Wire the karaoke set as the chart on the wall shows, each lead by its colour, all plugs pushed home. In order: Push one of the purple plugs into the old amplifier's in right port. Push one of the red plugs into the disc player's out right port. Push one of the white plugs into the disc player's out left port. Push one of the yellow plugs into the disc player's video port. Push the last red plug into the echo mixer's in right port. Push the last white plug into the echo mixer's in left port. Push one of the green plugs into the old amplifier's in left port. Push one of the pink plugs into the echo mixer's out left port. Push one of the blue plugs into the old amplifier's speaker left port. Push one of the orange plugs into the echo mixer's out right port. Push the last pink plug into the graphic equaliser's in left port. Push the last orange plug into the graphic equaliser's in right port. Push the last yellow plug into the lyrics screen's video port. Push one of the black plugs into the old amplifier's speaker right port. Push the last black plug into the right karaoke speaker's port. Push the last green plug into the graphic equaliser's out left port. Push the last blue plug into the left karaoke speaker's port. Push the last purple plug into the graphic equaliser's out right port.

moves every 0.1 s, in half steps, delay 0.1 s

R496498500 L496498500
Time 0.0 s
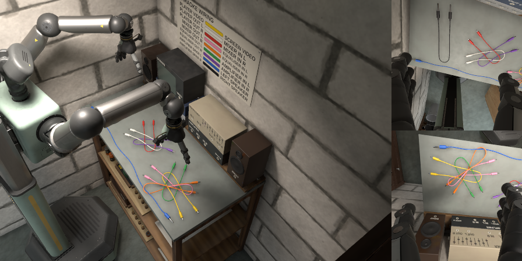C548 R486773472500600500428500569126t500425645i523574647m500574647r477574647e421697434 L427769605500600499572500431126t500576645i523426647m500426647r477426647e351702581

B500498499
L496500499 B501491497
R499498497 B501482494
B501473491
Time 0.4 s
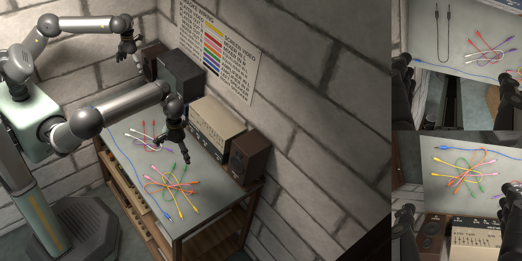C548 R487772470500600500428500570126t500425645i523574647m500574647r477574647e422697432 L428769604500600499572499431126t500576645i523426647m500426647r477426647e352702579

B502465488
B503457486
B503451484
B502447483
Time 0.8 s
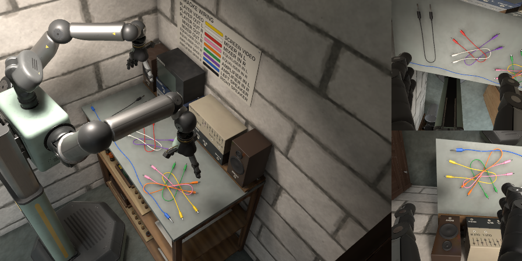C548 R499773453500600500431500572126t500425645i523574647m500574647r477574647e431697420 L445769588500600499569500428126t500576645i523426647m500426647r477426647e366703569

B502444481
B503441480
B503440480
B503441481
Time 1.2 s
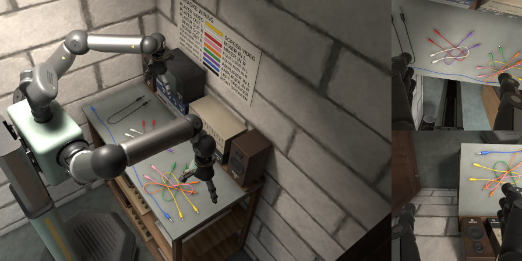C548 R515773426500600500435500576126t500425645i523574647m500574647r477574647e444697397 L469769564500600500565500424126t500576645i523426647m500426647r477426647e388702550

B503443481
B503446481
L493498502 B502451483
B502457486
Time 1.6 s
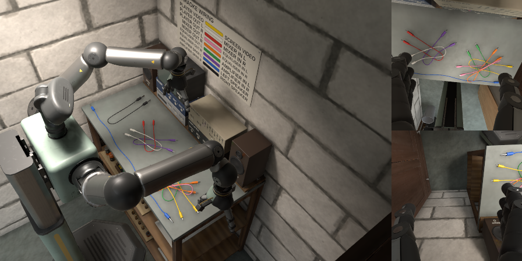C548 R529773399500600500440500580126t500425645i523574647m500574647r477574647e456697374 L491769540500600500560500420126t500576645i523426647m500426647r477426647e409702530

B502463488
B502472490
B501480493
B501489497
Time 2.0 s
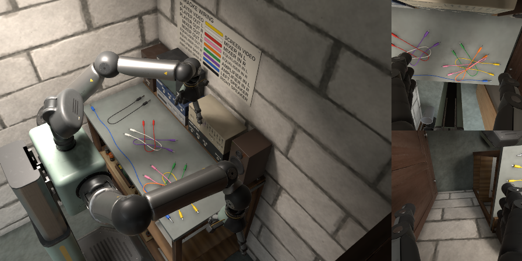C548 R536773383500600500442500582126t500425645i523574647m500574647r477574647e464697358 L502769525500600500558500418126t500576645i523426647m500426647r477426647e423702516

hold
hold
hold
hold
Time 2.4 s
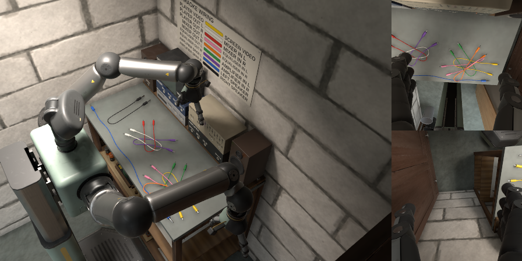C548 R536772381500600500443500582126t500425645i523574647m500574647r477574647e465697356 L504769523500600499558500418126t500576645i523426647m500426647r477426647e425702514

hold
hold
hold
hold
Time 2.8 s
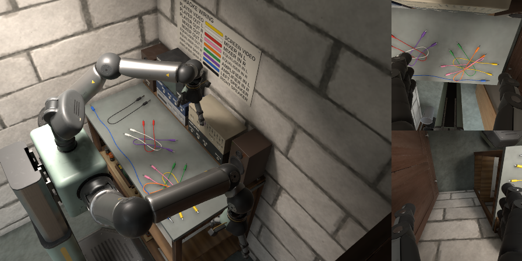C548 R537773380500600500443500582126t500425645i523574647m500574647r477574647e465697356 L504769522500600500557500418126t500576645i523426647m500426647r477426647e425703513

hold
Ri500504498r500504498
Ri500513494r500513494
Ri500518490r500518490
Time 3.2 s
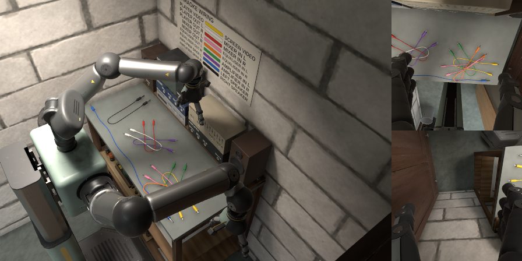C548 R537773381500600500443500582126t500425645i523576646m500574647r477576646e465697356 L504769523500600499558500418126t500576645i523426647m500426647r477426647e425702513

Ri500523485r500523485
Ri500516489r500516489
Ri500511492r500511492
hold
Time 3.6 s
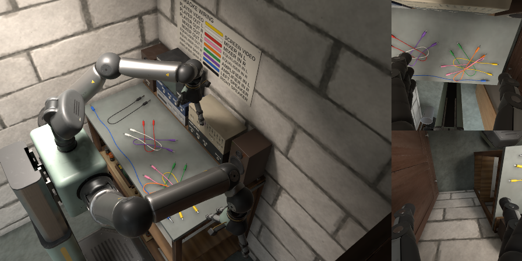C548 R537773381500600500443500582126t500424645i523599632m500574647r477599632e465697356 L504769523500600500558500418126t500576645i523426647m500426647r477426647e425702513

hold
Ri500501499r500501499
Li500496498r500496498
Li500487494r500487494
Li500481490r500481490
Li500477486r500477486
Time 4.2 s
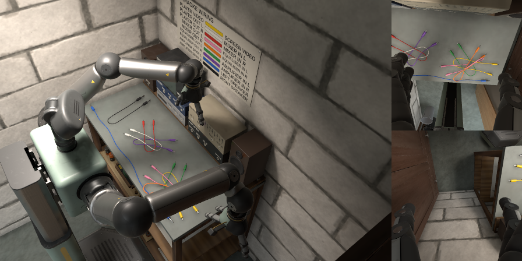C548 R537773381500600500443500582126t500424645i523602629m500574647r477602629e465697356 L504769523500600500558500418126t500576645i523418643m500426647r477418643e425702513

Li500483488r500483488
Li500490492r500490492
hold
hold
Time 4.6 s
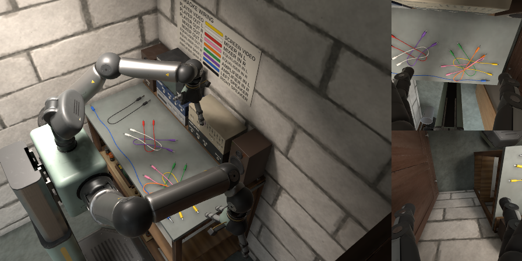C548 R537773381500600500443500582126t500424645i523602629m500574647r477602629e465697356 L504769523500600500558500418126t500576645i523399630m500426647r477399630e425702513

Rt500501500m500499500 L476496510500474500500t500498500m500502500e487490516
Rt500505500m500495500 L456494518498446502500t500495500m500505500e469478535
Rt500508500m500492500 L449492523496434501500t500492500m500508500e464478540
Rt500510500m500490500 L453494522496432501500t500490500m500509500e468486539
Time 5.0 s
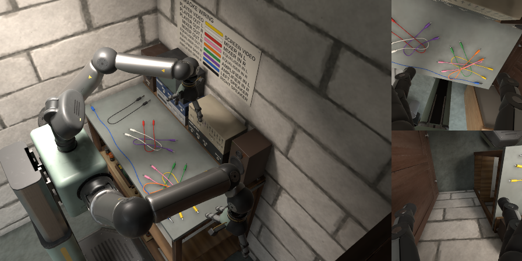C548 R537773380500600500443500582125t500428645i523602629m500570647r477602629e465697356 L499768525499600498577500436124t500572645i523398629m500430647r477398629e421700518

Rt500510500m500490500 L458496521498430502500t500490500m500510500e471490537
Rt500509500m500490500 L462496517498430502500t500491500m500510500e469490535
Rt500507499m500490499 L462496517496430501500t500493500m500511500e466490539
Rt500506499m500489499 L462494517496430499500t500494500m500511500e465492538
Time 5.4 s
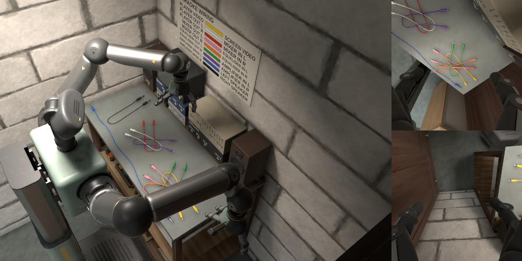C548 R537773381500600500443500582101t500439646i523602629m500557647r477602629e465697356 L490768529500600496599500483101t500561646i523398629m500442647r477398629e413696527

Rt500506500m500489500 L462494517496430499500t500494499m500511500e464496540
Rt500507500m500489497 L463496515496430499500t500493499m500511496e463498536
Rt500508500m500489492 L465496514496430499500t500493499m500511491e465500538
Rt500509500m500489488 L465496516496430497500t500492500m500511488e463500538
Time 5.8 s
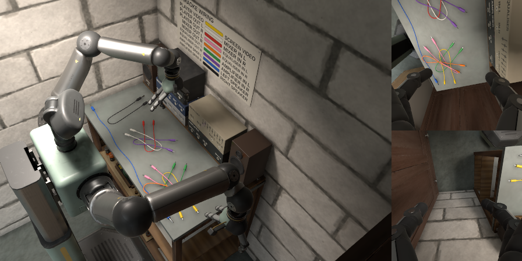C548 R537773381500600500443500582083t500445645i523602629m500545646r477602629e465697356 L484767532503600494596499529082t500555645i523398629m500455646r477398629e404695536

Rt500509498m500490488 L467496516496432497500t500491498m500510488e461500534
Rt500509495m500490492 L465494516496430497500t500491495m500510492e462504532
Rt500509492m500490496 L465494514496430497500t500491492m500510496e458500527
Rt500509489m500490499 L465496514497430495500t500491489m500510499e461500525
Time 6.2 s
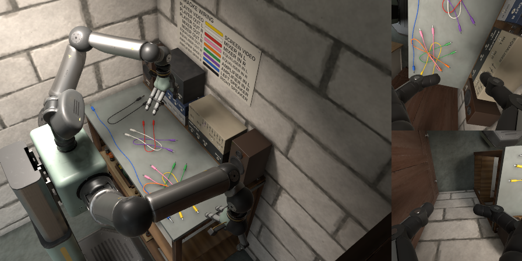C548 R537773381500600500443500582056t500456643i523602629m500529632r477602629e465697356 L476766536508599494563500578055t500544642i523398629m500471631r477398629e394695545

Rt500509487m500491499 L465496516499430496500t500490488m500510500e465504526
Rt500510491 L462496517498430498500t500490491m500505499e464500518
Rt500508495m500495499 L462496517499430496500t500492495m500505499e462496509
Rt500507499m500497500 L461494515499430496500t500493499m500503500e463498512
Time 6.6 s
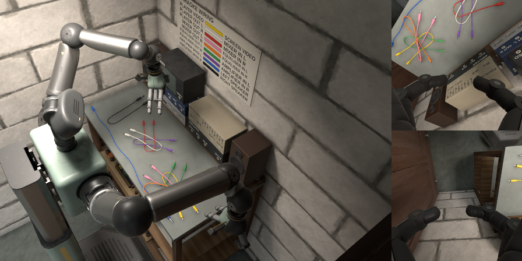C548 R537773381500600500443500582034t500469629i523602629m500520631r477602629e465697356 L469766540513599499515499599033t500531629i523398629m500480631r477398629e385695550

R496498499t500506500 L458494517501430496500t500494500e470500511
Rt500507501 L456494520501430496500t500493501e465492500
L454496520501432496500e464492497
Rt500505500 L454494520501440496500t500495500e471496501
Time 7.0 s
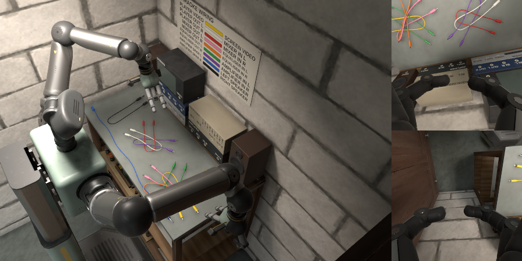C548 R537773380500600500443500582024t500476629i523602629m500518631r477602629e465697356 L461765544515599507463499593023t500524629i523398629m500483631r477398629e376694552

Rt500504500 L469496513500462498500t500496500
Rt500500499m500497499 Lt500500499m500503499
Rt500504498i500496504m500491496r500496504 L498500502t500497498i500504503m500508496r500504504
Rt500502500i500501500m500500501r500501500 Lt500498500i500499500m500499500r500499500
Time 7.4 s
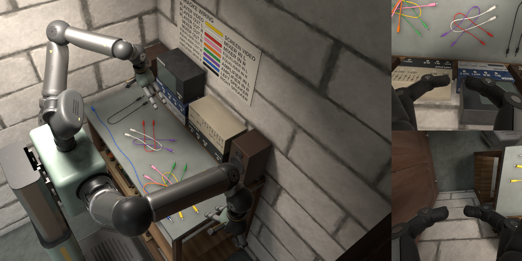C548 R537773380500600500443500582020t500479629i523602629m500517631r477602629e465697356 L456764546514598510442500582019t500520629i523398629m500483631r477398629e372694552

Rm500503501 Li500499499m500497501r500499499
Ri500501499r500501499 Lm500496502
R494496501i500501499r500501499 L494498501
R492494501 L492498501r500498498
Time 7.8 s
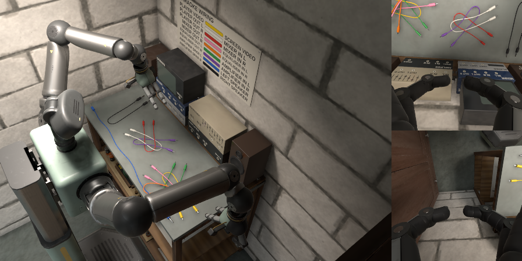C548 R537773380500600500443500582018t500481629i523601630m500517630r477601630e465697356 L456764546514599510443499582018t500519629i523398629m500483630r477399631e372694552

hold
Lr500497497
hold
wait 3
R496498499502502500500
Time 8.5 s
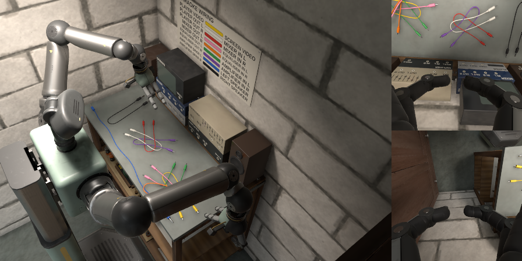C548 R536772380500600500443500582019t500481629i523601630m500517631r477601630e465697356 L455764546514599510443499582017t500519629i523398629m500483631r477399631e371694552

R495500495504502499500
R495502493506504499500
R495504493506504499500 L496498499
R494504491508506499500
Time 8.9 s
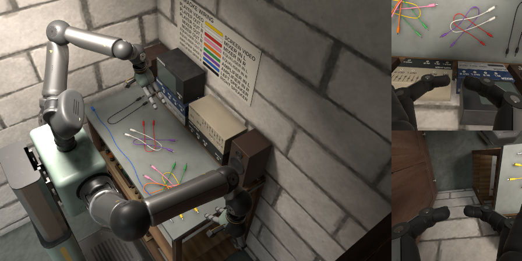C548 R536773379500600504445497583019t500481629i523601630m500517631r477601630e464698353 L455764546514599510443499582017t500519629i523398629m500483631r477399631e371694552

R494504491510506500500
R494506491513508498500
R494510491514508499500
R491512492516508499500e489524470
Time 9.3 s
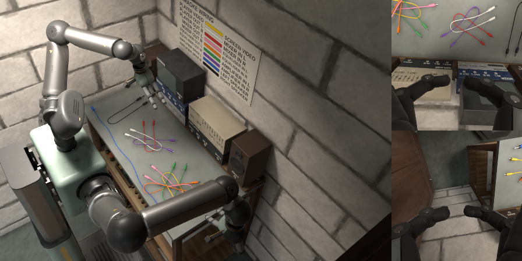C548 R535775378501599512449490585019t500481629i523601630m500517631r477601630e462702348 L455764546514599510443500582017t500519629i523398629m500483631r477399631e371694552

R491514494516508501500e490526468
R492516499518508501500e492536464
R494518501520508500500e493542462
R495520505522508500500
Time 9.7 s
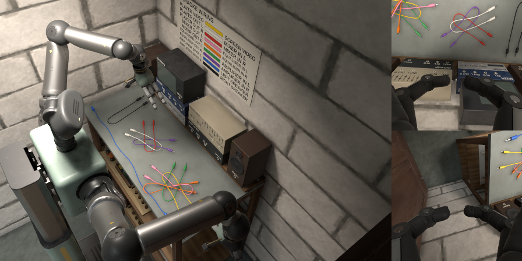C548 R534778377502597523453480586019t500481629i523601630m500517631r477601630e460708340 L455764546514599510443500582017t500519629i523398629m500483631r477399631e371694552

R494522511522508502500
R494522519524506502500
R497522526526504503500
R498522532526502505500e510564469
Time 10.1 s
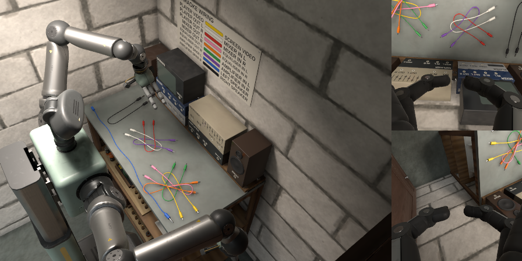C548 R534783380502591542459463583019t500481629i523601630m500517631r477601630e458719331 L455764546514599510443499582017t500519629i523398629m500483631r477399631e371694552

R498522542526502505500e515570472
R499518549526500505500e518570477
R499514559528498503500e521568484
R498508565526496503500e524564490
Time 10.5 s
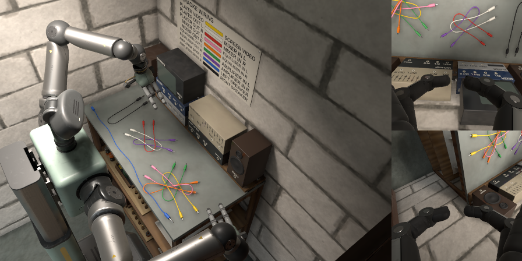C548 R534788390500581559461445574019t500481629i523601630m500517631r477601630e461734326 L455764546514599510443499582017t500519629i523398629m500483631r477399631e371694552

R497504573526492505500e533562498
R497498581526490505500e540560505
R496490587524490504500e543554512
R494482590522488502500e545550519
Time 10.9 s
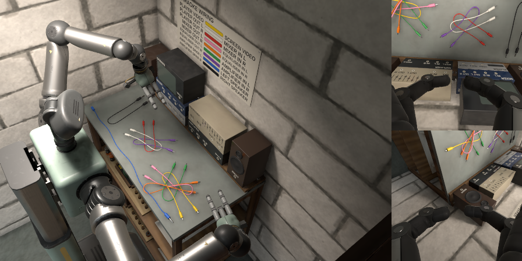C548 R534789406493568573459431560019t500481629i523601631m500517631r477601631e468747325 L455764546514599510443499582017t500519629i523398629m500483631r477399631e371694552

R489476594520486502500e549546521
R485472595516484501500e553536530
R481470594514482501500e555526534
R477470589510482500500e552516536
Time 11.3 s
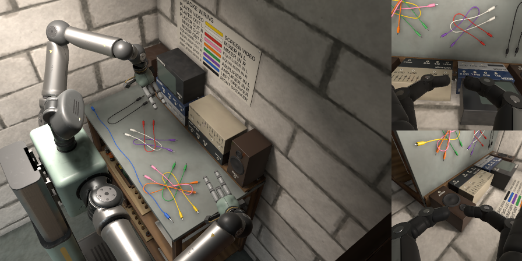C548 R533784424485558580455424547019t500481629i523601631m500517631r477601631e478757329 L455764546514599510443499582017t500519629i523398629m500483631r477399631e371694552

R475472583506484501500e550510540
R474480575500486500500e545504541
R474490566496486497500e543494541
R475498556491488496500e539484542
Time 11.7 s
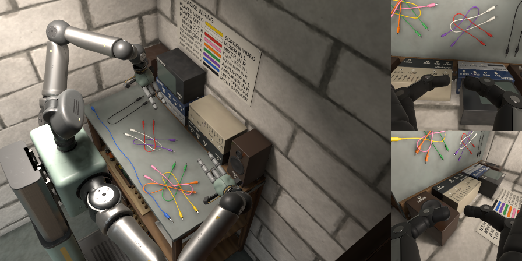C548 R527779444473555579450422538019t500481629i523601631m500517631r477601631e489759338 L455764546514599510443499582017t500519629i523398629m500483631r477399631e371694552

R477506547485490495500e537478541
R479510537481492494500e531468540
R483514527479494494500e526462537
R488514520477494490500e524460537
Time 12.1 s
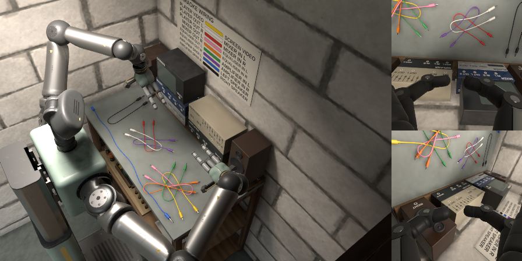C548 R523781453470565570444429543019t500481629i523601631m500517631r477601631e497754346 L455764546514599510443499582017t500519629i523398629m500483631r477399631e371694552

R494514511476496487500e520458536
R497510504476498487500e513452531
R501508496476500487500e507446530
R504504491474502485500e503448527
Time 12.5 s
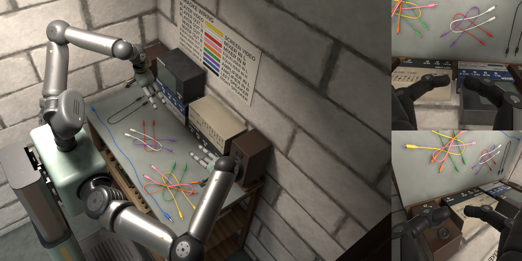C548 R523785455474579556438442552019t500481629i523601631m500517631r477601631e501745353 L455764546514599510443499582017t500519629i523398629m500483631r477399631e371694552

R509500485474504485500e501448527
R512498480476504485500e496448522
R515494474479506484500e490448519
R516492470479508484500e487450516
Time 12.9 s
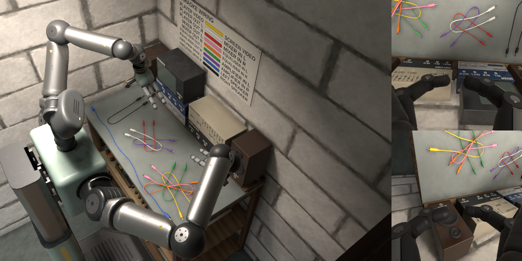C548 R526785451484590542434459563019t500481629i523601631m500517631r477601631e500734357 L455764546514599510443499582017t500519629i523398629m500483631r477399631e371694552

R516488468479508484500e487452516
R516486466480508486500e485454516
R517484464482508487500e483458513
R517482464482508487500e484462511
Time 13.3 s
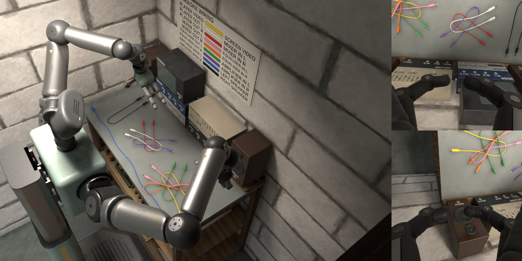C548 R530783444497596528435476572019t500481629i523601631m500517631r477601631e497724360 L455764546514599510443499582017t500519629i523398629m500483631r477399631e371694552

R515482464484510487500e482464509
R514484468488510490500e482468507
R512484470488508490500e483472505
R509482471490506490500e485474505
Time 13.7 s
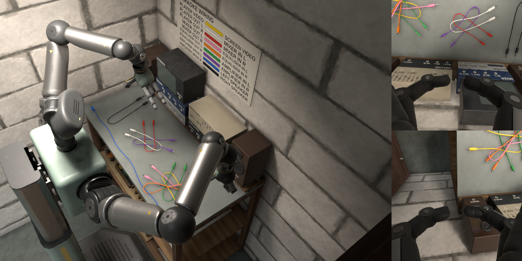C548 R534781437505598519438488578019t500481629i523601631m500517631r477601631e493717360 L455764546514599510443499582017t500519629i523398629m500483631r477399631e371694552

R507484475491506492500e487478504
R506486479493506495500e489482506
R503490482495504495500e491488504
R502492488495502495500
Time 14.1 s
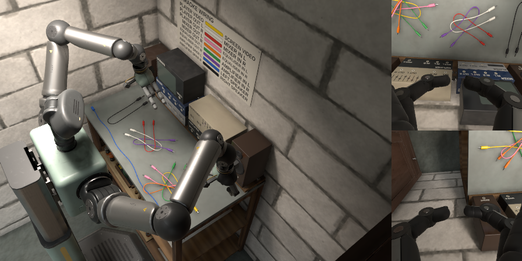C548 R536778431512599512442497581019t500481629i523601631m500517631r477601631e489713361 L455764546514599510443499582017t500519629i523398629m500483631r477399631e371694552

R499494492496502497500
hold
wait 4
R498498502
hold
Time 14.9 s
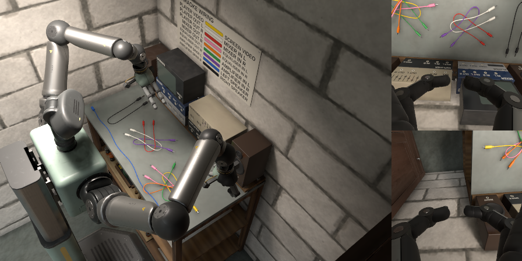C548 R537777429514599510443500582019t500481629i523601631m500517631r477601631e488712361 L455764546514599510443499582017t500519629i523398629m500483631r477399631e371694552

R498498500
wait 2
E504498
E524490
E555476
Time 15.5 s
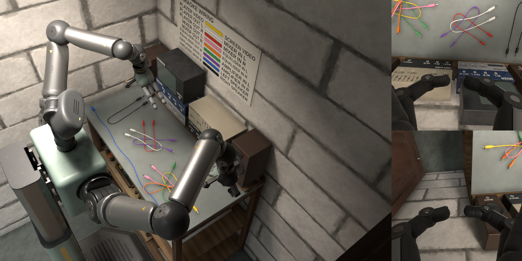C548 R537777429514599510443500582019t500481629i523601631m500517631r477601631e488712361 L455764546514599510443499582017t500519629i523398629m500483631r477399631e371694552

E588463
E607454
E608454
E587462
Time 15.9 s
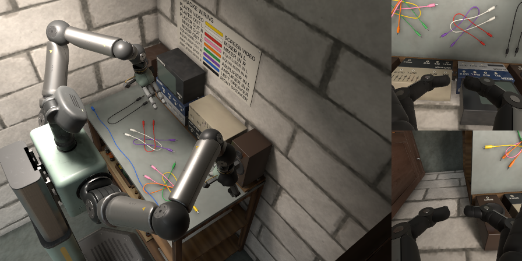C548 R537777429514599510443500582019t500481629i523601631m500517631r477601631e488712361 L455764546514599510443499582017t500519629i523398629m500483631r477399631e371694552

E554477
hold
hold
hold
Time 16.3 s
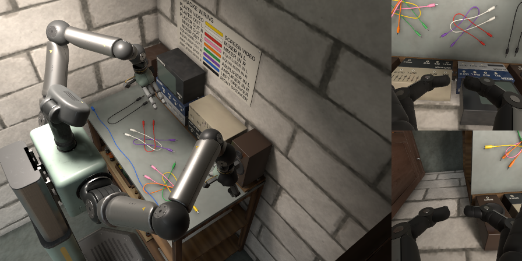C548 R537777429514599510443500582019t500481629i523601631m500517631r477601631e488712361 L455764546514599510443499582017t500519629i523398629m500483631r477399631e371694552

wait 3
E500502
E500515
E500531
E500538
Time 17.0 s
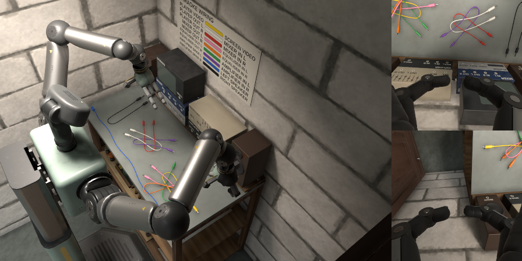C548 R537777429514599510443500582019t500481629i523601631m500517631r477601631e488712361 L455764546514599510443499582017t500519629i523398629m500483631r477399631e371694552

E500529
L497498500
hold
hold
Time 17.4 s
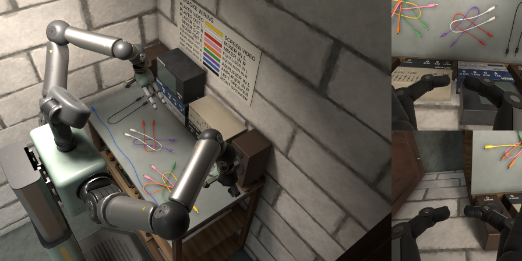C548 R537777429514599510443500582019t500481629i523601631m500517631r477601631e488712361 L455764546514599510443499582017t500519629i523398629m500483631r477399631e371694552

hold
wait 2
L501522499500506500500
L509548497500512500500
L513574499499520499500
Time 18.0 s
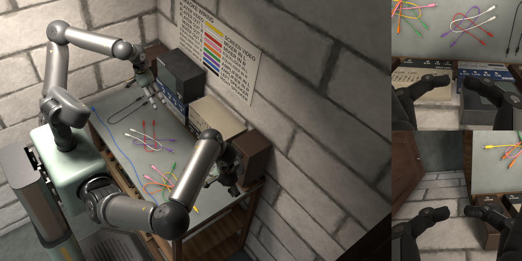C548 R537777429514599510443500582019t500481629i523601631m500517631r477601631e488712361 L456766546514599510444499583017t500519629i523398629m500483631r477399631e372694553

L517590497499530496500e518534536
L518604496499538496500e522540537
L520612495499544496500e529548539
L521618493497548497500e533554540
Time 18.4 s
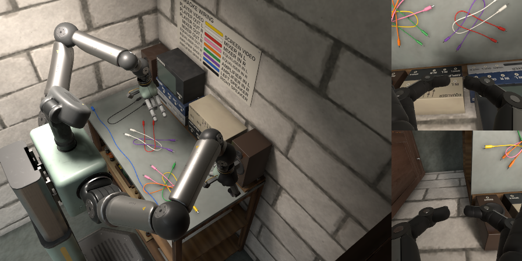C548 R537777429514599510443500582019t500481629i523601631m500517631r477601631e488712361 L460785545517598506462500593017t500519629i523398629m500483631r477399631e376701560

L524616493496550496500e538554536
L523616495497552494500e540570542
L521614496497550494500e542580540
L521616496496548496500e545592538
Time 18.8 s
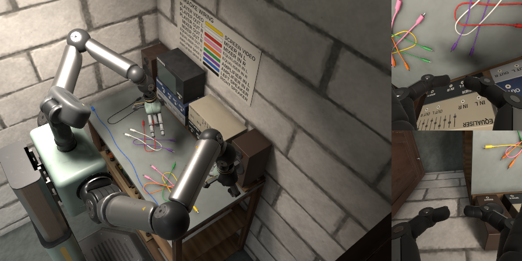C548 R537777429514599510443500582019t500481629i523601631m500517631r477601631e488712361 L466811544520598497499503600017t500519629i523398629m500483631r477399631e384714568

L521616496497544497500e545588529
L517608497497536497500e542574518
L511598497497528497500e537560509
L506578497500518497500e524554510
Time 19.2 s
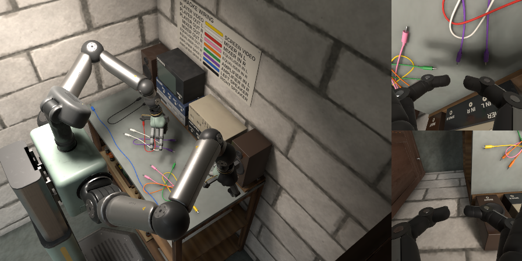C548 R537777430514599510442500582019t500481629i523601631m500517631r477601631e488712361 L470836543518598489531505595017t500519629i523398629m500483631r477399631e393732574

L501556499e515554510
L500532500
hold
L497498500499500499500
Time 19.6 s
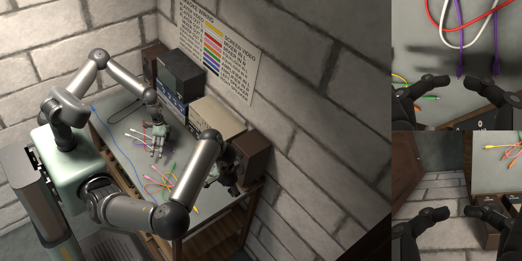C548 R537777429514599510443500582019t500481629i523601631m500517631r477601631e488712360 L471849543518597487538505592017t500519629i523398629m500483631r477399631e397742576

hold
hold
hold
hold
L500498500
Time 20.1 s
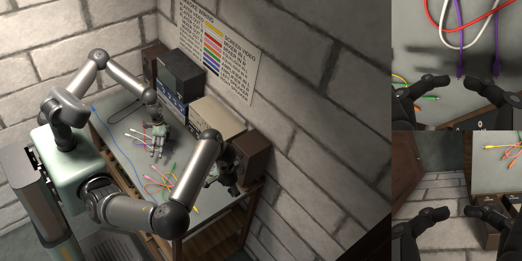C548 R537777429514599510443500582019t500481629i523601631m500517631r477601631e488712361 L471849543519597486539506592017t500519629i523398629m500483631r477399631e397742576

hold
hold
L499498499
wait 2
L500510500
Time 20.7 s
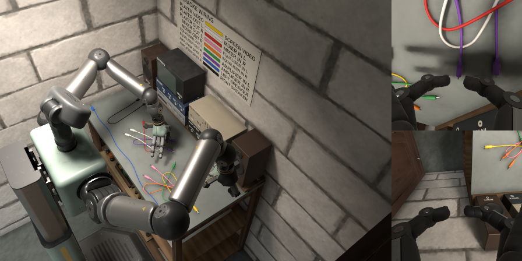C548 R537777429514599510443500582019t500481629i523601631m500517631r477601631e488712361 L472849542519597486538506592017t500519629i523398629m500483631r477399631e397742576

L503522500
L504528499
L506526497
L503526497
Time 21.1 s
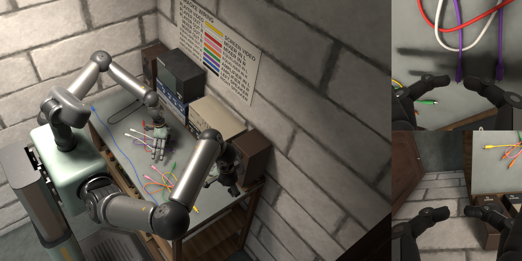C548 R537777429514599510443500582019t500481629i523601631m500517631r477601631e488712361 L473854542519597486539506592017t500519629i523398629m500483631r477399631e399744576

L499524499501500499500
L499520499
L499518499
L499514501
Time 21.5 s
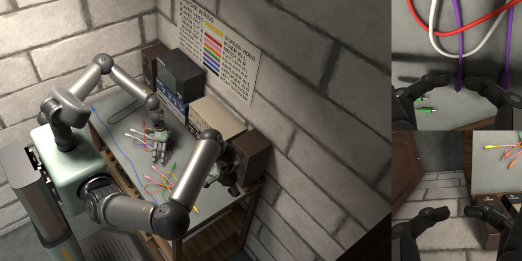C548 R537777429514599510443500582019t500481629i523601631m500517631r477601631e488712361 L473859542519597487539505592017t500519629i523398629m500483631r477399631e401748576

L497510500
L497506500
hold
hold
L494502500t500498501m500504500r500498498
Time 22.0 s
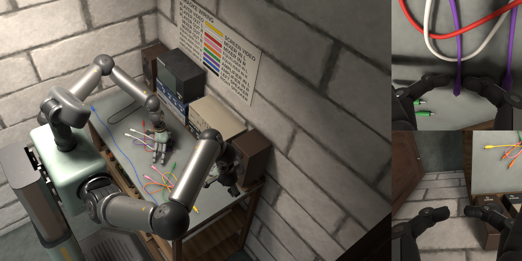C548 R537777429514599510443500582019t500481629i523601631m500517631r477601631e488712361 L473861542519597487539504592017t500518628i523398629m500483631r477399631e401749576

L490502501t500496501m500505500
Lm500505500
Lt500496501m500505500
Lm500505500
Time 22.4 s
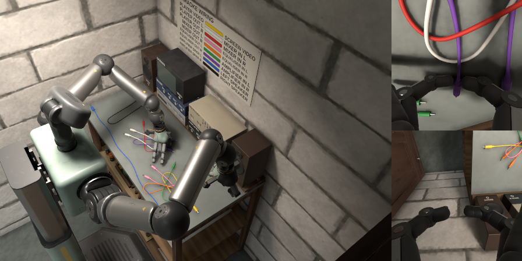C548 R537777429514599510443500582019t500481629i523601631m500517631r477601631e488712361 L473861542519597487539504592010t500515628i523398629m500487631r477400632e401749576

Lt500497501m500505500
Lt500497500m500505500
Lt500499499m500503498
Lt500494496i500504504m500511493r500500499
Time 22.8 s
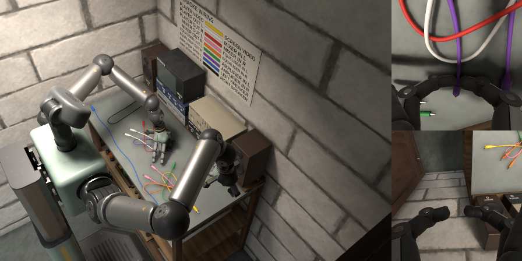C548 R537777429514599510443500582019t500481629i523601631m500517631r477601631e488712361 L473861542519597487539504592003t500513629i523398629m500492631r477400632e401749576

Lt500490494i500506505m500517489r500503503
L496500499t500489494i500506505m500518488r500506504
L496486499i500506505r500506504
L497470500i500506505r500506504
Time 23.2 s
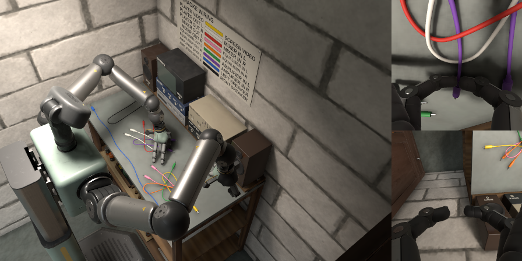C548 R537777429514599510443500582019t500481629i523601631m500517631r477601631e488712361 L472861542519597487539505592000t500512628i523401632m500494630r477406636e401749576

L496452501500498500500t500491495i500506505m500515491r500507504e490468498
L497438503500494500500t500494497i500507505m500510494r500507504
L494426506501490501500t500496498i500507505m500508496r500507504
L493416507501484501500t500495498i500504503r500507504
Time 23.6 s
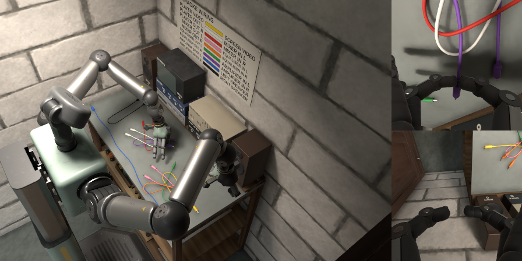C548 R537777429514599510443500582019t500481629i523601631m500517631r477601631e488712361 L472850543519597487536505593000t500512628i523409638m500493630r477414641e398743576

L490404513500480500500i500503502m500510494r500507504
L488394520501476499500i500501500m500509495e465446495
L485388522503470500500t500493496m500511493e463440491
L485384525501466501500t500492496i500501500m500512492e463442488
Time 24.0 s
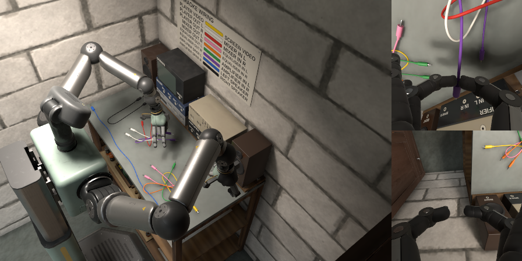C548 R537777429514599510443500582019t500481629i523601631m500517631r477601631e488712361 L471828546521597492520504598001t500512629i523413641m500493631r477421645e391733576

L484386527501466501500t500491495i500504502m500514491
L484384529501466501500t500490494i500506503m500516489
L482386531501464501500i500506503m500517488
L484382529501462501500t500489493i500505502m500518487e476450476
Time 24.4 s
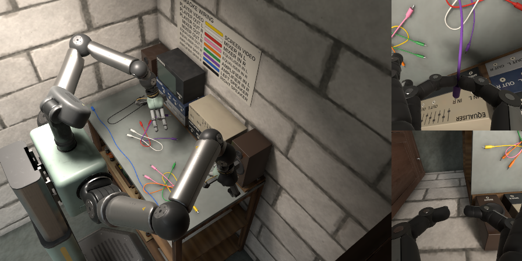C548 R537777429514599510443500582019t500481629i523601631m500517631r477601631e488712361 L467804552522598498494503600000t500511629i523417643m500494631r477421645e382722574

L485384528503464494500i500504502e468438467
L485384528507464487500i500503501m500518488e457440467
L487384527509466483500t500491494m500516489e455440462
L487386527509468483500t500490494m500517489e463446458
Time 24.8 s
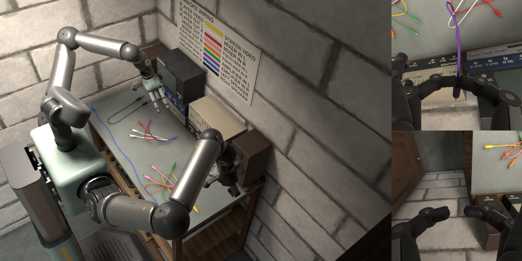C548 R537777429514599510443500582019t500481629i523601631m500517631r477601631e488712361 L465778559528596508467501594000t500511628i523422645m500494631r477421645e373710568

L491384525509470483500t500489493m500518487e471454461
L488384520510472485500t500492496i500501500m500513492r500501500e478462463
L475390497510478485500t500495497i500501501m500509495e471462461
L458404471510486487500m500510494e453458451
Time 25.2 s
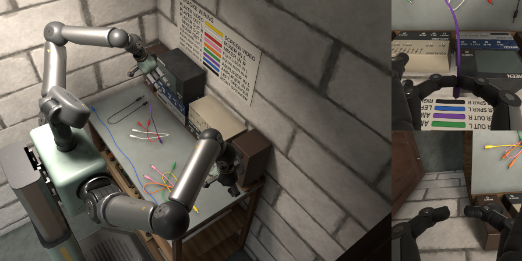C548 R537777429514599510443500582019t500481629i523601631m500517631r477601631e488712361 L463753564536591521447501585000t500511629i523423645m500494631r477422645e365700559

L443434441509492492500m500509494e448464455
L436468420e455480471
L441492418t500494497i500499499m500510494e464492482
L450506428t500493496m500512493e472496488
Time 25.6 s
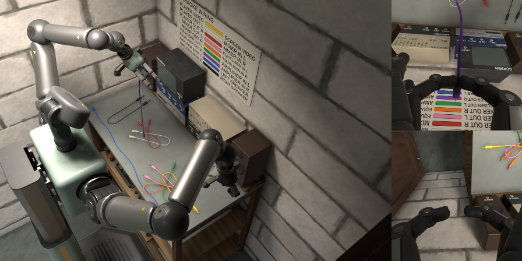C548 R537777429514599510443500582019t500481629i523601631m500517631r477601631e488712361 L451741550540587528443500582001t500512629i523423646m500493631r477423645e354693551

L457510438t500492495m500514491e479496490
L461506446t500490495m500515490
L468504456t500489494m500517489
L475502466t500489493m500518487
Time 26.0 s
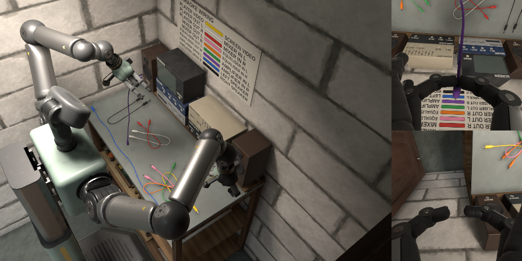C548 R537777429514599510443500582019t500481629i523601631m500517631r477601631e489712361 L443743537540588528443499582000t500511629i523422645m500494631r477423645e348692548

R497498500 L485502481t500492495i500501501m500514491
Lt500495497m500510494r500501500
L497500500497500500500
hold
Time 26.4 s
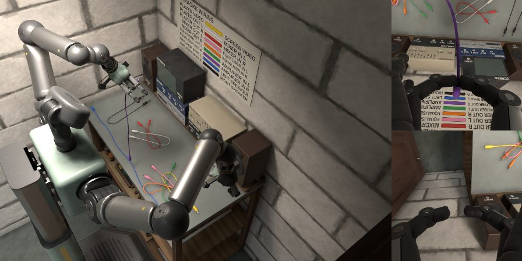C548 R537777429514599510443500582019t500481629i523601631m500517631r477601631e489712361 L440743533539588527443500582000t500511629i523423645m500494631r477423645e347692548

L497498500499500501500r500499500
hold
hold
hold
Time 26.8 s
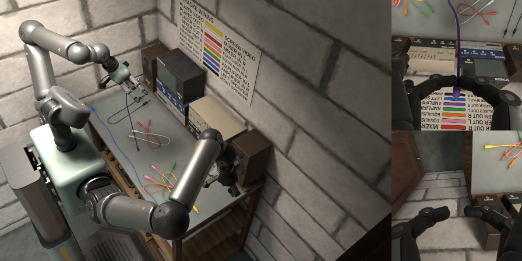C548 R537777429514599510443500582019t500481629i523601631m500517631r477601631e488712361 L440743533539588526443500582000t500511629i523423646m500494631r477422645e347692548

hold
hold
hold
hold
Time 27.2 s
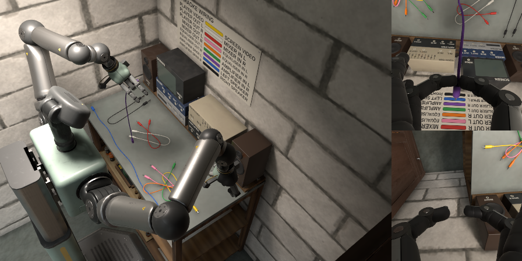C548 R537777429514599510443500582019t500481629i523601631m500517631r477601631e488712361 L440743533539588526443500582000t500511629i523423646m500494631r477422645e347692548

hold
hold
hold
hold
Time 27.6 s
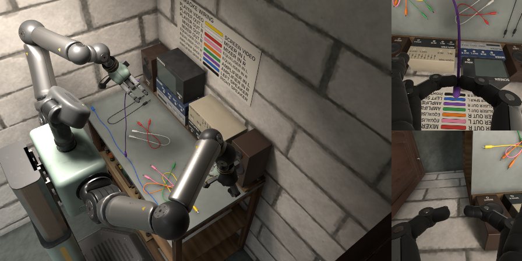C548 R537777429514599510443500582019t500481629i523601631m500517631r477601631e488712361 L440743533539588527443500582000t500511629i523423646m500494631r477422645e347692548

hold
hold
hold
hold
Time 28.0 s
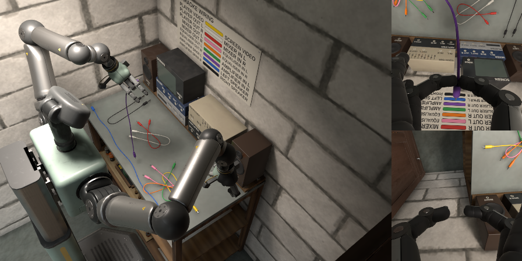C548 R537777429514599510443500582019t500481629i523601631m500517631r477601631e488712361 L440743533539588527443500582000t500511629i523423646m500494631r477422645e347692548

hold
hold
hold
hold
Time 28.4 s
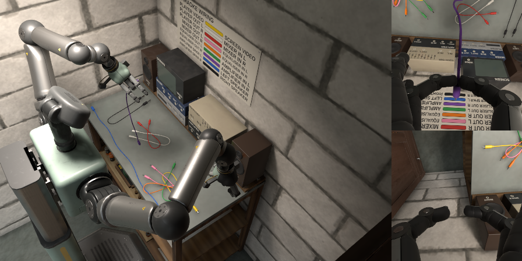C548 R537777429514599510443500582019t500481629i523601631m500517631r477601631e488712361 L440743533539588527443500582000t500511629i523423646m500494631r477422645e347692548

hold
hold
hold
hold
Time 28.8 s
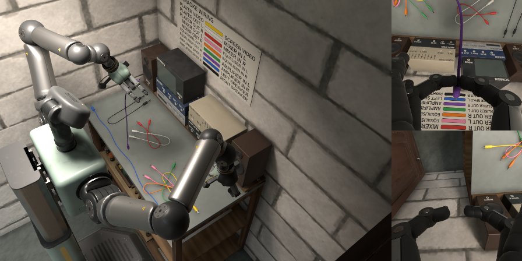C548 R537777429514599510443500582019t500481629i523601631m500517631r477601631e488712361 L440743533539588527443500582000t500511629i523423646m500494631r477422645e347692548

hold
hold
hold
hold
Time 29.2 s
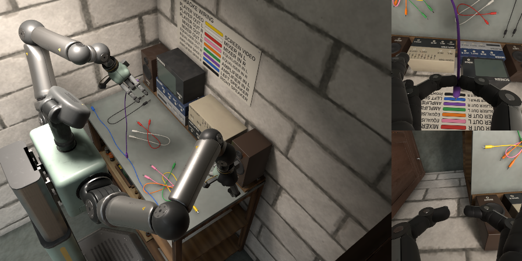C548 R537777429514599510443500582019t500481629i523601631m500517631r477601631e488712361 L440743533539588527443500582000t500511629i523423646m500494631r477422645e347692548

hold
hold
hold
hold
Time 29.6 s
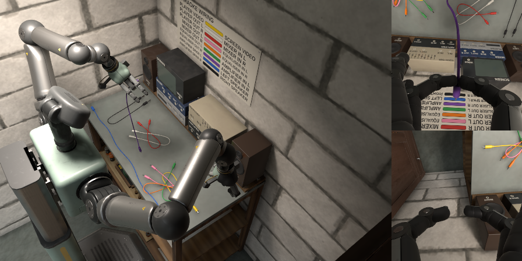C548 R537777429514599510443500582019t500481629i523601631m500517631r477601631e488712361 L440743533539588527443500582000t500511629i523423646m500494631r477422645e347692548

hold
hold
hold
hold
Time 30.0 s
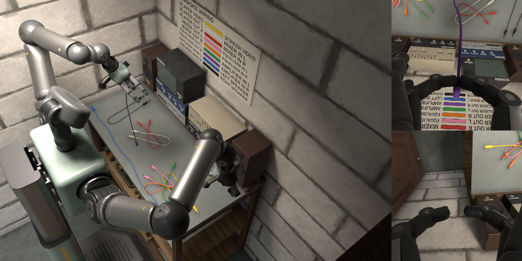C548 R537777429514599510443500582019t500481629i523601631m500517631r477601631e488712361 L440743533539588527443500582000t500511629i523423646m500494631r477422645e347692548

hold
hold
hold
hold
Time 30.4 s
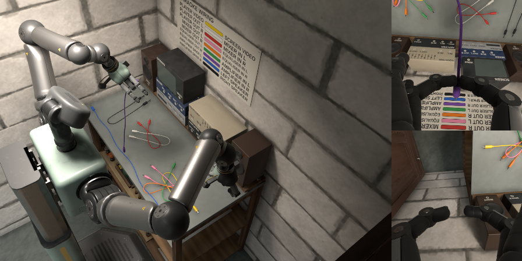C548 R537777429514599510443500582019t500481629i523601631m500517631r477601631e488712361 L440743533539588527443500582000t500511629i523423646m500494631r477422645e347692548

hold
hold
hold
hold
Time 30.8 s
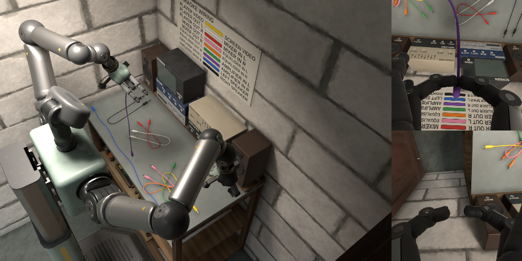C548 R537777429514599510443500582019t500481629i523601631m500517631r477601631e488712361 L440743533539588527443500582000t500511629i523423646m500494631r477422645e347692548

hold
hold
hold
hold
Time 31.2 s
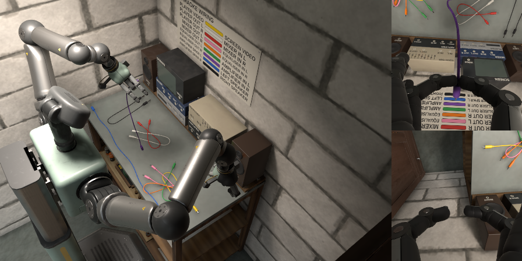C548 R537777429514599510443500582019t500481629i523601631m500517631r477601631e488712361 L440743533539588527443500582000t500511629i523423646m500494631r477422645e347692548

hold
L501520499499500501500
L507546499494500506500
L521566499493500510500
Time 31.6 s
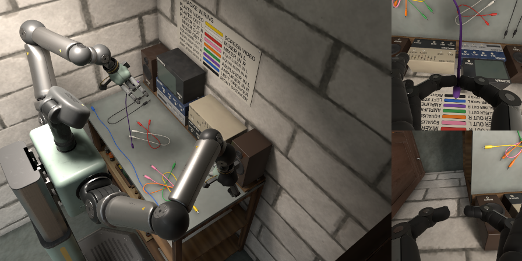C548 R537777429514599510443500582019t500481629i523601631m500517631r477601631e489712361 L441746533538589526443500582000t500511629i523423646m500494631r477422645e348692548

L537578498491500511500e556506518
L548586495488500511500e570508518
L554588492488502511500t500493496i500499499m500511493e580512520
L555590494488502511500t500492495m500513491e587516519
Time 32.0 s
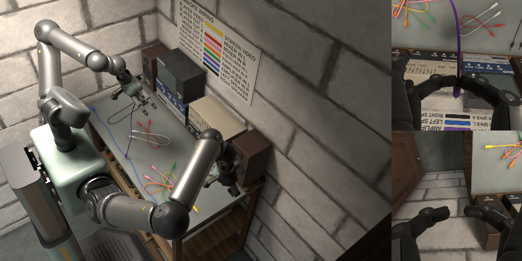C548 R537777429514599510443500582019t500481629i523601631m500517631r477601631e489712361 L450764532530594519443501582000t500511629i523423646m500494631r477422645e360694553

L555590494488500511500t500491494m500515490e590522516
L558590494486500511500t500490494m500516489e590528513
L558588494487500510500t500489493m500518488
L558588494490500507500m500518487
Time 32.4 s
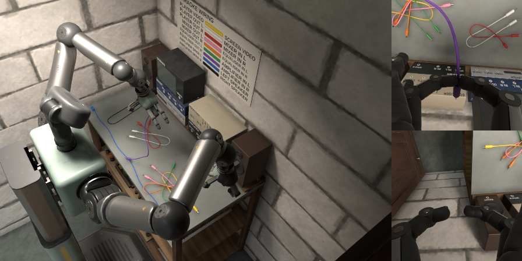C548 R537777429514599510443500582019t500481629i523601631m500517631r477601631e489712361 L463784531521597510443503582000t500511629i523422645m500494631r477422645e379698556

L555590494493502504500t500489493
L555588494494502500500
L555588494e574546498
L557588493497500497500e572546494
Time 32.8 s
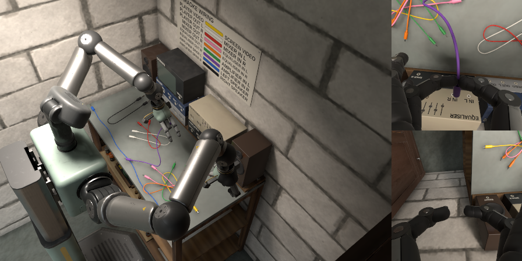C548 R537777429514599510443500582019t500481629i523601631m500517631r477601631e488712361 L476804530517598505443505582000t500511629i523422645m500494631r477422645e397707557

L557588493497500497500e571552493
L558588494497500497500e568558490
L557588495497500497500e565562487
L558586497497500497500e563564484
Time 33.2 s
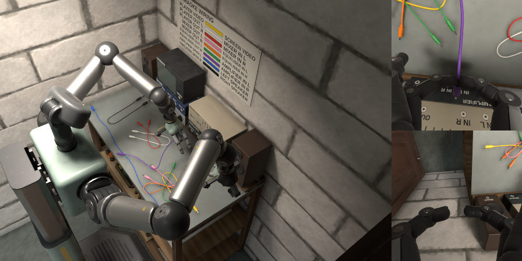C548 R537777429514599510443500582019t500481629i523601631m500517631r477601631e488712361 L489824528517598504443507582000t500511629i523422645m500494631r477422645e413718555

L558588500497500497500e561570483
L558582508e556568480
L556574515
L548554518
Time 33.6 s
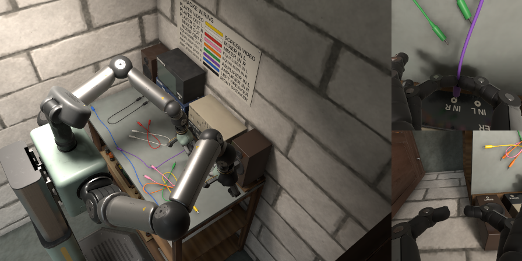C548 R537777429514599510443500582019t500481629i523601631m500517631r477601631e488712361 L502843529518598502443509582000t500511629i523422645m500494631r477422645e426733551

L535540519e523556495
L517518514e508538503
L503504506t500492495i500501501m500514491
Lt500495497m500509495r500501500
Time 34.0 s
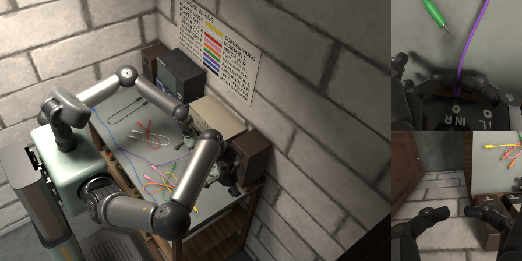C548 R537777429514599510443500582019t500481629i523601631m500517631r477601631e488712361 L508851532518598502443509582000t500511629i523422645m500494631r477422645e431743549

hold
L497498500
Lt500494497r500499500
L501498504500500497500
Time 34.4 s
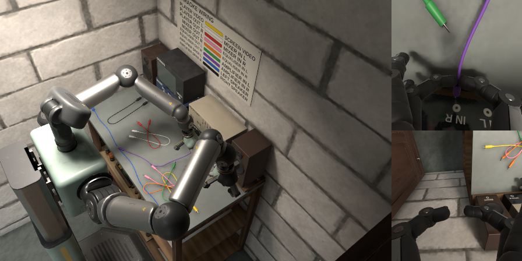C548 R537777429514599510443500582019t500481629i523601631m500517631r477601631e488712361 L508851532519598502443509582000t500512629i523423646m500494631r477424645e431743549

L506500509501500496500
L510500513503498494500
L513500513506498494500
L513500513506500494500
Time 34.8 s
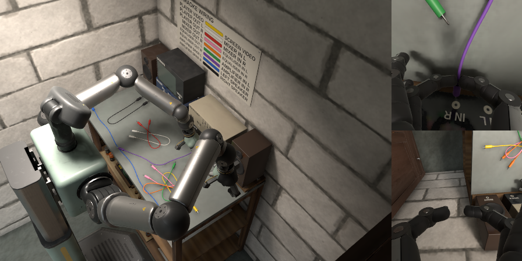C548 R537777429514599510443500582019t500481629i523601631m500517631r477601631e488712361 L511851534522598504443509581000t500512629i523423646m500494632r477422645e431744549

L513500513503500494500
L510498513
L507498510
L506500506501502499500
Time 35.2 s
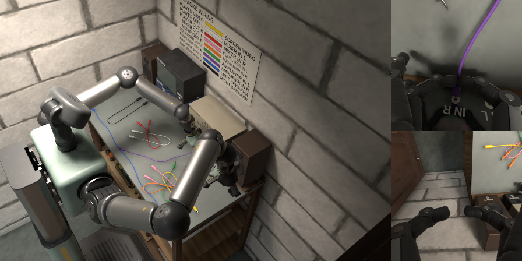C548 R537777429514599510443500582019t500481629i523601631m500517631r477601631e488712361 L513851536524597506443509582000t500512629i523423646m500494632r477422645e432744549

L506500506501504499500
L506498506501506499500
L506496506500510500500t500493496i500499499m500511493
L504496504499510499500t500492495m500513491
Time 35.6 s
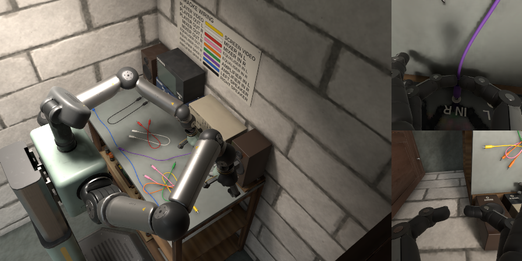C548 R537777429514599510443500582019t500481629i523601631m500517631r477601631e488712361 L515852537524597506446508584000t500512629i523423646m500494631r477422645e432745548

L504496504t500491494m500515490
Lt500490494m500516489
Lt500489493m500518487
Lt500488493
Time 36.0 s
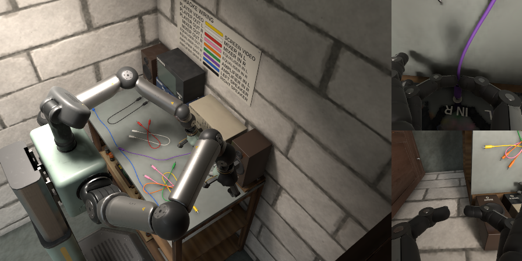C548 R537777429514599510442500582019t500481629i523601631m500517631r477601631e488712361 L515852537525597504449509586000t500511629i523422645m500494631r477422645e432745549

hold
hold
L504494504
L507492507
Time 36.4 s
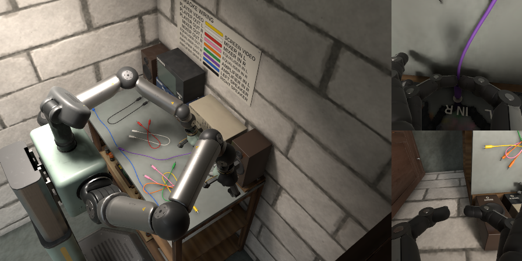C548 R537777429514599510443500582019t500481629i523601631m500517631r477601631e488712361 L515852537525597504449509586000t500511629i523422645m500494631r477422645e432745549

L510492507e507512496
L513492510e506514497
L515492513e507514496
L517492514
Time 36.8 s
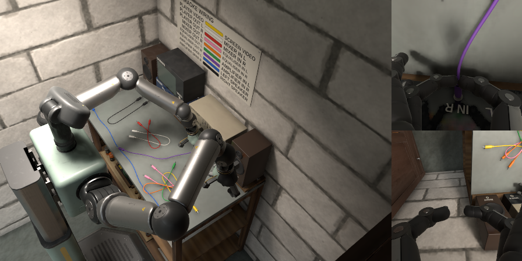C548 R537777429514599510443500582019t500481629i523601631m500517631r477601631e488712361 L516851537524597504449509586000t500511629i523422645m500494631r477422645e432746549

L518492516
L517494514501500499500
L515494513
hold
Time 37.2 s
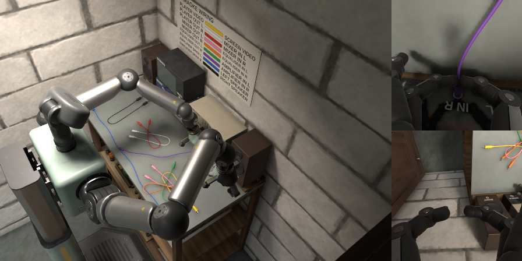C548 R537777429514599510443500582019t500481629i523601631m500517631r477601631e489711361 L516851538524597504449509586000t500511629i523422645m500494631r477422645e433748548

hold
L511492509
L506492506t500491495i500496499m500514490r500496498
L503494503t500499497i500488494m500503495r500487493
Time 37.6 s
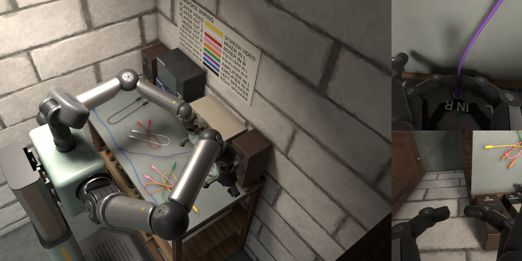C548 R537777429514599510443500582019t500481629i523601631m500517631r477601631e489711361 L516851538524597505449509586000t500511629i523422645m500494631r477422645e433748548

L499490501t500506500i500480488m500492499r500486492
L496468499t500508500i500483488m500489500r500480487
L489446494t500508501i500488491m500488501r500487491
L465438478i500493494m500494501r500490492
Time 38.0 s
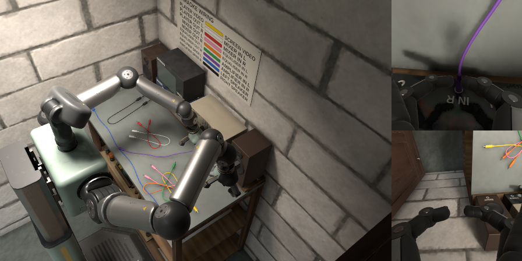C548 R538777429514599510443500582019t500481629i523601631m500517631r477601631e488712361 L516847538525597505449509585012t500516628i523403634m500486630r477404635e432746550

L437440461t500502500e467450521
L415460446e463456525
L399480442t500499500r500497497e463472528
L386492457499494501500m500501500e457480533
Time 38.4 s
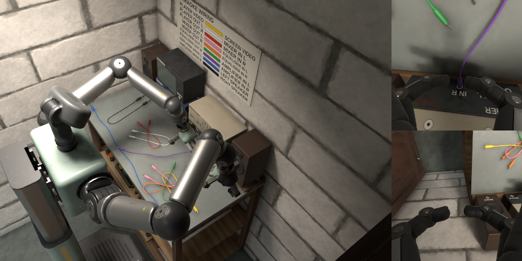C548 R537777429514599510443500582019t500481629i523601631m500517631r477601631e488712360 L505837530525597505449509586019t500520628i523398629m500482631r477400631e425735554

L386496485499488504500e451480536
L395496532496482507500
L411494575496476507500
L420496599496472510500
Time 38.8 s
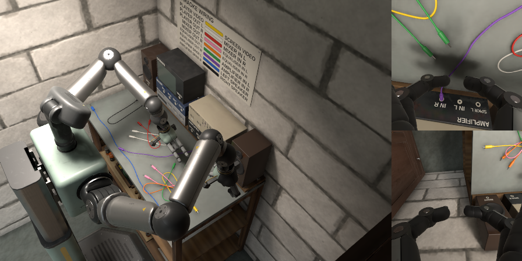C548 R537777429514599510442500582019t500481629i523601631m500517631r477601631e488712361 L482836527523597506442509581018t500519629i523398629m500483631r477400631e413731563

L427496603496472510500e420502547
L429496605494470508500e419502540
L427500603494470508500e416506537
L429508602494470508500e420514533
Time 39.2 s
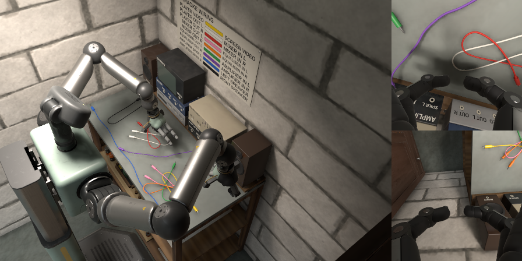C548 R537777429514599510443500582019t500481629i523601631m500517631r477601631e488712361 L463835552515599506423508564018t500519629i523398629m500483631r477400631e394732574

L430514601493470507500e424534531
L430520603494472506500e426546530
L439528601494476506500
L467538584496482504500
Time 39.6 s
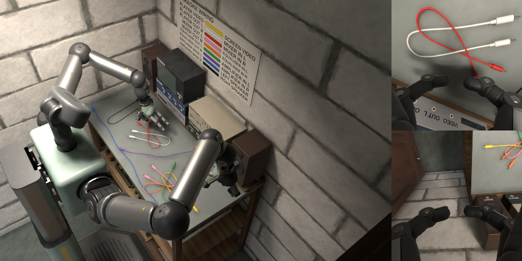C548 R537777430514599510443500582019t500481629i523601631m500517631r477601631e488712361 L448839574509600503411507546018t500519629i523398629m500483631r477400631e376738581

L496546562500488503500
L508552534501492501500e520540506
L507552510e517542506
L500532500500500500500
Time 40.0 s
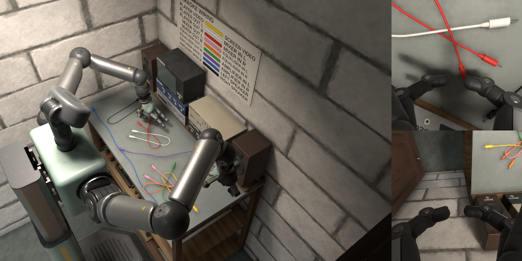C548 R537777430514599510443500582019t500481629i523601631m500517631r477601631e488712361 L446850586507600502408505538018t500519629i523398629m500483631r477400631e374746584

L499510499
hold
hold
hold
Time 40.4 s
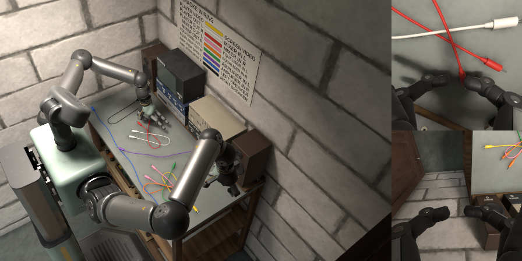C548 R537777430514599510443500582019t500481629i523601631m500517631r477601631e488712361 L446853586507600502408505538018t500519629i523398629m500483631r477400631e375749584

L499498499
L497504500
L494514500
L494522500
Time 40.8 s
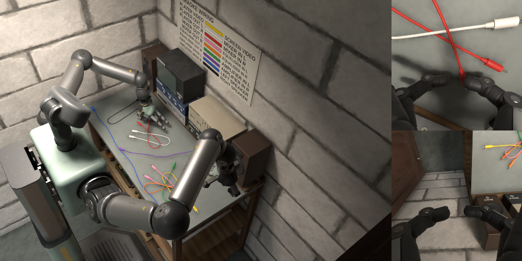C548 R537777430514599510443500582019t500481629i523601631m500517631r477601631e488712361 L446854586507600502408505538018t500519629i523398629m500483631r477400631e375749584

L496522501
L497520500497498500500
L497518500
L500514500500500500500
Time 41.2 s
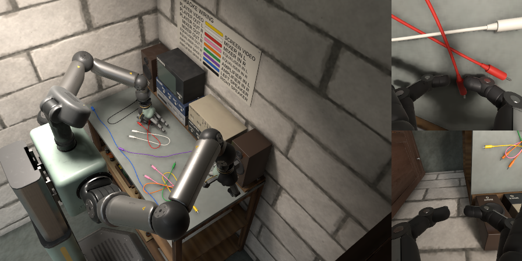C548 R537777430514599510443500582019t500481629i523601631m500517631r477601631e488712361 L446859586506600501407506538018t500519629i523398629m500483631r477400631e375752584

L499512499
L499508499
hold
hold
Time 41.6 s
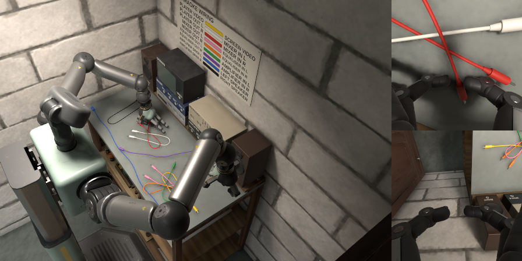C548 R537777429514599510443500582019t500481629i523601631m500517631r477601631e488712361 L446861586506600501408505538017t500518628i523398629m500483631r477400631e376753584

Lt500500501
hold
Lt500498501m500503500r500498498
L499502499t500496501m500505500
Lm500505500
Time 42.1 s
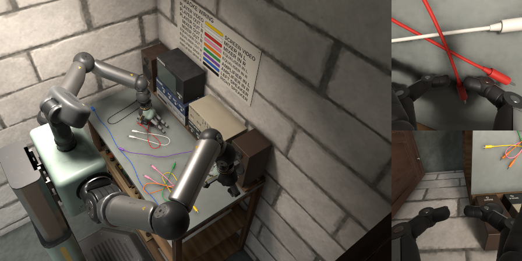C548 R537777429514599510443500582019t500481629i523601631m500517631r477601631e488712361 L446861586506600501408505538017t500518628i523398629m500484631r477400631e376753584

Lt500496501m500505500
Lm500505500
Lt500497501m500505500
Lt500497501m500505500
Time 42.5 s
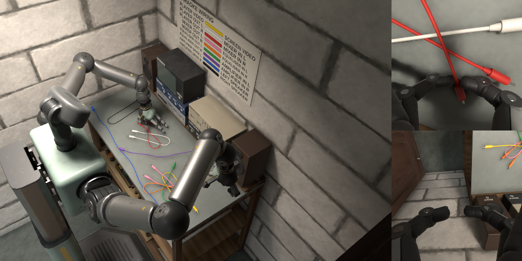C548 R537777430514599510443500582019t500481629i523601631m500517631r477601631e488712361 L446861586506600501408505538007t500514628i523398629m500489631r477400632e376753584

Lt500497501m500501500
Lt500497498i500502501m500507496r500498498
Lt500493495i500506505m500514491r500501501
Lt500490493i500506505m500519487r500504503
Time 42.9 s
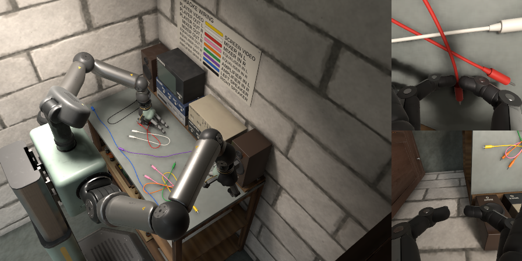C548 R537777429514599510443500582019t500481629i523601631m500517631r477601631e488712361 L446861586506600501408505538003t500512629i523398629m500492631r477400632e376753584

Li500506505r500506505
Li500506505m500517489r500507505
Li500507505r500507505
Lt500490495
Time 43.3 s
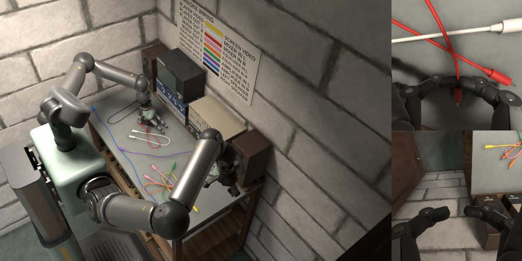C548 R537777429514599510443500582019t500481629i523601631m500517631r477601631e488712361 L446861586506600501408505538000t500511627i523405635m500494630r477406637e376753584

Li500507504r500506504
Li500507504
hold
Li500507504m500517488
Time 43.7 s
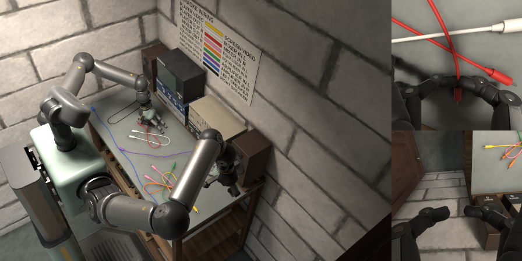C548 R537777429514599510443500582019t500481629i523601631m500517631r477601631e488712361 L446861586507600501408506538000t500511628i523409638m500494630r477410639e376753584

hold
hold
L494486500
L494466500t500490494i500507504
L503446497503506500500i500507504m500517489
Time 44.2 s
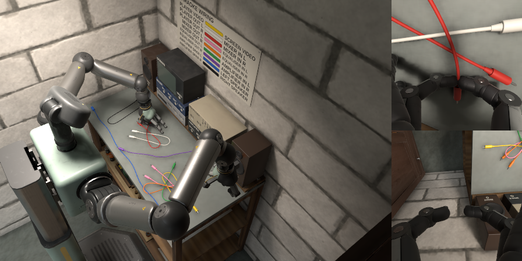C548 R537777429514599510443500582019t500481629i523601631m500517631r477601631e488712361 L446861586507600501408507538000t500511628i523411639m500494630r477411640e375753584

L509430494504514499500t500493496i500505503m500513492e500462494
L523422486506522497500t500495498i500501501m500509495r500499499
L540422481506530497500i500497498r500497498
L558440471507536496500i500495497m500510494
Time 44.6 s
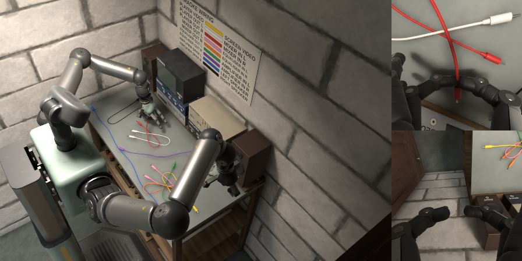C548 R537777430514599510443500582019t500481629i523601631m500517631r477601631e488712361 L448846585509600503412506547000t500511628i523419643m500494631r477414641e374746584

L576464466507538493500t500494497m500511493r500499499
L580500462507538493500t500493496m500512492r500499499
L577530467504536493500e570508483
L567548486504532493500t500492495i500500501m500514491r500502501
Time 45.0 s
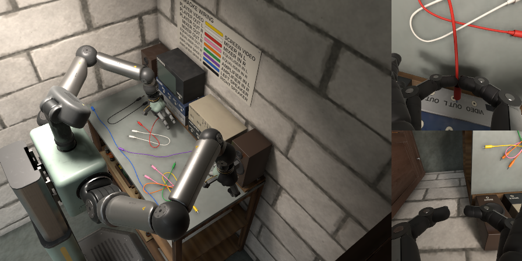C548 R537777429514599510443500582019t500481629i523601631m500517631r477601631e488712361 L462838579513599505426507567000t500511629i523414641m500494631r477411640e385742581

L558552505503524494500
L544544516501512496500t500491495i500503502m500515490r500504502
L531534518t500492495i500501500m500513491r500504502
L515518510500502497500t500495497i500499499m500510494r500502501
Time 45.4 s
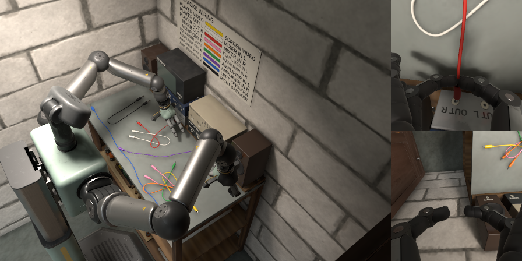C548 R537777429514599510443500582019t500481629i523601631m500517631r477601631e488712361 L476848577518598504442507581000t500511628i523414641m500494631r477413640e397747577

Lt500497499i500497498m500506497r500498499
Li500495497r500494497
Lt500496498i500494496m500507496r500493496
Lm500508495
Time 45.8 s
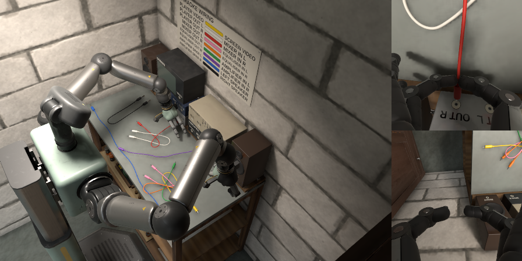C548 R537777429514599510443500582019t500481629i523601631m500517631r477601631e488712360 L480852579519598504443508582000t500511629i523413641m500494632r477414641e398748577

L500498503t500495497i500498499m500509494r500499499
L503498506497506503500t500494497m500510494
L506498509494508506500i500502501m500510493r500501501
L507498507
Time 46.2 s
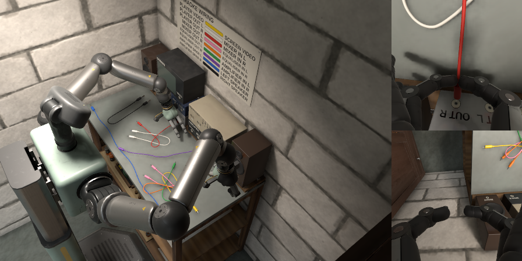C548 R537777429514599510443500582019t500481629i523601631m500517631r477601631e488712361 L480852580519598503444508582000t500511629i523408638m500494632r477409638e399748577

L507498504500502500500t500495498i500502501m500509495r500502501
L504498504503502497500t500496498i500499499m500507496r500499499
L504496504503502494500i500497498
L504496504506502492500i500496498r500497498
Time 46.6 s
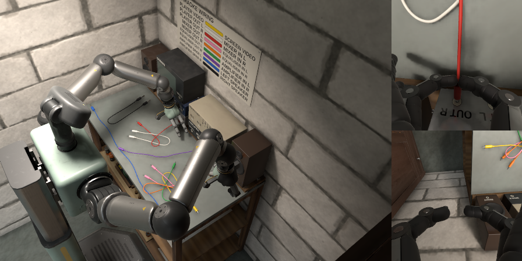C548 R537777429514599510443500582019t500481629i523601631m500517631r477601631e488712361 L482852581517599501447508584000t500511629i523411639m500494632r477410639e401749576

L504494504506502492500
L504494504503502494500i500498499r500498498
L503496503
L503498503500500497500
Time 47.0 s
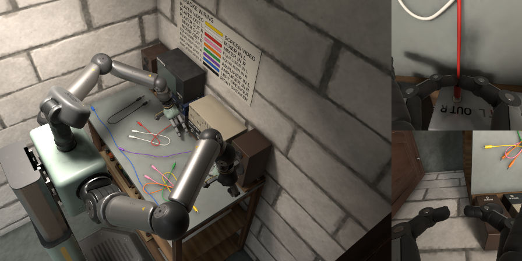C548 R537777429514599510442500582019t500481629i523601631m500517631r477601631e488712361 L482851582521598504449508585000t500511629i523406636m500494632r477408637e399749577

L501498501t500495497i500501500m500509494r500500501
Lt500494497i500501501m500510494r500502502
Li500503502m500510493
L503496503t500493496m500511493r500501501
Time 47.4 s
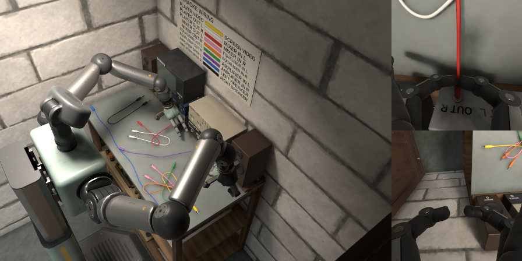C548 R537777429514599510443500582019t500481629i523601631m500517631r477601631e488712361 L483851582522597503449509585000t500511629i523407636m500494632r477406637e398749577

L507494504i500501501m500512492r500502501
L511494506i500502501r500501501
L513494507t500492495i500502501m500513491
L513494507i500501500m500514491r500501501
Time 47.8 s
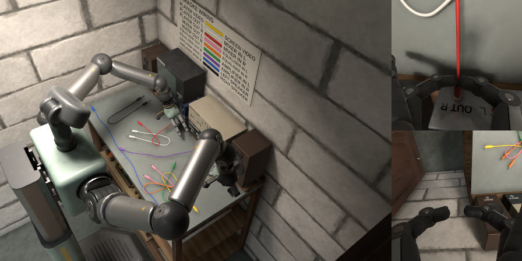C548 R537777429514599510443500582019t500481629i523601631m500517631r477601631e488712361 L483851582522598503449509585000t500511629i523408638m500494631r477409639e399749577

L514494509t500491494i500503502m500515490r500499499
L517494512i500505503r500499499
L517494512
Lt500490494m500517489r500499499
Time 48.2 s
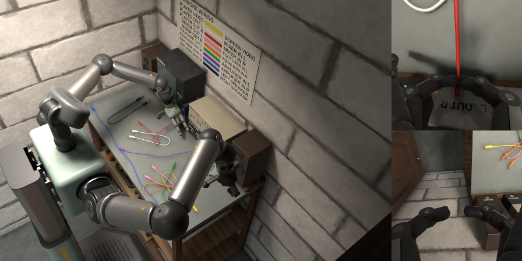C548 R537777429514599510442500582019t500481629i523601631m500517631r477601631e488712361 L484851583522598503449509585000t500511629i523412640m500494631r477410639e401749576

Lt500489493i500503502m500517488
Li500504502m500518488r500498499
hold
L510494507i500501500r500496497
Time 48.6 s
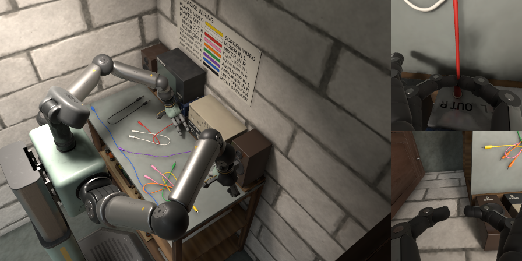C548 R537777429514599510442500582019t500481629i523601631m500517631r477601631e488712361 L484851583522598503449509585000t500511629i523418643m500494631r477413641e401749576

L507494504t500495496i500493496m500510493r500496497
L504494501t500503499i500486492m500497498r500489492
L500494500t500508501i500487491m500489500
L497488500t500508501i500488491m500488500e499488499
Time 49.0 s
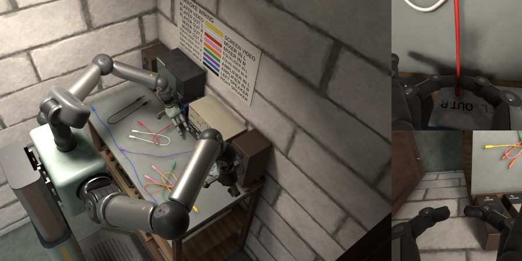C548 R537777429514599510443500582019t500481629i523601631m500517631r477601631e488712361 L484851583522597504449509585002t500513628i523408638m500493630r477408638e400749576

L496466499t500507501i500492493r500496497
L489446497500512500500t500505500i500491492m500497500r500496497
L477438497500546500500t500501500i500492493r500496496
L466442497500574500500i500496496
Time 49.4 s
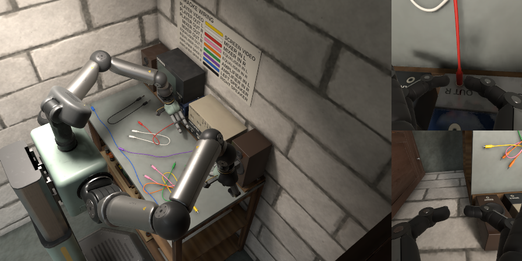C548 R537777429514599510443500582019t500481629i523601631m500517631r477601631e488712361 L483843582523597502456509589019t500520629i523401633m500483630r477402633e398745577

L456460495500586500500t500499500i500496496r500496496e466480508
L451476495500588500500r500498498e470494509
L449488493500588500500r500495496e477502508
L452494494500588500500e491500503
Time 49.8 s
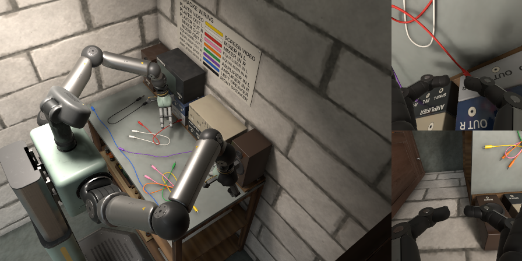C548 R537777429514599510443500582019t500481629i523601631m500517631r477601631e488712361 L474835581520597488518509598018t500519629i523400632m500483630r477403634e390740579

L455496491500586500500e504500499
L455496491500588500500e507504499
L456498492500586500500r500498498e513500496
L458500494501586501500
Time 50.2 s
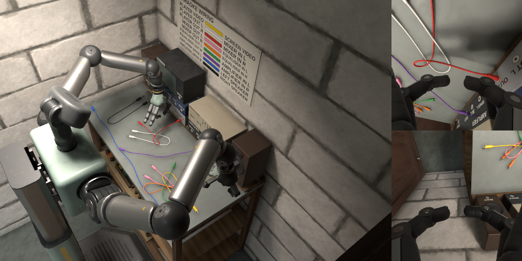C548 R537777429514599510443500582019t500481629i523601631m500517631r477601631e488712361 L464835579509597477574509567018t500519629i523400632m500483630r477399630e387740579

L459500492501588501500e526490489
L458502491500588500500r500498498
L456504489500588500500
L458504491501588501500
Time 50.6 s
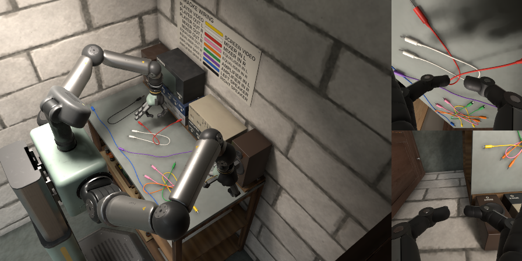C548 R537777430514599510443500582019t500481629i523601631m500517631r477601631e488711361 L455835578493597477599509508018t500519629i523400632m500483630r477399631e391737578

L456506489500588503500r500497497
L455508491500588503500e514486489
L455510491500586500500e503490494
L454514489500586500500e500488494
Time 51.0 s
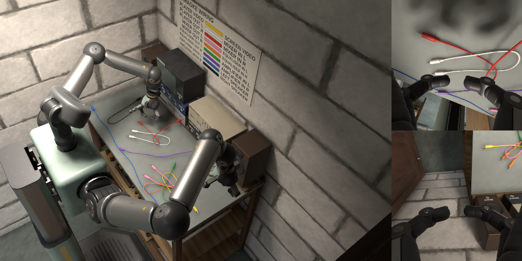C548 R537777429514599510443500582019t500481629i523601631m500517631r477601631e488712361 L446837576480597486583509445018t500519629i523400632m500483630r477399631e394733575

L454520489501586501500e499488496
L455526488501586501500e493504504
L458538488500586500500e491512508
L463548491500578500500e493528513
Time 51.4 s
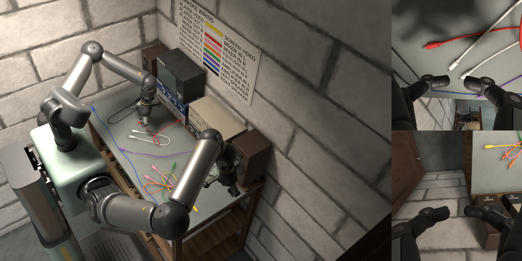C548 R537777429514599510443500582019t500481629i523601631m500517631r477601631e488712361 L436842574475597501532510406018t500519629i523400632m500483630r477399631e392731575

L479554495500550500500e500538514
L489550497500524500500e511540509
L494528500e508520503
hold
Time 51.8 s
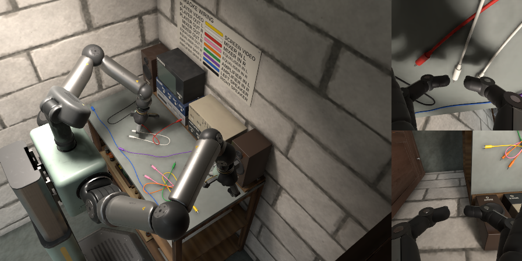C548 R537777430514599510443500582019t500481629i523601631m500517631r477601631e488712361 L432853573476597509500509400018t500519629i523400632m500483630r477399631e391737577

hold
hold
L499508499
L499518499
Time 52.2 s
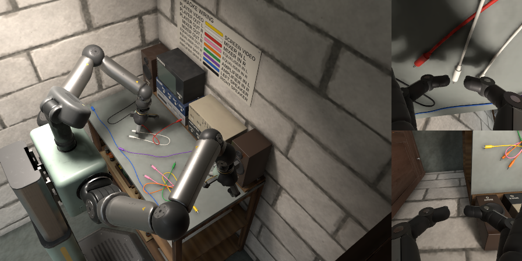C548 R537777429514599510443500582019t500481629i523601631m500517631r477601631e488712361 L432853573477597509500510400018t500519629i523400632m500483630r477399631e391738577

L497522500500498497500
L497520500e498524507
L497518500e501530507
L499514499e504526504
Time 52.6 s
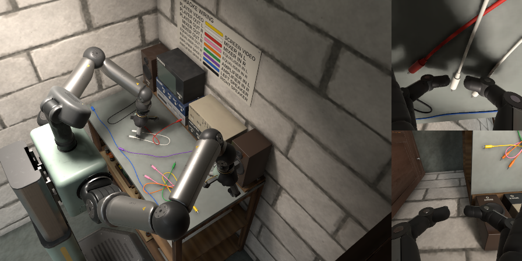C548 R537777429514599510443500582019t500481629i523601631m500517631r477601631e488712361 L432857573477597509501510400018t500519629i523400632m500483630r477399631e391741578

L499512499
L499508499
L497504500
hold
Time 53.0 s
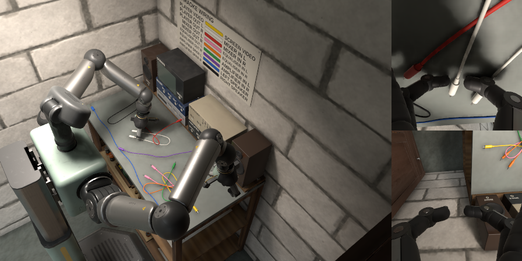C548 R537777429514599510443500582019t500481629i523601631m500517631r477601631e488712361 L432860573478597509501510400018t500519629i523400632m500483630r477399631e391745579

hold
L500502500i500497497r500498498
Lt500496500m500504500
L500502500
Lt500496501m500505501
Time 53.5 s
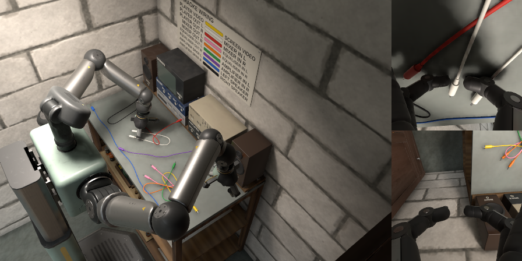C548 R537777429514599510443500582019t500481629i523601631m500517631r477601631e488712361 L432860573478597509501509400017t500518628i523401632m500484630r477400631e391745579

Lt500497501m500505501
Lt500497501m500505500
Lt500497501m500506500
Lt500497501m500506500
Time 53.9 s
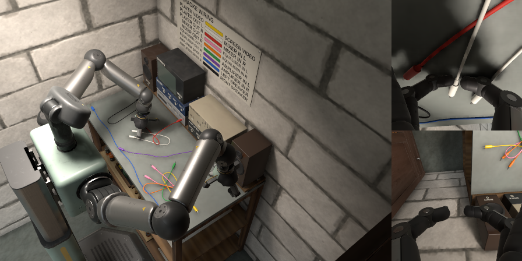C548 R537777429514599510443500582019t500481629i523601631m500517631r477601631e488712361 L432860573478597509501509400006t500514628i523401632m500490631r477400632e391745579

Lt500496501
Lt500499499i500497497m500505497
Lt500494496i500499499m500512492r500501500
L497498500t500490493i500502502m500518487r500503503
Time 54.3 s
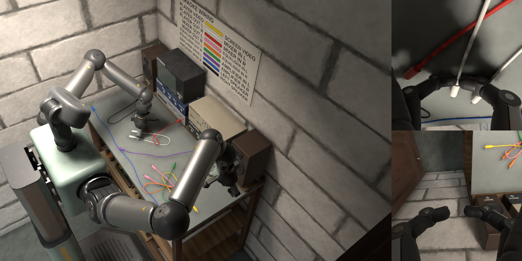C548 R537777429514599510443500582019t500481629i523601631m500517631r477601631e488712361 L432860573478597509501509400001t500512629i523401632m500493632r477400632e391745579

L497480500t500491495i500504504m500516490r500505504
L499460501500494500500t500491495i500505504m500515490r500505504
L503446503500470500500t500494497i500506504m500510494r500505504
L506446503500444500500t500495498i500505503m500509495r500505504
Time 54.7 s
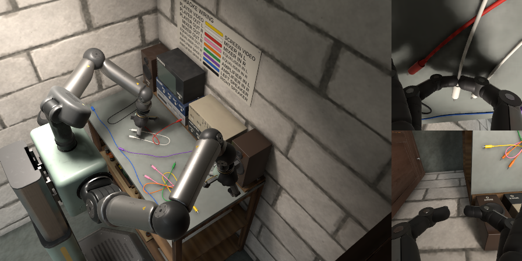C548 R537777430514599510443500582019t500481629i523601631m500517631r477601631e488712361 L432856573478597509503510400000t500511628i523406636m500494631r477406636e390743579

L511452506501430499500t500494497i500503502m500510494
L514458509503426500500t500493496i500505503m500512492
L514464509501426501500i500505503
L517470509500426500500t500492496i500503502r500498499e501486496
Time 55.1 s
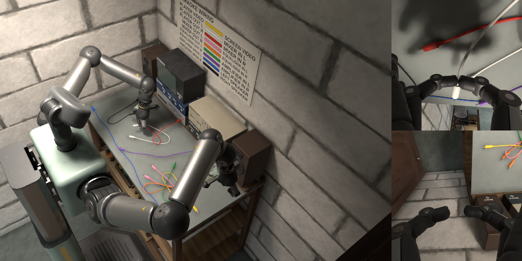C548 R537777429514599510443500582019t500481629i523601631m500517631r477601631e488712361 L435846574476597499549511413000t500511629i523411640m500494631r477412640e387741580

L518474510500426500500t500492495i500502501m500513491e506484494
L520474512501424501500t500491495i500501500m500514491r500497498e501496499
L521480510501424501500i500499499m500515490
L522484512501426501500t500491494i500501500
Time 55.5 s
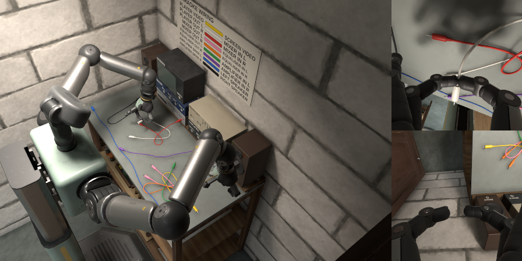C548 R537777429514599510443500582019t500481629i523601631m500517631r477601631e488712361 L439840576480597487588512454000t500511629i523415642m500495631r477410639e386739579

L522484515501426501500t500490494i500503501m500516489
L522486512500424500500e491500503
L522490512500424500500t500489493i500503502m500518487r500501501e493498501
L524492510501424501500
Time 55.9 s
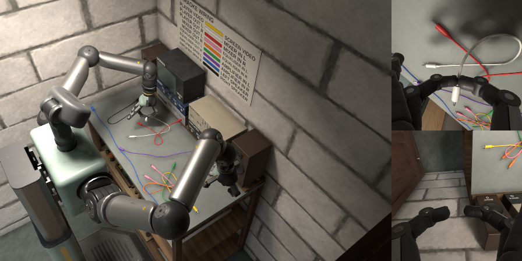C548 R537777430514599510443500582019t500481629i523601631m500517631r477601631e488712361 L445837579489597478599513508000t500511629i523418643m500495631r477409639e384741580

L524496510501426501500i500503502r500502501
L524500513500424500500
L525504512500424500500r500502501
L524508510499424501500i500501500r500504502
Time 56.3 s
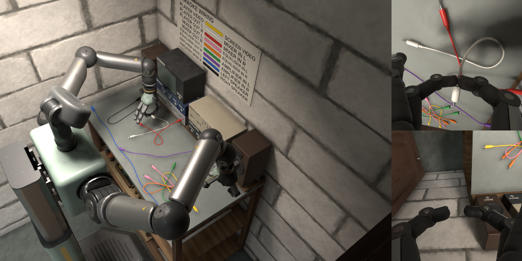C548 R537777429514599510443500582019t500481629i523601631m500517631r477601631e488712361 L451836581501597476578514561000t500511629i523420645m500495631r477411640e381744582

L524510510499424501500
L524512510497424500500i500501500r500504502e489520505
L522516509497424500500r500505502
L522518509500424500500
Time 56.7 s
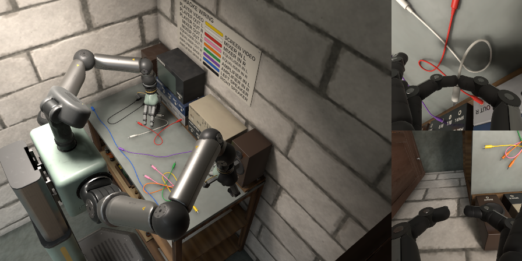C548 R537777430514599510443500582019t500481629i523601631m500517631r477601631e488712361 L457839584512597479533516593000t500511629i523422645m500495631r477415642e377749584

L524522510500424500500r500505502
L525524512497424500500
L528526515496424499500
L531528518499432499500
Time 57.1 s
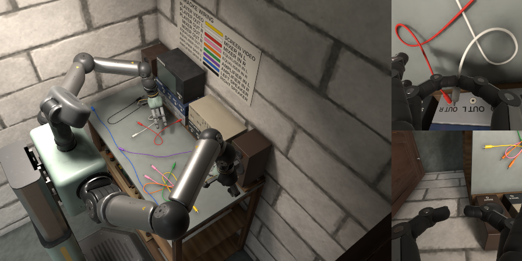C548 R537777430514599510443500582019t500481629i523601631m500517631r477601631e488712361 L462843586520597487483516597000t500511629i523422645m500495631r477420644e376755584

L532532519500454500500e533516496
L529530519500476500500
L517516512
Lt500492495i500501500m500514491r500502501
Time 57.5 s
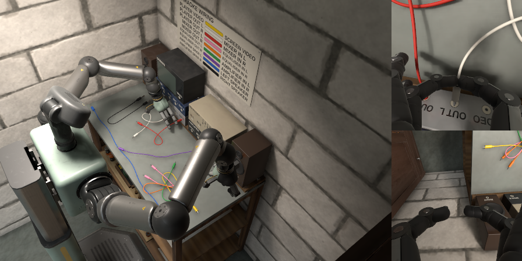C548 R537777430514599510443500582019t500481629i523601631m500517631r477601631e488712361 L469851591524597496444517581000t500511629i523422645m500495631r477421644e382759584

Lt500495497m500509494
hold
hold
L500500500
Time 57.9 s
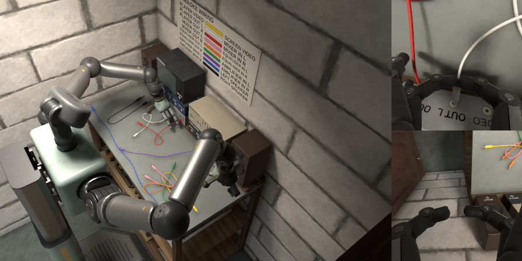C548 R537777429514599510443500582019t500481629i523601631m500517631r477601631e488712360 L470851592524597496444517581000t500511629i523423645m500494631r477423645e383759583

L503504500499500501500
L507508502497498503500
L510510502497498503500
L510508502497500503500
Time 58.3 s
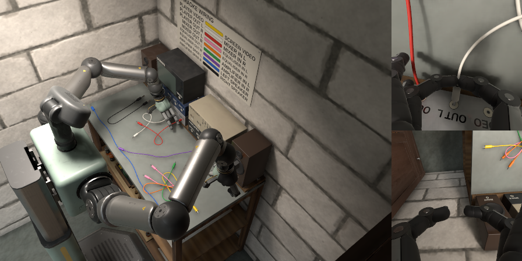C548 R537777430514599510443500582019t500481629i523601631m500517631r477601631e488712361 L471853592523597495443517580000t500511629i523423645m500494631r477423645e385760583

L508504503499500501500
L506500506
L504498504
L506496503501502499500
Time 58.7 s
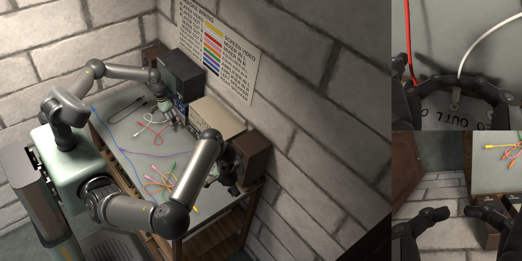C548 R537777430514599510443500582019t500481629i523601631m500517631r477601631e488712361 L473854593522597494442518580000t500511629i523423645m500494631r477423645e388760582

L506492503503504497500t500493496i500499500m500511493r500499500
L503488503503506494500t500492495m500513491
L503486503504506493500t500491494m500515490
L506486503504506493500t500490494m500516489
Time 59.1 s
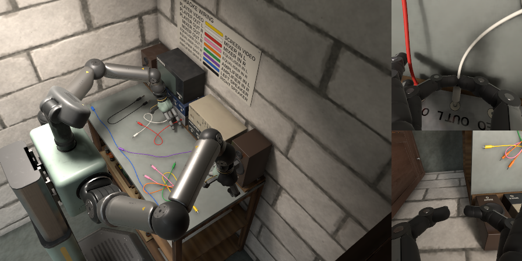C548 R537777429514599510442500582019t500481629i523601631m500517631r477601631e488712361 L473854593523597494445518582000t500511629i523422645m500494631r477422645e388760582

L506486503503506494500t500489493m500518487
L506484503503504494500t500488492
L506486503503502494500m500519486
hold
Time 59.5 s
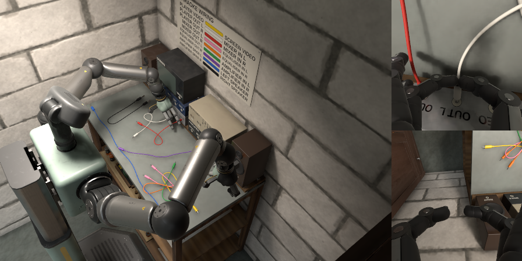C548 R537777430514599510442500582019t500481629i523601631m500517631r477601631e488712361 L473852593525597495449518584000t500511629i523422645m500494631r477422645e385760583

L506492503
hold
hold
L510490504
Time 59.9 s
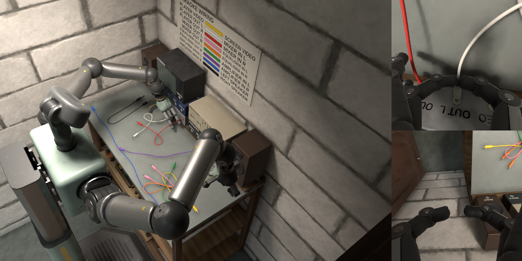C548 R537777430514599510443500582019t500481629i523601631m500517631r477601631e488712361 L473852593526596496449518584000t500511629i523422645m500494631r477422645e385760583

L513486507
L515484507
L515488507
L518488510
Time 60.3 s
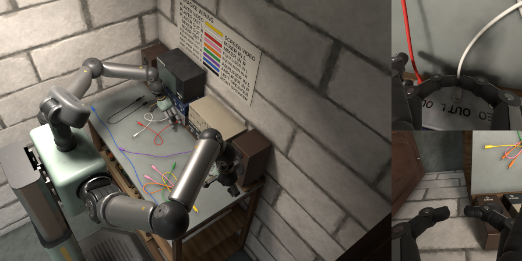C548 R537777429514599510443500582019t500481629i523601631m500517631r477601631e488712361 L474851594526597495449518584000t500511630i523422645m500494631r477422645e386759583

L520488512
L521490513
L521490513
L517492509
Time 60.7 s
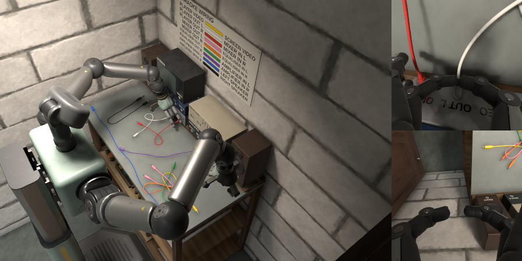C548 R537777429514599510442500582019t500481629i523601631m500517631r477601631e489712361 L475851595526597495449518584000t500511630i523422645m500494631r477422645e388759582

hold
hold
hold
L511492506t500489493i500498499m500517488r500498499
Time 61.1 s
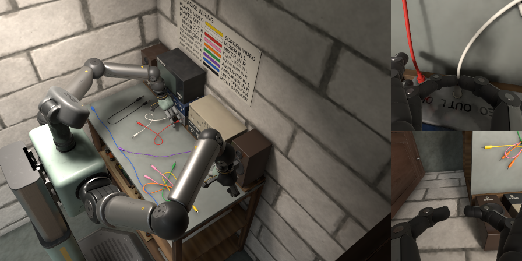C548 R537777429514599510442500582019t500481629i523601631m500517631r477601631e489712361 L475851595526597495449517584000t500511630i523422645m500494631r477422645e388759582

L507492502t500496496i500488494m500506494r500489494
L501492499t500505499i500481488m500494498r500484491
L499488496t500508500i500482488m500489499r500479486
L499470493t500508500i500487491m500488500r500485488
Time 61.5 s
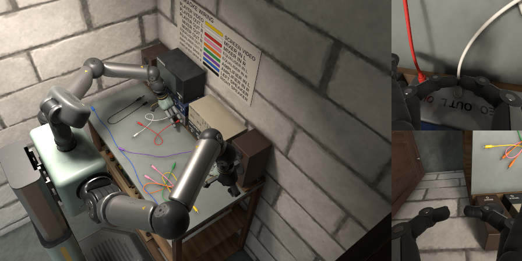C548 R537777430514599510443500582019t500481629i523601631m500517631r477601631e489712361 L476850595527596496449518584004t500513629i523409638m500492629r477410639e387759582

L499448487500502500500i500493494m500492501r500492493
L505438462500510500500t500503500i500496496m500497501r500497497e503468497
L511440431500518500500t500500499r500498498e513464493
L519456404501526501500t500499500i500496496
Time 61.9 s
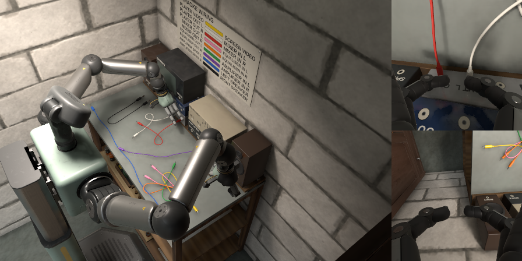C548 R537777430514599510443500582019t500481629i523601631m500517631r477601631e488712360 L477840589527596495453518587020t500520629i523401632m500482631r477401633e385755583

L523474389503530500500i500496496
L525486382503534500500r500498498
L525492379503536500500
L526496377501538499500
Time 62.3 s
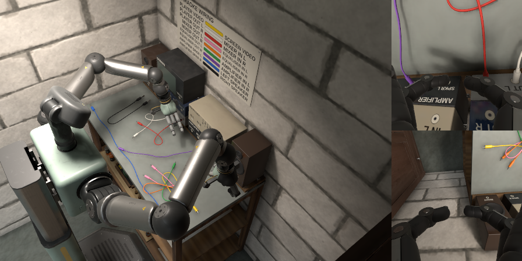C548 R537777429514599510443500582019t500481629i523601631m500517631r477601631e488712361 L481835568525596491471516594019t500519629i523402633m500482631r477402633e391751580

L525496379500540500500r500498498e560490473
L525496382500542500500i500496496e567488466
L525498379501544499500r500497497e569492462
L525502379501544499500e570498457
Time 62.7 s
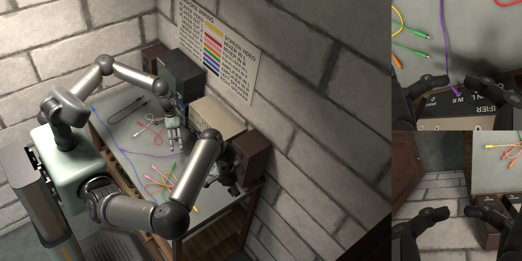C548 R537777429514599510443500582019t500481629i523601631m500517631r477601631e488711361 L488834539521596485505515599019t500519629i523402633m500482631r477405636e403749575

L523502380501544499500r500495496e572496450
L525502379501544499500i500496496
L525504382503542497500
L523506380500542497500r500496496
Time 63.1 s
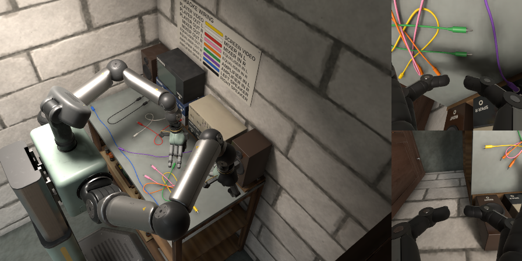C548 R537777429514599510443500582019t500481629i523601631m500517631r477601631e488712361 L494835512516597480537513592019t500519629i523402633m500482631r477402633e418748564

L523510383500540497500r500496497
L525512382501540499500i500496496
L523512380501538499500e564500408
L523516380500534497500e558502402
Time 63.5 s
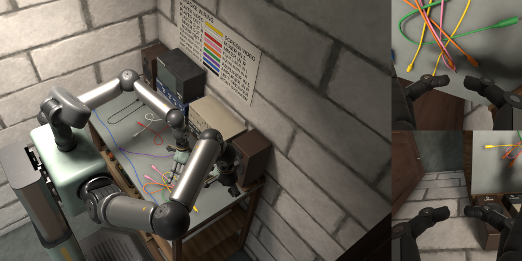C548 R537777429514599510443500582019t500481629i523601631m500517631r477601631e488712361 L500838486510597477563512576019t500519629i523402634m500482631r477399630e433749548

L523522386500532497500
L519534398500528497500i500496496
L516544415500522497500
L509552446500512497500
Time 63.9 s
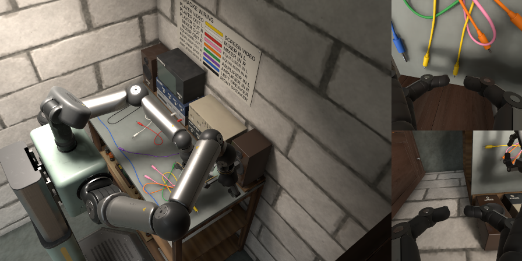C548 R537777429514599510443500582019t500481629i523601631m500517631r477601631e488711361 L506844462506597475579511560019t500519629i523403634m500482631r477398629e444751527

L503548477500504497500
L499530496i500496497
L497508500499500499500
hold
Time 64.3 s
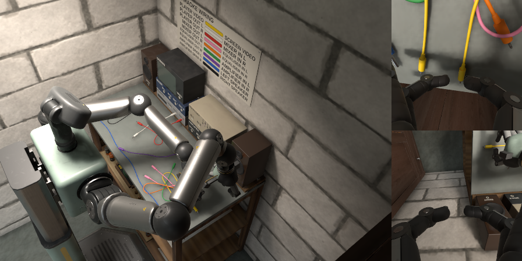C548 R537777429514599510443500582019t500481629i523601631m500517631r477601631e488711361 L507853457506597475582510557019t500519629i523402633m500482631r477398629e447757520

Li500496496
hold
Li500496497
L499504504i500498498
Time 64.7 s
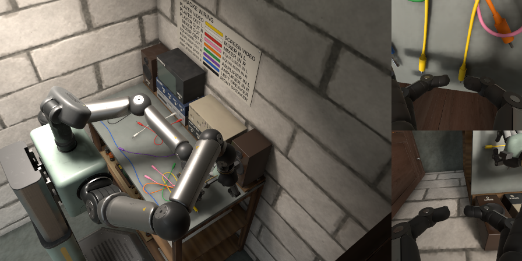C548 R537777429514599510443500582019t500481629i523601631m500517631r477601631e488711361 L507853457506597475582510557019t500519629i523401632m500482631r477398629e447757520

L501512504501502501500i500497497
L503520506501504501500
L503522503503504500500
L501520504
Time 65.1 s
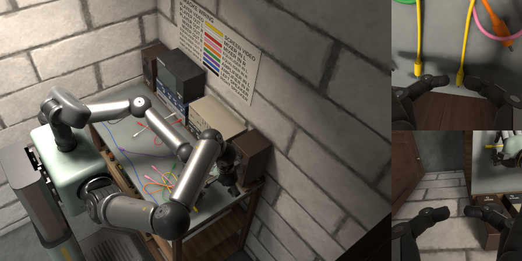C548 R537777429514599510443500582019t500481629i523601631m500517631r477601631e488711361 L508856458505597475583510555019t500519629i523398629m500482631r477398629e448758518

L497518500
L496514501
L497510503
L499506501
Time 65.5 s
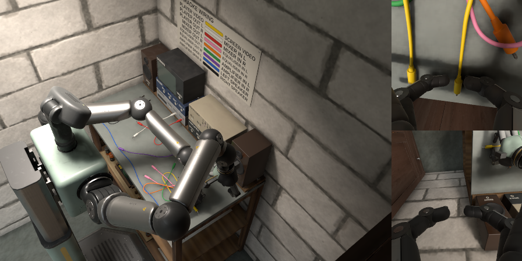C548 R537777429514599510443500582019t500481629i523601631m500517631r477601631e488711361 L508860458505597476583510555019t500519629i523397629m500482631r477398629e448761517

hold
hold
Lt500499500m500502500
L496502499t500496500m500505500
Lm500505500
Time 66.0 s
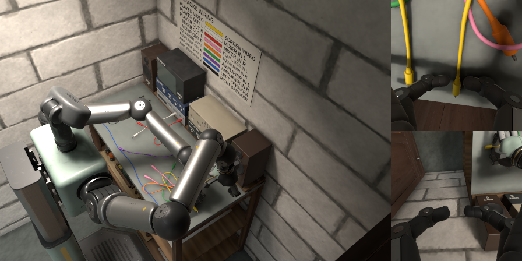C548 R537777429514599510443500582019t500481629i523601631m500517631r477601631e488711361 L508860458505597476583509555017t500518629i523397629m500483631r477398629e448761517

Lt500496501m500505500
Lm500505500
Lt500497501m500505500
Lt500497501m500505500
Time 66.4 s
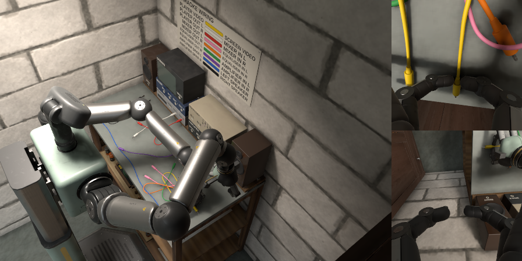C548 R537777429514599510443500582019t500481629i523601631m500517631r477601631e488711361 L508861458505597476583509555007t500514629i523397629m500489631r477398629e448761517

Lt500497500m500505499
Lt500499499m500503498
Lt500496497i500505504m500509494r500505504
Lt500490494i500506505m500516489r500506505
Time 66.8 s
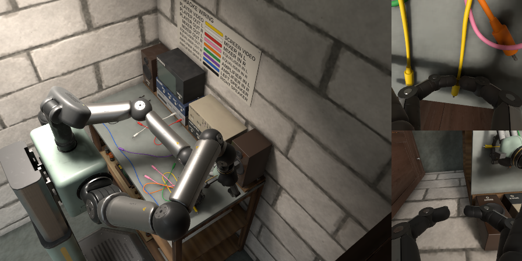C548 R537777429514599510443500582019t500481629i523601631m500517631r477601631e488711361 L508861458505597476583509555002t500512629i523398629m500493631r477398629e448761517

Lt500489494i500506505m500517489r500506505
Lt500491496i500506505m500514491r500506505
Lt500493496i500506505m500513492r500506505
Lt500492496i500507505m500515491r500507505
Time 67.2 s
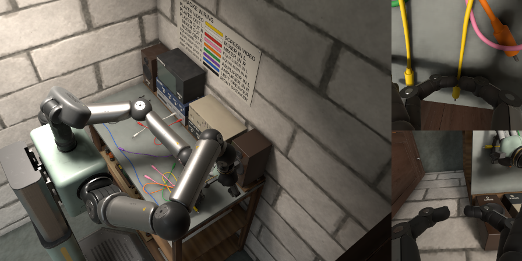C548 R537777429514599510443500582019t500481629i523601631m500517631r477601631e488711361 L508861458505597476583509555000t500511628i523404635m500494630r477404635e448762516

Lt500490494i500507504m500516489r500507504
Li500507504m500517488r500504503
Li500507504r500505503
Li500507504r500505503
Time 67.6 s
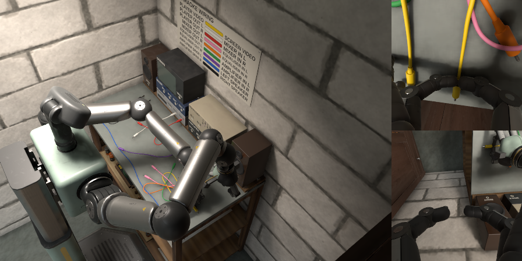C548 R537777429514599510443500582019t500481629i523601631m500517631r477601631e488711361 L508861458504597476583510555000t500511628i523408637m500494630r477411640e448762516

Lr500502501
Li500507504r500502501
hold
L500498503
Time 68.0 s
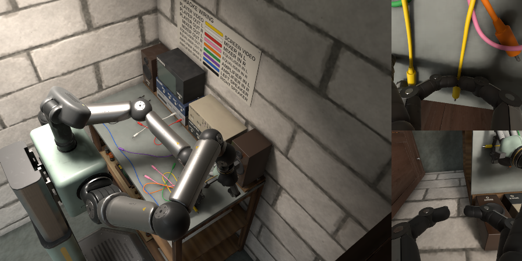C548 R537777429514599510443500582019t500481629i523601631m500517631r477601631e488711361 L508861458504597476583511555000t500511628i523409638m500494630r477415642e448762516

L500482503
L500460503501498499500i500507504r500502501
L496438504501490499500t500491495i500506503m500515490
L491418506501482499500t500494497i500506503m500510494r500502501
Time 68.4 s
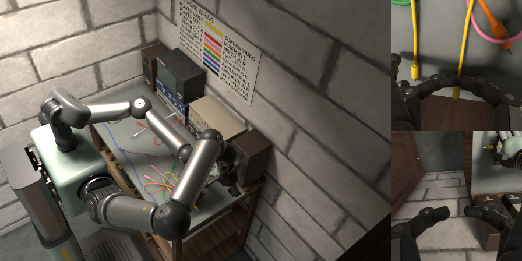C548 R537777429514599510443500582019t500481629i523601631m500517631r477601631e488711361 L508855458504597476582510556000t500511628i523415641m500494630r477417643e448759517

L486404514501472499500t500495498i500505503m500508496r500502501
L483398519501464499500t500497499i500502502m500505497r500500499e482440534
L481394527503456497500i500498499m500506496r500498499e478442538
L478394529503452497500i500495497m500506497r500496497e478448532
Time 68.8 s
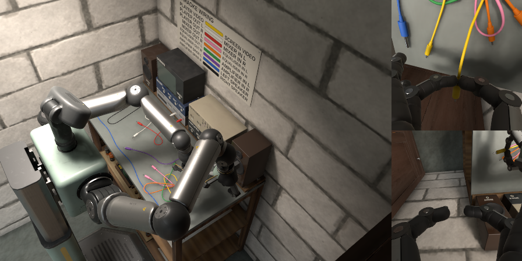C548 R537777429514599510443500582019t500481629i523601631m500517631r477601631e488711361 L506835461511597479567508574000t500511629i523420644m500494631r477419644e445748524

L477398534503450500500t500496498i500493496m500506496r500494497e475446526
L475400535503448500500i500494497m500507496r500495497e470424515
L474402536503448500500t500495497i500496498m500508495e462402504
L471400536504446501500m500509495e455396494
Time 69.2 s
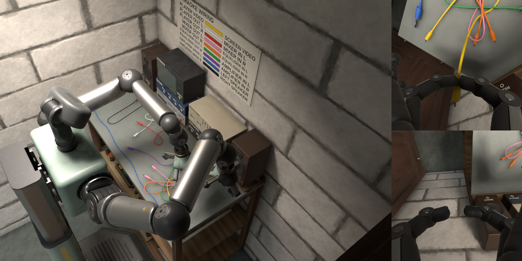C548 R537777429514599510443500582019t500481629i523601631m500517631r477601631e488712361 L502815468518597486539506592000t500511629i523413641m500494631r477413641e439735531

L473400535504444501500t500494497m500510494e454404484
L475400535503444500500e448406475
L475400532503448494500t500493496m500511493r500501500e442410475
L475400529506448489500i500501501m500512492r500501501e438416471
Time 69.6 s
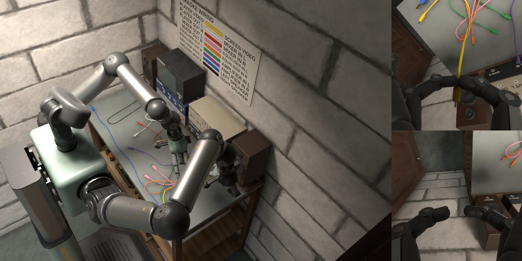C548 R537777429514599510443500582019t500481629i523601631m500517631r477601631e488711361 L497793476522598497498503600000t500511629i523412640m500494631r477412640e428712529

L477398528507450485500t500492495i500502501r500502501e436420459
L480396525509454486500m500514491r500502501e436426448
L481394524509458486500t500491495i500503501r500503502e435430435
L484394521510462485500t500491494i500503501m500515490r500503501e440444432
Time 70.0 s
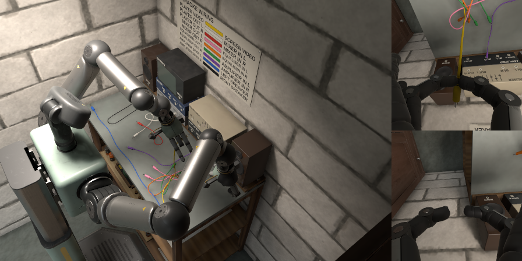C548 R537777429514599510443500582019t500481629i523601631m500517631r477601631e488711361 L492768483531594514458501591000t500511629i523414641m500494631r477414641e413695521

L483394519512472486500e446456441
L483396519512484486500t500489493i500503502m500517488r500503502e442460445
L484394521510494485500e437464452
L484396521510498485500i500503502m500518487r500503502e444474462
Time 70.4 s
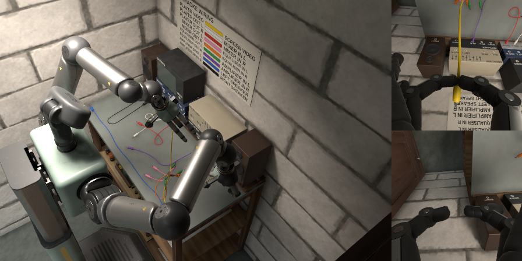C548 R537777429514599510443500582019t500481629i523601631m500517631r477601631e488711361 L490745487538589527443499582000t500511629i523417642m500494631r477417643e399683509

L484396521510500487500
L484402518507500490500t500488493i500503501
L487418515506500494500i500503501r500503501
L490434513
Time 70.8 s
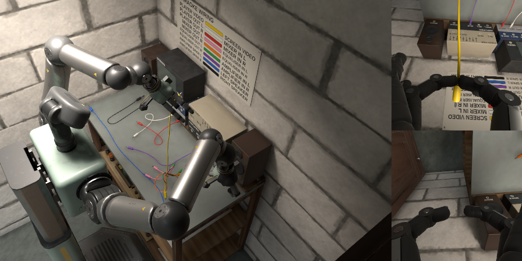C548 R537777429514599510443500582019t500481629i523601631m500517631r477601631e488711361 L487724491545583532443500582000t500511629i523421644m500494631r477420644e388679502

L493462507
hold
hold
hold
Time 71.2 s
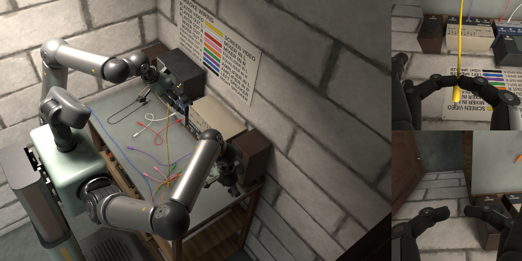C548 R537777429514599510443500582019t500481629i523601631m500517631r477601631e489711361 L486717492545583533443499582000t500511629i523422645m500494631r477422645e386678498

hold
hold
L494500500
L494500503
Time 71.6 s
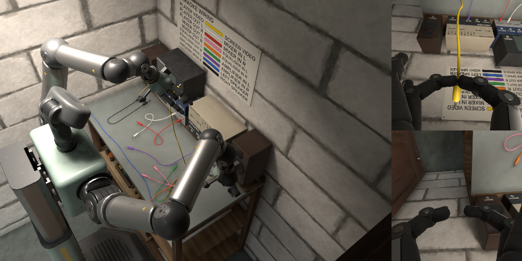C548 R537777429514599510443500582019t500481629i523601631m500517631r477601631e488711361 L486717492545583533443499582000t500510629i523422645m500494631r477422645e386678498

hold
hold
hold
hold
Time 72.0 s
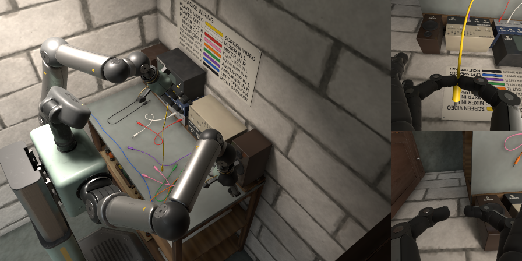C548 R537777429514599510443500582019t500481629i523601631m500517631r477601631e488711361 L486717493545583533443499582000t500510629i523422645m500494631r477422645e386678498

hold
hold
hold
hold
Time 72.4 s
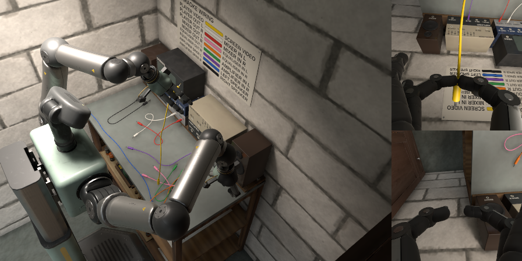C548 R537777429514599510443500582019t500481629i523601631m500517631r477601631e488711361 L486717493545583533443499582000t500510629i523422645m500494631r477422645e386678498

hold
hold
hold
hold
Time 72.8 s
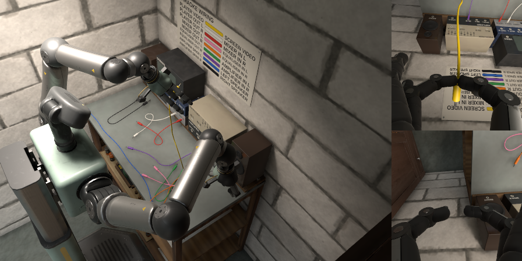C548 R537777429514599510443500582019t500481629i523601631m500517631r477601631e488711361 L486717493545583533443499582000t500510629i523422645m500494631r477422645e386678498

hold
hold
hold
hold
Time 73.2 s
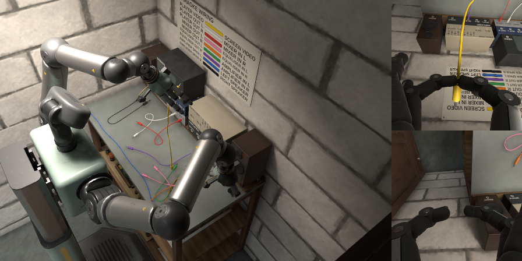C548 R537777429514599510443500582019t500481629i523601631m500517631r477601631e488711361 L486717493545583533443499582000t500510629i523422645m500494631r477422645e386678498

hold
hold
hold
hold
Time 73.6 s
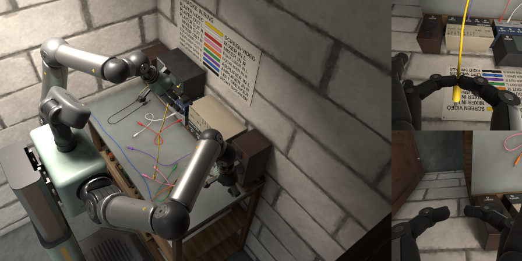C548 R537777429514599510443500582019t500481629i523601631m500517631r477601631e488711361 L486717493545583533443499582000t500510629i523422645m500494631r477422645e386678498

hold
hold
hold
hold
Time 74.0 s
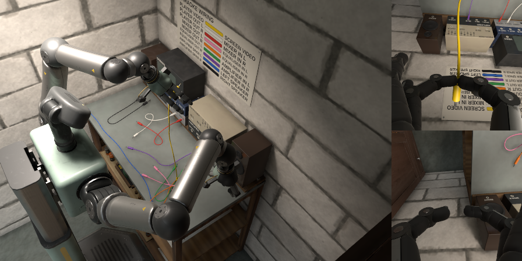C548 R537777429514599510443500582019t500481629i523601631m500517631r477601631e488711361 L486717493545583533443499582000t500510629i523422645m500494631r477422645e386678498

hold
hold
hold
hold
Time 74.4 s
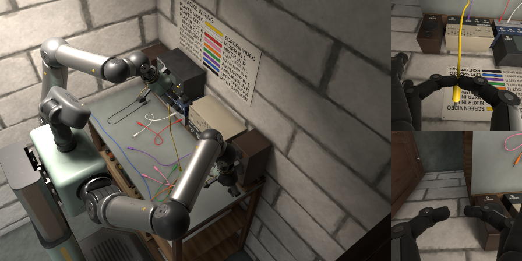C548 R537777429514599510443500582019t500481629i523601631m500517631r477601631e488711361 L486717493545583533443499582000t500510629i523422645m500494631r477422645e386678498

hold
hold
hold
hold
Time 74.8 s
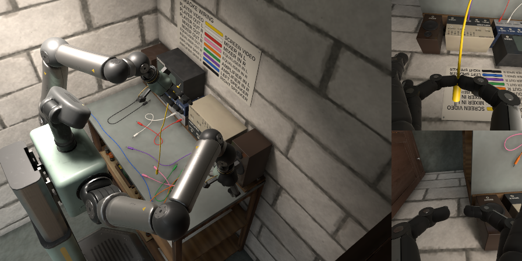C548 R537777429514599510443500582019t500481629i523601631m500517631r477601631e488711361 L486717493545583533443499582000t500510629i523422645m500494631r477422645e386678498

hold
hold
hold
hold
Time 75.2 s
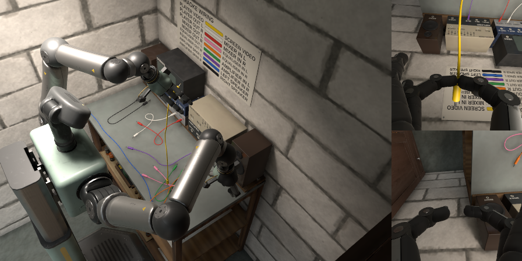C548 R537777429514599510443500582019t500481629i523601631m500517631r477601631e488711361 L486717493545583533443499582000t500510629i523422645m500494631r477422645e386678498

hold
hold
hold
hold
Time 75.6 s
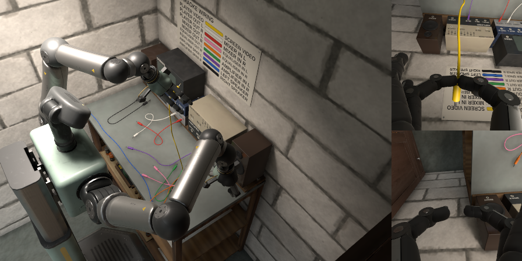C548 R537777429514599510443500582019t500481629i523601631m500517631r477601631e488711361 L486717493545583533443499582000t500510629i523422645m500494631r477422645e386678498

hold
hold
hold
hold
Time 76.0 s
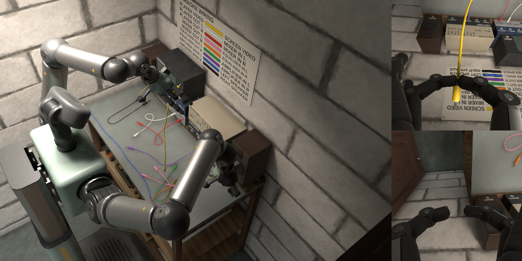C548 R537777429514599510443500582019t500481629i523601631m500517631r477601631e488711361 L486717493545583533443499582000t500510629i523422645m500494631r477422645e386678498

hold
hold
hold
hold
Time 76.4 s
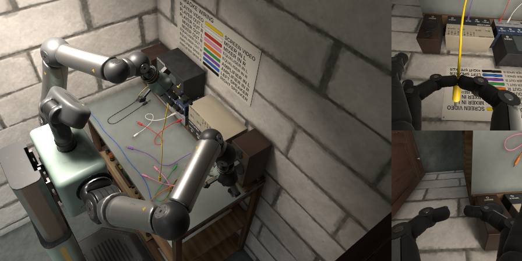C548 R537777429514599510443500582019t500481629i523601631m500517631r477601631e488711361 L486717493545583533443499582000t500510629i523422645m500494631r477422645e386678498

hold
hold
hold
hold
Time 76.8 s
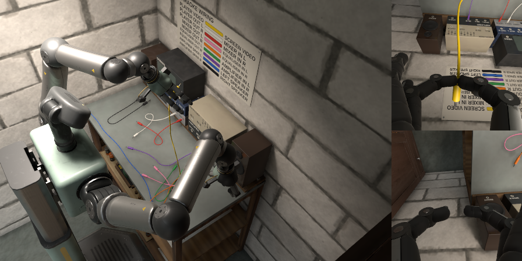C548 R537777429514599510443500582019t500481629i523601631m500517631r477601631e488711361 L486717493545583533443499582000t500510629i523422645m500494631r477422645e386678498

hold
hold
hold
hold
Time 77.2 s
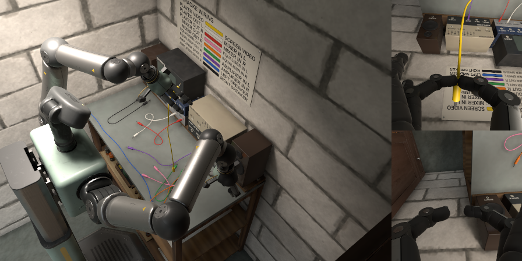C548 R537777429514599510443500582019t500481629i523601631m500517631r477601631e488711361 L486717493545583533443499582000t500510629i523422645m500494631r477422645e386678498

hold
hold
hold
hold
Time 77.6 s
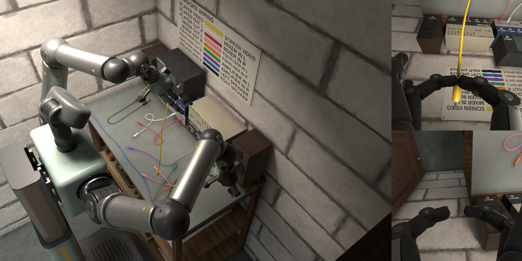C548 R537777429514599510443500582019t500481629i523601631m500517631r477601631e488711361 L486717493545583533443499582000t500510629i523422645m500494631r477422645e386678498

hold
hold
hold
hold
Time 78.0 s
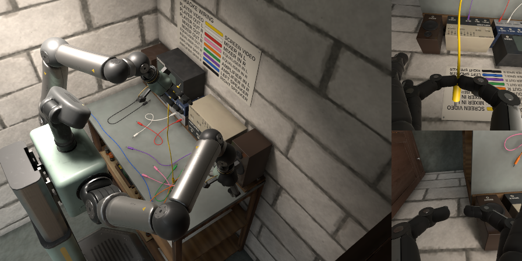C548 R537777429514599510443500582019t500481629i523601631m500517631r477601631e488711361 L486717493545583533443499582000t500510629i523422645m500494631r477422645e386678498

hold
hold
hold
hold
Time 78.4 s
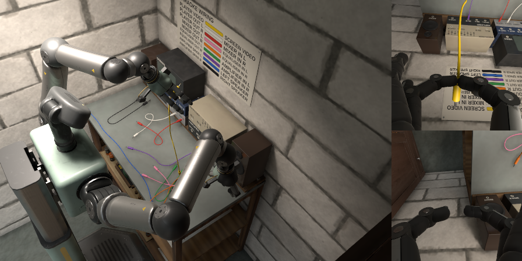C548 R537777429514599510443500582019t500481629i523601631m500517631r477601631e488711361 L486717493545583533443499582000t500510629i523422645m500494631r477422645e386678498

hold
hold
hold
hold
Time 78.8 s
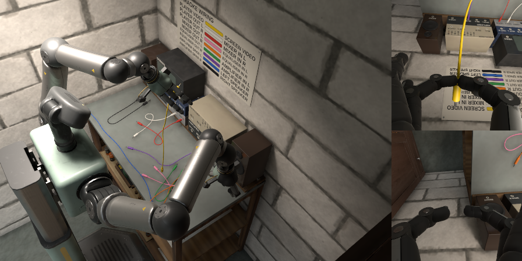C548 R537777429514599510443500582019t500481629i523601631m500517631r477601631e488711361 L486717493545583533443499582000t500510629i523422645m500494631r477422645e386678498

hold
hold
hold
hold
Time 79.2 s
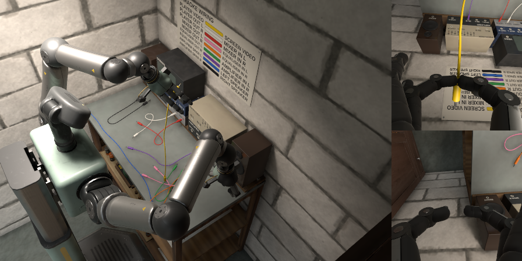C548 R537777429514599510443500582019t500481629i523601631m500517631r477601631e488711361 L486717493545583533443499582000t500510629i523422645m500494631r477422645e386678498

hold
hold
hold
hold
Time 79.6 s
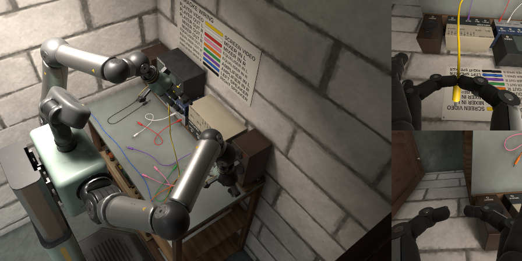C548 R537777429514599510443500582019t500481629i523601631m500517631r477601631e488711361 L486717493545583533443499582000t500510629i523422645m500494631r477422645e386678498

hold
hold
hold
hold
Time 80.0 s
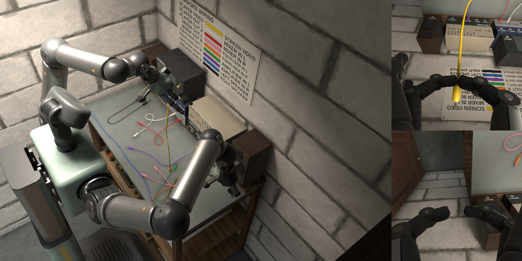C548 R537777429514599510443500582019t500481629i523601631m500517631r477601631e488711361 L486717493545583533443499582000t500510629i523422645m500494631r477422645e386678498

L483500519503502486500
L467500540506502472500e436490587
L449498566505504465500e416496606
L441498580506504463500
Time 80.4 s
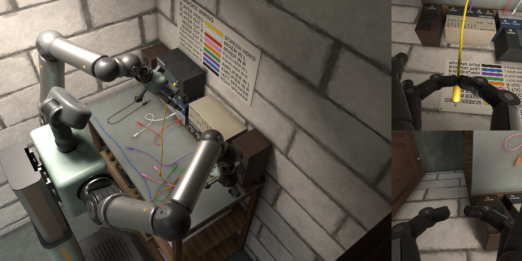C548 R538777429514599510443500582019t500481629i523601631m500517631r477601631e489711361 L483717498556575535444504583000t500510629i523422645m500494631r477422645e379677508

L435500591506502466500t500490493m500517488r500501500
L433502598506500466500t500493495i500501501m500512492
L435502599505500468500t500494497m500510494e419556617
L432502602505500468500t500494496m500511493e427576620
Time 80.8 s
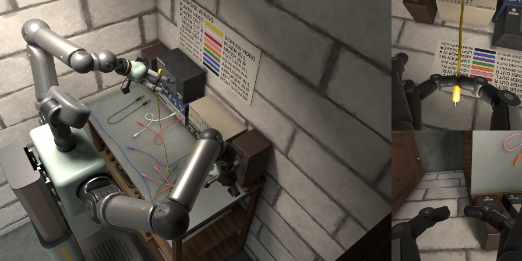C548 R537777429514599510442500582019t500481629i523601631m500517631r477601631e489711361 L469717519574556537447514584000t500510629i523422645m500494631r477423645e359682532

L430502606506498466500m500510494
L430502606505496465500e425604603
L430500603503496466500r500499500e428620595
L429502602503496469500e432636585
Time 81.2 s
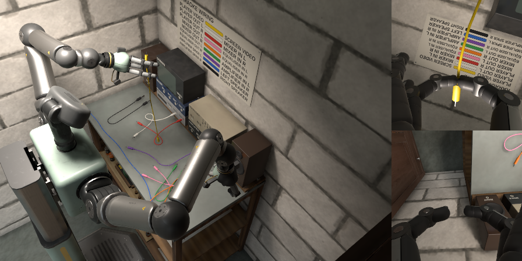C548 R537777429514599510442500582019t500481629i523601631m500517631r477601631e489712361 L457718539584537539451523584000t500510629i523423646m500494632r477423645e342701557

L428504598502496482500e435638565
L422508595499496493500e438634543
L418512588m500511493e440634527
L411518583497500500500t500492495i500499499m500513492e439632509
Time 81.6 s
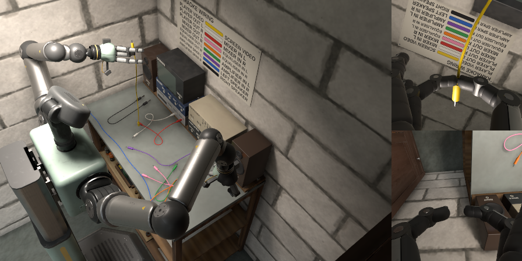C548 R537777430514599510442500582019t500481629i523601631m500517631r477601631e489712361 L439719563588524541453530583000t500511629i523423646m500494632r477422645e327731571

L407524576497500500500m500515490
L403528569t500490494m500516489
L405534566497498500500t500489493m500518488e437606461
L413540568496498499500t500488492m500519486e435590444
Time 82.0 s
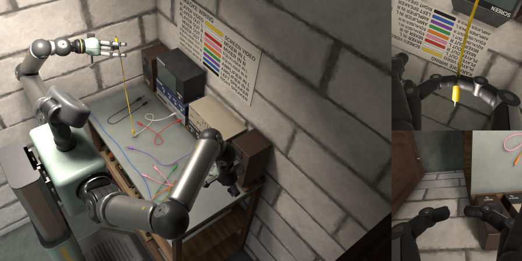C548 R537777430514599510443500582019t500481629i523601631m500517631r477601631e489711361 L419726580588524540454532583000t500511629i523422645m500494632r477422645e313759570

L421550571497500500500t500490493i500501501m500517488e432578429
L428558575497500500500t500493495m500512492r500501501e442570428
L442568575t500492495m500514491r500501500e457562436
L455580577499500499500t500493495m500513492e470558443
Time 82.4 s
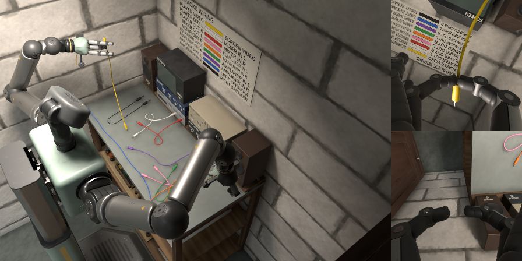C548 R537777430514599510443500582019t500481629i523601631m500517631r477601631e489711361 L402737596588525540454534582000t500511629i523423645m500494632r477422645e299777556

L470586576496500499500t500494496m500510493e480548453
L483590575e488536464
L503594569m500511493r500499500e495526477
L522594563497500500500t500492495i500499499m500513491e500512494
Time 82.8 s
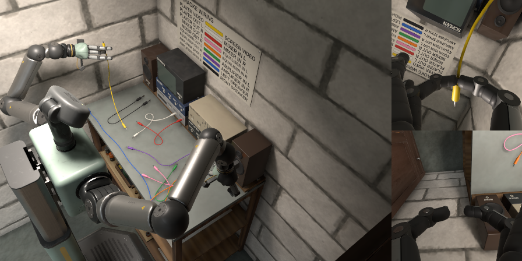C548 R537777430514599510443500582019t500481629i523601631m500517631r477601631e489711361 L397757613589525539454536581000t500511629i523423646m500494632r477423645e294787545

L543590553493502513500t500491494m500515490e511482526
L560588545490506527500t500490494m500516489
L572586531488510537500t500489493m500518487
L576590515484512544500t500488492m500520486
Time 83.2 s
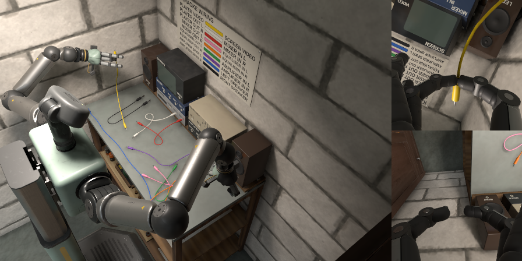C548 R537777430514599510443500582019t500481629i523601631m500517631r477601631e489711361 L407778624586538534453535581000t500511629i523422645m500494632r477422645e296784550

L576586496482510545500
L580586482484510546500
L577586470485510545500
L574586462484508544500
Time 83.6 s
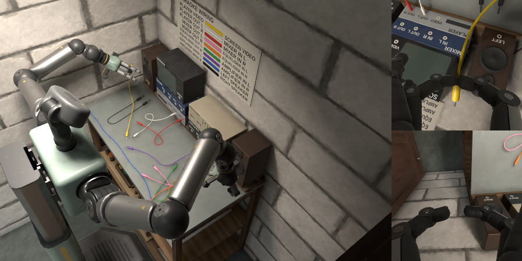C548 R537777430514599510443500582019t500481629i523601631m500517631r477601631e489711361 L422796624573565522449529581000t500511630i523422645m500494632r477422645e310766567

L572586456481508544500
L569586453481508544500e632444553
L565588449482506545500t500489493m500518487e644448542
L563588447484506544500t500490493i500501501m500517488
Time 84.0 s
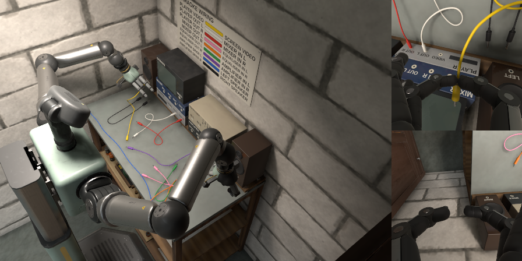C548 R537777430514599510443500582019t500481629i523601631m500517631r477601631e489711361 L439819614545589505446523581000t500511630i523422645m500494632r477422645e334754580

L560588447487504532500t500491494m500515489
L559590449491502520500t500492495m500514491r500501500
L554586464496500510500t500493496m500512493
L553576483t500492495m500513491
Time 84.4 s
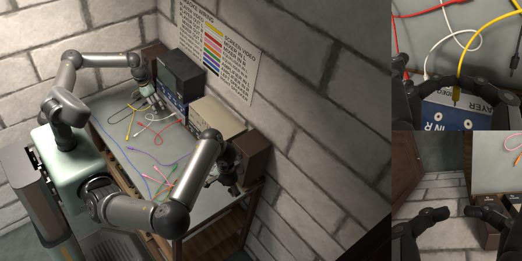C548 R537777430514599510443500582019t500481629i523601631m500517631r477601631e488712361 L452839603524597496443517581000t500511630i523423646m500494632r477423645e362750585

L547560499499500499500t500491494m500515489r500499500
L537544509t500490493m500517488
L520522509t500489493m500518487
L504506501m500517488
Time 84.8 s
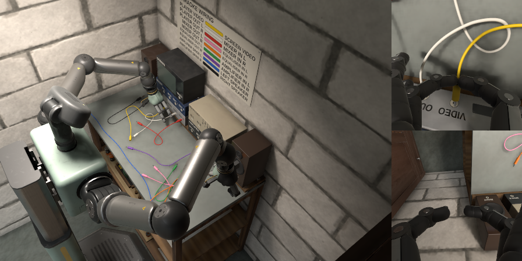C548 R537777430514599510443500582019t500481629i523601631m500517631r477601631e488712361 L460850603524597495443518580000t500511630i523423646m500494632r477422645e376756585

Lt500493495m500512492r500501500
Lt500494496m500511493
hold
hold
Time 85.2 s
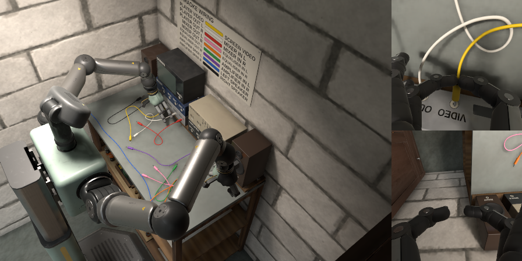C548 R537777429514599510443500582019t500481629i523601631m500517631r477601631e488712361 L461851603524597495443518580000t500511630i523423646m500494632r477423645e376757585

L501498499r500499500
L501496499
Le507494499
hold
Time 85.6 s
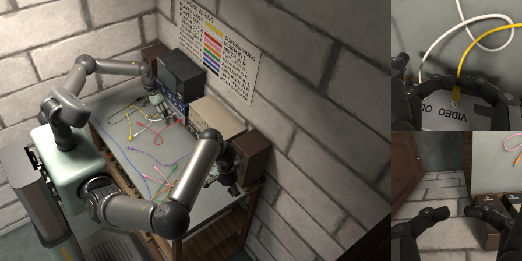C548 R537777430514599510443500582019t500481629i523601631m500517631r477601631e488712361 L462851603524597495443518580000t500511630i523423646m500494632r477422645e377757584

hold
hold
L503504500499502504500
L507510504496504507500
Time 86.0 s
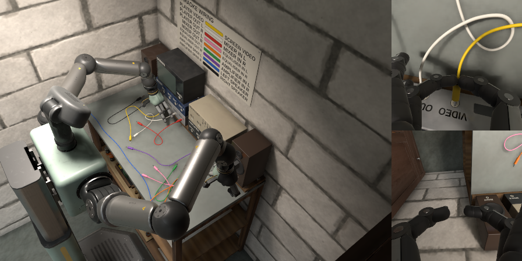C548 R537777430514599510443500582019t500481629i523601631m500517631r477601631e488712361 L462851604524597495443518580000t500511630i523423646m500494632r477422645e377756584

L508512506494506508500
L507510504496504510500
L504504501497502506500
hold
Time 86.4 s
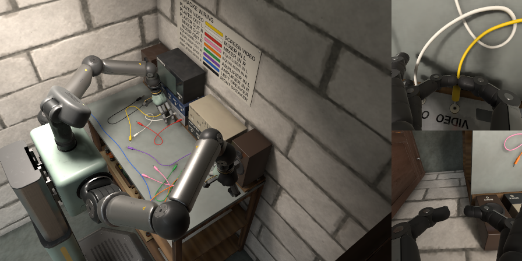C548 R537777430514599510443500582019t500481629i523601631m500517631r477601631e488712361 L464854605517598491445517582000t500511630i523423646m500494632r477422645e386756583

hold
hold
L497496500499500504500
L499494501498498507500
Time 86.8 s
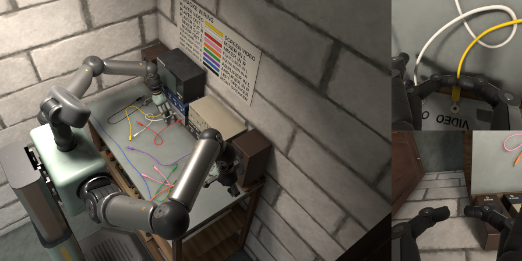C548 R537777430514599510443500582019t500481629i523601631m500517631r477601631e488712360 L463854605517598490445518582000t500511630i523423646m500494632r477422645e387756582

L503494503497498506500
L506496506499500501500
L506498503501502499500
L503496503503502497500
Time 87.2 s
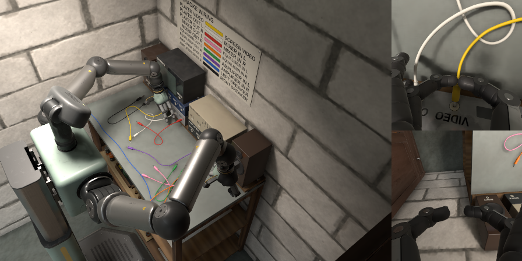C548 R537777430514599510443500582019t500481629i523601631m500517631r477601631e488712361 L464853606514598489444517581000t500511630i523423646m500494632r477422645e391756581

L503492503504502493500t500492496i500499499m500512492
L501490501506502489500t500491494m500514490
L503488503507502487500t500490494m500516489
L504488501507502487500t500489493m500518488
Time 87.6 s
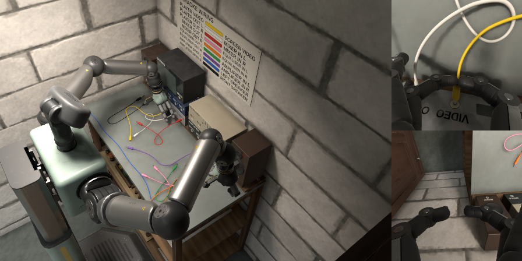C548 R537777430514599510442500582019t500481629i523601631m500517631r477601631e488712361 L464852606519598492446517583000t500511630i523423645m500494632r477422645e387756582

L506486500507504487500t500488492m500519486
L506486500506504489500t500487491m500520485
L504488501504502493500
L504490501
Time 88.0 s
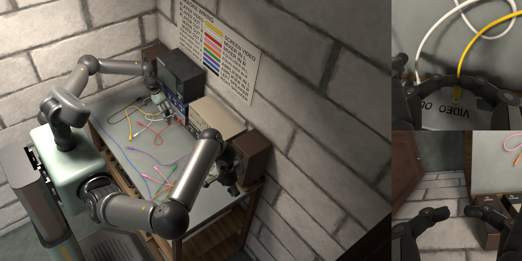C548 R537777430514599510442500582019t500481629i523601631m500517631r477601631e488712361 L464851606525597496449517584000t500511630i523422645m500494632r477422645e381756584

hold
hold
L510488502
L514486503
L517486506
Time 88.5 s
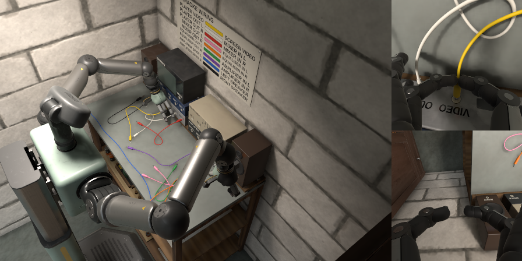C548 R537777430514599510443500582019t500481629i523601631m500517631r477601631e488712361 L465851606525597496449517584000t500511630i523422645m500494632r477422645e381756584

L515488507
L518488507
L520490509
L521490510
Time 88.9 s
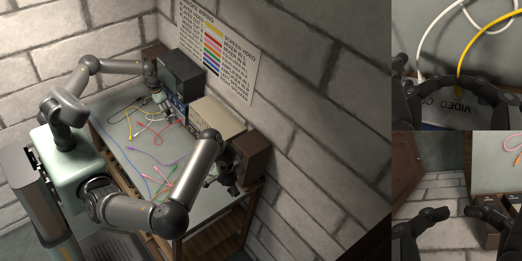C548 R537777429514599510442500582019t500481629i523601631m500517631r477601631e488712361 L466850607525597496449517584000t500511631i523422645m500494632r477422645e383756583

L518490510
hold
hold
hold
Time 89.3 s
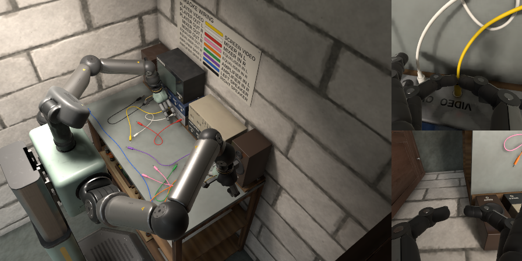C548 R537777429514599510442500582019t500481629i523601631m500517631r477601631e489712361 L467850607524597495449517584000t500511631i523422645m500494632r477422645e384756583

L513490504
L508490503t500491493i500494497m500513489r500494497
L504490499501500496500t500501497i500483491m500500495r500485491
L500486497t500507500i500480488m500490498r500481489
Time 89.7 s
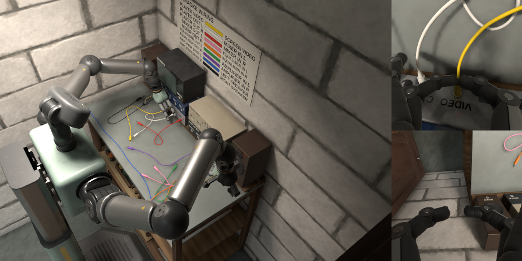C548 R537777430514599510443500582019t500481629i523601631m500517631r477601631e489712361 L467850607525597496449517584000t500511630i523419643m500494632r477419644e384756583

L493468493t500508499i500484490m500489500r500484489
L483450486501494499500t500507499i500490492m500489501r500488491
L468442475501466499500t500504499m500495501r500495496e455472505
L455442468503436500500t500501499m500499500
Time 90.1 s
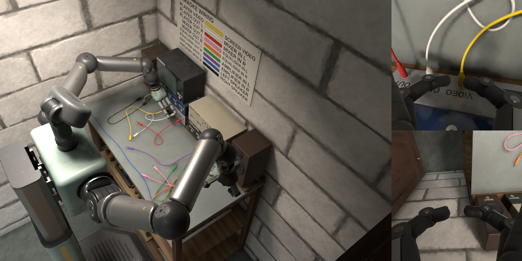C548 R537777430514599510443500582019t500481629i523601631m500517631r477601631e488712361 L465843605526596498445517582018t500519629i523400631m500483630r477401633e379754584

L451454464503420500500i500497497r500497497
L453468462501416501500t500499500
L454484464501414501500r500499499
L458494465503416503500e516480496
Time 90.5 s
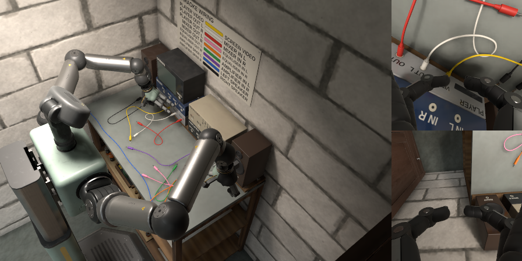C548 R537777429514599510443500582019t500481629i523601631m500517631r477601631e488712361 L454834598522596515408515537018t500519628i523400631m500483630r477398629e367750585

L457502464501416504500e533458491
L455508465500414503500e543452487
L454520467499414504500e544466488
L458528468499414504500e550476488
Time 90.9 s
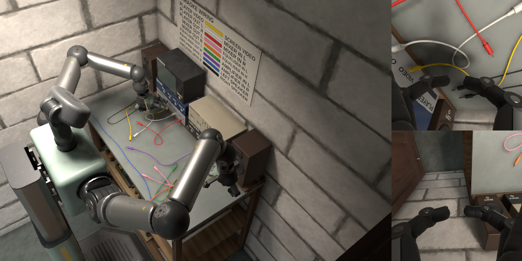C548 R537777429514599510443500582019t500481629i523601631m500517631r477601631e488712361 L445836591506596526404513475018t500518628i523400631m500483630r477397629e372743583

L464544474499414504500e557496490
L472558480499420504500e551522495
L482564487499448501500e540532498
L492556494500476500500
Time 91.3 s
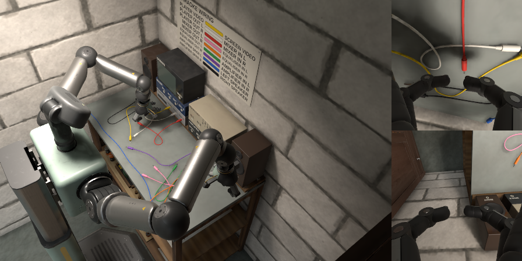C548 R537777429514599510443500582019t500481629i523601631m500517631r477601631e488712361 L438846586488596523434510425018t500518628i523400631m500483630r477397629e382743581

L496530499
L496508499
hold
L499498499500500500500
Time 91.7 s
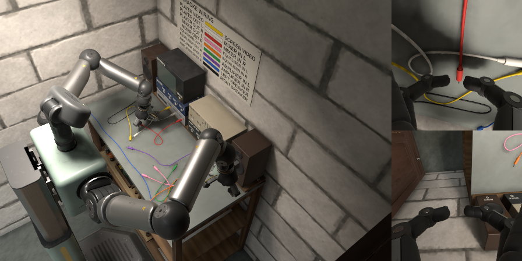C548 R537777430514599510443500582019t500481629i523601631m500517631r477601631e488712361 L437852585486596523439510422018t500518628i523400631m500483630r477397629e385747582

L500502500
L497510500499498499500
L497518500497496497500
L497522500
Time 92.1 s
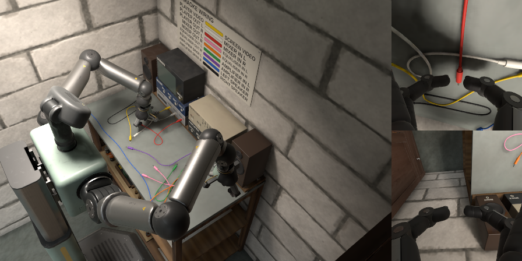C548 R537777429514599510443500582019t500481629i523601631m500517631r477601631e488712361 L437853585486596523439510421018t500518628i523400631m500483630r477397629e385747582

L497522500499498499500
L497520500499498499500
L499516499i500496496
L499512499i500495495
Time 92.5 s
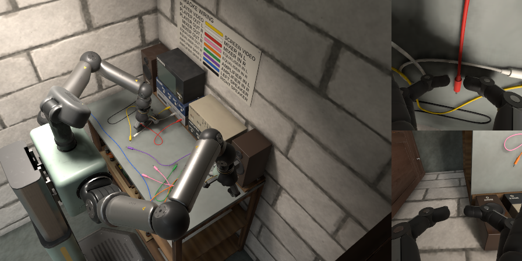C548 R537777429514599510443500582019t500481629i523601631m500517631r477601631e488712361 L437859585487597521441509420018t500518628i523400631m500483630r477397629e385750582

L499510499i500496496
Li500498498
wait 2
Lt500501501
L497500500
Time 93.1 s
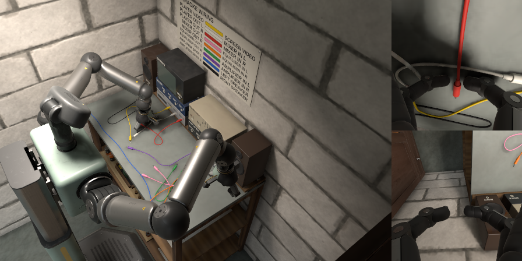C548 R537777429514599510443500582019t500481629i523601631m500517631r477601631e488712361 L437860585487597521441509420018t500518628i523400631m500483630r477397629e385751582

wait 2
L497502500t500497501m500503500
Lt500496501m500505500
hold
Lt500497500m500505500
Lt500497500m500505500
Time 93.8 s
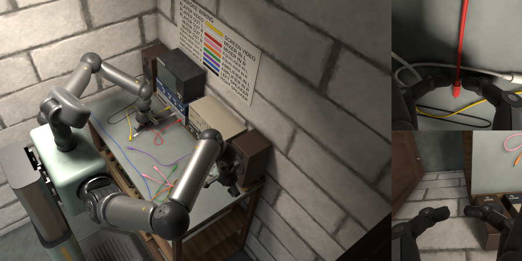C548 R537777429514599510443500582019t500481629i523601631m500517631r477601631e488712361 L437860585487597521441509420011t500515628i523400631m500487630r477397629e385752582

Lm500505500
Lt500497501m500505500
Lt500497501m500505500
Lt500501501m500501500
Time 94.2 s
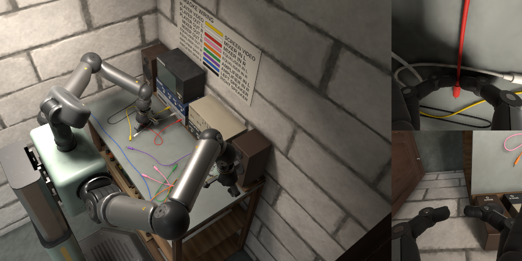C548 R537777429514599510443500582019t500481629i523601631m500517631r477601631e488712361 L437861585487597521441509420003t500512628i523400631m500492631r477397629e385752582

Lt500497498i500499499m500508495r500502502
Lt500492495i500502502m500514490r500506505
Li500505504m500514491
Li500505504m500512492r500506505
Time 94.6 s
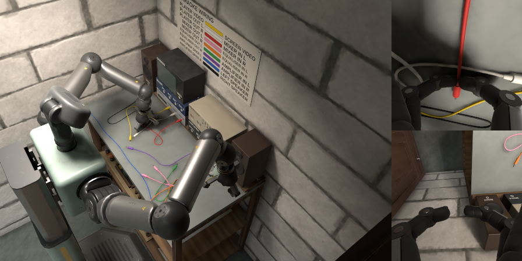C548 R537777429514599510443500582019t500481629i523601631m500517631r477601631e488712361 L437861585487597521441509420000t500512628i523401633m500494630r477399631e385752582

Li500504503m500513492r500506505
Li500504503m500514491r500506505
Lt500491495i500504503
Li500505503m500515490
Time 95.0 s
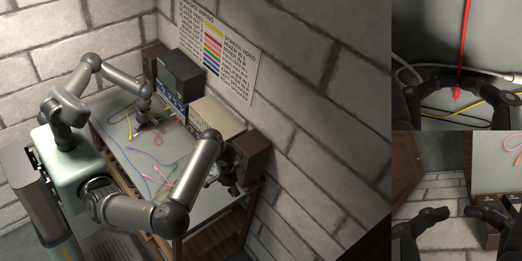C548 R537777429514599510443500582019t500481629i523601631m500517631r477601631e488712361 L437861585487597521441509420000t500511628i523406636m500494630r477405636e385752582

Lt500490494i500503502m500516489r500502501
Li500503502m500517489
Lt500489494i500506504m500517488r500502501
Lr500504503
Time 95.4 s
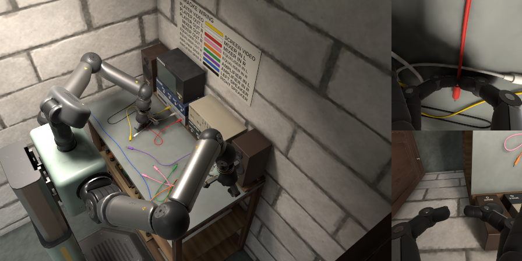C548 R537777429514599510443500582019t500481629i523601631m500517631r477601631e488712361 L437861585487597521441510420000t500511628i523408638m500494630r477410639e385752582

L497492500r500506503
L497474500m500518488r500504502
L500452500500514500500t500491495m500516490
L501436501499536499500t500494497i500503502m500511494r500504502
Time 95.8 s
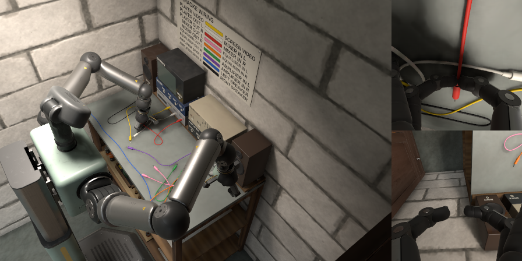C548 R537777430514599510443500582019t500481629i523601631m500517631r477601631e488712361 L437858585487597521441510420000t500511628i523412641m500494631r477415642e384751582

L504434504500556500500t500495497m500509494r500505502e465460501
L507438507500568500500t500494497m500510494e463462499
L513446510499572501500t500493496i500499499m500512492r500504502e463470499
L517454514499572501500t500492495m500514491e466478499
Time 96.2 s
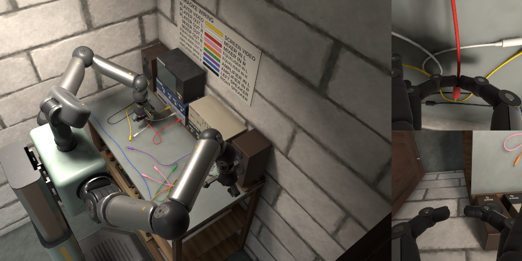C548 R537777429514599510443500582019t500481629i523601631m500517631r477601631e488712361 L438845586497597523416510447000t500511629i523415642m500494631r477420644e377743583

L519460517499572501500t500491494i500499499m500515489
L521464519497572500500t500489493i500502501m500517488
L522464520497572500500i500503502m500518487
L525466520499574501500i500503502e486486497
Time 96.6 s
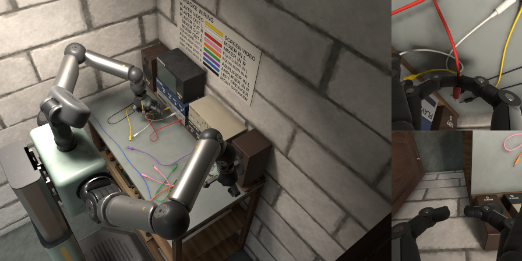C548 R537777430514599510443500582019t500481629i523601631m500517631r477601631e488712361 L443836590508598520400509499000t500511629i523415642m500494631r477422645e369739583

L529468522500574500500t500489493i500502501e497488497
L534470523500574500500i500500499e504506501
L539480529499572501500
L545494535500572503500i500501500
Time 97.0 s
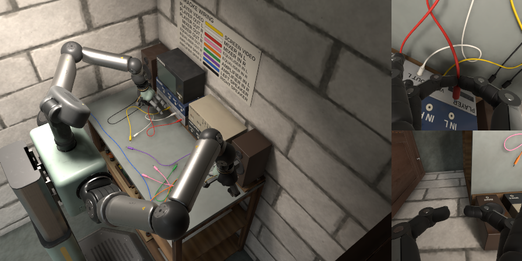C548 R537777430514599510443500582019t500481629i523601631m500517631r477601631e488711361 L449830594516598512411509545000t500511629i523418644m500494631r477422645e367738582

L547508535501558501500i500505502e554512498
L542522529500534500500e552524500
L527522519
L511510509501502499500t500490494m500516489r500501500
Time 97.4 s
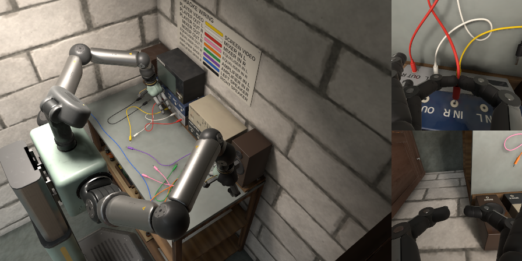C548 R537777430514599510443500582019t500481629i523601631m500517631r477601631e488712361 L460831602519598503442509581000t500511629i523421644m500494631r477422645e376741582

Lt500491494m500515490
Lt500494497i500502501m500510494r500501500
Lt500495497i500501501
hold
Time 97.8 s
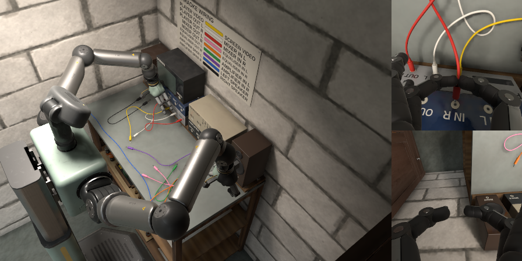C548 R537777429514599510443500582019t500481629i523601631m500517631r477601631e488712360 L461833603519598503443509582000t500511629i523422645m500494631r477423645e378742582

L499498499500502500500r500499500
hold
hold
L501500501499498501500
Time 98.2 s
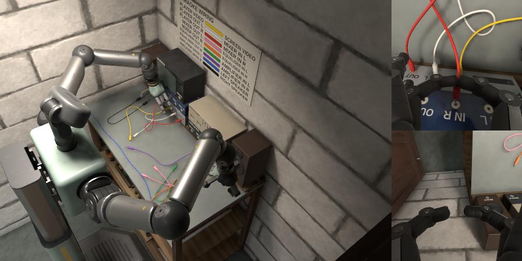C548 R537777430514599510443500582019t500481629i523601631m500517631r477601631e488712361 L462833603519598503443509582000t500511629i523423646m500494631r477422645e378742582

L506500506497498506500
L510500507497498506500
L511498506
L507498504
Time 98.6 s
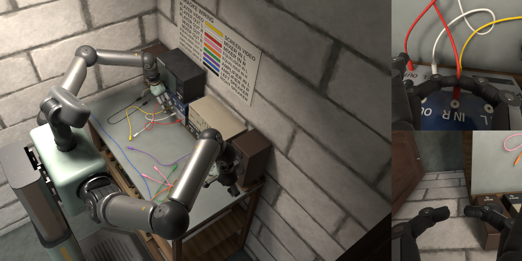C548 R537777430514599510443500582019t500481629i523601631m500517631r477601631e488712361 L463833604516599501442509581000t500511629i523423646m500494631r477422645e382742581

L504496504501502499500
L503496503503504497500
L501494501503508494500t500495497i500498499m500508495r500499499
L501492501504510493500
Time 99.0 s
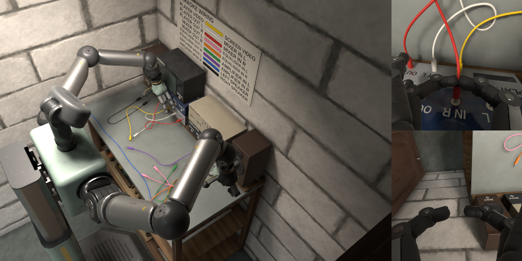C548 R537777430514599510443500582019t500481629i523601631m500517631r477601631e488712361 L464833605517599502443508582000t500511629i523423646m500494631r477422645e384742581

L501492501506510492500t500494497m500510494r500498499
Lt500494496i500498499r500498499
Lt500493496i500497498m500511493r500497499
Lt500492495i500497498m500512492r500497499
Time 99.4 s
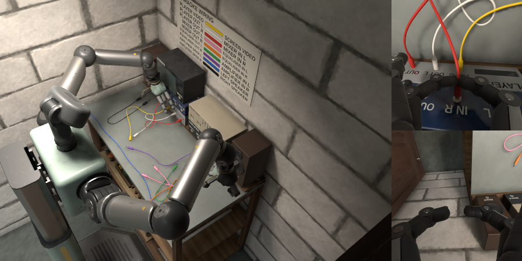C548 R537777430514599510442500582019t500481629i523601631m500517631r477601631e488712361 L464832606521598503449508585000t500511630i523421645m500494631r477421644e380742582

Li500497498m500513492r500497499
Lt500491495i500497499m500513491r500498499
L504496501t500491494m500514490
L508496503t500490494m500515490
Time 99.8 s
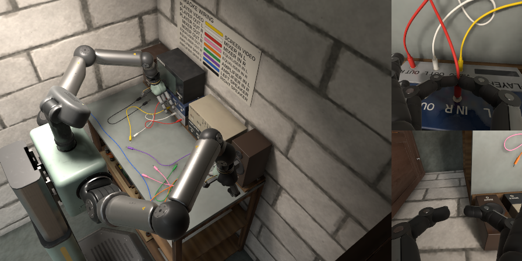C548 R537777430514599510443500582019t500481629i523601631m500517631r477601631e488712361 L464832606521598503449508585000t500511630i523417642m500494631r477417643e380742582

L510496504i500501500m500516489
L510496504
L511494506t500489493i500502501m500517488r500502501
L515494507
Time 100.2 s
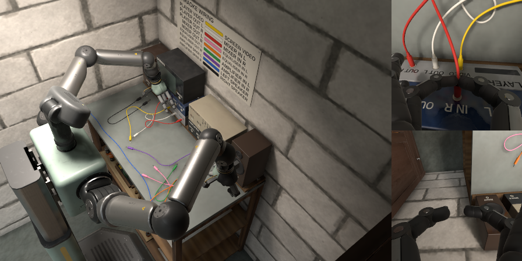C548 R537777429514599510442500582019t500481629i523601631m500517631r477601631e488712361 L465832606521598503449508585000t500511629i523418643m500494631r477417643e382742581

L517494509t500488492i500503501m500519487r500503501
L518492510
L515494507i500503501r500503501
hold
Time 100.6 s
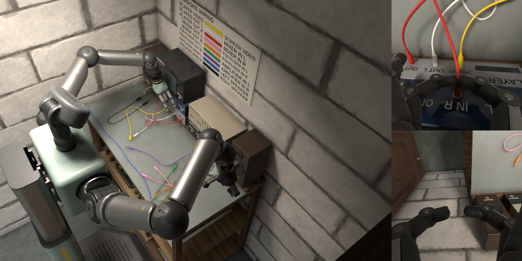C548 R537777429514599510442500582019t500481629i523601631m500517631r477601631e489712361 L467832607521598503448508585000t500511629i523421644m500494631r477420644e384742581

L511494506501502496500
hold
Li500501501r500501501
L510494504t500490493i500498499m500516488r500498499
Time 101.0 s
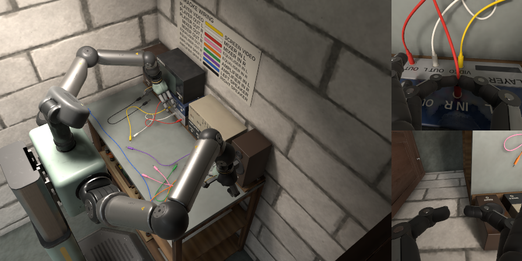C548 R537777429514599510442500582019t500481629i523601631m500517631r477601631e489711361 L467832607521598503449509586000t500511629i523422645m500494631r477421645e384742581

L507494502t500498497i500489495m500505495r500488494
L504494499t500505499i500481489m500493499r500482490
L500494497t500507500i500483489m500489500r500486491
L493482493t500508500i500487491m500488501r500488491
L486462488t500507501i500492493m500493501r500491493
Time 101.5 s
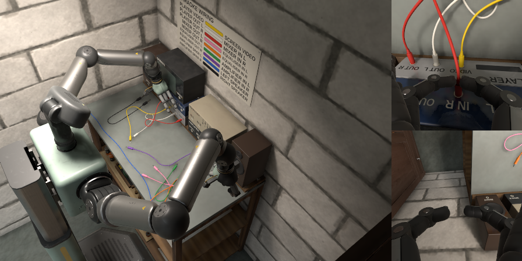C548 R537777430514599510443500582019t500481629i523601631m500517631r477601631e489712361 L467832607522598503449509586004t500513629i523408638m500492630r477408638e382742581

L472448477500520500500t500503500m500498500
L460444467500548500500e465470498
L454454458500570500500t500499500e463470497
L454470455500578500500r500499499e469476497
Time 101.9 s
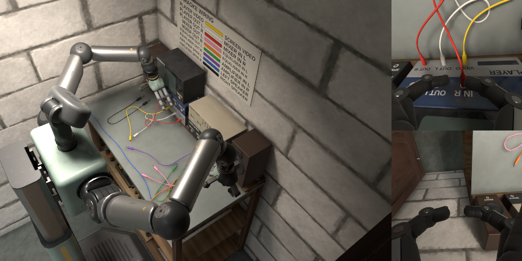C548 R537777429514599510443500582019t500481629i523601631m500517631r477601631e488712360 L462822603523597500465509593019t500520629i523398630m500483631r477398630e375737581

L457488458500580500500i500499500
L460504458500580500500
L462518461499582501500e500510503
L467526465499582501500
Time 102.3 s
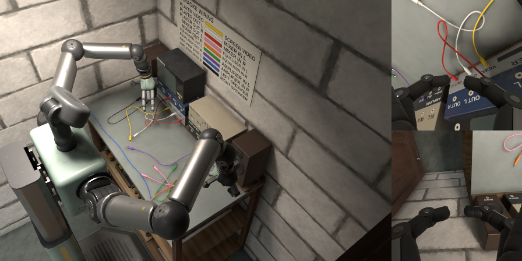C548 R537777430514599510443500582019t500481629i523601631m500517631r477601631e488712361 L453819593519597487524508597018t500519629i523397628m500483631r477399630e368734581

L468532467500582500500
L471532467500582500500
L472534468500582500500
L472534468500582500500
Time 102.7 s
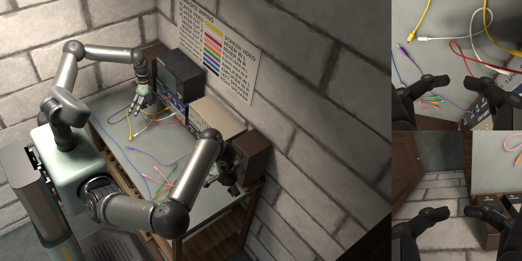C548 R537777430514599510443500582019t500481629i523601631m500517631r477601631e488712361 L446825586508597477575509565018t500519629i523397629m500483631r477399630e370735581

L469534466500582500500e531504498
L468532464499580501500
L468534464499580501500
L467538463501582501500
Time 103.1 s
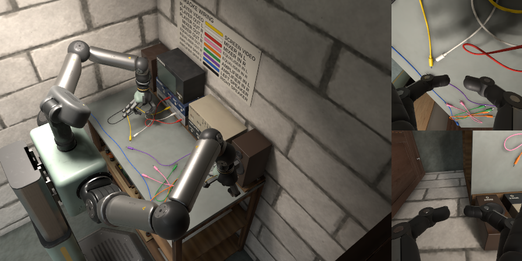C548 R537777430514599510443500582019t500481629i523601631m500517631r477601631e488711361 L439833578493597476599509509018t500519629i523397629m500483631r477399630e376735580

L468548464501580501500e528512498
L471558467500578500500e531524501
L481562477500558500500e528532503
L490558487500530500500e523542506
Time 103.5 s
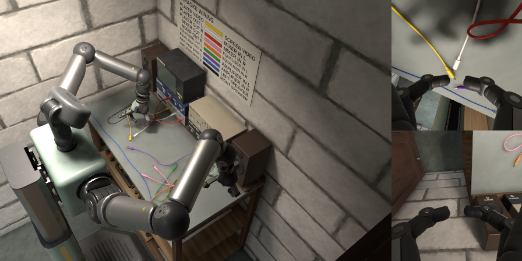C548 R537777429514599510443500582019t500481629i523601631m500517631r477601631e488712361 L433842572481597483590510458018t500519629i523397629m500483631r477399630e382737580

L494540494500510500500e511536506
L496516499
hold
hold
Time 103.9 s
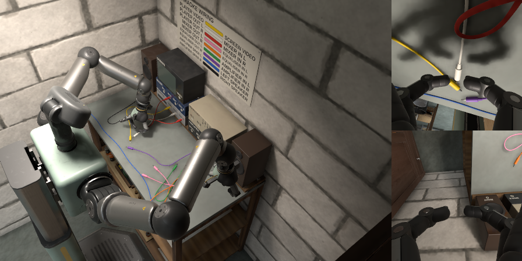C548 R537777430514599510443500582019t500481629i523601631m500517631r477601631e488712361 L431853570478597487579510440018t500519629i523397629m500483631r477399630e384743581

hold
hold
L500508503499502499500
L501518504
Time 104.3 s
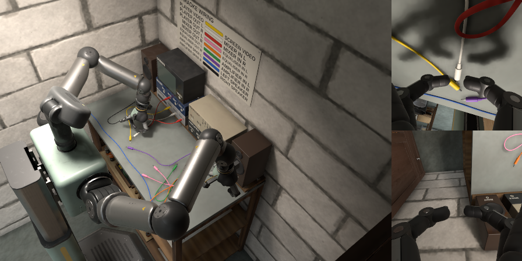C548 R537777429514599510443500582019t500481629i523601631m500517631r477601631e488712361 L431852569478597487579510440018t500519629i523397629m500483631r477399630e384743581

L499522504501502499500
L499522501501502499500
L499518499
L499514499e507520502
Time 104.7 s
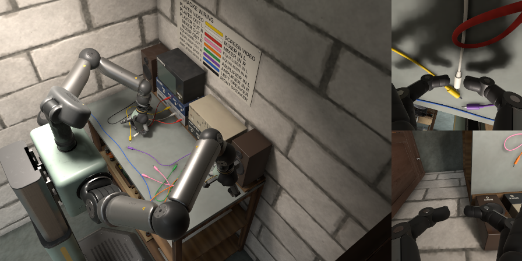C548 R537777430514599510443500582019t500481629i523601631m500517631r477601631e488712361 L432857570479597488578509438018t500519629i523397629m500483631r477399630e385746581

L497512500e503520503
L497510500e500518503
Le501514501
hold
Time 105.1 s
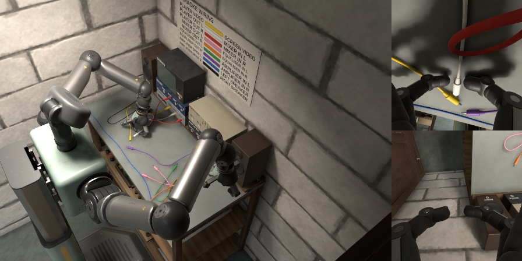C548 R537777430514599510443500582019t500481629i523601631m500517631r477601631e488712361 L432860570479597488578509438018t500519629i523397629m500483631r477399630e385749582

hold
L499500499
Lt500499500m500502500
Lt500495500m500505500
L497502500m500505500
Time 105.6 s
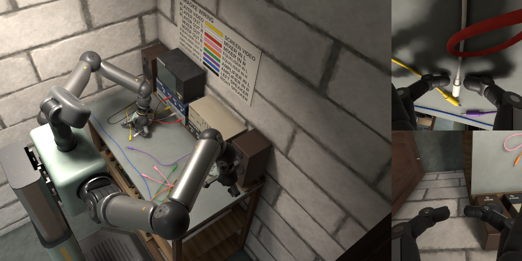C548 R537777429514599510443500582019t500481629i523601631m500517631r477601631e488712361 L432860570479597488578509438017t500518629i523397629m500484631r477399630e385750582

Lm500505500
Lt500497501m500505500
Lt500497501m500505500
Lt500497500m500505500
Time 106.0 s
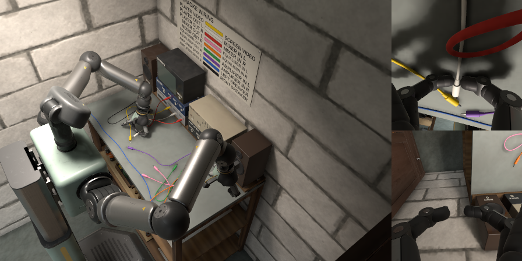C548 R537777429514599510443500582019t500481629i523601631m500517631r477601631e488712361 L432860570479597488578509438006t500514629i523397629m500490631r477399630e385750582

L497502500t500496500m500505500
Lt500501500m500501499
Lt500496498i500502501m500508495r500501500
Lt500492495i500505504m500514490r500503503
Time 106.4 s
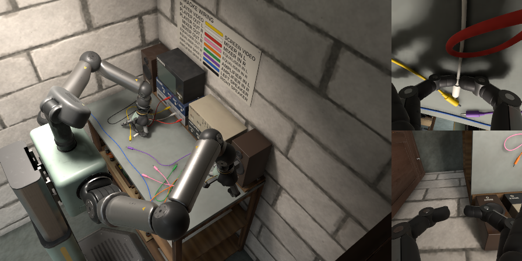C548 R537777429514599510443500582019t500481629i523601631m500517631r477601631e488712361 L432860570479597488578509438002t500512629i523397629m500492631r477399631e385750582

L497498500t500489493i500506505m500518488r500506505
L497480500t500490494i500506505m500516489r500506504
L499460501500496500500t500491495i500506505m500515491r500506504
L501440507500474500500t500494497i500507505m500510494r500506504
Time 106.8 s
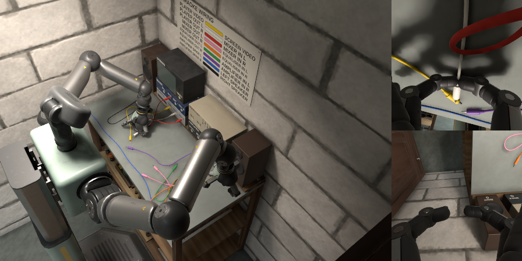C548 R537777430514599510443500582019t500481629i523601631m500517631r477601631e488712361 L432858570479597488578509439000t500511628i523404635m500494630r477406637e384749582

L503430517501450501500t500495498i500507504m500508496r500507504
L505434526501434501500t500496498i500507504m500507496r500507504
L508444531501428501500t500495497i500507504m500508495
L511456537501426501500t500494497i500506503m500509495r500504502
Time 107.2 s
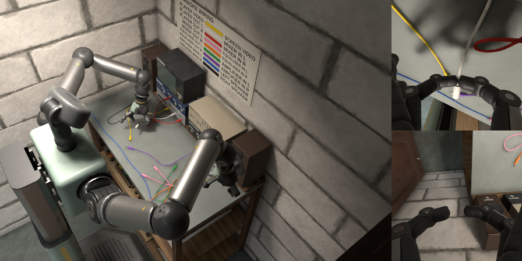C548 R537777429514599510443500582019t500481629i523601631m500517631r477601631e488712361 L433844575485597482596510473000t500511629i523412640m500494631r477414641e377745583

L511462540500424503500t500495497i500502501m500508495r500501500e483486500
L511464537500424503500i500499499m500509495r500498499e486478497
L509464536501426501500t500494497i500496498m500510494e480490500
L506466533501426501500r500497499e477502502
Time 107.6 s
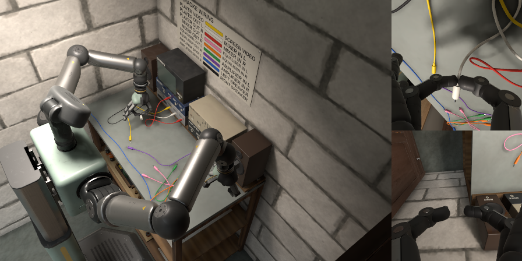C548 R537777430514599510443500582019t500481629i523601631m500517631r477601631e488712361 L436837582494597476597512523000t500511629i523416642m500494631r477416642e372742583

L508466534500424503500t500493496m500511493e477504502
L509466533500424503500m500512492e482502501
L509466533500426503500t500492496i500501501m500513492r500501500
L511466534499426501500e482490498
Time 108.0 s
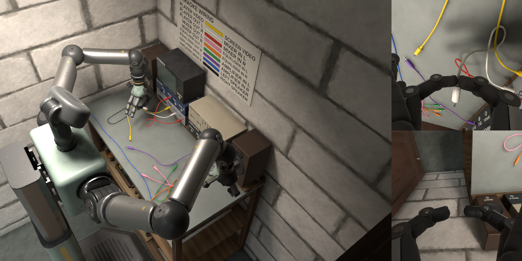C548 R537777430514599510443500582019t500481629i523601631m500517631r477601631e488712361 L438829590506597477564514576000t500511629i523412640m500494631r477413641e366743584

L509472536499426501500t500492495i500503501m500514491r500502501e487492498
L511476540499424501500e492498500
L515484544499424501500t500490494i500503501m500515489r500503502e496506501
L518496547497424500500e503512503
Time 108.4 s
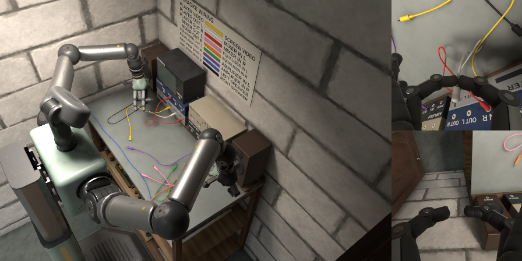C548 R537777430514599510443500582019t500481629i523601631m500517631r477601631e488712361 L441824599517597483513515598000t500511629i523416641m500494631r477415641e362742583

L519508548497426500500i500503502m500517488r500504502e508514503
L526520547497426500500t500489493i500503502e520514503
L533528546497430500500i500504502m500518487r500503501
L536534537499452499500r500503501
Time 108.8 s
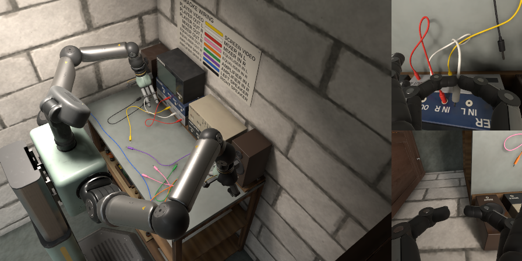C548 R537777430514599510443500582019t500481629i523601631m500517631r477601631e488712361 L447827610523597492459517589000t500510629i523418643m500494631r477418643e363744584

L535534527501478499500
L520520514501492499500i500502501r500502501
Lt500490494m500516489
Lt500491494i500502501m500515490r500502501
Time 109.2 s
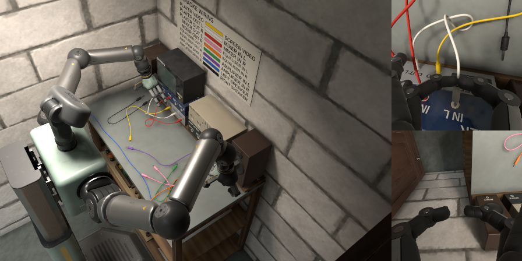C548 R537777430514599510443500582019t500481629i523601631m500517631r477601631e488712361 L453833616524597495444518581000t500510629i523421644m500494631r477421645e371748584

L497496497t500494497i500502501m500510494r500502501
hold
hold
L500498497
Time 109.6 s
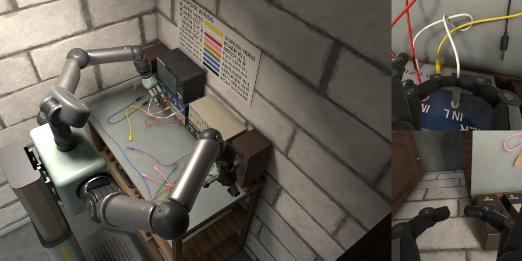C548 R537777430514599510443500582019t500481629i523601631m500517631r477601631e488712361 L453832615525597496444518581000t500510629i523423645m500494631r477423645e370748584

hold
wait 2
L499498499
hold
L500500500500500503500
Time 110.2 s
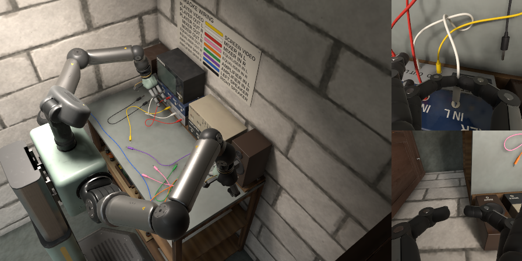C548 R537777430514599510443500582019t500481629i523601631m500517631r477601631e488712361 L453832615525597496444518581000t500510629i523423645m500494631r477423646e370748584

L504506501499502504500
L507510504499504504500
L508510506499504504500
L507506504499504501500
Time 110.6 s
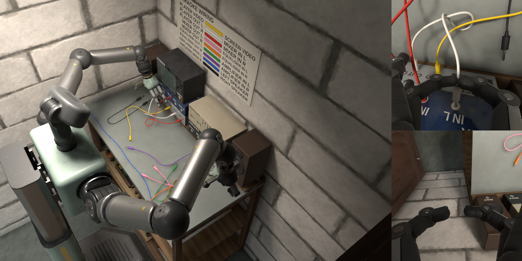C548 R537777430514599510443500582019t500481629i523601631m500517631r477601631e488712361 L454834616522597494445517582000t500510629i523423645m500494631r477423646e374748584

L506502506500502500500
L506498506
L506496503
L503494500501502499500
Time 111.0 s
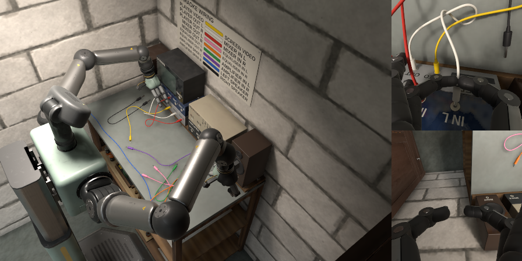C548 R537777430514599510443500582019t500481629i523601631m500517631r477601631e488712361 L456835618521598493446517582000t500510629i523423645m500494631r477423646e378748583

L503490500504502496500t500493496i500499500m500511493r500499500
L501488501503502494500t500492495m500513491
L501488501503502494500t500491494m500515490
L504486501503502494500t500490493m500517488
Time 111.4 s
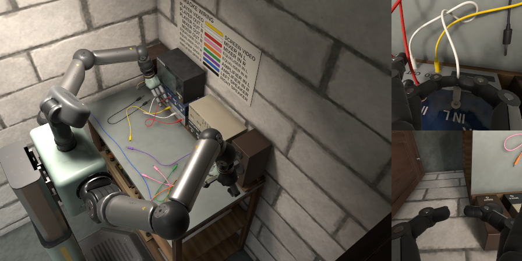C548 R537777430514599510442500582019t500481629i523601631m500517631r477601631e488712361 L456834618523597494447517583000t500511630i523422645m500494631r477422645e377748583

L504486501503502494500t500489492m500518487
L504486501503502494500t500488492m500519486
hold
hold
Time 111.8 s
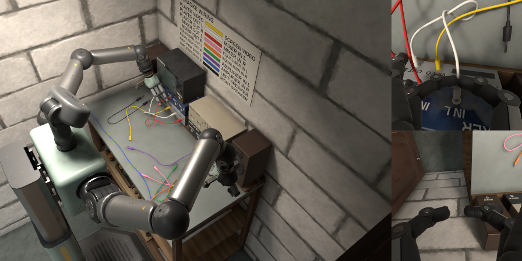C548 R537777430514599510442500582019t500481629i523601631m500517631r477601631e488712361 L456833618525597495449517584000t500511630i523422645m500494631r477422645e374748584

hold
L507490502
L511488503
L513488504
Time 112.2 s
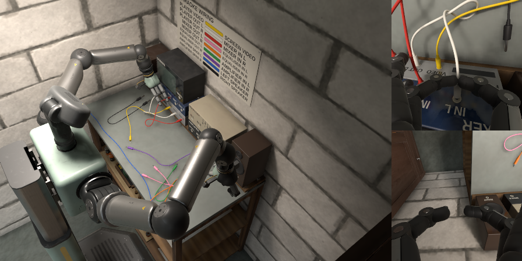C548 R537777430514599510443500582019t500481629i523601631m500517631r477601631e488711361 L456832618525597495449517584000t500511630i523422645m500494632r477422645e375748584

L514490506
L515490507
L515490507
L517490509
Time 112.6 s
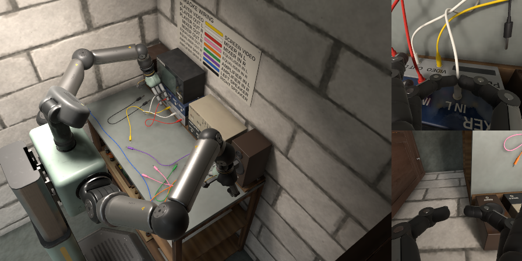C548 R537777429514599510442500582019t500481629i523601631m500517631r477601631e489711361 L457832619525597495449517584000t500511630i523422645m500494632r477422645e377748583

L517492509
L514492506
hold
hold
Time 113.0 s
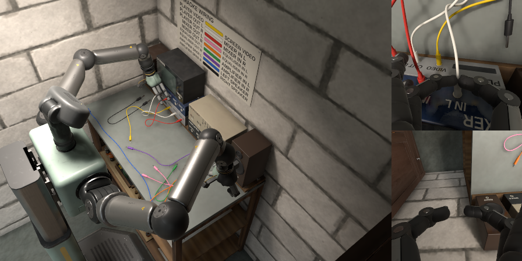C548 R537777429514599510442500582019t500481629i523601631m500517631r477601631e489711361 L458831619525597495449517584000t500511630i523422645m500494632r477422645e379748583

hold
L510492504t500489492i500498499m500517488r500498499
L506492500t500496496i500488494m500507494r500488493
L501492499t500505498i500482489m500494498r500482489
L499488496t500508499i500484490m500489499r500486492
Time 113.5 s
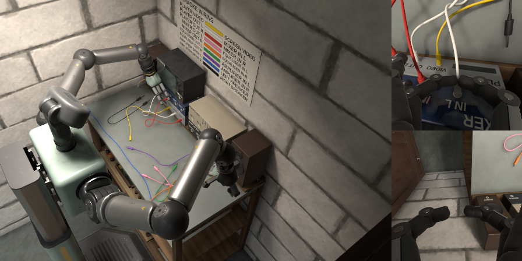C548 R537777430514599510443500582019t500481629i523601631m500517631r477601631e489711361 L458831619525597496449517584000t500511630i523419644m500494632r477419644e378748583

L493474487t500508499i500488491m500488500r500487491
L491458476t500507500i500491492m500493501r500491492
L495452452500498500500t500503500i500494495r500494495
L503454428500494500500t500500501e483476497
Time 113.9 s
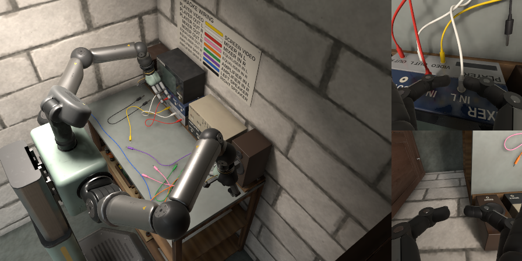C548 R537777430514599510443500582019t500481629i523601631m500517631r477601631e488712360 L458828618526596496449517584016t500518629i523402633m500484630r477402633e374746584

L514462408500490503500t500499500
L522470393500488503500r500498498
L525480387499488501500t500499500
L525488387499486501500
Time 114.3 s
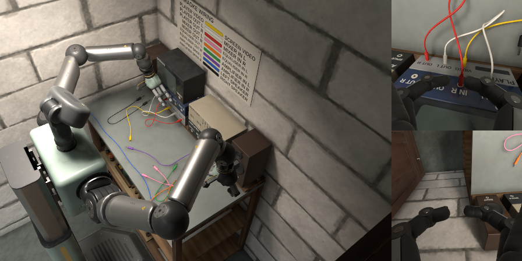C548 R537777430514599510443500582019t500481629i523601631m500517631r477601631e488712361 L460819598525597498443516581019t500519629i523397629m500483631r477398630e371742583

L526498386499486501500r500498498e537488492
L526506386499486501500r500497497e547472485
L526514386497484503500e554474484
L525520390497484503500e563490484
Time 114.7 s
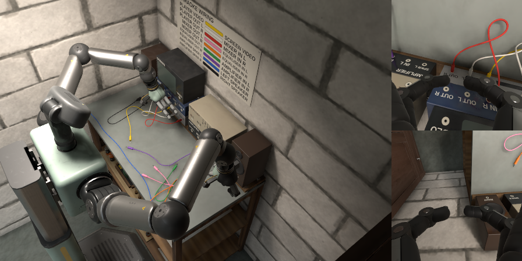C548 R537777430514599510443500582019t500481629i523601631m500517631r477601631e488712361 L466818574524597501435516574018t500519629i523397629m500483631r477400631e377738581

L525526390499484501500e571502481
L525530390499484501500e577502476
L523532391499484501500
L523536391497484503500
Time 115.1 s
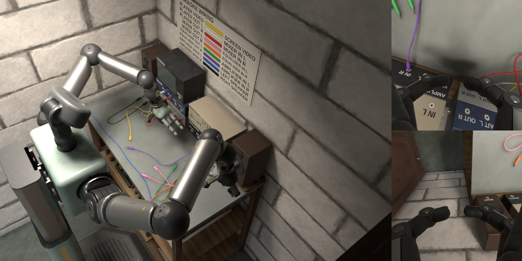C548 R537777429514599510443500582019t500481629i523601631m500517631r477601631e488712361 L472823553522597503427515567018t500519629i523397629m500483631r477400631e391737577

L525540393496484501500
L523540397497486500500
L522548399499486501500e587520446
L520552406499488501500
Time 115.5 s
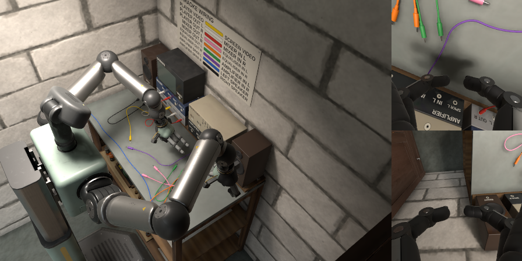C548 R537777429514599510443500582019t500481629i523601631m500517631r477601631e488712361 L478832527520598504418514556018t500519629i523397629m500483631r477400631e410741569

L517558420499490501500
L512564438497492500500
L506560466499496499500
L500550486
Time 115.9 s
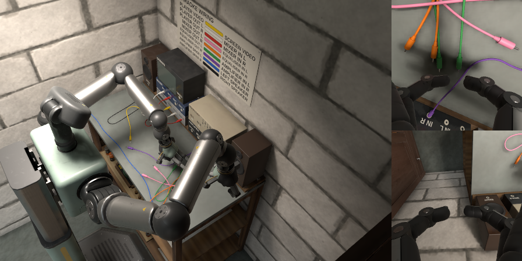C548 R537777429514599510443500582019t500481629i523601631m500517631r477601631e488712361 L482843510518598505414513550018t500519629i523397629m500483631r477400631e426748557

L499528496
hold
hold
hold
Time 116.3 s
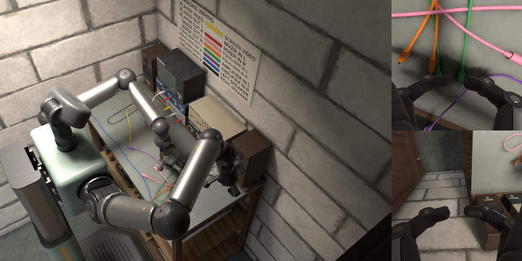C548 R537777430514599510442500582019t500481629i523601631m500517631r477601631e488712361 L483852507518598505414513549018t500519629i523397629m500483631r477400631e428753556

hold
L496498501
L494498503
hold
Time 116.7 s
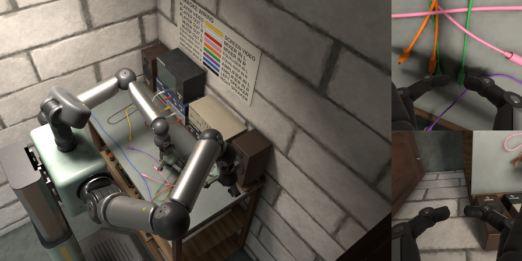C548 R537777429514599510443500582019t500481629i523601631m500517631r477601631e488712361 L483852507518598505414514549018t500519629i523397629m500483631r477400631e428753556

hold
hold
L497508503
L499518504497498500500
L499524504
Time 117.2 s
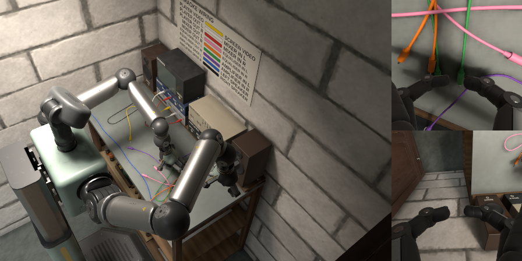C548 R537777429514599510443500582019t500481629i523601631m500517631r477601631e488712361 L483853507518598505414514549018t500519629i523397629m500483631r477400631e428753556

L499522504
L499518501
L497516500e504506496
L497512500
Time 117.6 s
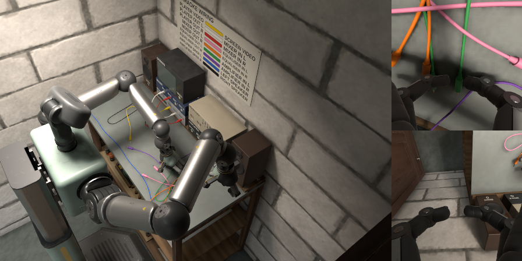C548 R537777429514599510443500582019t500481629i523601631m500517631r477601631e488712361 L483858508518598504413514548018t500519629i523397629m500483631r477400631e428757557

L497508500
L497506500
hold
hold
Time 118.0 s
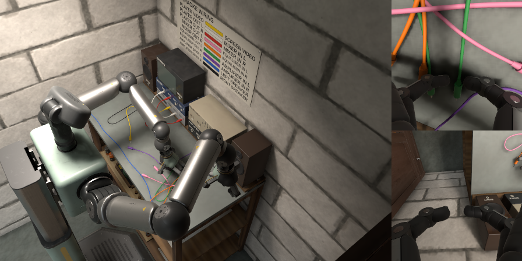C548 R537777429514599510443500582019t500481629i523601631m500517631r477601631e488712361 L483860508518598504413514548018t500518629i523397629m500483631r477400631e428757556

Lt500497500m500504500r500498498
Lt500496500m500505500
Lt500496500m500505500
Lt500496501m500505500
L497500500m500505500
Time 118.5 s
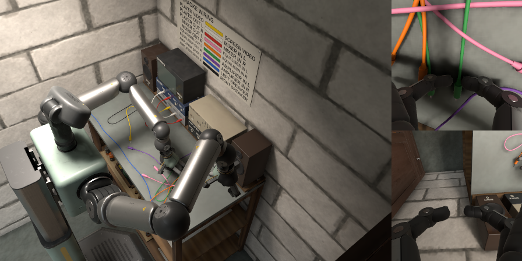C548 R537777429514599510443500582019t500481629i523601631m500517631r477601631e488712361 L483861508518598504413514548011t500515628i523397629m500487631r477400632e428757556

Lt500497500m500505500
Lt500496500m500505500
Lt500496500m500505500
Lt500499499m500504498
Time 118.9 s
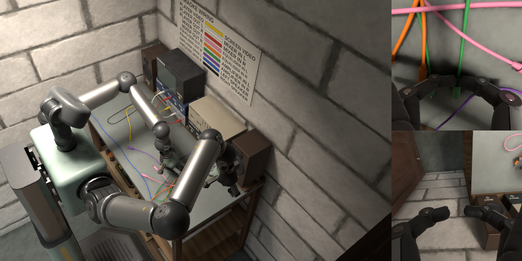C548 R537777429514599510443500582019t500481629i523601631m500517631r477601631e488711361 L483861508518598504413514548002t500512629i523397629m500492631r477400632e428758556

Lt500497498i500502502m500507496r500499499
Li500503503
Li500503503r500501500
Li500503502
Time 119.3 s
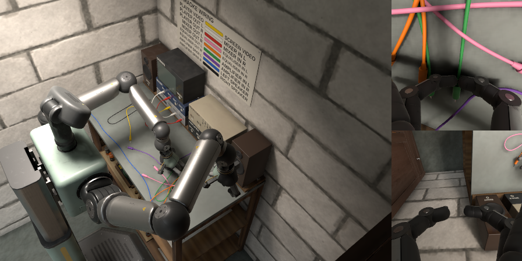C548 R537777429514599510443500582019t500481629i523601631m500517631r477601631e488712361 L483861508518598504413514548000t500511629i523399631m500493631r477401633e428758556

hold
hold
hold
L499498501
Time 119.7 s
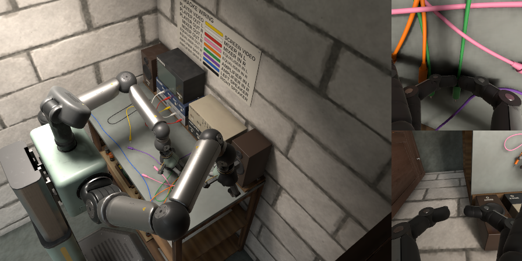C548 R537777429514599510443500582019t500481629i523601631m500517631r477601631e488711361 L483861508518598504413514548000t500511629i523404635m500493631r477406636e428758556

L497482503i500498499r500496497
L497460503r500497497
L501438507500506500500i500498498
L503424517500512500500r500499499
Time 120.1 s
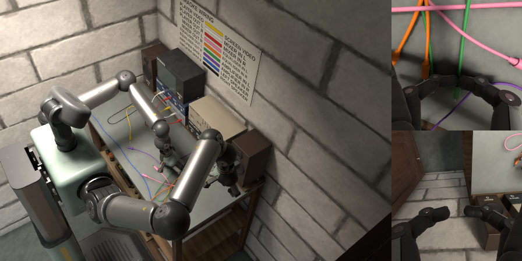C548 R537777429514599510443500582019t500481629i523601631m500517631r477601631e488712361 L483857508519598504413514548000t500511629i523404635m500493631r477404635e427755557

L509418538501518499500i500502501r500503502e468448522
L519422560503524497500i500504503r500504503e461450526
L527442577501528496500t500496498i500506504m500507496r500505504e458466529
L531468590500530497500i500506504r500505503e460480528
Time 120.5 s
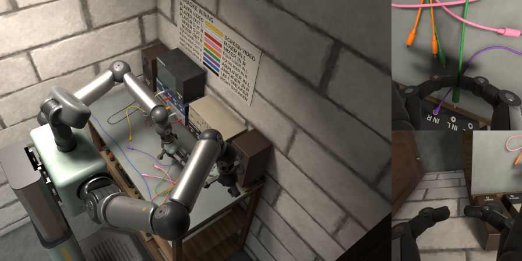C548 R537777429514599510443500582019t500481629i523601631m500517631r477601631e488711361 L486840516520598502421515559000t500511629i523405635m500494631r477406636e421745562

L532504597500530497500t500495497m500508495
L532532591501528496500m500509494
L537550576501524496500t500494497i500502501m500510494r500501501
L539554560500518497500t500494496m500511493r500501501
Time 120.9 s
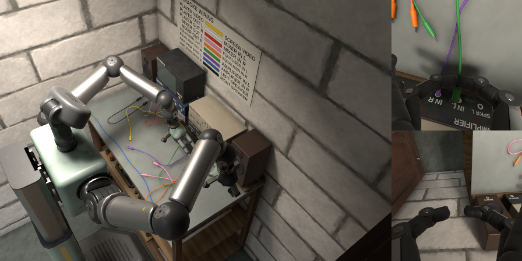C548 R537777429514599510442500582019t500481629i523601631m500517631r477601631e488712361 L492839533522598498434516573000t500511629i523410639m500494631r477411639e414745567

L536548543501510499500t500493496i500502501r500502501
L531536529501504499500i500502501m500512492r500502501
L517520514t500492495i500503502m500513491r500503502
Lt500494496i500505503m500511493r500505503
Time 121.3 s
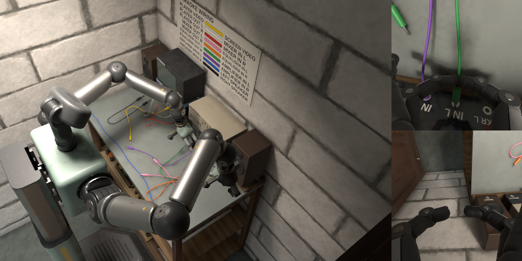C548 R537777429514599510443500582019t500481629i523601631m500517631r477601631e488712361 L502851546523597495443517581000t500511629i523412640m500494631r477413640e418752566

L497498500t500495497i500506503m500509494r500507504
Li500507503
Lr500504502
L500500500i500503502
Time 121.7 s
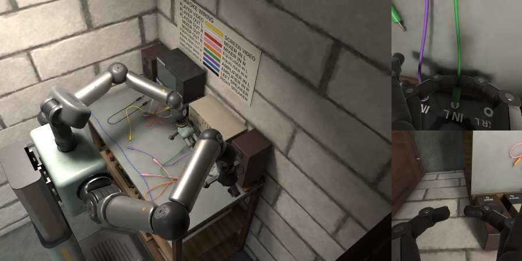C548 R537777429514599510443500582019t500481629i523601631m500517631r477601631e488712361 L502851546523597496443517581000t500511629i523419643m500494631r477419644e418752565

L503506503499504501500
L506510506497506503500i500501501r500502501
L507510507497506503500
L506508509499504501500
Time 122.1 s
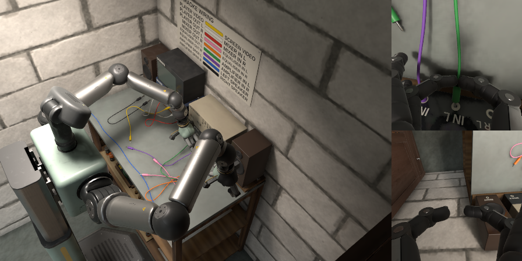C548 R537777429514599510443500582019t500481629i523601631m500517631r477601631e488712361 L503853547522597494445517582000t500511629i523422645m500494631r477421645e419753564

L504504507499502501500
L506500506
L504498504501500499500
L501496504
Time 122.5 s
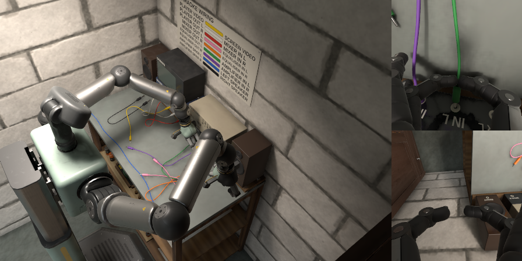C548 R537777429514599510443500582019t500481629i523601631m500517631r477601631e488712361 L505854548520598492447518583000t500511629i523422645m500494631r477422645e421755563

L501492504501502496500t500494497m500510494
L501488504503502494500t500493496m500512492
L501488504503500494500t500491495m500514491
L503486503503500494500t500490494m500516489
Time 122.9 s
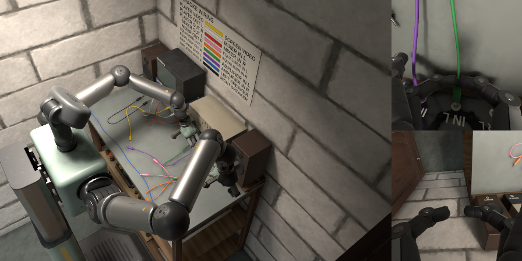C548 R537777429514599510443500582019t500481629i523601631m500517631r477601631e488712361 L505854549522597494448517584000t500511629i523422645m500494631r477422645e421754564

L503486503503502494500t500489493m500517488e494486503
L501486504503502494500m500519487
L503486506503502494500t500488492
L503488506503500494500
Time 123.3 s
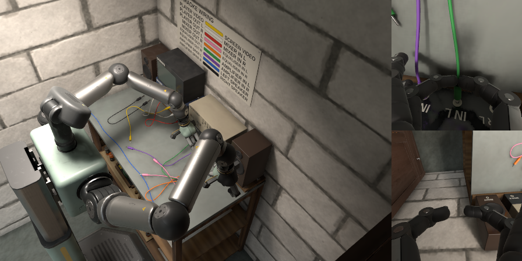C548 R537777429514599510443500582019t500481629i523601631m500517631r477601631e488712361 L505852548525597495449517584000t500511629i523422645m500494631r477422645e419752564

hold
hold
L507488507
L510486510
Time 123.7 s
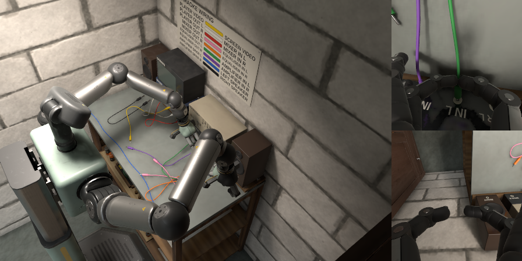C548 R537777429514599510443500582019t500481629i523601631m500517631r477601631e488712361 L505852548526596496450517585000t500511630i523422645m500494631r477422645e419752565

L511486512
L510490513
L513490513
L514490514
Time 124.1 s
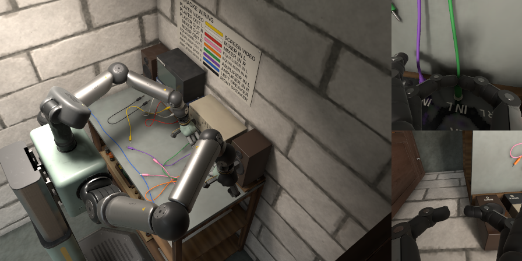C548 R537777429514599510443500582019t500481629i523601631m500517631r477601631e488712361 L506851549526596496450517585000t500511630i523422645m500494631r477422645e419752564

L515490516
L513492513
L513492513
hold
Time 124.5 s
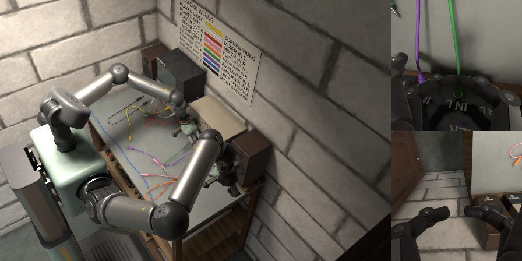C548 R537777429514599510442500582019t500481629i523601631m500517631r477601631e488712361 L507850550526597495450517585000t500511630i523422645m500494631r477422645e420752564

hold
L510492510
L504490507t500492494i500494497m500512491r500494497
L501490504t500501498i500486492m500499497r500483490
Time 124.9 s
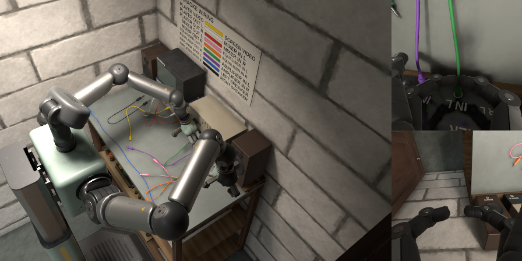C548 R537777429514599510442500582019t500481629i523601631m500517631r477601631e488712361 L507850550526596496450517585000t500511630i523422645m500494631r477422645e420752564

L497488503t500507500i500482489m500490499r500482489
L496468501t500508500i500484489m500488500r500487491
L492450497500506500500t500507500i500488491r500489491
L480438486500532500500t500504499i500492494m500496500
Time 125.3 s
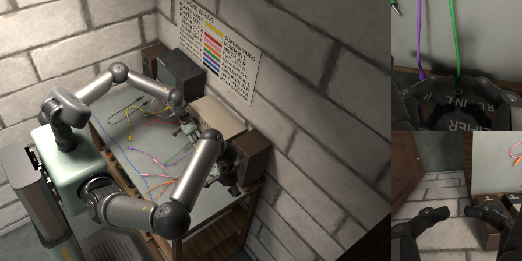C548 R538777430514599510443500582019t500481629i523601631m500517631r477601631e488712361 L507848550527596496450517585011t500516630i523405635m500487630r477405635e419750565

L467440474501562501500t500501499m500499500
L457456467503576503500e487456498
L453476462503580503500e490460496
L453488460501582501500
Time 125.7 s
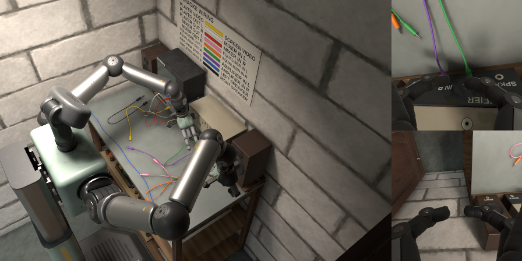C548 R537777429514599510443500582019t500481629i523601631m500517631r477601631e488712361 L501836545523596487486516598019t500519629i523398629m500483630r477398629e414741566

L457494461501582501500
L458498462503582503500
L457500464503582503500
L460498464503582500500e519468471
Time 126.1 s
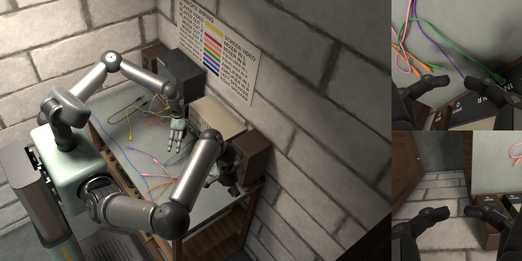C548 R537777429514599510443500582019t500481629i523601631m500517631r477601631e488712361 L492835536511597478545515588018t500519629i523398630m500483630r477398629e414735564

L460498464503582500500
L458500465503582500500e523482469
L461502465503582500500e523490472
L462502467501582499500
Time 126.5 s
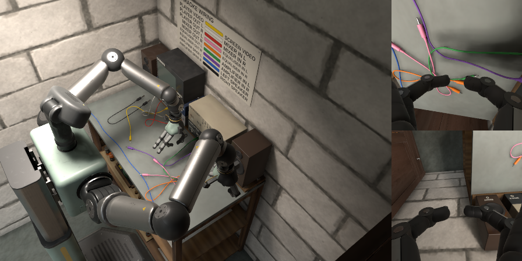C548 R537777429514599510443500582019t500481629i523601631m500517631r477601631e488712361 L483835528496597478588514545018t500519629i523398630m500483630r477398629e418729558

L462502467501582499500e522486471
L460504464501582499500e520488469
L458504462501582499500
L458506465503582497500
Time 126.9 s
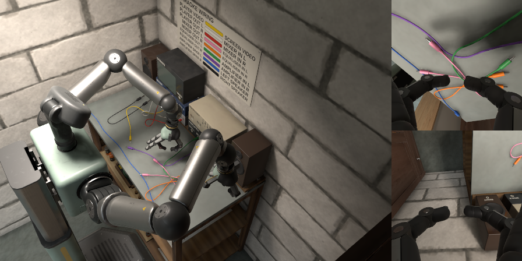C548 R537777429514599510443500582019t500481629i523601631m500517631r477601631e488712361 L475835521485598485598512486018t500519629i523398630m500483630r477398629e421725552

L460506464501582496500
L457508461500582497500
L454510461500582497500
L453514460500582497500
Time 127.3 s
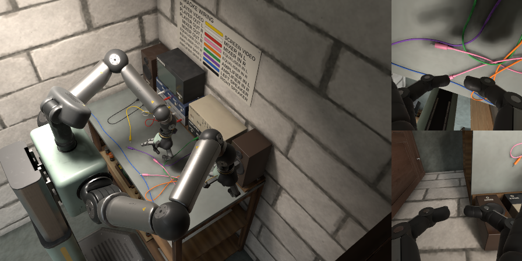C548 R537777429514599510443500582019t500481629i523601631m500517631r477601631e488712361 L467837513482598496572511431018t500519629i523398630m500483630r477398629e424719543

L451520458499582499500e516480451
L451534458499580499500
L457546464499574499500
L472554477499548499500e531534484
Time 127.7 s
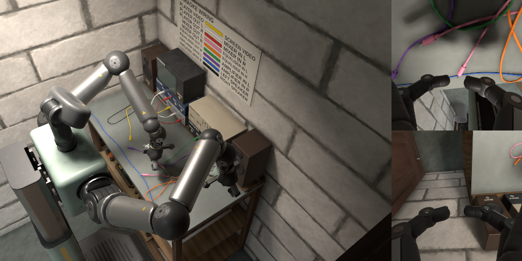C548 R537777429514599510443500582019t500481629i523601631m500517631r477601631e488712361 L457842504484599507519510402018t500519629i523398630m500483630r477398629e428715533

L486550491499522499500e528550509
L494530500e515538516
hold
hold
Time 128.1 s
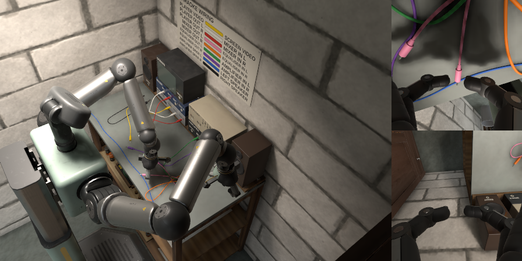C548 R537777429514599510443500582019t500481629i523601631m500517631r477601631e488711361 L454852501487599509495509401018t500519629i523398630m500483630r477398629e433723533

hold
hold
hold
L500510500
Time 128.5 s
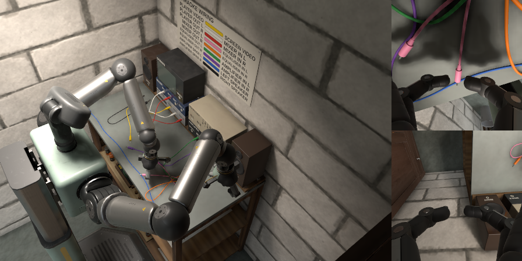C548 R537777429514599510443500582019t500481629i523601631m500517631r477601631e488712361 L453852501487599509496509400018t500519629i523398630m500483630r477398629e433723533

L501520501499502499500
L500522500500502497500
L500522500e510528510
L499520499e508532514
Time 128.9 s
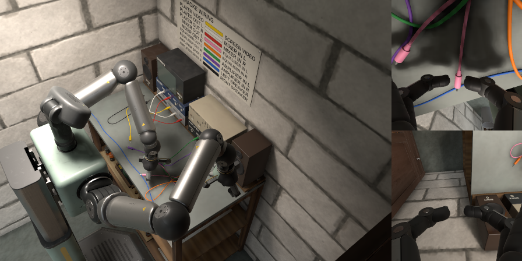C548 R537777429514599510443500582019t500481629i523601631m500517631r477601631e488711361 L454856501488599509495509401018t500519629i523398630m500483630r477398629e434725533

L499516501e505528514
L499512501
L497510500
hold
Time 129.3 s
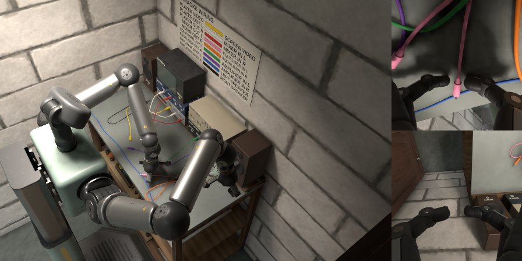C548 R537777429514599510443500582019t500481629i523601631m500517631r477601631e488712361 L454860501488599509495509401018t500519629i523398630m500483630r477398629e436731535

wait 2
L497500500t500498500m500501500
L497502500t500495500m500505500
hold
Lt500496501m500505500
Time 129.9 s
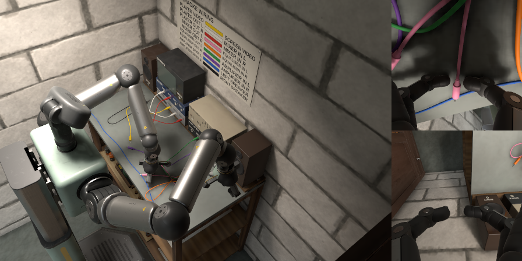C548 R537777429514599510443500582019t500481629i523601631m500517631r477601631e488712361 L454860501488599509495509401016t500517628i523398630m500484630r477398629e436732535

Lt500497501m500505500
Lt500497501m500505500
Lt500497500m500505500
Lt500497500m500505500
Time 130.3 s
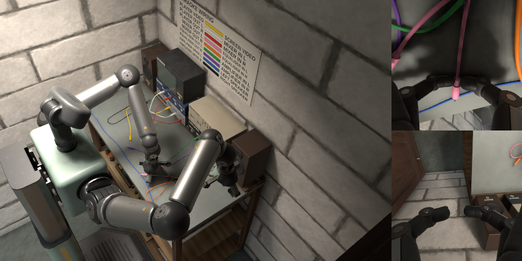C548 R537777429514599510443500582019t500481629i523601631m500517631r477601631e488712361 L454860501488599509495509401005t500513629i523398630m500490631r477398629e436732535

Lt500499500m500501500
Lt500497498i500501500m500507496r500502502
L499498501t500492495i500503503m500513491r500505504
L499482501t500489493i500506505m500518487r500506505
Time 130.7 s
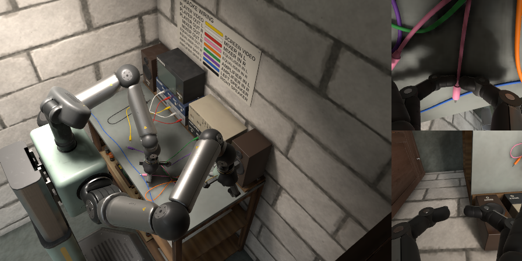C548 R537777429514599510443500582019t500481629i523601631m500517631r477601631e488712361 L454860501488599509495509401001t500512629i523399630m500493631r477398629e436732535

L497458500500498500500t500490494i500507505m500516489r500506505
L501432501500478500500t500491495i500506505m500515490r500506505
L506416503499454501500i500507505r500507505
L511410503497436500500t500493496i500506504m500512493r500507504
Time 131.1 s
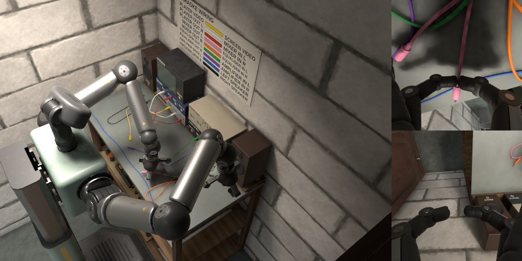C548 R537777429514599510443500582019t500481629i523601631m500517631r477601631e488712361 L455852501487599509502509400000t500511628i523407637m500494630r477405635e433726537

L515412505497428500500t500495498i500502501m500508496r500506504
L518418505497424503500t500497499i500499499m500505497
L520424503497424503500r500499499
L523428503497424500500i500497498r500496498e467484526
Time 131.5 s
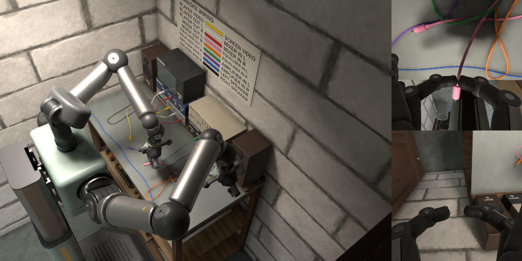C548 R537777429514599510442500582019t500481629i523601631m500517631r477601631e488712361 L458833502485599499551507415000t500511629i523411639m500494631r477412640e423719545

L523432503497424500500i500497498r500495497e468486525
L523434503497424500500m500506497e471492525
L521438505499426499500t500496498i500499499m500507496r500496497e473496524
L523438503499424499500e473496521
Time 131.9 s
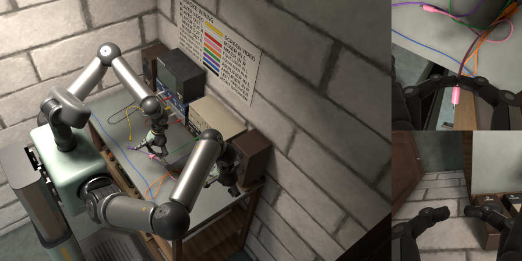C548 R537777429514599510443500582019t500481629i523601631m500517631r477601631e488712361 L464818502488599489590506457000t500511629i523408637m500494631r477408638e415716551

L523440503499424499500t500495497i500502501m500509495r500496497e476496518
L521438505497424497500e477494517
L520440503497424497500t500493496i500503502m500510493e479492512
L520440503499424499500i500503502m500511493r500501501
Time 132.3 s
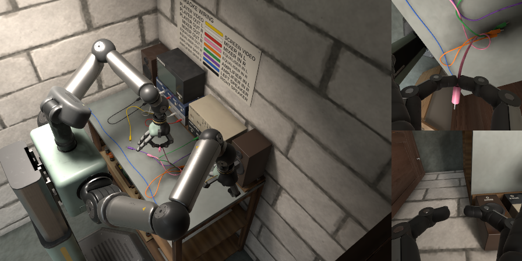C548 R537777429514599510443500582019t500481629i523601631m500517631r477601631e488712361 L469805503497599484599505512000t500511629i523409638m500494631r477405635e409715555

L520440503499424499500i500504502m500512492
L518438502497424494500t500492495i500504502m500513492r500502501
L517438500496424493500
L516436502494424491500t500491494i500503502m500514490r500502501
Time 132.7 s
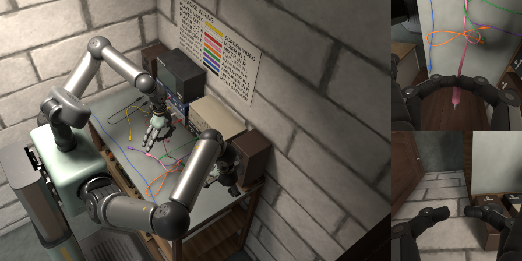C548 R537777429514599510443500582019t500481629i523601631m500517631r477601631e488712361 L475792503509598484577503564000t500511629i523413640m500494631r477406636e405713557

L516434502495426489500e480474491
L514432500496426487500t500490494i500503502m500516489r500498499e474454475
L513432499497424486500t500489493i500503502e477448464
L513428499500424486500i500504502m500517488r500497498e478442449
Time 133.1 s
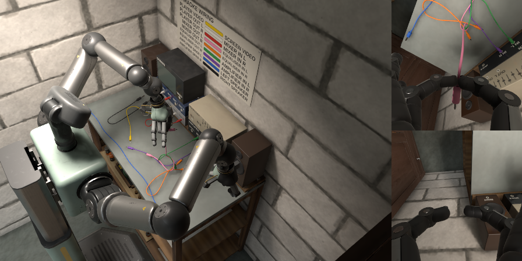C548 R537777430514599510443500582019t500481629i523601631m500517631r477601631e488711361 L479778504524597490530502595000t500511629i523416642m500494631r477412641e401707555

L513424499502426484500t500488493m500518487r500499499e480434430
L514418497505426485500i500503501e483432413
L514412497506428483500e483432396
L516404499509442483500t500488492i500502501m500519486r500498499e482442392
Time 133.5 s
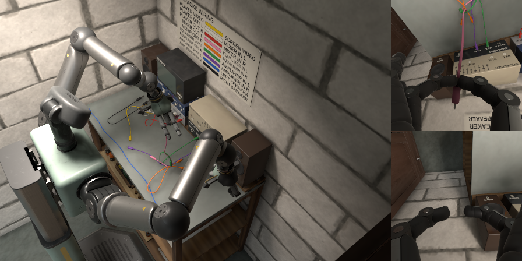C548 R537777429514599510443500582019t500481629i523601631m500517631r477601631e488712361 L483762504535593509474500597000t500510629i523420644m500494631r477413641e396693540

L517394500509456483500e476450389
L517390503509476483500e475462408
L517388503510492485500e479474429
L514392503509500489500e491484436
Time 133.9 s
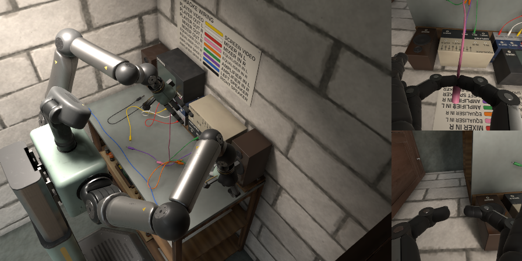C548 R537777429514599510443500582019t500481629i523601631m500517631r477601631e488711361 L488739504540587528443500582000t500510629i523422645m500494631r477412641e390682518

L515394505506500492500e500490434
L516410502e505496431
L511428500e505498431
L504458499
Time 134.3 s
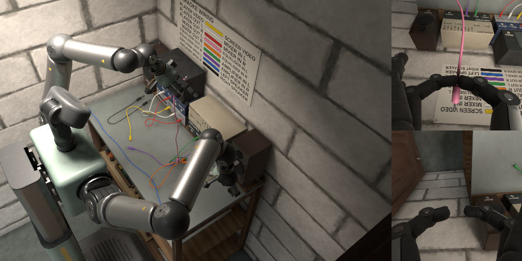C548 R537777429514599510443500582019t500481629i523601631m500517631r477601631e489711361 L491717505545583531443500582000t500510629i523422645m500494631r477412641e389679504

L499484501501500499500
L496500504t500491494i500501500m500515490
Lt500494497i500502501m500510494r500501500
Li500501500r500500499
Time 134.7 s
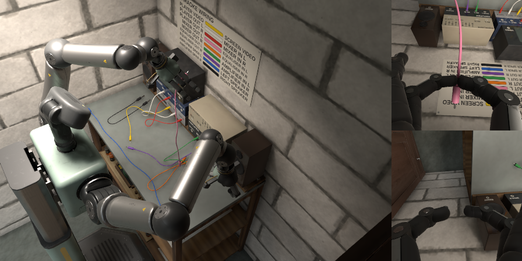C548 R537777429514599510443500582019t500481629i523601631m500517631r477601631e488711361 L493712504546583532443500582000t500510629i523422645m500494631r477412641e389679498

hold
Lt500494496
hold
hold
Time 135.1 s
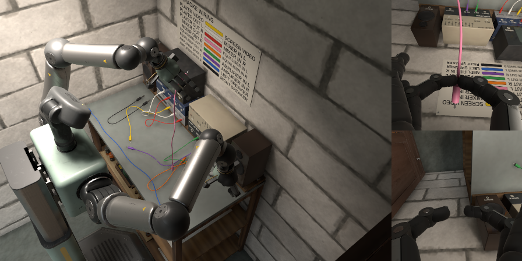C548 R537777429514599510443500582019t500481629i523601631m500517631r477601631e488712361 L493712504546583532443500582000t500510630i523423645m500494632r477416643e389679498

hold
hold
hold
hold
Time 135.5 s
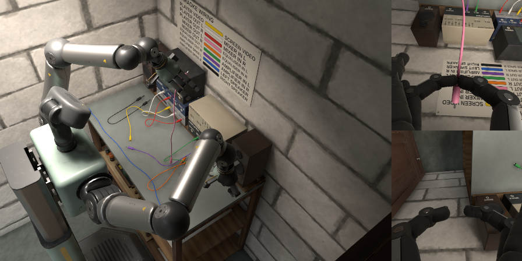C548 R537777429514599510443500582019t500481629i523601631m500517631r477601631e488711361 L493712505546583532443500582000t500510630i523423645m500494632r477416643e389679498

hold
hold
hold
hold
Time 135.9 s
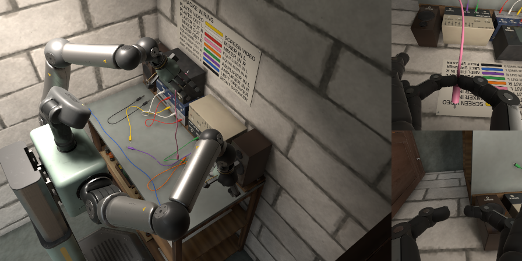C548 R537777429514599510443500582019t500481629i523601631m500517631r477601631e488711361 L493712505546583532443500582000t500510630i523423645m500494632r477416643e389679498

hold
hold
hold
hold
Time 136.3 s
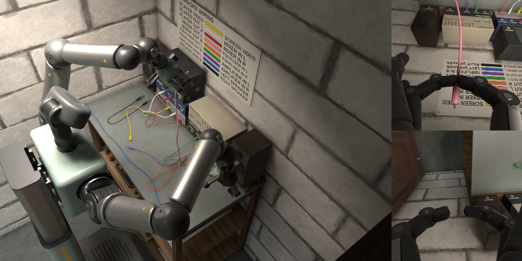C548 R537777429514599510443500582019t500481629i523601631m500517631r477601631e488711361 L493712505546583532443500582000t500510630i523423645m500494632r477416643e389679498

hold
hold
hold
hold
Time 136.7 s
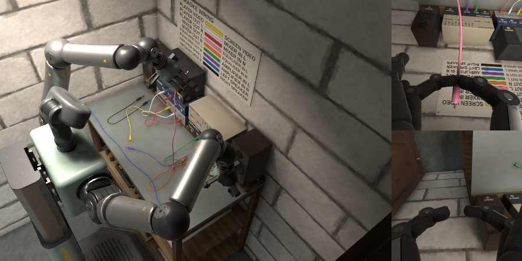C548 R537777429514599510443500582019t500481629i523601631m500517631r477601631e488711361 L493712505546583532443500582000t500510630i523423645m500494632r477416643e389679498

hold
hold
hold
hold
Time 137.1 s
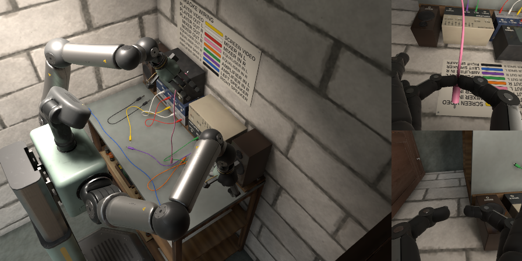C548 R537777429514599510443500582019t500481629i523601631m500517631r477601631e488711361 L493712505546583532443500582000t500510630i523423645m500494632r477416643e389679498

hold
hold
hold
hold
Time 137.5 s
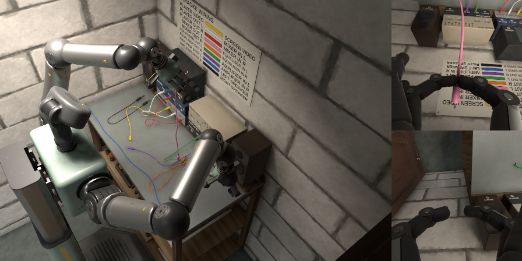C548 R537777429514599510443500582019t500481629i523601631m500517631r477601631e488711361 L493712505546583532443500582000t500510630i523423645m500494632r477416643e389679498

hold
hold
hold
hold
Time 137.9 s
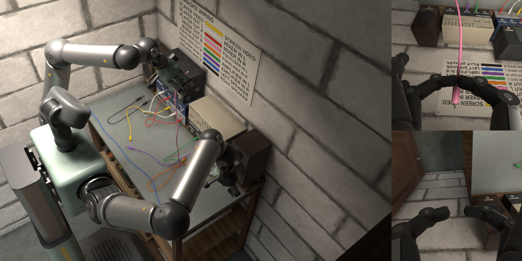C548 R537777429514599510443500582019t500481629i523601631m500517631r477601631e488711361 L493712505546583532443500582000t500510630i523423645m500494632r477416643e389679498

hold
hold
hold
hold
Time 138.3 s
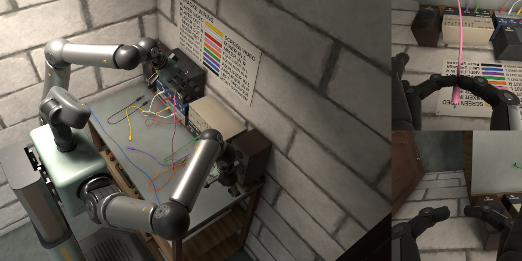C548 R537777429514599510443500582019t500481629i523601631m500517631r477601631e488711361 L493712505546583532443500582000t500510630i523423645m500494632r477416643e389679498

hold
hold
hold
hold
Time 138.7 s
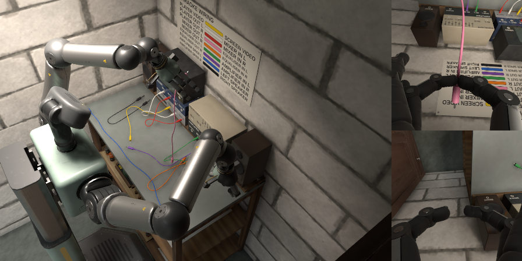C548 R537777429514599510443500582019t500481629i523601631m500517631r477601631e488711361 L493712505546583532443500582000t500510630i523423645m500494632r477416643e389679498

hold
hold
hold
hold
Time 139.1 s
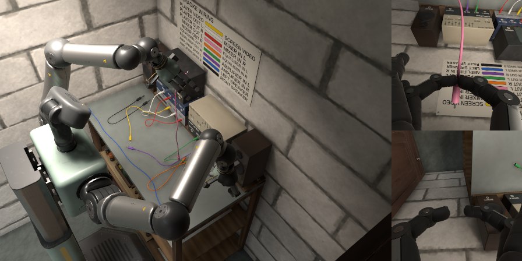C548 R537777429514599510443500582019t500481629i523601631m500517631r477601631e488711361 L493712505546583532443500582000t500510630i523423645m500494632r477416643e389679498

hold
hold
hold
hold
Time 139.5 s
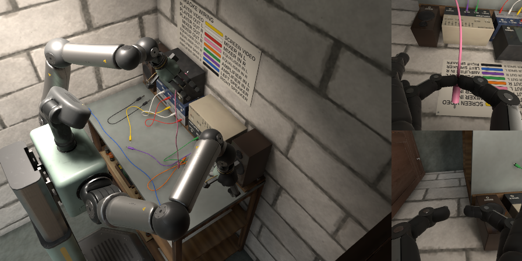C548 R537777429514599510443500582019t500481629i523601631m500517631r477601631e488711361 L493712505546583532443500582000t500510630i523423645m500494632r477416643e389679498

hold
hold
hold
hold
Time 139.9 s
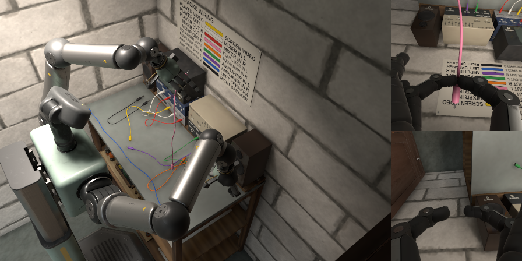C548 R537777429514599510443500582019t500481629i523601631m500517631r477601631e488711361 L493712505546583532443500582000t500510630i523423645m500494632r477416643e389679498

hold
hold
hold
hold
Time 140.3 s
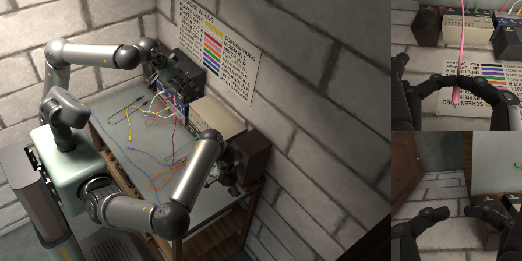C548 R537777429514599510443500582019t500481629i523601631m500517631r477601631e488711361 L493712505546583532443500582000t500510630i523423645m500494632r477416643e389679498

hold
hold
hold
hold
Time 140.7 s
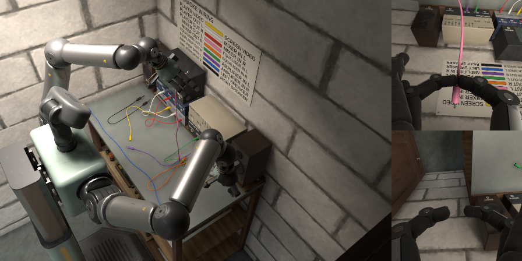C548 R537777429514599510443500582019t500481629i523601631m500517631r477601631e488711361 L493712505546583532443500582000t500510630i523423645m500494632r477416643e389679498

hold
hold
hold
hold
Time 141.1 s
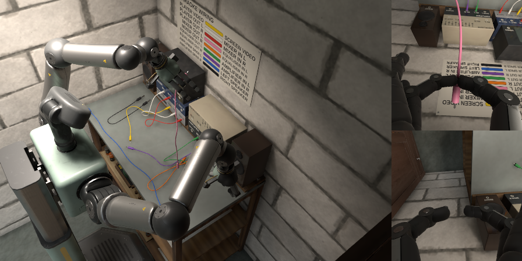C548 R537777429514599510443500582019t500481629i523601631m500517631r477601631e488711361 L493712505546583532443500582000t500510630i523423645m500494632r477416643e389679498

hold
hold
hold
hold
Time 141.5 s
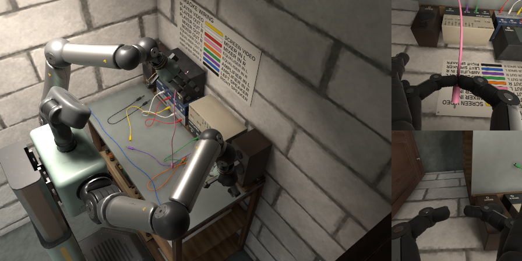C548 R537777429514599510443500582019t500481629i523601631m500517631r477601631e488711361 L493712505546583532443500582000t500510630i523423645m500494632r477416643e389679498

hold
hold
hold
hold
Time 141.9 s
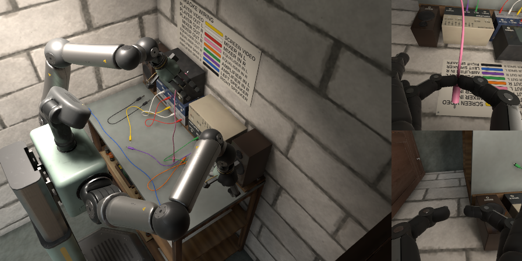C548 R537777429514599510443500582019t500481629i523601631m500517631r477601631e488711361 L493712505546583532443500582000t500510630i523423645m500494632r477416643e389679498

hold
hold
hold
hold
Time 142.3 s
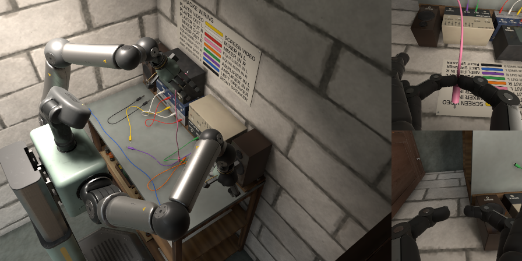C548 R537777429514599510443500582019t500481629i523601631m500517631r477601631e488711361 L493712505546583532443500582000t500510630i523423645m500494632r477416643e389679498

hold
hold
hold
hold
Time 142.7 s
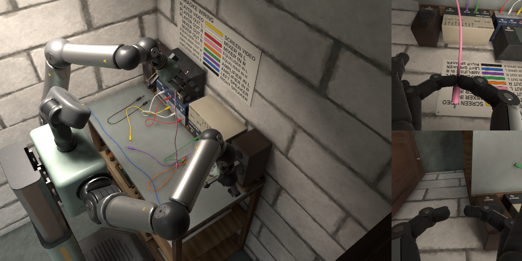C548 R537777429514599510443500582019t500481629i523601631m500517631r477601631e488711361 L493712505546583532443500582000t500510630i523423645m500494632r477416643e389679498

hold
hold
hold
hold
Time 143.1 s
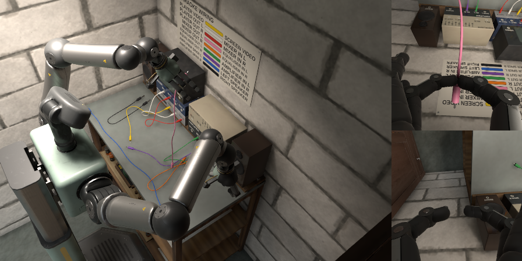C548 R537777429514599510443500582019t500481629i523601631m500517631r477601631e488711361 L493712505546583532443500582000t500510630i523423645m500494632r477416643e389679498

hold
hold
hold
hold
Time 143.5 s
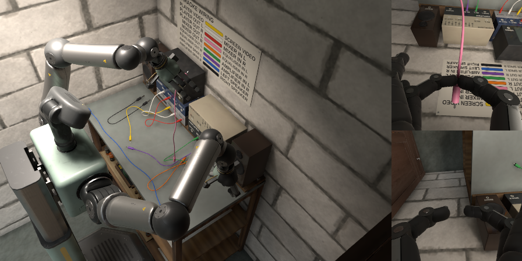C548 R537777429514599510443500582019t500481629i523601631m500517631r477601631e488711361 L493712505546583532443500582000t500510630i523423645m500494632r477416643e389679498

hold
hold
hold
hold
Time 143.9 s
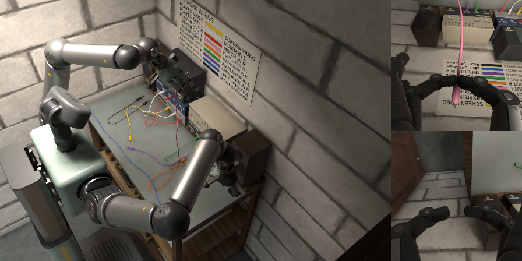C548 R537777429514599510443500582019t500481629i523601631m500517631r477601631e488711361 L493712505546583532443500582000t500510630i523423645m500494632r477416643e389679498

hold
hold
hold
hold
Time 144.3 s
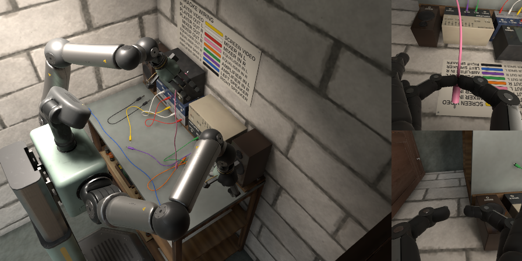C548 R537777429514599510443500582019t500481629i523601631m500517631r477601631e488711361 L493712505546583532443500582000t500510630i523423645m500494632r477416643e389679498

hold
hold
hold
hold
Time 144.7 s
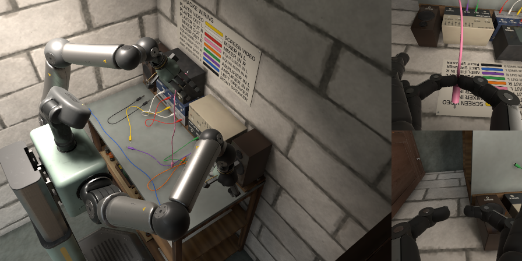C548 R537777429514599510443500582019t500481629i523601631m500517631r477601631e488711361 L493712505546583532443500582000t500510630i523423645m500494632r477416643e389679498

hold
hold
L481498521500500486500
L462496542499498473500
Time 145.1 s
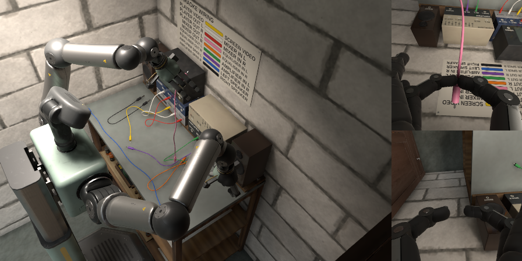C548 R537777429514599510443500582019t500481629i523601631m500517631r477601631e488711361 L493712505546583532443500582000t500510630i523423645m500494632r477416643e389679498

L442490564498498466500i500499500m500511493
L432490577498498466500
L426490585498498466500e409530624
L426488591498496466500e409546621
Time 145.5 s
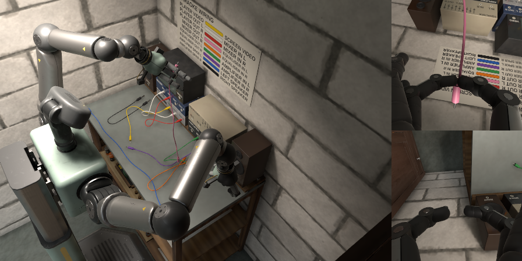C548 R537777430514599510442500582019t500481629i523601631m500517631r477601631e488711361 L483711517563571532443513581000t500510630i523422645m500494632r477416643e371679523

L425490595498494469500e414560616
L422490598498494469500
L420490599498492469500e419586598
L418490599498490469500e422596586
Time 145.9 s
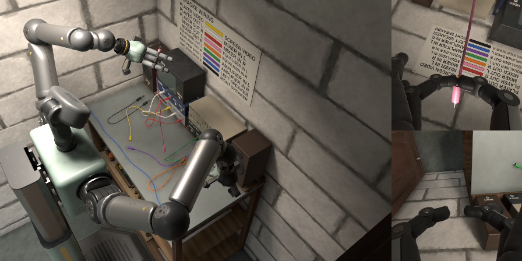C548 R537777429514599510443500582019t500481629i523601631m500517631r477601631e489712361 L468709538577554534446529579000t500510630i523422645m500494632r477416643e351691548

L419492598498490469500e425602575
L421494596498490472500e434610567
L421496596499492482500e441606551
L422498595499496493500e453596537
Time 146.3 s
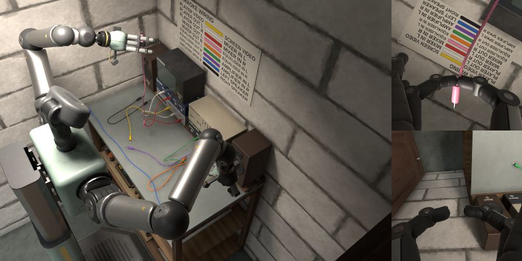C548 R537777430514599510442500582019t500481629i523601631m500517631r477601631e488712361 L450707559585536538449542575000t500510630i523422645m500494632r477416643e334714565

L421498593
L419500595
L419500592t500492495m500513492
L419504592t500491494m500515490
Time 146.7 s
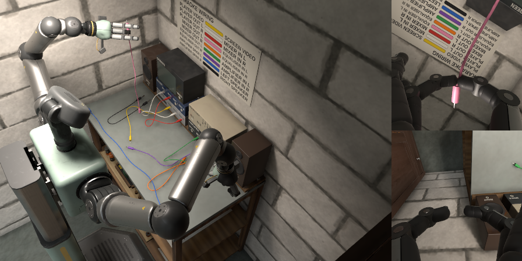C548 R537777430514599510443500582019t500481629i523601631m500517631r477601631e489712361 L433707581586533539449545574000t500510630i523422645m500494632r477416643e324734571

L422518589497498500500t500490494m500516489
L429538579t500489492m500518487
L458570540t500490493m500516488
L490596498499500501500t500491494i500501500m500515490
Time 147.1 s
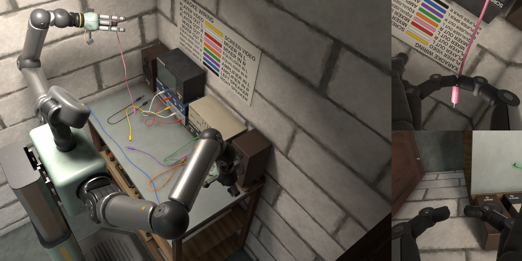C548 R537777430514599510443500582019t500481629i523601631m500517631r477601631e489712361 L419710598586533539449546573000t500510630i523422645m500494632r477416643e318749572

L519604462497502506500t500492495m500513491r500495497
L539596440497506511500t500494496m500510493
L551584429497510523500m500511493
L554580426494514534500t500492495m500513492
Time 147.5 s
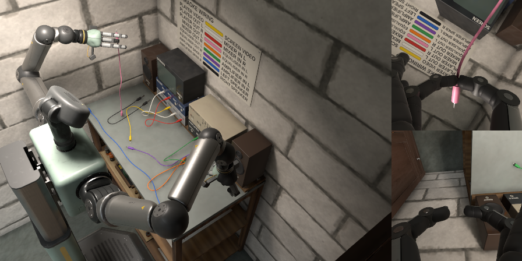C548 R537777430514599510443500582019t500481629i523601631m500517631r477601631e489712361 L419734595585538537449545573000t500510630i523423645m500494632r477414642e313762570

L555578425492516538500t500491494i500499500m500515490
L556578426492516538500t500490494m500516489
L558578427489514538500t500489493m500518488
L558578427491512539500t500488492m500519486
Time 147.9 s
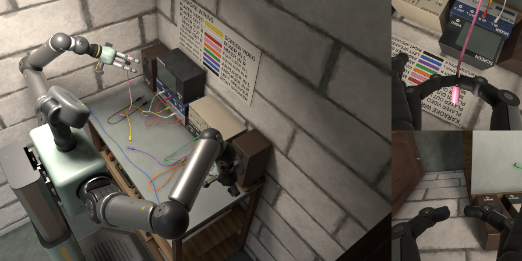C548 R537777430514599510443500582019t500481629i523601631m500517631r477601631e489712361 L431752579575560526446534577000t500510630i523422645m500494632r477412641e320750574

L561578430491512539500
L562580432491512539500e593404502
L563582436489510541500e601388483
L562584443491508542500e622400477
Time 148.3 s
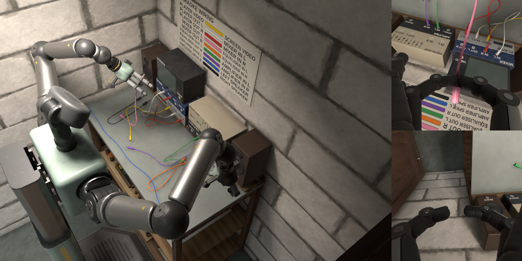C548 R537777430514599510443500582019t500481629i523601631m500517631r477601631e489711361 L445770563556582515444523580000t500510630i523422645m500494632r477412641e339731577

L563592459489508546500e647434480
L564598480489506546500e656466483
L556602512491504531500e620504495
L542600540496502513500
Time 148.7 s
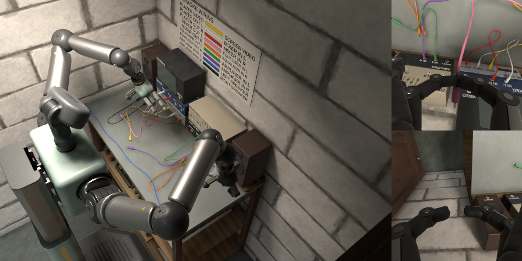C548 R537777429514599510443500582019t500481629i523601631m500517631r477601631e488712361 L458790555525597506443510581000t500510630i523422645m500494632r477412641e369716572

L523592567499500501500
L510586582499500499500
L498576593
L493570599
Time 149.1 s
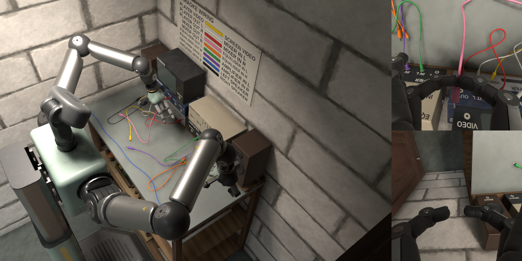C548 R537777429514599510443500582019t500481629i523601631m500517631r477601631e488712361 L465812567518598503443508582000t500510630i523422645m500494632r477412641e380724575

L500566592
L513562579
L523550556e528544509
L528538534e531544506
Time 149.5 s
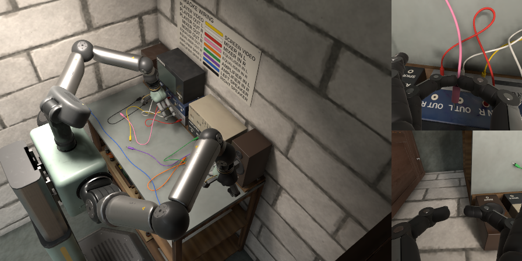C548 R537777430514599510443500582019t500481629i523601631m500517631r477601631e488712361 L466827587518598502443509582000t500510630i523422645m500494632r477412641e381734579

L517520514e523522500
hold
hold
L497496500
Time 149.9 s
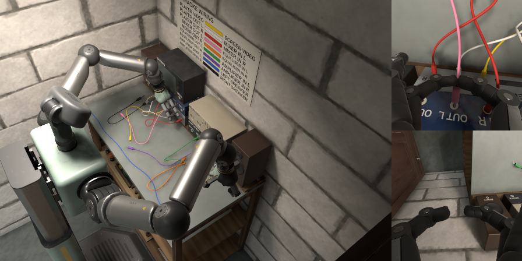C548 R537777430514599510443500582019t500481629i523601631m500517631r477601631e488712361 L470833591518598503443508582000t500510630i523422645m500494632r477412641e385739580

hold
L500500500
L503506503497500503500
L507510504494500508500
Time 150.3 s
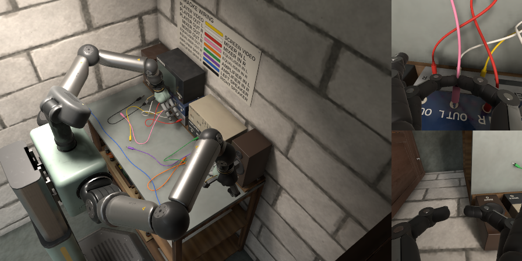C548 R537777430514599510443500582019t500481629i523601631m500517631r477601631e488712361 L470833591519598503443508582000t500510630i523422645m500494632r477412641e385739580

L507510504493500510500
L507508502494502508500
L503504500
L500500500500500500500t500490493i500501500m500517488
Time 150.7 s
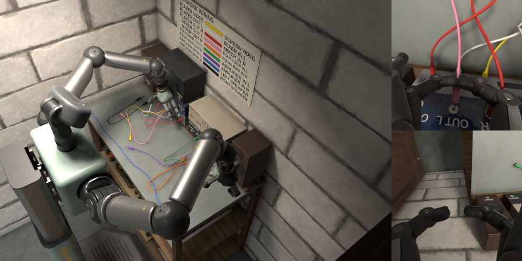C548 R537777430514599510443500582019t500481629i523601631m500517631r477601631e488712361 L471835592513599498443509582000t500510630i523422645m500494632r477412641e392740578

Lt500493496m500512493
Lt500494496m500511493
hold
hold
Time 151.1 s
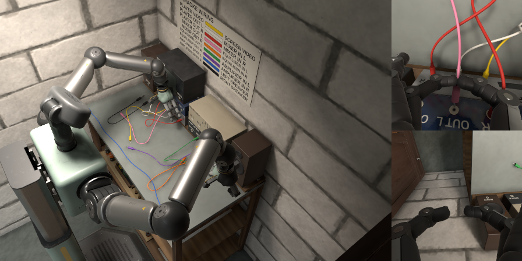C548 R537777429514599510443500582019t500481629i523601631m500517631r477601631e488712360 L472835593513599498443509582000t500510630i523423645m500494632r477412641e393740578

Li500499500
L497500497
hold
hold
hold
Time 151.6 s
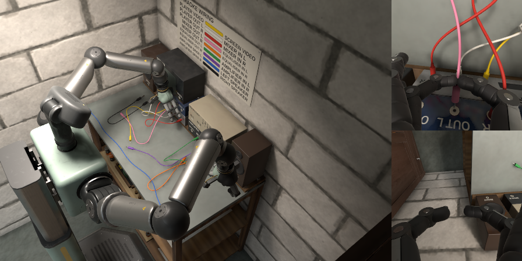C548 R537777429514599510443500582019t500481629i523601631m500517631r477601631e488712361 L472835592513599498443509582000t500510630i523422645m500494632r477412641e393741578

L497494500497500503500
L499492501496500507500
L503494503
L507498504
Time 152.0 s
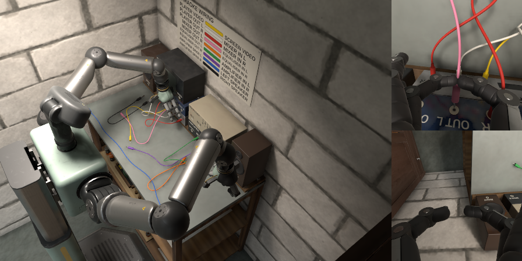C548 R537777430514599510443500582019t500481629i523601631m500517631r477601631e488712361 L471835592511599497443509581000t500510630i523422645m500494632r477412641e395740577

L506498506501500499500
L501496504501502496500
L500492503504504493500
L500488503507504490500t500492495m500513491
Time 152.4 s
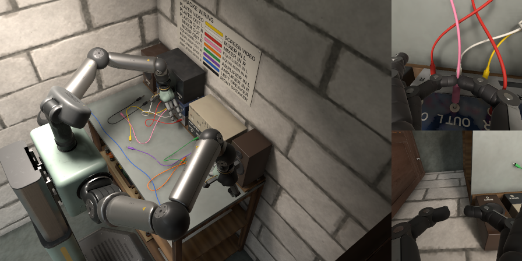C548 R537777429514599510442500582019t500481629i523601631m500517631r477601631e488712361 L473835593510599497443509582000t500510630i523422645m500494632r477412641e396741576

L503488500506504489500t500491494m500515490
L503486500506504489500t500490493m500517488
L504486501507506487500t500489492m500518487
L504486501507506487500t500488491m500520485
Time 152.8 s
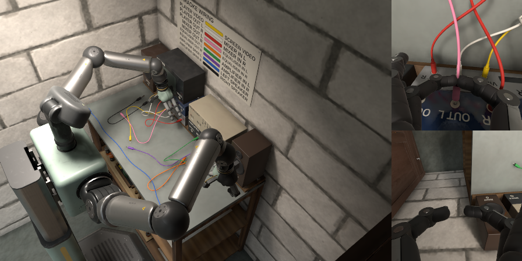C548 R537777430514599510442500582019t500481629i523601631m500517631r477601631e488712361 L473833594517599500446509584000t500510630i523422645m500494632r477412641e390740578

L504488501
L504490501
hold
hold
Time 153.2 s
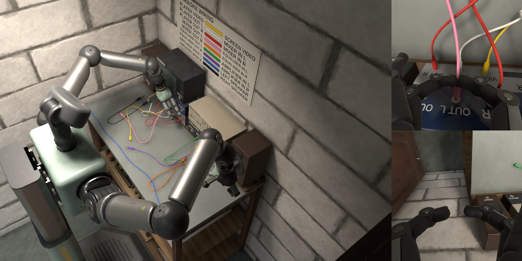C548 R537777430514599510443500582019t500481629i523601631m500517631r477601631e488712361 L473832594521598503449509585000t500510630i523422645m500494632r477412641e387740579

L507490502
L511488503
L513488504
L514490506
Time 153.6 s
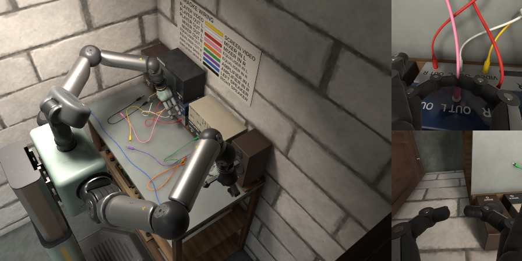C548 R537777430514599510443500582019t500481629i523601631m500517631r477601631e488712361 L473832594521598502449509585000t500510630i523422645m500494632r477412641e388740579

L515490507
L517490509
L518490510
L517492509
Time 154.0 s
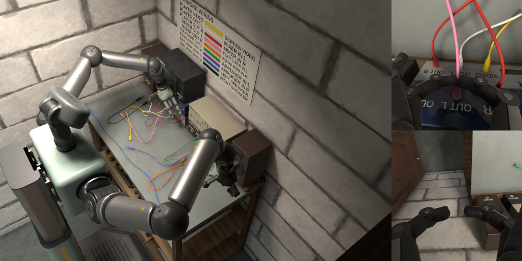C548 R537777429514599510442500582019t500481629i523601631m500517631r477601631e488712361 L475831595521598503449509585000t500510630i523422645m500494632r477412641e389740579

hold
hold
hold
L511492506m500520486
L506492503t500492494i500494497m500513490r500496497
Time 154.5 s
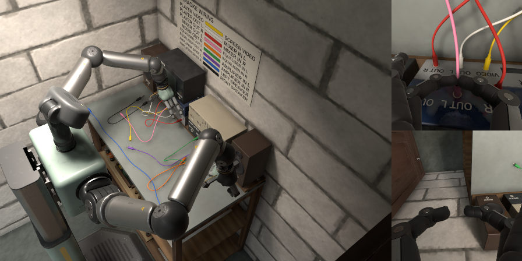C548 R537777429514599510442500582019t500481629i523601631m500517631r477601631e489712361 L475831595520598502449509585000t500511630i523422645m500494632r477412641e390740578

L503492500t500501497i500486492m500500496r500490492
L499488496t500507499i500482489m500491498r500491493
L495472486t500508500i500483489m500489499r500491493
L486460469501502499500t500507500i500487490m500490501r500494495
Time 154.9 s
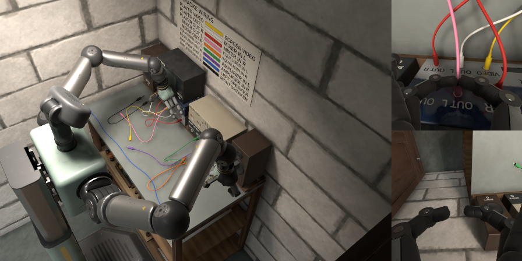C548 R537777430514599510443500582019t500481629i523601631m500517631r477601631e488712361 L475831595522598503449509585003t500513629i523410639m500492629r477408638e389739579

L484460437501512499500t500504500m500495501r500494495e483474497
L487472409501522499500t500501500r500495496e487476496
L491488390500530500500e499486496
L495498380500536500500e510490493
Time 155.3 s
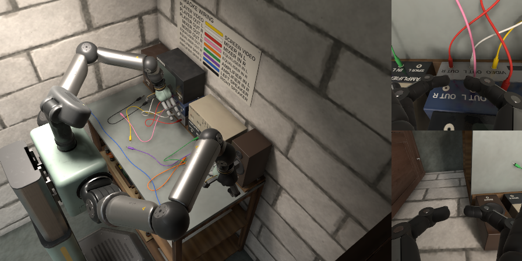C548 R537777429514599510443500582019t500481629i523601631m500517631r477601631e488712360 L473824582523597502456508590018t500519629i523398629m500483630r477405636e384735579

L498506377500542500500r500496497e520492492
L498508377500546500500r500496497e528494489
L497512375500548500500r500496497e537496487
L497514375500548500500r500496496e541496485
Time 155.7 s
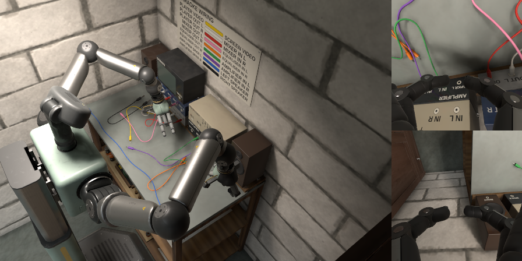C548 R537777430514599510443500582019t500481629i523601631m500517631r477601631e488712361 L473824556523597496485508599018t500519629i523398629m500483631r477401633e387732577

L498514377500550500500r500497497e551500481
L497516375499552499500e557500476
L498516377500554497500e560498470
L498518377500554497500e567502463
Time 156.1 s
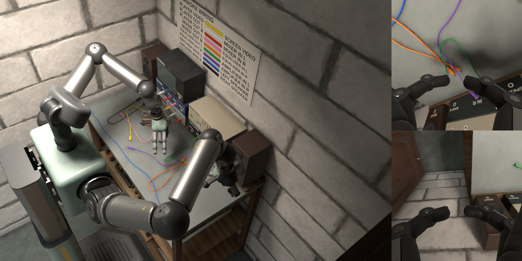C548 R537777429514599510443500582019t500481629i523601631m500517631r477601631e488712361 L473828529520597488522507597018t500519629i523398629m500483631r477398629e398732572

L496520378499554499500e570502457
L496518378499552499500e573506452
L496518378499550499500e575510445
L496518378499550499500e576510435
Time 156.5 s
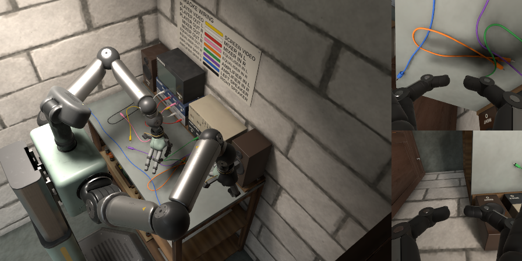C548 R537777429514599510443500582019t500481629i523601631m500517631r477601631e488712361 L473832502515597481559506580018t500519629i523398629m500483631r477398629e413731563

L498518380500548497500
L498520380499546499500
L496522378499544499500
L496526381499538499500
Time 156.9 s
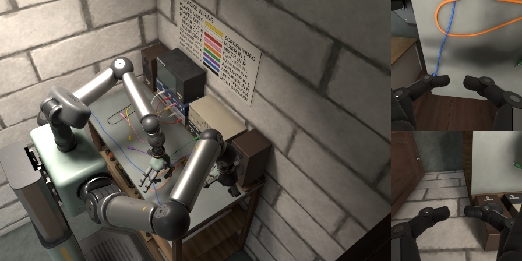C548 R537777429514599510443500582019t500481629i523601631m500517631r477601631e488711361 L473837475508597477584506553018t500519629i523398629m500483631r477397629e429734548

L496538395499532499500e554524415
L499548412499528499500
L498552446499516499500
L498548477499506499500
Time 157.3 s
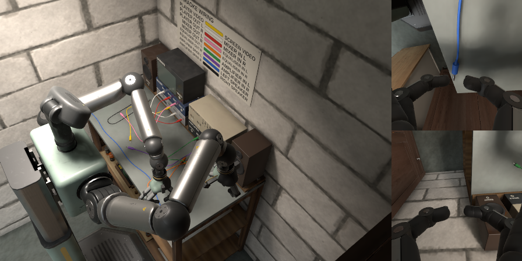C548 R537777429514599510443500582019t500481629i523601631m500517631r477601631e488711361 L473845452502597475595506530018t500519629i523398629m500483631r477397629e442739529

L497530494
L497510500
hold
hold
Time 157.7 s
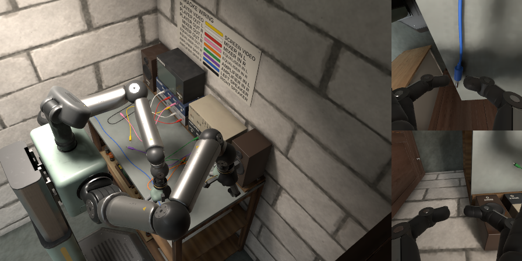C548 R537777430514599510442500582019t500481629i523601631m500517631r477601631e488711361 L473852448501597475596506527018t500519629i523398629m500483631r477397629e444744525

hold
hold
L497498503
hold
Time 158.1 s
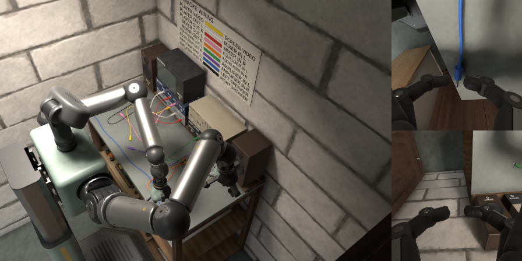C548 R537777429514599510443500582019t500481629i523601631m500517631r477601631e488711361 L473852448501597475596506527018t500519629i523398629m500483631r477397629e444744525

hold
hold
L499508501501500499500
L499520501503500500500
L497524500503500500500
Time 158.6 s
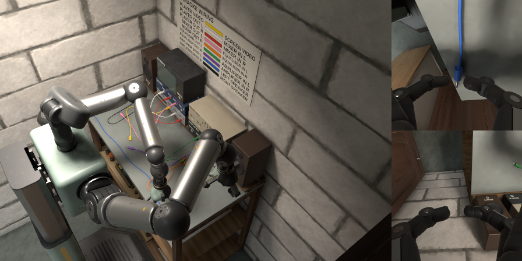C548 R537777429514599510443500582019t500481629i523601631m500517631r477601631e488711361 L473853449502597475596505527018t500519629i523398629m500483631r477397629e444745525

L497522500503500500500
L497520500
L497516500
L499512501
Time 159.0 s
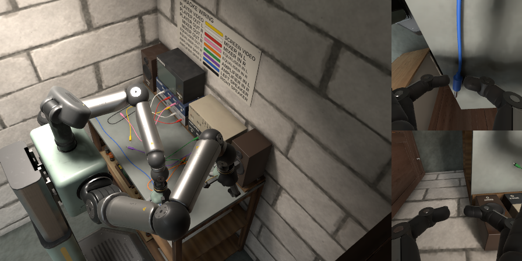C548 R537777429514599510443500582019t500481629i523601631m500517631r477601631e488711361 L473858449501597477596505527018t500519629i523398629m500483631r477397629e445748523

L499510501
hold
hold
hold
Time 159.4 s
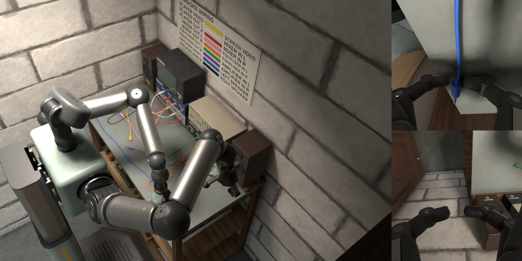C548 R537777429514599510443500582019t500481629i523601631m500517631r477601631e488711361 L473860449501597477596505527018t500519629i523398629m500483631r477397629e446749523

L497500500t500497500m500503500
Lt500495500m500505500
L497502500m500505500
Lt500496500m500505500
Lt500497500m500505500
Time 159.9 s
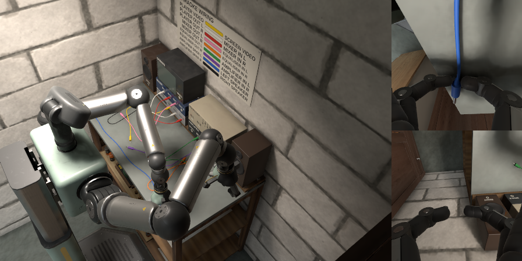C548 R537777429514599510443500582019t500481629i523601631m500517631r477601631e488711361 L473861449501597477596505527010t500515629i523398629m500487631r477397629e446750523

Lt500497500m500505500
Lt500497500m500505500
Lt500501500m500501500
Lt500497498i500501502m500507496r500502502
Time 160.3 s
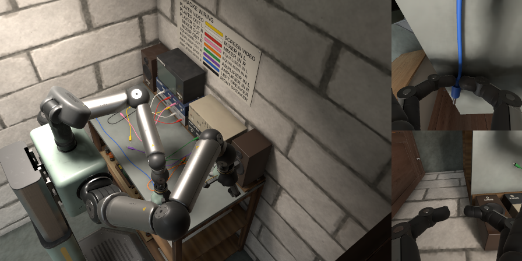C548 R537777429514599510443500582019t500481629i523601631m500517631r477601631e488711361 L473861449501597477596505527003t500512629i523398629m500491631r477397629e446750523

Lt500492495i500503503m500514491r500506505
L496496501t500489494i500506505m500518488
L496480501t500492496i500506505m500512492r500506505
L493458504t500496498i500506505m500507496r500506505
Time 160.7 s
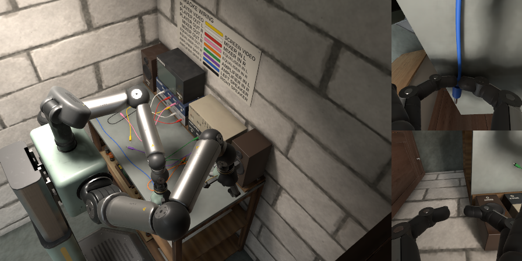C548 R537777429514599510443500582019t500481629i523601631m500517631r477601631e488711361 L473861449501597477596505527000t500511628i523400631m500494630r477402633e446750523

L481438518500492500500i500506505m500508496r500507505e483456525
L467428532500482500500t500495498i500507505r500507505e472448543
L448430550501476501500i500507504r500507504e464452560
L437436564500472503500t500494497i500507504m500510494r500507504e453458576
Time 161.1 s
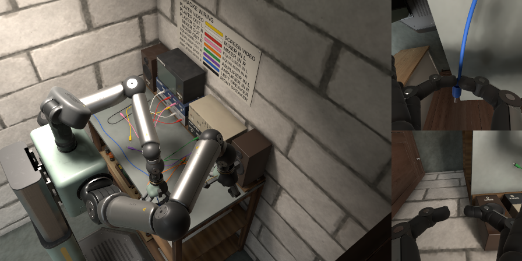C548 R537777429514599510442500582019t500481629i523601631m500517631r477601631e488712361 L468847453504597477593505536001t500512628i523409638m500493631r477410639e442741529

L429448574500466503500t500493496i500507504m500512493e445466581
L428456578500464503500t500492495i500507504m500514491r500506503e436470584
L431462584499462504500t500490495i500507504m500515490e426474585
L438464588499460504500t500489494m500517489r500504502e416476583
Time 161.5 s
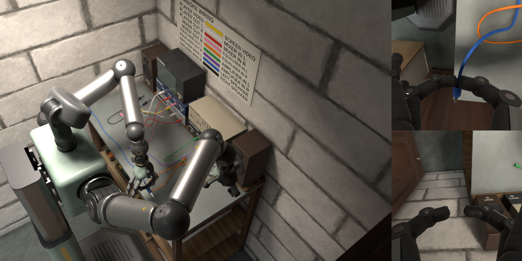C548 R537777429514599510442500582019t500481629i523601631m500517631r477601631e488712361 L455837467507597478583506555000t500511628i523416642m500493630r477416642e430733546

L442468595499458504500t500489493m500517488r500504502e407482579
L449474594499458504500e403486572
L466484566500470503500m500518488e430494551
L482490539500482503500t500491495i500501500m500516490
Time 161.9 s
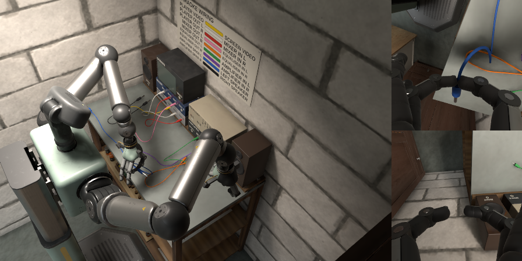C548 R537777429514599510442500582019t500481629i523601631m500517631r477601631e488712361 L442830489512597480559509580000t500510628i523421645m500493630r477421645e410728564

L491494525501488501500t500492495m500514491r500501500
L491496525501490501500t500495497i500501500m500509495r500502501
L491494525501490501500i500501500r500501500
L490494524500490500500
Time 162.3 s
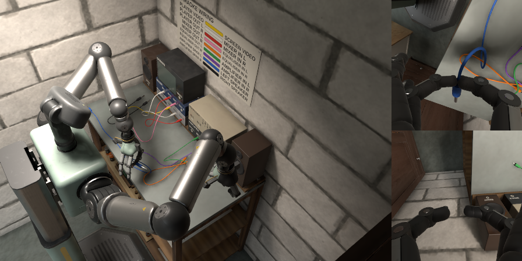C548 R537777429514599510443500582019t500481629i523601631m500517631r477601631e488712361 L440829494512597481552510585000t500511629i523422645m500493631r477423645e402728569

L490494518499492501500e481556532
L491494522499490501500e484622549
L492494535500484500500t500494497m500510494r500499500e481658549
L492494547500480500500t500493496m500512492e471634533
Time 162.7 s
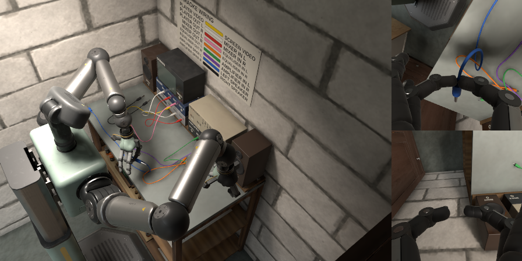C548 R537777429514599510443500582019t500481629i523601631m500517631r477601631e488712361 L439827500513597481545511589000t500511629i523423645m500493631r477423645e397741576

L491494548500480500500t500491495m500514491e460574522
L491494545500482500500t500490494m500515490e453524515
L491492542501482501500t500492496m500513492e455494513
L502492562501472501500t500495497m500509495r500501500e440472513
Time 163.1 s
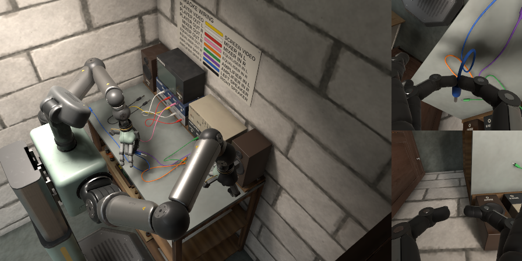C548 R537777429514599510443500582019t500481629i523601631m500517631r477601631e488712361 L437826511515597483531512594000t500511629i523423645m500493631r477422645e388759582

L518492588499462501500e425460514
L542494596497456500500e446454505
L565502585497454500500r500499500e484456498
L582508571497456500500t500494496m500511493e519456490
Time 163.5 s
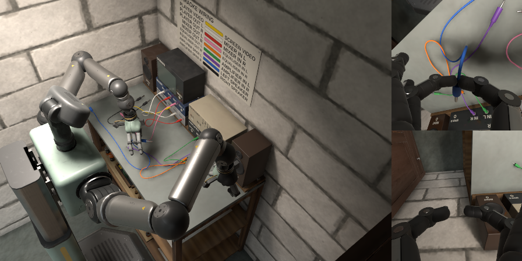C548 R537777430514599510443500582019t500481629i523601631m500517631r477601631e489711361 L443825529518597487503513599000t500511629i523423645m500493631r477423645e375752584

L591514562497458500500t500492495m500512492e538470488
L592524555497458500500t500491495m500514491e557498487
L588536548497460500500t500490494m500516489e560516490
L586550543499464499500t500489493m500517488
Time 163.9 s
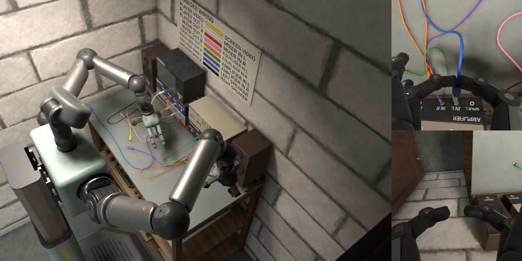C548 R537777429514599510443500582019t500481629i523601631m500517631r477601631e488712361 L463830542521597490472515595000t500511629i523423645m500493631r477422645e382746582

L584560538499466499500m500518487
L580564534499468499500
L574562534499472499500
L559554529500482497500
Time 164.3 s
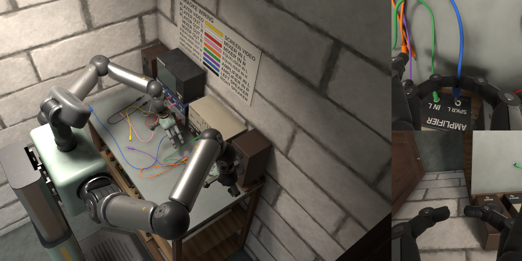C548 R537777430514599510443500582019t500481629i523601631m500517631r477601631e488712361 L481843552522597495449516584000t500510629i523423645m500494631r477422645e396753579

L543544525500492497500
L527526513
L508510503m500518488
Lt500492495m500513492r500501500
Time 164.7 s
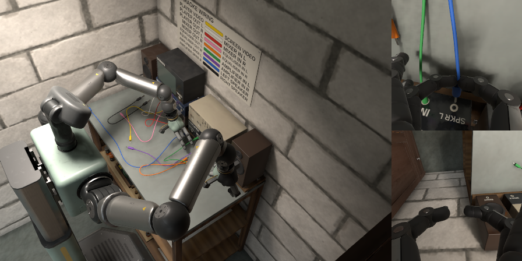C548 R537777429514599510443500582019t500481629i523601631m500517631r477601631e488712361 L490851557523597496444517581000t500510629i523423645m500494631r477422645e404759575

Lt500495497m500509495
hold
hold
Lr500499500
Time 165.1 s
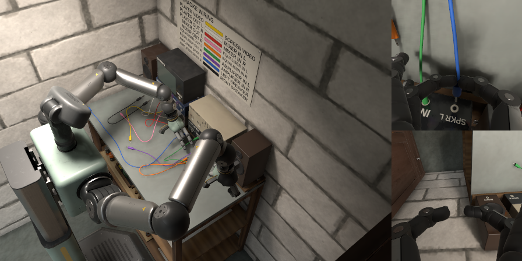C548 R537777429514599510443500582019t500481629i523601631m500517631r477601631e488712361 L490851556524597496444517581000t500511629i523423645m500493631r477423646e404759575

hold
L497498497
hold
hold
L501498504501500496500e501492499
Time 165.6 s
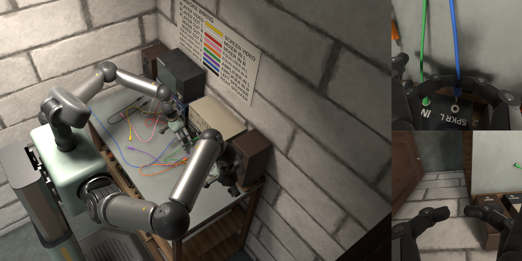C548 R537777429514599510443500582019t500481629i523601631m500517631r477601631e488712361 L490851556524597496444517581000t500511629i523423645m500493631r477422645e404759575

L504496507504500493500e494492503
L504494507506500492500e493502504
L506494506506502492500e493504504
L507496507
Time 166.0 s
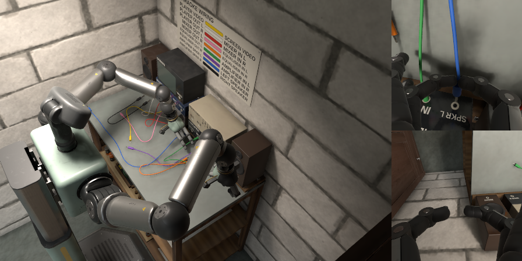C548 R537777429514599510442500582019t500481629i523601631m500517631r477601631e488712361 L491851557528596499445517582000t500511629i523423645m500493631r477422646e403758576

L507500507
L507498504
L504498504501502499500
L501498504501506499500
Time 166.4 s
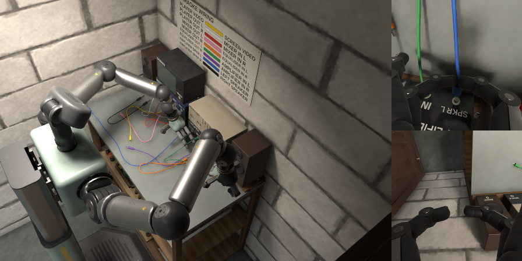C548 R537777429514599510443500582019t500481629i523601631m500517631r477601631e488712361 L493851558530596500446517582000t500511629i523423645m500493631r477422646e403758576

L501498504499506499500
hold
L499498499500502500500
hold
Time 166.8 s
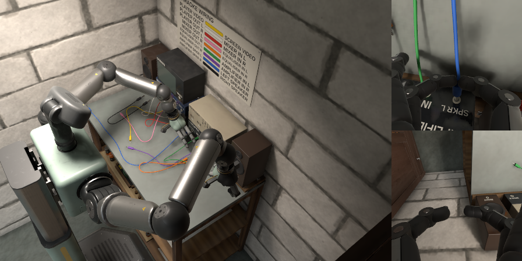C548 R537777429514599510443500582019t500481629i523601631m500517631r477601631e488712361 L494851559530595498449518584000t500511629i523423645m500493631r477422646e403758576

hold
hold
L500500503
L506500506
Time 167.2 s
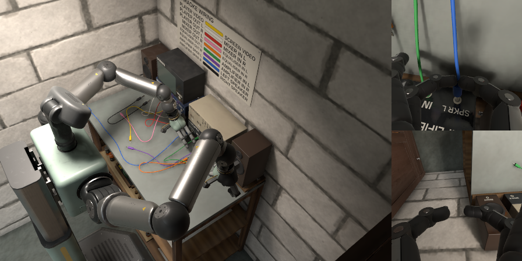C548 R537777429514599510443500582019t500481629i523601631m500517631r477601631e488712361 L494851559530595498449517584000t500511629i523423645m500493631r477422646e403758576

L508500506
L507498507
L507496507t500493496m500511493
L511496509t500492495m500513492
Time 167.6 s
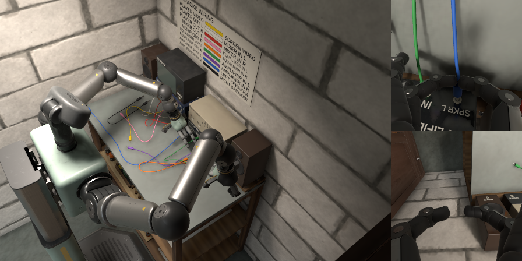C548 R537777429514599510443500582019t500481629i523601631m500517631r477601631e488712361 L495851560530595498449517584000t500511629i523423645m500493631r477422646e404759575

L511498509t500491494m500515490
L510498507t500490494m500516489
L511496509t500489493m500518488
L514496512m500518487
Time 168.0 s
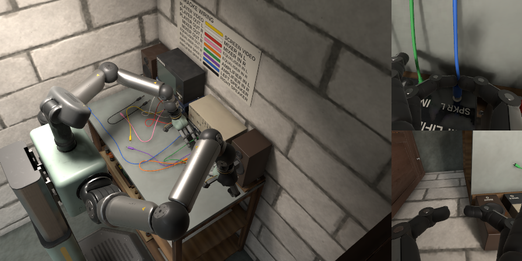C548 R537777429514599510442500582019t500481629i523601631m500517631r477601631e488712361 L496851561530596498449517584000t500511629i523423645m500493631r477422646e406759574

L515496513
L520494514
L517496512
L513494510
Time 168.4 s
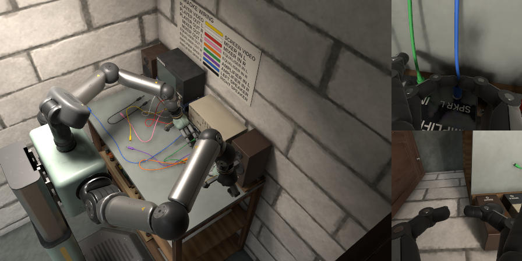C548 R537777429514599510442500582019t500481629i523601631m500517631r477601631e488712361 L498851562530595498449517584000t500511629i523423645m500494631r477422646e407759574

L511494509
hold
hold
hold
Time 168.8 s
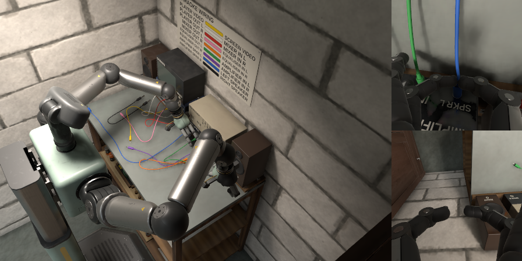C548 R537777429514599510443500582019t500481629i523601631m500517631r477601631e488712361 L499851563529596498449517584000t500511629i523423645m500494631r477422646e408759573

L507494504t500491494i500497499m500515489r500498499
L503494503t500498497i500489494m500505495r500488493
L500494500t500507501i500482490m500492499r500482489
L497492500t500510502i500484490m500488500r500486492
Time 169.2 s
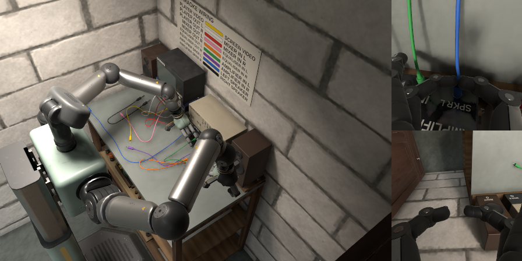C548 R537777429514599510443500582019t500481629i523601631m500517631r477601631e488712361 L499851563530595498449517584000t500511628i523419644m500493630r477419644e407759574

L496472499t500511502i500487491m500487501r500487491
L492452497t500510501i500490492m500492501r500490492
L482438481501504501500t500504500r500493494
L471434461501510501500t500500499e484456504
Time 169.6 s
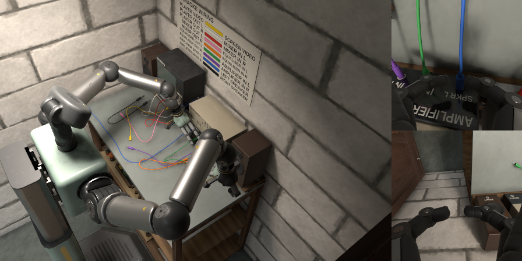C548 R537777429514599510443500582019t500481629i523601631m500517631r477601631e488712361 L499846562530595498449517584022t500521630i523401632m500481630r477401632e406756574

L454448436501514501500m500501500
L439470417503516503500m500501500
L432488407503520503500
L432496404503522503500
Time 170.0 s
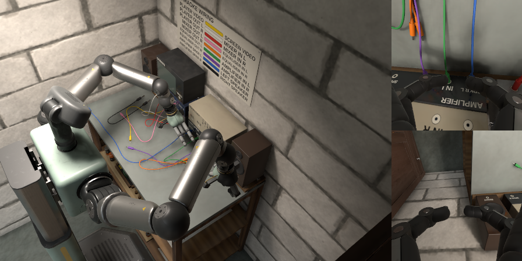C548 R537777429514599510443500582019t500481629i523601631m500517631r477601631e488712360 L490835549529596497457515589023t500521629i523397629m500481630r477397629e401749576

L432504404503522503500e503494497
L434506405503520503500e511490492
L432508404503520503500
L435512407503518503500
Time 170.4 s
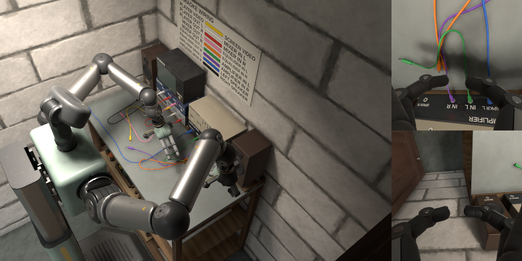C548 R537777429514599510443500582019t500481629i523601631m500517631r477601631e488712361 L475836528527596496472512595022t500521629i523397629m500481630r477397629e401748576

L443528421503516503500
L457544441501512501500
L474552464500508500500
L489548486
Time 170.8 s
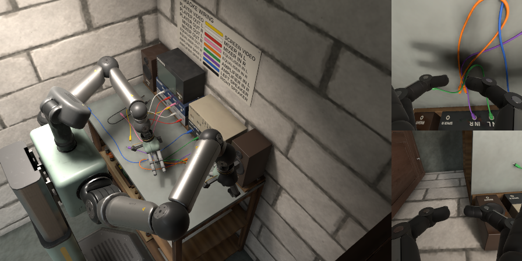C548 R537777429514599510443500582019t500481629i523601631m500517631r477601631e488712361 L464842511525597495483510598022t500521629i523397629m500481630r477397629e407751573

L494530497
hold
L499498501500500500500
L497498500
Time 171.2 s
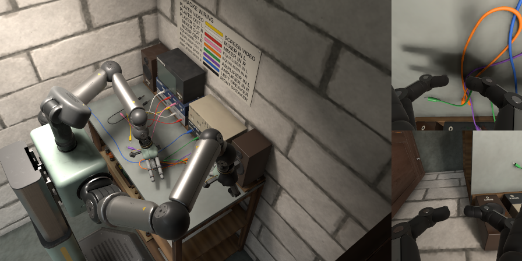C548 R537777430514599510442500582019t500481629i523601631m500517631r477601631e488712361 L462849509525597494484510598022t500521629i523397629m500481630r477397629e409756572

L497500500
L499510501
L500520503
L500526503499500501500e506514497
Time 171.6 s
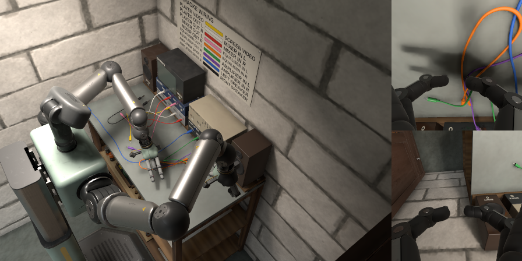C548 R537777429514599510443500582019t500481629i523601631m500517631r477601631e488712361 L462849509525597495484510598022t500521629i523397629m500481630r477397629e409756572

L500528503
L500526503
L499524501500500500500
L499520501
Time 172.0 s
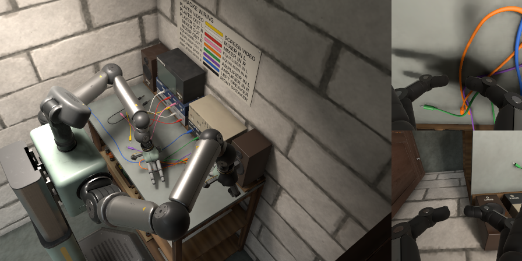C548 R537777429514599510443500582019t500481629i523601631m500517631r477601631e488712361 L463856510524597494484510598022t500521629i523397629m500481630r477397629e410760572

L497516500
L497514500
L497510500500500500500
L497504500
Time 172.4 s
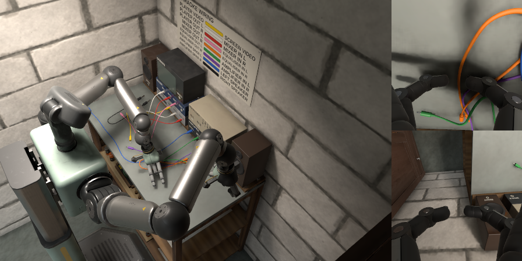C548 R537777429514599510443500582019t500481629i523601631m500517631r477601631e488712361 L463860510524597494484510598022t500521629i523397629m500481630r477397629e410763572

hold
hold
Lt500499500m500501500
L499500501t500496500m500505500
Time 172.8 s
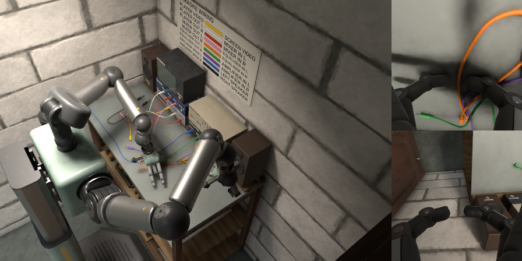C548 R537777429514599510443500582019t500481629i523601631m500517631r477601631e488712361 L463860510523597494484510598022t500521629i523397629m500481630r477397629e410763572

hold
L497502500t500496500m500505500
Lt500496500m500505500
Lm500505500
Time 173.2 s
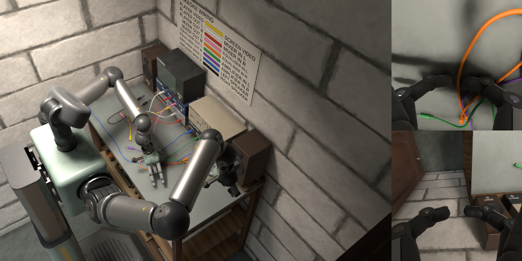C548 R537777429514599510443500582019t500481629i523601631m500517631r477601631e488712361 L463861510524597494484510598014t500518628i523397629m500486630r477397629e410763572

Lt500497500m500505500
Lt500497500m500505500
Lt500496501m500505500
Lt500496501m500504500
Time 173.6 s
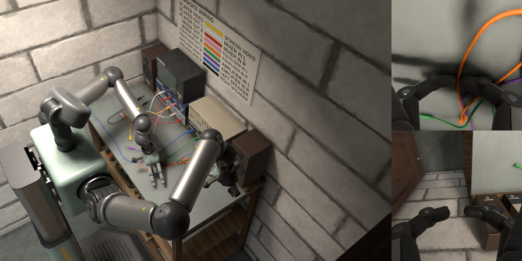C548 R537777429514599510443500582019t500481629i523601631m500517631r477601631e488712361 L463861510523597494484509598005t500514628i523397629m500492631r477397629e410763572

Lt500496501m500503500
Lt500496500m500505500
Lt500496500
Lt500495500m500505499
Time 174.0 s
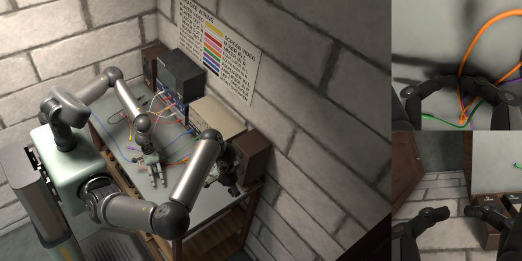C548 R537777429514599510443500582019t500481629i523601631m500517631r477601631e488712361 L463861510523597494484509598000t500511629i523397629m500495631r477397629e410763572

Lt500497499i500501501m500505497r500501501
Lt500495497i500505504m500509494r500503503
Lt500493495i500506505m500512492r500506505
Li500506505r500507506
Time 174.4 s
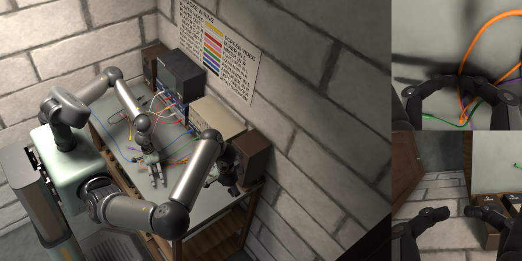C548 R537777429514599510443500582019t500481629i523601631m500517631r477601631e488712361 L463861510523597494484509598000t500510630i523399630m500495632r477398630e410763572

Li500506505r500507505
Li500506505r500506505
Li500507505r500507505
Li500507504r500507504
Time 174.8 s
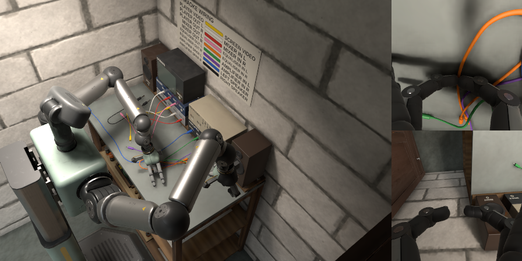C548 R537777429514599510443500582019t500481629i523601631m500517631r477601631e488712361 L463861510523597494484509598000t500510629i523405636m500495632r477406636e410763572

Li500504503r500505503
L499502496i500506504r500504502
L502502484497500500500i500507504r500506503
L505502473493500498500i500503502
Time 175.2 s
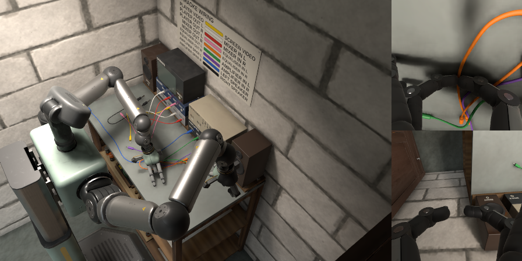C548 R537777429514599510443500582019t500481629i523601631m500517631r477601631e488712361 L463861509523597494484510598000t500510630i523409639m500495632r477413641e410763572

L508502465490500498500i500503502r500505503
L511502459490500498500i500504502r500504502
L511502456492500497500i500502501e520508486
L509502455493500498500i500501500
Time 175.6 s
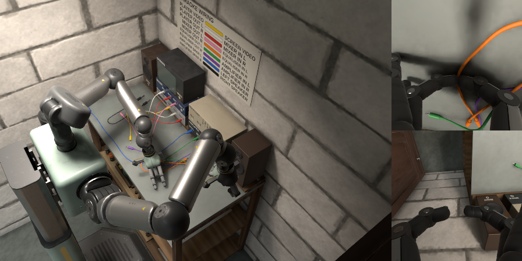C548 R537777429514599510443500582019t500481629i523601631m500517631r477601631e488712361 L465860504524596488485516598000t500510629i523413641m500495632r477419644e412766571

L508502453i500502501r500502500
L508502453i500503501
L508502453i500504502
L509502455
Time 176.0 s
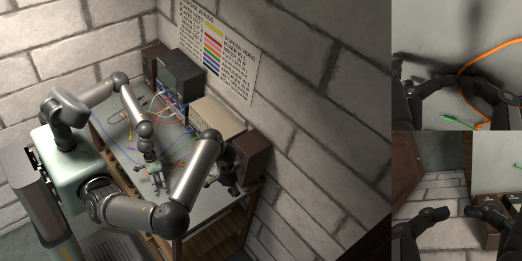C548 R537777429514599510443500582019t500481629i523601631m500517631r477601631e488712361 L468860493525596485485519597000t500510629i523417643m500495632r477423645e418766566

L509502455i500503501
L508502456
L508502456i500502501
L508502456
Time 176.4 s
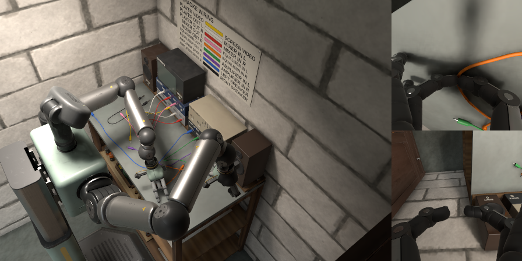C548 R537777429514599510443500582019t500481629i523601631m500517631r477601631e488712361 L470860484525596485485519597000t500510629i523421645m500495632r477423645e426768559

L508502459
L506502469i500501500
L502502484
hold
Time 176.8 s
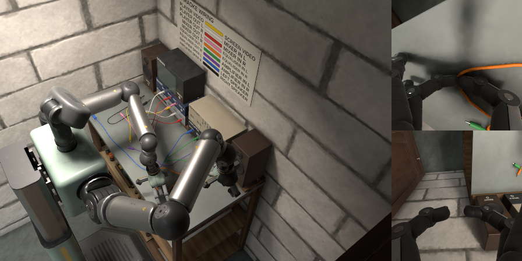C548 R537777429514599510443500582019t500481629i523601631m500517631r477601631e488712361 L472860476525596485485519597000t500510629i523421645m500495632r477423645e431769552

hold
hold
hold
L497502486e509498492
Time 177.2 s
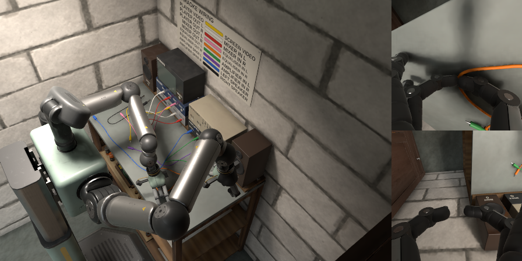C548 R537777429514599510443500582019t500481629i523601631m500517631r477601631e488712361 L472860475525596485485519597000t500510629i523422645m500495632r477423645e432769552

L498502472e517500478
L501502460e523502469
L501502455
L501502452
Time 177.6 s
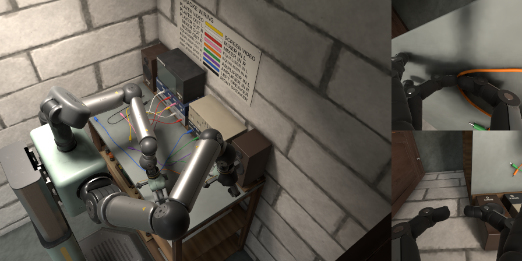C548 R537777429514599510443500582019t500481629i523601631m500517631r477601631e488712361 L473860470525596485485519597000t500510629i523422645m500495632r477423645e435768548

L499502453
L501502452
L501502452
L501502452
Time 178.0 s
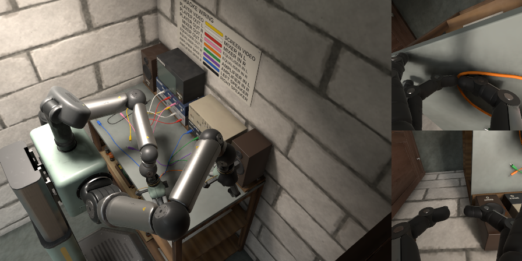C548 R537777429514599510443500582019t500481629i523601631m500517631r477601631e488711361 L474860460525596485485519597000t500510629i523422645m500495632r477423645e440769539

L499502453
L499502456
L501502463
L499500479
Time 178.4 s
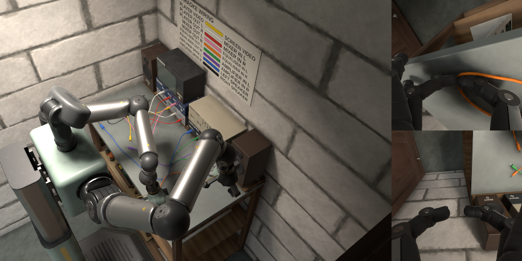C548 R537777429514599510443500582019t500481629i523601631m500517631r477601631e488711361 L474860450525596485485519597000t500510629i523422645m500495632r477423645e444771530

L497502491
hold
hold
L497498500
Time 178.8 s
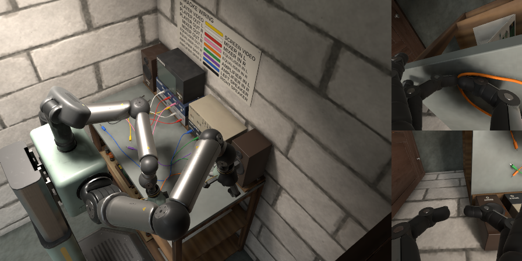C548 R537777429514599510443500582019t500481629i523601631m500517631r477601631e488711361 L475860448525596485485519597000t500510629i523422645m500495632r477423645e445771527

hold
hold
hold
hold
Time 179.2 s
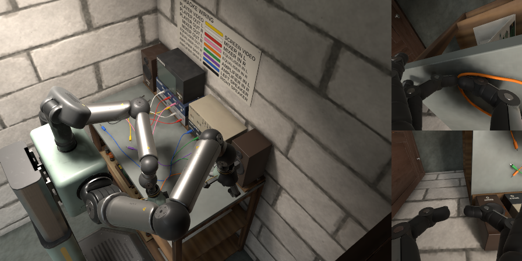C548 R537777429514599510443500582019t500481629i523601631m500517631r477601631e488711361 L475860448525596485485519597000t500510629i523422645m500495632r477423645e445771528

Lt500494496i500499500m500511493r500499500
Lt500498497i500492496m500504495r500492497
Lt500505499i500486492m500494498r500484492
Lt500508500i500480487m500488499r500482489
Lt500508500m500488500r500487491
Li500488491m500492501r500490492
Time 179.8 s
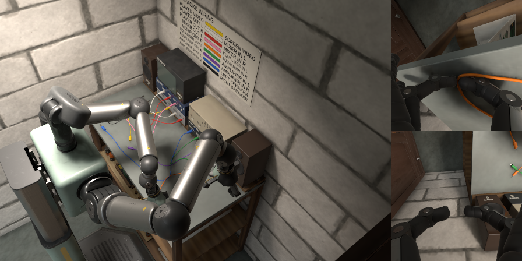C548 R537777429514599510443500582019t500481629i523601631m500517631r477601631e488711361 L475860448525596485485519597002t500512628i523412640m500493630r477411640e445771528

Lt500504501r500493494
hold
hold
L497502500t500502501
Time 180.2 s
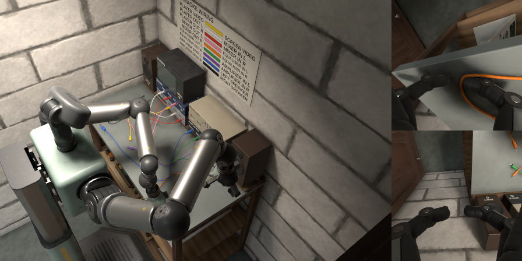C548 R537777429514599510443500582019t500481629i523601631m500517631r477601631e488711361 L475860448525596485485519597018t500518628i523398629m500483631r477398630e445771528

L497496500
L497478500
L499454501500494500500t500501501
L501434507503478500500t500499500e509446489
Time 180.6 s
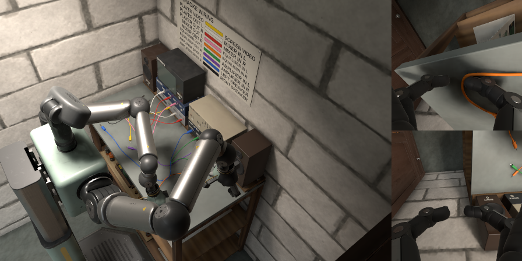C548 R537777429514599510443500582019t500481629i523601631m500517631r477601631e488711361 L474857448525596485484519597019t500520629i523397629m500483631r477398629e445770528

L510424516504460501500e509406472
L522424529506444503500e503374463
L533434543507432504500e495374457
L544456555507426504500e494410462
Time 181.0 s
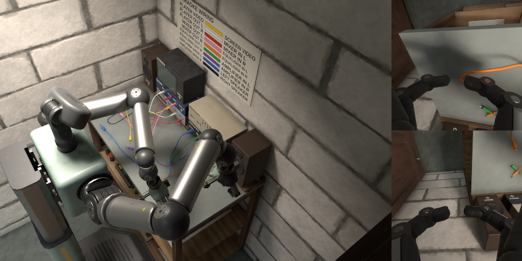C548 R537777429514599510443500582019t500481629i523601631m500517631r477601631e488712361 L479841453527596497453516587019t500519629i523397629m500483631r477398629e446751523

L550482560506424506500e495448466
L554504567504424504500e502486473
L551526565504428504500e509512472
L539548549503438506500e515534469
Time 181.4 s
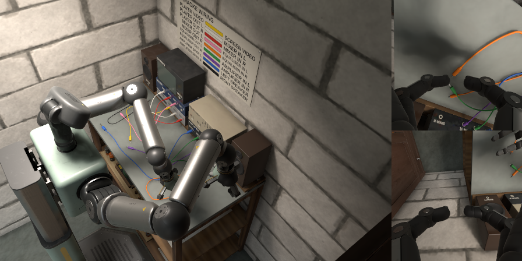C548 R537777429514599510443500582019t500481629i523601631m500517631r477601631e488711361 L490839467520597515413510548019t500519629i523397629m500483631r477398629e445738515

L524560530501454504500
L511558514501476501500
L501546507
L496522501
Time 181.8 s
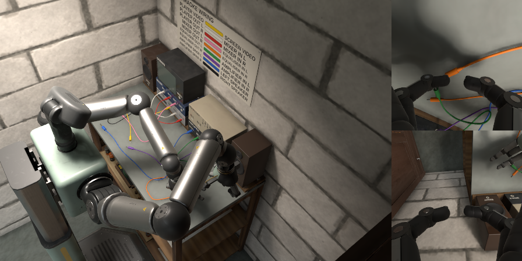C548 R537777429514599510443500582019t500481629i523601631m500517631r477601631e488711361 L495850472511597520402507521019t500519629i523397629m500483631r477398629e448747510

hold
L497498500
hold
L503498506500506500500
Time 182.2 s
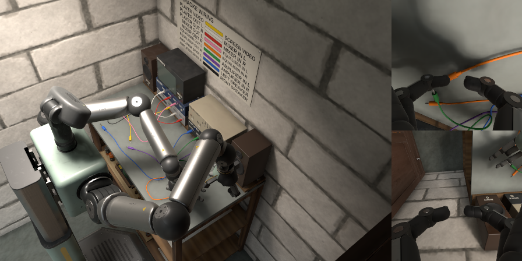C548 R537777429514599510443500582019t500481629i523601631m500517631r477601631e488711361 L495853473512597521403507521019t500519629i523397629m500483631r477398629e448749510

L517498520500530500500
L529498533500552500500
L532496539500566500500e488474537
L532496539499572499500e487472538
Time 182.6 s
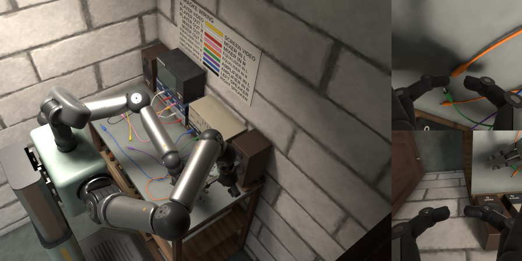C548 R537777429514599510443500582019t500481629i523601631m500517631r477601631e488711361 L499853477516597517412507547019t500519629i523397629m500483631r477398629e448747514

L532496539499568499500
L528496532500556500500
L517498520501532499500
hold
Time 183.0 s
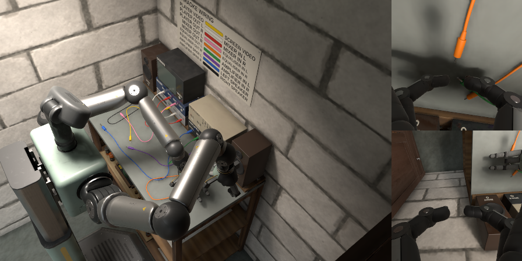C548 R537777429514599510443500582019t500481629i523601631m500517631r477601631e488711361 L506853485522597508442507581018t500519629i523397629m500483631r477398629e445742522

hold
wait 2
L497498500
hold
L496498501
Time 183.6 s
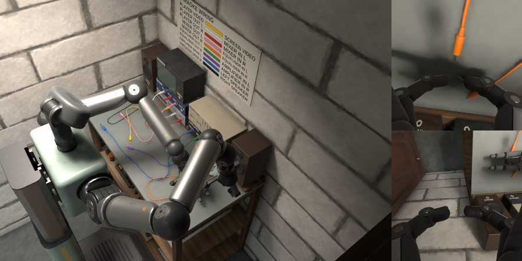C548 R537777429514599510443500582019t500481629i523601631m500517631r477601631e488711361 L507853485523597508443507582018t500519629i523397629m500483631r477398629e444742522

hold
hold
L485496490500504500500
L471496478499508501500
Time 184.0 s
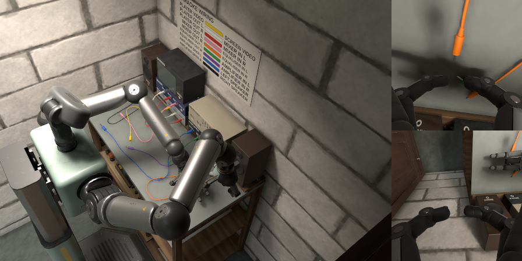C548 R537777429514599510443500582019t500481629i523601631m500517631r477601631e488711361 L506853485523597508443507582018t500519629i523397629m500483631r477398629e444742523

L458498471499512501500
L455498468500514500500e497488497
L458496468500512500500
L465496475500510500500
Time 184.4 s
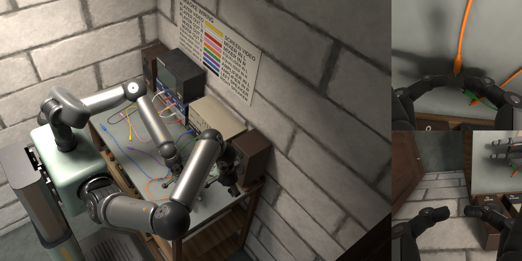C548 R537777429514599510443500582019t500481629i523601631m500517631r477601631e488711361 L499853479523597505450507586018t500519629i523397629m500483631r477398629e444740523

L479498487
hold
hold
L497508500
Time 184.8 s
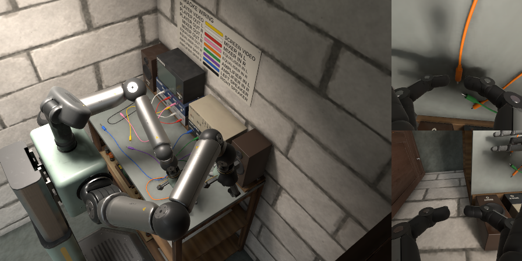C548 R537777429514599510443500582019t500481629i523601631m500517631r477601631e488711361 L495852475523597504453507588018t500519629i523397629m500483631r477398629e444739522

L497518497e507526502
L497522497e507532504
L497520500e507536504
L497518503e504532507
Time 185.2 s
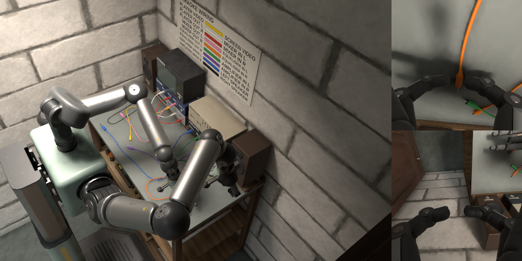C548 R537777429514599510443500582019t500481629i523601631m500517631r477601631e488711361 L495857475523597504453507588018t500519629i523397629m500483631r477398629e445743523

L497514500e504528504
L497512500e503524506
L497510500e503522503
Le501514501
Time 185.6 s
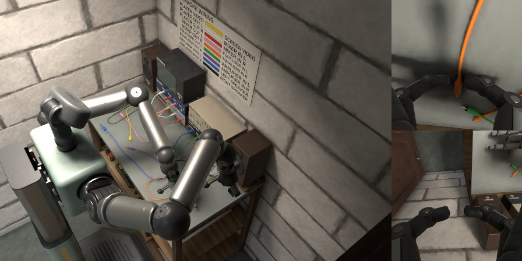C548 R537777429514599510443500582019t500481629i523601631m500517631r477601631e488711361 L495860475523597504453507588018t500519629i523397629m500483631r477398629e445749525

hold
hold
L497500500t500499500m500502500
Lt500495500m500505500
Lm500505500
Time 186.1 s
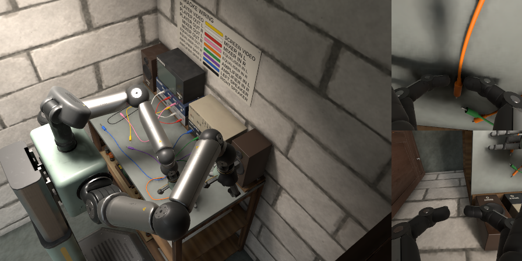C548 R537777429514599510443500582019t500481629i523601631m500517631r477601631e488711361 L495860475523597504453507588018t500519629i523397629m500483631r477398629e445750525

Lm500505500
L497500500t500497501m500505500
Lt500497501m500505500
Lm500505500
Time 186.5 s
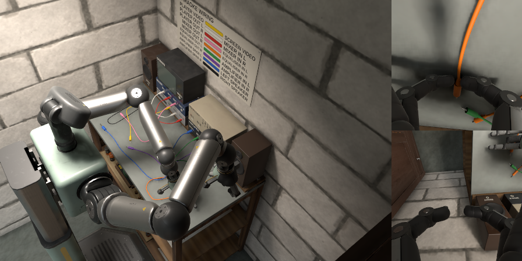C548 R537777429514599510443500582019t500481629i523601631m500517631r477601631e488711361 L495861475523597504453507588006t500514629i523397629m500490631r477398629e445750525

Lt500496500m500505500
Lt500501500m500501500
Lt500497498i500502502m500506496r500502502
Li500505504r500504504
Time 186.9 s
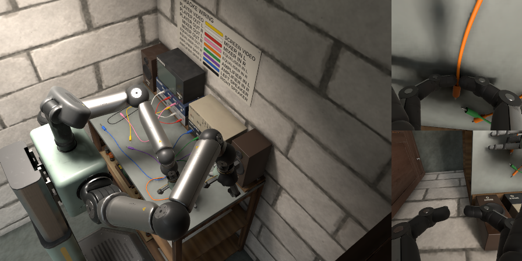C548 R537777429514599510443500582019t500481629i523601631m500517631r477601631e488711361 L494860475523597504453507588002t500512629i523397629m500493631r477398629e445750525

Li500505505r500506505
Li500505504r500504503
L497484500t500497499i500505504r500502502
L497464500r500504503
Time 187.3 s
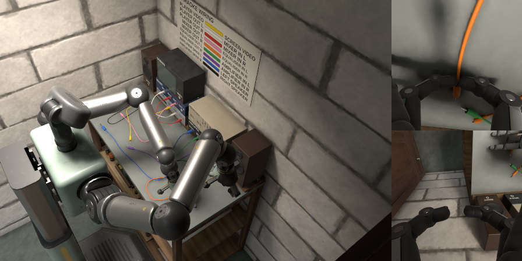C548 R537777429514599510443500582019t500481629i523601631m500517631r477601631e488711361 L495861475523597504453507588001t500512628i523402633m500493630r477403634e445750525

L497438503i500505503m500506497r500505504
L496418504501498499500t500496498i500505503
L494400508i500506504m500507496r500505503
L493392510501496501500t500495497i500507504m500508495e477432508
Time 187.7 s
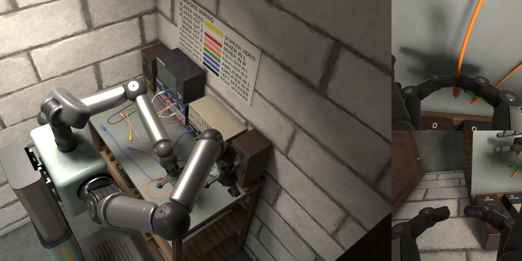C548 R537777429514599510443500582019t500481629i523601631m500517631r477601631e488711361 L494846475523597505453507588001t500512629i523409638m500494631r477407637e443743527

L491388514503496503500i500507504m500509495r500504502e474430505
L490388515503496503500t500494497m500510494r500505503e472434505
L490390518503496503500i500502501r500505503e467436506
L488392520503496503500t500493496m500511493e459422495
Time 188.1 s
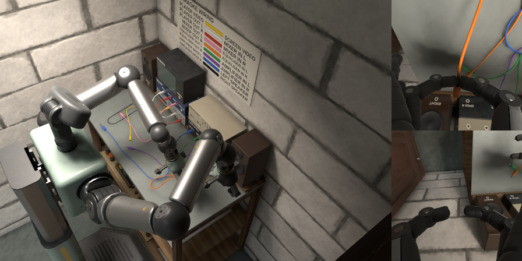C548 R537777429514599510443500582019t500481629i523601631m500517631r477601631e488711361 L493822479522597507450505587000t500512629i523416642m500494630r477413641e437728529

L487390521503496503500i500499500m500512493e454418489
L488388520503494503500t500492496i500500501m500513492e447414482
L488390520504494499500t500492495r500501500e447422479
L488390520507496496500t500491495m500514491r500502501e445428475
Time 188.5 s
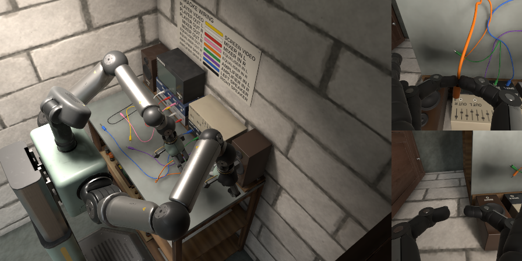C548 R537777429514599510443500582019t500481629i523601631m500517631r477601631e488711361 L491801482520598509448503585000t500511629i523415642m500494631r477416642e427710528

L488390517509496492500t500493496m500512493r500504502e438428468
L488390514510494487500t500494497m500510494r500505502e441436465
L487390513512496486500t500495497m500509495e441442462
L490388513513496487500r500503501e434442452
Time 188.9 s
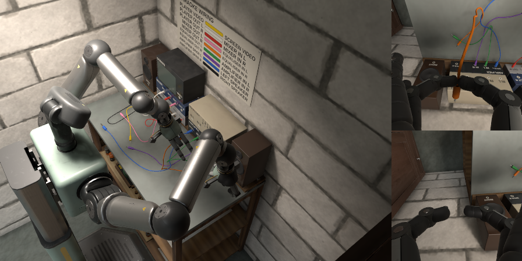C548 R537777429514599510443500582019t500481629i523601631m500517631r477601631e488711361 L489774486527595516444501583000t500511629i523416643m500494631r477420644e413695522

L490390513512496486500t500496498i500498499m500506496r500498499e437452452
L490388510512498486500i500496497r500494497e443462458
L490392510512500486500i500495497r500493497e451470461
L491390511512500483500e453474460
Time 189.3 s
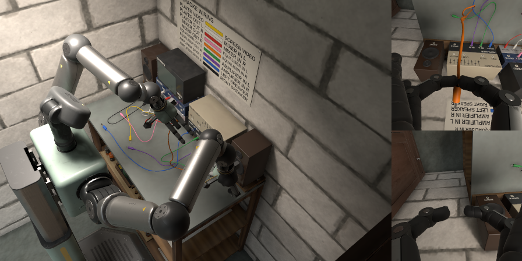C548 R537777429514599510443500582019t500481629i523601631m500517631r477601631e488711361 L488749489536590525443500582000t500511629i523414642m500494631r477418643e399684513

L491392511510500485500t500495497i500501500m500508495r500499500e455478460
L490394510510498487500i500501500r500503501
L491408508507498490500i500502501m500509495r500505502
L494426506i500505503r500505502
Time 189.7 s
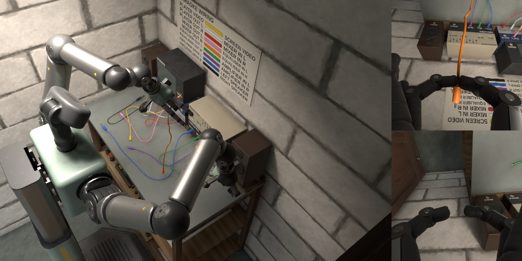C548 R537777429514599510443500582019t500481629i523601631m500517631r477601631e488711361 L486726491545583531443500582000t500511629i523413641m500494631r477417643e389679505

L497456506
L497484503
Lt500494497r500502501
hold
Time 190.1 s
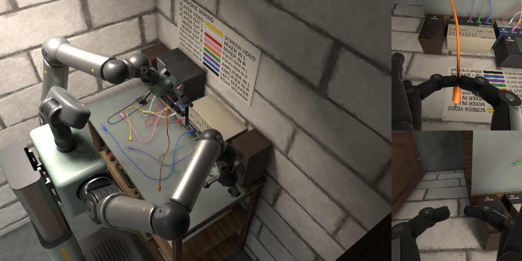C548 R537777429514599510443500582019t500481629i523601631m500517631r477601631e489711361 L486718492546583532443500582000t500511629i523418643m500494631r477421644e387678500

L496498501
hold
hold
hold
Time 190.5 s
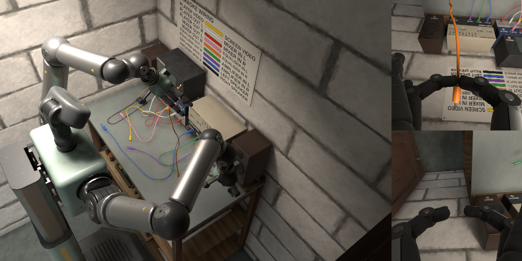C548 R537777429514599510443500582019t500481629i523601631m500517631r477601631e489711361 L486718492546583532443500582000t500511629i523418644m500494631r477422644e387678500

hold
hold
hold
hold
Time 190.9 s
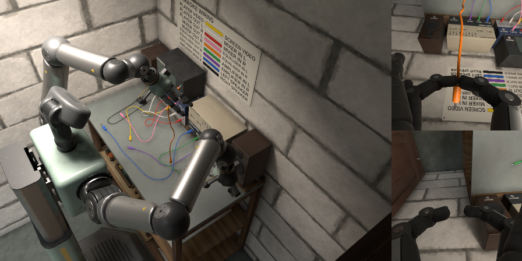C548 R537777429514599510443500582019t500481629i523601631m500517631r477601631e489711361 L486718492546583532443500582000t500511629i523418644m500494631r477422645e387678500

hold
hold
hold
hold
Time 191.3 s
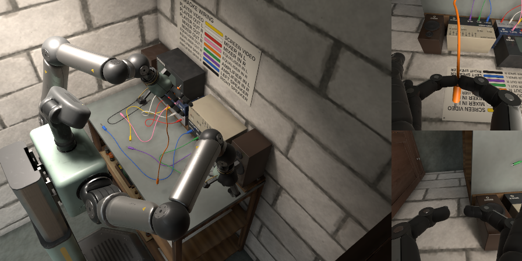C548 R537777429514599510443500582019t500481629i523601631m500517631r477601631e489711361 L486718492546583532443500582000t500511629i523418644m500494631r477422645e387678500

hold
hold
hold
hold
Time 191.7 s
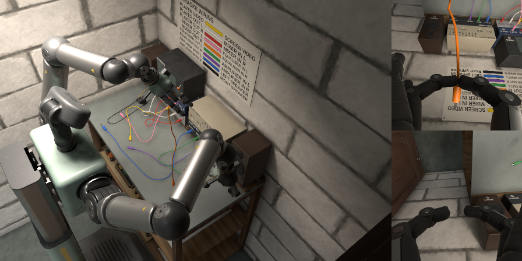C548 R537777429514599510443500582019t500481629i523601631m500517631r477601631e489711361 L486718492546583532443500582000t500511629i523418644m500494631r477422645e387678500

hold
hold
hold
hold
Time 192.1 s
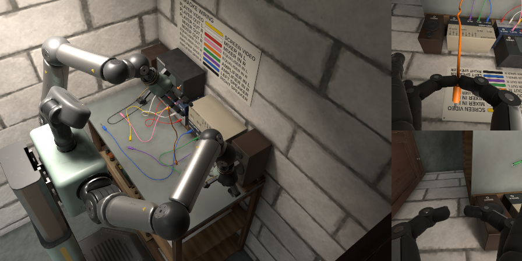C548 R537777429514599510443500582019t500481629i523601631m500517631r477601631e489711361 L486718492546583532443500582000t500511629i523418644m500494631r477422645e387678500

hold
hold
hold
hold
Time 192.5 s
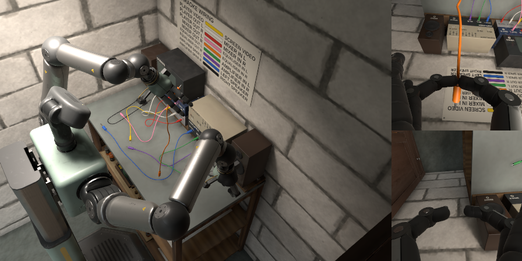C548 R537777429514599510443500582019t500481629i523601631m500517631r477601631e489711361 L486718492546583532443500582000t500511629i523418644m500494631r477422645e387678500

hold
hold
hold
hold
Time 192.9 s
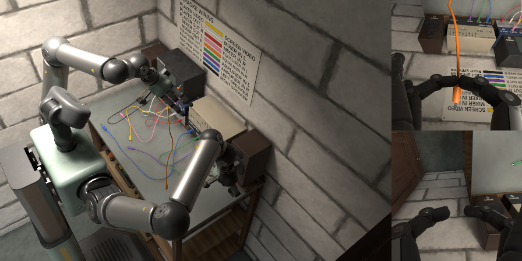C548 R537777429514599510443500582019t500481629i523601631m500517631r477601631e489711361 L486718492546583532443500582000t500511629i523418644m500494631r477422645e387678500

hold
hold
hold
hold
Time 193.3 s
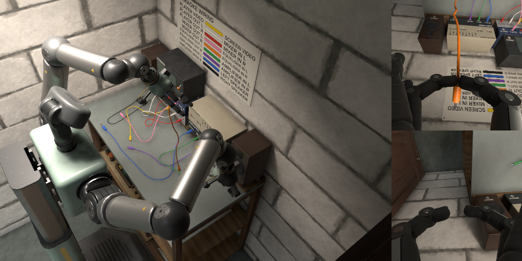C548 R537777429514599510443500582019t500481629i523601631m500517631r477601631e489711361 L486718492546583532443500582000t500511629i523418644m500494631r477422645e387678500

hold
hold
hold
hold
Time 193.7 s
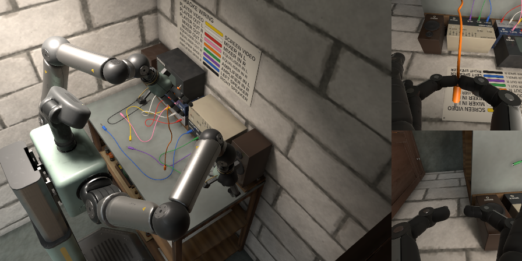C548 R537777429514599510443500582019t500481629i523601631m500517631r477601631e489711361 L486718492546583532443500582000t500511629i523418644m500494631r477422645e387678500

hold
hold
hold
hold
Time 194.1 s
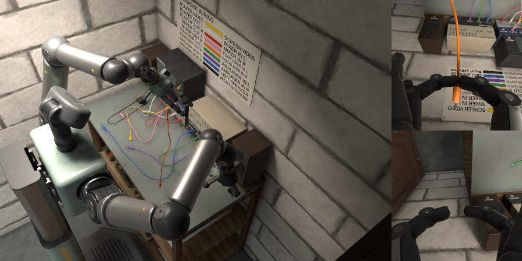C548 R537777429514599510443500582019t500481629i523601631m500517631r477601631e489711361 L486718492546583532443500582000t500511629i523418644m500494631r477422645e387678500

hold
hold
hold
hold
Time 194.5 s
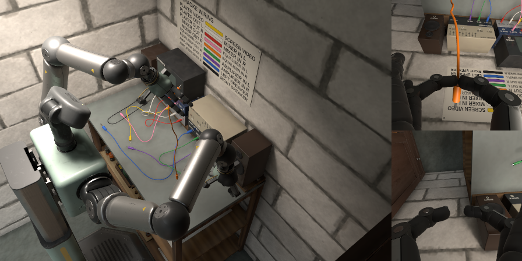C548 R537777429514599510443500582019t500481629i523601631m500517631r477601631e489711361 L486718492546583532443500582000t500511629i523418644m500494631r477422645e387678500

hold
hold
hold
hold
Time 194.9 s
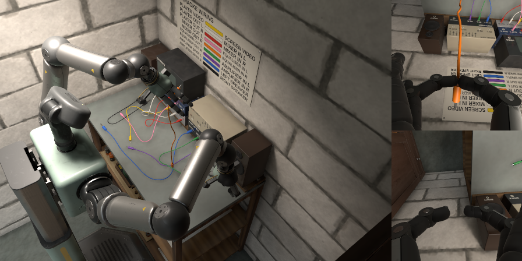C548 R537777429514599510443500582019t500481629i523601631m500517631r477601631e489711361 L486718492546583532443500582000t500511629i523418644m500494631r477422645e387678500

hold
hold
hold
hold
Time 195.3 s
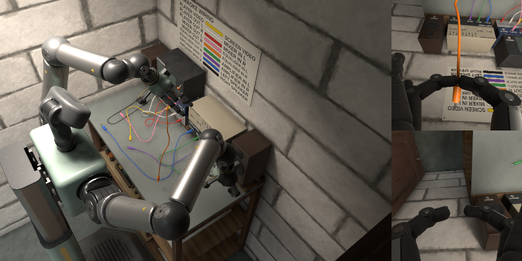C548 R537777429514599510443500582019t500481629i523601631m500517631r477601631e489711361 L486718492546583532443500582000t500511629i523418644m500494631r477422645e387678500

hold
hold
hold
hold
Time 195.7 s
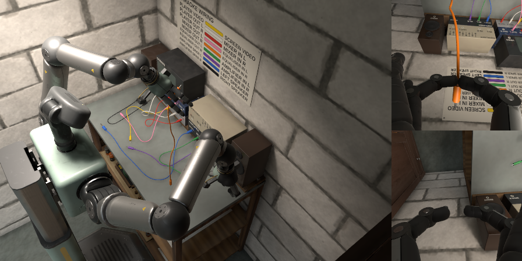C548 R537777429514599510443500582019t500481629i523601631m500517631r477601631e489711361 L486718492546583532443500582000t500511629i523418644m500494631r477422645e387678500

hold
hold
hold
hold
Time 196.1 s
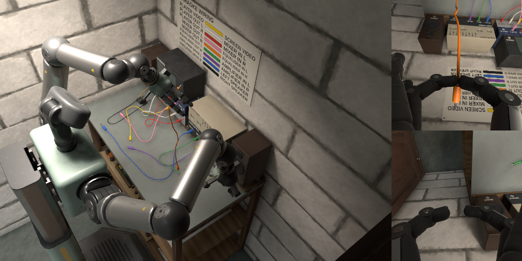C548 R537777429514599510443500582019t500481629i523601631m500517631r477601631e489711361 L486718492546583532443500582000t500511629i523418644m500494631r477422645e387678500

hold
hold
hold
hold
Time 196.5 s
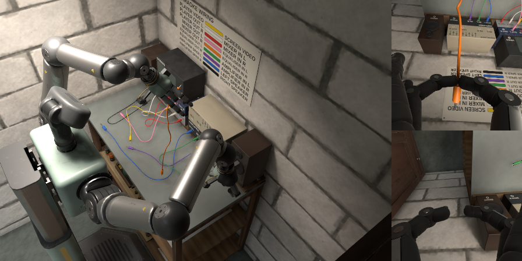C548 R537777429514599510443500582019t500481629i523601631m500517631r477601631e489711361 L486718492546583532443500582000t500511629i523418644m500494631r477422645e387678500

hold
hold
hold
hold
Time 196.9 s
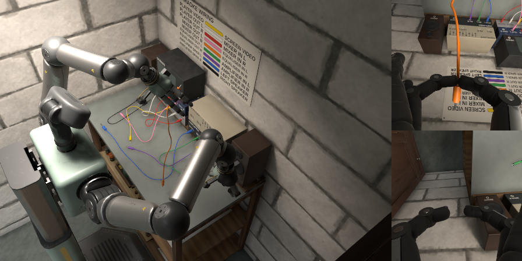C548 R537777429514599510443500582019t500481629i523601631m500517631r477601631e489711361 L486718492546583532443500582000t500511629i523418644m500494631r477422645e387678500

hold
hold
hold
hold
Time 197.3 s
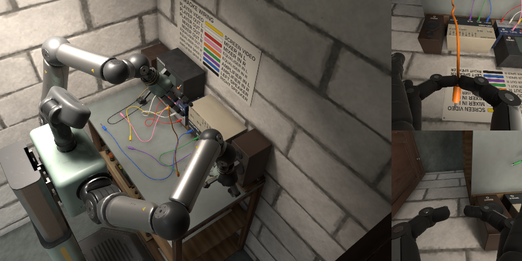C548 R537777429514599510443500582019t500481629i523601631m500517631r477601631e489711361 L486718492546583532443500582000t500511629i523418644m500494631r477422645e387678500

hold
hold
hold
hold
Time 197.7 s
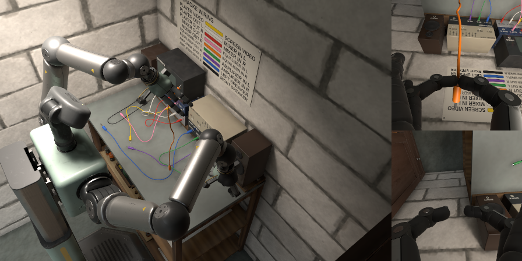C548 R537777429514599510443500582019t500481629i523601631m500517631r477601631e489711361 L486718492546583532443500582000t500511629i523418644m500494631r477422645e387678500

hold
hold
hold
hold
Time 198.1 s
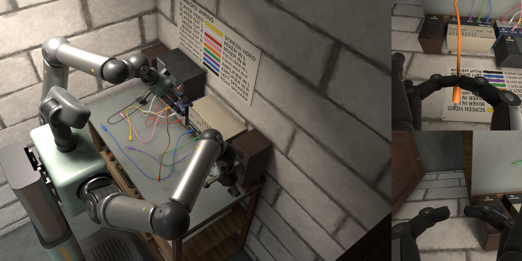C548 R537777429514599510443500582019t500481629i523601631m500517631r477601631e489711361 L486718492546583532443500582000t500511629i523418644m500494631r477422645e387678500

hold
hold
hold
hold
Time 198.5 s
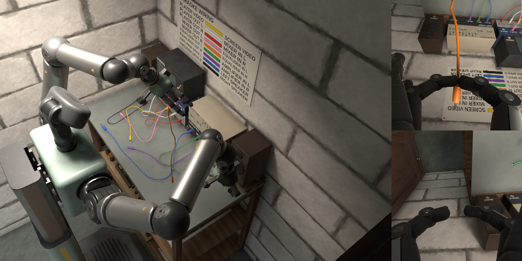C548 R537777429514599510443500582019t500481629i523601631m500517631r477601631e489711361 L486718492546583532443500582000t500511629i523418644m500494631r477422645e387678500

L496520493
L497544486
L496566493496502504500
L493582504491502508500e520510547
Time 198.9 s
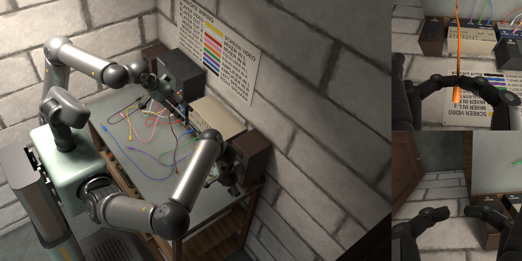C548 R537777429514599510443500582019t500481629i523601631m500517631r477601631e489711361 L487725490546583532443500582000t500511629i523418644m500494631r477422645e388678502

L487588527490500510500
L481588546490500513500t500494496i500501500m500510493
L476582562488500511500t500493495m500512492
L473578570488500511500t500493496i500502501m500510493r500501501
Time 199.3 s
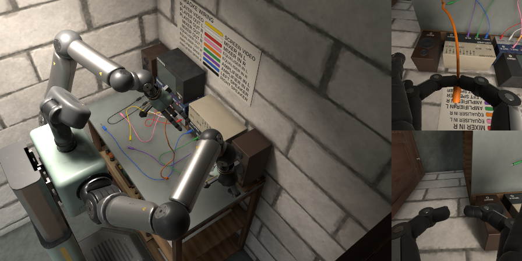C548 R537777429514599510442500582019t500481629i523601631m500517631r477601631e489711361 L484745497539589526443501582000t500511629i523419644m500494631r477422645e391681516

L472574574490500510500i500503501m500510494e494526581
L475572575490502510500t500494497m500509494
L476572573490502510500
L476574576491500511500
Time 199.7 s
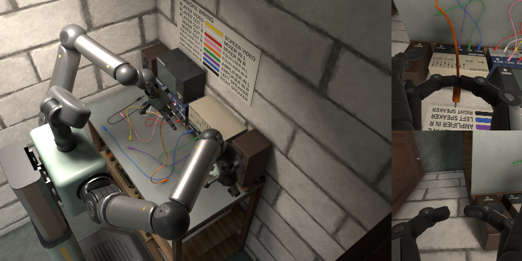C548 R537777429514599510442500582019t500481629i523601631m500517631r477601631e488711361 L480759511533592519443503582000t500511629i523422645m500494631r477422645e390687534

L479572576491500511500
L482574576490500510500e495540561
L483574575490500510500e496540554
L486574575490502510500e501542550
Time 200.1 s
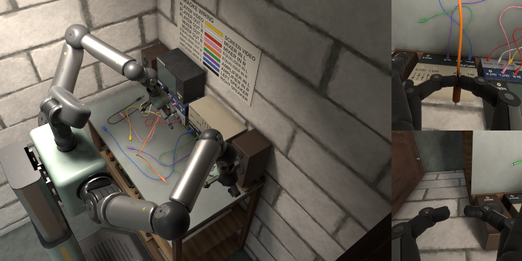C548 R537777429514599510443500582019t500481629i523601631m500517631r477601631e488712361 L475778529524596511443505582000t500511629i523422645m500494631r477423645e389696550

L490576576491502508500
L493574576494500506500
L493574576497500503500
L492576575497500500500
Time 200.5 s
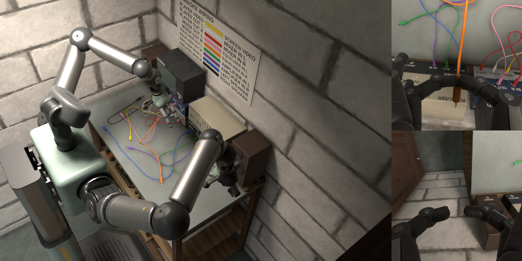C548 R537777429514599510443500582019t500481629i523601631m500517631r477601631e488712361 L473795545519598505443506582000t500511629i523422645m500494631r477423645e389706560

L493576576
L493574576499500499500t500494496m500510493e496562542
L497576575499500499500e501572544
L502578574m500509494e504572538
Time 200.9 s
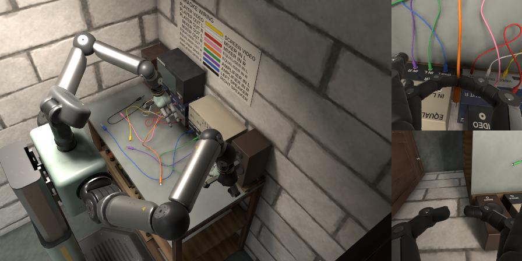C548 R537777429514599510443500582019t500481629i523601631m500517631r477601631e488712361 L472810560519598504444508582000t500511629i523422645m500494631r477423645e388717569

L510574568e515560524
L519566560t500493496m500511493e521560519
L526552544t500492495m500513491e530552510
L525540529t500491494m500514490
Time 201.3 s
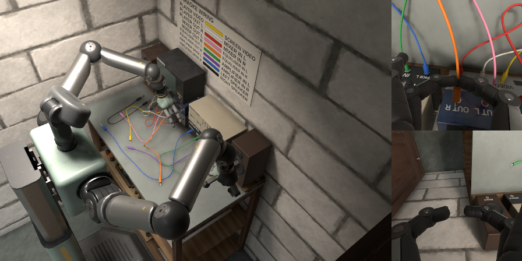C548 R537777430514599510443500582019t500481629i523601631m500517631r477601631e488712361 L475827575519598503444508582000t500511629i523422645m500494631r477423645e390731576

L515520513t500490494m500516489
Lt500493496i500501500m500511493
L497498500499500499500t500494497m500509494
hold
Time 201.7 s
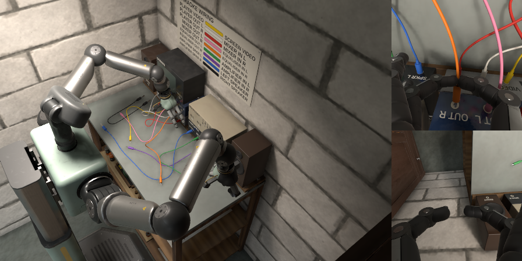C548 R537777429514599510443500582019t500481629i523601631m500517631r477601631e488712360 L478832579519598503444508582000t500511629i523423645m500494631r477423645e394736576

L499498499
L499498499i500499500
hold
L499498499
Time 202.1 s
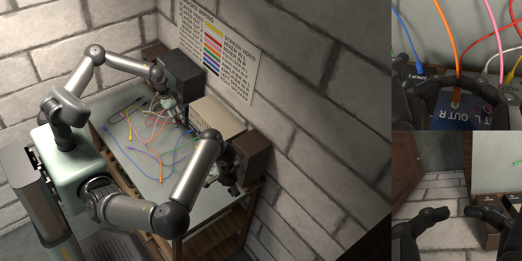C548 R537777430514599510443500582019t500481629i523601631m500517631r477601631e488712361 L478832579519598502444509582000t500511629i523423645m500494631r477423645e394736576

hold
hold
L499498499
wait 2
L503504503
L507510507500502503500
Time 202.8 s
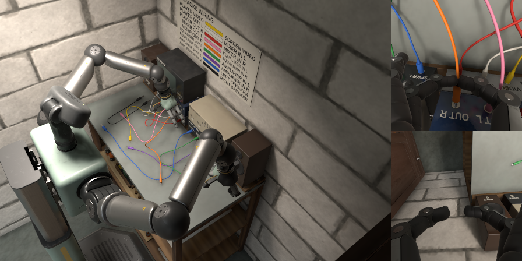C548 R537777429514599510443500582019t500481629i523601631m500517631r477601631e488712360 L479832579519598502444509582000t500511629i523422645m500494631r477423645e394736576

L508512509499502504500
L510510507497502503500
L508506506
L506502506499500501500
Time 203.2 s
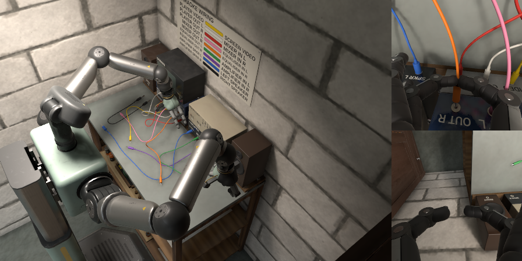C548 R537777429514599510443500582019t500481629i523601631m500517631r477601631e488712361 L481835580517599501445509583000t500511629i523422645m500494631r477423645e398738575

L504498504500500500500
L503496503
L503492503503502497500t500494496m500511493
L501490501504502496500t500493495m500512492
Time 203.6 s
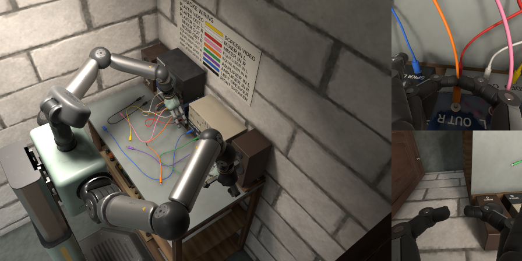C548 R537777429514599510443500582019t500481629i523601631m500517631r477601631e488712360 L482835581516599501445509583000t500511629i523422645m500494631r477423645e400738574

L501488501503502494500t500491495m500514491
L501488501503504494500t500490494m500516490
L503486503503504494500t500489493m500517488
L503486503503502494500t500488492m500519486
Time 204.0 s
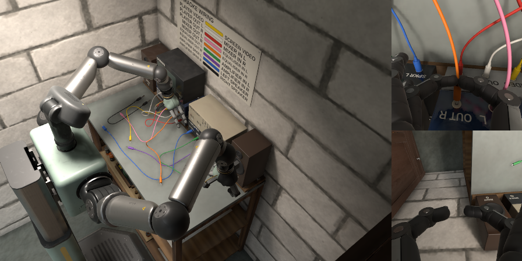C548 R537777429514599510442500582019t500481629i523601631m500517631r477601631e488712361 L482834581519598502447508584000t500511630i523422645m500494632r477423645e398738575

L503486503503502494500
L503486503503502494500
hold
hold
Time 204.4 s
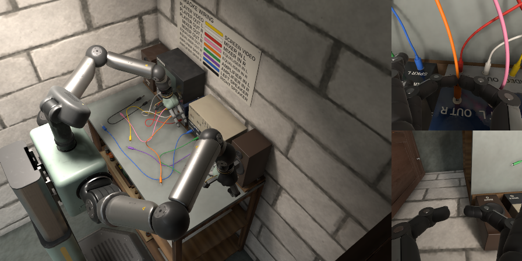C548 R537777429514599510443500582019t500481629i523601631m500517631r477601631e488711361 L482833581521598503448509585000t500511630i523422645m500494632r477423645e396737576

hold
hold
hold
L507490504
L511488506
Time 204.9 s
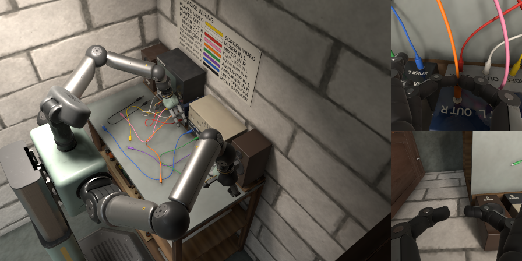C548 R537777429514599510443500582019t500481629i523601631m500517631r477601631e488711361 L482833581522598503448509585000t500511630i523422645m500494632r477423645e395737576

L513488507
L514490509
L515490510
L517492512
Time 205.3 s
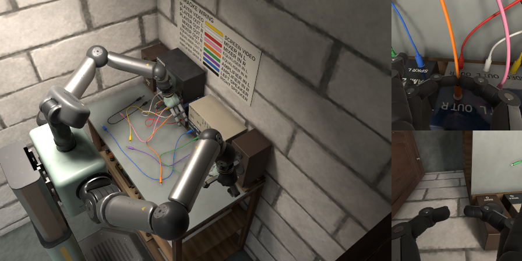C548 R537777429514599510442500582019t500481629i523601631m500517631r477601631e488711361 L483832582521598503448509585000t500511630i523422645m500494632r477423645e397737575

L517492512
L515492510
hold
L515492510
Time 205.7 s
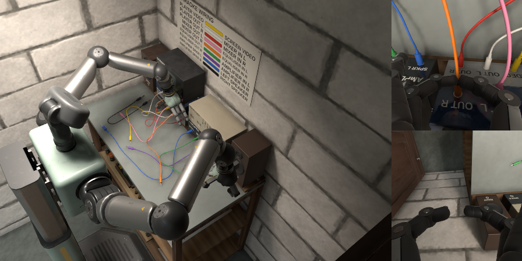C548 R537777429514599510442500582019t500481629i523601631m500517631r477601631e489711361 L484831583521598503448508585000t500511630i523422645m500494632r477423645e398737574

hold
hold
L510492504t500487491r500499500
L504492501t500492493i500494497m500513490r500493497
L500492500t500501498i500484491m500499496r500483490
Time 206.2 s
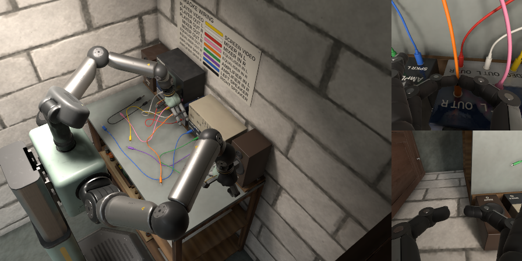C548 R537777429514599510443500582019t500481629i523601631m500517631r477601631e489711361 L484831583521598503448508585000t500511630i523422645m500494632r477422645e398737574

L496488496t500508499i500483490m500489499r500483489
L486470494t500509499i500487491m500487499r500487491e487480498
L473454492t500508499i500489491m500489501r500488491
L449448502500486500500t500504500i500492494m500495501
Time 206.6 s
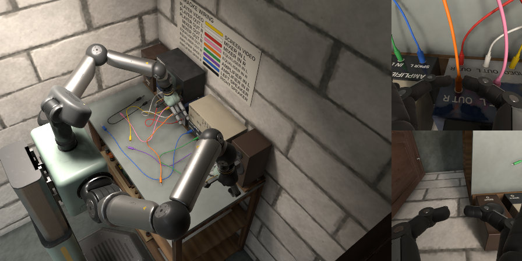C548 R538777430514599510443500582019t500481629i523601631m500517631r477601631e488712361 L483828582523597504449509585016t500518629i523405635m500484630r477404634e396735575

L423450513500468500500t500501500i500495497
L403462524500454500500i500497498
L391476531500444500500
L388500533500436500500e413508517
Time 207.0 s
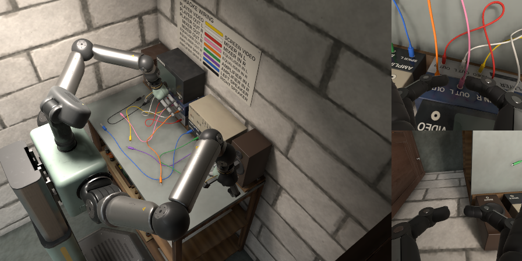C548 R537777429514599510443500582019t500481629i523601631m500517631r477601631e488712360 L466818585521597510428509569021t500520629i523398629m500481631r477397629e381731578

L388520533501432499500e422518514
L392540532501428499500e435528513
L398550529500426500500e447536512
L399554528500428500500e452534508
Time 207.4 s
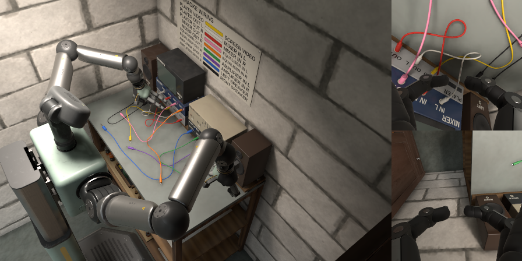C548 R537777430514599510443500582019t500481629i523601631m500517631r477601631e488712361 L442824593514597520403509524021t500520629i523397629m500481631r477397629e362735581

L398554529500430500500
L396550531501434499500
L400550529501438501500
L415558524501448501500
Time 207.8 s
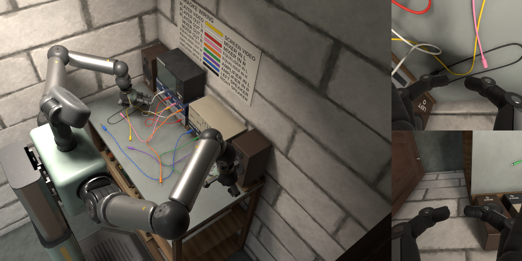C548 R537777430514599510443500582019t500481629i523601631m500517631r477601631e488712361 L422834599504597525403510479021t500520629i523397629m500481631r477397629e350743583

L437566519500460500500
L462564509500476500500
L483552503
L494528500503498500500
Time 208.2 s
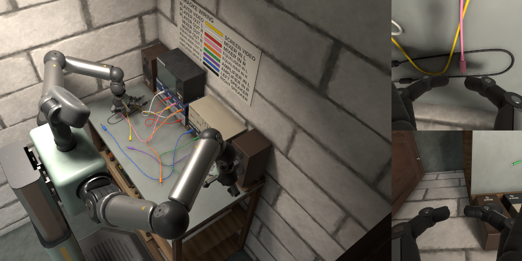C548 R537777430514599510443500582019t500481629i523601631m500517631r477601631e488712361 L408850603496597525414509450021t500520629i523397629m500481631r477397629e344751583

L499508499
L500498497500500500500
hold
hold
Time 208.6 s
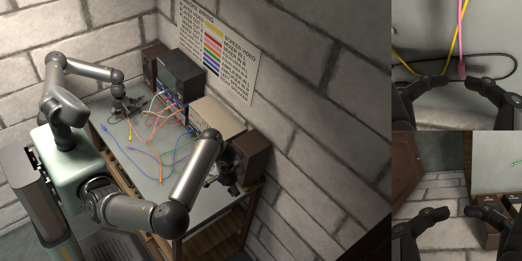C548 R537777430514599510443500582019t500481629i523601631m500517631r477601631e488712361 L407852603495597525414509449021t500520629i523397629m500481631r477397629e344752583

hold
hold
hold
L501498499
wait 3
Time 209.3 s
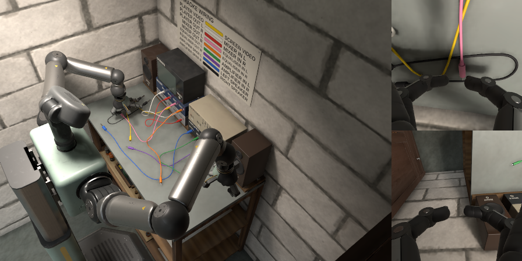C548 R537777430514599510443500582019t500481629i523601631m500517631r477601631e488712361 L408852603495597525414509449021t500520629i523397629m500481631r477397629e345752583

L496510499499498499500
L496520499
L496522499499498499500
L497522500499498499500e499516501
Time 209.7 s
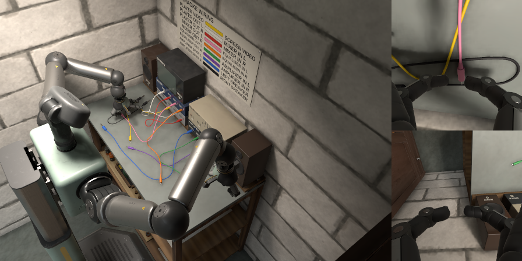C548 R537777430514599510443500582019t500481629i523601631m500517631r477601631e488712361 L407854603496597525415509448021t500520629i523397629m500481631r477397629e345753583

L499522499
L499520496
L503512492
L506506489
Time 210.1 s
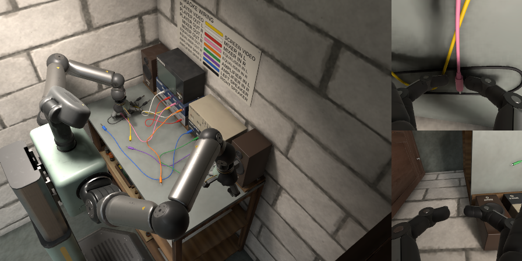C548 R537777430514599510443500582019t500481629i523601631m500517631r477601631e488712361 L407860603496597524415509447021t500520629i523397629m500481631r477397629e345756584

L506502486m500501500
L504502487
hold
hold
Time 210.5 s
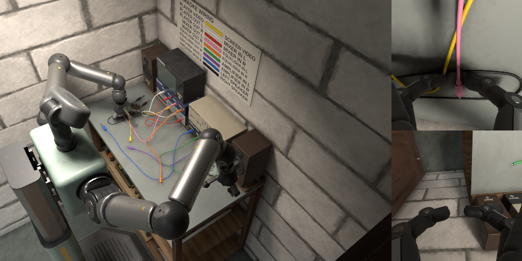C548 R537777430514599510443500582019t500481629i523601631m500517631r477601631e488712361 L409860601496597524415510448020t500520629i523397629m500482630r477397629e347756584

hold
Lt500497500m500503500
Lt500495500m500505500
hold
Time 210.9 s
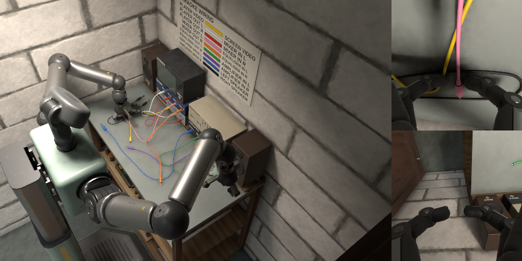C548 R537777430514599510443500582019t500481629i523601631m500517631r477601631e488712361 L409860601496597524415510448018t500519629i523397629m500483630r477397629e347756584

Lt500496500m500505500
Lt500497500m500505500
Lt500497500m500505500
Lt500497500m500505500
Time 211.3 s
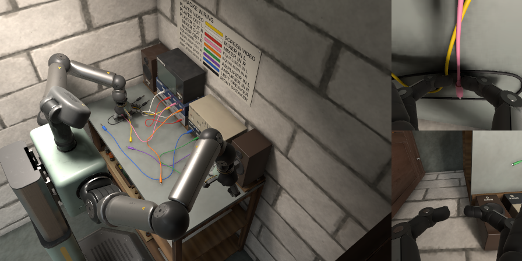C548 R537777430514599510443500582019t500481629i523601631m500517631r477601631e488712361 L409860601496597524415510448011t500515629i523397629m500487630r477397629e347756584

Lt500496500m500505500
Lt500496500m500505500
Lt500496500m500501500
Lt500496500m500499500
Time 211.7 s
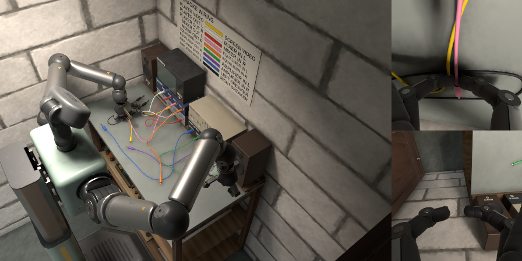C548 R537777430514599510443500582019t500481629i523601631m500517631r477601631e488712361 L409860600496597524415510448003t500511629i523397629m500490631r477397629e347756584

Lt500496500
Lt500496499
Lt500499498i500501501m500504498
Lt500495495i500503503m500511494r500503503
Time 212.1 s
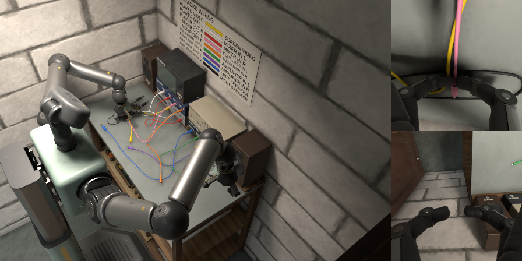C548 R537777430514599510443500582019t500481629i523601631m500517631r477601631e488712361 L409860600496597524415510448001t500507629i523397629m500489630r477397629e347756584

Lt500491493i500506505m500517490r500507506
Lt500490493i500508506m500518490r500508506
Li500506505r500507506
Li500506505r500506505
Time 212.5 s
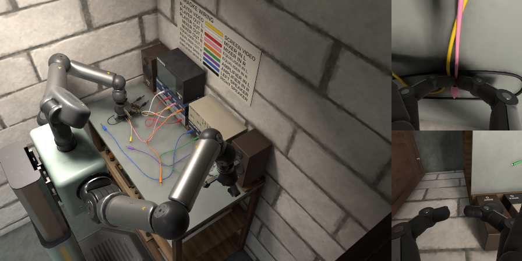C548 R537777430514599510443500582019t500481629i523601631m500517631r477601631e488712361 L409860600496597524415510448001t500508629i523404635m500490630r477404635e347756584

Li500507505m500518489r500507504
Li500505504
hold
Li500503502r500498499
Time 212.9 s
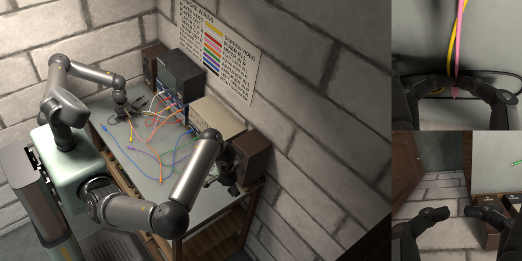C548 R537777430514599510443500582019t500481629i523601631m500517631r477601631e488712361 L409860600496597524415510448001t500508629i523410639m500490630r477413641e347756584

hold
hold
L497482497
L500462497
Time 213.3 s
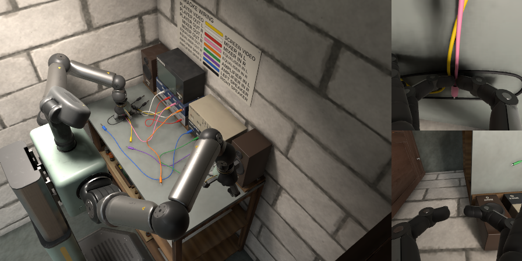C548 R537777430514599510443500582019t500481629i523601631m500517631r477601631e488712361 L409860600496597524415510448000t500508629i523410640m500490630r477412641e347756584

L513440490500508500500
L530430479500520500500
L550432466500530500500
L570440455499538501500
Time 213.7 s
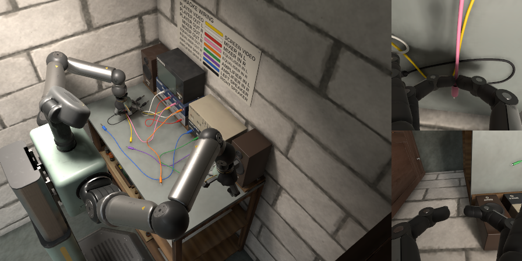C548 R537777430514599510443500582019t500481629i523601631m500517631r477601631e488712361 L413848597499597524411510456000t500508630i523412641m500490630r477411640e346753584

L580452448499542501500e559462504
L586456445497548500500e566460500
L583458445497550500500
L580458445499552501500
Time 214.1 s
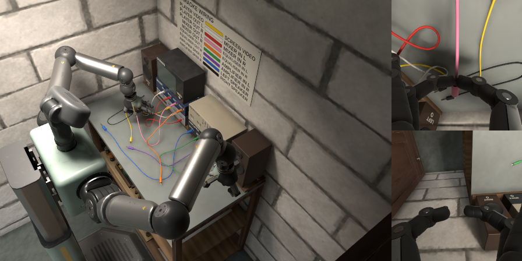C548 R537777430514599510443500582019t500481629i523601631m500517631r477601631e488711361 L429838588505597522402509483000t500508630i523412641m500490630r477411640e358745584

L582456446499554501500
L583454448497556500500
L583458448497554500500e561468486
L583462448500554500500e565468481
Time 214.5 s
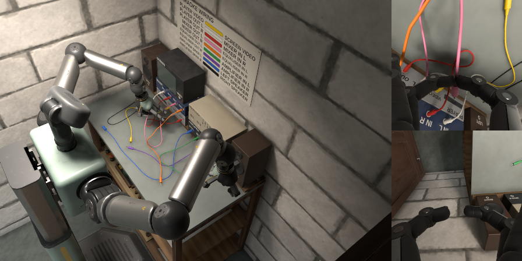C548 R537777430514599510443500582019t500481629i523601631m500517631r477601631e488712361 L450828575514598516405509529000t500508630i523412641m500490630r477411640e371739582

L586468445500552500500e573474477
L586478445499550501500e575482474
L590488444497548500500e583488470
L590498449499544501500
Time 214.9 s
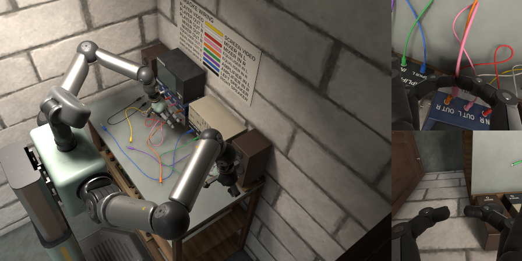C548 R537777429514599510443500582019t500481629i523601631m500517631r477601631e488712361 L470822563518598509423508563000t500508630i523412641m500490630r477411640e386733577

L590510463500538500500
L584522477499530499500
L564528497499518499500
L542530512
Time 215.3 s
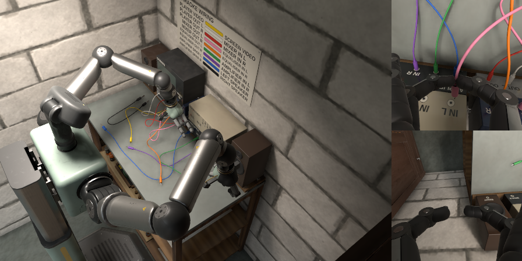C548 R537777429514599510443500582019t500481629i523601631m500517631r477601631e488711361 L489826556518598503441508581000t500508630i523412641m500490630r477411640e404734570

L518518513
hold
hold
hold
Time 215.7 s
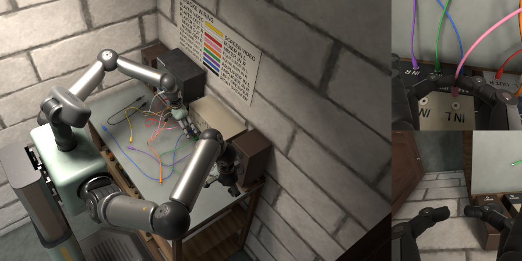C548 R537777429514599510443500582019t500481629i523601631m500517631r477601631e488711360 L493829558519598503442509581000t500508630i523412641m500490630r477411640e409737568

hold
hold
L496500501
hold
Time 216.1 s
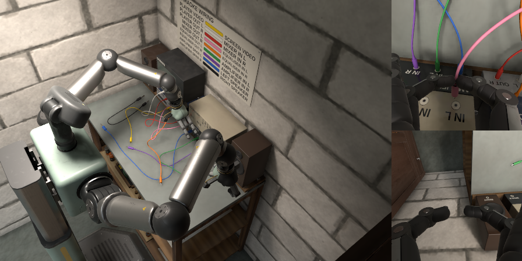C548 R537777429514599510443500582019t500481629i523601631m500517631r477601631e488712360 L493829558519598503442509581000t500508630i523412641m500490630r477411640e409737568

L496500501
hold
hold
hold
L503494509503504497500
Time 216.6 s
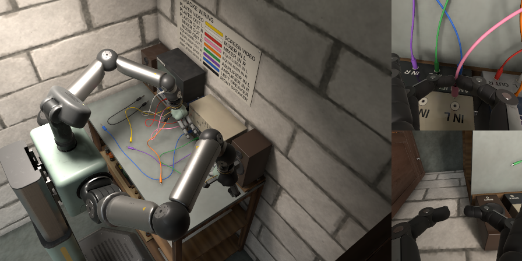C548 R537777429514599510443500582019t500481629i523601631m500517631r477601631e488711360 L493829558519598503442509581000t500508630i523412641m500490630r477411640e409737568

L507490516506506494500
L508490514
L506496509500502497500
L506498506
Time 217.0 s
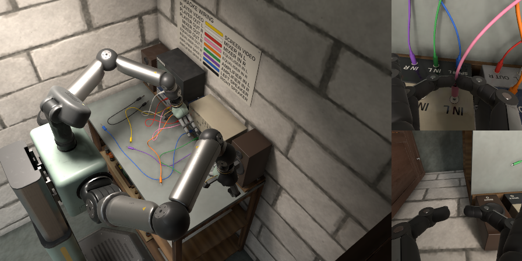C548 R537777429514599510443500582019t500481629i523601631m500517631r477601631e488711360 L495828561521598505445508583000t500508630i523412641m500490630r477411640e409736568

L504498504500504500500
L504498504500506500500
L504498504501508499500
hold
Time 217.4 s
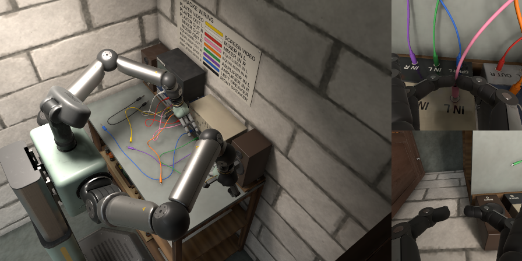C548 R537777429514599510443500582019t500481629i523601631m500517631r477601631e488712360 L496828562521598504448508585000t500508630i523412641m500490630r477411640e409737568

hold
L506496503
L510494504
L510496504
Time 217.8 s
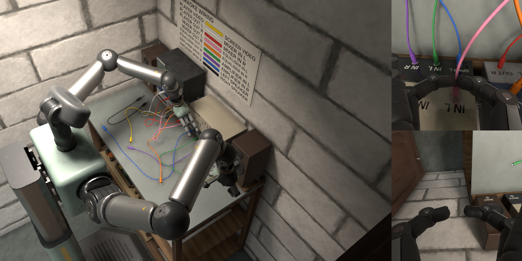C548 R537777429514599510442500582019t500481629i523601631m500517631r477601631e488711361 L496828562522598504449508586000t500508630i523412641m500491630r477411640e409737568

L510494507
L513494510
L514494512
L515496513
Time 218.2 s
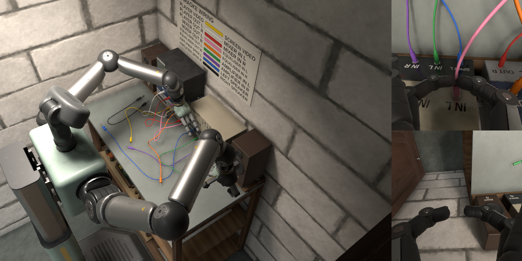C548 R537777429514599510443500582019t500481629i523601631m500517631r477601631e488711361 L497828562521598503449508586000t500508630i523412641m500491630r477411640e411737567

L514496512
hold
hold
hold
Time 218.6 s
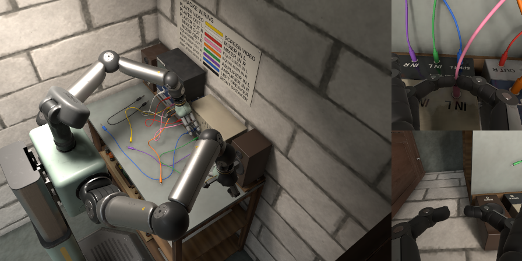C548 R537777429514599510442500582019t500481629i523601631m500517631r477601631e489711361 L498828563521598503449508586000t500508630i523412641m500491630r477411640e412737567

L507494507t500489491
L503494503t500493494i500497498m500512493r500496497e500492497
L499494501t500503498i500492495m500501498r500492494
L496490499t500510500i500486489m500493500
L489472491t500510499i500489491m500491501r500487489
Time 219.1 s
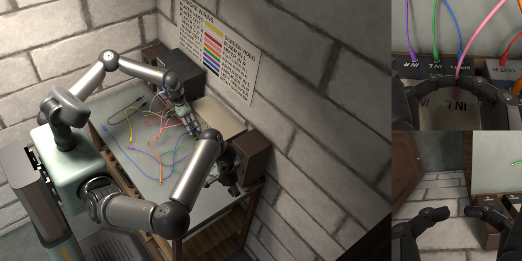C548 R537777429514599510443500582019t500481629i523601631m500517631r477601631e489711361 L498828563522597504449508586002t500510629i523407637m500491629r477409638e411736567

L478454480500504500500t500509500r500489491
L468446458500522500500t500504500m500496501
L459448434500544500500t500501500m500499500r500496496
L453464414500566500500i500496496r500498498e470470504
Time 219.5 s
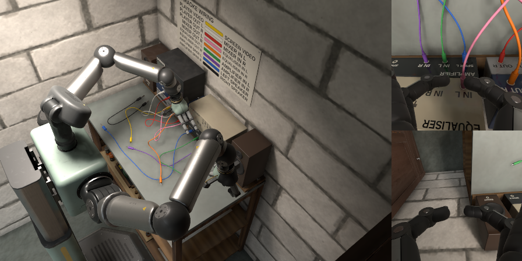C548 R537777429514599510443500582019t500481629i523601631m500517631r477601631e488712360 L494818556523597501460508591018t500519629i523401633m500483630r477398630e407731568

L452484404499578499500e479478501
L455508404497582500500e490492501
L459526412499584501500e504502499
L460540416500586500500e517508495
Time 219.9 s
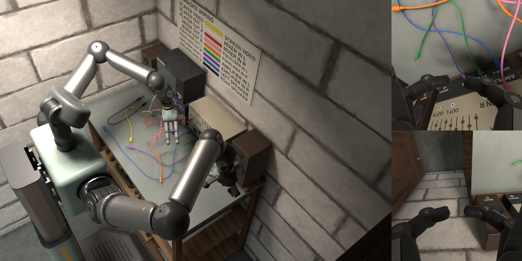C548 R537777429514599510443500582019t500481629i523601631m500517631r477601631e488712361 L484817536520597488516509598018t500519629i523402633m500483630r477398629e401726569

L462546420499584499500e524510491
L463550422497584500500
L463554419497586500500
L463560419499584501500
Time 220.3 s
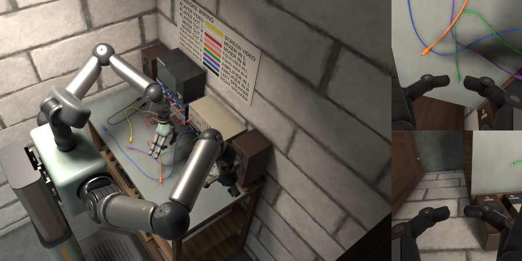C548 R537777429514599510443500582019t500481629i523601631m500517631r477601631e488712361 L476827518509597477572509568018t500519629i523402633m500483630r477397629e406728566

L465564420500580500500
L466572427497572500500e563520456
L473574443497558500500e559528457
L482566464500534500500
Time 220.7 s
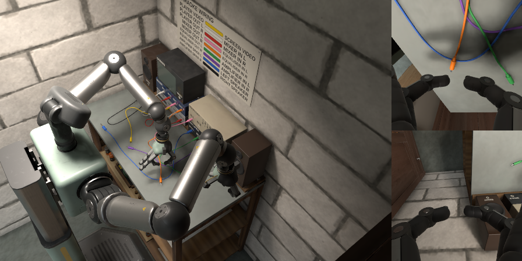C548 R537777429514599510443500582019t500481629i523601631m500517631r477601631e488712361 L469842501494597475598511518018t500519629i523402633m500483630r477397629e419732559

L490554484500514500500
L493530496
L497508500
hold
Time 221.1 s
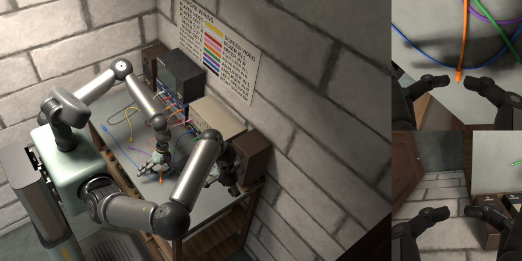C548 R537777429514599510443500582019t500481629i523601631m500517631r477601631e488712361 L468852497491597476599511507018t500519629i523402633m500483630r477397629e426738555

L497498500
L497500500
L497510500500498497500
L496518499
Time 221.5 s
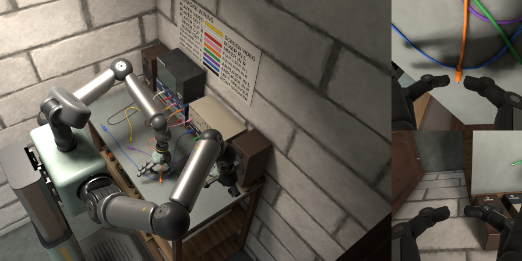C548 R537777429514599510443500582019t500481629i523601631m500517631r477601631e488712361 L468852497492597476599510507018t500519629i523402633m500483630r477397629e426739555

L496522499501498499500
L499522499501498499500
L499520499501498499500
L497516500
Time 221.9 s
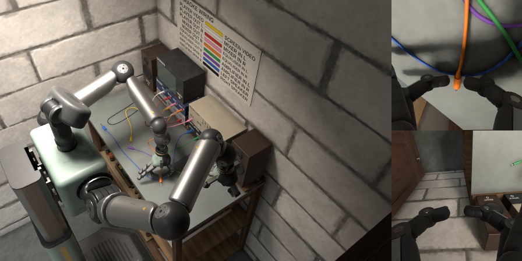C548 R537777429514599510443500582019t500481629i523601631m500517631r477601631e488712361 L468857497493597477599509508018t500519629i523402633m500483630r477397629e427742555

L496512501
L497508500
L497504500
hold
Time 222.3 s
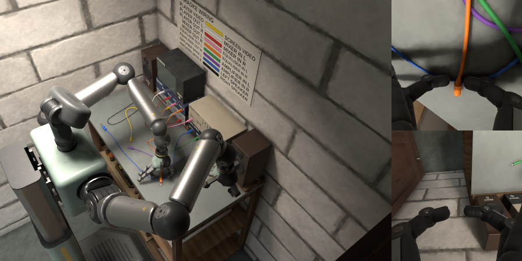C548 R537777429514599510443500582019t500481629i523601631m500517631r477601631e488712361 L467860497493597477599509509018t500519629i523402633m500483630r477397629e427744554

hold
hold
hold
L497500500t500496500m500503500
Lt500495500m500505500
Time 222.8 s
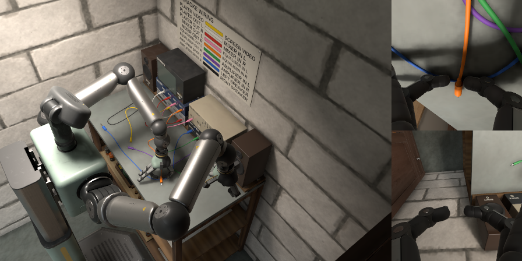C548 R537777429514599510443500582019t500481629i523601631m500517631r477601631e488712361 L467860497493597477599509509018t500519629i523402633m500483630r477397629e427744555

L497502500
Lt500496500m500505500
Lt500497500m500505500
Lt500497500m500505500
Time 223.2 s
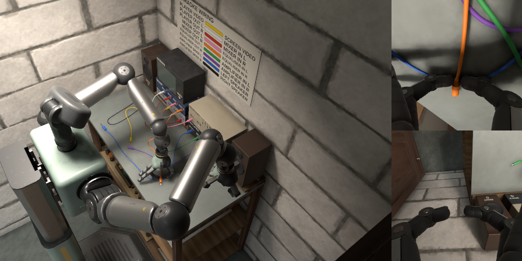C548 R537777429514599510443500582019t500481629i523601631m500517631r477601631e488712361 L468860497494597477599509509008t500514629i523402633m500488630r477397629e427744554

Lt500496500m500505500
Lt500501500m500501500
Lt500496498i500497497m500507496r500502502
Lt500491495i500501500m500514491r500506505
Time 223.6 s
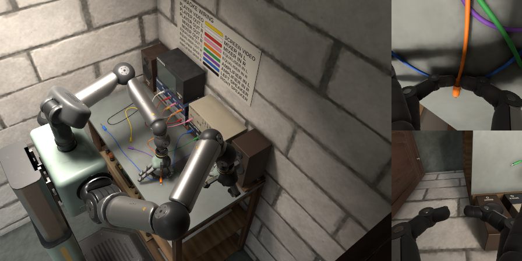C548 R537777429514599510443500582019t500481629i523601631m500517631r477601631e488712361 L468860497494597477599509509004t500514629i523402633m500491631r477397629e427744555

Lt500488493i500503503m500517488
Li500504503m500516489r500506505
Li500504503r500506505
Lt500493496i500505504m500512493r500506505
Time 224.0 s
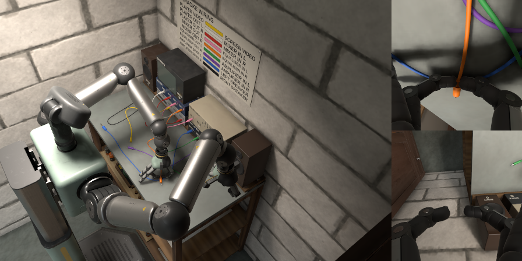C548 R537777429514599510443500582019t500481629i523601631m500517631r477601631e488712361 L467860497493597477599509509001t500512628i523405636m500493629r477404635e428744554

Lt500492496i500506504m500513492r500507505
Lt500491495m500515491
Lt500489494i500504503m500517489
Lr500502501
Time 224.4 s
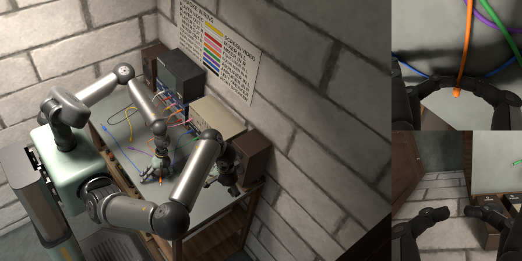C548 R537777429514599510443500582019t500481629i523601631m500517631r477601631e488712361 L467860497492597477599510509001t500512628i523408638m500493630r477411640e428744554

Lr500502501
Lr500502501
L500496500r500503502
L499480501
L500460503500496497500
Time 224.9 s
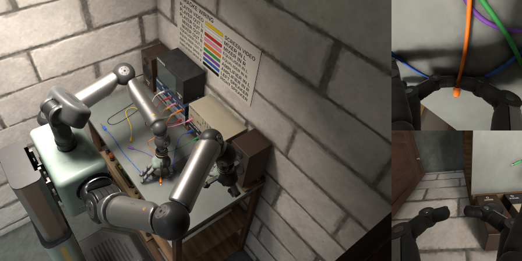C548 R537777429514599510443500582019t500481629i523601631m500517631r477601631e488712361 L467860497492597477599510509000t500511628i523408638m500493630r477414641e428744554

L504436513501478499500t500493496i500502501m500512493
L509426524500460500500t500495498m500508496e461460526
L519430537500444500500r500499499e458468529
L529438550500432500500t500494497i500502501m500510494e457478530
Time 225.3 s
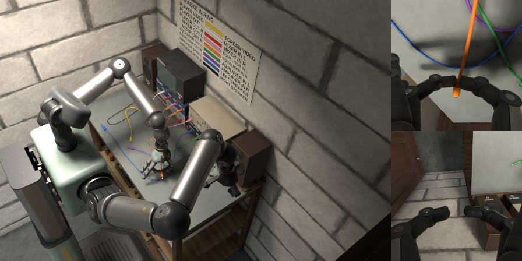C548 R537777429514599510443500582019t500481629i523601631m500517631r477601631e488711361 L469848499497597477597509525001t500512629i523412641m500493630r477415643e422737558

L530450554500428500500t500492496i500504502m500512493r500500499
L530456554501428501500t500491495m500514491r500502501
L530460551501428501500t500490494i500504502m500515490r500504502
L529460550501428501500t500489494i500504502m500517489r500505502
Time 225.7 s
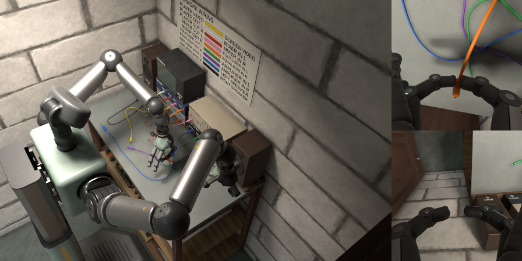C548 R537777429514599510442500582019t500481629i523601631m500517631r477601631e488711361 L476837511509597479571509570001t500511629i523415642m500493630r477416642e413734564

L529460550501426501500t500489493i500504502m500518488r500503501e487488504
L529460550501428501500r500503501
L529464550501428501500i500503501r500502501
L533468554501426501500
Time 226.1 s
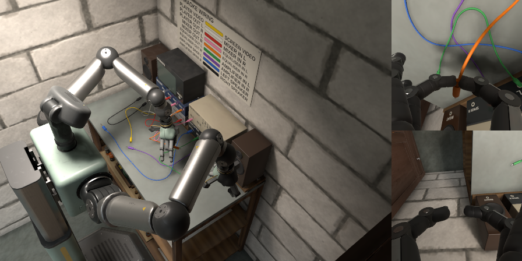C548 R537777429514599510443500582019t500481629i523601631m500517631r477601631e488712361 L483828522517598487524509597000t500511629i523419644m500493630r477421644e410732566

L536474560501428501500
L541482563500428500500e520502486
L547500563500434500500e531510481
L551516562501442501500e541520477
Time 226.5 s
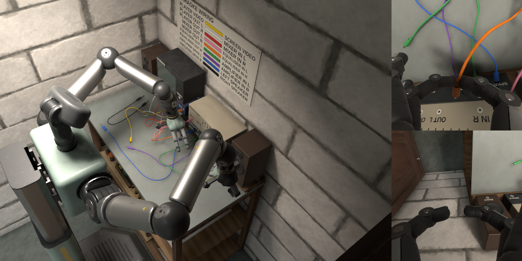C548 R537777429514599510443500582019t500481629i523601631m500517631r477601631e488712361 L490823533520598497476508597000t500511629i523422645m500493630r477422645e411731564

L544526546500464500500e540526478
L533528529500486500500
L515516516
L501502504501500499500t500492495i500502501m500513492r500501500
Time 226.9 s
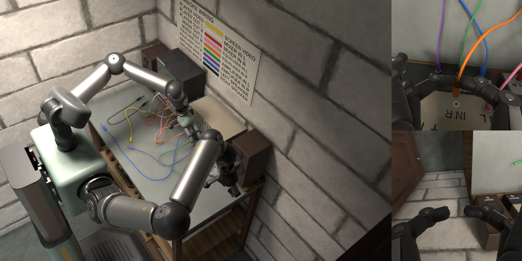C548 R537777429514599510443500582019t500481629i523601631m500517631r477601631e488712361 L502828545518598504443508582000t500511629i523422645m500493630r477422645e419736560

Lt500495497m500509495
hold
hold
Lr500499500
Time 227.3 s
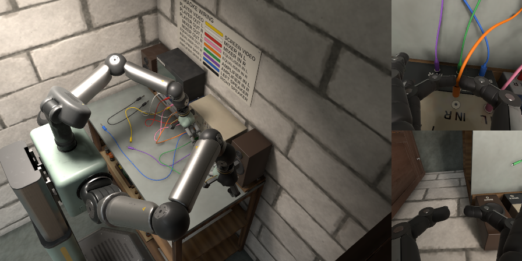C548 R537777429514599510443500582019t500481629i523601631m500517631r477601631e488712360 L502829546519598504443507582001t500512629i523423645m500493631r477423645e419736560

L500498503501498496500
L501498504503498492500
L501496504502498490500
L501496507503498492500
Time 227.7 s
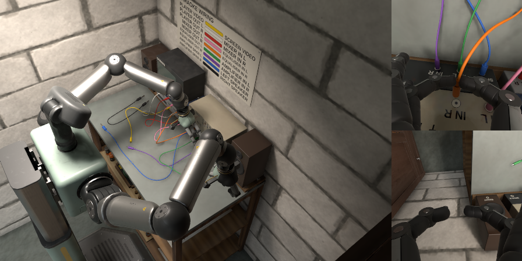C548 R537777429514599510443500582019t500481629i523601631m500517631r477601631e488712361 L503829546521598506443508582001t500512629i523423646m500493631r477422645e418736561

L504498507
L506498506
L506498506500502500500
L506498506499506499500
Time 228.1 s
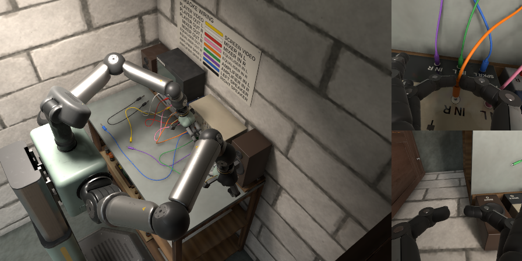C548 R537777429514599510442500582019t500481629i523601631m500517631r477601631e488712361 L504828548525597507442509581001t500512629i523423646m500493631r477422645e418737562

L501498504500510497500
L499498504501512499500
hold
L499498501500504500500
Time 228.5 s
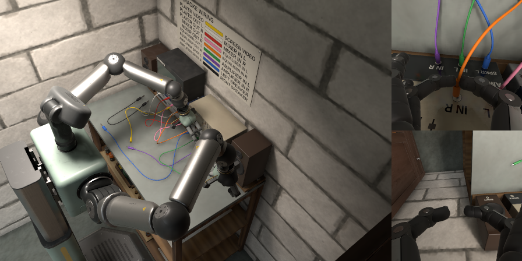C548 R537777429514599510443500582019t500481629i523601631m500517631r477601631e488712361 L505828549526596506448509585001t500512629i523423646m500493631r477422645e417737562

Li500499500
hold
Lt500493496m500512493
L501498504t500492495m500513492
L506496506t500491495i500500499m500515491
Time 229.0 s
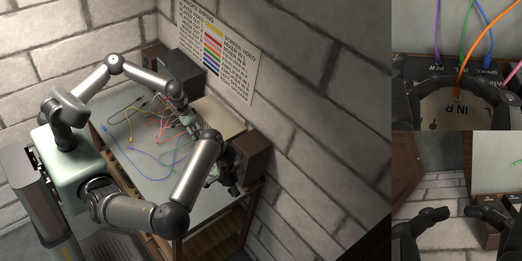C548 R537777429514599510443500582019t500481629i523601631m500517631r477601631e488712361 L505828549526596505449509586001t500512629i523422645m500493631r477422645e417737562

L507496507t500490494m500517489
L511496509t500489493m500518488
L513498510
L515498513t500489494
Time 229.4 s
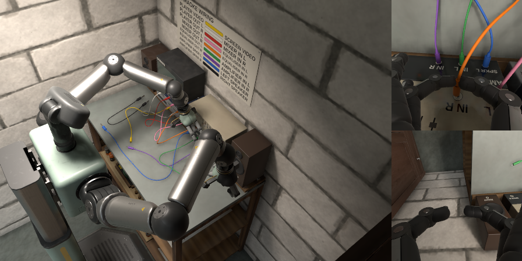C548 R537777429514599510442500582019t500481629i523601631m500517631r477601631e488712361 L506828549525597505449509586000t500511628i523422645m500493630r477422645e418737561

L518498516
L521496516
hold
hold
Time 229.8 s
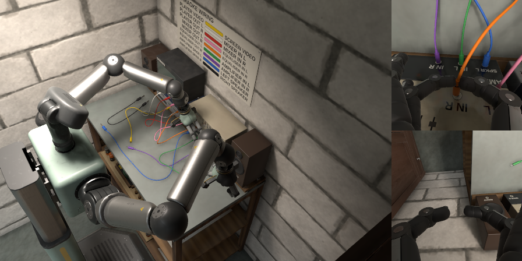C548 R536776429514599510442500582019t500481629i523601631m500517631r477601631e489711361 L506828549525597505449509586000t500511628i523422645m500493630r477422645e418737561

hold
L513498510
L507498504
L503498503
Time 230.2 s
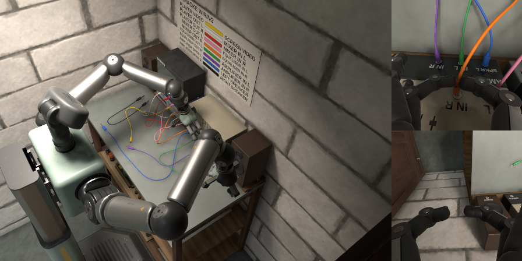C548 R537777429514599510442500582019t500481629i523601631m500517631r477601631e489711361 L506828549526596505449509586000t500511628i523422645m500493630r477422645e418737561

L503496503
L503492503
hold
L506494506
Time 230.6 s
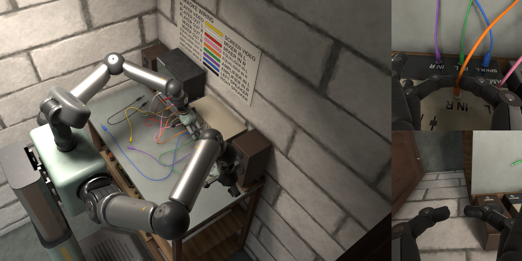C548 R537777429514599510443500582019t500481629i523601631m500517631r477601631e489712361 L506827549526596505449509586000t500511628i523422645m500493630r477422645e417737562

L508496506
L510498507
L511498509
L514498512
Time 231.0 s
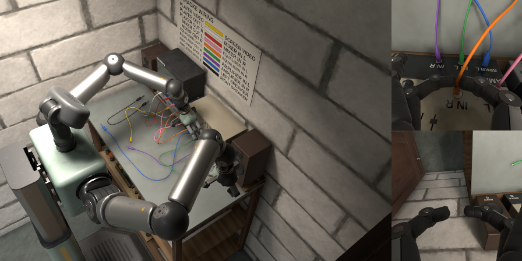C548 R537777429514599510443500582019t500481629i523601631m500517631r477601631e488712361 L506827549526597505449509586000t500511628i523422645m500493630r477422645e418737562

L517498512
hold
hold
hold
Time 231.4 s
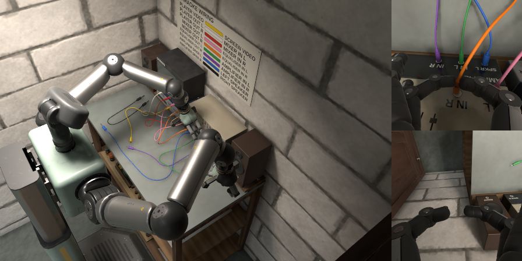C548 R536777429514599510442500582019t500481629i523601631m500517631r477601631e489712361 L506827549525597505449509586000t500511628i523422645m500493630r477422645e418737561

L510500507
L506500503
L504498501
L501496501
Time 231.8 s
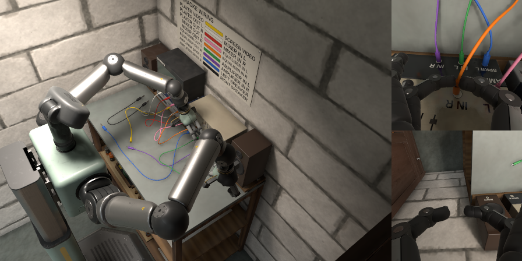C548 R537777429514599510443500582019t500481629i523601631m500517631r477601631e489711361 L506827549526596505449509586000t500511628i523422645m500493630r477422645e418737562

L501492501
hold
L504494504
L506496506e509496492
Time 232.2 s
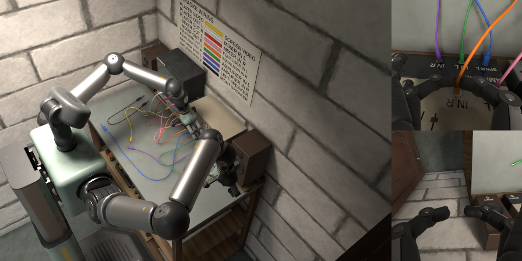C548 R537777429514599510443500582019t500481629i523601631m500517631r477601631e489712361 L506826549526597505449509586000t500511628i523422645m500493630r477422645e417736562

L508498506
L511498509
L513500510
L514500512
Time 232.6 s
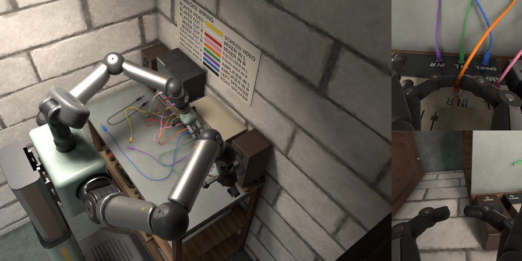C548 R537777429514599510443500582019t500481629i523601631m500517631r477601631e488712361 L506826549526597505449509586001t500511628i523422645m500493630r477422645e418736561

hold
hold
hold
L510502507
L506502506
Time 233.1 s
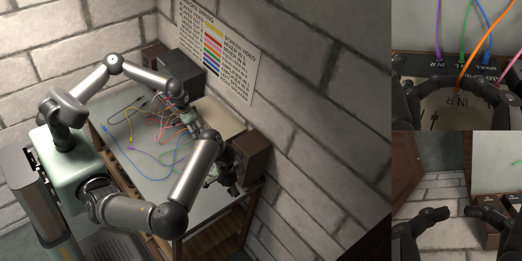C548 R537777429514599510442500582019t500481629i523601631m500517631r477601631e489711361 L506826549525597505449509586000t500511628i523422645m500493630r477422645e418736561

L504506504
L503510503
L503512503
L504510504
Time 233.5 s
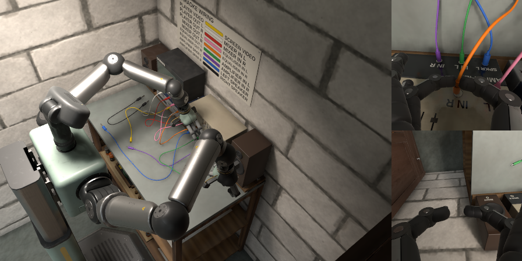C548 R537777429514599510443500582019t500481629i523601631m500517631r477601631e489711361 L506827549526596505449509586000t500511628i523422645m500493630r477422645e418736561

L506506506
L510500507
L511498509
L514498512
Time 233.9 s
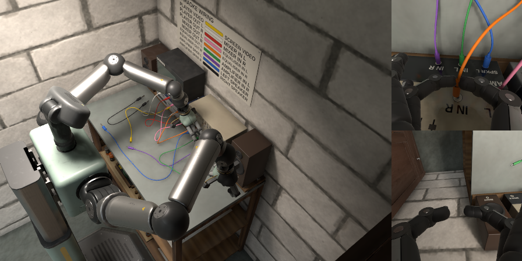C548 R537777429514599510443500582019t500481629i523601631m500517631r477601631e489712361 L506829549526597505449509586000t500511628i523422645m500493630r477422645e418737562

L515498513
L518498513
hold
hold
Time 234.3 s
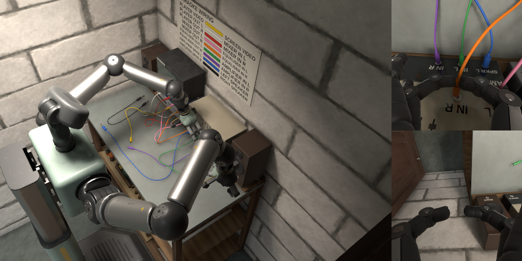C548 R537777429514599510442500582019t500481629i523601631m500517631r477601631e489711361 L506829549525597505449509586000t500511628i523422645m500493630r477422645e418737561

L508498509
L500498503
L494498497
L487498493
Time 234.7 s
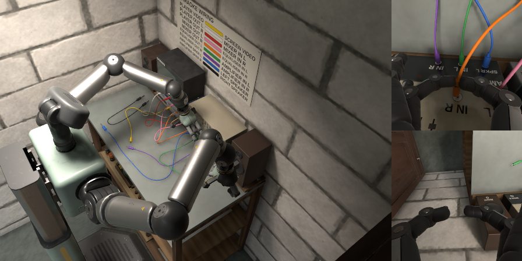C548 R537777429514599510443500582019t500481629i523601631m500517631r477601631e489711361 L506829549526596505449509586000t500511628i523422645m500493630r477422645e418737562

L487496493
hold
Lt500492496i500501501m500513492r500501500
Lt500495498m500509495
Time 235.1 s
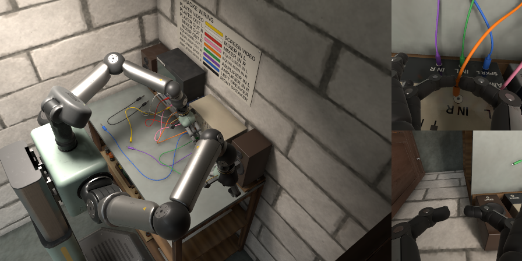C548 R537777429514599510443500582019t500481629i523601631m500517631r477601631e488712360 L505828548526596505449509586000t500511628i523422645m500493630r477422645e417737563

hold
hold
L494500500501496499500r500499500
L493498498501490496500
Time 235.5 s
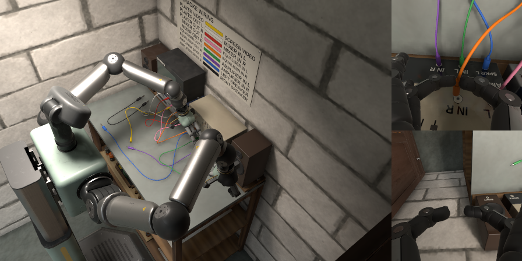C548 R537777429514599510443500582019t500481629i523601631m500517631r477601631e488712361 L504828548526596505449509586001t500512629i523423645m500492631r477423645e417737563

L493498498503488494500
L494498500503490494500
L499500501
L503500506
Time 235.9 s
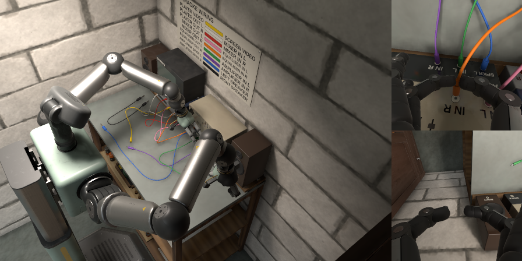C548 R537777429514599510443500582019t500481629i523601631m500517631r477601631e488712360 L504828548529595509443509582001t500512629i523423645m500492631r477422645e416737563

L504500507501502499500
L504498504501506499500
L503498503500508500500
L501498504500510500500
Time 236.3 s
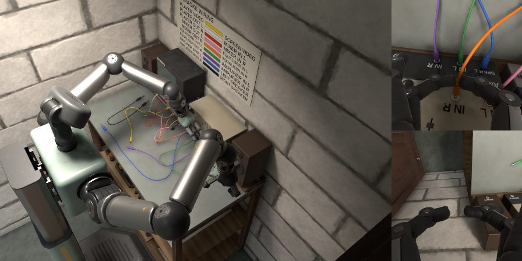C548 R537777429514599510443500582019t500481629i523601631m500517631r477601631e488712361 L505829549529595510444509582001t500512629i523423645m500492631r477422645e416737563

L500498503500508500500e503498497
Le503492494
hold
hold
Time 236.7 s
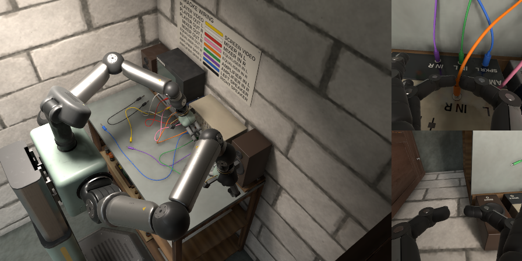C548 R537777429514599510443500582019t500481629i523601631m500517631r477601631e488712361 L506829549530595508449509585001t500512629i523423645m500492631r477422645e416736563

L501498501
L504496504
L506496506i500499500m500510494
L508496506t500493496m500512493
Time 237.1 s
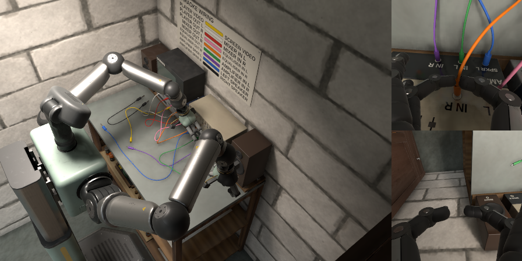C548 R537777429514599510443500582019t500481629i523601631m500517631r477601631e488712361 L506828550529595508449509585001t500512629i523423645m500492631r477422645e416736563

L510496507t500492495m500514491
L510496507t500491494m500515490
L511496509t500490494m500517489
L513494510t500489494m500518488
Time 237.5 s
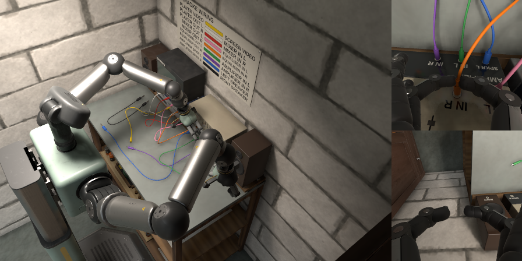C548 R537777429514599510442500582019t500481629i523601631m500517631r477601631e488712361 L507828550529595508449509585001t500511628i523422645m500493631r477422645e417737562

L514494509
hold
hold
L514494509
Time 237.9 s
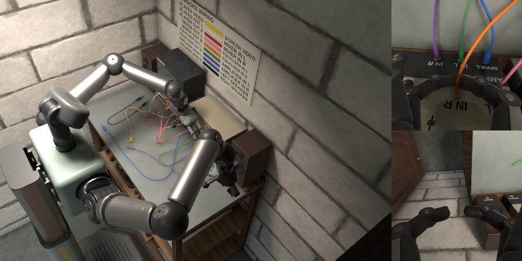C548 R537777429514599510442500582019t500481629i523601631m500517631r477601631e489711361 L507828550529595508449509585001t500511628i523422645m500493631r477422645e418737562

hold
L517494509
hold
L517494509
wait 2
L511494506
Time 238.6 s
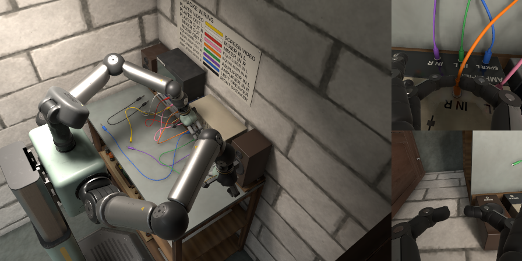C548 R537777429514599510442500582019t500481629i523601631m500517631r477601631e489711361 L507828550529595508449509585001t500511628i523422645m500493631r477422645e418737561

L506492503
L504492501
L503490500499500501500
hold
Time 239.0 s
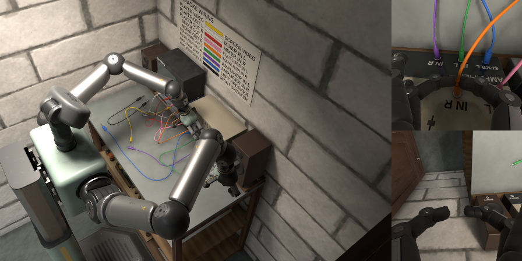C548 R537777430514599510443500582019t500481629i523601631m500517631r477601631e489711361 L507828550529595508448509585001t500511629i523422645m500493631r477422645e417737562

L504488501499502501500
L506488503499502501500
L507490504
L511490506500500500500
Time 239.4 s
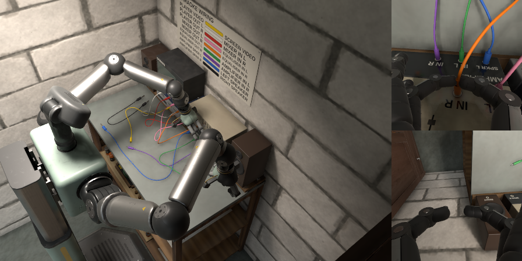C548 R537777429514599510443500582019t500481629i523601631m500517631r477601631e488712361 L507828550527596506449509585001t500512629i523422645m500493631r477422645e418737561

L513490507
L514490509
L515492510
L515492510
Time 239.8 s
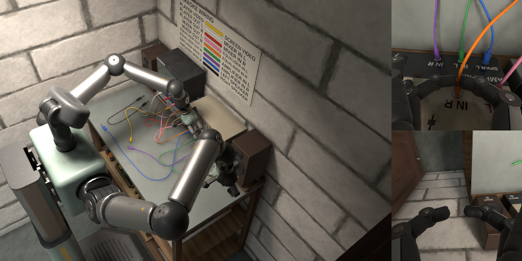C548 R537777429514599510442500582019t500481629i523601631m500517631r477601631e488712361 L507828550526596506448509585001t500512629i523422645m500493631r477422645e419737561

L515490510
hold
hold
L511490506
L507490504
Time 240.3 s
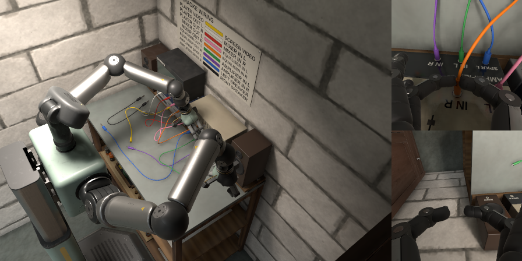C548 R537777429514599510442500582019t500481629i523601631m500517631r477601631e489711361 L507828550526596506448508585001t500512629i523422645m500493631r477422645e419737560

L506492503
L504494501
hold
hold
L507494504
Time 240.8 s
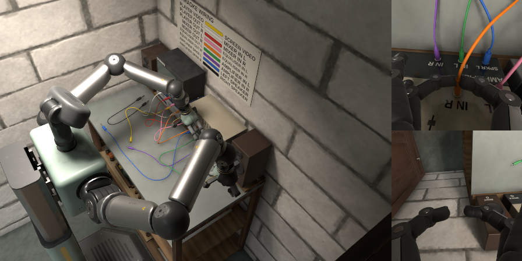C548 R537777429514599510443500582019t500481629i523601631m500517631r477601631e489712361 L507828550527596507448509585001t500512629i523422645m500493631r477422645e418737561

L508494506
L510494507
L514494509
L515494510
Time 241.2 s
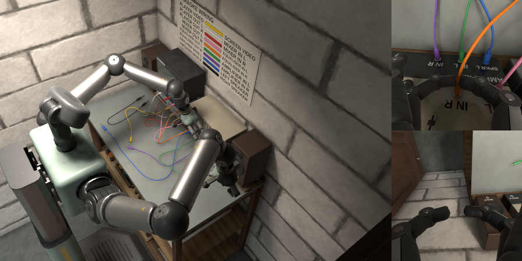C548 R537777429514599510443500582019t500481629i523601631m500517631r477601631e488712361 L507828550526596506448509585001t500512629i523422645m500493631r477422645e419737561

L517494512
hold
hold
L513494507
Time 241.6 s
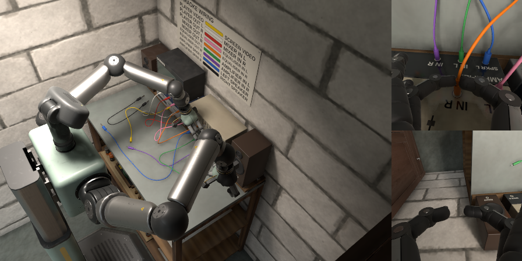C548 R537777429514599510442500582019t500481629i523601631m500517631r477601631e489711361 L507828550526596506448509585001t500511629i523422645m500493631r477422645e419737561

L507494504
L506492503
L503490503
hold
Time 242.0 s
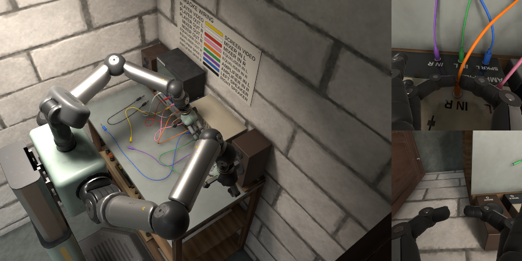C548 R537777429514599510443500582019t500481629i523601631m500517631r477601631e489711361 L507828550527596506448509585001t500512629i523422645m500493631r477422645e419737561

L504488501
L506488503
L508490506
L510490507
L514490509
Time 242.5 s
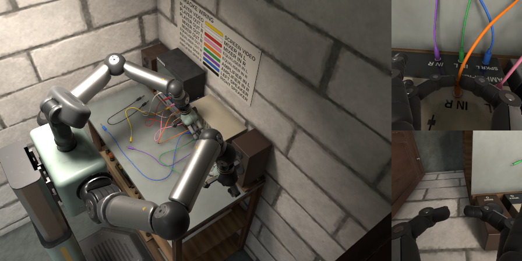C548 R537777429514599510443500582019t500481629i523601631m500517631r477601631e488712361 L507828550526596506448509585001t500512629i523422645m500493631r477422645e418737561

L515490510
L517490512
L517490512
hold
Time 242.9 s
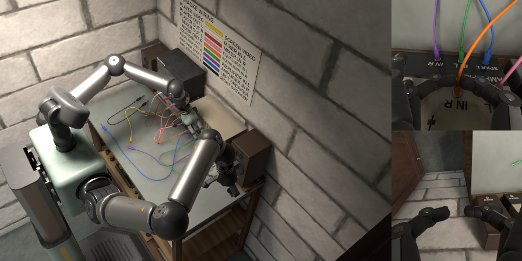C548 R537777429514599510442500582019t500481629i523601631m500517631r477601631e488712361 L507828550526596506448509585001t500512629i523422645m500493631r477422645e419737561

hold
L511490509
L507490504
L504492504
L501494504
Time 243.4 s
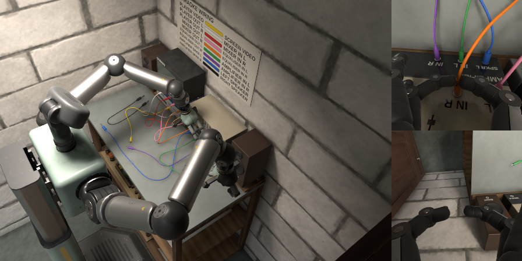C548 R537777429514599510443500582019t500481629i523601631m500517631r477601631e489711361 L507828550526596506448509585001t500512629i523422645m500493631r477422645e419737561

hold
L503494506
L506494506
L508494509
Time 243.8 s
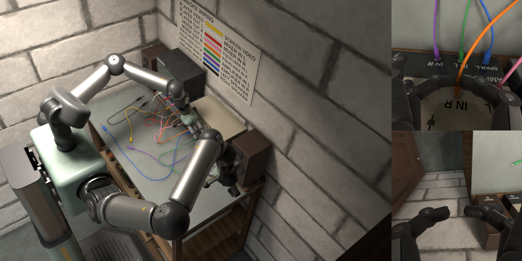C548 R537777429514599510443500582019t500481629i523601631m500517631r477601631e489712361 L507828550527596506448509585001t500512629i523422645m500493631r477422645e418737562

L510494510
L514494512
L515494513
L517494514
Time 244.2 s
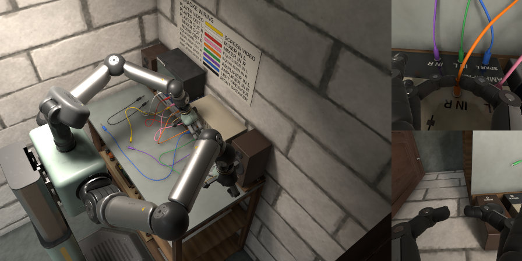C548 R537777429514599510443500582019t500481629i523601631m500517631r477601631e488712361 L507828550526596506449509585001t500511629i523422645m500493631r477422645e419737561

hold
hold
L510494510t500488493i500500499
L506494506t500492495i500494496m500513491r500494497
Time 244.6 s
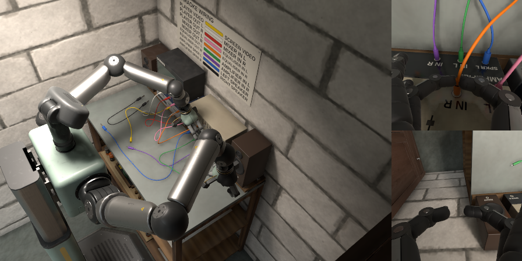C548 R537777429514599510442500582019t500481629i523601631m500517631r477601631e489711361 L507828551526596506449508585001t500511629i523422645m500493631r477422645e419738561

L500494503t500499498i500483490m500502496r500485491
L497494500t500504500i500482489m500494499r500482489
L500494500t500504500i500486491m500493500r500483489
L503494503499500501500t500504500i500490493m500494500r500487491
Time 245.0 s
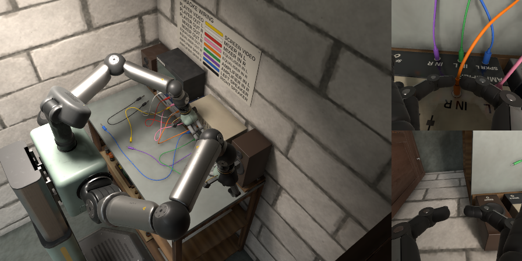C548 R538777430514599510443500582019t500481629i523601631m500517631r477601631e489712361 L507828551527596507448509585006t500513629i523407636m500490630r477407637e418737562

L503496503497498503500i500493495
L503498503497496503500t500501500i500496496m500499500
L504500501
L503500503499498501500i500499499r500498498
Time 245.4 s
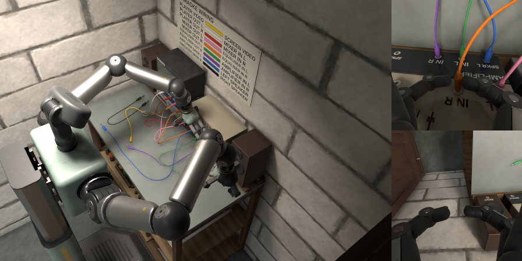C548 R537777429514599510443500582019t500481629i523601631m500517631r477601631e488712360 L509828551526597506447509584013t500516628i523399631m500485630r477399631e419738561

Lm500501500
L499498501i500497498
Li500497497
Li500498498
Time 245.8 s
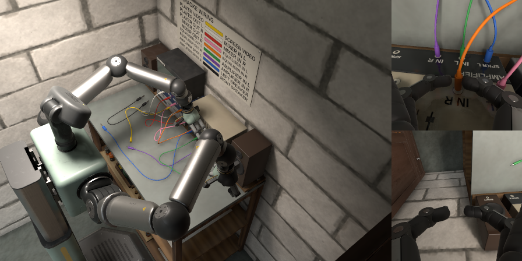C548 R537777429514599510443500582019t500481629i523601631m500517631r477601631e488712360 L509828551525597505446509584013t500516629i523399631m500486630r477399631e420738560

Lt500498500m500501500r500498498
Lt500495500m500505500
hold
Lt500501500m500505500r500498498
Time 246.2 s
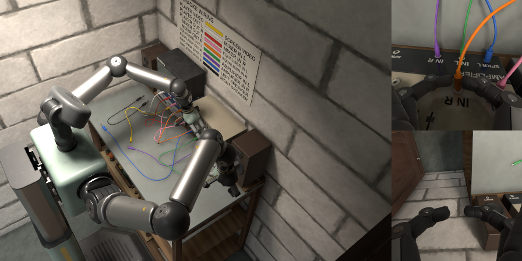C548 R537777429514599510443500582019t500481629i523601631m500517631r477601631e488712360 L509828551525597505446509584008t500514629i523398629m500489630r477399631e420738560

Lt500500499m500501500
Lt500496497i500502502m500506496r500499499
Lt500491495i500506505m500511492r500502502
Lt500488493m500516489r500505504
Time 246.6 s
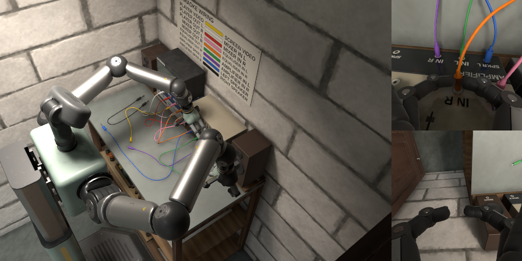C548 R537777429514599510443500582019t500481629i523601631m500517631r477601631e488712360 L509828551525597505446509584006t500515629i523398630m500491630r477400632e420738560

Li500506505r500507505
Lt500487493i500506505r500507505
Li500507505r500507505
Li500507505r500507504
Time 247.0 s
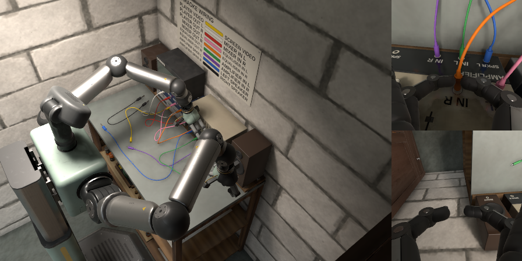C548 R537777429514599510442500582019t500481629i523601631m500517631r477601631e488712361 L509828552525597505446509584006t500514629i523406636m500491630r477408637e420738560

Lr500507504
Li500505503
Lt500488492r500507504
hold
Li500503502
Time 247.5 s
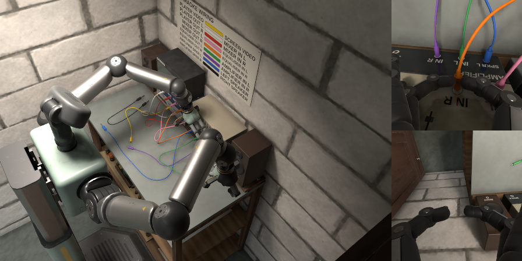C548 R537777429514599510443500582019t500481629i523601631m500517631r477601631e488712361 L509828552525597505446509584006t500514629i523414641m500491630r477414641e420738560

hold
L501498501
L504498501i500500499
L507498504
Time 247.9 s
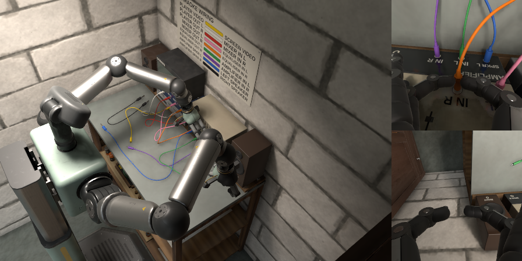C548 R537777429514599510443500582019t500481629i523601631m500517631r477601631e488712361 L509828552525597505446509584006t500514629i523416643m500491630r477417643e420738560

L510498507i500500499
L511498509i500504502m500516490
L514498509500498500500i500506503
L515498510
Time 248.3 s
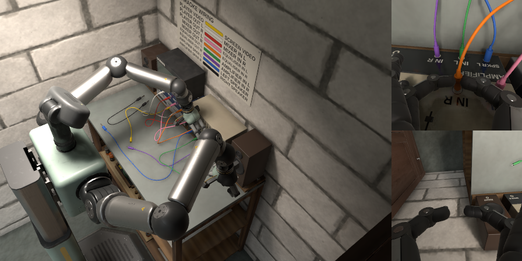C548 R537777429514599510442500582019t500481629i523601631m500517631r477601631e488712361 L510828552525597505447510584006t500514629i523418643m500491630r477417643e421738559

L517498512
hold
hold
hold
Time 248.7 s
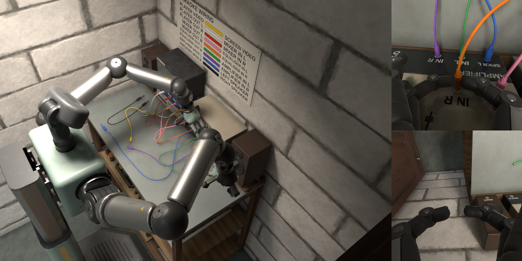C548 R537777429514599510442500582019t500481629i523601631m500517631r477601631e489711361 L510828552524597504448510585006t500514629i523422645m500491630r477417643e421739559

L510498507t500494496m500509495r500501501
L504498504t500500501m500501500r500501500e504492493
L500498500t500501500m500499500r500501500
L496498499r500500499
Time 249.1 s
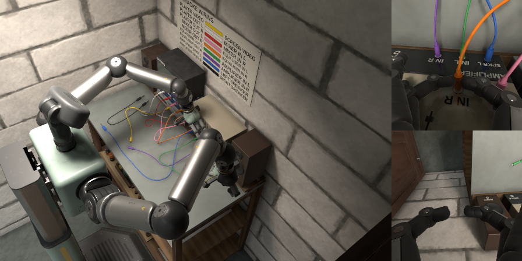C548 R537777429514599510443500582019t500481629i523601631m500517631r477601631e489711361 L510828552525597504448510585006t500514630i523422645m500491630r477417643e421738559

L493498496t500501500m500498500r500499500
L489498494501494501500t500502500m500498500r500501501
L487498493501494501500t500505499m500496500r500501501
L487500493t500505499m500496500r500500501
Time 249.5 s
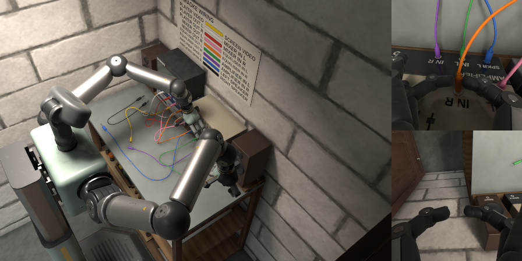C548 R538777429514599510443500582019t500481629i523601631m500517631r477601631e489712361 L509828551525597505446509584010t500516630i523422645m500489630r477417643e420737560

L487500493501496501500r500499500
L489500494t500501500i500491495m500498500r500493495
Lt500498500i500486492r500493495
L494498500i500484490m500499500r500485489
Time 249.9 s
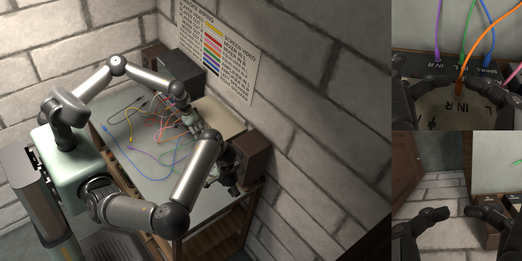C548 R537777429514599510443500582019t500481629i523601631m500517631r477601631e488712360 L507828549524597507444508583017t500520629i523418643m500485630r477416643e420737560

Li500487491r500484488
Li500490493r500488491
Lt500498500i500491493m500501500r500489491
L497498503t500495500m500505500
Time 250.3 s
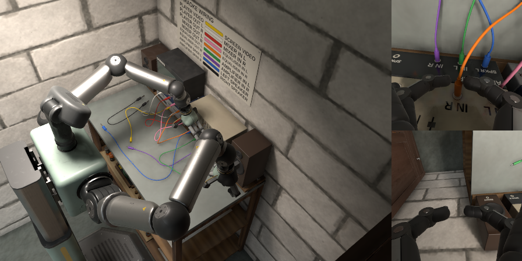C548 R537777429514599510443500582019t500481629i523601631m500517631r477601631e488712360 L507828549524597506444508583016t500518629i523402632m500484630r477405635e420737560

hold
Lt500495500m500505500
Lt500496500m500505500
Lt500496500m500505500
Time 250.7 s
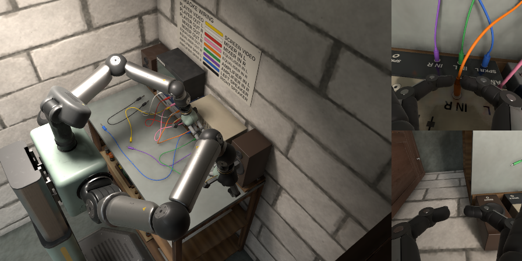C548 R537777429514599510443500582019t500481629i523601631m500517631r477601631e488712360 L507828550524597506444508583007t500514629i523398629m500489630r477398630e420737560

Lt500496500m500505500
Lt500499499m500502499
Lt500496497i500503503m500507496r500501501
Lt500495497i500505504m500508496r500503503
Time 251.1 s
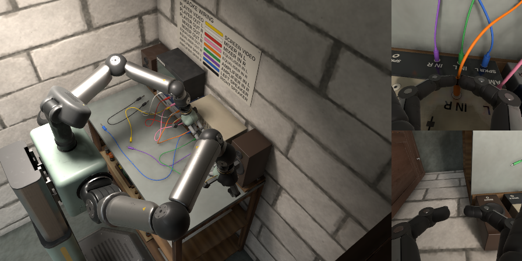C548 R537777429514599510443500582019t500481629i523601631m500517631r477601631e488712360 L507828550524597506444508583001t500512630i523397629m500492631r477398630e420737560

Li500506505m500508495r500504503
Lt500494496i500506505m500509495r500504503
Lt500493496i500506504m500510494r500504503
Li500507505r500506504
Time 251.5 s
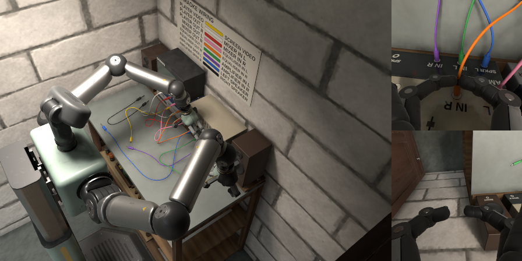C548 R537777429514599510443500582019t500481629i523601631m500517631r477601631e488712360 L507828550524597506444508583001t500512630i523403634m500493631r477403633e420737560

L500500503t500492495i500506504m500511493r500507505
L503500506i500505503m500512493r500506504
L507498507i500505503m500513492r500506504
L510498510t500491494m500514491r500505503
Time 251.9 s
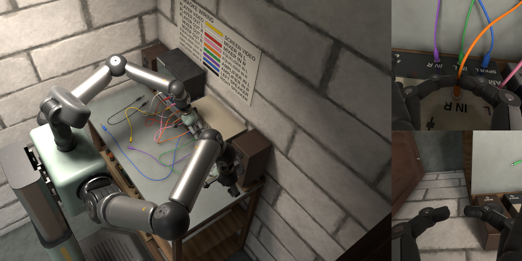C548 R537777429514599510443500582019t500481629i523601631m500517631r477601631e488712361 L507828550523597506444508583001t500511629i523411639m500493631r477410639e420737560

L511498512i500504502r500505503
L515496513t500490493i500504502m500515490r500504502
L518496516m500516490r500504502
L519496517t500489493i500503502m500516489r500504502
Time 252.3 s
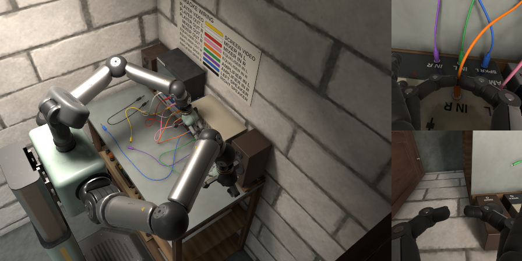C548 R537777429514599510442500582019t500481629i523601631m500517631r477601631e488711361 L507828550522597506444508583001t500511629i523416642m500493631r477415642e421738559

L517496514
Lt500488493i500504502m500518488r500503502
hold
Li500503501r500503501
L514496512t500489493
L508496509t500493495i500495498m500512492r500495497
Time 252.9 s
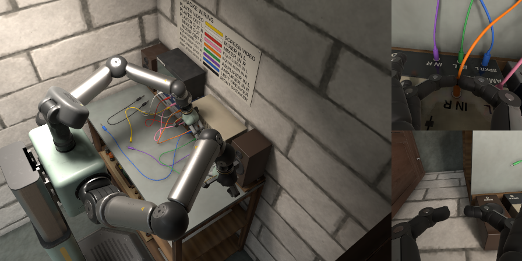C548 R537777429514599510442500582019t500481629i523601631m500517631r477601631e489711361 L508828550523597506444508583001t500511629i523421644m500493631r477421645e422738558

L504496504t500501498i500487493m500500497r500486492
L499496501t500507500i500482489m500491500r500479487
L493492498t500507500i500484489m500489500
L485476495t500508501i500488491r500489491
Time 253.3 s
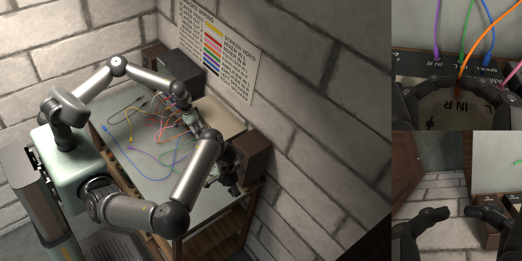C548 R538777429514599510443500582019t500481629i523601631m500517631r477601631e489711361 L508828550523597506444508583003t500513628i523410639m500492629r477408638e421737559

L472458494500502500500t500505501i500493494
L448448498500518500500t500502500m500499500
L424452504500536500500e429464538
L404460515500552500500t500499500e406468549
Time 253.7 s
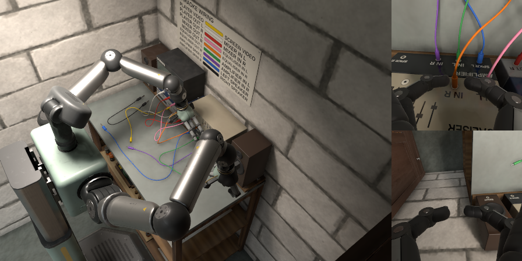C548 R537777429514599510443500582019t500481629i523601631m500517631r477601631e488712360 L500820549524597504452508587019t500519629i523398629m500483630r477398629e415733563

L389474521500566500500e394482552
L385494522499576501500e392496549
L386512521499580501500e402506539
L394526519499582501500
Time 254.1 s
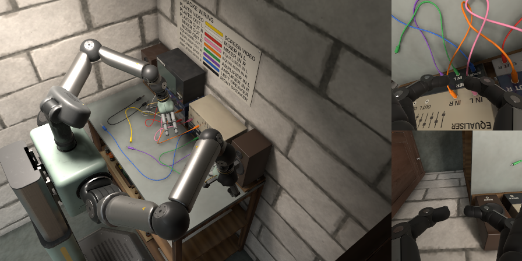C548 R537777429514599510442500582019t500481629i523601631m500517631r477601631e488712361 L477816553524597492500508600018t500519629i523398629m500483630r477398629e392728574

L398534518500582503500
L404542518500582503500
L406546518500582500500e453530518
L405550517500582500500e459538518
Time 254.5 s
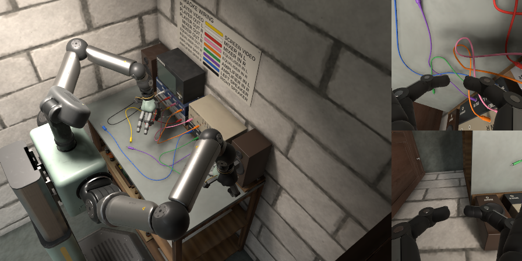C548 R537777429514599510443500582019t500481629i523601631m500517631r477601631e488712361 L455824557514597479558509581018t500519629i523398629m500483630r477397629e375731579

L404552515500580503500e467538515
L404556515500578503500
L406560515501572501500
L421564513501560501500e483532508
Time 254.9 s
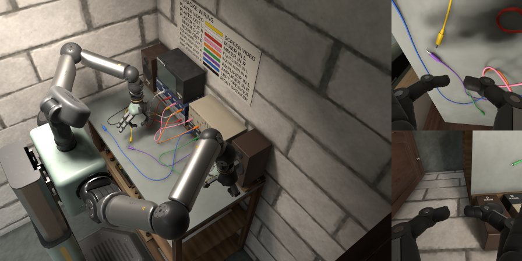C548 R537777430514599510443500582019t500481629i523601631m500517631r477601631e488712361 L434836560499597474594510534018t500519629i523398629m500483630r477397629e365739583

L439568509501548501500e490538510
L463564505500528500500e501536507
L482552501500512500500e506532506
L494528500
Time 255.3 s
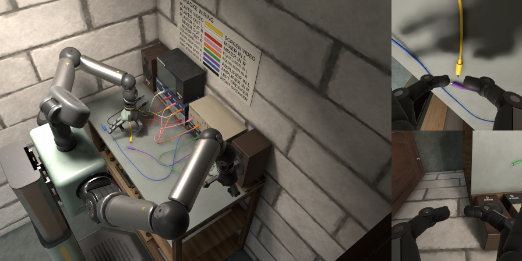C548 R537777430514599510443500582019t500481629i523601631m500517631r477601631e488712361 L423850562492597475599510505018t500519629i523398629m500483630r477397629e362747584

hold
L499498499
hold
hold
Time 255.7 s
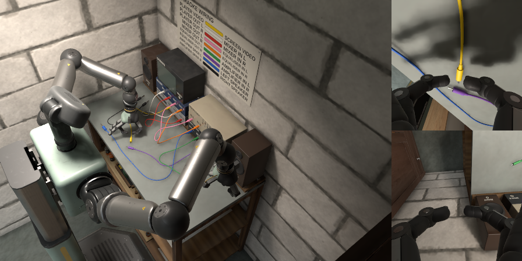C548 R537777430514599510443500582019t500481629i523601631m500517631r477601631e488712361 L422853562492597476599510505018t500519629i523398629m500483630r477397629e362749585

hold
hold
L500498497
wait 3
L499508501
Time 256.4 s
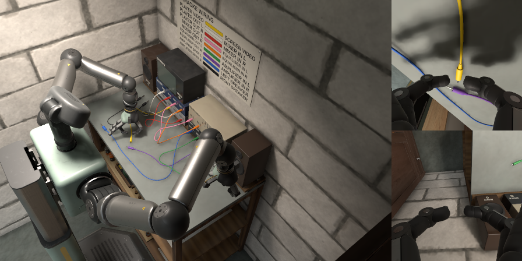C548 R537777430514599510443500582019t500481629i523601631m500517631r477601631e488712361 L423852562492597476599510505018t500519629i523398629m500483630r477397629e363749585

L499518501503500500500
L499522501
L500520500e510516502
L500518500e507524502
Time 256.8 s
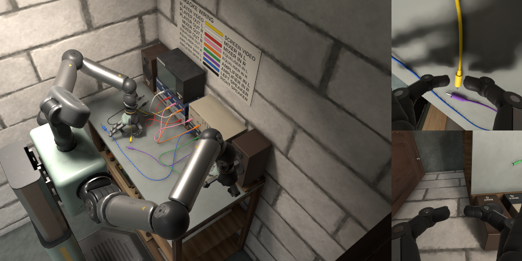C548 R537777430514599510443500582019t500481629i523601631m500517631r477601631e488712361 L423856562491597477599510505018t500519629i523398629m500483630r477397629e364750585

L500516500e503518503
L497512500e506510500
L499508499e506508500
L499504499
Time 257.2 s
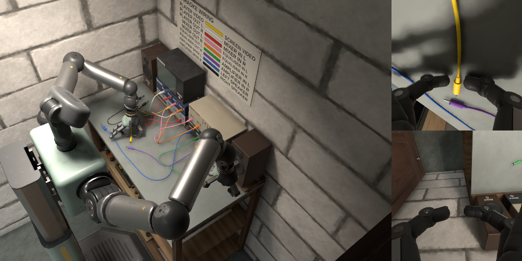C548 R537777430514599510443500582019t500481629i523601631m500517631r477601631e488711361 L423860562491597477599510505018t500519629i523398629m500483630r477397629e364754585

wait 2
L499500499t500499500m500501500
L499502499t500495500m500504500
hold
Lm500504500
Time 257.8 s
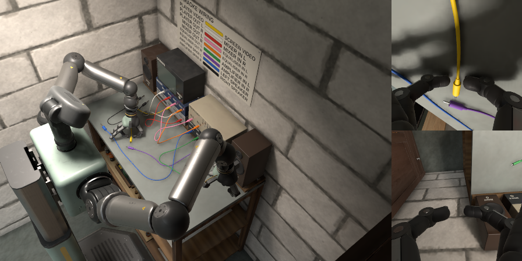C548 R537777430514599510443500582019t500481629i523601631m500517631r477601631e488712361 L423860562492597477599510505016t500517629i523398629m500484630r477397629e364755585

Lt500497500m500504500
Lt500497500m500504500
Lm500504500
Lt500497500m500504500
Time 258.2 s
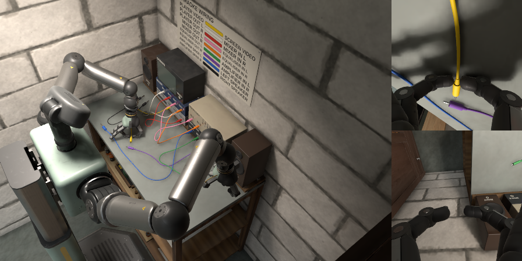C548 R537777430514599510443500582019t500481629i523601631m500517631r477601631e488712361 L423861562492597477599510505007t500513628i523398629m500489630r477397629e364755585

Lt500497500m500504500
Lt500499500m500500501
Lt500498498i500502502m500505497r500501501
Lm500506497r500502502
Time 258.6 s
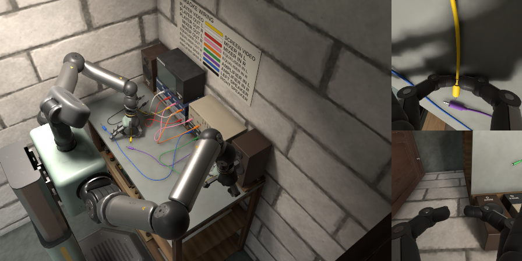C548 R537777430514599510443500582019t500481629i523601631m500517631r477601631e488712361 L423861562491597477599510505002t500511629i523398629m500491631r477397629e364755585

Lt500498499i500503503r500503503
Lt500497499i500505504r500504504
Li500506505m500506497r500506505
Lt500496498i500506505m500507496r500506505
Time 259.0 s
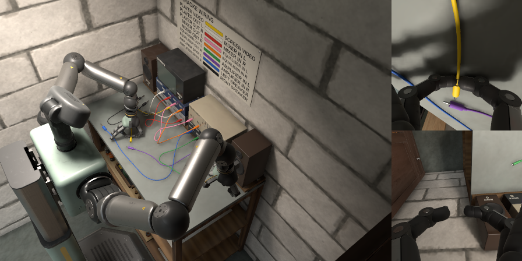C548 R537777430514599510443500582019t500481629i523601631m500517631r477601631e488712361 L423861562491597477599510505001t500511628i523401632m500493630r477400631e364755585

Lt500495498i500506505m500508496r500506505
L499500499i500507505r500507505
Lt500495497m500509495r500507505
L499498499t500494497m500511494r500504503
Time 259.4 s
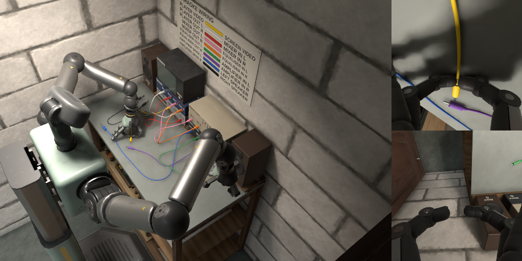C548 R537777430514599510443500582019t500481629i523601631m500517631r477601631e488712361 L423861562491597477599510505000t500511629i523406637m500493630r477407637e364755585

L500482500t500493496i500506504m500511493r500503502
L503460500501498499500t500492496m500512493r500501500
L513438504501480499500t500493497i500505503m500510494
L524424507500460500500t500495497i500504502m500508495r500502501
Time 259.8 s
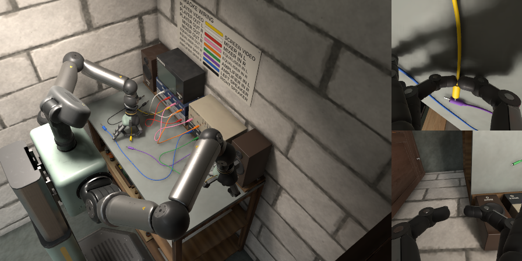C548 R537777430514599510443500582019t500481629i523601631m500517631r477601631e488712361 L423857562491597477599510506000t500510629i523412640m500493630r477412641e364753585

L535422513500444500500r500505503
L544428516500432500500t500494496i500503502m500510494r500506503e492478497
L549436516500426500500t500493496i500504502m500512493r500504502e500482497
L551444515503426500500t500491495m500514491r500503501e504486499
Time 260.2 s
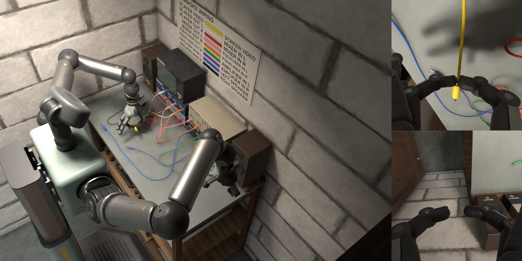C548 R537777430514599510443500582019t500481629i523601631m500517631r477601631e488712361 L431841565501597476589510544000t500510629i523416642m500493631r477416643e360749585

L548450515501428501500t500490494i500501500m500515490r500503501e514486497
L549450516500428500500t500489493i500501500m500517488r500503501e518482496
L551450515500426500500i500502501m500518488r500503501
L549452514501426501500i500503501
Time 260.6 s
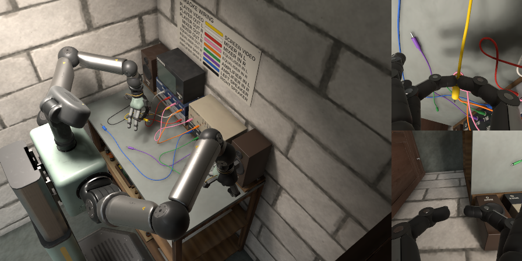C548 R537777430514599510443500582019t500481629i523601631m500517631r477601631e488712361 L442829569512598482553509584000t500510629i523419644m500493631r477421644e361745584

L551452515501426501500e534468492
L553450515500426500500e541460488
L558450517500426500500e550458485
L562454521500426500500e564456480
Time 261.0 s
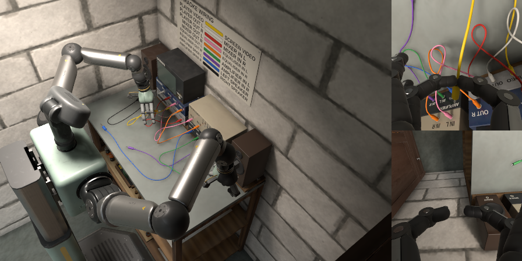C548 R537777430514599510443500582019t500481629i523601631m500517631r477601631e488712361 L454819573519598491500509600000t500510629i523422645m500493631r477422645e368739583

L570464527499430501500e575464477
L573476530499438501500e581468472
L562498529500460500500e573482474
L545514526501484499500
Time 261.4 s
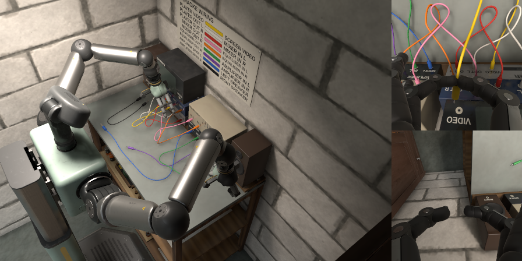C548 R537777429514599510443500582019t500481629i523601631m500517631r477601631e488711361 L470811579519598501450509586000t500510629i523422645m500493631r477422645e382731578

L521514516501496499500
Lt500491495m500514491r500499500
Lt500494497m500510494
Lt500497498i500498499m500506497r500498499
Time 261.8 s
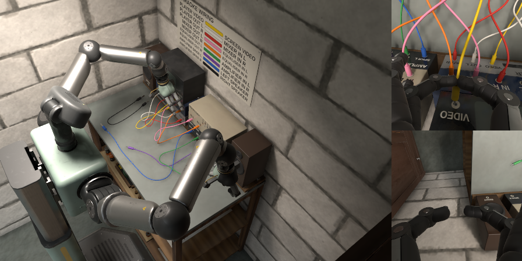C548 R537777430514599510442500582019t500481629i523601631m500517631r477601631e488712361 L476814583519598503443508582000t500510629i523422645m500493631r477422645e389731576

Li500494497r500495498
Lt500496498m500507496r500495497
Lt500495497m500508495r500497498
Li500500501m500509495r500501500
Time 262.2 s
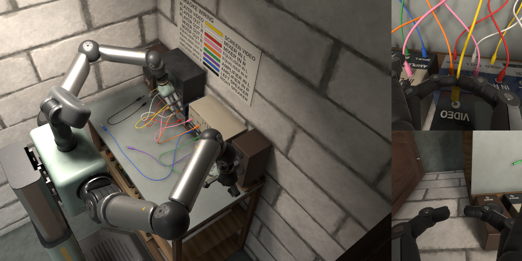C548 R537777429514599510443500582019t500481629i523601631m500517631r477601631e488712361 L476814583519598503444508582000t500510629i523418643m500493631r477418643e389731576

L501502501499498501500t500494496i500503502m500509494r500502501
L506506506497496503500i500504502r500503502
L507510507497496503500
L508510509497496503500i500502501r500503502
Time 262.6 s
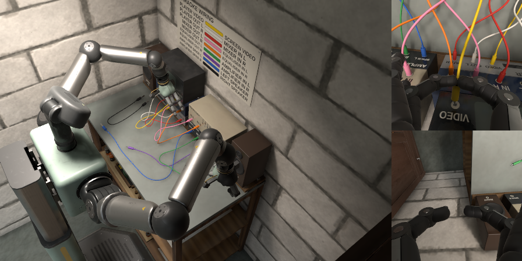C548 R537777429514599510443500582019t500481629i523601631m500517631r477601631e488712361 L477814583518598502442509581000t500510629i523419644m500493631r477419643e390731575

L508506509
L507502507
L504498504
L503496503500502500500
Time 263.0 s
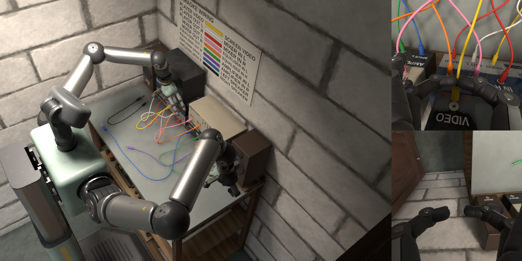C548 R537777430514599510443500582019t500481629i523601631m500517631r477601631e488712361 L479816585517599501441509580000t500510629i523421645m500493631r477421645e394732574

L503494503501504499500i500501500
L503490503504506496500t500493496m500511493
L501488501504506493500t500492495m500513491
L501488501503508494500t500491494m500515490
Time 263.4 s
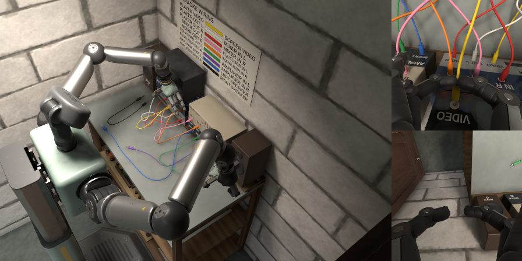C548 R537777429514599510442500582019t500481629i523601631m500517631r477601631e488712361 L479816586517598502443508582000t500510629i523422645m500493631r477422645e394732574

L503488503503508494500t500489493m500516488
L503486503503508494500t500488492m500518487
hold
L504490501503502497500r500501500
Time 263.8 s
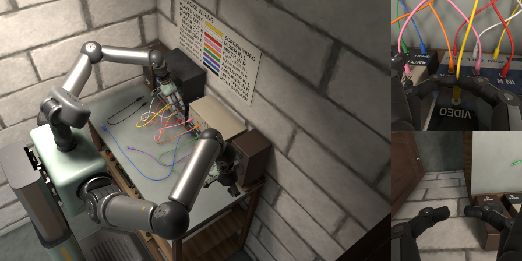C548 R537777430514599510442500582019t500481629i523601631m500517631r477601631e488712361 L479814586521598502448509585000t500510629i523422645m500493631r477422645e391732575

hold
hold
L506492503
L508490506
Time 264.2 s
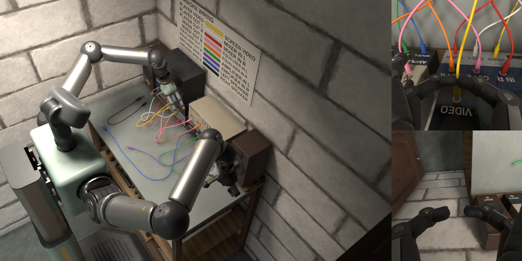C548 R537777429514599510443500582019t500481629i523601631m500517631r477601631e488712361 L479814586521598503449508585000t500510629i523422645m500493631r477423645e391731575

L508490506
L511488509
L514490509
L514492509
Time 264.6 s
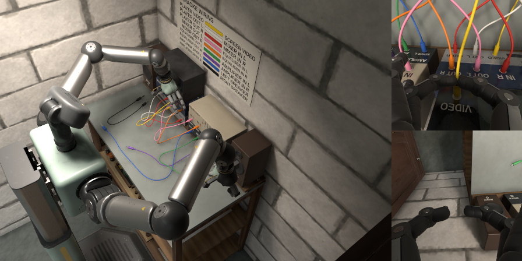C548 R537777429514599510443500582019t500481629i523601631m500517631r477601631e488712361 L480813586521598503449508585000t500510630i523422645m500493631r477423645e392731575

L515494510
L514494509
L513492507
hold
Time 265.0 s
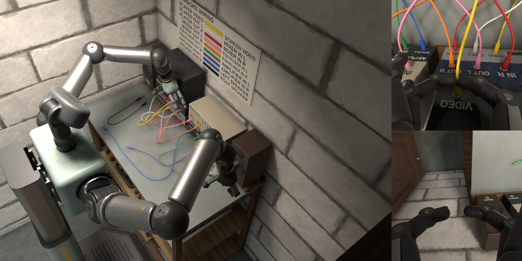C548 R537777429514599510442500582019t500481629i523601631m500517631r477601631e488712361 L481813587521598503449508585000t500510630i523422645m500493631r477423645e394731574

hold
hold
R514514492 L507492504t500489492i500498499m500517488r500497499
R530532482501500499500 L503492503t500497496i500489494m500507494r500488494
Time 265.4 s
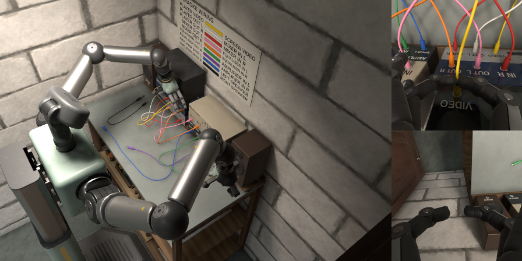C548 R537777429514599510442500582019t500481629i523601631m500517631r477601631e489712361 L481813587521598503449508585000t500510630i523422645m500493631r477423645e394731574

R543548472503500497500 L500492500t500505498i500486492m500495498r500482489
R550556466503500494500e523550478 L494490497t500508499i500482489m500490499r500481487
R553558463503502494500e524556479 L487472496t500509500i500485489m500489501r500486490
R552556464503502494500e523558483 L475456497i500490492m500493501r500491493
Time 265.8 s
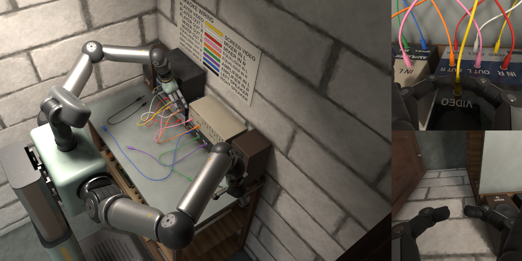C548 R546786424516598511443500582019t500481629i523601631m500517631r477601631e492719357 L481812587522598503449508586006t500514628i523408637m500489630r477407636e392731575

R543546470e519546490 L452448510500498500500t500503500i500494495
R530534476501500496500 L432448527500496500500r500498498
R513516490 L414458547499494499500t500499500i500499499e430486512
R501504499 L403470561499492499500e421494513
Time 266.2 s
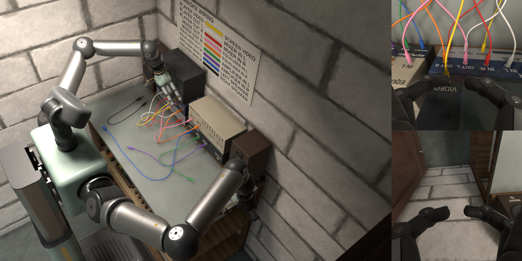C548 R557798417518597513443500582019t500481629i523601631m500517631r477601631e495729354 L471801590522597504447508585019t500519628i523397629m500483631r477398629e383727576

L401480565500492500500m500501500
R497498500 L400488563500492500500
L401498562500492500500
L404512562501490499500
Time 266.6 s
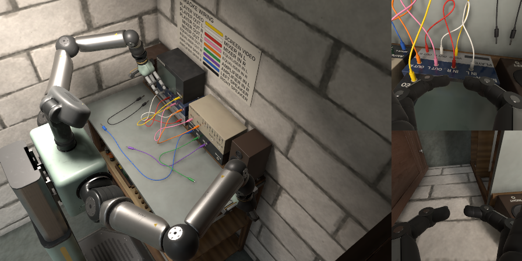C548 R557798418519597513443500582019t500481629i523601631m500517631r477601631e495730354 L449797604523597505442510581018t500518629i523398629m500483631r477398629e364728579

L413538556501490499500
L420564550500490500500e445540506
L433584543501490501500e455542505
L446592536501490499500e460546505
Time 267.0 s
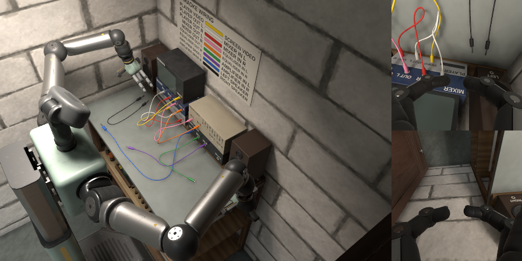C548 R557798418519597513443500582019t500481629i523601631m500517631r477601631e495730353 L431808616523597507437510577017t500518629i523398629m500483631r477398629e349736581

L451600530501490499500
L454600527501490499500
L460602530501492499500e479554504
L467602535501492499500e491552506
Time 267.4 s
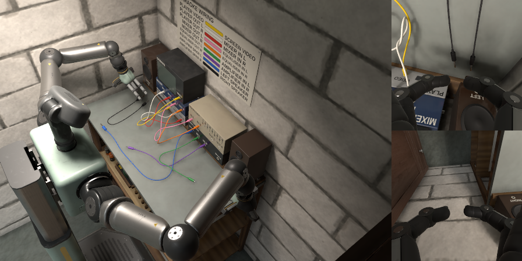C548 R557798418519597513443500582019t500481629i523601631m500517631r477601631e495730354 L420830623523597509431510572017t500518629i523398629m500483631r477398629e341747581

L485594539501492499500
L509578541
L526554536501498499500
L532530527
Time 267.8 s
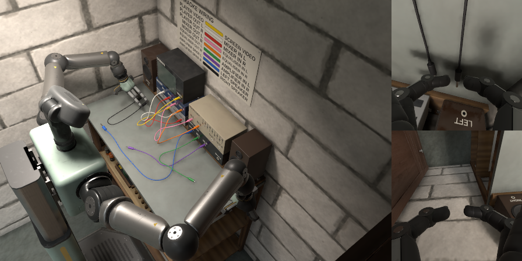C548 R557798418519597513443500582019t500481629i523601631m500517631r477601631e495730354 L419850632523597510428510569017t500518629i523398629m500483631r477398629e344755583

L521512513
hold
L499496499
hold
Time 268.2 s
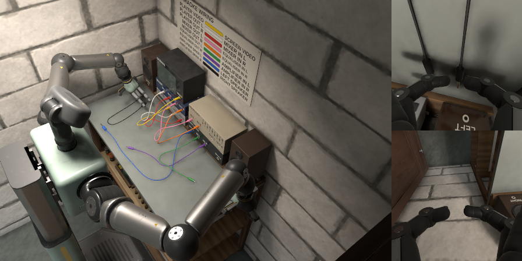C548 R557798418519597513443500582019t500481629i523601631m500517631r477601631e495730353 L423852635523597511428510569017t500518629i523398629m500483631r477398629e350756585

hold
hold
hold
R500500497
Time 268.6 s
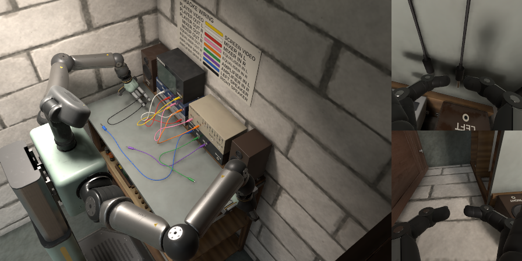C548 R557798418519597513443500582019t500481629i523601631m500517631r477601631e495730354 L423852635523597511428510569017t500518629i523398629m500483631r477398629e350756585

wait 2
R499498499
hold
L499504499
L497514497499500501500
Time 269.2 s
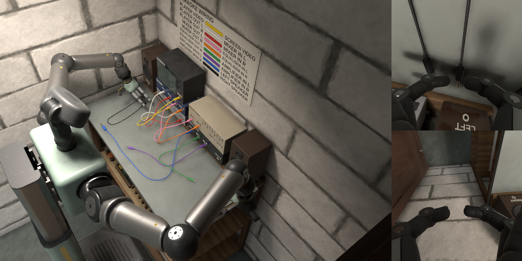C548 R557798418519597513443500582019t500481629i523601631m500517631r477601631e496730354 L423852635524597511428510569017t500518629i523398629m500483631r477398629e350756585

L497522497
L497524497499500501500
L499522499e513520502
L499518499e511516500
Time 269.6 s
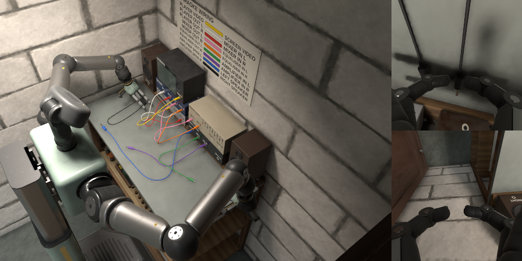C548 R557798418519597513443500582019t500481629i523601631m500517631r477601631e496730354 L422857635522597510428510569017t500518629i523398629m500483631r477398629e352757585

L499516499
L501510499500500500500
L499508499
hold
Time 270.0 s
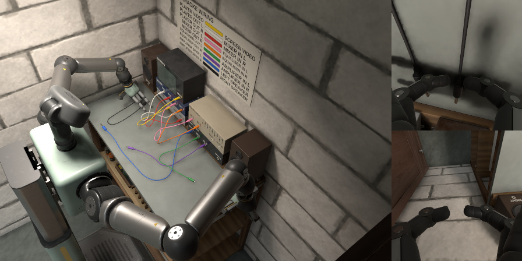C548 R557798418519597513443500582019t500481629i523601631m500517631r477601631e496730354 L423861635522597510428510569017t500518628i523398629m500483631r477398629e353759585

hold
Lt500501501
hold
L497500497t500498501m500503500
L496500496t500496501m500505500
Lm500505500
L496502496t500496501m500505500
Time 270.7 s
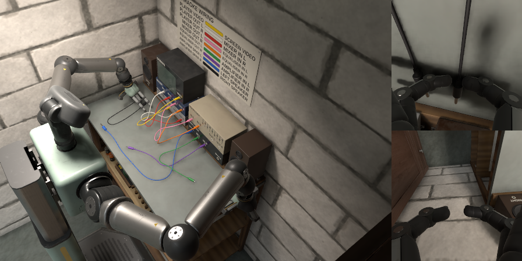C548 R557798418519597513443500582019t500481629i523601631m500517631r477601631e496730354 L422861635522597510428509569012t500516628i523398629m500487631r477398629e353759585

Lt500497500m500505500
Lt500497500m500505500
Lt500497500m500505500
Lt500499501m500501500
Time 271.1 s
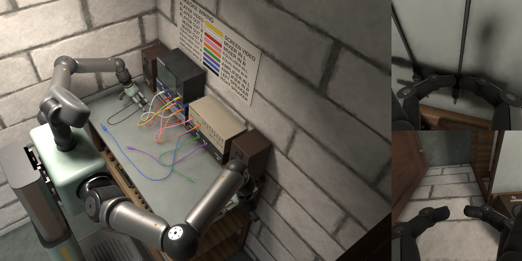C548 R557798417519597513443500582019t500481629i523601631m500517631r477601631e496730354 L422861634522597510428509569003t500512628i523398629m500492631r477398629e353759585

Lt500497499i500502502m500507496r500502502
Lt500493496i500504504m500514491r500504504
Lt500490493i500506505m500518487r500506505
L499488499t500490494i500506505m500517488r500506505
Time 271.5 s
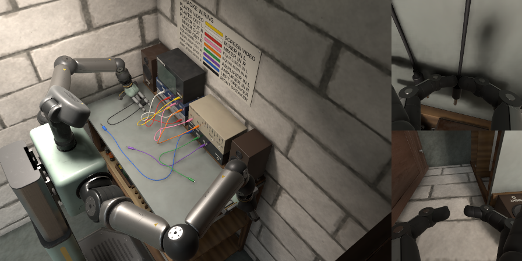C548 R557798417519597513443500582019t500481629i523601631m500517631r477601631e496730354 L422861634522597510428509569000t500511628i523400631m500494630r477400631e353760585

L499468499i500506505r500506505
L497442497t500493497i500506505m500512493r500506505
L496420496t500496498i500507505m500508496r500507505
L492398497t500495498m500509495
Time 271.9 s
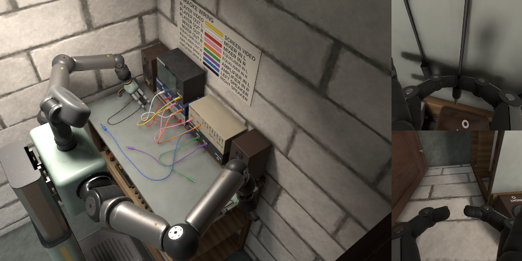C548 R557798418519597513443500582019t500481629i523601631m500517631r477601631e496730354 L422853634522597510428510569000t500511628i523407637m500494630r477407637e351758585

L489380494
L485370490506502486500t500493497i500504502m500511493r500504502
L479368487519502462500t500492496i500504502m500513492r500504502
L472370485526500444500t500491495i500504502m500515490r500504502
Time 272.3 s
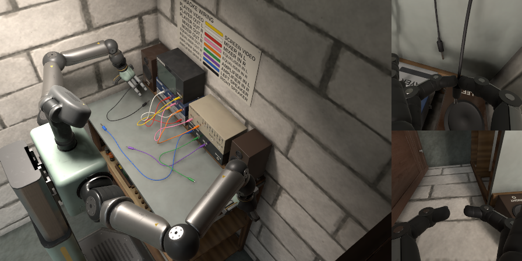C548 R558798418519597513443500582019t500481629i523601631m500517631r477601631e496730354 L420827633530594513430513570000t500511628i523413641m500494631r477413641e342752583

L472370485525500437500t500490494i500505502m500517488r500505502
L473366484525498434500t500489494i500505502m500518488r500505502e384584426
L475370480524494435500i500505502r500505502e407592423
L476372473521492435500i500504502r500504502e428596422
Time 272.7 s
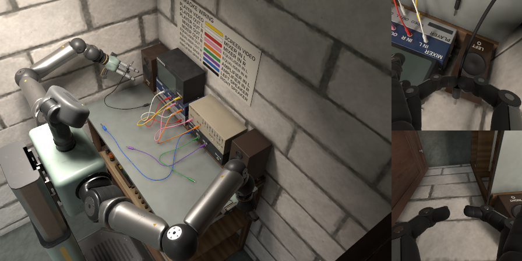C548 R557798417519597513443500582019t500481629i523601631m500517631r477601631e496730354 L415798630568566531438530573000t500511628i523419643m500494631r477419644e311766569

L472374468518490438500t500489493e446590424
L470374463515490447500e466574439
L467376457509494463500e482540464
L473372451505498479500e499508496
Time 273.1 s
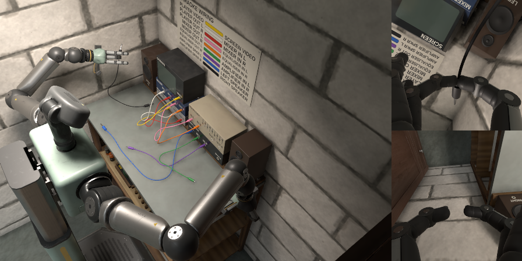C548 R557798417519597513443500582019t500481629i523601631m500517631r477601631e496730354 L410770623585530543448544573000t500511629i523422645m500494631r477422645e299785553

L480374447e510476521
L491378445e518454538
L504378438500504500500e529440550
L515382432e536428554
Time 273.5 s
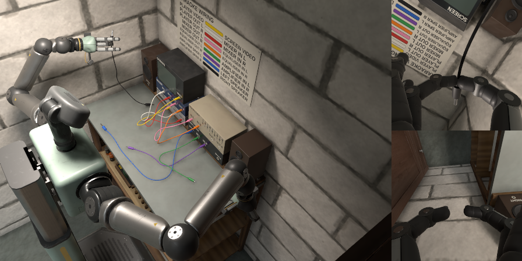C548 R557798418519597513443500582019t500481629i523601631m500517631r477601631e496730354 L407743612587524543450546573000t500510629i523422645m500494631r477422645e300782556

L528386426500504500500e547416557
L542398420t500490494m500517488
L551406412500502500500t500492495m500515490
L561428405499502501500t500494497i500501500m500510494r500501500
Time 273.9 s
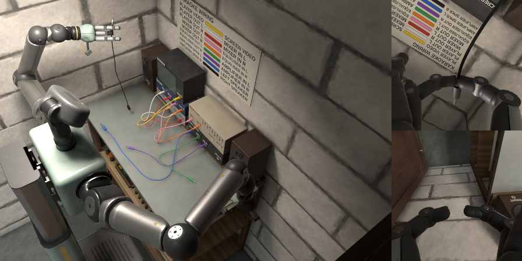C548 R557798418519597513443500582019t500481629i523601631m500517631r477601631e496729354 L414720596588524541452546575000t500510629i523422645m500494631r477422645e309765567

L570446397500504500500t500495497
L575464394500504500500t500494497
L578478391500504500500i500499500m500511493r500499500
L580486390500504500500t500494497m500510494e568404501
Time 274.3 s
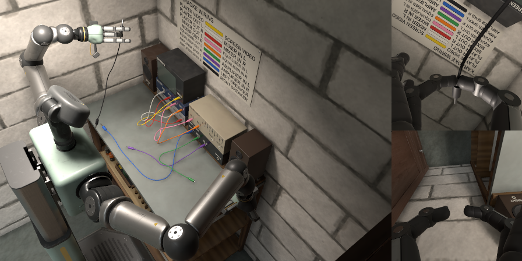C548 R557798418519597513443500582019t500481629i523601631m500517631r477601631e496729354 L428710577588525540453546575000t500511629i523423645m500494631r477424645e322744573

L577492390500504500500t500493496m500511493e567398486
L573496382500504500500t500492495m500513491e568394476
L569502381500504503500t500491495m500515490e571392464
L564508379500506511500t500490494m500516489e563384442
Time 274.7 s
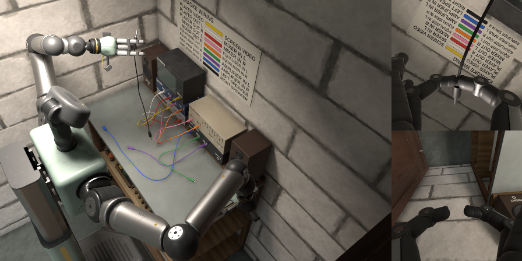C548 R557798417519597513443500582019t500481629i523601631m500517631r477601631e496730354 L447708550589526538454546576000t500511629i523422645m500494631r477422645e336722571

L560512381500508528500t500489493m500518487e555380416
L557514381499508542500m500519487e570384402
L557518381498508547500e577398392
L560526381498506547500m500517488e590416388
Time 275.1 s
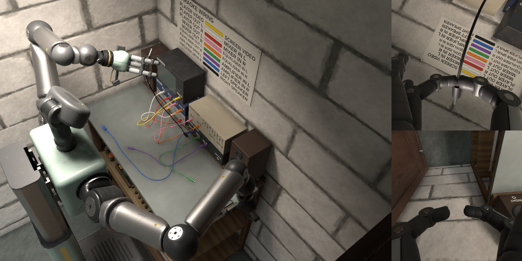C548 R557798417519597513443500582019t500481629i523601631m500517631r477601631e496730354 L461711524582546533449535578000t500511629i523422645m500494631r477422645e351696554

L557536384496504545500t500491494m500515490e590432380
L554550389494504545500t500492495i500501500m500514491r500501500e591450381
L551560398494502542500t500491494m500515490e599470393
L553574408494500539500t500490494m500516489e619494413
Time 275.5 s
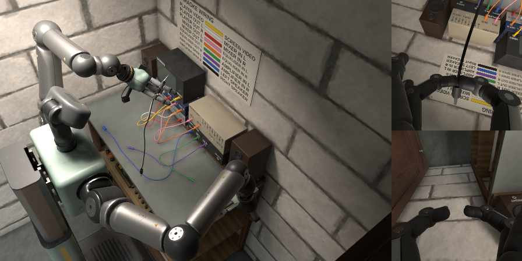C548 R558798417519597513443500582019t500481629i523601631m500517631r477601631e496730354 L472719501566569530442521579000t500511629i523423645m500494631r477423645e370680528

L557586420489502538500t500493496m500512492
L561594433487504532500t500494496m500511493
L562600443485504522500t500495497m500509494
L562606452487504515500t500496498i500496498m500507496r500496498
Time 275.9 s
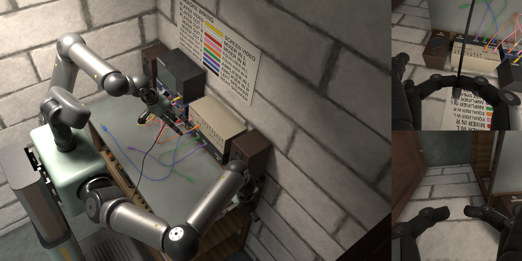C548 R558798417519597513443500582019t500481629i523601631m500517631r477601631e496729354 L487741481542588523439509579000t500511629i523423645m500494631r477423645e395682512

L563606462488504514500i500491496r500491496
L566608470488504514500i500489495r500489495
L568610479488504514500i500490495r500490495e582562484
L571612490487504513500i500493495r500493495e585576490
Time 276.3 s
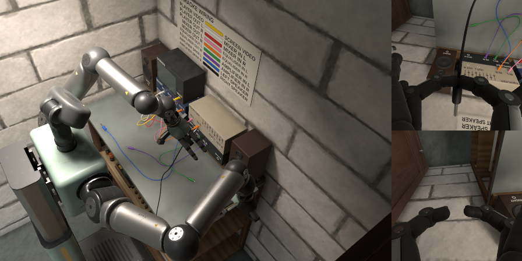C548 R557798417519597513443500582019t500481629i523601631m500517631r477601631e496729354 L501765473531594514440508579000t500511629i523414641m500494631r477414641e416693508

L569612503486504514500i500495496r500495496e595600503
L563612517488504514500i500496497r500496497e588612510
L553616529491504508500e569600511
L540618542496502504500
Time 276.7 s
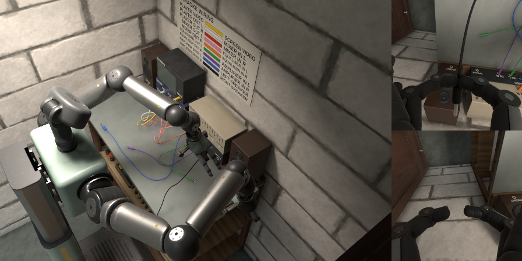C548 R558798417519597513443500582019t500481629i523601631m500517631r477601631e496729354 L516790474520598505441509580000t500511629i523408637m500494631r477408637e434712508

L526614556
L510608568499502499500
L500610575t500495497m500508495
L492610578i500501501m500509495r500501501
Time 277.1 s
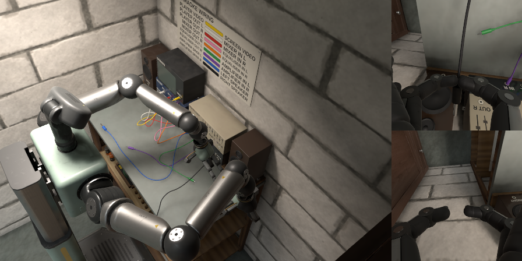C548 R557798417519597513443500582019t500481629i523601631m500517631r477601631e495730354 L522813484519598503442509581000t500511629i523407636m500494631r477407636e442728516

L480610572t500494496i500502502m500510494r500502502
L479604565501502499500e498550549
L492596558t500493496i500504502m500511493r500504502
L508576548m500512492r500503502
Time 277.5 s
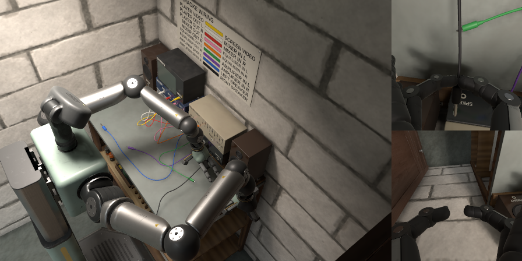C548 R557798417519597513443500582019t500481629i523601631m500517631r477601631e495730354 L519840502519598503443508582000t500511629i523408638m500495631r477408638e442741529

L521556539t500492495i500504502r500503502
L521534524i500504503m500513491r500505503
L511514512t500494496i500505503m500510493
Li500507504m500510494r500505503
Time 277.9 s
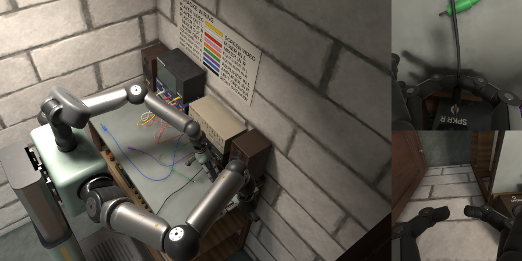C548 R558798417519597513443500582019t500481629i523601631m500517631r477601631e495730354 L523851509519598503443508582000t500511629i523413641m500495631r477414641e444750530

Lr500505503
Li500505502r500505502
Li500504502r500503501
hold
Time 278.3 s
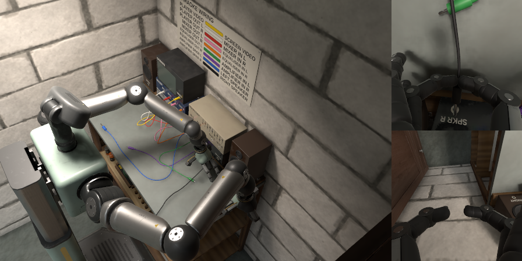C548 R557798417519597513443500582019t500481629i523601631m500517631r477601631e495730354 L523851509519598503443508582000t500511629i523420644m500495631r477420644e444750530

L496498501r500502501
hold
hold
hold
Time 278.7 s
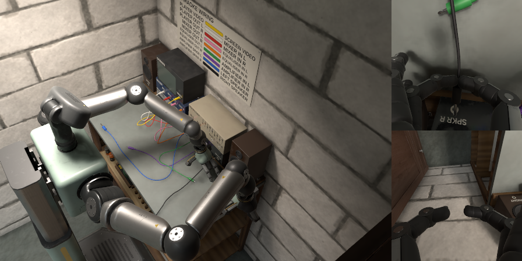C548 R557798417519597513443500582019t500481629i523601631m500517631r477601631e495730354 L523851509519598503443508582000t500511629i523422645m500495631r477422645e444750530

hold
hold
hold
hold
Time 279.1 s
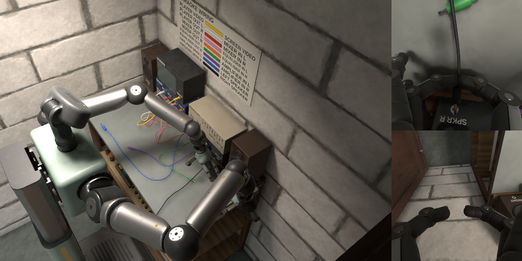C548 R557798417519597513443500582019t500481629i523601631m500517631r477601631e495730354 L523851509519598503443508582000t500511629i523422645m500495631r477422645e444750530

hold
hold
hold
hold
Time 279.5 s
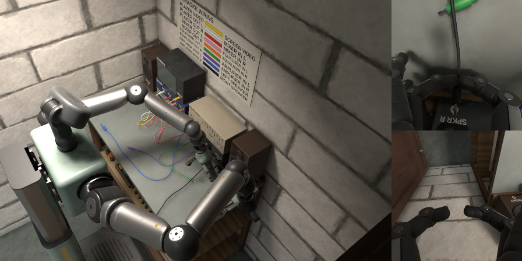C548 R557798417519597513443500582019t500481629i523601631m500517631r477601631e495730354 L523851509519598503443508582000t500511629i523422645m500495631r477422645e444750530

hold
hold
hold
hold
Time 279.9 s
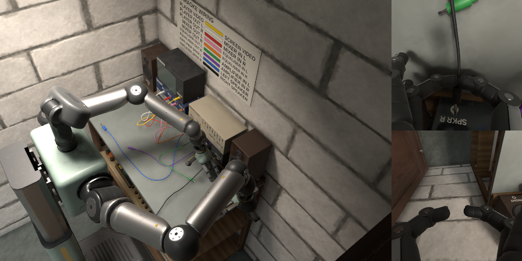C548 R557798417519597513443500582019t500481629i523601631m500517631r477601631e495730354 L523851509519598503443508582000t500511629i523422645m500495631r477422645e444750530

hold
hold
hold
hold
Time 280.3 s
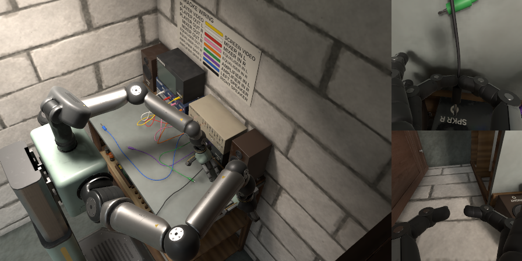C548 R557798417519597513443500582019t500481629i523601631m500517631r477601631e495730354 L523851509519598503443508582000t500511629i523422645m500495631r477422645e444750530

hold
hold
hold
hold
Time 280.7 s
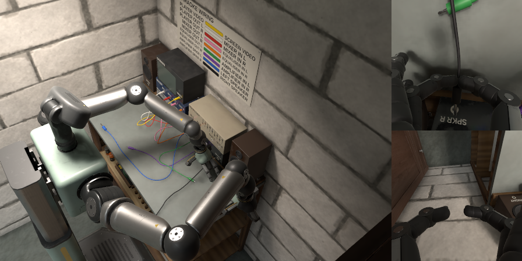C548 R557798417519597513443500582019t500481629i523601631m500517631r477601631e495730354 L523851509519598503443508582000t500511629i523422645m500495631r477422645e444750530

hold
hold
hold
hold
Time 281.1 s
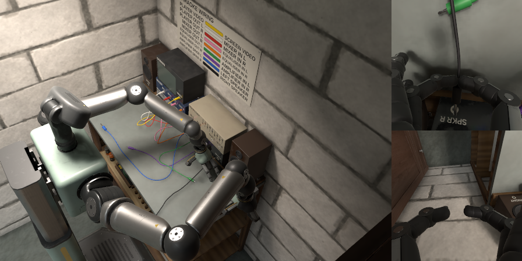C548 R557798417519597513443500582019t500481629i523601631m500517631r477601631e495730354 L523851509519598503443508582000t500511629i523422645m500495631r477422645e444750530

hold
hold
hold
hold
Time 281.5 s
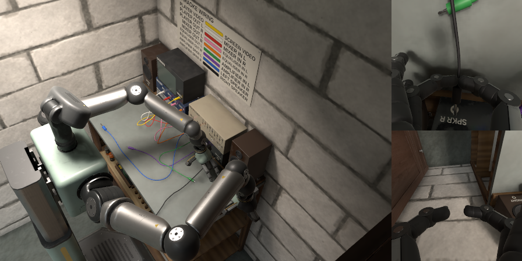C548 R557798417519597513443500582019t500481629i523601631m500517631r477601631e495730354 L523851509519598503443508582000t500511629i523422645m500495631r477422645e444750530

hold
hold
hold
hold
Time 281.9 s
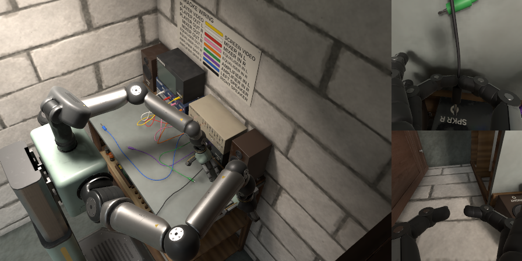C548 R557798417519597513443500582019t500481629i523601631m500517631r477601631e495730354 L523851509519598503443508582000t500511629i523422645m500495631r477422645e444750530

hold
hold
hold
L500506503496502504500
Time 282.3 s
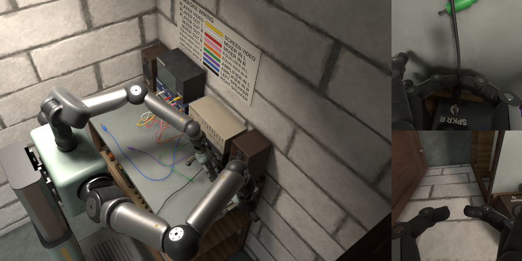C548 R557798417519597513443500582019t500481629i523601631m500517631r477601631e495730354 L523851509519598503443508582000t500511629i523422645m500495631r477422645e444750530

L504512507493504507500
L507514507493504510500
L506512506494504508500
L501506501496502504500
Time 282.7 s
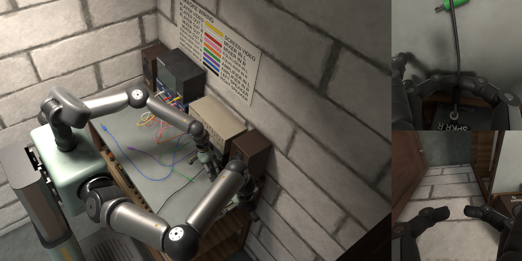C548 R557798417519597513443500582019t500481629i523601631m500517631r477601631e495730354 L524854510514599498444509583000t500511629i523422645m500495631r477422645e445753527

L497500503499500501500
hold
hold
hold
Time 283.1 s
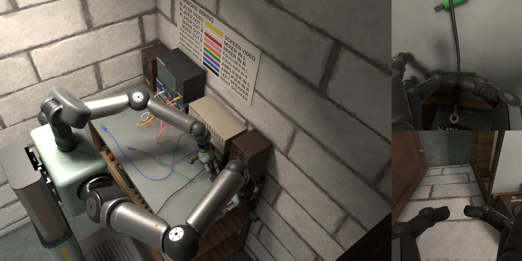C548 R557798417519597513443500582019t500481629i523601631m500517631r477601631e495730354 L525855510512599497445509583000t500511629i523422645m500495631r477422645e446755525

hold
hold
hold
hold
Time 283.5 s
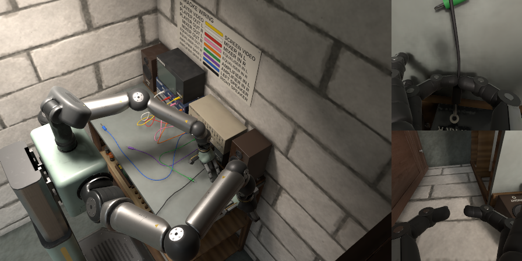C548 R557798417519597513443500582019t500481629i523601631m500517631r477601631e495730354 L525855510512599497445509583000t500511629i523422645m500495631r477422645e446755525

hold
hold
hold
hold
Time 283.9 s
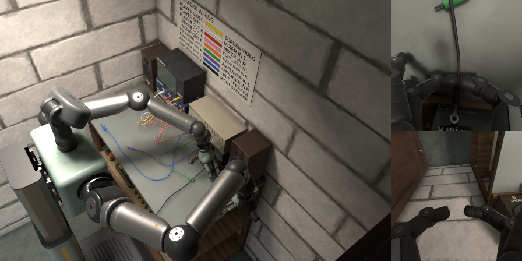C548 R557798417519597513443500582019t500481629i523601631m500517631r477601631e495730354 L525855510512599497445509583000t500511629i523422645m500495631r477422645e446755525

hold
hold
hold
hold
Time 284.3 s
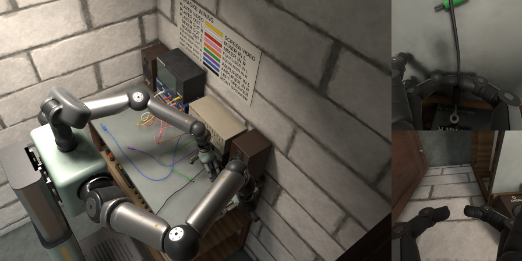C548 R557798417519597513443500582019t500481629i523601631m500517631r477601631e495730354 L525855510512599497445509583000t500511629i523422645m500495631r477422645e446755525

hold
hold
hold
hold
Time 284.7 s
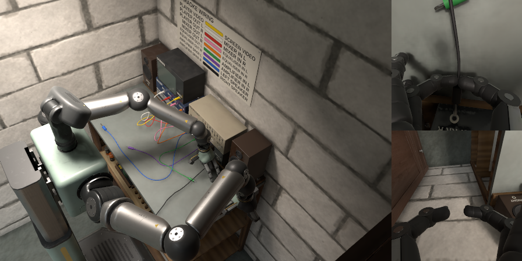C548 R557798417519597513443500582019t500481629i523601631m500517631r477601631e495730354 L525855510512599497445509583000t500511629i523422645m500495631r477422645e446755525

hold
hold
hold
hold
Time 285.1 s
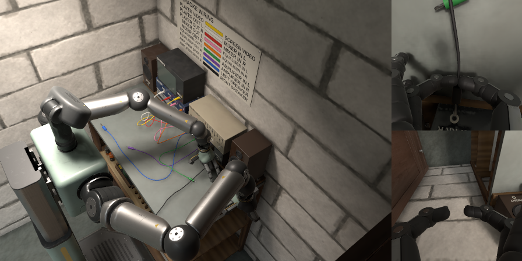C548 R557798417519597513443500582019t500481629i523601631m500517631r477601631e495730354 L525855510512599497445509583000t500511629i523422645m500495631r477422645e446755525

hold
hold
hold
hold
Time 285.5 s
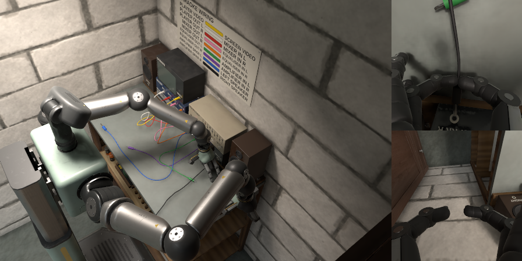C548 R557798417519597513443500582019t500481629i523601631m500517631r477601631e495730354 L525855510512599497445509583000t500511629i523422645m500495631r477422645e446755525

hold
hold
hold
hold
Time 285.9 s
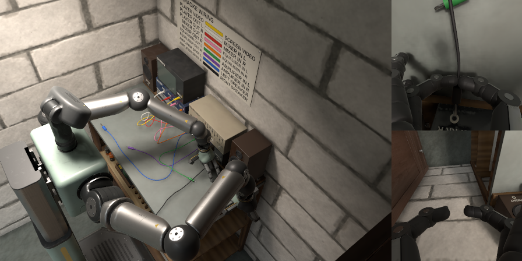C548 R557798417519597513443500582019t500481629i523601631m500517631r477601631e495730354 L525855510512599497445509583000t500511629i523422645m500495631r477422645e446755525

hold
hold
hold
L497492500499500504500
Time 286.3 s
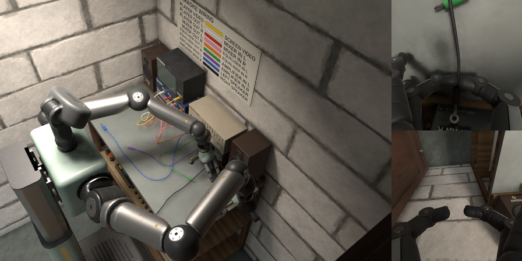C548 R557798417519597513443500582019t500481629i523601631m500517631r477601631e495730354 L525855510512599497445509583000t500511629i523422645m500495631r477422645e446755525

L499486499497500506500
L500488500
L503494506
L503496506
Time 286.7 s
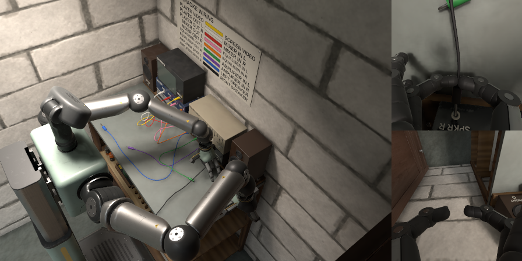C548 R557798417519597513443500582019t500481629i523601631m500517631r477601631e495730354 L525853510510599496444509583000t500511629i523422645m500495631r477422645e446755523

L501496504501500499500
L499494504504502493500
L499492504506502489500
L497490503506504489500
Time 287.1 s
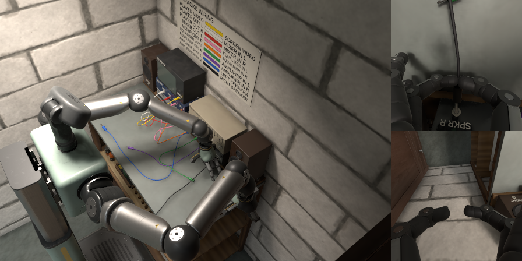C548 R557798417519597513443500582019t500481629i523601631m500517631r477601631e495730354 L526852511513599498445509583000t500511629i523422645m500494631r477422645e446755523

L497490500506504489500
L497490500509504489500
L497490500507502490500
L497492500504502493500
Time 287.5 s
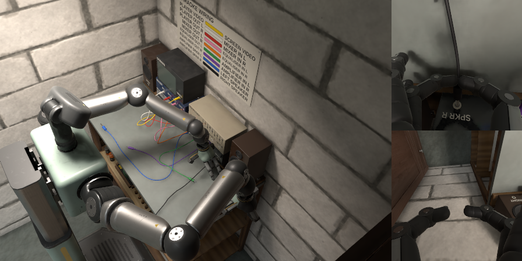C548 R557798417519597513443500582019t500481629i523601631m500517631r477601631e495730354 L526851512520598503448508585000t500511630i523422645m500494631r477422645e444752528

hold
hold
hold
hold
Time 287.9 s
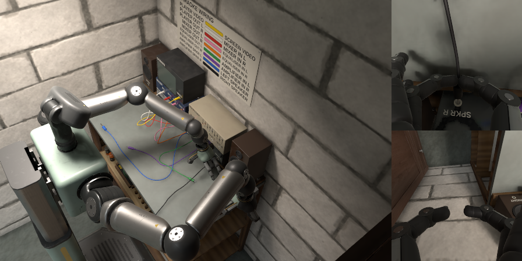C548 R557798417519597513443500582019t500481629i523601631m500517631r477601631e495730354 L526850512522597504449508586000t500511630i523422645m500494631r477422645e444751529

hold
L500498503
L504498504
L506498506
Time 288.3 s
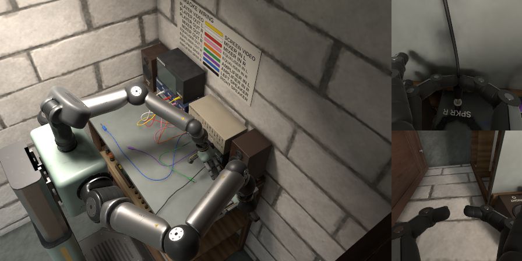C548 R557798417519597513443500582019t500481629i523601631m500517631r477601631e495730354 L527850512522597504449508586000t500511630i523422645m500494631r477422645e444751529

L506498506
L508498509t500492495m500512492
L510498510t500491494m500513491
L510496513t500490494m500515490
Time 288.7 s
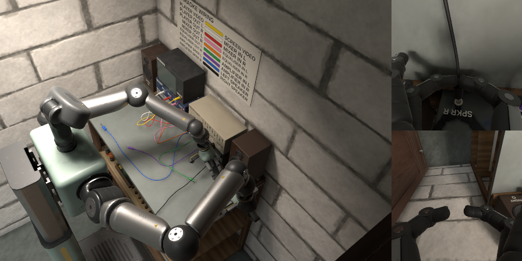C548 R557798417519597513443500582019t500481629i523601631m500517631r477601631e495730354 L528850512522598504449508586000t500511630i523422645m500495631r477422645e444752528

L507498510t500489493m500516489
L510498510t500488492m500518487
L513498513m500519487
L515498516
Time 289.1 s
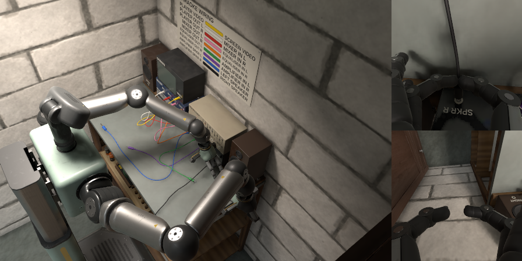C548 R557798417519597513443500582019t500481629i523601631m500517631r477601631e496730354 L529850513521598503449508586000t500511630i523422645m500495631r477422645e445752527

L518496519
L521496522
L524496524
L524496522
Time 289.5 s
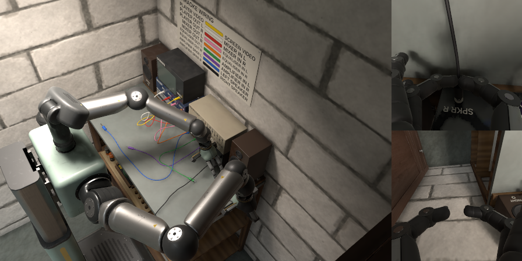C548 R557798417519597513443500582019t500481629i523601631m500517631r477601631e496729354 L530850513521598503449508586000t500511630i523422645m500495631r477422645e445753525

L525496523
hold
hold
hold
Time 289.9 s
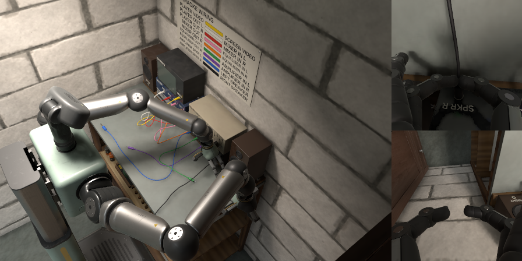C548 R557798417519597513443500582019t500481629i523601631m500517631r477601631e496729354 L532850515521598503449508586000t500511630i523422645m500495631r477422645e446754524

hold
hold
hold
hold
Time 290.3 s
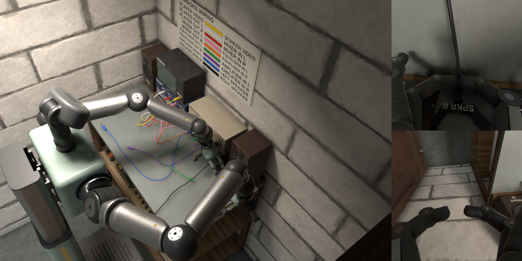C548 R557798417519597513443500582019t500481629i523601631m500517631r477601631e496729354 L532850515521598503449508586000t500511630i523422645m500495631r477422645e446754524

hold
hold
hold
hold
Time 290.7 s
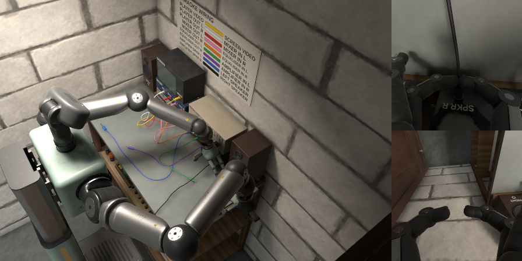C548 R557798417519597513443500582019t500481629i523601631m500517631r477601631e496729354 L532850515521598503449508586000t500511630i523422645m500495631r477422645e446754524

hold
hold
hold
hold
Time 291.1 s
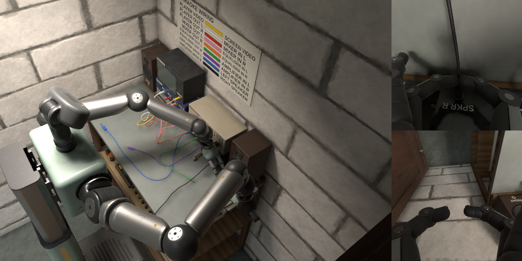C548 R557798417519597513443500582019t500481629i523601631m500517631r477601631e496729354 L532850515521598503449508586000t500511630i523422645m500495631r477422645e446754524

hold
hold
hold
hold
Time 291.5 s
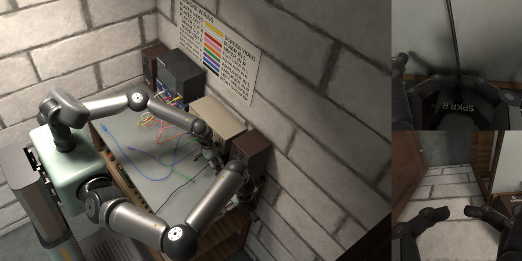C548 R557798417519597513443500582019t500481629i523601631m500517631r477601631e496729354 L532850515521598503449508586000t500511630i523422645m500495631r477422645e446754524

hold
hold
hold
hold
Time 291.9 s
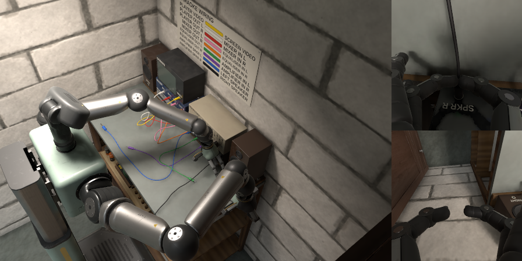C548 R557798417519597513443500582019t500481629i523601631m500517631r477601631e496729354 L532850515521598503449508586000t500511630i523422645m500495631r477422645e446754524

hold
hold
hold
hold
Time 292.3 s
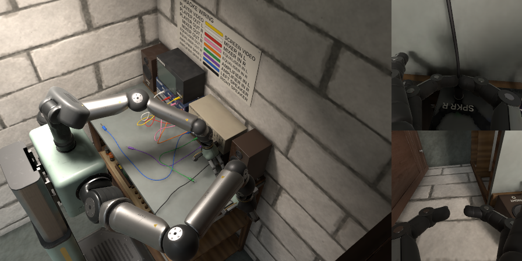C548 R557798417519597513443500582019t500481629i523601631m500517631r477601631e496729354 L532850515521598503449508586000t500511630i523422645m500495631r477422645e446754524

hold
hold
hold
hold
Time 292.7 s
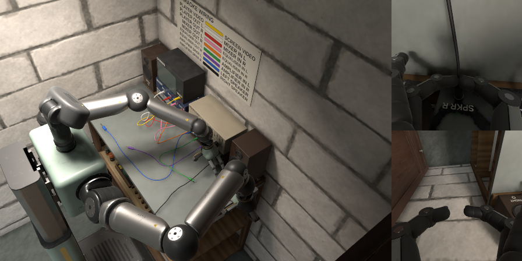C548 R557798417519597513443500582019t500481629i523601631m500517631r477601631e496729354 L532850515521598503449508586000t500511630i523422645m500495631r477422645e446754524

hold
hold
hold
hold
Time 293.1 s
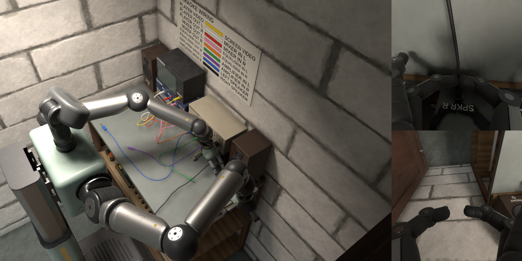C548 R557798417519597513443500582019t500481629i523601631m500517631r477601631e496729354 L532850515521598503449508586000t500511630i523422645m500495631r477422645e446754524

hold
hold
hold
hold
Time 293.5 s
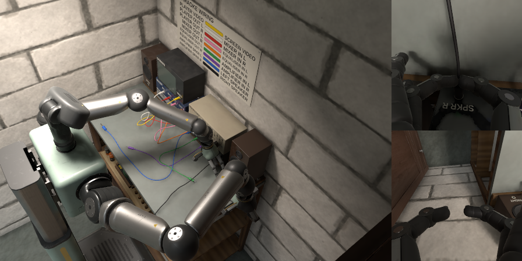C548 R557798417519597513443500582019t500481629i523601631m500517631r477601631e496729354 L532850515521598503449508586000t500511630i523422645m500495631r477422645e446754524

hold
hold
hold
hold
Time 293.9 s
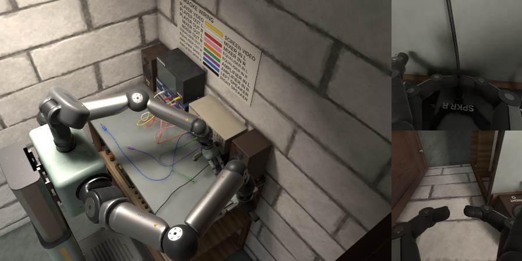C548 R557798417519597513443500582019t500481629i523601631m500517631r477601631e496729354 L532850515521598503449508586000t500511630i523422645m500495631r477422645e446754524

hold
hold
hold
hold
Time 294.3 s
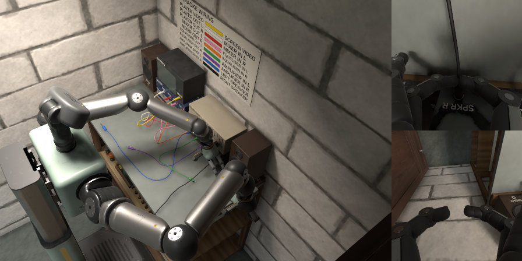C548 R557798417519597513443500582019t500481629i523601631m500517631r477601631e496729354 L532850515521598503449508586000t500511630i523422645m500495631r477422645e446754524

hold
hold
L507496510t500488492i500499499m500517488r500499499
L501496507t500495495i500491495m500508493r500491495
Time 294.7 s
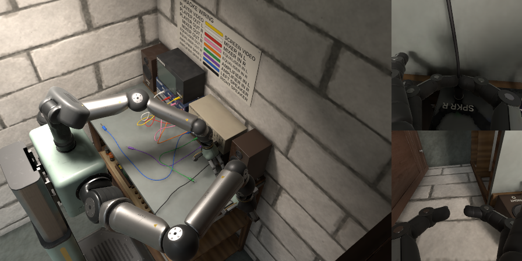C548 R557798417519597513443500582019t500481629i523601631m500517631r477601631e496729354 L532850515521598503449508586000t500511630i523422645m500495631r477422645e446754524

L499496504t500504498i500480488m500494498r500486492
L494496500t500508500m500488500r500481488
L482496493500498497500t500509500i500487491m500486501r500484489
L469500482500496497500i500491493m500491502r500488491
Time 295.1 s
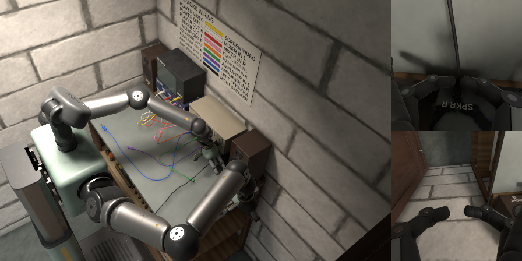C548 R558798417519597513443500582019t500481629i523601631m500517631r477601631e496730354 L532850515522597504449508585010t500516629i523404635m500488630r477406636e446753526

L469506482500492497500t500503500r500494495
L472516483500492497500
L478522485501494499500
L485522490501494499500
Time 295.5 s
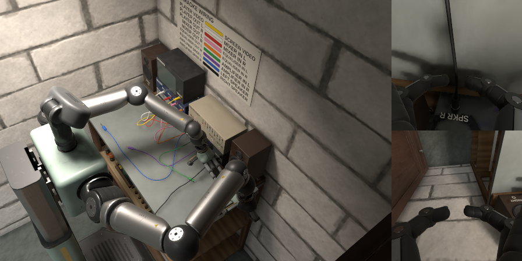C548 R557798417519597513443500582019t500481629i523601631m500517631r477601631e495730354 L526853511524597505445509583021t500520629i523397629m500482631r477398629e444752531

L492514494
L493504498
hold
hold
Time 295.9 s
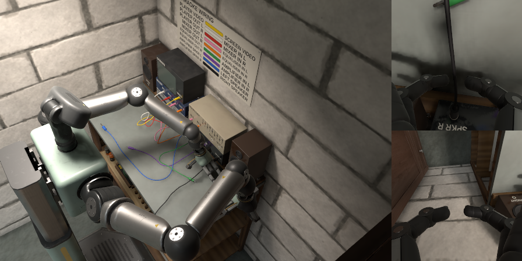C548 R557798417519597513443500582019t500481629i523601631m500517631r477601631e495730354 L524856510524597507443509582021t500520629i523397629m500482631r477398629e444754531

Lt500497500m500502500
Lt500493500m500505500
Lt500494500
Lm500505499
L497498500t500497500m500505499
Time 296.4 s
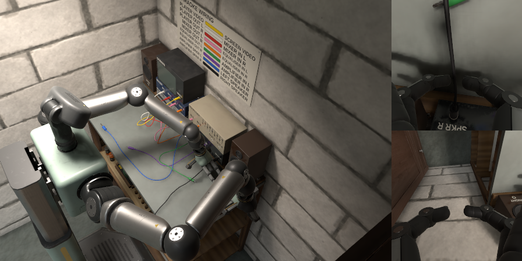C548 R557798417519597513443500582019t500481629i523601631m500517631r477601631e495730354 L524856510524597506443509582014t500516629i523397629m500484631r477398629e444754531

Lt500497500m500505500
Lt500497500m500505500
Lt500496500m500505500
Lt500496500m500505500
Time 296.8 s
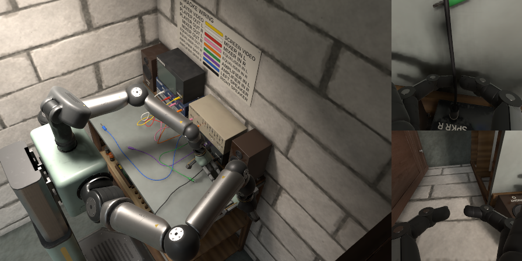C548 R557798417519597513443500582019t500481629i523601631m500517631r477601631e495730354 L525856510524597506443509582005t500513629i523397629m500490631r477398629e444754531

Lt500496500
Lt500496500
Lt500499498i500501501m500503498r500501501
Lt500498498i500503503m500504497r500504503
Li500505504r500505504
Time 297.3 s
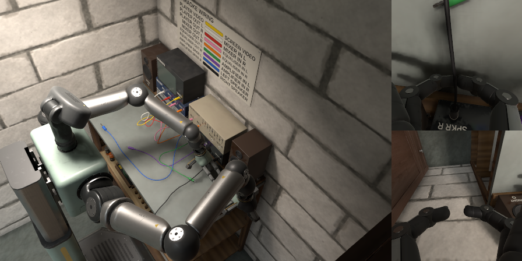C548 R557798417519597513443500582019t500481629i523601631m500517631r477601631e495730354 L525856510524597506443509582000t500509629i523397629m500494631r477398629e444754531

Li500505504m500504498r500505504
Lt500496498m500507497r500504503
Lt500494497i500506505m500510495r500506504
Li500506505r500507505
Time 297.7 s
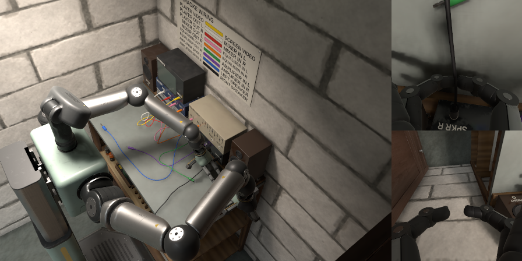C548 R557798417519597513443500582019t500481629i523601631m500517631r477601631e495730354 L525856510524597506443509582000t500509629i523403634m500495630r477403633e444754531

Li500507505r500507504
L496498499r500506504
L483496486i500503502r500506504
L469492471i500504503r500505503
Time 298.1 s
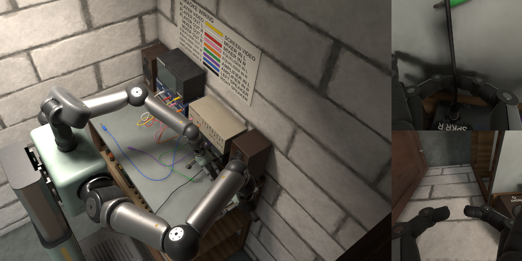C548 R557798417519597513443500582019t500481629i523601631m500517631r477601631e495730354 L524856510524597506443509582000t500508629i523410639m500496630r477412639e444754531

L456488457i500505503r500506503
L444488445i500502501r500506503
L437490438
L437490438i500501500r500503502
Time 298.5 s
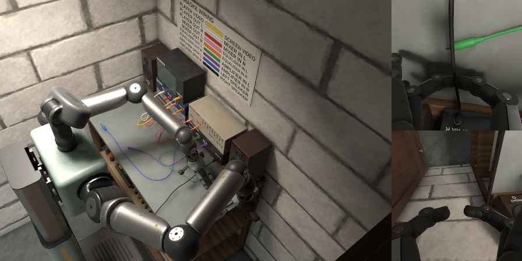C548 R557798417519597513443500582019t500481629i523601631m500517631r477601631e495730354 L514854499525597507443509582000t500508629i523414642m500496630r477418643e442752534

L435492438i500503501r500503502
L435494438i500504502
L433494439i500504502r500502501e506498486
L435496441499500501500i500505502e506492483
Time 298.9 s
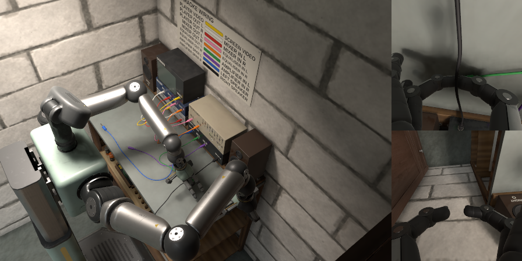C548 R557798417519597513443500582019t500481629i523601631m500517631r477601631e495730354 L501852485525597507443509582000t500508629i523417643m500496631r477421645e442751533

L433496439
L432496438i500503501
L433496439
L435494441
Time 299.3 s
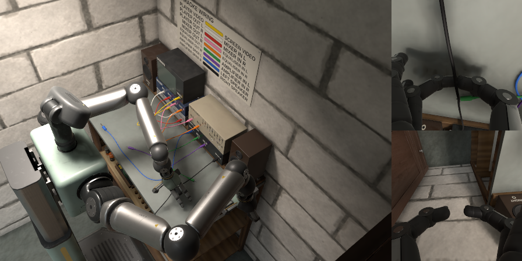C548 R557798417519597513443500582019t500481629i523601631m500517631r477601631e496730354 L487852472524597506443509581000t500508629i523422645m500496631r477422645e444750529

L439484442
L446468444e509478458
L470444460e499440462
L493424479e489426477
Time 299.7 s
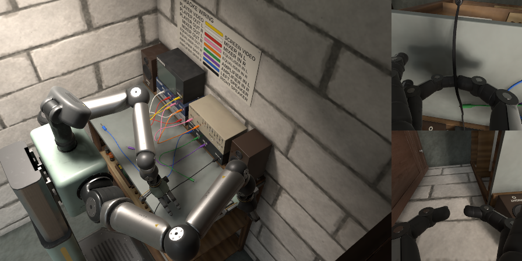C548 R557798417519597513443500582019t500481629i523601631m500517631r477601631e496730354 L475847460524597506443509582000t500508629i523422645m500496631r477422645e446748521

L511416495500502503500e480422491
L523414503e476422495
L532418508e477438500
L538422511e479452501
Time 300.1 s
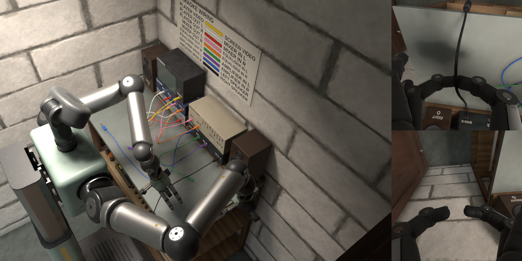C548 R557798417519597513443500582019t500481629i523601631m500517631r477601631e496729354 L479829459524597506443509582000t500508629i523422645m500496631r477422645e442731518

L542428515e473444492
L549432519e475448488
L558436522
L562444527
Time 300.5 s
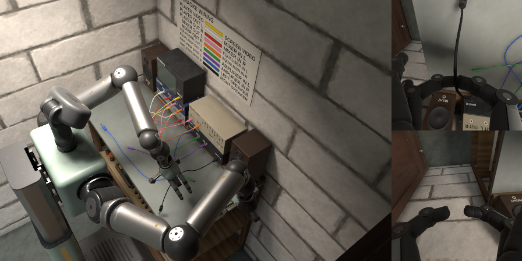C548 R557798417519597513443500582019t500481629i523601631m500517631r477601631e496730354 L490813462523597506443509582000t500508629i523422645m500496631r477422645e437719518

L565450529
L563452528
L562452527
L559454526
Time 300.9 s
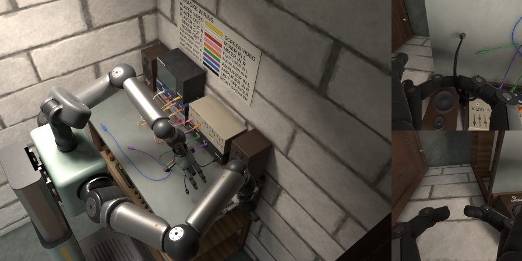C548 R558798417519597513443500582019t500481629i523601631m500517631r477601631e496730354 L504803468523597505443509582000t500508629i523422645m500496631r477422645e435716516

L549460522
L537470515
L518484510
L503494503
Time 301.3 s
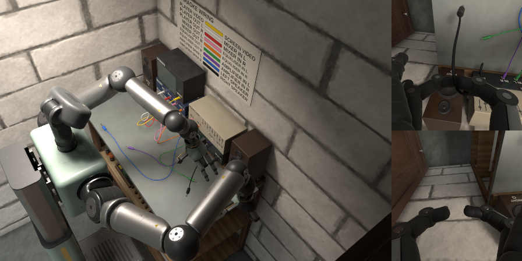C548 R557798417519597513443500582019t500481629i523601631m500517631r477601631e496730354 L515795472523597505443509582000t500508629i523422645m500496631r477422645e436715510

hold
hold
hold
hold
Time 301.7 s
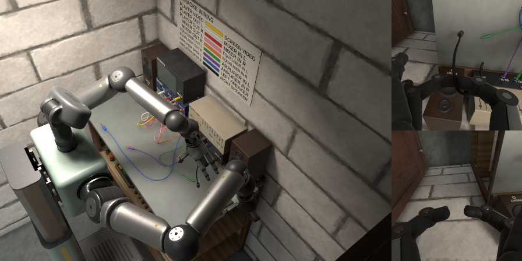C548 R557798417519597513443500582019t500481629i523601631m500517631r477601631e496730354 L515795473523597505443509582000t500508629i523422645m500496631r477422645e436715510

hold
hold
hold
hold
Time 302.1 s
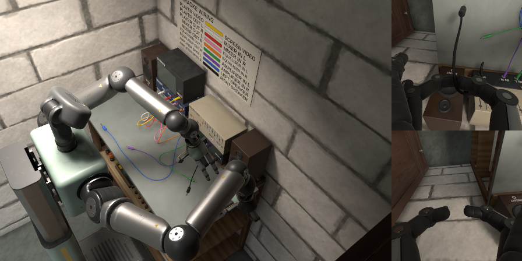C548 R557798417519597513443500582019t500481629i523601631m500517631r477601631e496730354 L515795473523597505443509582000t500508629i523422645m500496631r477422645e436715510

hold
hold
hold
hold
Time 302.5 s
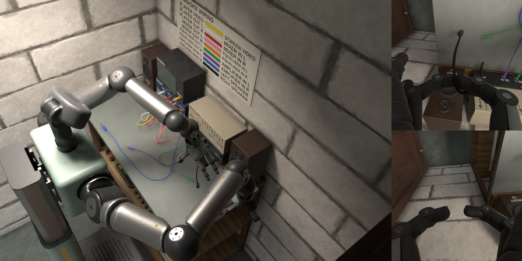C548 R557798417519597513443500582019t500481629i523601631m500517631r477601631e496730354 L515795473523597505443509582000t500508629i523422645m500496631r477422645e436715510

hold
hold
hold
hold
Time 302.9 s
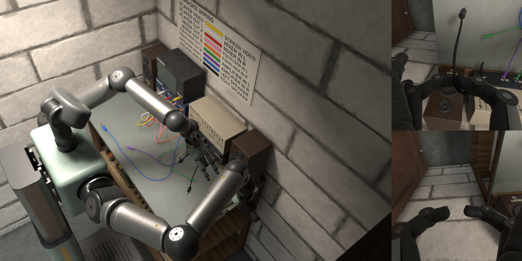C548 R557798417519597513443500582019t500481629i523601631m500517631r477601631e496730354 L515795473523597505443509582000t500508629i523422645m500496631r477422645e436715510

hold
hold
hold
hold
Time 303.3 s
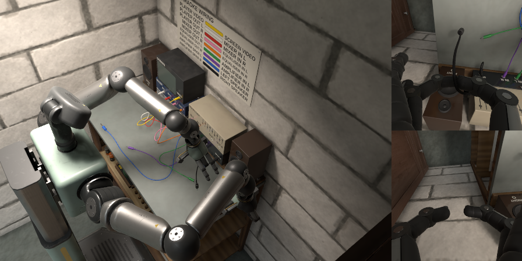C548 R557798417519597513443500582019t500481629i523601631m500517631r477601631e496730354 L515795473523597505443509582000t500508629i523422645m500496631r477422645e436715510

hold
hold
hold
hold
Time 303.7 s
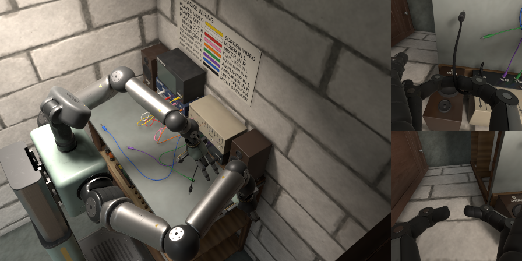C548 R557798417519597513443500582019t500481629i523601631m500517631r477601631e496730354 L515795473523597505443509582000t500508629i523422645m500496631r477422645e436715510

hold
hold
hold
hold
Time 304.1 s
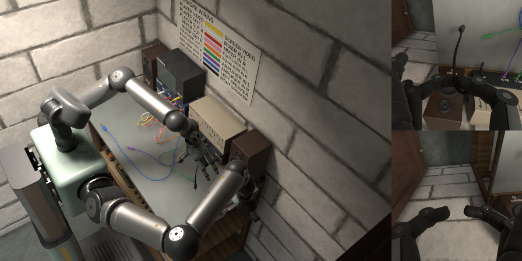C548 R557798417519597513443500582019t500481629i523601631m500517631r477601631e496730354 L515795473523597505443509582000t500508629i523422645m500496631r477422645e436715510

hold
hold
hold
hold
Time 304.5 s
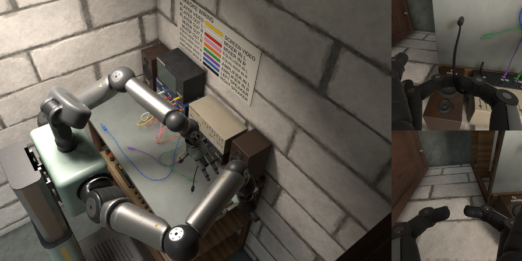C548 R557798417519597513443500582019t500481629i523601631m500517631r477601631e496730354 L515795473523597505443509582000t500508629i523422645m500496631r477422645e436715510

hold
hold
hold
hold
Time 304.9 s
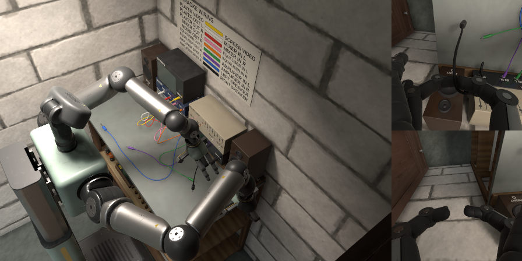C548 R557798417519597513443500582019t500481629i523601631m500517631r477601631e496730354 L515795473523597505443509582000t500508629i523422645m500496631r477422645e436715510

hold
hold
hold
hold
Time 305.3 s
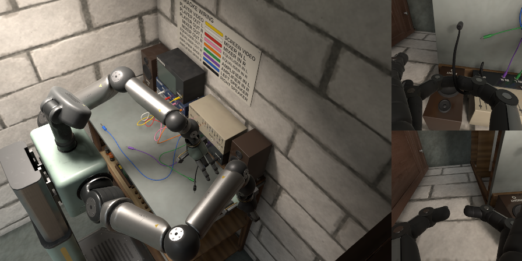C548 R557798417519597513443500582019t500481629i523601631m500517631r477601631e496730354 L515795473523597505443509582000t500508629i523422645m500496631r477422645e436715510

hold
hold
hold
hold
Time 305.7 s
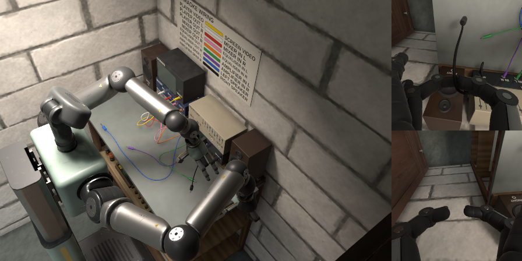C548 R557798417519597513443500582019t500481629i523601631m500517631r477601631e496730354 L515795473523597505443509582000t500508629i523422645m500496631r477422645e436715510

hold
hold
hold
L485514495e501500499
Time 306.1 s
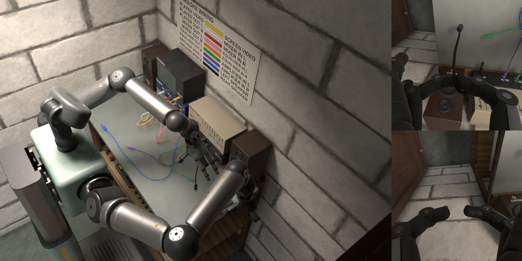C548 R557798417519597513443500582019t500481629i523601631m500517631r477601631e496730354 L515795473523597505443509582000t500508629i523422645m500496631r477422645e436715510

L472532488
L462546484
L456554481
L451558478500498500500
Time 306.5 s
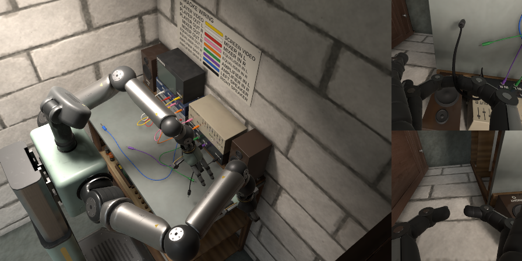C548 R557798417519597513443500582019t500481629i523601631m500517631r477601631e496730354 L509803470523597506443509582000t500508629i523422645m500496631r477422645e436716512

L451558478500496500500
L451558478500490500500
L452558477500486500500
L452560477500482500500e517528486
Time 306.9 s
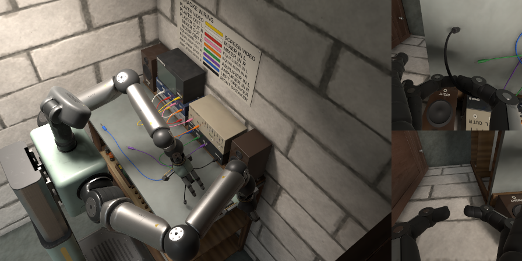C548 R557798417519597513443500582019t500481629i523601631m500517631r477601631e496730354 L499816465523597507439509579000t500508629i523422645m500496631r477422645e439722515

L454558478500478500500e517528481
L456560481499478501500e519536479
L459564484500478500500
L459568484500478500500
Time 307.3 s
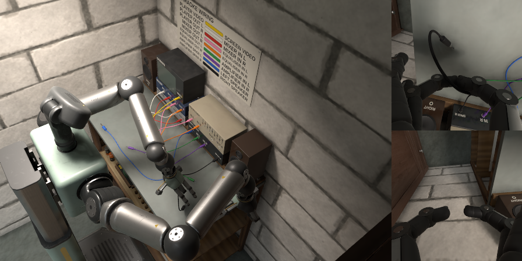C548 R557798417519597513443500582019t500481629i523601631m500517631r477601631e496730354 L490830460521597511427508568000t500508629i523422645m500496631r477422645e442728512

L463566485500480500500
L465568487500482500500e521564488
L469566488500484500500e521580496
L475554491e516570496
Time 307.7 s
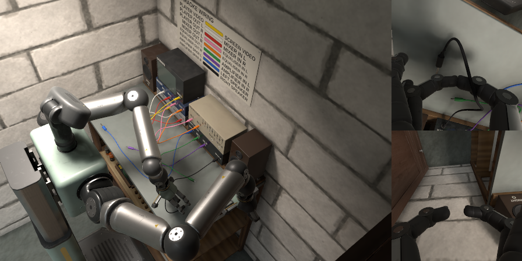C548 R557798417519597513443500582019t500481629i523601631m500517631r477601631e496730354 L483845457519597514418508556000t500508629i523422645m500496631r477422645e447739508

L479540493e508548500
L487520496e504528501
L493506498
hold
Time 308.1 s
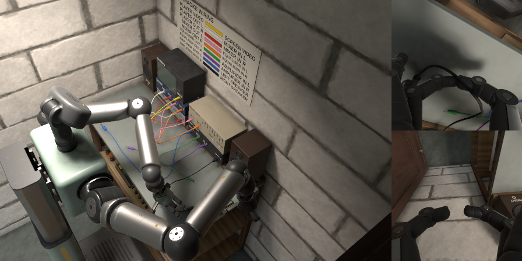C548 R557798417519597513443500582019t500481629i523601631m500517631r477601631e496729354 L480853456519597515417508555000t500508629i523422645m500496631r477422645e449751508

hold
L496496501t500495497
L494496503t500502499i500494497m500501497r500494497
L493496504t500514501i500486492m500485500r500484491
L493496504t500522501i500481489m500475500r500482489
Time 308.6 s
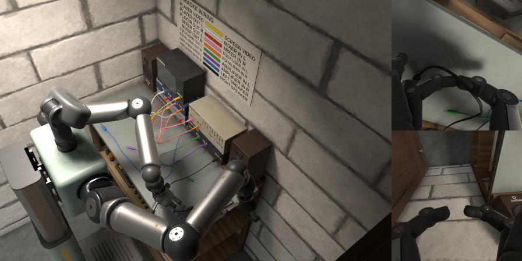C548 R557798417519597513443500582019t500481629i523601631m500517631r477601631e496729354 L479853456519597515417508555000t500508629i523422645m500496631r477422645e449751508

L493496504t500522502i500485491m500476501
L491498506t500515501i500489492r500489492
L491498506t500508500i500494494
L493496504r500495496
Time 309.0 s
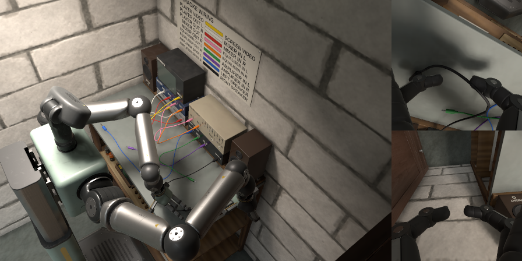C548 R557798417519597513443500582019t500481629i523601631m500517631r477601631e496729354 L478852457519597515417508555040t500529630i523401633m500471631r477403633e449751509

L493496504i500497497
L491498503t500501500
L493498504
L493496504
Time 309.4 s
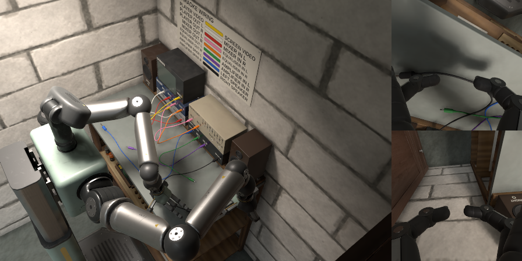C548 R557798417519597513443500582019t500481629i523601631m500517631r477601631e496729354 L477852457519597515417508555046t500533630i523401632m500469631r477398630e449750510

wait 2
Li500496496
hold
R494500503 L496494501i500497497m500502500
R481510510500504500500 L497476506t500496500m500506500e494468503
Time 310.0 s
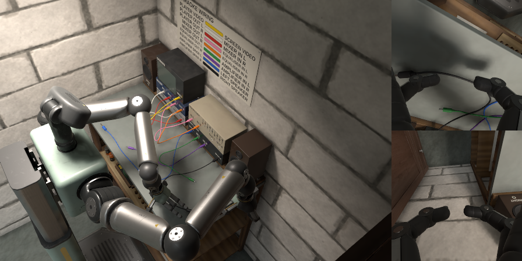C548 R557798417519597513443500582019t500481629i523601631m500517631r477601631e496729354 L476852458519597515417508555046t500533629i523400632m500469631r477398629e449750511

R463520519500510500500 L497452511t500493500m500509500e489442505
R446532527500516500500 L495430524t500490500m500511500e480422514
R433542534501520501500 L492414538500498500500t500489500m500505500e471414531
R424550543503526500500 L486414561500496500500t500491499m500505499e457406544
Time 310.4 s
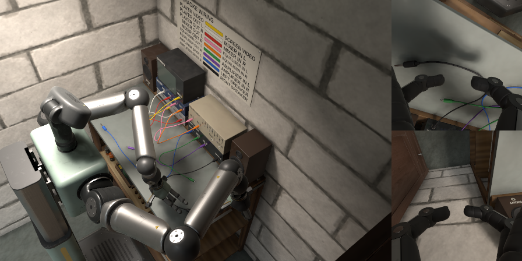C548 R551803421519597512449500586019t500481629i523601631m500517631r477601631e496731353 L476842460519597515417508555033t500528630i523401632m500477631r477398629e446739512

R417552547503532500500 L482418582500494503500t500501499i500497497e448414561
R413556548504536501500 L477428597500492503500t500501498i500499499m500507497r500503502e443434577
R411558549504540501500 L473438604501492501500t500502499i500496496m500502500r500500499e434434572
R413560548504540501500 L471450608501492501500t500497500r500499499e428444572
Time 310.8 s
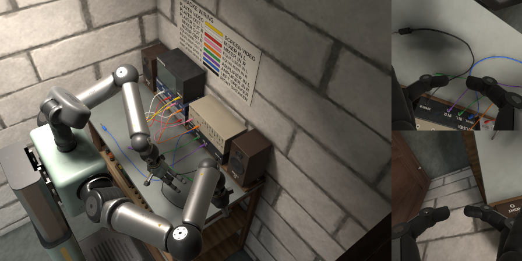C548 R534815430521597508470498595019t500481629i523601631m500517631r477601631e498731356 L473825477518597515414508551023t500523629i523402633m500483630r477399630e435721526

R413556545504540501500 L471456608501492501500t500499500i500495496m500501501e429464577
R413558545504540501500e540504581 L470458610501490504500t500496499i500498498m500505498r500502502e428478581
R416558548504538501500e541510594 L470460610503490503500t500497500i500496496m500499500r500500501e425482575
R416564545504536501500e538506611 L468462614501490501500m500498501e418486571
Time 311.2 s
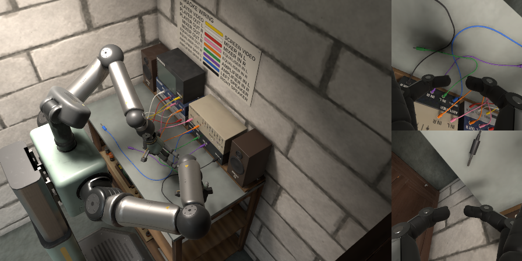C548 R516828440523597504500496600019t500481629i523601631m500517631r477601631e505729372 L467815500516597517411507546019t500521629i523401632m500485630r477398629e419712543

R421564542504532499500e529510619 L467462613501490501500i500498498r500499499e414486561
R431568536504528499500e525526612 L461466612503490503500e409476544
R449566525503522500500 L458472610503490503500r500498498e412482538
R469562514e517552555 L456474610501490501500i500498498e413498542
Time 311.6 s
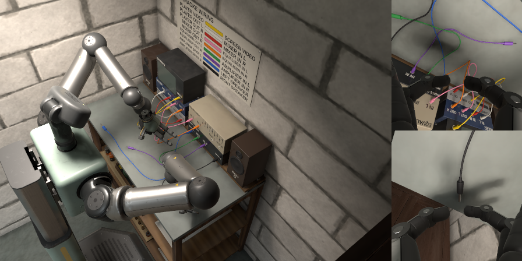C548 R500842449524597500524494597019t500481629i523601631m500517631r477601631e512732397 L460807525514597518408505539018t500519629i523403634m500483631r477400631e399708556

R486550505501504501500e517560520 L454480608501490501500e417512544
R494528500e510540502 L449488608503490503500i500496497e420518541
L444492607503490503500e423524535
R499498499 L442496606501490501500i500495496e422528534
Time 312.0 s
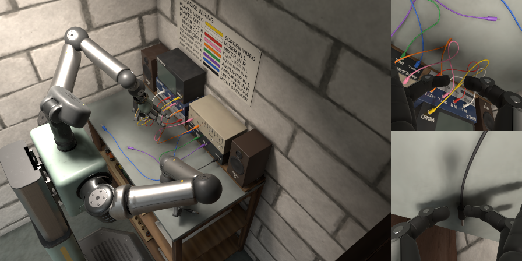C548 R496853451523597499530494595019t500481629i523601631m500517631r477601631e515742405 L450803549511597520406504533018t500519629i523405635m500483631r477399631e379709566

L439502604501490501500i500496496e426532530
L437504605503490503500i500496497e430536526
L436506604503492503500e432538521
L437506602503492503500e436538517
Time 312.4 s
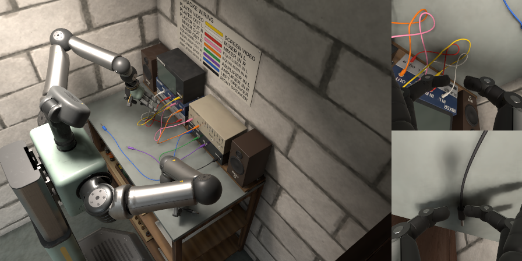C548 R496853451523597499530494595019t500481629i523601631m500517631r477601631e515742405 L438804569508598520404503526018t500519629i523401632m500483631r477399631e361716573

L439504601501492501500e442536512
L440504597501492501500
L445504590504494501500
L453502576504496501500
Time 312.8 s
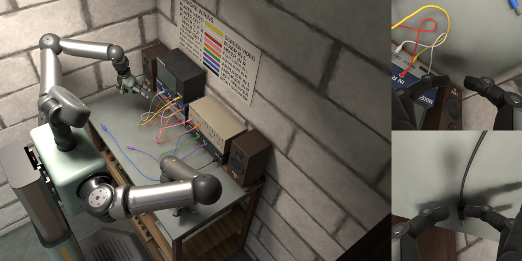C548 R496853452523597499530494595019t500481629i523601631m500517631r477601631e515742404 L423806594506598520402502520018t500519629i523398629m500483631r477399631e347725576

L465500556501496501500
R500500497 L481498529
hold
hold
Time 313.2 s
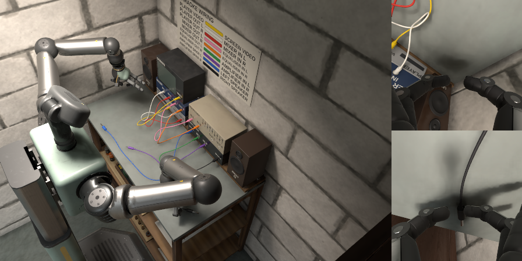C548 R496853452523597499530494595019t500481629i523601631m500517631r477601631e515742404 L415807607505598521402501518018t500519629i523398629m500483631r477399631e341730577

hold
hold
hold
hold
L500498494
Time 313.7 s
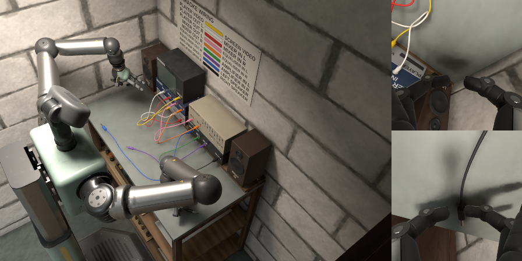C548 R496853452523597499530494595019t500481629i523601631m500517631r477601631e515742405 L415806607504598522402500518018t500519629i523398629m500483631r477399631e341730577

hold
hold
hold
R511504500
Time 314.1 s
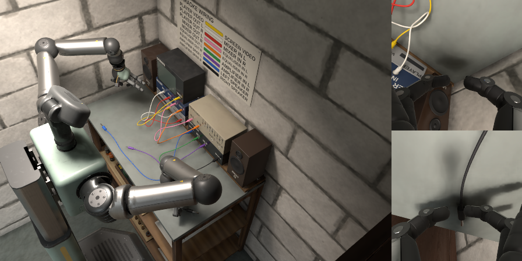C548 R496853452523597499530494595019t500481629i523601631m500517631r477601631e515742405 L415806607504598522402500518018t500519629i523398629m500483631r477399631e342730577

R521510502501500499500
R523514503
R518518502
R508520500
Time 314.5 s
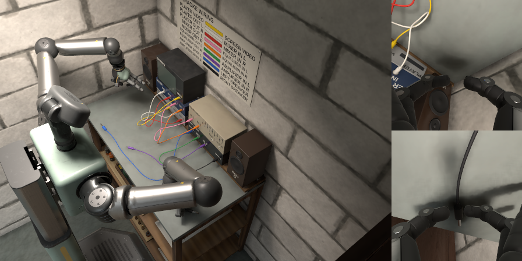C548 R499855452523597500530493595019t500481629i523601631m500517631r477601631e516744403 L415806607504598522402500518018t500519629i523398629m500483631r477399631e342730577

R503518500
R500514500
R499512499e503520500
R499508496e503518494
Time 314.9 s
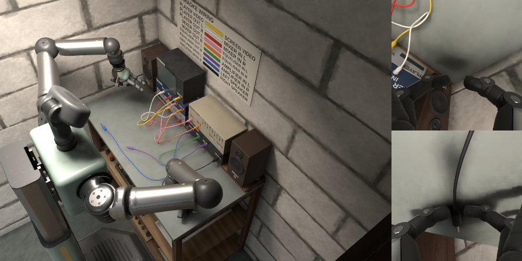C548 R501859453523597500530493595019t500481629i523601631m500517631r477601631e516747404 L415806607504598522402500518018t500519629i523398629m500483631r477399631e342730577

hold
R499504499
hold
Rt500500502m500498500
R497502500t500504502m500495500
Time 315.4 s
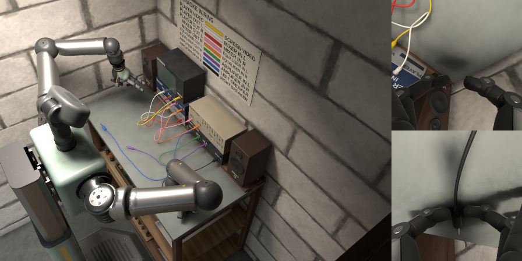C548 R501860453523597499530493595018t500482627i523601631m500517631r477601631e517748403 L415806607504598522402501518018t500519629i523398629m500483631r477399631e342730577

R494502500
Rm500495500
Rt500503501m500495500
Rm500495500
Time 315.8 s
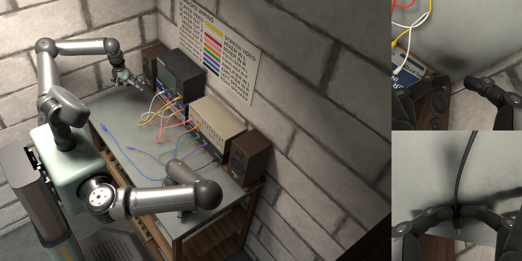C548 R500860453523597499530493595008t500486628i523601631m500512631r477601631e517748403 L415806607504598522402500518018t500519629i523398629m500483631r477399631e342730577

Rt500503501m500495500
Rt500503501m500495500
Rt500500499i500501499m500497498r500501499
Rt500505497i500499501m500489493r500499501
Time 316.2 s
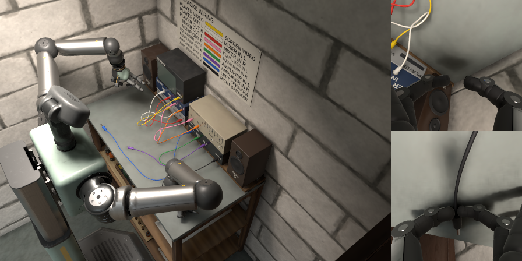C548 R500859453523597500530493595003t500488629i523601631m500508631r477601631e517748403 L415806607504598522402501518018t500519629i523398629m500483631r477399631e342730577

Rt500510494i500495504m500483488r500495504
R499498499i500493506m500483488r500493506
R499482499t500510495i500493506r500493506
R501460499t500508496i500494505m500486491r500494505
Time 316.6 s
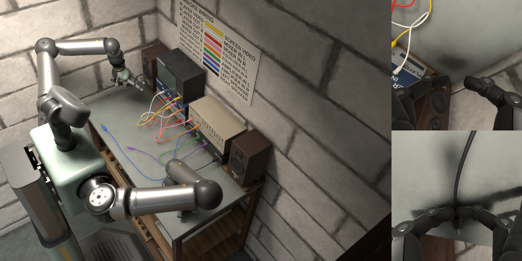C548 R500859453523597500530493595000t500489628i523597634m500506630r477596635e517748403 L415806607504598522402500518018t500519629i523398629m500483631r477399631e342730577

R507438504501490499500t500505498i500494505m500490495r500494504
R517422512503476500500t500504498m500492496
R539424526504462501500i500497502r500498502e487458443
R562432541506452503500t500505497m500490494r500496502e487472443
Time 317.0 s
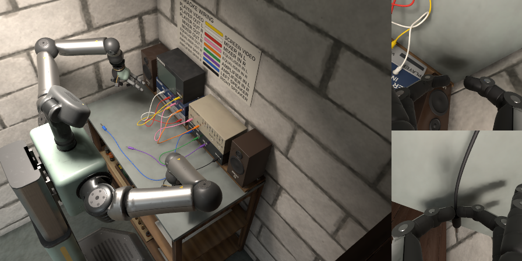C548 R503845455523597504518492598001t500489628i523589640m500507631r477589640e515741397 L415806607504598522402501518018t500519629i523398629m500483631r477399631e341730577

R578454552507444504500t500507497m500489493r500497502e491490453
R587480558507440504500t500508496m500487492r500500499e498506474
R587508558507440504500t500509495m500485490e504516501
R582530557506442503500t500510494m500484489
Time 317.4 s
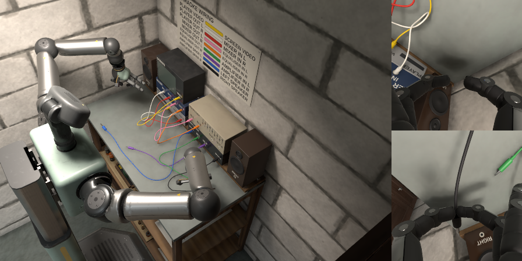C548 R520838467515597517477487596000t500489628i523587641m500507631r477584643e513738388 L415806607504598522402500518018t500519629i523398629m500483631r477399631e342730577

R577544551506448503500m500482488
R567552544504460504500t500510494
R553548535503476500500
R536538526501490499500
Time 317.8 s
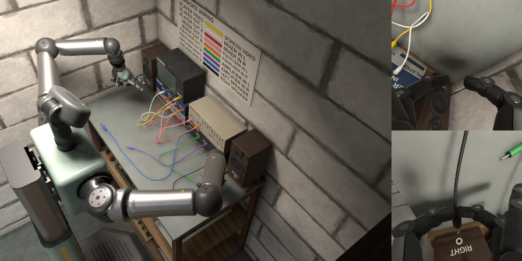C548 R536848479505597523447483583000t500489628i523587641m500506630r477584643e516744395 L415806607504598522402500518018t500519629i523398629m500483631r477399631e341730577

R518520513501496499500
Rt500509495m500484490
Rt500506497i500501499m500489494r500504497
Rt500505498m500491495
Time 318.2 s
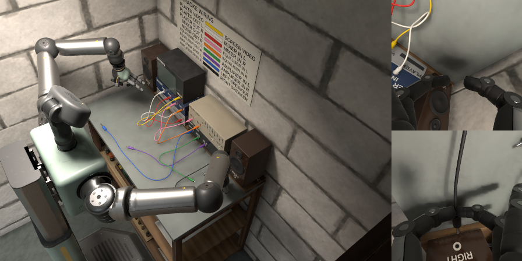C548 R540851481505597524444483581000t500489628i523587641m500506631r477584643e517748400 L415806607504598522402500518018t500519629i523398629m500483631r477399631e341730577

hold
Rr500505497
R503496500501500499500
R513492502504500496500
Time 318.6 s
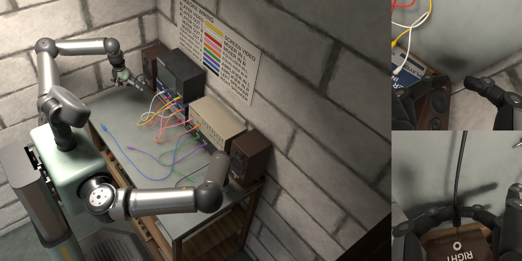C548 R540851481505597524444483581000t500489629i523584643m500507631r477584643e517748400 L415806607504598522402500518018t500519629i523398629m500483631r477399631e341730577

R521488505504500493500
R521486505504500493500
R517490506503500494500
R514494506
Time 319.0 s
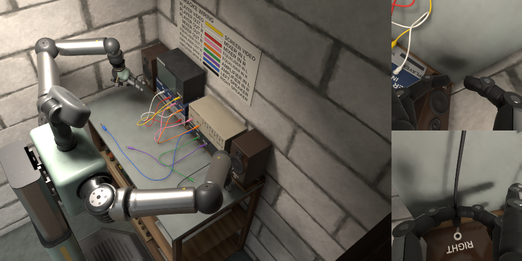C548 R544849483509596527443483580000t500489629i523583643m500507631r477587641e517747399 L415806607504598522402500518018t500519629i523398629m500483631r477399631e341730577

R510498504501498499500
R506500503e500496511
R504500501500496500500
R504496501500492500500
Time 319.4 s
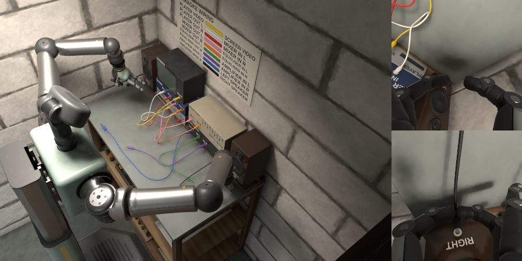C548 R546849484510596528442483580000t500489629i523583643m500507631r477587641e516747400 L415806607504598522402500518018t500519629i523398629m500483631r477399631e341730577

R503498500500492500500
hold
hold
hold
hold
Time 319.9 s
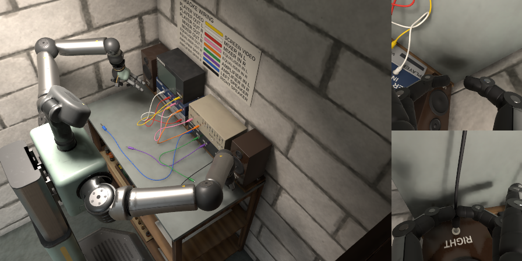C548 R547849485508596528439483577000t500489629i523583643m500507631r477587641e516746401 L415806607504598522402500518018t500519629i523398629m500483631r477399631e341730577

hold
R497498497
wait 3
R503498500
R506500503
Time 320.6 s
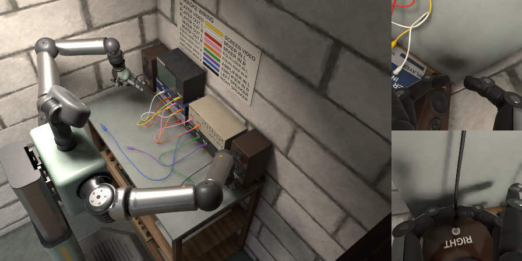C548 R547849485508596528439483577000t500489629i523583643m500507631r477587641e516746401 L415806607504598522402500518018t500519629i523398629m500483631r477399631e341730577

R507500504
R508498503
R510496504t500506496i500505497m500490493
R511496509t500507496m500488492
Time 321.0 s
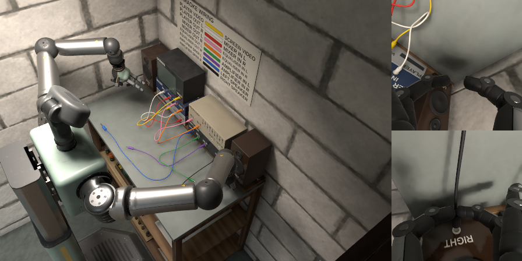C548 R548849485508596528439483577000t500489629i523583643m500507631r477587641e516747403 L415806607504598522402501518018t500519629i523398629m500483631r477399631e341730577

R511498509t500508495m500486491
R511498506t500509495m500485490
R513496507t500510494m500483488
R515494510t500511493m500482487
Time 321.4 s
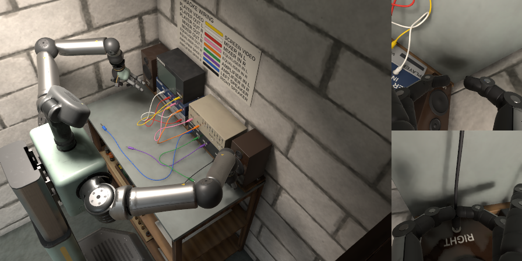C548 R549849486508596528439483577000t500489629i523588641m500506631r477587641e517747404 L415806607504598522402501518018t500519629i523398629m500483631r477399631e342730577

R517494512
R520494514
R518496513e501514513
R515494510e503520509
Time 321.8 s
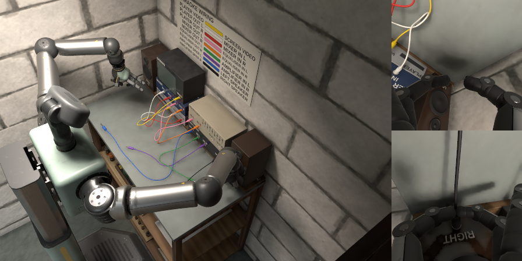C548 R551849488508596528439483577000t500489629i523588641m500506631r477587641e517748406 L415806607504598522402500518018t500519629i523398629m500483631r477399631e342730577

Re501510507
hold
hold
hold
R507494504r500502499
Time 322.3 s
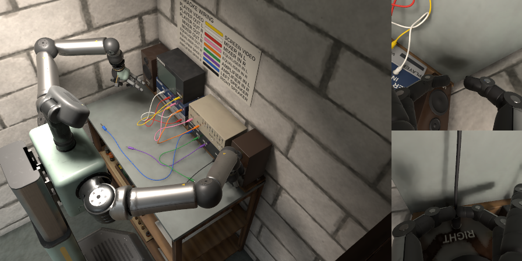C548 R552849488508596527439483577000t500489628i523588641m500506631r477587641e517750406 L415806607504598522402501518018t500519629i523398629m500483631r477399631e342730577

R504494501t500507496i500504497m500488492r500504497
R500494500t500498499m500501497r500511492
R497490497t500493501i500510492m500510500r500509493
R490474496t500492501i500511492m500511500r500508494
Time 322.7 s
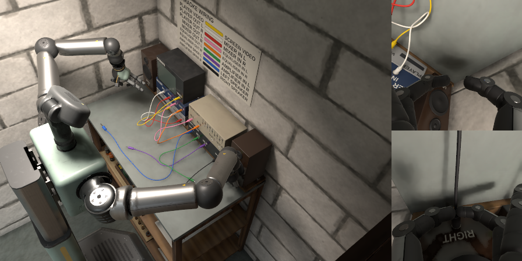C548 R552849488508596528439483577000t500489629i523589640m500506631r477589640e517750405 L415806607504598522402500518018t500519629i523398629m500483631r477399631e342730577

R480458494500502500500t500492501r500507494
R459448495499516499500t500496500i500506495
R438444502497534500500t500499500i500504497m500501500r500503497
R415454513496554499500i500504497e492468527
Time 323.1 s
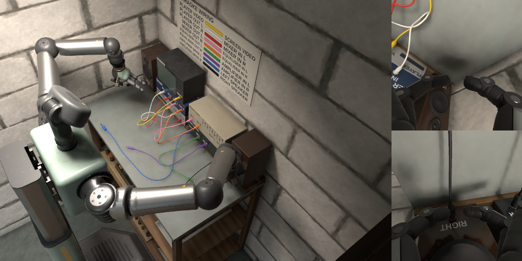C548 R549843488509596528440483578018t500481629i523597634m500517631r477600631e516746402 L415806607504598522402500518018t500519629i523398629m500483631r477399631e341730577

R399470522493568498500r500503497
R393484528492576500500i500504496
R396496528492578500500i500503497e483488609
R396512525492578500500e468476622
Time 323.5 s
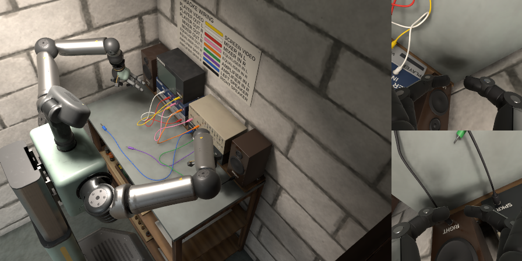C548 R527835491521596516485487598019t500481629i523600631m500517631r477600632e515740412 L415806607504598522402500518018t500519629i523398629m500483631r477399631e341730577

R399526522493574501500e457476625
R419544517494564503500e461504607
R445558512497550503500e476532576
R470562504497530503500
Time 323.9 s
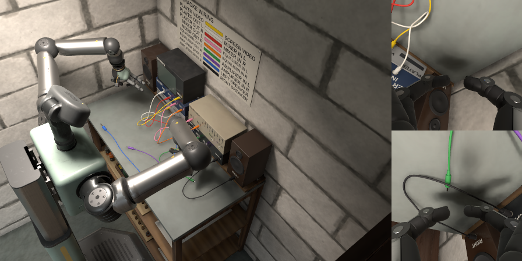C548 R507840497525597497538493592019t500481629i523602629m500517631r477600631e507737436 L415807607504598522402501518018t500519629i523398629m500483631r477399631e342730577

R487552498
R497528497
hold
R499498499501500499500
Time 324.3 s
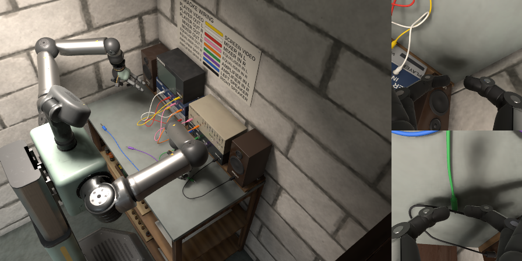C548 R503851497523597492550495586019t500481629i523602629m500517631r477600631e506745443 L416806607504598522402500518018t500519629i523397629m500483631r477399631e342730577

hold
hold
hold
hold
R501498496
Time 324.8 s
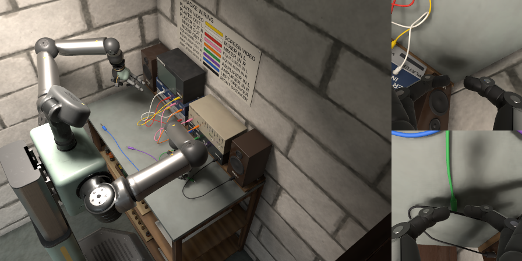C548 R503851497523597493550494586019t500481629i523602629m500517631r477600631e506745443 L415807607504598522402501518018t500519629i523397629m500483631r477399631e341730577

hold
hold
hold
R497510497501502501500
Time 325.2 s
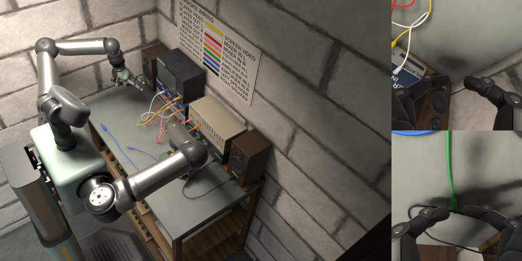C548 R503851497523597493550494586019t500481629i523602629m500517631r477600631e506745443 L415806607504598522402500518018t500519629i523397629m500483631r477399631e341730577

R496520496
R497524494
R497522497501502501500
R497518497
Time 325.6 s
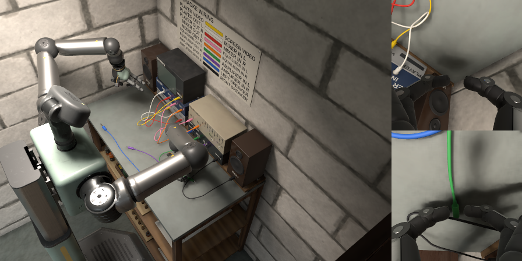C548 R503855497522597493551495586019t500481629i523602629m500517631r477600631e506747443 L415806607504598522402500518018t500519629i523398629m500483631r477399631e341730577

R500514497500500500500
R500512497
R499510499
hold
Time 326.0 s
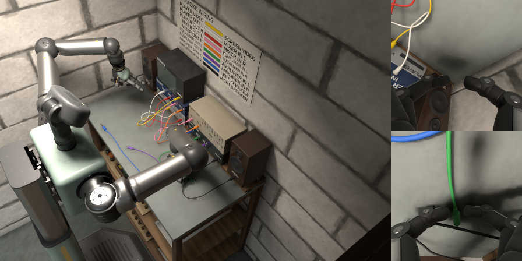C548 R502859497522597493552495586019t500481629i523602629m500517631r477600631e506750444 L415806607504598522402500518018t500519629i523397629m500483631r477399631e341730577

R500500497
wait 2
Rt500503500m500496500r500502498
Rt500504500m500495500
R500502497t500504500m500495500
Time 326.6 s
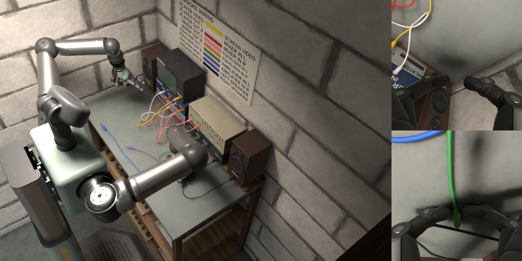C548 R502859497522597493552495586016t500482629i523602629m500516631r477600631e506750444 L415807607504598522402501518018t500519629i523397629m500483631r477399631e342730577

Rt500504500m500495500
R499500499m500495500
Rt500503501m500495500
Rt500503501m500495500
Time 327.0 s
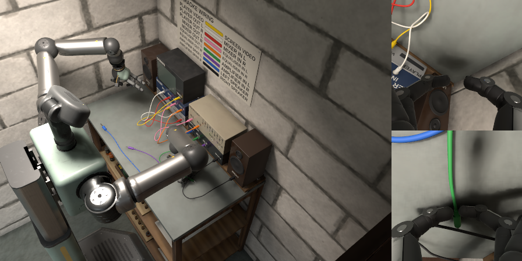C548 R502859497522597493552495586006t500486628i523602629m500510631r477600632e506751444 L415806607504598522402501518018t500519629i523397629m500483631r477399631e342730577

Rt500504501m500495500
Rt500501499m500496498
Rt500506496i500496504m500489493r500500499
Rt500510493i500494505m500483488r500497502
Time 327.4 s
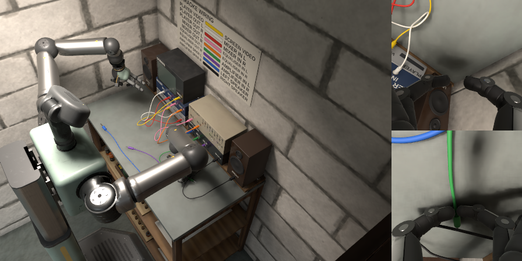C548 R502859497522597493552495586002t500488629i523602629m500507631r477599632e506751444 L415806607504598522402501518018t500519629i523398629m500483631r477399631e342730577

Rt500511493i500494505m500482487r500495504
Rt500507496i500494505m500487492r500495504
Rt500508496i500494505r500497502
Rt500509495m500485490r500498502
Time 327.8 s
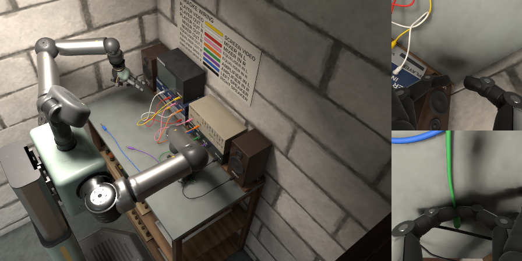C548 R502859497522597493552494586000t500489628i523599633m500506630r477592638e506751444 L415806607504598522402500518018t500519629i523397629m500483631r477399631e342730577

Rt500510494i500492506m500483489
Rt500511494i500491506m500483488r500498501
hold
Ri500494505
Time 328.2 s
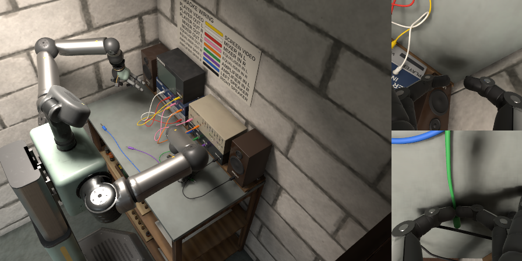C548 R502859497522597494552494585000t500489628i523596635m500506630r477587641e506750444 L415806607504598522402501518018t500519629i523398629m500483631r477399631e341730577

hold
hold
R483500505
R466494516
R450476526t500511493i500493505m500482488e475488538
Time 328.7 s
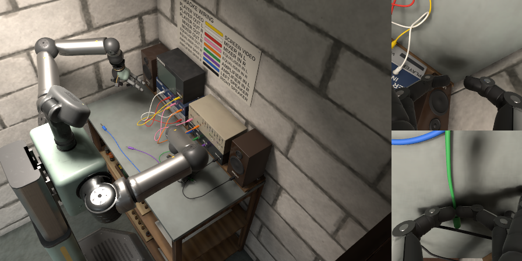C548 R501859498522597494552494585000t500489628i523595635m500506631r477584643e506751444 L415806607504598522402500518018t500519629i523398629m500483631r477399631e342730577

R449454530499498501500e470472540
R470424524500486500500t500510494i500496503m500484489e473432518
R498402513503470500500t500506496i500497502m500489493r500504497e483414488
R518394510504452501500t500506497i500499501m500490494e498416458
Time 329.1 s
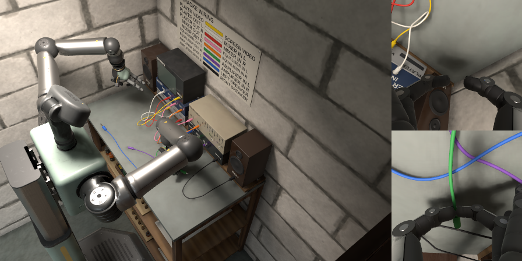C548 R492850504522597495548494588000t500489629i523589640m500506631r477584643e501743450 L415807607504598521402501518018t500519629i523397629m500483631r477399631e341730577

R528394515506438503500e504426443
R532402519506430503500t500507496i500501499m500488493r500505497
R538412525507428502500t500508495m500487491
R550432535507428504500t500510494m500485490e515484452
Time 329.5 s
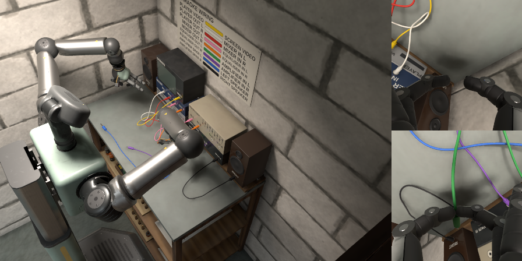C548 R497827508521598508506490599000t500489629i523587641m500506631r477584643e501726438 L415806607504598522402500518018t500519629i523397629m500483631r477399631e342730577

R561454544506428506500m500483488
R567502544504436504500t500511493m500482487
R562540541503446503500
R552550533504466501500
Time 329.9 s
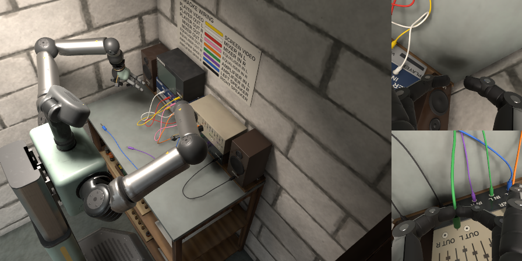C548 R509819517510597520457486589000t500489629i523584643m500505631r477587641e504725432 L415806607504598522402501518018t500519629i523397629m500483631r477399631e342730577

R536538523503486500500t500509495i500505497m500486491r500502498
R518520510t500506496i500506496m500489493r500504497 L499496496
Rt500504498i500508495m500493496r500505496
Ri500507495m500494496r500508495
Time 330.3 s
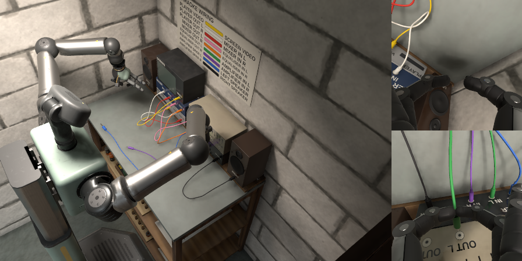C548 R518827523505597522444484581000t500489629i523587641m500506631r477586642e505732436 L415807607504598522402500518018t500519629i523397629m500483631r477399631e341730577

Rt500504498i500507495
hold
R503498500
R508494506503500500500
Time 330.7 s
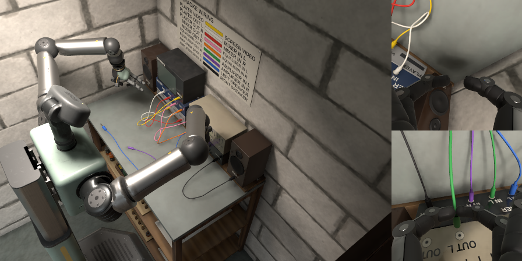C548 R518827523505597523444484581000t500489629i523592638m500506631r477591638e505732436 L415806607504598522402500518018t500519629i523398629m500483631r477399631e342730577

R511494509504500499500
R513494507
R510498504
R506498503501498499500
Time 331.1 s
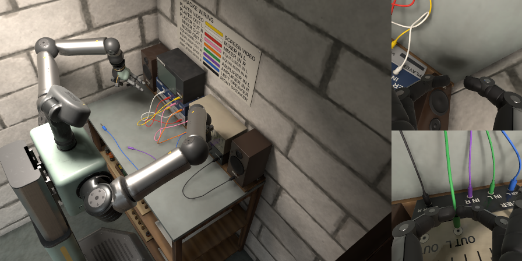C548 R520826525506597524444483581000t500489629i523593637m500506631r477592638e505733437 L415806607504598522402500518018t500519629i523397629m500483631r477399631e342730577

R504498501501494499500
R506498500503490497500r500503498
R506498500503490497500m500493496
Ri500502498m500492496
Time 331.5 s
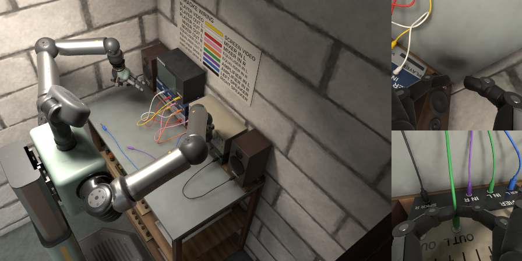C548 R521826526506597526440483578000t500489629i523593637m500506631r477592638e505733437 L415806607504598522402501518018t500519629i523398629m500483631r477399631e342730577

Rt500505497m500492495
Rm500491495
Rt500506497m500490494
R504498501t500507496i500504497m500489493
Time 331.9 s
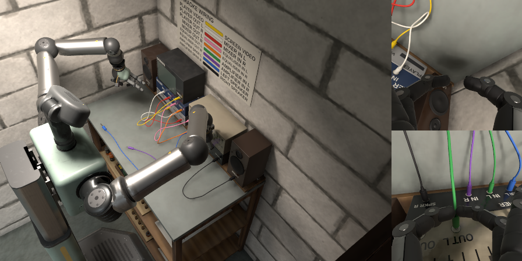C548 R521827526506596526438483577000t500489629i523591638m500506631r477595636e505733437 L415806607504598522402501518018t500519629i523397629m500483631r477399631e342730577

R507496502
R508496503i500504497m500488492r500499500
R510496504t500508495i500503498m500487492r500499501
R511496506
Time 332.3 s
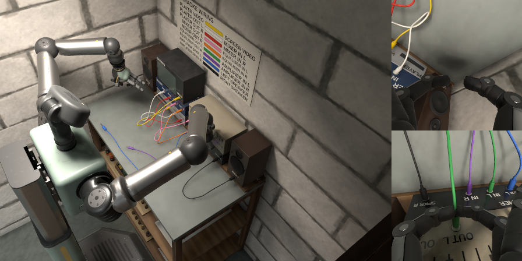C548 R522826527506596526438483577000t500489629i523592638m500506631r477594636e505733437 L415806607504598522402500518018t500519629i523397629m500483631r477399631e342730577

R513496507t500509495i500501499m500486491r500496503e493498513
R515496507t500510494m500485490r500498501
R517494509
R518494510i500496502m500484489r500498501
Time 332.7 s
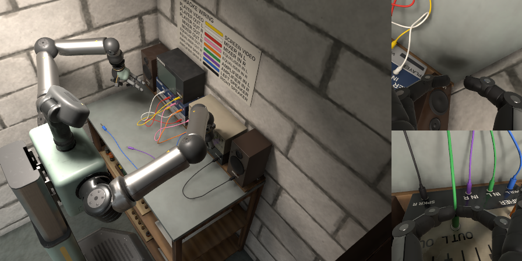C548 R523826527505597526438483577000t500489629i523592638m500506631r477591638e504733439 L415806607504598522402501518018t500519629i523397629m500483631r477399631e342730577

Rt500511493i500495503m500483488r500495503
Ri500494504m500482488r500493504
Rt500512492i500493504m500482487r500494504
Rr500494503
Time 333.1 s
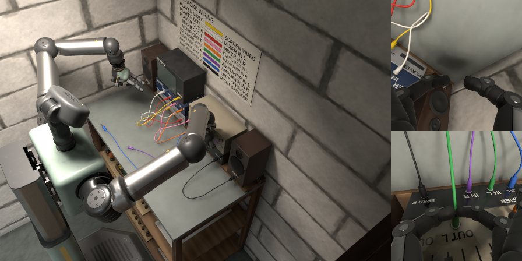C548 R523826528505597526438483577000t500489629i523588640m500506631r477587640e504733440 L415806607504598522402501518018t500519629i523398629m500483631r477399631e342730577

hold
R510494504t500510493i500501500m500484489r500499500 L499508493500496500500
R507494502t500504496i500509495m500494494r500509495 L495524483499490501500
R501494499t500496499i500516489m500507499r500514492 L491544470496484501500
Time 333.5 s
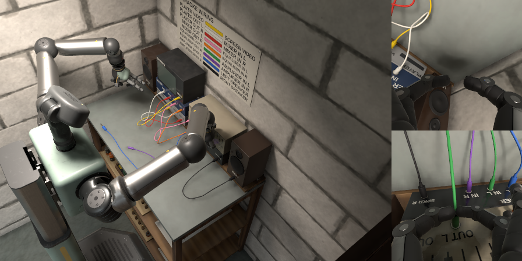C548 R523826528505597526438483577000t500489629i523583643m500506631r477582643e504733439 L415807606504598522401501517018t500519629i523397629m500483631r477399631e342730577

R500494497t500493500i500515489m500511500r500513491 L487558460494478500500
R493484493t500492500i500512491m500512501r500511492 L480570450494470500500e501520507
R485464487t500493501m500507501r500504496 L474578444497464500500e504520507
R468448475499500499500t500496500r500505496 L470582440499458499500e506526509
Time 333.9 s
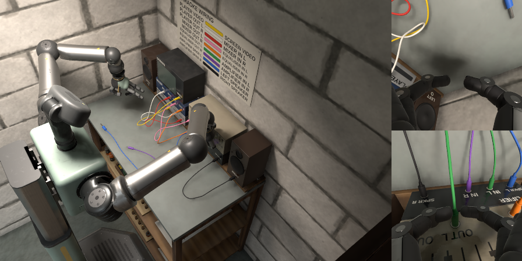C548 R523826528506596526438483577010t500485628i523598633m500513630r477595635e504732438 L413817600501598519400500503018t500519629i523397629m500483631r477399631e342734578

R454438464496502496500t500499500 L464582440499454499500e503532511
R437430455493504493500t500501500i500502498 L456582440501446496500e497542511
R425430448489506491500r500504496 L447578442507438493500e490548510
R420436446487508490500r500503497 L443566449510444493500e486548505
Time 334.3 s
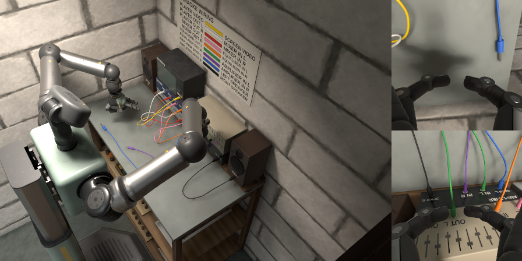C548 R514812521510597524439487578019t500480629i523601631m500517631r477600632e502722432 L405838586494598518406501465018t500519629i523397629m500483631r477399631e341742581

R423442449489506491500r500503497 L443554452509460494500e482548501
R436452454490504493500 L448542458506476497500e472544499
R450462462492504494500 L457528467e470538495
R467476474 L471516478e476526495
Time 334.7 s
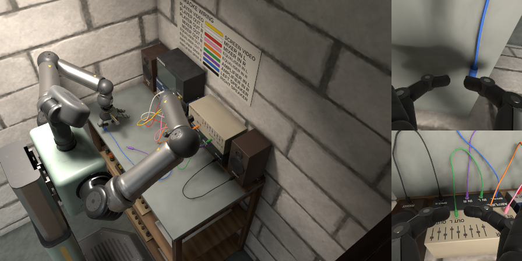C548 R498800510518597516442497581018t500481629i523601631m500517631r477600632e496711428 L392851577491597522422507438018t500519629i523397629m500483631r477399631e336752581

Rr500504496 L486504488
hold
hold
R500498497
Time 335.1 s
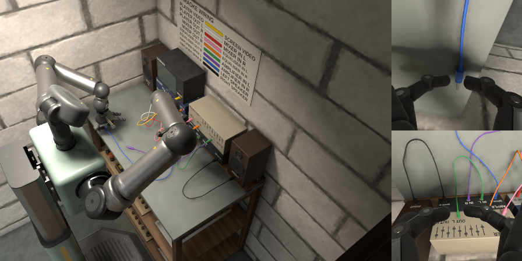C548 R494797507519597514443500582018t500481629i523601631m500517631r477600632e495708427 L388853574491597522422507437018t500519629i523397629m500483631r477399631e333756580

L499504496
L497514494
L499520496
L500520497500502500500e499514501
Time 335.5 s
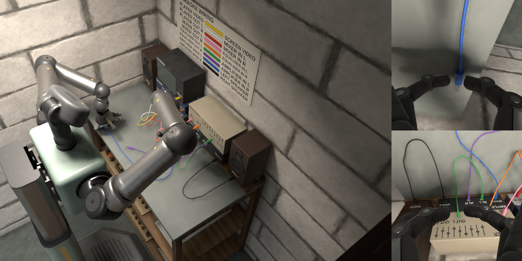C548 R494797507519597514443500582018t500481629i523601631m500517631r477600632e495708427 L388854574491597522422507437018t500519629i523397629m500483631r477399631e333756580

L500518497
L497514497
L500510497
L500510497e499510501
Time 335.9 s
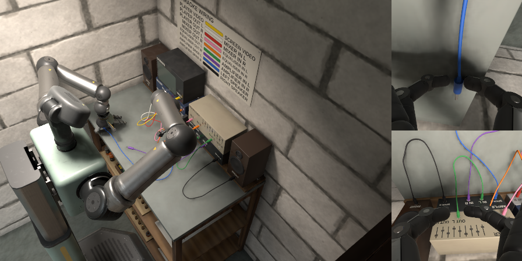C548 R494797507519597514443500582018t500481629i523601631m500517631r477600632e494708427 L388859574491597522422507438018t500519629i523397629m500483631r477399631e334758581

L500506497
hold
hold
L500500497t500499500m500502500r500498498
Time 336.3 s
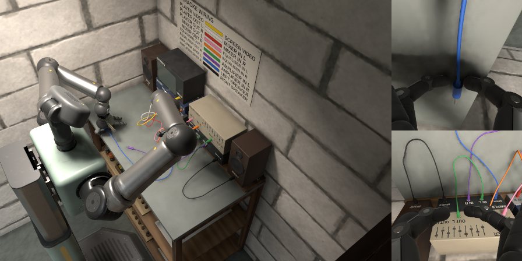C548 R494797507519597514443500582018t500481629i523601631m500517631r477600632e494708427 L388860573491597522422507438018t500519629i523397629m500483631r477399631e334759581

Lt500495500m500505500
hold
Lm500505500
L500500500t500497501m500505500
Lt500497501m500505500
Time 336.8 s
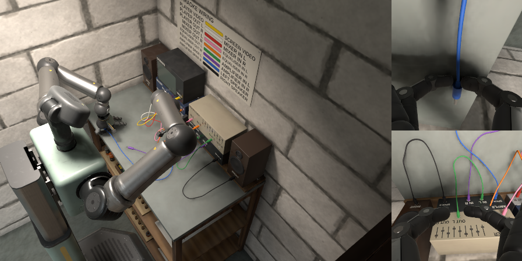C548 R494797507519597514443500582018t500481629i523601631m500517631r477600632e494708427 L388861573491597522422507438009t500515628i523397629m500488631r477400631e334759581

Lt500497501m500505500
Lt500496501m500505500
L500502497t500499499m500504498r500498498
Lt500494496i500505504m500511493r500501500
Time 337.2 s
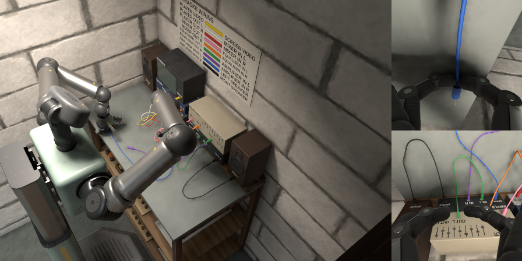C548 R494797507519597514443500582018t500481629i523601631m500517631r477600632e494708427 L388860573491597522422507438002t500512629i523397629m500492632r477400631e334759581

L501498499t500490494i500506505m500518488r500504503
L504482499t500489494i500506505m500518488r500506504
L510462499500500500500t500491495i500506505m500515490r500505504
L521442493494504503500t500494497i500506505m500510494r500503502e518468505
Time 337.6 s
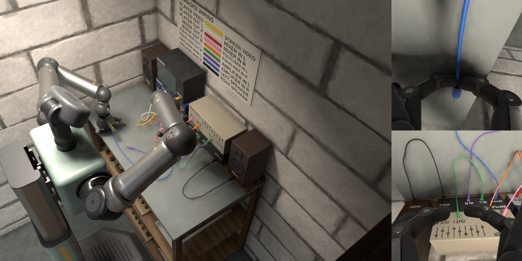C548 R494797507519597514443500582018t500481629i523601631m500517631r477600632e494708427 L389859574491597522422507438000t500511628i523403633m500494630r477407637e334759581

L537428489490510507500t500495498i500507505m500508495r500501501e545440509
L555418488484520515500t500495497i500507504m500510494e585414510
L567412486480530522500t500493496i500504503m500512493r500502501e605406505
L574412487484534518500t500492495i500505503m500513491r500501501e593414496
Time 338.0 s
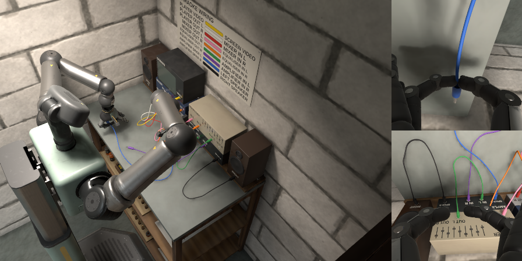C548 R494797507519597513443500582018t500481629i523601631m500517631r477600632e494708427 L397845572488598515417498445000t500511629i523411640m500494631r477410640e343747582

L575412491493536510500t500491495i500505503m500515490r500501501e578420486
L572414500501538499500t500490494i500502501m500517489r500502501e554418475
L572414508506540492500t500491495i500502501m500515490r500501500e532424472
L570414515507540487500t500490494i500502501m500516489r500499499e513430468
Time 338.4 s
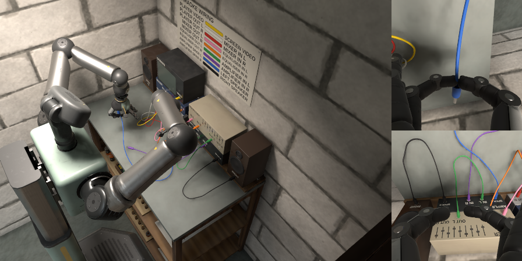C548 R494797507519597514443500582018t500481629i523601631m500517631r477600632e494708427 L413826571484598513406489469000t500511628i523415642m500494631r477412641e359729579

L566416528509540486500t500489493m500518487e498446472
L553420549512540486500i500502501e478470483
L536424569512542486500t500491494i500502501m500516489e462490492
L513436585513542487500t500492495m500514491e443512502
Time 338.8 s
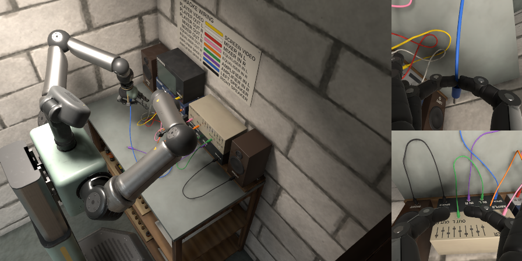C548 R494797507519597514443500582018t500481629i523601631m500517631r477600632e494708427 L426810577497598521400498495000t500511628i523417643m500494631r477416643e359718574

L493448596516540488500t500491495m500516490e431536509
L478462601516538488500t500492495i500502500m500514491r500496497
L470478604513538490500t500493496m500513492
L466498603510538496500t500492495i500502501m500514491e445572515
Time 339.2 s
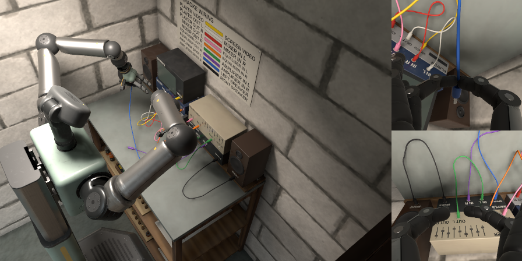C548 R494797507519597514443500582018t500481629i523601631m500517631r477600632e494708427 L428797599517594529405508530000t500511629i523419644m500494631r477416643e343724575

L461518601506538503500t500490494i500502501m500516489e464568515
L457540591503538509500m500518488e483550511
L458556583501538513500t500489493m500518487e497542511
L465570576503536514500
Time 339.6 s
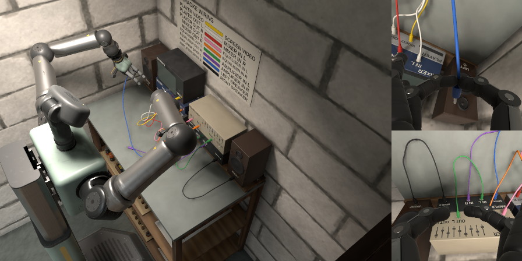C548 R494797507519597514443500582018t500481629i523601631m500517631r477600632e494708427 L420801621525594525417507556000t500511629i523422645m500494631r477417644e334738577

L475580566503530514500
L488588556500526517500e548516518
L501598550500524520500e573520524
L513602543500520520500e586524523
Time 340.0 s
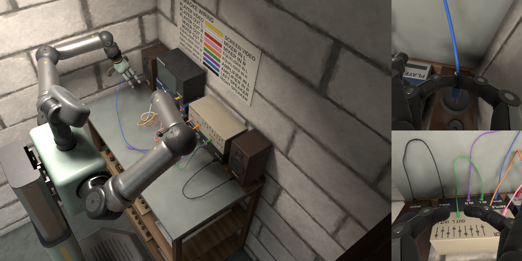C548 R494797507519597514443500582018t500481629i523601631m500517631r477600632e494708427 L413819637519596519432499574000t500511629i523422645m500494631r477417644e340743581

L522602537500516517500e592534520
L529594533500510511500e590544516
L535582530e588542510
L535562527e576538504
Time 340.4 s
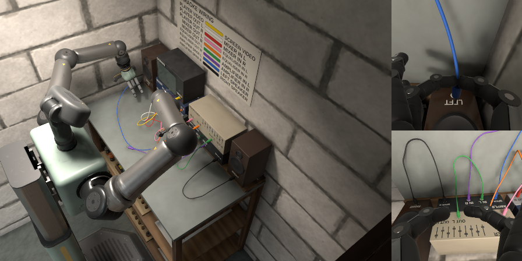C548 R494797507519597514443500582018t500481629i523601631m500517631r477600632e494708427 L417841646509598516442492581000t500511629i523422645m500494631r477417644e358750585

L531540520e564534500
L520520509e538524499
Lt500490494i500501500m500516489
Lt500494496m500511493
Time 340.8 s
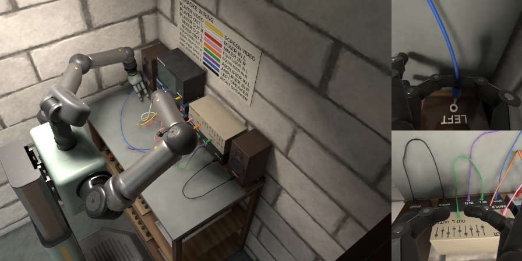C548 R494797507519597514443500582018t500481629i523601631m500517631r477600632e495708427 L423852652509598516443492581000t500511629i523422645m500494631r477417644e370757585

Lt500495497m500509494
hold
hold
L503496497504502496500m500510494
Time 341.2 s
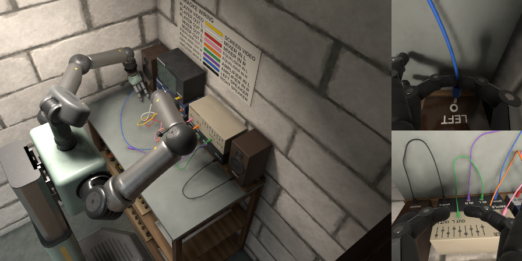C548 R494797507519597514443500582018t500481629i523601631m500517631r477600632e494708427 L423851652509598517443492581000t500511629i523423645m500494631r477417644e370757585

L506494497507502490500
L506492500
L507494502
L510498502501504499500
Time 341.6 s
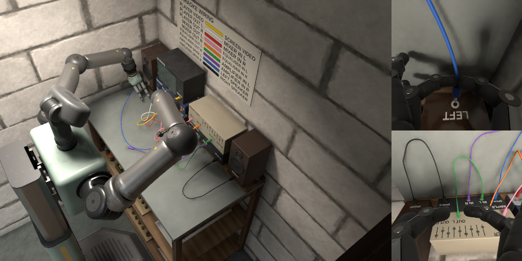C548 R494797507519597514443500582018t500481629i523601631m500517631r477600632e494708427 L424851652513597520443491582000t500511629i523423645m500494631r477417644e366757586

L507498502500506500500
L504496501500510500500
L503496500500512500500
hold
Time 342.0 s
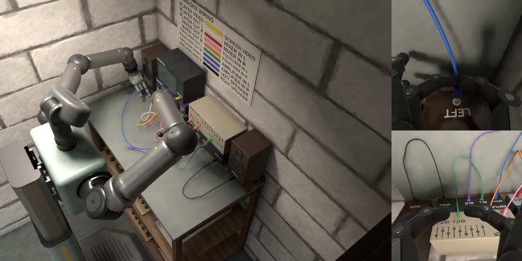C548 R494797507519597514443500582018t500481629i523601631m500517631r477600632e494708427 L426851653514597519447492584000t500511629i523423645m500494631r477417644e368757585

hold
hold
L504498499
L507498502
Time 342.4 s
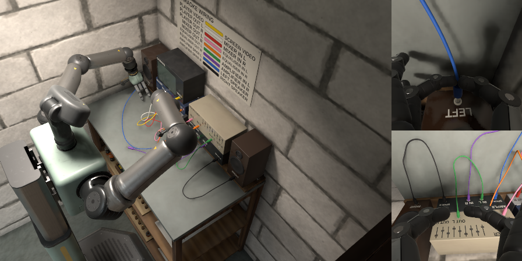C548 R494797507519597514443500582018t500481629i523601631m500517631r477600632e494708427 L426851653515597518449492586000t500511629i523423645m500494631r477417644e369757585

L508496503
L508496503
L511496503t500493497i500499500m500512493
L513496504t500492496m500513492
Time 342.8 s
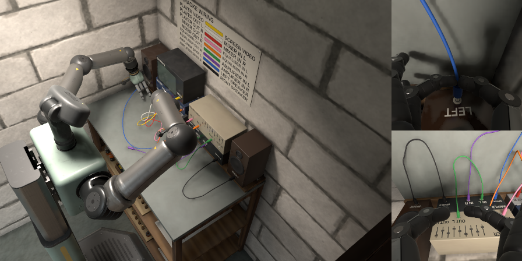C548 R494797507519597514443500582018t500481629i523601631m500517631r477600632e494708427 L427851655515597518449492586000t500511629i523423645m500494631r477417644e371758585

L513498504t500491495m500515490
L511498503t500490494m500517489
L514494503t500489493m500518487
L517494506m500519487
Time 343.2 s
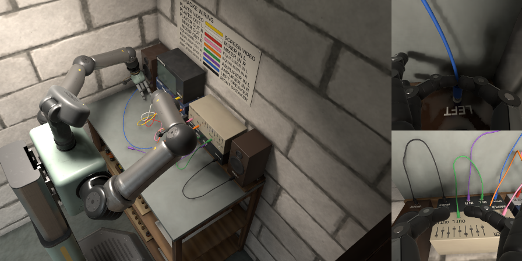C548 R494797507519597514443500582018t500481629i523601631m500517631r477600632e494708427 L428851656514597518449492585000t500511629i523422645m500494631r477417644e375758585

L518496507
L521494507
L525494509
L525494509
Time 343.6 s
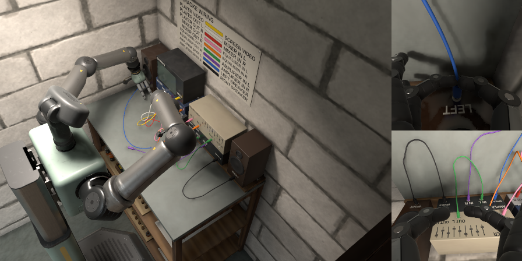C548 R493797507519597514443500582018t500481629i523601631m500517631r477600632e494708427 L430851657515597518449492585000t500510629i523422645m500494631r477417644e377759584

L515496505
hold
hold
hold
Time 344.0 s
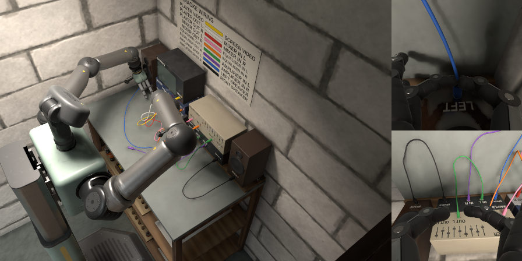C548 R494797507519597514443500582018t500481629i523601631m500517631r477600632e494708427 L431851657515597518449492586000t500510629i523422645m500494631r477417644e380760584

R512498480 L510494499r500495497
R523498458 L506494497t500494495i500494497m500512491r500489493
R535496438 L503494494t500502499i500484491m500499497r500484488
R542496426499500501500e517500431 L500490492t500507500i500484490m500490499r500489492
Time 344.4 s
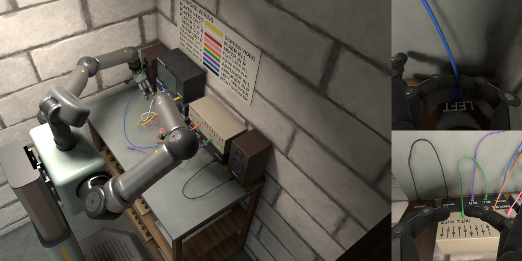C548 R497797502519597514443500582018t500481629i523601631m500517631r477600632e496708423 L431851657515597518449492586000t500511629i523419644m500494631r477411640e379759584

R547494413e514502420 L493474490t500508501i500487491m500489501
R551494403499500501500e516508410 L480456483500506500500t500507501i500489491r500495496
R554492398497500503500e513514407 L452452468500526500500t500504500i500491493m500496501
R553492399e509518411 L429460452499550499500t500501500r500496497
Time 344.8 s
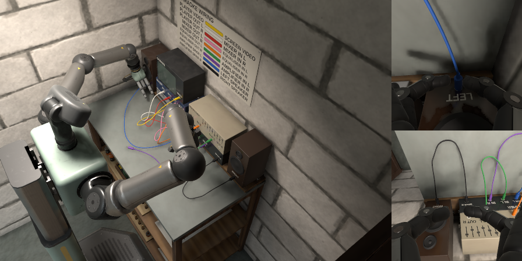C548 R508796483517598513442499582018t500481629i523601631m500517631r477600632e500709404 L429845655516597518453492588017t500518629i523402632m500483631r477404635e374756585

R551494400497502503500e503522414 L416474439497568500500i500498499r500496497
R554494403e500524417 L419482431497580500500i500499500r500496496
R558494402e497526419 L439486423494586500500r500496496e425506486
R555494402497500500500e493526426 L462486417494584503500
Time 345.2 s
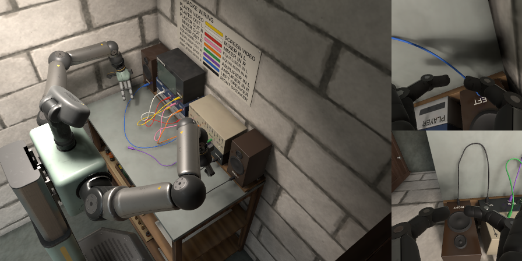C548 R519795462516598512443499582018t500481629i523601631m500517631r477600632e501714383 L412840641523597506504493600018t500519629i523397629m500483631r477401633e349752584

R553496408496500501500e491526436 L483488413494584503500
R545496420e491524450 L501486415494584503500
R536496437e494520462 L511490417496586504500
R525498451e495514474 L518492418496586504500
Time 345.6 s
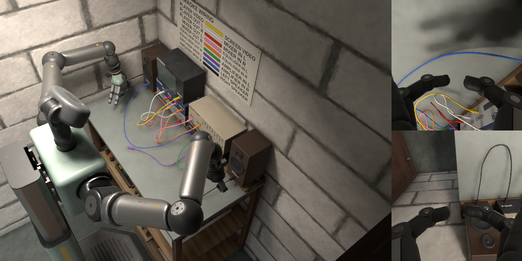C548 R530794443514598511443500582018t500481629i523601631m500517631r477600632e498720367 L409837623519597488563497578018t500519629i523399630m500483631r477402633e342752582

R513498473 L521492421496584504500
R504498490 L520494420499584504500e545472504
L520494423499584504500
L518494421500584506500
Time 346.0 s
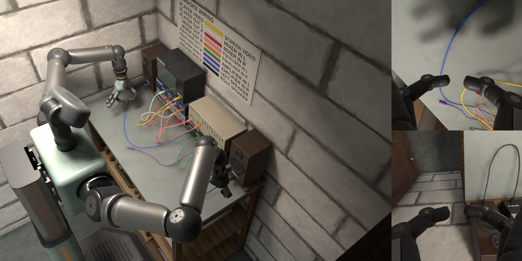C548 R533794439515598510443500582018t500481629i523601631m500517631r477600632e497722363 L414836606505597478597500525018t500519629i523399630m500483631r477402633e348747583

L520496420500584506500i500498498
L521498418500584506500
L521498418501584504500e559470495
L520500417501584504500
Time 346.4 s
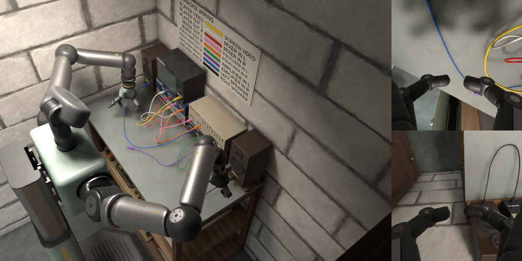C548 R533794439515598510443500582018t500481629i523601631m500517631r477600632e497722363 L418836589488597481593504463018t500519629i523399631m500483631r477402633e359742583

L520502414501584504500
L519504413503584503500
L521506410503582503500
L521508407503582503500e580476479
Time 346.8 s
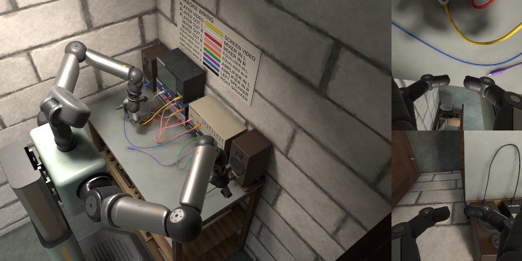C548 R533794439515598510443500582018t500481629i523601631m500517631r477600632e497722363 L423837571477597495551508415018t500519629i523399631m500483631r477402633e371737582

L522514401504582501500e584476475
L522520399504582499500e591484468
L519534404503574500500e595502466
L516548418503562500500
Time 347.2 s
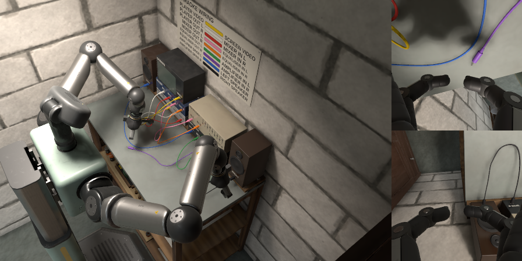C548 R533794439515598510443500582018t500481629i523601631m500517631r477600632e497722363 L428841550478597513492511401018t500519629i523399631m500483631r477402633e390732576

R497498500 L511554451501538499500
L503550480499516499500
L497532494
hold
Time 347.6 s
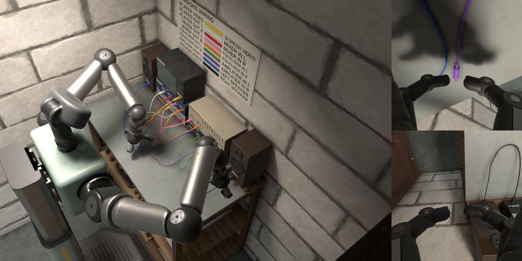C548 R533794439515598510443500582018t500481629i523601631m500517631r477600632e497722363 L430852540481596519467512406018t500519629i523399631m500483631r477402633e405737571

hold
hold
hold
hold
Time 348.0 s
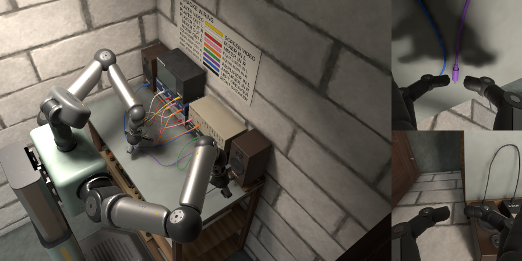C548 R533794439515598510443500582018t500481629i523601631m500517631r477600632e497722363 L430852540482597518468512406018t500519629i523399631m500483631r477402633e405738571

R496498501 L497500503
R494498503 L496500504
L497500503
hold
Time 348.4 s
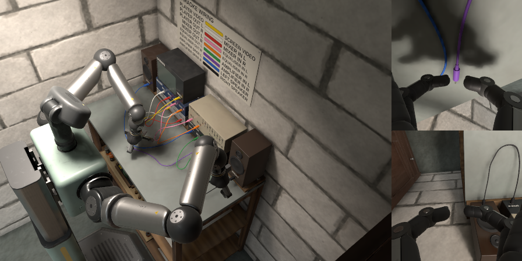C548 R533794439515598510443500582018t500481629i523601631m500517631r477600632e497722363 L430852541482597518468512406018t500519629i523399631m500483631r477402633e405739571

hold
hold
L499508501
L497518503
L497524503500498497500
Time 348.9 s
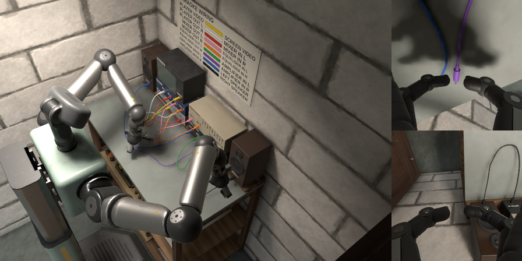C548 R533794439515598510443500582018t500481629i523601631m500517631r477600632e497722363 L430853541482597518468512406018t500519629i523399631m500483631r477402633e405739571

L499522501
L497518500
L497516500
L499512499
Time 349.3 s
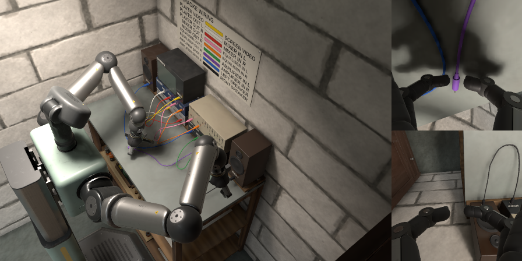C548 R533794439515598510443500582018t500481629i523601631m500517631r477600632e497722363 L430858541482597518469512406018t500519629i523399631m500483631r477402633e406743572

L499508499
L497504500
hold
hold
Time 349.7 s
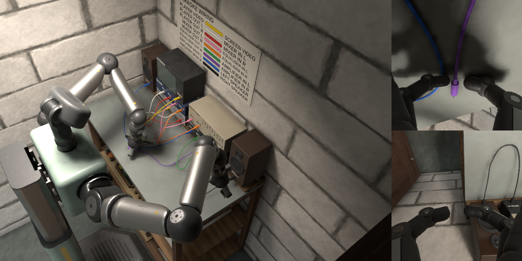C548 R533794439515598510443500582018t500481629i523601631m500517631r477600632e497722363 L430860541482597518469512406018t500519629i523399631m500483631r477402633e407744572

hold
L499502501t500498500i500498498m500502500
Lt500495500m500505500
Lm500505500
R499498501 L497502500i500498498m500505500
Lt500497501m500505500
Lm500505500
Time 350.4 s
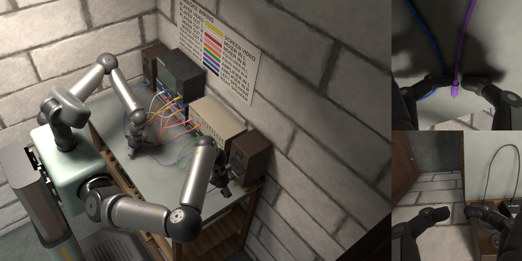C548 R533794439515598510443500582018t500481629i523601631m500517631r477600632e497722363 L430860541482597518469512406009t500514628i523400631m500488631r477402633e407744572

Lt500497501m500505500
L499502501t500497500m500505499
Lt500496500m500501500
Lt500498498i500498498m500506496r500497497
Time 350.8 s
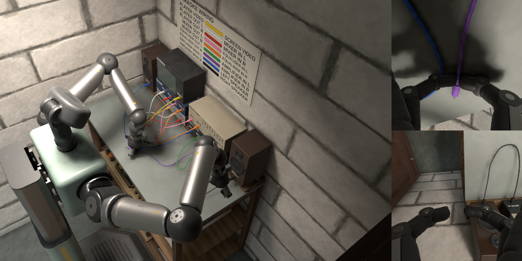C548 R533794439515598510443500582018t500481629i523601631m500517631r477600632e497722363 L430860541483597518469512406002t500512629i523400632m500492631r477402633e407744572

L497498500t500498498i500500499r500498499
L497482500i500501500r500499499
L501462499500496500500m500506497
L513442490500478500500t500497498i500501500m500507496r500503502e497462491
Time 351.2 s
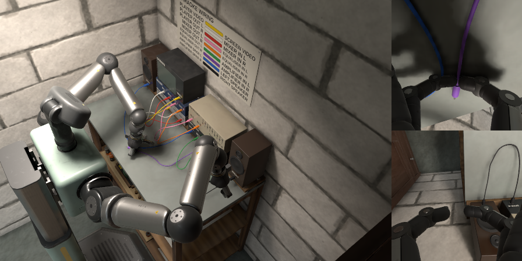C548 R533794439515598510443500582018t500481629i523601631m500517631r477600632e498722363 L430859541482597518469512406001t500511628i523403634m500493630r477401633e406743572

L527432482500458500500t500496498i500501501m500508496r500506505e503460486
L543436472500442500500i500501501r500506505e513466482
L550448466500432500500t500495498i500501501m500509495r500507505e525464471
L556458463499428499500t500494497m500510494r500503502e527474471
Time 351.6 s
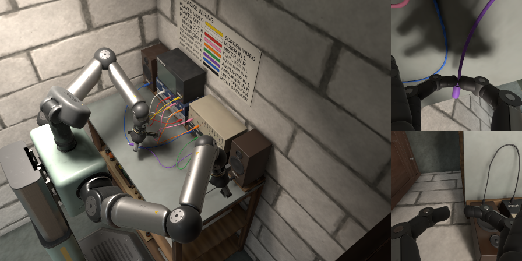C548 R533794439515598510443500582018t500481629i523601631m500517631r477600632e498722363 L436846538479597513497512401000t500512628i523407637m500494631r477405636e406736570

L556466463499428499500e522492482
L553472466499426499500t500493496m500511493r500502501
L550476468499426499500m500512492
L549478470499428499500t500492496m500513492r500503502e513496490
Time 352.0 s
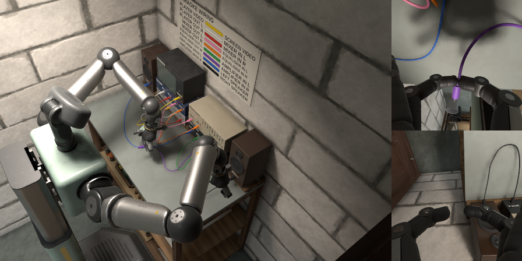C548 R533794439515598510443500582018t500481629i523601631m500517631r477600632e498722363 L449838529476597500549512414000t500511628i523408638m500494631r477409638e411733565

L547478468499428499500m500513491r500503502e512492489
L546476470500426497500t500491495m500514491r500503502e507506496
L544478471499426499500m500515490e504518504
R496496501 L544478474499426499500
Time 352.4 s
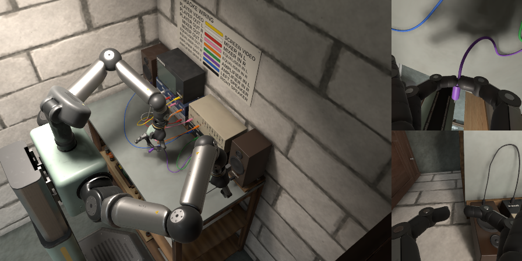C548 R533794439515598510443500582018t500481629i523601631m500517631r477600632e498722363 L460834522480597487587511452000t500511628i523408638m500494631r477413641e413733564

L543480472500428497500t500490494i500502501m500517489r500502501
L543480472501428499500
L544480471500426500500t500489493i500502501m500518487r500502501
L544480471500426500500i500504503r500503501
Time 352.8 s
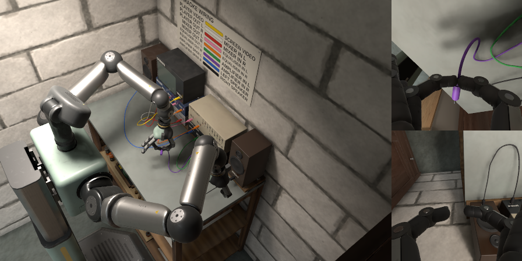C548 R533794439515598510443500582018t500481629i523601631m500517631r477600632e498722363 L470829516490597480599511505000t500511629i523410639m500494631r477415642e414737565

L544480471500426497500i500506503
L546480473500428497500i500504502r500503502
L546480473500426500500i500501500r500504502e522502482
L547480474500428500500i500503502
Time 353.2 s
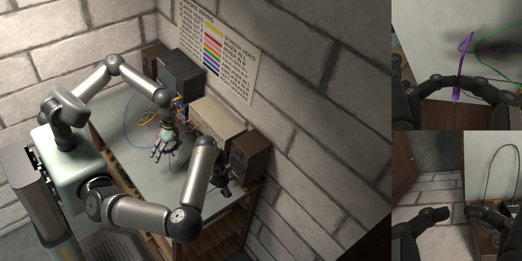C548 R533794439515598510443500582018t500481629i523601631m500517631r477600632e497722363 L481825510503598478582510557000t500511629i523416642m500494631r477418643e417740564

L551480475501428499500i500505502r500501500
L553484477500426500500i500504502r500501500
L557486481500426500500e536486457
L562490487500428500500i500503501m500517488e539480448
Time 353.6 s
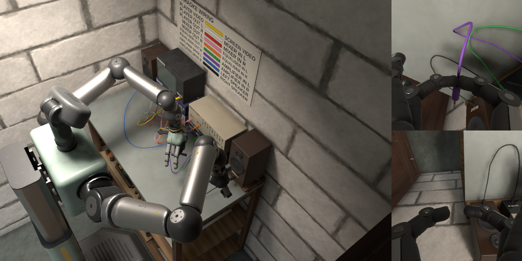C548 R533794439515598510443500582018t500481629i523601631m500517631r477600632e497722363 L493822504513598484540510591000t500511629i523419644m500494631r477421645e423740558

L565494495501428499500e542492446
L569502505500426500500m500518487e542494440
L572508517500428500500e544502436
L575518525500430500500e545520434
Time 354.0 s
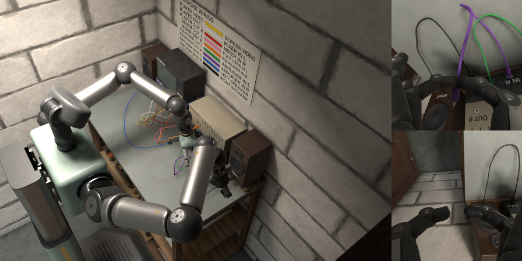C548 R533794439515598510443500582018t500481629i523601631m500517631r477600632e497722363 L506821503518598492493509599000t500510629i523422645m500494631r477422645e432737546

L570530530500436500500
L556532529501458499500
L541530525501482499500
L518518516
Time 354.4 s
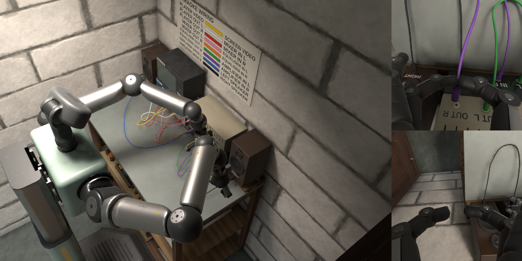C548 R533794439515598510443500582018t500481629i523601631m500517631r477600632e497722363 L523827509519598502445509583000t500510629i523422645m500494631r477422645e441742532

Lt500490494m500516489r500501500
L496498501t500491495i500501500m500515490
Lt500495497m500510494r500501501
Lt500497499i500498499m500506497r500498499
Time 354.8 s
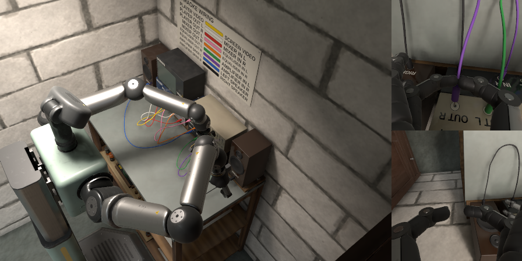C548 R533794439515598510443500582018t500481629i523601631m500517631r477600632e497722363 L526829511519598503443509582000t500510629i523423645m500494631r477423645e442745530

L501502504500498500500i500494497r500494497
L507506507497494503500t500496498i500493497m500507496r500494497
L507508507496494504500t500495497i500496498m500508495r500496498
L507506507497496503500i500499500m500509495r500499500
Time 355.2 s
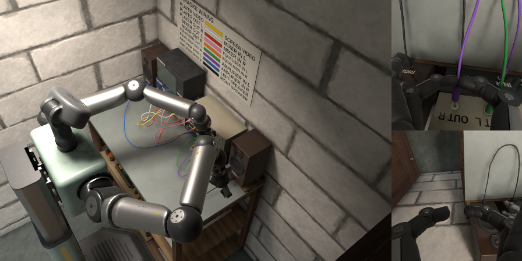C548 R533794439515598510443500582018t500481629i523601631m500517631r477600632e497722363 L527830512518598502442509581000t500511629i523419643m500494631r477419643e443746529

L507502507t500494497i500503502m500510494r500502501
L506498506i500504502r500504502
L503496506
L501496504501502499500
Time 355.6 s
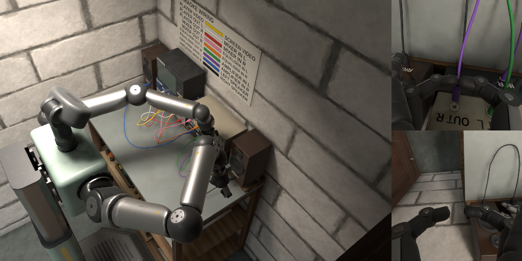C548 R533794439515598510443500582018t500481629i523601631m500517631r477600632e497722363 L530831513517599501440509580000t500511629i523419644m500494631r477419643e445747525

L500494503503504497500
L499490504504506496500t500493496i500501501m500511493r500502501
L499488504504508493500t500492495m500513491
L499488504504508493500t500491494m500515490
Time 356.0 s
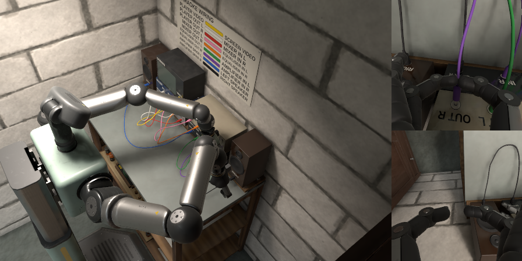C548 R533794439515598510443500582018t500481629i523601631m500517631r477600632e497722363 L530830514518598502443509581000t500511630i523421645m500494631r477421644e445747525

L499488504503508494500t500490493m500516489
L500488503503508494500t500489493m500517488r500499500
L501490504t500489492i500499499
Lt500488492m500518487
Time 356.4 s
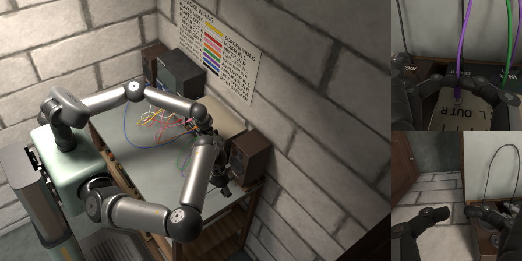C548 R533794439515598510443500582018t500481629i523601631m500517631r477600632e497722363 L530829514522598503448509585000t500511630i523422645m500494631r477422645e443745529

Lm500519486
hold
Li500501500r500501500
L501492507
L504490510
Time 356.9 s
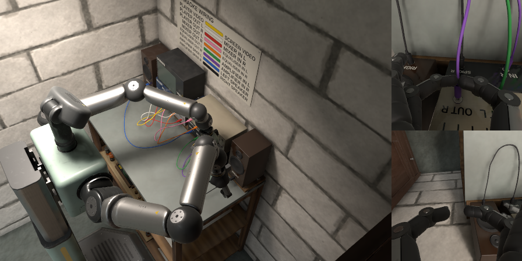C548 R533794439515598510443500582018t500481629i523601631m500517631r477600632e497722363 L530829514522598503448509585000t500511630i523421644m500494632r477421645e443745529

L507490510
L507492510
L508492511
L510494513
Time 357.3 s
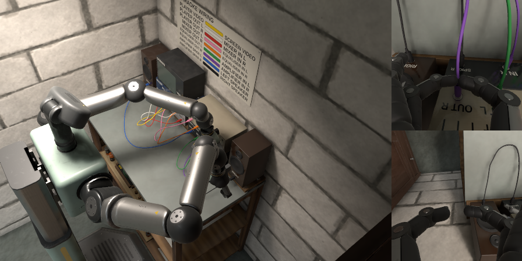C548 R532794439515598510443500582018t500481629i523601631m500517631r477600632e497722363 L531828515522598503449509585000t500511630i523422645m500494632r477422645e443745528

L512494516
R500500503499500501500 L512494516
L508494511
hold
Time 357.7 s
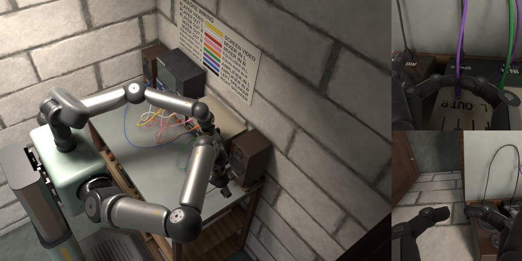C548 R533794439514598510443500582018t500481629i523601631m500517631r477600632e498721364 L532828515522598503449509585000t500511630i523422645m500494632r477422645e444746526

hold
hold
L503494509t500490493i500498499m500516489r500498499
L500494506t500503497i500490495m500500496r500488494
L496494504t500517501i500481490m500480500r500481489
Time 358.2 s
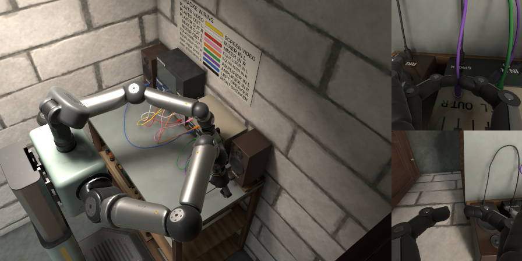C548 R533794439514598510443500582018t500481629i523601631m500517631r477600632e498721364 L532827515522598503449509585000t500511630i523422645m500494632r477422645e444745526

L493490501t500521501m500474501r500482488
L482474498t500523502i500487491m500475502r500488491
L469454499t500513500m500487500r500492493
L453438512m500495500e470452540
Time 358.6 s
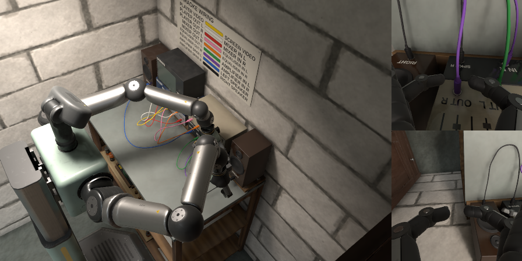C548 R533794439514599510443500582018t500481629i523601631m500517631r477600632e498721364 L531825516522597504448509585039t500529631i523403634m500472632r477402633e443743529

L434430527t500502500i500496497e455432552
L420430544501500501500e442430558
L410434554501498504500e430432560
L406438558i500498498e424440559
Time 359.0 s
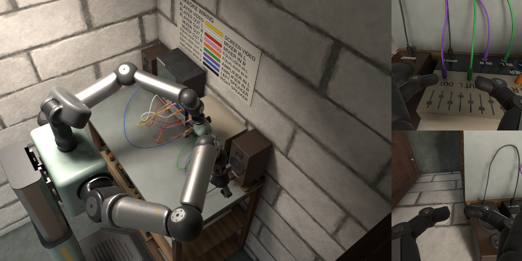C548 R533794439514599510443500582018t500481629i523601631m500517631r477600632e498721364 L519811521523597505448508585050t500535630i523399631m500467632r477398629e432730541

L404440559501498504500e418440551
L401444562e414446547
L401446562501498504500i500497497e410448539
L400450563501496504500e409454532
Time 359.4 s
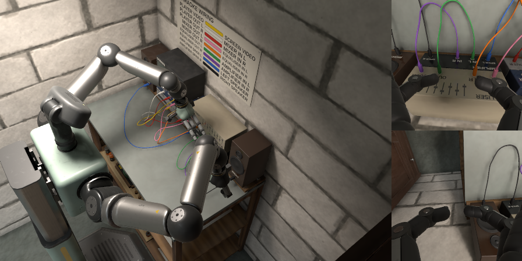C548 R533794439514599510443500582018t500481629i523601631m500517631r477600632e498721364 L499799533521598506447506585050t500535631i523400631m500467632r477398629e413717553

L401454565501496504500e409466532
L401458565501498504500e408472528
L398458565503498503500e404468518
L398458565504498504500e404478515
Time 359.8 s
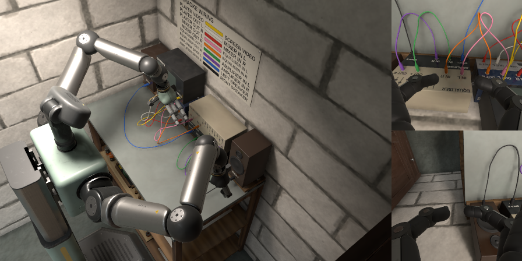C548 R533794439514599510443500582018t500481629i523601631m500517631r477600632e498721364 L478788547519598507445505584050t500535631i523399631m500467632r477398629e392708561

L400458563501496504500e409492515
L398458565501496504500e409500515
L400458566e412500510
L407462559503498503500e418492496
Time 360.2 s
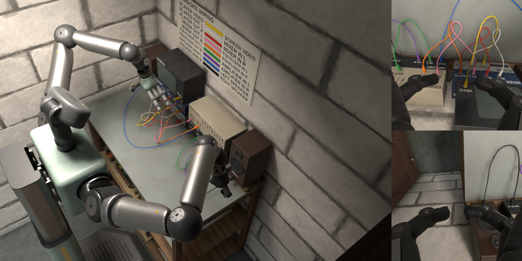C548 R533794439514599510443500582018t500481629i523601631m500517631r477600632e498722364 L456780561517598509444502583050t500535631i523399631m500467632r477398629e369706565

L417464552503498503500e431492489
L433470543e449500493
L450478532
R499498499 L471488519
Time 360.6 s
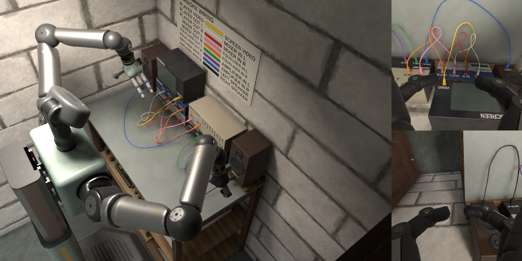C548 R532794439514599510443500582018t500481629i523601631m500517631r477600632e498721364 L438772572517598510443501582050t500535631i523399631m500467632r477398629e352706564

hold
L499498499
L500498497501498501500
hold
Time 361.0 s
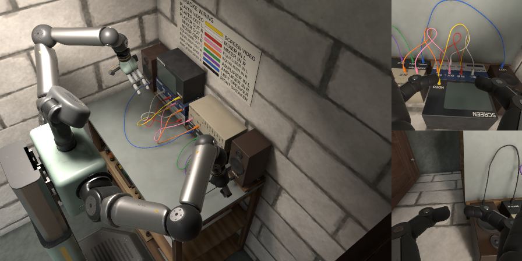C548 R533794439514599510443500582018t500481629i523601631m500517631r477600632e498721364 L435771575516598510443501582050t500535631i523399631m500467632r477398629e350706564

hold
hold
hold
hold
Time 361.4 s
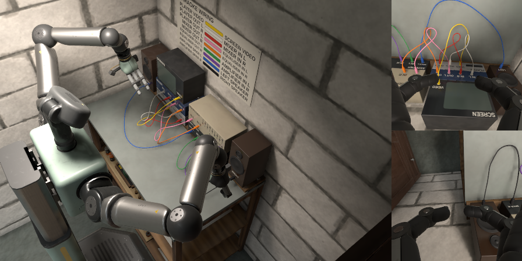C548 R533794439514599510443500582018t500481629i523601631m500517631r477600632e498721364 L435771575515598511442500582050t500535631i523399631m500467632r477398629e350706564

hold
hold
hold
hold
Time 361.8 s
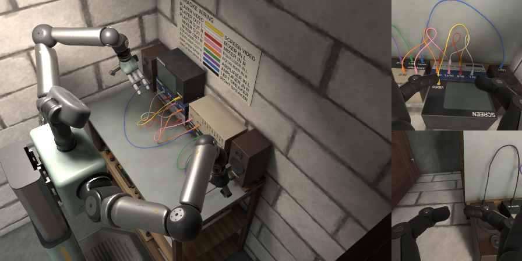C548 R533794439514599510443500582018t500481629i523601631m500517631r477600632e498721364 L435771575515598511442500582050t500535631i523399631m500467632r477398629e350706564

hold
hold
hold
hold
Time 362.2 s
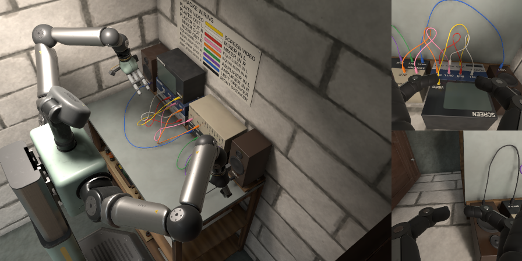C548 R533794439514599510443500582018t500481629i523601631m500517631r477600632e498721364 L435771575515598511442500582050t500535631i523399631m500467632r477398629e350706564

done
